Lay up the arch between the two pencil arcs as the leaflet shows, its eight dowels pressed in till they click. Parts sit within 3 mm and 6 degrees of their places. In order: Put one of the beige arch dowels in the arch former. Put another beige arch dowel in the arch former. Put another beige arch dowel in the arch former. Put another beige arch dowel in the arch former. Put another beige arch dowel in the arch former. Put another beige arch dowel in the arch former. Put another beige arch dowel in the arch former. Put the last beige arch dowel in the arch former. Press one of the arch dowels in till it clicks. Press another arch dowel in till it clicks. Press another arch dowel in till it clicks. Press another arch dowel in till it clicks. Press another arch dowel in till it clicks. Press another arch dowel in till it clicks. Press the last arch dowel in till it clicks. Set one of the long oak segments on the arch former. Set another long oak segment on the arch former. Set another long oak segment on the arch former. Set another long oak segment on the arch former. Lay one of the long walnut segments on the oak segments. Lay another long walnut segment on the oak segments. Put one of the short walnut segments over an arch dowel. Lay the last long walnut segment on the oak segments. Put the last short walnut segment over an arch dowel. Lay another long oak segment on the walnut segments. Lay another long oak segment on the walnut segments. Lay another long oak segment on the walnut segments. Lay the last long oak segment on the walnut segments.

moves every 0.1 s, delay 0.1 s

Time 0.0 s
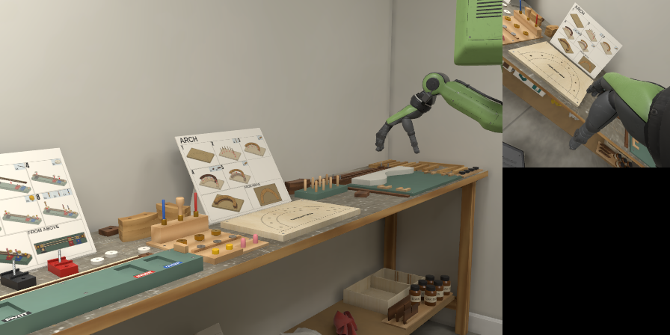C508 R610547675500600500416500554096t515488623i521606624m504606625r487607622e689526628

hold
Rm500498500
Ri498500500m500481499r500489501
Ri496500500m500456485r500458494
Ri495500500m502444462r502436467
Rm502457456r503448447
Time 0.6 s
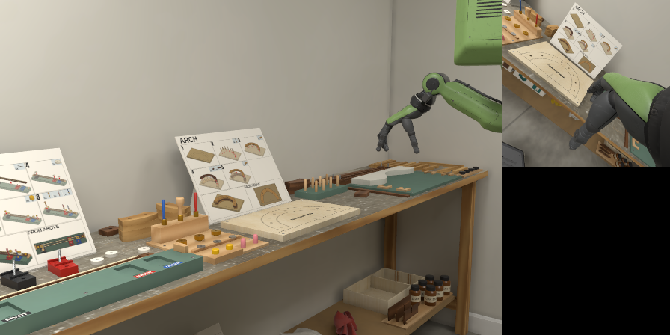C508 R610547675500600500416500554081t515488623i518606624m504563611r488565615e689526629

Ri498500500m502481468r502476456
Rm501495486r501496478
Rm500499493r500499493
Rt500501500i499499500m500500495r500500495
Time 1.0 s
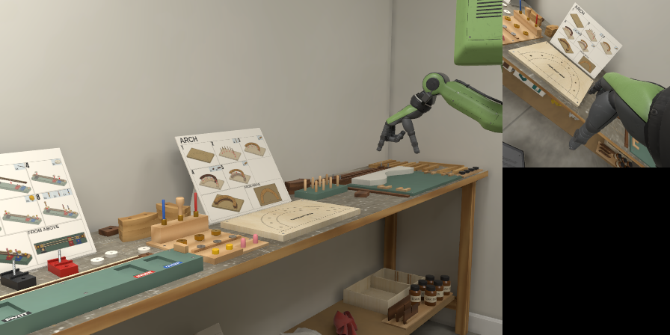C508 R610547675500600500416500554072t515488623i516605624m506543578r490540570e689526629

R498503505t500509501i499491501
R494508513501502500500t500512501i500489501
R489515523502503500500t500514500i500485497
R485520531503503500500t500512494i500487490
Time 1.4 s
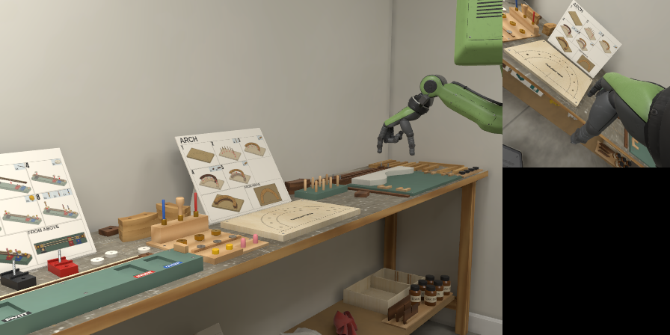C508 R609549679500600501417500556057t515497624i515595625m506544574r490540567e689527631

R482522535503504500500t500513487i501485483
R481522536503504501500t500512484i501489486
R482519532502504501500t501510487i502490492
R484515526502503501500t501513493i501490498
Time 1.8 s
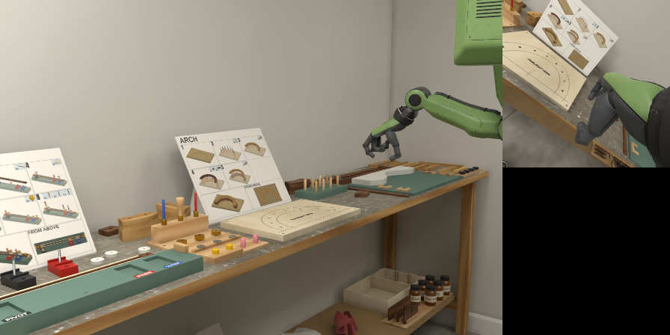C508 R600560695500600504420497561029t516515609i516576608m506544574r490540567e683529645

R489509518i501489500
R496504508501501500500t501511499i500495500
R500501502t501504500i500499500
Rt500502499i501493497m500500498r500500498
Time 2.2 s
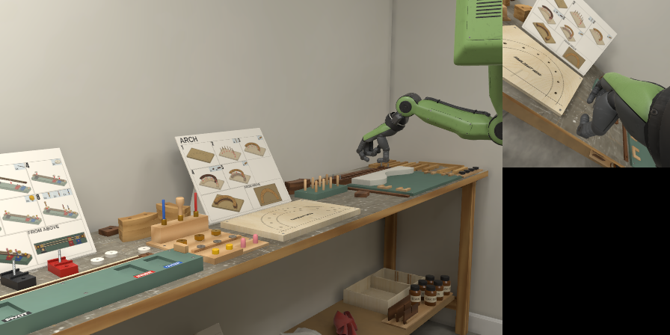C508 R597562699499600505421496562014t517526606i517567608m506544574r490540567e681529649

R501500499500500500500t500495500i501498500m501500500r500500499
Rt500501500i500499500m500500501
R500500500t501506499i501495499m500500501 B501500499
Rt500503500i499501500r500500501 B508500493
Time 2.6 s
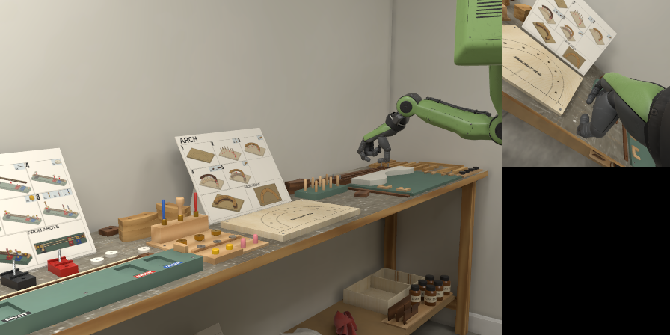C508 R598562699499600505422496562013t517526606i518565607m506544574r490540565e681529649

Rt501505498i501494498m500500499r500500499 B520500481
Rt500499501i499503501m500500501r500500501 B534499468
R497502503m500500501 B546498457
Rr500500501 B556497449
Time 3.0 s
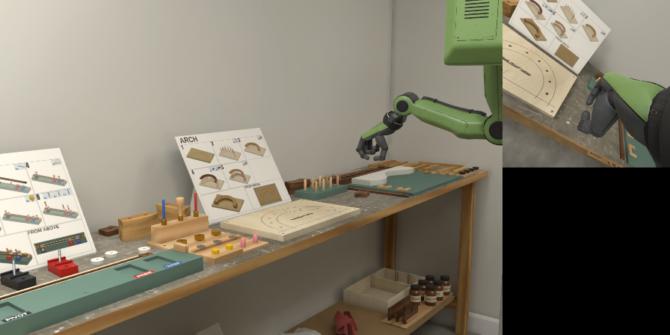C508 R597562708499600506426496567007t518530606i518562607m506543574r490540566e677529652

R499501502 B562497444
Rm500500499 B565497442
B564497442
B559497445
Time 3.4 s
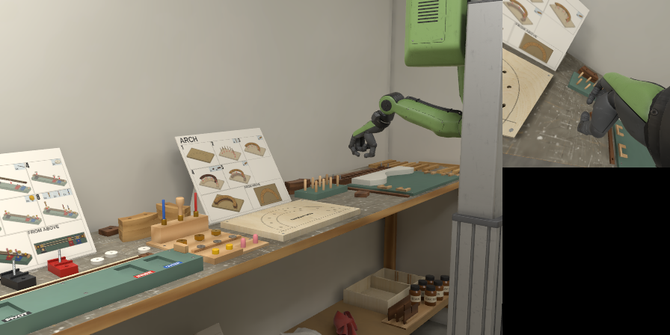C508 R594562733501600506438496578010t517529606i518565608m506544574r490540566e666529663

B552497451
B542498461
B531499473
B517499486
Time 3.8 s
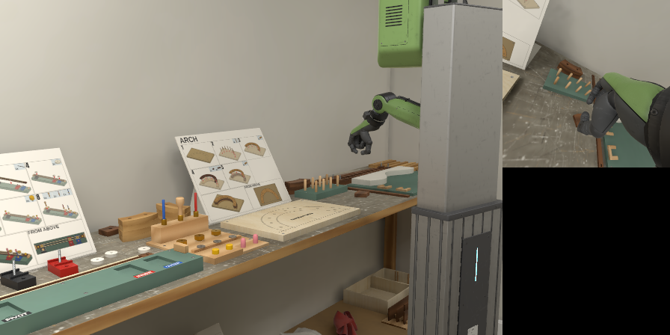C508 R596562753502600505449497586010t517529606i518565608m506543574r490540566e658529675

R500498498
hold
hold
hold
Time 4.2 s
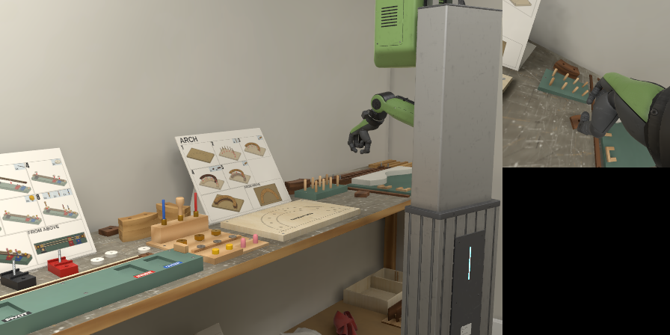C508 R597562755501600505450496586010t517529606i518565608m506543574r490540566e655529678

hold
hold
hold
hold
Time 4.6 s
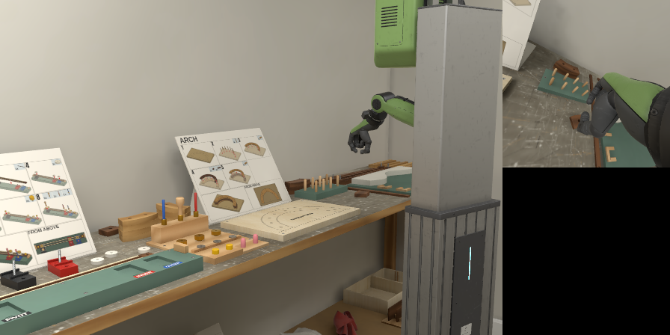C508 R597562756502600505450496586010t517529606i518565608m506543574r490540566e656529678

R497504509500501500500 B500500500
R493509521500502501500
R488515533500503501500
R486518541501503501500
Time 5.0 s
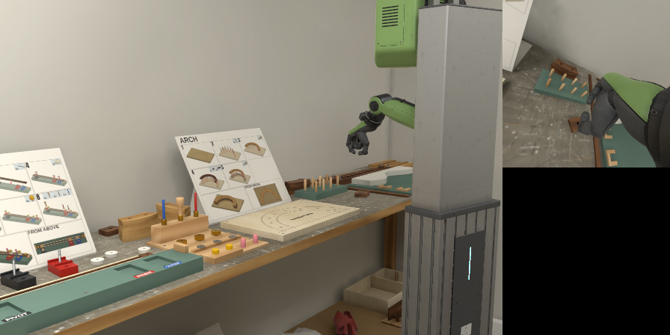C508 R595564761501600505452496587010t517529606i518565608m506543574r490540566e654529681

R485520545501504501500
R485520546500504502500
R485520546500504502500
R486521546500504502500
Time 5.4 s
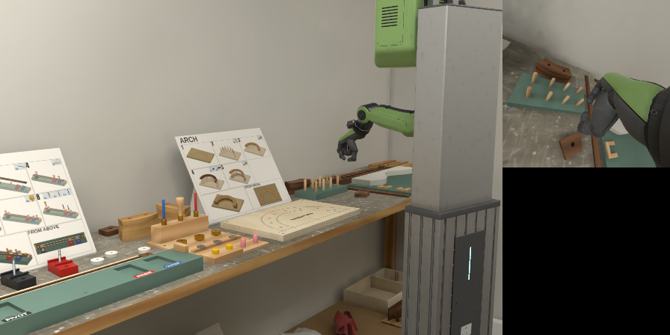C508 R587574782500600505457495590010t517529606i518565608m506543574r490540566e642528698

R488521540500503502500
R491520532501503502500
R495519519
R498517509
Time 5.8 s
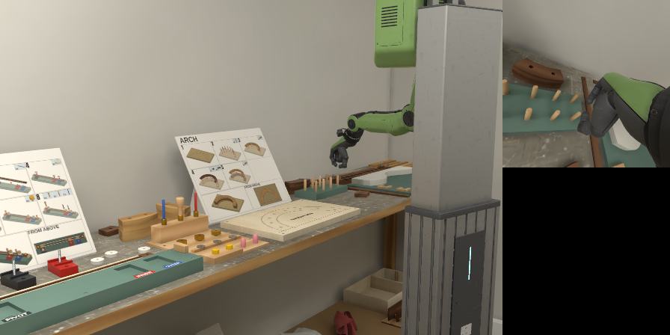C508 R583582795498600506461494592010t517529606i518565608m506543574r490540566e636524708

R499511503500500500500
R500505501
hold
hold
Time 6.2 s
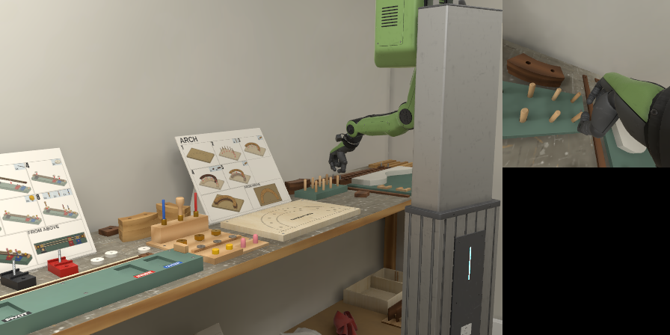C508 R583586796498600505461494592010t517529606i518565608m506543574r490540566e633523711

hold
R502503499
R502507498
R502512498
R500513499500499500500
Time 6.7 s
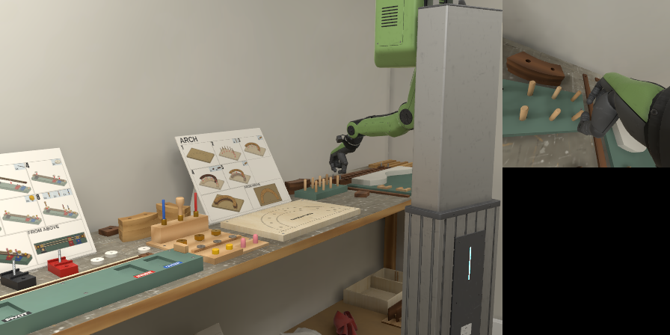C508 R583588796498600506461494592010t517529606i518565608m506543574r490540566e633523711

R500512500
R500510500
R500507500
R500503500
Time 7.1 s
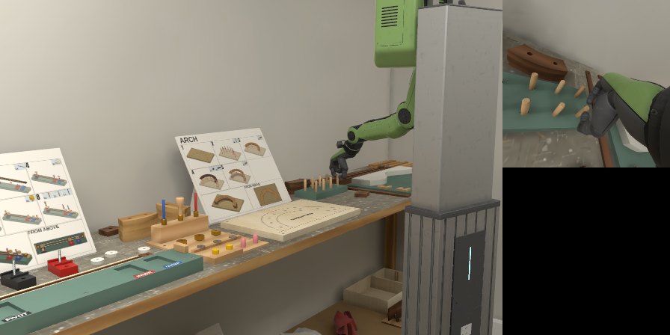C508 R584592795498600506460494592010t517529606i518565608m506543574r490540566e632523712

R500501500
hold
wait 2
R500500499t500505500i501495500
hold
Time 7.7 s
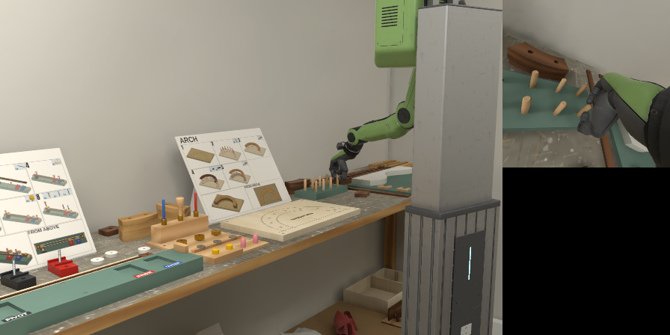C508 R583593796498600506460494592010t517529606i518565608m506543574r490540566e632523712

hold
Rt500502500i500495500
Ri500495500
Rt500501500i500495500
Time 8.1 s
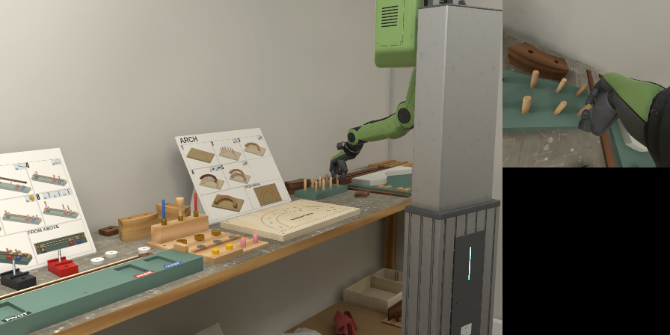C508 R583593795497600506460494592002t517534607i518559608m506543574r490540566e632523712

Rt500498500i500499500
Rt501507496i501493496m500500499r500500498
Rt502516490i503486490m500500497r500500497
Rt503522486i504482486
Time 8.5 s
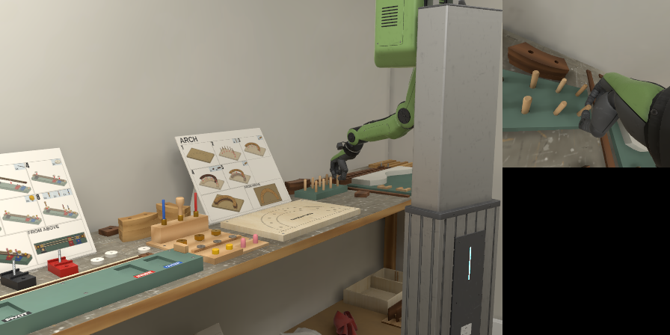C508 R583593795497600506460494592001t517534606i519556608m506543574r490540566e632523712

R500497500t503520487m500500497r500500497
R500491499t503521486i504480486m500500497r500500497
R500486499m500500497
R500484500m500500497r500500497
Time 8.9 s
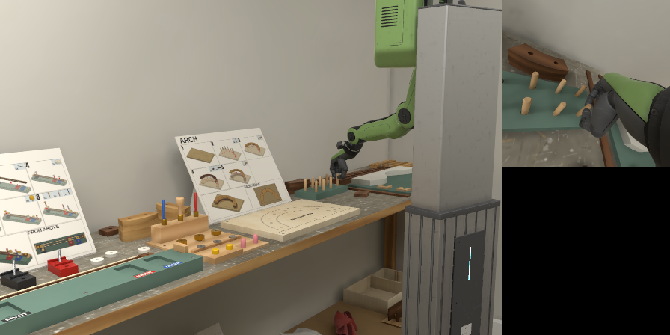C508 R583592795498600506460494592000t518536606i519556607m506543570r490540562e633523711

R499483495t503521486m500500497
R498483486500498500500m500500497r500501497
R496486473501496500500
R494489461501493500500m500500497r500501498
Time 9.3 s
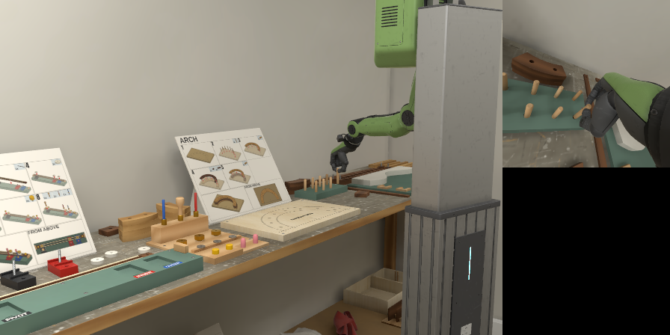C508 R583585793498600506460494591000t518536606i519556608m506544566r490541559e635525708

R494493454501492500500
R494494453500492500500m500501498r500501498
R495495459500493500500
R496495466500495501500
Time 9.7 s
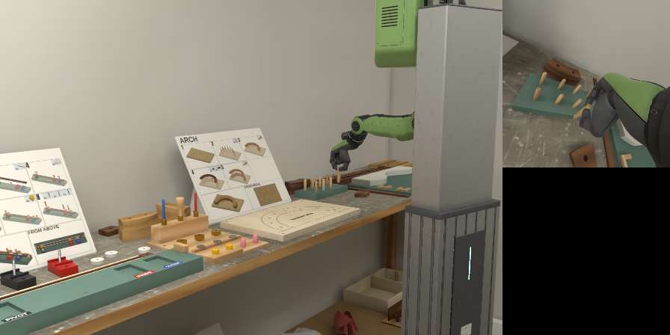C508 R581581775497600507450492587000t517536606i519556608m506544563r490542557e639529693

R497497476500497500500
R498499488499498500500
hold
hold
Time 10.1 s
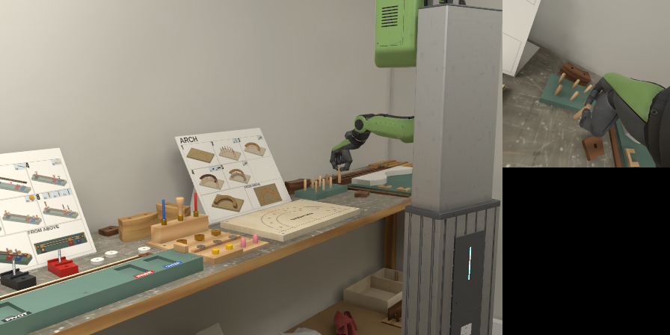C508 R581580765496600507446492584000t517536606i519556608m506544563r490542556e641530684

hold
hold
hold
B500500504
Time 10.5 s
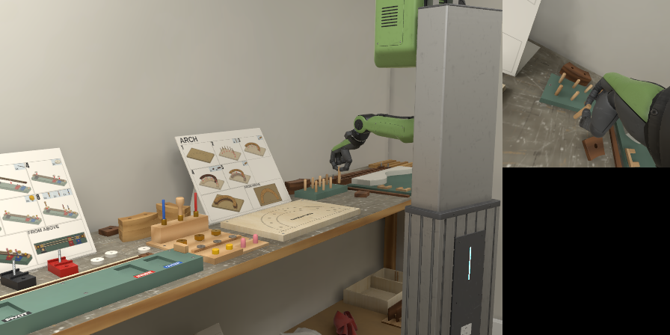C508 R580580765496600506446493584000t517536606i519556608m506544563r490542556e641530684

B500500512
B500500522
R499500500 B500500532
B500500540
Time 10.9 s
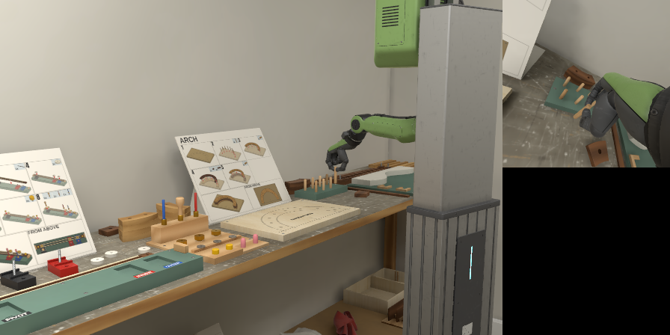C508 R575580764496600506442493581000t517536606i519556608m506544563r490542556e639530685

B500500548
R499500500 B500500554
B500500561
B500500567
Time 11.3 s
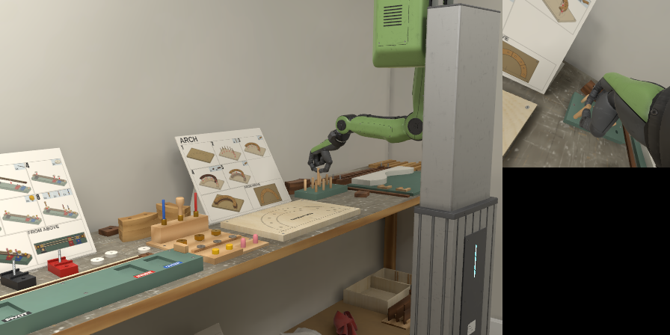C508 R557580756495600505431493572000t517536606i519556608m506544563r490542556e633530687

B500500573
B500500577
B500500581
R499499499 B500500584
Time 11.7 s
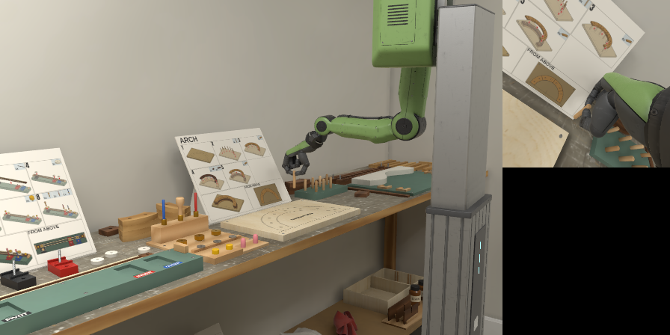C508 R534580741494600504417493556000t517536606i519556608m506544563r490542556e622530690

B500500585
B500500586
B500500586
B500500584
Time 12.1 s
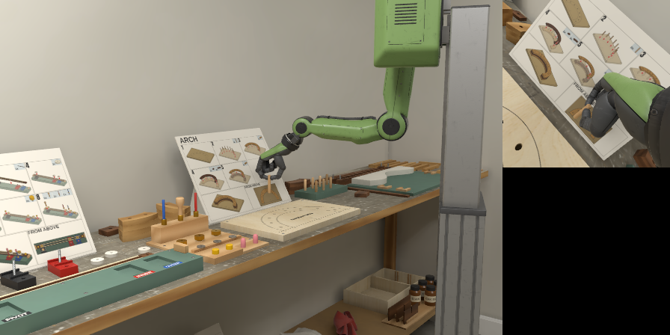C508 R511580717493600502406493534000t517536606i519556608m506544563r490542556e610530689

B500500581
B500500578
R501500500 B500500575
B501500569
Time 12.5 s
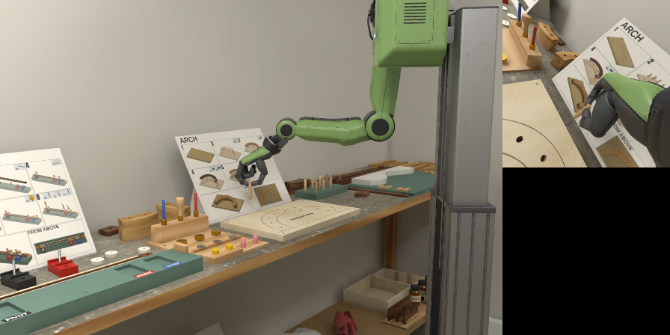C508 R496580690493600501401493511000t517536606i519556608m506544563r490542556e598530686

B501500563
B500500556
B500500549
B500500542
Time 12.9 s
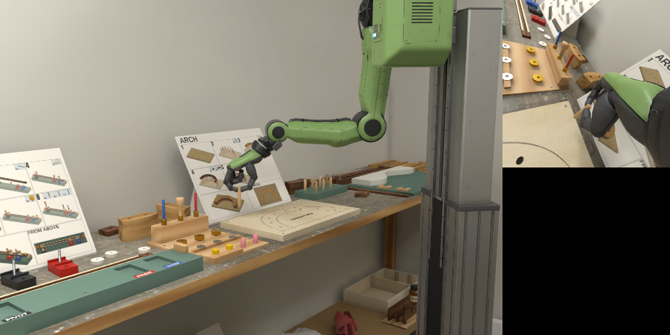C508 R488580668493600500401493493000t517536606i519556608m506544563r490542556e589530682

B500500533
R500500501 B500500524
B500500515
R500500501 B499500507
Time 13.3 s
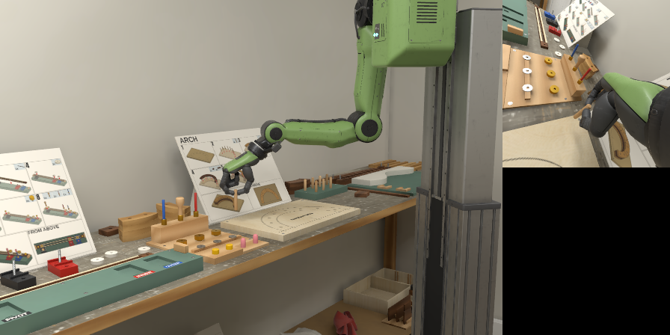C508 R486580656493600499402493484000t517536606i519556608m506544563r490542556e585530679

Rt504521486i505480484m500501500r500501500 B491500506
B477500512
B461499521
B449499528
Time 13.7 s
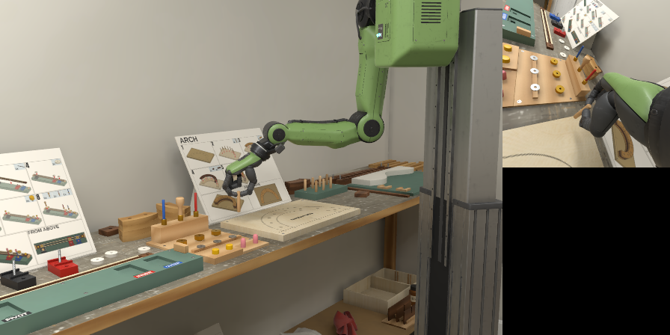C508 R493580653493600499402493480000t518536606i519556608m506545563r490543556e591530679

R505497500 B444498530
B445498529
B454499525
B467499517
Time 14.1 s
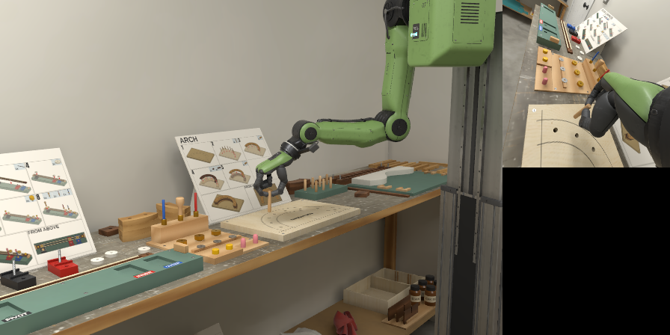C508 R514579648493600498404492473000t519536606i519556608m506545563r490543556e606530681

R497502500 B484500509
hold
hold
hold
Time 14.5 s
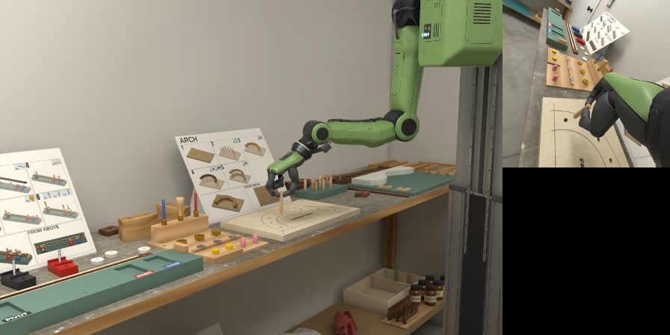C508 R519579647493600498405492471000t519536606i519556608m506545563r490543556e613530683

hold
hold
hold
hold
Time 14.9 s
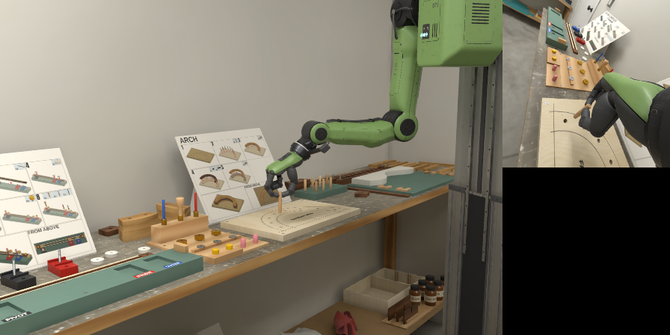C508 R519579647493600498405493471000t519536606i519556608m506545563r490543556e613530683

hold
R500508496500499499500
R502515494
R502516495500499499500
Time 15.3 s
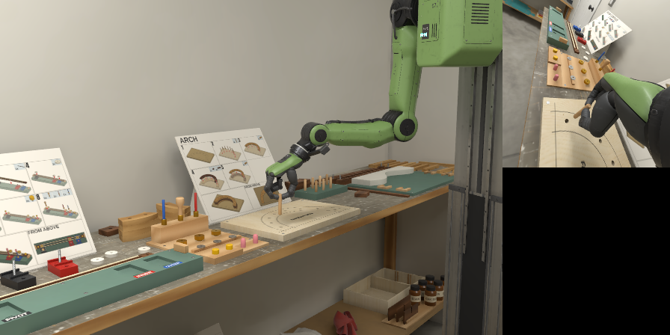C508 R519582646494600498405493470000t519536606i519556608m506545563r490543556e613530683

R501514498
R500509499t502519488i505481485
R500505500t501515492i504484489m500500499r500500499
Rt500510494i502488492m500500498r500501499
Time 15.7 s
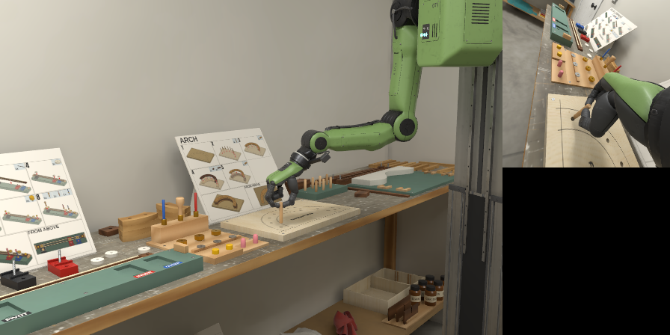C508 R519587645494600498405494469000t519536606i519555608m506545563r490543556e612530681

Rt500509495i502490493m500500499
hold
Ri500489493m500500501r500499501
R500501500
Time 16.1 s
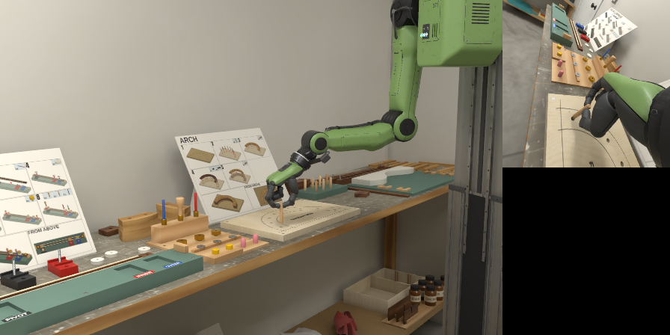C508 R519587645494600498405494469000t518536606i520555608m506545561r490544555e612530681

R500503500t502511495
R500506500i502488492
R500506500t502512494
R500506500
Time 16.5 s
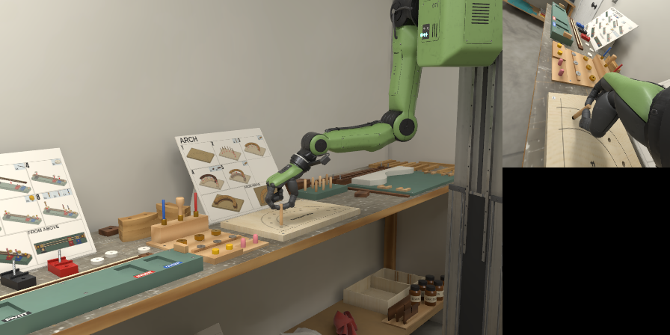C508 R519589645494600498405494469000t518535606i520555608m506545562r490543556e612530681

R500505500i501487491
R500505500t502513493
R500504500t502514493i501485490
R500504501t503517491i502484488
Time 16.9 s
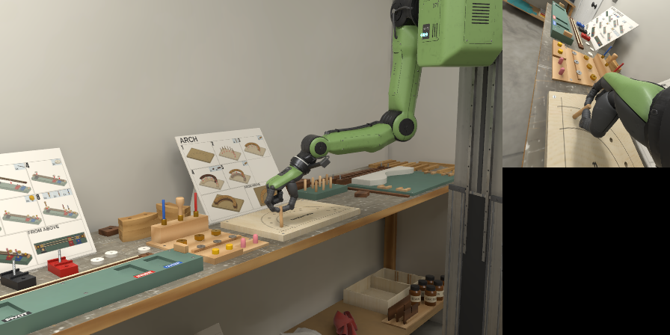C508 R519590645494600498405494469000t517535606i520555608m506545562r490543556e611530681

Rt503519489i503482486
Rt504521488i504480485
Rt504521487i504480484
hold
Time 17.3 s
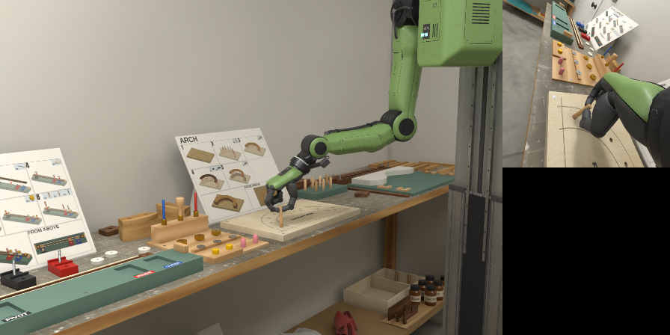C508 R519590645494600498405494469000t517536606i519555608m506545562r490543556e611530681

hold
R500501500
R501498500
R500495501
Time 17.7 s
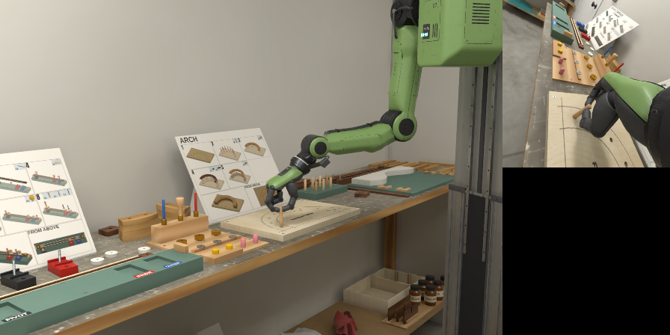C508 R519590645494600498405494469000t517536606i519555608m506545562r490543556e611530681

R500493501
R500494500
R500495500
R500497500
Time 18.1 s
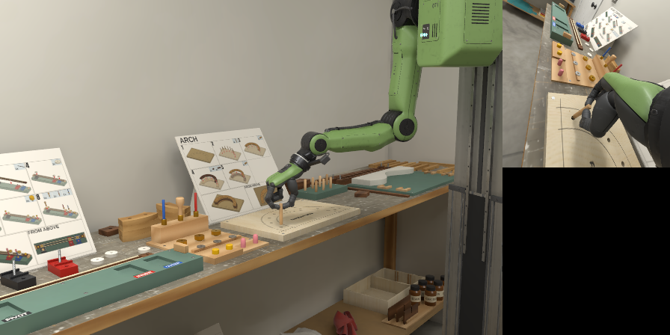C508 R519588646494600498405494469000t517536606i519555608m506545562r490543556e612530681

hold
hold
hold
R500503500
R500506501
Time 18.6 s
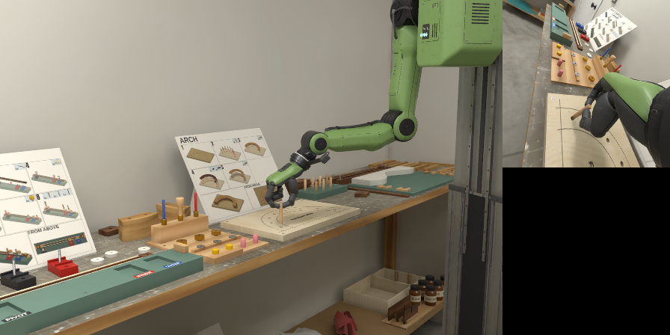C508 R519587646494600498405494469000t517536606i519555608m506545562r490543556e612530681

R499506501
R499505500
R500505499
R501505499
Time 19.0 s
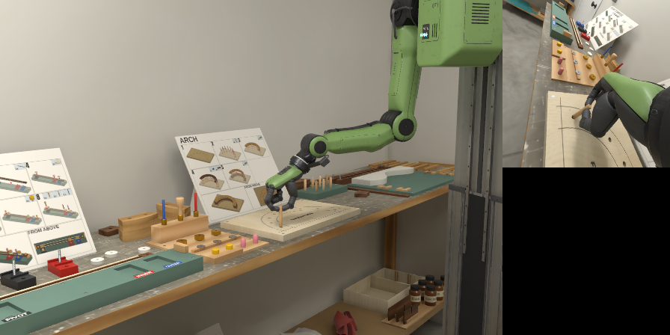C508 R519590646494600498405494469000t517536606i519555608m506545562r490543556e612530681

R500504498
hold
R500502499
hold
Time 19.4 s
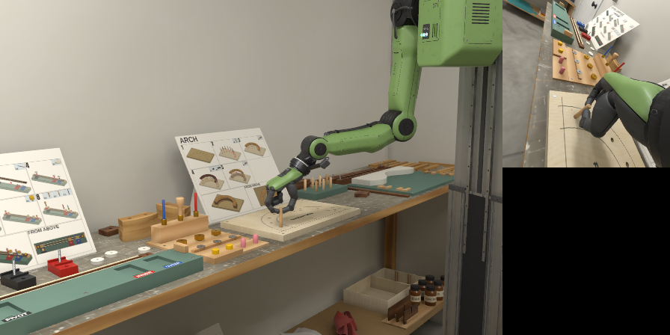C508 R519591645494600498405494469000t518535606i519555607m506545562r490543556e611530681

hold
R501503500
R501505501
R501507501
R501508501
R501507501
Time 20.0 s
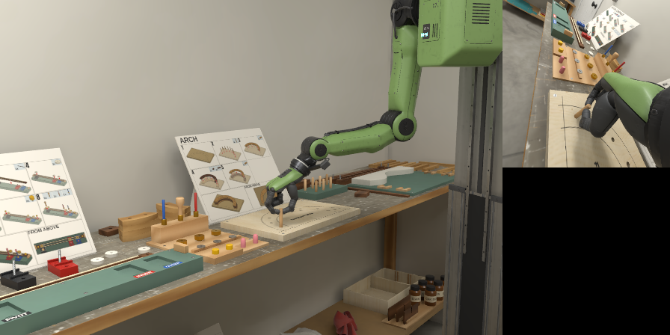C508 R519592645494600498405494469000t518535606i519555607m506545562r490543556e611530681

R502507501
R502507501
hold
hold
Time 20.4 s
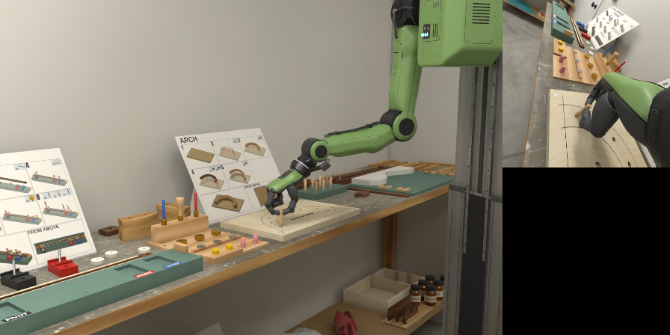C508 R519592645493600498405493469000t518535606i519555607m506545562r490543556e611530681

R501505501t502511495i502489494
R501503500t500500501i500499500
R500501500t500498500i500501500
R500498500t500497500i499503500
R500489500t500496500i499504500
R501480502t500494500i499508500m500499503r500499502
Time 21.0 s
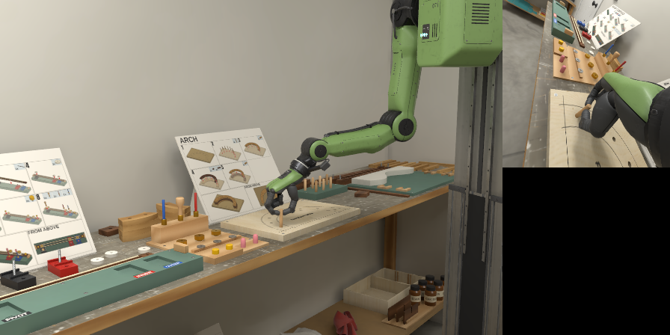C508 R519592645495600498405494469003t518533606i519557607m506545562r490543556e611530681

R504474513500503500500m500498507r500498506
R507474526500507500500t500498500m500499508r500497507
R510482541499511499500m500499507r500498506
R513493551500513499500t500501500m500500505r500499505
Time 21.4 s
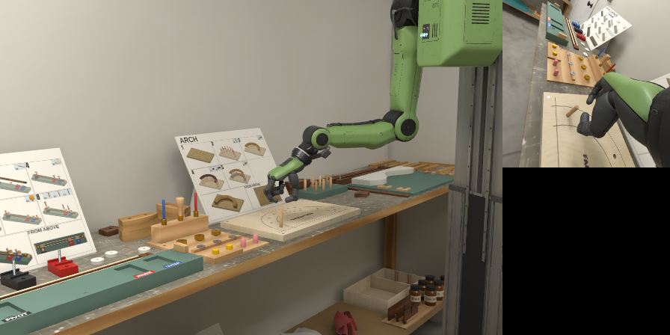C508 R521583651494600498404494474011t517528606i518564607m506543568r490541561e615530686

R515500556500514499500m500500504r500500503
R516502557500514499500
R516504557500514499500
R515505557500514498500
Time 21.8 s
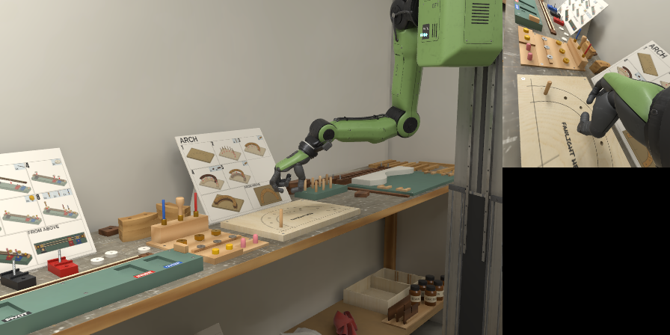C508 R527581673495600498400495493010t518529606i518565607m506543574r490540565e621527704

R515504557500514498500
R516504557500514498500
R516505557500514498500
R516505557501514498500
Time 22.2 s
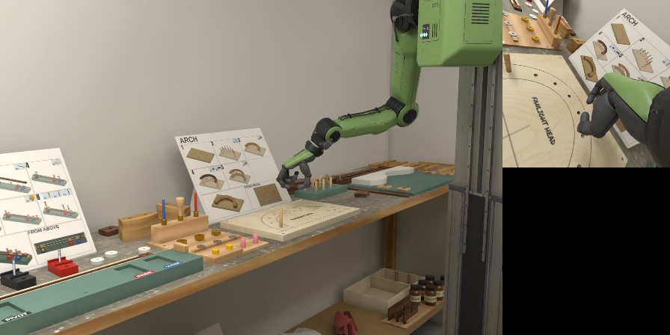C508 R533583696497600499401498513010t518529606i518565607m506544574r490540566e625519724

R517503556501514499500
R517503556501514499500
R517503556501514499500
R518502556501514499500
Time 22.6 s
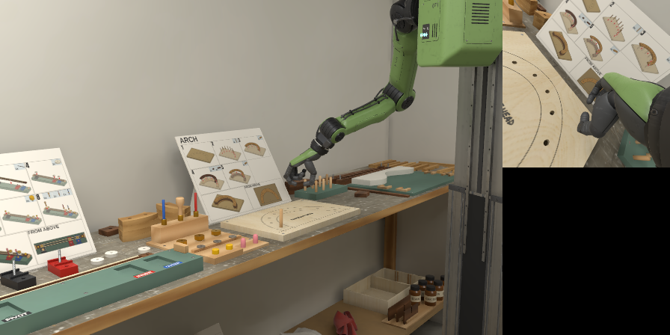C508 R541585720500600500405500533010t518529606i518565607m506544574r490540566e626507741

R519501556501514499500
R519501555501514499500
R519501554501514499500
R520500554501514500500
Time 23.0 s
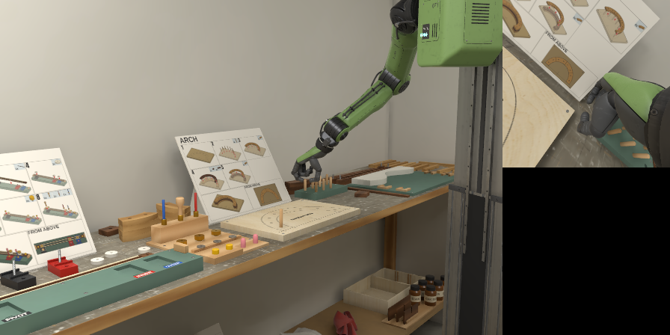C508 R548586743501600501414501551010t518529606i518565607m506544574r490540566e625493752

R520499554501514500500
R521498554502514500500
R522498554502514501500
R523498553502514501500
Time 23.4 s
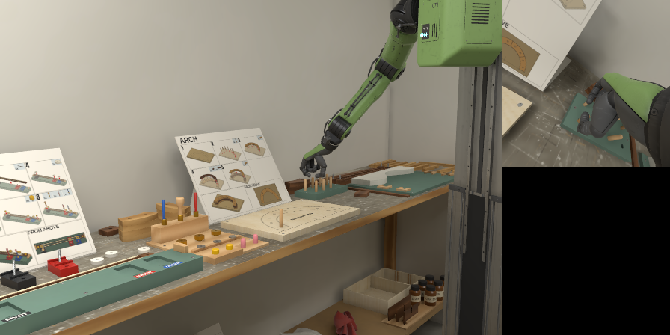C508 R557585766501600502426500567010t518529606i518565607m506544574r490540566e623482759

R525497553501514502500
R526497552501514502500
R524498549502513502500
R521501543502512502500
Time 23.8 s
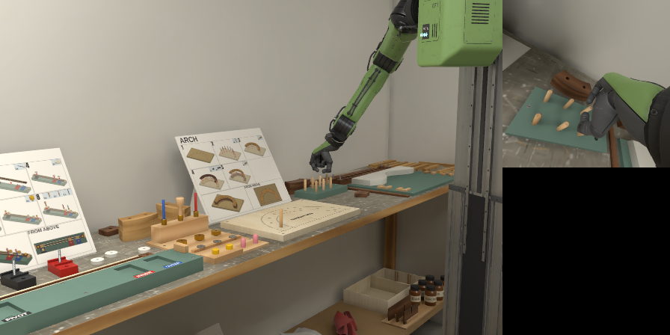C508 R567584789500600503441497581010t518529606i518565607m506544574r490540566e622475762

R516507531502508502500
R510513518501505502500
R504516507
R500515502
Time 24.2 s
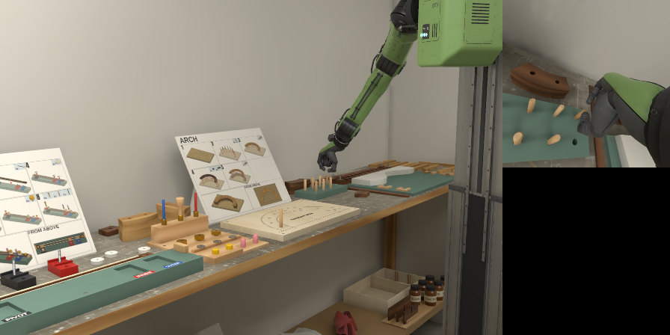C508 R574587803497600505452494587010t518529606i518565607m506544574r490540566e624480760

R499512500
R499509500
R500506500
hold
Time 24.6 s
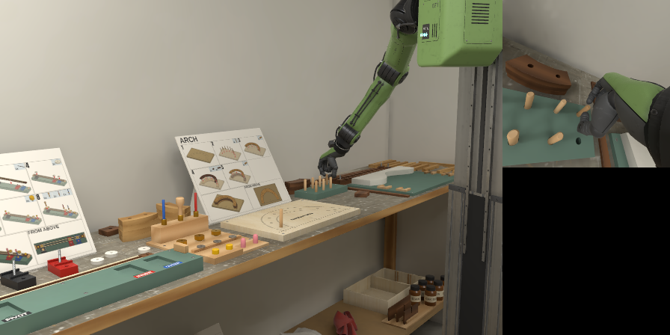C508 R574593803497600505452494588010t518529606i518565607m506544574r490540566e625487756

R500501500
hold
hold
hold
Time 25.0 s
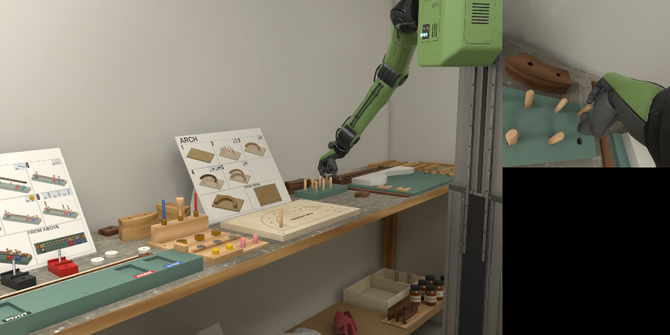C508 R574593803497600505452494588010t518529606i518565607m506544574r490540566e625489755

Rt500505500i500495500
hold
hold
Rt500502500i501495500
Rt500501500i501495500
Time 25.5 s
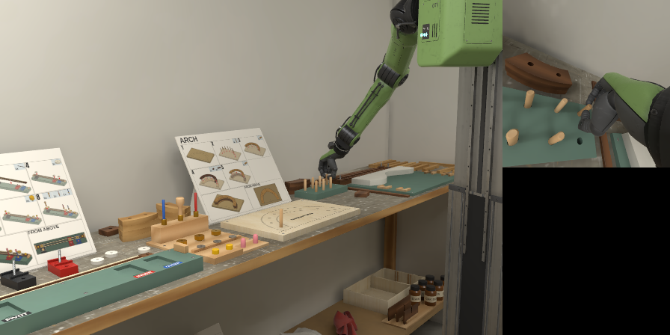C508 R574593803497600505452494588004t518533606i518560608m507544574r490540566e625489755

Rt500502500
Rt500503500i500495500
Rt501506496i501493496m500500499r500500499
Rt502514491i503486491m500500497r500500497
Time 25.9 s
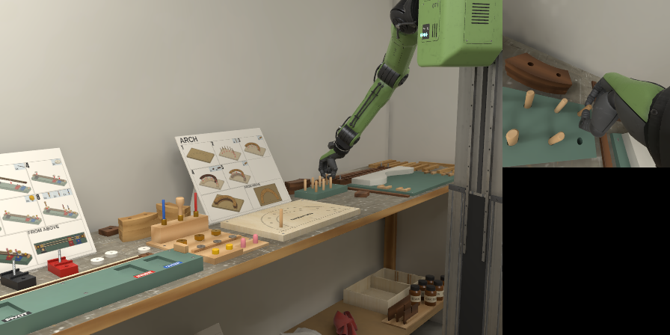C508 R574593803497600505452494588000t517534607i519556608m507544574r490540566e625489755

Rt503521486i505481485
R500496500i504482486m500500497r500500497
R500489500i504481487m500500497r500500497
R500483500t501516491i503484490m500500497
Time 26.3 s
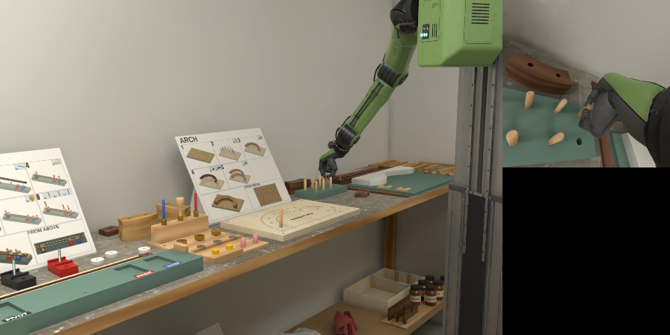C508 R574591804497600505452494588000t518535606i519555608m507544570r490540562e625486757

R500480499t501512494i502488493m500500497r500501497
R499482489499499499500t501510495i502490494m500500497r500501497
R495487471498496498500m500500497
R491492457498492496500m500500497r500501497
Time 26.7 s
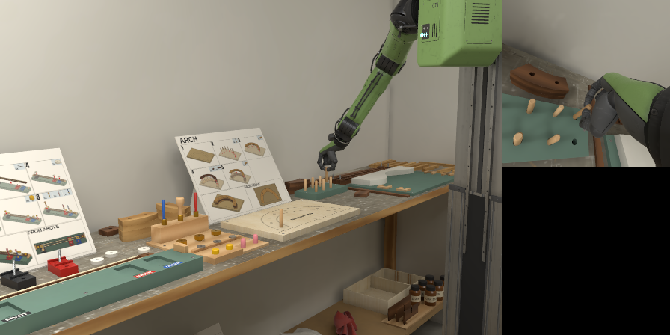C508 R573585801498600505451495587000t517536606i522555608m507544567r490541558e624478761

R488494450499487495500
R494499447499485493500t503513493i497488492m500501498
R505505447500484491500t502513493i497488493m500501498r500502499
R507508447499484492500t502513493i500489494
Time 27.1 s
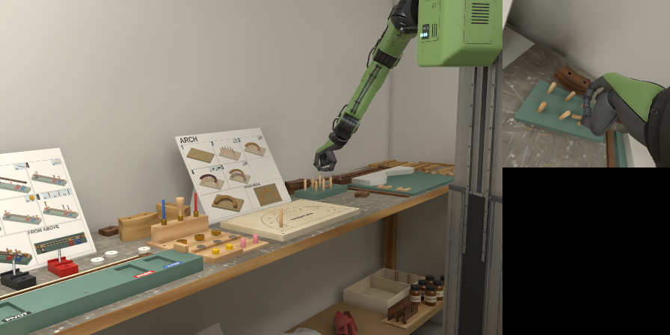C508 R570584780506600503436501577000t517540604i521550605m507544564r490542556e621472763

R497506447499485495500t503516490i502485490r500501500
R493503465499491498500t504519488i503483488
Rt505521486i504482486
hold
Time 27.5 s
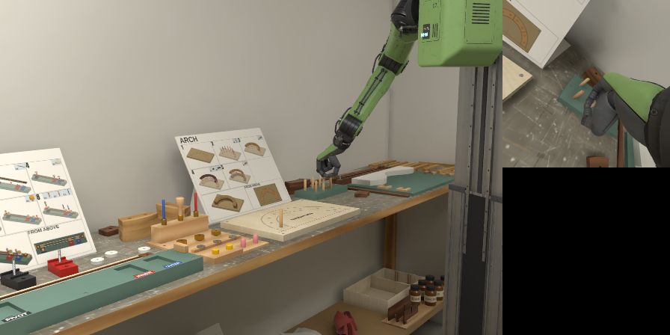C508 R570586762512599504424506565000t516540605i520550607m507545563r490543556e626478760

hold
R500500500500500500500t504516489i504486489m500501498r500501498
Rt503512492i503490492m500501497
Rt502507496i501495496r500501498
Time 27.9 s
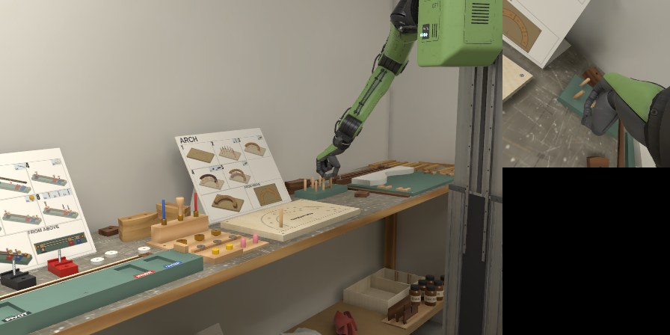C508 R570586763512599504424506565000t516541606i519550607m507545562r490544555e626478760

Rt502502498i501499499m500501498r500501498
Rt501499499i500501500m500500501r500500501
Rm500499504r500499503
Ri500501500m500498506r500498504
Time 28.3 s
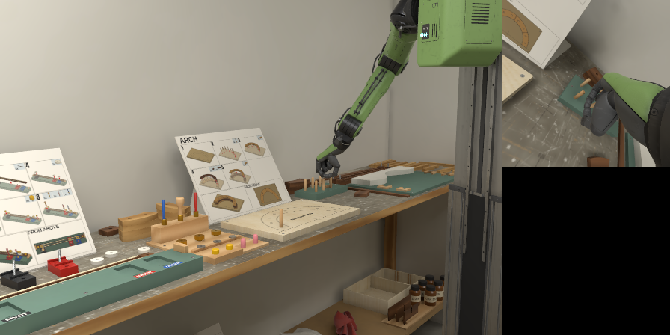C508 R570586762512599504424506565000t517539605i520551607m507546560r490544554e626478760

Rm500499505r500498504
Rt501505497i501496497m500499504r500499504
R497499501500503501500t501504498i501497498m500500503r500499503
R492498503501509504500t501497500i500505500m500499505r500499504
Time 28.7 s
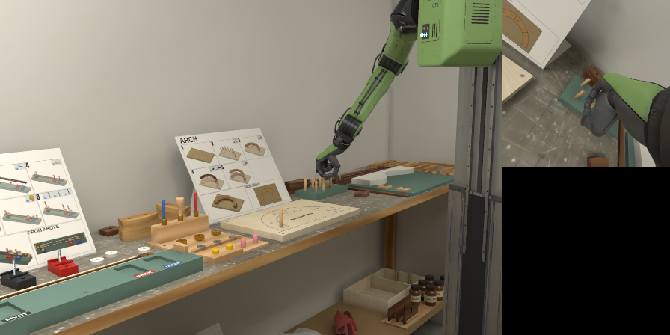C508 R570586763512599504424506565000t517540604i520551606m507544567r490542559e626478760

R488497505501514506500t500489502i498513502m500500506r500499505
R485497506502516507500t500486503i497515502m500500506r500499505
R484497507502517508500t500490502i498511501
R485499507502517508500t500496500i499504500r500500502
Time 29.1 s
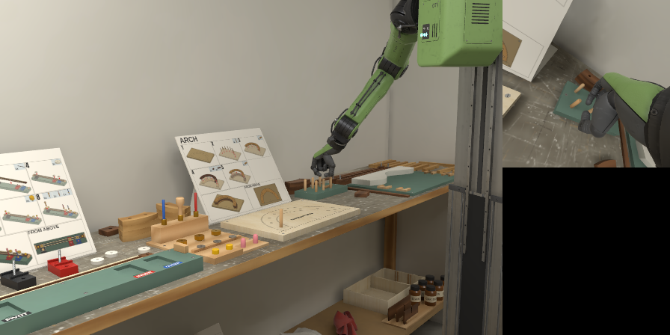C508 R564585765504600505439498579010t517529606i518564608m507544573r490540565e626482759

R488503506501516506500
R491508504501514504500t500501500
R495512502500511502500
R498513500500508500500
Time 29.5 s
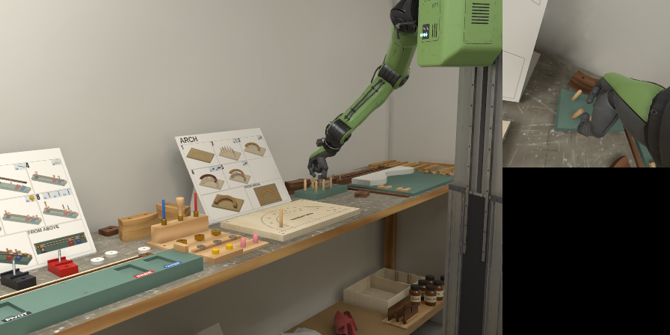C508 R560587767497600506458493590012t517528606i518566608m507544574r490540566e625490755

R500512500500506499500t500501500i500499500
R500510500500504500500
R500507500499503500500
R500504500
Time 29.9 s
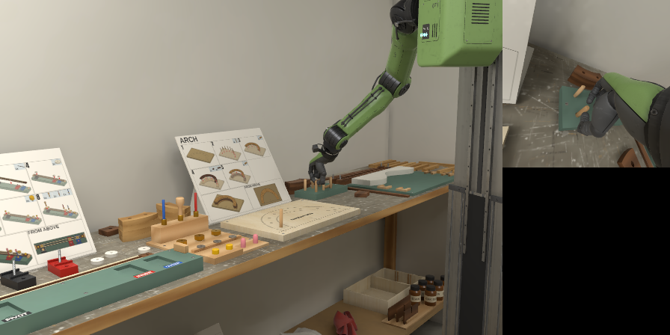C508 R559592767498600505466494594011t517529607i518565608m507544574r490540566e625498749

R500502500
hold
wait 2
Rt500504500i500495500
hold
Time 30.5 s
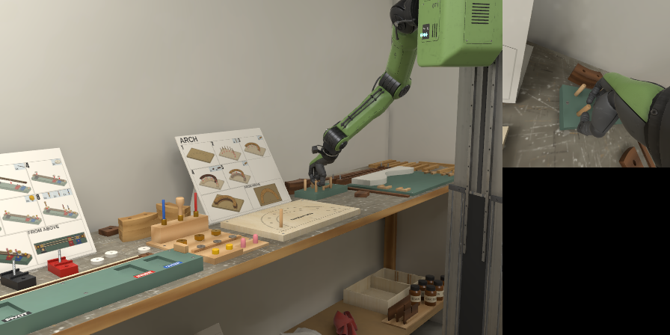C508 R559593767498600505466494594011t517529607i518565608m507544574r490540566e625498749

R499500499t500504500i500495500
Ri501495500
Rt500502500i501495500
Rt500502500i501495500
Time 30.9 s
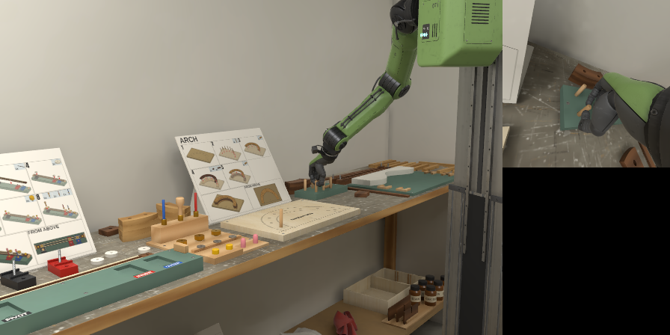C508 R559593767498600505466494594004t517533607i518560608m507544574r490540566e625498749

Rt500503500i500495500
Rt501502498i501496498
Rt502511493i502489492m500500497r500500497
Rt503519487i504483486
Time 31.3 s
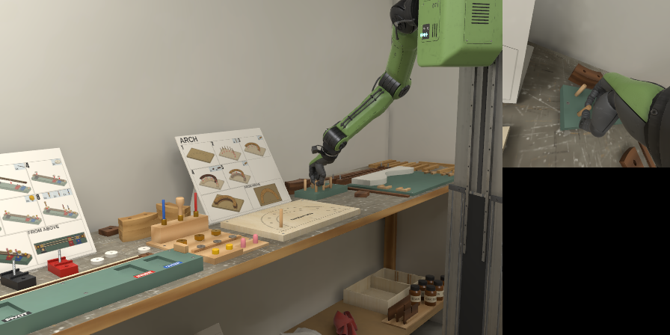C508 R559593767498600505466494594001t517534607i519555609m507544574r490540566e625498749

R500496500500499500500t502521487i503481486m500500497r500500497
R500490500501496500500t503522487i502479485m500500497r500500497
R500484500501493500500m500500497r500500497
R501482500501491500500m500500497
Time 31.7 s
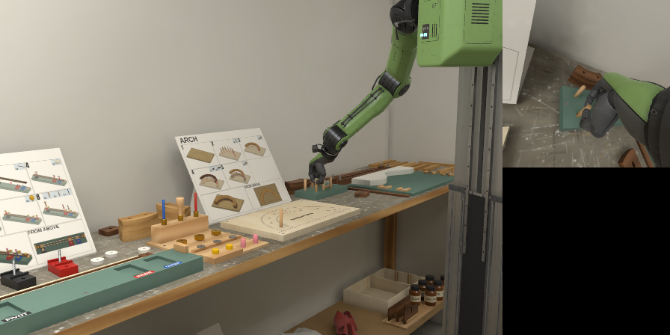C508 R559591767498600506464494593000t517535606i519555608m507544571r490540563e625496750

R497481493500488500500t504522485i505479483m500500497r500501497
R490483479498485499500
R482486466498482498500m500500497r500501497
R477491457498481498500
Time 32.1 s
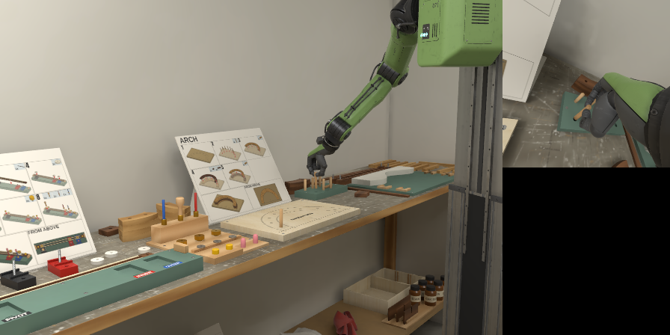C508 R556583762497600505446495584000t517535606i519555609m507544567r490541559e624487756

R474494452498481498500m500500497r500501498
R475496450497482499500
R476497450498483500500
R476498450498483500500m500501499r500501499
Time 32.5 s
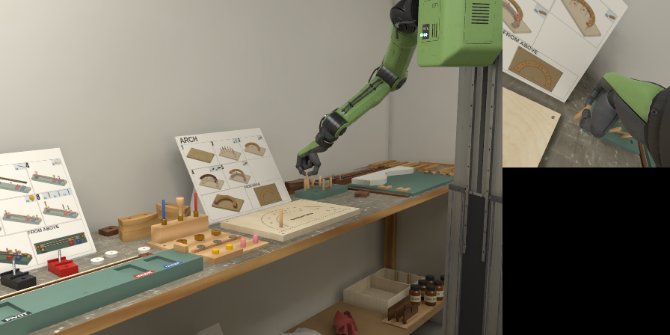C508 R547581744499600502427498569000t517535606i519555609m507544564r490542557e623493753

R476498449498483500500
R477497448499483500500
R478497449499484501500
R479497449499484501500
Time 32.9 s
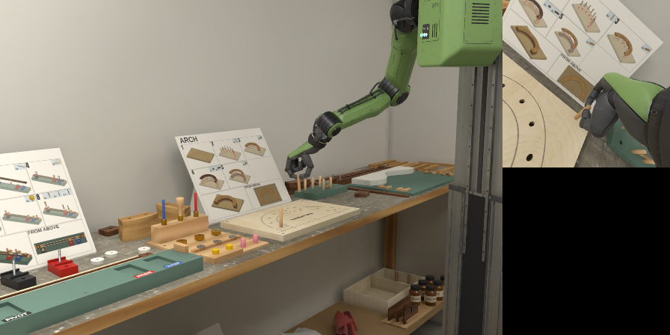C508 R538580723499600499413500549000t517535606i519555609m507545563r490543556e623506742

R479498448499484501500
R479498447500484501500
R480498448500484502500
R480498448500484502500
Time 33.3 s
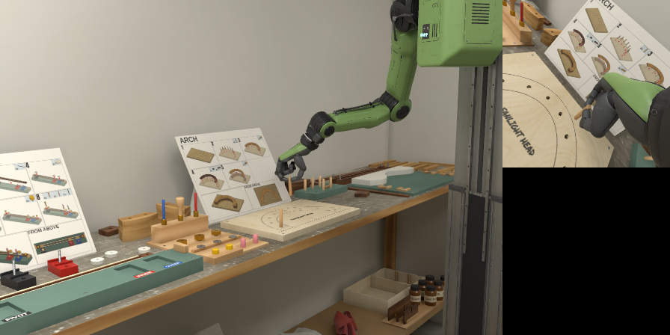C508 R529578701498600498404499528000t517535606i519555609m507545563r490543556e620518727

R481499448500484502500
R481499447501484502500
R482501447501484502500
R482503448501485501500
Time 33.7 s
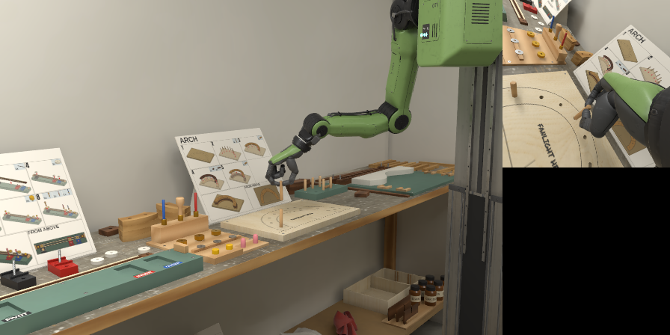C508 R520578680496600498400496505000t517535606i519555609m507545563r490543556e615526709

R484508454501486501500
R488513463501489501500
R493517476500492501500
R497518490500496501500
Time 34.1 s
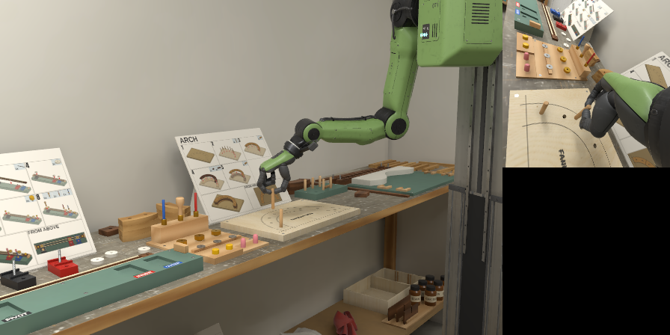C508 R514581661495600499401495485000t517535606i519555609m507545563r490543556e609529692

R500515498t503521486
R501508500
hold
hold
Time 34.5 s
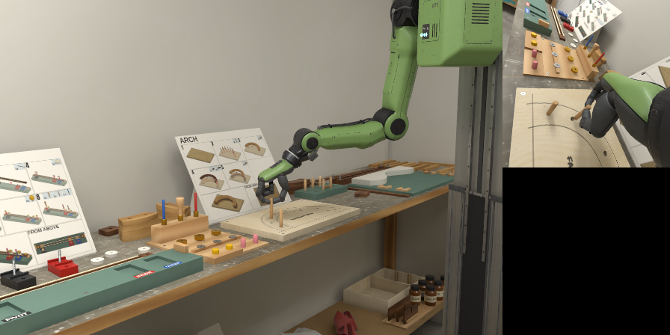C508 R513587658494600499402494481000t517535606i519555609m507545563r490543556e607529689

hold
R500503499
R500506498500499500500
R499507498
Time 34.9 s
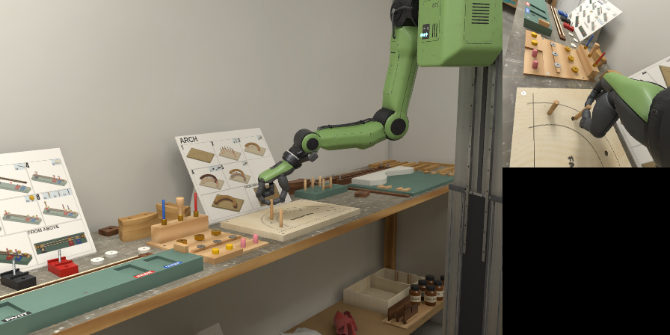C508 R513588658494600499402494481000t517535606i519555609m507545563r490543556e608529689

R499505499
R500505500
R501505500
R501504501
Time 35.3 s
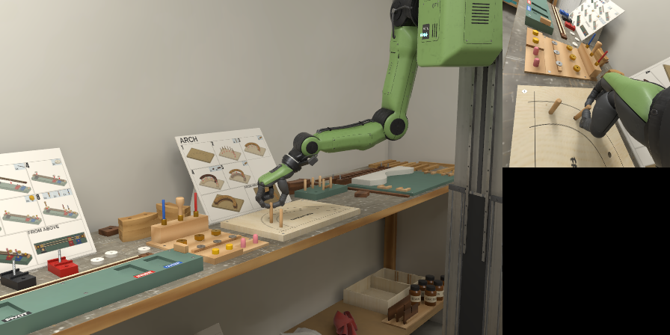C508 R513590658494600499402494481000t517535606i519555609m507545563r490543556e607529688

hold
R501502501
hold
hold
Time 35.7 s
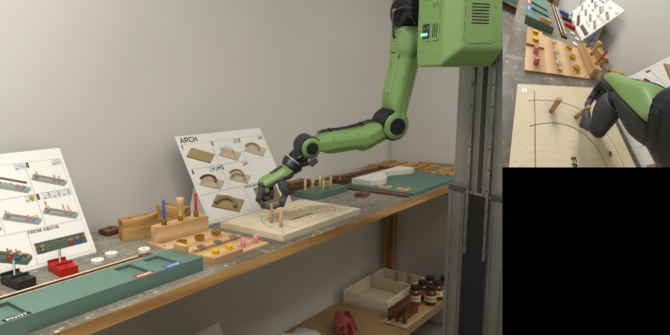C508 R513591658494600499402494481000t517535606i519555609m507545563r490543556e607529689

hold
R501503500
R501506500
R501507501
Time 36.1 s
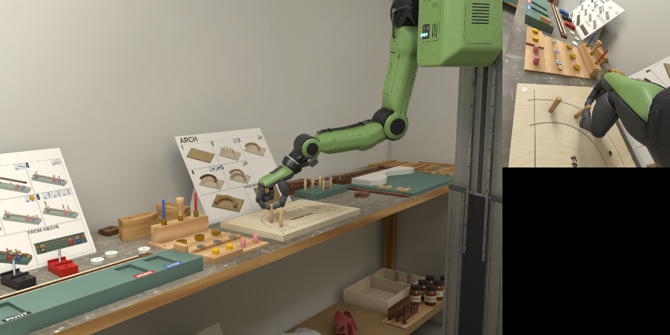C508 R513591658494600499402493481000t517535606i519555609m507545563r490543556e607529689

R501507501
R501507501
R502507501
hold
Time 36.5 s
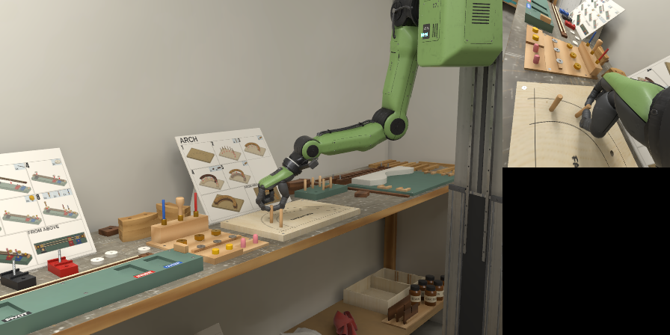C508 R513592658493600499402493481000t517535606i519555608m507545563r490543556e607529689

hold
hold
R501504500t502511494i503488492
R501502500t500500501i500499500
R500501500t500498500i500501500
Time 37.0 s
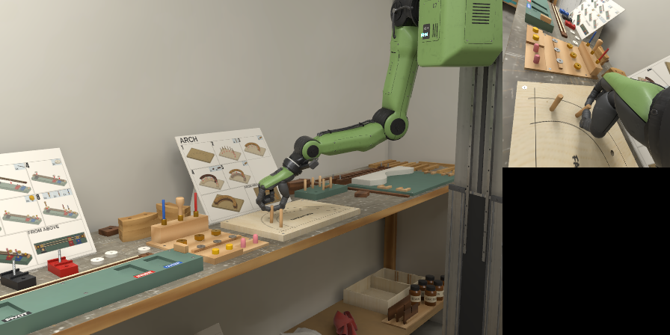C508 R513592658493600499402493481000t517535606i519555608m507545563r490543556e607529689

R500498500t500497500i500503500
R500489500t500496500i499504500
R500480502500501500500t500493501i499510499m500499503r500499502
R503474510499504500500t500496500m500499507r500498506
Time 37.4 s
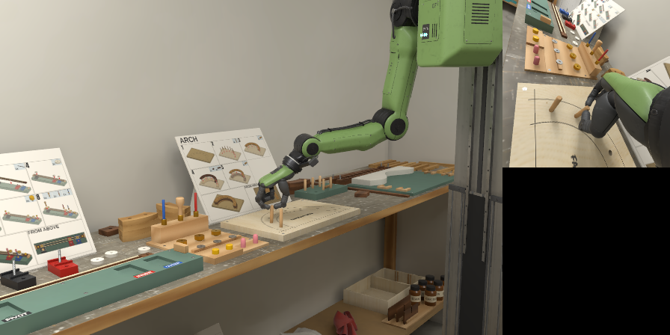C508 R513590658494600499402494481005t517531606i518558608m507545563r490543556e607529689

R507472521499507500500t500499500i499505500m500498507r500497507
R512479536499511499500m499499507r500498507
R515488547499514499500m499500505r500499505
R517495553499515499500
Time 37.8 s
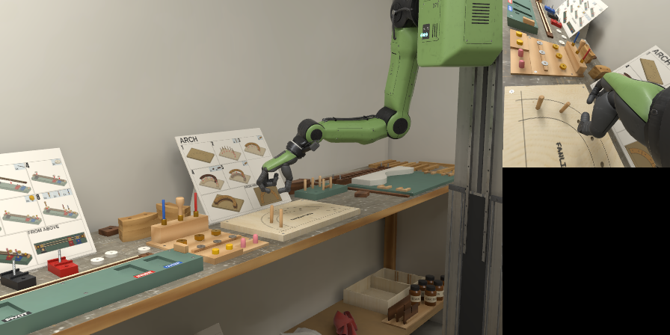C508 R517580669495600498400494493010t517529606i517565608m506543571r490540564e611529697

R517497553499514500500
R517499553500514499500m500500501
R518500553500514499500
R518501553500514499500
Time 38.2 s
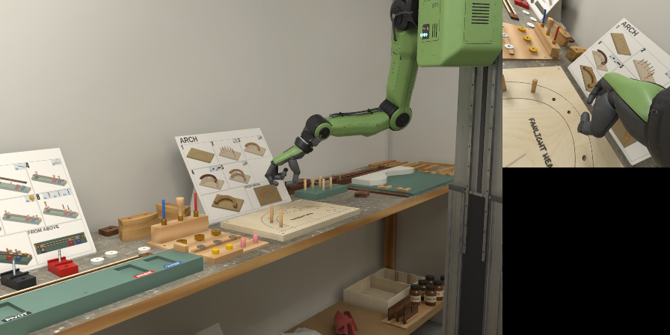C508 R524579691495600498401495514010t517529606i517565608m506543573r490540566e617523716

R518502553501513499500
R517502553501513499500
R517502553501513499500
R517502553501512499500
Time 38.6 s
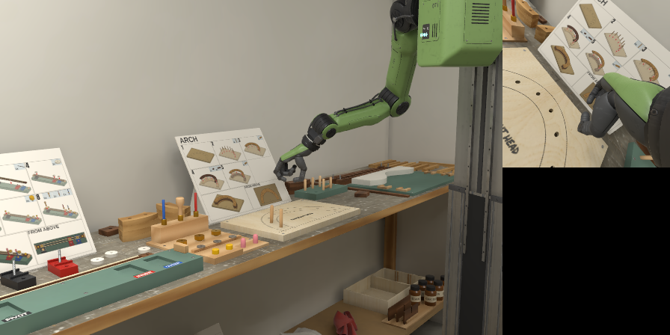C508 R531580713496600500406496533010t517529606i517565608m506543574r490540566e621513734

R518502553502512499500
R518502552502512499500
R517503552501512500500
R516503553501511500500
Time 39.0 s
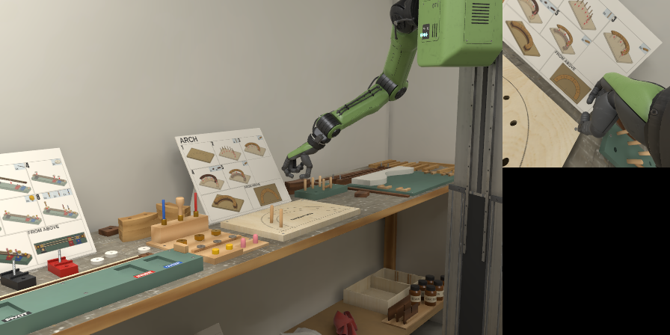C508 R540581738497600502414497550010t517529606i517565608m506543574r490540566e622496750

R516502553501511500500
R515502553501511500500
R514503553501511501500
R513505549501511501500
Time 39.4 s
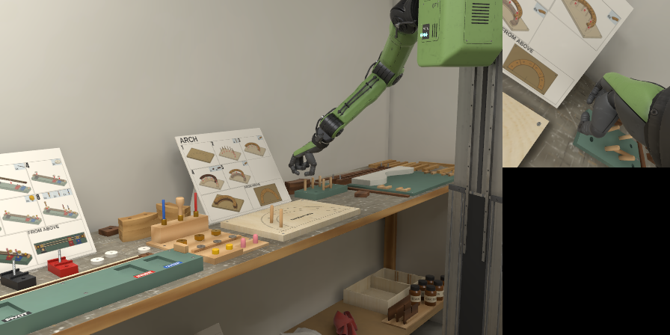C508 R546582761497600504423495563010t517529606i517565608m506543574r490540566e620485757

R511507543501510501500
R507511530501508501500
R503515518500506501500
R501516507500505500500
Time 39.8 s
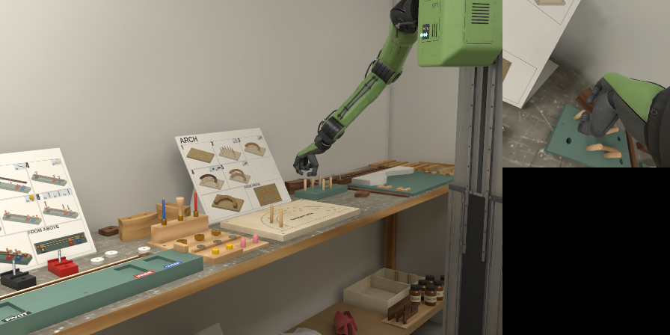C508 R549587774496600504431494572010t517529606i517565608m506543574r490540566e620488756

R500515502500503500500
R499512500500502500500
R499509500
R500505500500501500500
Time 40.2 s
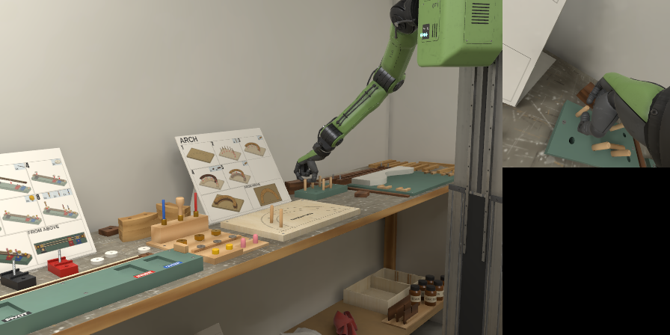C508 R549592775496600504433494574010t517529606i517565608m506543574r490540566e621494752

R500503499
hold
hold
hold
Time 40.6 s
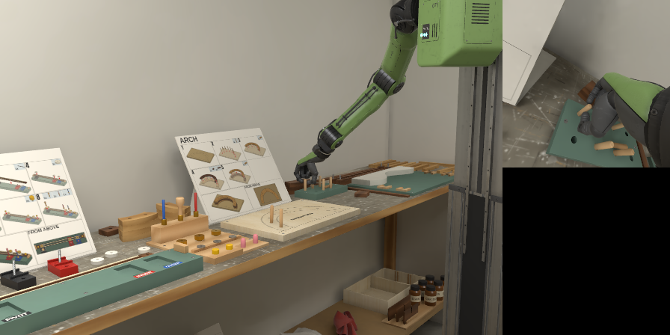C508 R549593775496600504434495575010t517529606i517565608m506543574r490540566e621495751

Rt501505500i501495500
hold
Ri501494500
Rt500502500i501494500
Ri501494500
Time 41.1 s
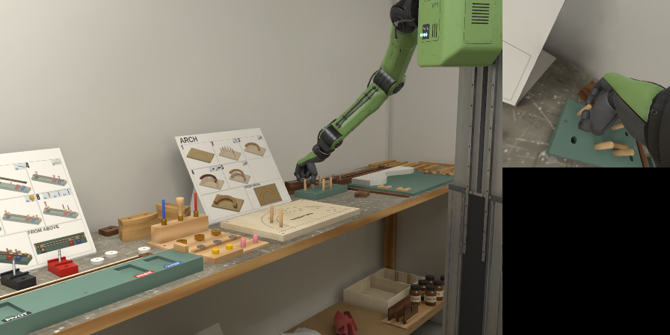C508 R549593775496600504434495575003t518534606i518560608m506543574r490540566e621495751

Rt499501500i500494500
Rt500498499i500499499
Rt501507496i501493495m500500499r500500499
Rt502516490i503486489m500500497r500500497
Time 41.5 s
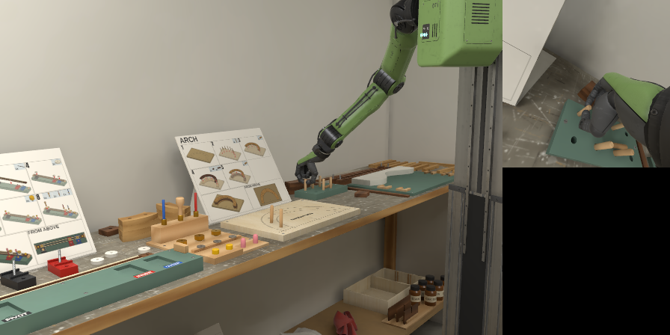C508 R549593775496600504434495575001t517533606i519556608m506543574r490540566e621495751

Rt503521487i504481486
R500496500m500500497r500500497
R500490500500498500500t503521487i504479486m500500497r500500497
R500484500501496500500i504479485m500500497
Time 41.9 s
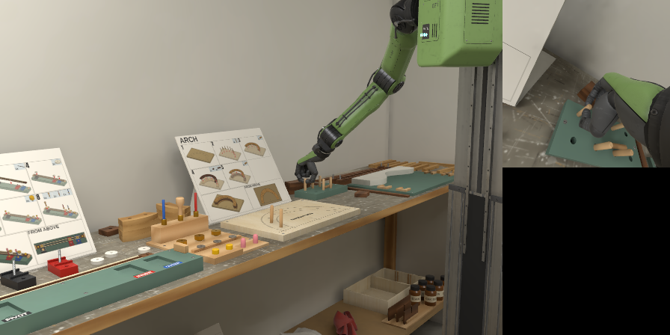C508 R549592775496600504434494575000t518535606i519556608m506543570r490540562e621494752

R500480500500496500500m500500497r500500497
R500482490500492499500
R499487472500486497500m500500497r500501497
R495494457501481495500
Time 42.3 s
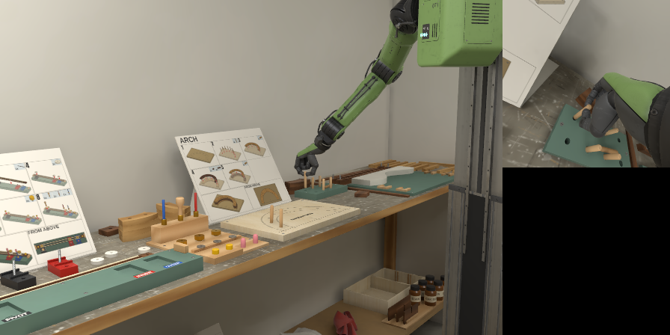C508 R549585772497600504426495568000t518535606i519555609m506543567r490540559e620485757

R490499448501478496500m500500497r500501498
R483503447501479498500
R474505451502481501500
R467506455503484502500m500501499r500501499
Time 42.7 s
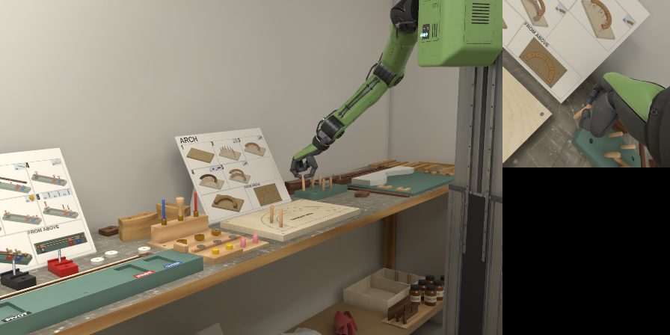C508 R544585752499600506410497543000t518535606i519555609m506543564r490541557e621488756

R463505457503486503500
R462503456502488503500
R464500454502489503500
R469497452501491502500
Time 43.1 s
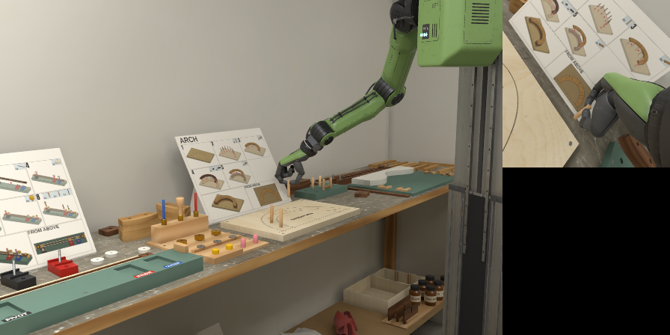C508 R529587733494599509403492525000t518535606i519555609m506544563r490542556e619504743

R474494450500492502500
R479492447499492501500
R483492445499493500500
R487492444498493500500
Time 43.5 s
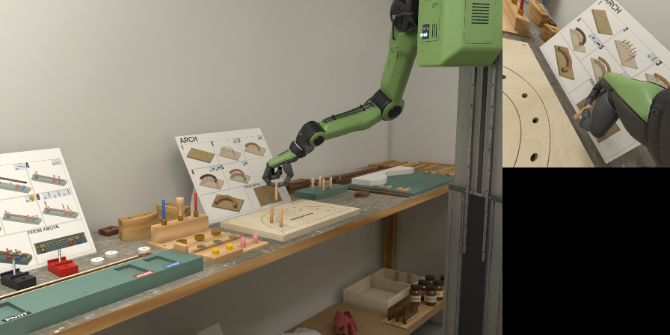C508 R518584712491599509401490513000t518535606i519555609m506544563r490542556e614516730

R489492444497493499500
R491493444497493499500
R492495444496493498500
R494499448497493498500
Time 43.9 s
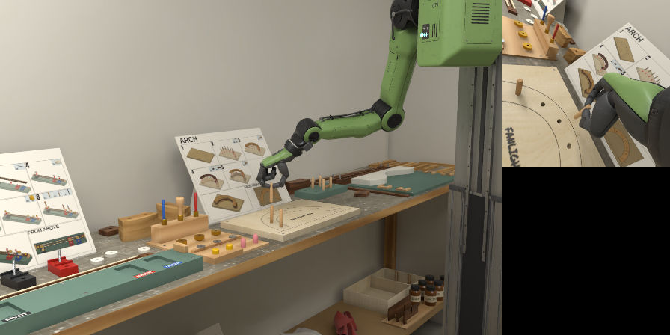C508 R514581689492600504400492503000t518535606i519555609m506544563r490542556e611524714

R495505456497493498500
R497512470498495499500
R499517486499497500500
R500515497
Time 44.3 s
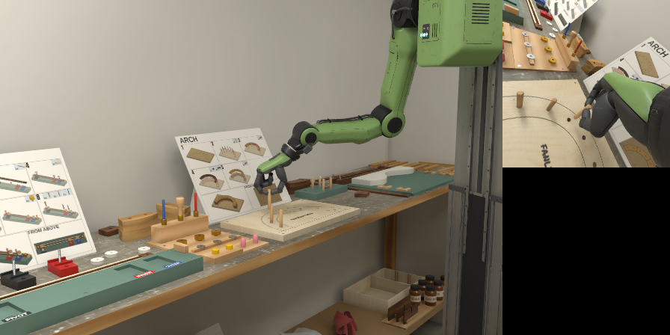C508 R512584673494600500400494495000t518535606i519555609m506544563r490542556e608528701

R501509500
R501503500500500500500
hold
hold
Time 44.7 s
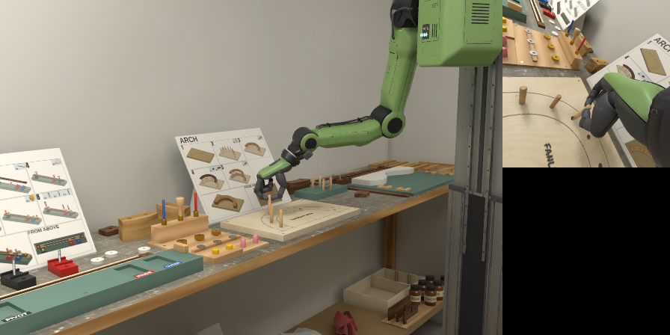C508 R512587673494600500400494494000t518535606i519555609m506544563r490542556e608528699

hold
R499503500
R498506500
R499506499
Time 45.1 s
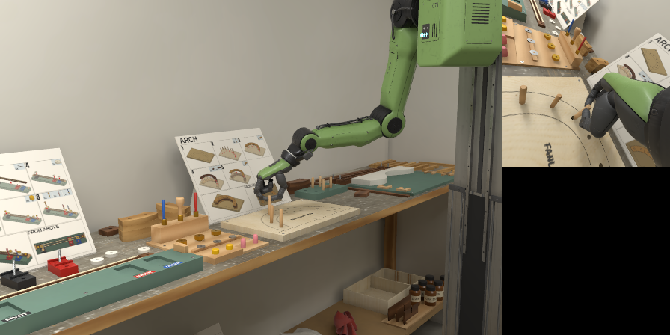C508 R512588673494600500400494494000t518535606i519555609m506544563r490542556e607528699

R500505499500500500500
R500505500
R500505500
hold
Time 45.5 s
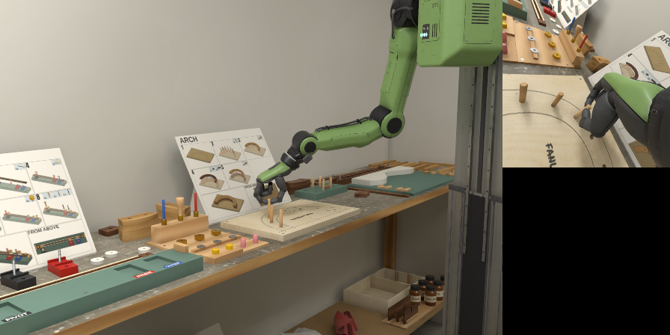C508 R511590673494600500400494494000t518535606i519555609m506544563r490542556e607528698

R501502500500499500500
R501502500
hold
R500502500
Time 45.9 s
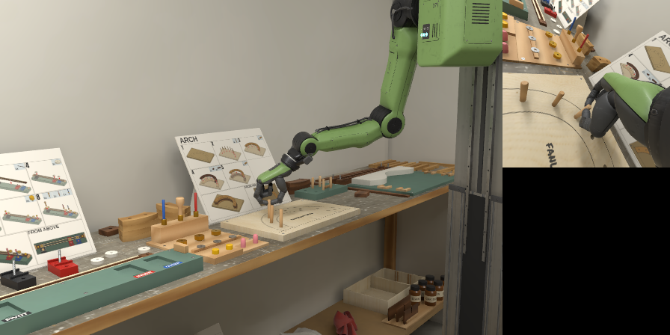C508 R512591673494600500400494493000t518535606i519555609m506544563r490542556e607528698

hold
hold
R501504501
R501506501
R501508501
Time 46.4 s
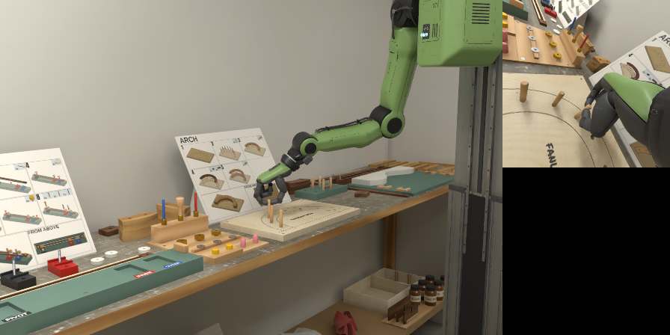C508 R511591673493600499400493493000t518536606i519555608m506544563r490542556e607528698

R501509502
R502510502
R501508502
R502508502
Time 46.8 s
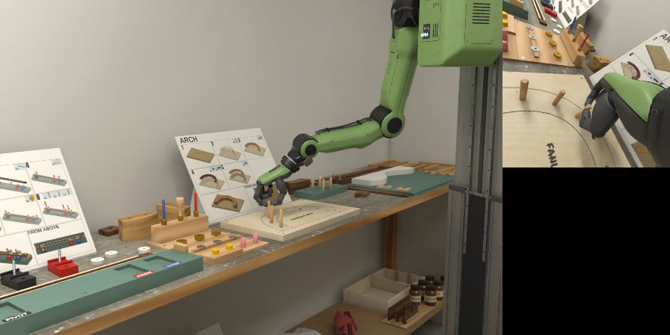C508 R511592673493600499400493493000t518536606i519555608m506544563r490542556e607528698

hold
hold
R501505502t502511494i502488493
R501503501t500500501i500499500
R500501501t500498500i500501500
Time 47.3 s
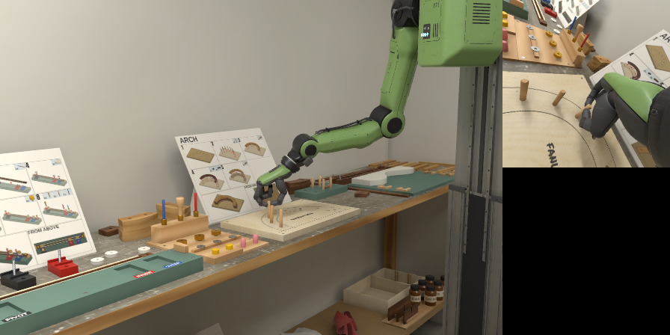C508 R511592673493600499400493493000t518535606i519555608m506544563r490542556e607528698

R500498500t500497500i500503500
R500489500500501500500t500496500i500504500
R501479502500502500500t500493500i499510500m500499503r500499502
R506473513500505500500t500496500i499508499m500500506r500499505
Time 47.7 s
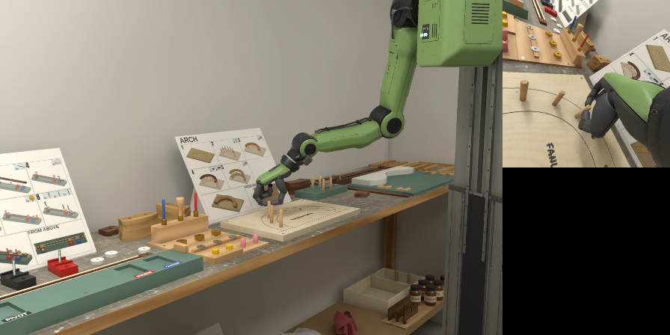C508 R511591673494600499400494494004t518532606i519558608m506544563r490542556e607528698

R512474526499509499500t500499500i499505499m500500506r500499506
R519483540499513499500m500500506r500499506
R523491549499515498500m500500505r500499505
R525497553499516498500m500500504r500499504
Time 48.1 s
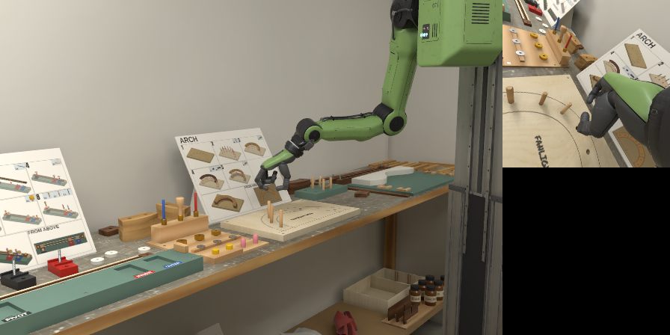C508 R516581682494600499400495506011t518529606i518565607m506544570r490541562e612526709

R524500552499516499500m500500503
R525502552499516499500r500500501
R526502552500516498500
R526502553500516498500
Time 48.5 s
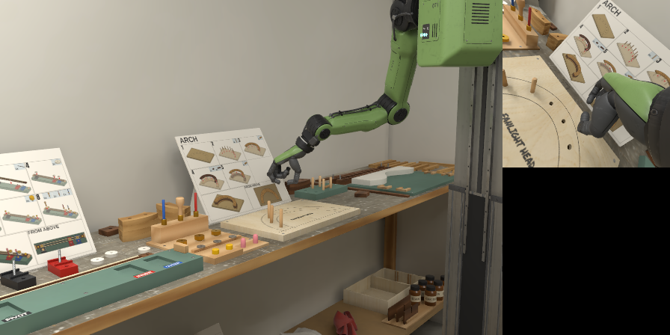C508 R526580704496600498404497528010t518529606i518565607m506543574r490540566e619517727

R526502552500516499500
R527502552500516499500
R527501551501516499500
R527501551501517499500
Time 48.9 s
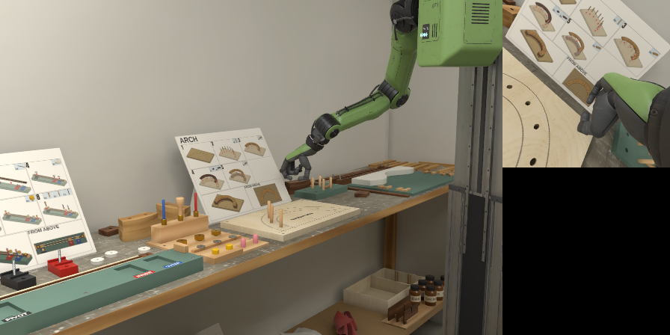C508 R539581729498600499415499552010t518529606i518565607m506543574r490540566e623501747

R528502551502517499500
R529502550502517500500
R529502550502517500500
R530502549502517501500
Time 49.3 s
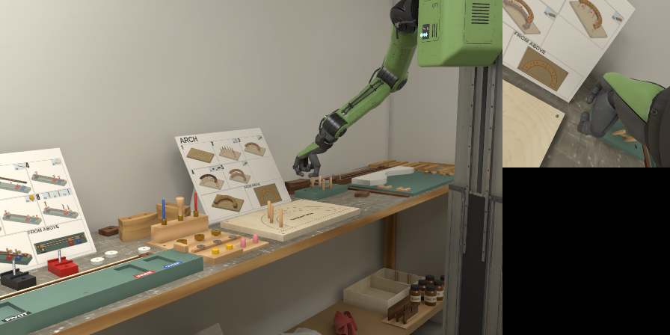C508 R549582748499600501427498569010t518529606i518565607m506543574r490540566e624491754

R531502548502517501500
R529503545502516502500
R526506540502515502500
R519512528502513501500
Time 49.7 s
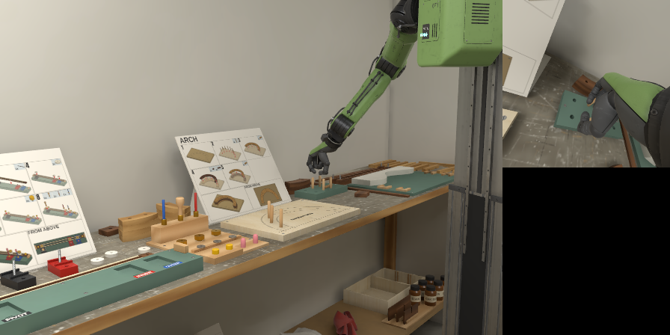C508 R561583768498600504446496584010t518529606i518565607m506543574r490540566e624481759

R512516516501510500500
R505516506501507500500
R502514501500505500500
R500512499500504500500
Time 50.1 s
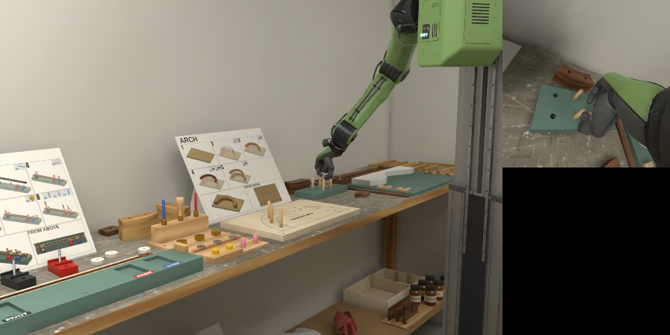C508 R567589777497600506459494591010t518529606i518565607m506543574r490540566e627486756

R500509500500503500500
R499506500500502500500
R500503500
R500501500
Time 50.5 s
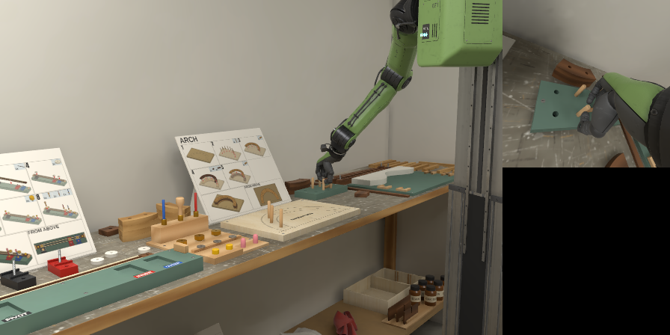C508 R567593776498600505464494593010t518529606i518565607m506543574r490540566e628492753

hold
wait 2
Rt500505500i500495500
R500500499
hold
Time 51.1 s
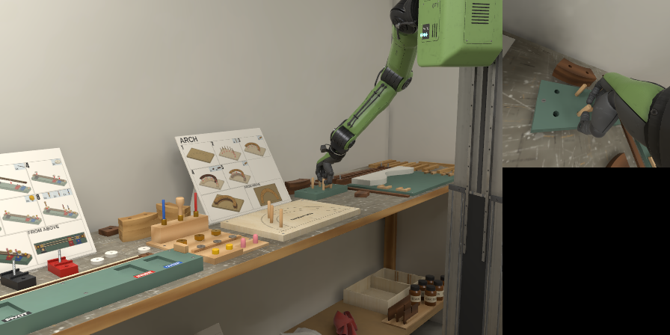C508 R567593776498600505464494593007t518531606i518563608m506543574r490540566e628492753

Ri501495500
Ri501495500
Rt500501500
Rt500502500i500495500
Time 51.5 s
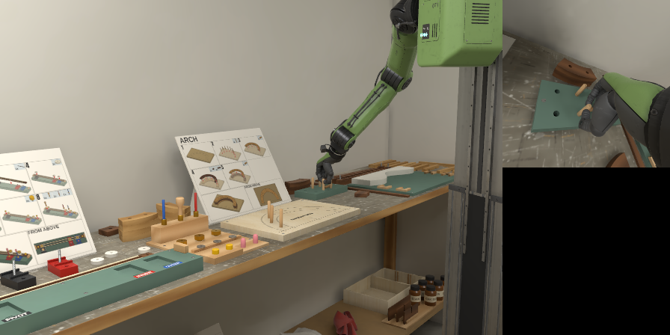C508 R567593776498600505464494593001t518534606i519558608m506543574r490540566e628492753

Rt500502498i500497498
Rt501511494i502489493m500500497r500501498
Rt503519488i504483487r500500497
R500496500500499500500t503520488i504482487m500500497r500500497
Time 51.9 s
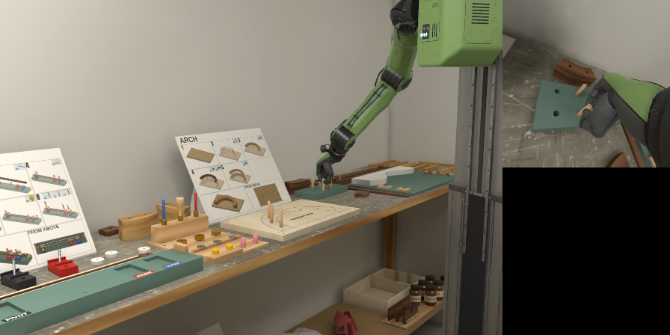C508 R567593776498600505464494593000t517535605i519556607m506543573r490541565e628492753

R500489500501497500500t503521487i504480486m500500497r500500497
R500483500501495500500m500500497r500500497
R500480499500494500500t503521486m500500497
R494481490499491500500i504480485m500500497r500500497
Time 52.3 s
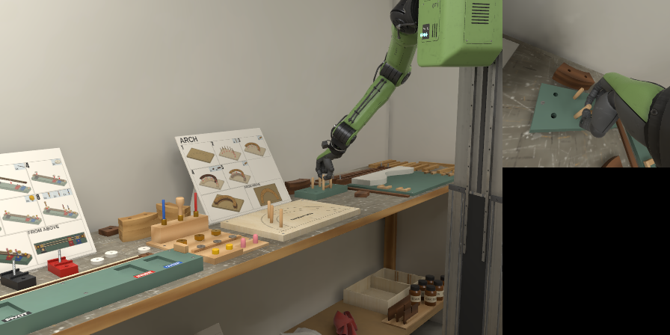C508 R567588776497600506459493591000t517536606i519555608m506544569r490540561e627487756

R484483476499487499500
R475487463499484498500m500500497r500501497
R470492455499483498500
R468495451498483499500m500500497r500501498
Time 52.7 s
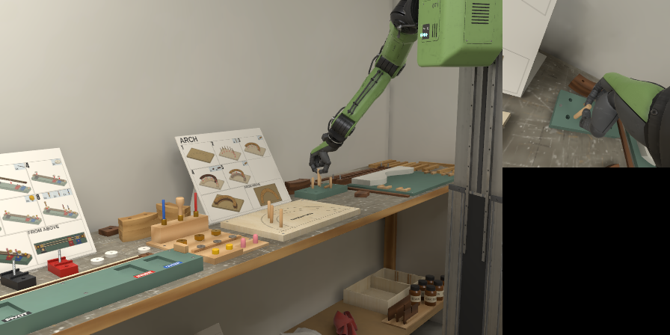C508 R560582765498600504442496582000t517536606i519555608m506544566r490541558e623480760

R469497449498483499500
R469497449499483499500
R470497449499483500500m500501499r500502499
R470496450499483501500
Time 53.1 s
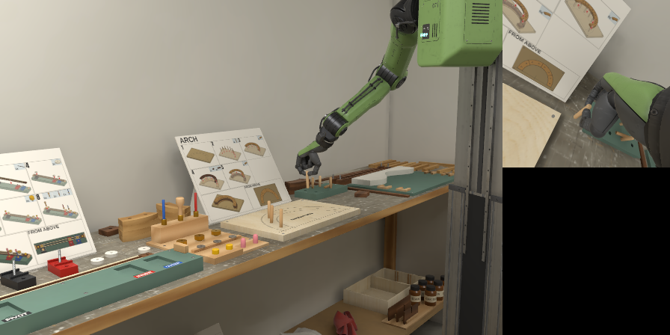C508 R547581744499600502424498565000t517536606i519556608m506544563r490542556e623491754

R471496449499483501500
R471497448499483501500
R472497448499483501500
R472497448500484501500
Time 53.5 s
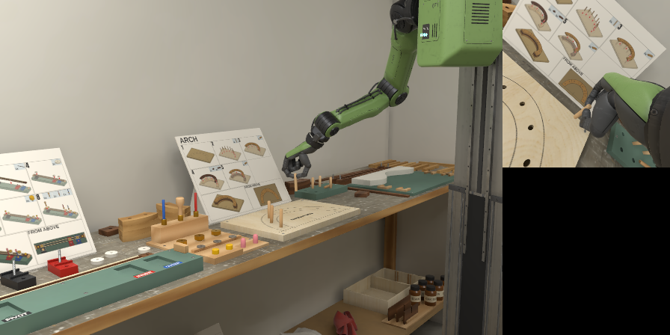C508 R535579723498600501411498545000t517536606i519556608m506545563r490544556e622504743

R473498448500484502500
R473500448500483502500
R474502448501483502500
R477506452501485501500
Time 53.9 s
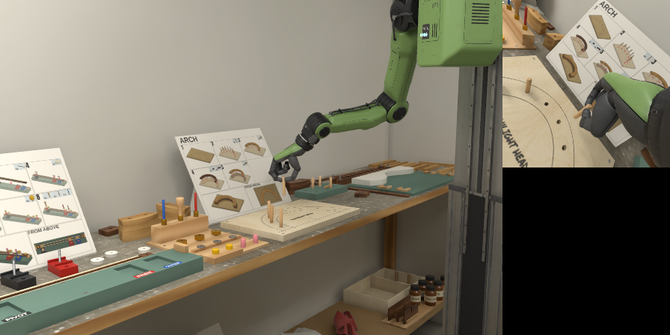C508 R523579701495600500403495523000t517536606i519556608m506545563r490544556e618517727

R482512460501487501500
R488516473500490501500
R495518488500494501500
R499515498
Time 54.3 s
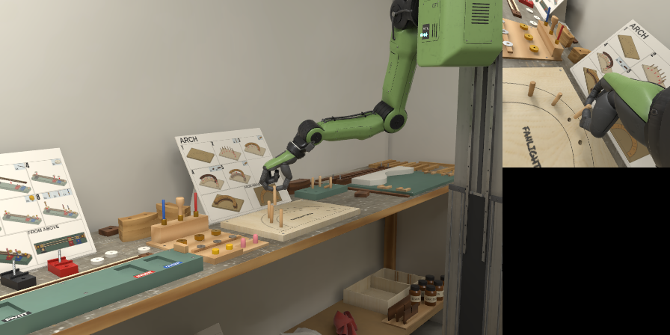C508 R516584686494600501400494506000t517536606i519556608m506545563r490544556e612525712

R501509501
hold
hold
hold
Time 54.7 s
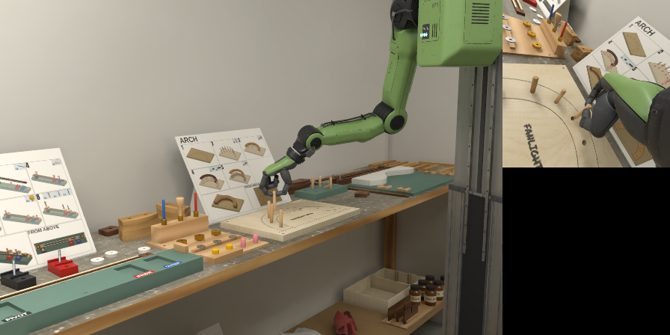C508 R516587687494600500400494505000t517536606i519556608m506545563r490544556e612525710

R500504500
R500507500500499500500
R500507499
R500506500
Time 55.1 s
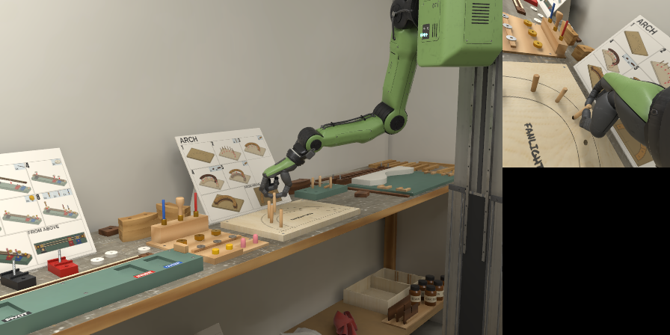C508 R516589686494600500400494504000t517536606i519556608m506545563r490544556e612526709

R499505500
R500504500
R500503500
R501503500
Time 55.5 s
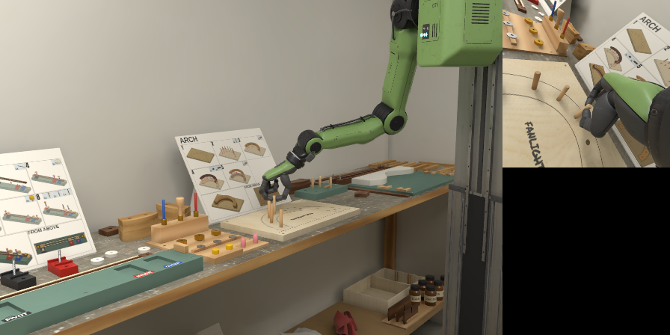C508 R516591686494600500400494504000t517536606i519556608m506545563r490544556e611526709

hold
hold
hold
R501503501
R501505501
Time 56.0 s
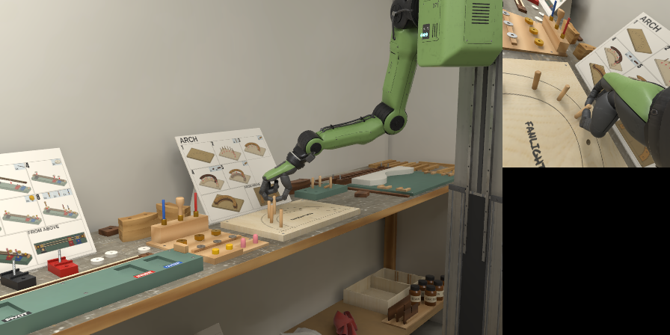C508 R516591686494600500400494504000t517536606i519556608m506545563r490544556e611526708

R502507501500499500500
R502508501
R502507502
R502508502
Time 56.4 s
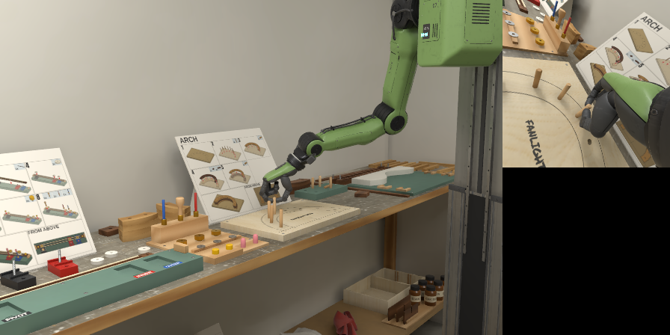C508 R516592686493600500400493503000t517536606i519556608m506545563r490544556e612526708

hold
hold
hold
R501505501t502511494i502489493
R501503501t500501500i500499500
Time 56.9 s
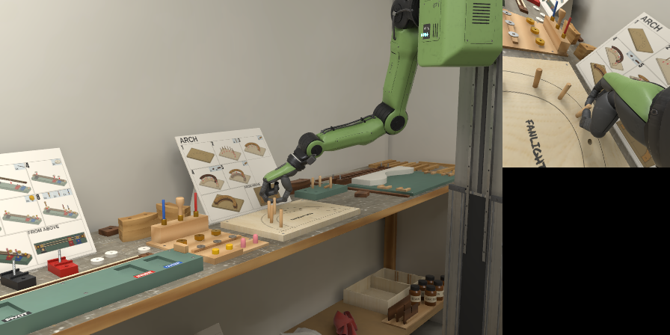C508 R516592686493600500400493503000t517536606i519556608m506545563r490544556e612526708

R500501500t500498500i500501500
R500497500t500497500i499503500
R500488500500501499500t500496500i499504500
R501479502500503500500t500493501i499508500m500499503r500499502
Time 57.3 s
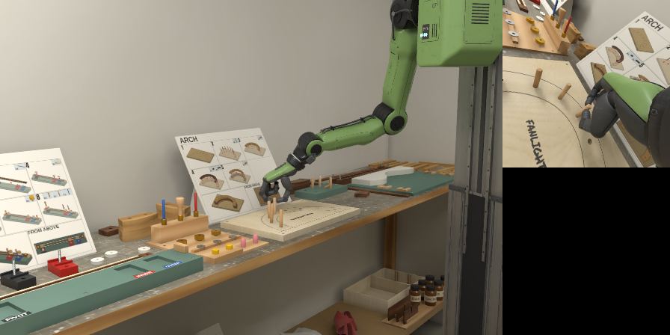C508 R516592686494600500400494503003t517533606i519558608m506545563r490544556e612526708

R505474513500506500500t500496501i499507500m500499506r500499505
R512476526500509500500r500499505
R518483540500511500500i499501500m500500506r500499505
R521493549500513500500m500500506r500499505
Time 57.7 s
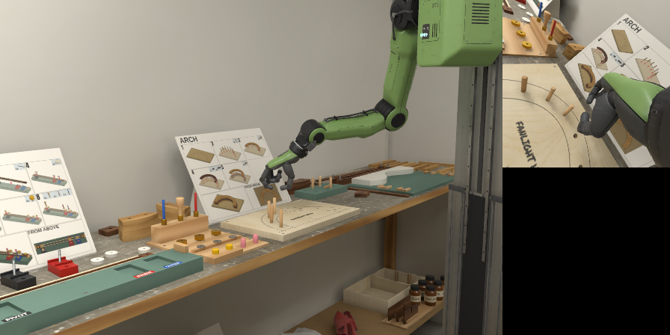C508 R519582693494600500401494513011t517529607i518565608m506543568r490542560e614523716

R523499554500513499500r500499504
R523501554500513499500m500500503r500499504
R523501553500513499500r500499502
R523502553500513499500
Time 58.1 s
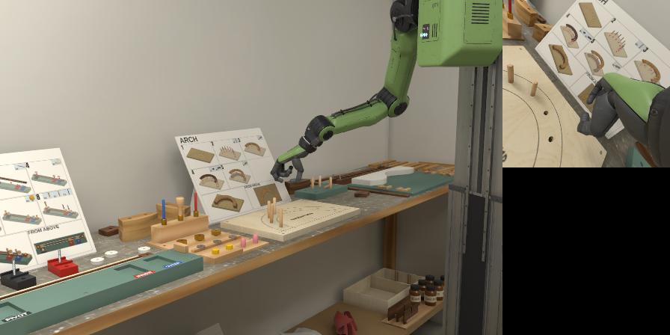C508 R529581716495600501405495531010t518529607i517565608m506543574r490541565e620513734

R523502554500513499500
R523502555500513499500
R523502554500513499500
R523502554500514499500
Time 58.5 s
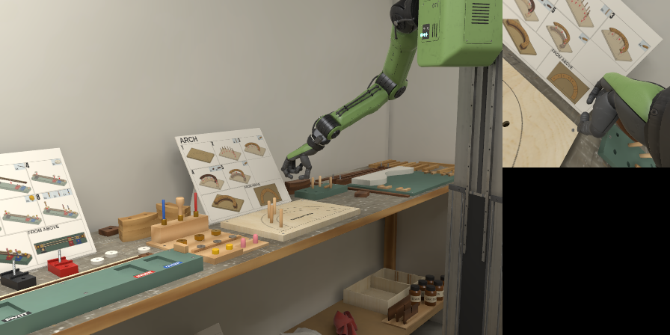C508 R540582741497600502414496550010t518529607i517565608m506543574r490540566e622495751

R522501553501514499500
R521501553501514500500
R522502554501514500500
R522502554501514500500
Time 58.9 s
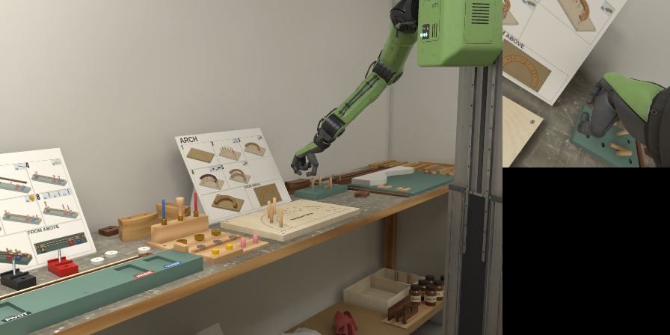C508 R548583761497600503424496565010t518529607i517565608m506543574r490540566e621486757

R521503550501513501500
R519505544501512501500
R514510532501509501500
R509515519501507501500
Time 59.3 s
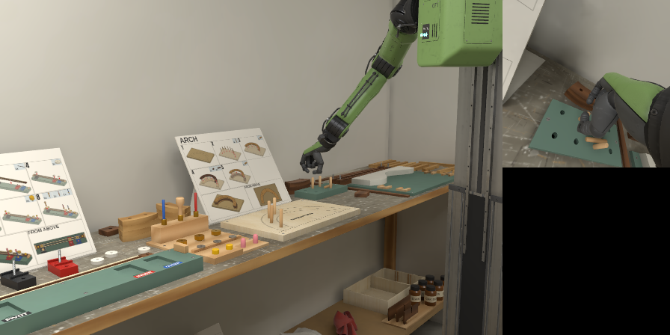C508 R556585781496600504437494577010t518529607i517565608m506543574r490540566e620481760

R503516508501505500500
R500515501
R499512499500501500500
R500509499500501500500
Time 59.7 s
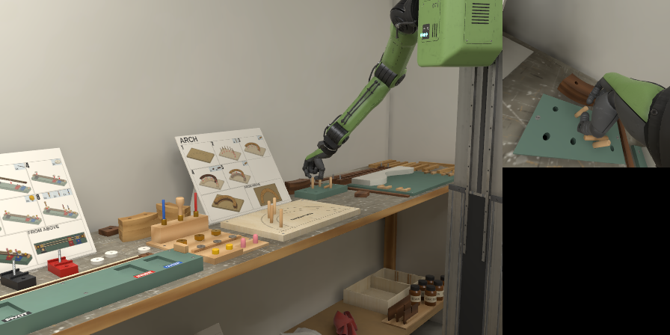C508 R558591784497600505441494581010t518529607i517565608m506543574r490540566e622488755

R500505500500501500500
R500503500
hold
hold
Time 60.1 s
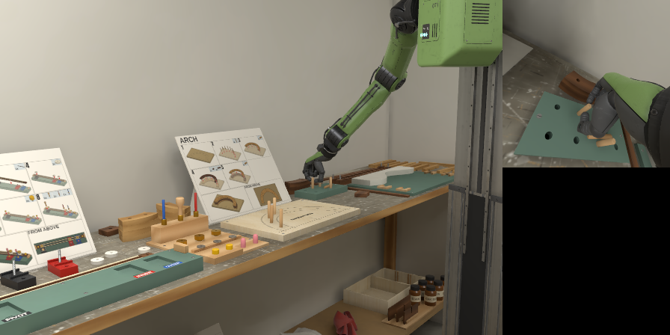C508 R558593784497600505442494581010t518529607i517565608m506543574r490540566e623492753

hold
Rt500505500i501495500
R499500500
Ri501495500
R500500500t500502500i500495500
Ri500495500
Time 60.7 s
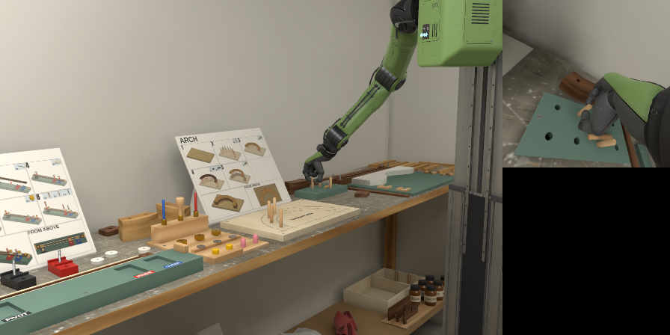C508 R558594784497600505442494581004t518533607i518560608m506543574r490540566e622492753

Rt500501500i500495500
Rt500503500i501495500
Rt501507496i502493496m500500499r500500499
Rt502515491i503486490m500500497r500500497
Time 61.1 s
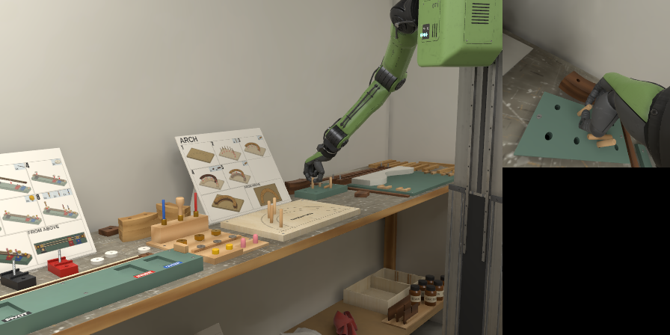C508 R558593785497600505442494581001t517534607i518556609m506543574r490540566e622492753

Rt503521485i504481484
R500496500t503520486m500500497r500500497
R500490500500499500500t503522486i504479485m500500497r500500497
R500485500500498500500m500500497
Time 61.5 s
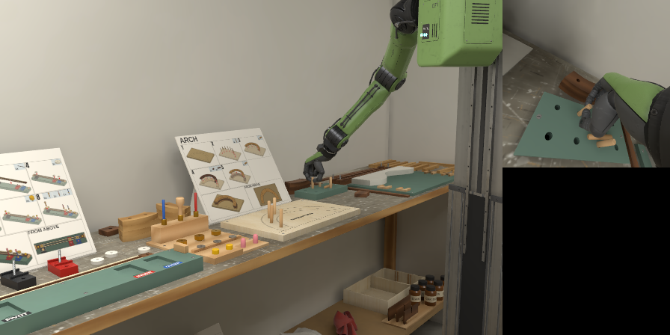C508 R558593785497600505442494581000t518535606i519555608m506543571r490540563e622491754

R501482500500497500500i505479484m500500497r500500497
R497482493500496500500
R491484480500493499500t503522485m500500497r500501497
R485488466499490499500
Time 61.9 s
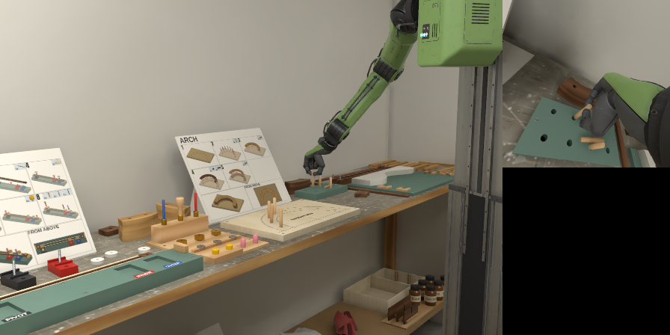C508 R557586784496600505439494579000t517536607i519555609m506543567r490540560e621483759

R481492456500488499500
R479495451500487499500m500501498r500501498
R479497449500486499500t504520487i505480485m500501498
R480498449499487499500t503516490i504484488m500501498r500501498
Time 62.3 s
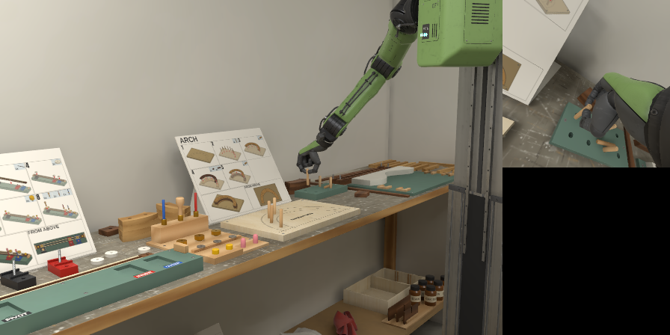C508 R550582767497600504427495568000t517536606i519555609m507544565r490542557e620482759

R481498449499487500500t502512493i503488492m500501498r500501498
R481497449499487500500t501510494i502489493
R481497449500487500500r500501500
R482497448500487501500
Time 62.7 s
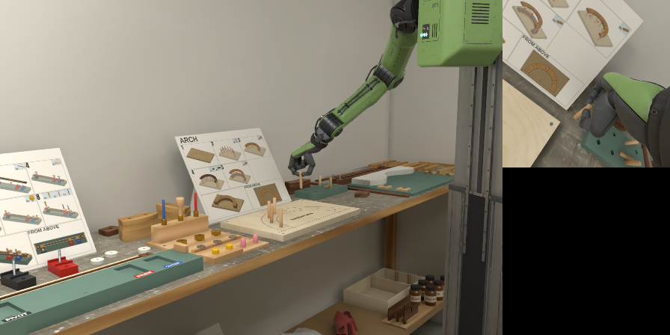C508 R542581746497600503415496553000t518535606i519555609m507545562r490543555e621492754

R482497448499487501500
R483497448499487501500
R483497448500487501500
R484499448500487501500t504510495
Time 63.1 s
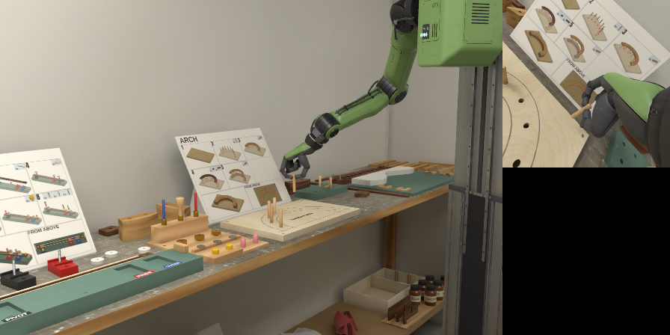C508 R534580724496600502407495536000t516536606i525554608m507545562r490544555e622504743

R485501449500487501500
R487505455500488501500i496489492
R489510464500489501500
R493515476500492501500
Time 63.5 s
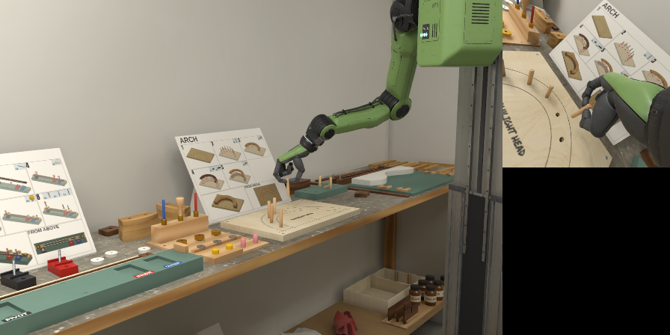C508 R527580704494600501402494518000t517535606i524554608m507545562r490544555e620517729

R497517489500495500500
R500514498
R501508501t504511494i499489492m500500501
R501503500
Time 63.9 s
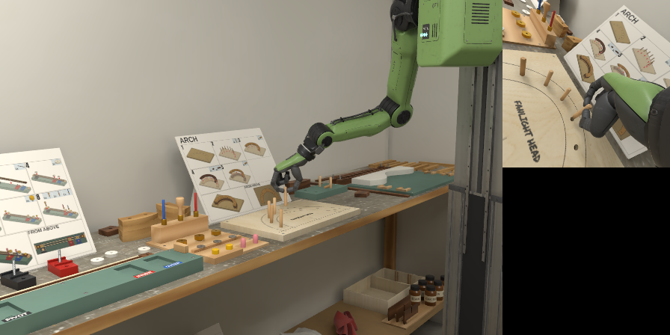C508 R526587697494600501401494510000t518535606i522555608m507545562r490544555e619521721

hold
Ri501490493
R500500500
Rt501512494i502489493
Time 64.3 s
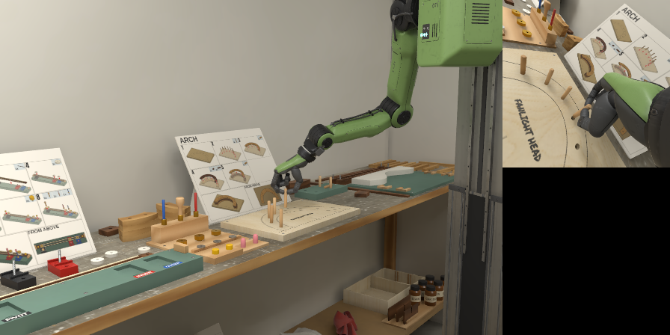C508 R526587697494600501401494510000t520535606i519555608m506545563r490544555e620521721

R500502500t501513494
R499504500500499500500t501513493
R499506500i503488492
R500506500t501514493i503487492
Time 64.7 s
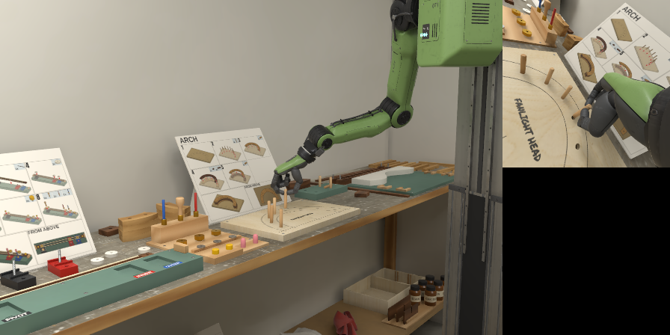C508 R525588698494600501401494510000t520535606i519555608m507545563r490544555e619521720

R500506500
R500505500
R500504500
R500503500500499501500
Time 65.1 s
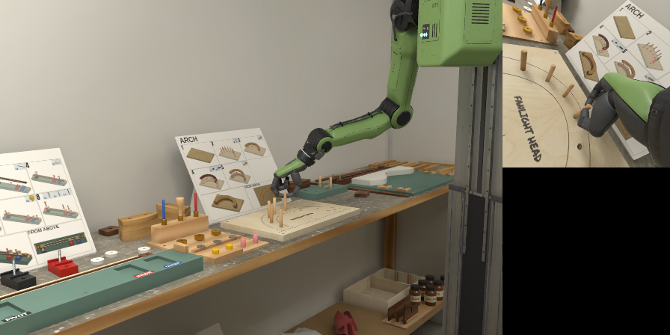C508 R525591698494600501401494509000t520535607i519555608m507545563r490544555e619522719

hold
R500502501500500500500t501516491i504485490
Rt501518489i504483488
Rt502520488i505481486
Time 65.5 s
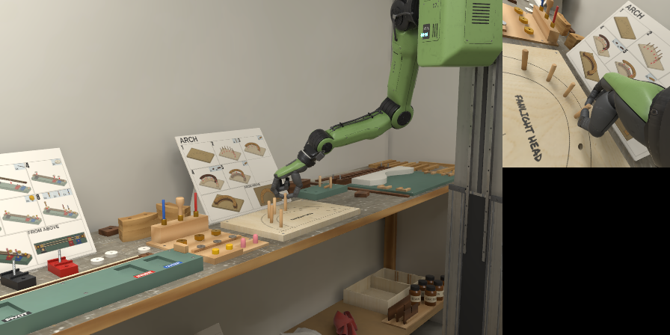C508 R525591698494600500401494509000t520535606i519555608m507545563r490544555e619522719

Rt502522486i505480484
R500503501
R500505502
R500506502
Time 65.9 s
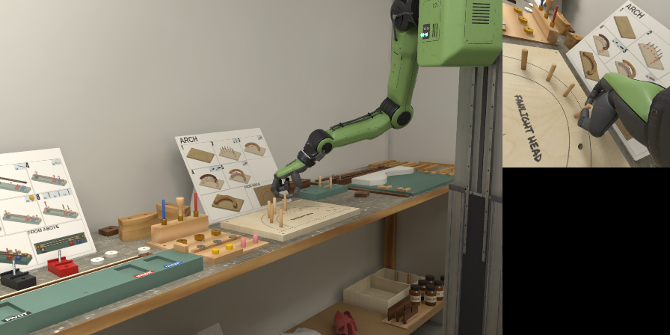C508 R525591698494600500401494509000t520535606i519555608m507545563r490544555e619522719

R501507502
R501508503
R501509503
R500507503
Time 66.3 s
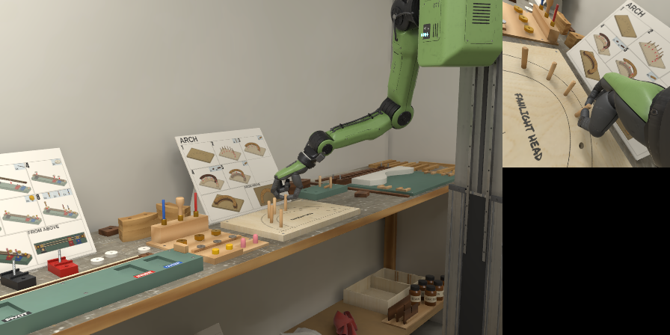C508 R526592698493600500401493509000t520535606i519555608m507545563r490544555e619522719

hold
hold
hold
R500505502t500512494i502488493
R500503501t500500501i500499500
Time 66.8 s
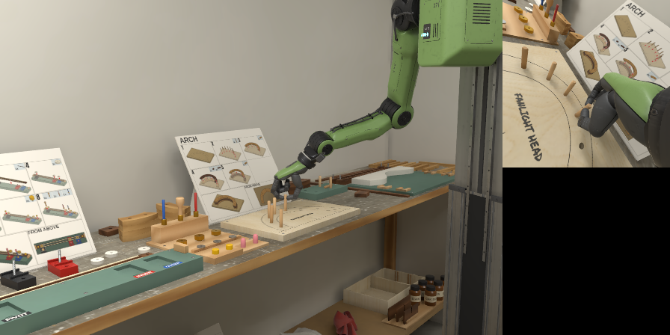C508 R526592698493600500401493509000t520535606i519555608m507545563r490544555e619522719

R500501501t500498500i500501500
R500497500t500497500i498503500
R501489500t500496501i499504500
R501480502500502500500t499493500i498509500m500499503r500499502
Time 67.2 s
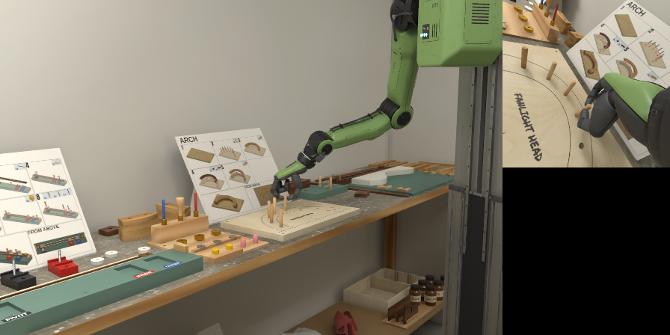C508 R526592698494600500401494509003t520533606i519557608m507545563r490544555e619522720

R505474511500507499500t499496500i499508499m500499507r500499505
R510474522499511499500t498499499i499505499m500498508r500499505
R517482536499514498500m500499507r500499505
R522492545499516498500m500500505r500499505
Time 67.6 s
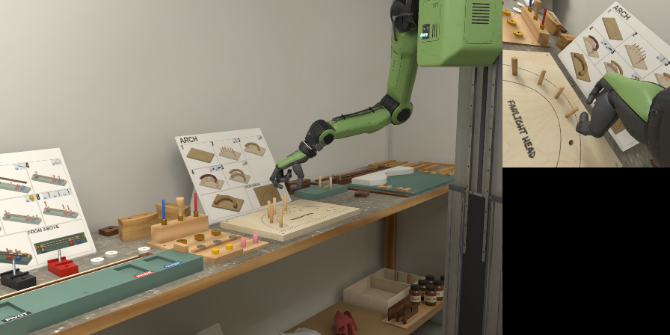C508 R528583702495600500402495518011t519528606i517565608m507544569r490542559e621518727

R525498550500516497500t499500500r500499504
R525500550500516498500r500499504
R525501550500517498500r500499502
R526502550500517498500
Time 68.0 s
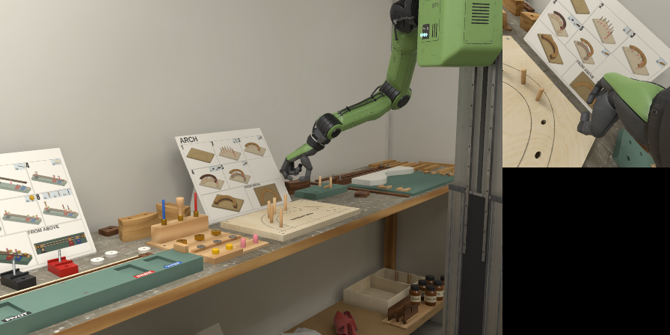C508 R538581722498600500408498539010t518529606i517565607m507544574r490541565e624505743

R527503550501517498500
R527503549501517499500
R527502549501517500500
R528502548501516500500
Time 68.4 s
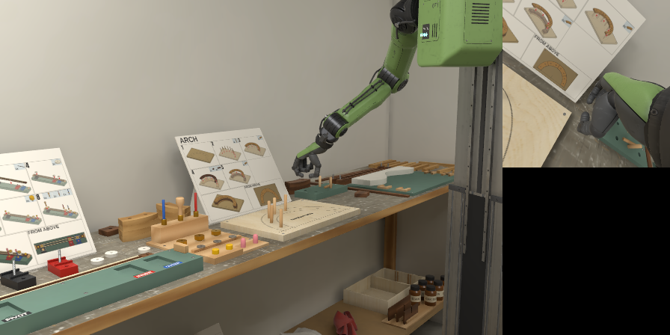C508 R549582743500600501420500561010t517529606i517565607m507544574r490540566e624491754

R529502548502517500500
R530502547502517501500
R531502547502517501500
R531502547502516502500
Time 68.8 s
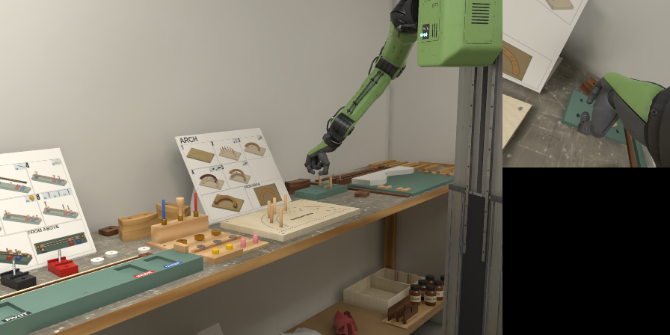C508 R560583763500600502437498578010t517529606i517565607m507544574r490540566e623480760

R529503543502515502500
R527506537502514502500
R519510526501511502500
R512514516501509501500
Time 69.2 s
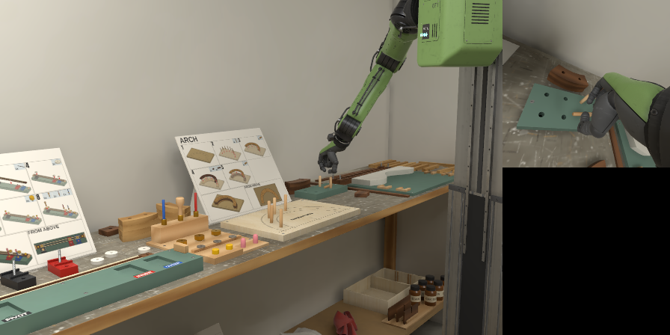C508 R574585783498600505458495590010t517529606i517565607m507544574r490540566e626477761

R505516506501506500500
R502515501500504500500
R499512499500502500500
R499509500500502500500
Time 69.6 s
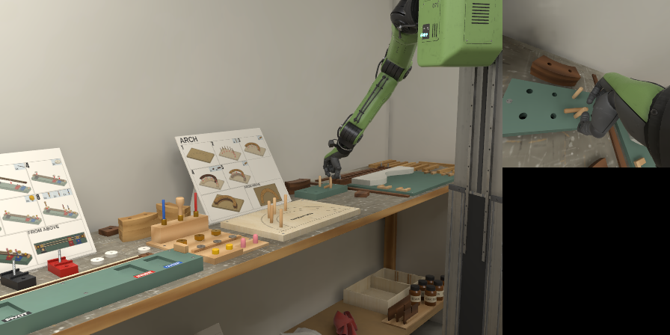C508 R576591786497600505465494594010t517529606i517565607m507544574r490540566e629485757

R500506500
R500503500
hold
hold
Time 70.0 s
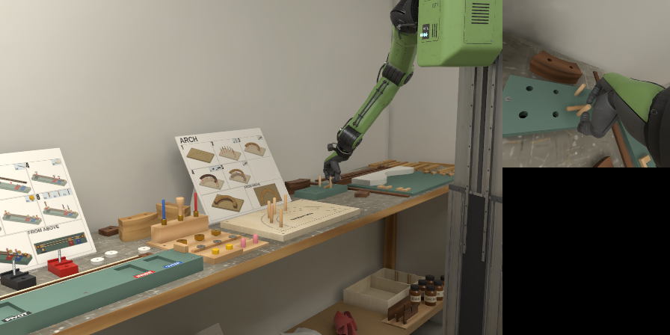C508 R576593786498600505466494594010t517529606i517565607m507544574r490540566e629488755

hold
Rt500505500i500495500
R500500499
hold
Ri500495500
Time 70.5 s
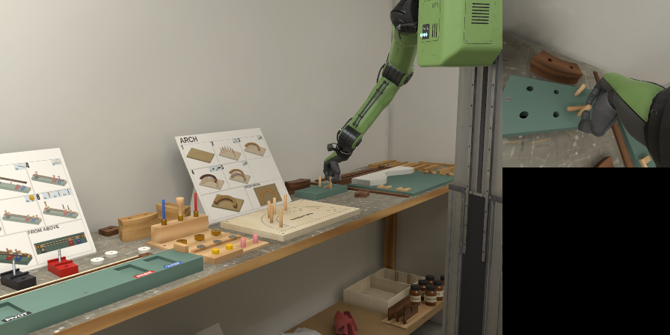C508 R575593786498600505466494594005t517533606i518561608m507544574r490540566e629488755

Rt500501500i501495500
Rt500501500
Rt500502500i501495500
Rt500503498i500497498
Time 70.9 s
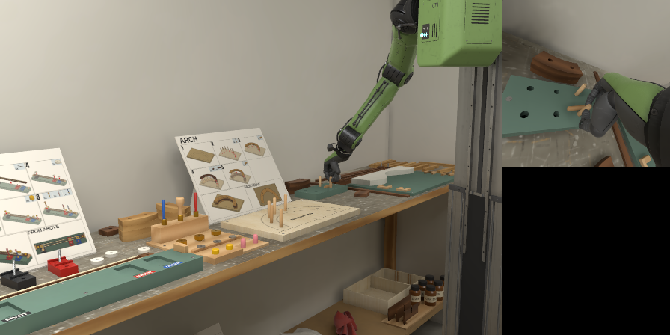C508 R575593786498600505466494594001t517534606i519557608m507544574r490540566e629488755

Rt502511494i502489493m500500498r500500498
Rt503519488i504483487m500500497r500500497
R500496500t503520487i504482486m500500497
R500490500500498500500t503521487i504480486m500500497r500500497
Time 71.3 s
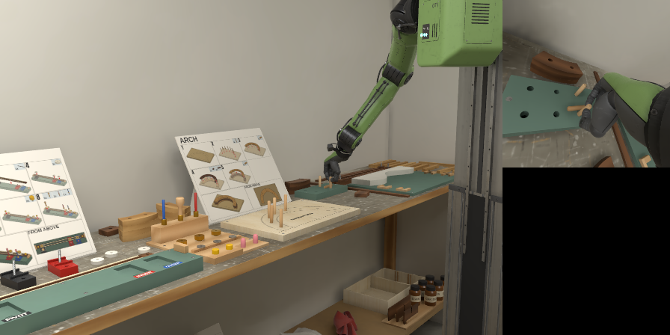C508 R575593786498600505466494594000t518536606i519556607m507544572r490540564e629488755

R500485500501497500500m500500497r500500497
R500483500500497500500m500500497
R501484494499495499500t503521486m500500497r500500497
R503485483498493497500
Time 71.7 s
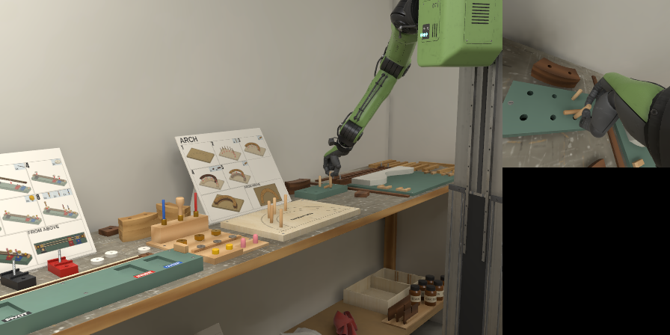C508 R575587786497600506463494593000t518536606i519555608m507544568r490540560e628481759

R500488470498490496500i504480485m500500497r500501497
R492493458497486495500
R484497451497483495500m500500497r500501498
R478498450497481496500
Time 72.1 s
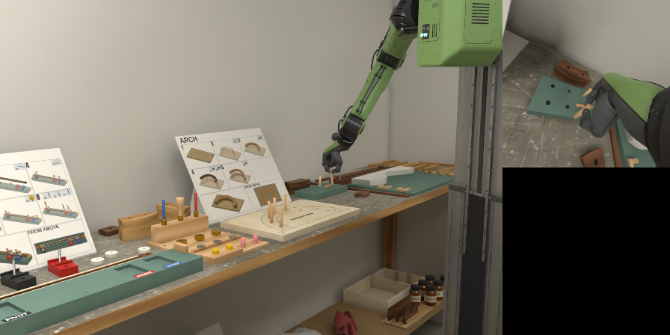C508 R574583772503600502447500585000t518536606i519555608m507544565r490541557e625473762

R475498451497481498500
R473497452497481499500m500501499r500501499
R473497452498481500500
R473496452498481501500
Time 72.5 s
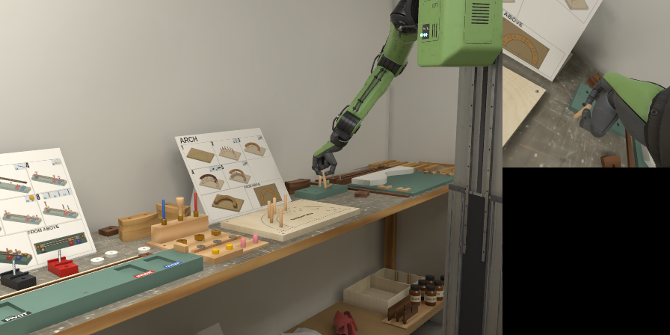C508 R563582751506600500426504567000t518536606i519555608m507544563r490542556e625479760

R473496452499481501500
R473495452499480502500
R474496452499480503500
R474496452499480504500
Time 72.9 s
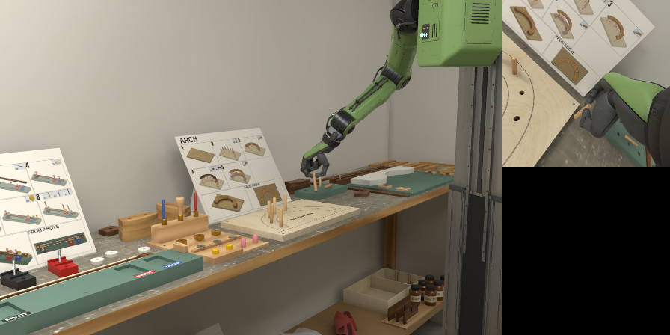C508 R552580731504600500410503544000t518536606i519555608m507545563r490543556e627491754

R475497452500481505500
R477499453500481505500
R481504458501483505500
R485511467501486504500
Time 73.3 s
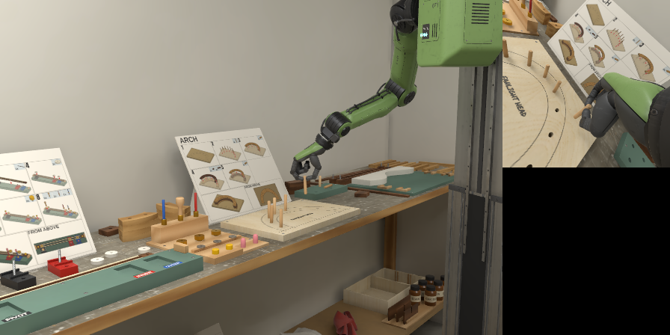C508 R542580712497600500402497518000t518536606i519555608m507545563r490543556e628504743

R490515478500490503500
R496517490500494502500
R499514498
R501508501
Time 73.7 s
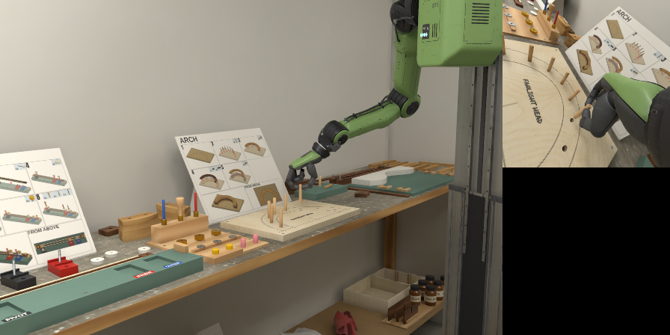C508 R538586704494600501400494506000t518536606i519555608m507545563r490543556e629513732

R500503501
hold
hold
hold
R500502500500500500500
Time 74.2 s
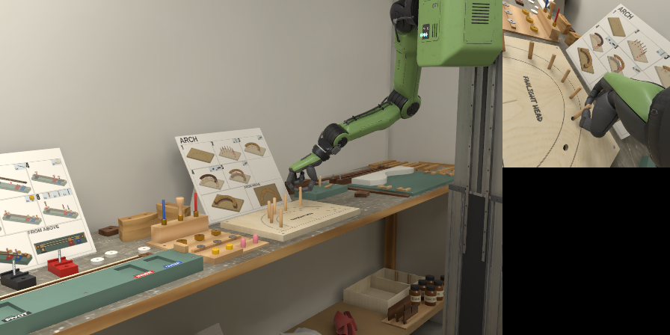C508 R538587704494600500400494506000t518536606i519555608m507545563r490543556e629514731

R500505500
R500507500
R500506500500499500500
R500505500
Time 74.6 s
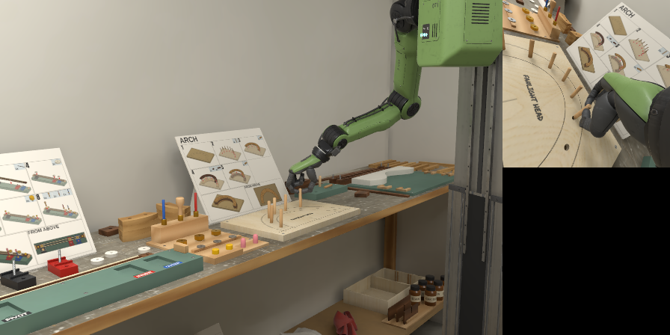C508 R538589704494600500400494505000t518536606i519555608m507545563r490543556e629515730

R501504500
R501504500
hold
R500502499
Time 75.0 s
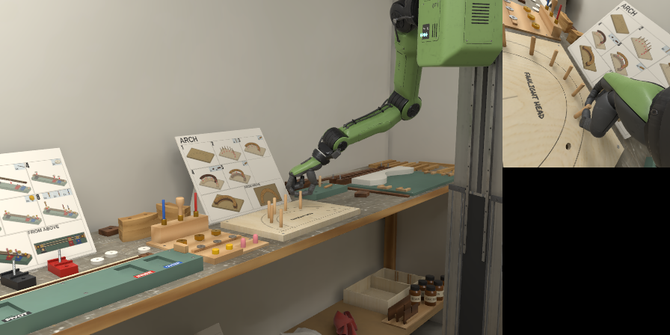C508 R538591704494600500400494505000t518536606i519555608m507545563r490543556e629516729

hold
R500501500
hold
hold
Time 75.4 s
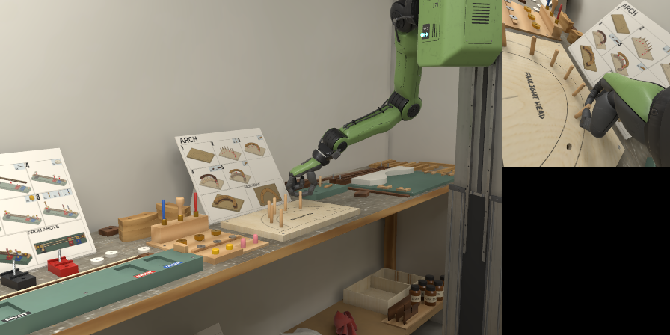C508 R538591704494600500400494504000t517536606i519555608m507545563r490543556e629516729

R501503500
R501504501
R501505501
R501507502
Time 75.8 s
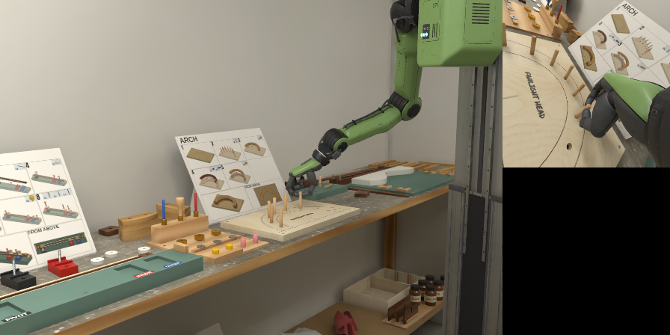C508 R538591704493600500400493504000t517536606i519556608m507545563r490543556e629516729

R501507502
R501506501
hold
hold
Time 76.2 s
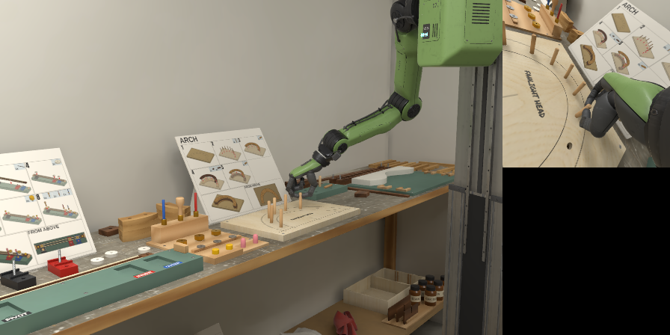C508 R538592704493600500400493504000t517536606i519556608m507545563r490543556e629516729

hold
R500504501t502511494i502489493
R500502501t500500501i500499500
R500501500t500498500i500501500
R500498500t500497500i500503500
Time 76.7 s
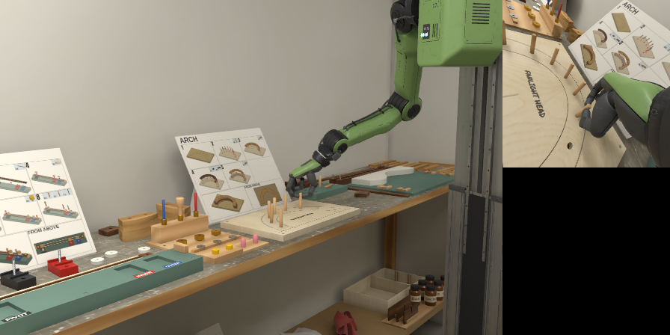C508 R538592704494600500400494504001t518535606i519556608m507545563r490543556e629516728

R500489500t500496501i499504500
R501479502500502500500t500493500i499509500m500499503r500499502
R503475513500506499500t500495500i499507500m500499506r500499505
R506477528500510498500t500498500r500498508
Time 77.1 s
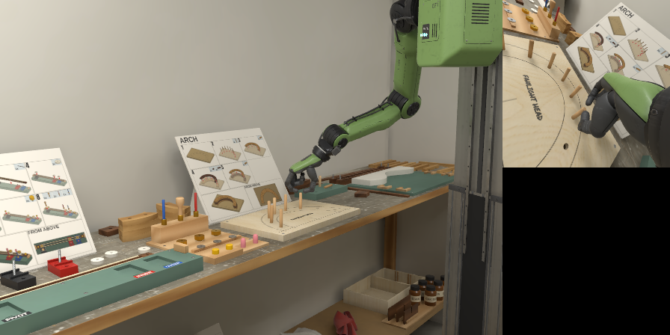C508 R539585706494600500401494508011t517528606i518564608m507544566r490542558e629512734

R509486543500514497500m500500506r500498506
R511495553500516497500t500501500m500500506r500499505
R512500557500517497500r500500503
R513502556500517498500
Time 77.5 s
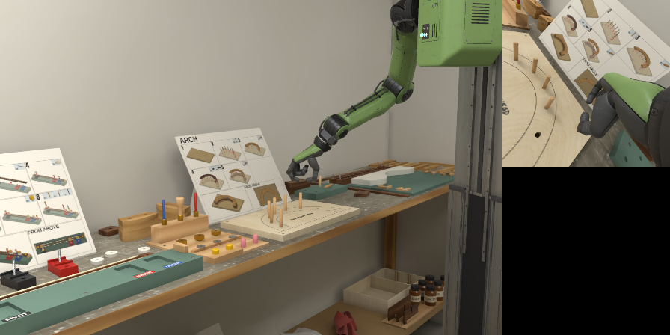C508 R543582724498600501404498527011t518529607i518565608m507544572r490540564e627502745

R514503556501517498500
R515503556501517499500
R515502556501517499500
R516502556501517500500
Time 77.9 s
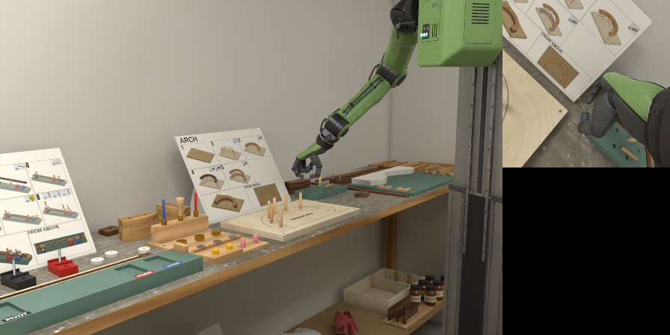C508 R549583747501600501413500549011t518529606i518565608m507544574r490540566e623489755

R517502555501517500500
R519501555501516501500
R520501554502516501500
R521501553502516502500
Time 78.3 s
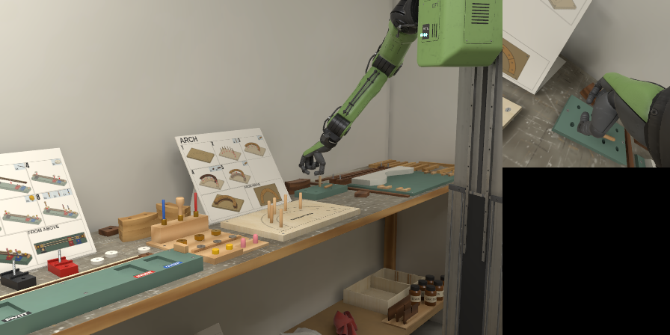C508 R556584771500600502427499568011t518529606i518565608m507544574r490540566e621479760

R520502550502516503500
R519503544502514503500
R514509532501510502500
R508513519501506502500
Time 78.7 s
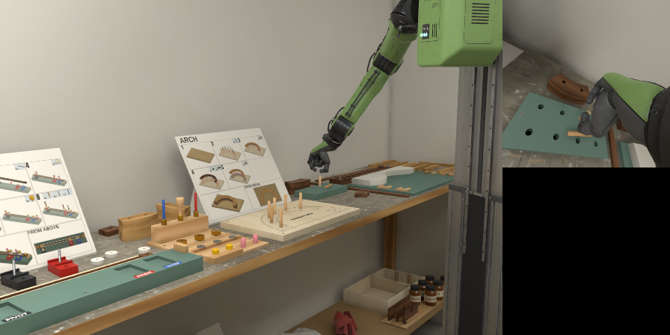C508 R564585791498600505443495582011t517529606i518565608m507544574r490540566e622478761

R504516508501504501500
R501515502
R499512500500501500500
R499509500
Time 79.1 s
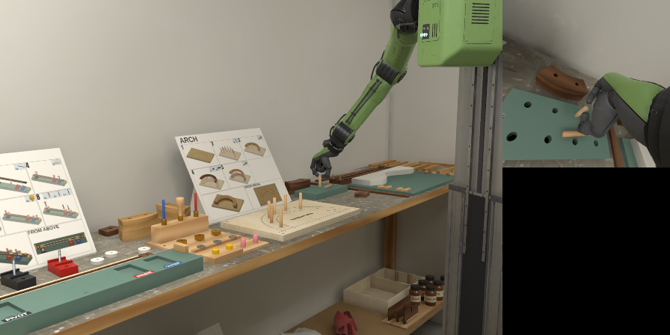C508 R566591794497600505447494585011t517529606i518565608m507544574r490540566e624486757

R500506500
R499503500
hold
R500500499
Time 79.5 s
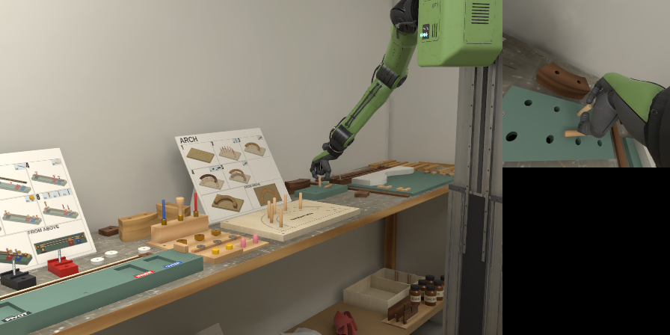C508 R566594794497600505448494585011t517529606i518565608m507544574r490540566e624490755

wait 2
Rt500504500i500496500
Rt500505500i500495500
Ri500495500
Ri500495500
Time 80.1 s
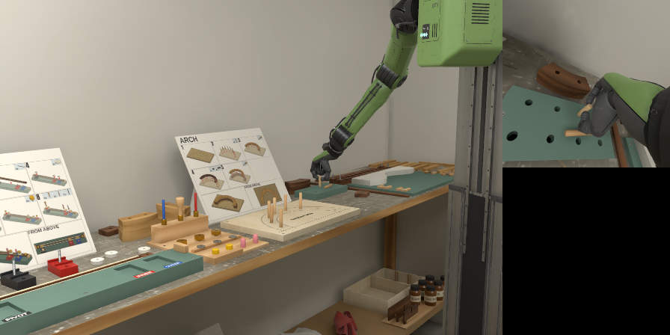C508 R566594794497600505448494585007t517531606i518562608m507544574r490540566e624490755

Ri501495500
Rt500501500i501495500
Rt500502500i501495500
Rt500502498i500496498
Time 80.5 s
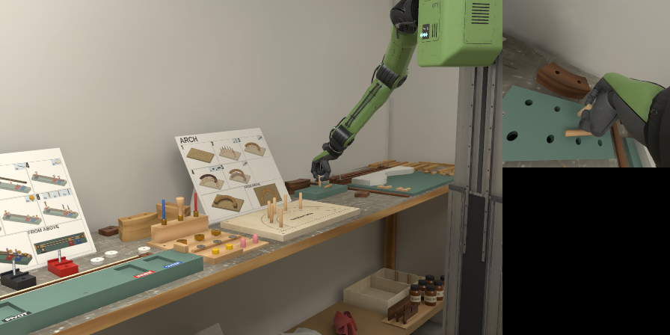C508 R566594794497600505448494585002t517534607i519557608m507544574r490540566e624490755

Rt501511493i502489492m500500498r500500498
Rt503519488i504483487m500500497r500500497
R501499500t503521487i504482486m500500497
R501493499t503522487i504480486m500500497r500500497
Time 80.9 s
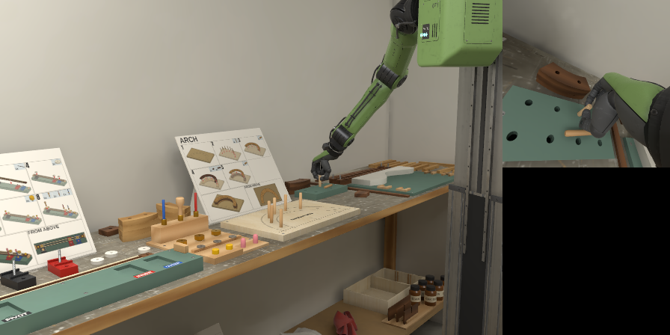C508 R566594794497600505448494585000t517535606i519555607m507544572r490540564e624490755

R500486499m500500497r500500497
R500481500501499500500t503522486m500500497
R500479496500497499500t503518489i504482488m500500497r500500497
R495482481499492498500t502514492i503486491m500500497
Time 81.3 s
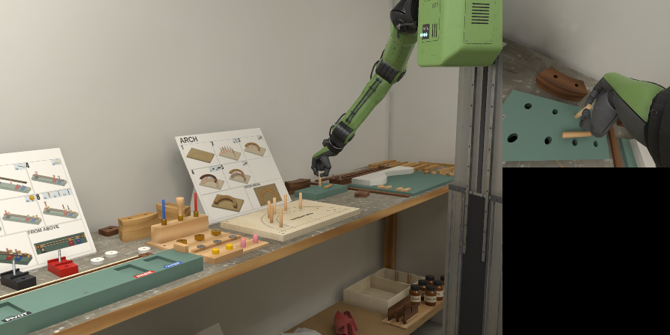C508 R566588794497600506447494584000t517536606i519555608m507544568r490540560e623480760

R488486464498487496500t502512493i503487492m500500497r500501497
R485492452498483495500m500500497
R485497446498480495500r500501498
R486499443498479496500
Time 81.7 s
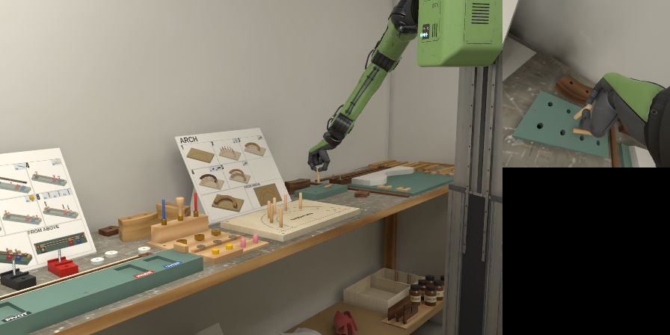C508 R562583781501600503434498575000t518535606i519555608m507544565r490541558e620474762

R488499442498480497500m500501499r500501499
R489499442498480498500
R490498442498479499500
R491497442497479500500
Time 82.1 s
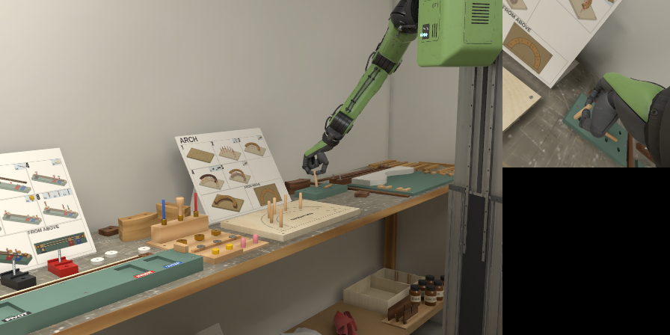C508 R557582757505600502415503552000t518535606i519555608m507545563r490542556e621478761

R493497442498479501500t501514493i503487491r500501499
R495497442498479502500
R496496442498479503500
R498497443499479504500t502515492i503485490
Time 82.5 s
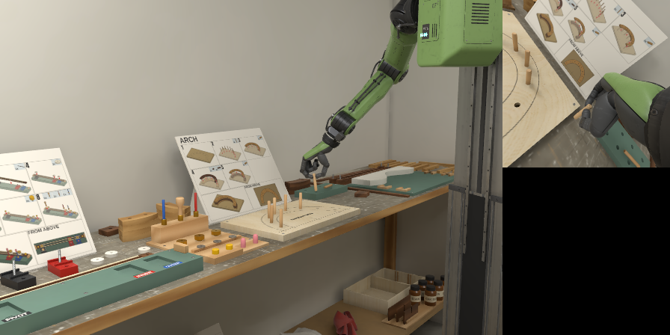C508 R553581733504600501403504524000t517535606i519555608m507545563r490543555e626487756

R499499445499480505500
R500504452499483506500
R501510463499487505500t502516491i503484489
R502515479500493503500t502516490i503484488
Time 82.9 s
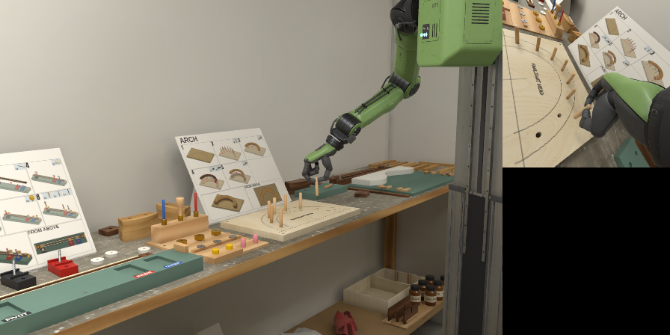C508 R552581710497600500400497497000t517535606i519555609m507545563r490543555e634499746

R501517493500498501500
R501512500t503517490
R500506501
hold
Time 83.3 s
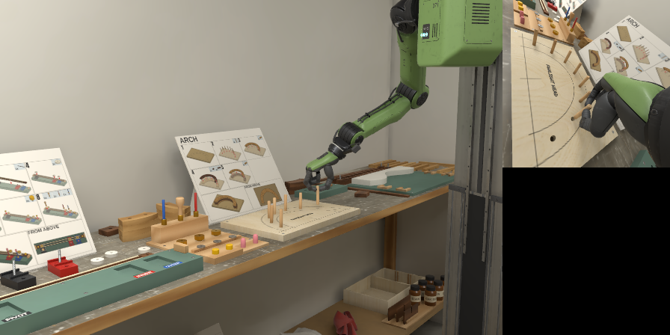C508 R552587705494600500401494491000t517535606i519555608m507545563r490543555e638506739

hold
hold
R500503500
R500506500500501500500
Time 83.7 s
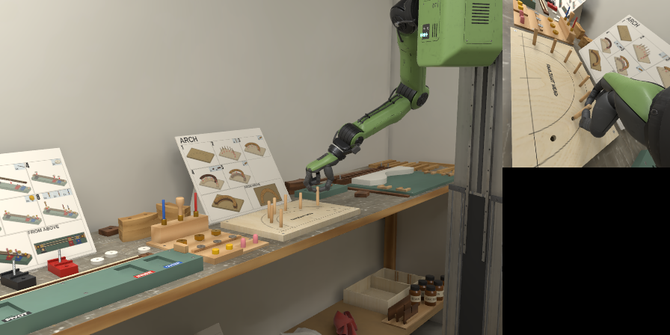C508 R552587705494600499401494491000t518535606i519555608m507545563r490543555e638507738

R500507500
R500506500
R500505500
R500504500
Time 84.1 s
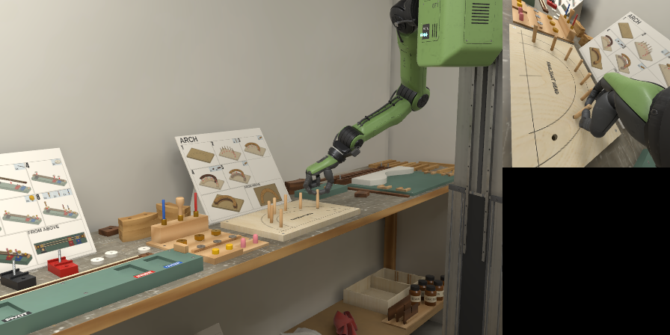C508 R552590705494600499401494491000t518535606i519555608m507545563r490543555e638508736

R500503500
R501503500
Rt502519488i504482486
Rt503521487i505480485
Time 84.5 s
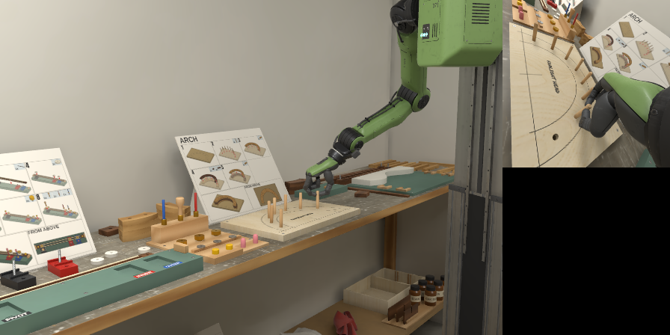C508 R553591705494600499401494491000t518535606i519555608m507545563r490543555e638509736

Rt503522486i505479484
hold
hold
R500503501
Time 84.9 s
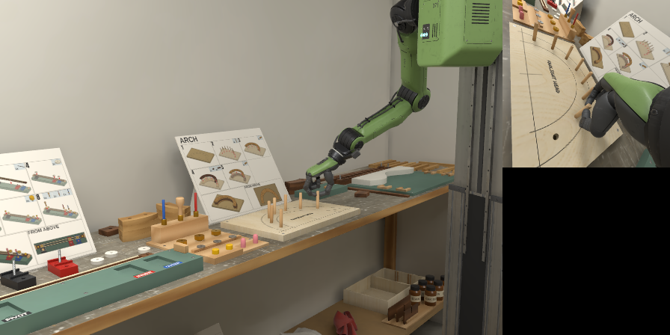C508 R553591705494600499401494491000t518535606i519555608m507545563r490543555e638509736

R500505501
R501506502
R501507502
R501508502
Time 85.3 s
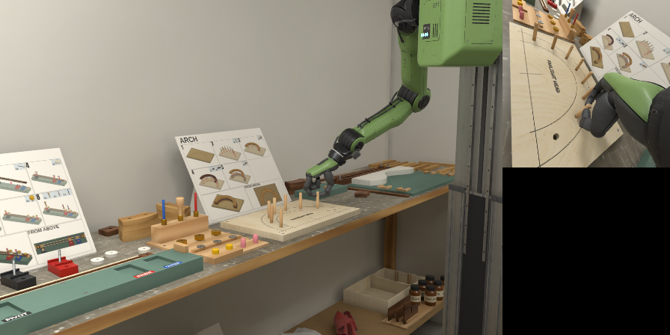C508 R553592705493600499401493491000t518536606i519555608m507545563r490543555e638509735

R500507502
hold
hold
hold
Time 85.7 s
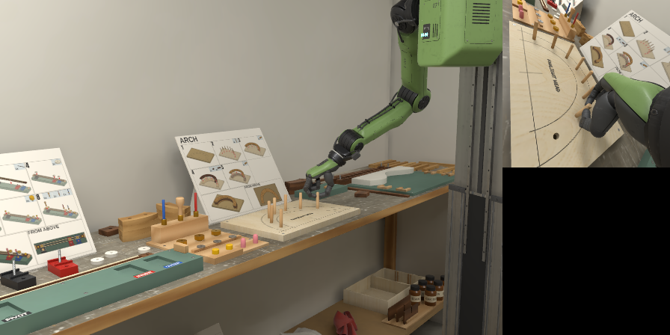C508 R552592705493600499401493491000t518536606i519555608m507545563r490543555e638510735

R501504501t501512494i502488493
R500503501t500501500i500499500
R500501500t500498500i500501500
R500498500t500497501i499503500
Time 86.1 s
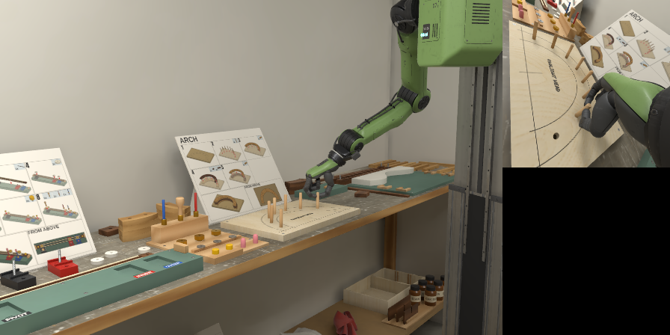C508 R552592705494600499401493491000t517535606i520555608m507545563r490543555e638510735

R501489500t500496501i499504500
R500480502t500493500i498509499m500499503r500499503
R500478515500502499500t500495499m500499506r500499505
R500483531500505498500t500498500i499505500r500499505
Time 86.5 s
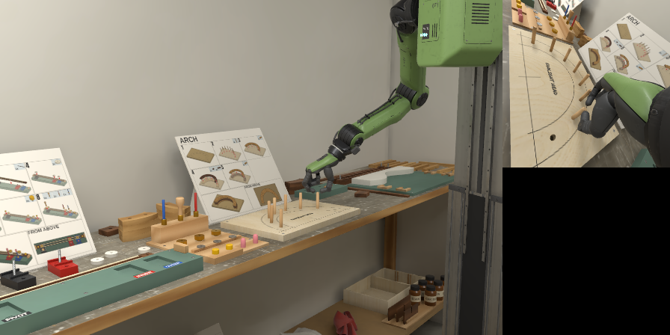C508 R552587706494600499401494492009t517529607i518562608m507544565r490543557e638507738

R499494545500508497500t500501500i500501500m499500506r500499505
R498503551500510497500m499500506r500499505
R499507548500509497500r500499505
R501506538501507498500r500499503
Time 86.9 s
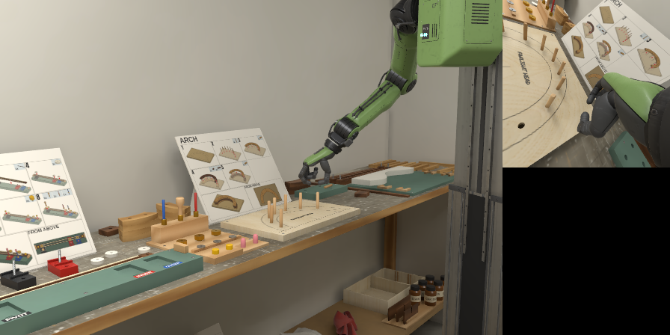C508 R552585725499600499400499503011t517529606i518565608m506544572r490541563e631494751

R501503521501504499500r500499502
hold
R499500500500501500500
hold
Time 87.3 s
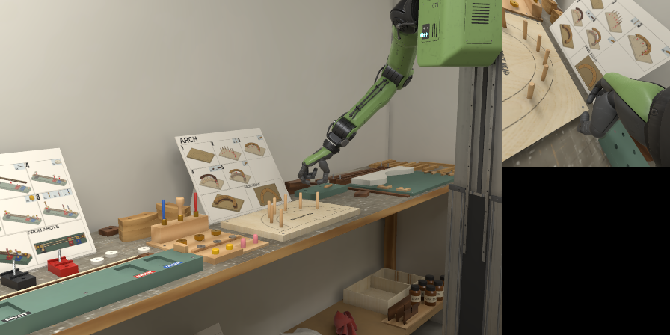C508 R553586733500600500400500508010t517529606i518565608m506544574r490540566e628490754

hold
B500500499
B504500489
B510500471
R500501500 B517499452
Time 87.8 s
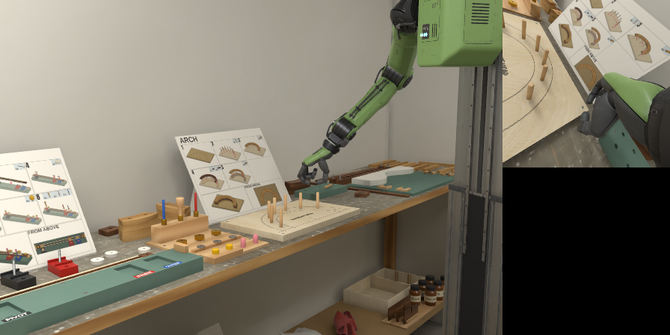C508 R553586733500600500400500510010t517529606i518565608m506544574r490540566e629490754

B520499442
B520499445
B515499457
R501499500 B508500476
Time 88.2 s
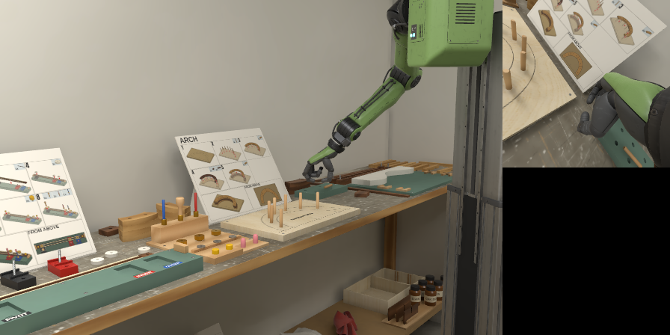C508 R559587744500600500403500524010t517529606i518565608m506544574r490540566e637491754

hold
R501499499
hold
hold
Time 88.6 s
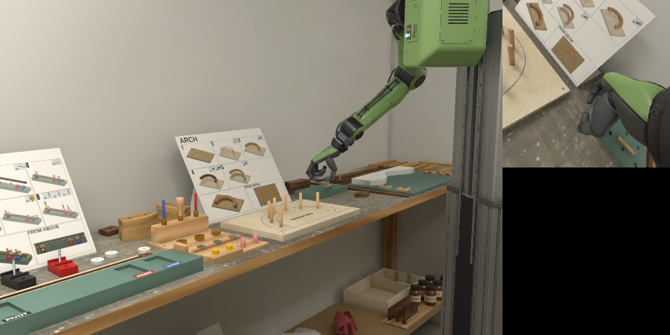C508 R562586748500600500404500528010t517529606i518565608m506544574r490540566e640490754

hold
hold
hold
R503502512500503500500
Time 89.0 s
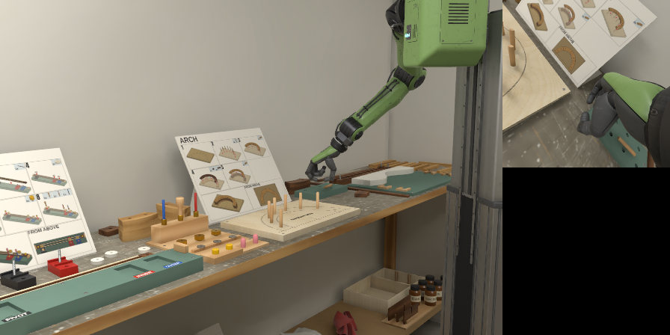C508 R561587747500600500404500528010t517529606i518565608m506544574r490540566e640491754

R506504526500505499500
R510505541500508498500
R513506550500511499500
R515506555500512499500
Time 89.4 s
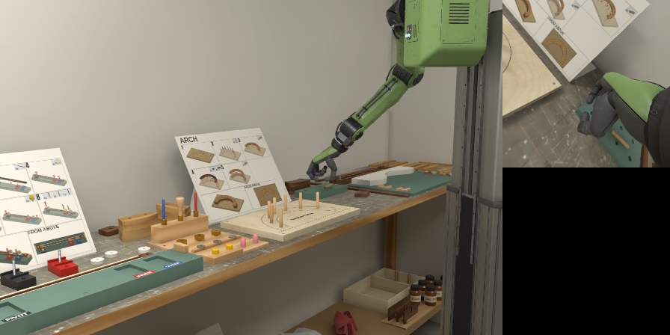C508 R563588757501600500406501534010t517529606i518565608m506544574r490540566e638488756

R516506554500512500500
R515506548501511501500
R513507540501509501500
R508511526501506501500
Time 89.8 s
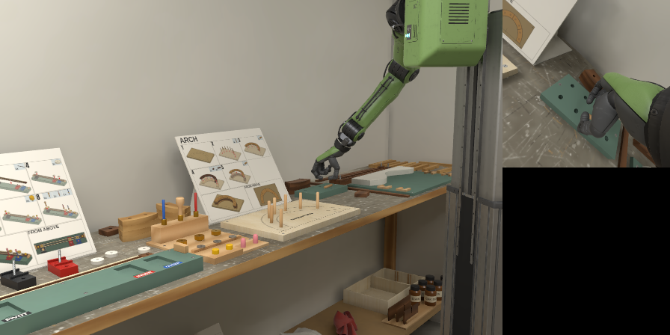C508 R570590779502600499413502549010t517529606i518565608m506544574r490540566e635485758

R504513514501503502500
R501509505501501501500
R500504501
hold
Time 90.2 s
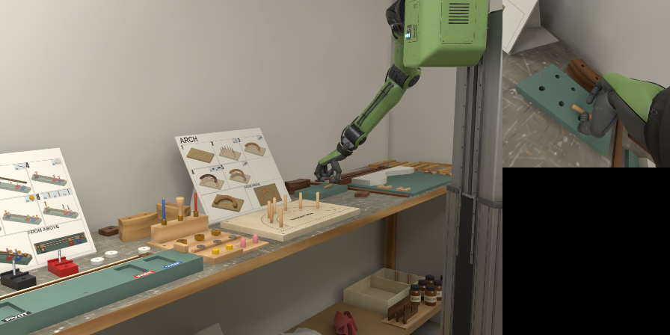C508 R572595787499600500416500554010t517529606i518565608m506544574r490540566e635490755

hold
hold
R500504500
R500509500501500501500
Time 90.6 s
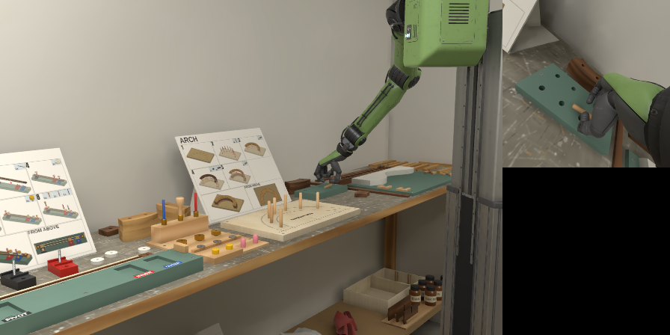C508 R572595787499600501416499554010t517529606i518565608m506544574r490540566e635490755

R500510499
R500508499
R500505500
R500503500
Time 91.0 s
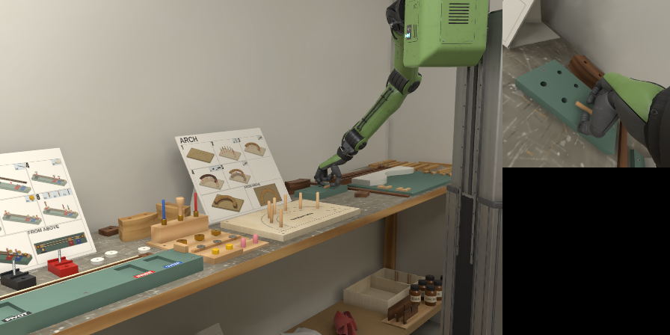C508 R572599786499600501416498554010t517529606i518565608m506544574r490540566e635494752

R500502500500501500500
hold
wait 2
Rt500505500i500495500
hold
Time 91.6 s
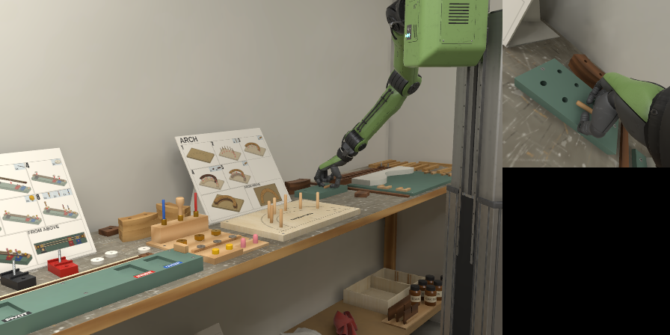C508 R572599787498600501417498555010t517529606i518565608m506544574r490540566e635496751

Ri501495500
Ri501495500
Rt500501500i501495500
Rt500501500i500495500
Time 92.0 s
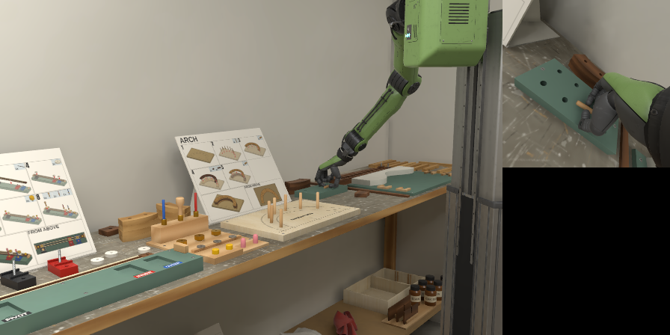C508 R572599787498600501417498555003t518534606i518560608m506544574r490540566e635496751

Rt500502500i500495500
Rt500498500i500499500
Rt500501498i500498498r500500499
Rt501503498i501497497m500500497r500500497
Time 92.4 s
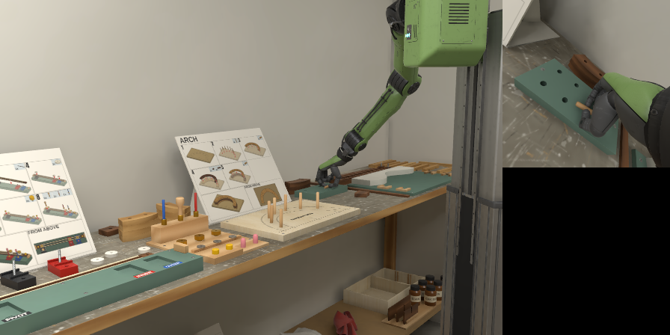C508 R572599787498600501417498555000t517534607i518556609m506544574r490540566e635495751

hold
Ri501497499m500500497r500500497
Rt500503499i500496499m500500497r500500497
Rm500500497
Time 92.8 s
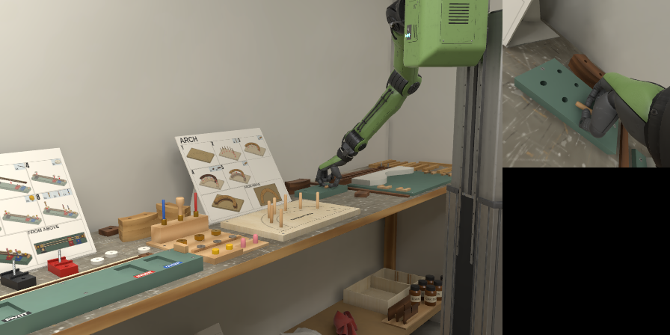C508 R572599787498600501417498555000t518535606i519555607m506544571r490540563e635496751

Rt500504499m500500497r500500497
R500498500i501496498m500500497r500500497
R500496500500499500500
R500493500m500500497r500501498
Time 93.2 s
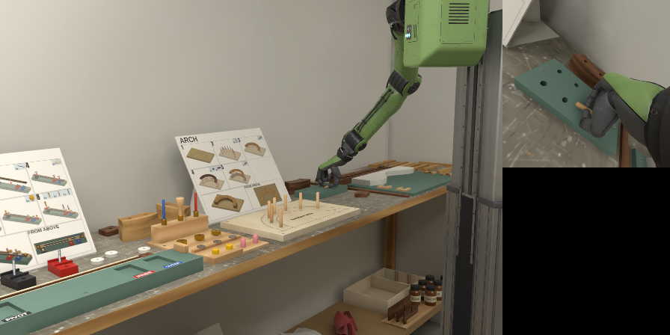C508 R572599786498600501417498555000t518535606i519555608m506544567r490540559e635495752

R500491500
R499490500500499499500
R500491500m500501499r500501499
R500493499499500500500
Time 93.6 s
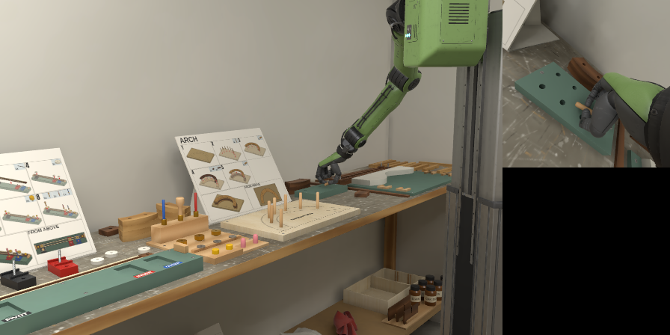C508 R572596787499600501416499554000t518535606i519555608m506544565r490541558e635492754

R501495499499500500500
R500497499
hold
hold
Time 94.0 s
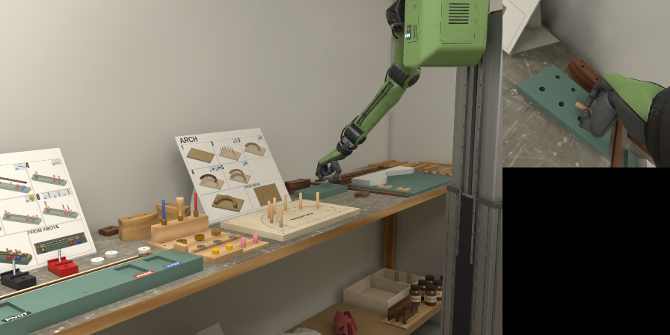C508 R572594786500600500416500554000t518535606i519555608m506545564r490542557e635489756

hold
R503498488500496498500
R505496474499491496500
R508493460499487494500
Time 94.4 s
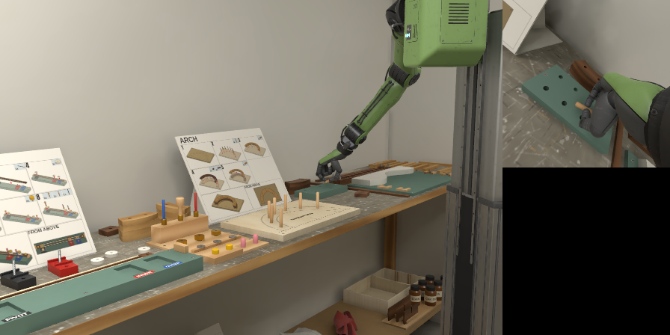C508 R573593783502600500414501550000t518535606i519555608m506545564r490542557e636488756

R511490451499485493500
R513488446498483493500
R513486445498482494500
R514486446497482495500
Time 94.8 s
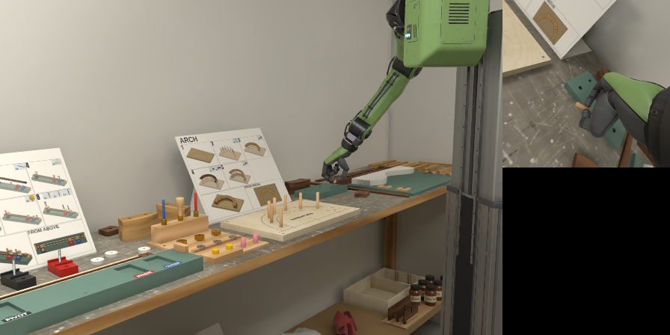C508 R577589763511599500405510530000t518535606i519555608m506545564r490542557e639481759

R514486448497483496500
R512487456498485497500
R510490466499489498500
R506494480499493499500
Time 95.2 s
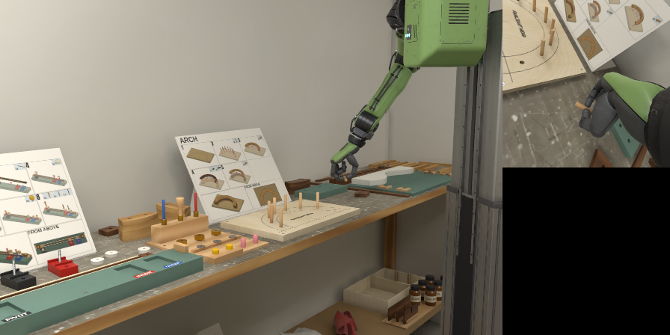C508 R583584743516599501402516507000t518535606i519555608m506545564r490542557e641476761

hold
hold
hold
hold
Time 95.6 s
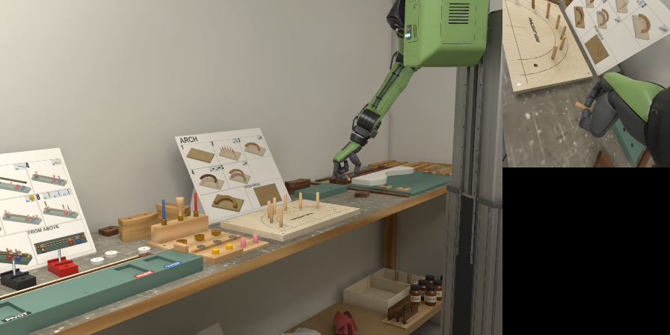C508 R584583740516599501401516503000t518535606i519555608m506545564r490542557e642475761

B500500501
B499500507
B498500518
B497500532
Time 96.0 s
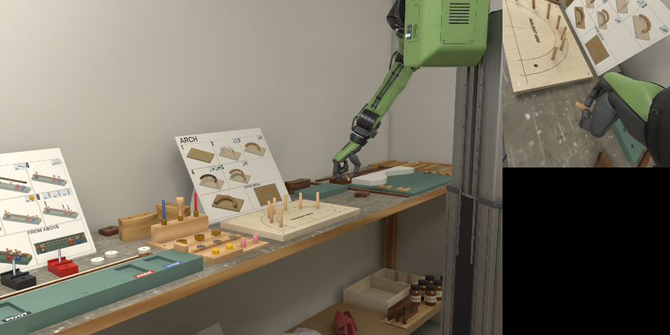C508 R583583740516599501401516502000t518535606i519555608m506545564r490542557e641475761

B496500545
R499499499 B494500556
B493500565
B492500572
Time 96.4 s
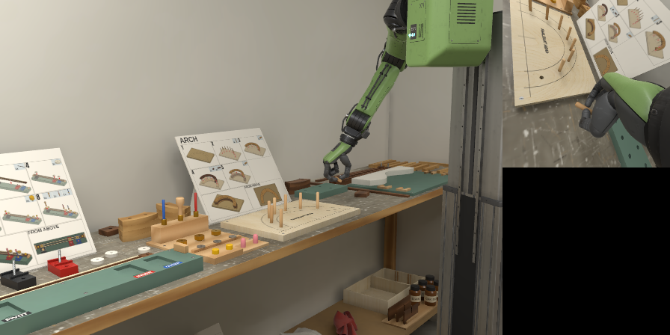C508 R573583731516599503402516489000t518535606i519555608m506545564r490542557e629475761

R500500499 B492499577
B492499580
B492499581
B492499579
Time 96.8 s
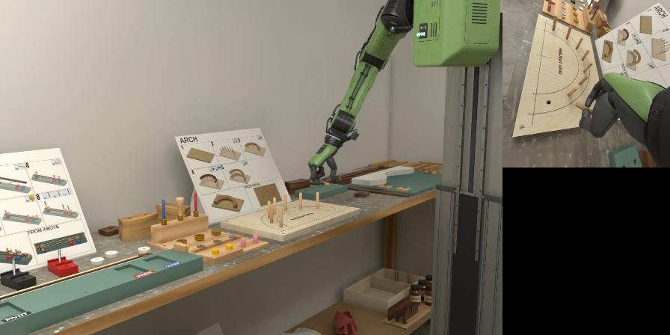C508 R558583715515599506407516467000t518535606i519555608m506545564r490542557e608475756

B492499574
B493500567
B493500558
B495500548
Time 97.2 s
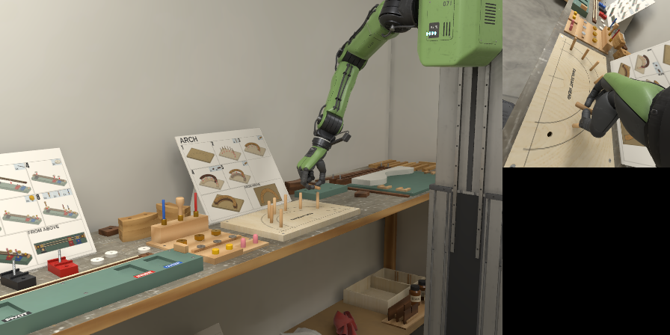C508 R549583697513599509416516449000t518535606i519555608m506545564r490542557e588475747

B496500536
R500500501 B498500523
hold
hold
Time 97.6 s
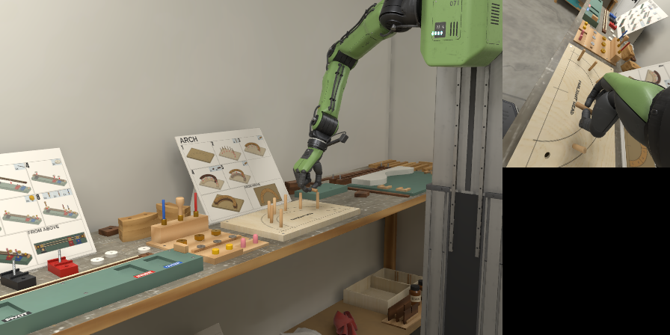C508 R546583688512599511421516441000t518535606i519555608m506545564r490542557e578475741

hold
hold
hold
hold
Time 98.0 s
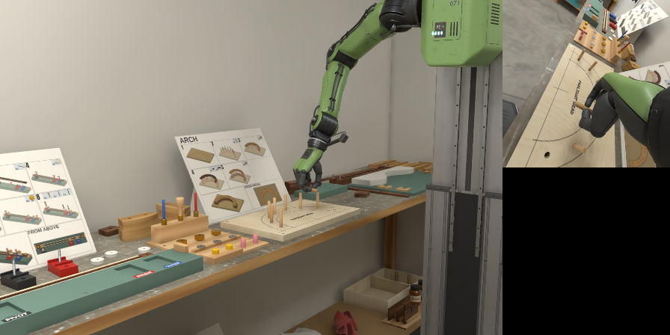C508 R546583689512599511421516441000t518535606i519555608m506545564r490542557e578474741

R507506494498496502500
R515513489496493504500
R523518484495491506500
R527520480495490507500
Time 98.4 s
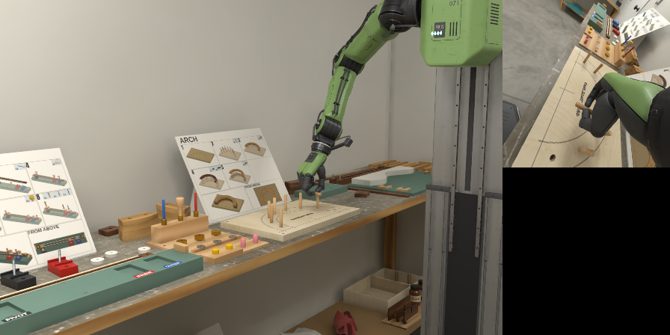C508 R551588685507599507425510434000t518535606i519555608m506545564r490542557e589483741

R529520477495491507500
R528519477495494506500
R521517483497497504500
R513513489498499502500
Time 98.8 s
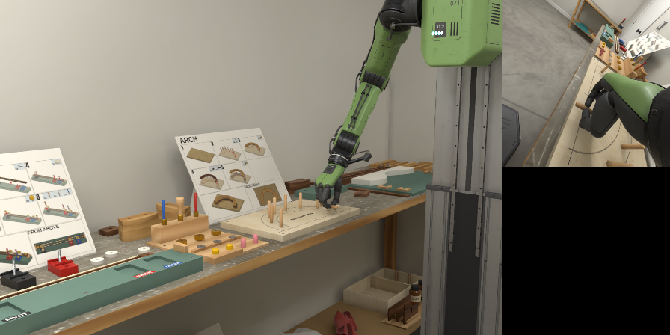C508 R561595676499600501431500427000t518535606i519555608m506545564r490542557e605493737

R506507496
R502503499
hold
hold
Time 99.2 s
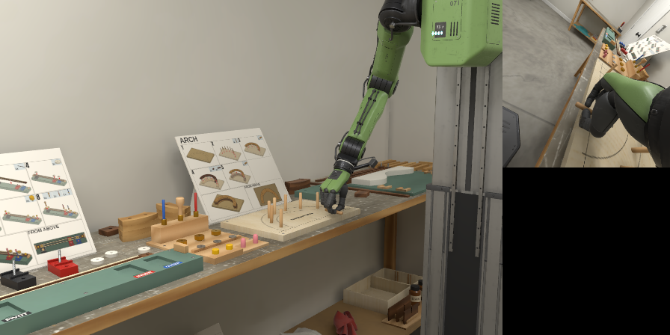C508 R563598675497600500431498427000t518535606i519555608m506545564r490542557e611498733

R500499500500500500500
Rt500503499i501495497
R500500500
R500503501
R500506500500501500500
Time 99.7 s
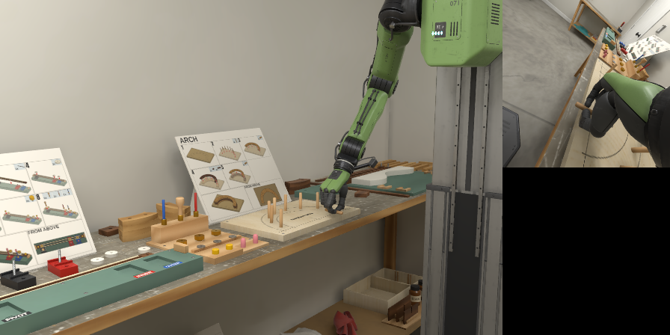C508 R563598675497600500431498427000t518535606i519555608m506545564r490542557e611498733

R501507500
R500506499500501500500
hold
R500501499
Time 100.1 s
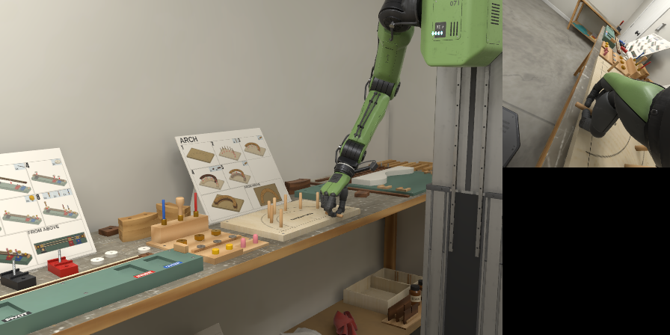C508 R563601675497600500430498428000t518535606i519555608m506545564r490542557e612500732

hold
hold
R500500500
hold
Rt500502499i500496498
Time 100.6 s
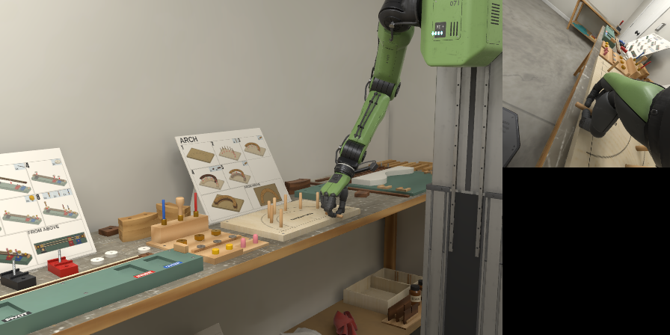C508 R563601675497600500430498428000t518535606i519555608m506545564r490542557e612500731

Rt500501500i500499499
Rt500499500i500501500
Rt500498500i500502500
Rt500496501i500504500
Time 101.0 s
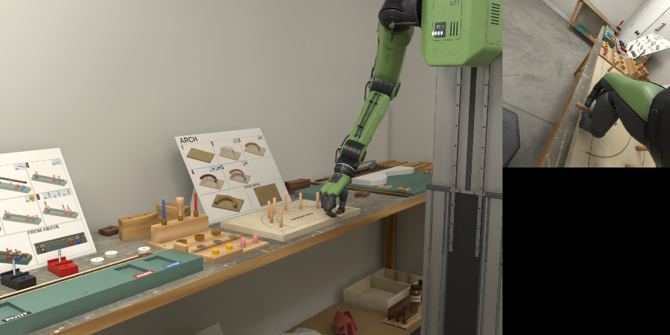C508 R563601675497600500430498428001t518534606i519555608m506545564r490542557e612500731

Rt500495501i500505500
Rt500494501i499508500m500499505r500499504
Rt500498499m500499507r500499505
Rm500499507r500498506
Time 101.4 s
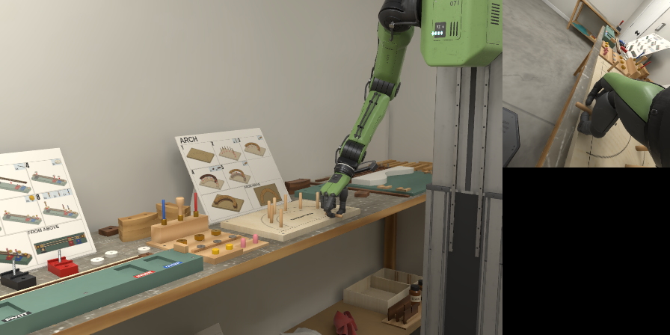C508 R563601675497600500430498428010t517528607i519562608m506544566r490541559e612500731

Rm500500505r500499505
Rm500500504r500500504
Rr500500503
hold
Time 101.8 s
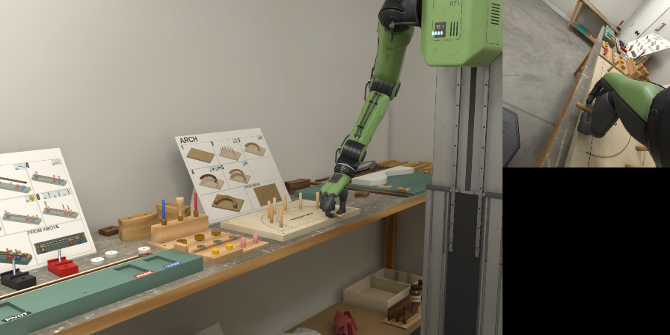C508 R563601675497600500430498428010t517529606i518565608m506543573r490540565e612500731

hold
R500493500500499500500
R501487499500497500500
R502484498501492502500
R504486497502488505500
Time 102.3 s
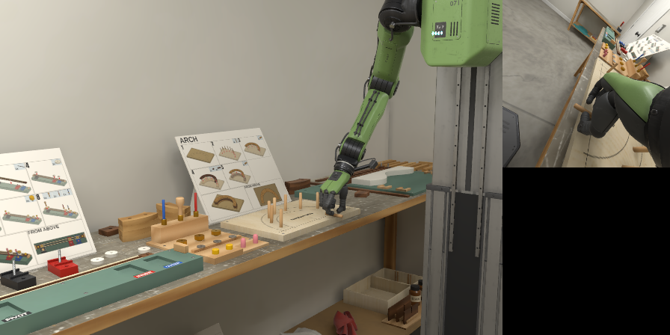C508 R563598674497600500432498427010t518529606i518565608m506543574r490540566e611498733

R505492496502485508500
R507499496503484510500
R507502496503484511500
R508501496503484512500
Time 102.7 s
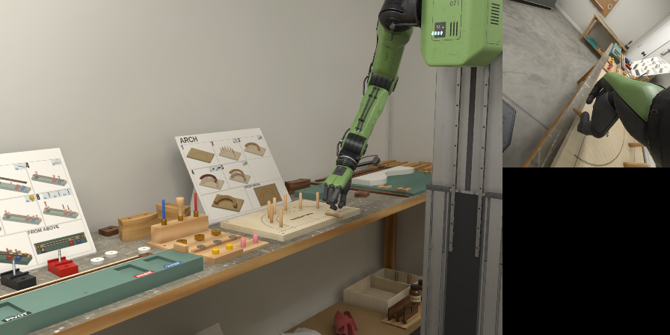C508 R565595673487599502448495415010t518529606i518565608m506543574r490540566e612496735

R508500497502485512500
R508500499502486511500
R507499500502487511500
R507499500502488510500
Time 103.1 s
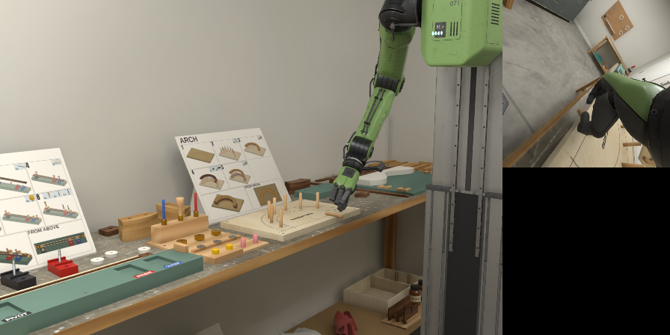C508 R567595672470595501469491405010t518529606i518565608m506543574r490540566e617496734

R505499500501493507500
hold
hold
R500500500500500500500
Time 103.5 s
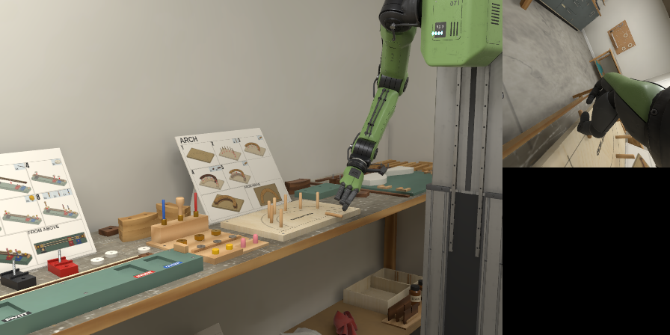C508 R569595672460592498481490402010t518529606i518565608m506543574r490540566e619496733

hold
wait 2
B506500502
B516500504
B529500507
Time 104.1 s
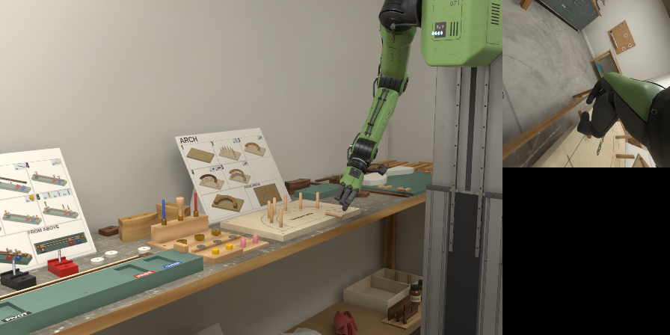C508 R569595671460592498481490402010t518529606i518565608m506543574r490540566e619496733

B540500509
R497500497 B550500512
B557501514
B563501515
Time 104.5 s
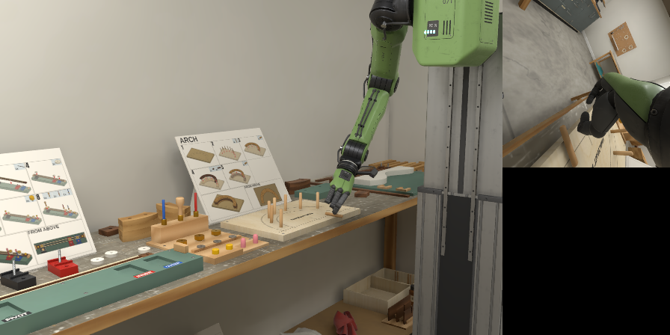C508 R555595655460592497484489402010t518529606i518565608m506543574r490540566e601496716

B567501515
B569501515
B568501517
B566501516
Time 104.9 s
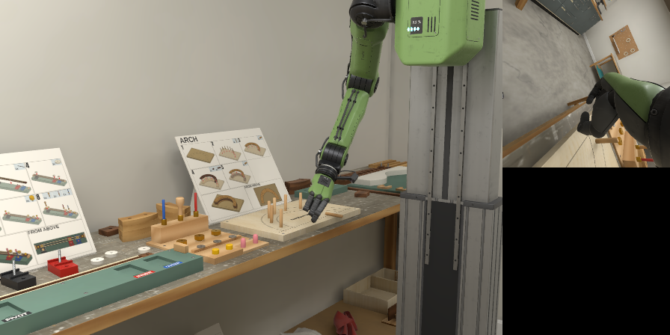C508 R539595633460592495488490401010t518529606i518565608m506543574r490540566e585496698

B561501515
B554501513
B545500510
B535500508
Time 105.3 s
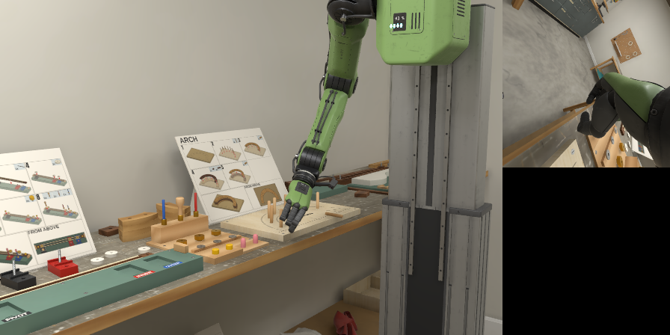C508 R522595608461592494493490401010t518529606i518565608m506543574r490540566e565496676

B523500506
B511500504
B503500498
B500500491
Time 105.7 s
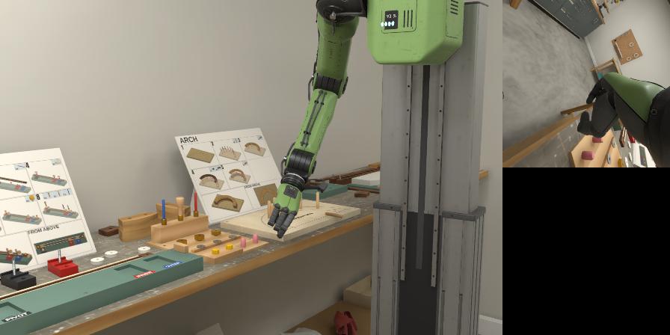C508 R515595598461592493494490401010t518529606i518565608m506543574r490540566e558496667

B500500482
B500500472
B500500463
R500500500 B500500455
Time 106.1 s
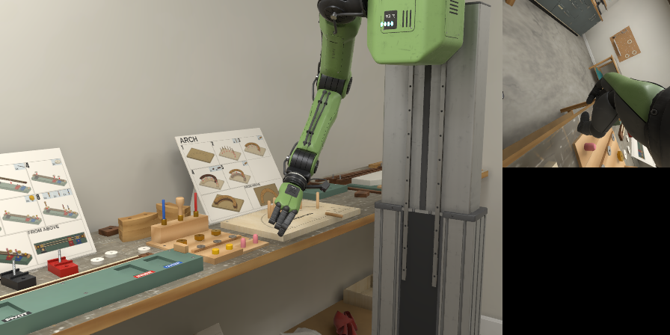C508 R517595603460592495490490401010t518529606i518565608m506543574r490540566e561496669

B500500447
B500500440
B500500434
B500500429
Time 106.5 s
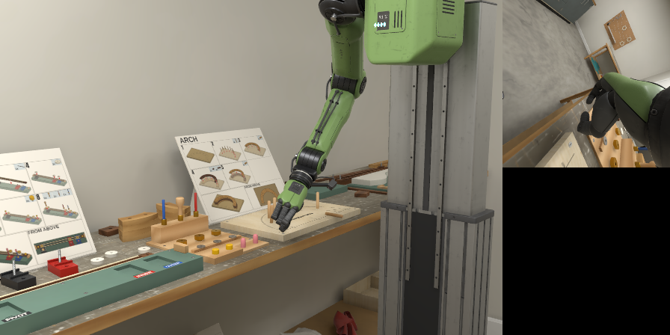C508 R520595615460592500475490404010t518529606i518565608m506543574r490540566e574496673

B500500424
B500500420
B500500417
R501500500 B500500415
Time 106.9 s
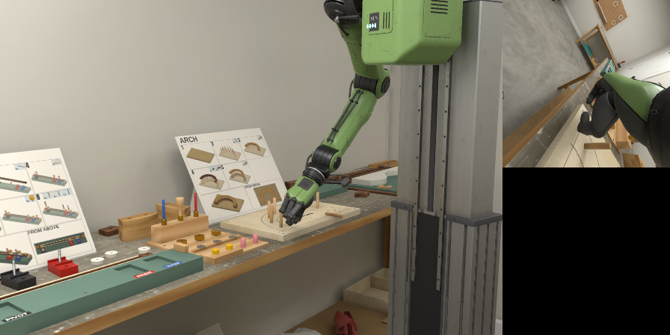C508 R527595631461592509455490411010t518529606i518565608m506543574r490540566e593496677

B500500414
B500500414
R500500500 B500500415
B500500418
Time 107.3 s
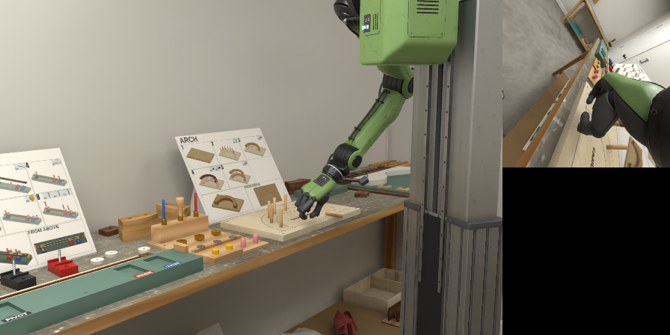C508 R540595648465592518435490425010t518529606i518565608m506543574r490540566e615496676

B500500421
B500500424
B500500429
B500500435
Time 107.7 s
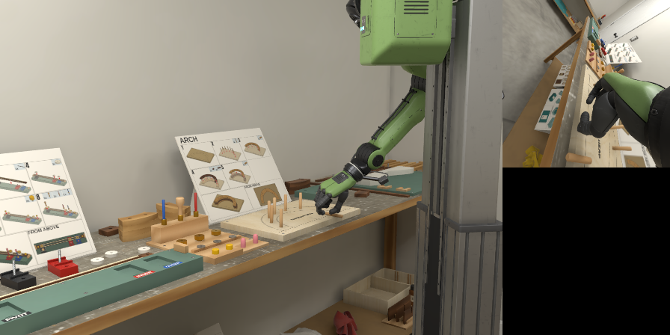C508 R556595660470592526419490442010t518529606i518565608m506543574r490540566e634496670

B500500441
B500500448
B500500456
R499500500 B500500465
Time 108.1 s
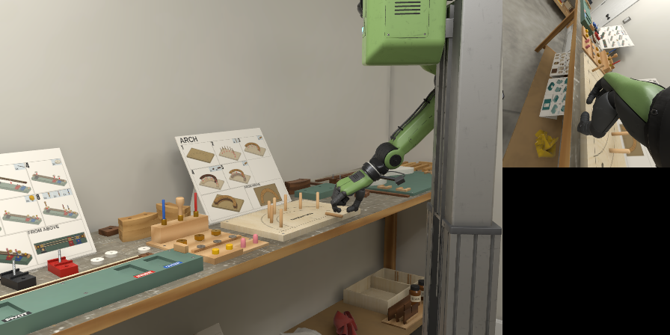C508 R569595666475592531410490457010t518529606i518565608m506543574r490540566e648496662

B500500474
B500500482
R499500499 B500500491
hold
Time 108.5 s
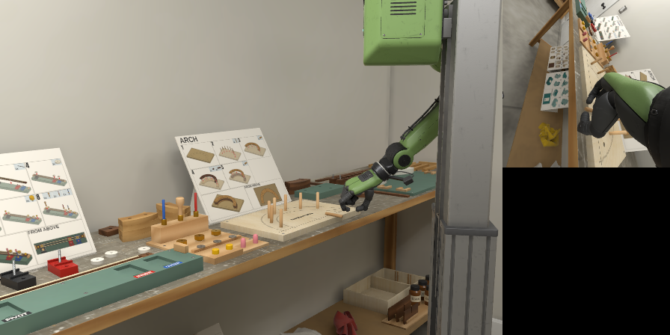C508 R575595668477592533407490465010t518529606i518565608m506543574r490540566e654496658

hold
hold
R500501500 B500500500
R500507500e500507500
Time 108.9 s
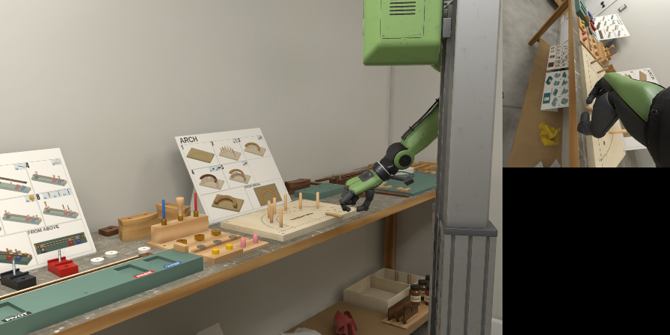C508 R575595668478592533407490466010t518529606i518565608m506543574r490540566e654496657

R500515500e500515500
R500521500e500521500
R499520500e500521500
R499515499e500515500
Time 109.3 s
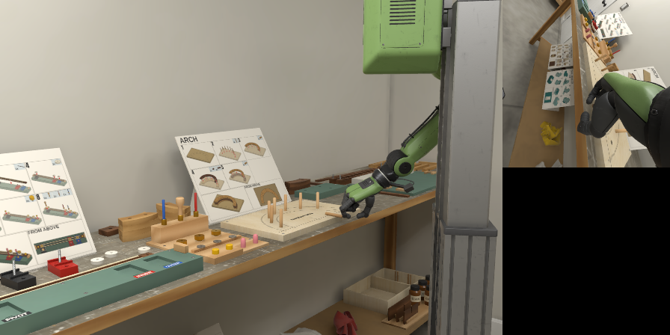C508 R576601668478592533407490466010t518529606i518565608m506543574r490540566e654502657

hold
hold
R501499500
hold
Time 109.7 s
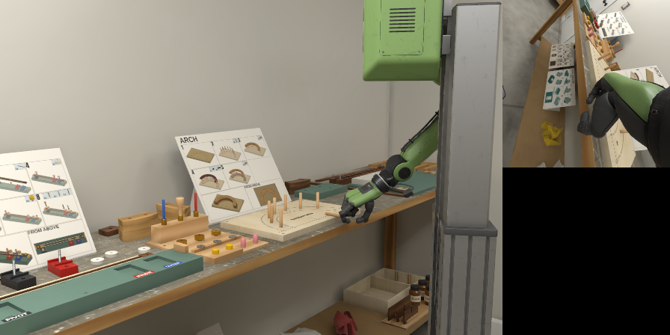C508 R575604668478592533407490466010t518529606i518565608m506543574r490540566e654506657

hold
R499498498503496504500
R499497495507492507500
R500497494510490509500
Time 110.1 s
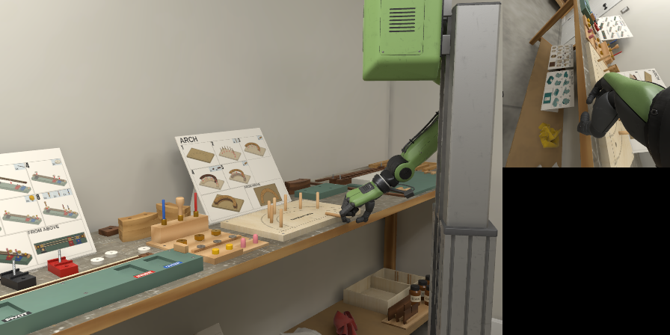C508 R575603668473590535408487462010t518529606i518565608m506543574r490540566e655505657

R500497494511490510500
R500498495512491511500
R501500496513492511500
R502501496514492511500
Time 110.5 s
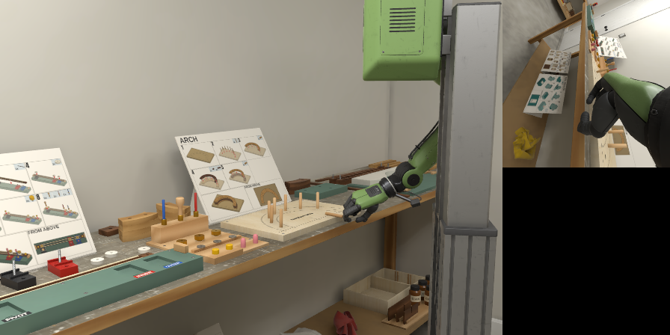C508 R575602666453576545418482445010t518529606i518565608m506543574r490540566e655507651

R502501496515493510500
R502502496516494511500
R502502497516495511500
R502501498516496511500
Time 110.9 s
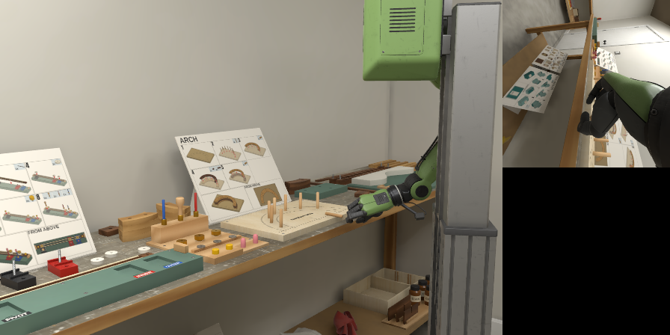C508 R575602665438556555426483434010t518529606i518565608m506543574r490540566e652512645

R501500499517496510500
R501500499518497510500
R501500499518498511500
R499499501518498511500
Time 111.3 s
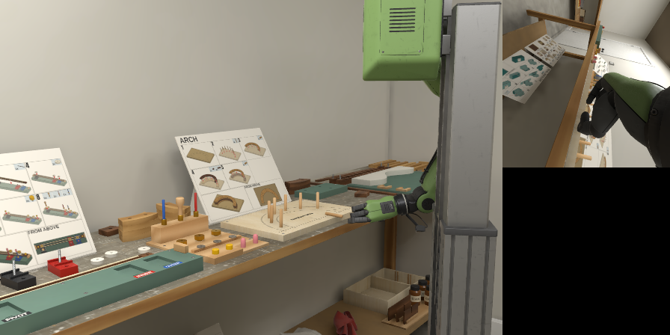C508 R575601665429534562431489428010t518529606i518565608m506543574r490540566e649516643

R497498503518499510500
R493498507518499509500
R489498510516500508500
R487499511510500505500
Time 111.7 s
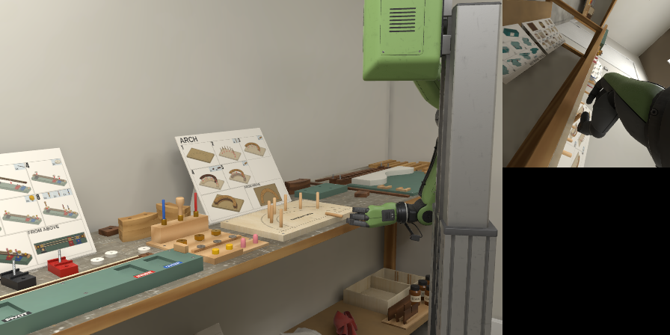C508 R573599667425507566434498425010t518529606i518565608m506543574r490540566e641523641

R487499510504499502500
R492500506
hold
R500501500
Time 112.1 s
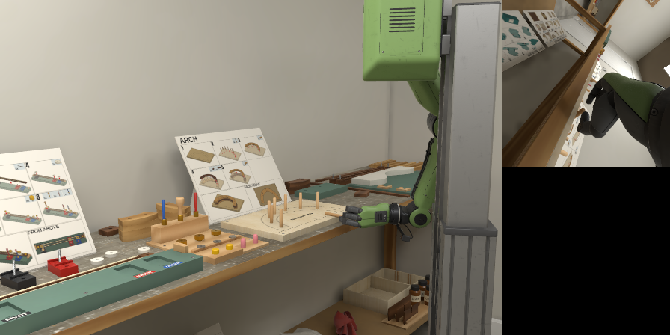C508 R569598670425500566434500425010t518529606i518565608m506543574r490540566e636526644

hold
hold
R497500502
R494499505
R492499506
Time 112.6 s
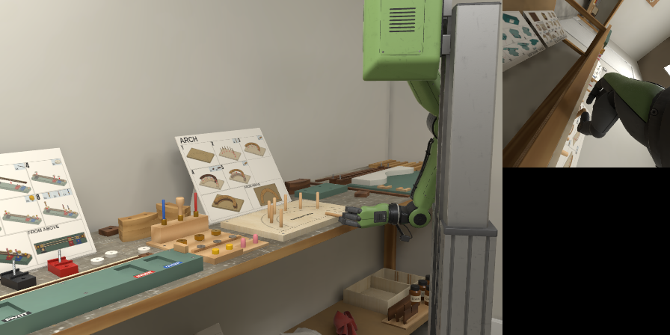C508 R568598671425500566434500425010t518529606i518565608m506543574r490540566e636526644

R493499506
R493500505
R494500504500500500500
R496500503
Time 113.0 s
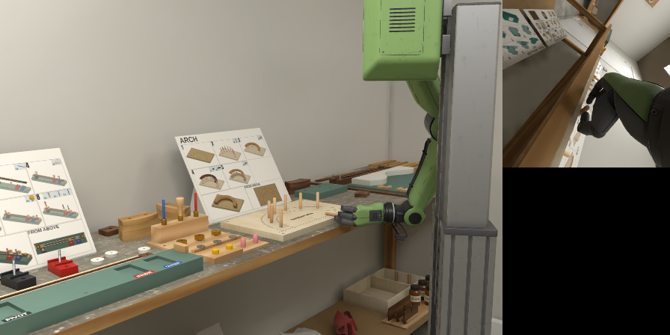C508 R565598673424500565435500424010t518529606i518565608m506543574r490540566e635526646

R498500502
R499500501
hold
hold
Rt500505500i500495499
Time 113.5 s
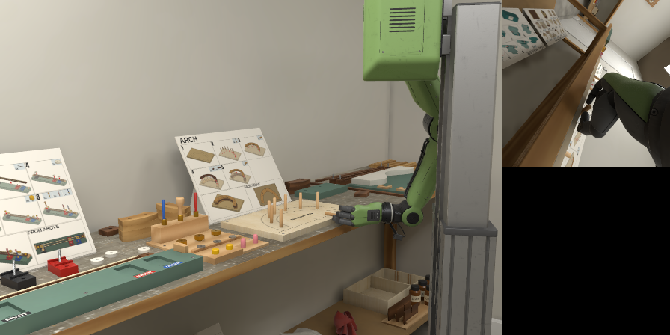C508 R564598674424500565435500424010t518529606i518565608m506543574r490540566e634527646

hold
Ri500495500
Rt500502500i501495500
Rt500501500i501495500
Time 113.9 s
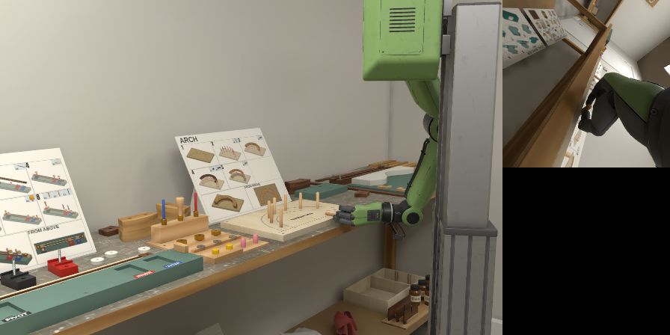C508 R564598674424500565435500424003t518534606i518560608m506543574r490540566e634527646

Rt500501500i501495500
Ri499500500
Rt501507496i501493496m500500499r500500499
Rt502515491i503486490m500500497r500500497
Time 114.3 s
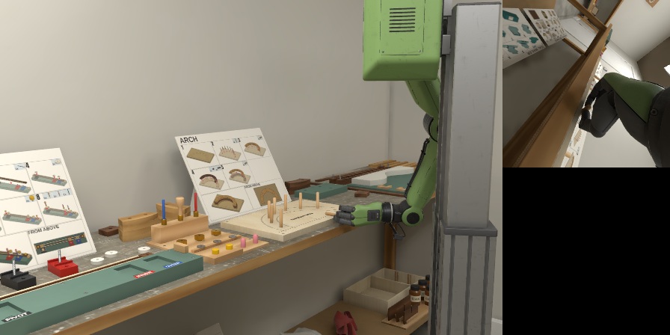C508 R564598674424500565435500424001t517534607i518557608m506543574r490540566e634527646

Rt503520487i505480486
Rm500500497r500500497
Rt503521487i505480486m500500497r500500497
Rm500500497r500500497
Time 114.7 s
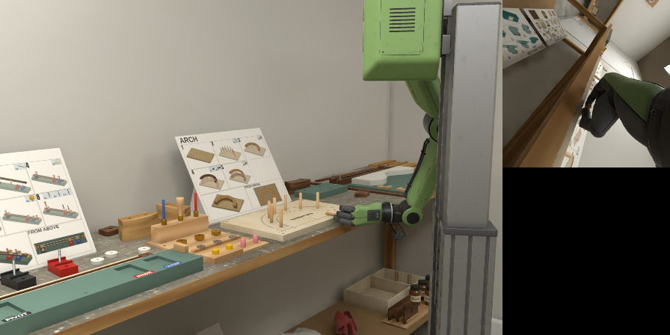C508 R564598674424500565435500424000t518536606i519556608m506543571r490540563e634527646

Ri505479485m500500497r500500497
Rt503521486m500500497r500500497
R500496500500499500500
R500490500500498500500m500500497r500501498
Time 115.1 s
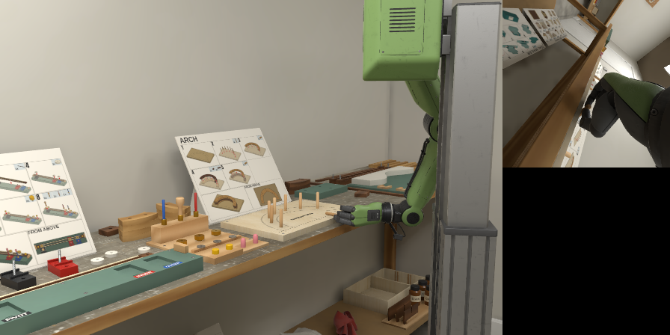C508 R564598674424500565435500424000t518536606i519555608m506544567r490540559e634527646

R501484501500497500500
R501480500500496500500
R493479502498495499500i505480484m500501498r500501499
R477480507494495497500
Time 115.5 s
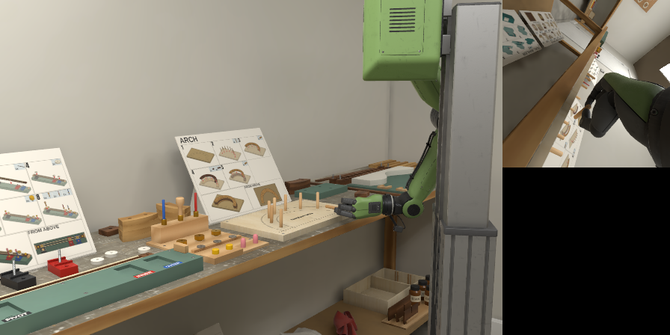C508 R564590674420501560440500420000t518536606i519555608m506544564r490541557e642521649

R464483509489496494500
R459486507485498491500r499501499
R460487504483501489500
R463487500482503488500
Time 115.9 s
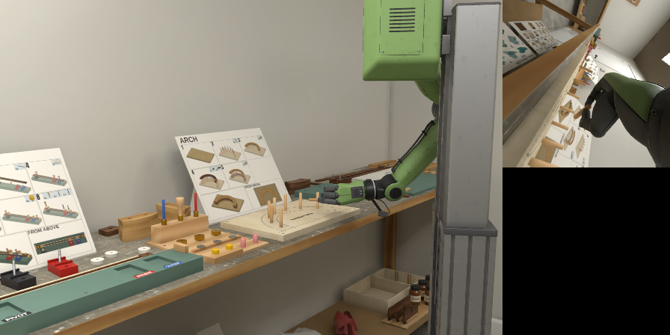C508 R550586677419519556442492419000t518536606i519555608m506545563r490542556e643518655

R466487498481505488500
R469486498480507488500
R470485499480508488500
R472484500481510489500
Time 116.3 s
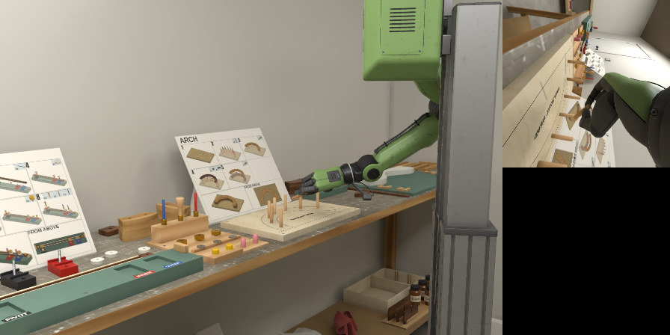C508 R536581676429547553434482427000t518536606i519555608m506545563r489543556e643516661

R473484501481513490500
R474483502481515490500
R475484504481517491500
R476486506482518493500
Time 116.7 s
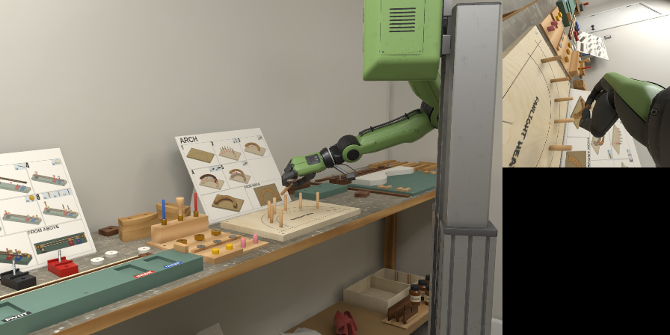C508 R525575676448571548418475448000t518536606i519555608m506545563r489543556e638518665

R476488509483520495500
R476490510483521495500
R476493512484521496500
R476496512485521497500
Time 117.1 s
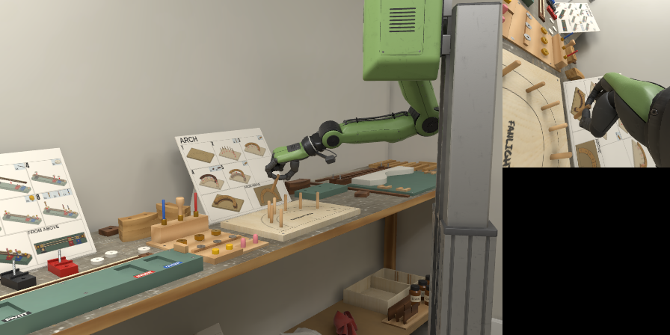C508 R516571680467585540406473480000t518536606i519555608m506545563r489543556e629523667

R476498513486520497500
R477499513487520497500
R478500512488518497500
R480500511489516498500
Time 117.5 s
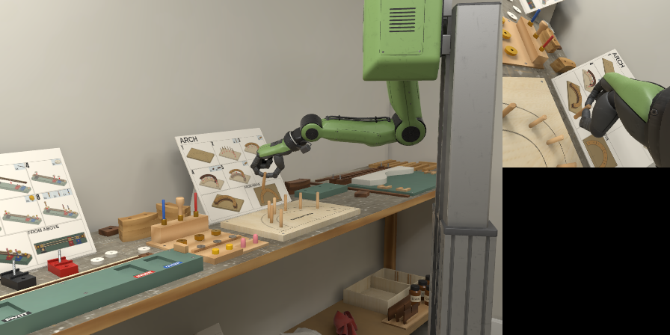C508 R507570684482594530404477514000t518536606i519555608m506545563r489543556e615530665

R485500509492512499500
R493500505496506499500
hold
hold
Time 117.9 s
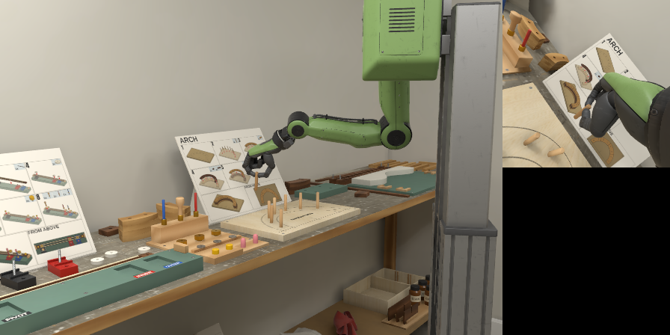C508 R502571687487597523406481529000t518536606i519555608m506545563r489543556e605532664

hold
R500499500
B496500496
B485500485
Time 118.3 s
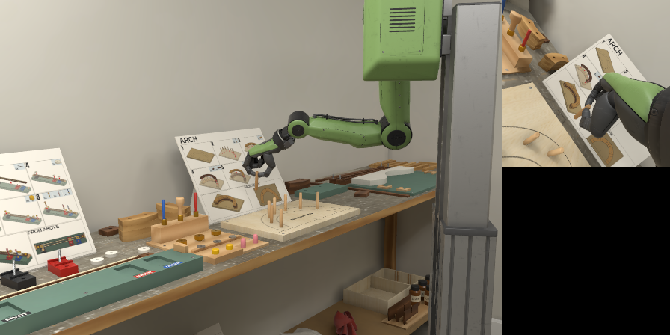C508 R503571687487596523406481529000t518536606i519555608m506545563r489543556e606532664

B470501469
R505498500 B455502454
R508497499500500501500i505479483 B446503444
R506498499 B441503441
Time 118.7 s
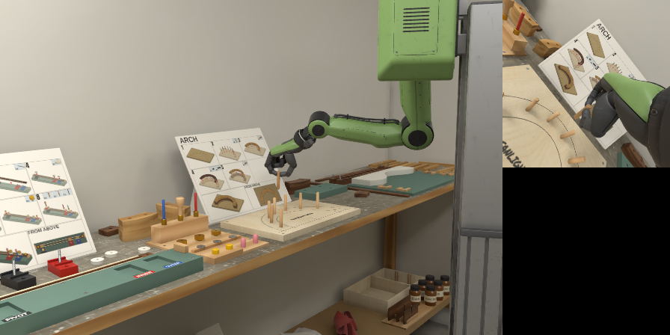C508 R526571693490597524410481538000t518536606i519555608m506545563r489543556e622532661

B443503442
B450502450
B462502461
R496501501 B476501477
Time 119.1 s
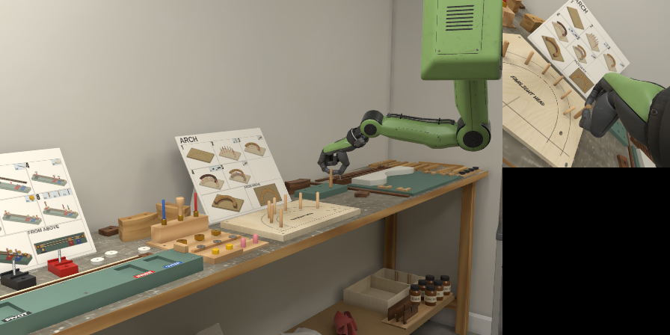C508 R566570696493596526417480552000t518536606i519555608m506545563r489543556e656532650

hold
R495501502
hold
hold
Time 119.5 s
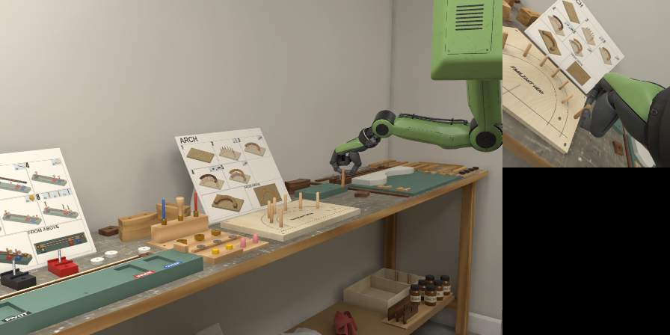C508 R572571696494596526418480554000t518536606i519555608m506545563r489543556e665532646

hold
hold
R500500499
hold
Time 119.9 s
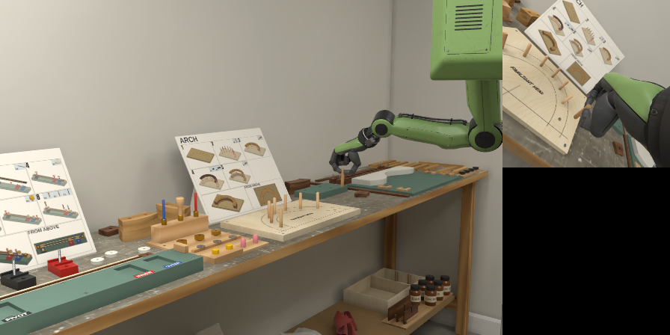C508 R572570696494596526418480554000t518536606i519555608m506545563r489543556e664532646

hold
hold
R498505503496505501500
R495511507492511501500
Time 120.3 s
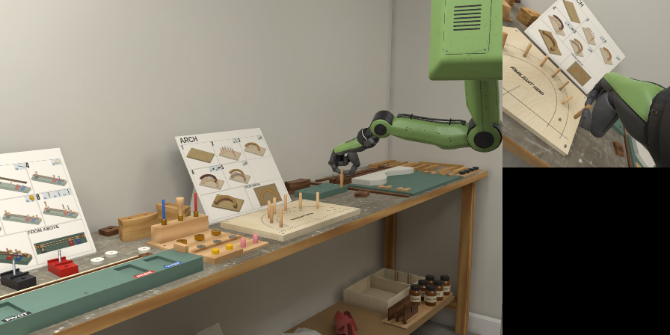C508 R572571696494597525419481555000t518536606i519555608m506545563r489543556e664532646

R491516510489514501500
R490518511489515501500
R492522509489514501500
R495524507491512501500t502521487
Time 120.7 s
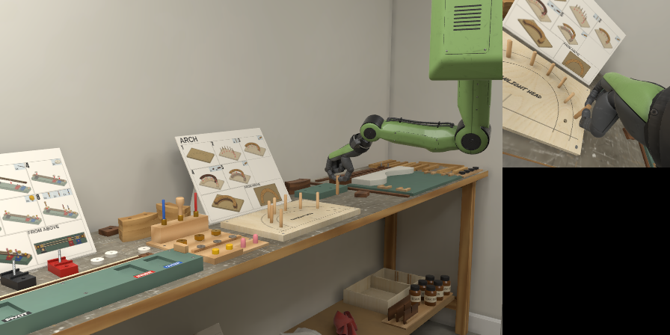C508 R568578700496599511432489572000t518536606i519555608m506545563r489543556e656534647

R498522504
R499517502498501500500
R499510501500499500500
Rt502517490i504482486m500501499r500501499
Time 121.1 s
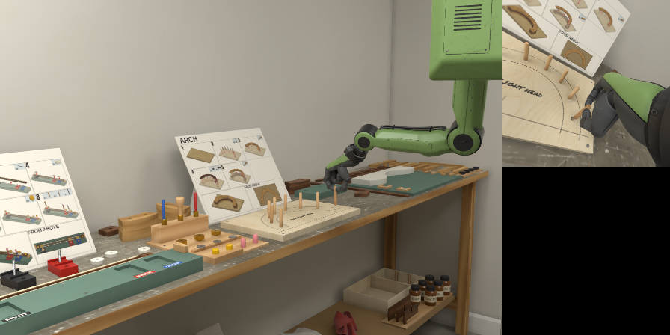C508 R567587701496600504438494578000t517536606i519555608m506545563r489543556e651535646

R500501500t502512493i503486489m500501498
Rt501508496i502489492
Rm500500499
Rm500500501
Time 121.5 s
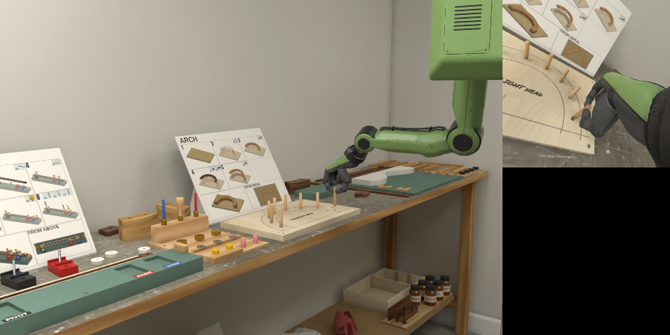C508 R567587701496600505437494578000t517535606i521555608m506546561r489544555e650535646

R500500500
R500502500t502510495r500500501
R500505499500499500500t503511495i498489492
R499506499i498488492
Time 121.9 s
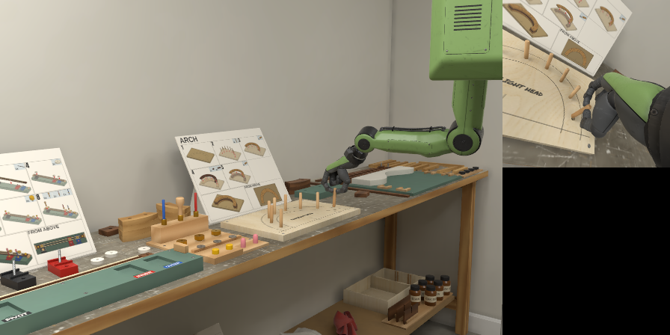C508 R567588701496600505437494578000t516536606i523555608m506546562r489544555e650535646

R500506500t504511494i499488491
R500505500t503512494i500487491
R501505500t503513494
R501504500t503513493
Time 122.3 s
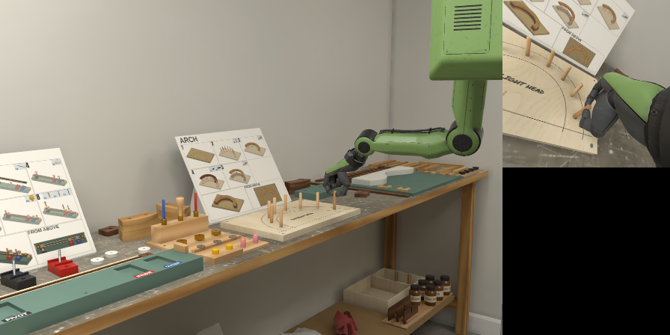C508 R567590701496600505436494577000t517535606i519555608m506546562r489544556e650535646

Rt503515492i503485489
R501505501t503517490i503483487
Rt504520489i504481486
Rt504521487i505480484
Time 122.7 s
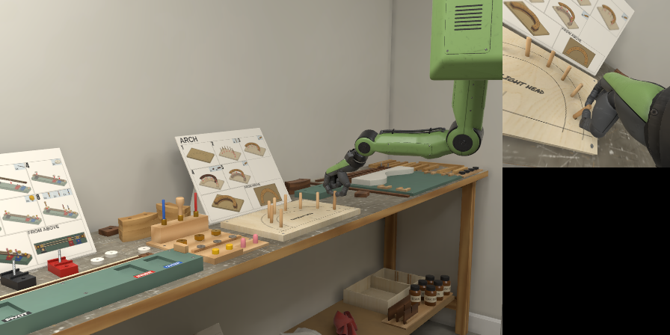C508 R567590701496600505436493577000t517535606i519555607m506546562r489544556e650535646

R502504500
hold
hold
R502501500
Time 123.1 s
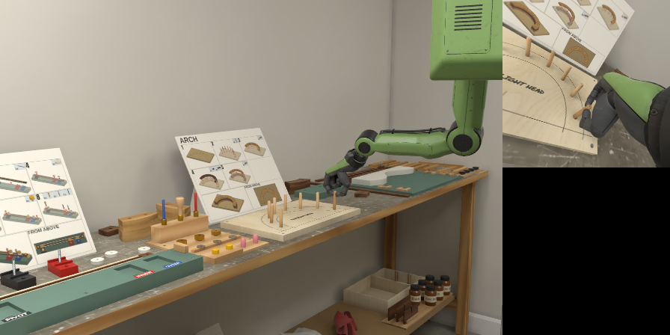C508 R567590701496600505436493577000t517535606i519555607m506546562r489544556e650535646

R502498499
R502495500
R501492500
R500493500500501500500
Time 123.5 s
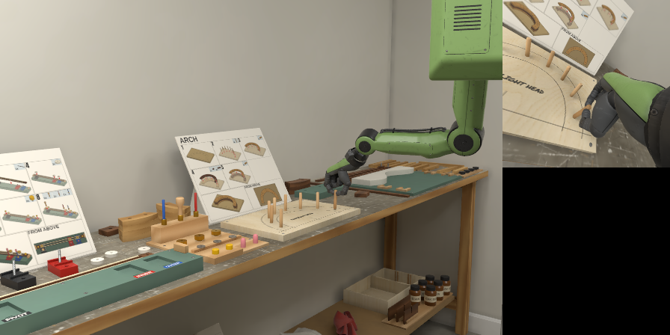C508 R568589701496600505437494577000t518535606i519555608m506546562r489544556e651535646

R500495500
hold
hold
hold
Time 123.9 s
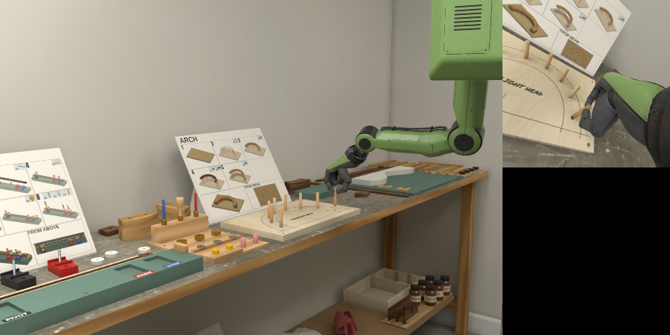C508 R568587701496600505437494578000t518535606i519555608m506546562r489544556e651535646

R500502501
R499504502
R499505502
R499505501
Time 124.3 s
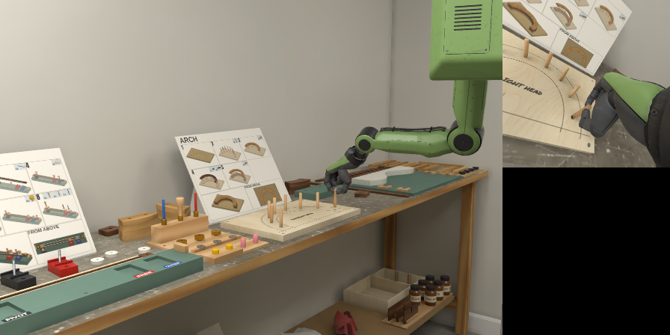C508 R568588701496600505437494578000t518535606i519555608m506546562r489544556e651535646

R499505500500499500500
R499505499
R499504498500499500500
hold
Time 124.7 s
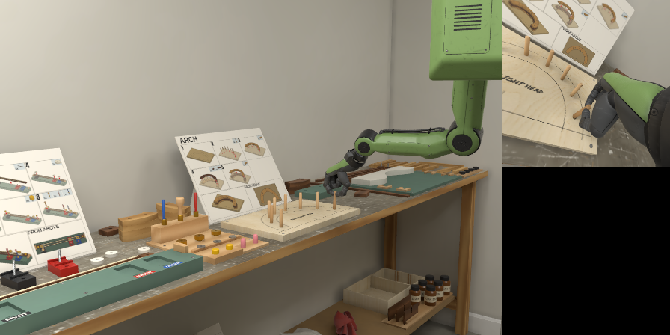C508 R567590701496600505437494577000t518535606i519555608m506546562r489544556e650535646

R499501499
hold
hold
hold
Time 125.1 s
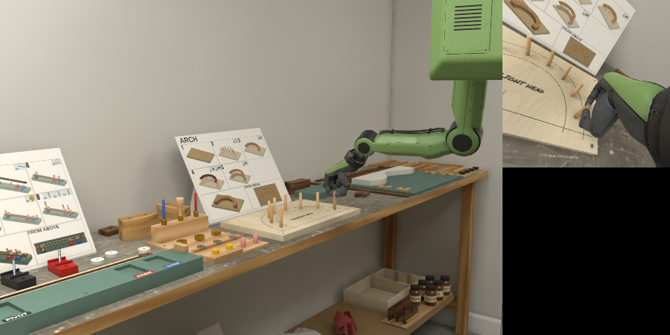C508 R567590701496600505436494577000t518535606i519555608m506546562r489544556e650535646

R500503500
R501506500
R501506500500499500500
R501507500
R501508500
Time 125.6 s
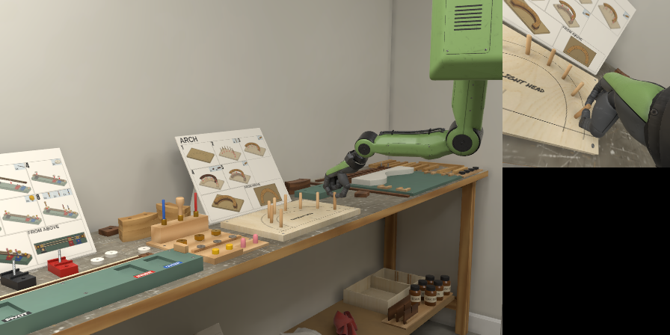C508 R567591701496600505436493576000t518535606i519555607m506546562r489544556e650535646

R502508500
hold
hold
hold
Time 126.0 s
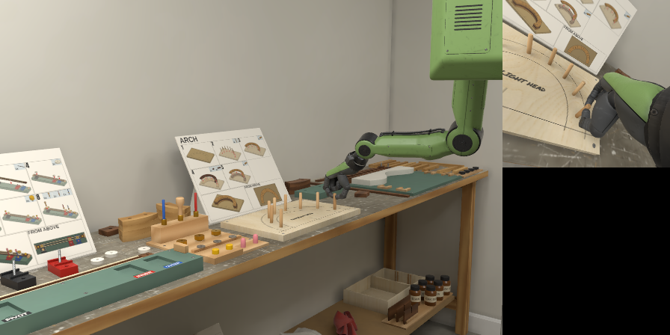C508 R567592701496600505435493576000t518535606i519555607m506546562r489544556e650535645

R501504501t501511494i502489493
R500502500t500500501i500499500
R500501500t500498500i500501500
R500498500t500497501i499503500
R500489500500501500500t500496500i499504500
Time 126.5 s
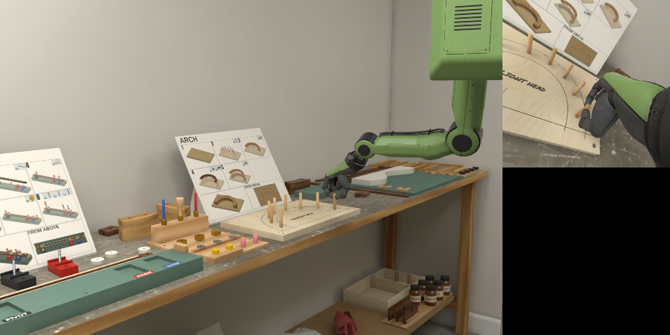C508 R567592701496600505436494576001t518534606i519556608m506546562r489544556e649535645

R500478500500502500500t500493500i499509500m500499503r500499502
R500470500500503500500t499496500i498507500m500498507r500499505
R500469500500503500500t499499500i499505500m500498507
R500479500m500499507r500499505
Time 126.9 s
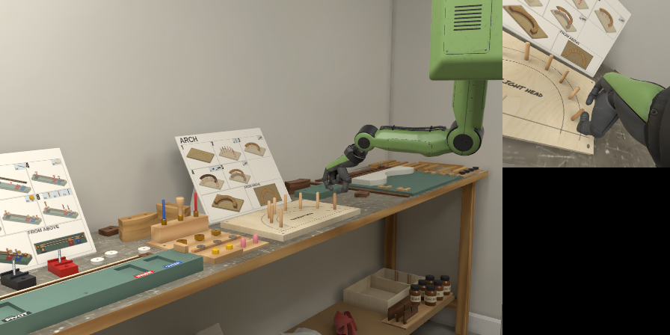C508 R567585701496600505438494578011t518528606i518564608m506544565r489543558e651535647

Rm500500505r501499505
Rm500500504r501499504
Rr500498503
R498499501t500496500i500504500r500499502
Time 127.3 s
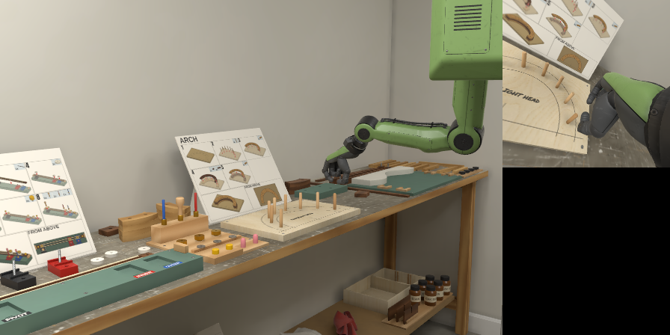C508 R567579701496600505439494579010t517529606i518565608m506543573r490541564e651534648

R492495509503499502500t499488501i498512500m500500501
R485491517505497504500t497483508i497520511
R483490521506497505500t498481515i498523518
R485491519505498505500t500483516i499516515
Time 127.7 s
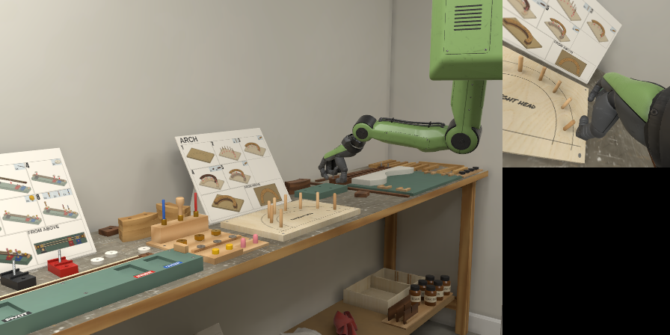C508 R564577704494599509438489578026t516519609i516576611m506543574r490540566e649534649

R491494511503499503500t501488510
R497497504i500501501
Rt499497501i500501500
Rt499499500
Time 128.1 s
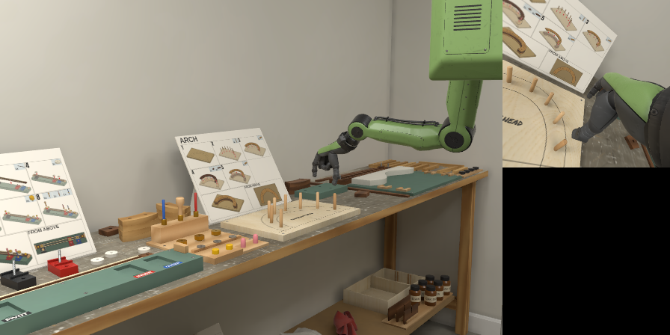C508 R559575709489599513437483576051t516501624i515592625m506543574r490540566e647533652

R500501500
R499505499500499500500
R498510498500498500500
R498512498500498500500
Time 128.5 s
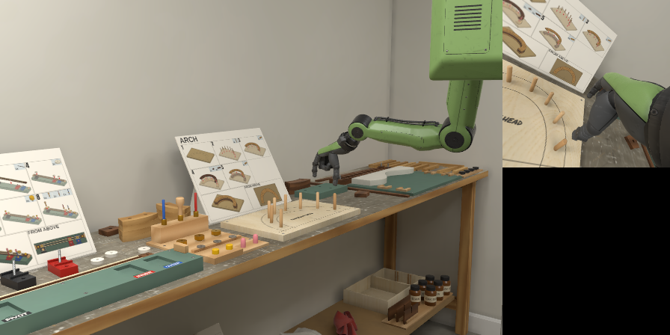C508 R559576709489599513437483575053t515501625i515593625m506543574r490540566e647533652

R499511499
R500509500500499500500
R500508500
R501506501
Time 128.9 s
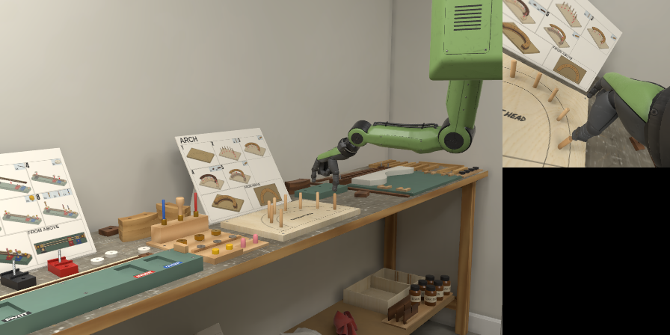C508 R559580709489598513435483574053t515501624i515593625m506543574r490540566e646534650

R501504501
R503506502
R503508504
R505510506500501500500
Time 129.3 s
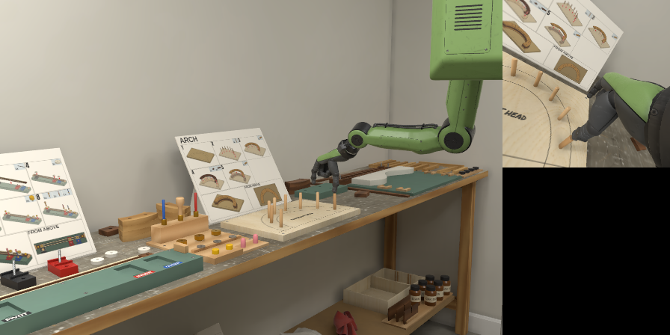C508 R559581709489598513435483574053t515500624i515593625m506543574r490540566e646534650

R505512507
R506514508
R507515508
hold
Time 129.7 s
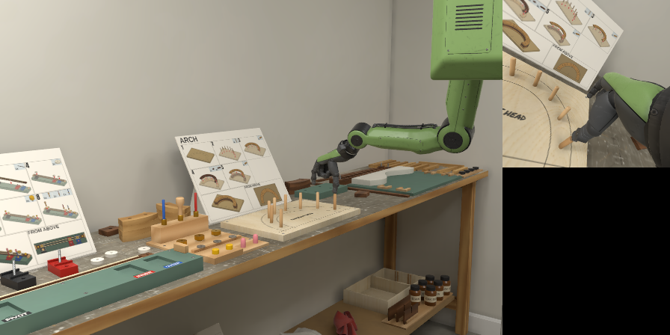C508 R559582709489599513436483575054t515499624i515593625m506543574r490540566e645534651

R508514509t500502501
Rt501502501
hold
hold
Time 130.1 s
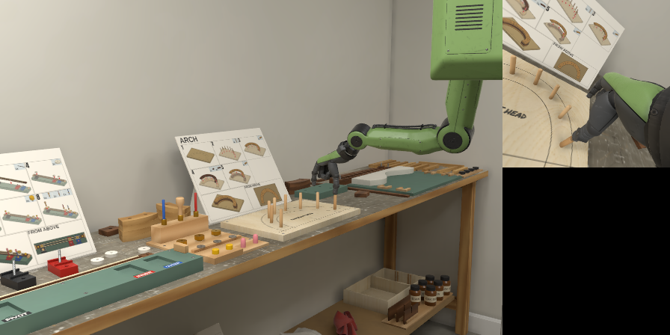C508 R559583709490599512436484575054t514500624i515593625m506543574r490540566e645534650

R505509507t502502500
R504506506
R503504505
R502502504t503501501
R502499503
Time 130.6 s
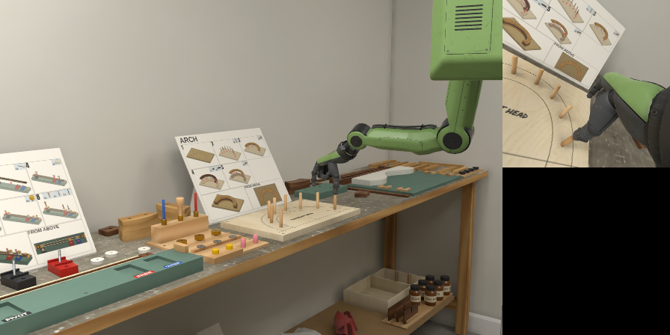C508 R559583709490599512435484575052t513501624i515593625m506543574r490540566e645534650

R502497503t504500501
R500491502
R496486502t501499500
R485486505t499499499
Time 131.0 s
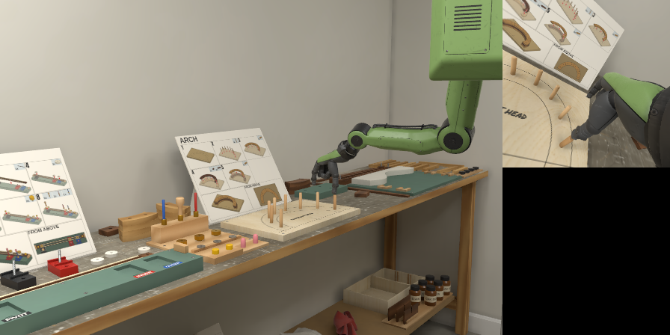C508 R559581709489599512435483574052t517501625i515593625m506543574r490540566e646534650

R475490509501499500500t498499499
R470496510500498500500
R472500510
R482505507500499500500
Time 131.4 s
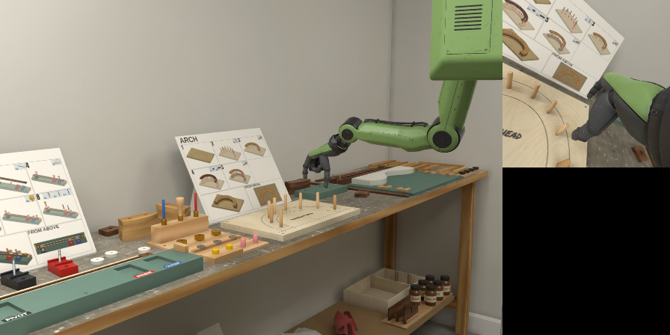C508 R550577712489598513434483573053t515500624i515593625m506543574r490540566e637533652

R492509503
R499510500500499500500
R500508500
R500506500
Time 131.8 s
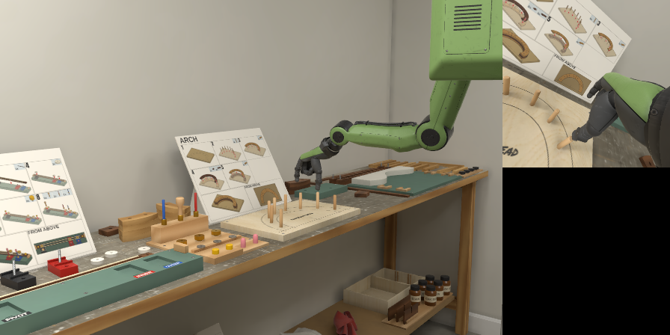C508 R545580714489599512433483573053t515500624i515593625m506543574r490540566e631532653

R500504501
R502506502
R503508503
R505511503t500502501
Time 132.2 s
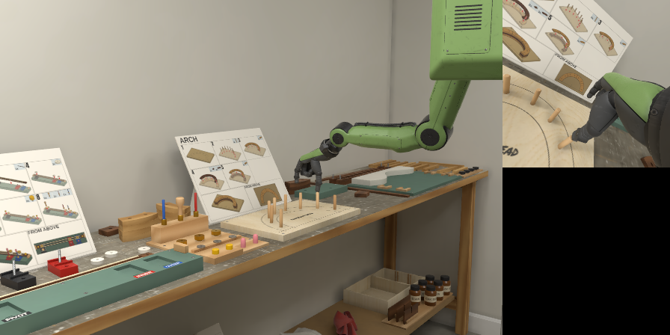C508 R545581714488599513433483572054t515499624i515593625m506543574r490540566e630532653

R505513504t500502501
R506515505
R507517506
R508517506
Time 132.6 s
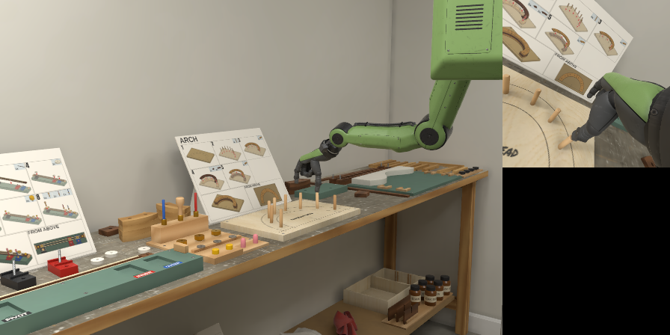C508 R545581714489599512433483573053t515500624i515593625m506543574r490540566e629532653

hold
R508516506501500501500
Rt499502500
hold
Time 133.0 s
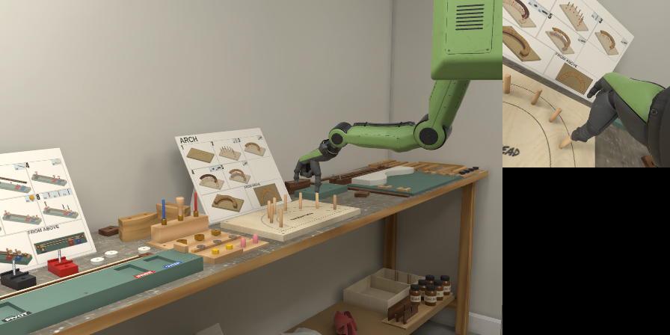C508 R545582713489599512433484573054t515500624i515593625m506543574r490540566e629532653

R509516507
R510518509
R512519510t500503501
R512519510
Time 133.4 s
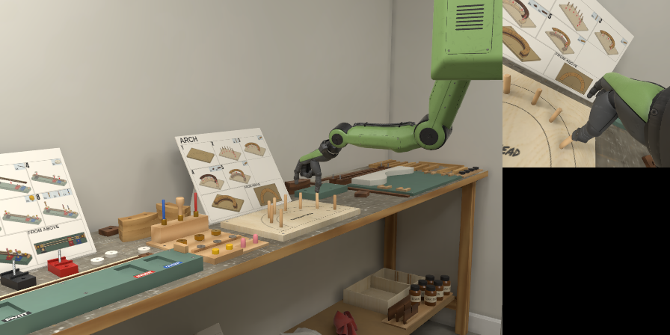C508 R545583714489599512434484573054t515500624i515593625m506543574r490540566e629532653

R510515508501500501500
R509516508
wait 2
R506511505
R503507503502498501500t498503501
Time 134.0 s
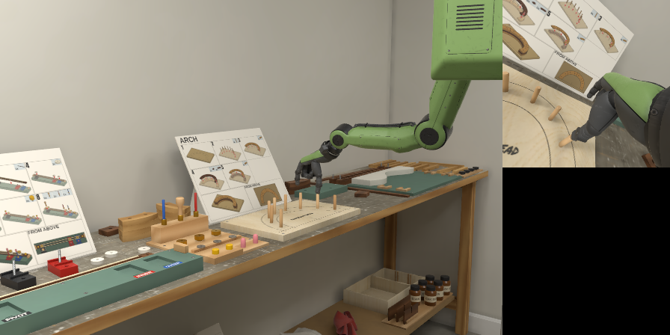C508 R546583714489599512434484573053t516500624i515593625m506543574r490540566e629532653

R502504503502498501500
R502502503
R502499502t501503501
R502496502
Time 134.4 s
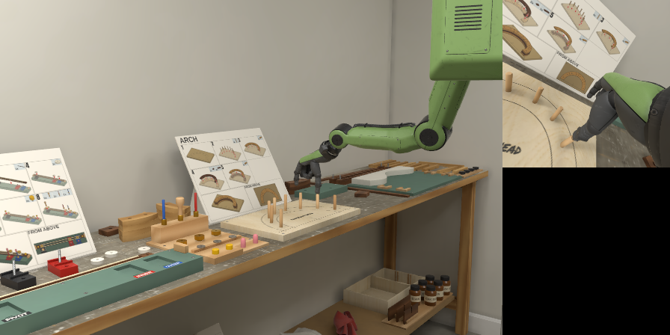C508 R545583713489599512433484572053t513501625i515593625m506543574r490540566e630532652

R501491502t502502500
R497486501t501498499
R485487499500498500500
R472491497500496500500
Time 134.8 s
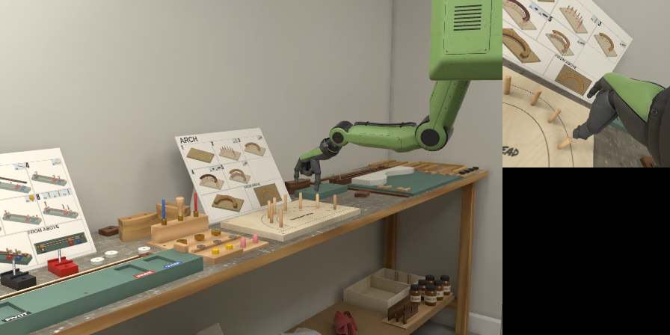C508 R545580714488599513433483572050t515503625i515593625m506543574r490540566e630532653

R467496496500495500500
R470500496500495500500
R481506497
R491510498500498501500
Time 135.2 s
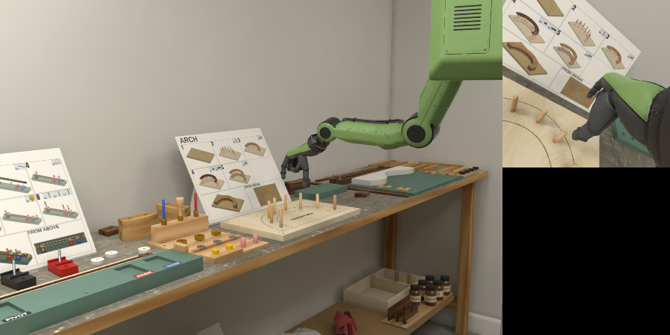C508 R533577712488599512429483568053t515501624i515593625m506543574r490540566e620530653

R498510499
R500508500
R500507501
R501506501
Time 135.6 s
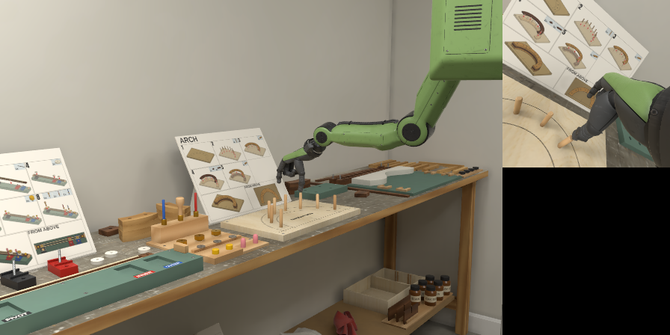C508 R530581712487598512427482567053t515501624i515593625m506543574r490540566e617530652

R503509501
R504512502
R505515503
R505518504
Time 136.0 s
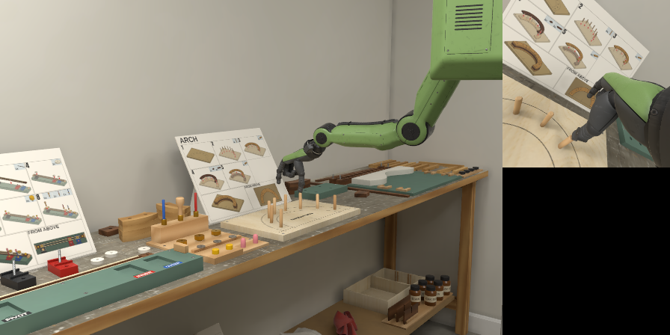C508 R530581712487598512428482567053t515500624i515593625m506543574r490540566e616529652

R507521505
R507520506500500500500
R508520504
R508520504t500503501
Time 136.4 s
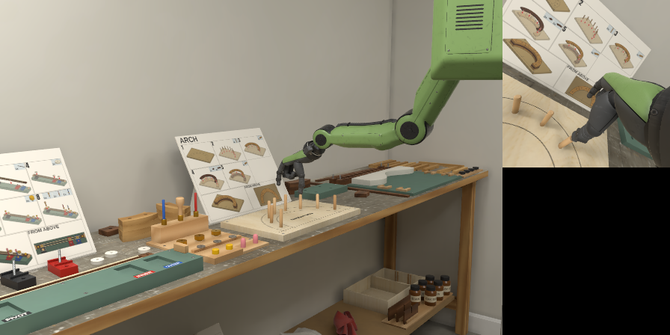C508 R530583712487599511428483567055t515498624i515593625m506543574r490540566e615528653

hold
hold
R506514503t500504501
R504509502t501504501
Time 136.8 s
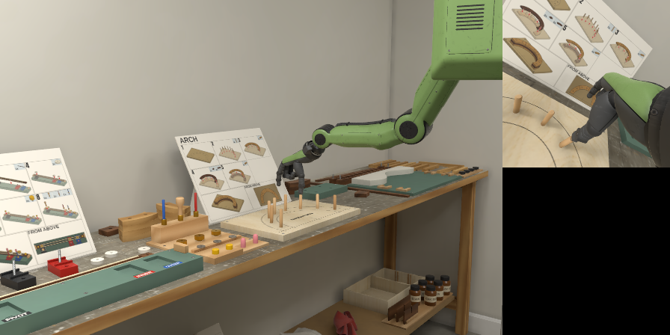C508 R530583712488599511428484567055t515498624i515593625m506543574r490540566e615528653

R502505502t501504501
R502502502502499502500t502504501
R502499501
R502496501t502503500
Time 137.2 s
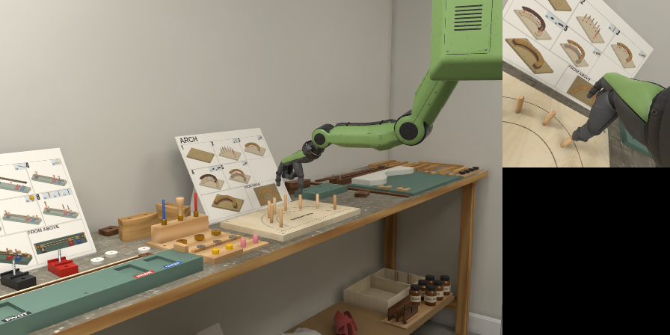C508 R530583711488599510427484567053t514500625i515593625m506543574r490540566e615529652

R500491500501500501500
R497487498t500498499
R486487493500497500500
R475490488500495500500t499497500
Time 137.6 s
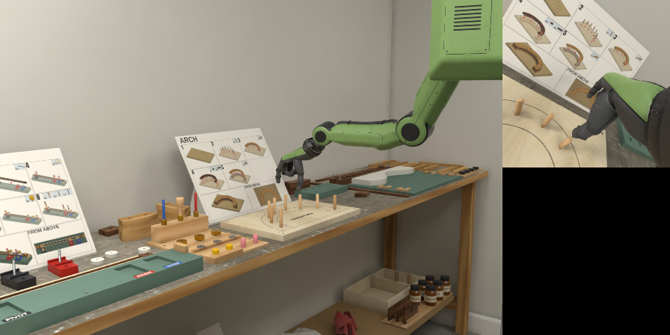C508 R530580711487599511427483566050t516503625i515593625m506543574r490540566e617529652

R471496485500494500500
R473501486501494500500
R482506490500495500500
R492509495
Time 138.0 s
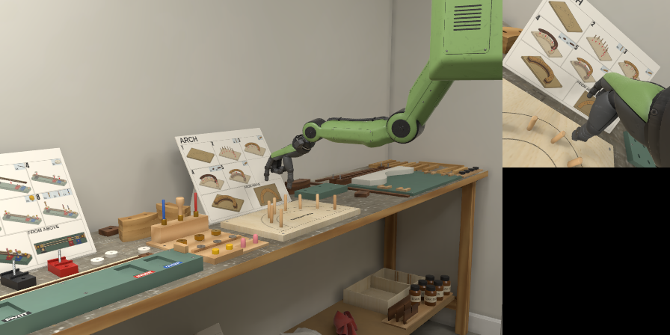C508 R519577706487599510422483560053t515500625i515593625m506543574r490540566e608527650

R497510498
R499509499
R500507500
R501506500
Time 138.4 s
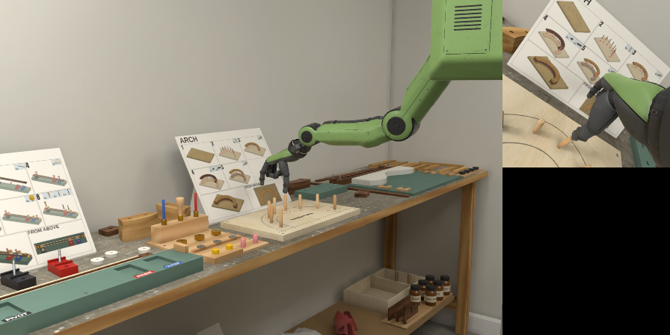C508 R517581704486599510421483559053t515500625i515593625m506543574r490540566e606526650

R503510500
R504513501
R504517502
R505520503t500503500
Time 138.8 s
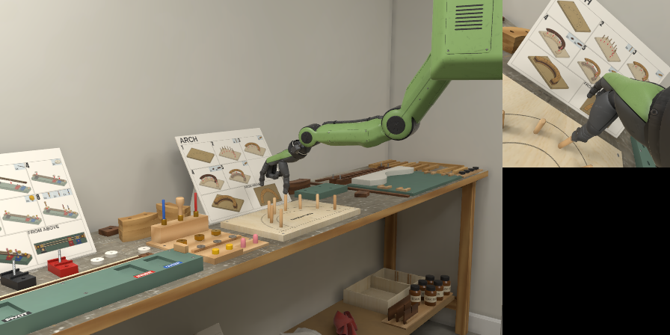C508 R517581704486599510421483559055t515498624i515593625m506543574r490540566e605525650

R506524503t500505500
R507527503t500507500
R508527503501500501500
R497503503500500500500t500506501i500499500
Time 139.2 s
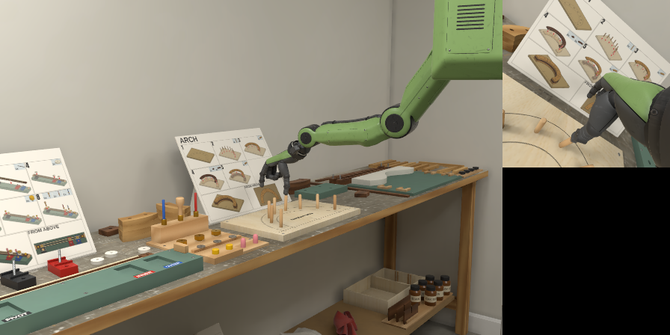C508 R517583704488599509421485559054t515499624i515593625m506543574r490540566e604524651

hold
hold
Rt500498500
hold
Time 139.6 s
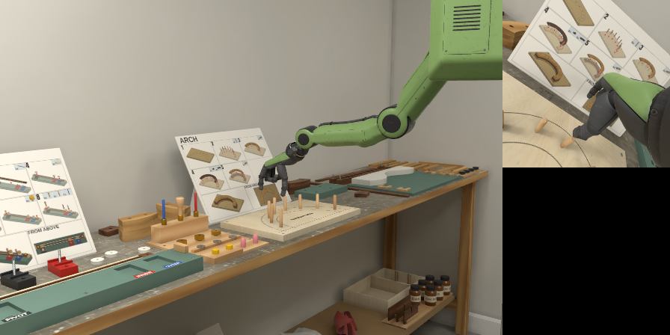C508 R516584705489599508421487559048t515505625i515593625m506543574r490540566e603524651

Rt499496500i500501500
R501499500501500501500
R502497498502499502500t499496500
R502496498t499496499
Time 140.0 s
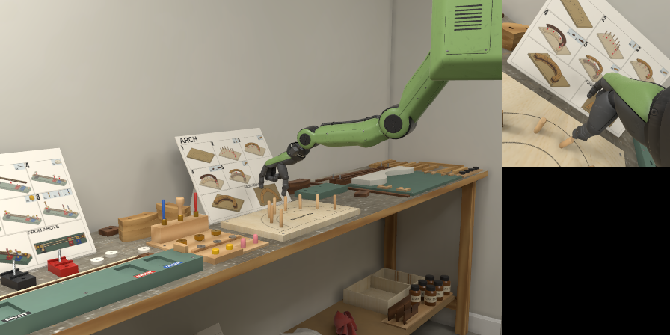C508 R516583705487599509421484559051t515502625i515593625m506543574r490540566e604525651

R501496498
R500492499t500496499
R498488498t500499500
R491487491500498500500t500501500
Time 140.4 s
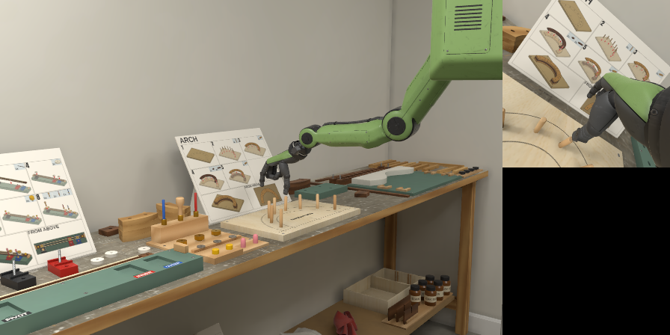C508 R516580704486598510421482558055t515498624i515593625m506543574r490540566e606526650

R483491480500494500500
R479495474500493500500
R479500473500493500500
R484505480500495500500
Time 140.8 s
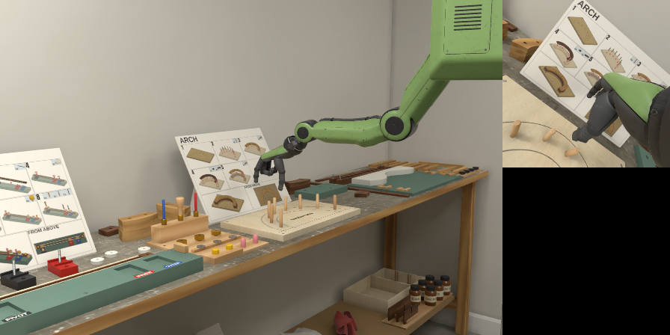C508 R511577698485598509417483553054t514500624i515593625m506543574r490540566e603526647

R491509489500497500500
R497510496
R499509499
R500507500
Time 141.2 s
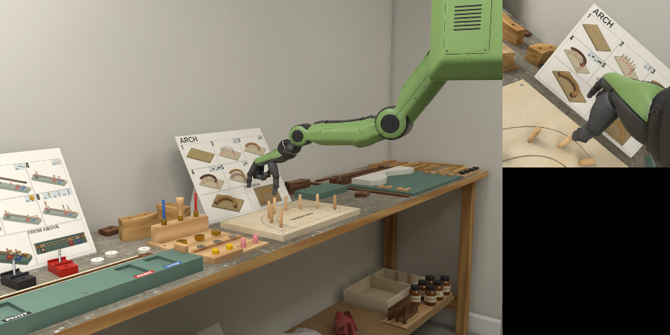C508 R507580692485598509414483549053t514500624i515593625m506543574r490540566e600525644

R500506499
R502508499t501501501
R502512500
R503515501
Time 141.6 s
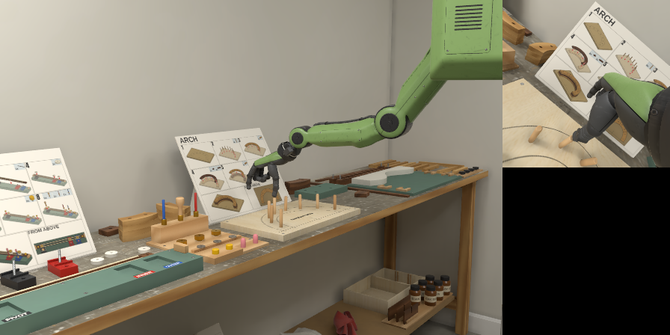C508 R506581692485598509414482549054t514499624i515593625m506543574r490540566e599524645

R504519501t501503501
R505523501
R505523501t501503500
R506525501
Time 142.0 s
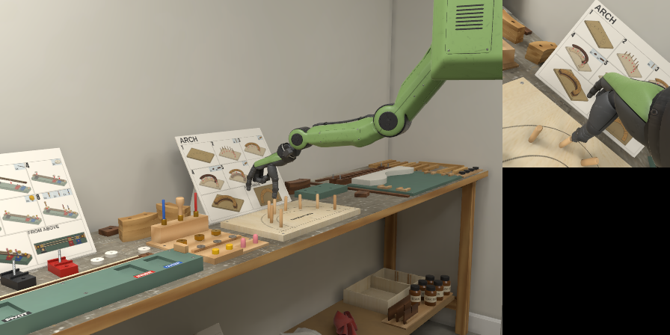C508 R506582692485599508415483549055t515498624i515593625m506543574r490540566e598523645

Rt501505500
R506524501
hold
Rt501505501
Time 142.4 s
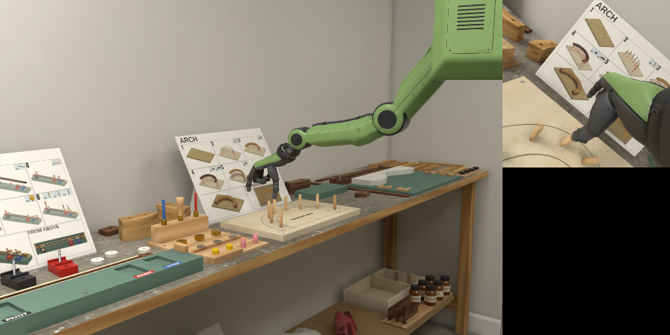C508 R506583692486599508414484549054t515499624i515593625m506543574r490540566e597522646

R504519501
R502513501
R501508501
R500504500
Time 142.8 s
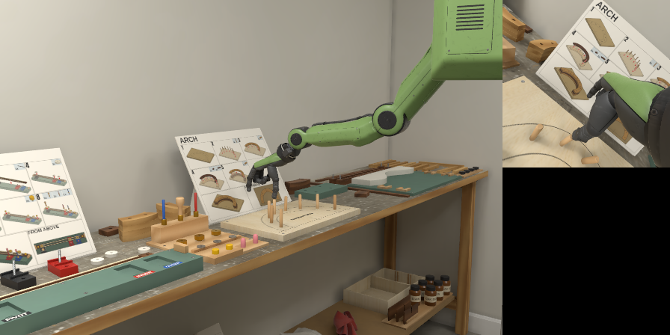C508 R506583692487599507414485549052t515501624i515593625m506543574r490540566e597523646

R501500500
R501497500t502503501
R502491501t502501501
R503484504501501501500t500498500
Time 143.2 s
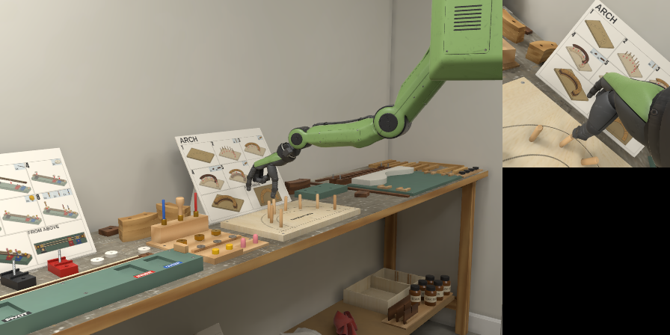C508 R506582692486599508414484549049t516504625i515593625m506543574r490540566e598524645

R509483515500504501500t499497499
R516487528500507500500
R520492534500508500500
R519495532500508500500
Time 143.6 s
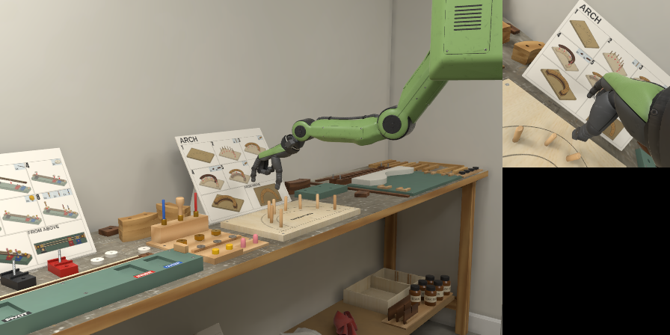C508 R511576700486599510418483555052t515501624i515593625m506543574r490540566e602525647

R513498522500506500500
hold
hold
hold
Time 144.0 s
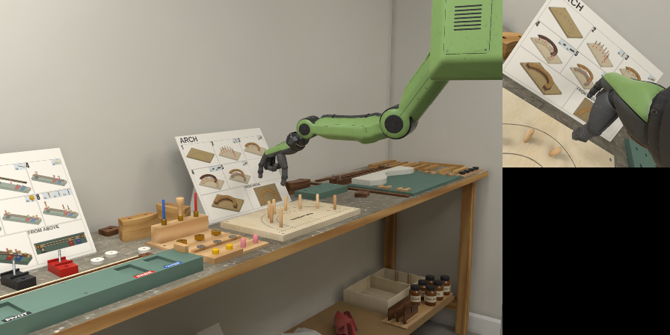C508 R515575707486599510422483560052t515501624i515593625m506543574r490540566e605525652

hold
B497500507
B492500523
B485499543
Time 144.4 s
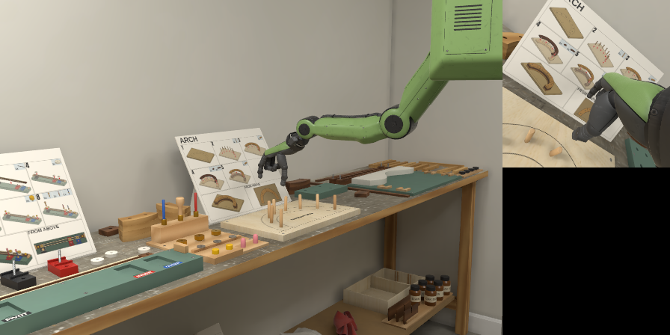C508 R515575706486599510421483559052t515501624i515593625m506543574r490540566e605525651

R500499497 B481499559
B480499562
R500499499 B483499555
B489499538
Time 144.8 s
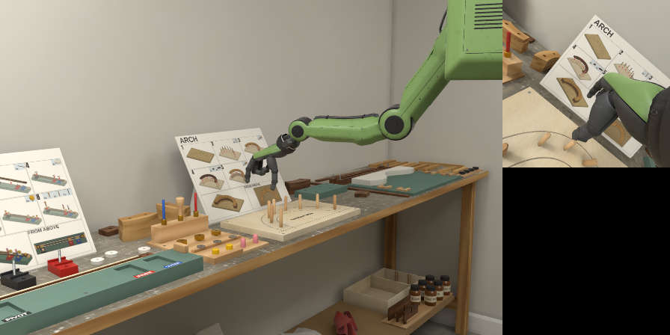C508 R504575684485598508414483548052t515501624i515593625m506543574r490540566e601525644

R500501502500500500500
R499502502
R500502502
hold
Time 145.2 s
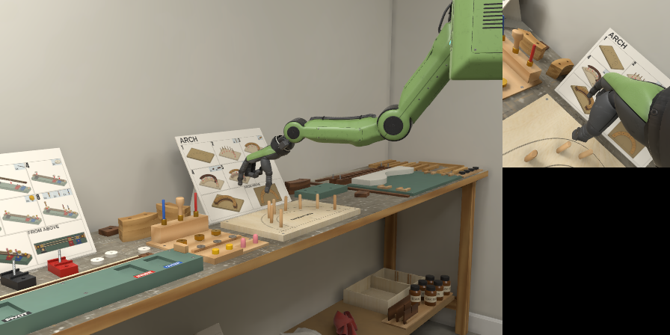C508 R500575676485599508411483543052t515501624i515593625m506543574r490540566e599525640

hold
hold
hold
hold
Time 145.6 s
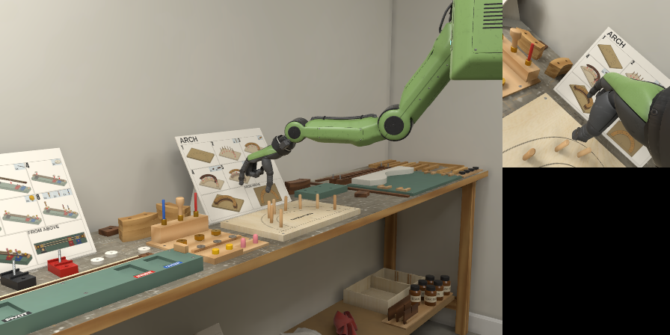C508 R501575677484598508412483544052t515501624i515593625m506543574r490540566e599525640

R500506501
R502510502
R502512502
R501510501
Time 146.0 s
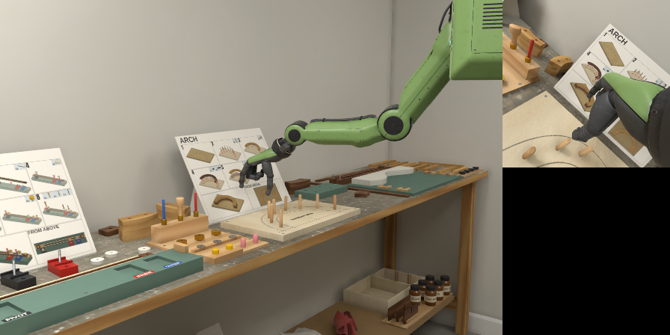C508 R501578678484598508412483544052t515501624i515593625m506543574r490540566e599524640

R500509500
R500508500
R500507500
R501506500
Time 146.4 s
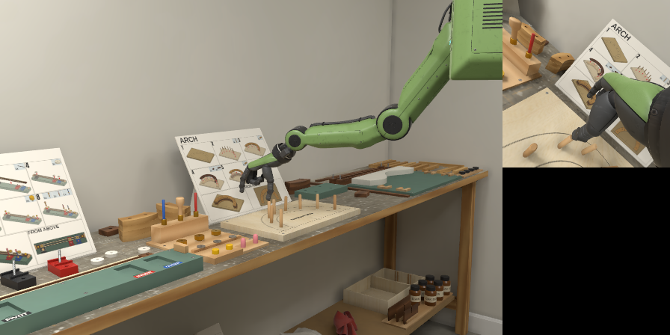C508 R501581678484598508412482544053t515500624i515593625m506543574r490540566e599524640

R502510501
R503513502t500499501
R504517503
R506521503
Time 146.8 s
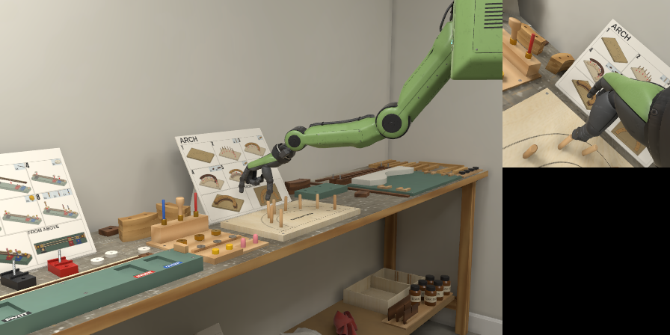C508 R501581678484598508412482544052t515502624i515593625m506543574r490540566e598523640

R507525504500500500500
R508528504t499498500
R506524505
R507524504500500500500
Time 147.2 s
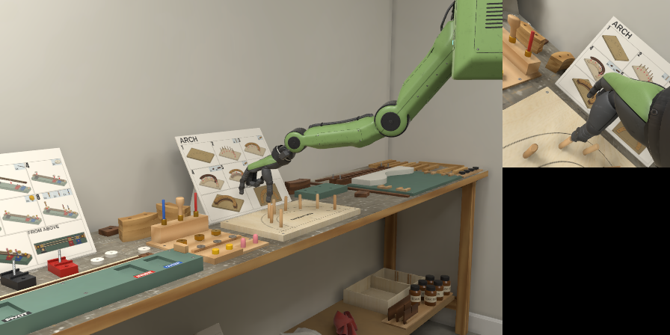C508 R501583678485599507412483544055t515498624i515593625m506543574r490540566e596522641

Rt499502500
Rt499503500
Rt499505500
hold
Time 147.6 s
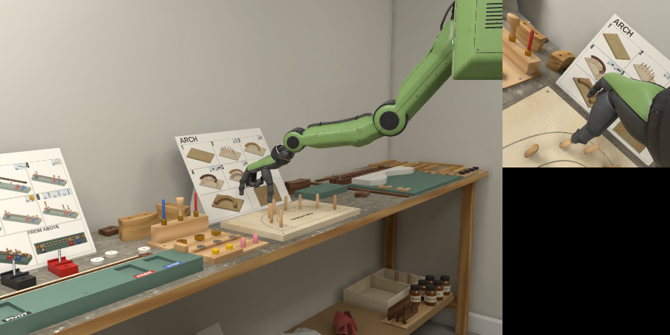C508 R501583678486599506412485545057t515496624i515593625m506543574r490540566e596522641

R507521504t500506501
R505517503t500506501
R504511502t500506501
R503507502502499502500t500506501
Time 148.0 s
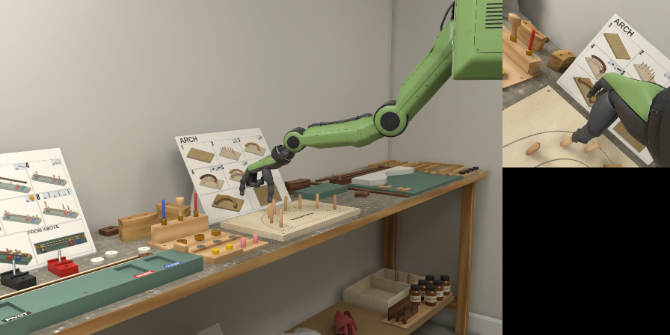C508 R502583677487599506412485545054t514499624i515593625m506543574r490540566e596523641

R502503502t501506501
R501500502
R500496501
R499490500
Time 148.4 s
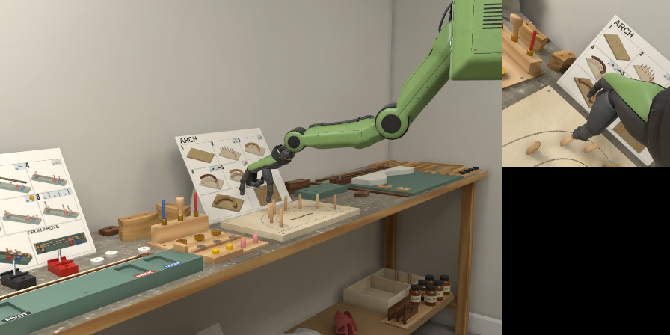C508 R502583677486599507411484544050t515503625i515593625m506543574r490540566e598524640

R500485496501499502500t500498500
R501487484501497501500t500496500
R503493471500495500500
R503498467500494500500
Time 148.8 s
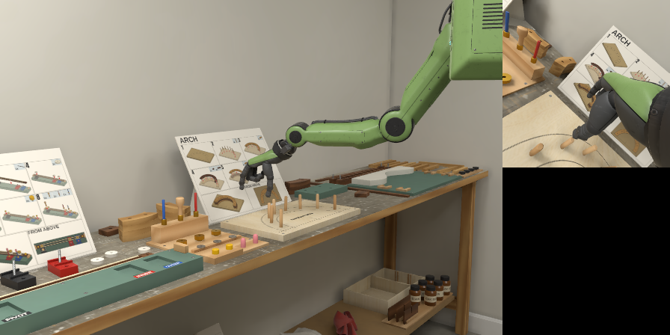C508 R502578673484598507410483541051t515502625i515593625m506543574r490540566e600525639

R502502471500494500500
R501506480500496500500
R500509489500498500500
R500510495500499500500
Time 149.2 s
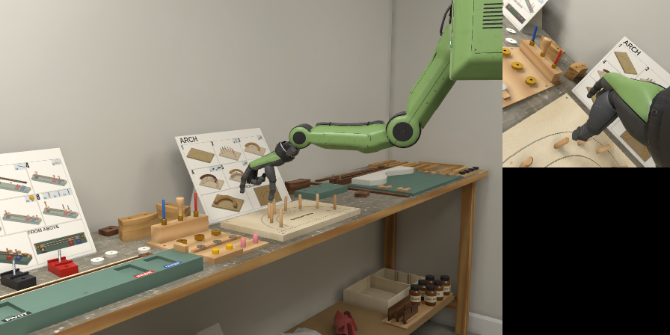C508 R503579663484598506408483535053t515501625i515593625m506543574r490540566e603529632

R500509498
R500507500
R501506500
R502510501
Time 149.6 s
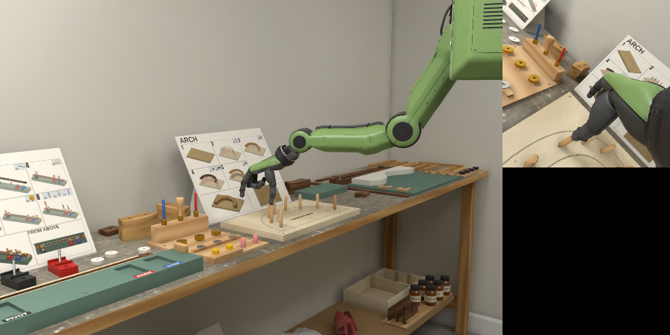C508 R503581662483598506408482534053t514500625i515593625m506543574r490540566e603529632

R502513501
R503517502t501501500
R503520502t501502500
R504524503t501503500
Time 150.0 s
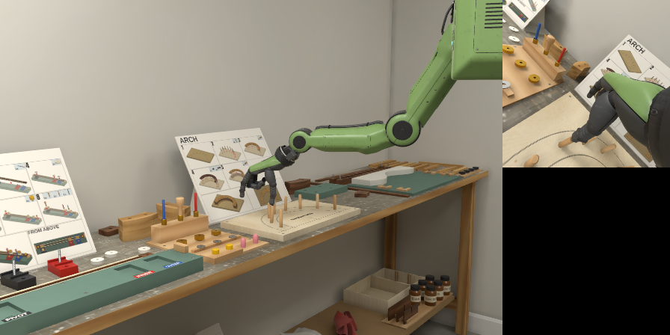C508 R502582662484599506408483534056t515497624i515593625m506543574r490540566e602528632

R505527503t501504500
Rt501506501
Rt501505501
Rt500504501
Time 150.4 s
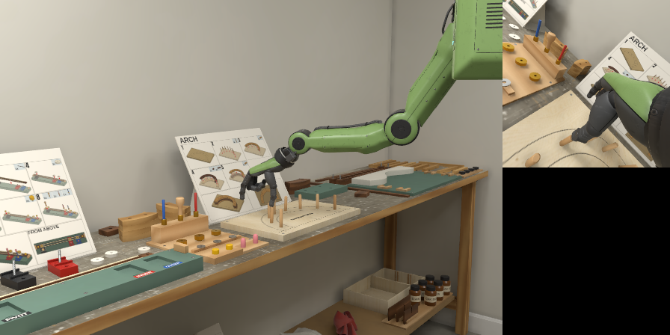C508 R503583662485599505407484535054t515499624i515593625m506543574r490540566e601527632

R505522503
R505521503501500502500t500505501
R503515502
R500510501t500505501
R499505501
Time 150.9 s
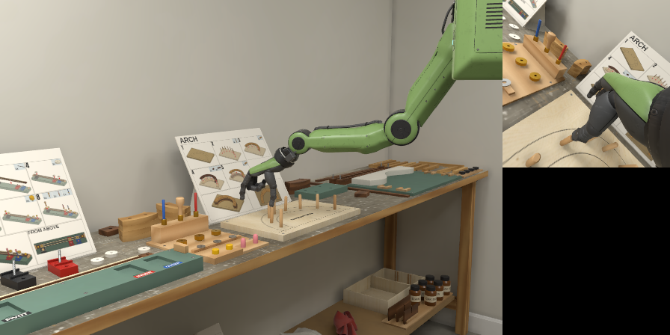C508 R503583662486599505407485535053t515500624i515593625m506543574r490540566e601528632

R500502501
R502499501
R502496501501500502500
R501490500
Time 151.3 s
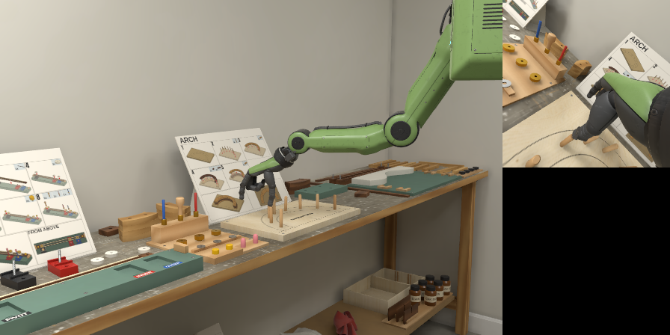C508 R502583662485599505407484534051t515502625i515593625m506543574r490540566e602528632

R502485497501499501500t500498500
R507487486501497501500t500497500
R511492474500495500500
R512498469500495500500
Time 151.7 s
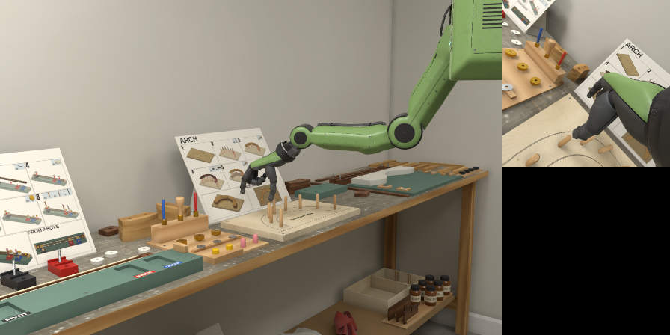C508 R504578660483598506407482532051t515502625i515593625m506543574r490540566e605530630

R511502472500495500500
R508507481
R504509490500498500500
R501510496
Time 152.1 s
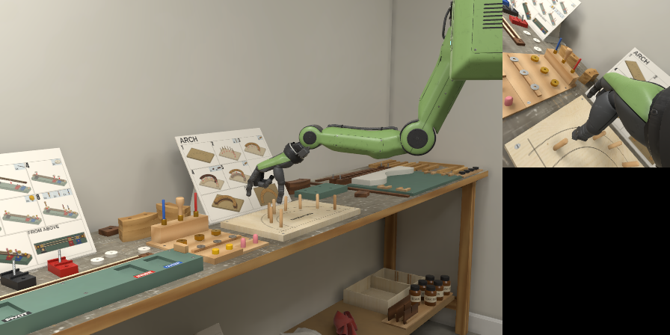C508 R508578649483598505405482526052t515501625i515593625m506543574r490540566e611533623

R500509499
R500507500
R500506500
R501509500
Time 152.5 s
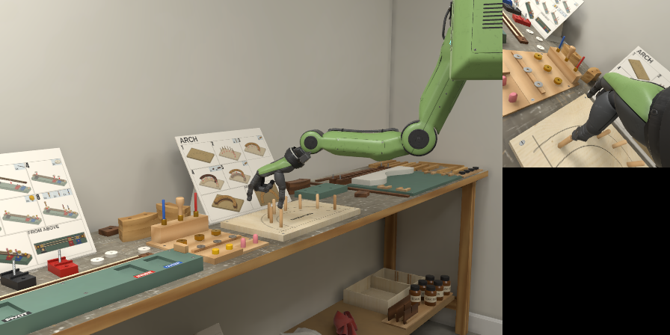C508 R508581648483598505405482525053t515500625i515593625m506543574r490540566e611534623

R501512501
R502516501
R502519501t500501500
R503521501500501500500
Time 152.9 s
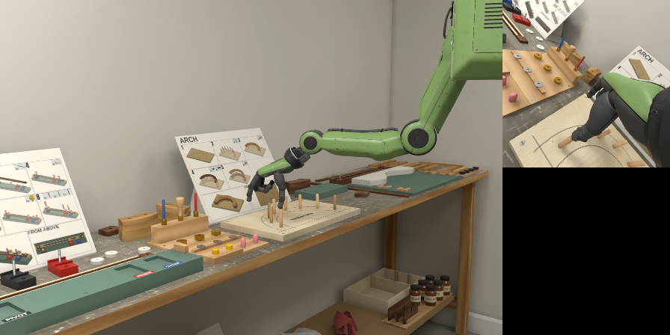C508 R508581648483598505405483526054t515499624i515593625m506543574r490540566e610533623

R503520501
R504521501
Rt500503500
Rt500503500
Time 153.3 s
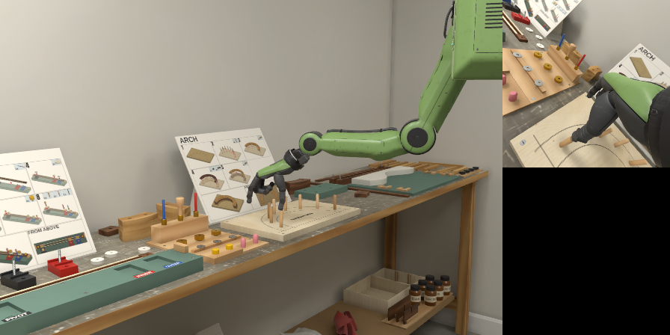C508 R508583648484599504405484526055t515499624i515593625m506543574r490540566e609533624

hold
Rt500503501
hold
R502516500
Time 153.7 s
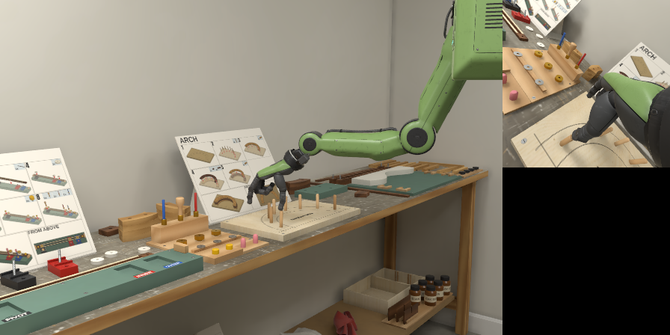C508 R509583648485599504405484527053t515500624i515593625m506543574r490540566e609533624

R501510500
R500506500501499502500
R500503500
R500500500
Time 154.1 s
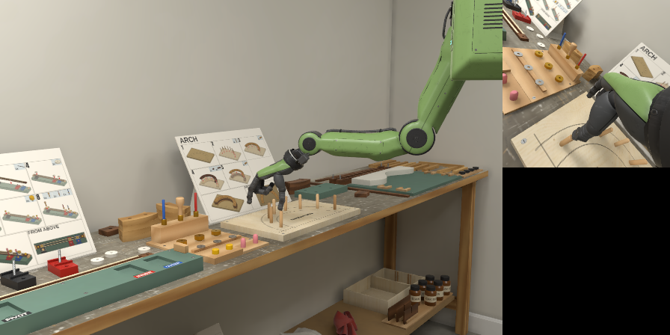C508 R508583648485599504405485526053t515501624i515593625m506543574r490540566e609533623

R500498500
R500490500
R500481499t500499500
R500473499t500498500
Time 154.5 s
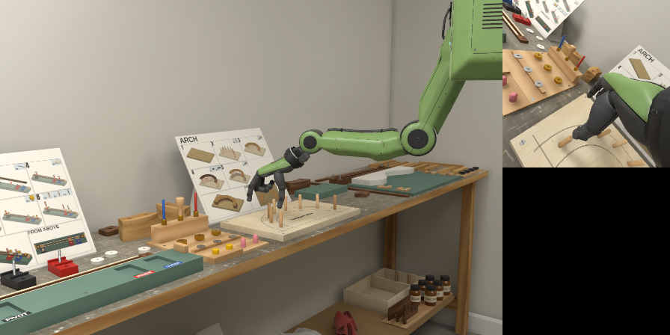C508 R508580648484599504405483526051t515502625i515593625m506543574r490540566e610534623

R500468499
R500473500
R500487500
hold
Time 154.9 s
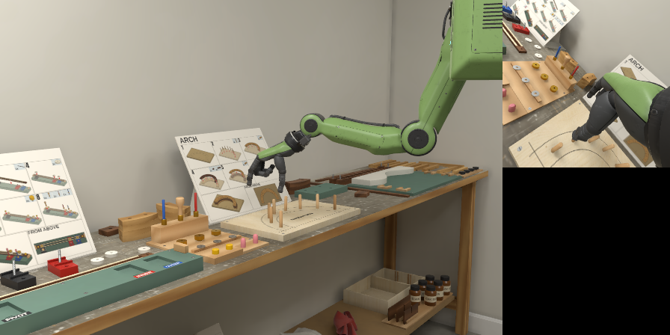C508 R509569648483598504405483525053t515500625i515593625m506543574r490540566e610533623

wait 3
Rt500499500i501501500m500500501
R500500500t500496500i503504500m499502513
Rt500492500i506509500m498516536
Rt500490499i506509500m499547548
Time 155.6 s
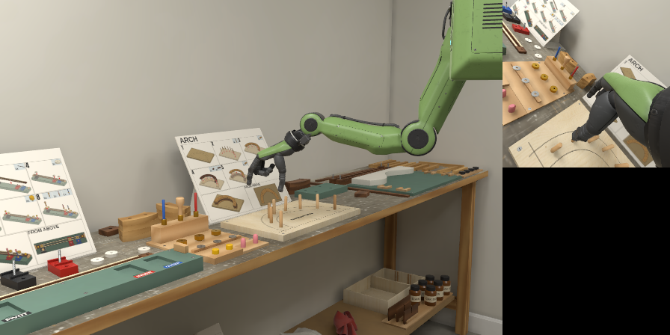C508 R509569648483598504405483525055t515499625i516595625m506543577r490540566e610533623

Rt500492499i506508499m501559537
Rt500495499m502541516
Rm502524501
hold
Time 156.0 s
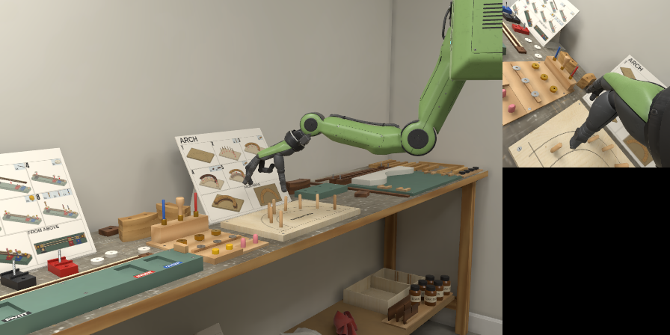C508 R509569648483598504405483525096t515489623i523605625m506597626r490540566e610533623

hold
hold
hold
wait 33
R512503500499502499500t500510501i500492501m500495500
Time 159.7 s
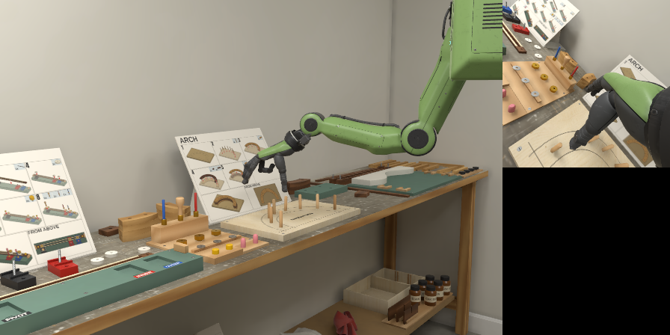C508 R509569648483598504405483525096t515488623i524606624m507606625r490540566e610533623

R525505499497503497500t500517501i500485501m500488500
R537507499496505496500t500516501i500486501m500488500
R543506499496506495500t500512500i500488500m500488500
R543505499496505495500i500495500m500489500
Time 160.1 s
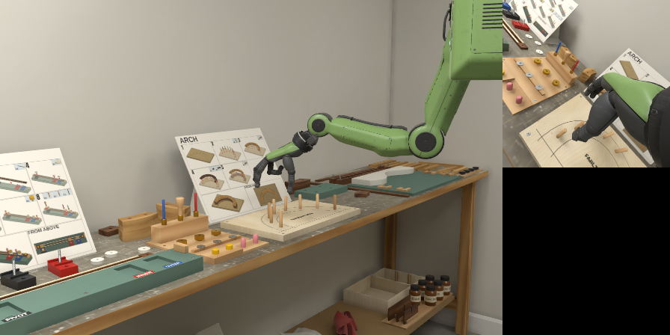C508 R517571648487599502406487530077t515502624i524592625m507596625r490540566e617536622

R535503498497504496500i500496500m500495500
R520502499t500502500i501500500m500499500
R506501500499501499500t500507500i500497500m500499500r500500499
Rt500500501i500498500m500498500r500499500
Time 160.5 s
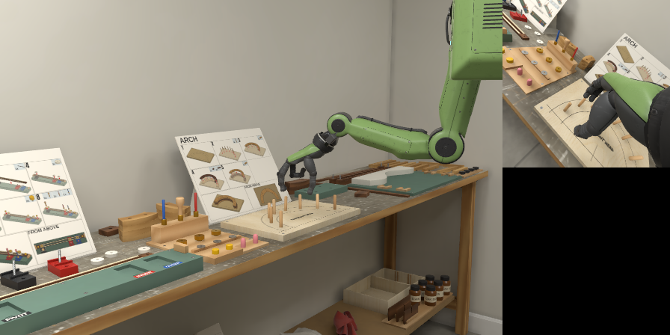C508 R532572647492600498407493536064t515508624i524587626m507587625r490540566e629538622

R499500500t500499500
B500500501
B500500507
Rr500501500 B500500518
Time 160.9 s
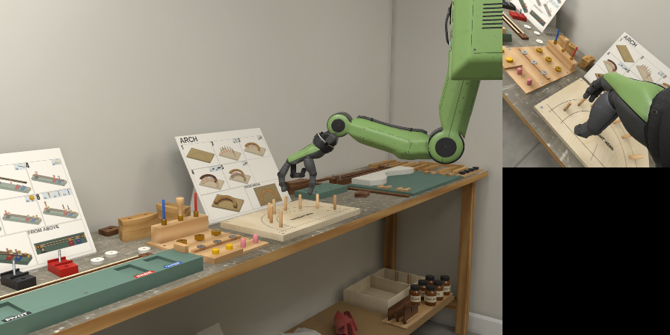C508 R532572647492600498407493537061t515509624i524585625m507586625r490540566e628538622

B500500533
R499500499 B500500546
B500500557
R499500499 B500500565
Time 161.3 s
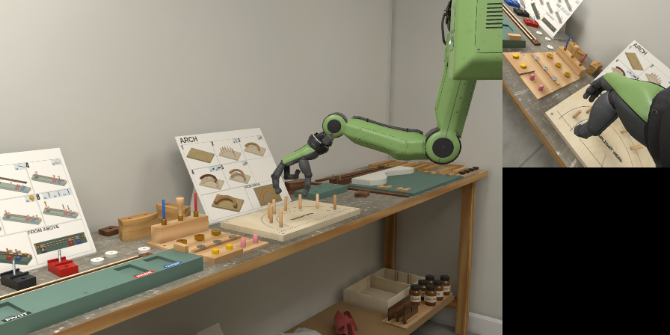C508 R526572637492600497404493529062t515509624i524585625m507586625r490540566e624538620

B500500572
B500500577
B501500579
B501500578
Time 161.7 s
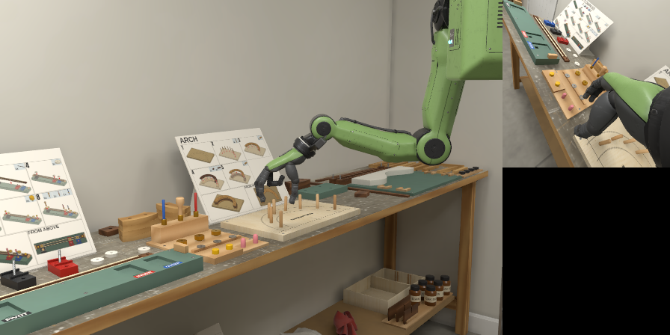C508 R515572611493600496401493509062t515509624i524585625m507586625r490540566e615538614

B501500576
B501500570
B501500562
B501500552
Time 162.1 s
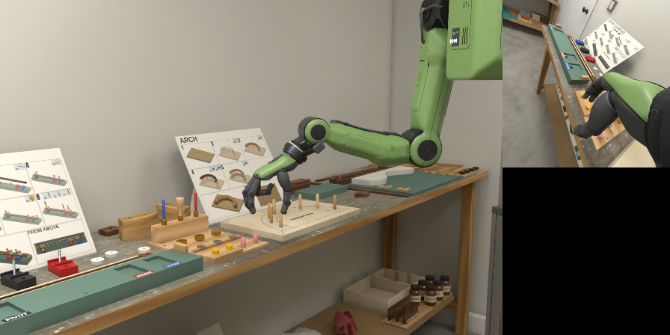C508 R509572582494600494401493487062t515509624i524585625m507586625r490540566e606538607

B501500540
B501500527
R500500501 B501500514
B503500504
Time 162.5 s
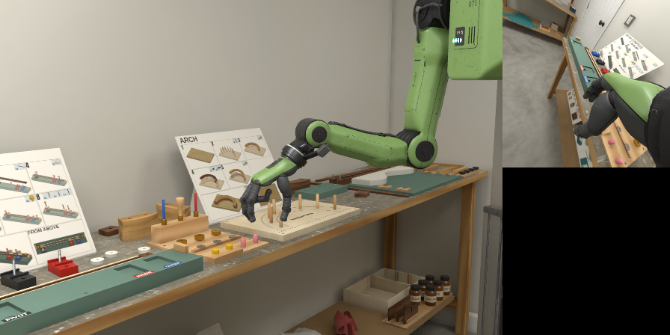C508 R509572565495600494404493475062t515509624i524585625m507586625r490540566e602538601

B509500499
R500500500 B517500499
B526500502
B534500505
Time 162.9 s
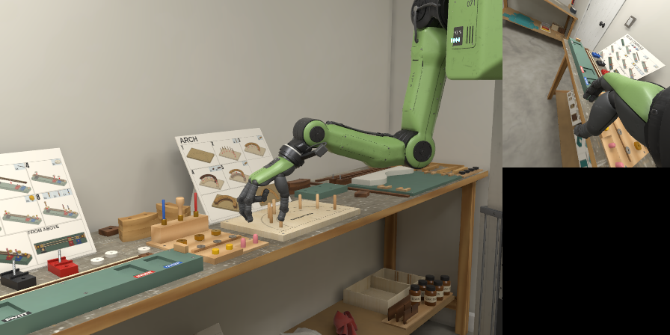C508 R506572565494600494403493475062t515509624i524585625m507586625r490540566e599538600

B541500507
B548500507
B554501506
B559501506
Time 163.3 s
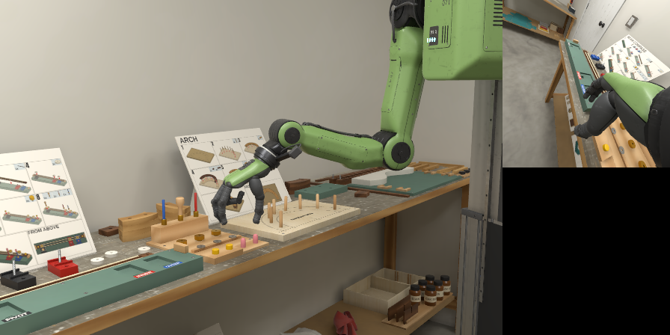C508 R490572559495600494403493475062t515509624i524585625m507586625r490540566e583538595

B564501505
B568501503
B571501503
B573501502
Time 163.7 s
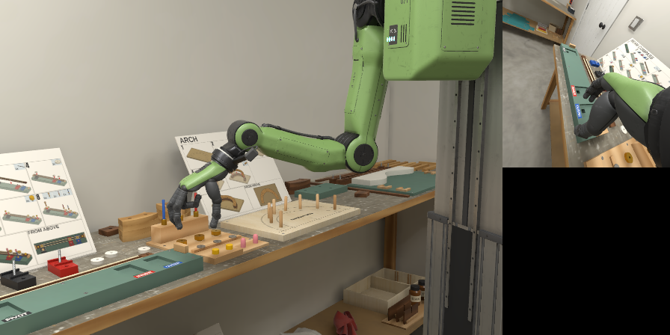C508 R465572549495600494404493474062t515509624i524585625m507586625r490540566e558538586

B574501502
B574501501
B573501500
B571501499
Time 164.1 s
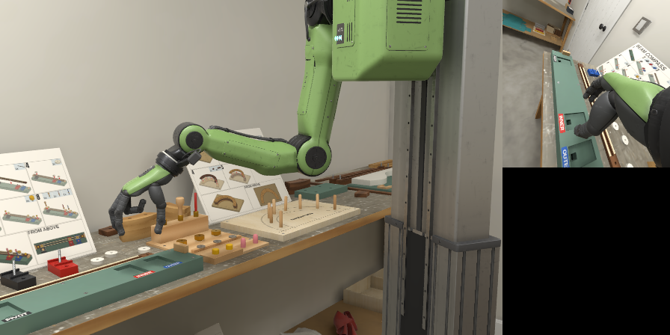C508 R432572537495600494404493474062t515509624i524585625m507586625r490540566e522538573

B569501499
B566501499
B561501498
B555501498
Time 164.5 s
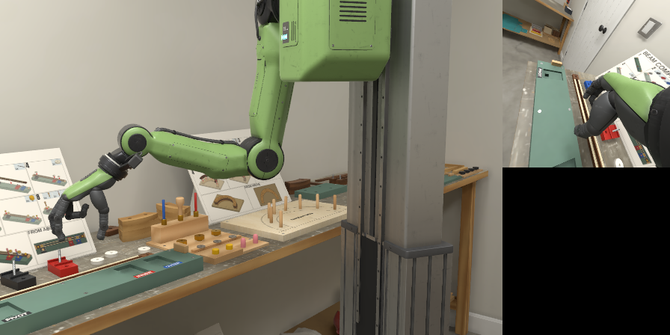C508 R409572528495600494404493473062t515509624i524585625m507586625r490540566e501538566

B549501498
B543500498
B536500498
B528500499
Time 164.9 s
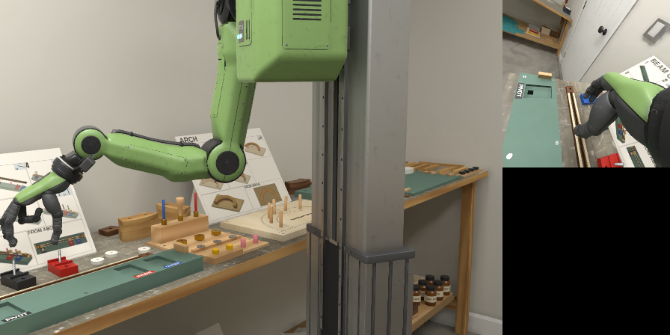C508 R389572521495600494404494474062t515509624i524585625m507586625r490540566e481538558

B519500500
B511500500
B504500499
B500500493
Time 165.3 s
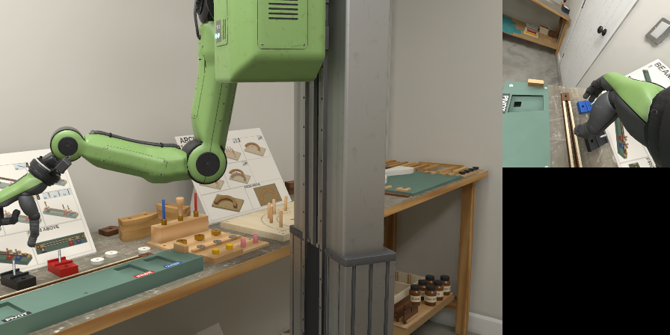C508 R380573518495600494404494474062t515509624i524585625m507586625r490540566e473538556

B499500482
B500500469
R500500501500500500500 B500500458
B500500448
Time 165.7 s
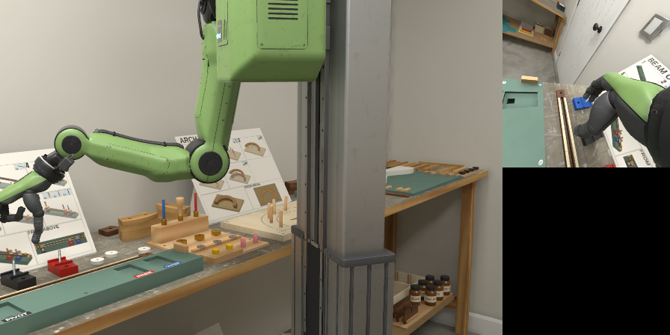C508 R380572525494600494403493478062t515509624i524585625m507586625r490540566e475538558

R500500501 B500500440
R501500501 B500500432
B500500426
R500500501 B500501422
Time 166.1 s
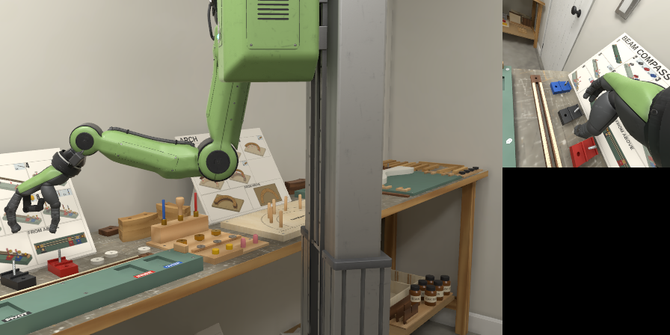C508 R382572548494600495400493495062t515509624i524585625m507586625r490540566e481538565

B500501419
B500501418
R501500500500500500500 B500501418
B500501421
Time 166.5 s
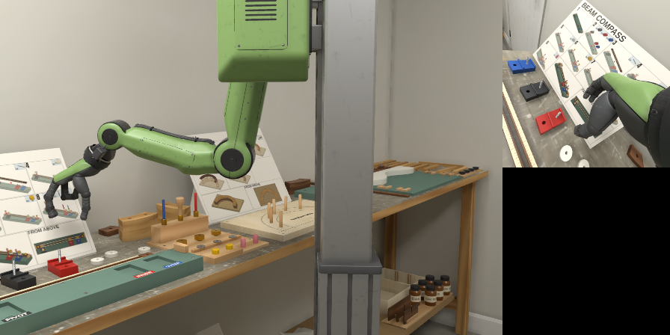C508 R391572579493600497402493519062t515509624i524585625m507586625r490540566e491538572

B501501425
B501501431
R499500500 B500501438
B500501446
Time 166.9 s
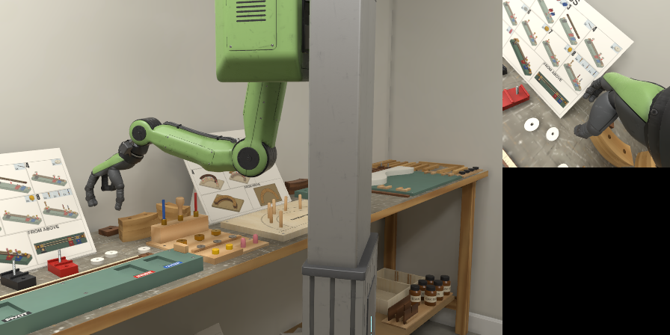C508 R407572605492600499408493540062t515509624i524585625m507586625r490540566e502538577

R500499499 B500501455
B500501466
R499500500 B500501477
R499500500 B501501489
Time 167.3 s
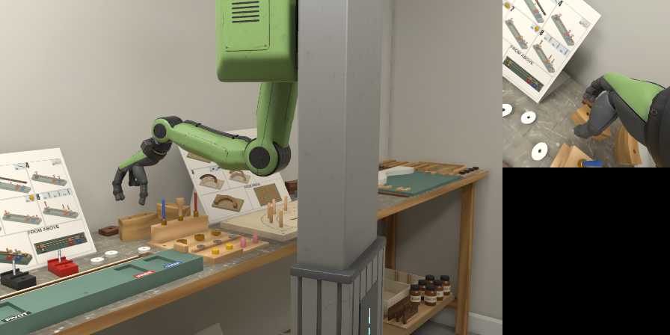C508 R420572620492600500415493552062t515509624i524585625m507586625r490540566e510538578

R498500499
hold
R500500500
hold
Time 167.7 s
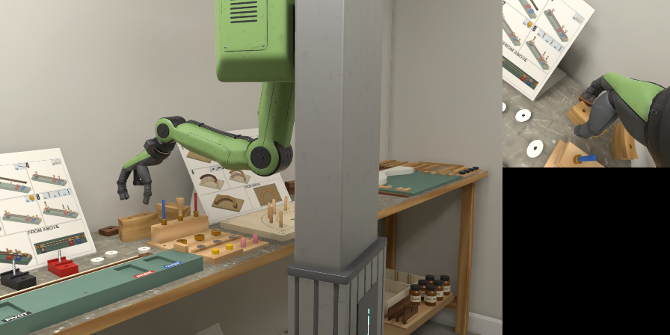C508 R420572621492600499416493553062t515509624i524585625m507586625r490540566e510538578

hold
hold
R499505508500502499500 B500500500
R497510517500503497500
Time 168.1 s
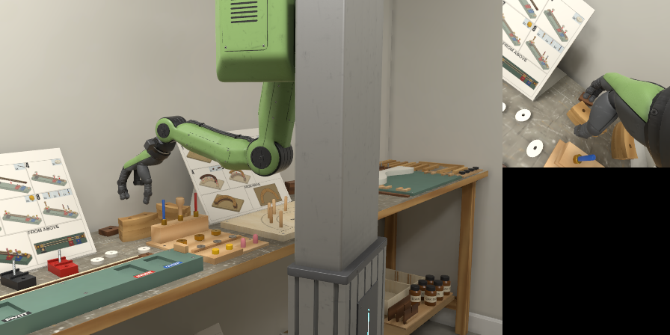C508 R420572622492600500416493553062t515509624i524585625m507586625r490540566e510538578

R496514526500504496500
R496517531500505496500
R497518529500505496500
R498517523499505497500
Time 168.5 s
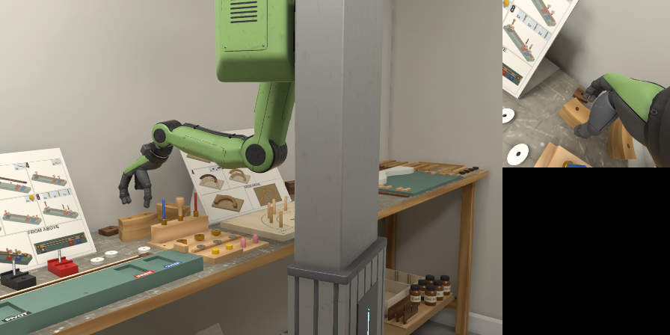C508 R419578631497600500418498558062t515509624i524585625m507586625r490540566e506537586

R500515513
R501513505
R501508501
hold
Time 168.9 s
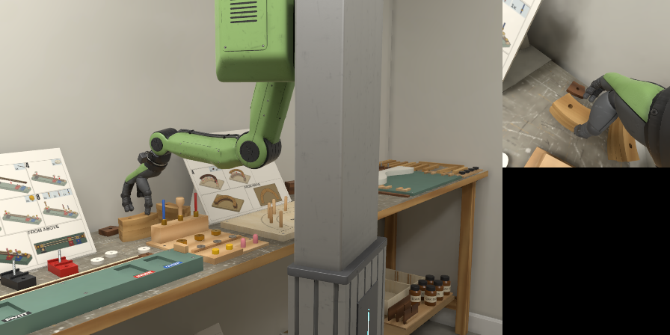C508 R418584637500600499421501561062t515509624i524585625m507586625r490540566e504535590

hold
hold
R500505500t500506500i500495500m500495500
R500510500500499500500
R500511500m500495500
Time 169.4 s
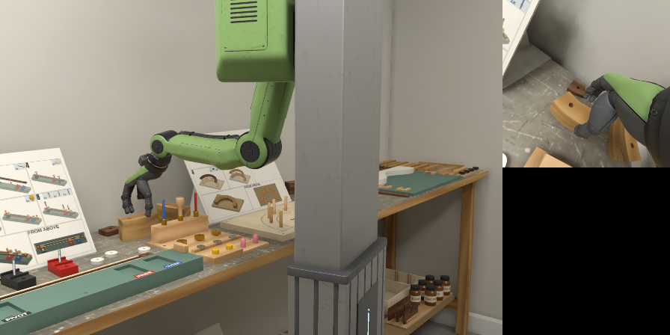C508 R419586637500600499421500561060t515509624i524584626m507585625r490540566e504535590

R500509500t500504500i500495500m500495500
Rt500504500i500495500m500495500
Ri500495500m500495500
Rt500504500i500495500m500495500
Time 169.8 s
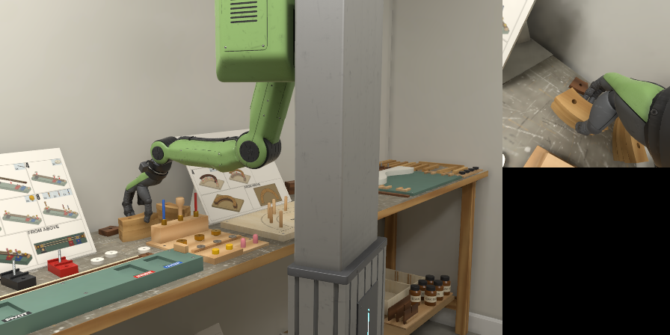C508 R419590637500600499421500561047t515516624i524577626m507578625r490540566e504535590

Rt500499500i500494500m500495500
Rt500501500i500499500m500499500
Rt501511499i499496499m500496499r500500499
Rt502522496i499493498m499493497r500500497
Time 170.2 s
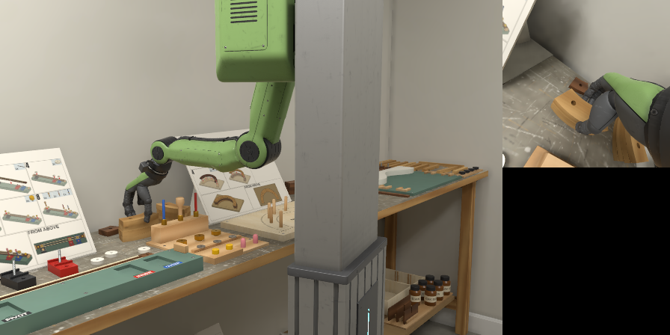C508 R419590637500600499421500561044t515515624i524574626m507574626r490541566e504535590

Rt502528493i499488497m499489496
Rt502525494r500500497
R500499500t502526494i499485497m500487496r500500497
R500492500
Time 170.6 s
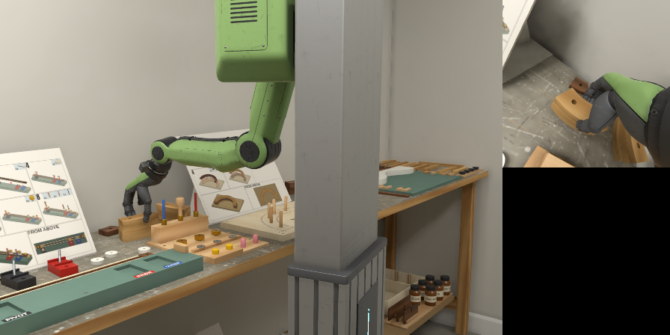C508 R419590637500600499421500561040t515519624i524574625m506574625r490541563e504535590

R502482500500501500500i499486497r500500497
R509472505499506500500
R519466510497512500500r500501497
R530465516495519500500
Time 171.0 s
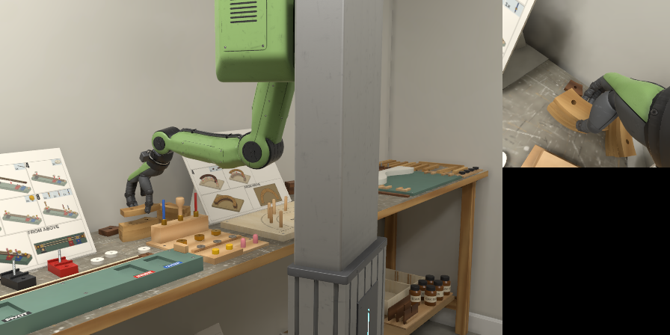C508 R421581639499600498424501565040t515519624i524574625m507574625r490541559e505536591

R539468519494524499500
R543473520494526499500t502526493r500501498
R545478518495527499500
R545483515496528499500
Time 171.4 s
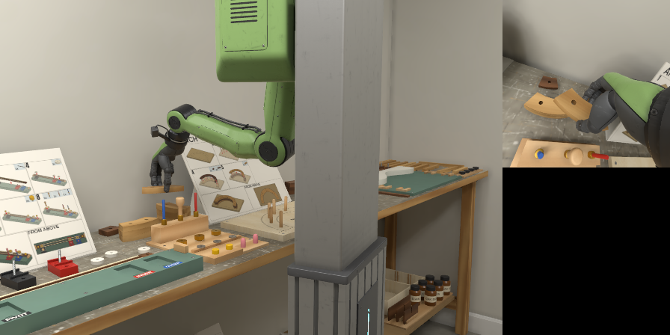C508 R437569646498600491450507586040t515519624i524573625m507574625r490542557e515535598

R546488513497528499500
R547493511498528499500
R548497508499528499500
R548500505500528499500
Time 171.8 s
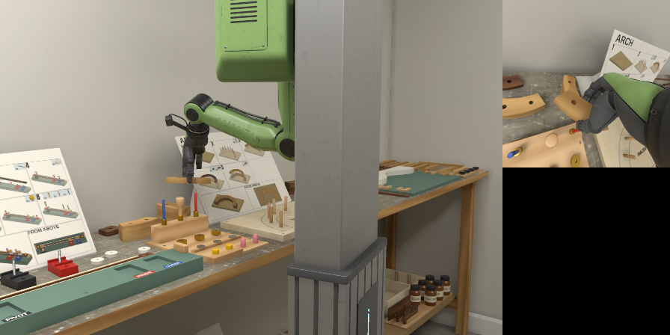C508 R456564651494599488488511599040t515519624i524574625m507574625r490542556e528532605

R548502503500528499500
R548503502502528499500
R548505501503528499500
R548506500503528499500
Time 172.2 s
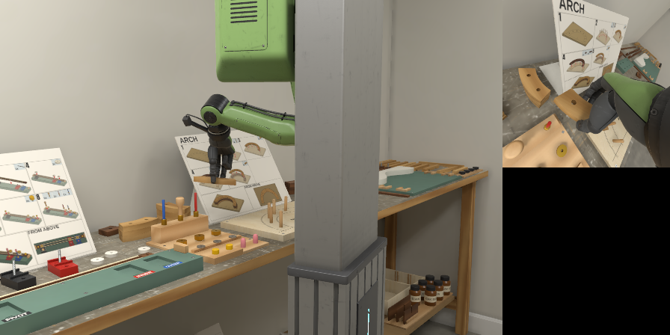C508 R476565652491599493528510595040t515519624i524574625m507574625r490542556e542528609

R547508499504528499500
R547509497505527499500
R547510496506527499500
R546512496507527498500
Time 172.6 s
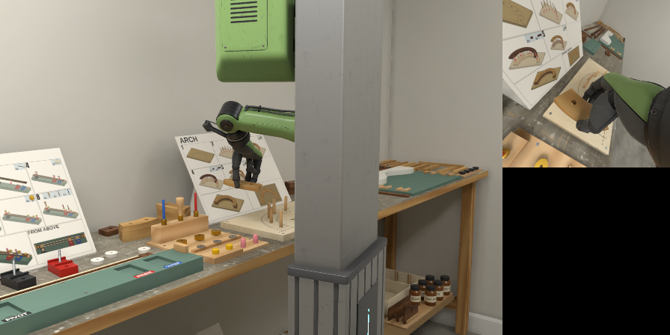C508 R495569652490599503563504578040t515519624i524574625m507574625r490542556e554523609

R545515496506526497500
R539518496505523496500
R531520497502518495500
R517520499498511494500
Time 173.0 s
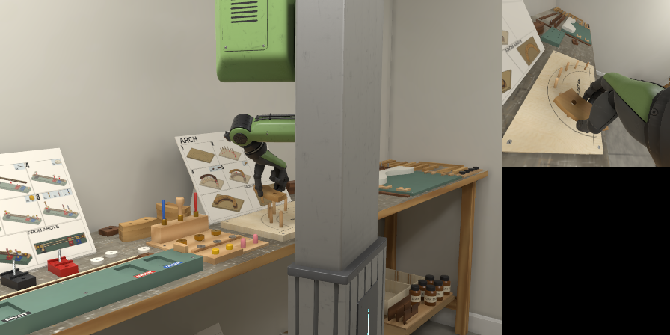C508 R515577651499599513587495549040t515519624i524574625m507574625r490542556e561521607

R505518501494505495500
R498512501495501497500
R498505501497500498500
hold
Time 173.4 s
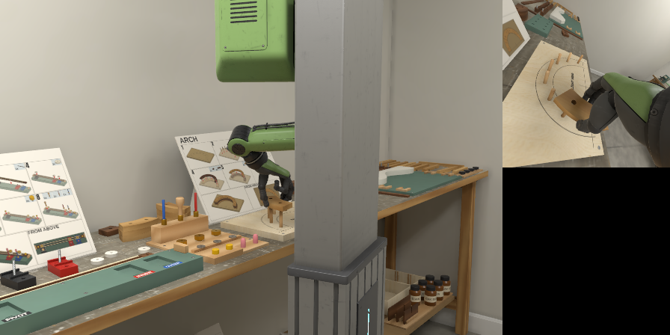C508 R516582651504600508589493545040t515519624i524574625m507574625r490542556e558523606

Rt503526493r500501499
R500500499
hold
R500500500500499500500
R500502499500498501500
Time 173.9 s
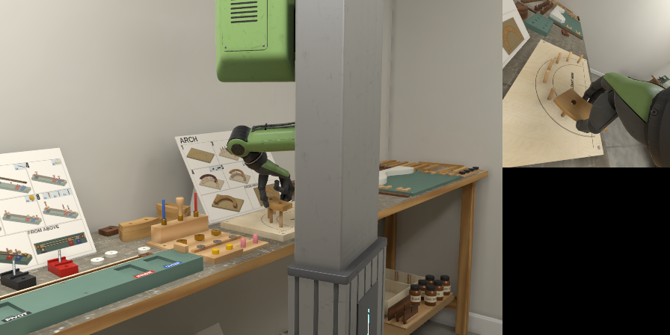C508 R516582651505600507589493545040t515519624i524574625m507574625r490543555e557524606

R500503498500497502500
R500504498500498502500
R500504499
R500504500
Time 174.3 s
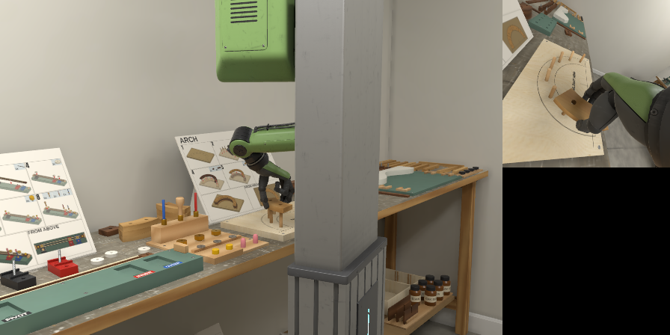C508 R516583650503600507588494548040t515519624i524574625m507574625r490543555e558523605

R500504500
R500504500500501500500
R501505500
R500506500500501500500
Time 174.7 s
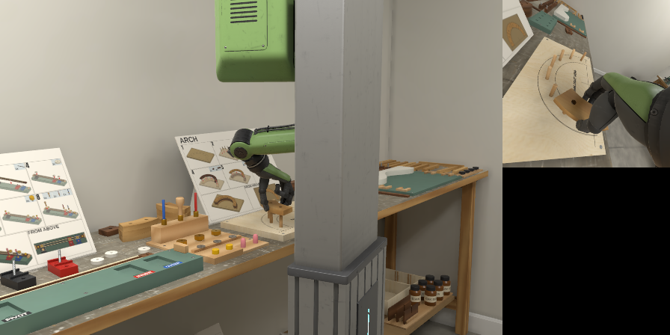C508 R516586650502600506588495547040t515519624i524574625m507574625r490543555e558524604

R500506500500501500500
R500506500500501500500
R500505500500501501500
R500505500
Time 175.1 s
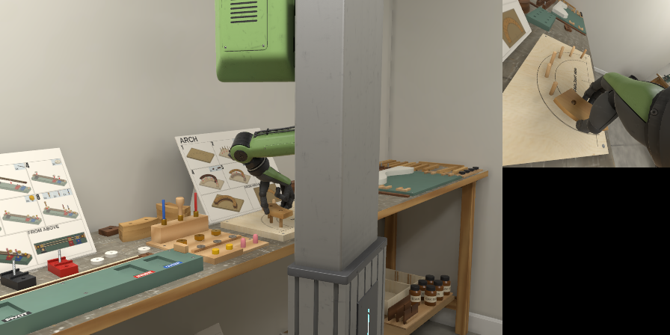C508 R516588650502600506589496546040t515519624i524574625m507574625r490543555e557524604

R500506500499500500500
R500506500499500500500
R500506500
R500506500500500501500
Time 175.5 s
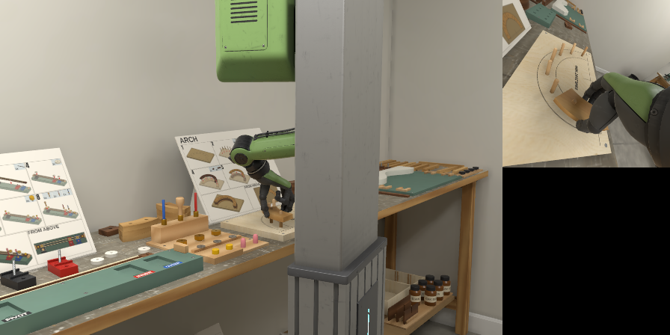C508 R516590650501600505589497546040t515519624i524574625m507574625r490543555e557525603

R500506500
R500505499499500500500
R500505500
R500506500500500501500
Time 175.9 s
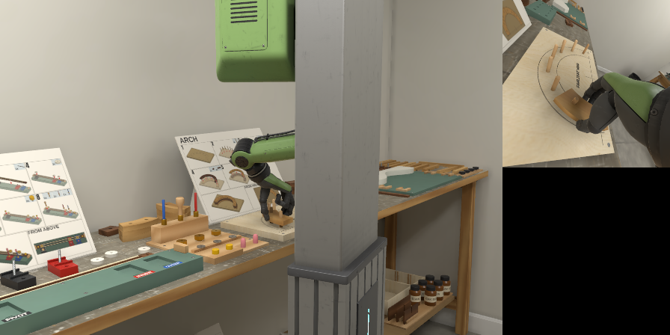C508 R516593650500600504589498546040t515519624i524574625m507574625r490543555e556525603

R500506500500500501500
R500505499
R500505500
R500505500499500500500
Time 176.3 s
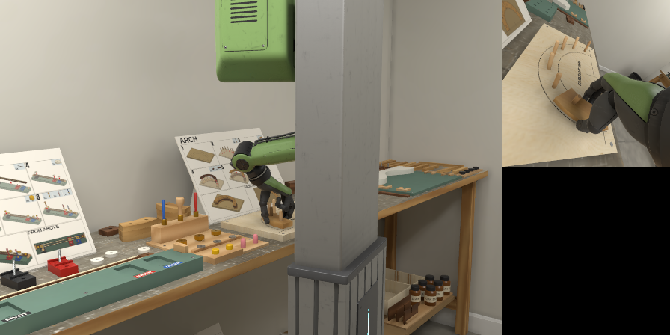C508 R516595650499600503589499546040t515519624i524574625m507574625r490543555e556526602

hold
R500503500
hold
R500500500
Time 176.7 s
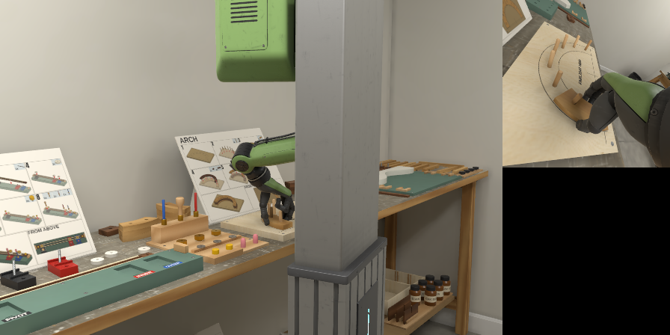C508 R516596650500600502589499546040t515519624i524574625m507574625r490543554e555526602

hold
hold
hold
hold
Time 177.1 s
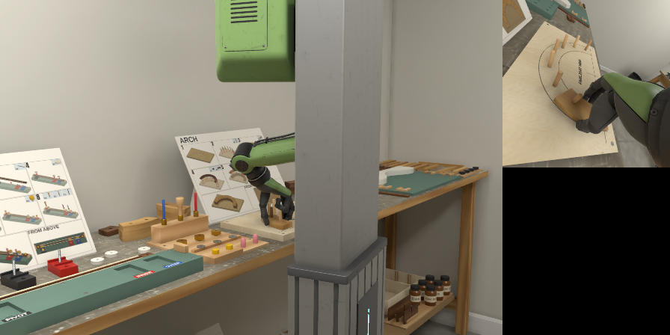C508 R516596650500600502589499546040t515519624i524574625m507574625r490544554e555526602

hold
R500501500t502517496i499491498m499492498
Rt500504500i500498500m500498500
Rt500499500i500501500m500501500
Rt500498500i500502500m500502500
R500500500t500497500i500503500m500503500
R500497500501499500500t500495500i500505500m500505500
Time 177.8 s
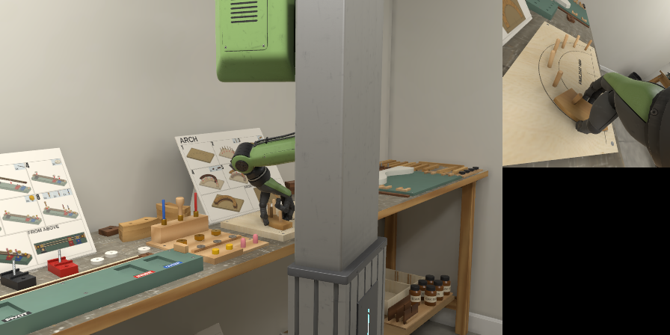C508 R516596650500600502589499546044t515517624i524576625m507576625r490544554e555526602

R500489500502498500500t500491500i500509500m500509500r500496504
R499481503502497499500t500493500r500498506
R494478516503500497500t500496500
R488479532503505495500r500499506
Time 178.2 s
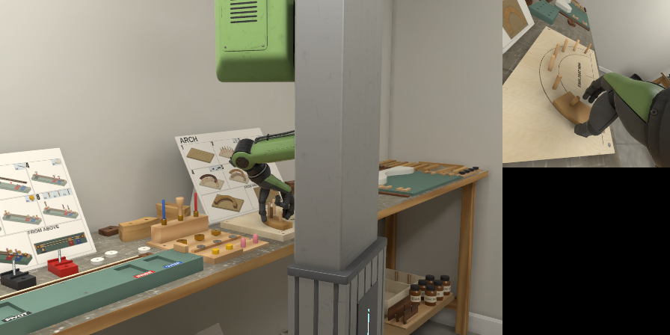C508 R516592651500600504588498548060t515509624i524584625m507584625r490541558e557525603

R484483545502509494500r500499505
R483485550501511495500r500499505
R485486545500510497500
R490488534500508498500
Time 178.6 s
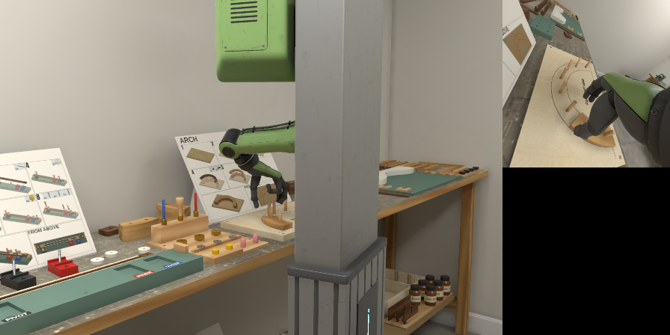C508 R510585667507600506592491538062t515508624i524585625m507585625r490540565e544525614

R496492519500505499500
hold
Rm499500500
hold
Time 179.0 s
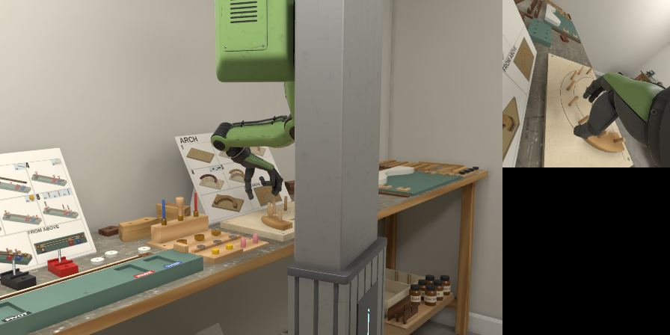C508 R508581677510599505595489531062t515508624i524585625m507585625r490540566e535523620

B500500501
B499500508
B497500521
R499500499 B494500538
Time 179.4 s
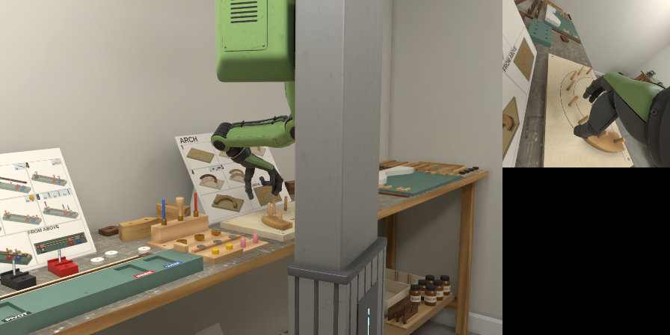C508 R506581677510599506594489532062t515508624i524585625m506585625r490540566e533523620

R498499499 B492500553
B491499564
B490499571
B490499574
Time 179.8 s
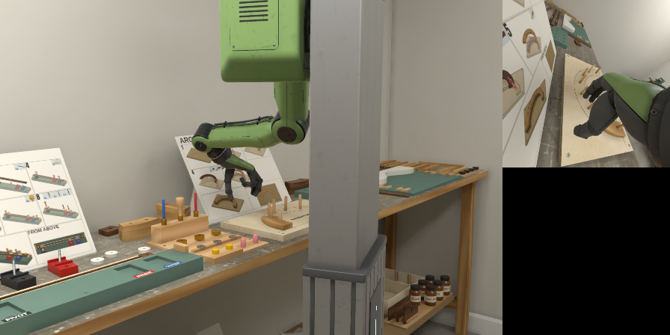C508 R488581672508599507589489544062t515508624i524585625m506585625r490540566e524523620

B489499574
B490499571
B491499564
B492499554
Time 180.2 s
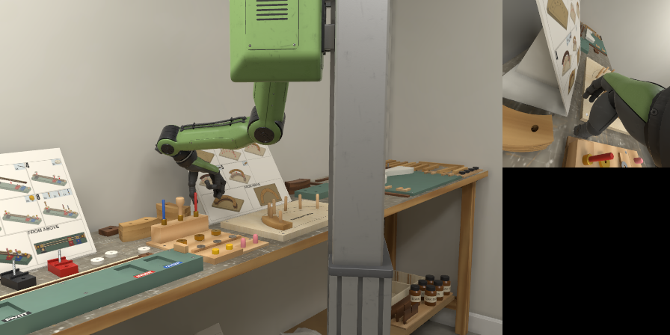C508 R462581661507599508578489562062t515508624i524585625m506585625r490540566e507523617

B494500540
B496500525
hold
R501501501
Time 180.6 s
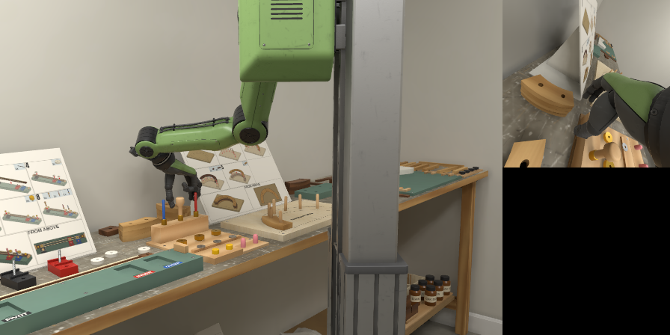C508 R448581652506599509569489571062t515508624i524585625m506585625r490540566e498523614

hold
R500500500
hold
hold
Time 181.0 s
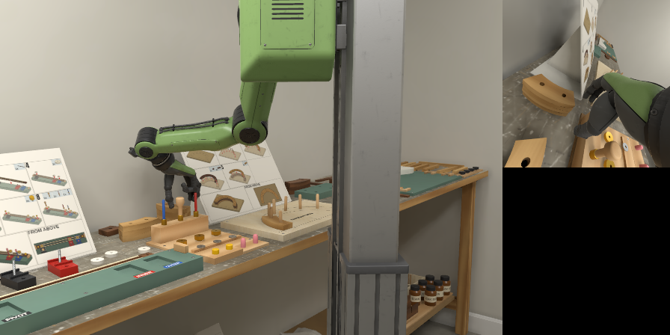C508 R448581652506599509569489571062t515508624i524585625m506585625r490540566e498523614

R499500501
R493499508500500502500
R485499517501500504500
R478499527501500506500
R475500533502500507500
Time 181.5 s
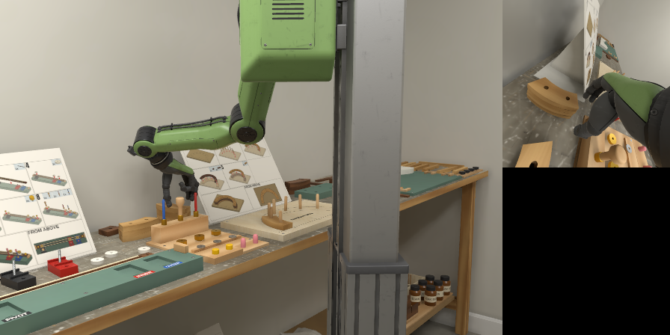C508 R445581655503599510569491571062t515508624i524585625m506585625r490540566e496522615

R479502534502499507500
R486505531502499506500
R494509520501499504500
R499510510500499503500
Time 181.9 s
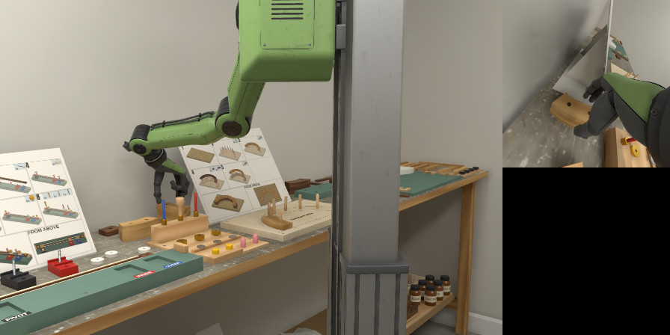C508 R436582669494599512570496572062t515508624i524585625m506585625r490540566e488518617

R500507502
hold
R500500499
hold
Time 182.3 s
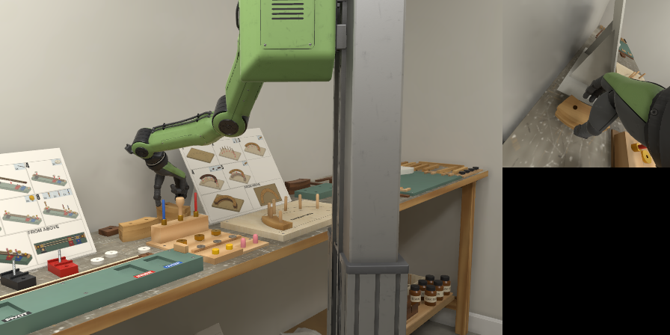C508 R435585671491599511569498572062t515508624i524585625m506585625r490540566e486517617

R500501500
R500504500
R500508500499499501500
R500510500
R500509500499499501500
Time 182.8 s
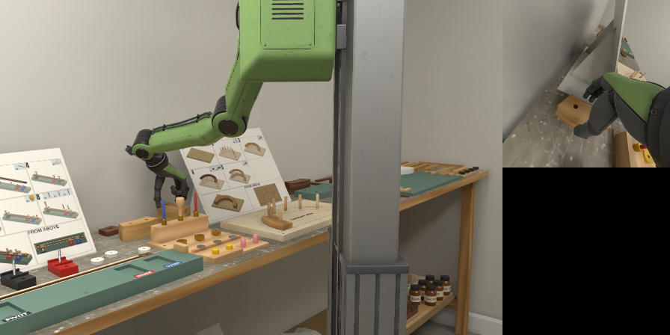C508 R435587672491599511569498573062t515508624i524585625m506585625r490540566e486518617

R500506500
R500503500
hold
hold
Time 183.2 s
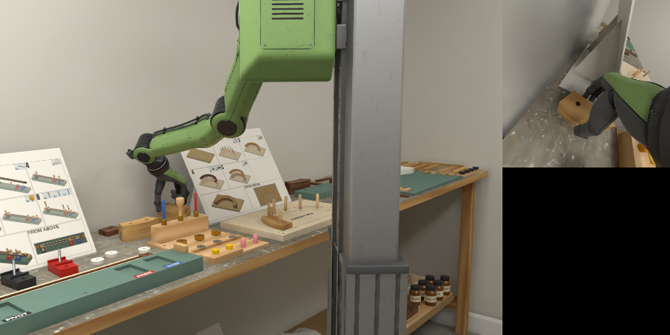C508 R435590671490599510568500573062t515508624i524585625m506585625r490540566e485518616

R500500499
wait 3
Rt500506500i499495500m500495500
hold
R500500501i500495500m500495500
Rt500504500i500495500m500495500
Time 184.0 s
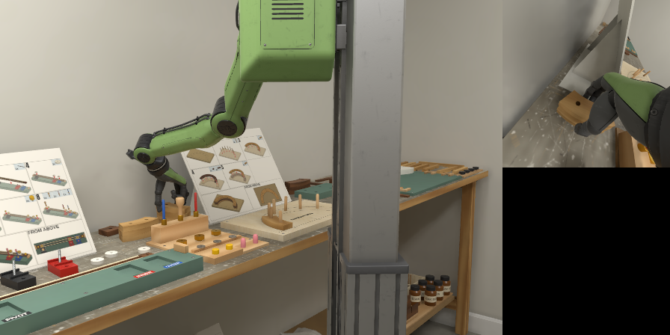C508 R435590671490599510568500573053t515513624i523581625m506581625r490540566e485518616

Rt500504500i500495500m500495500
Rt500504500i500495500m500495500
Rt500504500i500495500m500495500
Rt500504500i500495500m500495500
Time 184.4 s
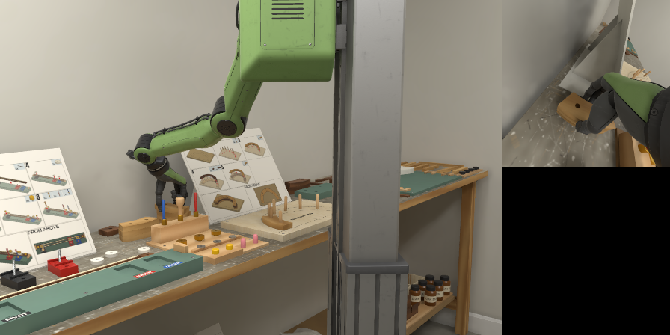C508 R435590672490599510568500573044t515517624i524576625m506576626r490540566e485518616

Rt500499500i500499500m500498500
R500500499t501509498i500496499m500496498r500500499
Rt501520496i499492498m500492497r500500497
Rt502528493i499488497m500488496
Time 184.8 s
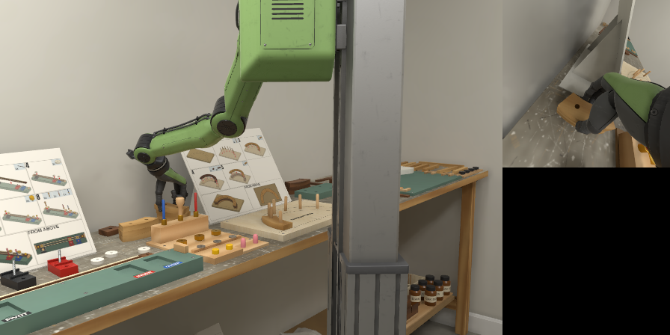C508 R435590672490599510568500573042t515517624i524574625m506574625r490540566e485518616

R500495500t502525494r500500497
R500487500501501499500t502526494i499486497m500487496r500500497
R499477496503501498500t502525494
R500470488504500498500r500500497
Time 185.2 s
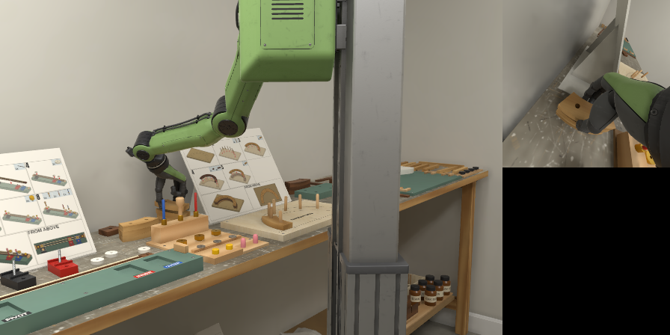C508 R435586672491599511569498573040t515519624i524574625m507574625r490540562e486518617

R501465479504498499500
R503463471505497500500r500501497
R506465464504496502500
R508470458503496503500
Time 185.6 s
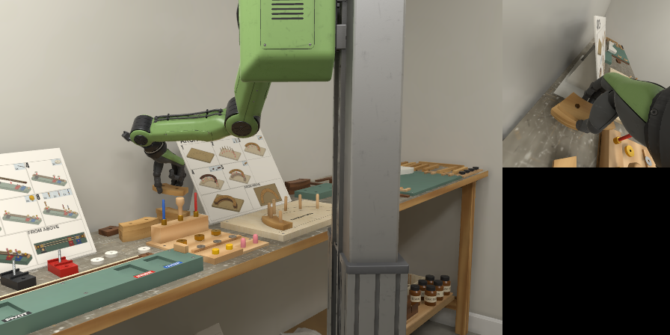C508 R436572662491598517566493575040t515519624i524573625m507574625r490541559e494518619

R509477458501497503500r500501498
R508487462499499503500
R505495473499500503500
R502499486t503526494r500501499
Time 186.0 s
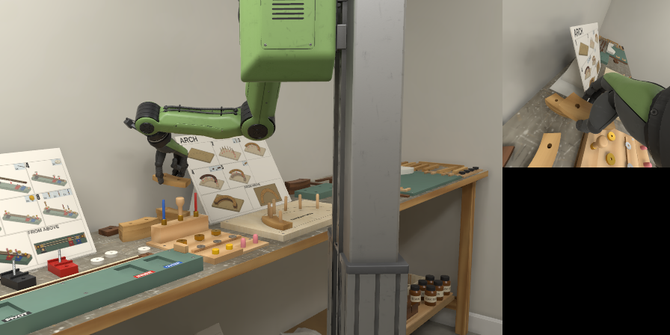C508 R439564646486597518564495577040t515519624i524573625m507574625r490542556e503520619

hold
hold
hold
hold
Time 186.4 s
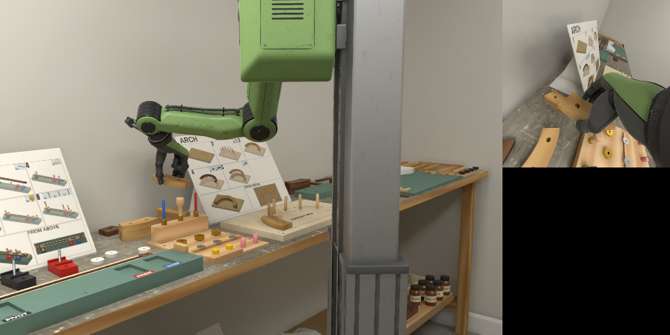C508 R440563645485597518564496577040t516519624i524573625m507574625r490543556e504521618

R499500499500500500500
hold
hold
hold
B501500495
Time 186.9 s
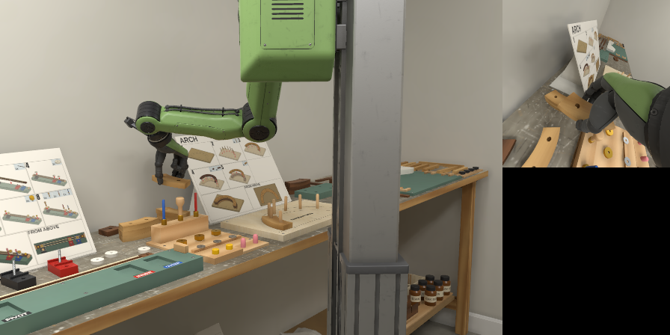C508 R439564645485597518564496577040t516519624i524573625m507574625r490543556e504521618

B505500481
B511500462
R500500500 B515499446
R500501501 B517499439
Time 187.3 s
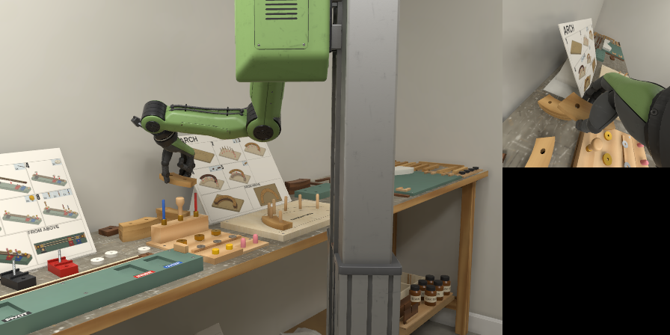C508 R445563650486597519569496572040t516519624i524573625m507574625r490543556e507521619

B517499441
B514499451
R500499499 B509500468
B503500486
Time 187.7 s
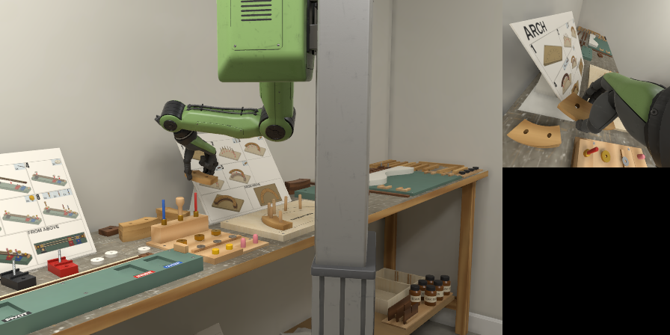C508 R460564662489597521580496560040t516519624i524573625m507574625r490543556e517521621

B500500488
R500499499 B499500474
B500500455
B500500441
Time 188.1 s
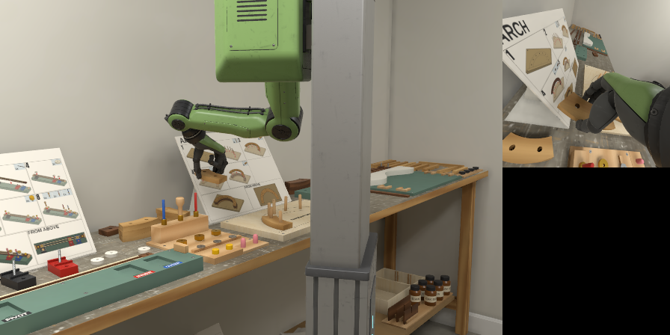C508 R468563665490597522583496555040t516519624i524573625m507574625r490543556e521521621

R501500501 B500500433
R501500500 B500500430
B501500433
B501500440
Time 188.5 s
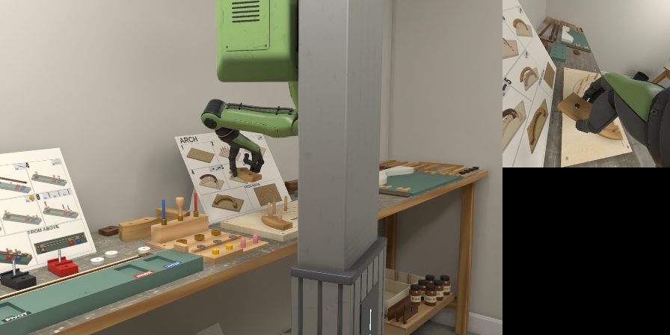C508 R497564672495597523592496538040t516519624i524573625m507574625r490543556e539521619

B500500453
B500500469
hold
R498499499
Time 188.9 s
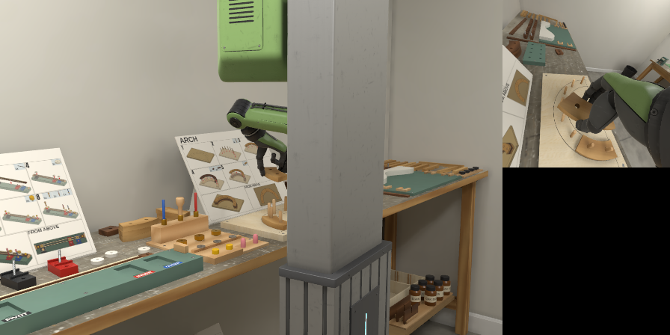C508 R515564674497597524596496527040t516519624i524573625m507574625r490543556e553521615

hold
R499499500
hold
hold
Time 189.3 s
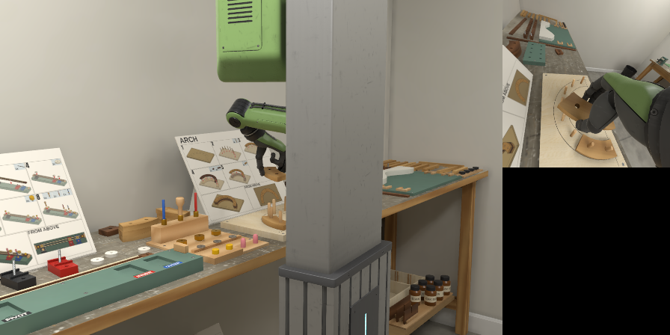C508 R514563674497597523596496527040t516519624i524573625m507574625r490543556e553521615

hold
hold
R499509506499503500500
R500518513497506500500
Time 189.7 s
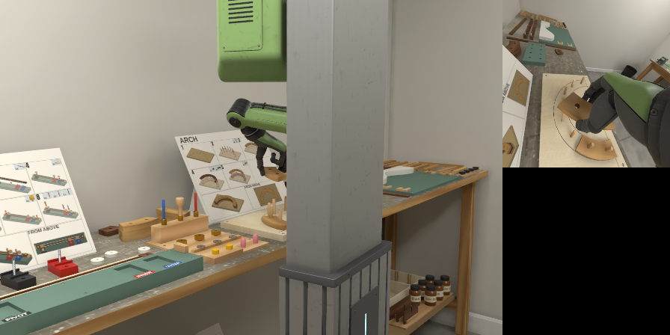C508 R514564674497597523596496527040t516519624i524573625m507574625r490543556e553521615

R500523518495511500500
R499522519494514499500
R498519516493515499500
R498514511492515498500
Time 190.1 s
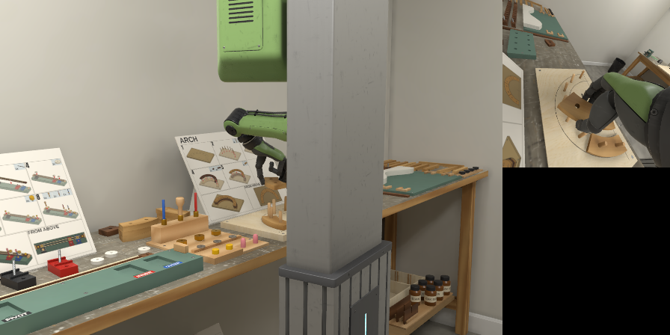C508 R514574682502599514600497508040t516519624i524573625m507574625r490543556e539522619

R499510508492515498500
R499507506492514498500
R500505503493514498500
R500503501493514498500
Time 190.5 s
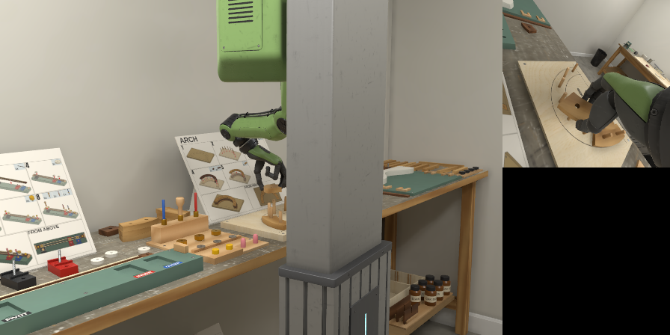C508 R514578684506600503599494490040t516519624i524573625m507574625r490543556e528519624

R500501499493513498500
R500500498494513498500
R500500495497513497500
R499502494500512497500
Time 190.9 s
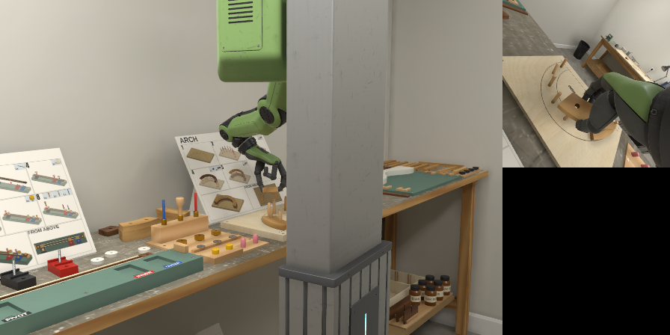C508 R514578683509599493595489471040t516519624i524573625m507574625r490543556e517512630

R500506494505507497500
R500508496509501498500t503526493m499488497r500501500
R501507496511499499500
R500505497511499500500
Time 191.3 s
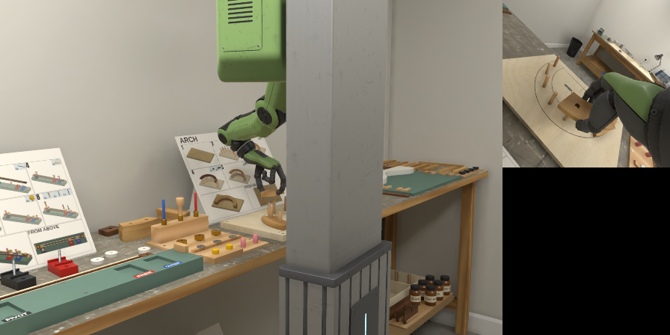C508 R514581681512599500592489463040t516519624i524573625m506574625r490543556e516513629

R500504497510499500500
R500503498508500500500
R500501499505500500500
hold
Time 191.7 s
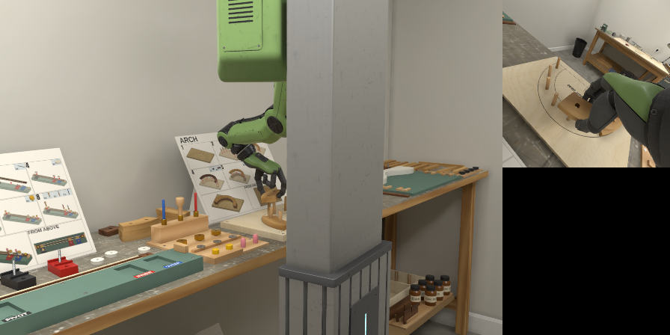C508 R514582681512598514592494462040t516519624i524574625m506574625r490544556e523519624

hold
hold
R499502500499498501500
R499504500498497501500
R499505499498498501500t501526493
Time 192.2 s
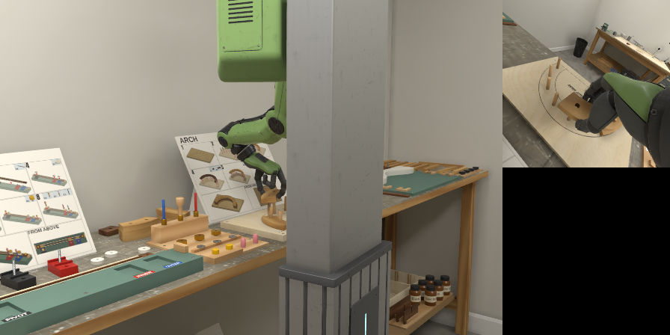C508 R514582681511598514593495463040t516519624i524574625m506574625r490544556e523519624

R499504500
R500503500
R500503500
R500504500
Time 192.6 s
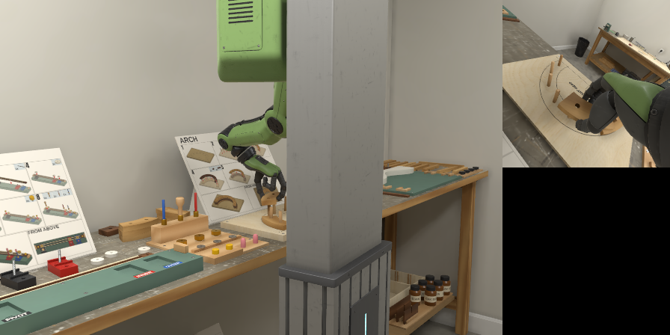C508 R514584681510599512594495465040t516519624i524574625m506574625r490544556e522519624

R501505501500500501500
R501506501500501501500
R501506501
R501506501
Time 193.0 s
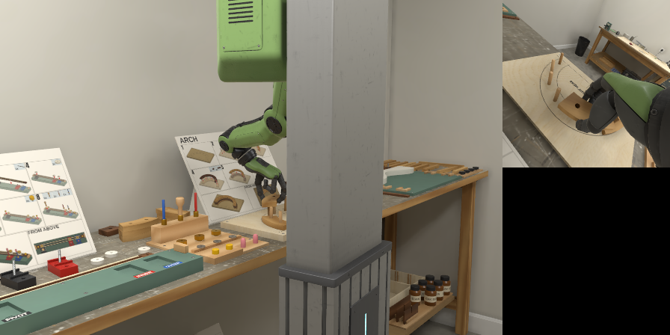C508 R514587681509599512593496465040t516519624i524574625m506574625r490544556e521519624

R500506501
R500505500500500501500
R500505500
R500506500
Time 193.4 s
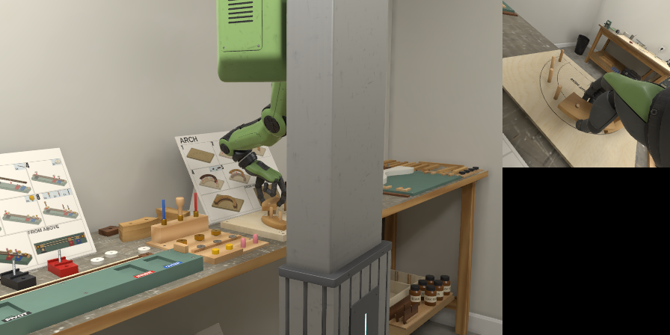C508 R514589681509599512593496464040t515519624i524574625m506574625r490544556e520518624

R500506500500500501500
R500506500
R500506500500500501500
R500506500
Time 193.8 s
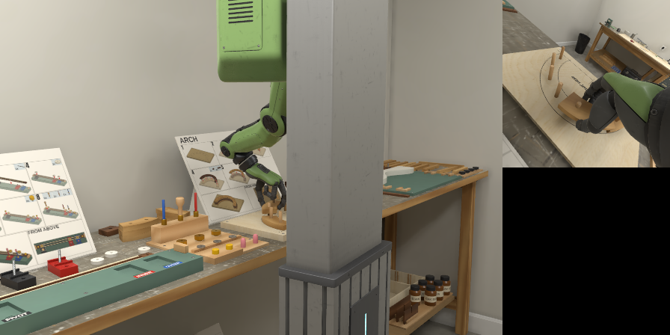C508 R515592681508599512593497464040t515519624i524574625m506574625r490544556e519518625

R500506500500500501500
R500506500
R500505500500500501500
R500505500
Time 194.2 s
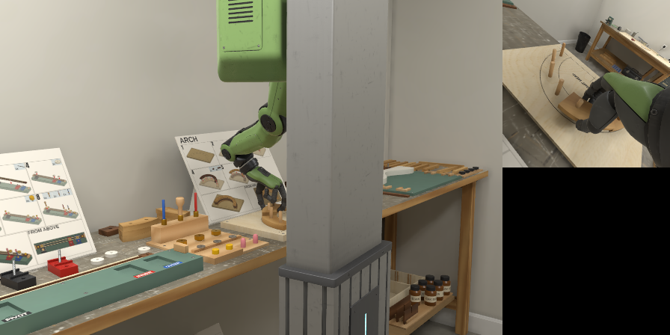C508 R515594681506599512593498464040t515519624i524574625m506574625r490544556e518518625

R500505500500500501500
R499506500
R500506499
R500499501
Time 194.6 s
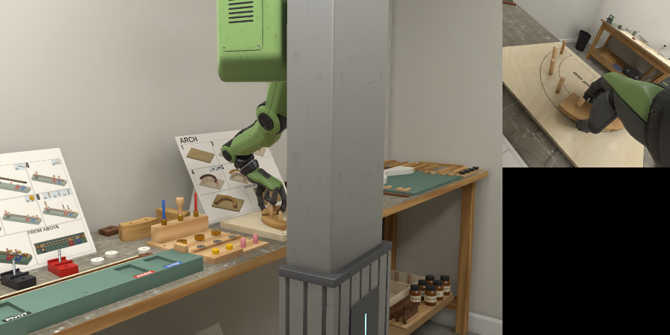C508 R515596681505599511593499464040t515519624i524574625m506574625r490544555e516517626

hold
R500499501
hold
hold
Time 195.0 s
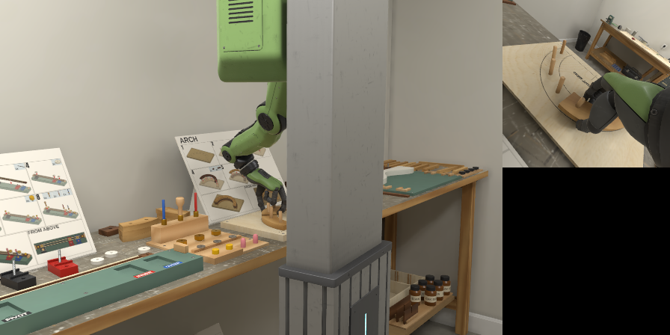C508 R515595681506599511593499464040t515519624i524574625m506574625r490544556e516517625

hold
R500500500
R500501499
R500503499
R500504499
R500504499
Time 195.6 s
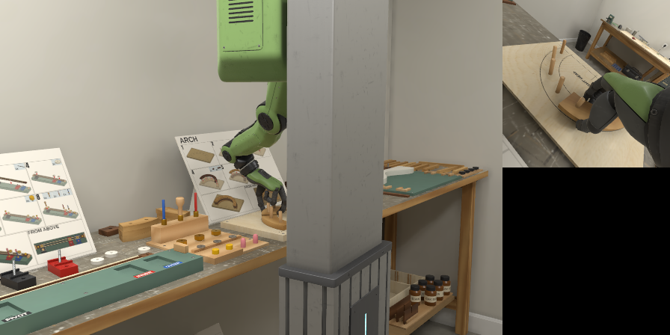C508 R514596681505599511593499464040t516519624i524574625m506574625r490544555e516517626

hold
hold
hold
R501502499
hold
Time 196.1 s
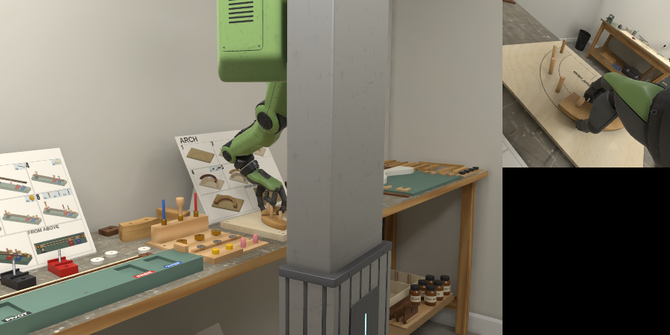C508 R514596681505599511593499464040t516519624i524574625m506574625r490544555e516516626

R501503499
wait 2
R501504499t500516497i499492499m500493498
Rt500503500i500499500m500499500
Rt500499500i500501500m500501500
Rt500498500i500502500m500502500
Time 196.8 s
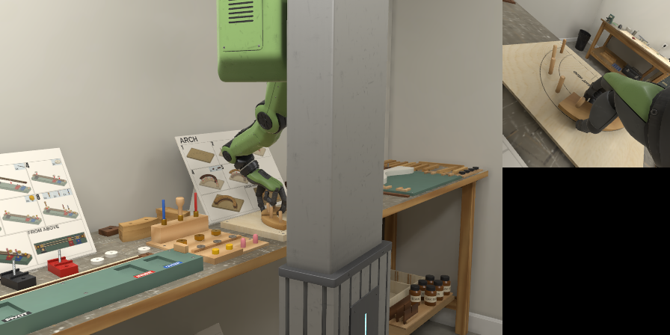C508 R515596681505599511593499464041t516518624i523574625m506574625r490544555e516516626

R500502499t500497500i500503500m500503500
R500499499501499499500t500494500i500506500m500506500r500499502
R500491498501498498500t500491500i500510500m500511500r500497504
R500483497501496498500t500493500i500507500r500497508
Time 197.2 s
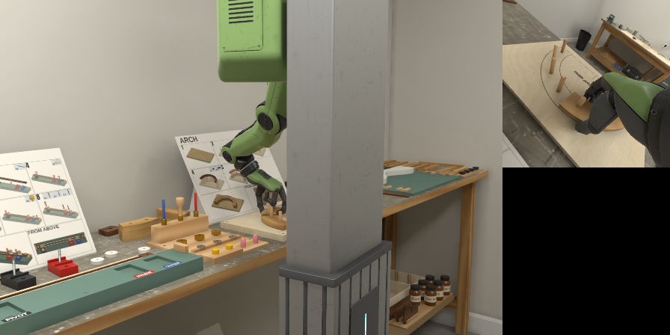C508 R514596682505599511593499464048t515515624i524578625m506578625r490544556e516517625

R499478496500492498500m500505500
R499478494499488499500t500499500r500499506
R497480492499484500500m500499500
R496482489499481501500r500500502
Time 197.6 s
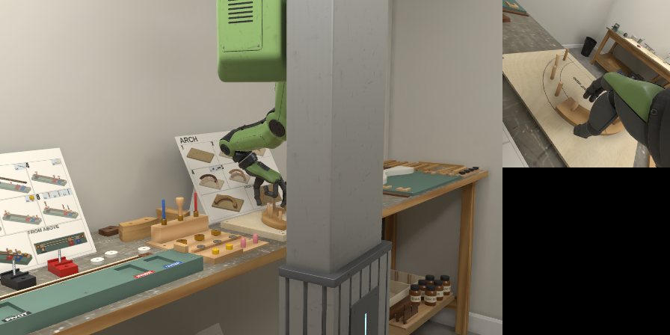C508 R514588680506599512597497475063t515508624i524585625m506586625r490540564e525521622

R495483487499481502500
R496485488499483502500r500500501
R497491492500489501500
hold
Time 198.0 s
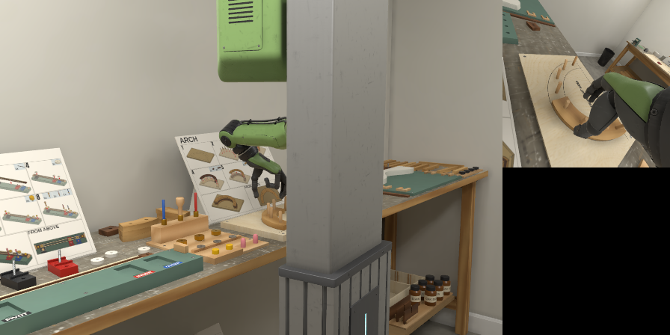C508 R512581675501599512600499501062t515508624i524585625m506585625r490540566e536525616

hold
hold
hold
B500500501
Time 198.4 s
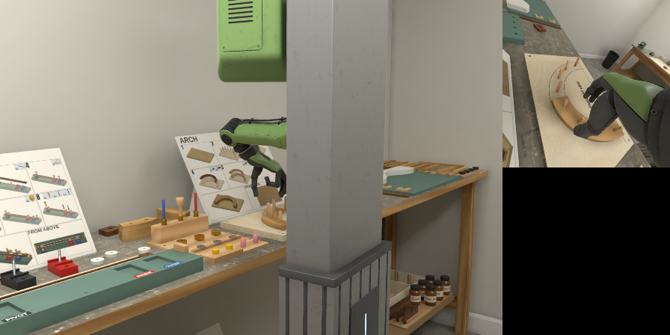C508 R512580675500599512600499505062t515508624i524585625m506585625r490540566e538525615

B500500507
B500500520
B500500536
R498499500 B500500551
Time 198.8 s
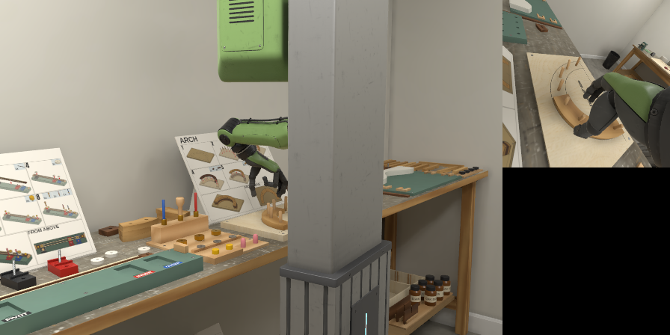C508 R509580674500599512600500507062t515508624i524585625m506585625r490540566e536525616

R498499500500499500500 B500500562
B500500570
B500500574
R500500499 B500500576
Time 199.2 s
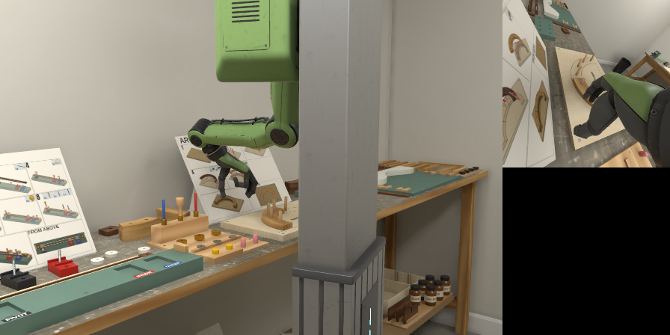C508 R483580671497599511597500524062t515508624i524585625m506585625r490540566e520525617

B500500575
B500500570
B500500562
B500500551
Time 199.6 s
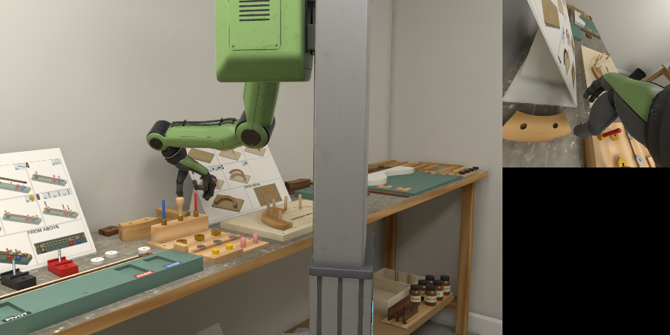C508 R449580658495599510588500547062t515508624i524585625m506585625r490540566e496525615

B500500539
R501500501 B500500524
hold
R501500501500501500500
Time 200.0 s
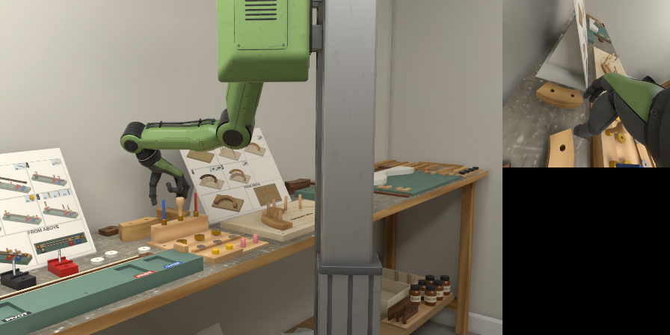C508 R436580651494599510583500555062t515508624i524585625m506585625r490540566e489525613

hold
hold
hold
R500500501500499500500
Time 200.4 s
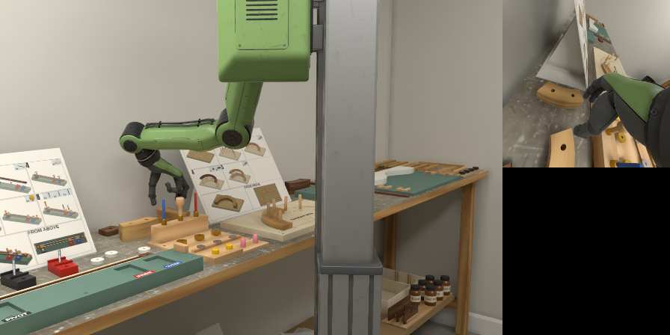C508 R437580651494599510584499554062t515508624i524585625m506585625r490540566e489525613

R500502510499496498500
R500504520498491497500
R499506530497486496500
R500508535496484495500
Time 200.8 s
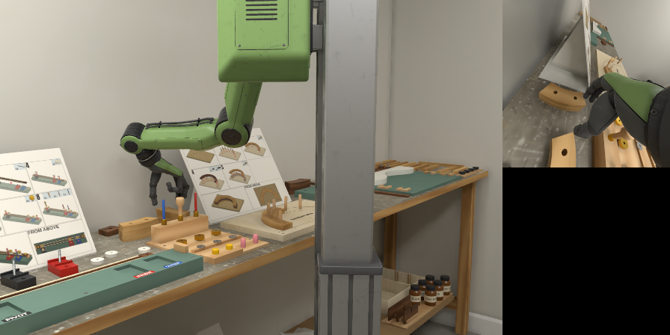C508 R436581655496600508580498560062t515508624i524585625m506585625r490540566e488524614

R501511533496485495500
R501513526496487496500
R501513516498492499500
R501511507499497501500
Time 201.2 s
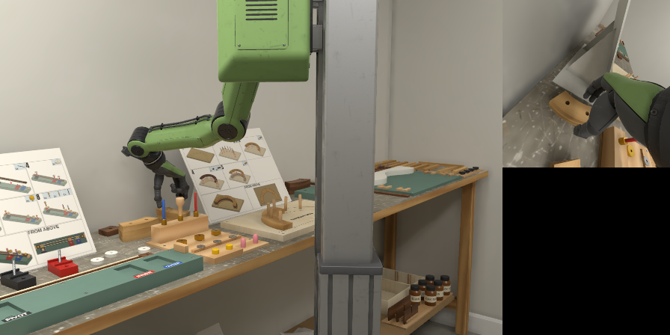C508 R437586669502600501565498576062t515508624i524585625m506585625r490540566e485520618

R501507501
R500502499
hold
hold
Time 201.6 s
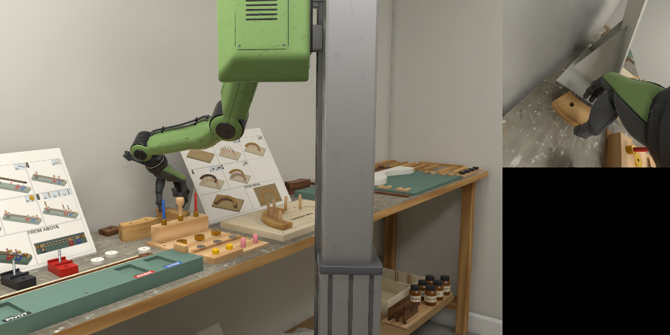C508 R437589670501600501564499577062t515508624i524585625m506585625r490540566e485520618

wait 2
R501505500t500505500i500495500m500495500
R501510500499500501500
R500512500t500505500i500495500m500495500
R500509500499500501500t500504500i500495500m501495500
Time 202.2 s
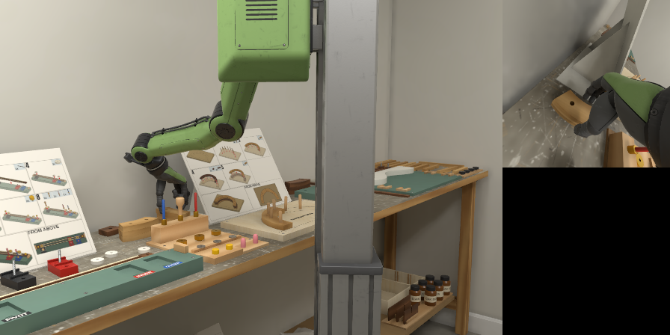C508 R437591670500600500564500577055t515511624i524582625m506582625r490540566e484520618

R500505500t500504500i500495500m501495500
Rt500504500i500495500m500495500
Rt500504500i500495500m500495500
Rt500504500i500495500m500495500
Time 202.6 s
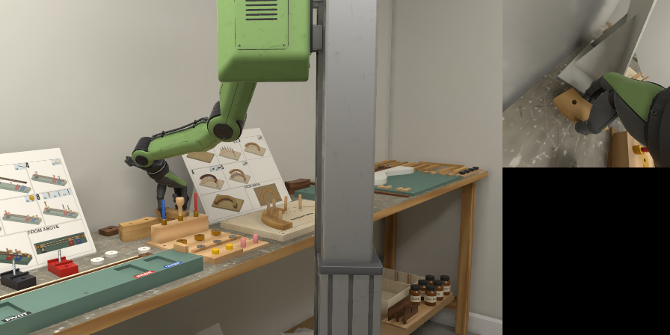C508 R437594670499600499564501577045t515516624i524576625m507576625r490540566e483521617

Rt500501500i500499500m500499500
Rt500511498i500496499m500496498r500500499
Rt501521496i499492498m499492497r500500497
Rt502527494i499488497m499488496
Rt502525494r500500497
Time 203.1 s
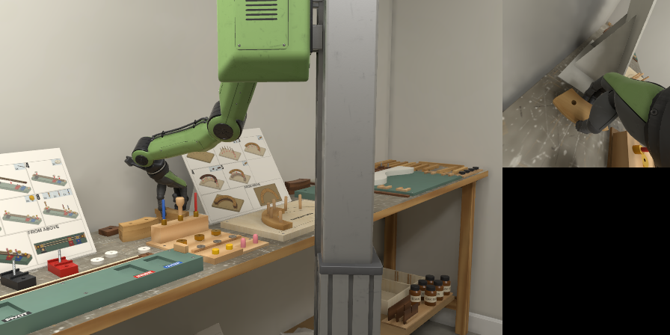C508 R437593670499600499564501577041t515518624i524574625m506574625r490540565e483521617

R500498500t502526494i499486497m500486496r500500497
R500491500501500499500
R500483499502499499500m500487496r500500497
R498475497503496499500
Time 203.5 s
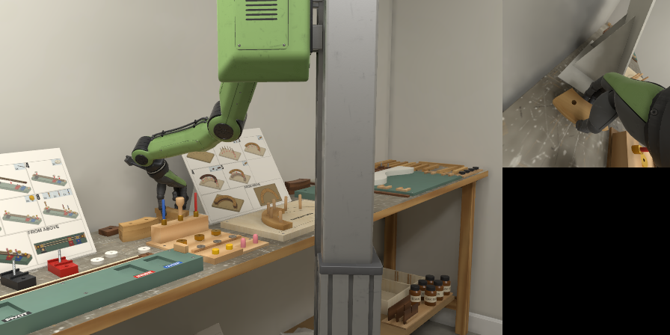C508 R437591670500600500564500577040t515518624i524573625m507573625r490540561e485520618

R496469494504493501500r500501497
R493465491506487504500
R492463488507482506500
R492461485508479506500r500501498
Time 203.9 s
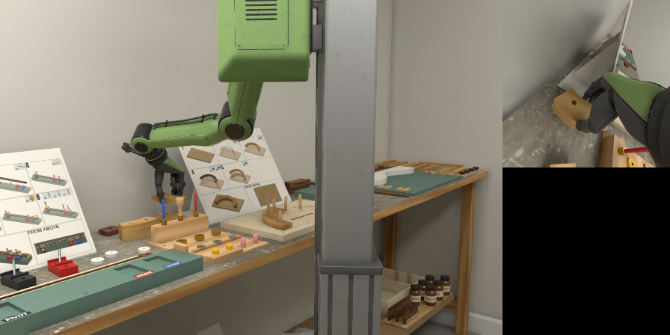C508 R435580668498600506555496583040t515518624i524573625m507573625r490541558e492520620

R493460483508478506500
R492461480508476507500
R490462479508475507500t503526493r500501499
R489462478507475507500
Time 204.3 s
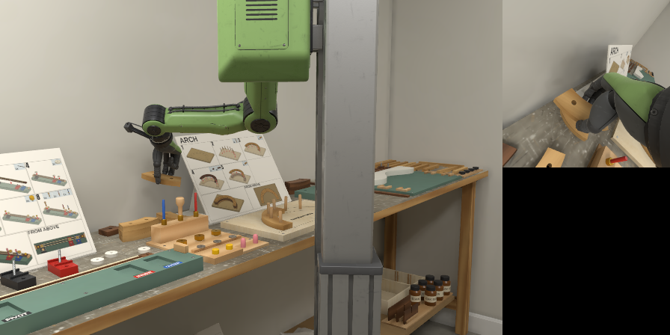C508 R431561660483597516523488597040t515518624i524573625m507573625r490542556e510513629

R488462478507475506500
R487462476507475505500
R485462475507475505500
R483462474507475504500
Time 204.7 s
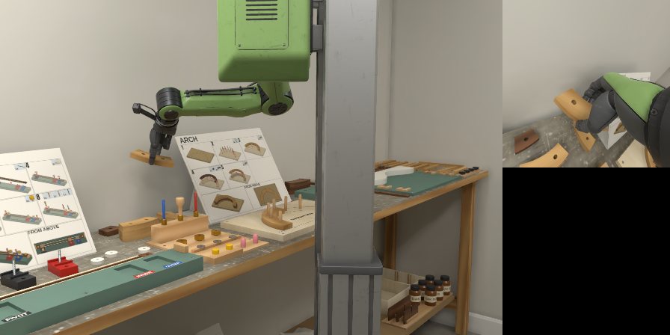C508 R427547653471594518493479598040t516518624i524573625m507573625r490543556e516503636

R481462472507475504500
R480462471508475503500
R478463470508474502500
R477463470508475502500
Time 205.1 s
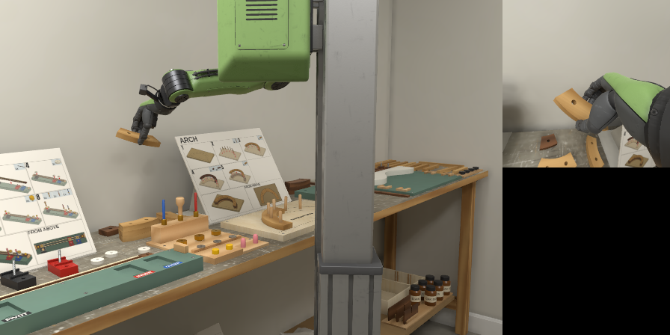C508 R418529640458590515456466583040t516518624i524573625m507573625r490543556e513481648

R476462470508475502500
R477463470508476502500
R477465470508477501500
R481470473507481501500
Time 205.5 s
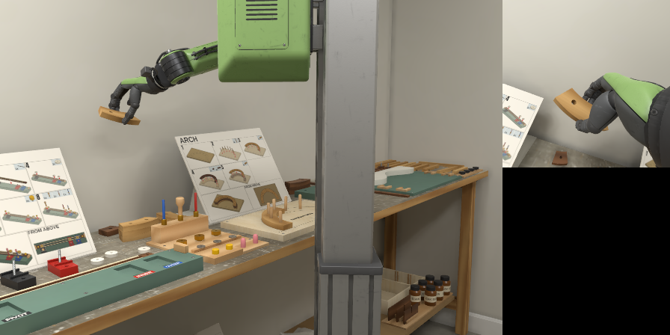C508 R408513627452587509432456558040t516518624i524573625m507573625r490543556e502457652

R485476479506485501500
R492486488504491501500
hold
R500499500
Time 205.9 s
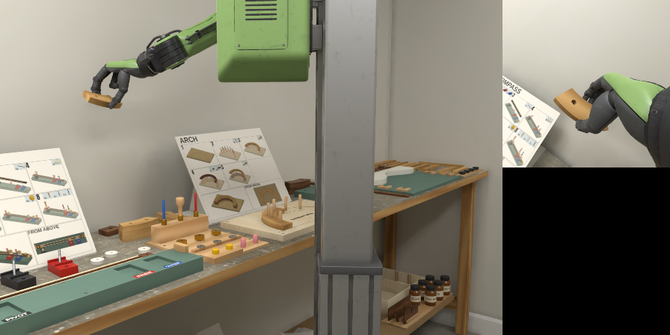C508 R403505619450586507423452542040t516518624i524573625m507573625r490543556e498448652

hold
hold
hold
hold
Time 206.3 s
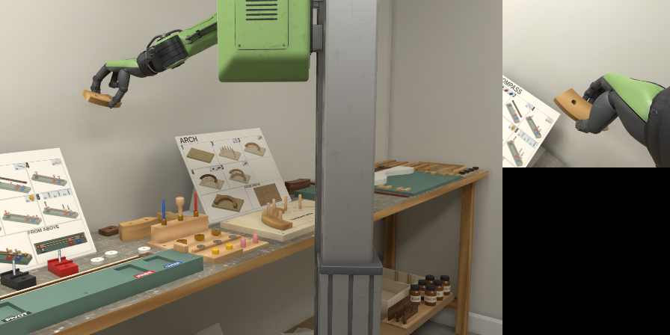C508 R403505620449586507423451541040t516518624i524573625m507573625r490543556e498448652

B500500503
B500500510
B500500521
B500500532
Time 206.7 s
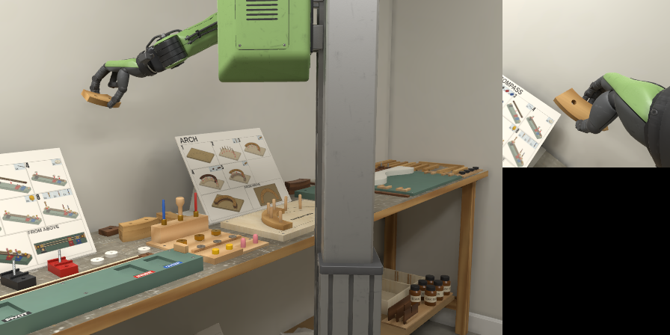C508 R402505618449586506422451540040t516518624i524573625m507573625r490543556e495448651

R498500498 B500500542
B500500552
B500500560
R500499499500499499500 B500500567
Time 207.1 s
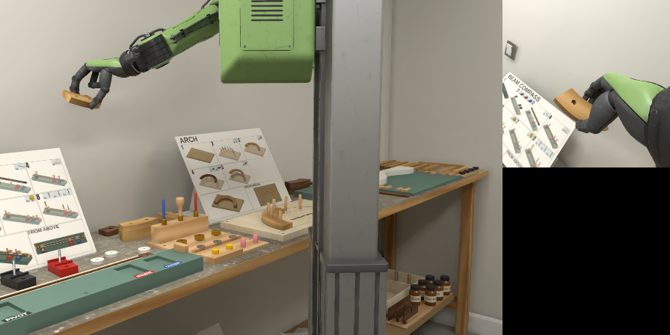C508 R392505604449586500419451532040t516518624i524573625m507573625r490543556e481447648

B500500573
R500499499500500500500 B500500578
B500500582
B500500583
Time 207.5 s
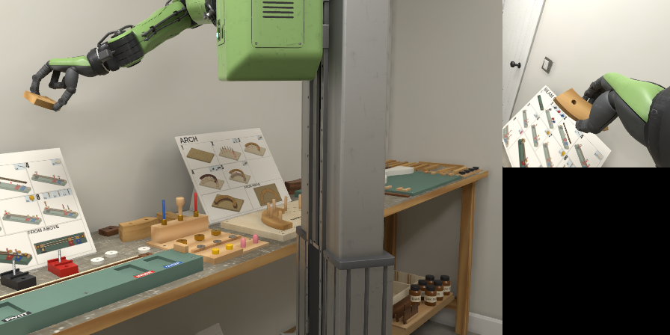C508 R378505577451586489413452513040t516518624i524573625m507573625r490543556e456446638

B500500583
R501500499 B500500581
B500500578
B500500574
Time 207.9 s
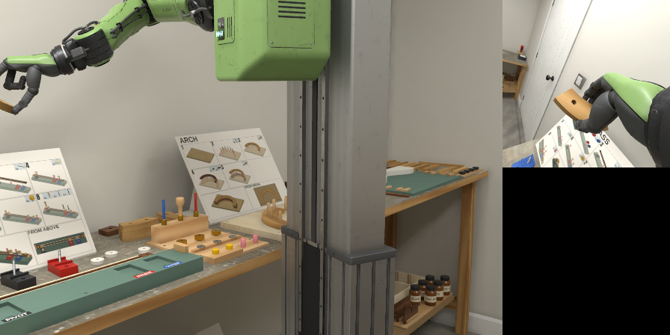C508 R369505542455586478413452492040t516518624i524573625m507573625r490543556e431446620

B500500568
B500500561
B500500552
B500500543
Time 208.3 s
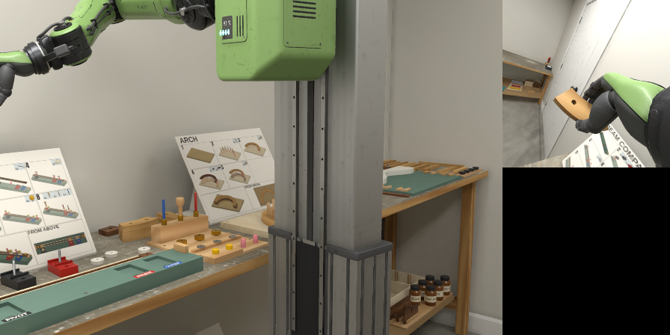C508 R369505511460586469416452475040t516518624i524573625m507573625r490543556e413446601

B500500533
R500500501 B500500522
B500500511
R500500501 B498500502
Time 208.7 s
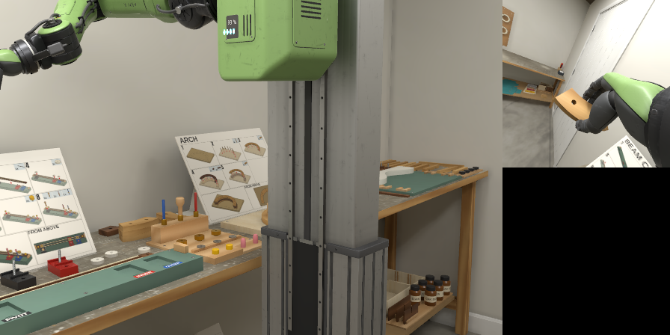C508 R371505496463586465419452467040t516518624i524573625m507573625r490543556e406447590

B494500498
B488500496
B483500496
B477500495
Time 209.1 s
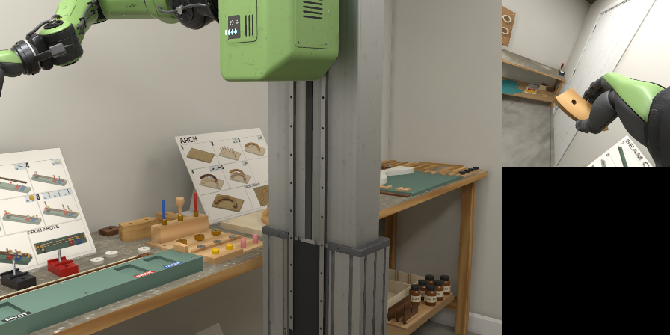C508 R372505498463586465419452467040t516518624i524573625m507573625r490543556e408448592

R502499501 B471500494
B466500492
B461500491
B456501490
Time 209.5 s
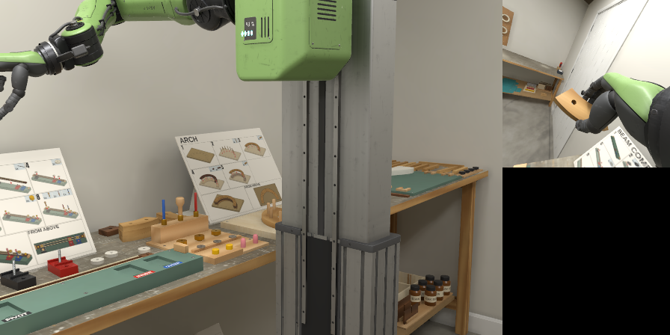C508 R381505510462586466418452468040t516518624i524573625m507573625r490543556e420448606

B451501489
B447501489
B443501490
B439501488
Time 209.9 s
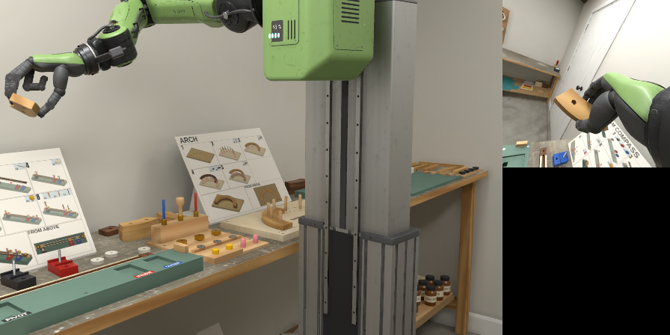C508 R395505530461586467417452471040t516518624i524573625m507573625r490543556e438448625

B436501488
B433501487
B430501486
B427501485
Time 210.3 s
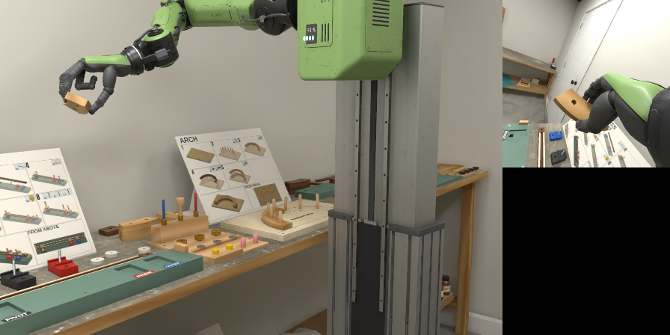C508 R412505551460586468416452474040t516518624i524573625m507573625r490543556e456448641

B425501484
B424501484
B424501484
B423501484
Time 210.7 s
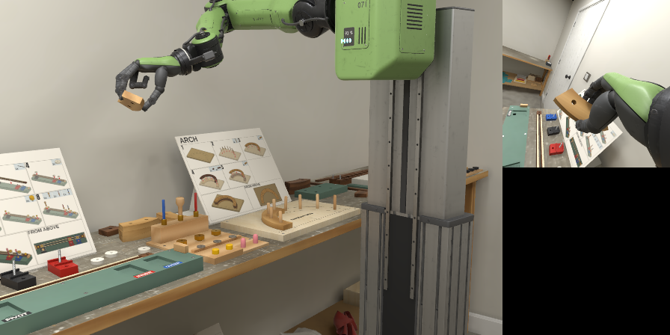C508 R435505578459586470415452478040t516518624i524573625m507573625r490543556e483448666

B422501484
Rm499488497 B423501484
B424501484
B424501483
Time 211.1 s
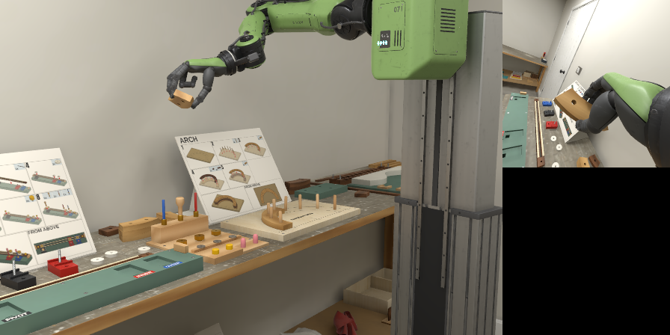C508 R461505604458586472414452482040t516518624i524573625m507573625r490543556e512448690

B426501484
B428501485
B430501485
B433501486
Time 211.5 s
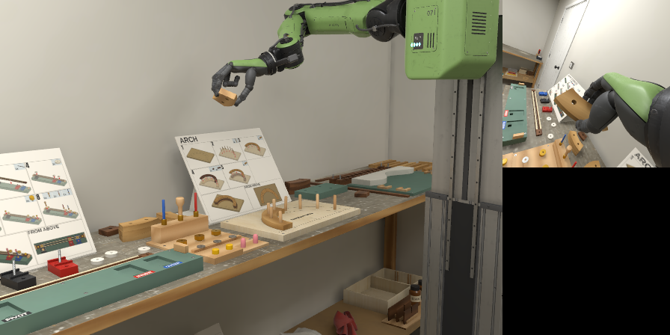C508 R487505629456586474414452486040t516518624i524573625m506573625r490543556e542448713

B437501487
B440501488
B443501488
B447501489
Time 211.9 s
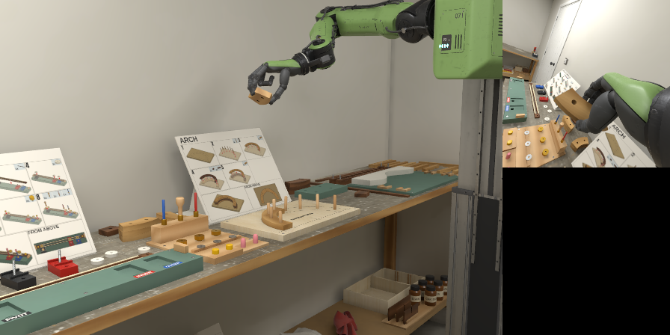C508 R510505650455586476413452489040t516518624i524573625m506573625r490543556e569448731

B452501491
B457501492
B462501493
B466500494
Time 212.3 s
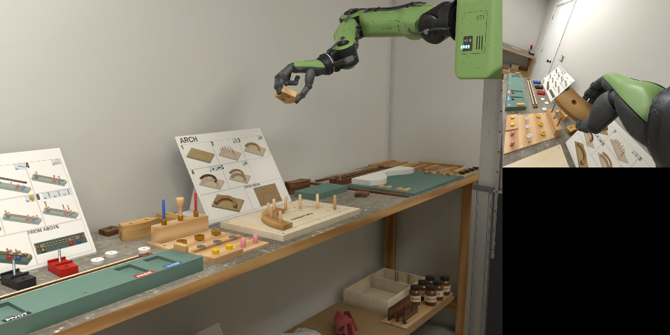C508 R528505665454586477413452492040t516518624i524573625m506573625r490543556e590448744

B472500496
B478500496
B483500495
B488500497
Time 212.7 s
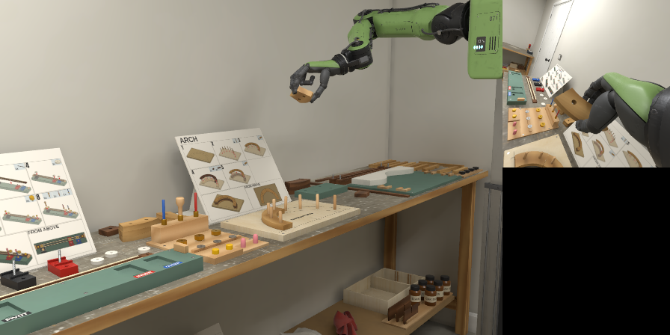C508 R539505673454586478413452493040t516518624i524573625m506573625r490543556e602448751

hold
hold
hold
hold
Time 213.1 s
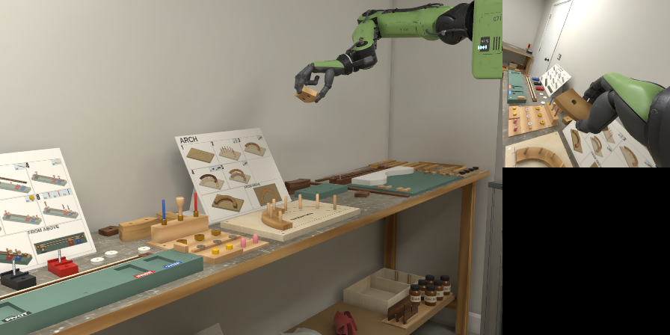C508 R542505675454586478413452493040t516518624i524573625m506573625r490543556e605448753

hold
hold
hold
R500502499
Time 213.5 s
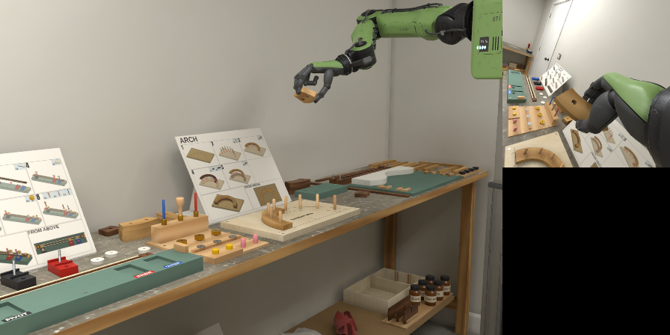C508 R542505675454586478413452493040t516518624i524573625m506573625r490543556e605448753

R499506499e500506500
R500510500e500511500
R500513500e500514500
R501517500e500517500
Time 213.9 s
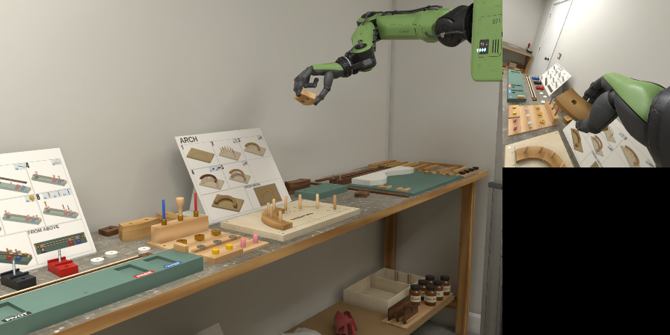C508 R542508675454586479413452494040t516518624i524573625m506573625r490543556e605450753

R500521499e500521500
R500524499e501525501
R500527499e503531502
R500528499e505535504
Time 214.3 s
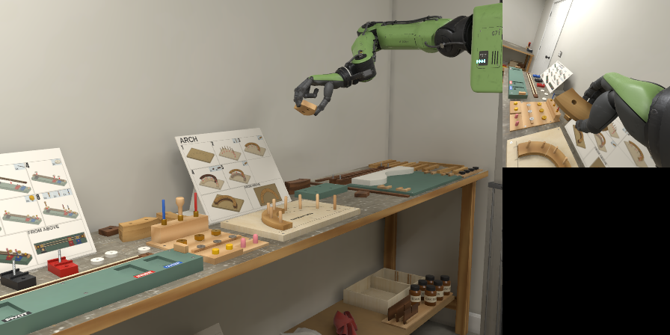C508 R542516675454586478413452493040t516518624i524573625m506573625r490543556e605459753

R500527499e503531503
R500524499e500522500
R500524498e499522500
R500524498e499521500
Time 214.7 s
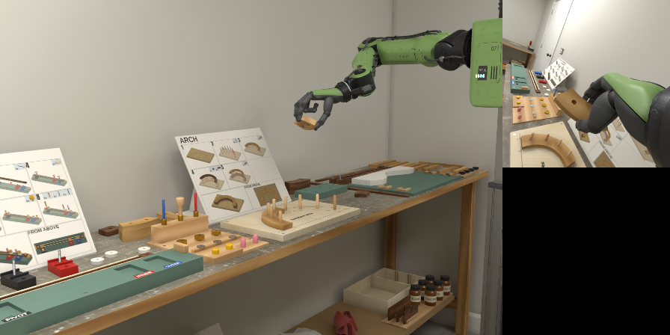C508 R542528675454586478413452493040t516518624i524573625m506573625r490543556e606475754

R500525498e501526501
R500524499e501525501
R500524499e501524500
R500524498e500523500
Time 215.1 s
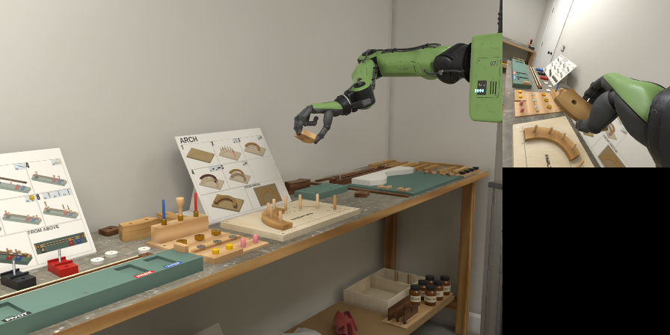C508 R542537675455586478413452493040t516518624i524573625m506573625r490543556e606483755

R500523498e498519499
R500523498e499519499
R500524498e500522500
R500524499e501524500
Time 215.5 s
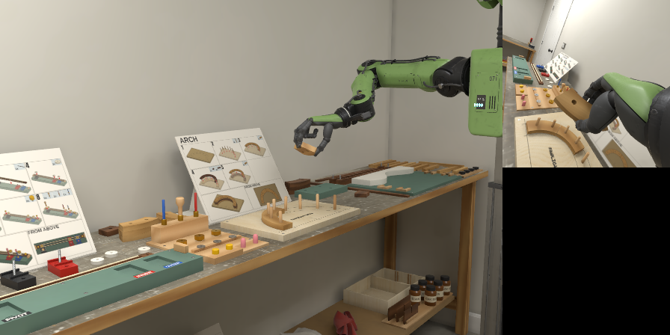C508 R542547675454586478413452493040t516518624i524573625m506573625r490543556e606492754

R499524499e500524500
R500524498e500523500
R500524498e500522500
R500523498e499521499
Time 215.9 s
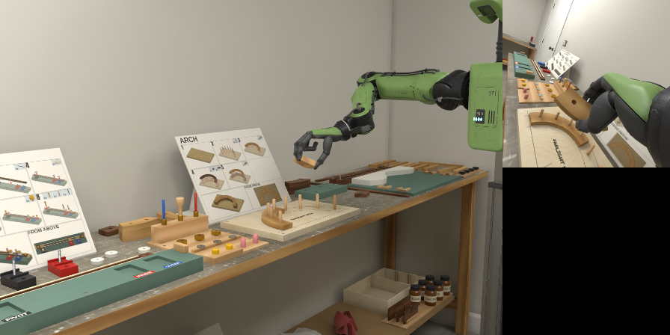C508 R542557675455586478413452493040t516518624i524573625m506573625r490543556e606502754

R500524499e501524500
R500524499e500523500
R500524499e500523500
R500524498e500522500
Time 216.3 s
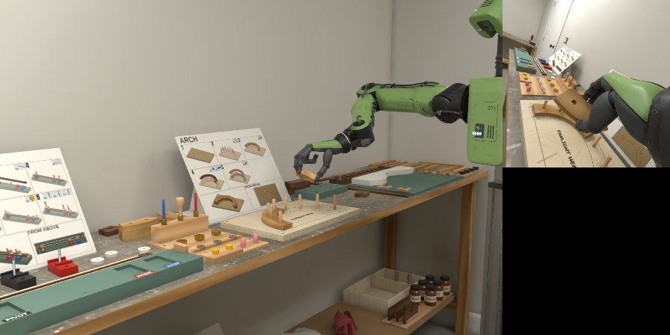C508 R542567675454586478413452493040t516518624i524573625m506573625r490543556e606512754

R500525498e501524500
R500524498e500524500
R499524499e500524500
R499523499e499521499
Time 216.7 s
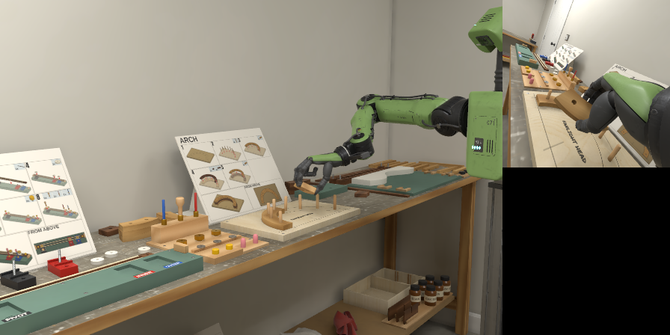C508 R542577675455586478412452493040t516518624i524573625m506573625r490543556e606522754

R500522499e498517498
R500520498e496512496
R500516498e495509496
R500512499e497508498
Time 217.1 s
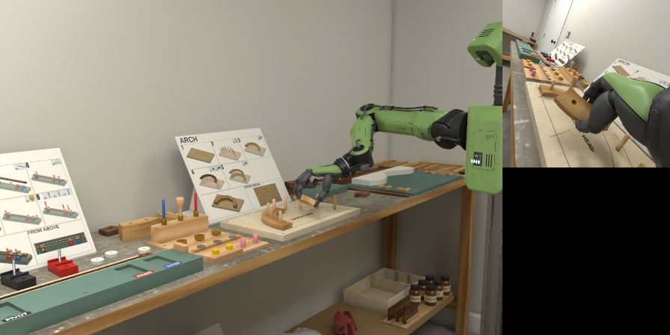C508 R542586675454586478413452493040t516518624i524573625m506573625r490543556e605530754

R500508500e500508500
R501504500
hold
hold
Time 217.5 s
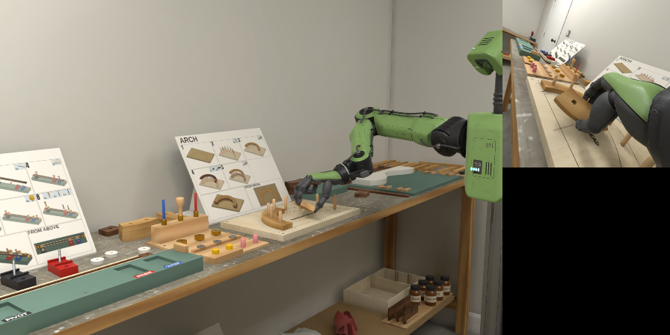C508 R542590675454586478413452494040t516518624i524573625m506573625r490543556e605532753

hold
R496501494502493500500
R492501487503486499500
R490501484504482499500
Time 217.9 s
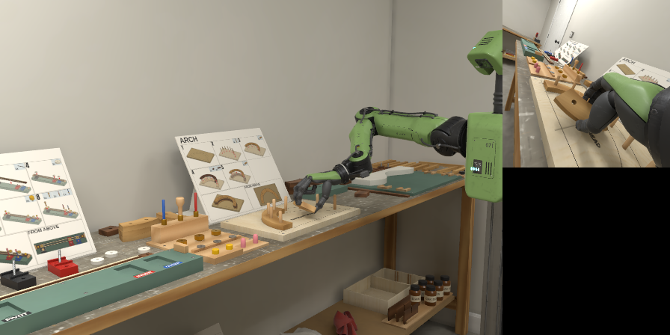C508 R541590673456587477413452487040t516518624i524573625m506573625r490543556e605532753

R491501485505481498500
R491500487505480499500
R492499489505478499500
R492499492505478498500
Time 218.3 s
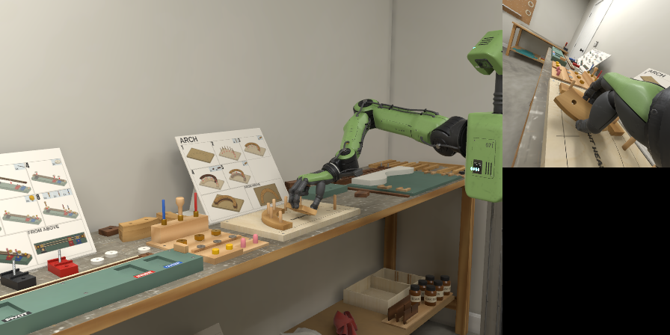C508 R537591667465589472420456460040t516518624i524573625m506573625r490543556e602525750

R493498495506478498500
R494497498506477499500
R495495502506477499500
R496494506506478499500
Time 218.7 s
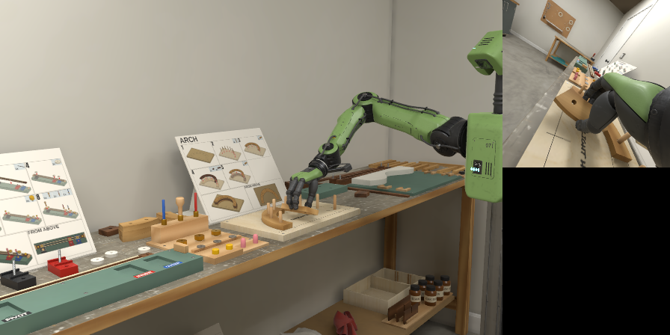C508 R535590665476592470437462433040t516518624i524573625m506573625r490543556e600519747

R498492509507478499500
R499491513507477499500
R499490516507477499500
R499490519507478499500
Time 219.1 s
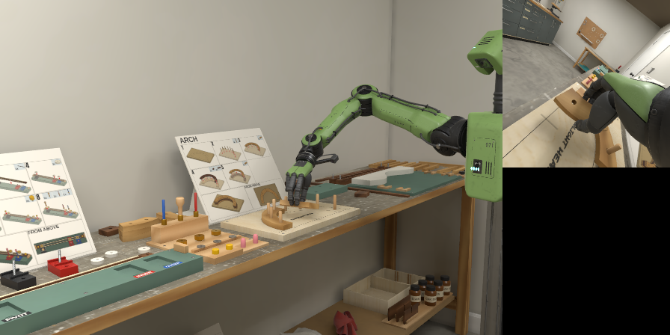C508 R534587670486595473462470412040t516518624i524573625m506573625r490543556e598513743

R500488521508477499500
R500487524508477499500
R500486526508476499500
R500487529509476499500
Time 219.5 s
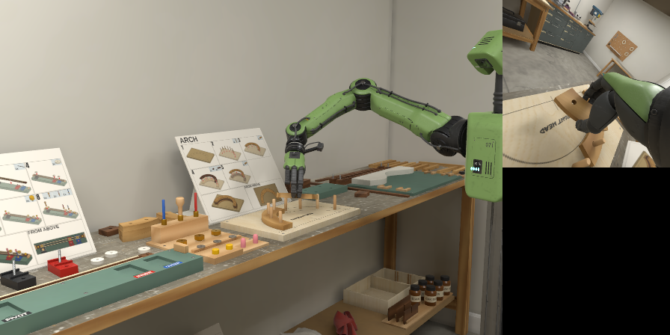C508 R534582680495598481492481402040t516518624i524573625m506573625r490543556e595507737

R498487530509476499500
R498488530509476499500
R497490528508476499500
R497499525507478499500
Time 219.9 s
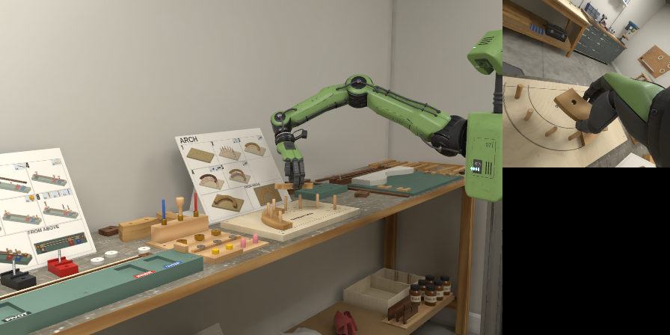C508 R533576693500600492527492404040t516518624i524573625m506573625r490543556e590504728

R496508521506481499500
R497515512505489499500
R499516504503496500500
R500512500
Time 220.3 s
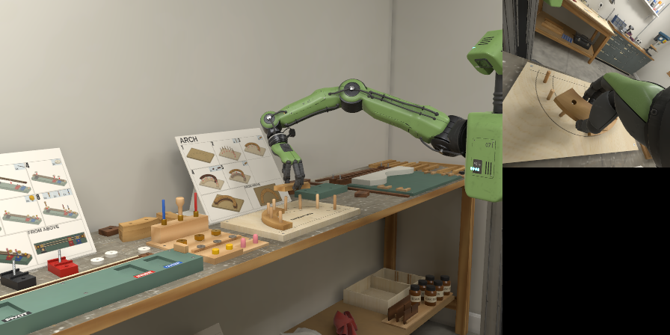C508 R532581700502600500547499412040t516518624i524573625m506573625r490543556e583509719

hold
R500502499
hold
hold
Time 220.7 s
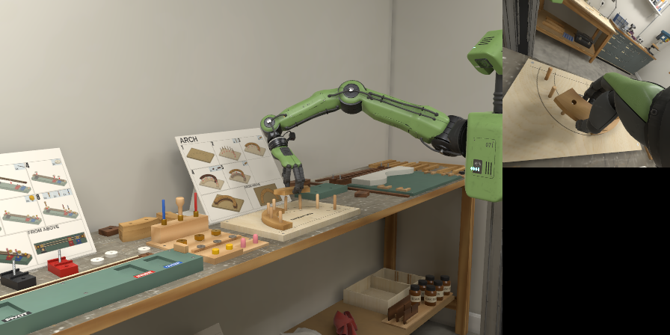C508 R532582700501600500547499412040t516518624i524573625m506573625r490543556e582509719

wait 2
R500501499500498501500
R501503498500496501500
R501504498500497501500
R500504499
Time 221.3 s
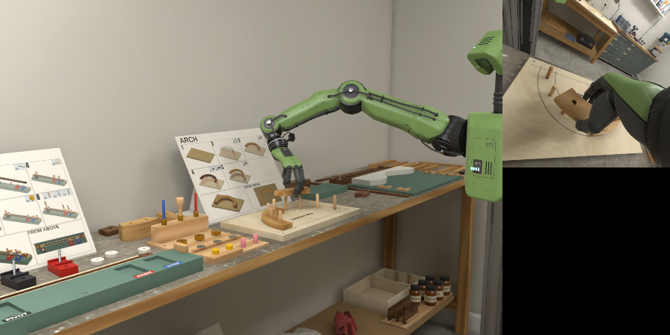C508 R532583700501600500550500413040t516518624i524573625m506573625r490543556e582509718

R500504500
R501504501
R501504501500501500500
R500505501500502500500
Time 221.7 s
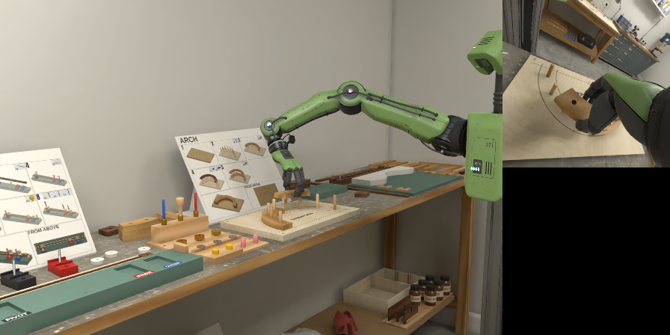C508 R532585700500600500550500413040t516518624i524573625m506573625r490543556e582510718

R501506501500502500500
R501506501500502500500
R501505500500502500500
R500506500
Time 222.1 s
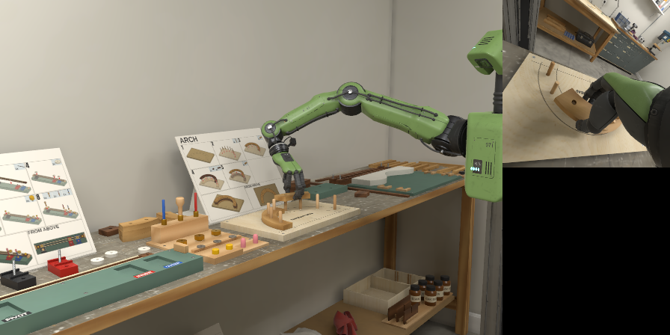C508 R532587700500600500547500412040t516518624i524573625m506574625r490543556e582511719

R500506501500500501500
R500506501
R500506500
R500506500
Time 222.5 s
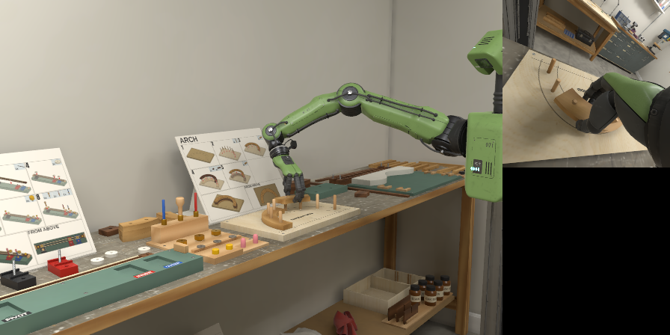C508 R532590700499600500547501412040t516519624i524573625m506574625r490543556e582511720

R500506500501500500500e499503500
R500506500
R501505500501500501500
R501506500
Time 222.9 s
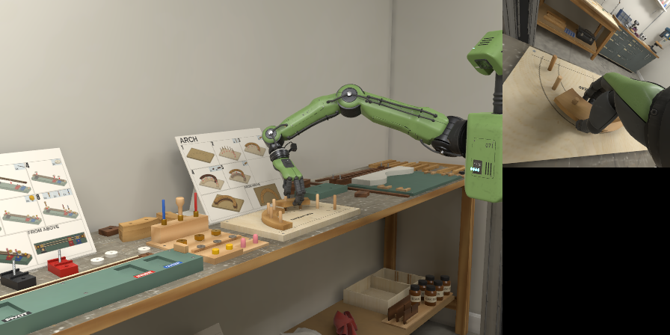C508 R532592700499600501547502412040t516519624i524573625m506574625r490543556e582512719

R500506500500500501500
R500506500
R500506500501500501500
R500505499
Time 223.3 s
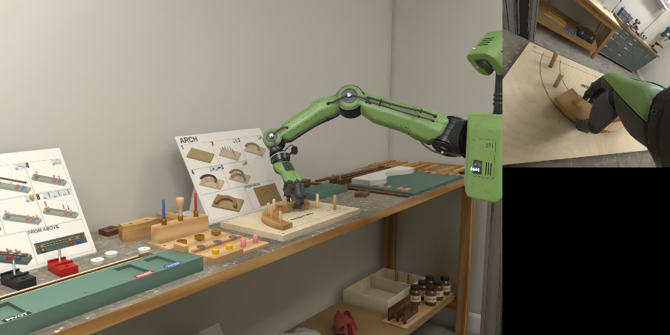C508 R532595700497600502547503412040t516519624i524573625m506574625r490543556e581513720

R500505499501500501500
R500503499
hold
hold
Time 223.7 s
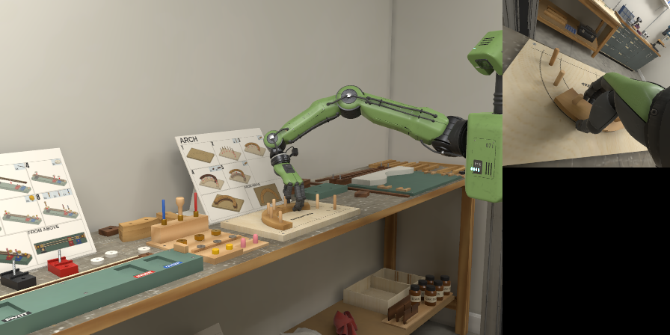C508 R532596700496600503547504412040t516518624i524573625m506573625r490543555e581513719

R500502500t501516497i499492499m500492498
Rt500503500i500499500m500499500
Rt500499500i500501500m500501500
Rt500498500i500503500m500503500
R500501500t500498500i500505500m500504500
R500498500t500495500i500507500m500507500r500499502
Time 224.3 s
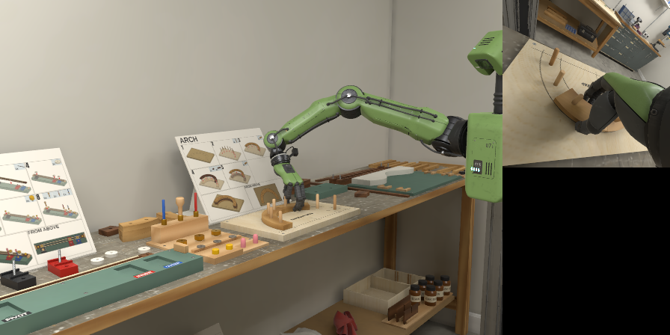C508 R532596700496600503547504412045t516515624i524574625m507575625r490543555e581513719

R499491500499499499500t500491500i500512500m500511500r500499504
R499481501498499499500t500494500i500509500m500508500r500497507
R496469504496502501500i500504500m500504500r500498507
R492462508493507504500r500499506
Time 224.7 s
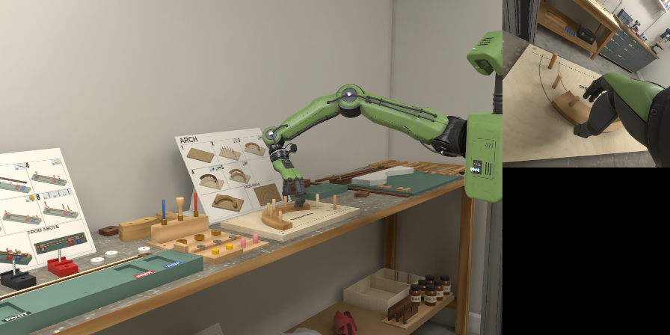C508 R532591700497600500548502412062t515508624i524586625m507585625r490540560e582512719

R488463514490512507500r500500504
R486469516489515510500
R484476516489516510500
R486482512491514509500
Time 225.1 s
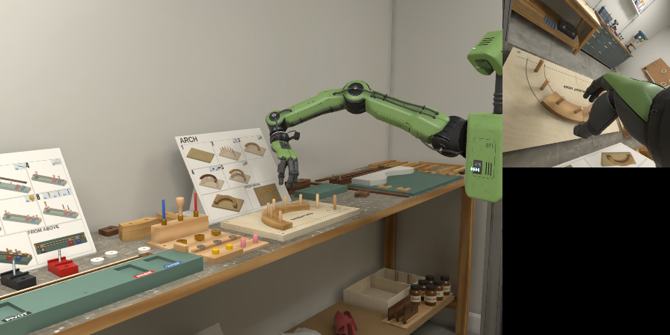C508 R526577705485598488532493405062t515508624i524585625m507585625r490540566e588510729

R491490506495508505500
R497496501498503502500
hold
hold
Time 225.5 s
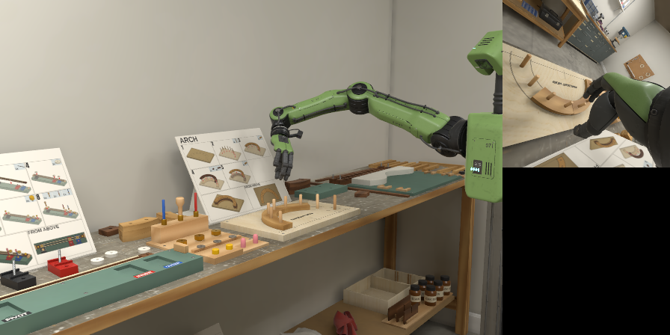C508 R522573707478596483522488403062t515508624i524585625m507585625r490540566e593510735

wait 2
R500501500
R500501501
R500500501
hold
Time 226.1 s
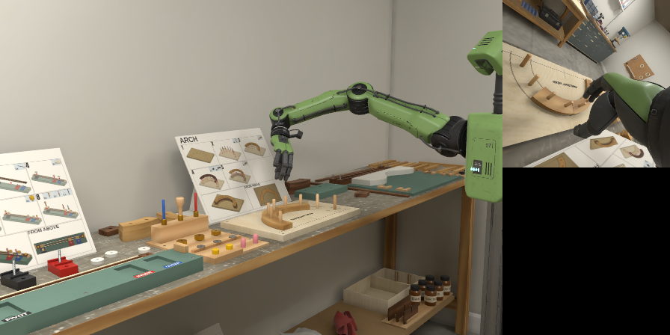C508 R522573708478596483522488403062t515508624i524585625m507585625r490540566e593511736

hold
R500500500 B501500501
B507500506
B517500514
B530501525
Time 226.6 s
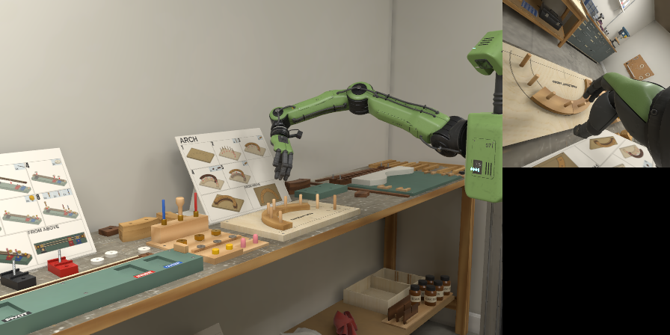C508 R522573707477596483523488403062t515508624i524585625m507585625r490540566e592511735

R497501497 B542501535
B553502543
R499500497 B560503548
B564503552
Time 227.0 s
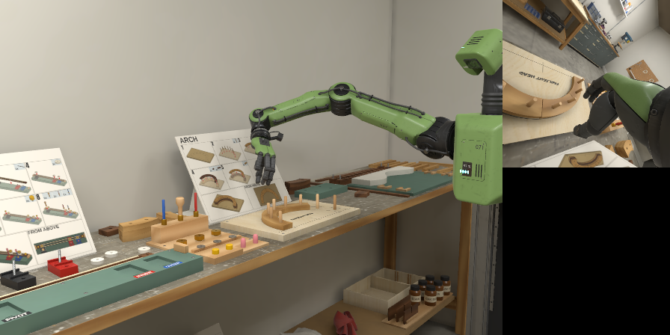C508 R504573683479596481531488406062t516508624i524585625m507585625r490540566e571511717

B566503552
R500500499 B566503551
B563503550
B557503545
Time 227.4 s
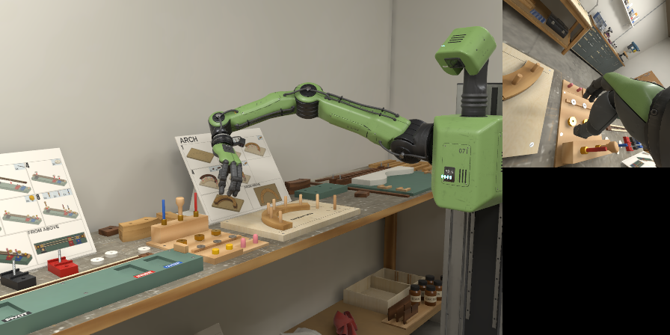C508 R478573639483596478545488412062t516508624i524585625m507585625r490540566e540511684

B548502538
B537501529
R502498503 B526501520
B513501511
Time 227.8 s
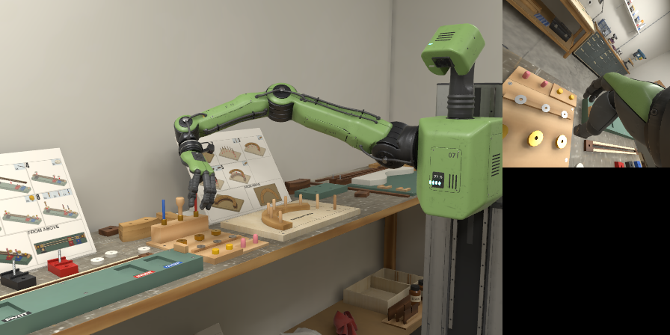C508 R464574603485596477555488418062t516508624i524585625m507585625r490540566e520511655

R501499503
hold
hold
hold
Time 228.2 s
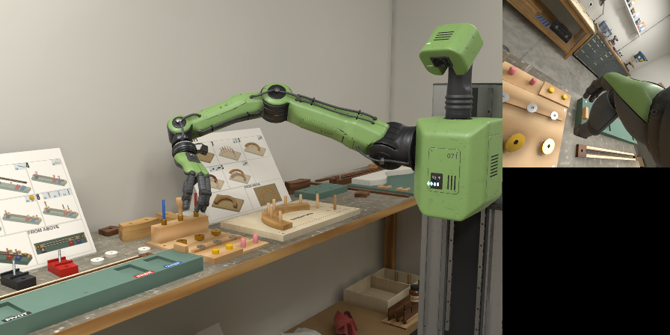C508 R462573599486596476557488419062t516508624i524585625m507585625r490540566e517511651

hold
hold
hold
R491497502496506503500 B500500500
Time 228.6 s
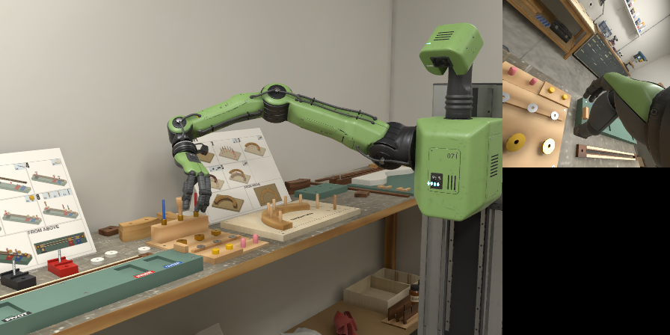C508 R462573598486596476557488419062t516508624i524585625m507585625r490540566e517511650

R480495504493512506500
R473493507490517507500
R469492508488519508500
R466492508487521509500
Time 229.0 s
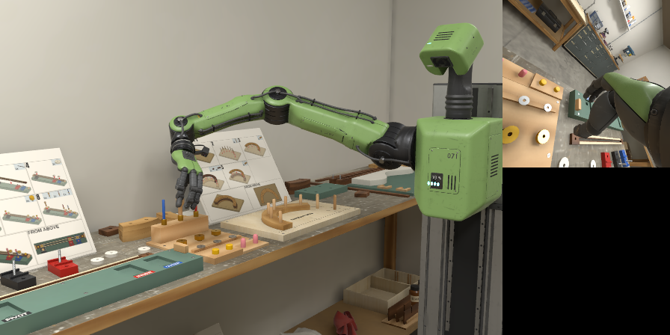C508 R455571600476592470545484412062t516508624i524585625m507585625r490540566e518513656

R465493509486522509500
R466494511486522508500
R467495512486522508500
R468496513486523507500
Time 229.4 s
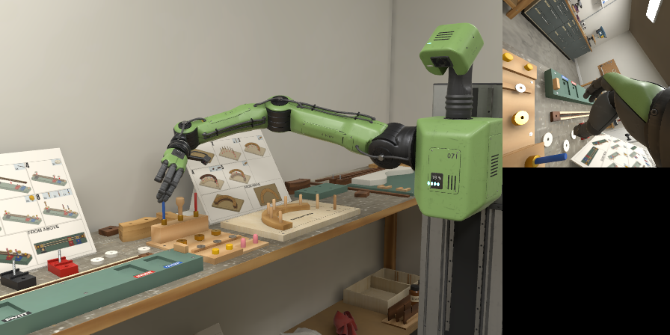C508 R440568604455582464520470407062t516508624i524585625m507585625r490540566e520520665

R469497515485523505500
R471498516485523504500
R473499516485523503500
R474499516485523502500
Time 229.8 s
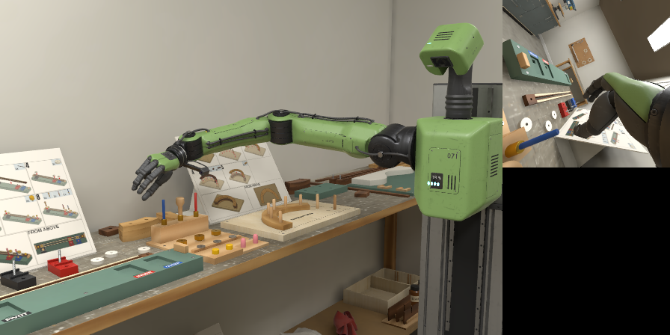C508 R425566611436569467489449415062t516508624i524585625m507585625r490540566e523534673

R476499516485523502500
R477499516486523501500
R479499516486523500500
R481499514486523500500
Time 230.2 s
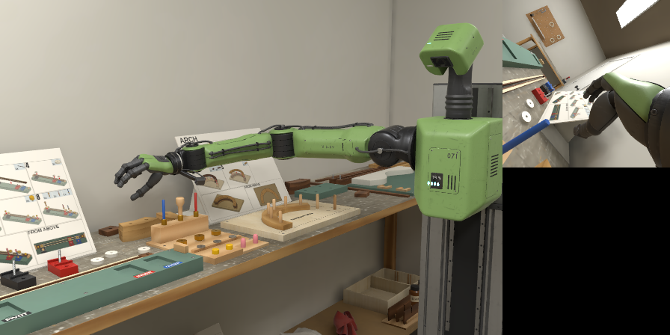C508 R415566617426563474467434432062t516508624i524585625m507585625r490540566e524543675

R483499514486524500500
R484500514487524499500
R485500513487524498500
R487500512488525496500
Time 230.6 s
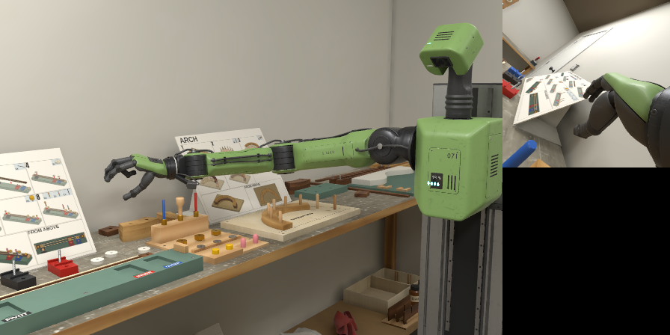C508 R408565624421560488448424462062t516508624i524585625m507585625r490540566e524555672

R488499510489525494500
R491499509490523491500
R495500509490522488500
R500502510490521485500
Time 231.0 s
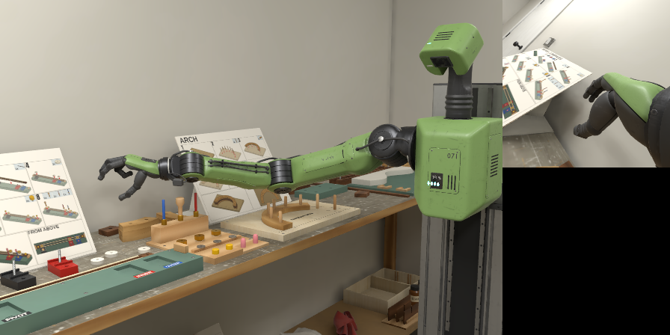C508 R403566629425566504434425495062t516508624i524585625m507585625r490540566e520566661

R505504511490520483500
R509507510490518482500
R513511509491516481500
R515513508491515480500
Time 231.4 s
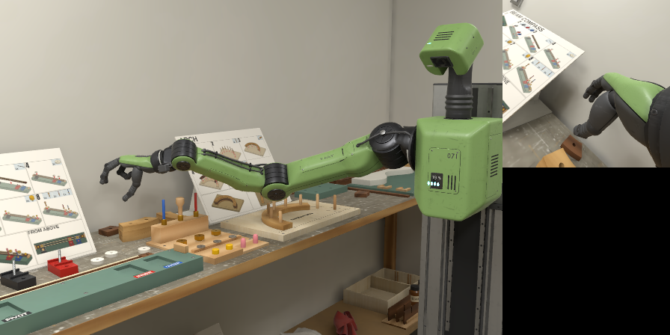C508 R406569633449585512420448529062t516508624i524585625m507585625r490540566e515566645

R516515508490514479500
R516517508490513478500
R517520508490511479500
R516524507492510481500
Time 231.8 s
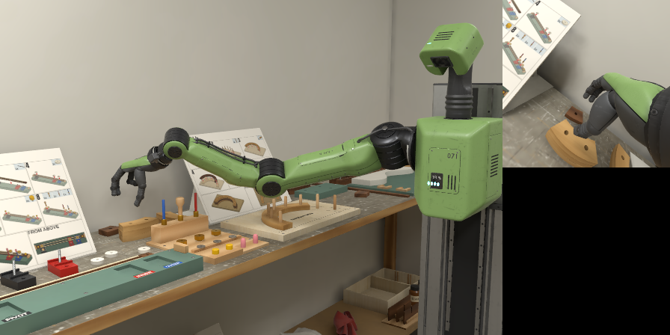C508 R412576635475597507416475548062t516508624i524585625m507585625r490540566e512562638

R514528506494508485500
R509526504496506490500
R504519502498504495500
R501510501
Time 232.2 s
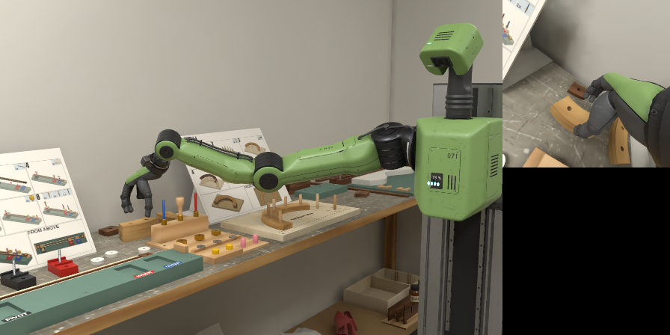C508 R418586637498600499420499559062t516508624i524585625m507585625r490540566e511558634

hold
hold
hold
R500500499
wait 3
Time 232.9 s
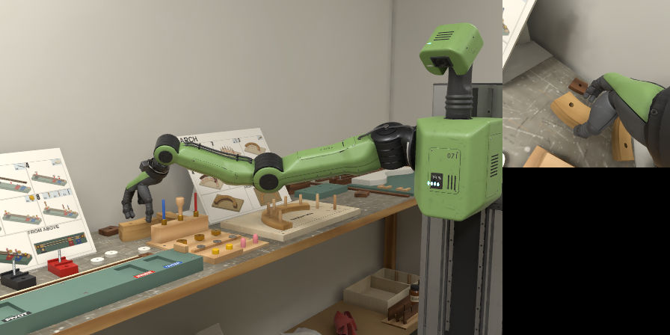C508 R419589637499600499420500561062t516508624i524585625m507585625r490540566e511558634

R500505499t499505500i500494500m500495500
R500510499
R500511499500501500500m500495500
R500509500t500504500i500495500m500495500
Rt500504500i500495500m500495500
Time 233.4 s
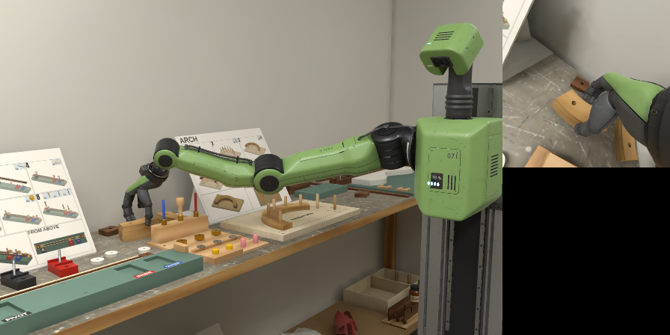C508 R419593637499600499421500561052t515512624i524579625m507580626r490540566e511560633

Rt500504500i500495500m500495500
Rt500504500i500495500m500495500
Rt500504500i500495500m500495500
Rt500499500i500501500m500494500
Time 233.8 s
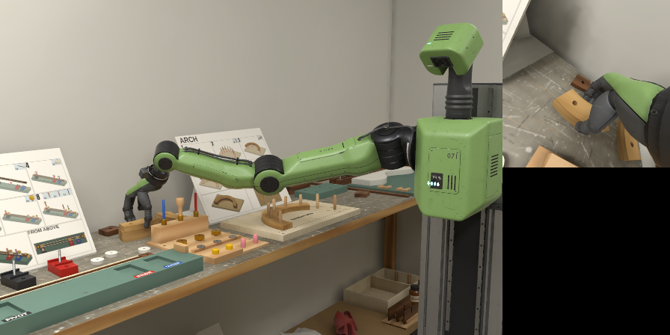C508 R419594637499600499421500561044t515516624i524575625m506575626r490540566e511560633

Rt501506499i499498500m500497499
Rt501517497i499494498m500494497r500501498
Rt502527494i499488498m499490496r500500497
Rt502527494i499488497m499488496
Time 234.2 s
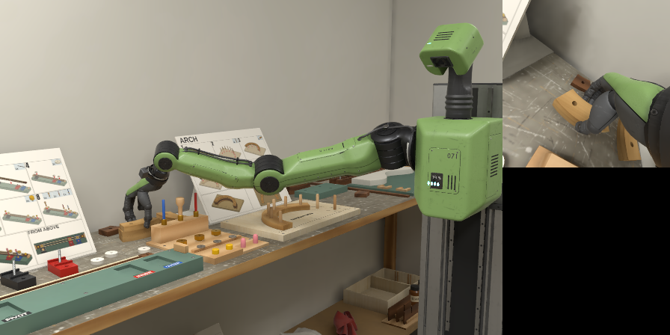C508 R419594637499600499421500561042t515516624i523574625m507573625r490540565e511560633

R500498499t502527494i499487498m499487496r500500497
R500491499500499500500t502526494r500500497
R500481499500498501500
R498468499504494505500r500500497
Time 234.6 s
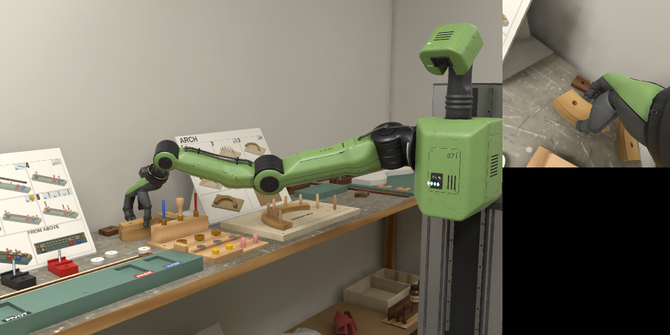C508 R418592637499600499421500561040t515518624i524573625m506573625r490540561e511559633

R494459498508489509500
R491460496512486513500
R490466495514485516500i499487497r500501498
R490475493515485517500
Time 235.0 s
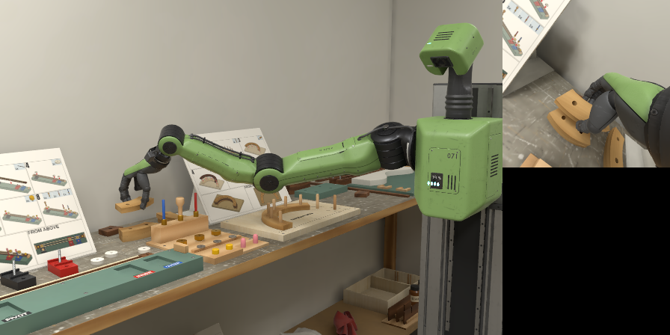C508 R416577637487599508414485549040t515518624i524573626m506573625r490540559e511560637

R491480492516484518500
R493484490516484518500r500501499
R495487489515484517500
R497490487514483517500
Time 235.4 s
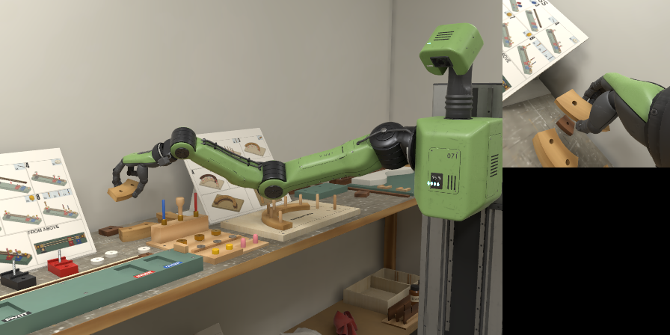C508 R411568634459588523414454522040t515518624i524573625m506573625r490542557e515566645

R498492485514481516500r500501499
R500496482513480515500
R503498480512478513500
R506500477512477511500
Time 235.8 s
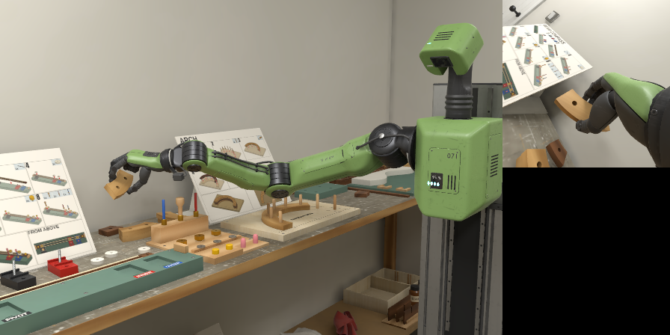C508 R409564628434570525426434489040t515518624i524573625m506573625r490543556e520567658

R508501476511476509500
R510502476510475507500
R513501475510474505500
R516499475510473503500
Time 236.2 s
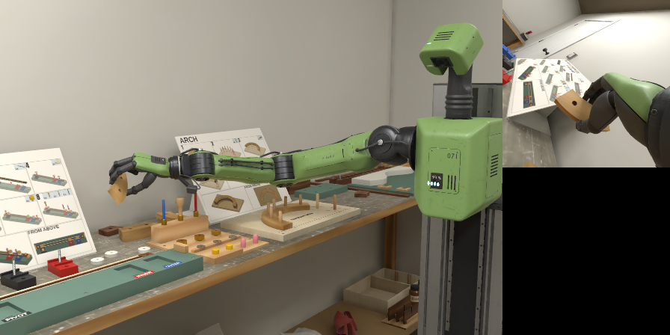C508 R412564618418557510445430455040t515518624i524573625m506573625r490543556e523561669

R518497474509473501500
R521496474509473499500
R523495473510473497500
R525493474510474496500
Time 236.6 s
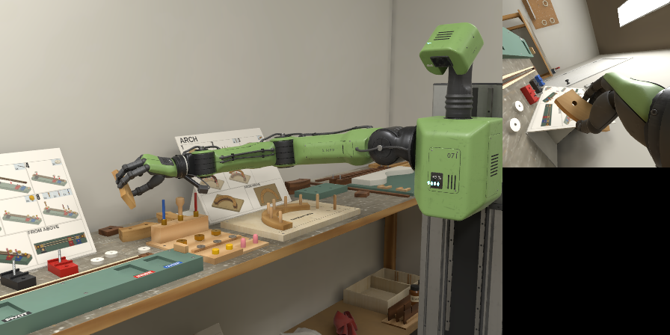C508 R420562605419556483473438426040t515518624i524573625m506573625r490543556e524542675

R529493473510474495500
R531488473510474494500t501526494
R536489474510474493500
R539489475510474493500
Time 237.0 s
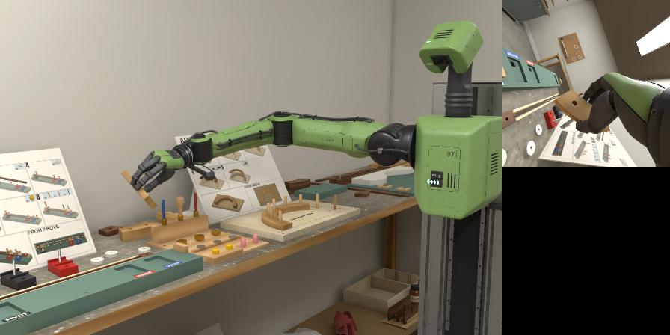C508 R431560594431564466497450414040t515518624i524573625m506573625r490543556e523529673

R542486477511474493500
R545486479511475492500
R549485481511475492500
R550484483511476492500
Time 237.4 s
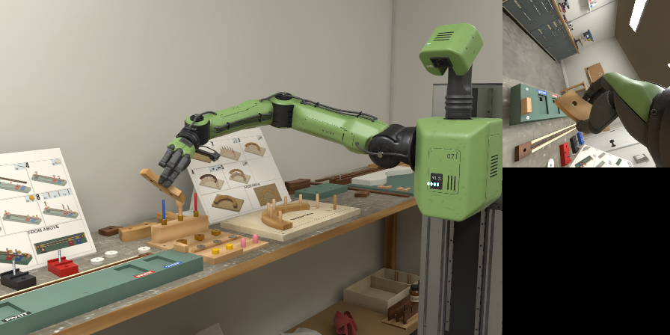C508 R452555583456578454528464411040t514518624i524573625m506573625r490543556e522512664

R549484486511478492500
R544486490510481493500
R536490494508485495500
R521495497504491497500
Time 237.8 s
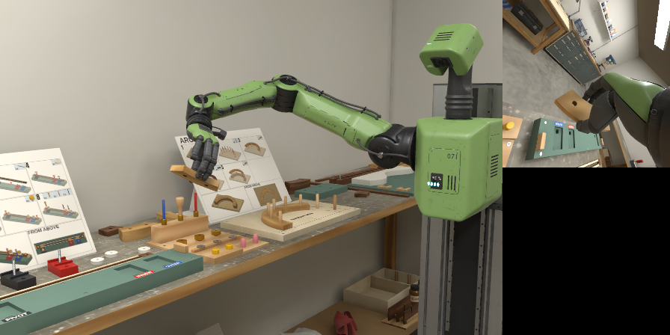C508 R470550578476587457549472417040t514518624i524573625m506573625r490543556e524503659

hold
hold
hold
B500500499
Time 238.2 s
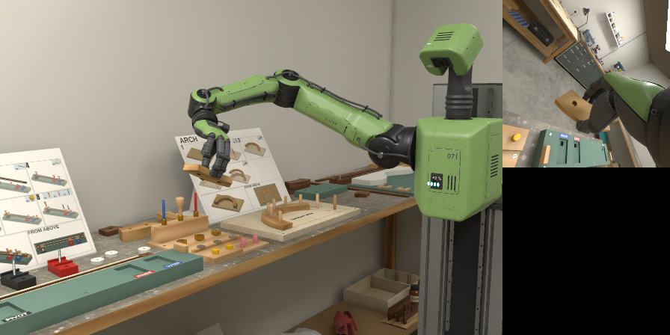C508 R475549578482589459554474420040t514518624i524573625m506573625r490543556e524501658

B500500489
B500500472
R500499501 B500500456
R500499503 B500500453
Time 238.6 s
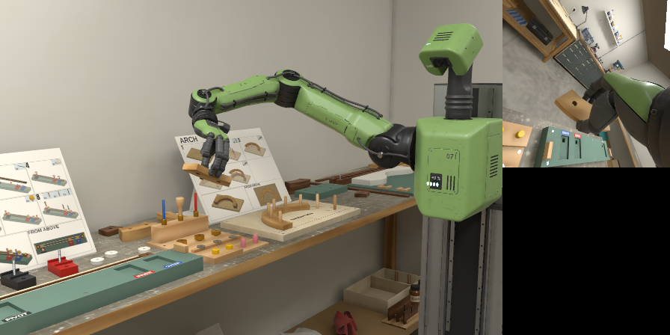C508 R474549585480589460550474418040t514518624i524573625m506573625r490543556e528501665

B500500463
B500500482
R500500497 B501500493
R501500497 B501500491
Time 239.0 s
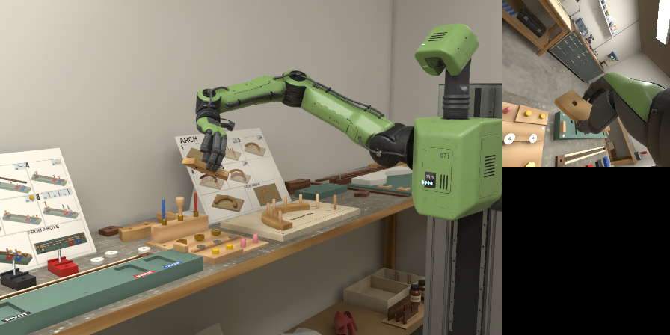C508 R472549601476589461543473414040t514518624i524573625m506573625r490543556e532501673

B502500480
R500499501 B503500470
B505500462
B506500454
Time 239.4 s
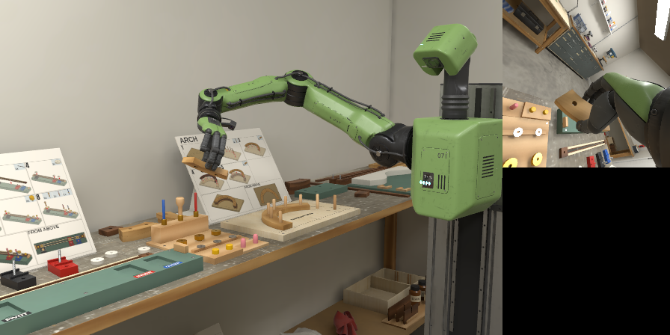C508 R471549608474589462538474411040t514518624i524573625m506573625r490543556e534501678

R500500500 B507500447
R500500501 B507500440
B508500434
B508499428
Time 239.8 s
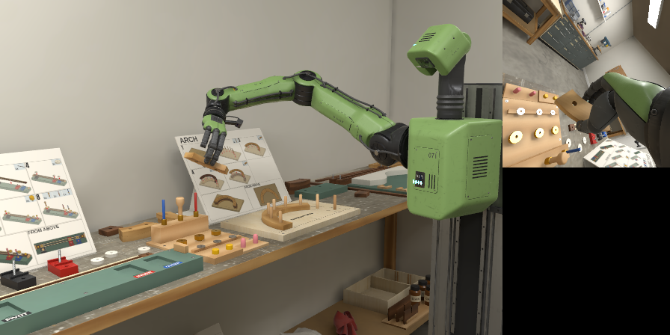C508 R470549631469589467525474407040t514518624i524573625m506573625r490543556e543501690

R500499500t503527494i498487497m500488497 B509499424
B509499420
B510499417
B510499415
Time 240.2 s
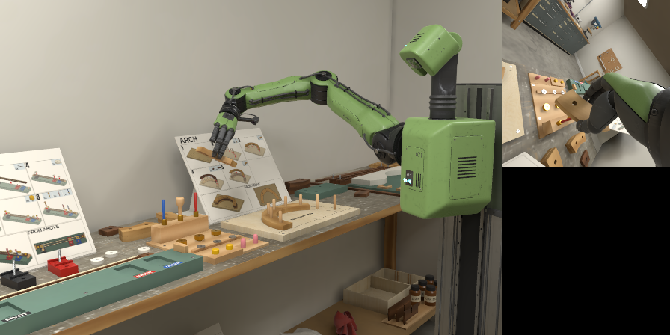C508 R475549665462589474504474404040t514518624i523573625m507573625r490543556e559501707

B511499414
R500500500 B511499414
B510499414
B510499416
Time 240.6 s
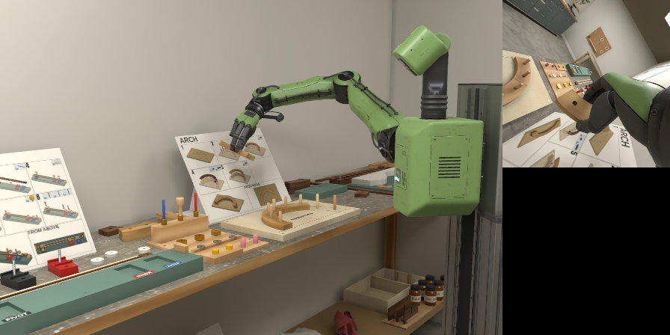C508 R490549701457589484480474406040t515518624i523573625m507573626r490543556e582501721

B510499418
B509499422
B508499426
R500499499 B508499431
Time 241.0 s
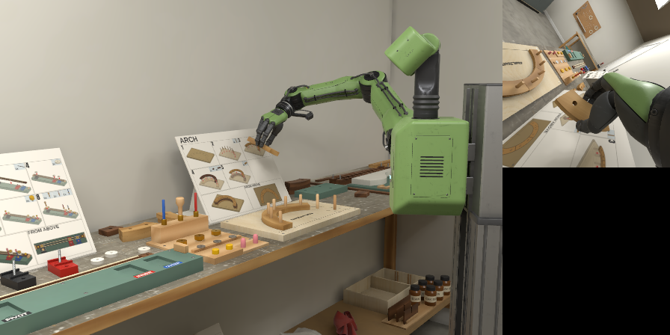C508 R515549734455589496456474414040t515518624i523573625m507573626r490543556e611501729

B508499437
B507499443
B506499451
B505500458
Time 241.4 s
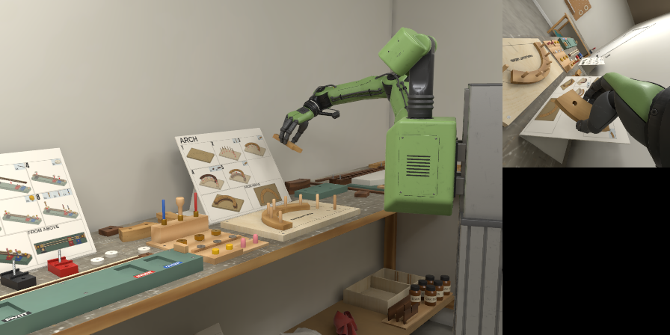C508 R534549751455589503443474422040t515518624i523573625m507573626r490543556e626501730

R499499499 B504500466
B503500474
R499500499 B502500483
R499500498 B501500491
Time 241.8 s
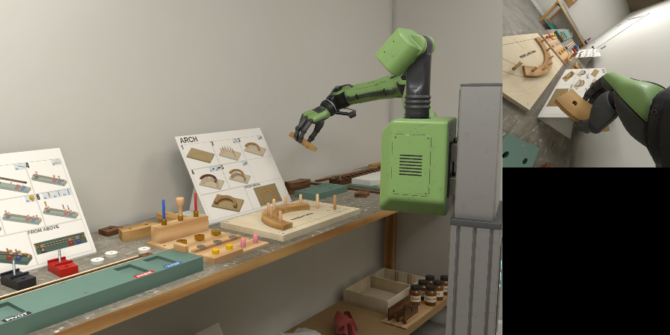C508 R547549759455589508435474429040t515518624i523573625m507573626r490543556e637501730

hold
hold
hold
R500496500e500497500
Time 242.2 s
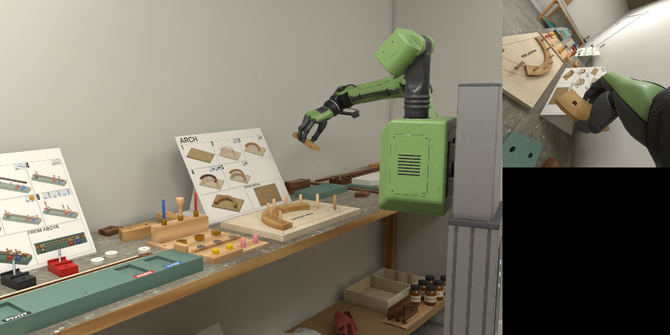C508 R549549760455589509434474430040t515518624i523573625m507573626r490543556e638501729

R500489500e500489500
R500481499e500481500
R500478499e500478500
R500481499e500481500
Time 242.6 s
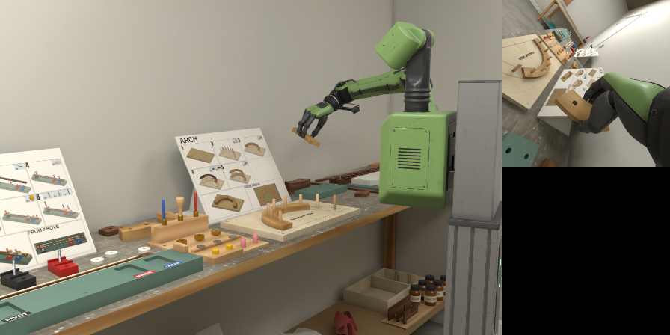C508 R549543760455589509434474430040t515518624i523573625m507573626r490543556e638497729

R500488500e500488500
hold
hold
hold
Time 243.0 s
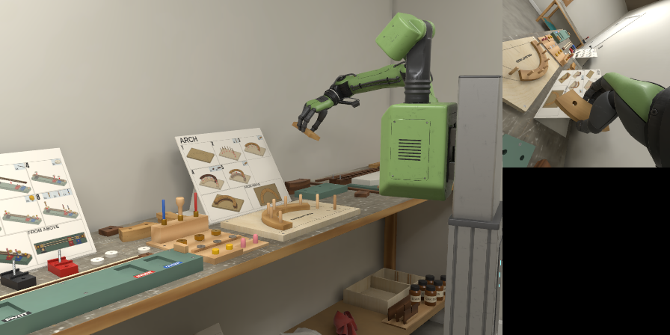C508 R549539760455589509434474430040t515518624i523573625m507573626r490543556e638491729

hold
R499505490499497497500
R497512478498494494500
R496519466497490491500
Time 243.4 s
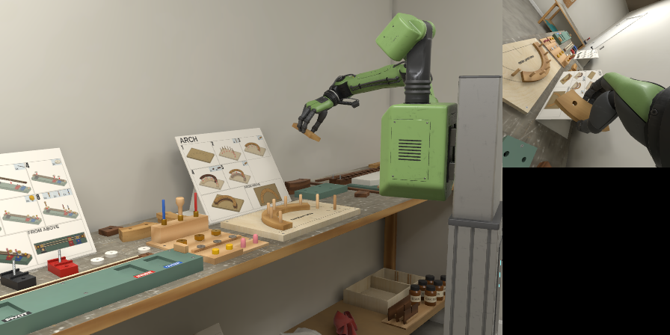C508 R549541758458590507435475428040t515518624i523573625m507573626r490543556e638491729

R497523459497488489500
R499525454497487487500
R501526452497487487500
R504527452497487487500
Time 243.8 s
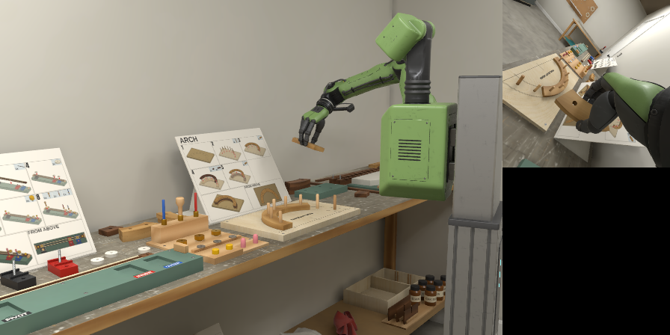C508 R549551740473596497444482419040t515518624i523573625m507573626r490543556e632487728

R507527452498487487500
R509527453499488487500
R511528454499488488500
R514529456499489489500
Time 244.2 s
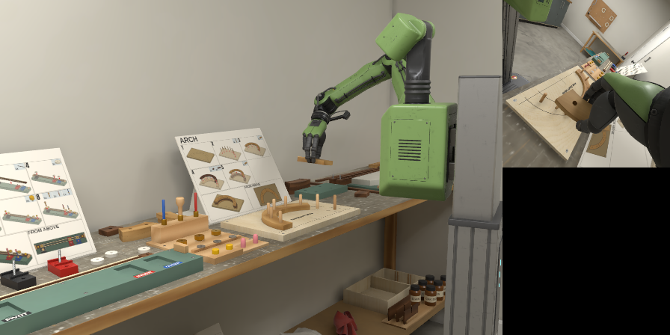C508 R552563720492599492457490410040t515518624i523573625m507573626r490543556e622481725

R516530459500490490500
R514529468501492492500
R511528477501494495500
R507523488501497498500
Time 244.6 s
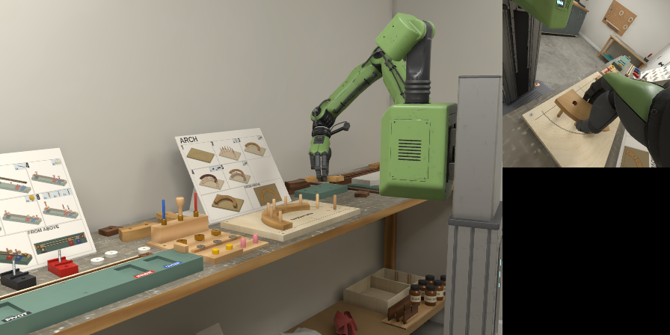C508 R559575705507600493469495405040t515518624i523573625m507573626r490543556e612479723

R503518496501499500500
R501511499
R500505500
hold
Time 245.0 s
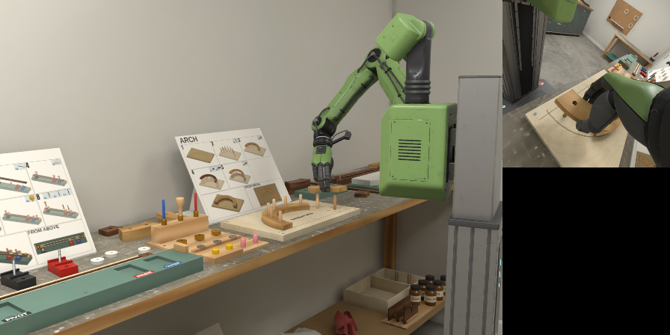C508 R560582703507600494470496405040t515518624i523573625m507573626r490543556e607481723

R499500500
Re500499500
Re499498501
R500499500e498496503
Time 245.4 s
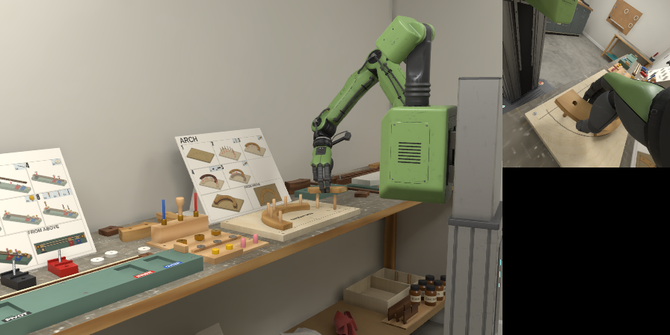C508 R560582703507600494470496405040t515518624i523573625m507573626r490543556e608482723

Re498496502
hold
R500501500500500500500
R499501499501501500500
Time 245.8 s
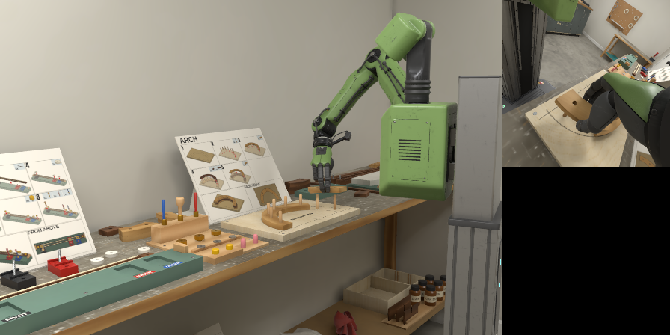C508 R560582703507600494470496405040t515518624i523573625m507573626r490543556e607481724

R499502498501503500500
R499504498501504501500
R500504499
R500504499
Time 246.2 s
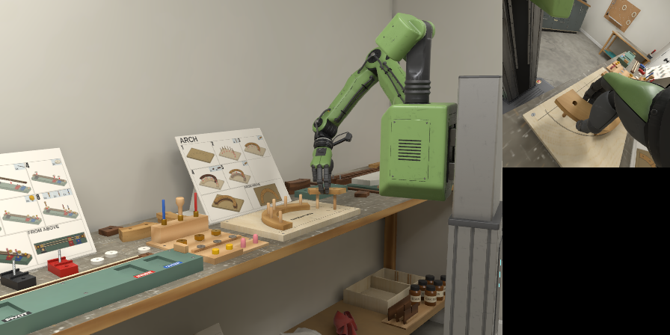C508 R560584702506600495466497406040t515518624i523573625m507573626r490543556e608482724

R500504499
R500504499501499500500
R501504500
R501505501500498501500
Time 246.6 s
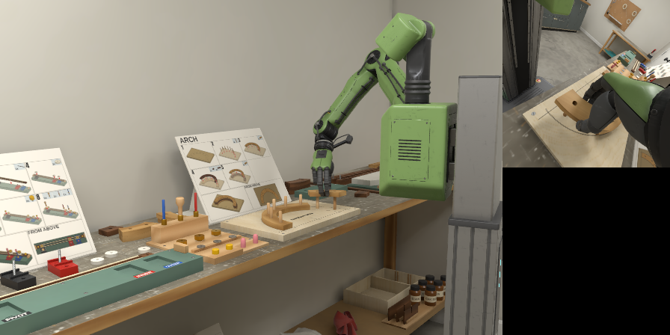C508 R560585702506600496467498406040t515518624i523573625m507573626r490543556e607482724

R501505501500498501500
R501506500501498501500
R501506500t502526493i500487497m499487496
R501506500501499500500
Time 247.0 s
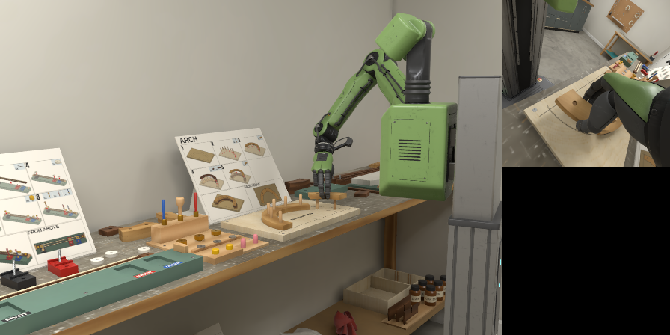C508 R560588702505600496470498405040t514518624i523573625m506573626r490543556e606484725

R501505500501500501500
R501506499501500501500
R501506499501500501500
R500507499
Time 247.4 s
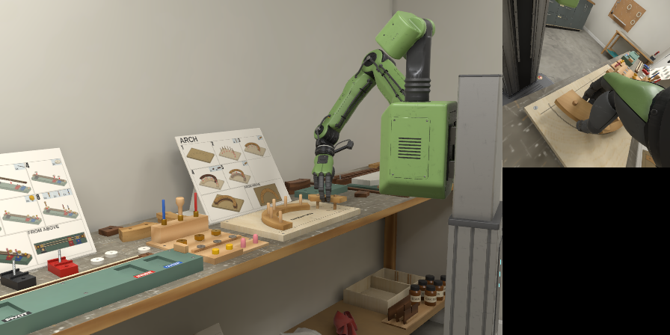C508 R561590702504600498470499405040t514518624i524573625m506573626r490543556e605484726

R500506500501500501500
R500505500
R500505499502500501500
R501506499
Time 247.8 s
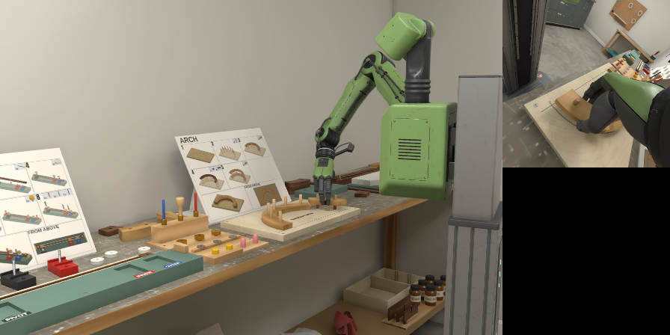C508 R561593702503600499469500405040t514518624i524573625m506573626r490543556e605485726

R500505500502499501500
R500506500502500502500
R500506499502500502500
R501505500
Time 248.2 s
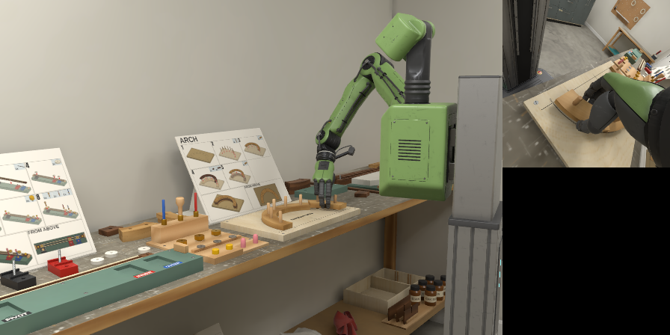C508 R560595702501600502470502405040t514518624i524573625m506573626r490543556e604487726

R500504500501500501500
R500503500501500501500
R500502500501500501500
hold
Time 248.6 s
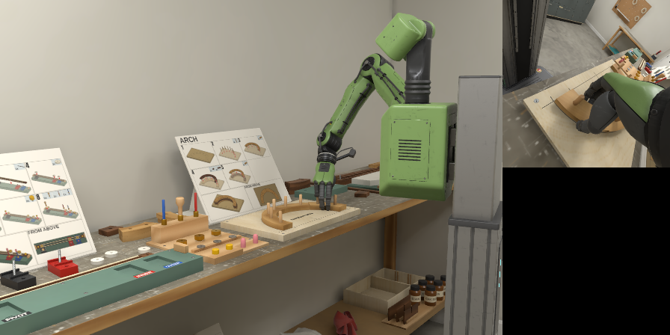C508 R560596702499600503470503405040t514518624i524573625m506573626r490543555e604487727

hold
Rt502520496i499490498m499490497
R500502500t501507499i500497499m500497499
Rt500499500i500501500m500501500
Rt500498500i500502500m500502500
R500500500t500498500i500504500m500504500
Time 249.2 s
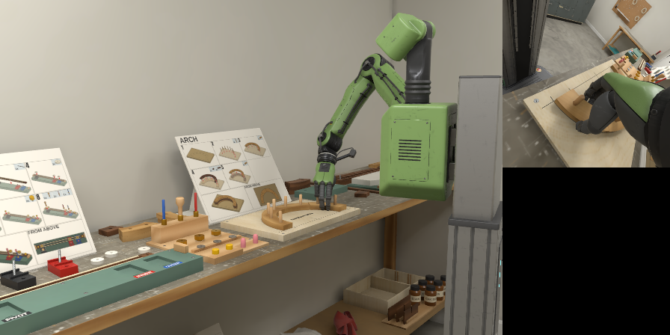C508 R560596702499600503470503405042t514516624i524573625m506573625r490543555e604487727

R500498500500498499500t500497499i500505500m500505500
R500491501499495499500t500491500i500512500m500513500r500498505
R499482502497494498500t500493500i500509500m500509500
R496472507496498497500t501496501r500499506
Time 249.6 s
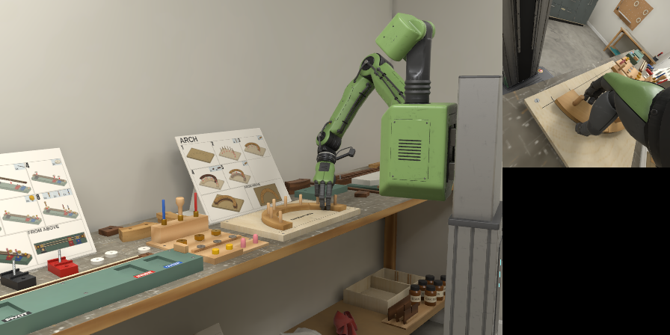C508 R560595702500600503473502404052t514512624i524579625m506579625r490543556e604486726

R492467515495504497500t501500500r500499506
R489470526495513497500r500499505
R487477534495521497500
R487485538496525497500r500500502
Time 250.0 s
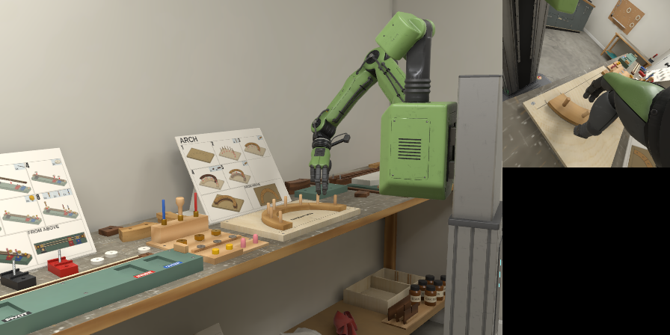C508 R558583708503600496468497405062t515508624i524585625m506585625r490540564e608483725

R487490539497526497500
R489493539498526497500
R489495540498526497500
R490496540498526498500
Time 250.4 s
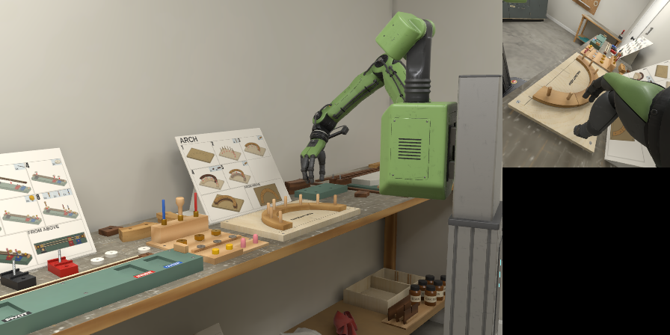C508 R553578724505599489435495424062t515508624i524585625m506585625r490540566e616487729

R491497541499526498500
R492498541499526498500
R493499541499526498500
R493499542499526498500
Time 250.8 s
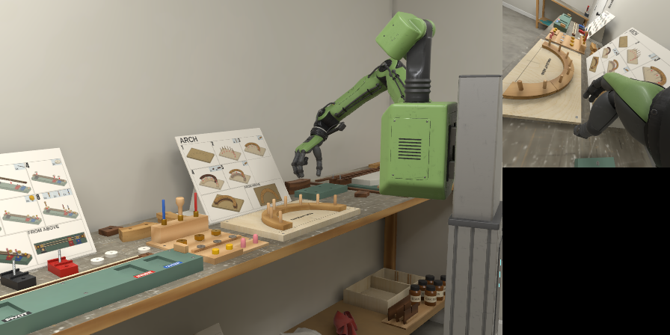C508 R549576741503599485412496453062t515508624i524585625m506585625r490540566e619491731

R494499542500526498500
R494500542500526498500
R495501542500526498500
R495502542500526498500
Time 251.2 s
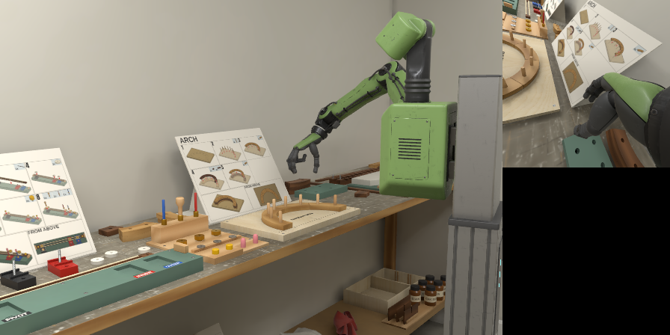C508 R547576758500599483401499490062t515508624i524585625m506585625r490540566e620494733

R495504541501526498500
R495505541501526499500
R496507540501525499500
R496510538502525500500
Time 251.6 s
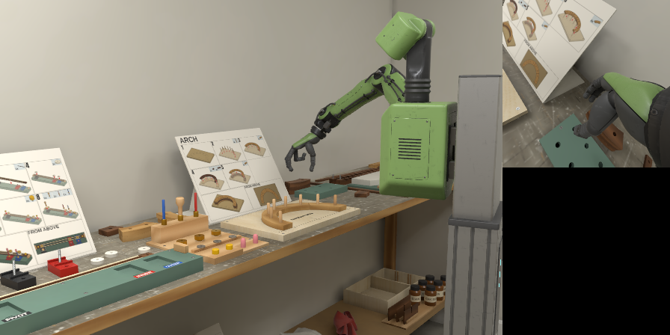C508 R545577776497599484404501527062t515508624i524585625m506585625r490540566e615496734

R496513536502524500500
R496517530502522500500
R496519524501520500500
R497519514501514500500
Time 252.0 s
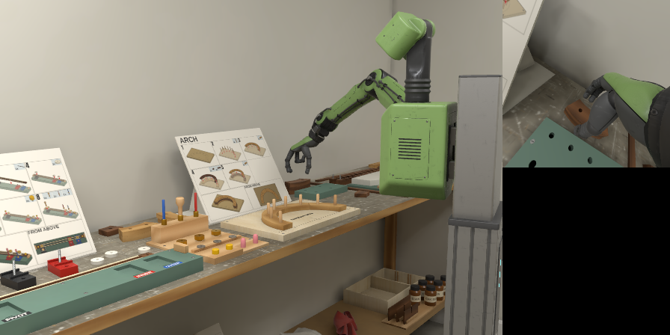C508 R543582790492599488419501559062t515508624i524585625m506585625r490540566e608500734

R499516507501508500500
R500510502501504500500
hold
hold
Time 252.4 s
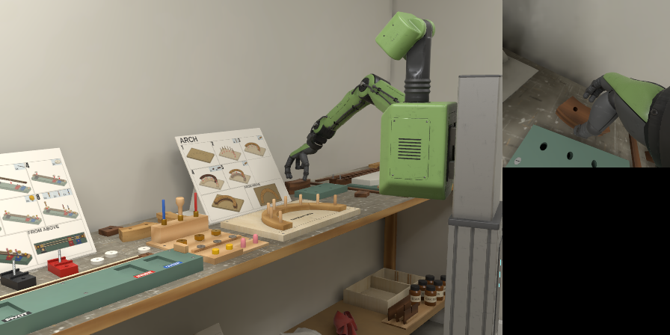C508 R543589795491599490429500570062t515508624i524585625m506585625r490540566e604504735

hold
R500504501500502500500
R501509502500504500500
R501511501500504500500
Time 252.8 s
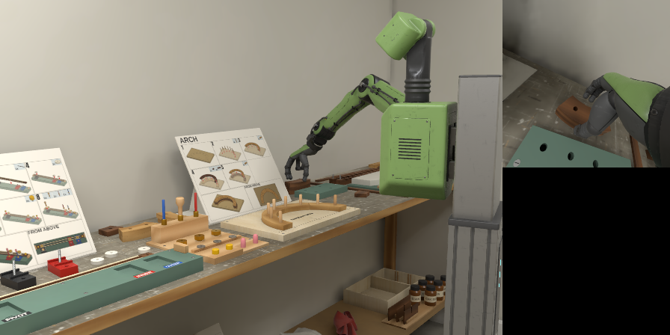C508 R543590795490599490430500572062t515508624i524585625m506585625r490540566e604504735

R500510500500503500500
R500507500
R500504500500501500500
hold
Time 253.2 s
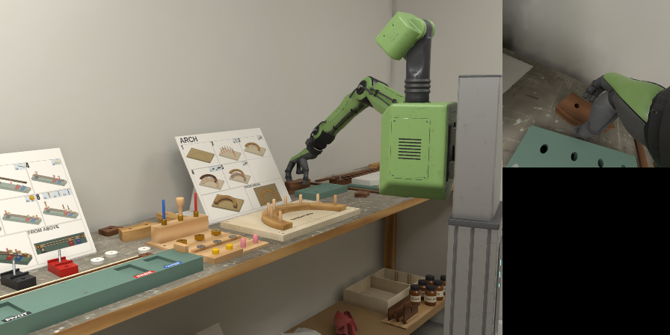C508 R543594795490599491433500574062t515508624i524585625m506585625r490540566e603506735

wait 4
R501500500
hold
hold
hold
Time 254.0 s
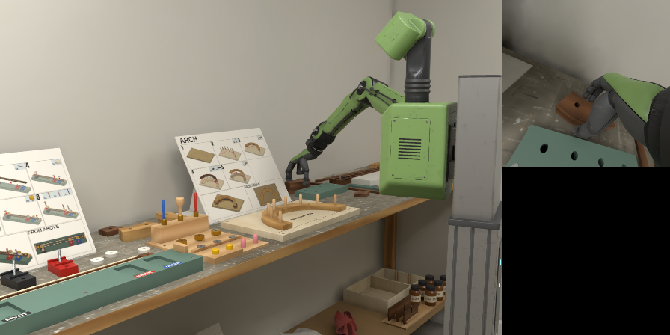C508 R543594795490599491433500575062t515508624i524585625m506585625r490540566e603506735

Rt500506500i500494500m500495500
hold
Ri500494500m500495500
Rt500504500i500495500m500495500
Rt500504500i500495500m500495500
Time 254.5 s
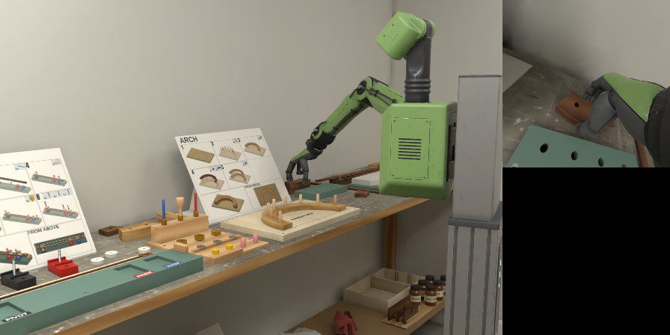C508 R543594795490599491433500575052t515514624i524580625m506581625r490540566e603506735

Rt500504500i500495500m500495500
Rt500504500i500496500m500495500
Rt500499500i500496500m500495500
Rt500505499i499499500m500498499
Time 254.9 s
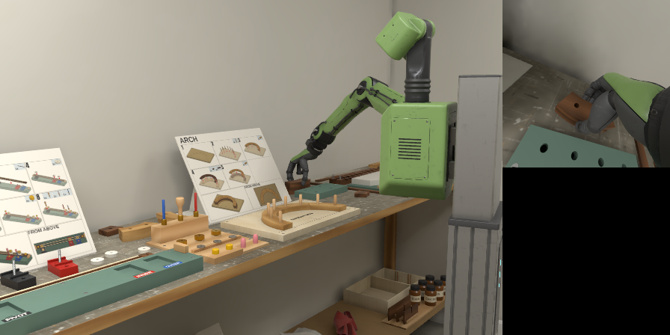C508 R543594795490599491433500575044t515517624i524575625m506576626r490540566e603506735

Rt501515498i499495500m500494498r500500497
Rt502526495i499491499m500491497
Rt502526494i499489497m500489496r500500497
R500495500500499501500t502526494i499486497m499486496r500500497
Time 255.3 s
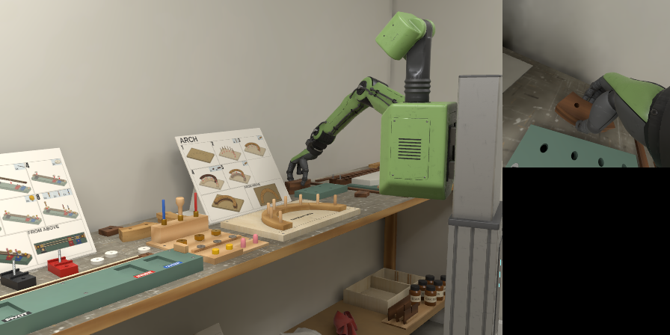C508 R543594795490599491433500575041t515519624i524574626m506575625r490540564e603506735

R500488501500496501500r500500497
R502478497499491501500t501526493
R506471491498484500500r500500497
R511470484498479500500
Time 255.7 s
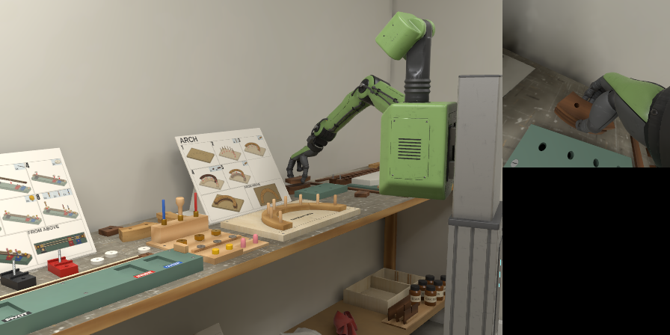C508 R544588794490599489427500568040t515519624i524573625m506574625r490540560e607503735

R514473479497475501500
R516477476497473502500r500501498
R517479475497473502500
R518481475497473502500
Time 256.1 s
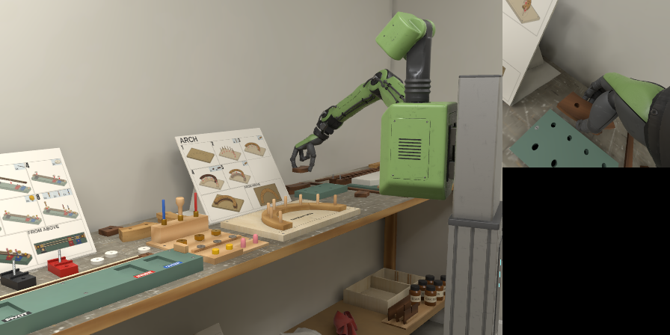C508 R549578787494599484410501543040t515519624i524573625m506574625r490541558e616500735

R518481474497473503500r500501499
R519484474497473503500
R519484475497473504500
R519484476497473504500
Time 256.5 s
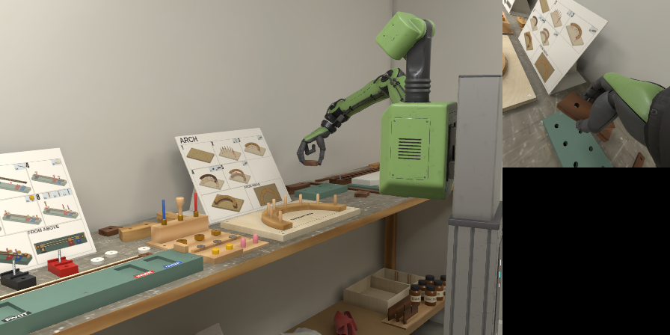C508 R557571776497598479400498505040t515519624i524573625m506574625r490542557e623499735

R519484476497473504500r500501499
R520484477496473503500
R520484478496474503500
R519485479496474504500
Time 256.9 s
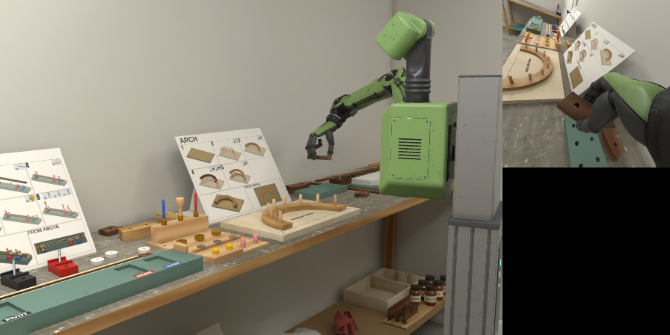C508 R565564767500597474406491467040t515519624i524573625m506574625r490543556e626499735

R517486480496476504500
R516486483496478503500
R514488485496480502500
R510492489497485502500
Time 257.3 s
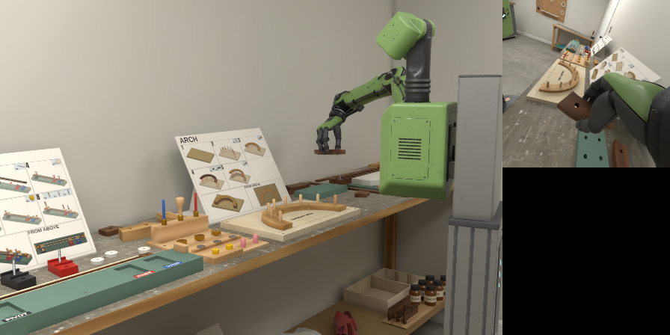C508 R572558759504595470424484437040t515519624i524573625m506574625r490543556e625498734

R505496495
R502498499499498500500
hold
hold
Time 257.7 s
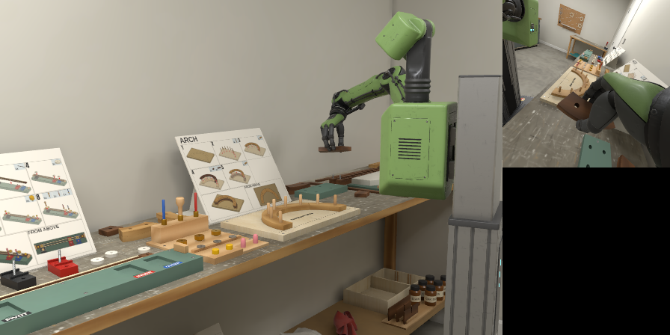C508 R575556756507595468433481428040t515519624i524573625m506574625r490543556e623497734

B500500501
B500500506
B500500513
B500500521
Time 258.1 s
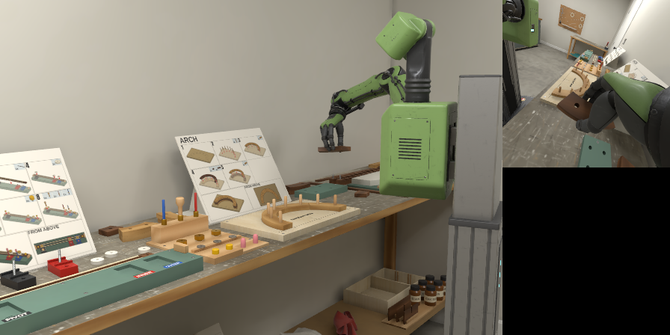C508 R574556756507595468434481428040t515519624i524573625m506574625r490543556e623497734

R498500499 B500500528
B500500536
B500500542
B500500548
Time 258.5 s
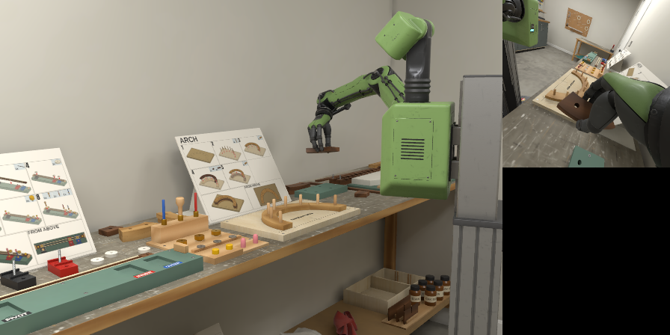C508 R561556751510595469440481422040t515519624i524573625m506574625r490543556e613497734

R499499499 B500500553
B500500559
B500500564
B500500569
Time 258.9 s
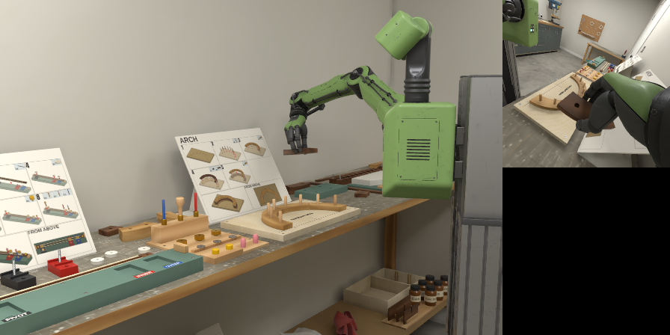C508 R539556740515595471454481414040t515519624i524573625m506574625r490543556e594497732

R499500499 B500500574
B500500578
B500500580
R500499499500499500500 B500500583
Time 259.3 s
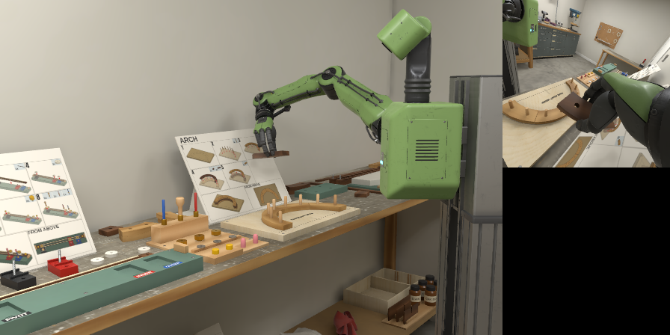C508 R513556720521595475473481406040t515519624i524573625m506574625r490543556e569497724

B500500585
B500500587
B500500588
B500500589
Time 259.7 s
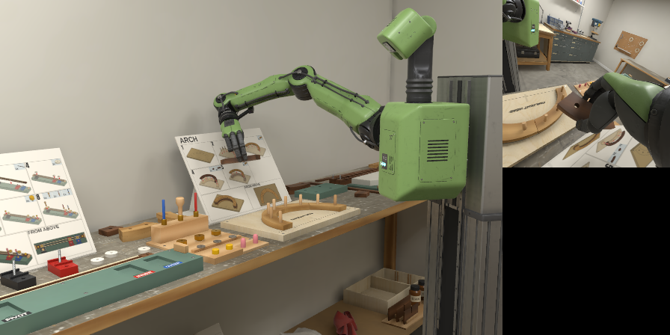C508 R489556691526595481498481402040t515519624i524573625m506574625r490543556e542497709

B500500588
B500500587
B500500585
B500500584
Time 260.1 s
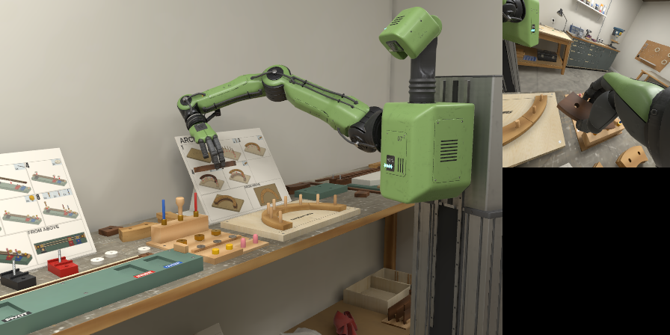C508 R473556655530595488523481405040t515519624i524573625m506574625r490543556e520497687

B500500581
B500500578
R500500500 B500500574
B500500570
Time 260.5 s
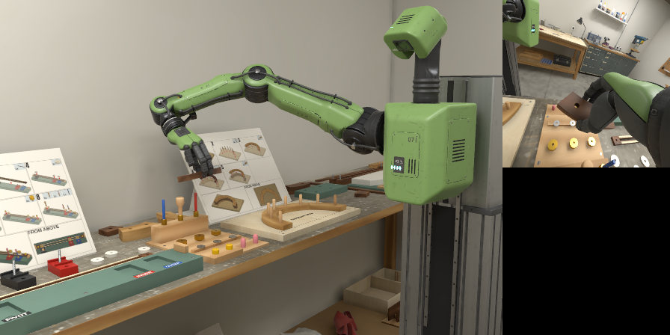C508 R466556620532595496545481413040t515519624i524573625m506574625r490543556e504497661

B500500565
B500500559
B500500554
B500500548
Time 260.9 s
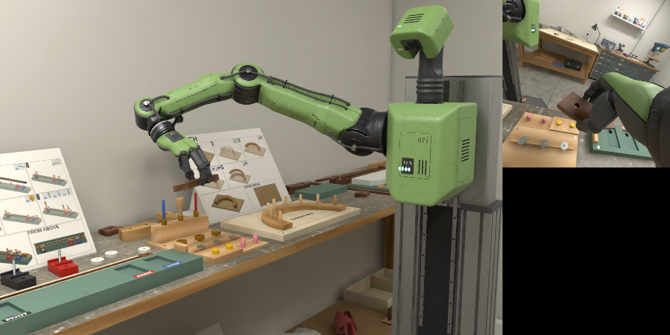C508 R466556592532595502560481422040t515519624i524573625m506574625r490543556e496497639

B500500542
R499499501500501500500 B500500535
B500500528
B500500521
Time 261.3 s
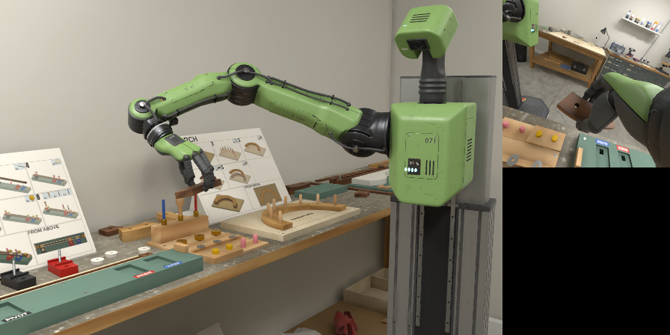C508 R469556575532595505568481429040t515519624i524573625m506574625r490543556e494497623

B500500514
R500500501 B500500507
B497500501
B490500497
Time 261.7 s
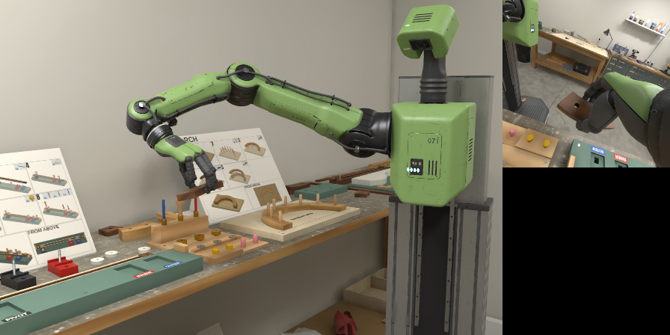C508 R470556570532595507571481432040t515519624i524573625m506574625r490543556e493497618

B480500494
B470500491
B462500489
B454501487
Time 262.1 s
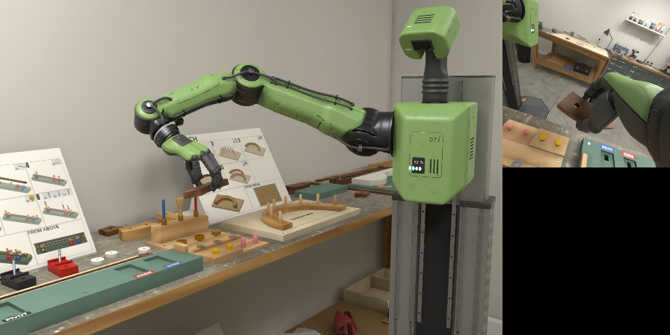C508 R474556580532595506569481431040t515519624i524573625m506574625r490543556e497497626

B446501485
B440501485
B435501485
B432501483
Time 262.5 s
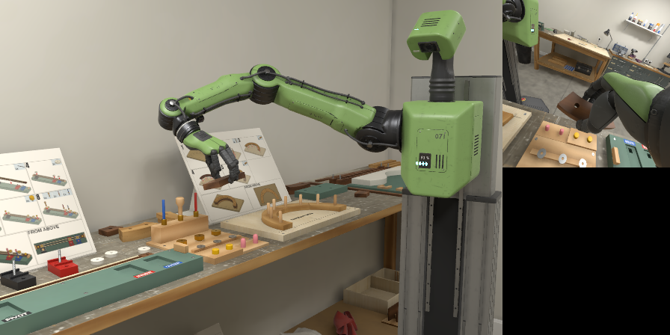C508 R484556607532595505566481428040t515519624i524573625m506574625r490543556e508497649

B429501482
B428501481
R501499500 B428501481
B430501481
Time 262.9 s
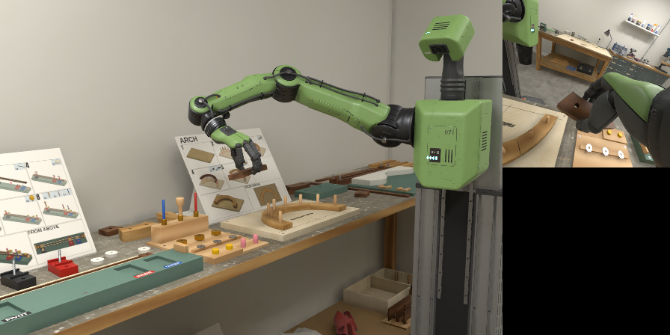C508 R499556640532595503562481424040t515519624i524573625m506574625r490543556e525497680

B432501482
B437501483
B442501485
B449501487
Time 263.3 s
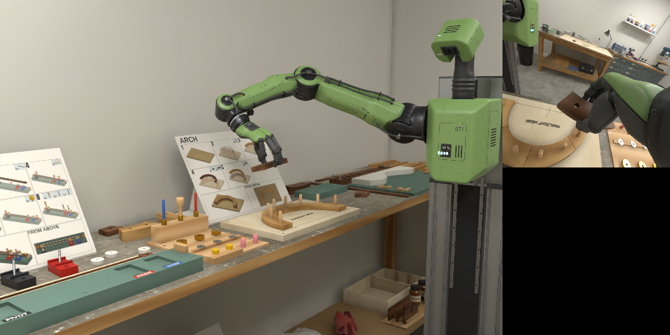C508 R515556670532595501558481421040t515519624i524573625m506574625r490543556e543497710

B456501489
Ri499486497m500487497 B465501492
B473500494
B483500497
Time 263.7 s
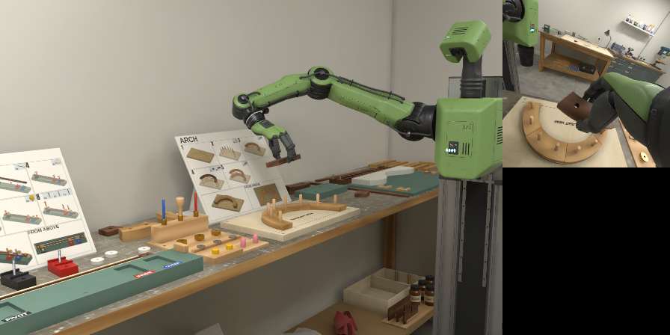C508 R526556688532595500556481419040t515519624i524573625m506574626r490543556e556497729

B492500498
hold
hold
hold
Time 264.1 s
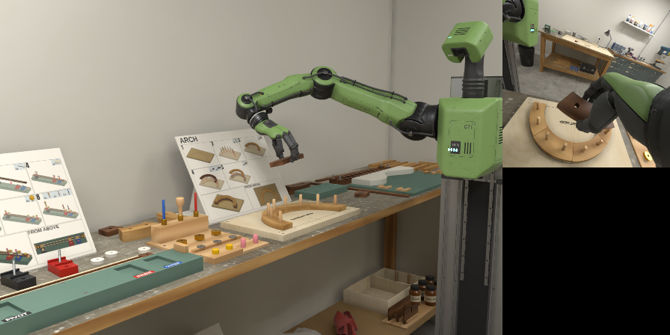C508 R527556691532595500555481419040t515519624i524573625m507574626r490543556e559497733

hold
hold
R500495500e500495500
R500488499e500488500
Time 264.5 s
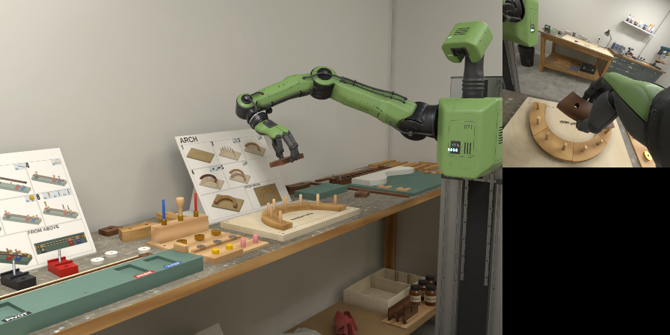C508 R527555691533595500555481419040t515519624i524573625m507574626r490543556e559497733

R500482500e500482500
R501482500e500482500
R501487500e500487500
hold
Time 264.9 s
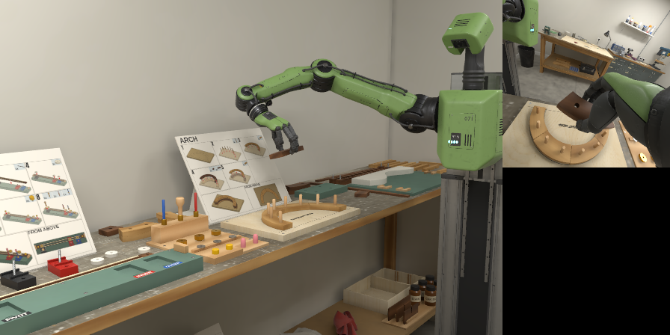C508 R527549691532595500555481419040t515519624i524573625m507574626r490543556e559491733

hold
hold
hold
R498509500500498502500
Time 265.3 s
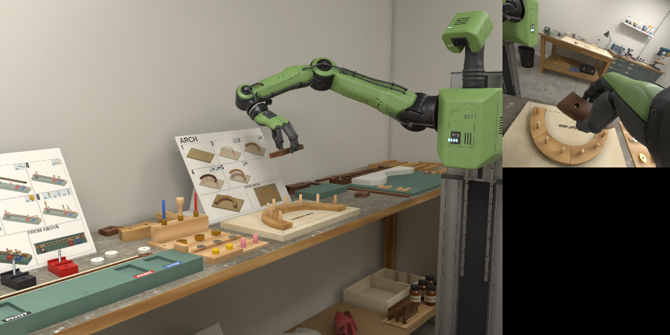C508 R527548691533595500555481419040t515519624i524573625m507574626r490543556e559490733

R496520501500497503500
R493533501501495505500
R491540502501493507500
R492544503501493508500t503526494i498486497
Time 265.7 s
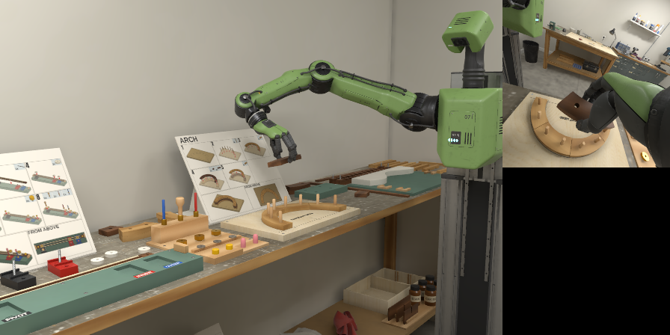C508 R525561692526597503562486423040t515519624i524573625m507574626r490543556e557494729

R493543503501493507500
R495538503502495507500
R496532502501496506500
R498524500501498504500
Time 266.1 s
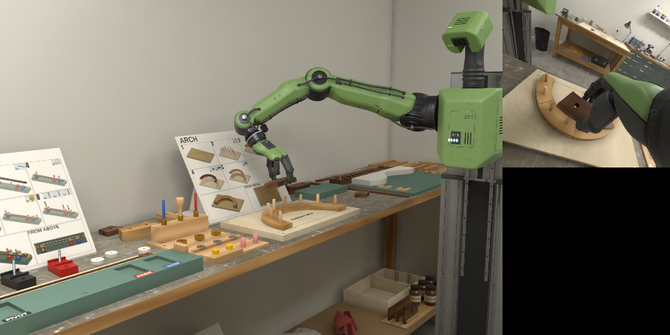C508 R522576693518598506568492428040t516519624i524573625m507574626r490543556e555498725

R500517500501500503500
R501509499
R500504500500500501500
R500501500
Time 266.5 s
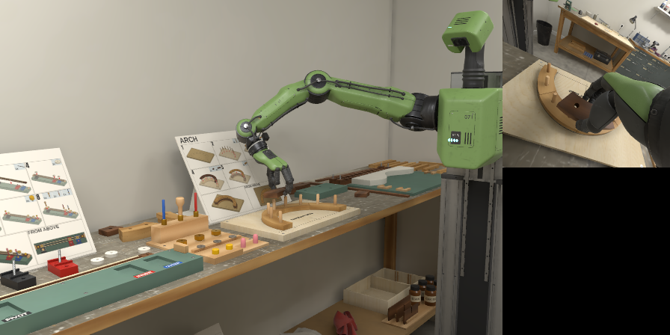C508 R522582693514599507569495428040t516519625i524573625m507574626r490543556e554501724

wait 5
R500499499
hold
hold
hold
R501501499500501500500
R501503498500502501500
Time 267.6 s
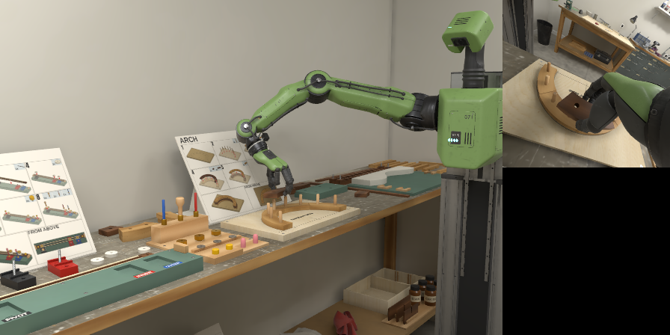C508 R522582693513599507570496428040t516519625i524573625m507574626r490543556e554501724

R501504498
R500504499
R500504500501500501500
R500504500
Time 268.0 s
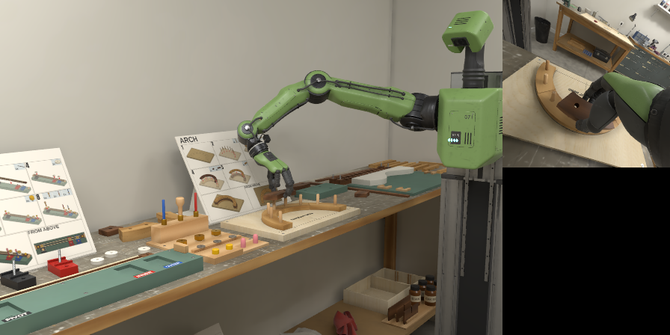C508 R522584693512599507568497427040t516519625i524573625m507574626r490543556e554501724

R501504500
R501504500500498501500
R501505500500497501500
R501506499500497501500t501527493
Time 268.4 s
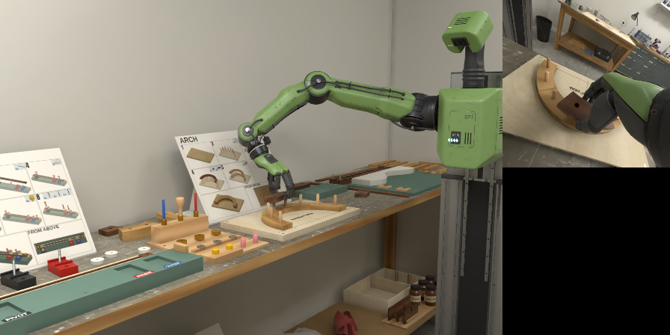C508 R522586693511599508570498429040t516519625i524573625m507574626r490543556e554501723

R501506499500498501500
R500506500500499501500
R500505500501500501500
R500506500501500501500
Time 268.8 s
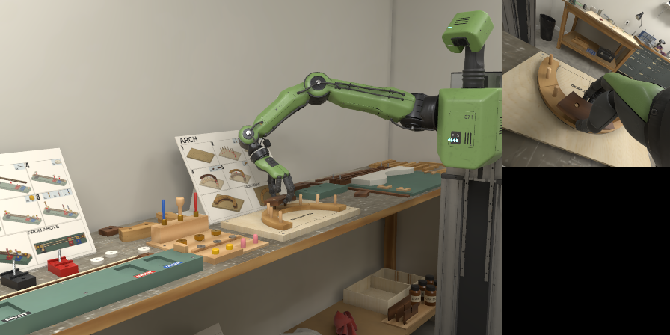C508 R522589693509599508571499430040t516519624i524573625m507574626r490543556e553502723

R500506499500500501500
R500506499500500501500
R500505500500500501500
R501506500500500501500
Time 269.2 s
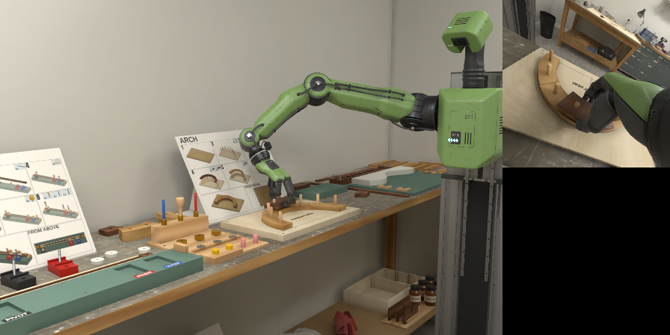C508 R522591693508599509571501430040t515519624i524573625m507574626r490543556e553503722

R500505499500500501500
R500504499
hold
R500501500500500500500
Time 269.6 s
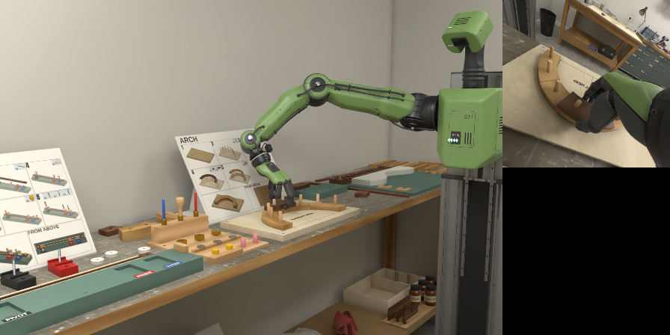C508 R522593693506599509571502430040t515519624i524573625m507574626r490543556e553503722

R500500500
hold
Rt501520496i499490498m499490497
Rt500507499i500497499m500497499
R500501500t500499500i500501500m500501500
Rt500498500i500502500m500502500
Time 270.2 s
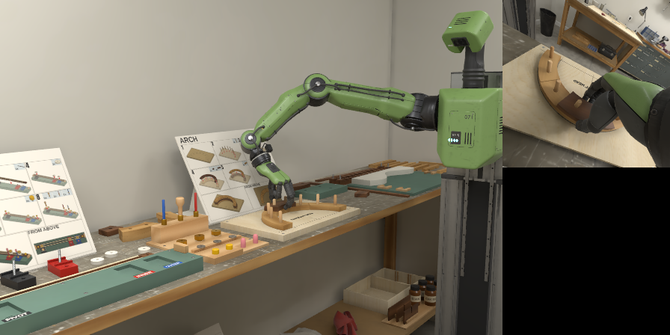C508 R522593693506599509571502430041t515518625i524574625m506574626r490543556e553503722

R500500500t500497500i500503500m500503500
R500499499t500496500i500504500m500504500
R500496499t500491500i500510500m500510500r500498504
R500488500499499498500t500493499i500508500r500499505
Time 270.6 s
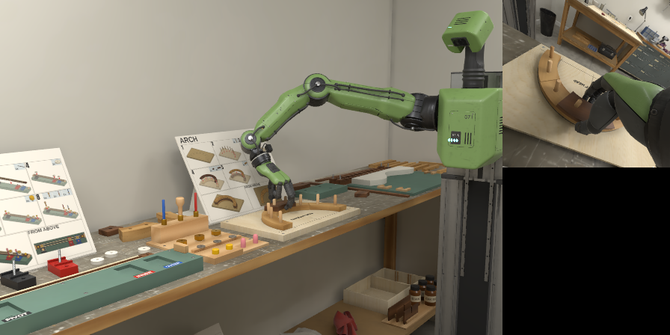C508 R522593693506599509571502430049t515514625i524578625m506578626r490543556e553503722

R499479500499499496500m500506499r500499505
R500467498498501495500t500499500r500499506
R502456495496504494500r500499505
R506448492494506493500r500499504
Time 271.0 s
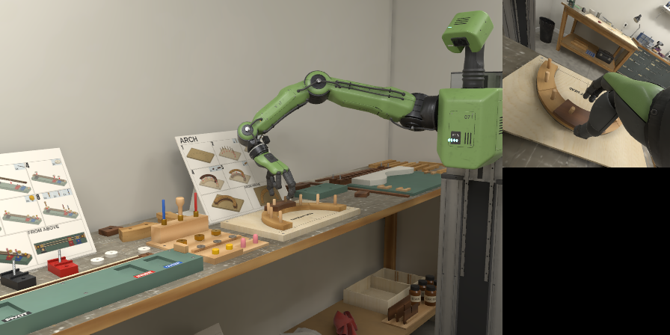C508 R522582692512599507571496429062t515508624i524585625m506585625r490541563e554501723

R511446491494507492500t500501500
R516448489494508491500
R519451489494508491500r500500501
R519459491494506492500
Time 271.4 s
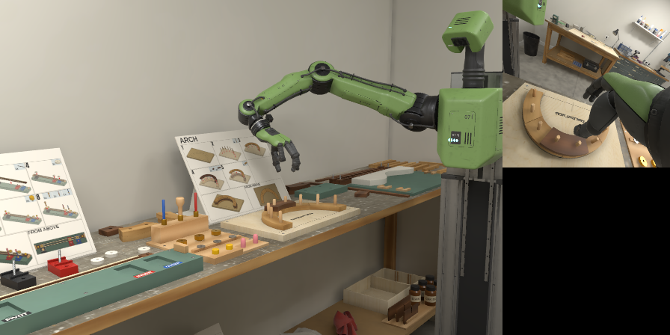C508 R527560687524597496561482423061t515509624i524585625m506586625r490540565e557493731

R516468494495504493500
R510482497
R504494499499501498500
R501500500
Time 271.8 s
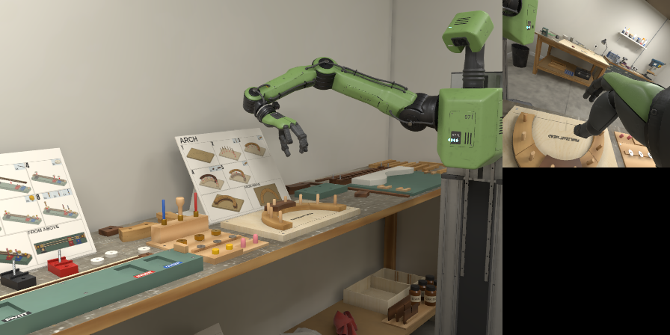C508 R533549685530595489556473421061t515509624i524585625m506586625r490541566e561489739

hold
hold
hold
B502500500
B507500500
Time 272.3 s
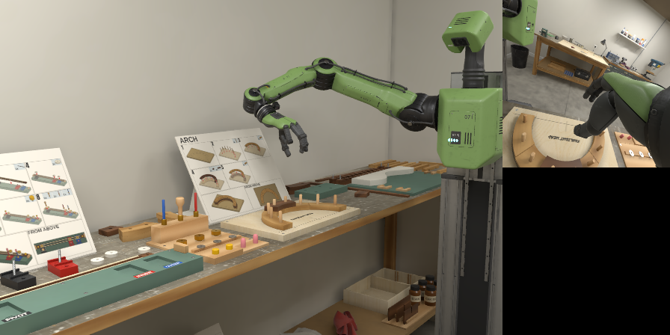C508 R533549685531594489555473421061t515509624i524585625m506586625r490541566e561489739

B514500500
B522500500
B529500500
B537500500
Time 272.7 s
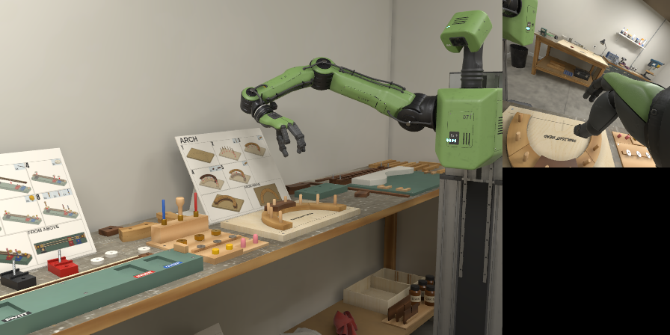C508 R530549681531594489555473421061t515509624i524585625m506586625r490541566e558489735

B543500500
B550500500
B555500501
B560500501
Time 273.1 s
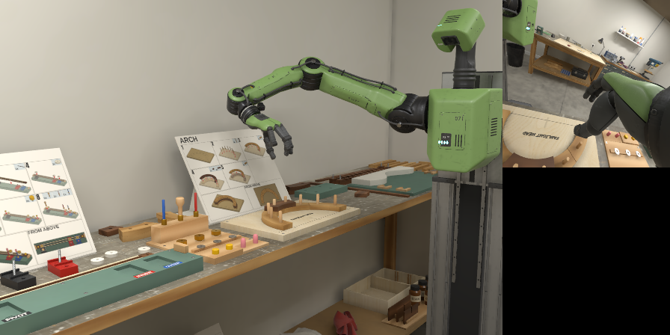C508 R517549665531594489555473421061t515509624i524585625m506586625r490541566e543489717

B564500500
B568500500
B571500500
B573500500
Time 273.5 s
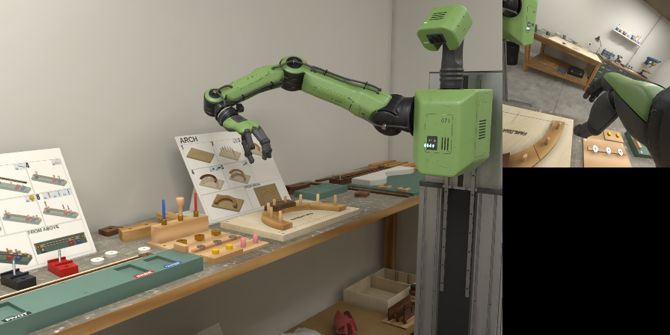C508 R502549647531594489555473421061t515509624i524585625m506586625r490541566e529489702

B574500500
B575500500
B575500500
B574500500
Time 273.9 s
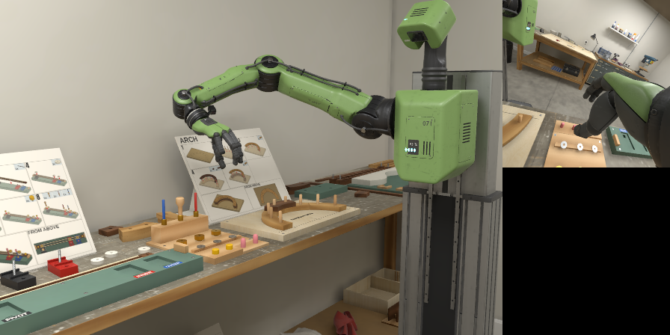C508 R482549623531594489555473421061t515509624i524585625m506586625r490541566e510489678

B572500500
B569500500
B565500500
B561500501
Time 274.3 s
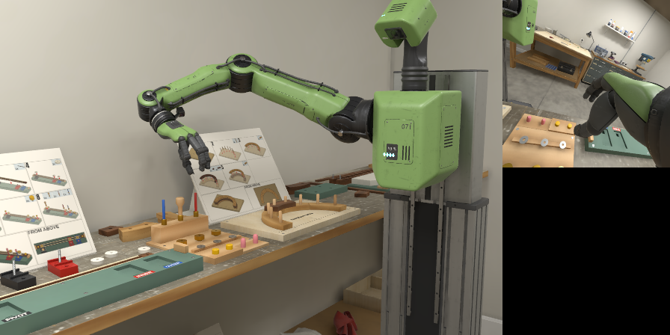C508 R462549600531594489555473421061t515509624i524585625m506586625r490541566e490489655

B556500501
B551500500
B545500500
B539500500
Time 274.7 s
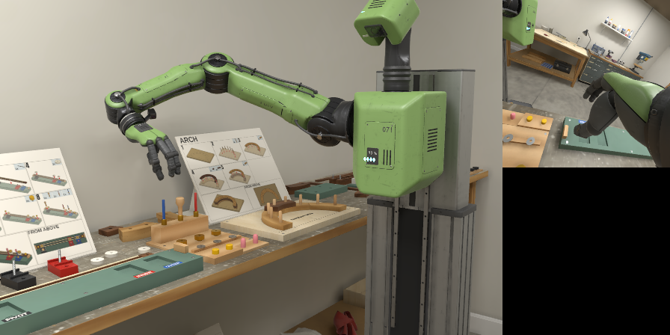C508 R447549581531594489556473421061t515509624i524585625m506586625r490541566e475489636

B531500500
B524500500
B517500500
B509500500
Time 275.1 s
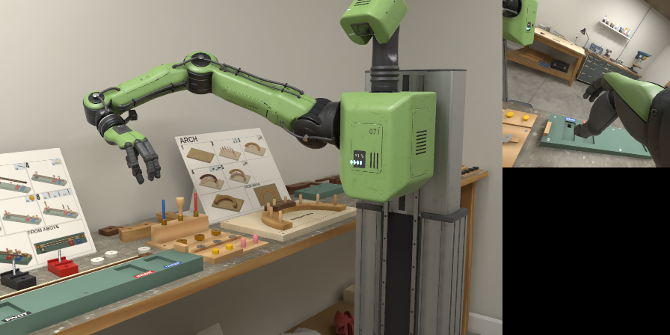C508 R438549570531594489556473421061t515509624i524585625m506586625r490541566e466489625

B502500498
B500500492
B500500482
B500500471
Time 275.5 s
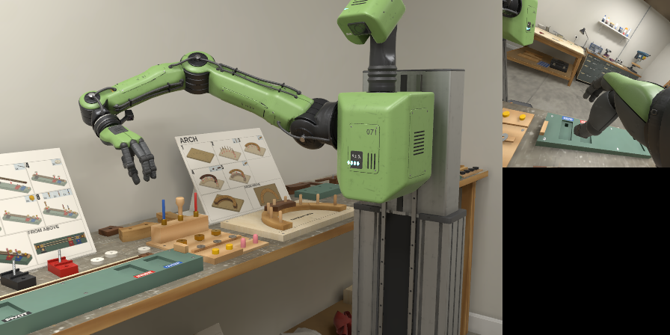C508 R436549570531594489555473421061t515509624i524585625m506586625r490541566e465489625

R499500500 B500500462
B500500454
B500500446
R500500501 B500500439
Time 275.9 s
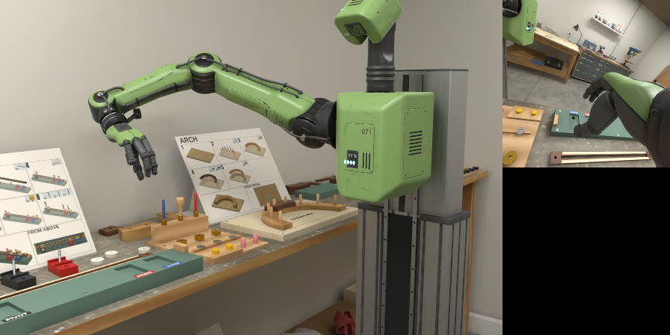C508 R435549585530594486547473416061t515509624i524585625m506586625r490541566e469489636

B500500432
B500500427
B500500422
B500500419
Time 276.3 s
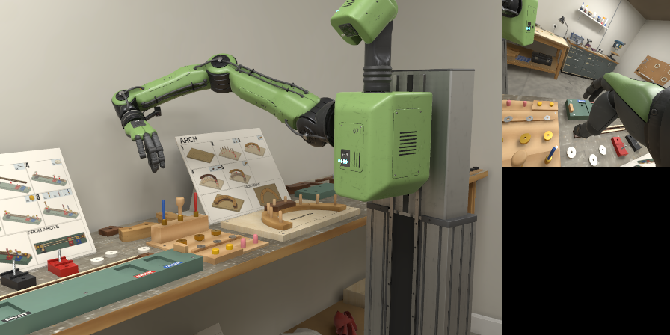C508 R438549614526594480530473408061t515509624i524585625m506586625r490541566e481490657

B500500417
B500500415
B500500415
B500500416
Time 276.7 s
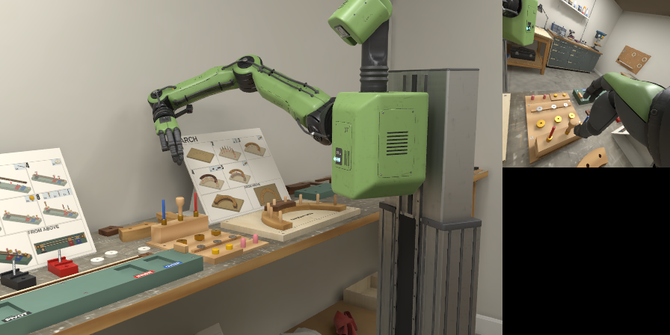C508 R449549647521594475507473404061t515509624i524585625m506586625r490541566e501490679

B500500418
B500500421
B500500426
B500500432
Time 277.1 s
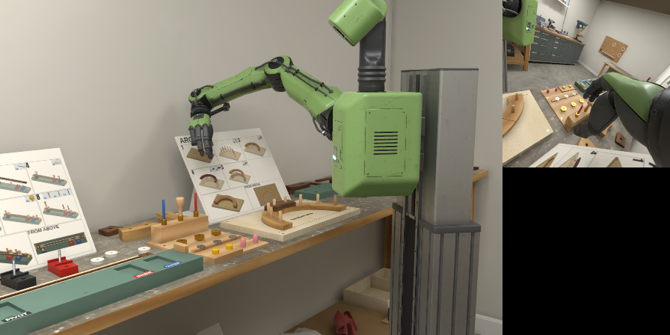C508 R468549678514594470484473405061t515509624i524585625m506586625r490541566e526490696

B500500438
B500500445
B500500453
B500500461
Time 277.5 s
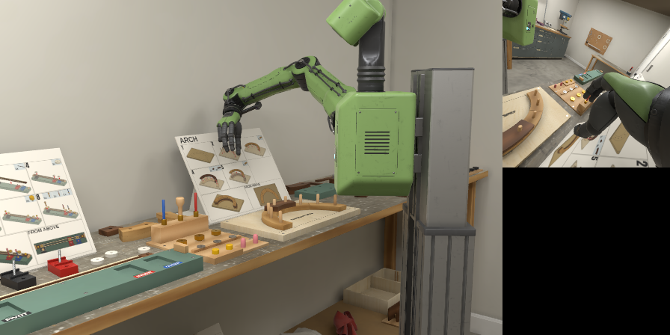C508 R487549697509594468467473410061t515509624i524585625m506586625r490541566e547490705

B500500470
R499500499 B500500480
R499500498 B500500490
hold
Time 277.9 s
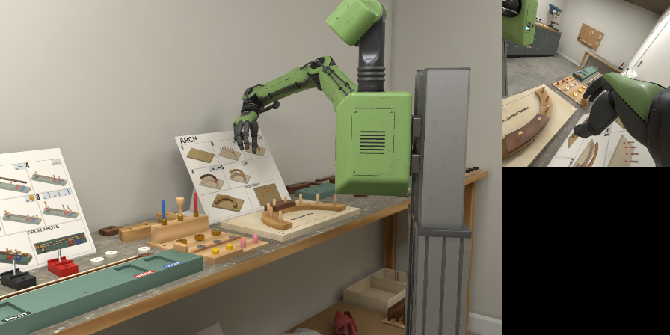C508 R498549706505594468458473413061t515509624i524585625m506586625r490541566e559490708

hold
hold
hold
R501500502
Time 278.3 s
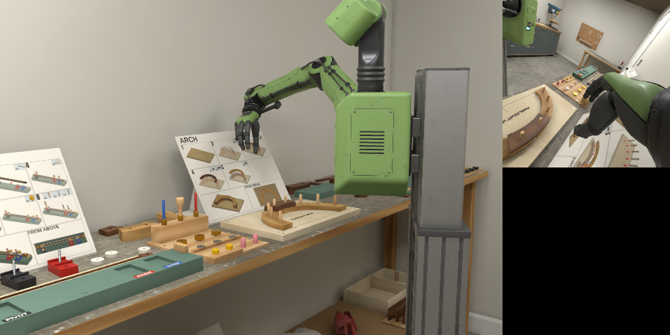C508 R498549706506594468458473413061t515509624i524585625m506586625r490541566e559489708

R506502510498503499500
R512504521496507498500
R520507534494511497500
R527508542494514496500
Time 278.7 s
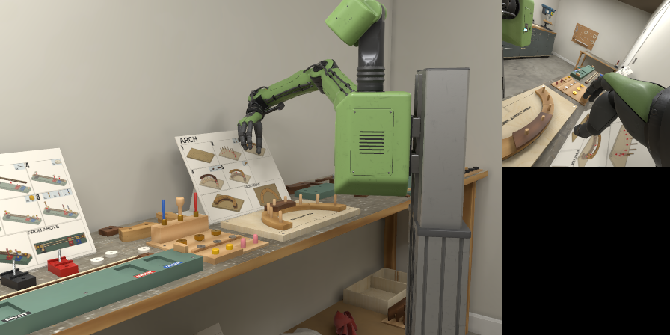C508 R502551714505593462450470419061t515509624i524585625m506586625r490541566e562495710

R531509545494516496500
R534509544495517496500
R537509542496517496500
R539509541497518495500
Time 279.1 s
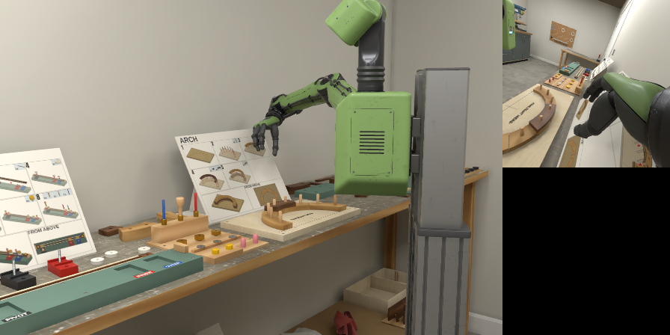C508 R514554730500589455433467434061t515509624i524585625m506586625r490541566e567503713

R540510540498519495500
R541510539500521495500
R540512538501523495500
R538513537502524494500
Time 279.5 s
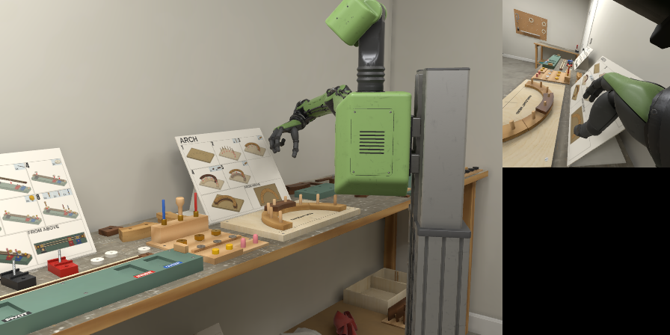C508 R531558746493589454415470457061t515509624i524585625m506586625r490541566e573513715

R531516536504525493500
R523518535505525492500
R512520535507525491500
R505522536508524490500
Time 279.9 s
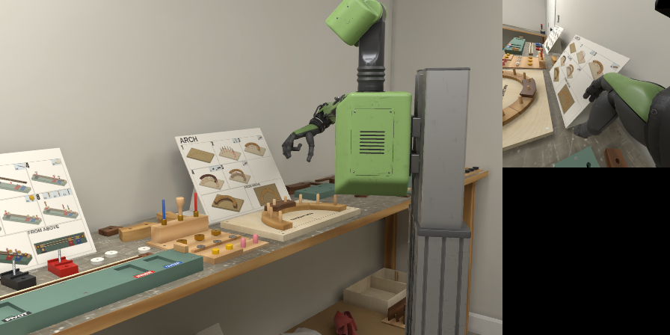C508 R543566764486592464402483493061t515509624i524585625m506586625r490541566e579520715

R501522537508524490500
R501522537508524491500
R499522537509524491500
R498522537509524491500
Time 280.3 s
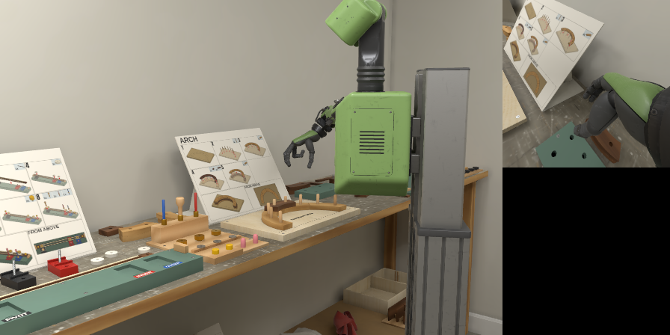C508 R544575777489597477403494522061t515509624i524585625m506586625r490541566e579521715

R497522535510523491500
R497523532510522491500
R498524528509521492500
R499523522508519494500
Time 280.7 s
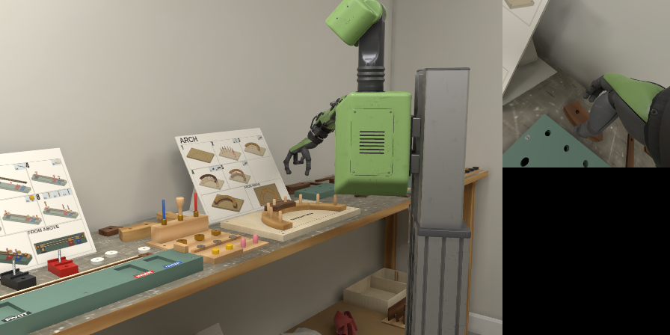C508 R543584792496600492415501552061t515509624i524585625m506586625r490541566e577521715

R498521514506513497500
R498517506504508499500
R499510502502504499500
hold
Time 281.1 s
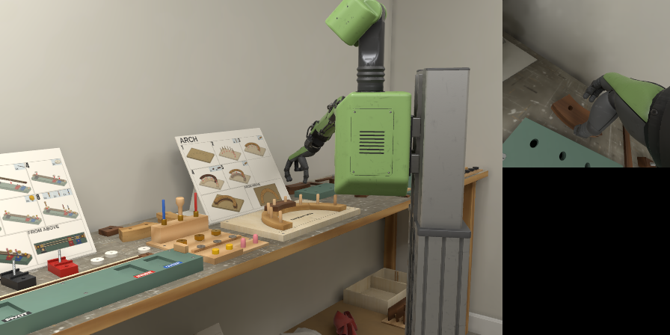C508 R543592797500600500425500567061t515509624i524585625m506586625r490541566e576522715

hold
hold
R499504500501502500500
R500509501501504500500
R500511500501504500500
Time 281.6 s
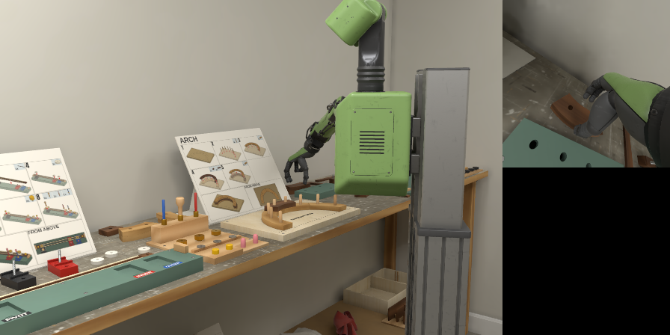C508 R543593797500600500426500568061t515509624i524585625m506586625r490541566e576522715

R500509500501503500500
R500506500501502500500
R500504500
R500502500500501500500
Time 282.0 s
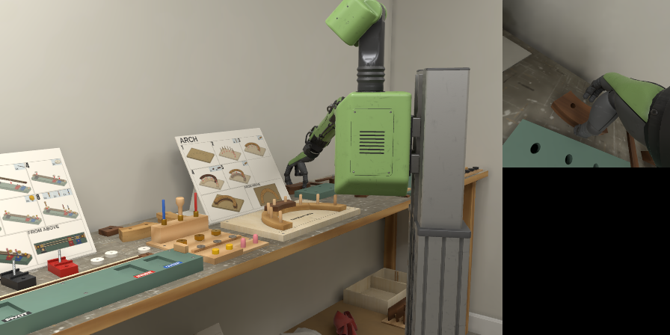C508 R543597797500600502430499571061t515509624i524585625m506586625r490541566e576522715

R500500500
hold
hold
Rt500505500i500495500m500495500
hold
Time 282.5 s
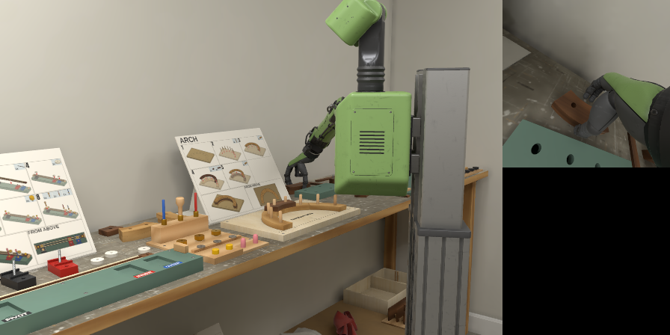C508 R543598797500600502430499572061t515509624i524585625m506586625r490541566e576522715

Rt500505500i500495500m500495500
Rt500504500i500495500m500495500
Rt500504500i500495500m500495500
Rt500504500i500495500m500495500
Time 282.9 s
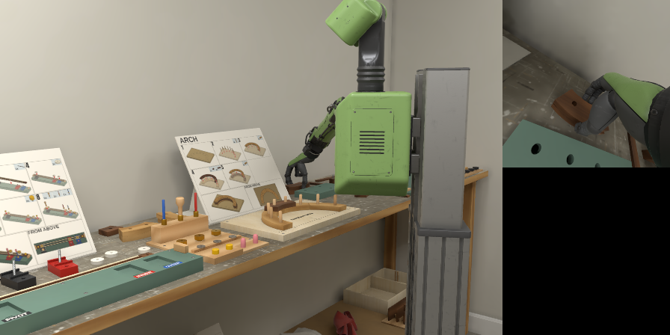C508 R543598797500600502430499572051t515514624i524579625m506580625r490541566e576522715

Rt500504500i500495500m500495500
Rt500504500i500495500m500495500
Rt499500500i499500500m500500501
Rt500510499i499497499m500497499r500500499
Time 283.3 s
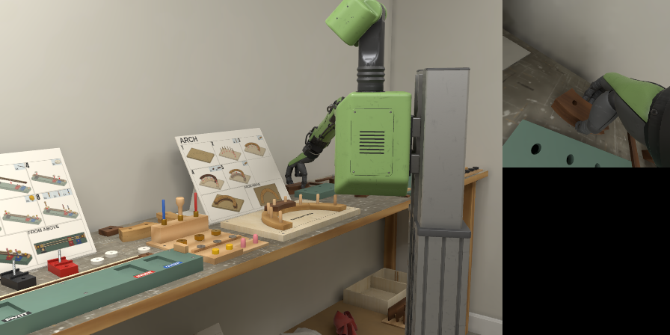C508 R543598797500600502430499572044t515516625i524574625m506575626r490541566e576522715

Rt501520496i499492498m500493497r500500497
Rt502527494i499488498m499488496
R500496500500498500500i499488498r500500497
R500488500499496500500t502526493i499486497m499487496r500500497
R499479498498492501500t502526494
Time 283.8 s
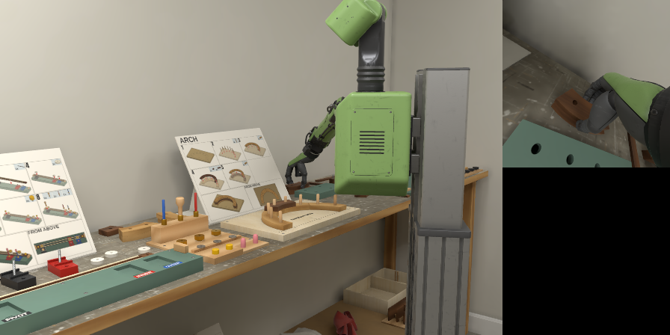C508 R543597797500600502430499571040t515519624i523574625m506574625r490541563e576522715

R498470494496488503500m500487496r500500497
R496462489495485506500
R494456484495482510500r500501497
R492453479496480513500
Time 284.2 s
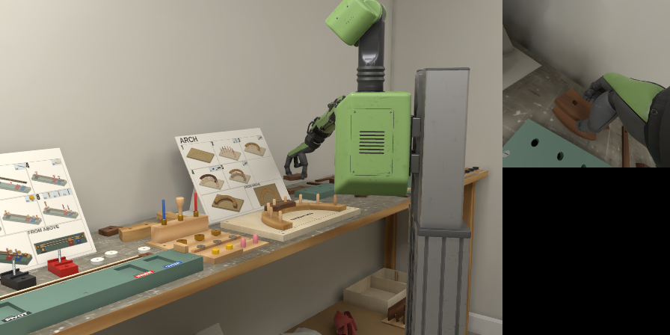C508 R542586795496600497419499559040t515518624i524573625m506574625r490541560e576521715

R491453475496479515500
R491454472495480516500r500501498
R491456470495480516500
R492457469495480515500
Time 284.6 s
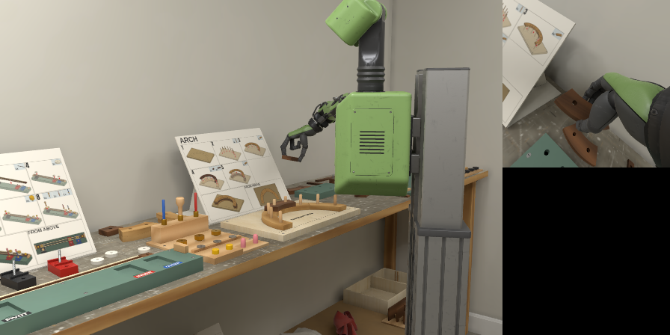C508 R538566786478597487407484534040t515518624i524573625m506574625r490542557e578519715

R494456468496480514500
R496454469497481514500
R499454470499481514500
R502455471500482513500
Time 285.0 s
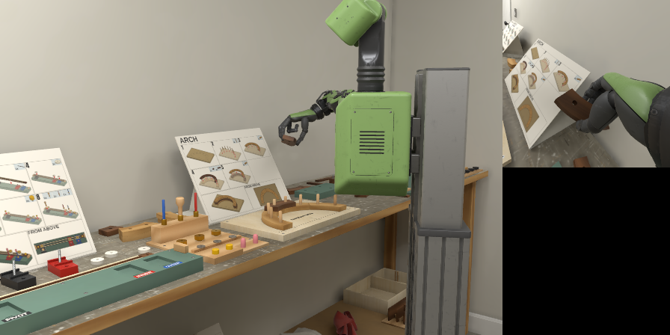C508 R535547773464590475407465509040t515518624i524573625m506574625r490542556e578516715

R504456472500483512500
R505460475500485510500
R505467479501487508500
R504477486500491506500
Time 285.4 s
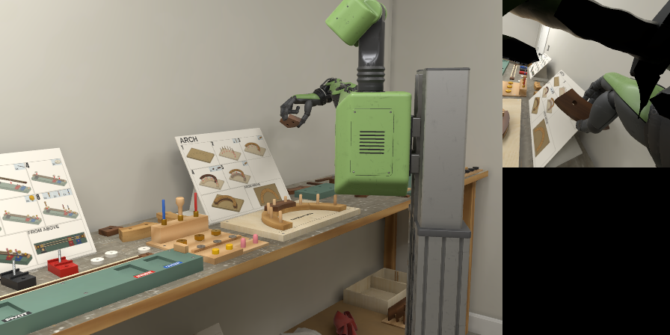C508 R536529762457583465414450487040t515518624i524573625m506574625r490542556e578511715

R502490493
hold
hold
Rt503526493r500501499
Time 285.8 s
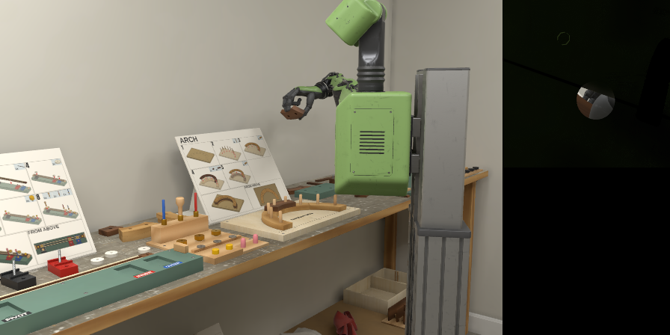C508 R537523758455581462419446480040t515518624i524573625m506574625r490542556e579509714

R500499499
hold
B500500508
B500500523
R498500500 B500500542
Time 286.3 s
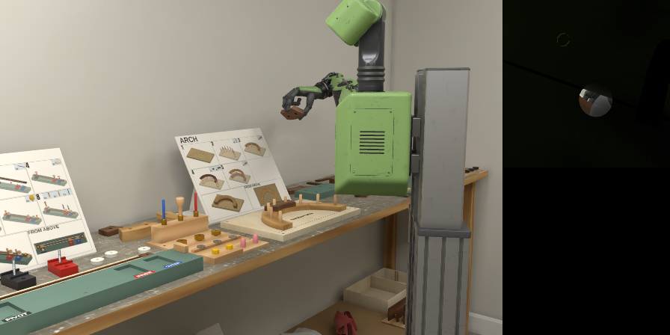C508 R537523758455581462419446480040t515519624i524573625m506574625r490543555e578509714

R496500499 B500500556
B500500566
B500500571
R500499499 B500500571
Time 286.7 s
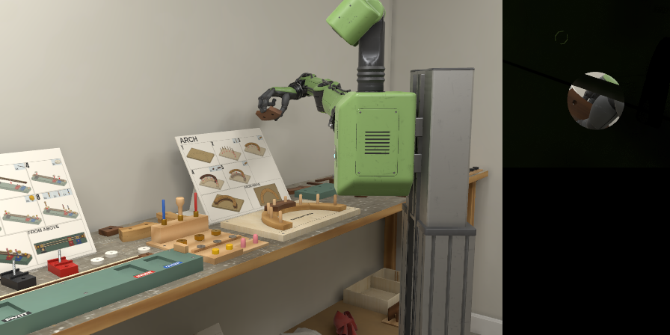C508 R511524749462581455422446468040t515519624i524573625m506574625r490543555e559509712

B500500566
R500499499501500500500 B500500557
B500500544
B500500528
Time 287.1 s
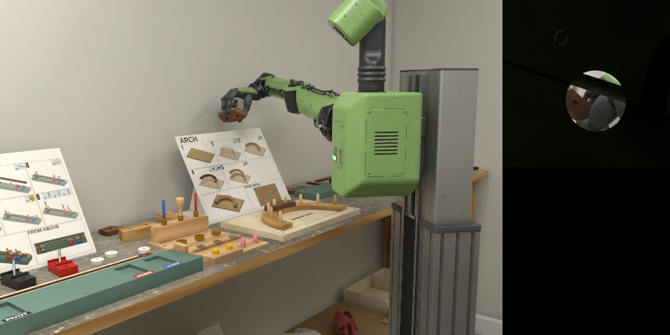C508 R480523732471581449430446453040t515519624i524573625m506574625r490543555e535508705

R502500501
R503500502 B495500502
B486500501
B475500504
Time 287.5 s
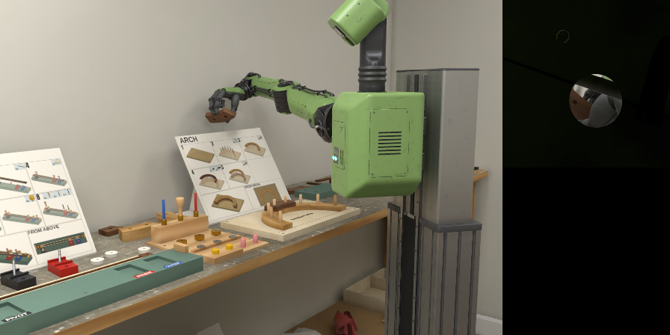C508 R474524727474581448433446450040t515519624i524573625m506574625r490543555e529508703

B466500506
B458500508
R502499500 B450500510
B443499511
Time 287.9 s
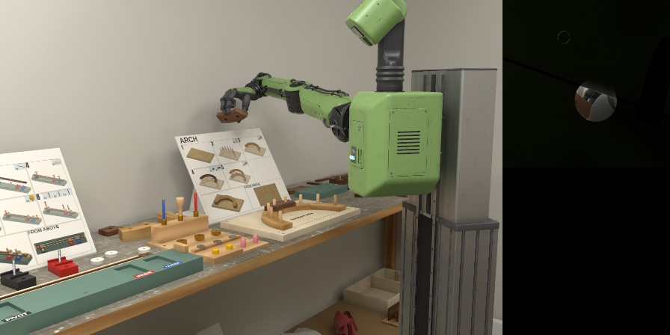C508 R485523728474581448433446449040t515519624i524573625m506574625r490543555e541509705

B438499512
B434499512
B431499512
B428499513
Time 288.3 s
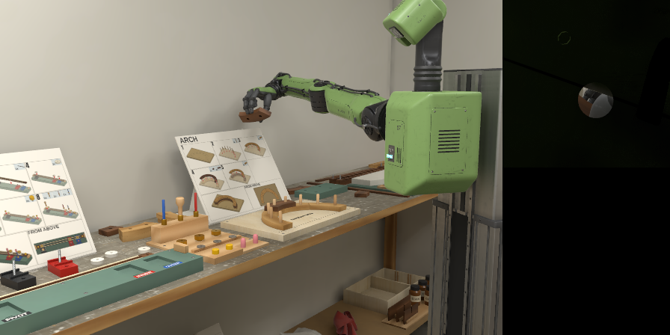C508 R505523730476581447435446446040t515519624i524573625m506574625r490543555e561509709

B427499513
B429499513
B431499513
B435499511
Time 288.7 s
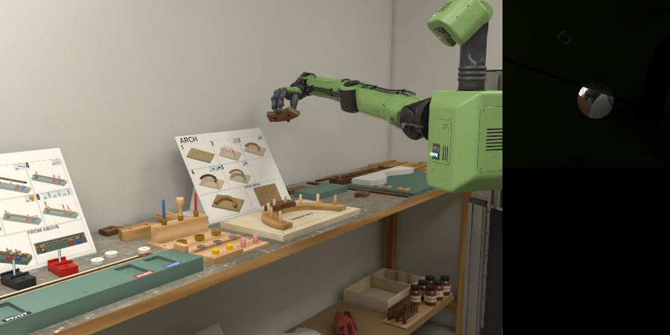C508 R529523734478581446437446444040t515519624i524573625m506574625r490543555e586509714

B440499510
B446500509
B452500508
B460500508
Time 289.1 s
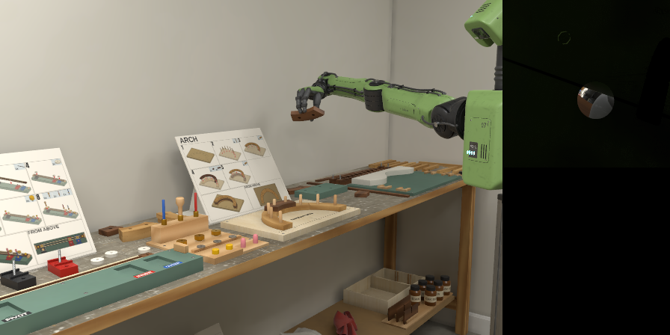C508 R552523738480581445439446442040t515519624i524573625m506574625r490543555e611509721

B470500507
B479500504
B489500502
hold
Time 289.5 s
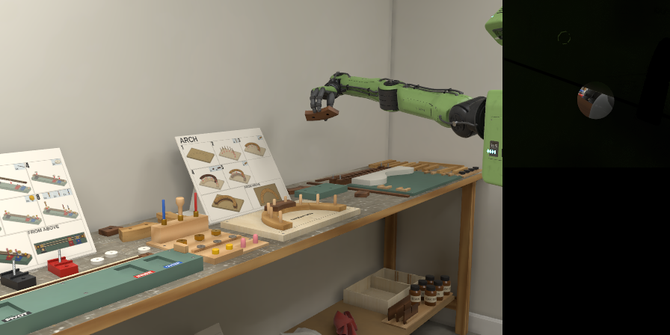C508 R560523740481581445440446441040t515519624i524573625m506574625r490543555e618509723

hold
hold
hold
hold
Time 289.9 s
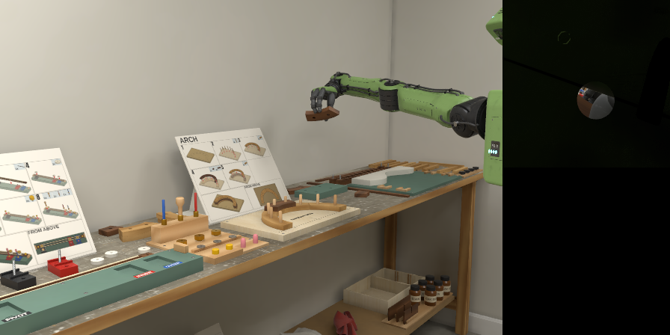C508 R560524740481581445440446441040t515519624i524573625m506574625r490543555e618509723

hold
hold
R495507493502496500500
R491516485505491500500
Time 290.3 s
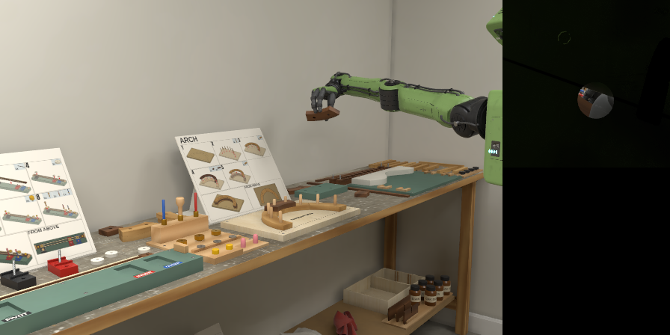C508 R560523740481581445440446441040t515519624i524573625m506574625r490543555e618509723

R487526477508487500500
R484532472510484500500
R484537469512482500500
R485539467513481500500
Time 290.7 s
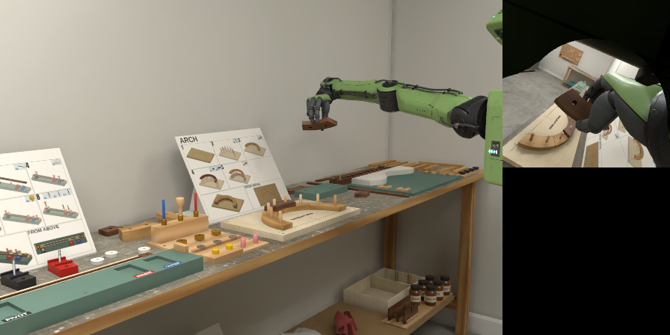C508 R556534732490587451452453426040t515519624i524573625m506574625r490543555e616509722

R486541467514481501500
R487541468514481501500
R488542469513481501500
R489543470513481501500
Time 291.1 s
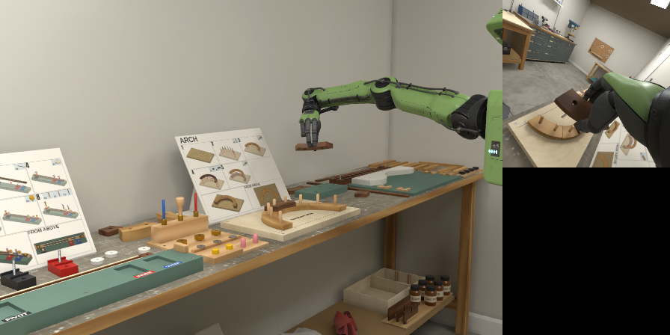C508 R550551719501595467475469408040t515519624i524573625m506574625r490543555e610506718

R490543472512482502500
R492542475511484502500
R494538481509489502500
R496533487507493502500
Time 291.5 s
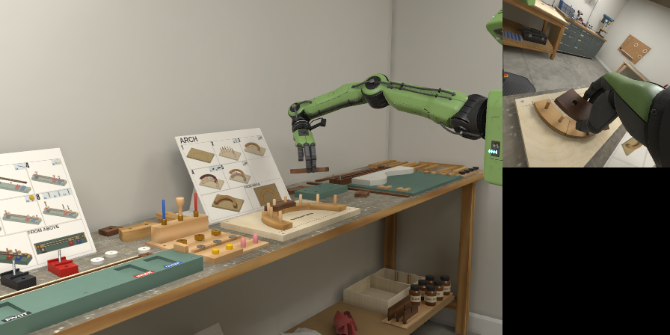C508 R547570708505599486501485401040t515519624i524573625m506574625r490543555e601504711

R499525494504496503500
R500518498503499503500
R500511500
R500505500
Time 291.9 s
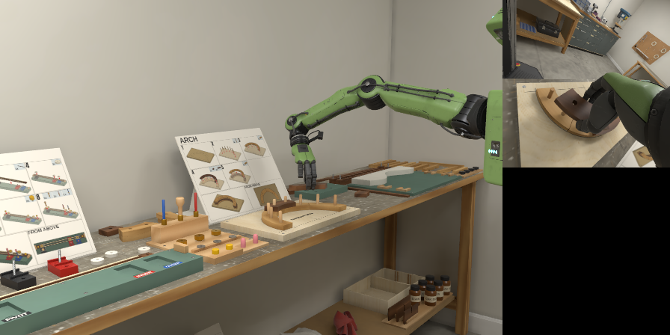C508 R546581704503600493508493401040t515519624i524573625m506574625r490543555e598505708

hold
hold
R501499500
R501501499500501499500
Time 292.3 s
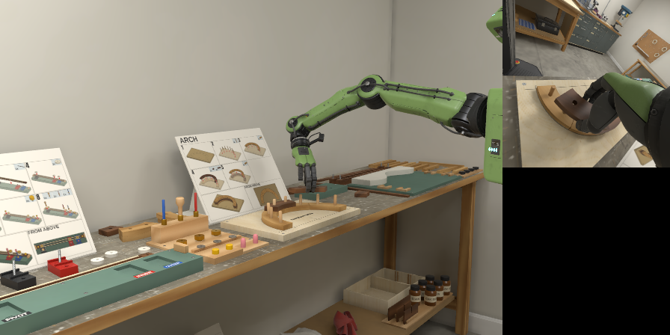C508 R546583705502600494508494400040t515519624i524573625m506574625r490543555e598505709

R501504499501503498500
R500505499
R500504499501501500500
R500504500
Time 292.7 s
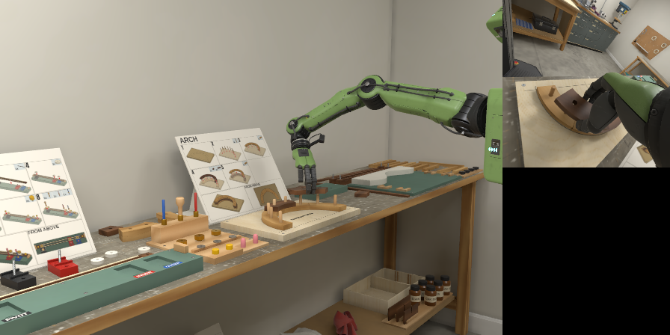C508 R546584704504600495505495400040t515519624i524573625m506574625r490543555e598505709

R501504500
R501504500
R500505499501499501500
R500506499
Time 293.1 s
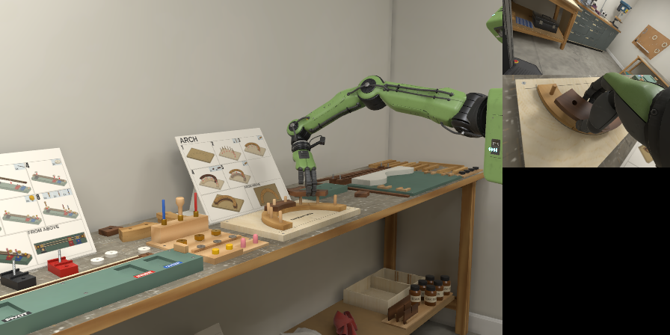C508 R546586704503600496505496400040t515519624i524573625m506574625r490543555e598506709

R500506500501499501500
R501505500
R501505500501500501500
R500506500
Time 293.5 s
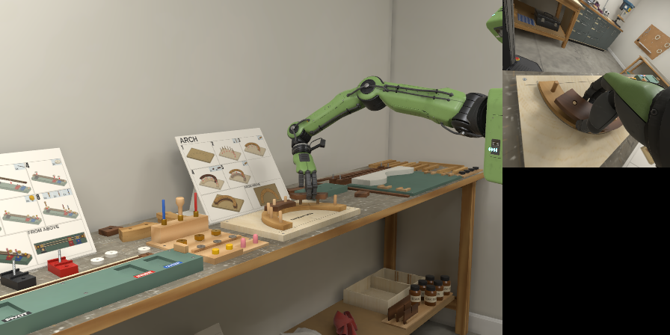C508 R546588704502600497506497400040t515519624i524573625m506574625r490543555e598506709

R500506499501500501500
R500506499501500501500
R500506500501500501500
R500506500501500501500
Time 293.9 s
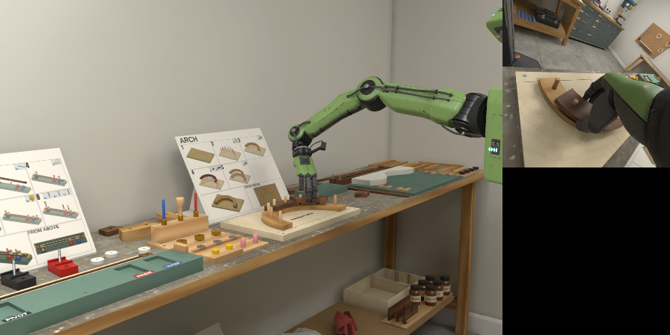C508 R546591704500600499506499400040t515519624i524573625m506574625r490543555e598506709

R500505499501500501500
R500504499
R500502500501500500500
R500501500
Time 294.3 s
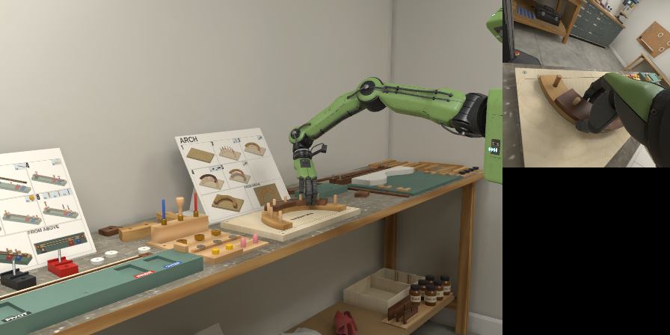C508 R546593704499600500506500400040t515519624i524573625m506574625r490543555e598507709

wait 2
R500501500t501513498i500493499m499494499
Rt501500500i500499500m500499500
Rt500499500i500502500m500501500
Rt500498500i500503500m500503500
R500500500t500497500i500504500m500504500
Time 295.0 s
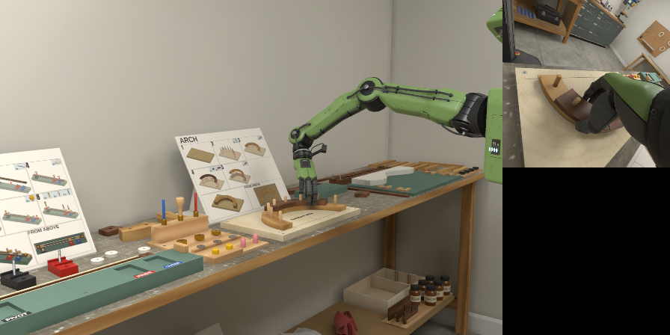C508 R546593704499600500506500400044t515516624i524575625m506575625r490543555e598507708

R500496500500499500500t500493500i500508500m500508500r500499503
R499488500499497499500t500492500i500508500m500508500r500499505
R500478500497495498500t500495500r500499505
R506467500493495495500i500503500r500499505
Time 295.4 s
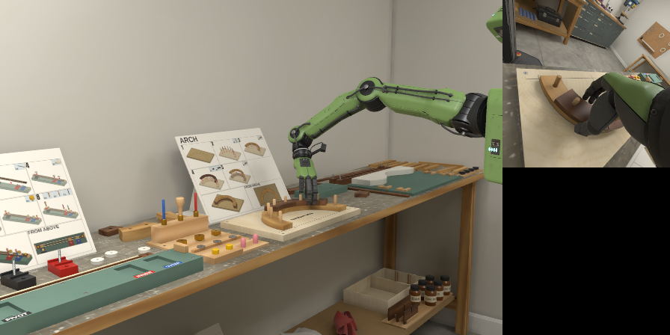C508 R546591704500600500508500400056t515511624i524582625m506582625r490542558e598507708

R512459501489497493500r500499505
R516460504488500492500r500499505
R517468506490501492500r500499503
R512481504494501495500r500499502
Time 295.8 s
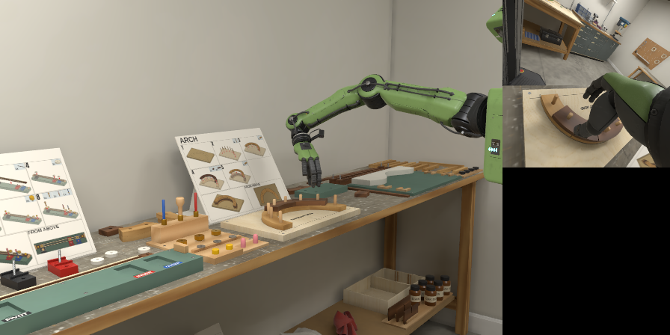C508 R550576705508599487511486402061t515508624i524585625m506585625r490541564e599505709

hold
hold
hold
R500499500
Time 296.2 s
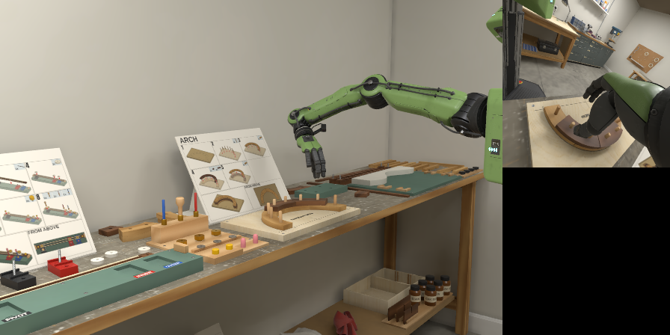C508 R553571705513597481510480403061t515508624i524585625m506585625r490540566e601505711

R500495500e500495500
R500490500e500490500
R501484499e500484500
R501480499e500480500
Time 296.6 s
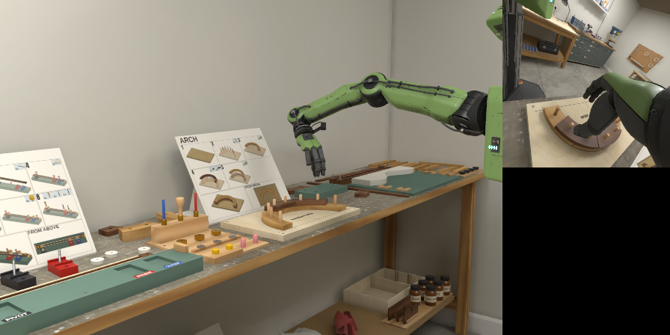C508 R553569706513597481510480402061t515508624i524585625m506585625r490540566e601502711

R501475499e500477500
R501472500e500476500
R500471500e500476500
R500473499e500476500
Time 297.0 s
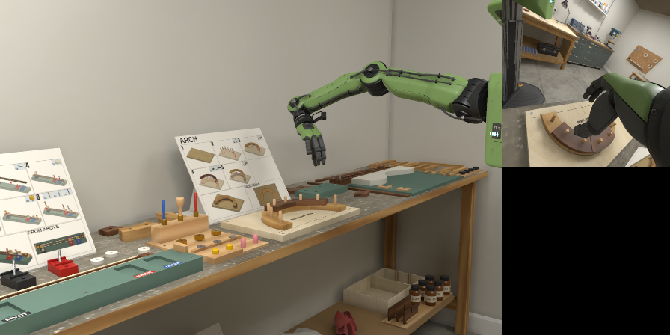C508 R553559706513597481510480403061t515508624i524585625m506585625r490540566e601493711

R501476499e500477500
R501475499e500477500
R501476500e500477500
R501476500e500477500
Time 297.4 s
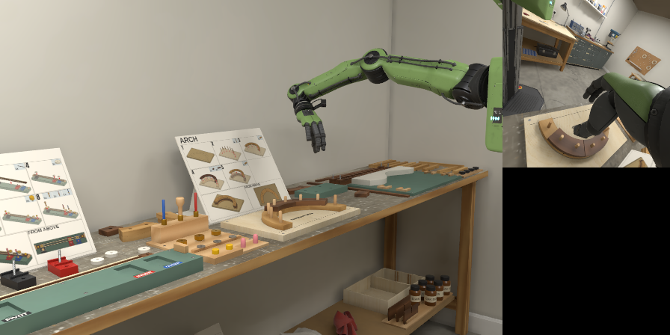C508 R553549705513597481510480403061t515508624i524585625m506585625r490540566e601483711

R501477499e500477500
R501477499e500477500
R501476499e500477500
R501477500e500477500
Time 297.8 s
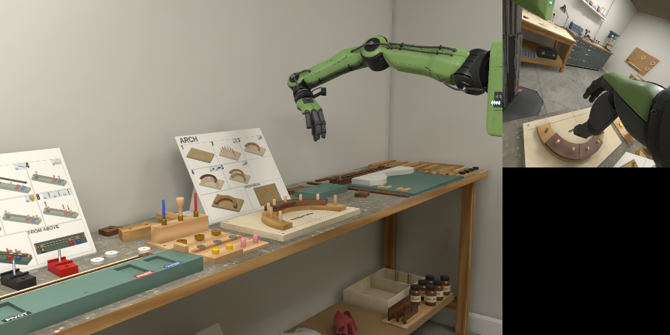C508 R553539705513597481510480403061t515508624i524585625m506585625r490540566e601473711

R501476500e500477500
R501475500e500477500
R501475499e500477500
R501476499e500477500
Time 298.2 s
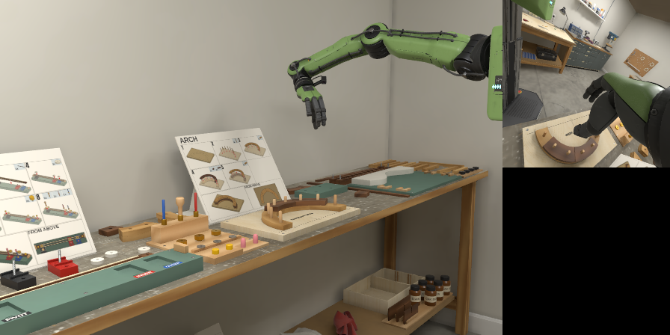C508 R553529706513597481510480403061t515508624i524585625m506585625r490540566e601463711

R501477499e500477500
R501480499e500478500
R501485499e500481500
R501490500e500488500
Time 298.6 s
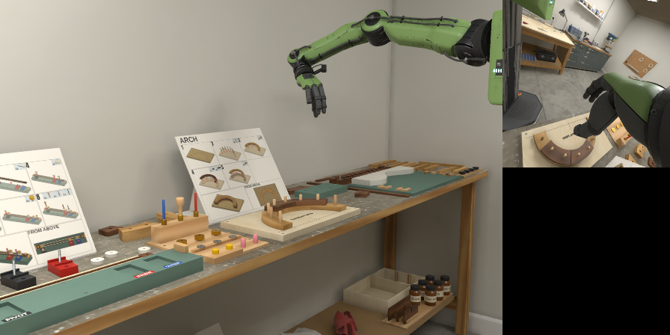C508 R553519705513597481510480403061t515508624i524585625m506585625r490540566e601453711

R500495500
hold
hold
hold
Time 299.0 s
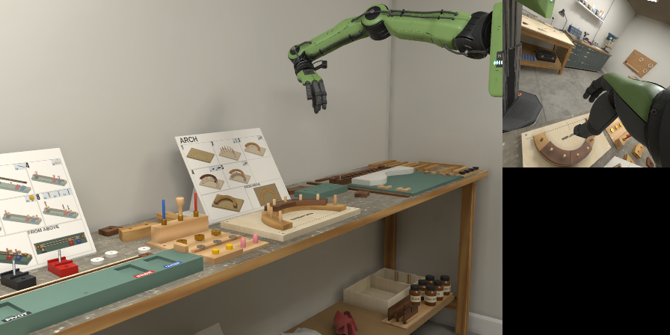C508 R553517705513597481510480402061t515508624i524585625m506585625r490540566e601450711

hold
R504508507500505498500
R507518516501511497500
R512529527501517496500
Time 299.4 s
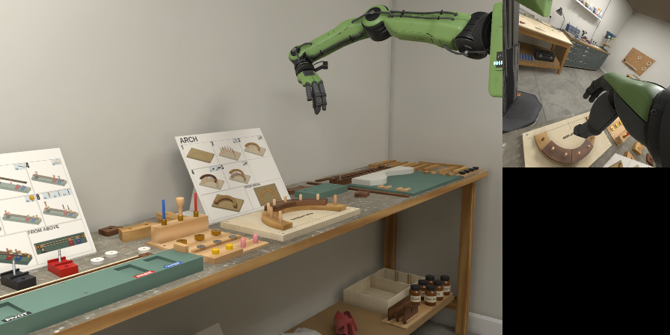C508 R554519707513597481505480402061t515508624i524585625m506585625r490540566e601450711

R515535533502522496500
R518539536502524496500
R519539536503525496500
R520539536503525496500
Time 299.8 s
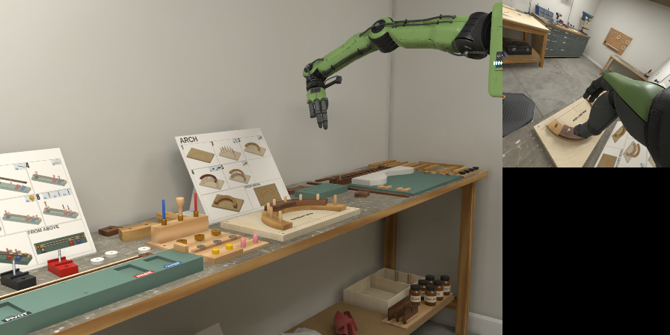C508 R562536723513597479469484406061t515508624i524585625m506585625r490540566e612461721

R521539535504525496500
R522539535504525496500
R523538536504526496500
R524537536505526496500
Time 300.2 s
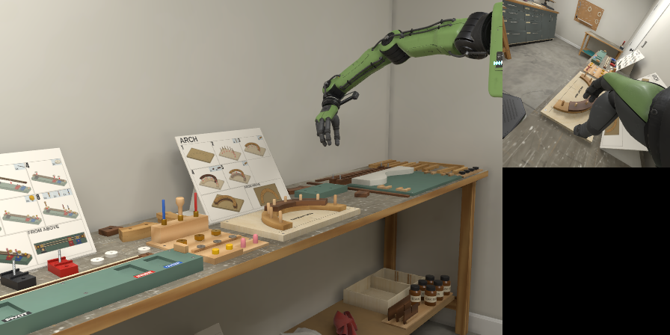C508 R570550736511597480440491421061t515508624i524585625m506585625r490540566e620468725

R525537535505526497500
R526536533505526497500
R526535533505527497500
R527534532506527497500
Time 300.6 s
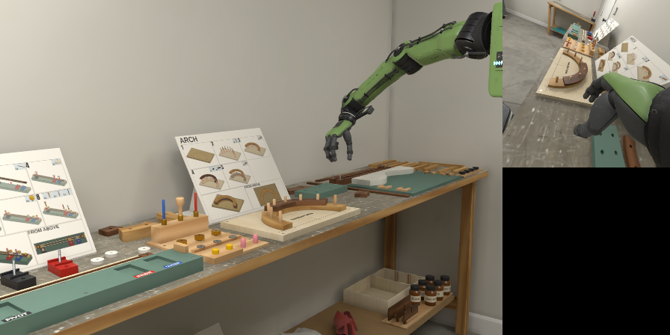C508 R580565750509598482414499449061t515508624i524585625m506585625r490540566e632477729

R527533531506526497500
R527532530506526498500
R527531529506526498500
R526530526506526498500
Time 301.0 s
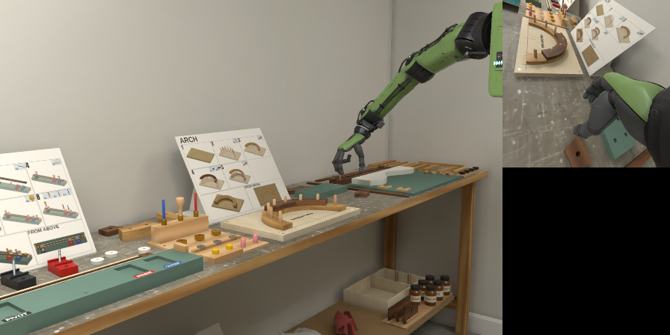C508 R592579763507599487401505485061t515508624i524585625m506585625r490540566e642484731

R524529523506525499500
R521527519506523499500
R517524515506520500500
R509520508505516500500
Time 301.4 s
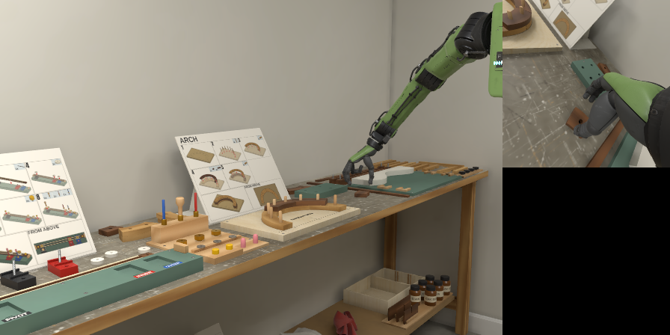C508 R601591773505600493402506521061t515508624i524585625m506585625r490540566e651491730

R504516503504513501500
R501509501502508501500
hold
R500500500
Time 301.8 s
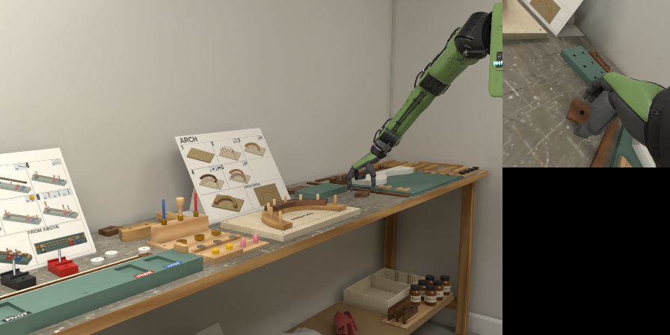C508 R603597774503600497407504537061t515508624i524585625m506585625r490540566e655495728

hold
R500501500t500504500i500496500m500496500
R500505500501503501500t500505500i500495500m500495500
R500510501502507502500i500495500m500495500
R500511501502507502500t500504500i500495500m500495500
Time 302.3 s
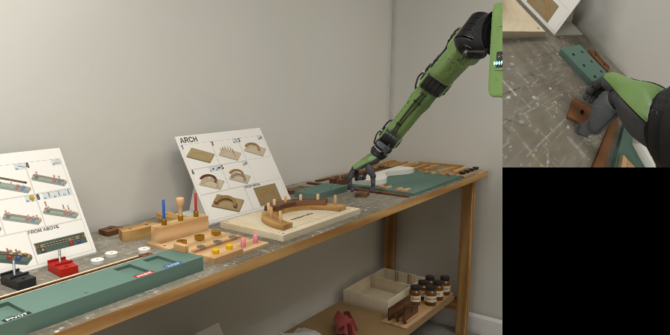C508 R603599775501600498409502541053t515512624i524580625m506580625r490540566e655498728

R499509500502504502500t500504500i500495500m500495500
R500505500501502501500t500504500i500495500m500495500
R500502500t500504500i500495500m500495500
Rt500504500i500495500m500495500
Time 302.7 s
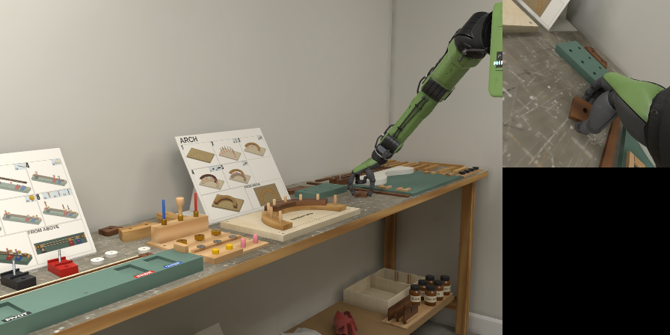C508 R603601775499600500411499545044t516516624i524575625m506575625r490540566e656500726

Rt499500500i500495500m500498500
Rt500505499i500498499m500498499
Rt501516497i499494499m500494498r500500498
Rt502526495i499490498m500490497r500500497
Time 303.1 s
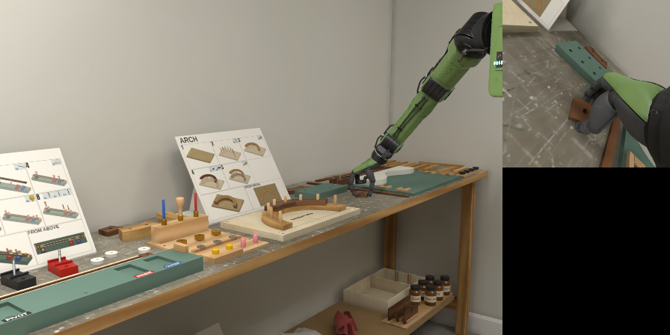C508 R603601775499600500411499545042t515515624i524573625m506573625r490540566e656500726

Rt502527494i498489498m500489497
Rt502527494i498487497m499487496r500500497
R499499500500499500500i498486497r500500497
R499492500499497498500
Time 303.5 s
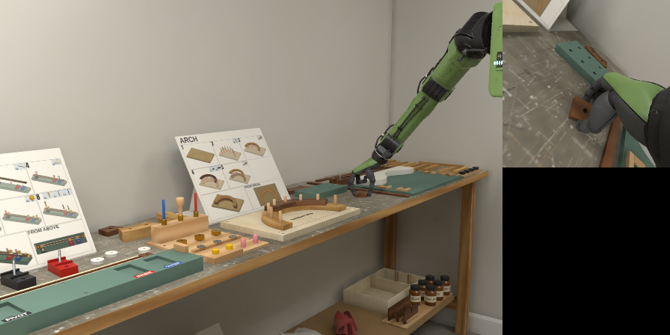C508 R603601775499600500410499545040t515518624i523573625m506573625r490540562e656500726

R497485500498494497500r500500497
R489479498498496496500
R481479495499500495500r500501497
R476483491501505496500
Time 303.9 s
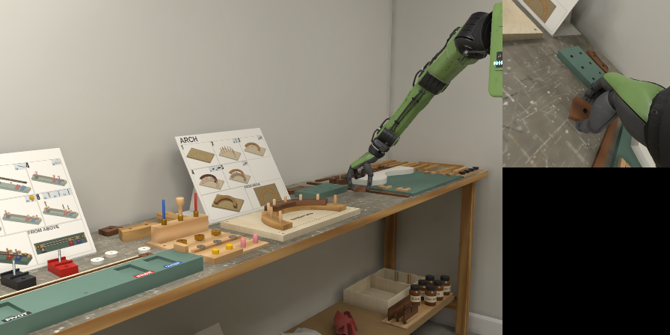C508 R600595774504600498408504540039t515518624i523572625m506572625r490540559e654494729

R477490489503507497500
R486495492502506498500r500501498
R495498496
R500499500500500500500
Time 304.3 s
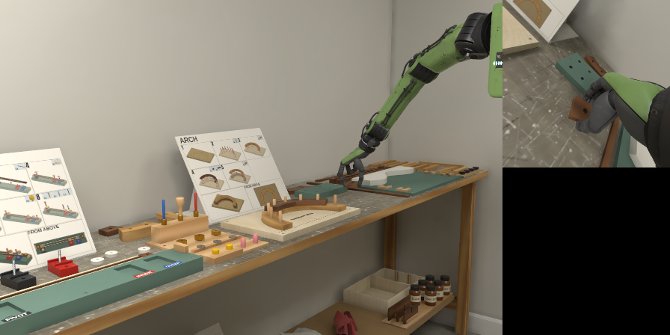C508 R593591771508600500412507547039t515518624i523572625m506572625r490542556e645484731

Rr499501499
hold
R500500499
B505500497
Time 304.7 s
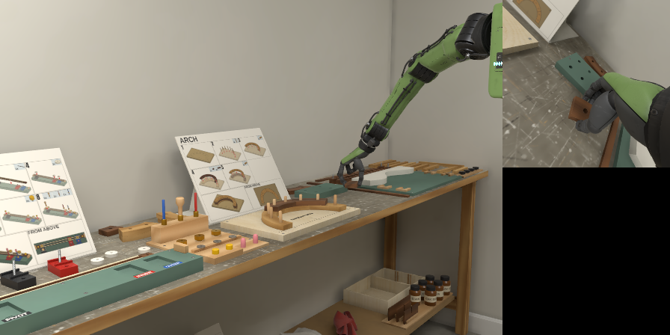C508 R593591771508600500412507547039t515518624i523572625m506572625r489543555e645484731

B514500492
B525500485
B535499479
R498500499 B545499474
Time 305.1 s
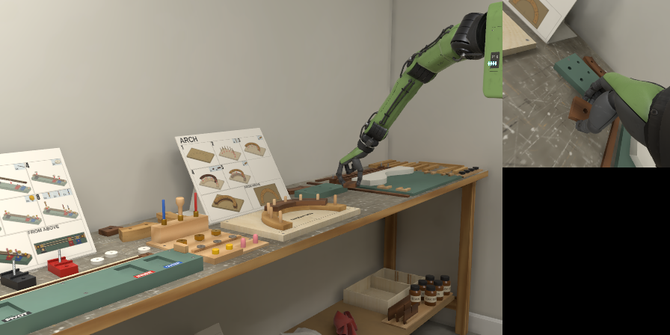C508 R591591771507600500413507549039t515518624i523572625m506572625r489543555e643485730

B553499470
B559498467
R500500500 B564498462
B568497461
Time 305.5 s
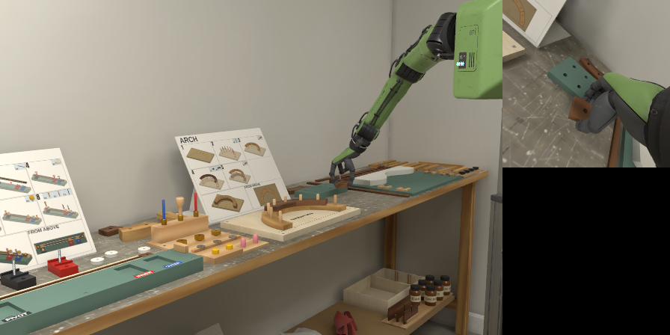C508 R584591773508600499418507557039t515518624i523572625m506572625r489543555e633484727

B570497460
B571497459
B570497461
B568497462
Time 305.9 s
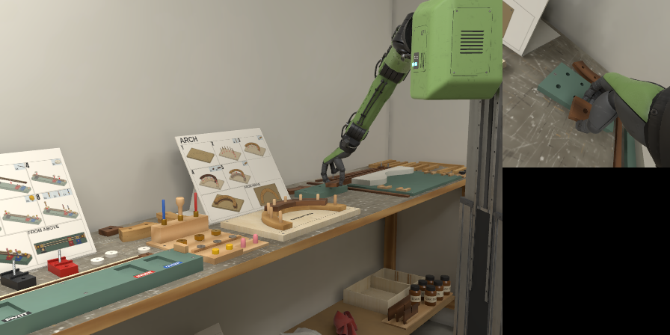C508 R576591776508600498425507566039t515518624i523572625m506572625r489543555e619485725

Rt501527493 B564498465
B558498468
B551498471
B543499475
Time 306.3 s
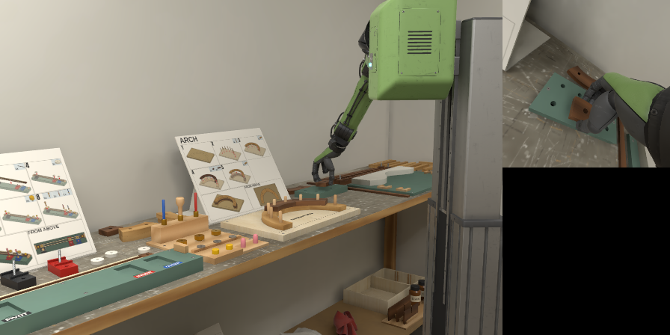C508 R567591779508600497434507574039t515518624i523572625m506573625r489543555e603485724

B533499483
R500499499 B524499487
B513499492
hold
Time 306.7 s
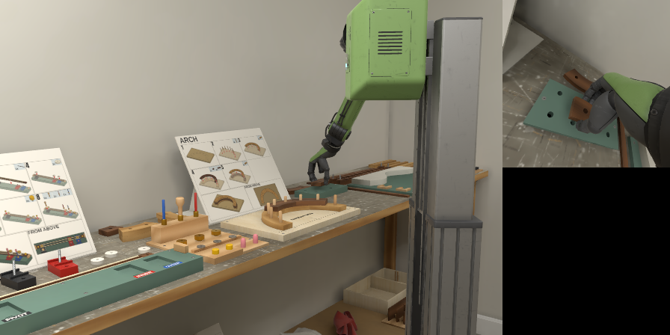C508 R563591781508600497437507577039t515518624i523572625m506573625r489543555e597484724

hold
hold
hold
hold
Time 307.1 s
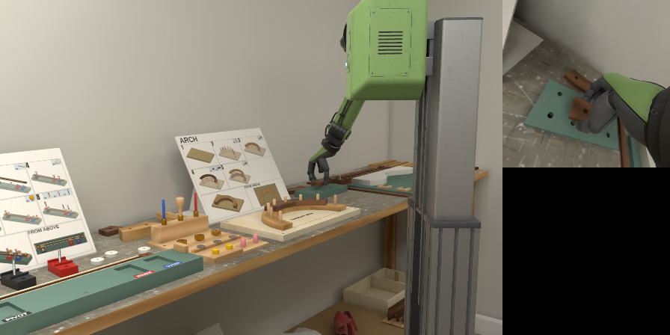C508 R564591781507600497436507577039t515518624i523572625m506573625r489543555e597484724

hold
hold
hold
R493501495501504500500
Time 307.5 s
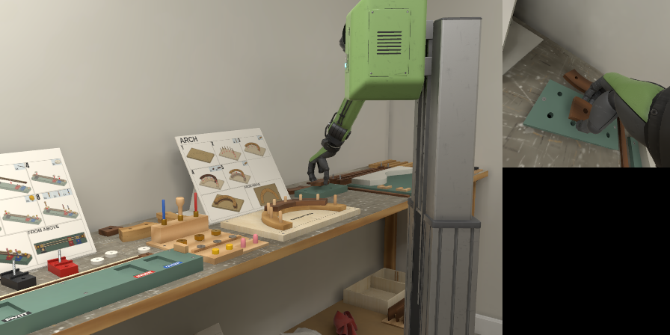C508 R564591781507600497437507577039t515518624i523572625m506573625r489543555e597484724

R485502489503509500500
R480502484504512501500
R480501480505513502500
R482500475506514503500
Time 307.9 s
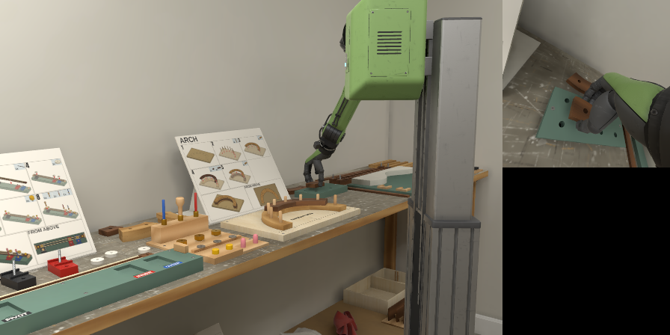C508 R558592776506600501447503585039t515518624i523572625m506573625r489543555e595482725

R485499469506515504500
R492499463505516505500
R498499459504516505500
R503498454504517506500
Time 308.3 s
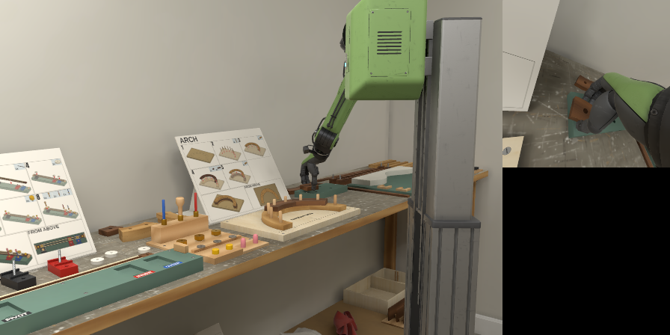C508 R552592763501600508467493594039t515518624i523572625m506573625r489543555e593480726

R507496451503517506500
R510493448503518505500
R512490447502518505500
R513488447501519505500
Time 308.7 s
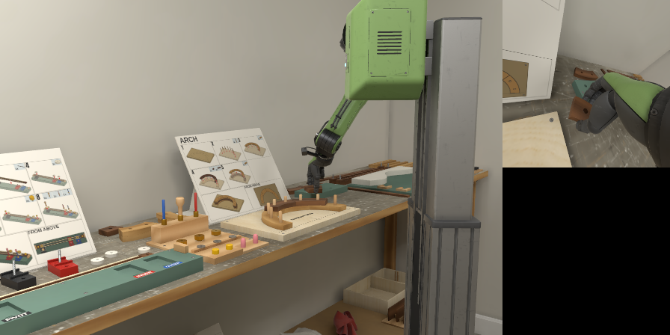C508 R555590742496599513493487599039t515518624i523572625m506573625r489543555e599485723

R514486448500519505500
R514484448499519504500
R514482449498519504500
R514482450498520503500
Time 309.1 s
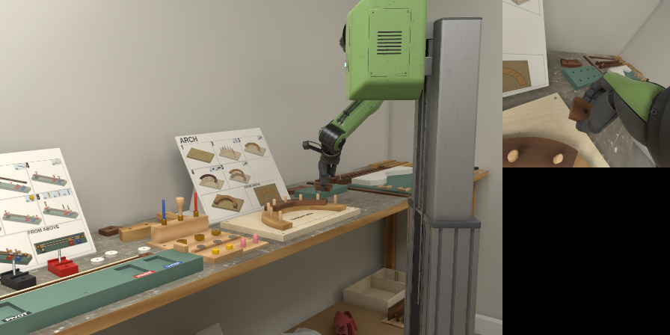C508 R561583721492599514521488597039t515518624i523572625m506573625r489543555e610493717

R514483453497519502500
R511490459496517500500
R508499467495514498500
R504508481496509495500
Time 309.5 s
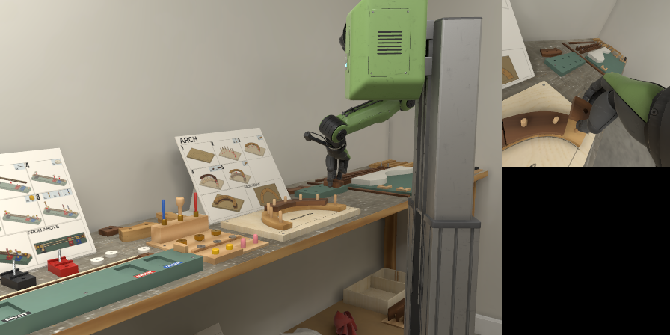C508 R566577703493599511546493589039t515518624i523572625m506573625r489543555e620506704

R501514494497504494500
R499512501
R499506501499500498500
hold
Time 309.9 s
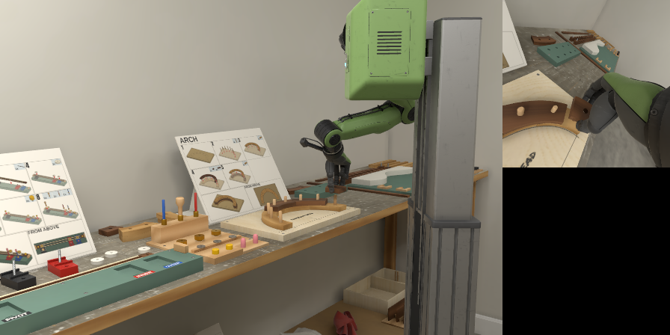C508 R567581700500600508551493586039t515518624i523572625m506573625r489543555e621516696

hold
R500500500
hold
hold
hold
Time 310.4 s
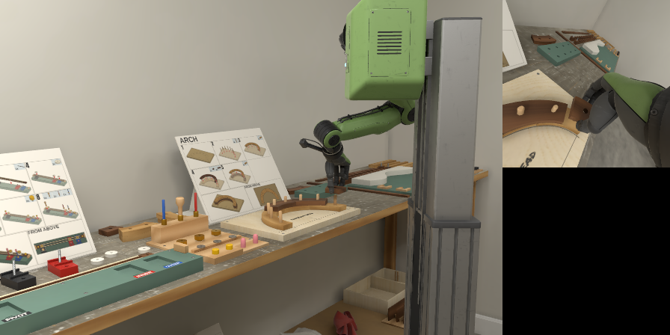C508 R567582700501600508550493586039t515518624i523572625m506573625r489543555e621517695

R501501500500500501500
R502503501499499502500
R502505501499499502500
R501505501499499502500
R500504501
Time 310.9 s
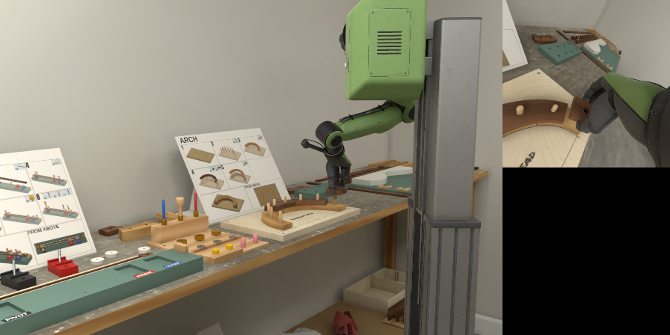C508 R567583700499600507550494587039t515518624i523572625m506573625r489543555e622515696

R500503500
R500503499
R500504499499500500500
R500506499
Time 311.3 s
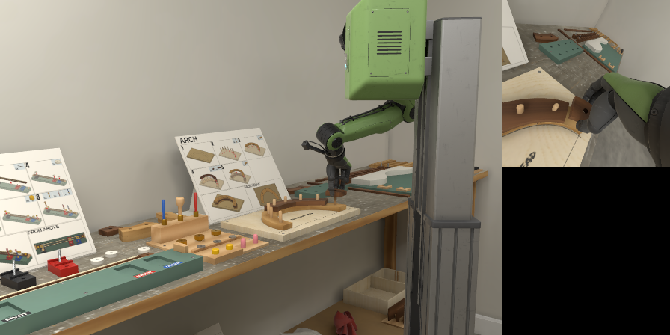C508 R567585700498600506549496587039t515518624i523572625m506573625r489543555e622515696

R500506500499500500500
R500506500499500500500
R500506499
R500506499499500500500
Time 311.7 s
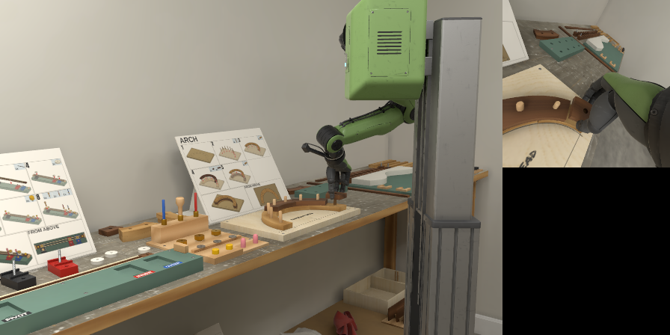C508 R567587700498600505549497587039t515518624i523572625m506573625r489543555e622516695

R499506500
R499506500499500500500
R500505500
R500505500
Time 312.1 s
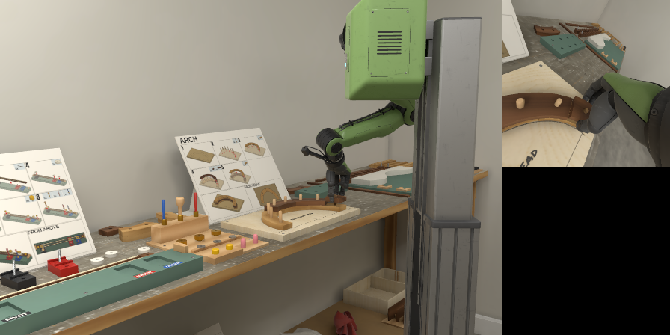C508 R567590700498600503549498587039t515518624i523572625m506573625r489543555e622517693

R499506500499500500500
R499506500
R499504500
R500503500
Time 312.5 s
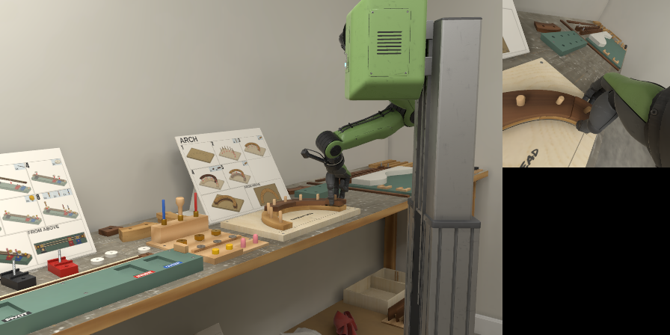C508 R567592700498600502549499587039t514518624i523572625m506573625r489543555e622518692

hold
Rt503526494m500488497
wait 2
R499501500500500500500t502515497i500492498m500493498
Rt500501500i500499500m500499500
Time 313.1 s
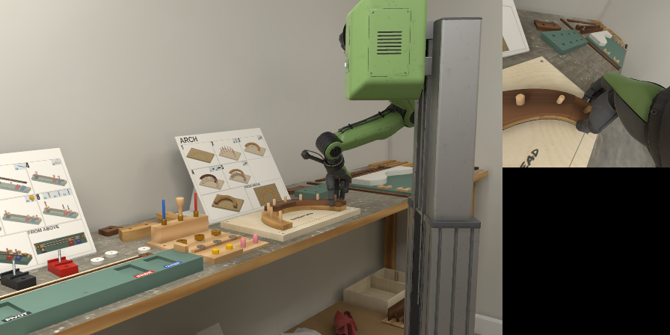C508 R567593700498600502550500587040t515518624i524573625m506573625r489543555e622518692

Rt500499500i500501500m500501500
R499500500t500498500i499503500m500503500
R500499500t500497500i500504500m500504500
R500496500500499500500t500494500i500507500m500507500r500499502
R500489500501497500500t500487500i500514500m500514500r500499505
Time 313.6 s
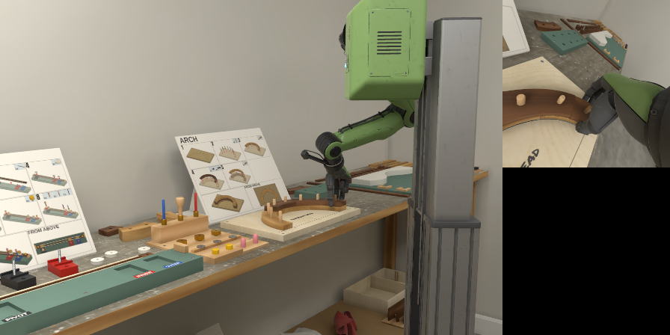C508 R567593700498600502549500587047t514515624i523576625m506577625r489543555e622518692

R501481501502496500500t500483500i500519500m500519500
R505477508504495503500r501499505
R508477516506495507500r501499505
R509481521506496508500r500499505
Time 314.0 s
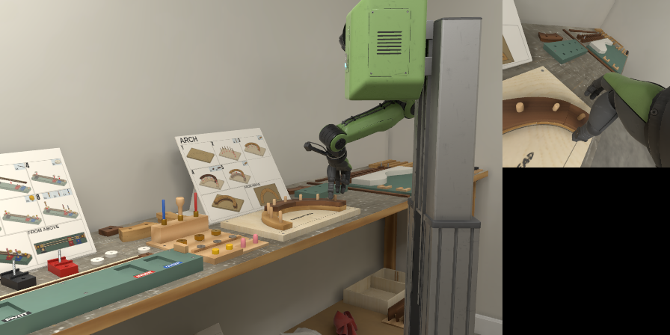C508 R568585703495600506544497590083t514498624i523595626m506596626r490541561e623512698

R508487521505497507500t501500500r500499504
R504493514
hold
hold
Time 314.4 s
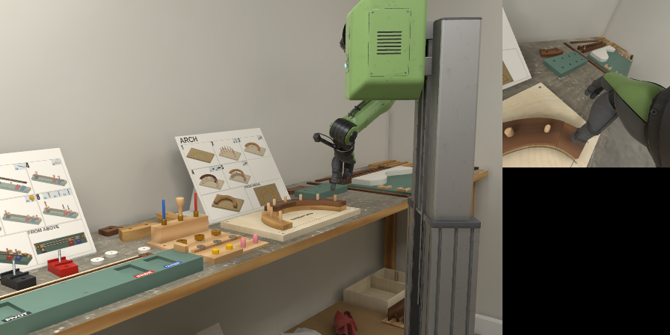C508 R570580710486598511541495591084t515497624i523596626m506597625r490540566e618494712

R501500499500500500500
hold
R500500500
B500500501
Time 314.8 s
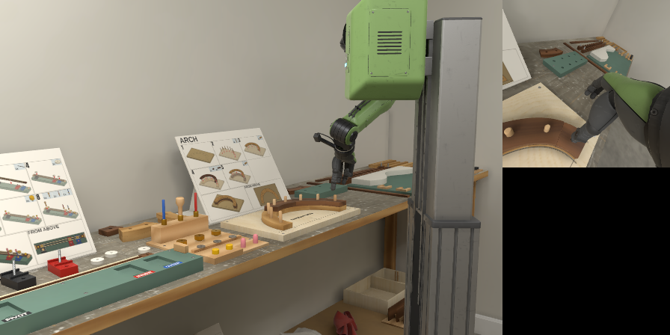C508 R570580710486598511541495591084t515497624i523596626m506597625r490540566e618494712

B500500507
B500500518
B499500532
R499500500 B499500544
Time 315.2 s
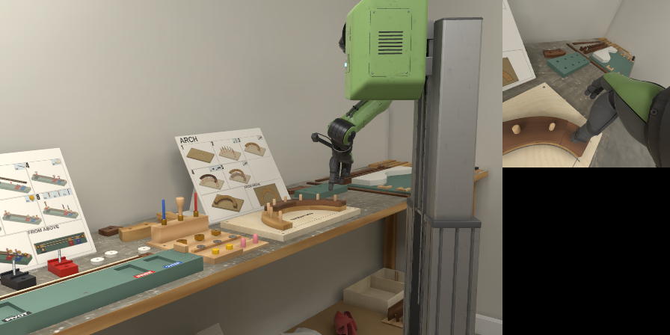C508 R565580709486598511537495593084t515497624i523596626m506597625r490540566e613494713

R498500500 B500500555
B501500563
B501500572
B500500577
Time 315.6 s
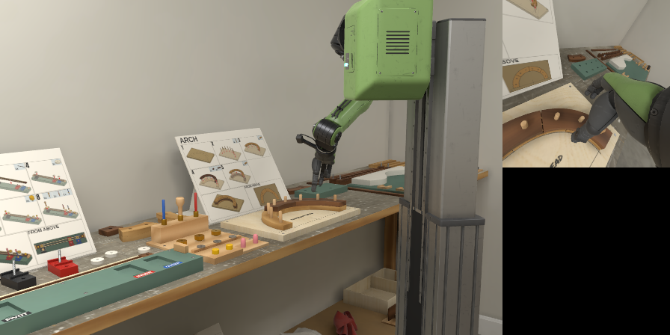C508 R549580703484598508522495597084t515497624i523596626m506597625r490540566e599494715

B500500580
B501500579
B501500577
B501500574
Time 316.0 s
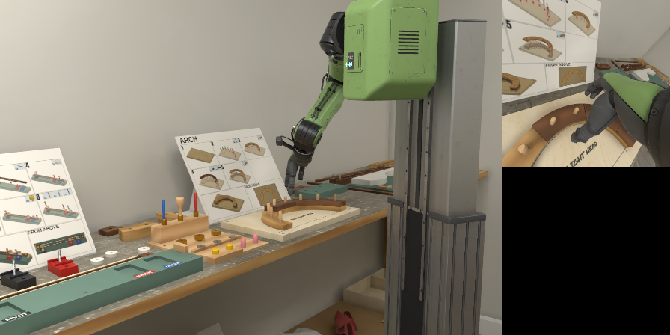C508 R527580691483598505500495600084t515497624i523596626m506597625r490540566e573494714

B501500568
B502500559
B501500549
B501499538
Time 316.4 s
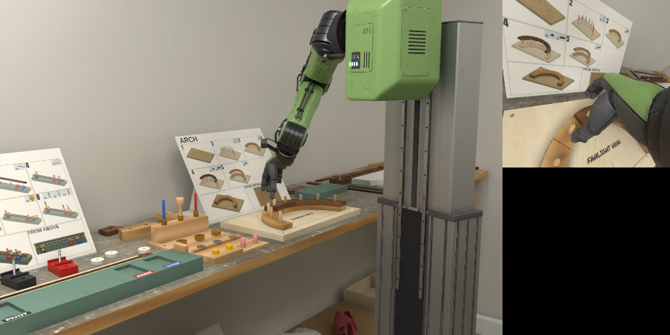C508 R511580677482598501481495598084t515497624i523596626m506597625r490540566e551494708

B501499525
B501499512
R501500501 B496499504
B485499500
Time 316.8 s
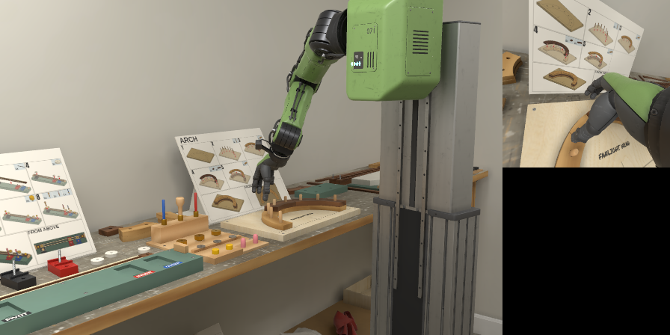C508 R506580672482598500474495597084t515497624i523596626m506597625r490540566e542494704

B471500499
B458500494
B448501493
R503499502 B440501495
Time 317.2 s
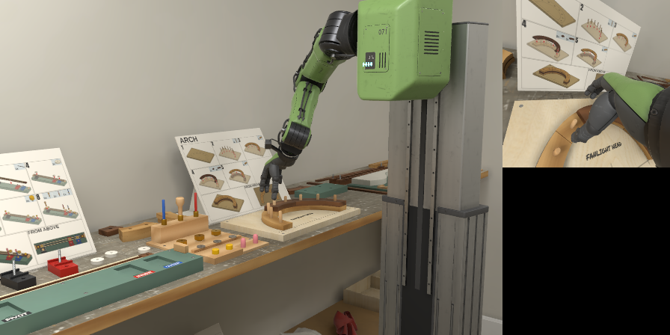C508 R515580678482598500472495596084t515497624i523596626m506597625r490540566e549494709

B436501497
B435501499
B436501500
B440502500
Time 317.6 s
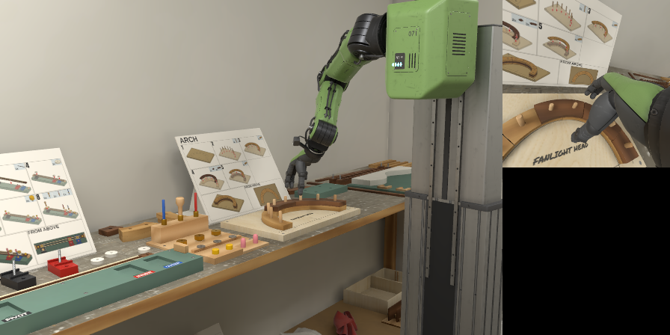C508 R536580694482598500472495596084t515497624i523596626m506597625r490540566e568494725

B447502501
B458502502
B470502503
B483502503
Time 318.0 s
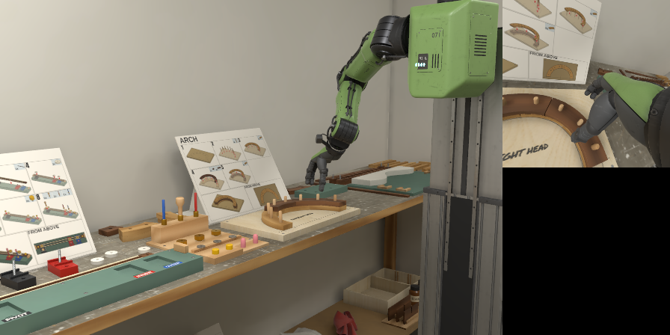C508 R554580707482598499471495596084t515497624i523596626m506597625r490540566e588494740

hold
hold
hold
hold
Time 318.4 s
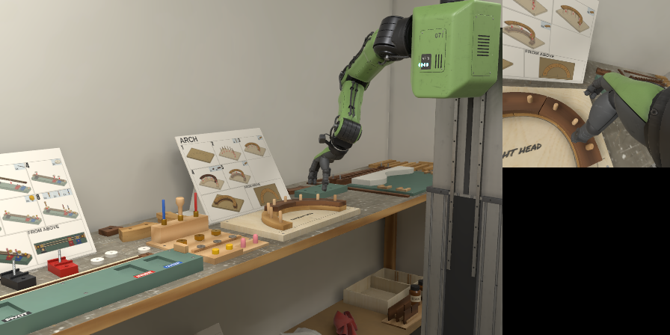C508 R554580707482598499471495596084t515497624i523596626m506597625r490540566e589494741

hold
hold
hold
hold
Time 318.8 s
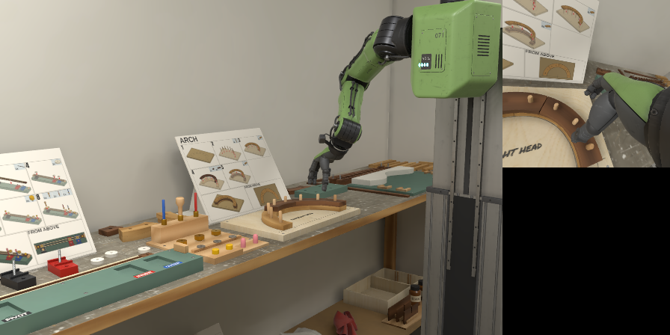C508 R554580707482598499471495596084t515497624i523596626m506597625r490540566e589494741

R503502510504501499500 B500500500
R507505523508503497500
R508509537512505497500
R505511546515505497500
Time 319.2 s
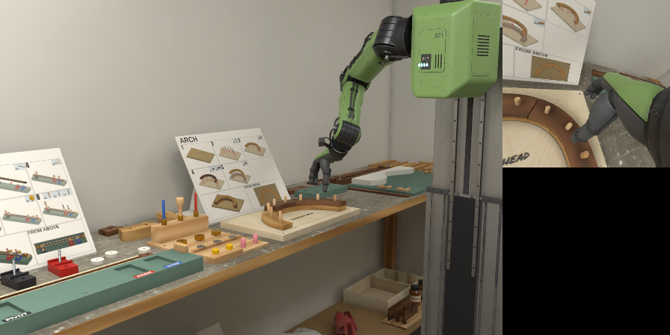C508 R556582714485599507473489596084t515497624i523596626m506597625r490540566e590494741

R498513551515504498500
R491513552513503499500
R486512552511502501500
R483511552508501501500
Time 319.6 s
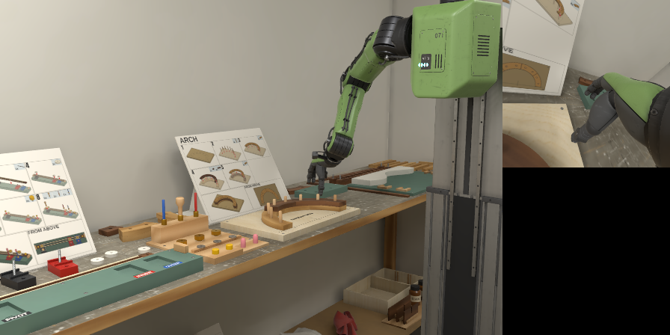C508 R554587736488595527478471593084t515497624i523596626m506597625r490540566e591495741

R480511552506499502500
R477510552504498501500
R474508551501496501500
R472506549499494500500
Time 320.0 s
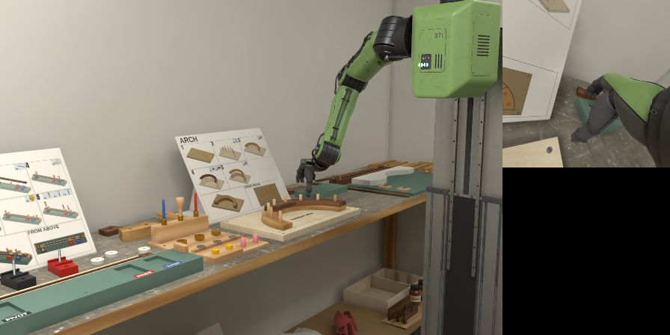C508 R545592758486593534477463590084t515497624i523596626m506597625r490540566e587493741

R471504546496491499500
R471503541494490498500
R474501534493489496500
R478501527492488495500
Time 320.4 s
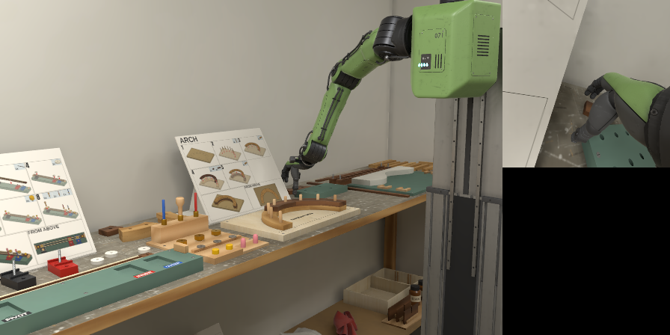C508 R533594776484595526465470589084t515497624i523596626m506597625r490540566e582490741

R484502520490487493500
R492503515489486491500
R502504513489486491500
R510504514489487491500
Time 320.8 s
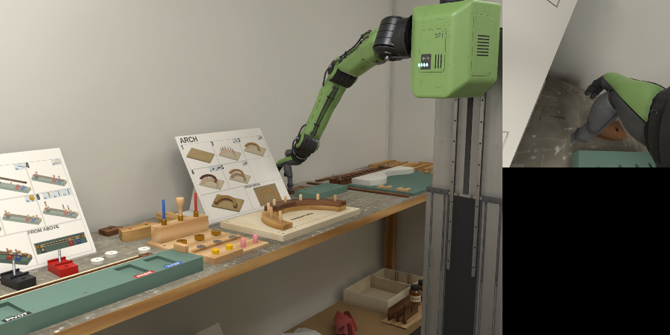C508 R528595784491599510446487583084t515497624i523596626m506597625r490540566e579488740

R517500520489490493500
R520494526492493495500
R523494528497496497500
R523497526502499498500
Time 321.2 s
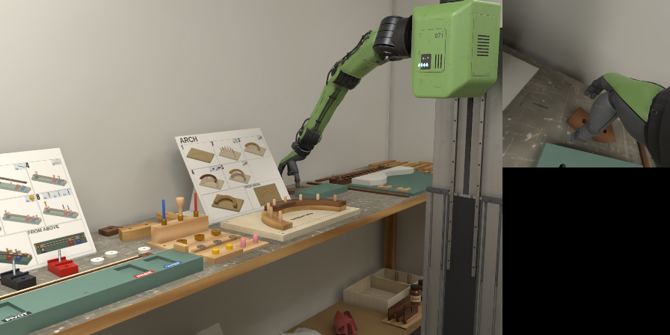C508 R535594793501600496435503576084t515497624i523596626m506597625r490540566e581490741

R517503517503499499500
R508508508503498500500
R502507502
R500503500
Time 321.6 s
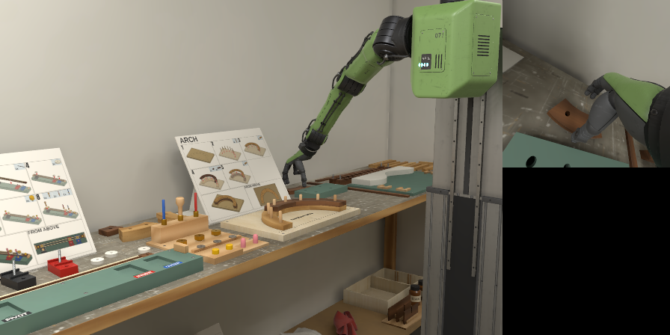C508 R541596799501600500433501575084t515497624i523596626m506597625r490540566e586495740

R499500500500500500500
R500500499
hold
R501504499500498500500
R501508499500497501500
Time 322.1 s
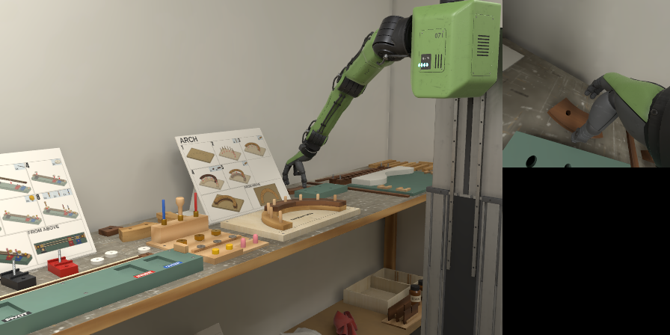C508 R541596799501600500433501574084t515497624i523596626m506597625r490540566e586496739

R501510499500496501500
R501509499500497501500
R501507499500498501500
R501504499
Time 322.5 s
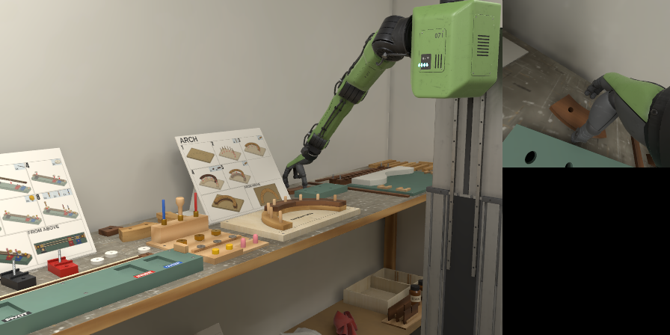C508 R542600799500600500430500571084t515497624i523596626m506597625r490540566e587503737

hold
R500500500
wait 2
Rt500505500i500496500m500495500
hold
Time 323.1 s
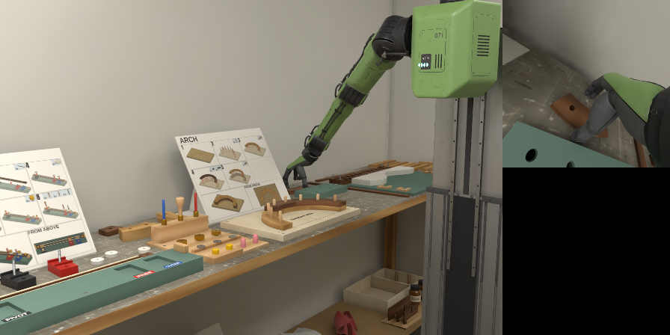C508 R542601799499600500429500571084t515497624i523596626m506597625r490540566e587505736

Rt500505500i500496500
Rt500504500i500496500m500495500
Rt500505500i500496500m500495500
Ri500496500m500495500
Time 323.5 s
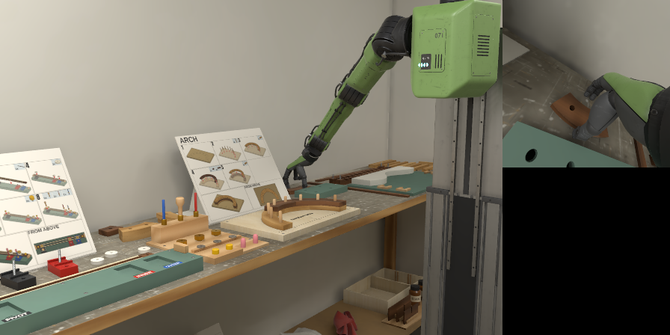C508 R542601799499600500429500571071t515504624i523590625m506590625r490540566e587505736

Rt500504500i500496500m500495500
Rt500504500i500496500m500495500
Rt500504500i500495500m500495500
Rt500504500i500495500m500495500
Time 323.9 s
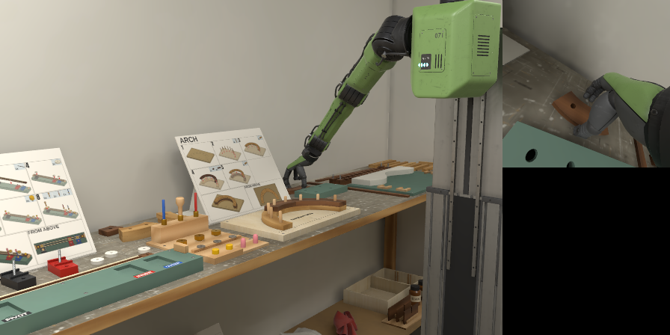C508 R542601799499600500429500571062t515508624i523586625m506585625r490540566e587505736

Rt500504500i500495500m500495500
Rt500504500i500495500m500495500
Rt500504500i500495500m500495500
Rt500504500i501495500m500495500
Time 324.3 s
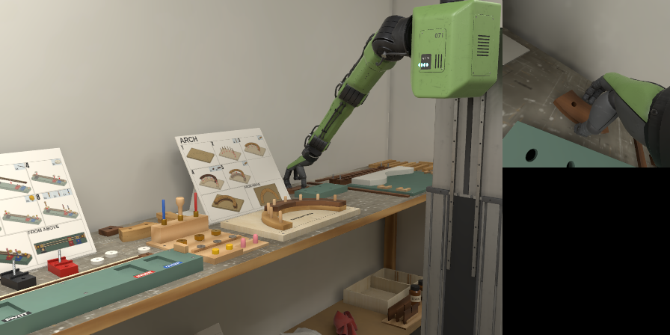C508 R542601799499600500429500571053t515512624i523580625m506580625r490540566e587504736

Rt500504500i501495500m500495500
Rt500504500i500495500m500495500
Rt500505500i500495500m500495500
Rt499500500i500494500m500495500
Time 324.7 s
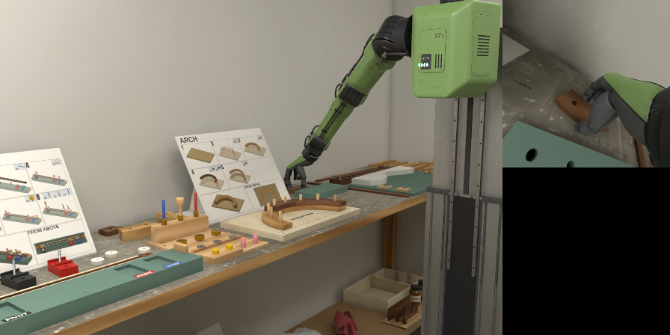C508 R542601799499600500429500571044t515515625i524574626m506574625r490540566e587504736

Rt500505499i500498499m500498499
Rt501516498i499494499m500495498r500501498
Rt502527495i498491498m500491497r500500497
Rt502528494i498488497m500489496
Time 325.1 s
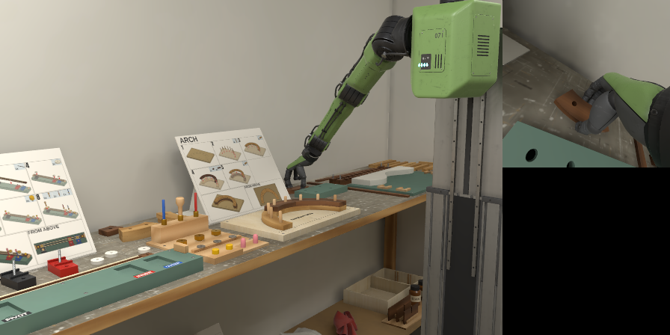C508 R542601799499600500429500571041t515516624i524572625m506572625r490540565e587504736

R500497500500501499500t502527494i499485497m500487496r500500497
R499491500500503499500m500486496r500500497
R498484504501506499500
R497480508504509500500t502527493r500500497
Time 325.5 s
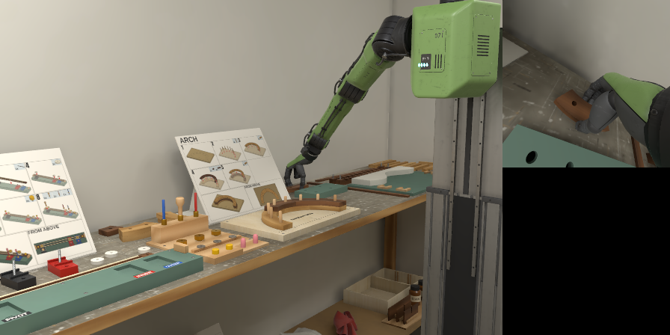C508 R542599799501600500431501573040t515517625i524572626m507572625r490540561e587501737

R496480512508512502500
R497483515513514504500
R500488513516514506500r500501498
R503492507517513506500
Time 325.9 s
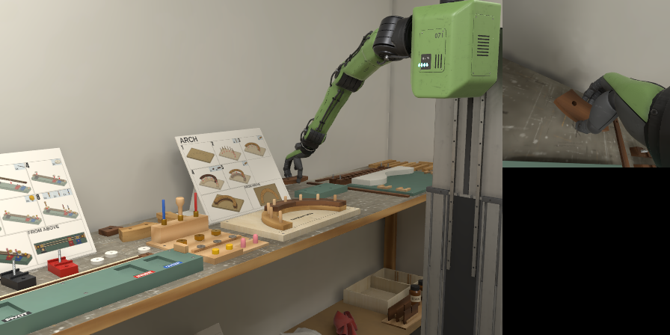C508 R540591805498599514446487583040t515517624i524572626m507572625r490540559e584492741

R506495498516511505500
R509497490515510504500t503527493r500501498
R512499481514509503500
R512500473512508502500
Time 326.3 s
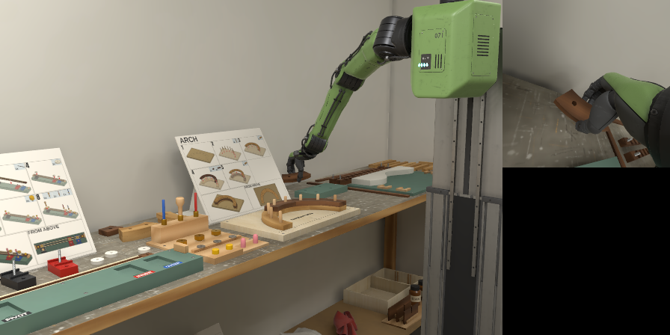C508 R543589804495593536461465585040t515517624i524572626m507572625r490542556e585491741

R512499466511507501500
R511497459509506501500
R512496453508505501500
R514494448506504500500
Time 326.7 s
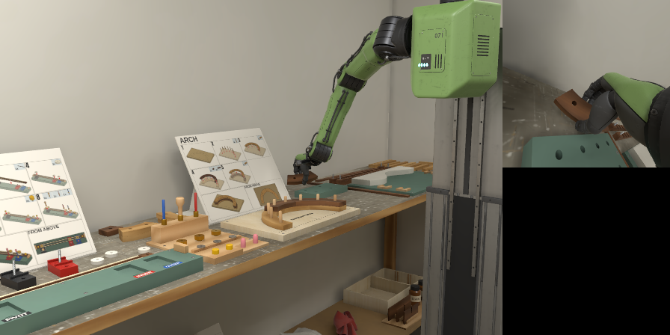C508 R548588789497587550470452582040t516517624i524572626m507572625r490542556e587492741

R515493446504504500500
R515491446
R512490446500501499500
R509488446498500499500
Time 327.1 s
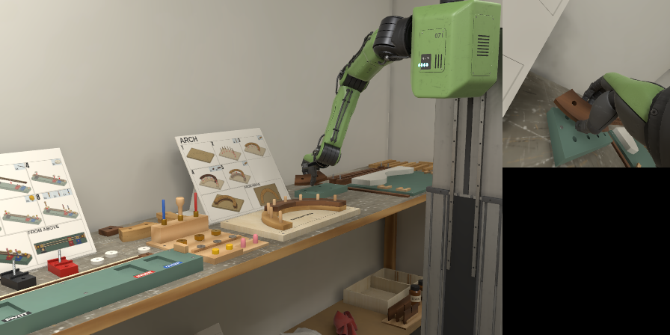C508 R554585767499584554473448581040t516517624i524572626m507572625r490542556e588493741

R504487446496499499500
R498487446495498499500
R489488448494496499500
R479491451492494500500
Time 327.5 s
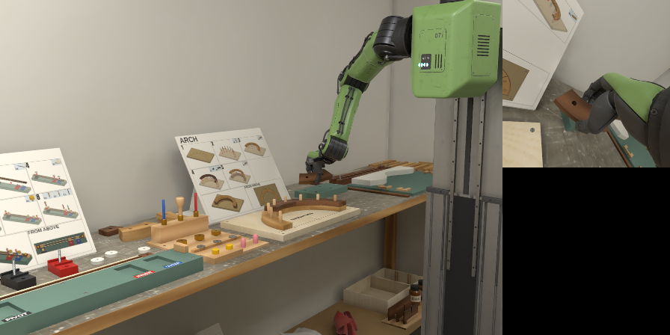C508 R554579744499587549471453583040t516517624i524572626m507572625r490542556e589494741

R469495455491492501500
R462498460492491501500
R457499465493491501500
R454500468494492501500
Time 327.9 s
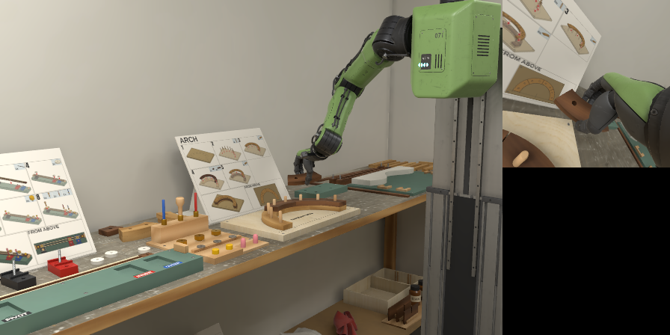C508 R541577726493592539462462584040t516517624i524572626m507572625r490542556e584499738

R453499469494494501500
R454498468494496501500
R455496467494497501500
R457493465494499501500
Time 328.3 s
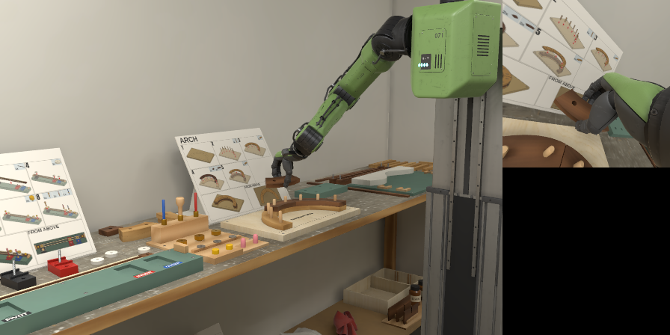C508 R521577712490595530456469584040t516517624i524572626m507572625r490542556e578508732

R460489464493502501500
R464486463493504501500
R470484465493505501500
R477485470494505501500
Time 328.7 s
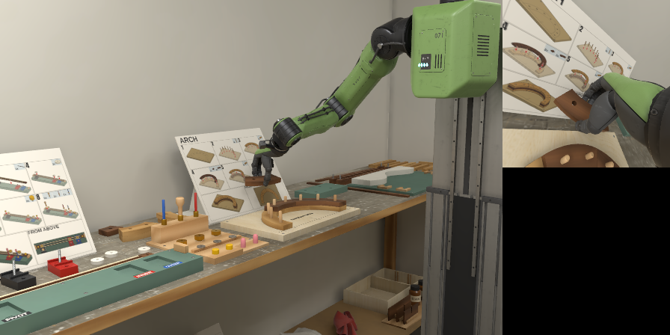C508 R505573697490597521459476588040t516517624i524572626m507572625r490542556e571520720

R486489480496503501500
R494494491498501500500
hold
hold
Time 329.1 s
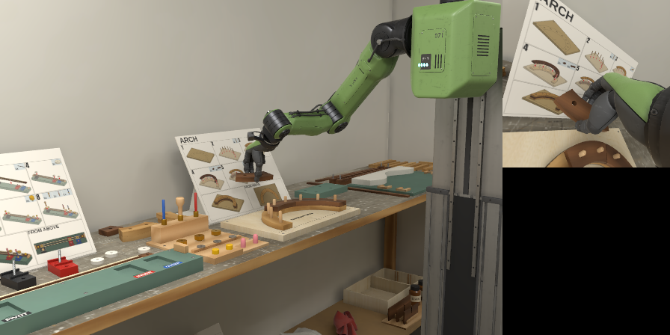C508 R500569689491598517462481591040t516517624i524572626m507572625r490542556e566525711

R500500500500500501500
R500500500
R500498500t504527493i498486496r500501500
R500491500e500491500
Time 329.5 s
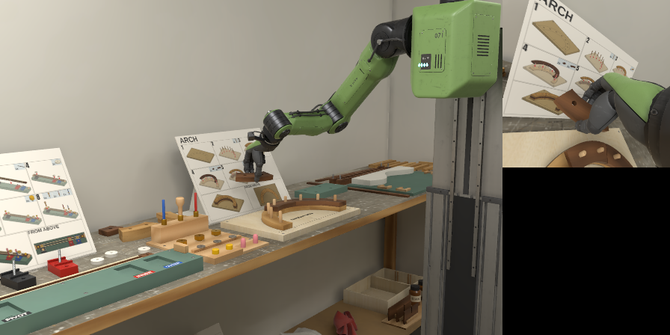C508 R500569689490598517462481591040t516517624i524572626m507572625r490542556e566525712

R500483500e500483499
R501478500e500478500
R501480500t501527494e501480500
R501487500e501486500
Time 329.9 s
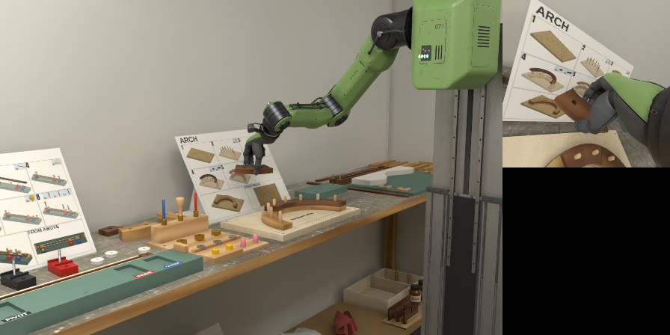C508 R500562689490598517462481591040t518517624i524572625m507571625r490543556e566519712

hold
R500500500
hold
hold
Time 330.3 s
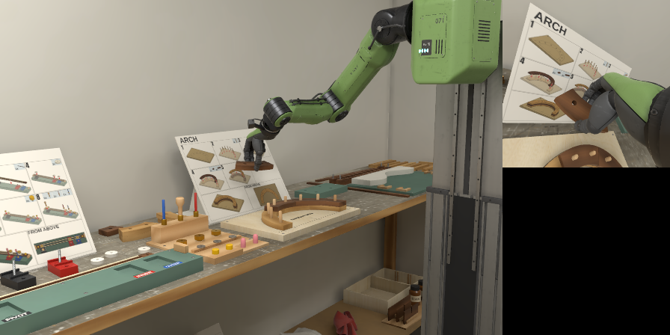C508 R500560690490598517462481591040t517516624i524572625m507571625r490543556e566516712

hold
B500500504
Rt500528493m499488496 B500500517
B500500536
R500499498 B500500549
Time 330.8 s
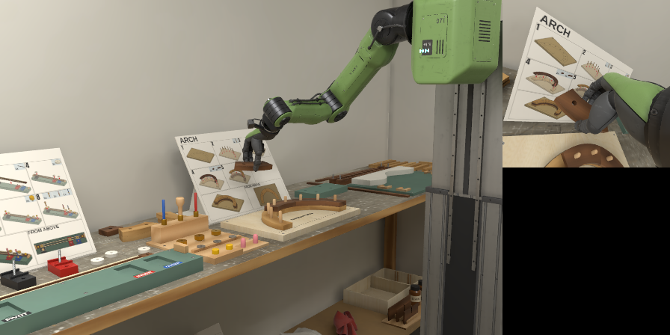C508 R498560683489598516458481589040t516517624i524572625m506571625r490543556e563516708

B500500549
B500500538
B500500519
B503500504
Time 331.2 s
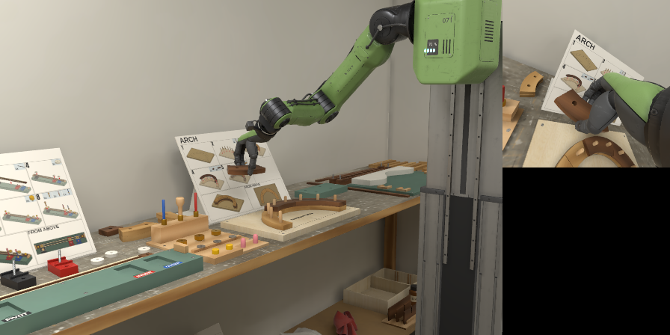C508 R494560666487598515449481584040t516517624i524572625m506571625r490543556e556516700

R500500502 B508500498
B514500498
B521500499
B527500499
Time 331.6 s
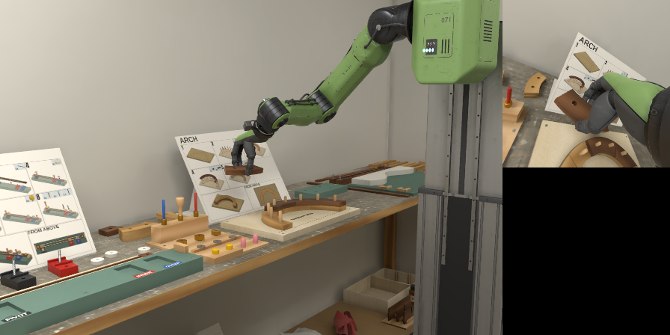C508 R491560665487598515449481584040t516517624i524572625m506571625r490543556e554516697

B533500499
B539500499
B544500500
B549500500
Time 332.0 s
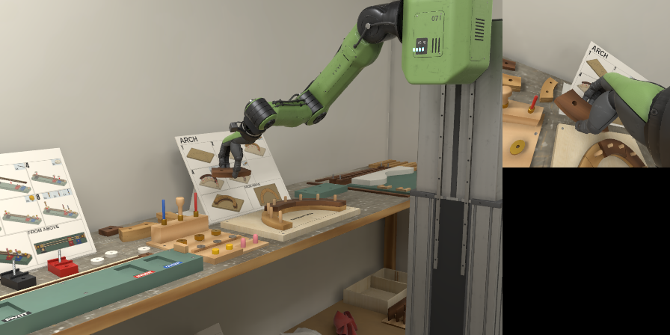C508 R482560654487598515449481584040t516517624i524572625m506571625r490543556e545516688

B554500500
B559500499
B562500499
B566500500
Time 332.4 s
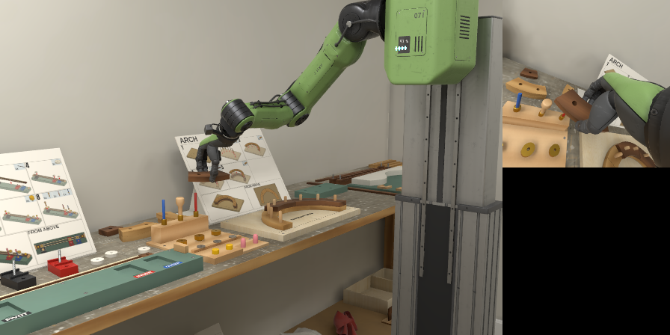C508 R463560635487598515449481584040t516517624i524572625m506571625r490543556e525516667

B569500500
B572500500
B573500499
B575500499
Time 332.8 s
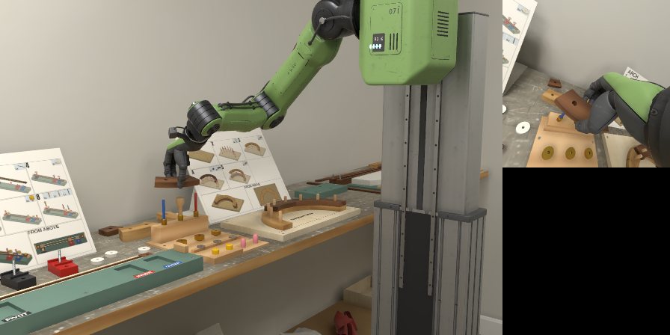C508 R446560616487598515449481584040t516517624i524572625m506571625r490543556e510516651

B576500499
B577500500
B577500500
B576500500
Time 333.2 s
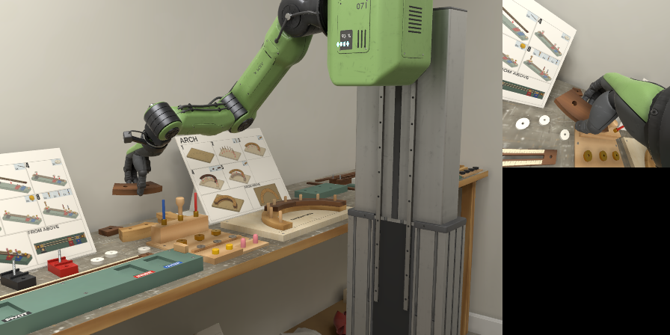C508 R424560593487598515449481584040t516517624i524572625m506571625r490543556e489516628

B575500499
R501500500 B573500499
B571500499
B568500500
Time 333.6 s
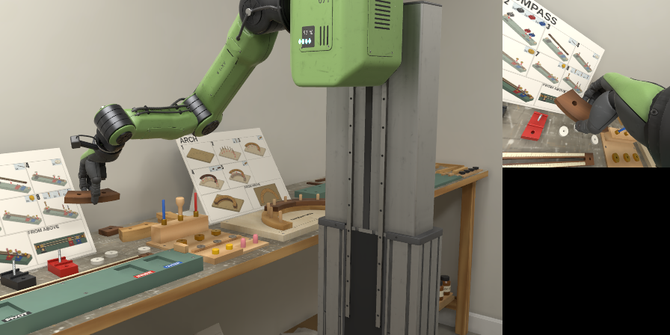C508 R403560570487598515449481584040t516517624i524572625m506571625r490543556e467516605

B564500500
B561500500
B557500500
B553500500
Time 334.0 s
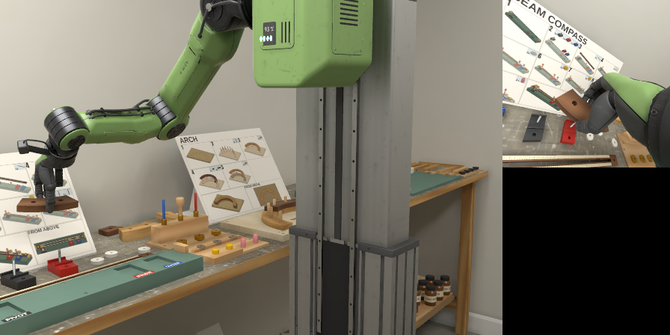C508 R384560551487598515449481584040t516517624i524572625m506571625r490543556e449516585

B547500500
B542500499
B537500499
B531500500
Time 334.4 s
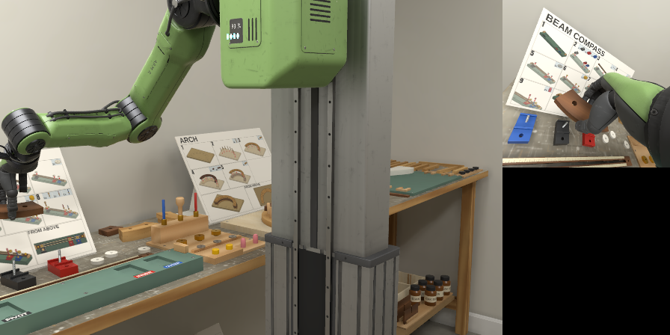C508 R370560535488598515450481584040t516517624i524572625m506571625r490543556e432516567

B525500500
B519500500
B513500500
B506500500
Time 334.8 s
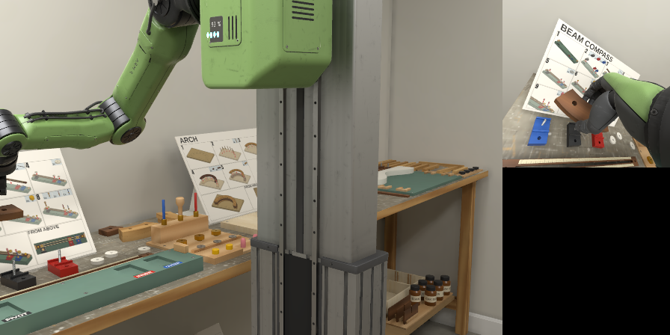C508 R364560529488598515450481584040t516517624i524572625m506571625r490543556e426516561

B501500498
B500500492
B500500484
B500500476
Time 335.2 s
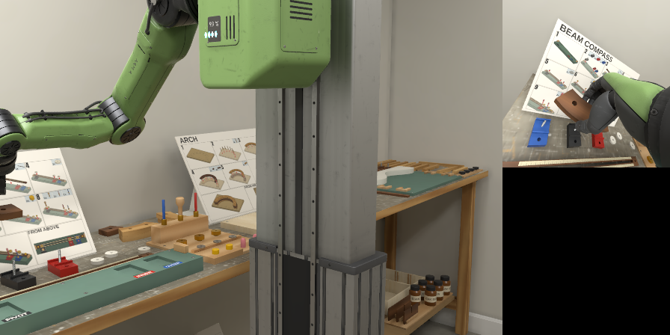C508 R364560531488598515451481585040t516517624i524572625m506571625r490543556e426516562

R500500500 B500500469
B500500461
B500500454
B500500448
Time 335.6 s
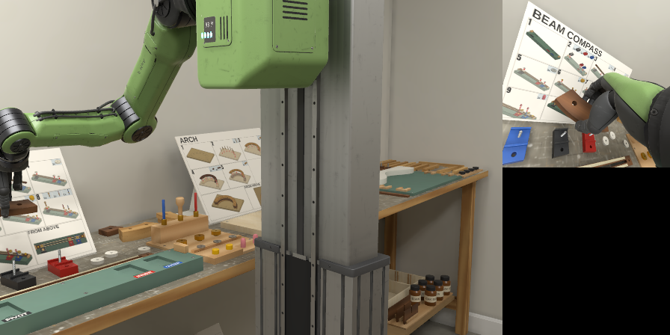C508 R368560545489598517459480589040t516517624i524572625m506571625r490543556e432516569

R500500501 B500500442
B500500436
B500500431
B500500426
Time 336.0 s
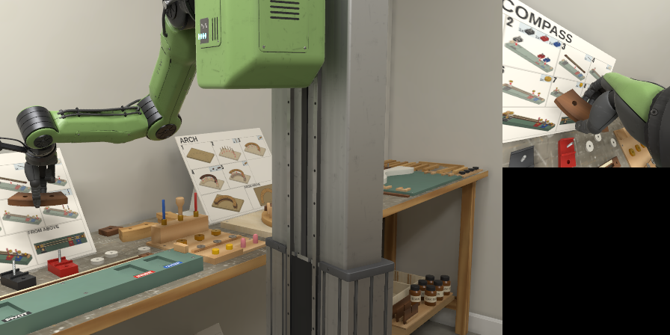C508 R378560570492598518475480595040t516517624i524572625m506571625r490543556e445516581

B500500422
R501499500500501500500 B500500419
B500500417
B500500415
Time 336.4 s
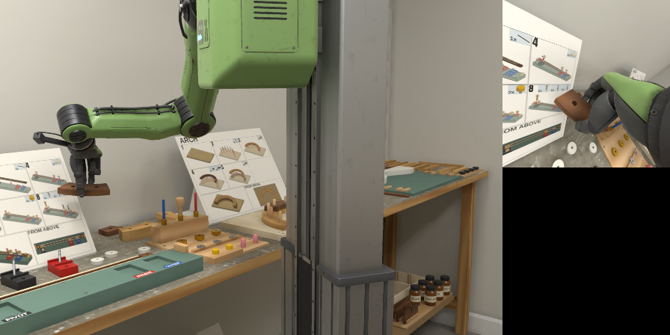C508 R397560598497598520498480598040t516517624i524572625m506571625r490543556e464516594

B500500413
R501500500 B500500412
B500500413
B500500413
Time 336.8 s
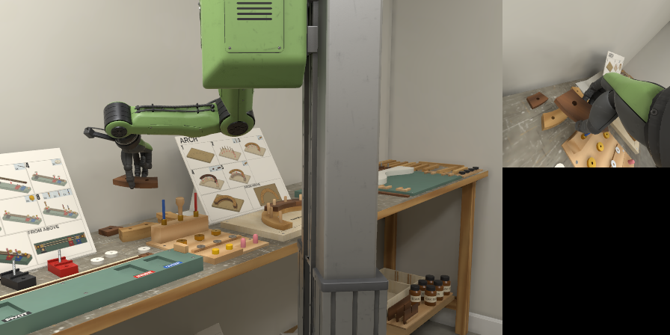C508 R426560624502598520523480595040t516517624i524572625m506571625r490543556e489516602

B500500415
R500499499 B500500417
B500500420
B500500424
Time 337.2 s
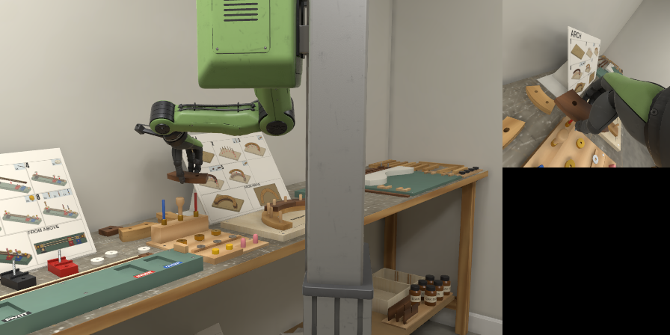C508 R463560642507598519548480586040t516517624i524572625m506571625r490543556e521516604

Ri499487497m499487495 B500500428
B500500433
B500500439
B500500444
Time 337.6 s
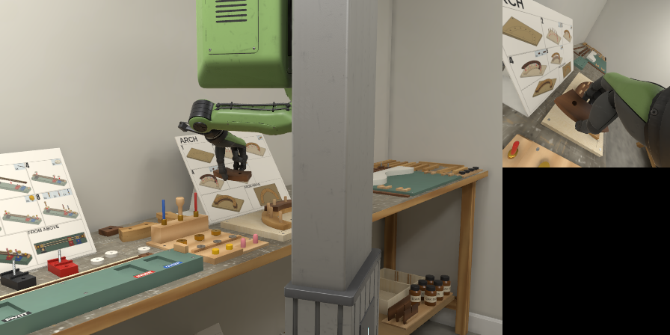C508 R488560648510598517562480576040t516517624i524572625m506571625r490543556e537516602

B500500451
R499499500 B500500457
B500500465
B500500472
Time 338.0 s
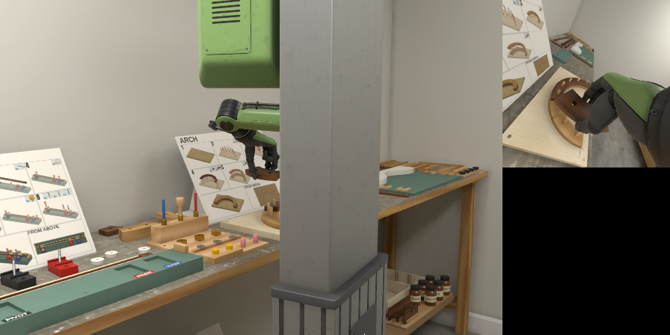C508 R511560650512598515573481566040t516517624i524572625m506571625r490543556e554516596

B500500479
R499500500500499500500 B500500487
hold
R499499500
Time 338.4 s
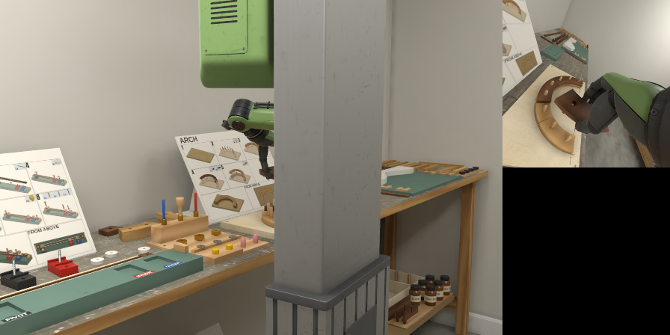C508 R517560650513598515575481563040t516517624i524572625m506571625r490543556e558516594

hold
hold
hold
hold
R499507508500507502500
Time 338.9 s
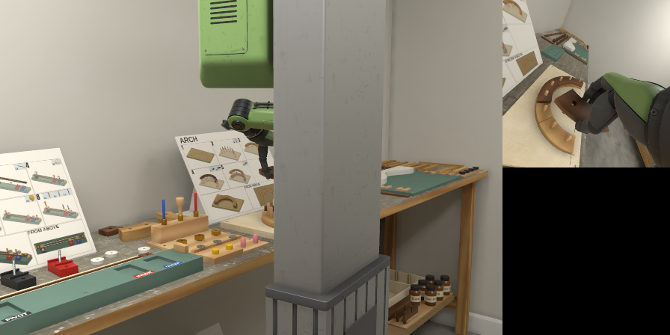C508 R517560650513598515575481563040t516517624i524572625m506571625r490543556e558516594

R497515517499515504500
R495520523498521505500
R494521524497524505500
R494521522497525504500
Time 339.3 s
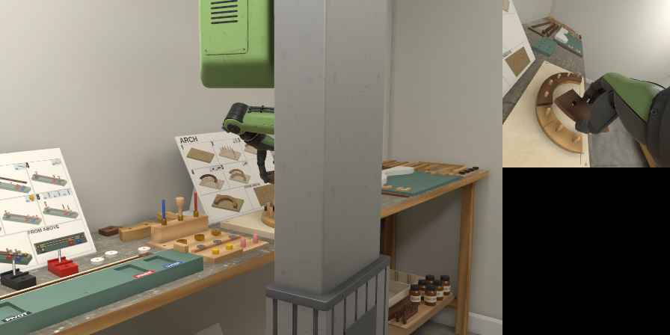C508 R516565656511599511586485549040t516517624i524572625m506571625r490543556e549519595

R494520519497524504500
R495520514498520504500
R496521510498515503500
R499521505499509502500
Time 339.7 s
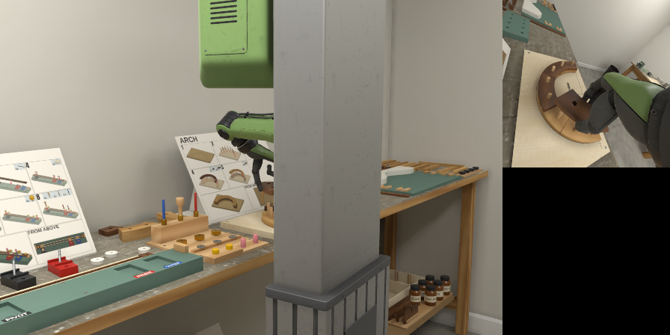C508 R513575664507600503599492515040t516517624i524572625m506571625r490543556e528520601

R500518501500503502500
R501512499
R501505499
R500501500
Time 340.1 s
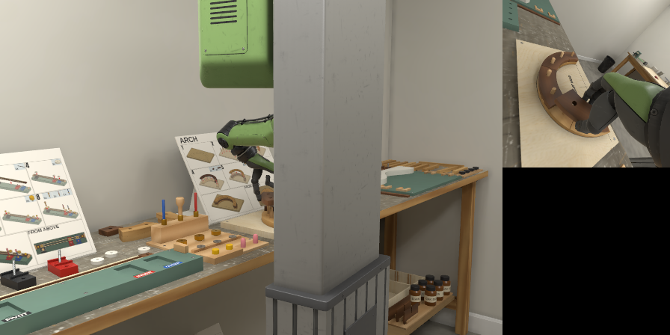C508 R512582665505600502599495510040t516517624i524572625m506571625r490543556e526521601

hold
hold
hold
R500500500500500500500
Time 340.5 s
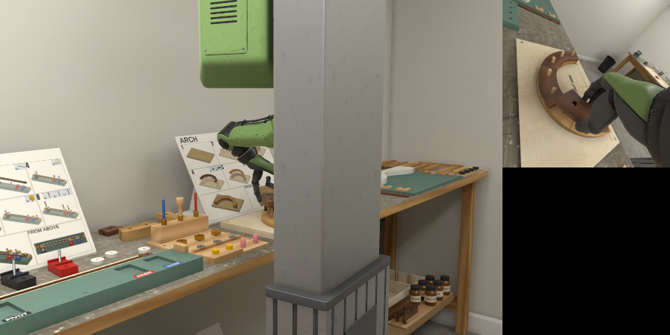C508 R512582665505600502599495510040t516517624i524572625m506571625r490543556e526521601

R499502499500499500500
R498504499500498501500t500528493
R498505499499498501500
R500504500
R500503500
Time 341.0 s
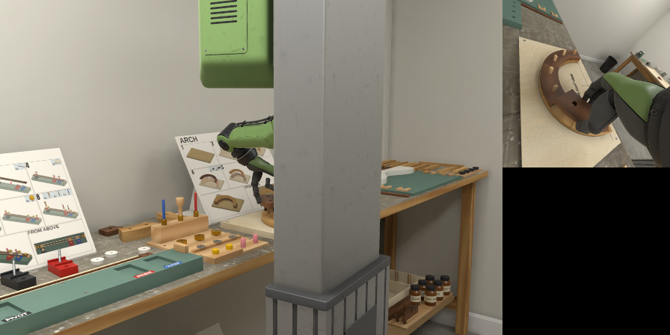C508 R512584665504600501599496512040t515517624i524572625m506572625r490543556e525521601

R500503500
R500504500
R501505500501501500500t503527493
R501506499500502500500
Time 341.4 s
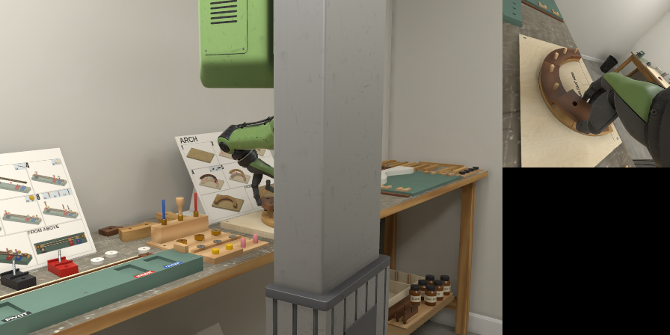C508 R512585665503600501599496513040t514517624i524572625m506572625r490543556e525521601

R501506499500502500500
R500505500
R500506500500500501500
R500506499
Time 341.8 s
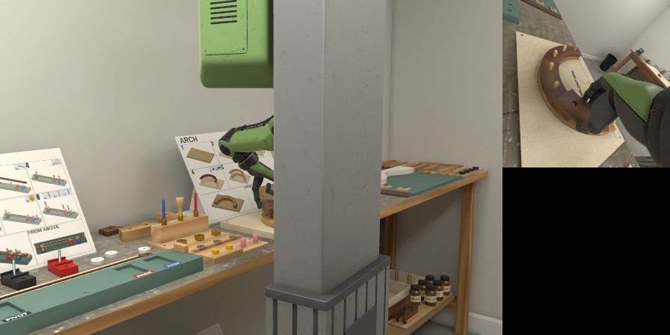C508 R512588665503600501599497510040t515517624i524572625m506572625r490543556e524521601

R500505499
R500505500
R500506500500500501500
R500506500
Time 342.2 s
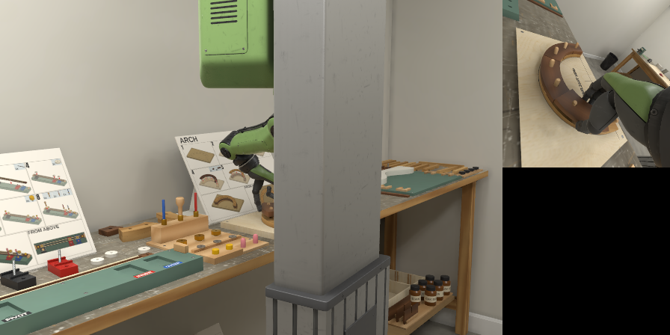C508 R513590665502600501599498510040t515517624i524572625m506572625r490543556e523521600

R500505501
R500504501
R500503500500500501500
R500502500
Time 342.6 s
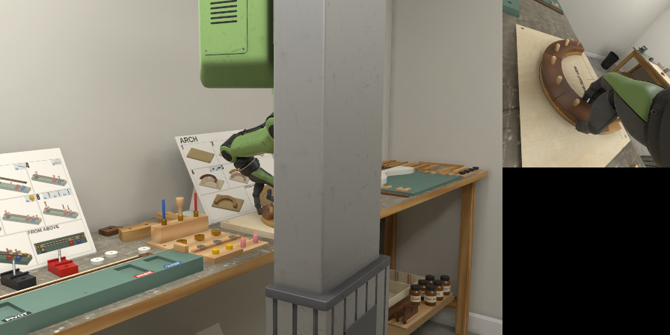C508 R513592665501600501599499510040t515517624i524572625m506572625r490543556e522521601

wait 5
R501501500
hold
hold
Rt502520496i499491498m500491497
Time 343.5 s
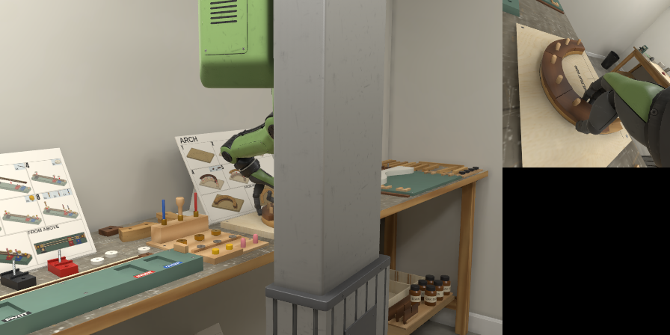C508 R513593665500600501599499510040t515517624i524572625m506571625r490543556e522521601

R500501500t500506499i500497499m500497499
Rt500499500i500501500m500501500
Rt500498500i500502500m500502500
R500500500t500497500i500503500m500503500
R500497500500500499500t500496500i500505500m500505500
R500491500t500492500i500511500m500511500r500498505
R500485500500499498500t500495500r500497506
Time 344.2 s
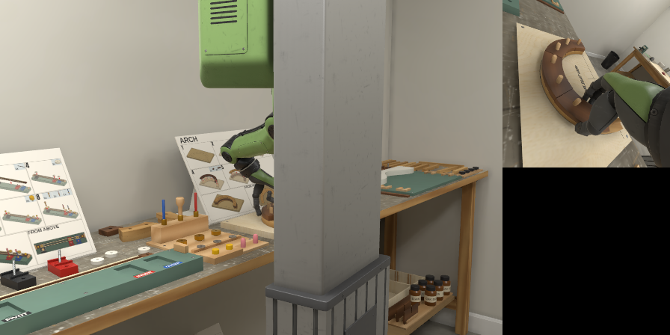C508 R513593665501600501599499510048t515513624i524575625m506575625r490543556e522521601

R497478498499496498500r500497507
R493473497498493498500r500499506
R486472496495489499500t500501500
R481474494493485500500
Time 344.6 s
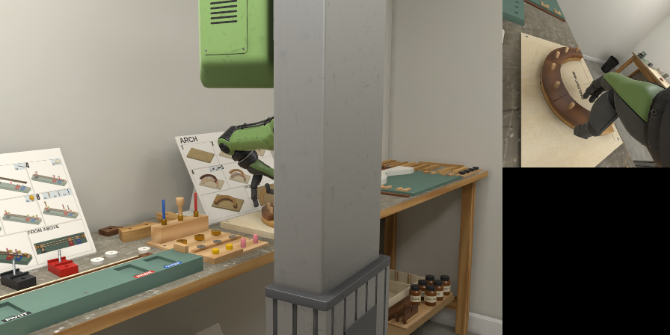C508 R511583664504600499598496518062t515508624i524585625m506585625r490540564e526521600

R480479493492484500500
R483484494493486500500r500500501
R490491496496491501500
R496497498
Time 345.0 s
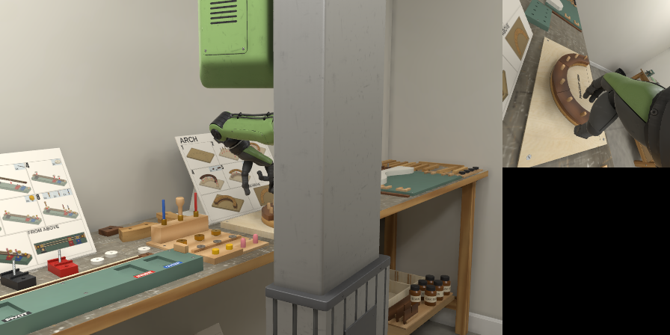C508 R504575662505599491593499536061t515509624i524585625m506585625r490540566e526521600

hold
hold
B504500495
B513500482
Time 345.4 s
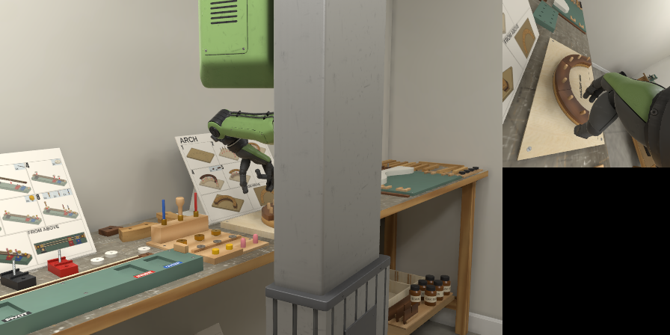C508 R503574661505599490592500539061t515509624i524585625m506585625r490540566e526522600

B523499467
R499501502 B527499462
B521499471
R500500501500500500500
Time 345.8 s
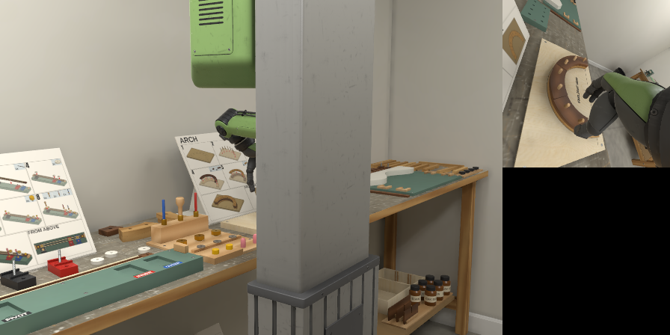C508 R509574666504599490595500532061t515509624i524585625m506585625r490540566e528522603

hold
hold
R501498497
R498501501
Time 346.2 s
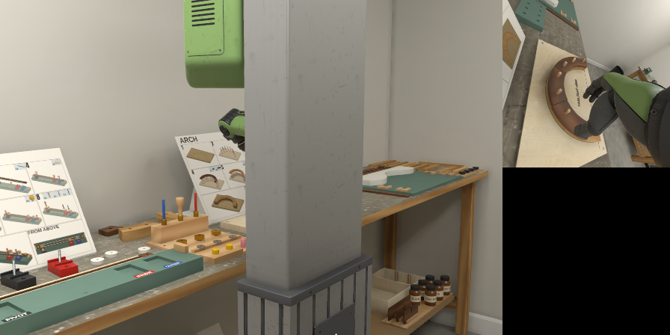C508 R511574667503599490595500530061t515509624i524585625m506585625r490540566e528521604

hold
hold
hold
R489497497498495502500
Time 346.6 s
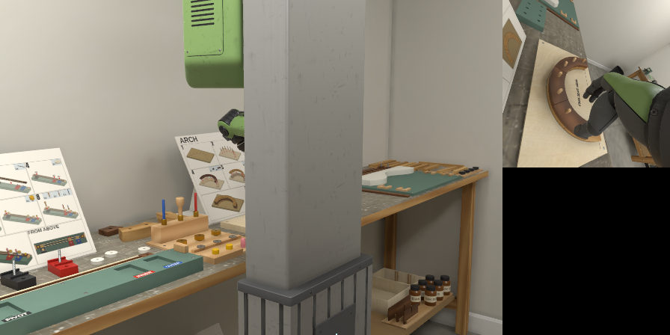C508 R511575668504599489595500530061t515509624i524585625m506585625r490540566e528522604

R475497496496489504500
R460495494495483507500
R452493491494479508500
R450490486495477508500
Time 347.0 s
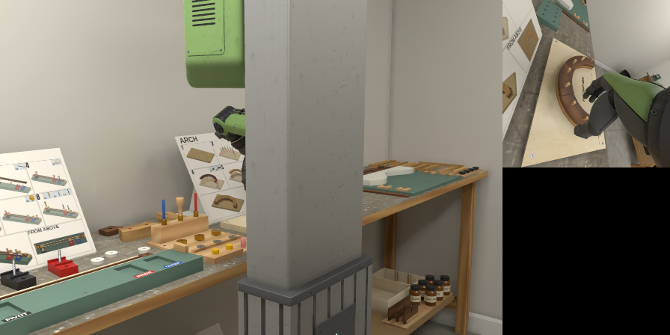C508 R502573666500599485590507543061t515509624i524585625m506585625r490540566e525523603

R452489483495475508500
R454489482496474508500
R456490483497474507500
R457493484498474507500
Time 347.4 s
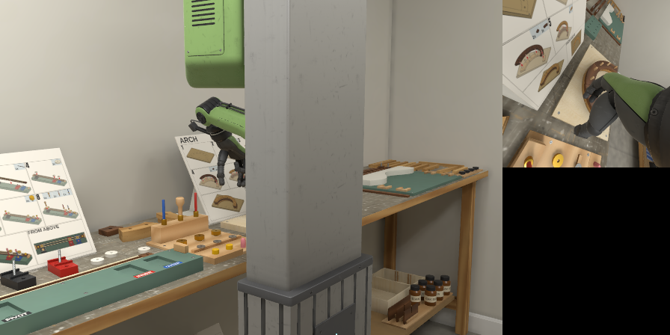C508 R482569659495597477568520570061t515509624i524585625m506585625r490540566e519526599

R458496485498474506500
R458500487498473506500
R457504490498473505500
R456510494498473504500
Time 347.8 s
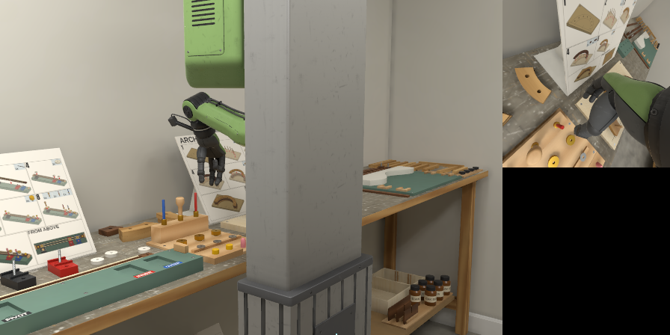C508 R463567652497596472530528591061t515509624i524585625m506585625r490540566e510529594

R456515498497474503500
R455520499497474502500
R455522500498473501500
R455523499498472501500
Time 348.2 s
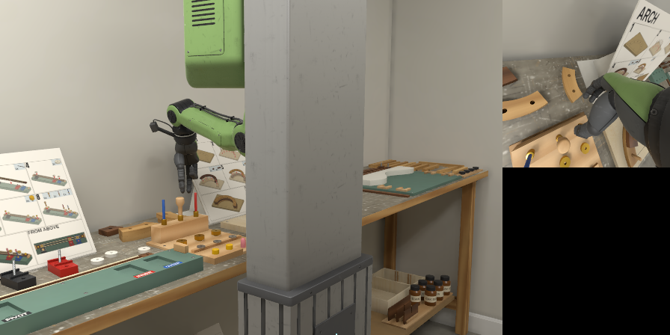C508 R447572651504595468497532595061t515509624i524585625m506585625r490540566e500528593

R455523499498473500500
R456522497499473500500
R458521494500473500500
R460518491501473500500
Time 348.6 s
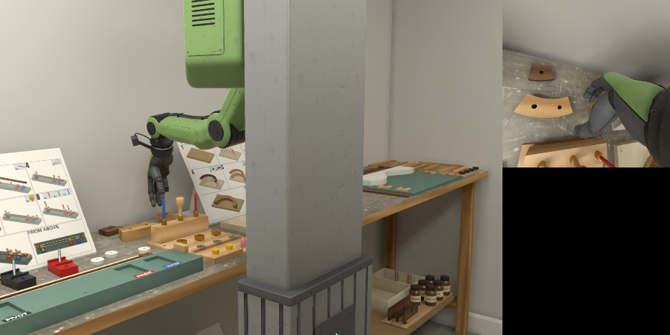C508 R429582650517594470461535585061t515509624i524585625m506585625r490540566e484522594

R461515490503473501500
R462512488505474502500
R463511488506475503500
R468510490508479504500
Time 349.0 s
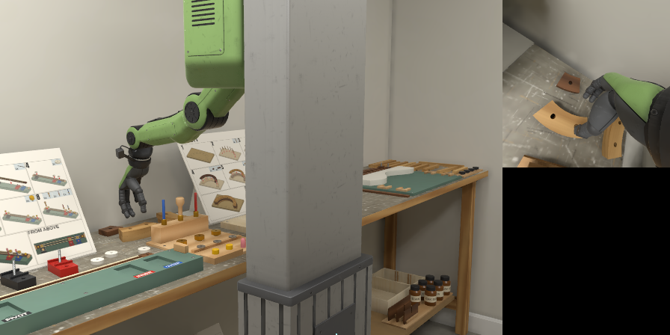C508 R413589647526595481431532565061t515509624i524585625m506585625r490540566e470512595

R475508493509484506500e480475503
R481507496509490507500e491493497
R485503500508494507500e494494499
R491507501506497506500e500505497
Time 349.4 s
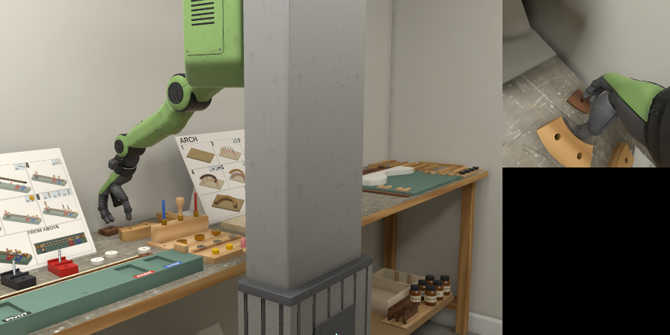C508 R401592644521598499415519549061t515509624i524585625m506585625r490540566e462502596

R495507502505499506500e507515493
R499507500503500504500e508516493
Re504506496
hold
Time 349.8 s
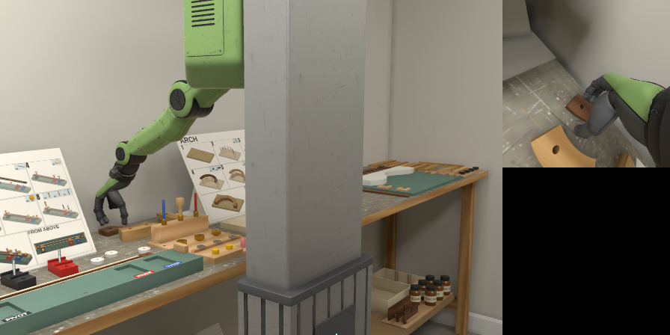C508 R399595645514599507413509548061t515509624i524585625m506585625r490540566e463506594

hold
hold
hold
R502505498501500501500
R504510497502500502500
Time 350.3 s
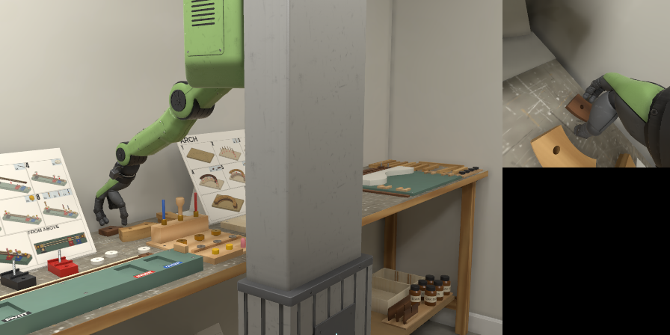C508 R398595645513599507413508548061t515509624i524585625m506585625r490540566e463506594

R504513496503500504500
R502510498503501504500
R503511498502501503500i500502500
R503511499501500501500
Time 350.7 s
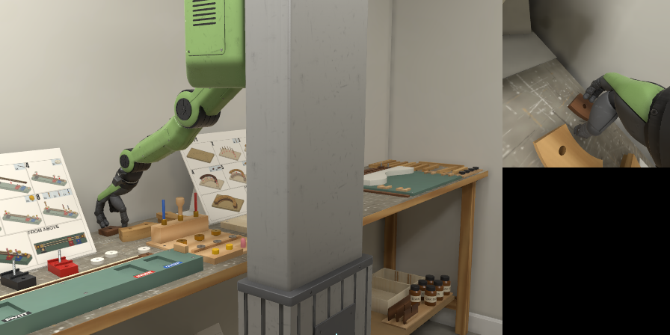C508 R399597644507599512413500549060t515509624i524583625m506585625r490540566e466512591

hold
R505510499i501505501
hold
Ri501507501
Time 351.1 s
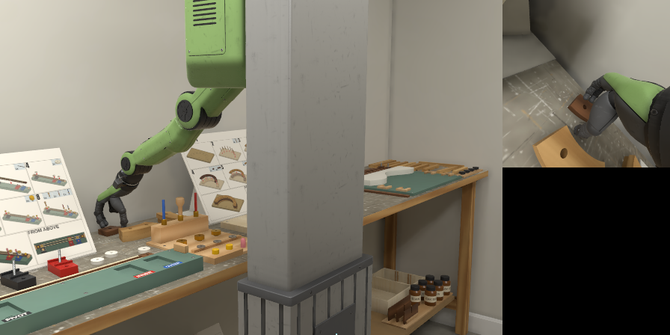C508 R398598644504599514413497549059t515509624i523581624m506585625r490540566e467513590

R505508499i501507501
R505500500i502508501
R504490500i502508501
R500481503
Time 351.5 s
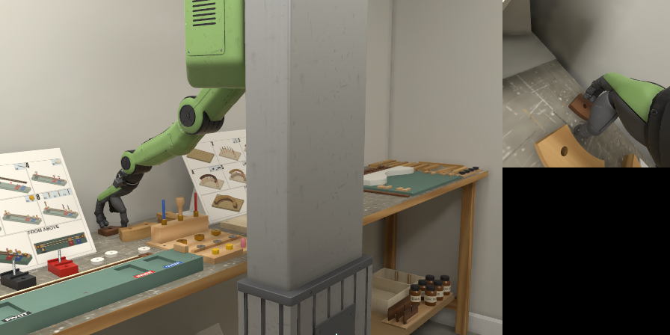C508 R399597644506599513413499549062t515509624i524587626m506585625r490540566e469515589

R496474506i500499500
R495477506i499496499
R494483506
R495491504
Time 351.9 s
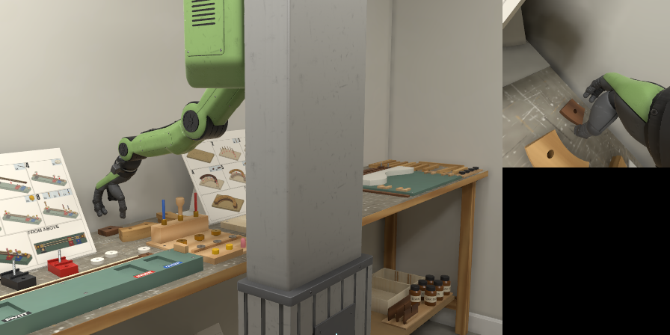C508 R397588646507599512412500548062t515509624i524587625m506585625r490540566e471518587

Ri500499500
hold
hold
hold
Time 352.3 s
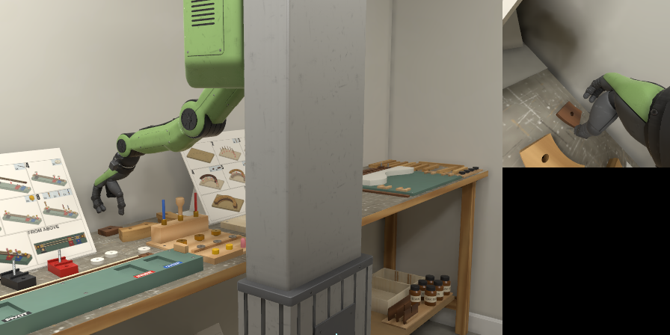C508 R396586647507599512412500548061t515509624i524585625m506585625r490540566e470517588

R500500500
hold
hold
hold
R500502499
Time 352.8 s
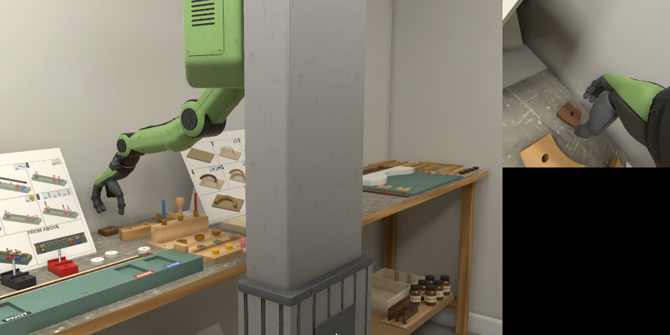C508 R396586647507599512413500548061t515509624i524585625m506585625r490540566e470517588

R500509500e500509500
R499517500e500518500
R500522500e501524499
R499520500e500522500
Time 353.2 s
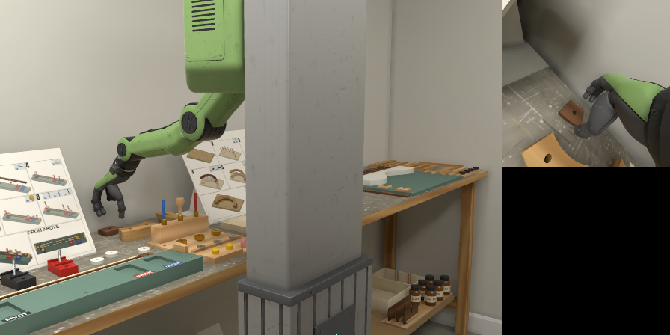C508 R396590647507599512413500548061t515509624i524585625m506585625r490540566e470520588

R500515500e500516500
R500507500e500508500
R500501500e500501500
hold
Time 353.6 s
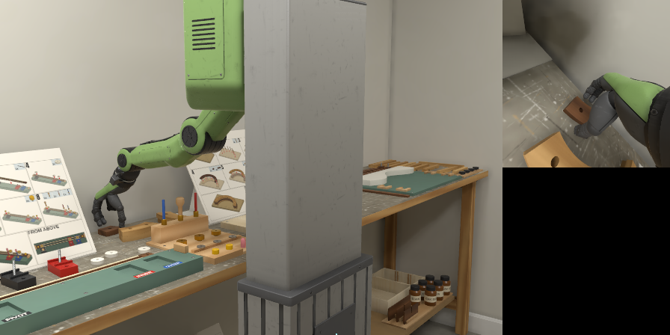C508 R396597647507599512412500548061t515509624i524585625m506585625r490540566e470527588

hold
hold
R499504500
R498508500
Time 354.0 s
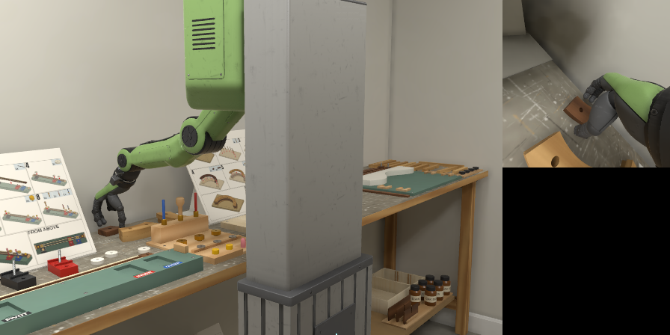C508 R396597647507599512412500548061t515509624i524585625m506585625r490540566e470527588

R498509500
R499508500
R500506499
R500503500
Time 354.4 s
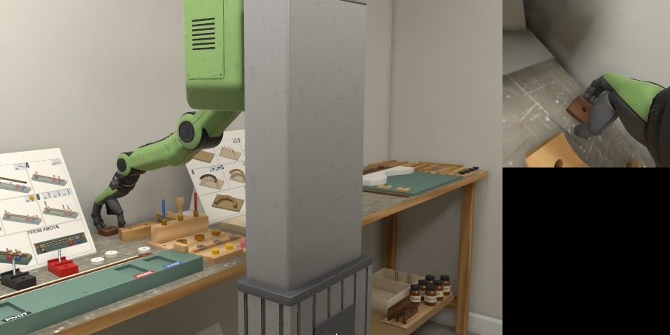C508 R396600647507599512412500548061t515509624i524585625m506585625r490540566e468524590

hold
R500501500
hold
hold
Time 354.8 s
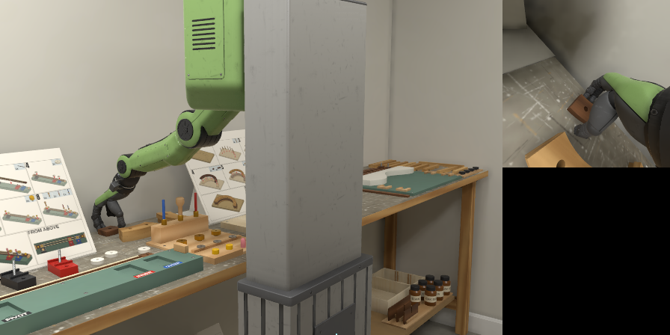C508 R396601647507599512412500548061t515509624i524585625m506585625r490540566e468523590

Rt500505500i500495500m500496500
Rt500506500i500494500m500495500
hold
Rt500504500i500495500m501495500
Rt500504500i500495500m501495500
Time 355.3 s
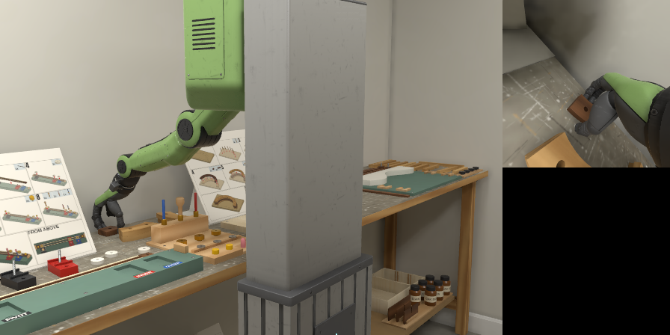C508 R396601647507599512412500548052t515514624i524580625m506580625r490540566e467523590

Rt500504500
Rt500504500i500495500m500495500
R500500500500501500500t500504500i500496500m500495500
Rt500499500i500495500m499500500
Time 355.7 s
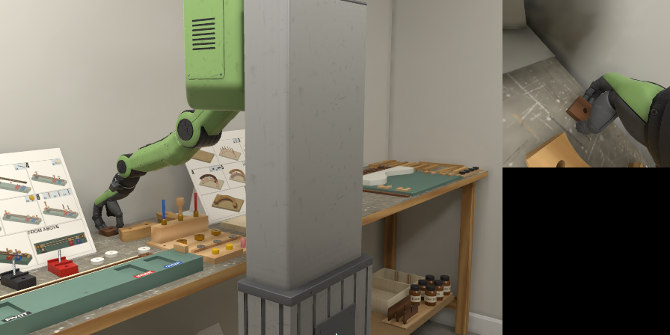C508 R396601647507599512412500548044t515517624i524576625m507576625r490540566e467523590

R500500500500500500500t501509499i500497500m500497499r500500499
Rt502519497i499493499m499493498r500500497
Rt502528494i499490498m500488497
R500499500t502525494i499489498r500500497
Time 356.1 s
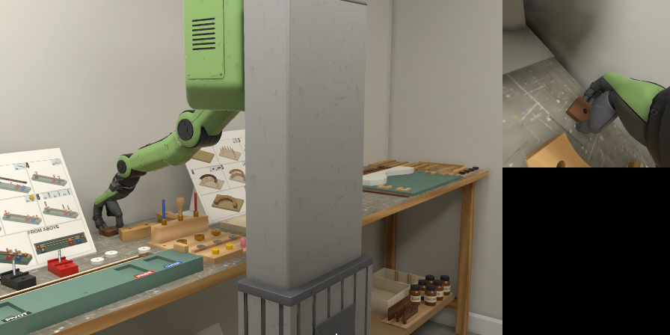C508 R396601647506599512413500549041t515519624i524574625m506574625r490540564e468524590

R500493500t502526493i499486497m500486496r500500497
R501486500
R505482500500501500500r500500497
R512481500499502500500
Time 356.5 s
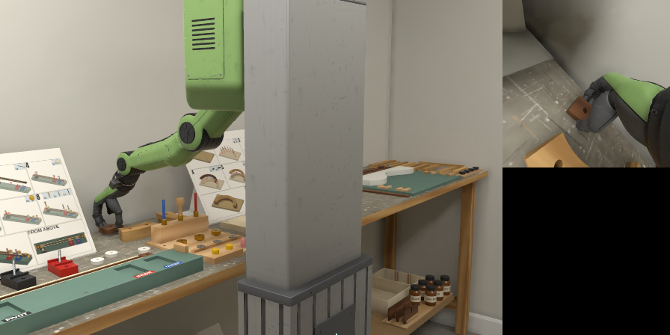C508 R396598647506599512413500549040t515519624i524574625m507574625r490540561e469526589

R522480502499505499500r500501497
R531478505499507500500
R541477510500510500500
R546476513501512501500r500501498
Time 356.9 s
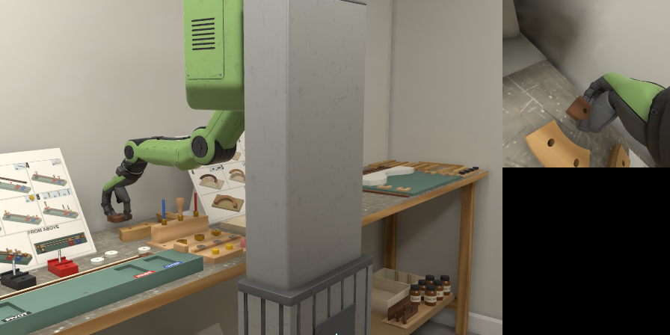C508 R404590647507599510416501554040t515519624i524574625m507574625r490541558e478534585

R549477514502513501500
R550479514502514501500
R551480514502515501500t502526493r500501499
R551480513503515502500
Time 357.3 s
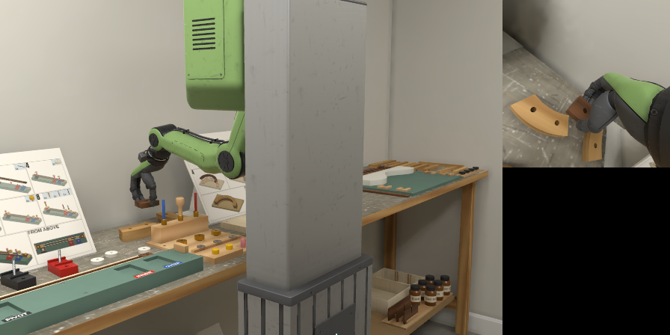C508 R424580653508599511427498569040t515519624i524574625m507574625r490542556e494541585

R551481511503515502500
R549483509502514501500
R542486507502512500500
R533490505501510500500
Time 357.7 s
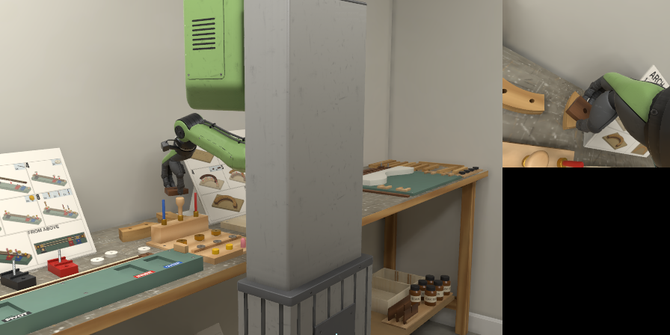C508 R445573658507599513444493582040t515519624i524574625m507574625r490543556e512543587

R518494503501506500500
R507498501
hold
hold
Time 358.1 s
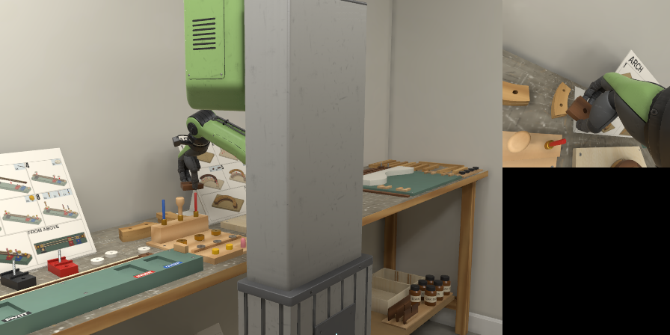C508 R454570659508599514452492587040t515519624i524574625m507574625r490543556e520543589

R500499500500500500500
R500494500e499494500
R499486500e499486500
R499480500e499480500
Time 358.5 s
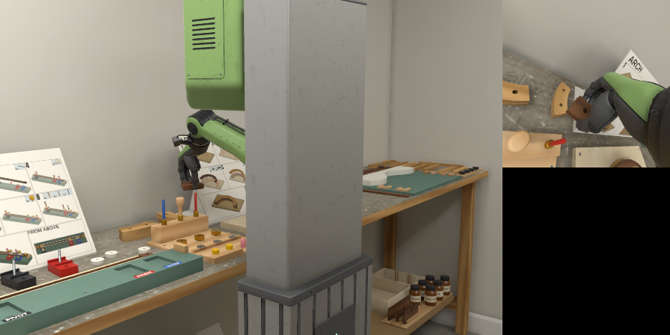C508 R454569659508599514452492587040t515519624i524574625m507574625r490543556e520542589

R500480500e500480500
R500485500e500484500
hold
hold
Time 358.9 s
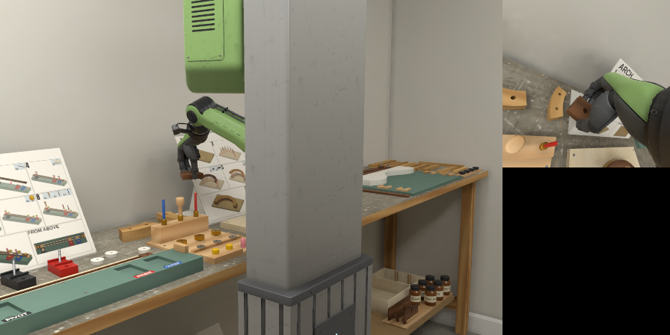C508 R454561659508599514452492587040t515519624i524574625m507574625r490543556e520534589

hold
hold
R502499499500501500500
R512500499498506501500
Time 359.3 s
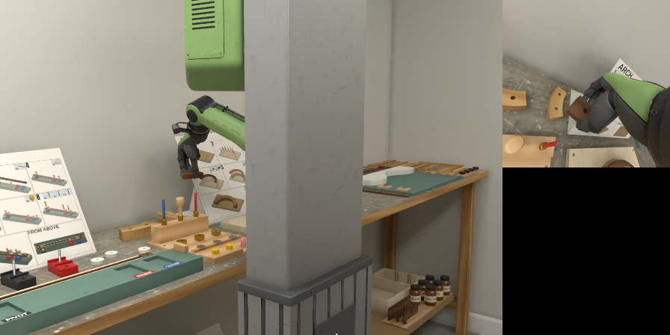C508 R454561659508599514452492587040t515519624i524574625m507574625r490543556e520534589

R525502498497513501500
R537503497495519501500
R545504495495523501500
R548504494495526501500
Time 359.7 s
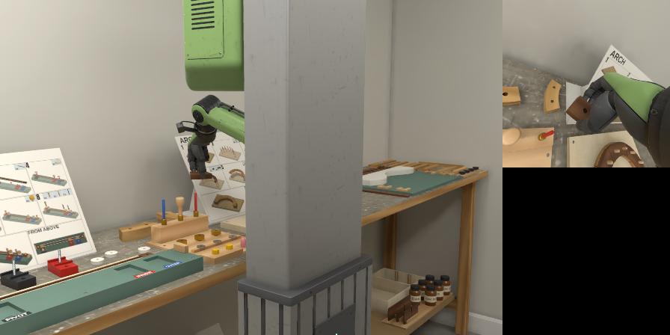C508 R463562658509599508467495594040t515519624i524574625m507574625r490543556e526533590

R548505493496527500500
R546505492497527499500
R545505491498527499500
R545506491499528498500
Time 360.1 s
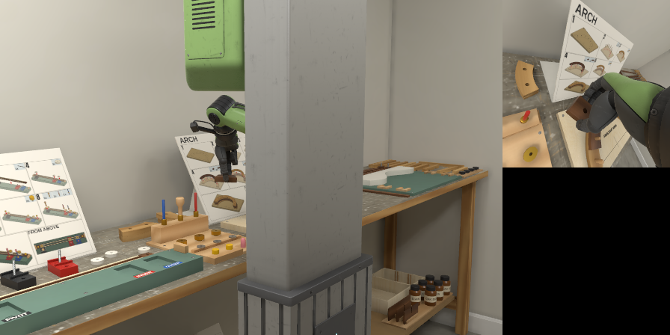C508 R483564655509600499504501600040t515519624i524574625m507574625r490543556e539530591

R544507490500528498500t503526493i498486497
R543508489501527497500
R541509488502527497500
R539511488502527496500
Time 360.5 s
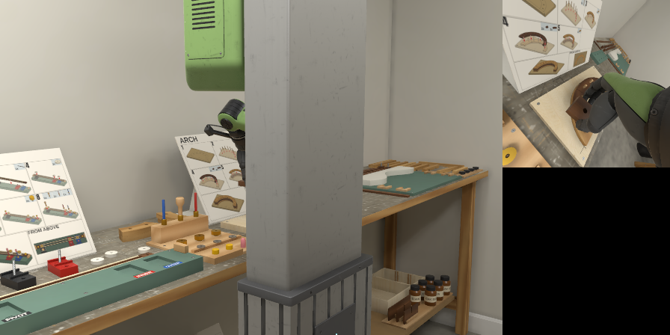C508 R503568650511599495547500588040t516519624i524574625m507574625r490543556e550525590

R537515488502526496500
R532519489502522497500
R525523491501517498500
R514522495500510500500
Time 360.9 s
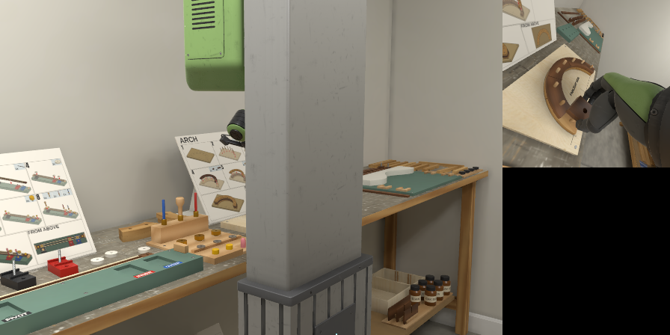C508 R517575645513599494574495567040t516519624i524574625m507574625r490543556e553525588

R505519499
R500512500499500501500
R499505500
R499501500
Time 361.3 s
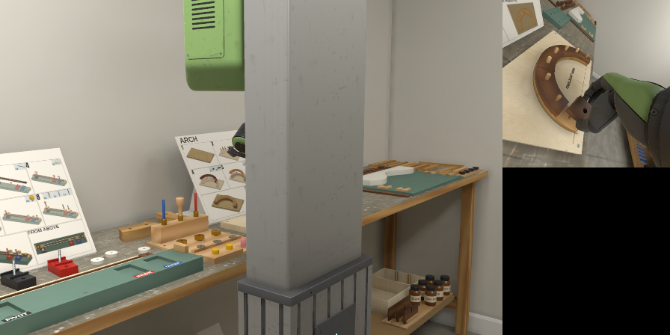C508 R520581644512599492578496562040t516519624i524574625m507574625r490543556e553526586

hold
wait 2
R499501500
R498503499500499501500
R498504499500498501500
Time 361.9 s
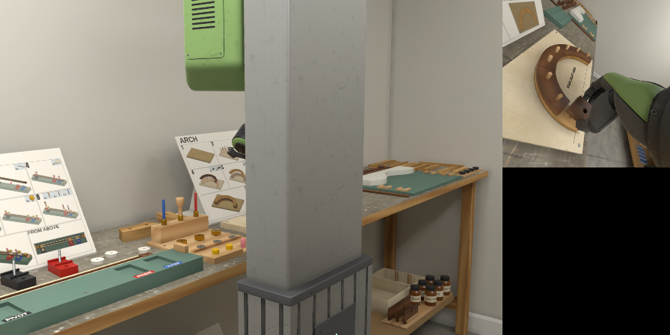C508 R520582645511599492578497563040t516519624i524574625m507574625r490543556e553527586

R499504499
R500504500
R500504500499500500500
R500504500
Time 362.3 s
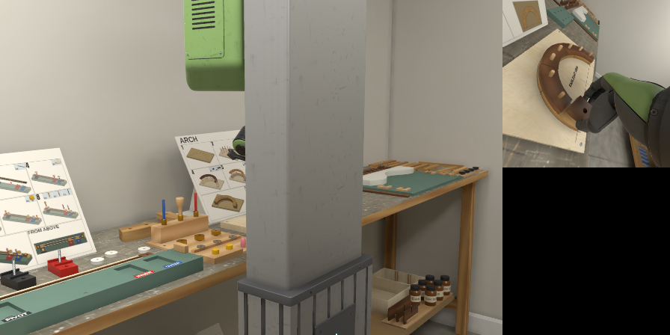C508 R519584644510599492577498564040t516519624i524574625m507574625r490543556e553527586

R500504500
R501505500500500501500
R502506500
R502506500
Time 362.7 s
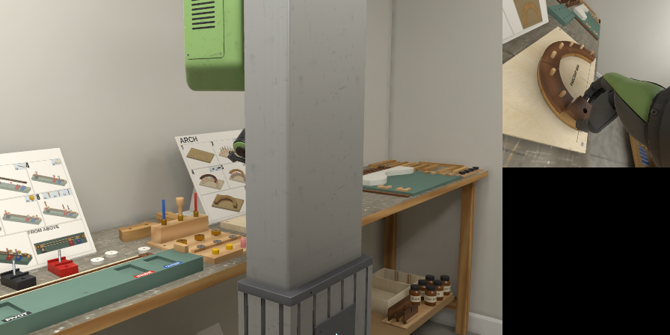C508 R520586644510599491577498564040t516519624i524574625m507574625r490543556e552527585

R501506500
R500506500500500501500
R500505500t501526493
R500505499
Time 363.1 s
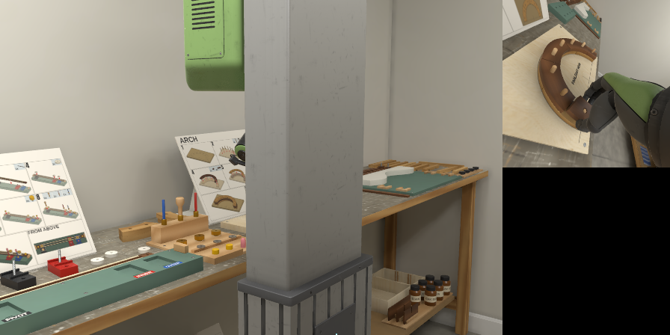C508 R520588645509599491577499564040t516519624i524574625m507574625r490543556e552528585

R500506500499500501500
R499506500
R499506501
R500505501
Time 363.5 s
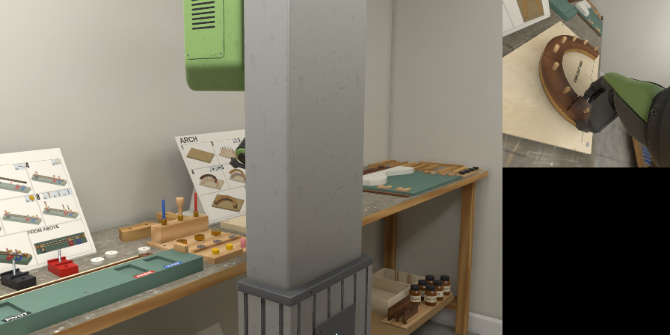C508 R520591644508599490577500564040t515519624i524574625m507574625r490543556e551528584

R500504500
R499502500500500500500
hold
R500500500500500500500
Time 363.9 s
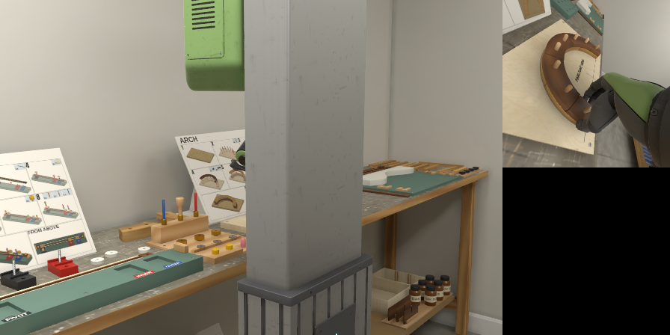C508 R520592645507599489577501564040t515519624i524574625m507574625r490543556e551529584

hold
Rt501522495i499488498m499489497
Rt500510498i500495499m500495499
R500501500t500499500i500501500m500501500
Rt500498500i500502500m500502500
Rt500498500i500503500m500503500
R499499500t500497500i500504500m500504500
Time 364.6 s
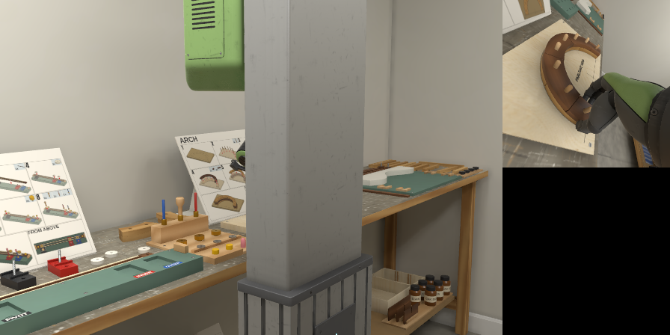C508 R520593645507599490577501564044t515517624i524576625m507576625r490543556e551529584

R499497500t500490500i500510500m500510500r500499504
R500491499501499499500t500492500i500508500m500508500r500498506
R500484499501498498500r500498508
R493477501501494499500t500499500
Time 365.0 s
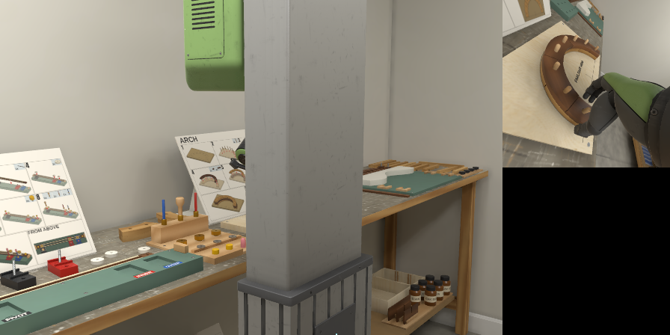C508 R520590645508599490576500565061t515509624i524585625m507585625r490541560e551528584

R484474504501487501500r500500504
R476477506501481503500
R470482507501477504500r500500502
R465486507501474505500
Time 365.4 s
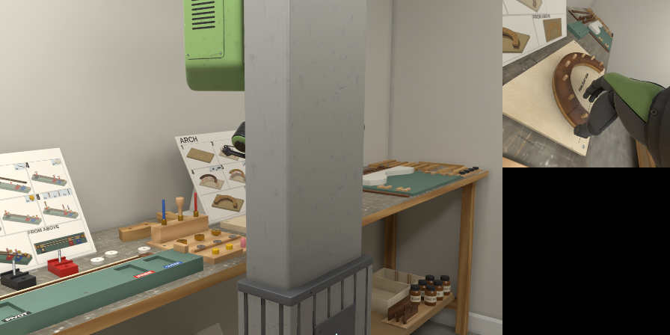C508 R513580647508599494561500579062t515508624i524585625m507585625r490541565e554526586

R461488506501474505500
R458490505501474505500
R456489503502474504500
R453488501502474504500
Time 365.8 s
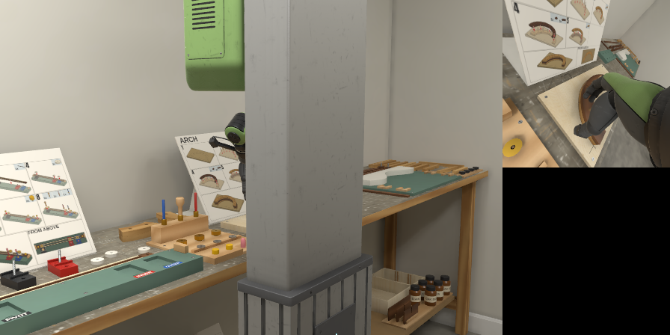C508 R496575649503600497528502596062t515508624i524585625m507585625r490540566e551527586

R450487499503475504500
R448486497503475503500
R448485495503476502500
R447485494503478502500
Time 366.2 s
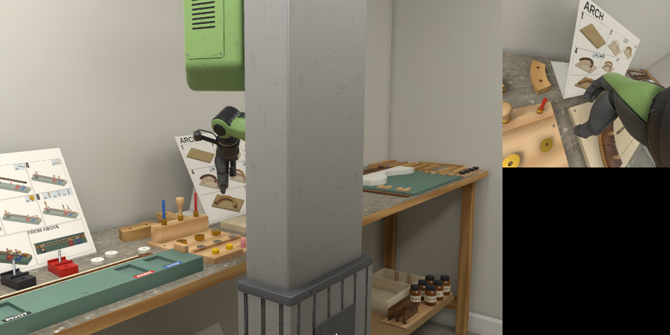C508 R473569649499600502487498599062t515508624i524585625m507585625r490540566e539533584

R446486493503479502500
R446490491502480501500
R446493490501481500500
R446501489500482500500
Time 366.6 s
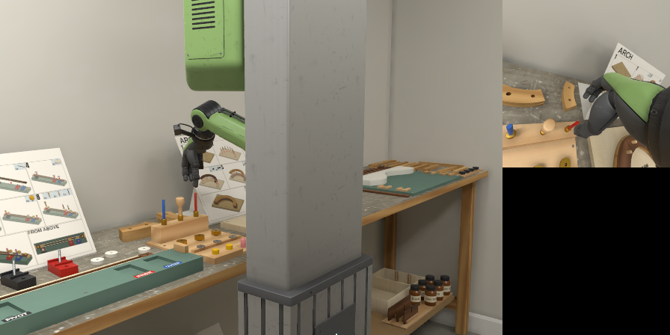C508 R453565646497600504462495592062t515508624i524585625m507585625r490540566e526537582

R447510488499483499500
R452521487498484499500
R456529487498485499500
R461535487499487499500
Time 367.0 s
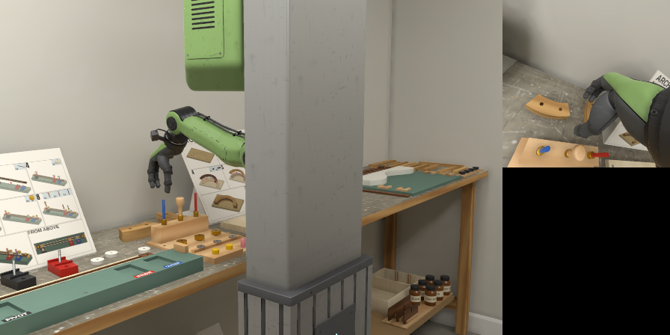C508 R432570641498600502441497581062t515508624i524585625m507585625r490540566e507538577

R466538488499489499500
R473538490499491499500
R480534492499494499500
R488527495500496500500
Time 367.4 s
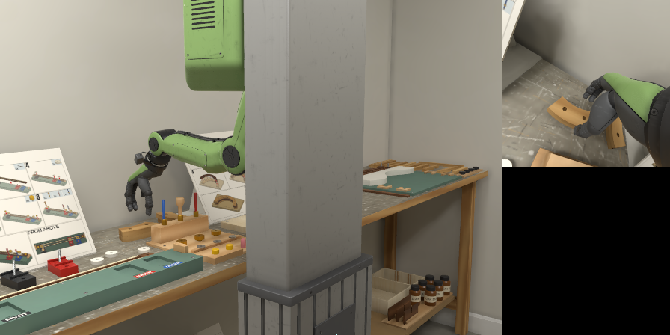C508 R419586636500600500429500571062t515509624i524585625m507585625r490540566e495537574

R496520498
R500511499
hold
hold
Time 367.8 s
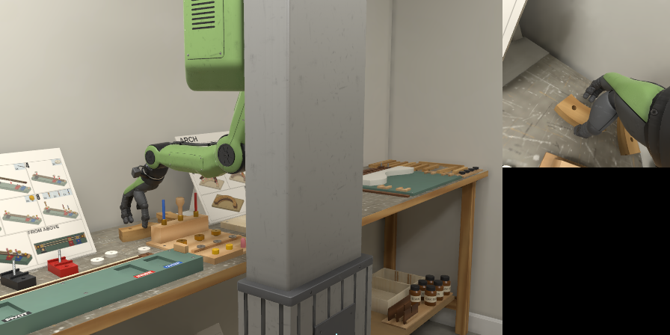C508 R417593635500600500427500569062t515509624i524585625m507585625r490540566e493536574

R499500500
hold
R500500500t500502500i500497500m500497500
R500504500t500505500i500495500m500495500
R500510500
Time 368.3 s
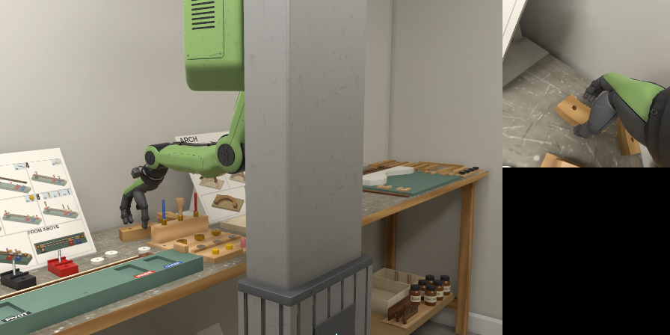C508 R417593635499600500427500569061t515509624i524585625m507585625r490540566e492536574

R500512500t500505500i500495500m500495500
R500511499t500504500i500495500m500495500
Rt500504500i500495500m500495500
R500502500t500504500i500495500m500495500
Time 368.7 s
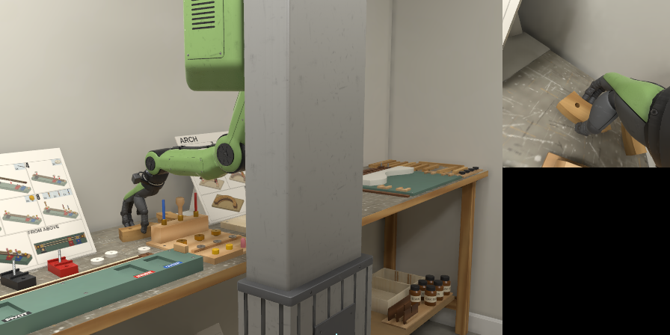C508 R417597635499600500427500569049t515514624i524578625m507578625r490540566e492536574

Rt500504500i500495500m500495500
Rt500499500i500495500m500498500
Rt500507499i499497499m500497499r500500499
Rt501518497i499493499m499493498r500500497
Rt502528493i498490497m499489496
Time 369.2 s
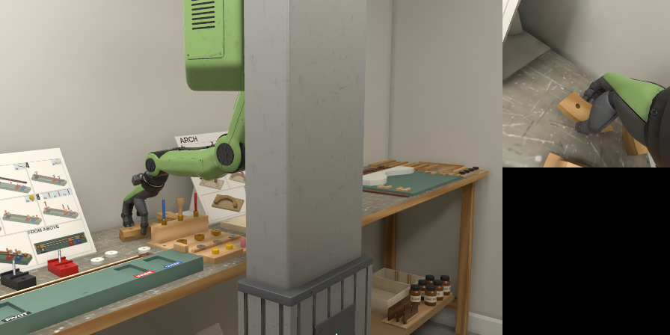C508 R417598635499600500427500569043t515516625i524573626m507574625r490540566e492536574

Ri499489498r500500497
Rt502527493i499486497m500487496r500500497
Rt502526494
R500493500m500486496r500500497
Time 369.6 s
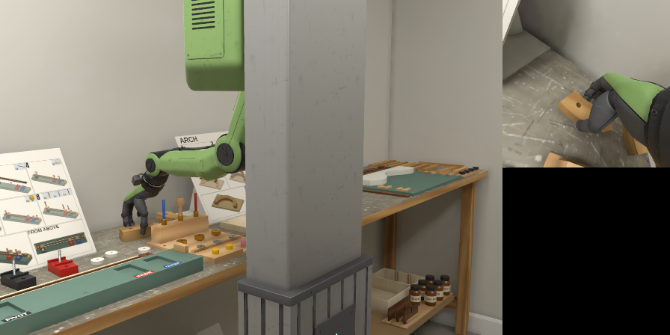C508 R417598635499600500427500569040t515519624i524574625m506574625r490541562e492536574

R500484500r500500497
R507474506500505501500
R516468514499511503500m499487496r500501497
R528466522498518506500
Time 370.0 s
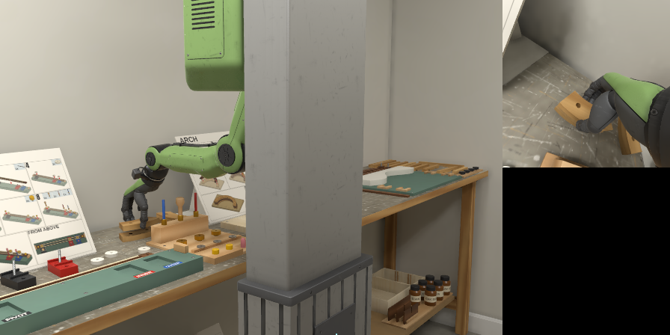C508 R418592636499600500429499570040t515518624i524573625m507573625r490541559e493536574

R537467526498522508500
R543469528498525508500r500501499
R545471527498525508500
R548474524498526508500
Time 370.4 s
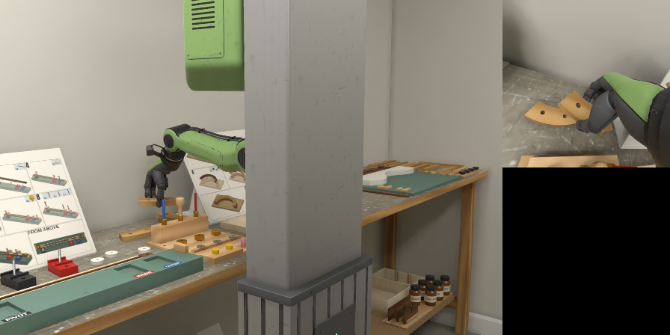C508 R432578646488599499453496588040t515518624i524573625m507573625r490542557e506538579

R551476521498526507500
R553479516498527506500
R554482512498527506500
R556487507498527504500
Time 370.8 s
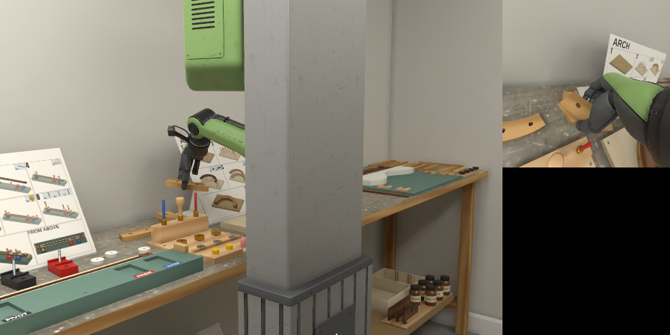C508 R452568655478598502490495599040t515518624i524573625m507573625r490542556e523536585

R557492502497527503500
R556497498497528501500
R554500497496528499500
R550503496496528497500
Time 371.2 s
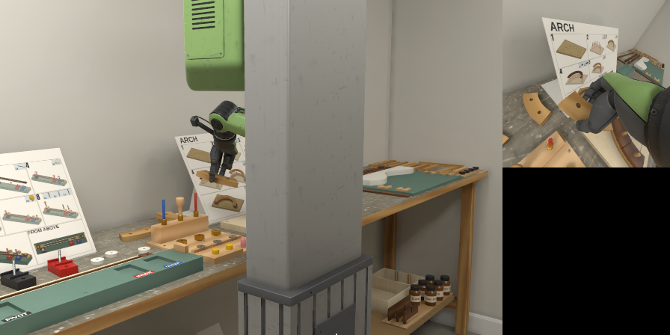C508 R475564657475597509529499596040t515518624i524573625m507573625r490542556e542530588

R547506495496528495500
R544508495495527493500
R542510495495527492500
R539513495494527492500
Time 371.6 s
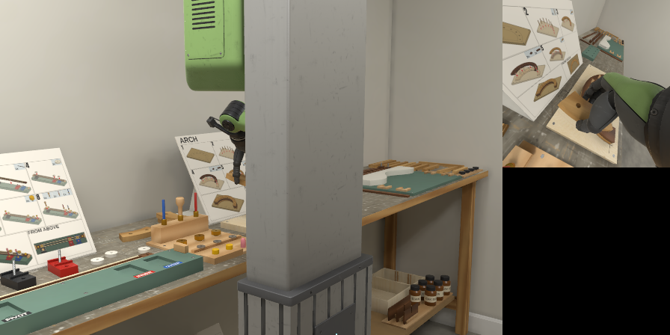C508 R497567655487599511568501574040t515518624i524573625m507573625r490542556e549526591

R537517496494526491500
R531521497494522492500
R525525497494518494500
R516525498496511497500
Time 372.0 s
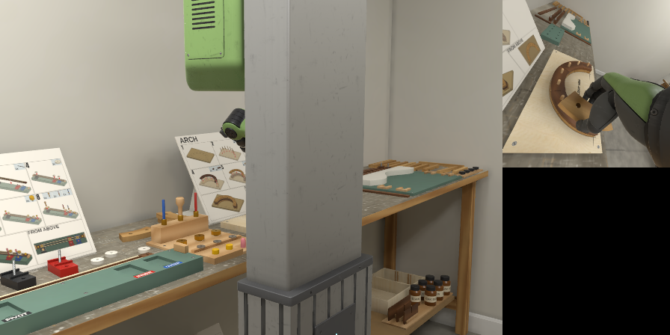C508 R511573653500600506587497549040t515518624i524573625m507573625r490542556e547526591

R508521499498505500500
R502514500499501501500
R500507500
hold
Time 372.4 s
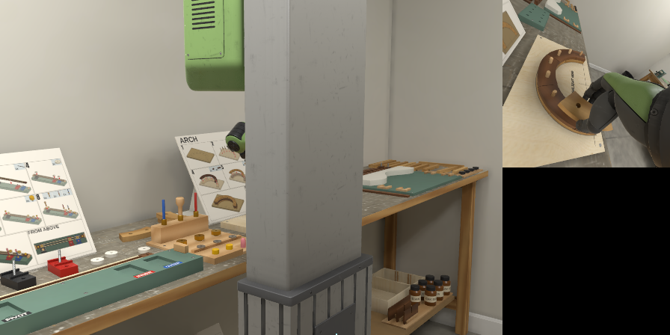C508 R515582653502600502592497540040t515518624i524573625m507573625r490542556e544528590

hold
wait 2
R500500499
R500502500
R500504500
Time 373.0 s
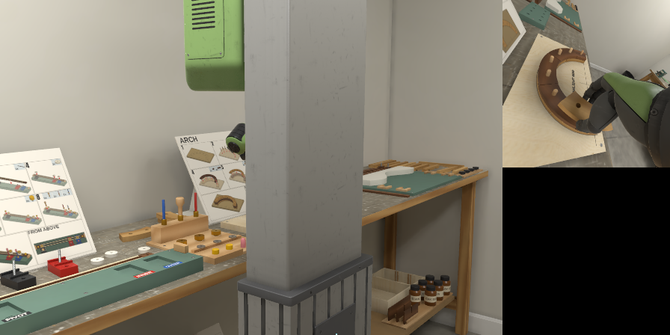C508 R515583653502600502592498540040t515518624i524573625m507573625r490542556e544528590

R500504500500501501500
R500504500
R500504500
R500504500
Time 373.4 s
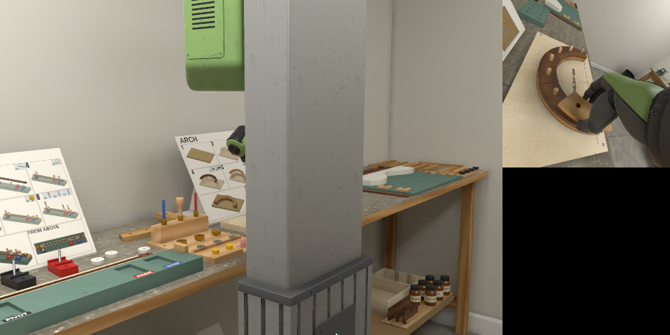C508 R515585653501600502592498539040t515518624i524573625m507573625r490542556e544528590

R500504500
R500505500
R500506500499500500500
R500506500
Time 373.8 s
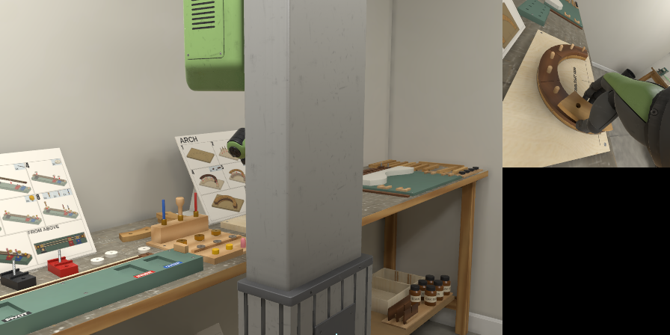C508 R515587653500600501592499539040t515518624i524573625m507573625r490542556e543529590

R500506500500500501500
R500505500
R500504500
R500502500
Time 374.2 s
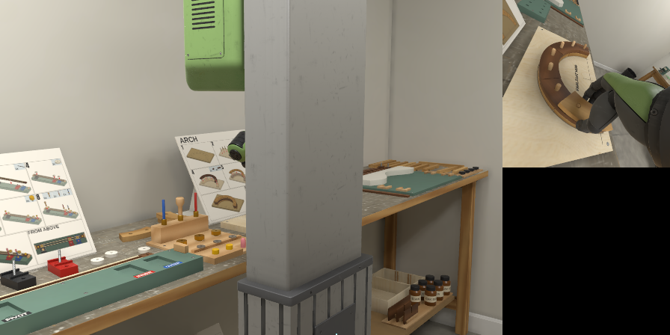C508 R515589653500600501592500539040t515518624i524573625m507573625r490542556e543529589

R500501500
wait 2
R500501500t502518497i499491499m499492498r500501500
R500502500t500504500i500498500m500498500r500501500
Rt500499500i500501500m500501500r500499500
Rt500498500i500503500m500503500r500499500
R500500500t500497500i500504500m500504500
R500497500t500496500i500505500m500505500r500500501
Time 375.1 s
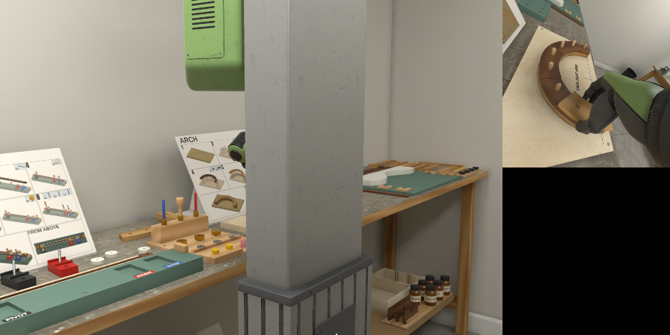C508 R515590653499600501592500539044t515516625i524575625m506575625r490542556e543529589

R500490500500499499500t500492500i500509500m500509500r500499505
R499484501501499498500t500494500
R498478507501499498500r500499506
R497475516501499498500r500499505
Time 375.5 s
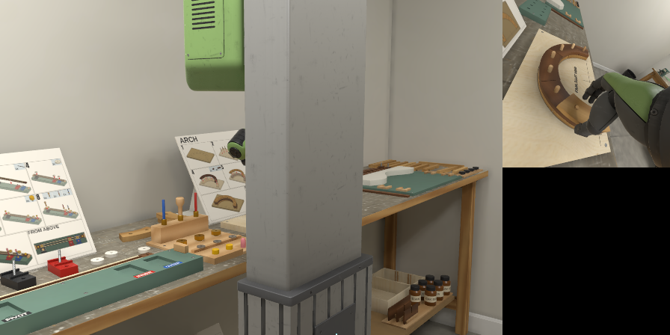C508 R515586653501600501592499540059t515509625i524583626m506583625r490541560e544529590

R495474526r500499504
R494475532500500499500r500500503
R495478530
R497482524r500500501
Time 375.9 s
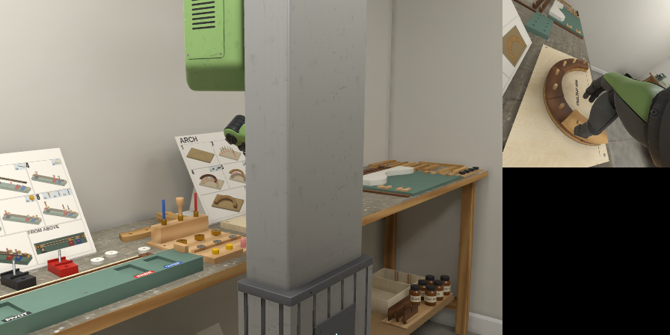C508 R514576663503600502591496541062t515508625i524585625m506585625r490540565e540525597

R499489513
hold
hold
hold
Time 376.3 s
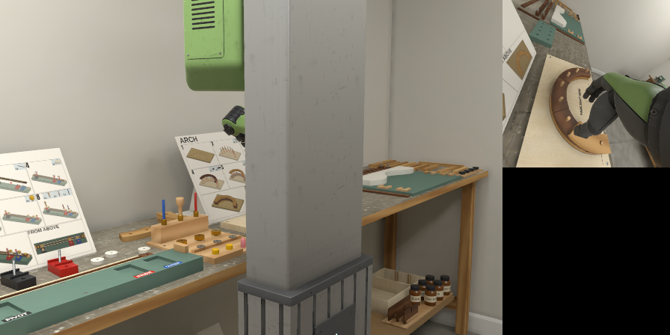C508 R513571669503600502591496541062t515508625i524585625m506585625r490540566e537523602

R500500500 B500500501
B499500508
B497500521
B494500537
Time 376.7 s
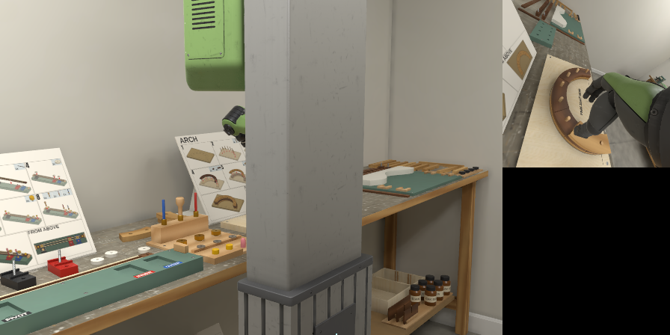C508 R512571669503600502591496541062t515508625i524585625m506585625r490540566e536523602

R499499499 B492500550
R499499499 B491500560
R499499499 B490499567
B489499572
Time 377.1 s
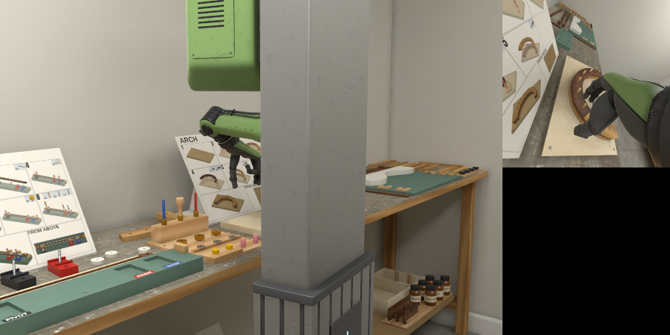C508 R491571667503600503584496554062t515508625i524585625m506585625r490540566e525523604

B489499573
B490499571
R500500500 B491499567
B492499558
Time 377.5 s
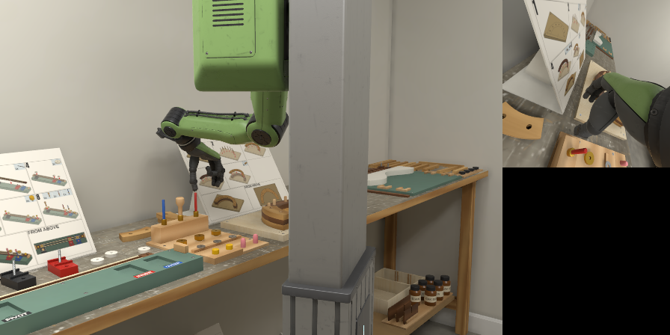C508 R461571658502600503571496570062t515508625i524585625m506585625r490540566e508523604

B494499546
B496500532
R501500500 B498500518
hold
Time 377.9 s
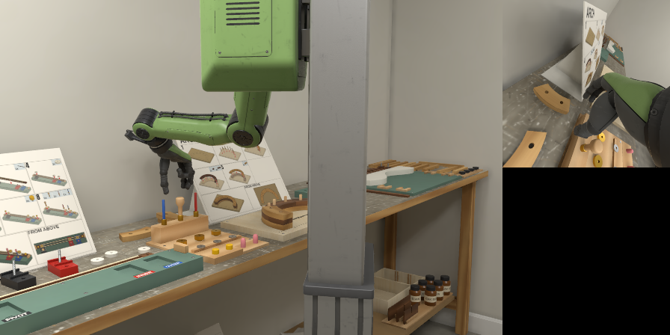C508 R443571649502600503561496579062t515508625i524585625m506585625r490540566e496523601

R501501501
hold
R500500500
hold
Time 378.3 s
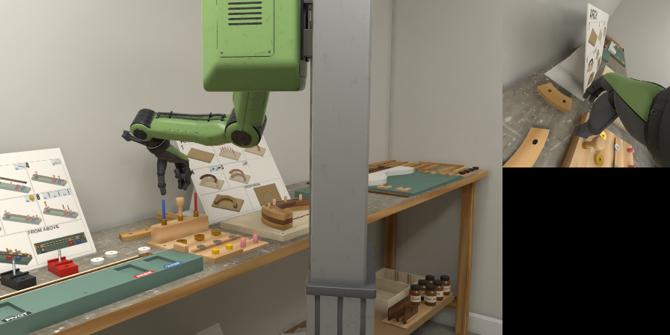C508 R442571649502600503560496580062t515508625i524585625m506585625r490540566e496523601

hold
hold
hold
R500501500
R500505500e500505500
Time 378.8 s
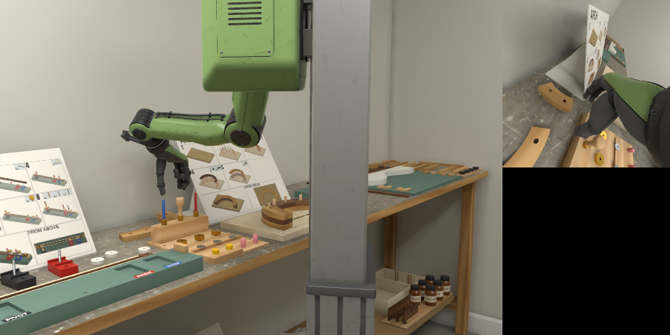C508 R441571649502600503560496580062t515508625i524585625m506585625r490540566e496523601

R500513499e500513500
R500521499e500520499
R500526500e500523499
R500525500e500523499
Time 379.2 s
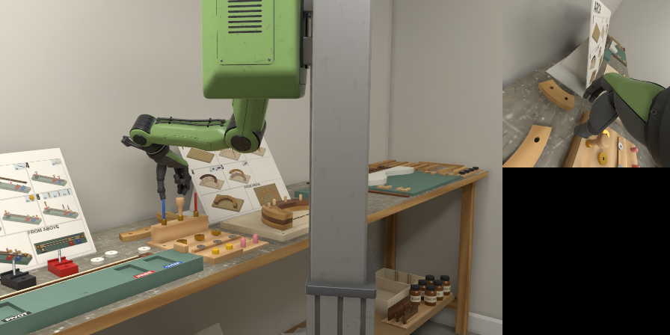C508 R442576648502600503560496580062t515508625i524585625m506585625r490540566e496527601

R500523500e500522500
R499521500e500522500
R499522500e500522500
R500519500e500522501
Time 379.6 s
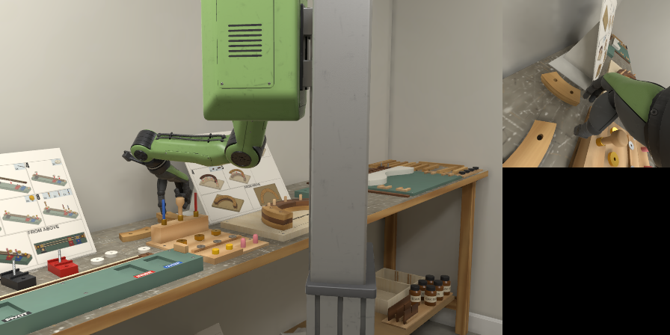C508 R442586649502600503560497580062t515508625i524585625m506585625r490540566e496537601

R500512499e500517501
hold
hold
hold
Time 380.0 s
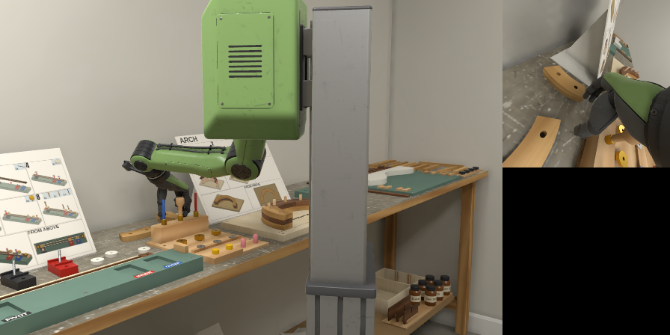C508 R441592648502600503560496580062t515508625i524585625m506585625r490540566e496544601

hold
hold
R498497510500501500500
R495493520500502499500
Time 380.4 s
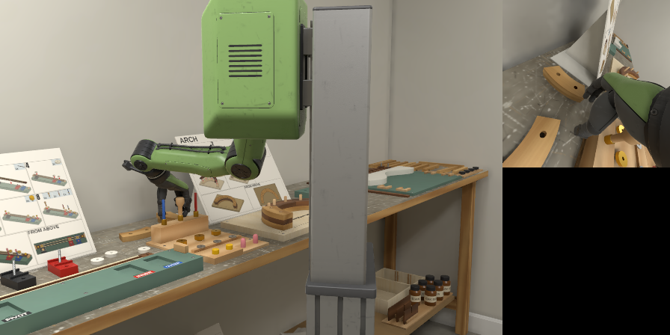C508 R441592649502600503560496580062t515508625i524585625m506585625r490540566e496543601

R493492531500503500500
R493495536499504500500
R495499536498504501500
R497503530
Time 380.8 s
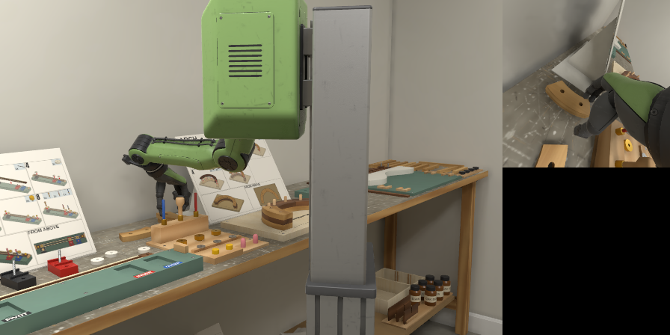C508 R439589662502600502564497577062t515508625i524585625m506585625r490540566e488539605

R500508518499501502500
R501510508500499501500
R501507502500499501500
R501503500
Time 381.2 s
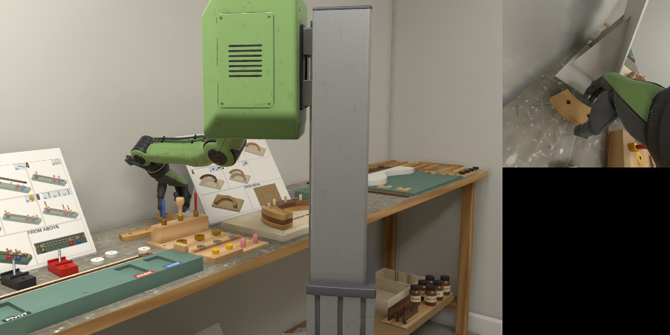C508 R438593669501600500564499577062t515508625i524585625m506585625r490540566e482535606

hold
hold
R500504500
R500509500500499501500
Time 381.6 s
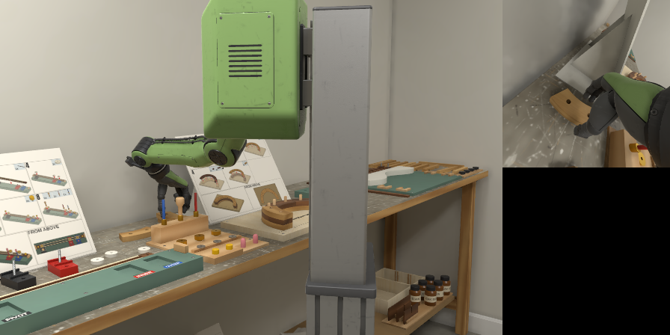C508 R438593669501600500564499577062t515508625i524585625m506585625r490540566e483536606

R500510499
R500509499500499500500
R500506500499499500500
R500504500
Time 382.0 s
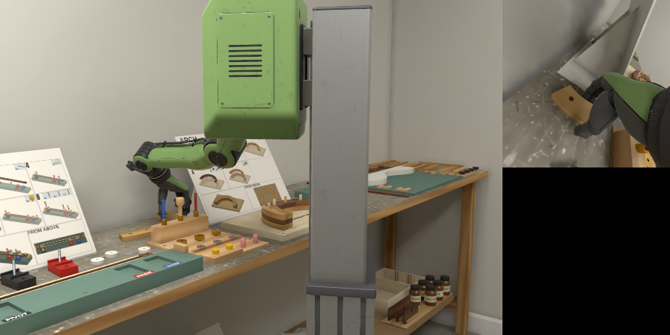C508 R438597668500600499563501578062t515508625i524585625m506585625r490540566e482536605

hold
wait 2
Rt500504500i500495500m500495500
hold
Ri500495500m500495500
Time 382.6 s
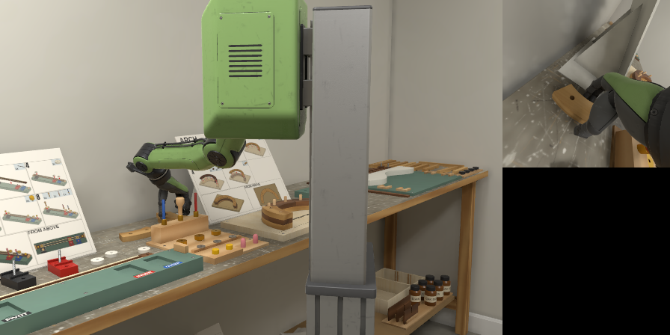C508 R438598668500600499563501578060t515509625i524584626m506584625r490540566e482536605

Rt500504500i500495500m500495500
Rt500504500i500495500m500495500
Ri500495500m500495500
Rt500504500i500494500m500495500
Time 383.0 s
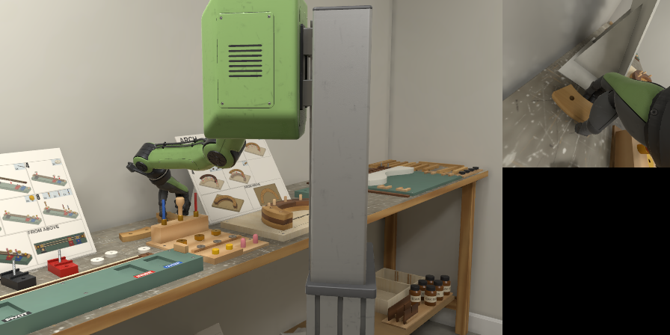C508 R438598668500600499563501578047t515514625i524577626m506577625r490540566e482536605

Rt500504500i500494500m500495500
Rt500500499i500494500m500495500
Rt501505499i499497499m500498499
Rt501516497i499494498m500495498r500500498
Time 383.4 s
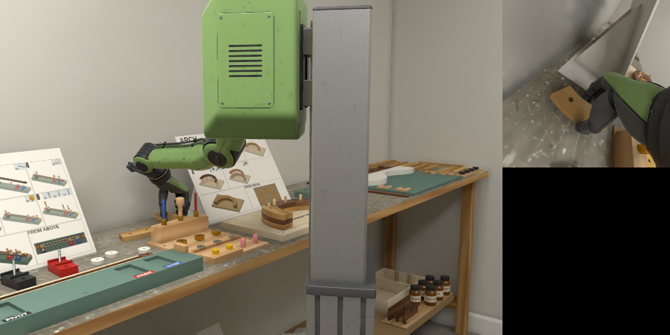C508 R438598669500600499563501578043t515515625i524573626m506573626r490540566e482536605

Rt502527495i498490498m500492497r500500497
R499496500t502528494i499488497m499489496
R499488500501501499500i498486497m499487496r500500497
R499479497502501499500r500500497
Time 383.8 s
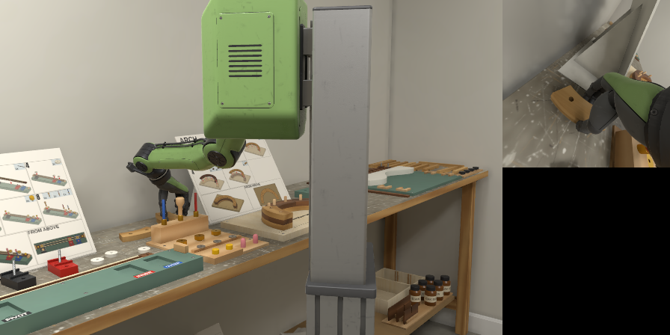C508 R438597668500600499563501578040t515518624i524573625m507573625r490540564e482536605

R499473492504500499500
R500470485507498500500i499486497r500500497
R502471479508496501500
R504471473509494502500t503527494r500501497
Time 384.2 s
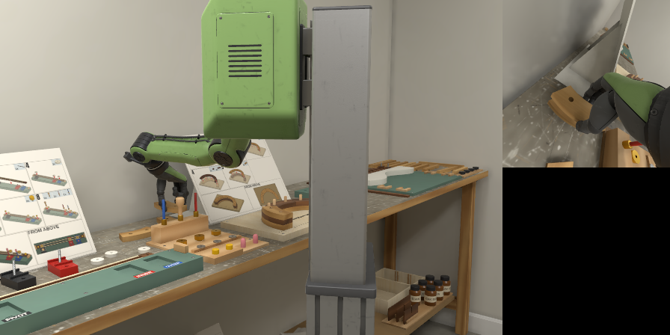C508 R438587666500600505562496578040t515517624i523572625m506572625r490540560e487537606

R505469472509494502500
R506469472508494502500
R505472475507494502500r500501498
R504480482505496502500
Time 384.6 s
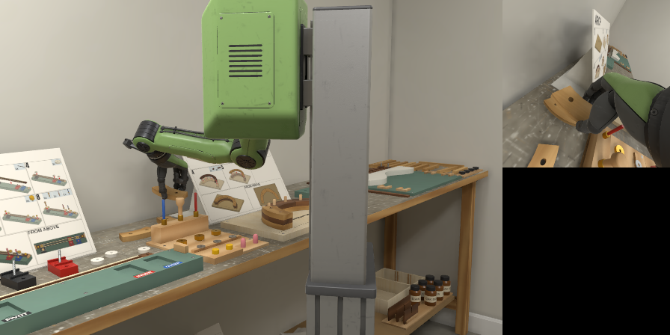C508 R440574655496598518556488582040t515517624i524572625m506572625r490541558e500537608

hold
R499498498r500501499
hold
hold
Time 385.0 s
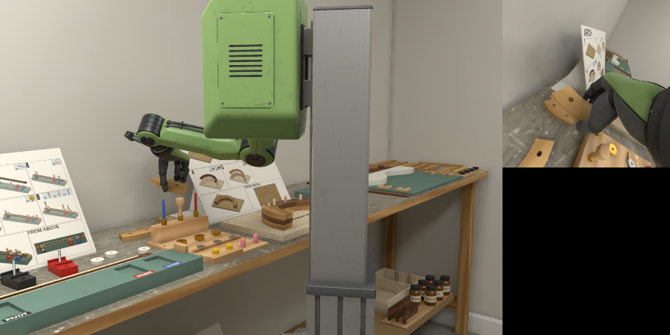C508 R441569651493597522553485583040t515517624i524572625m506572625r490542556e504536609

hold
hold
R500495500e500495500
R500487500e500487500
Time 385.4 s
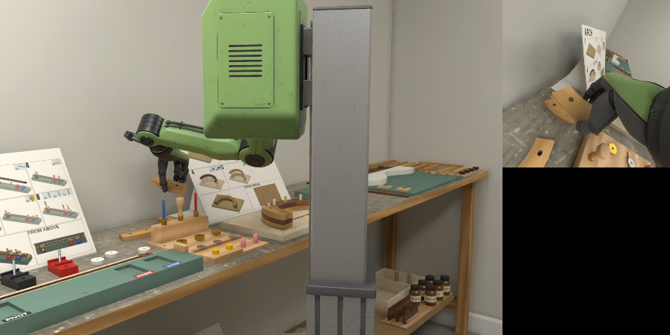C508 R441569651493597522553485583040t515517624i524572625m506572625r490543555e503537609

R500480500e501481500
R500481499e501481500
R500487499e501487500
hold
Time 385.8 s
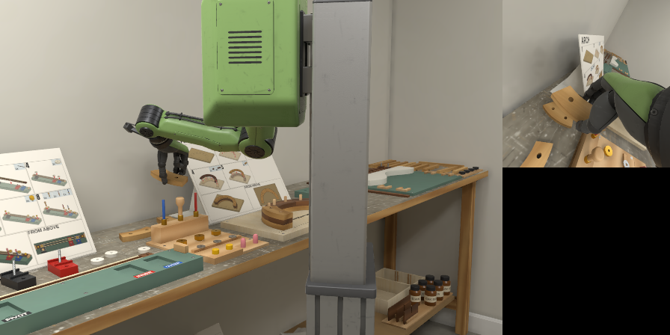C508 R441562650493597522553485583040t515517624i524572625m506572625r490543555e503529609

hold
hold
Rt502527494
hold
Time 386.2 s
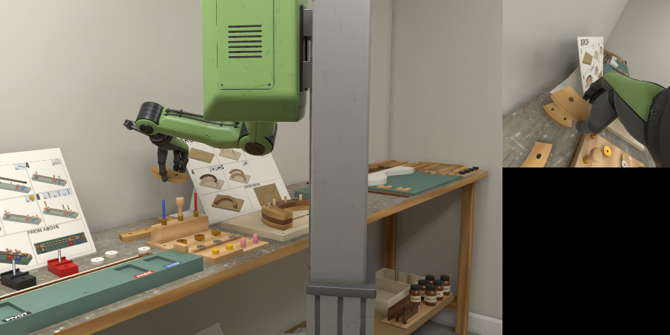C508 R441561651493597522553485583040t515517624i524572625m506572625r490543555e503529609

B500500497
B500500486
B500500469
R502500500 B500500452
B500500440
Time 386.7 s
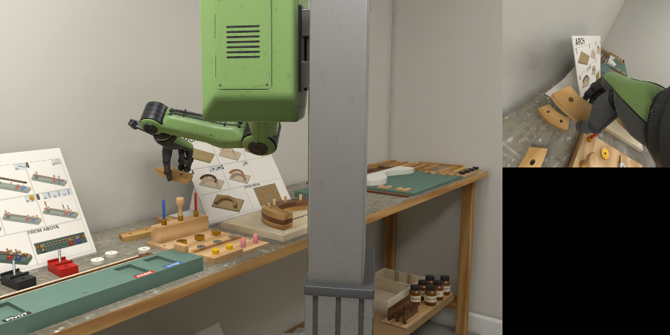C508 R446561653494597522556485581040t514517624i524572625m506572625r490543555e508529609

R502500500 B500500432
B500500428
B500500429
B500500435
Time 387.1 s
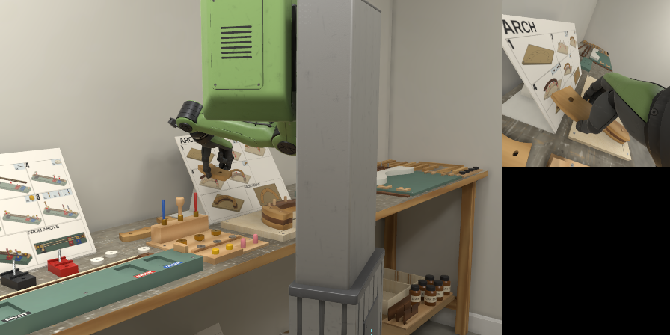C508 R477561663499597523571485569040t514517624i524572625m506572625r490543555e528529608

B500500446
B500500459
R499499500 B500500476
hold
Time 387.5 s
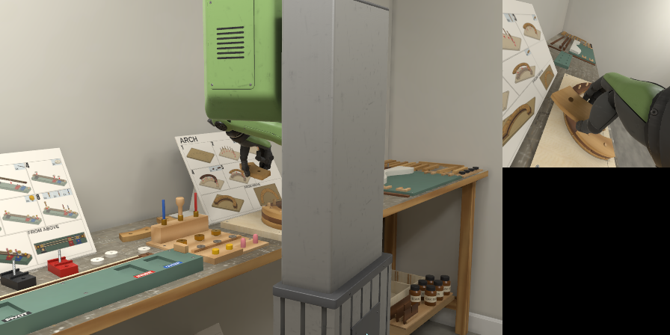C508 R504561667502597523581485557040t514517624i524572625m506572625r490543555e545529604

R498499500
hold
hold
hold
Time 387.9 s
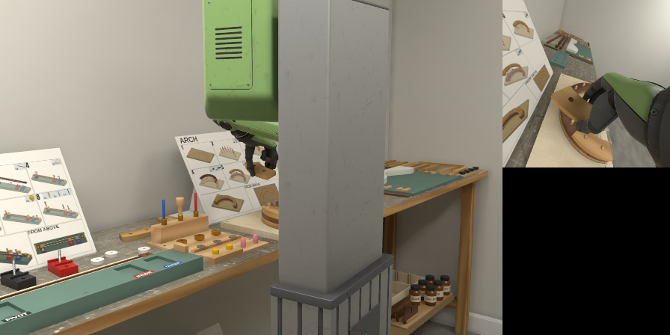C508 R506561667503597523582485555040t514517624i524572625m506572625r490543555e547529604

R502507507498506501500
R504514515497512502500
R505519520495517503500
R507519521494521503500
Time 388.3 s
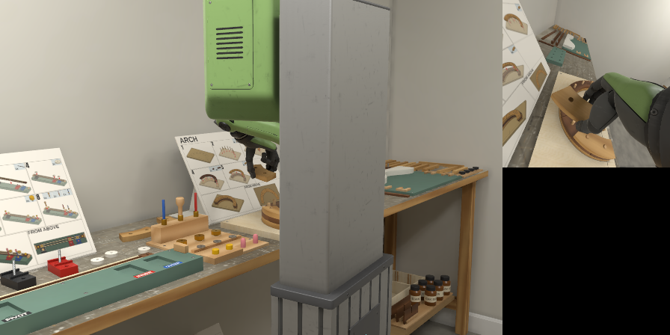C508 R507564670503598520586488549040t514517624i524572625m506572625r490543555e543530605

R508518518493522503500
R508515514493522502500
R507512509494522502500
R507509506494521502500
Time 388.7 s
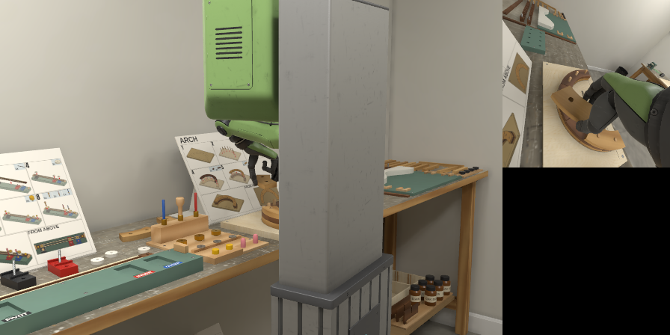C508 R510572677504600509598494521040t514517624i524572625m506572625r490543555e529528609

R507507502494520501500
R507506499495520500500
R506509496497519500500
R504512494500516499500
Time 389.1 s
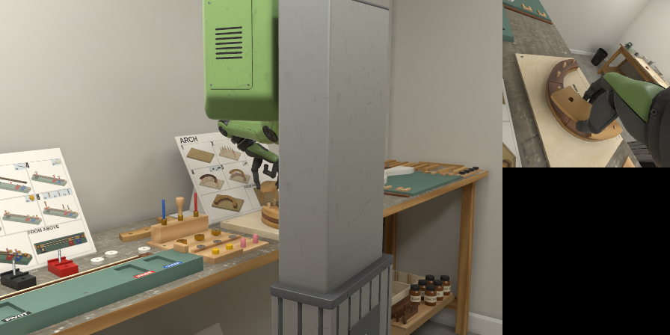C508 R512576678503600499600497491040t514517624i524572625m506572625r490543555e518522615

R502514495502510499500
R501514497
R501510499502500500500
R500505500
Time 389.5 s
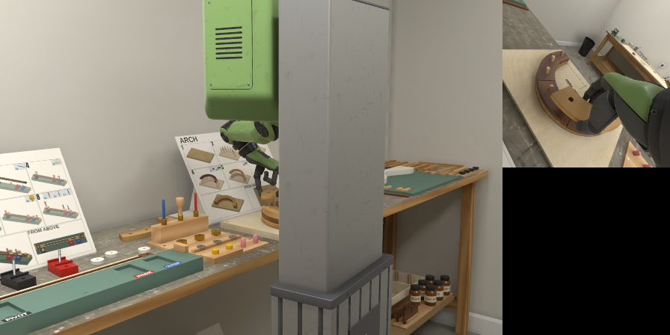C508 R513581676504600499597496476040t514517624i524572625m506572625r490543555e514520616

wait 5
R501499500
hold
R500499500
hold
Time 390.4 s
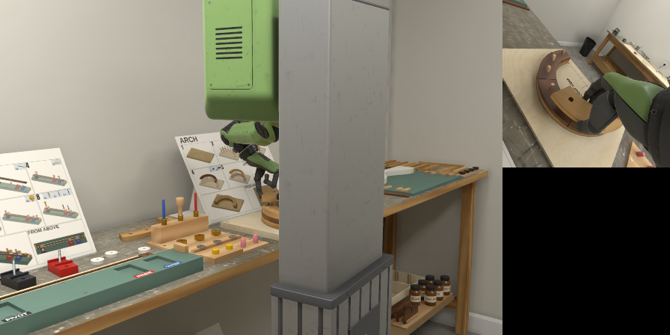C508 R514582677504600501597497476040t514517624i524572625m506572625r490543555e514521615

hold
R499501500500501500500
R499503499500502501500
R499505499500502501500
R499505499
R500503500
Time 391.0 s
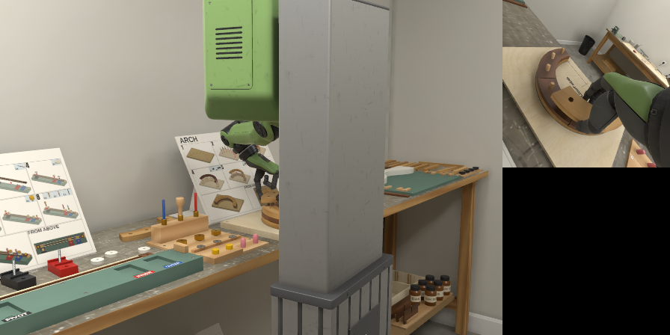C508 R513584676503600500597497474040t514517624i524572625m506572625r490543555e513520615

R500503500
R500504500
R500505500500499500500
R501505500500498500500
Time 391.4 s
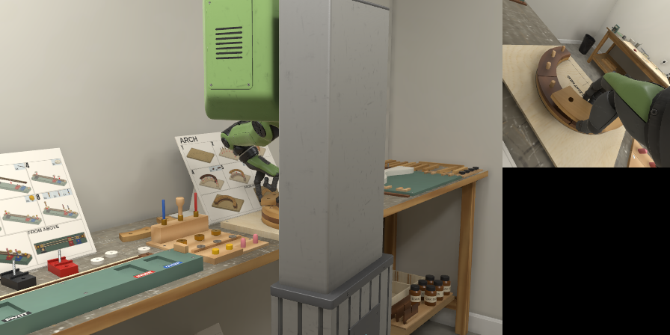C508 R513585676502600501597498474040t514517624i524572625m506572625r490543555e513520615

R501506500
R500506500501499501500
R500506500
R500505500
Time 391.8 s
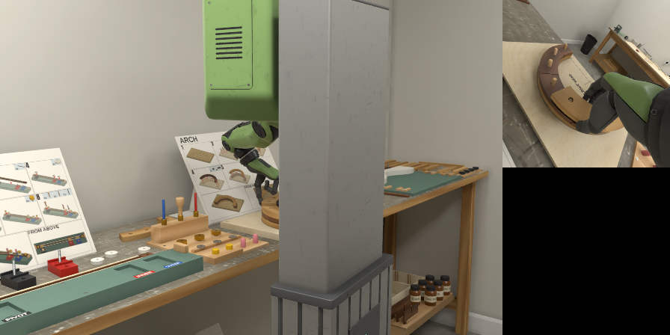C508 R514588677502600501597499476040t514517624i524572625m506572625r490543555e513521615

R500504500
hold
hold
R500501500t501523495i499488497m500490497
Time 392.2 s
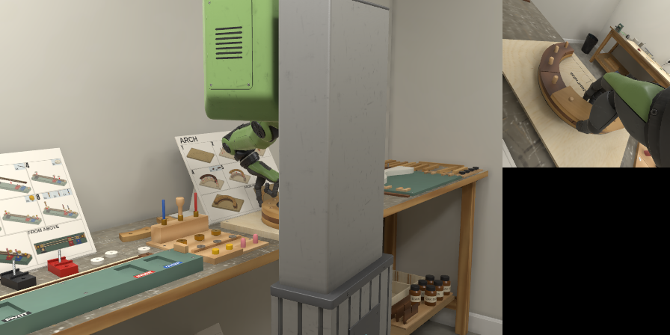C508 R514589677501600502597499476040t514517624i524572625m506572625r490543555e512521615

Rt500510499i500495499m500496499
Rt500499500i500501500m500501500
Rt500498500i500502500m500502500
R500500500t500497500i500503500m500503500
R500497500t500496500i500504500m500504500
R500491499499501499500t501491500i500511500m500510500r500499504
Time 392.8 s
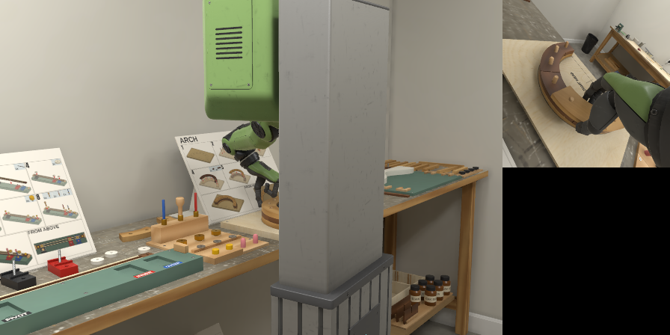C508 R514590677501600502597499476046t514514624i524575626m506575625r490543555e512521615

R500485499499501498500t501494500m500509500r500497506
R499482499501499498500t501497500r500497507
R498483498502497497500r500499506
R499489495504494497500m500501500r500500505
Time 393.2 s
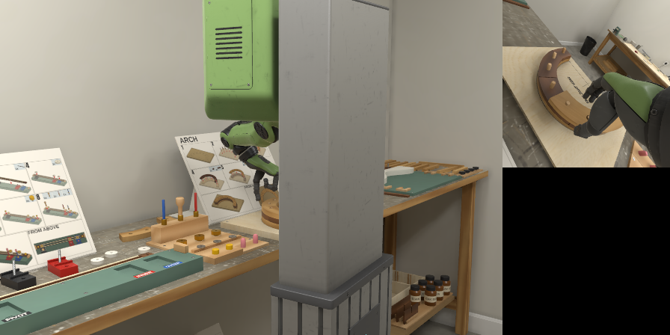C508 R513584676504600502597497477062t515508624i524585626m506584625r490540562e514521615

R500495493505493497500
R501499491506492497500
R501499490506491498500
R501500488506491498500
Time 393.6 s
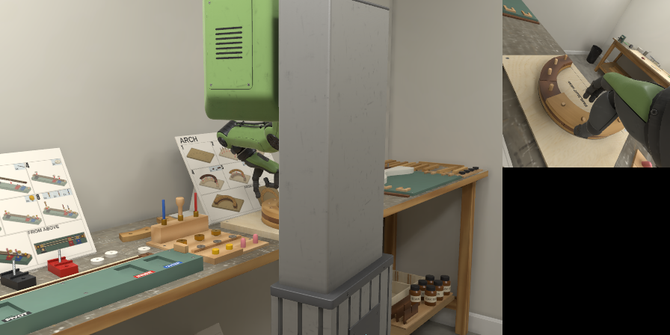C508 R513581673508599511599494488062t515508624i524585626m506585625r490540566e524529609

R502500488506492498500
hold
R500500498
R499500500500500500500
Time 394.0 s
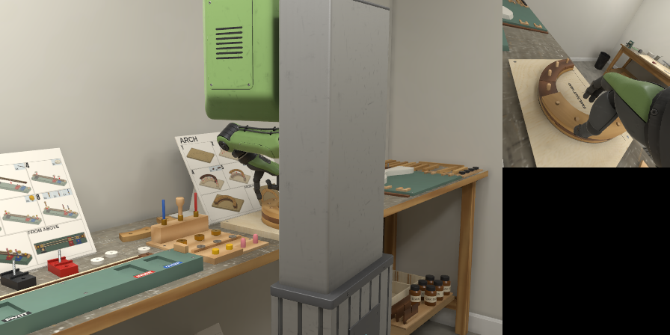C508 R514581670508598518600493495062t515508624i524585626m506585625r490540566e530532605

hold
hold
hold
B500500508
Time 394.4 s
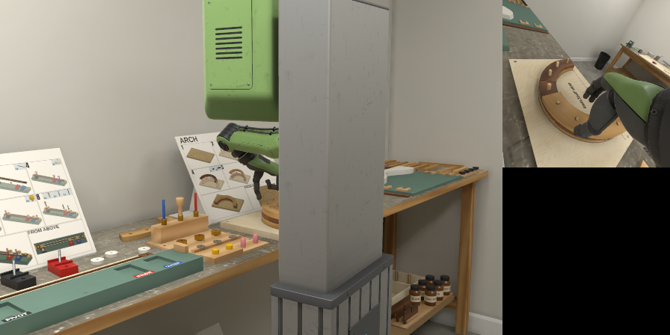C508 R514581670508598517600493495062t515508624i524585626m506585625r490540566e530532605

B500500521
R498500500 B500500538
B500500551
B500500562
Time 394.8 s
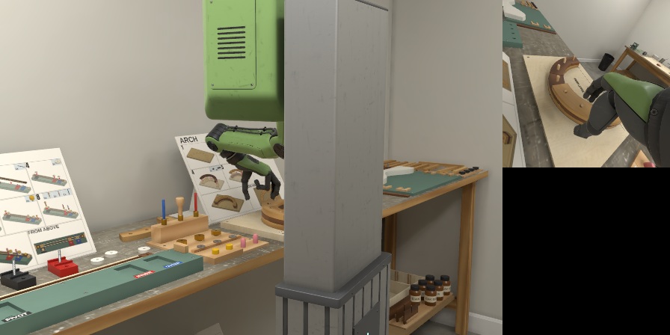C508 R502581670506598518600493503062t515508624i524585626m506585625r490540566e525532606

R499499499500500500500 B500500569
B500500574
B500500575
B500500573
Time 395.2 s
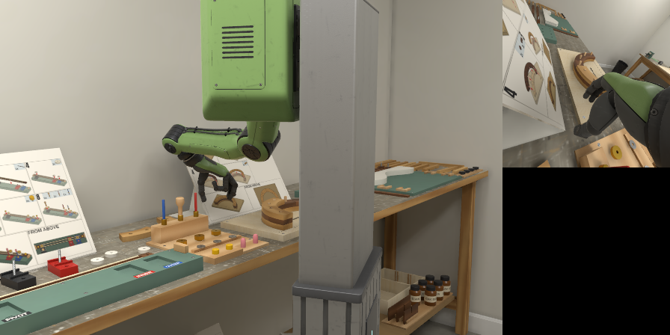C508 R468581664503598519597493523062t515508624i524585626m506585625r490540566e504532606

B500500566
R500500500 B500500557
B500500545
B500500531
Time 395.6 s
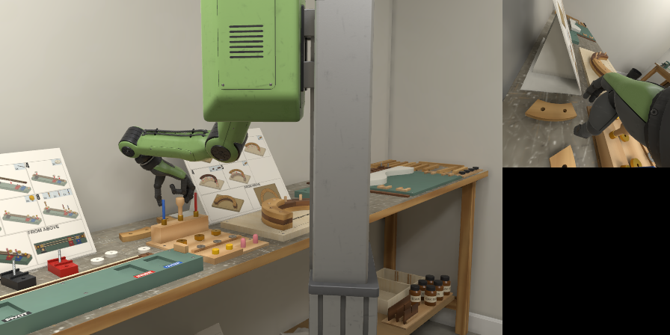C508 R438581653499598519591493540062t515508624i524585626m506585625r490540566e484532602

B500500515
R501500501
hold
hold
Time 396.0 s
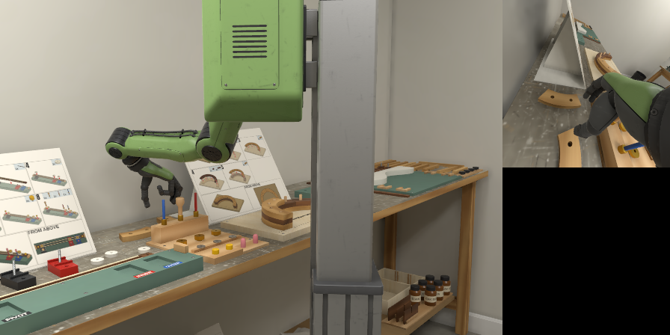C508 R432581650499598519590493544062t515508624i524585626m506585625r490540566e478532601

hold
hold
R501505510498497498500
R503511523495493497500
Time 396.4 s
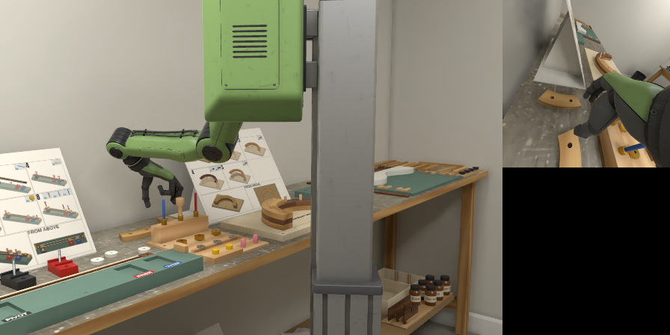C508 R433581650499598519589493544062t515508624i524585626m506585625r490540566e478532601

R504516534492489495500
R506520538490486495500
R507521536491486497500
R508521528493487498500
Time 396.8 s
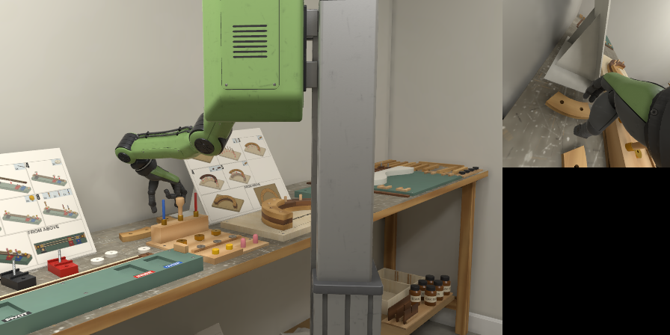C508 R435589664503600506581494559062t515508624i524585626m506585625r490540566e474528603

R506519517495490500500
R503515508498494501500
R501509502
hold
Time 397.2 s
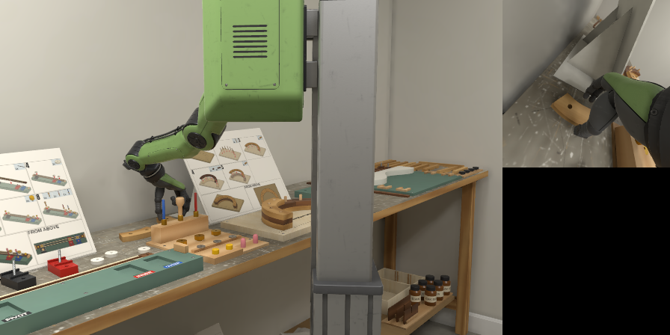C508 R437596670503600500573498569062t515508624i524585626m506585625r490540566e470525604

hold
hold
hold
R499505500500498501500t500504500i500496500m500496500
R499510500499497501500t500505500i500495500m500495500
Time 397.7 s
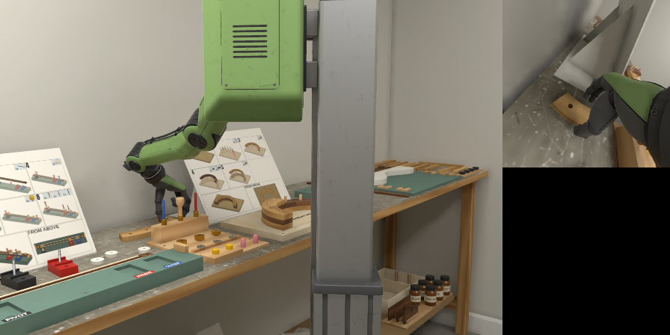C508 R437597670502600501572498569061t515509624i524585626m506584625r490540566e470525604

R500512500499497501500m500495500
R500509500500498501500t500504500i500495500m500495500
R500505500t500504500i500495500m500495500
R500502500t500504500i500495500m500495500
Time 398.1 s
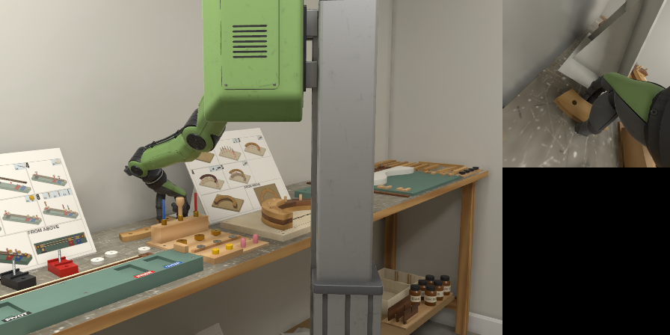C508 R437601670500600500570500571050t515514624i524579626m506578625r490540566e469525603

R500500500500500500500t500504500i500495500m500495500
Rt500504500i500494500m500495500
Rt500499500m500500501
Rt500505499i500498499m500498499
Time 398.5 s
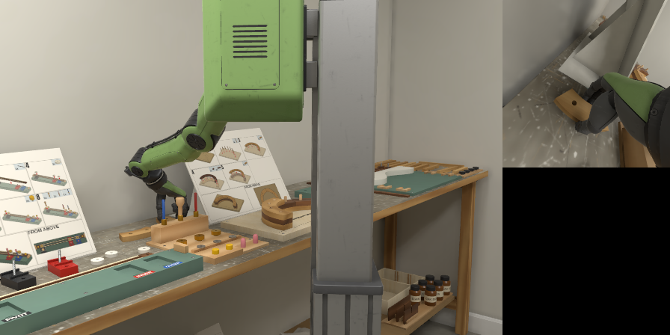C508 R437601670500600500570500572043t515516625i524574626m506574625r490540566e469525603

Rt501516498i499494499m500494498r500500498
Rt502526494i499490497m500489496r500500497
Rt502527494i498488498m500488497
R500499500t502527493i499486497m499487496r500500497
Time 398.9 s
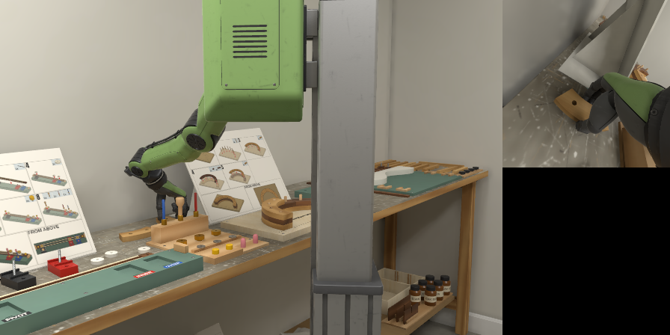C508 R437601670500600500570500572040t515518624i524573625m507573625r490540564e469526603

R500491500500502499500r500500497
R499483500501503498500m499486496
R494478500503497499500i498486497r500500497
R489479499505489500500
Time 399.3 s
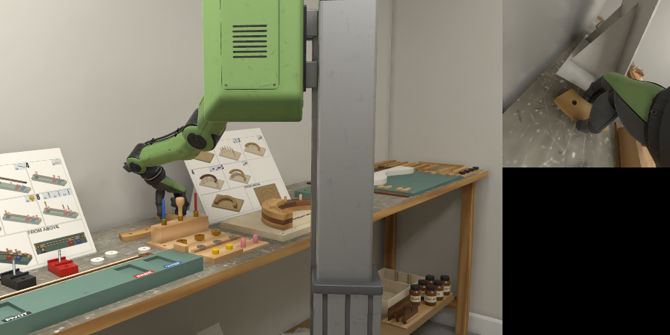C508 R436597670502600501571498570040t515518624i524573625m506573625r490540560e470525604

R487484499506481501500r500501497
R487490500507477502500
R487495501507474503500
R488497501507473503500r500501499
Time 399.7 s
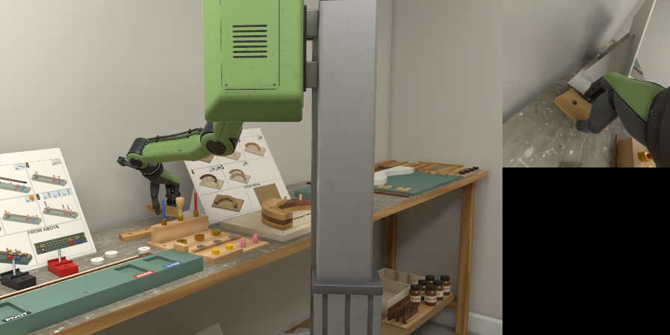C508 R431591670498599511549492587040t515518624i523573625m506573625r490541557e480528605

R489498500507473503500
R490498500507473504500
R491499499507473504500r500501499
R492498499507473504500
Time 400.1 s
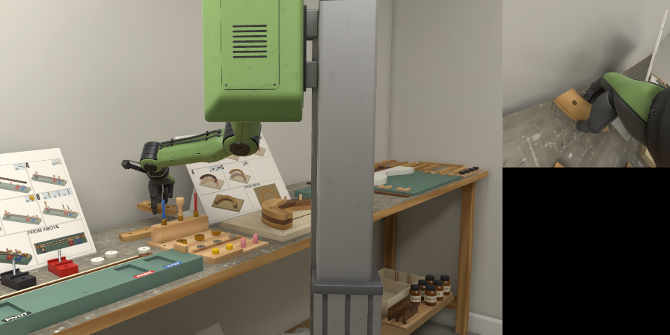C508 R426590671488598518513483598040t515518624i523573625m506573625r490542557e493529607

R493497498506473504500
R493496498506473504500
R492494498505473504500
R492492497505473504500
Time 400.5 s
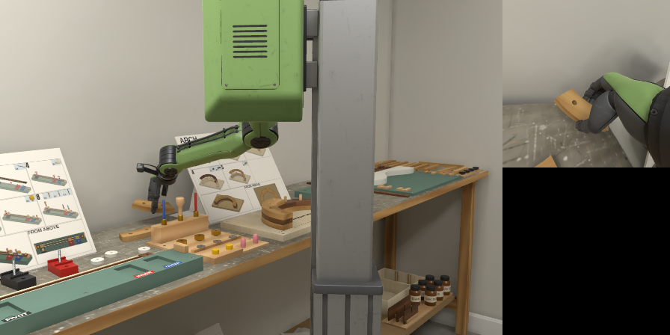C508 R423588670476595520476474594040t515518624i523573625m506573625r490543556e505525611

R492490496505473504500
R492488496505473504500
R492485495505473504500
R492482494505473504500
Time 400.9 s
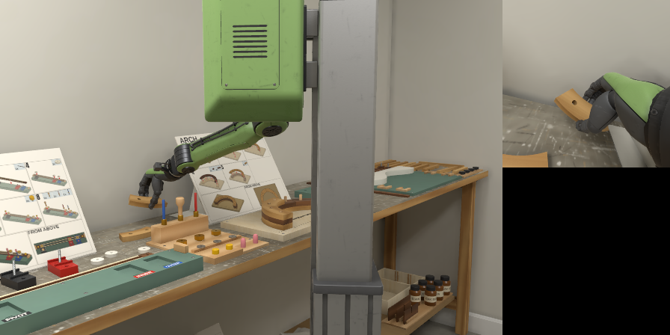C508 R419584669464592515444466575040t515518624i523573625m506573625r490543556e511518616

R493479492506473504500
R494477491506473504500
R494474489506473505500
R495471487506473505500
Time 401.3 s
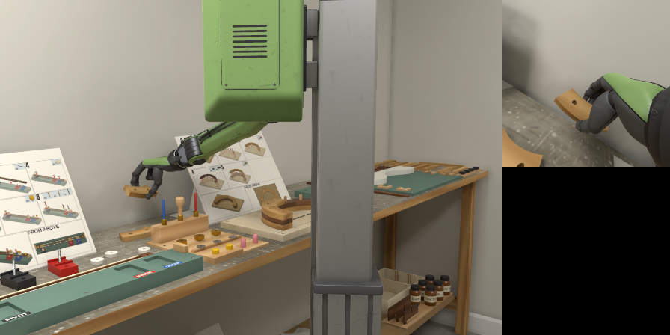C508 R416575665454589506422457545040t515518624i523573625m506573625r490543556e512509620

R495467485506473505500
R495465483506473504500
R494462481507473504500
R493459479507473503500
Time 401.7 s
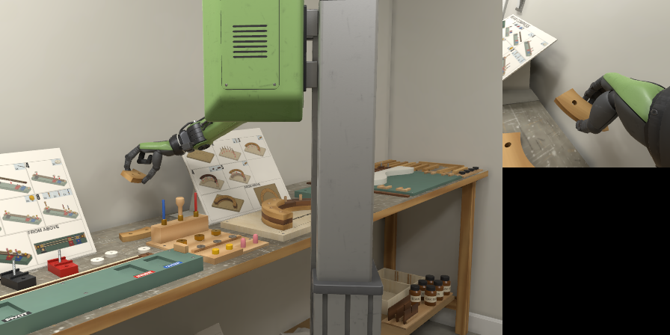C508 R413561659449586495414449508040t515518624i523573625m506573625r490543556e511500624

R492455478507473502500
R492453476507473502500
R491452475507474501500
R491453475507475501500
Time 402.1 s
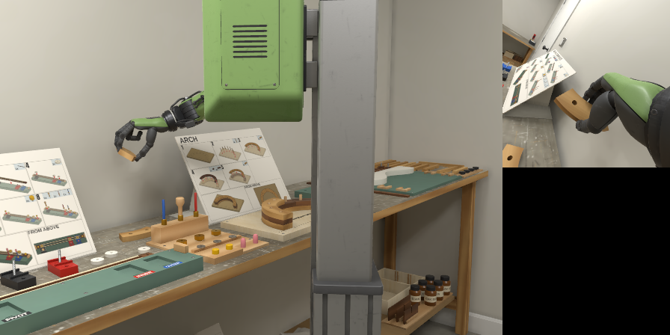C508 R410543649450585484421447470040t515518624i523573625m506573625r490543556e506486629

R492459478506479500500
R494468482505484500500
R497481489503491500500
hold
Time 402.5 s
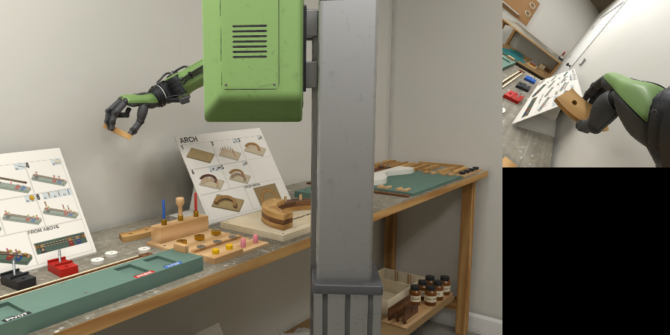C508 R407527640455587479432451445040t515518624i523573625m506573625r490543556e499471630

hold
hold
hold
hold
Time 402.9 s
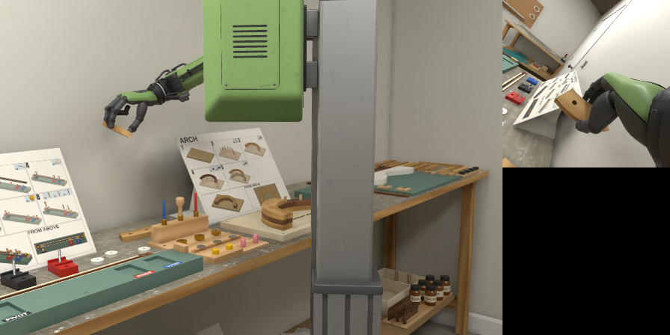C508 R407527640455587478433451444040t515518624i523573625m506573625r490543556e498470630

R500500499500500500500
R500500499
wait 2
B500500503
B500500511
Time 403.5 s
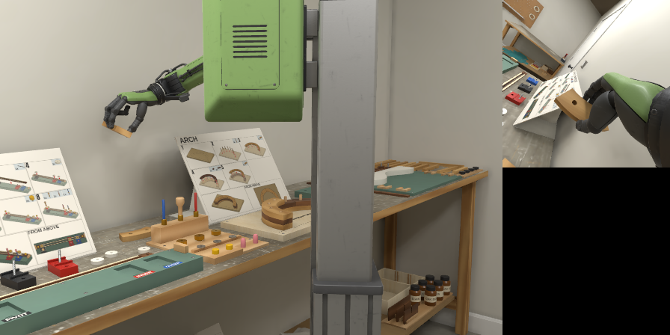C508 R407527640455587478433451444040t515518624i523573625m506573625r490543556e498470630

B500500524
R499499499 B500500538
R498499498 B500500550
Rt501526494i499486497 B500500559
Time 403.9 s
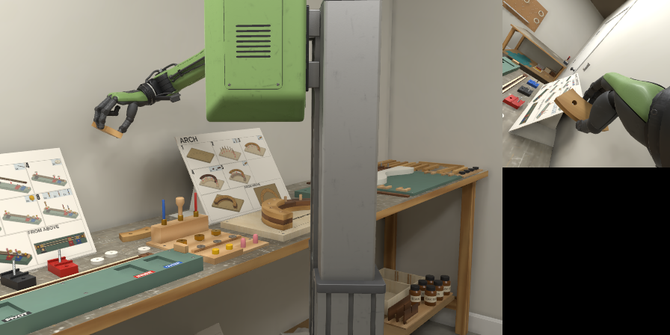C508 R399527634456586475437451440040t515518624i523573625m506573625r490543556e490470629

R499500498 B500500567
B500500573
R500500498 B500500577
B500500579
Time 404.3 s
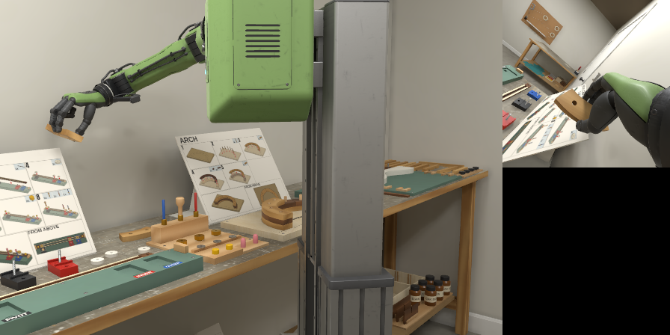C508 R376527609462587468449451429040t515518624i524573625m506573625r490543556e467470622

B500500580
B500500578
B500500573
B500500566
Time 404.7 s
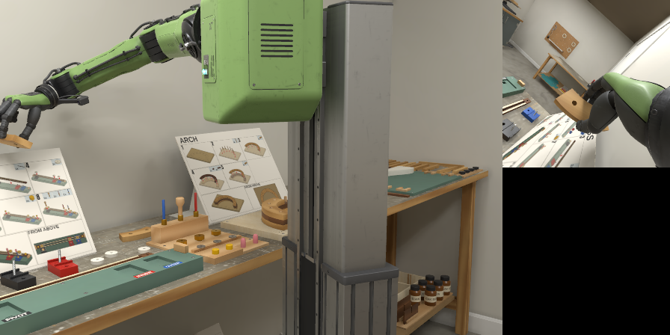C508 R355527575470587460466451419040t514518624i524573625m506573625r490543556e440470609

B500500558
R501499501 B500500549
B500500537
R500499501 B500500524
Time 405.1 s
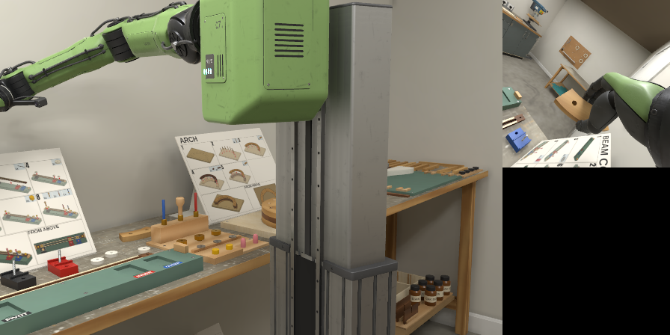C508 R344527546478587455481451415040t514518624i524573625m506573625r490543556e423470594

B500500511
R501500503 B498500503
R501500502 B495500500
B490500501
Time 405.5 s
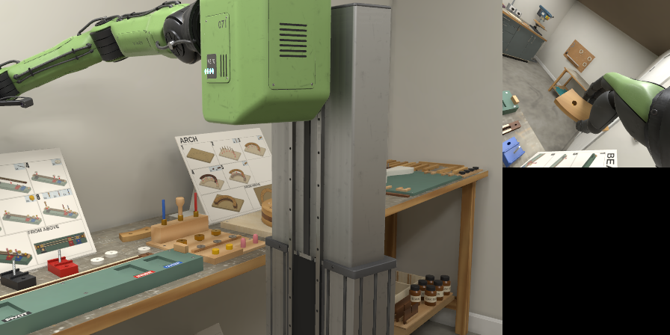C508 R342527539480587454485451414040t514518624i524573625m506573625r490543556e419470590

B485500502
B480500504
B475500505
B471500506
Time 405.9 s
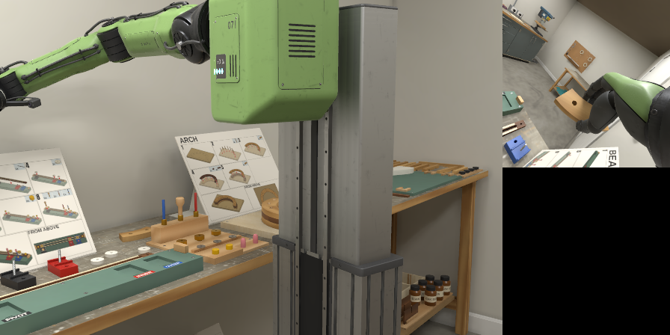C508 R347527541480587454485451414040t514518624i524573625m506573625r490543556e423470593

B466500506
B462500508
B458500508
B454500509
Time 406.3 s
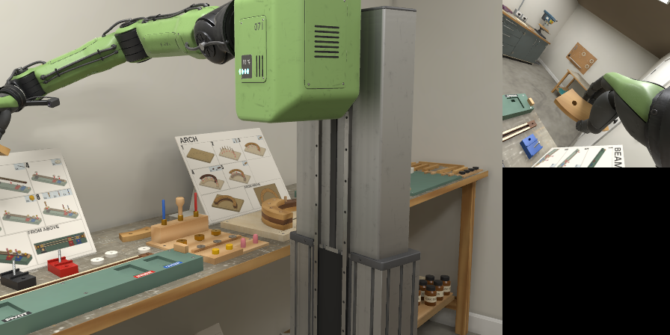C508 R357527546481587454487451414040t514518624i524573625m506573625r490543556e433470599

B450499510
Rt503527493i499487497 B447499511
B444499510
B440500509
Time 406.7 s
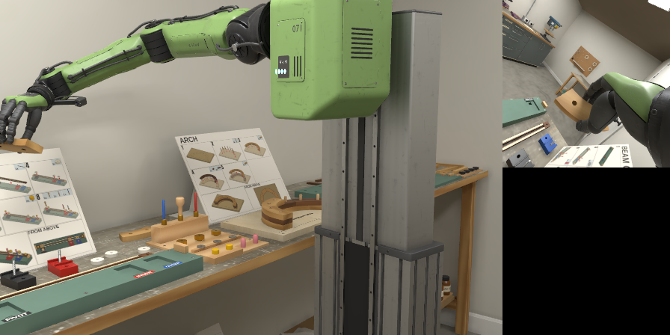C508 R373527553482587453490451413040t514518624i524573625m506573625r490543556e446470609

B437499511
R501499501 B434499513
B431499513
B429499511
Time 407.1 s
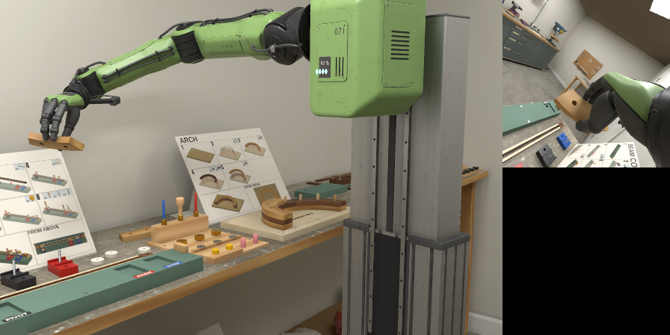C508 R392527564484587453492451413040t515518624i524573625m506573625r490543556e464470622

B428499513
B426499514
B425499513
B423499514
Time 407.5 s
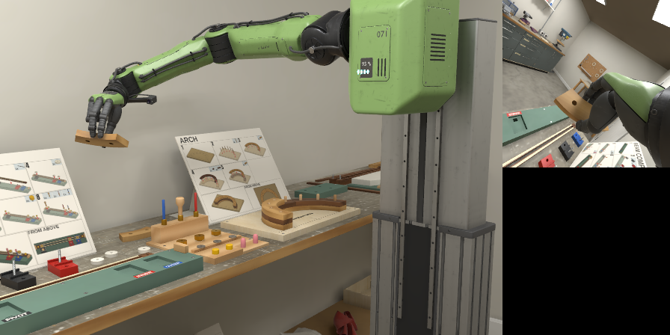C508 R414527577485587452496451413040t515518624i524573625m506573625r490543556e484470638

B423499514
B422499514
B421499514
B421499515
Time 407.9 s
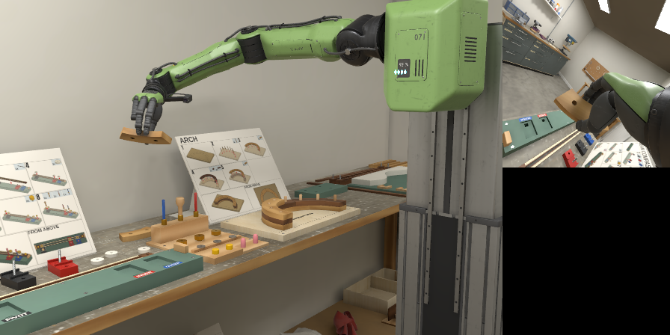C508 R437527592487587452499451413040t515518624i524573625m506573625r490543556e504470655

B422499515
B423499514
B423499514
B425499514
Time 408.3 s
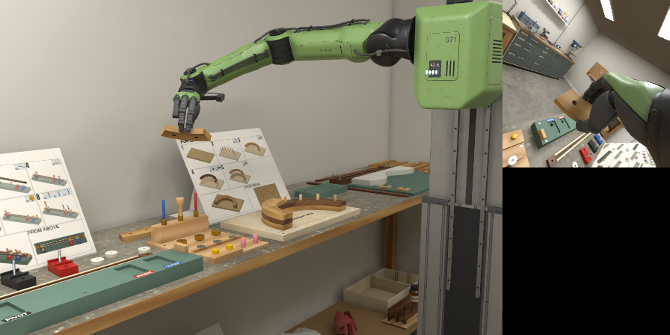C508 R460527608489587451503451413040t515518624i524573625m506573625r490543556e524470674

B426499514
B428499513
B430499513
B432499512
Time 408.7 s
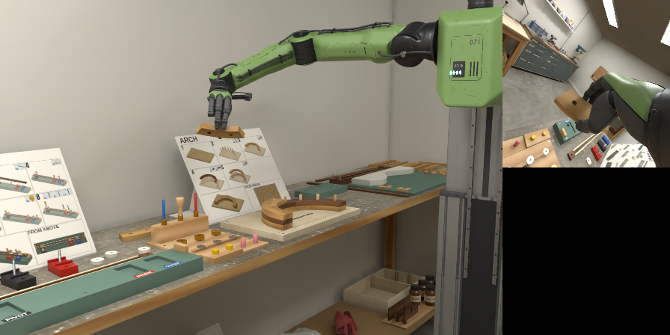C508 R481527624491587451506451413040t515518624i524573625m506573625r490543556e542470693

B434499511
B437499511
B441499510
B444499510
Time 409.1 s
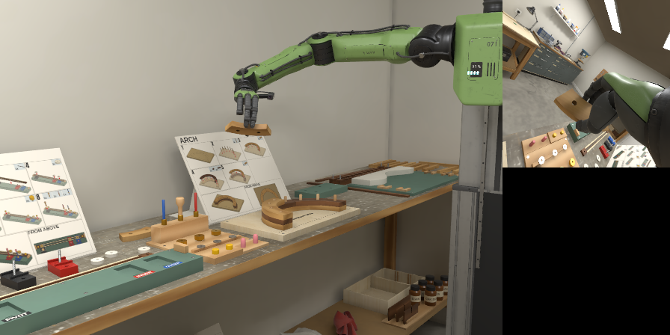C508 R499527640493587450510451413040t515518624i524573625m506573625r490543556e558470710

B448499509
B452499508
B455500507
B459500506
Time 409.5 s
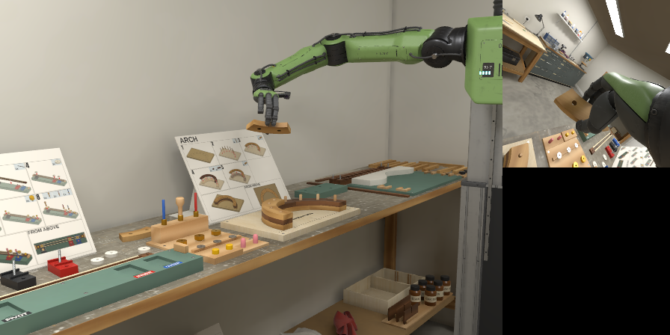C508 R513527652495587450512451414040t515518624i524573625m506573625r490543556e570470724

B463500507
B467500507
B472500506
B477500505
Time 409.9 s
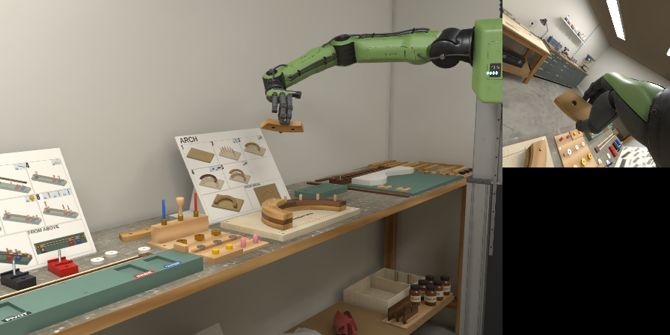C508 R523527662495587450514451414040t515518624i524573625m506573625r490543556e578470735

B481500504
B486500503
B491500502
B496500502
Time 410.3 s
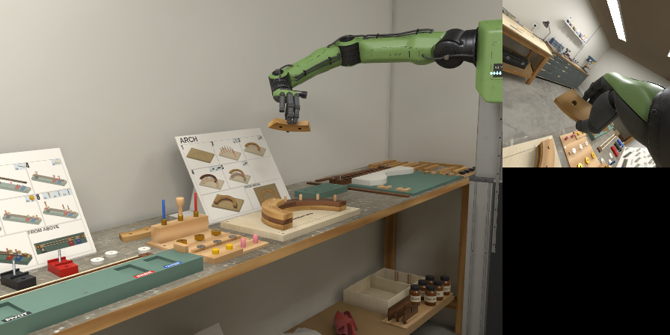C508 R529527667496586450515451414040t515518624i524573625m506573625r490543556e583470741

hold
hold
hold
hold
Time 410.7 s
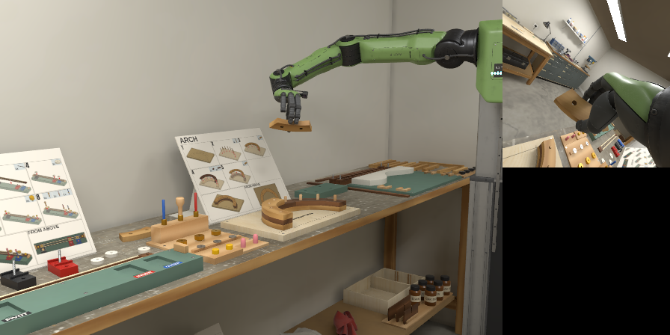C508 R529527667496587450515451414040t515518624i524573625m506573625r490543556e583470741

hold
R501500500
R500504500e500505500
R500511500e500511500
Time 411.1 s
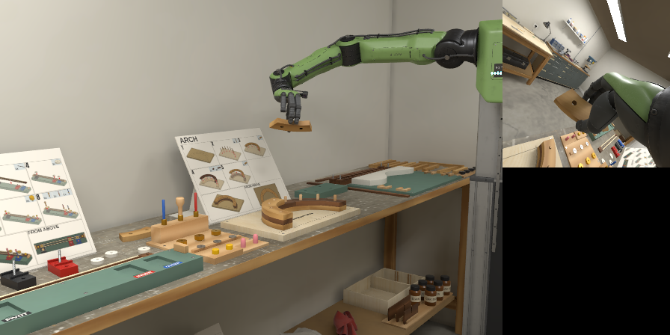C508 R529527667496587450515451414040t515518624i524573625m506573625r490543556e583471741

R500518500e500518500
R500524500e500522500
R500528499e501526501
R500527499e500525501
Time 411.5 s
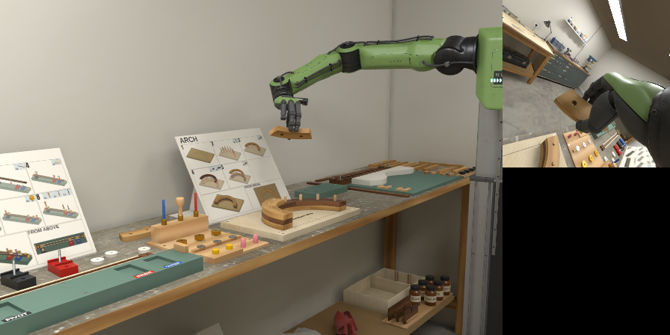C508 R529534667496587450515451414040t515518624i524573625m506573625r490543556e583477741

R499525499e500524500
R499522500e500522500
R499522500e500523500
R500523499e500523500
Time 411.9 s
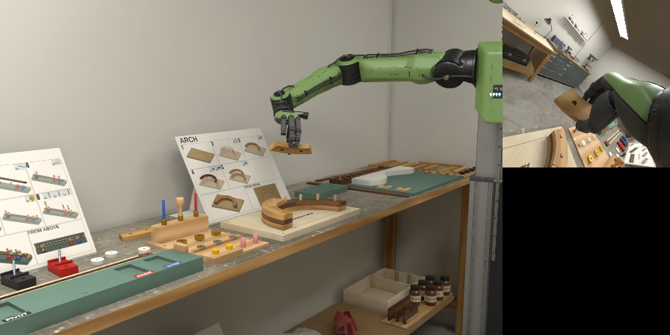C508 R529545667496587450514451414040t515518624i524573625m506573625r490543556e583487741

R500524499e500523500
R500524499e500523500
R499523500e500523500
R499520500e500522500
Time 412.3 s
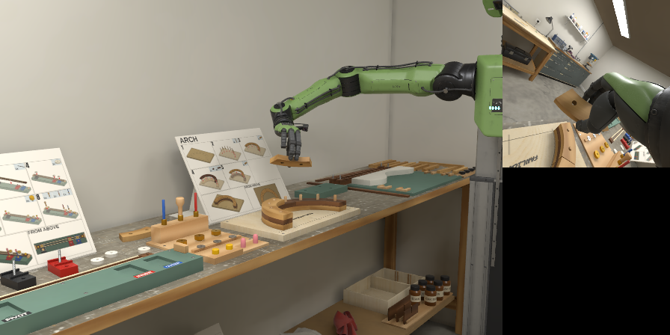C508 R529555667496587450515451414040t515518624i524573625m506573625r490543556e583497741

R499515499e499518499
R500508499
hold
hold
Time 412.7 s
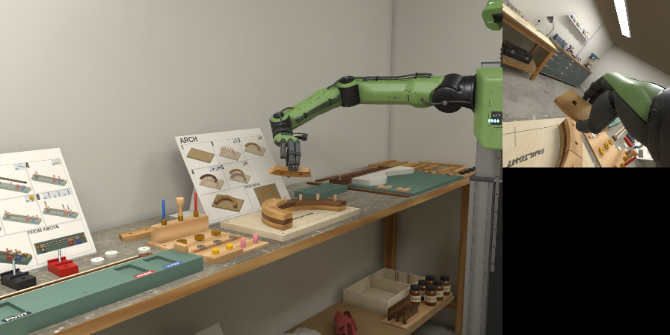C508 R529561667496587450515451414040t515518624i524573625m506573625r490543556e583505741

hold
hold
R500501502501499500500
R501504511505496500500
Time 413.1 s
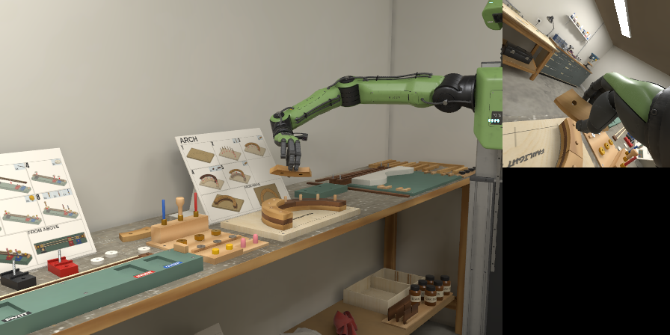C508 R529561667496587450515451414040t515518624i524573625m506573625r490543556e583505741

R502508522509493499500
R503513535515489499500
R504516544519486498500
R504519548521485498500
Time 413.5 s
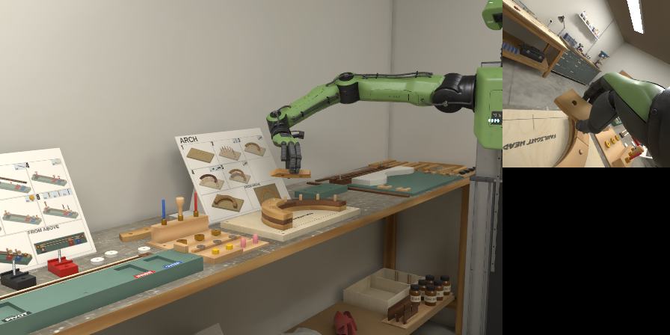C508 R530565676501592461523462410040t515518624i524573625m506573625r490543556e582501738

R504521547521485498500
R504523540519487499500
R504524529515490501500
R503523516509494502500
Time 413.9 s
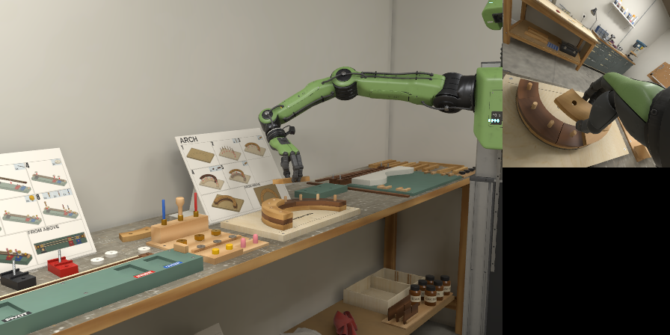C508 R531574696508599489540487409040t515518624i524573625m506573625r490543556e578498728

R501519505504498503500
R501512500502499503500
R500506500
hold
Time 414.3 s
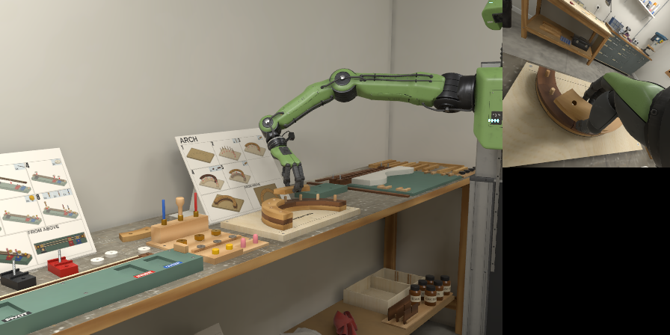C508 R532582700505600498546496411040t515518624i524573625m506573625r490543556e577499726

hold
hold
R501501500
R501503500499500501500
R501505500
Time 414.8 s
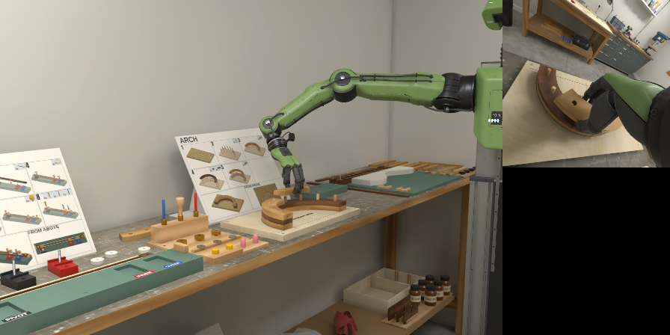C508 R532583700504600498546496411040t515518624i524573625m506573625r490543556e577500726

R501505499500500501500
R501504499
R500503500500500501500
R500504500
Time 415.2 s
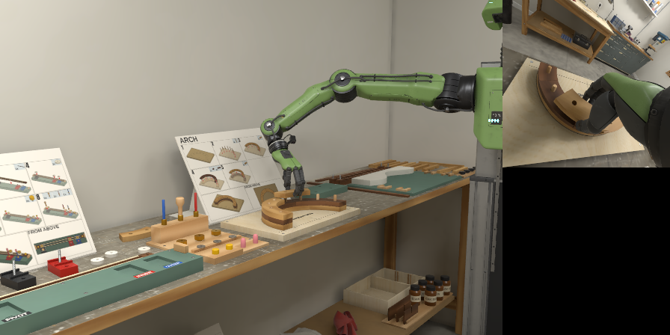C508 R532585700502600498546497411040t515518624i524573625m506573625r490543556e577500726

R501505500500501501500
R501506500
R501505500501500502500
R500506500
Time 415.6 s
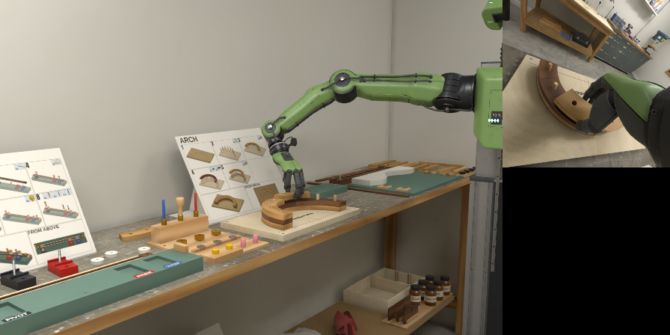C508 R533587700500600498545498411040t515518624i524573625m506573625r490543556e577500727

R500506499501500502500
R500505499
R500503500
R500502500500500501500
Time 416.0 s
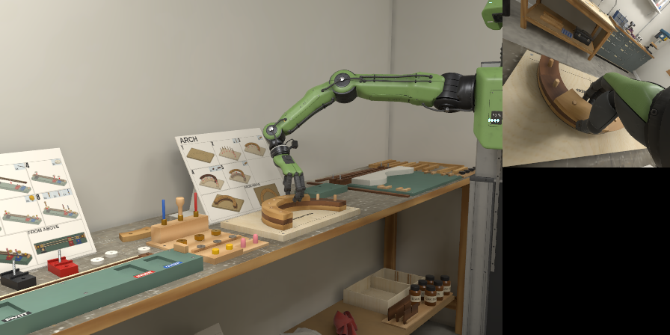C508 R532589700499600499545500411040t515518624i524573625m506573625r490543556e577500727

hold
hold
hold
R500500500
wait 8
R500501500t501514498i499493499m500493498
R500502500t501500500i500499500m500499500
Rt500499500i500502500m500501500
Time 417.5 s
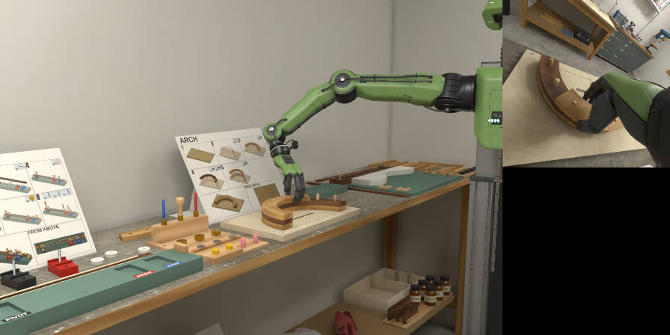C508 R532589700498600499545500411040t515518624i524573625m506573625r490543556e577501727

Rt500498500i500503500m500503500
R500500500t500497500i500504500m500504500
R500497500500499499500t500493500i500508500m500508500r500499502
R500488500499496498500t500492500i500509500m500510500r500499505
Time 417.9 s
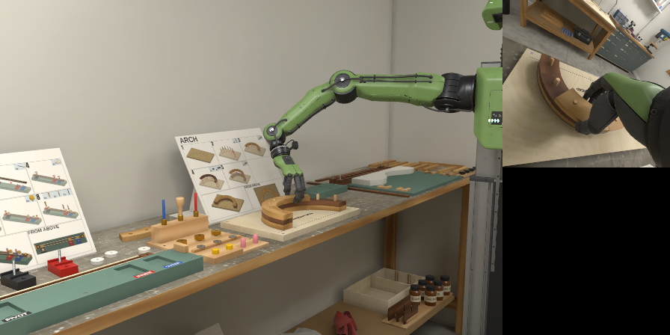C508 R532590700498600499545500411046t515515624i524576625m506576625r490543556e577501727

R500480500498494497500t500495500m500507500r500499505
R497473504494498497500r500499506
R494470508490505497500r500499505
R488476509488514499500t500501500r500499504
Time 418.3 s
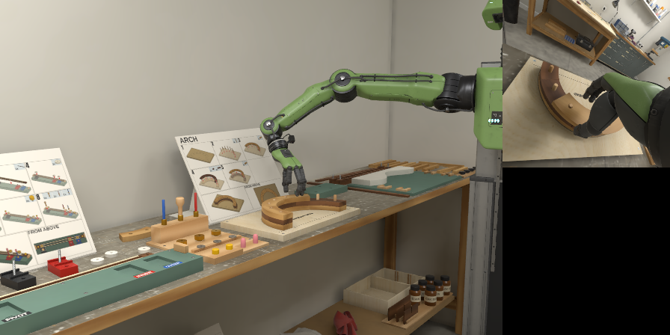C508 R532582700501600495550495413062t515508625i524584626m506585625r490541561e577500726

R481485504488521502500r500499503
R475492499489524504500
R471496496490525505500r500500501
R470499495490525505500
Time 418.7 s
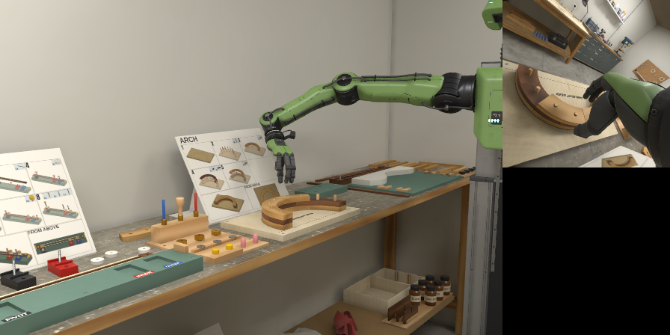C508 R524575702496598479526480405061t515509625i524585625m506585625r490540566e581503736

R469500494489526505500
R468501493489526505500
R468502491490526504500
R470503488490525504500
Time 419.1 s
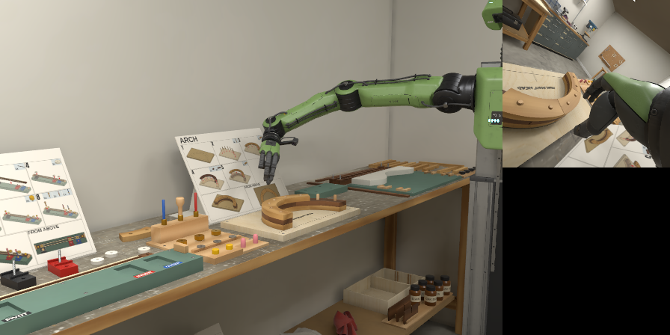C508 R511574699480593469492467406061t515509625i524585625m506585625r490540566e584510743

R471504487489525504500
R472504486489525504500
R473503485490526504500
R474501484490526504500
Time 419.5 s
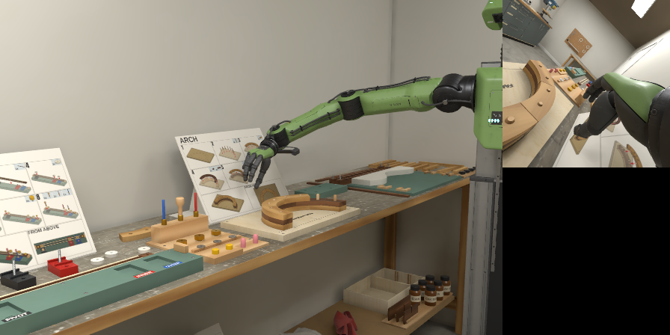C508 R498575694464586465462452421061t515509625i524585625m506585625r490540566e587518745

R477500484491525503500
R480499484492525503500
R483497484493524502500
R486496485493522502500
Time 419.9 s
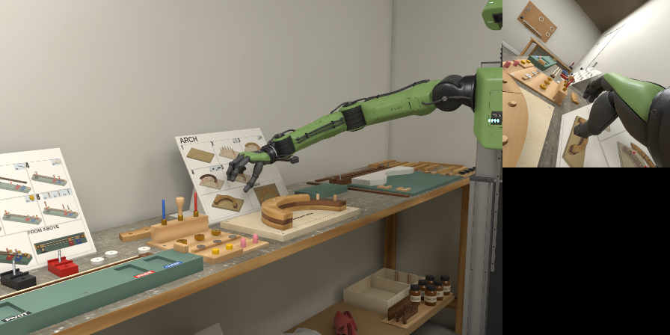C508 R488575687449580470440441446061t515509625i524585625m506585625r490540566e589528744

R488495486494521501500
R490494487495520500500
R491492488496519499500
R492491489497517498500
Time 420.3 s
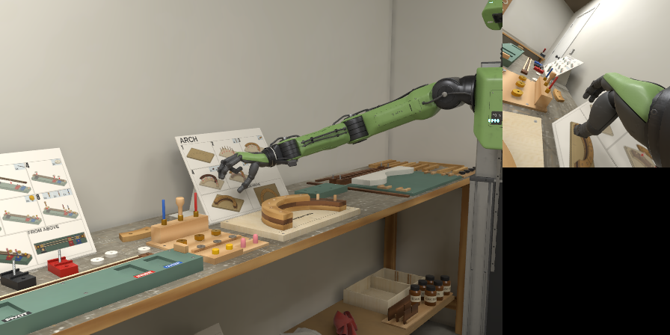C508 R483573682440578480427437472061t515509625i524585625m506585625r490540566e589539738

R494491490497515497500
R497494493498509498500
hold
hold
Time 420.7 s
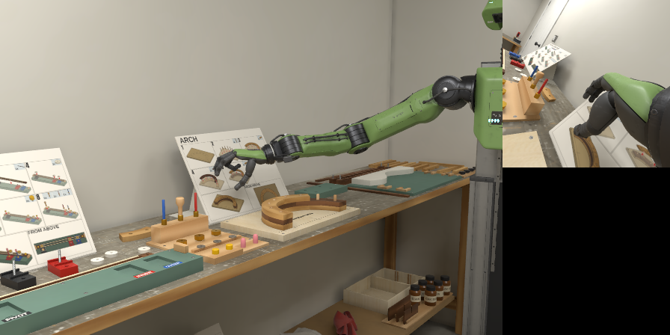C508 R480570678440580489421439491061t515509625i524585625m506585625r490540566e588545730

hold
hold
hold
R500499500 B504500499
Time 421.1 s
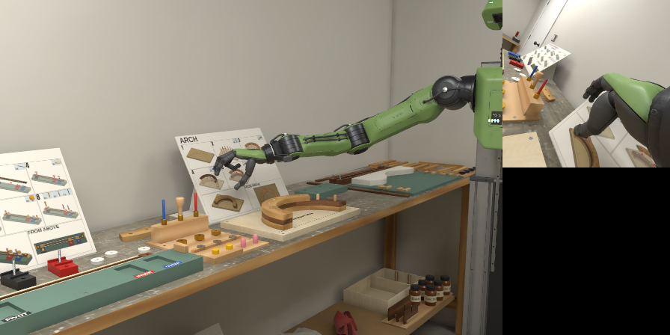C508 R480570678440579489421439490061t515509625i524585625m506585625r490540566e588545730

B512500497
B522500494
B531500491
B539500489
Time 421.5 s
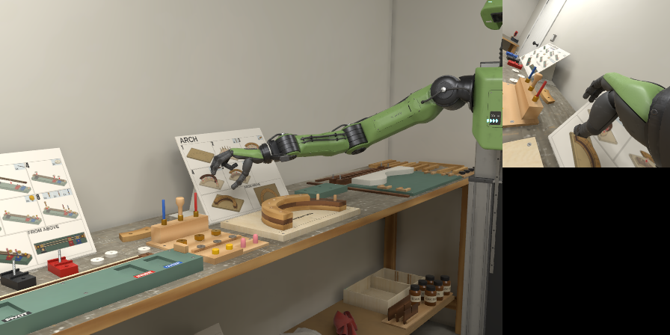C508 R477570676440579489421439491061t515509625i524585625m506585625r490540566e586545727

B547499487
B554499486
B560499485
B564499485
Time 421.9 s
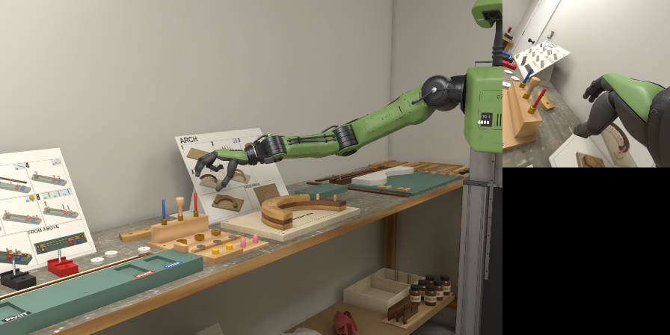C508 R464570668440579492421439494061t515509625i524585625m506585625r490540566e576545716

B568499482
B571499482
B573499481
B573499480
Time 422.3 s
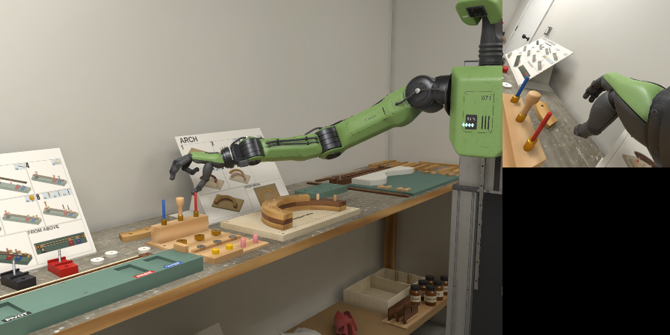C508 R446570657439579495421439498061t515509625i524585625m506585625r490540566e561545700

R500501500 B572499481
R500500501 B570499482
B567499482
B563499483
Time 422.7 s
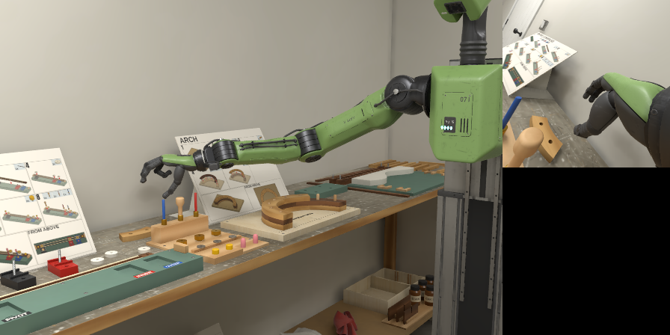C508 R427570647439579498421439502061t515509625i524585625m506585625r490540566e544545683

B558499485
R501499500 B551499487
B544499489
B536499491
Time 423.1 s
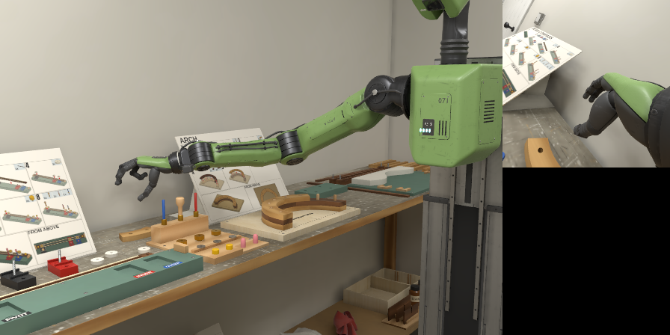C508 R411570640439579501421439506061t515509625i524585625m506585625r490540566e529545671

B528499494
B519500496
B510500499
B503500494
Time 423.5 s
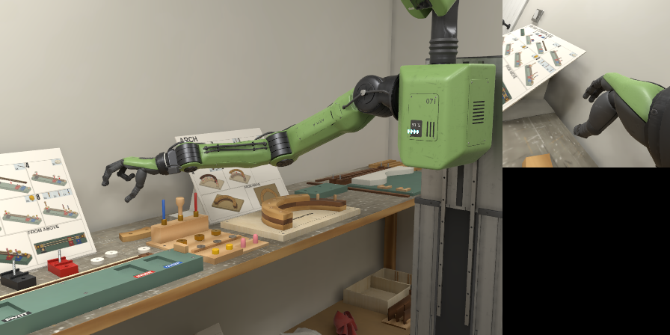C508 R404570637439579502421439507061t515509625i524585625m506585625r490540566e521545664

B500500481
R501499502 B499500468
R501500502 B500500467
B500500481
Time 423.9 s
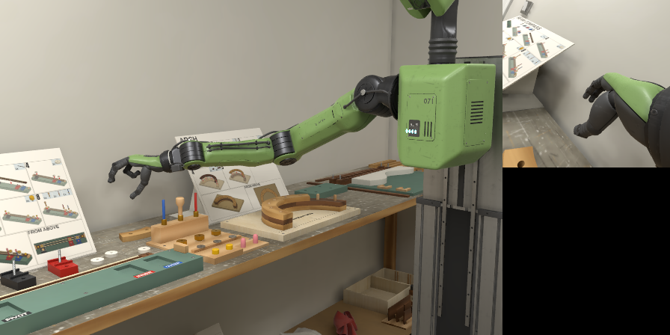C508 R407570650439579506422439512061t515509625i524585625m506585625r490540566e524545668

R500500498
hold
hold
hold
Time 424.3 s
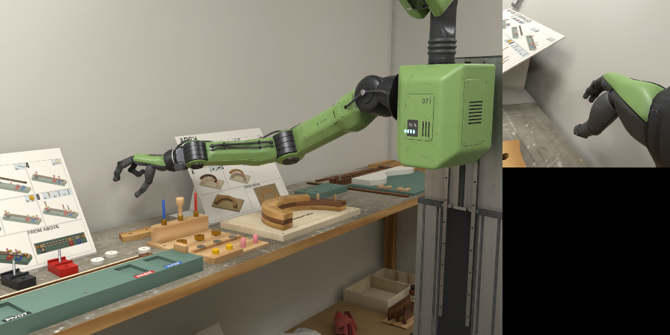C508 R408570654440579507422439514061t515509625i524585625m506585625r490540566e527545672

hold
R501507495498506496500
R503514489496512492500
R505518485494515488500
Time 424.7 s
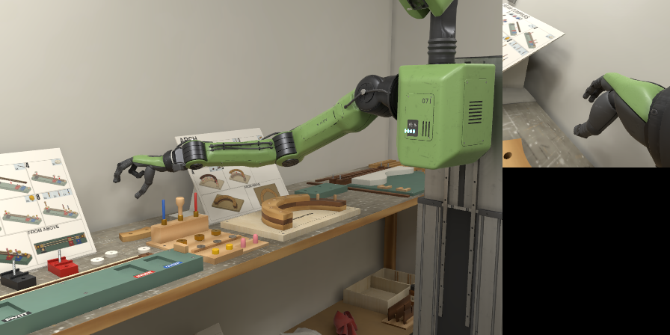C508 R408572653443582508421442519061t515509625i524585625m506585625r490540566e526546670

R506519485494517485500
R508520484493517482500
R510520483492517481500
R512519484491516480500
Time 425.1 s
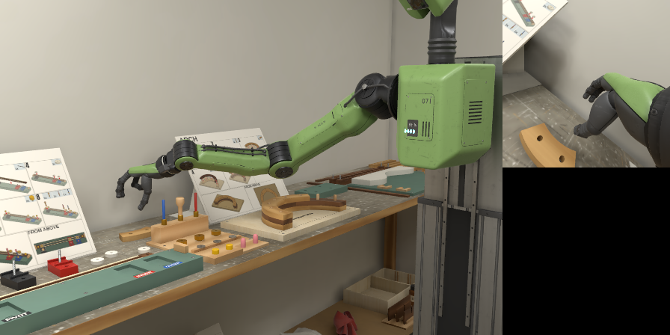C508 R412581647465593511417464543061t515509625i524585625m506585625r490540566e521552656

R514520485491515480500
R514522487492513482500
R512524489493510484500
R508522493496505490500
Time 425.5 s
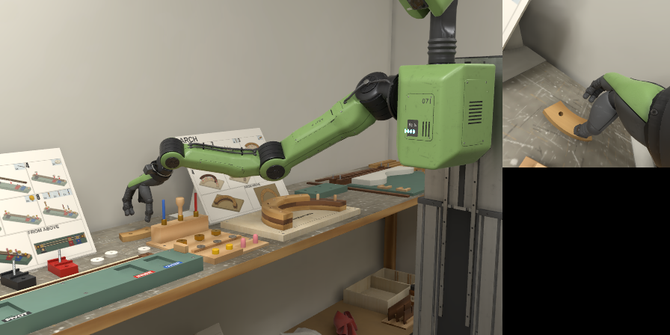C508 R418590640493600503422492562061t515509625i524585625m506585625r490540566e514551642

R505518497498502495500
R503511500
hold
hold
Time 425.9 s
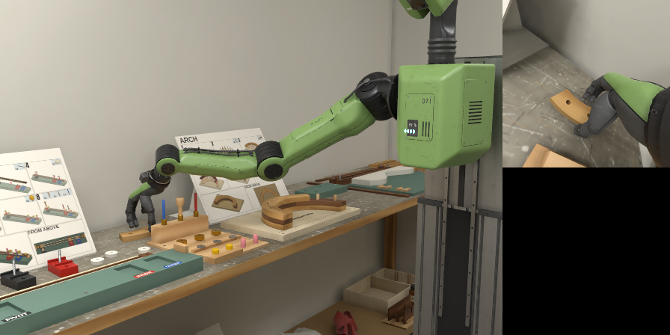C508 R420596639500600500424500565061t515509625i524585625m506585625r490540566e513551637

hold
hold
hold
R499499502
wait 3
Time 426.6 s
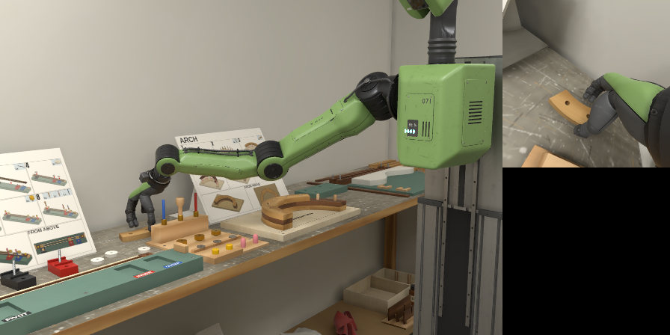C508 R420596639500600501424500565061t515509625i524585625m506585625r490540566e512550637

R499506500500499500500t500504500i500496500m500496500
R498511501500498500500t500505500i500495500m500495500
R499512501m500495500
R500509501t500504500i500495500m500495500
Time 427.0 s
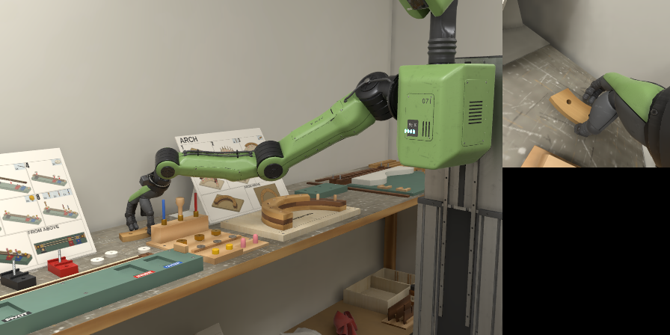C508 R420599640500600501423500564054t515512625i524581626m506581625r490540566e512550637

Rt500504500i500495500m500495500
R500502500t500504500i500495500m500495500
Rt500504500i500495500m500495500
Rt500504500i500495500m500495500
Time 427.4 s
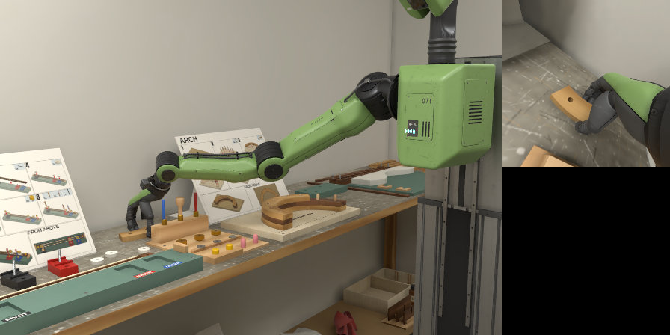C508 R420601640500600500423500564044t515516625i524575626m506575626r490540566e513551637

Rt500499500i500494500m500499500
R500500500500500500500t500505499i500498499m500497499
Rt501516497i499494498m500493497r500500498
Rt502527494i499491497m500489496r500500497
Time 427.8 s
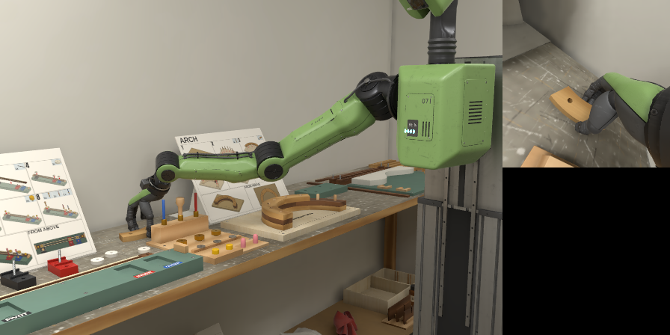C508 R420601640500600500423500564042t515515624i524572625m506573625r490540566e513551637

Rt502528493i498488497m499488496
R500498500i499487498r500500497
R500491500m499487497r500500497
R500482499501501501500t502526494
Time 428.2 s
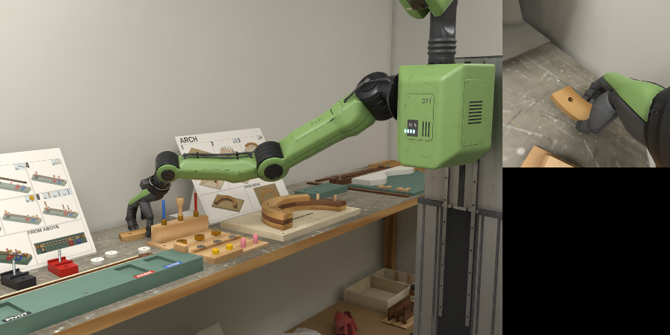C508 R420601640500600500423500564040t515518624i524572625m506573625r490540562e513551637

R501471498502499503500m500487496r500500497
R503464496505496506500
R505461494507491510500i498487497r500501497
R508463492509487514500
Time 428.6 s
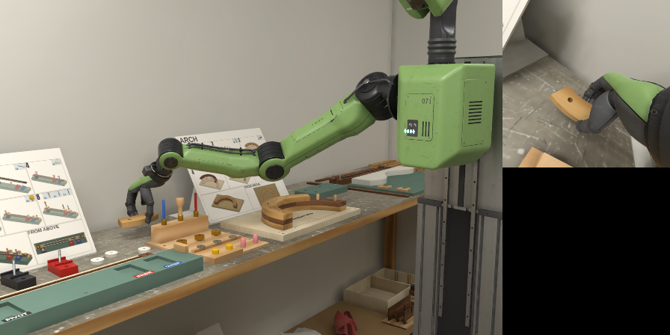C508 R420588639494600505421492561040t515518624i524572626m507573625r490540559e514551640

R511467490510484516500
R513469488510482516500r500501498
R515472487510481516500
R517475486510479516500
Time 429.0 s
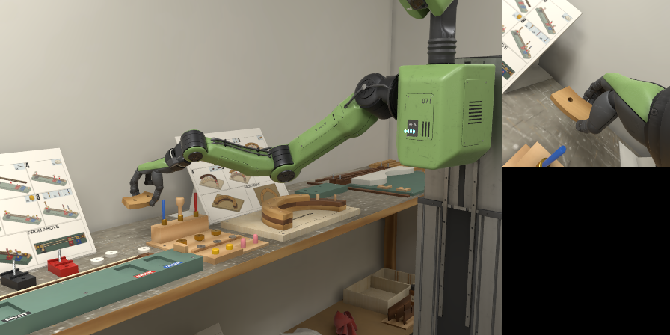C508 R424574635469594515414466538040t515518624i524572626m506573625r490542557e522555654

R518478485509478514500r499501499
R518480484509478512500
R518483482508477510500
R517486480508475508500
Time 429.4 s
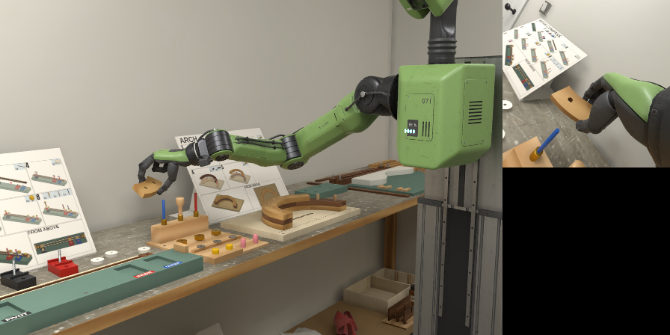C508 R431564630446583514416445505040t515518624i523572626m506573625r489543555e529549672

R516491479508474505500
R515495479508474501500
R515500477508474497500
R514503475508474495500
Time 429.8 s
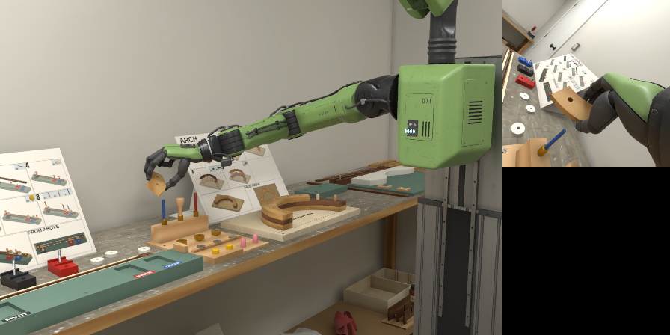C508 R438561619439580500426444463040t515518624i523572626m506573625r489543555e529520686

R512505475508475493500
R511505476508476491500
R511505477509476490500
R512504478509476489500
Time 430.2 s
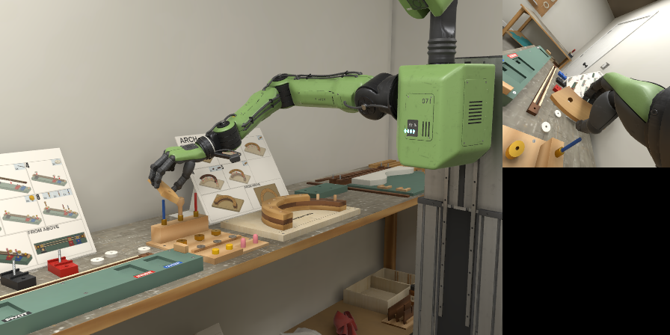C508 R442563610449586491437456436040t515518624i523572626m506573625r489543555e524503683

R513503479508477488500
R515502482508477487500
R516502485508478487500
R518500487508478488500
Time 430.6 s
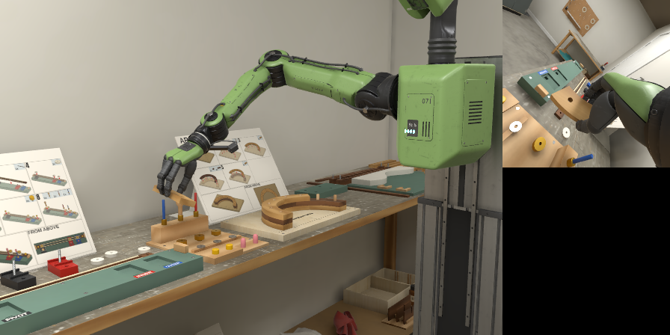C508 R449565602468594488457474414040t515518624i523572626m506573625r489543555e517486672

R520499490508480488500
R520498492507481489500
R519498494507482490500
R518498496506484491500
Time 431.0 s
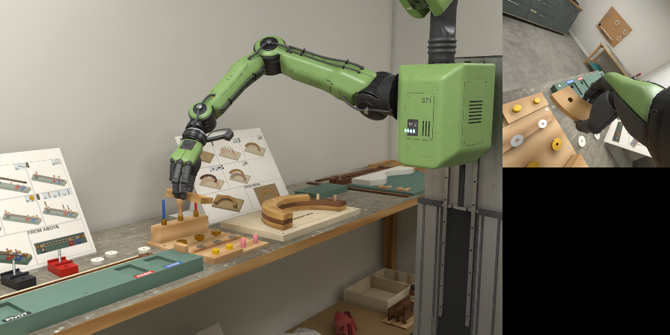C508 R458565598487599492480490402040t515518624i523572626m506573625r489543555e513477661

R511497498503491494500
hold
hold
R501500500500500500500
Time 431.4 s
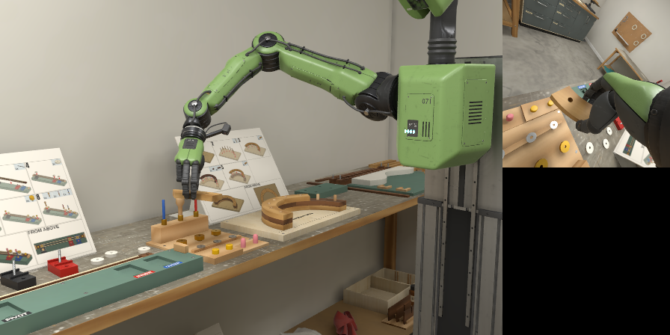C508 R462564598494600496491495401040t515518624i523572626m506573625r489543555e512475656

hold
hold
hold
R501500499
hold
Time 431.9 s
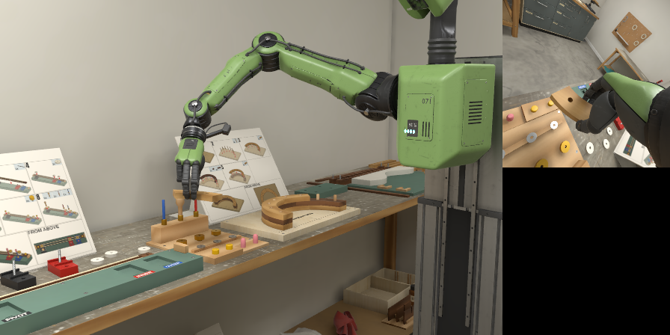C508 R462564597494600496491495401040t515518624i523572626m506573625r489543555e512475656

hold
hold
B499500497
B497500489
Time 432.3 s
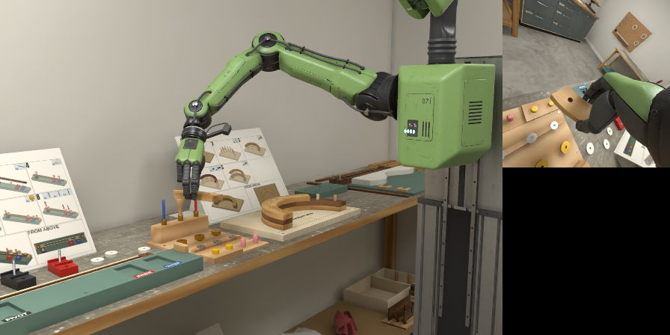C508 R462565597494600496491495401040t515518624i523572626m506573625r489543555e512475656

B494500478
B491500465
R501499502 B488501454
B485501444
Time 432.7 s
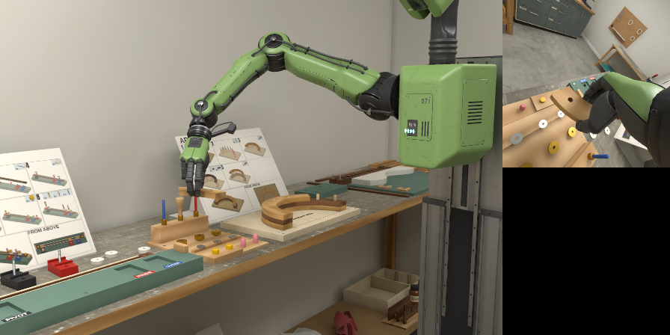C508 R464565610494600496484495401040t515518624i523572626m506573625r489543555e517474663

R500500502 B482501436
B481501430
B480501424
B478502421
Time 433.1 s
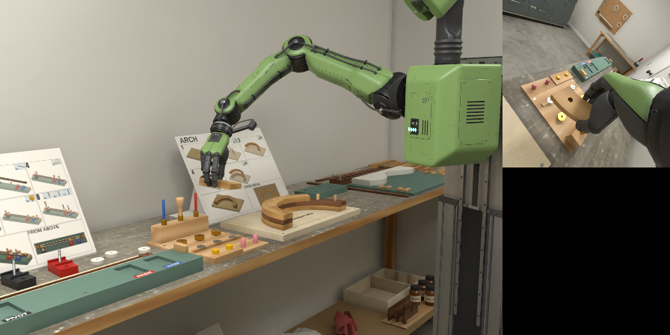C508 R476565645493600497465495406040t515518624i523572626m506573625r489543555e536475685

B477502419
B478502419
B479502422
B480502425
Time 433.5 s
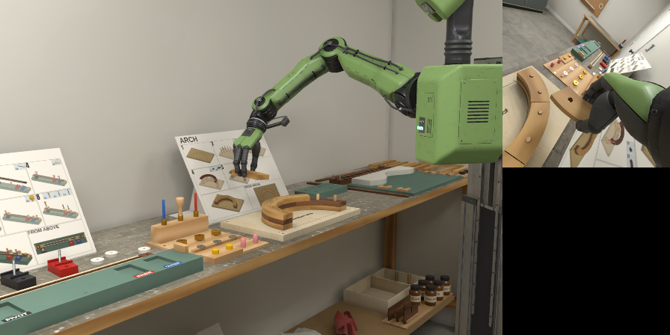C508 R499565684493600499444495417040t515518624i523572626m506573625r489543555e566475708

B481501431
B483501438
Rt501526494 B485501447
B488501456
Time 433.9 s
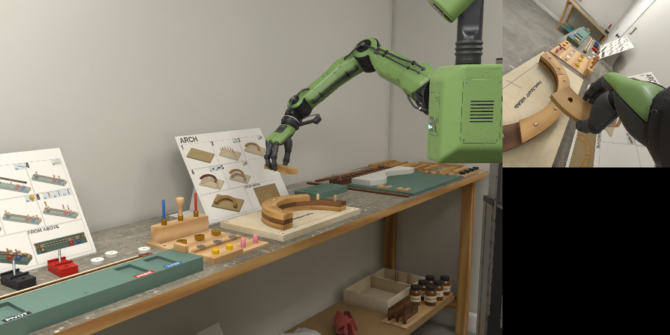C508 R526565712493600500428495431040t515518624i523572626m506573625r489543555e603475724

R499500498 B491501467
B494500479
B497500490
R498500499
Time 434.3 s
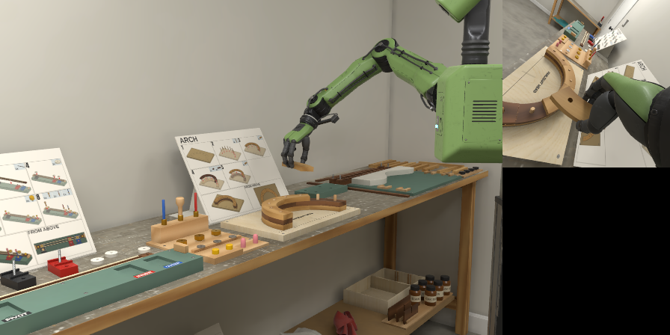C508 R537565720493600501424495436040t515518624i523572626m506573625r489543555e613475726

hold
hold
hold
hold
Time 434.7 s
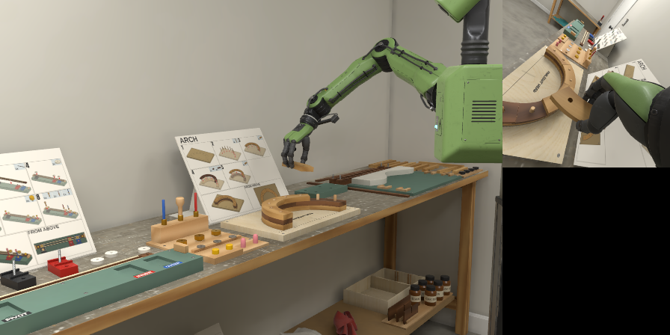C508 R536565720493600501423495436040t515518624i523572626m506573625r489543555e613475726

R500501500
R500505500e500505500
R500508499e500508500
R500506500e500507500
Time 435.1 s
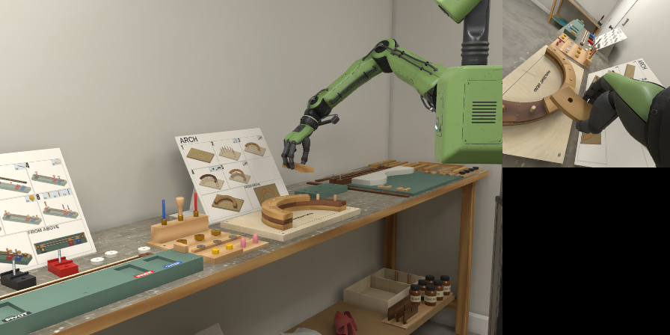C508 R537566720493600501423495436040t515518624i523572626m506573625r489543555e613475726

hold
hold
hold
R500500499
hold
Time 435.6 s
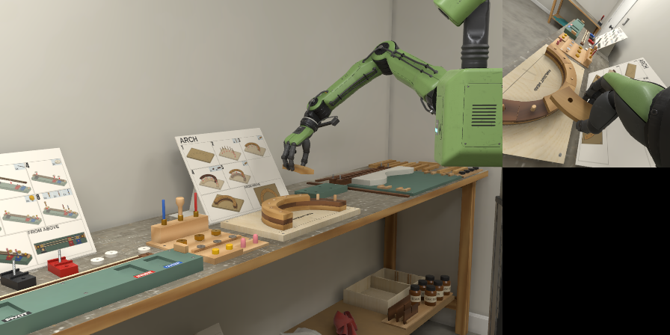C508 R537567720493600501423495436040t515518624i523572626m506573625r489543555e613477726

R505502495499496499500
R512504489498489498500
R520507483497483497500
R525509479496478496500
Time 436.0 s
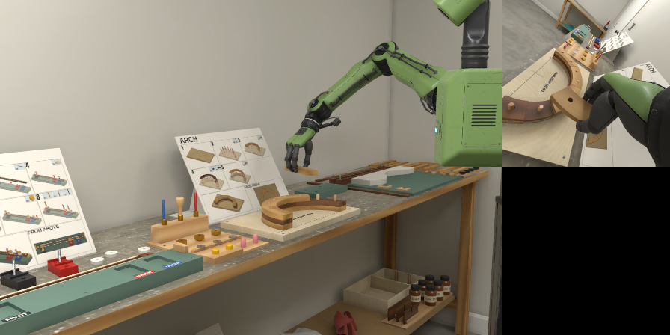C508 R540568717495600499430495429040t515518624i523572626m506573625r489543555e613477727

R528511477495476495500
R530512477495475495500
R528515478496477496500
R524518480498480497500
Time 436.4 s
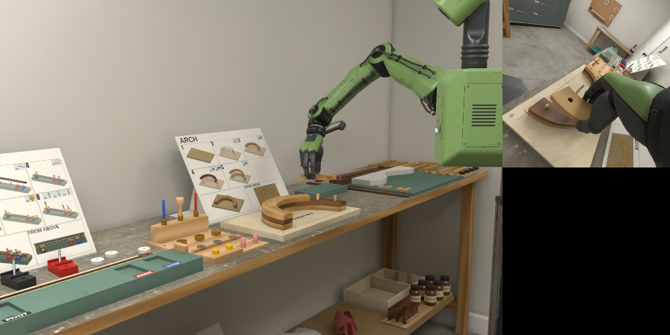C508 R553574707503600491461493408040t515518624i523572626m506573625r489543555e610479726

R516520486501486499500
R507519493503494500500
R502514498503499501500
R500507500502500501500
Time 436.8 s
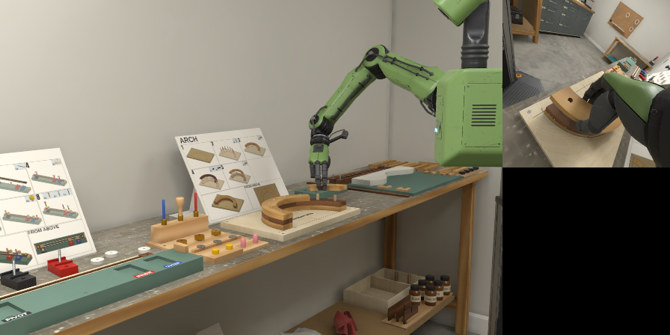C508 R558582703505600495473496404040t515518624i523572626m506573625r489543555e606481725

R500502500
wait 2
R499500500
R500501500500501500500
R500503500501501501500
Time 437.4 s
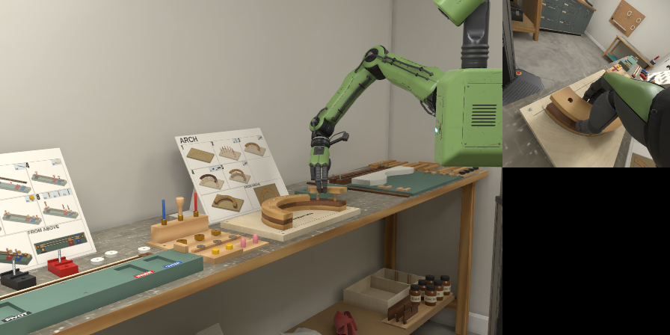C508 R558582703504600496473497404040t515518624i523572626m506573625r489543555e606481725

R500505499501501501500
R500505499501501501500
R500504499
R500503500501500501500
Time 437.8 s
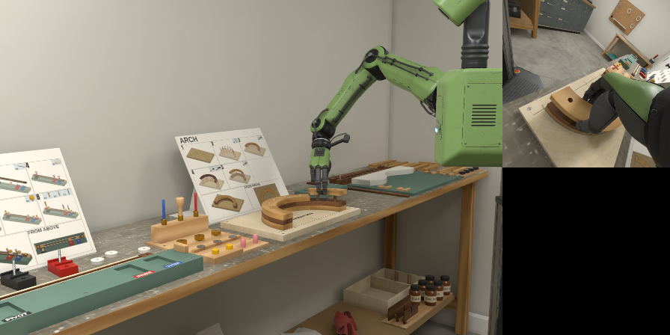C508 R558584703503600497472498404040t515518624i523572626m506573625r489543555e606482725

R500504500
R501505499502499501500
R501506499503499501500
R500505499t503526494
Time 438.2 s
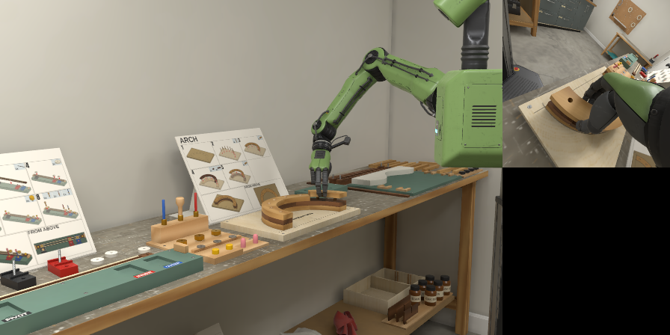C508 R558586703502600498472499404040t515518624i523572626m506573625r489543555e606482725

R500506499502500501500
R499506499503500501500
R499504499
R500503499502500501500
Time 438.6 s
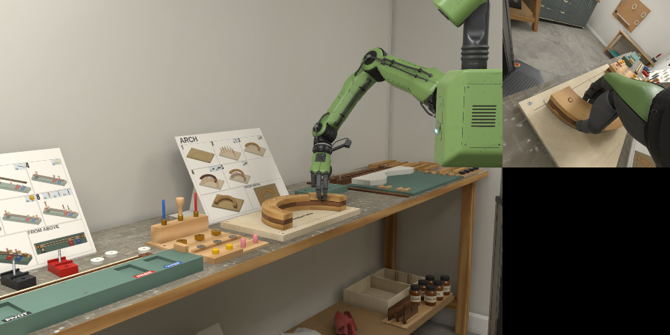C508 R558589703500600503472503404040t515518624i523572626m506573625r489543555e604483724

hold
R500501500501500500500i499488497m499489497
R500501500
hold
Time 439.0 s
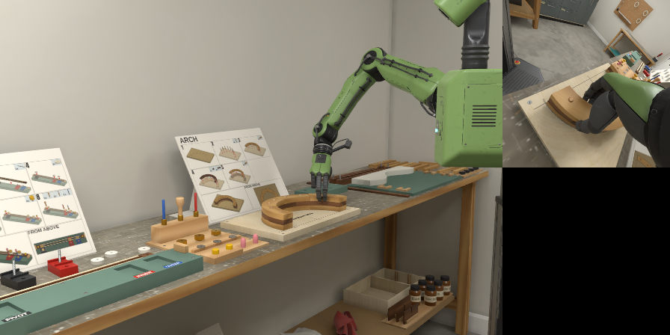C508 R558589703500600504473503404040t515517624i524572625m506572625r489543555e604482724

Rt501521496i499491498m500492498
R500502500t500507499i500497499m500497499
Rt500499500i500501500m500501500
Rt500498500i500502500m500502500
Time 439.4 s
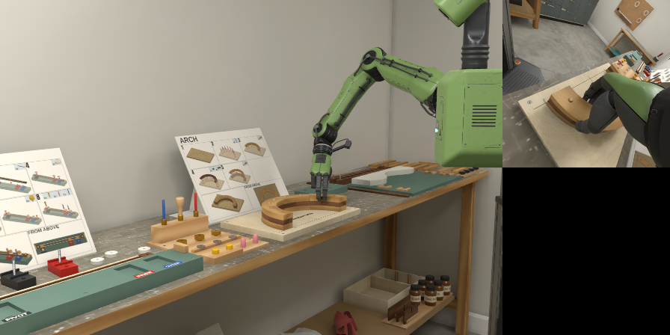C508 R558589703500600504473504404041t515516624i524572625m506573625r489543555e604483724

Rt500497500i500504500m500504500
R500499500t500497500i500504500m500504500
R500496500499499500500t500492500i500511500m500510500r500498505
R500490500497496499500t500494500r501499505
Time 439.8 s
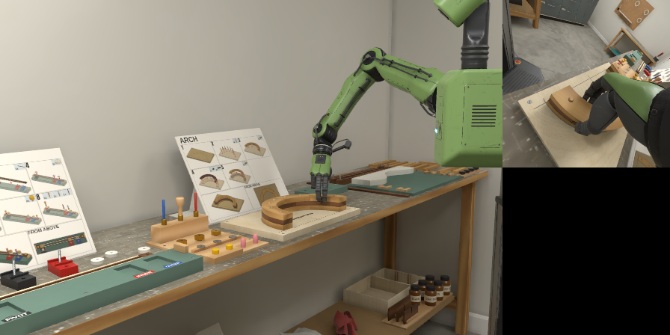C508 R557589703500600504473504404049t515513624i524576625m506577625r489543555e604483724

R500484500496493498500t500497500r501499505
R500476496494491498500r500499506
R500470491493491497500r500499505
R502464483493491496500r500499504
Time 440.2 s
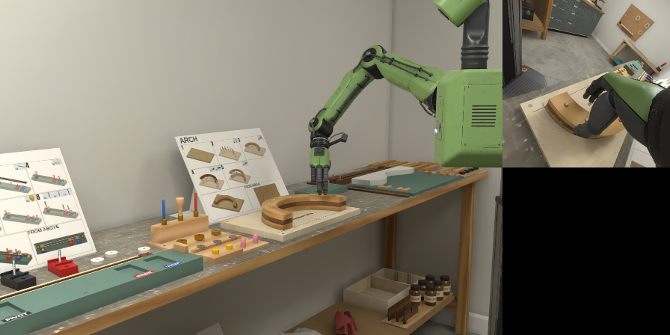C508 R557582701502600497483497402061t515508624i524585625m506584625r490541563e603481723

R503460477494492496500
R505461476494494496500r500500501
R507465478495495496500
R507472483497496497500
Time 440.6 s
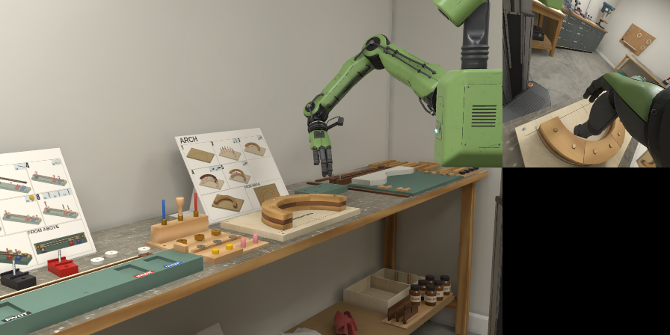C508 R559566692508599489493489401061t515508624i524585625m506585625r490540566e604472720

R506478487498497498500
R504488493498498499500
hold
hold
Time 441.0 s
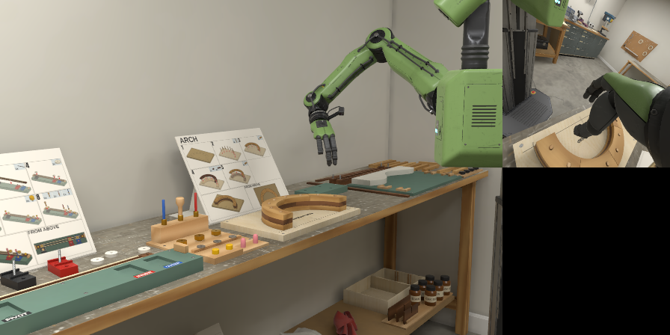C508 R561558688511598486497487401061t515508624i524585625m506585625r490540566e606467718

hold
hold
hold
hold
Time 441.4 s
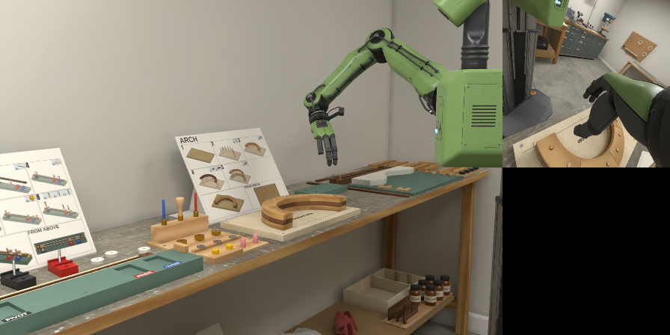C508 R561558688511598486497486401061t515508624i524585625m506585625r490540566e606467718

hold
hold
hold
hold
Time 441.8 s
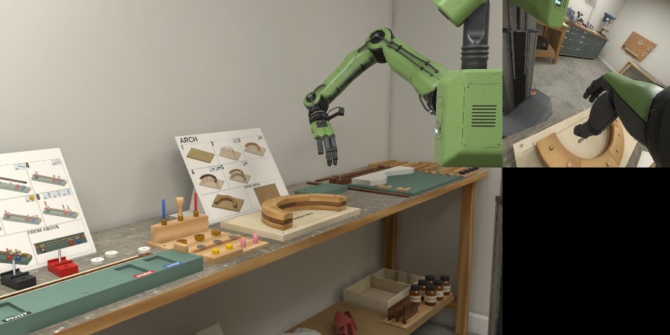C508 R561558688511598486497486401061t515508624i524585625m506585625r490540566e606467718

done
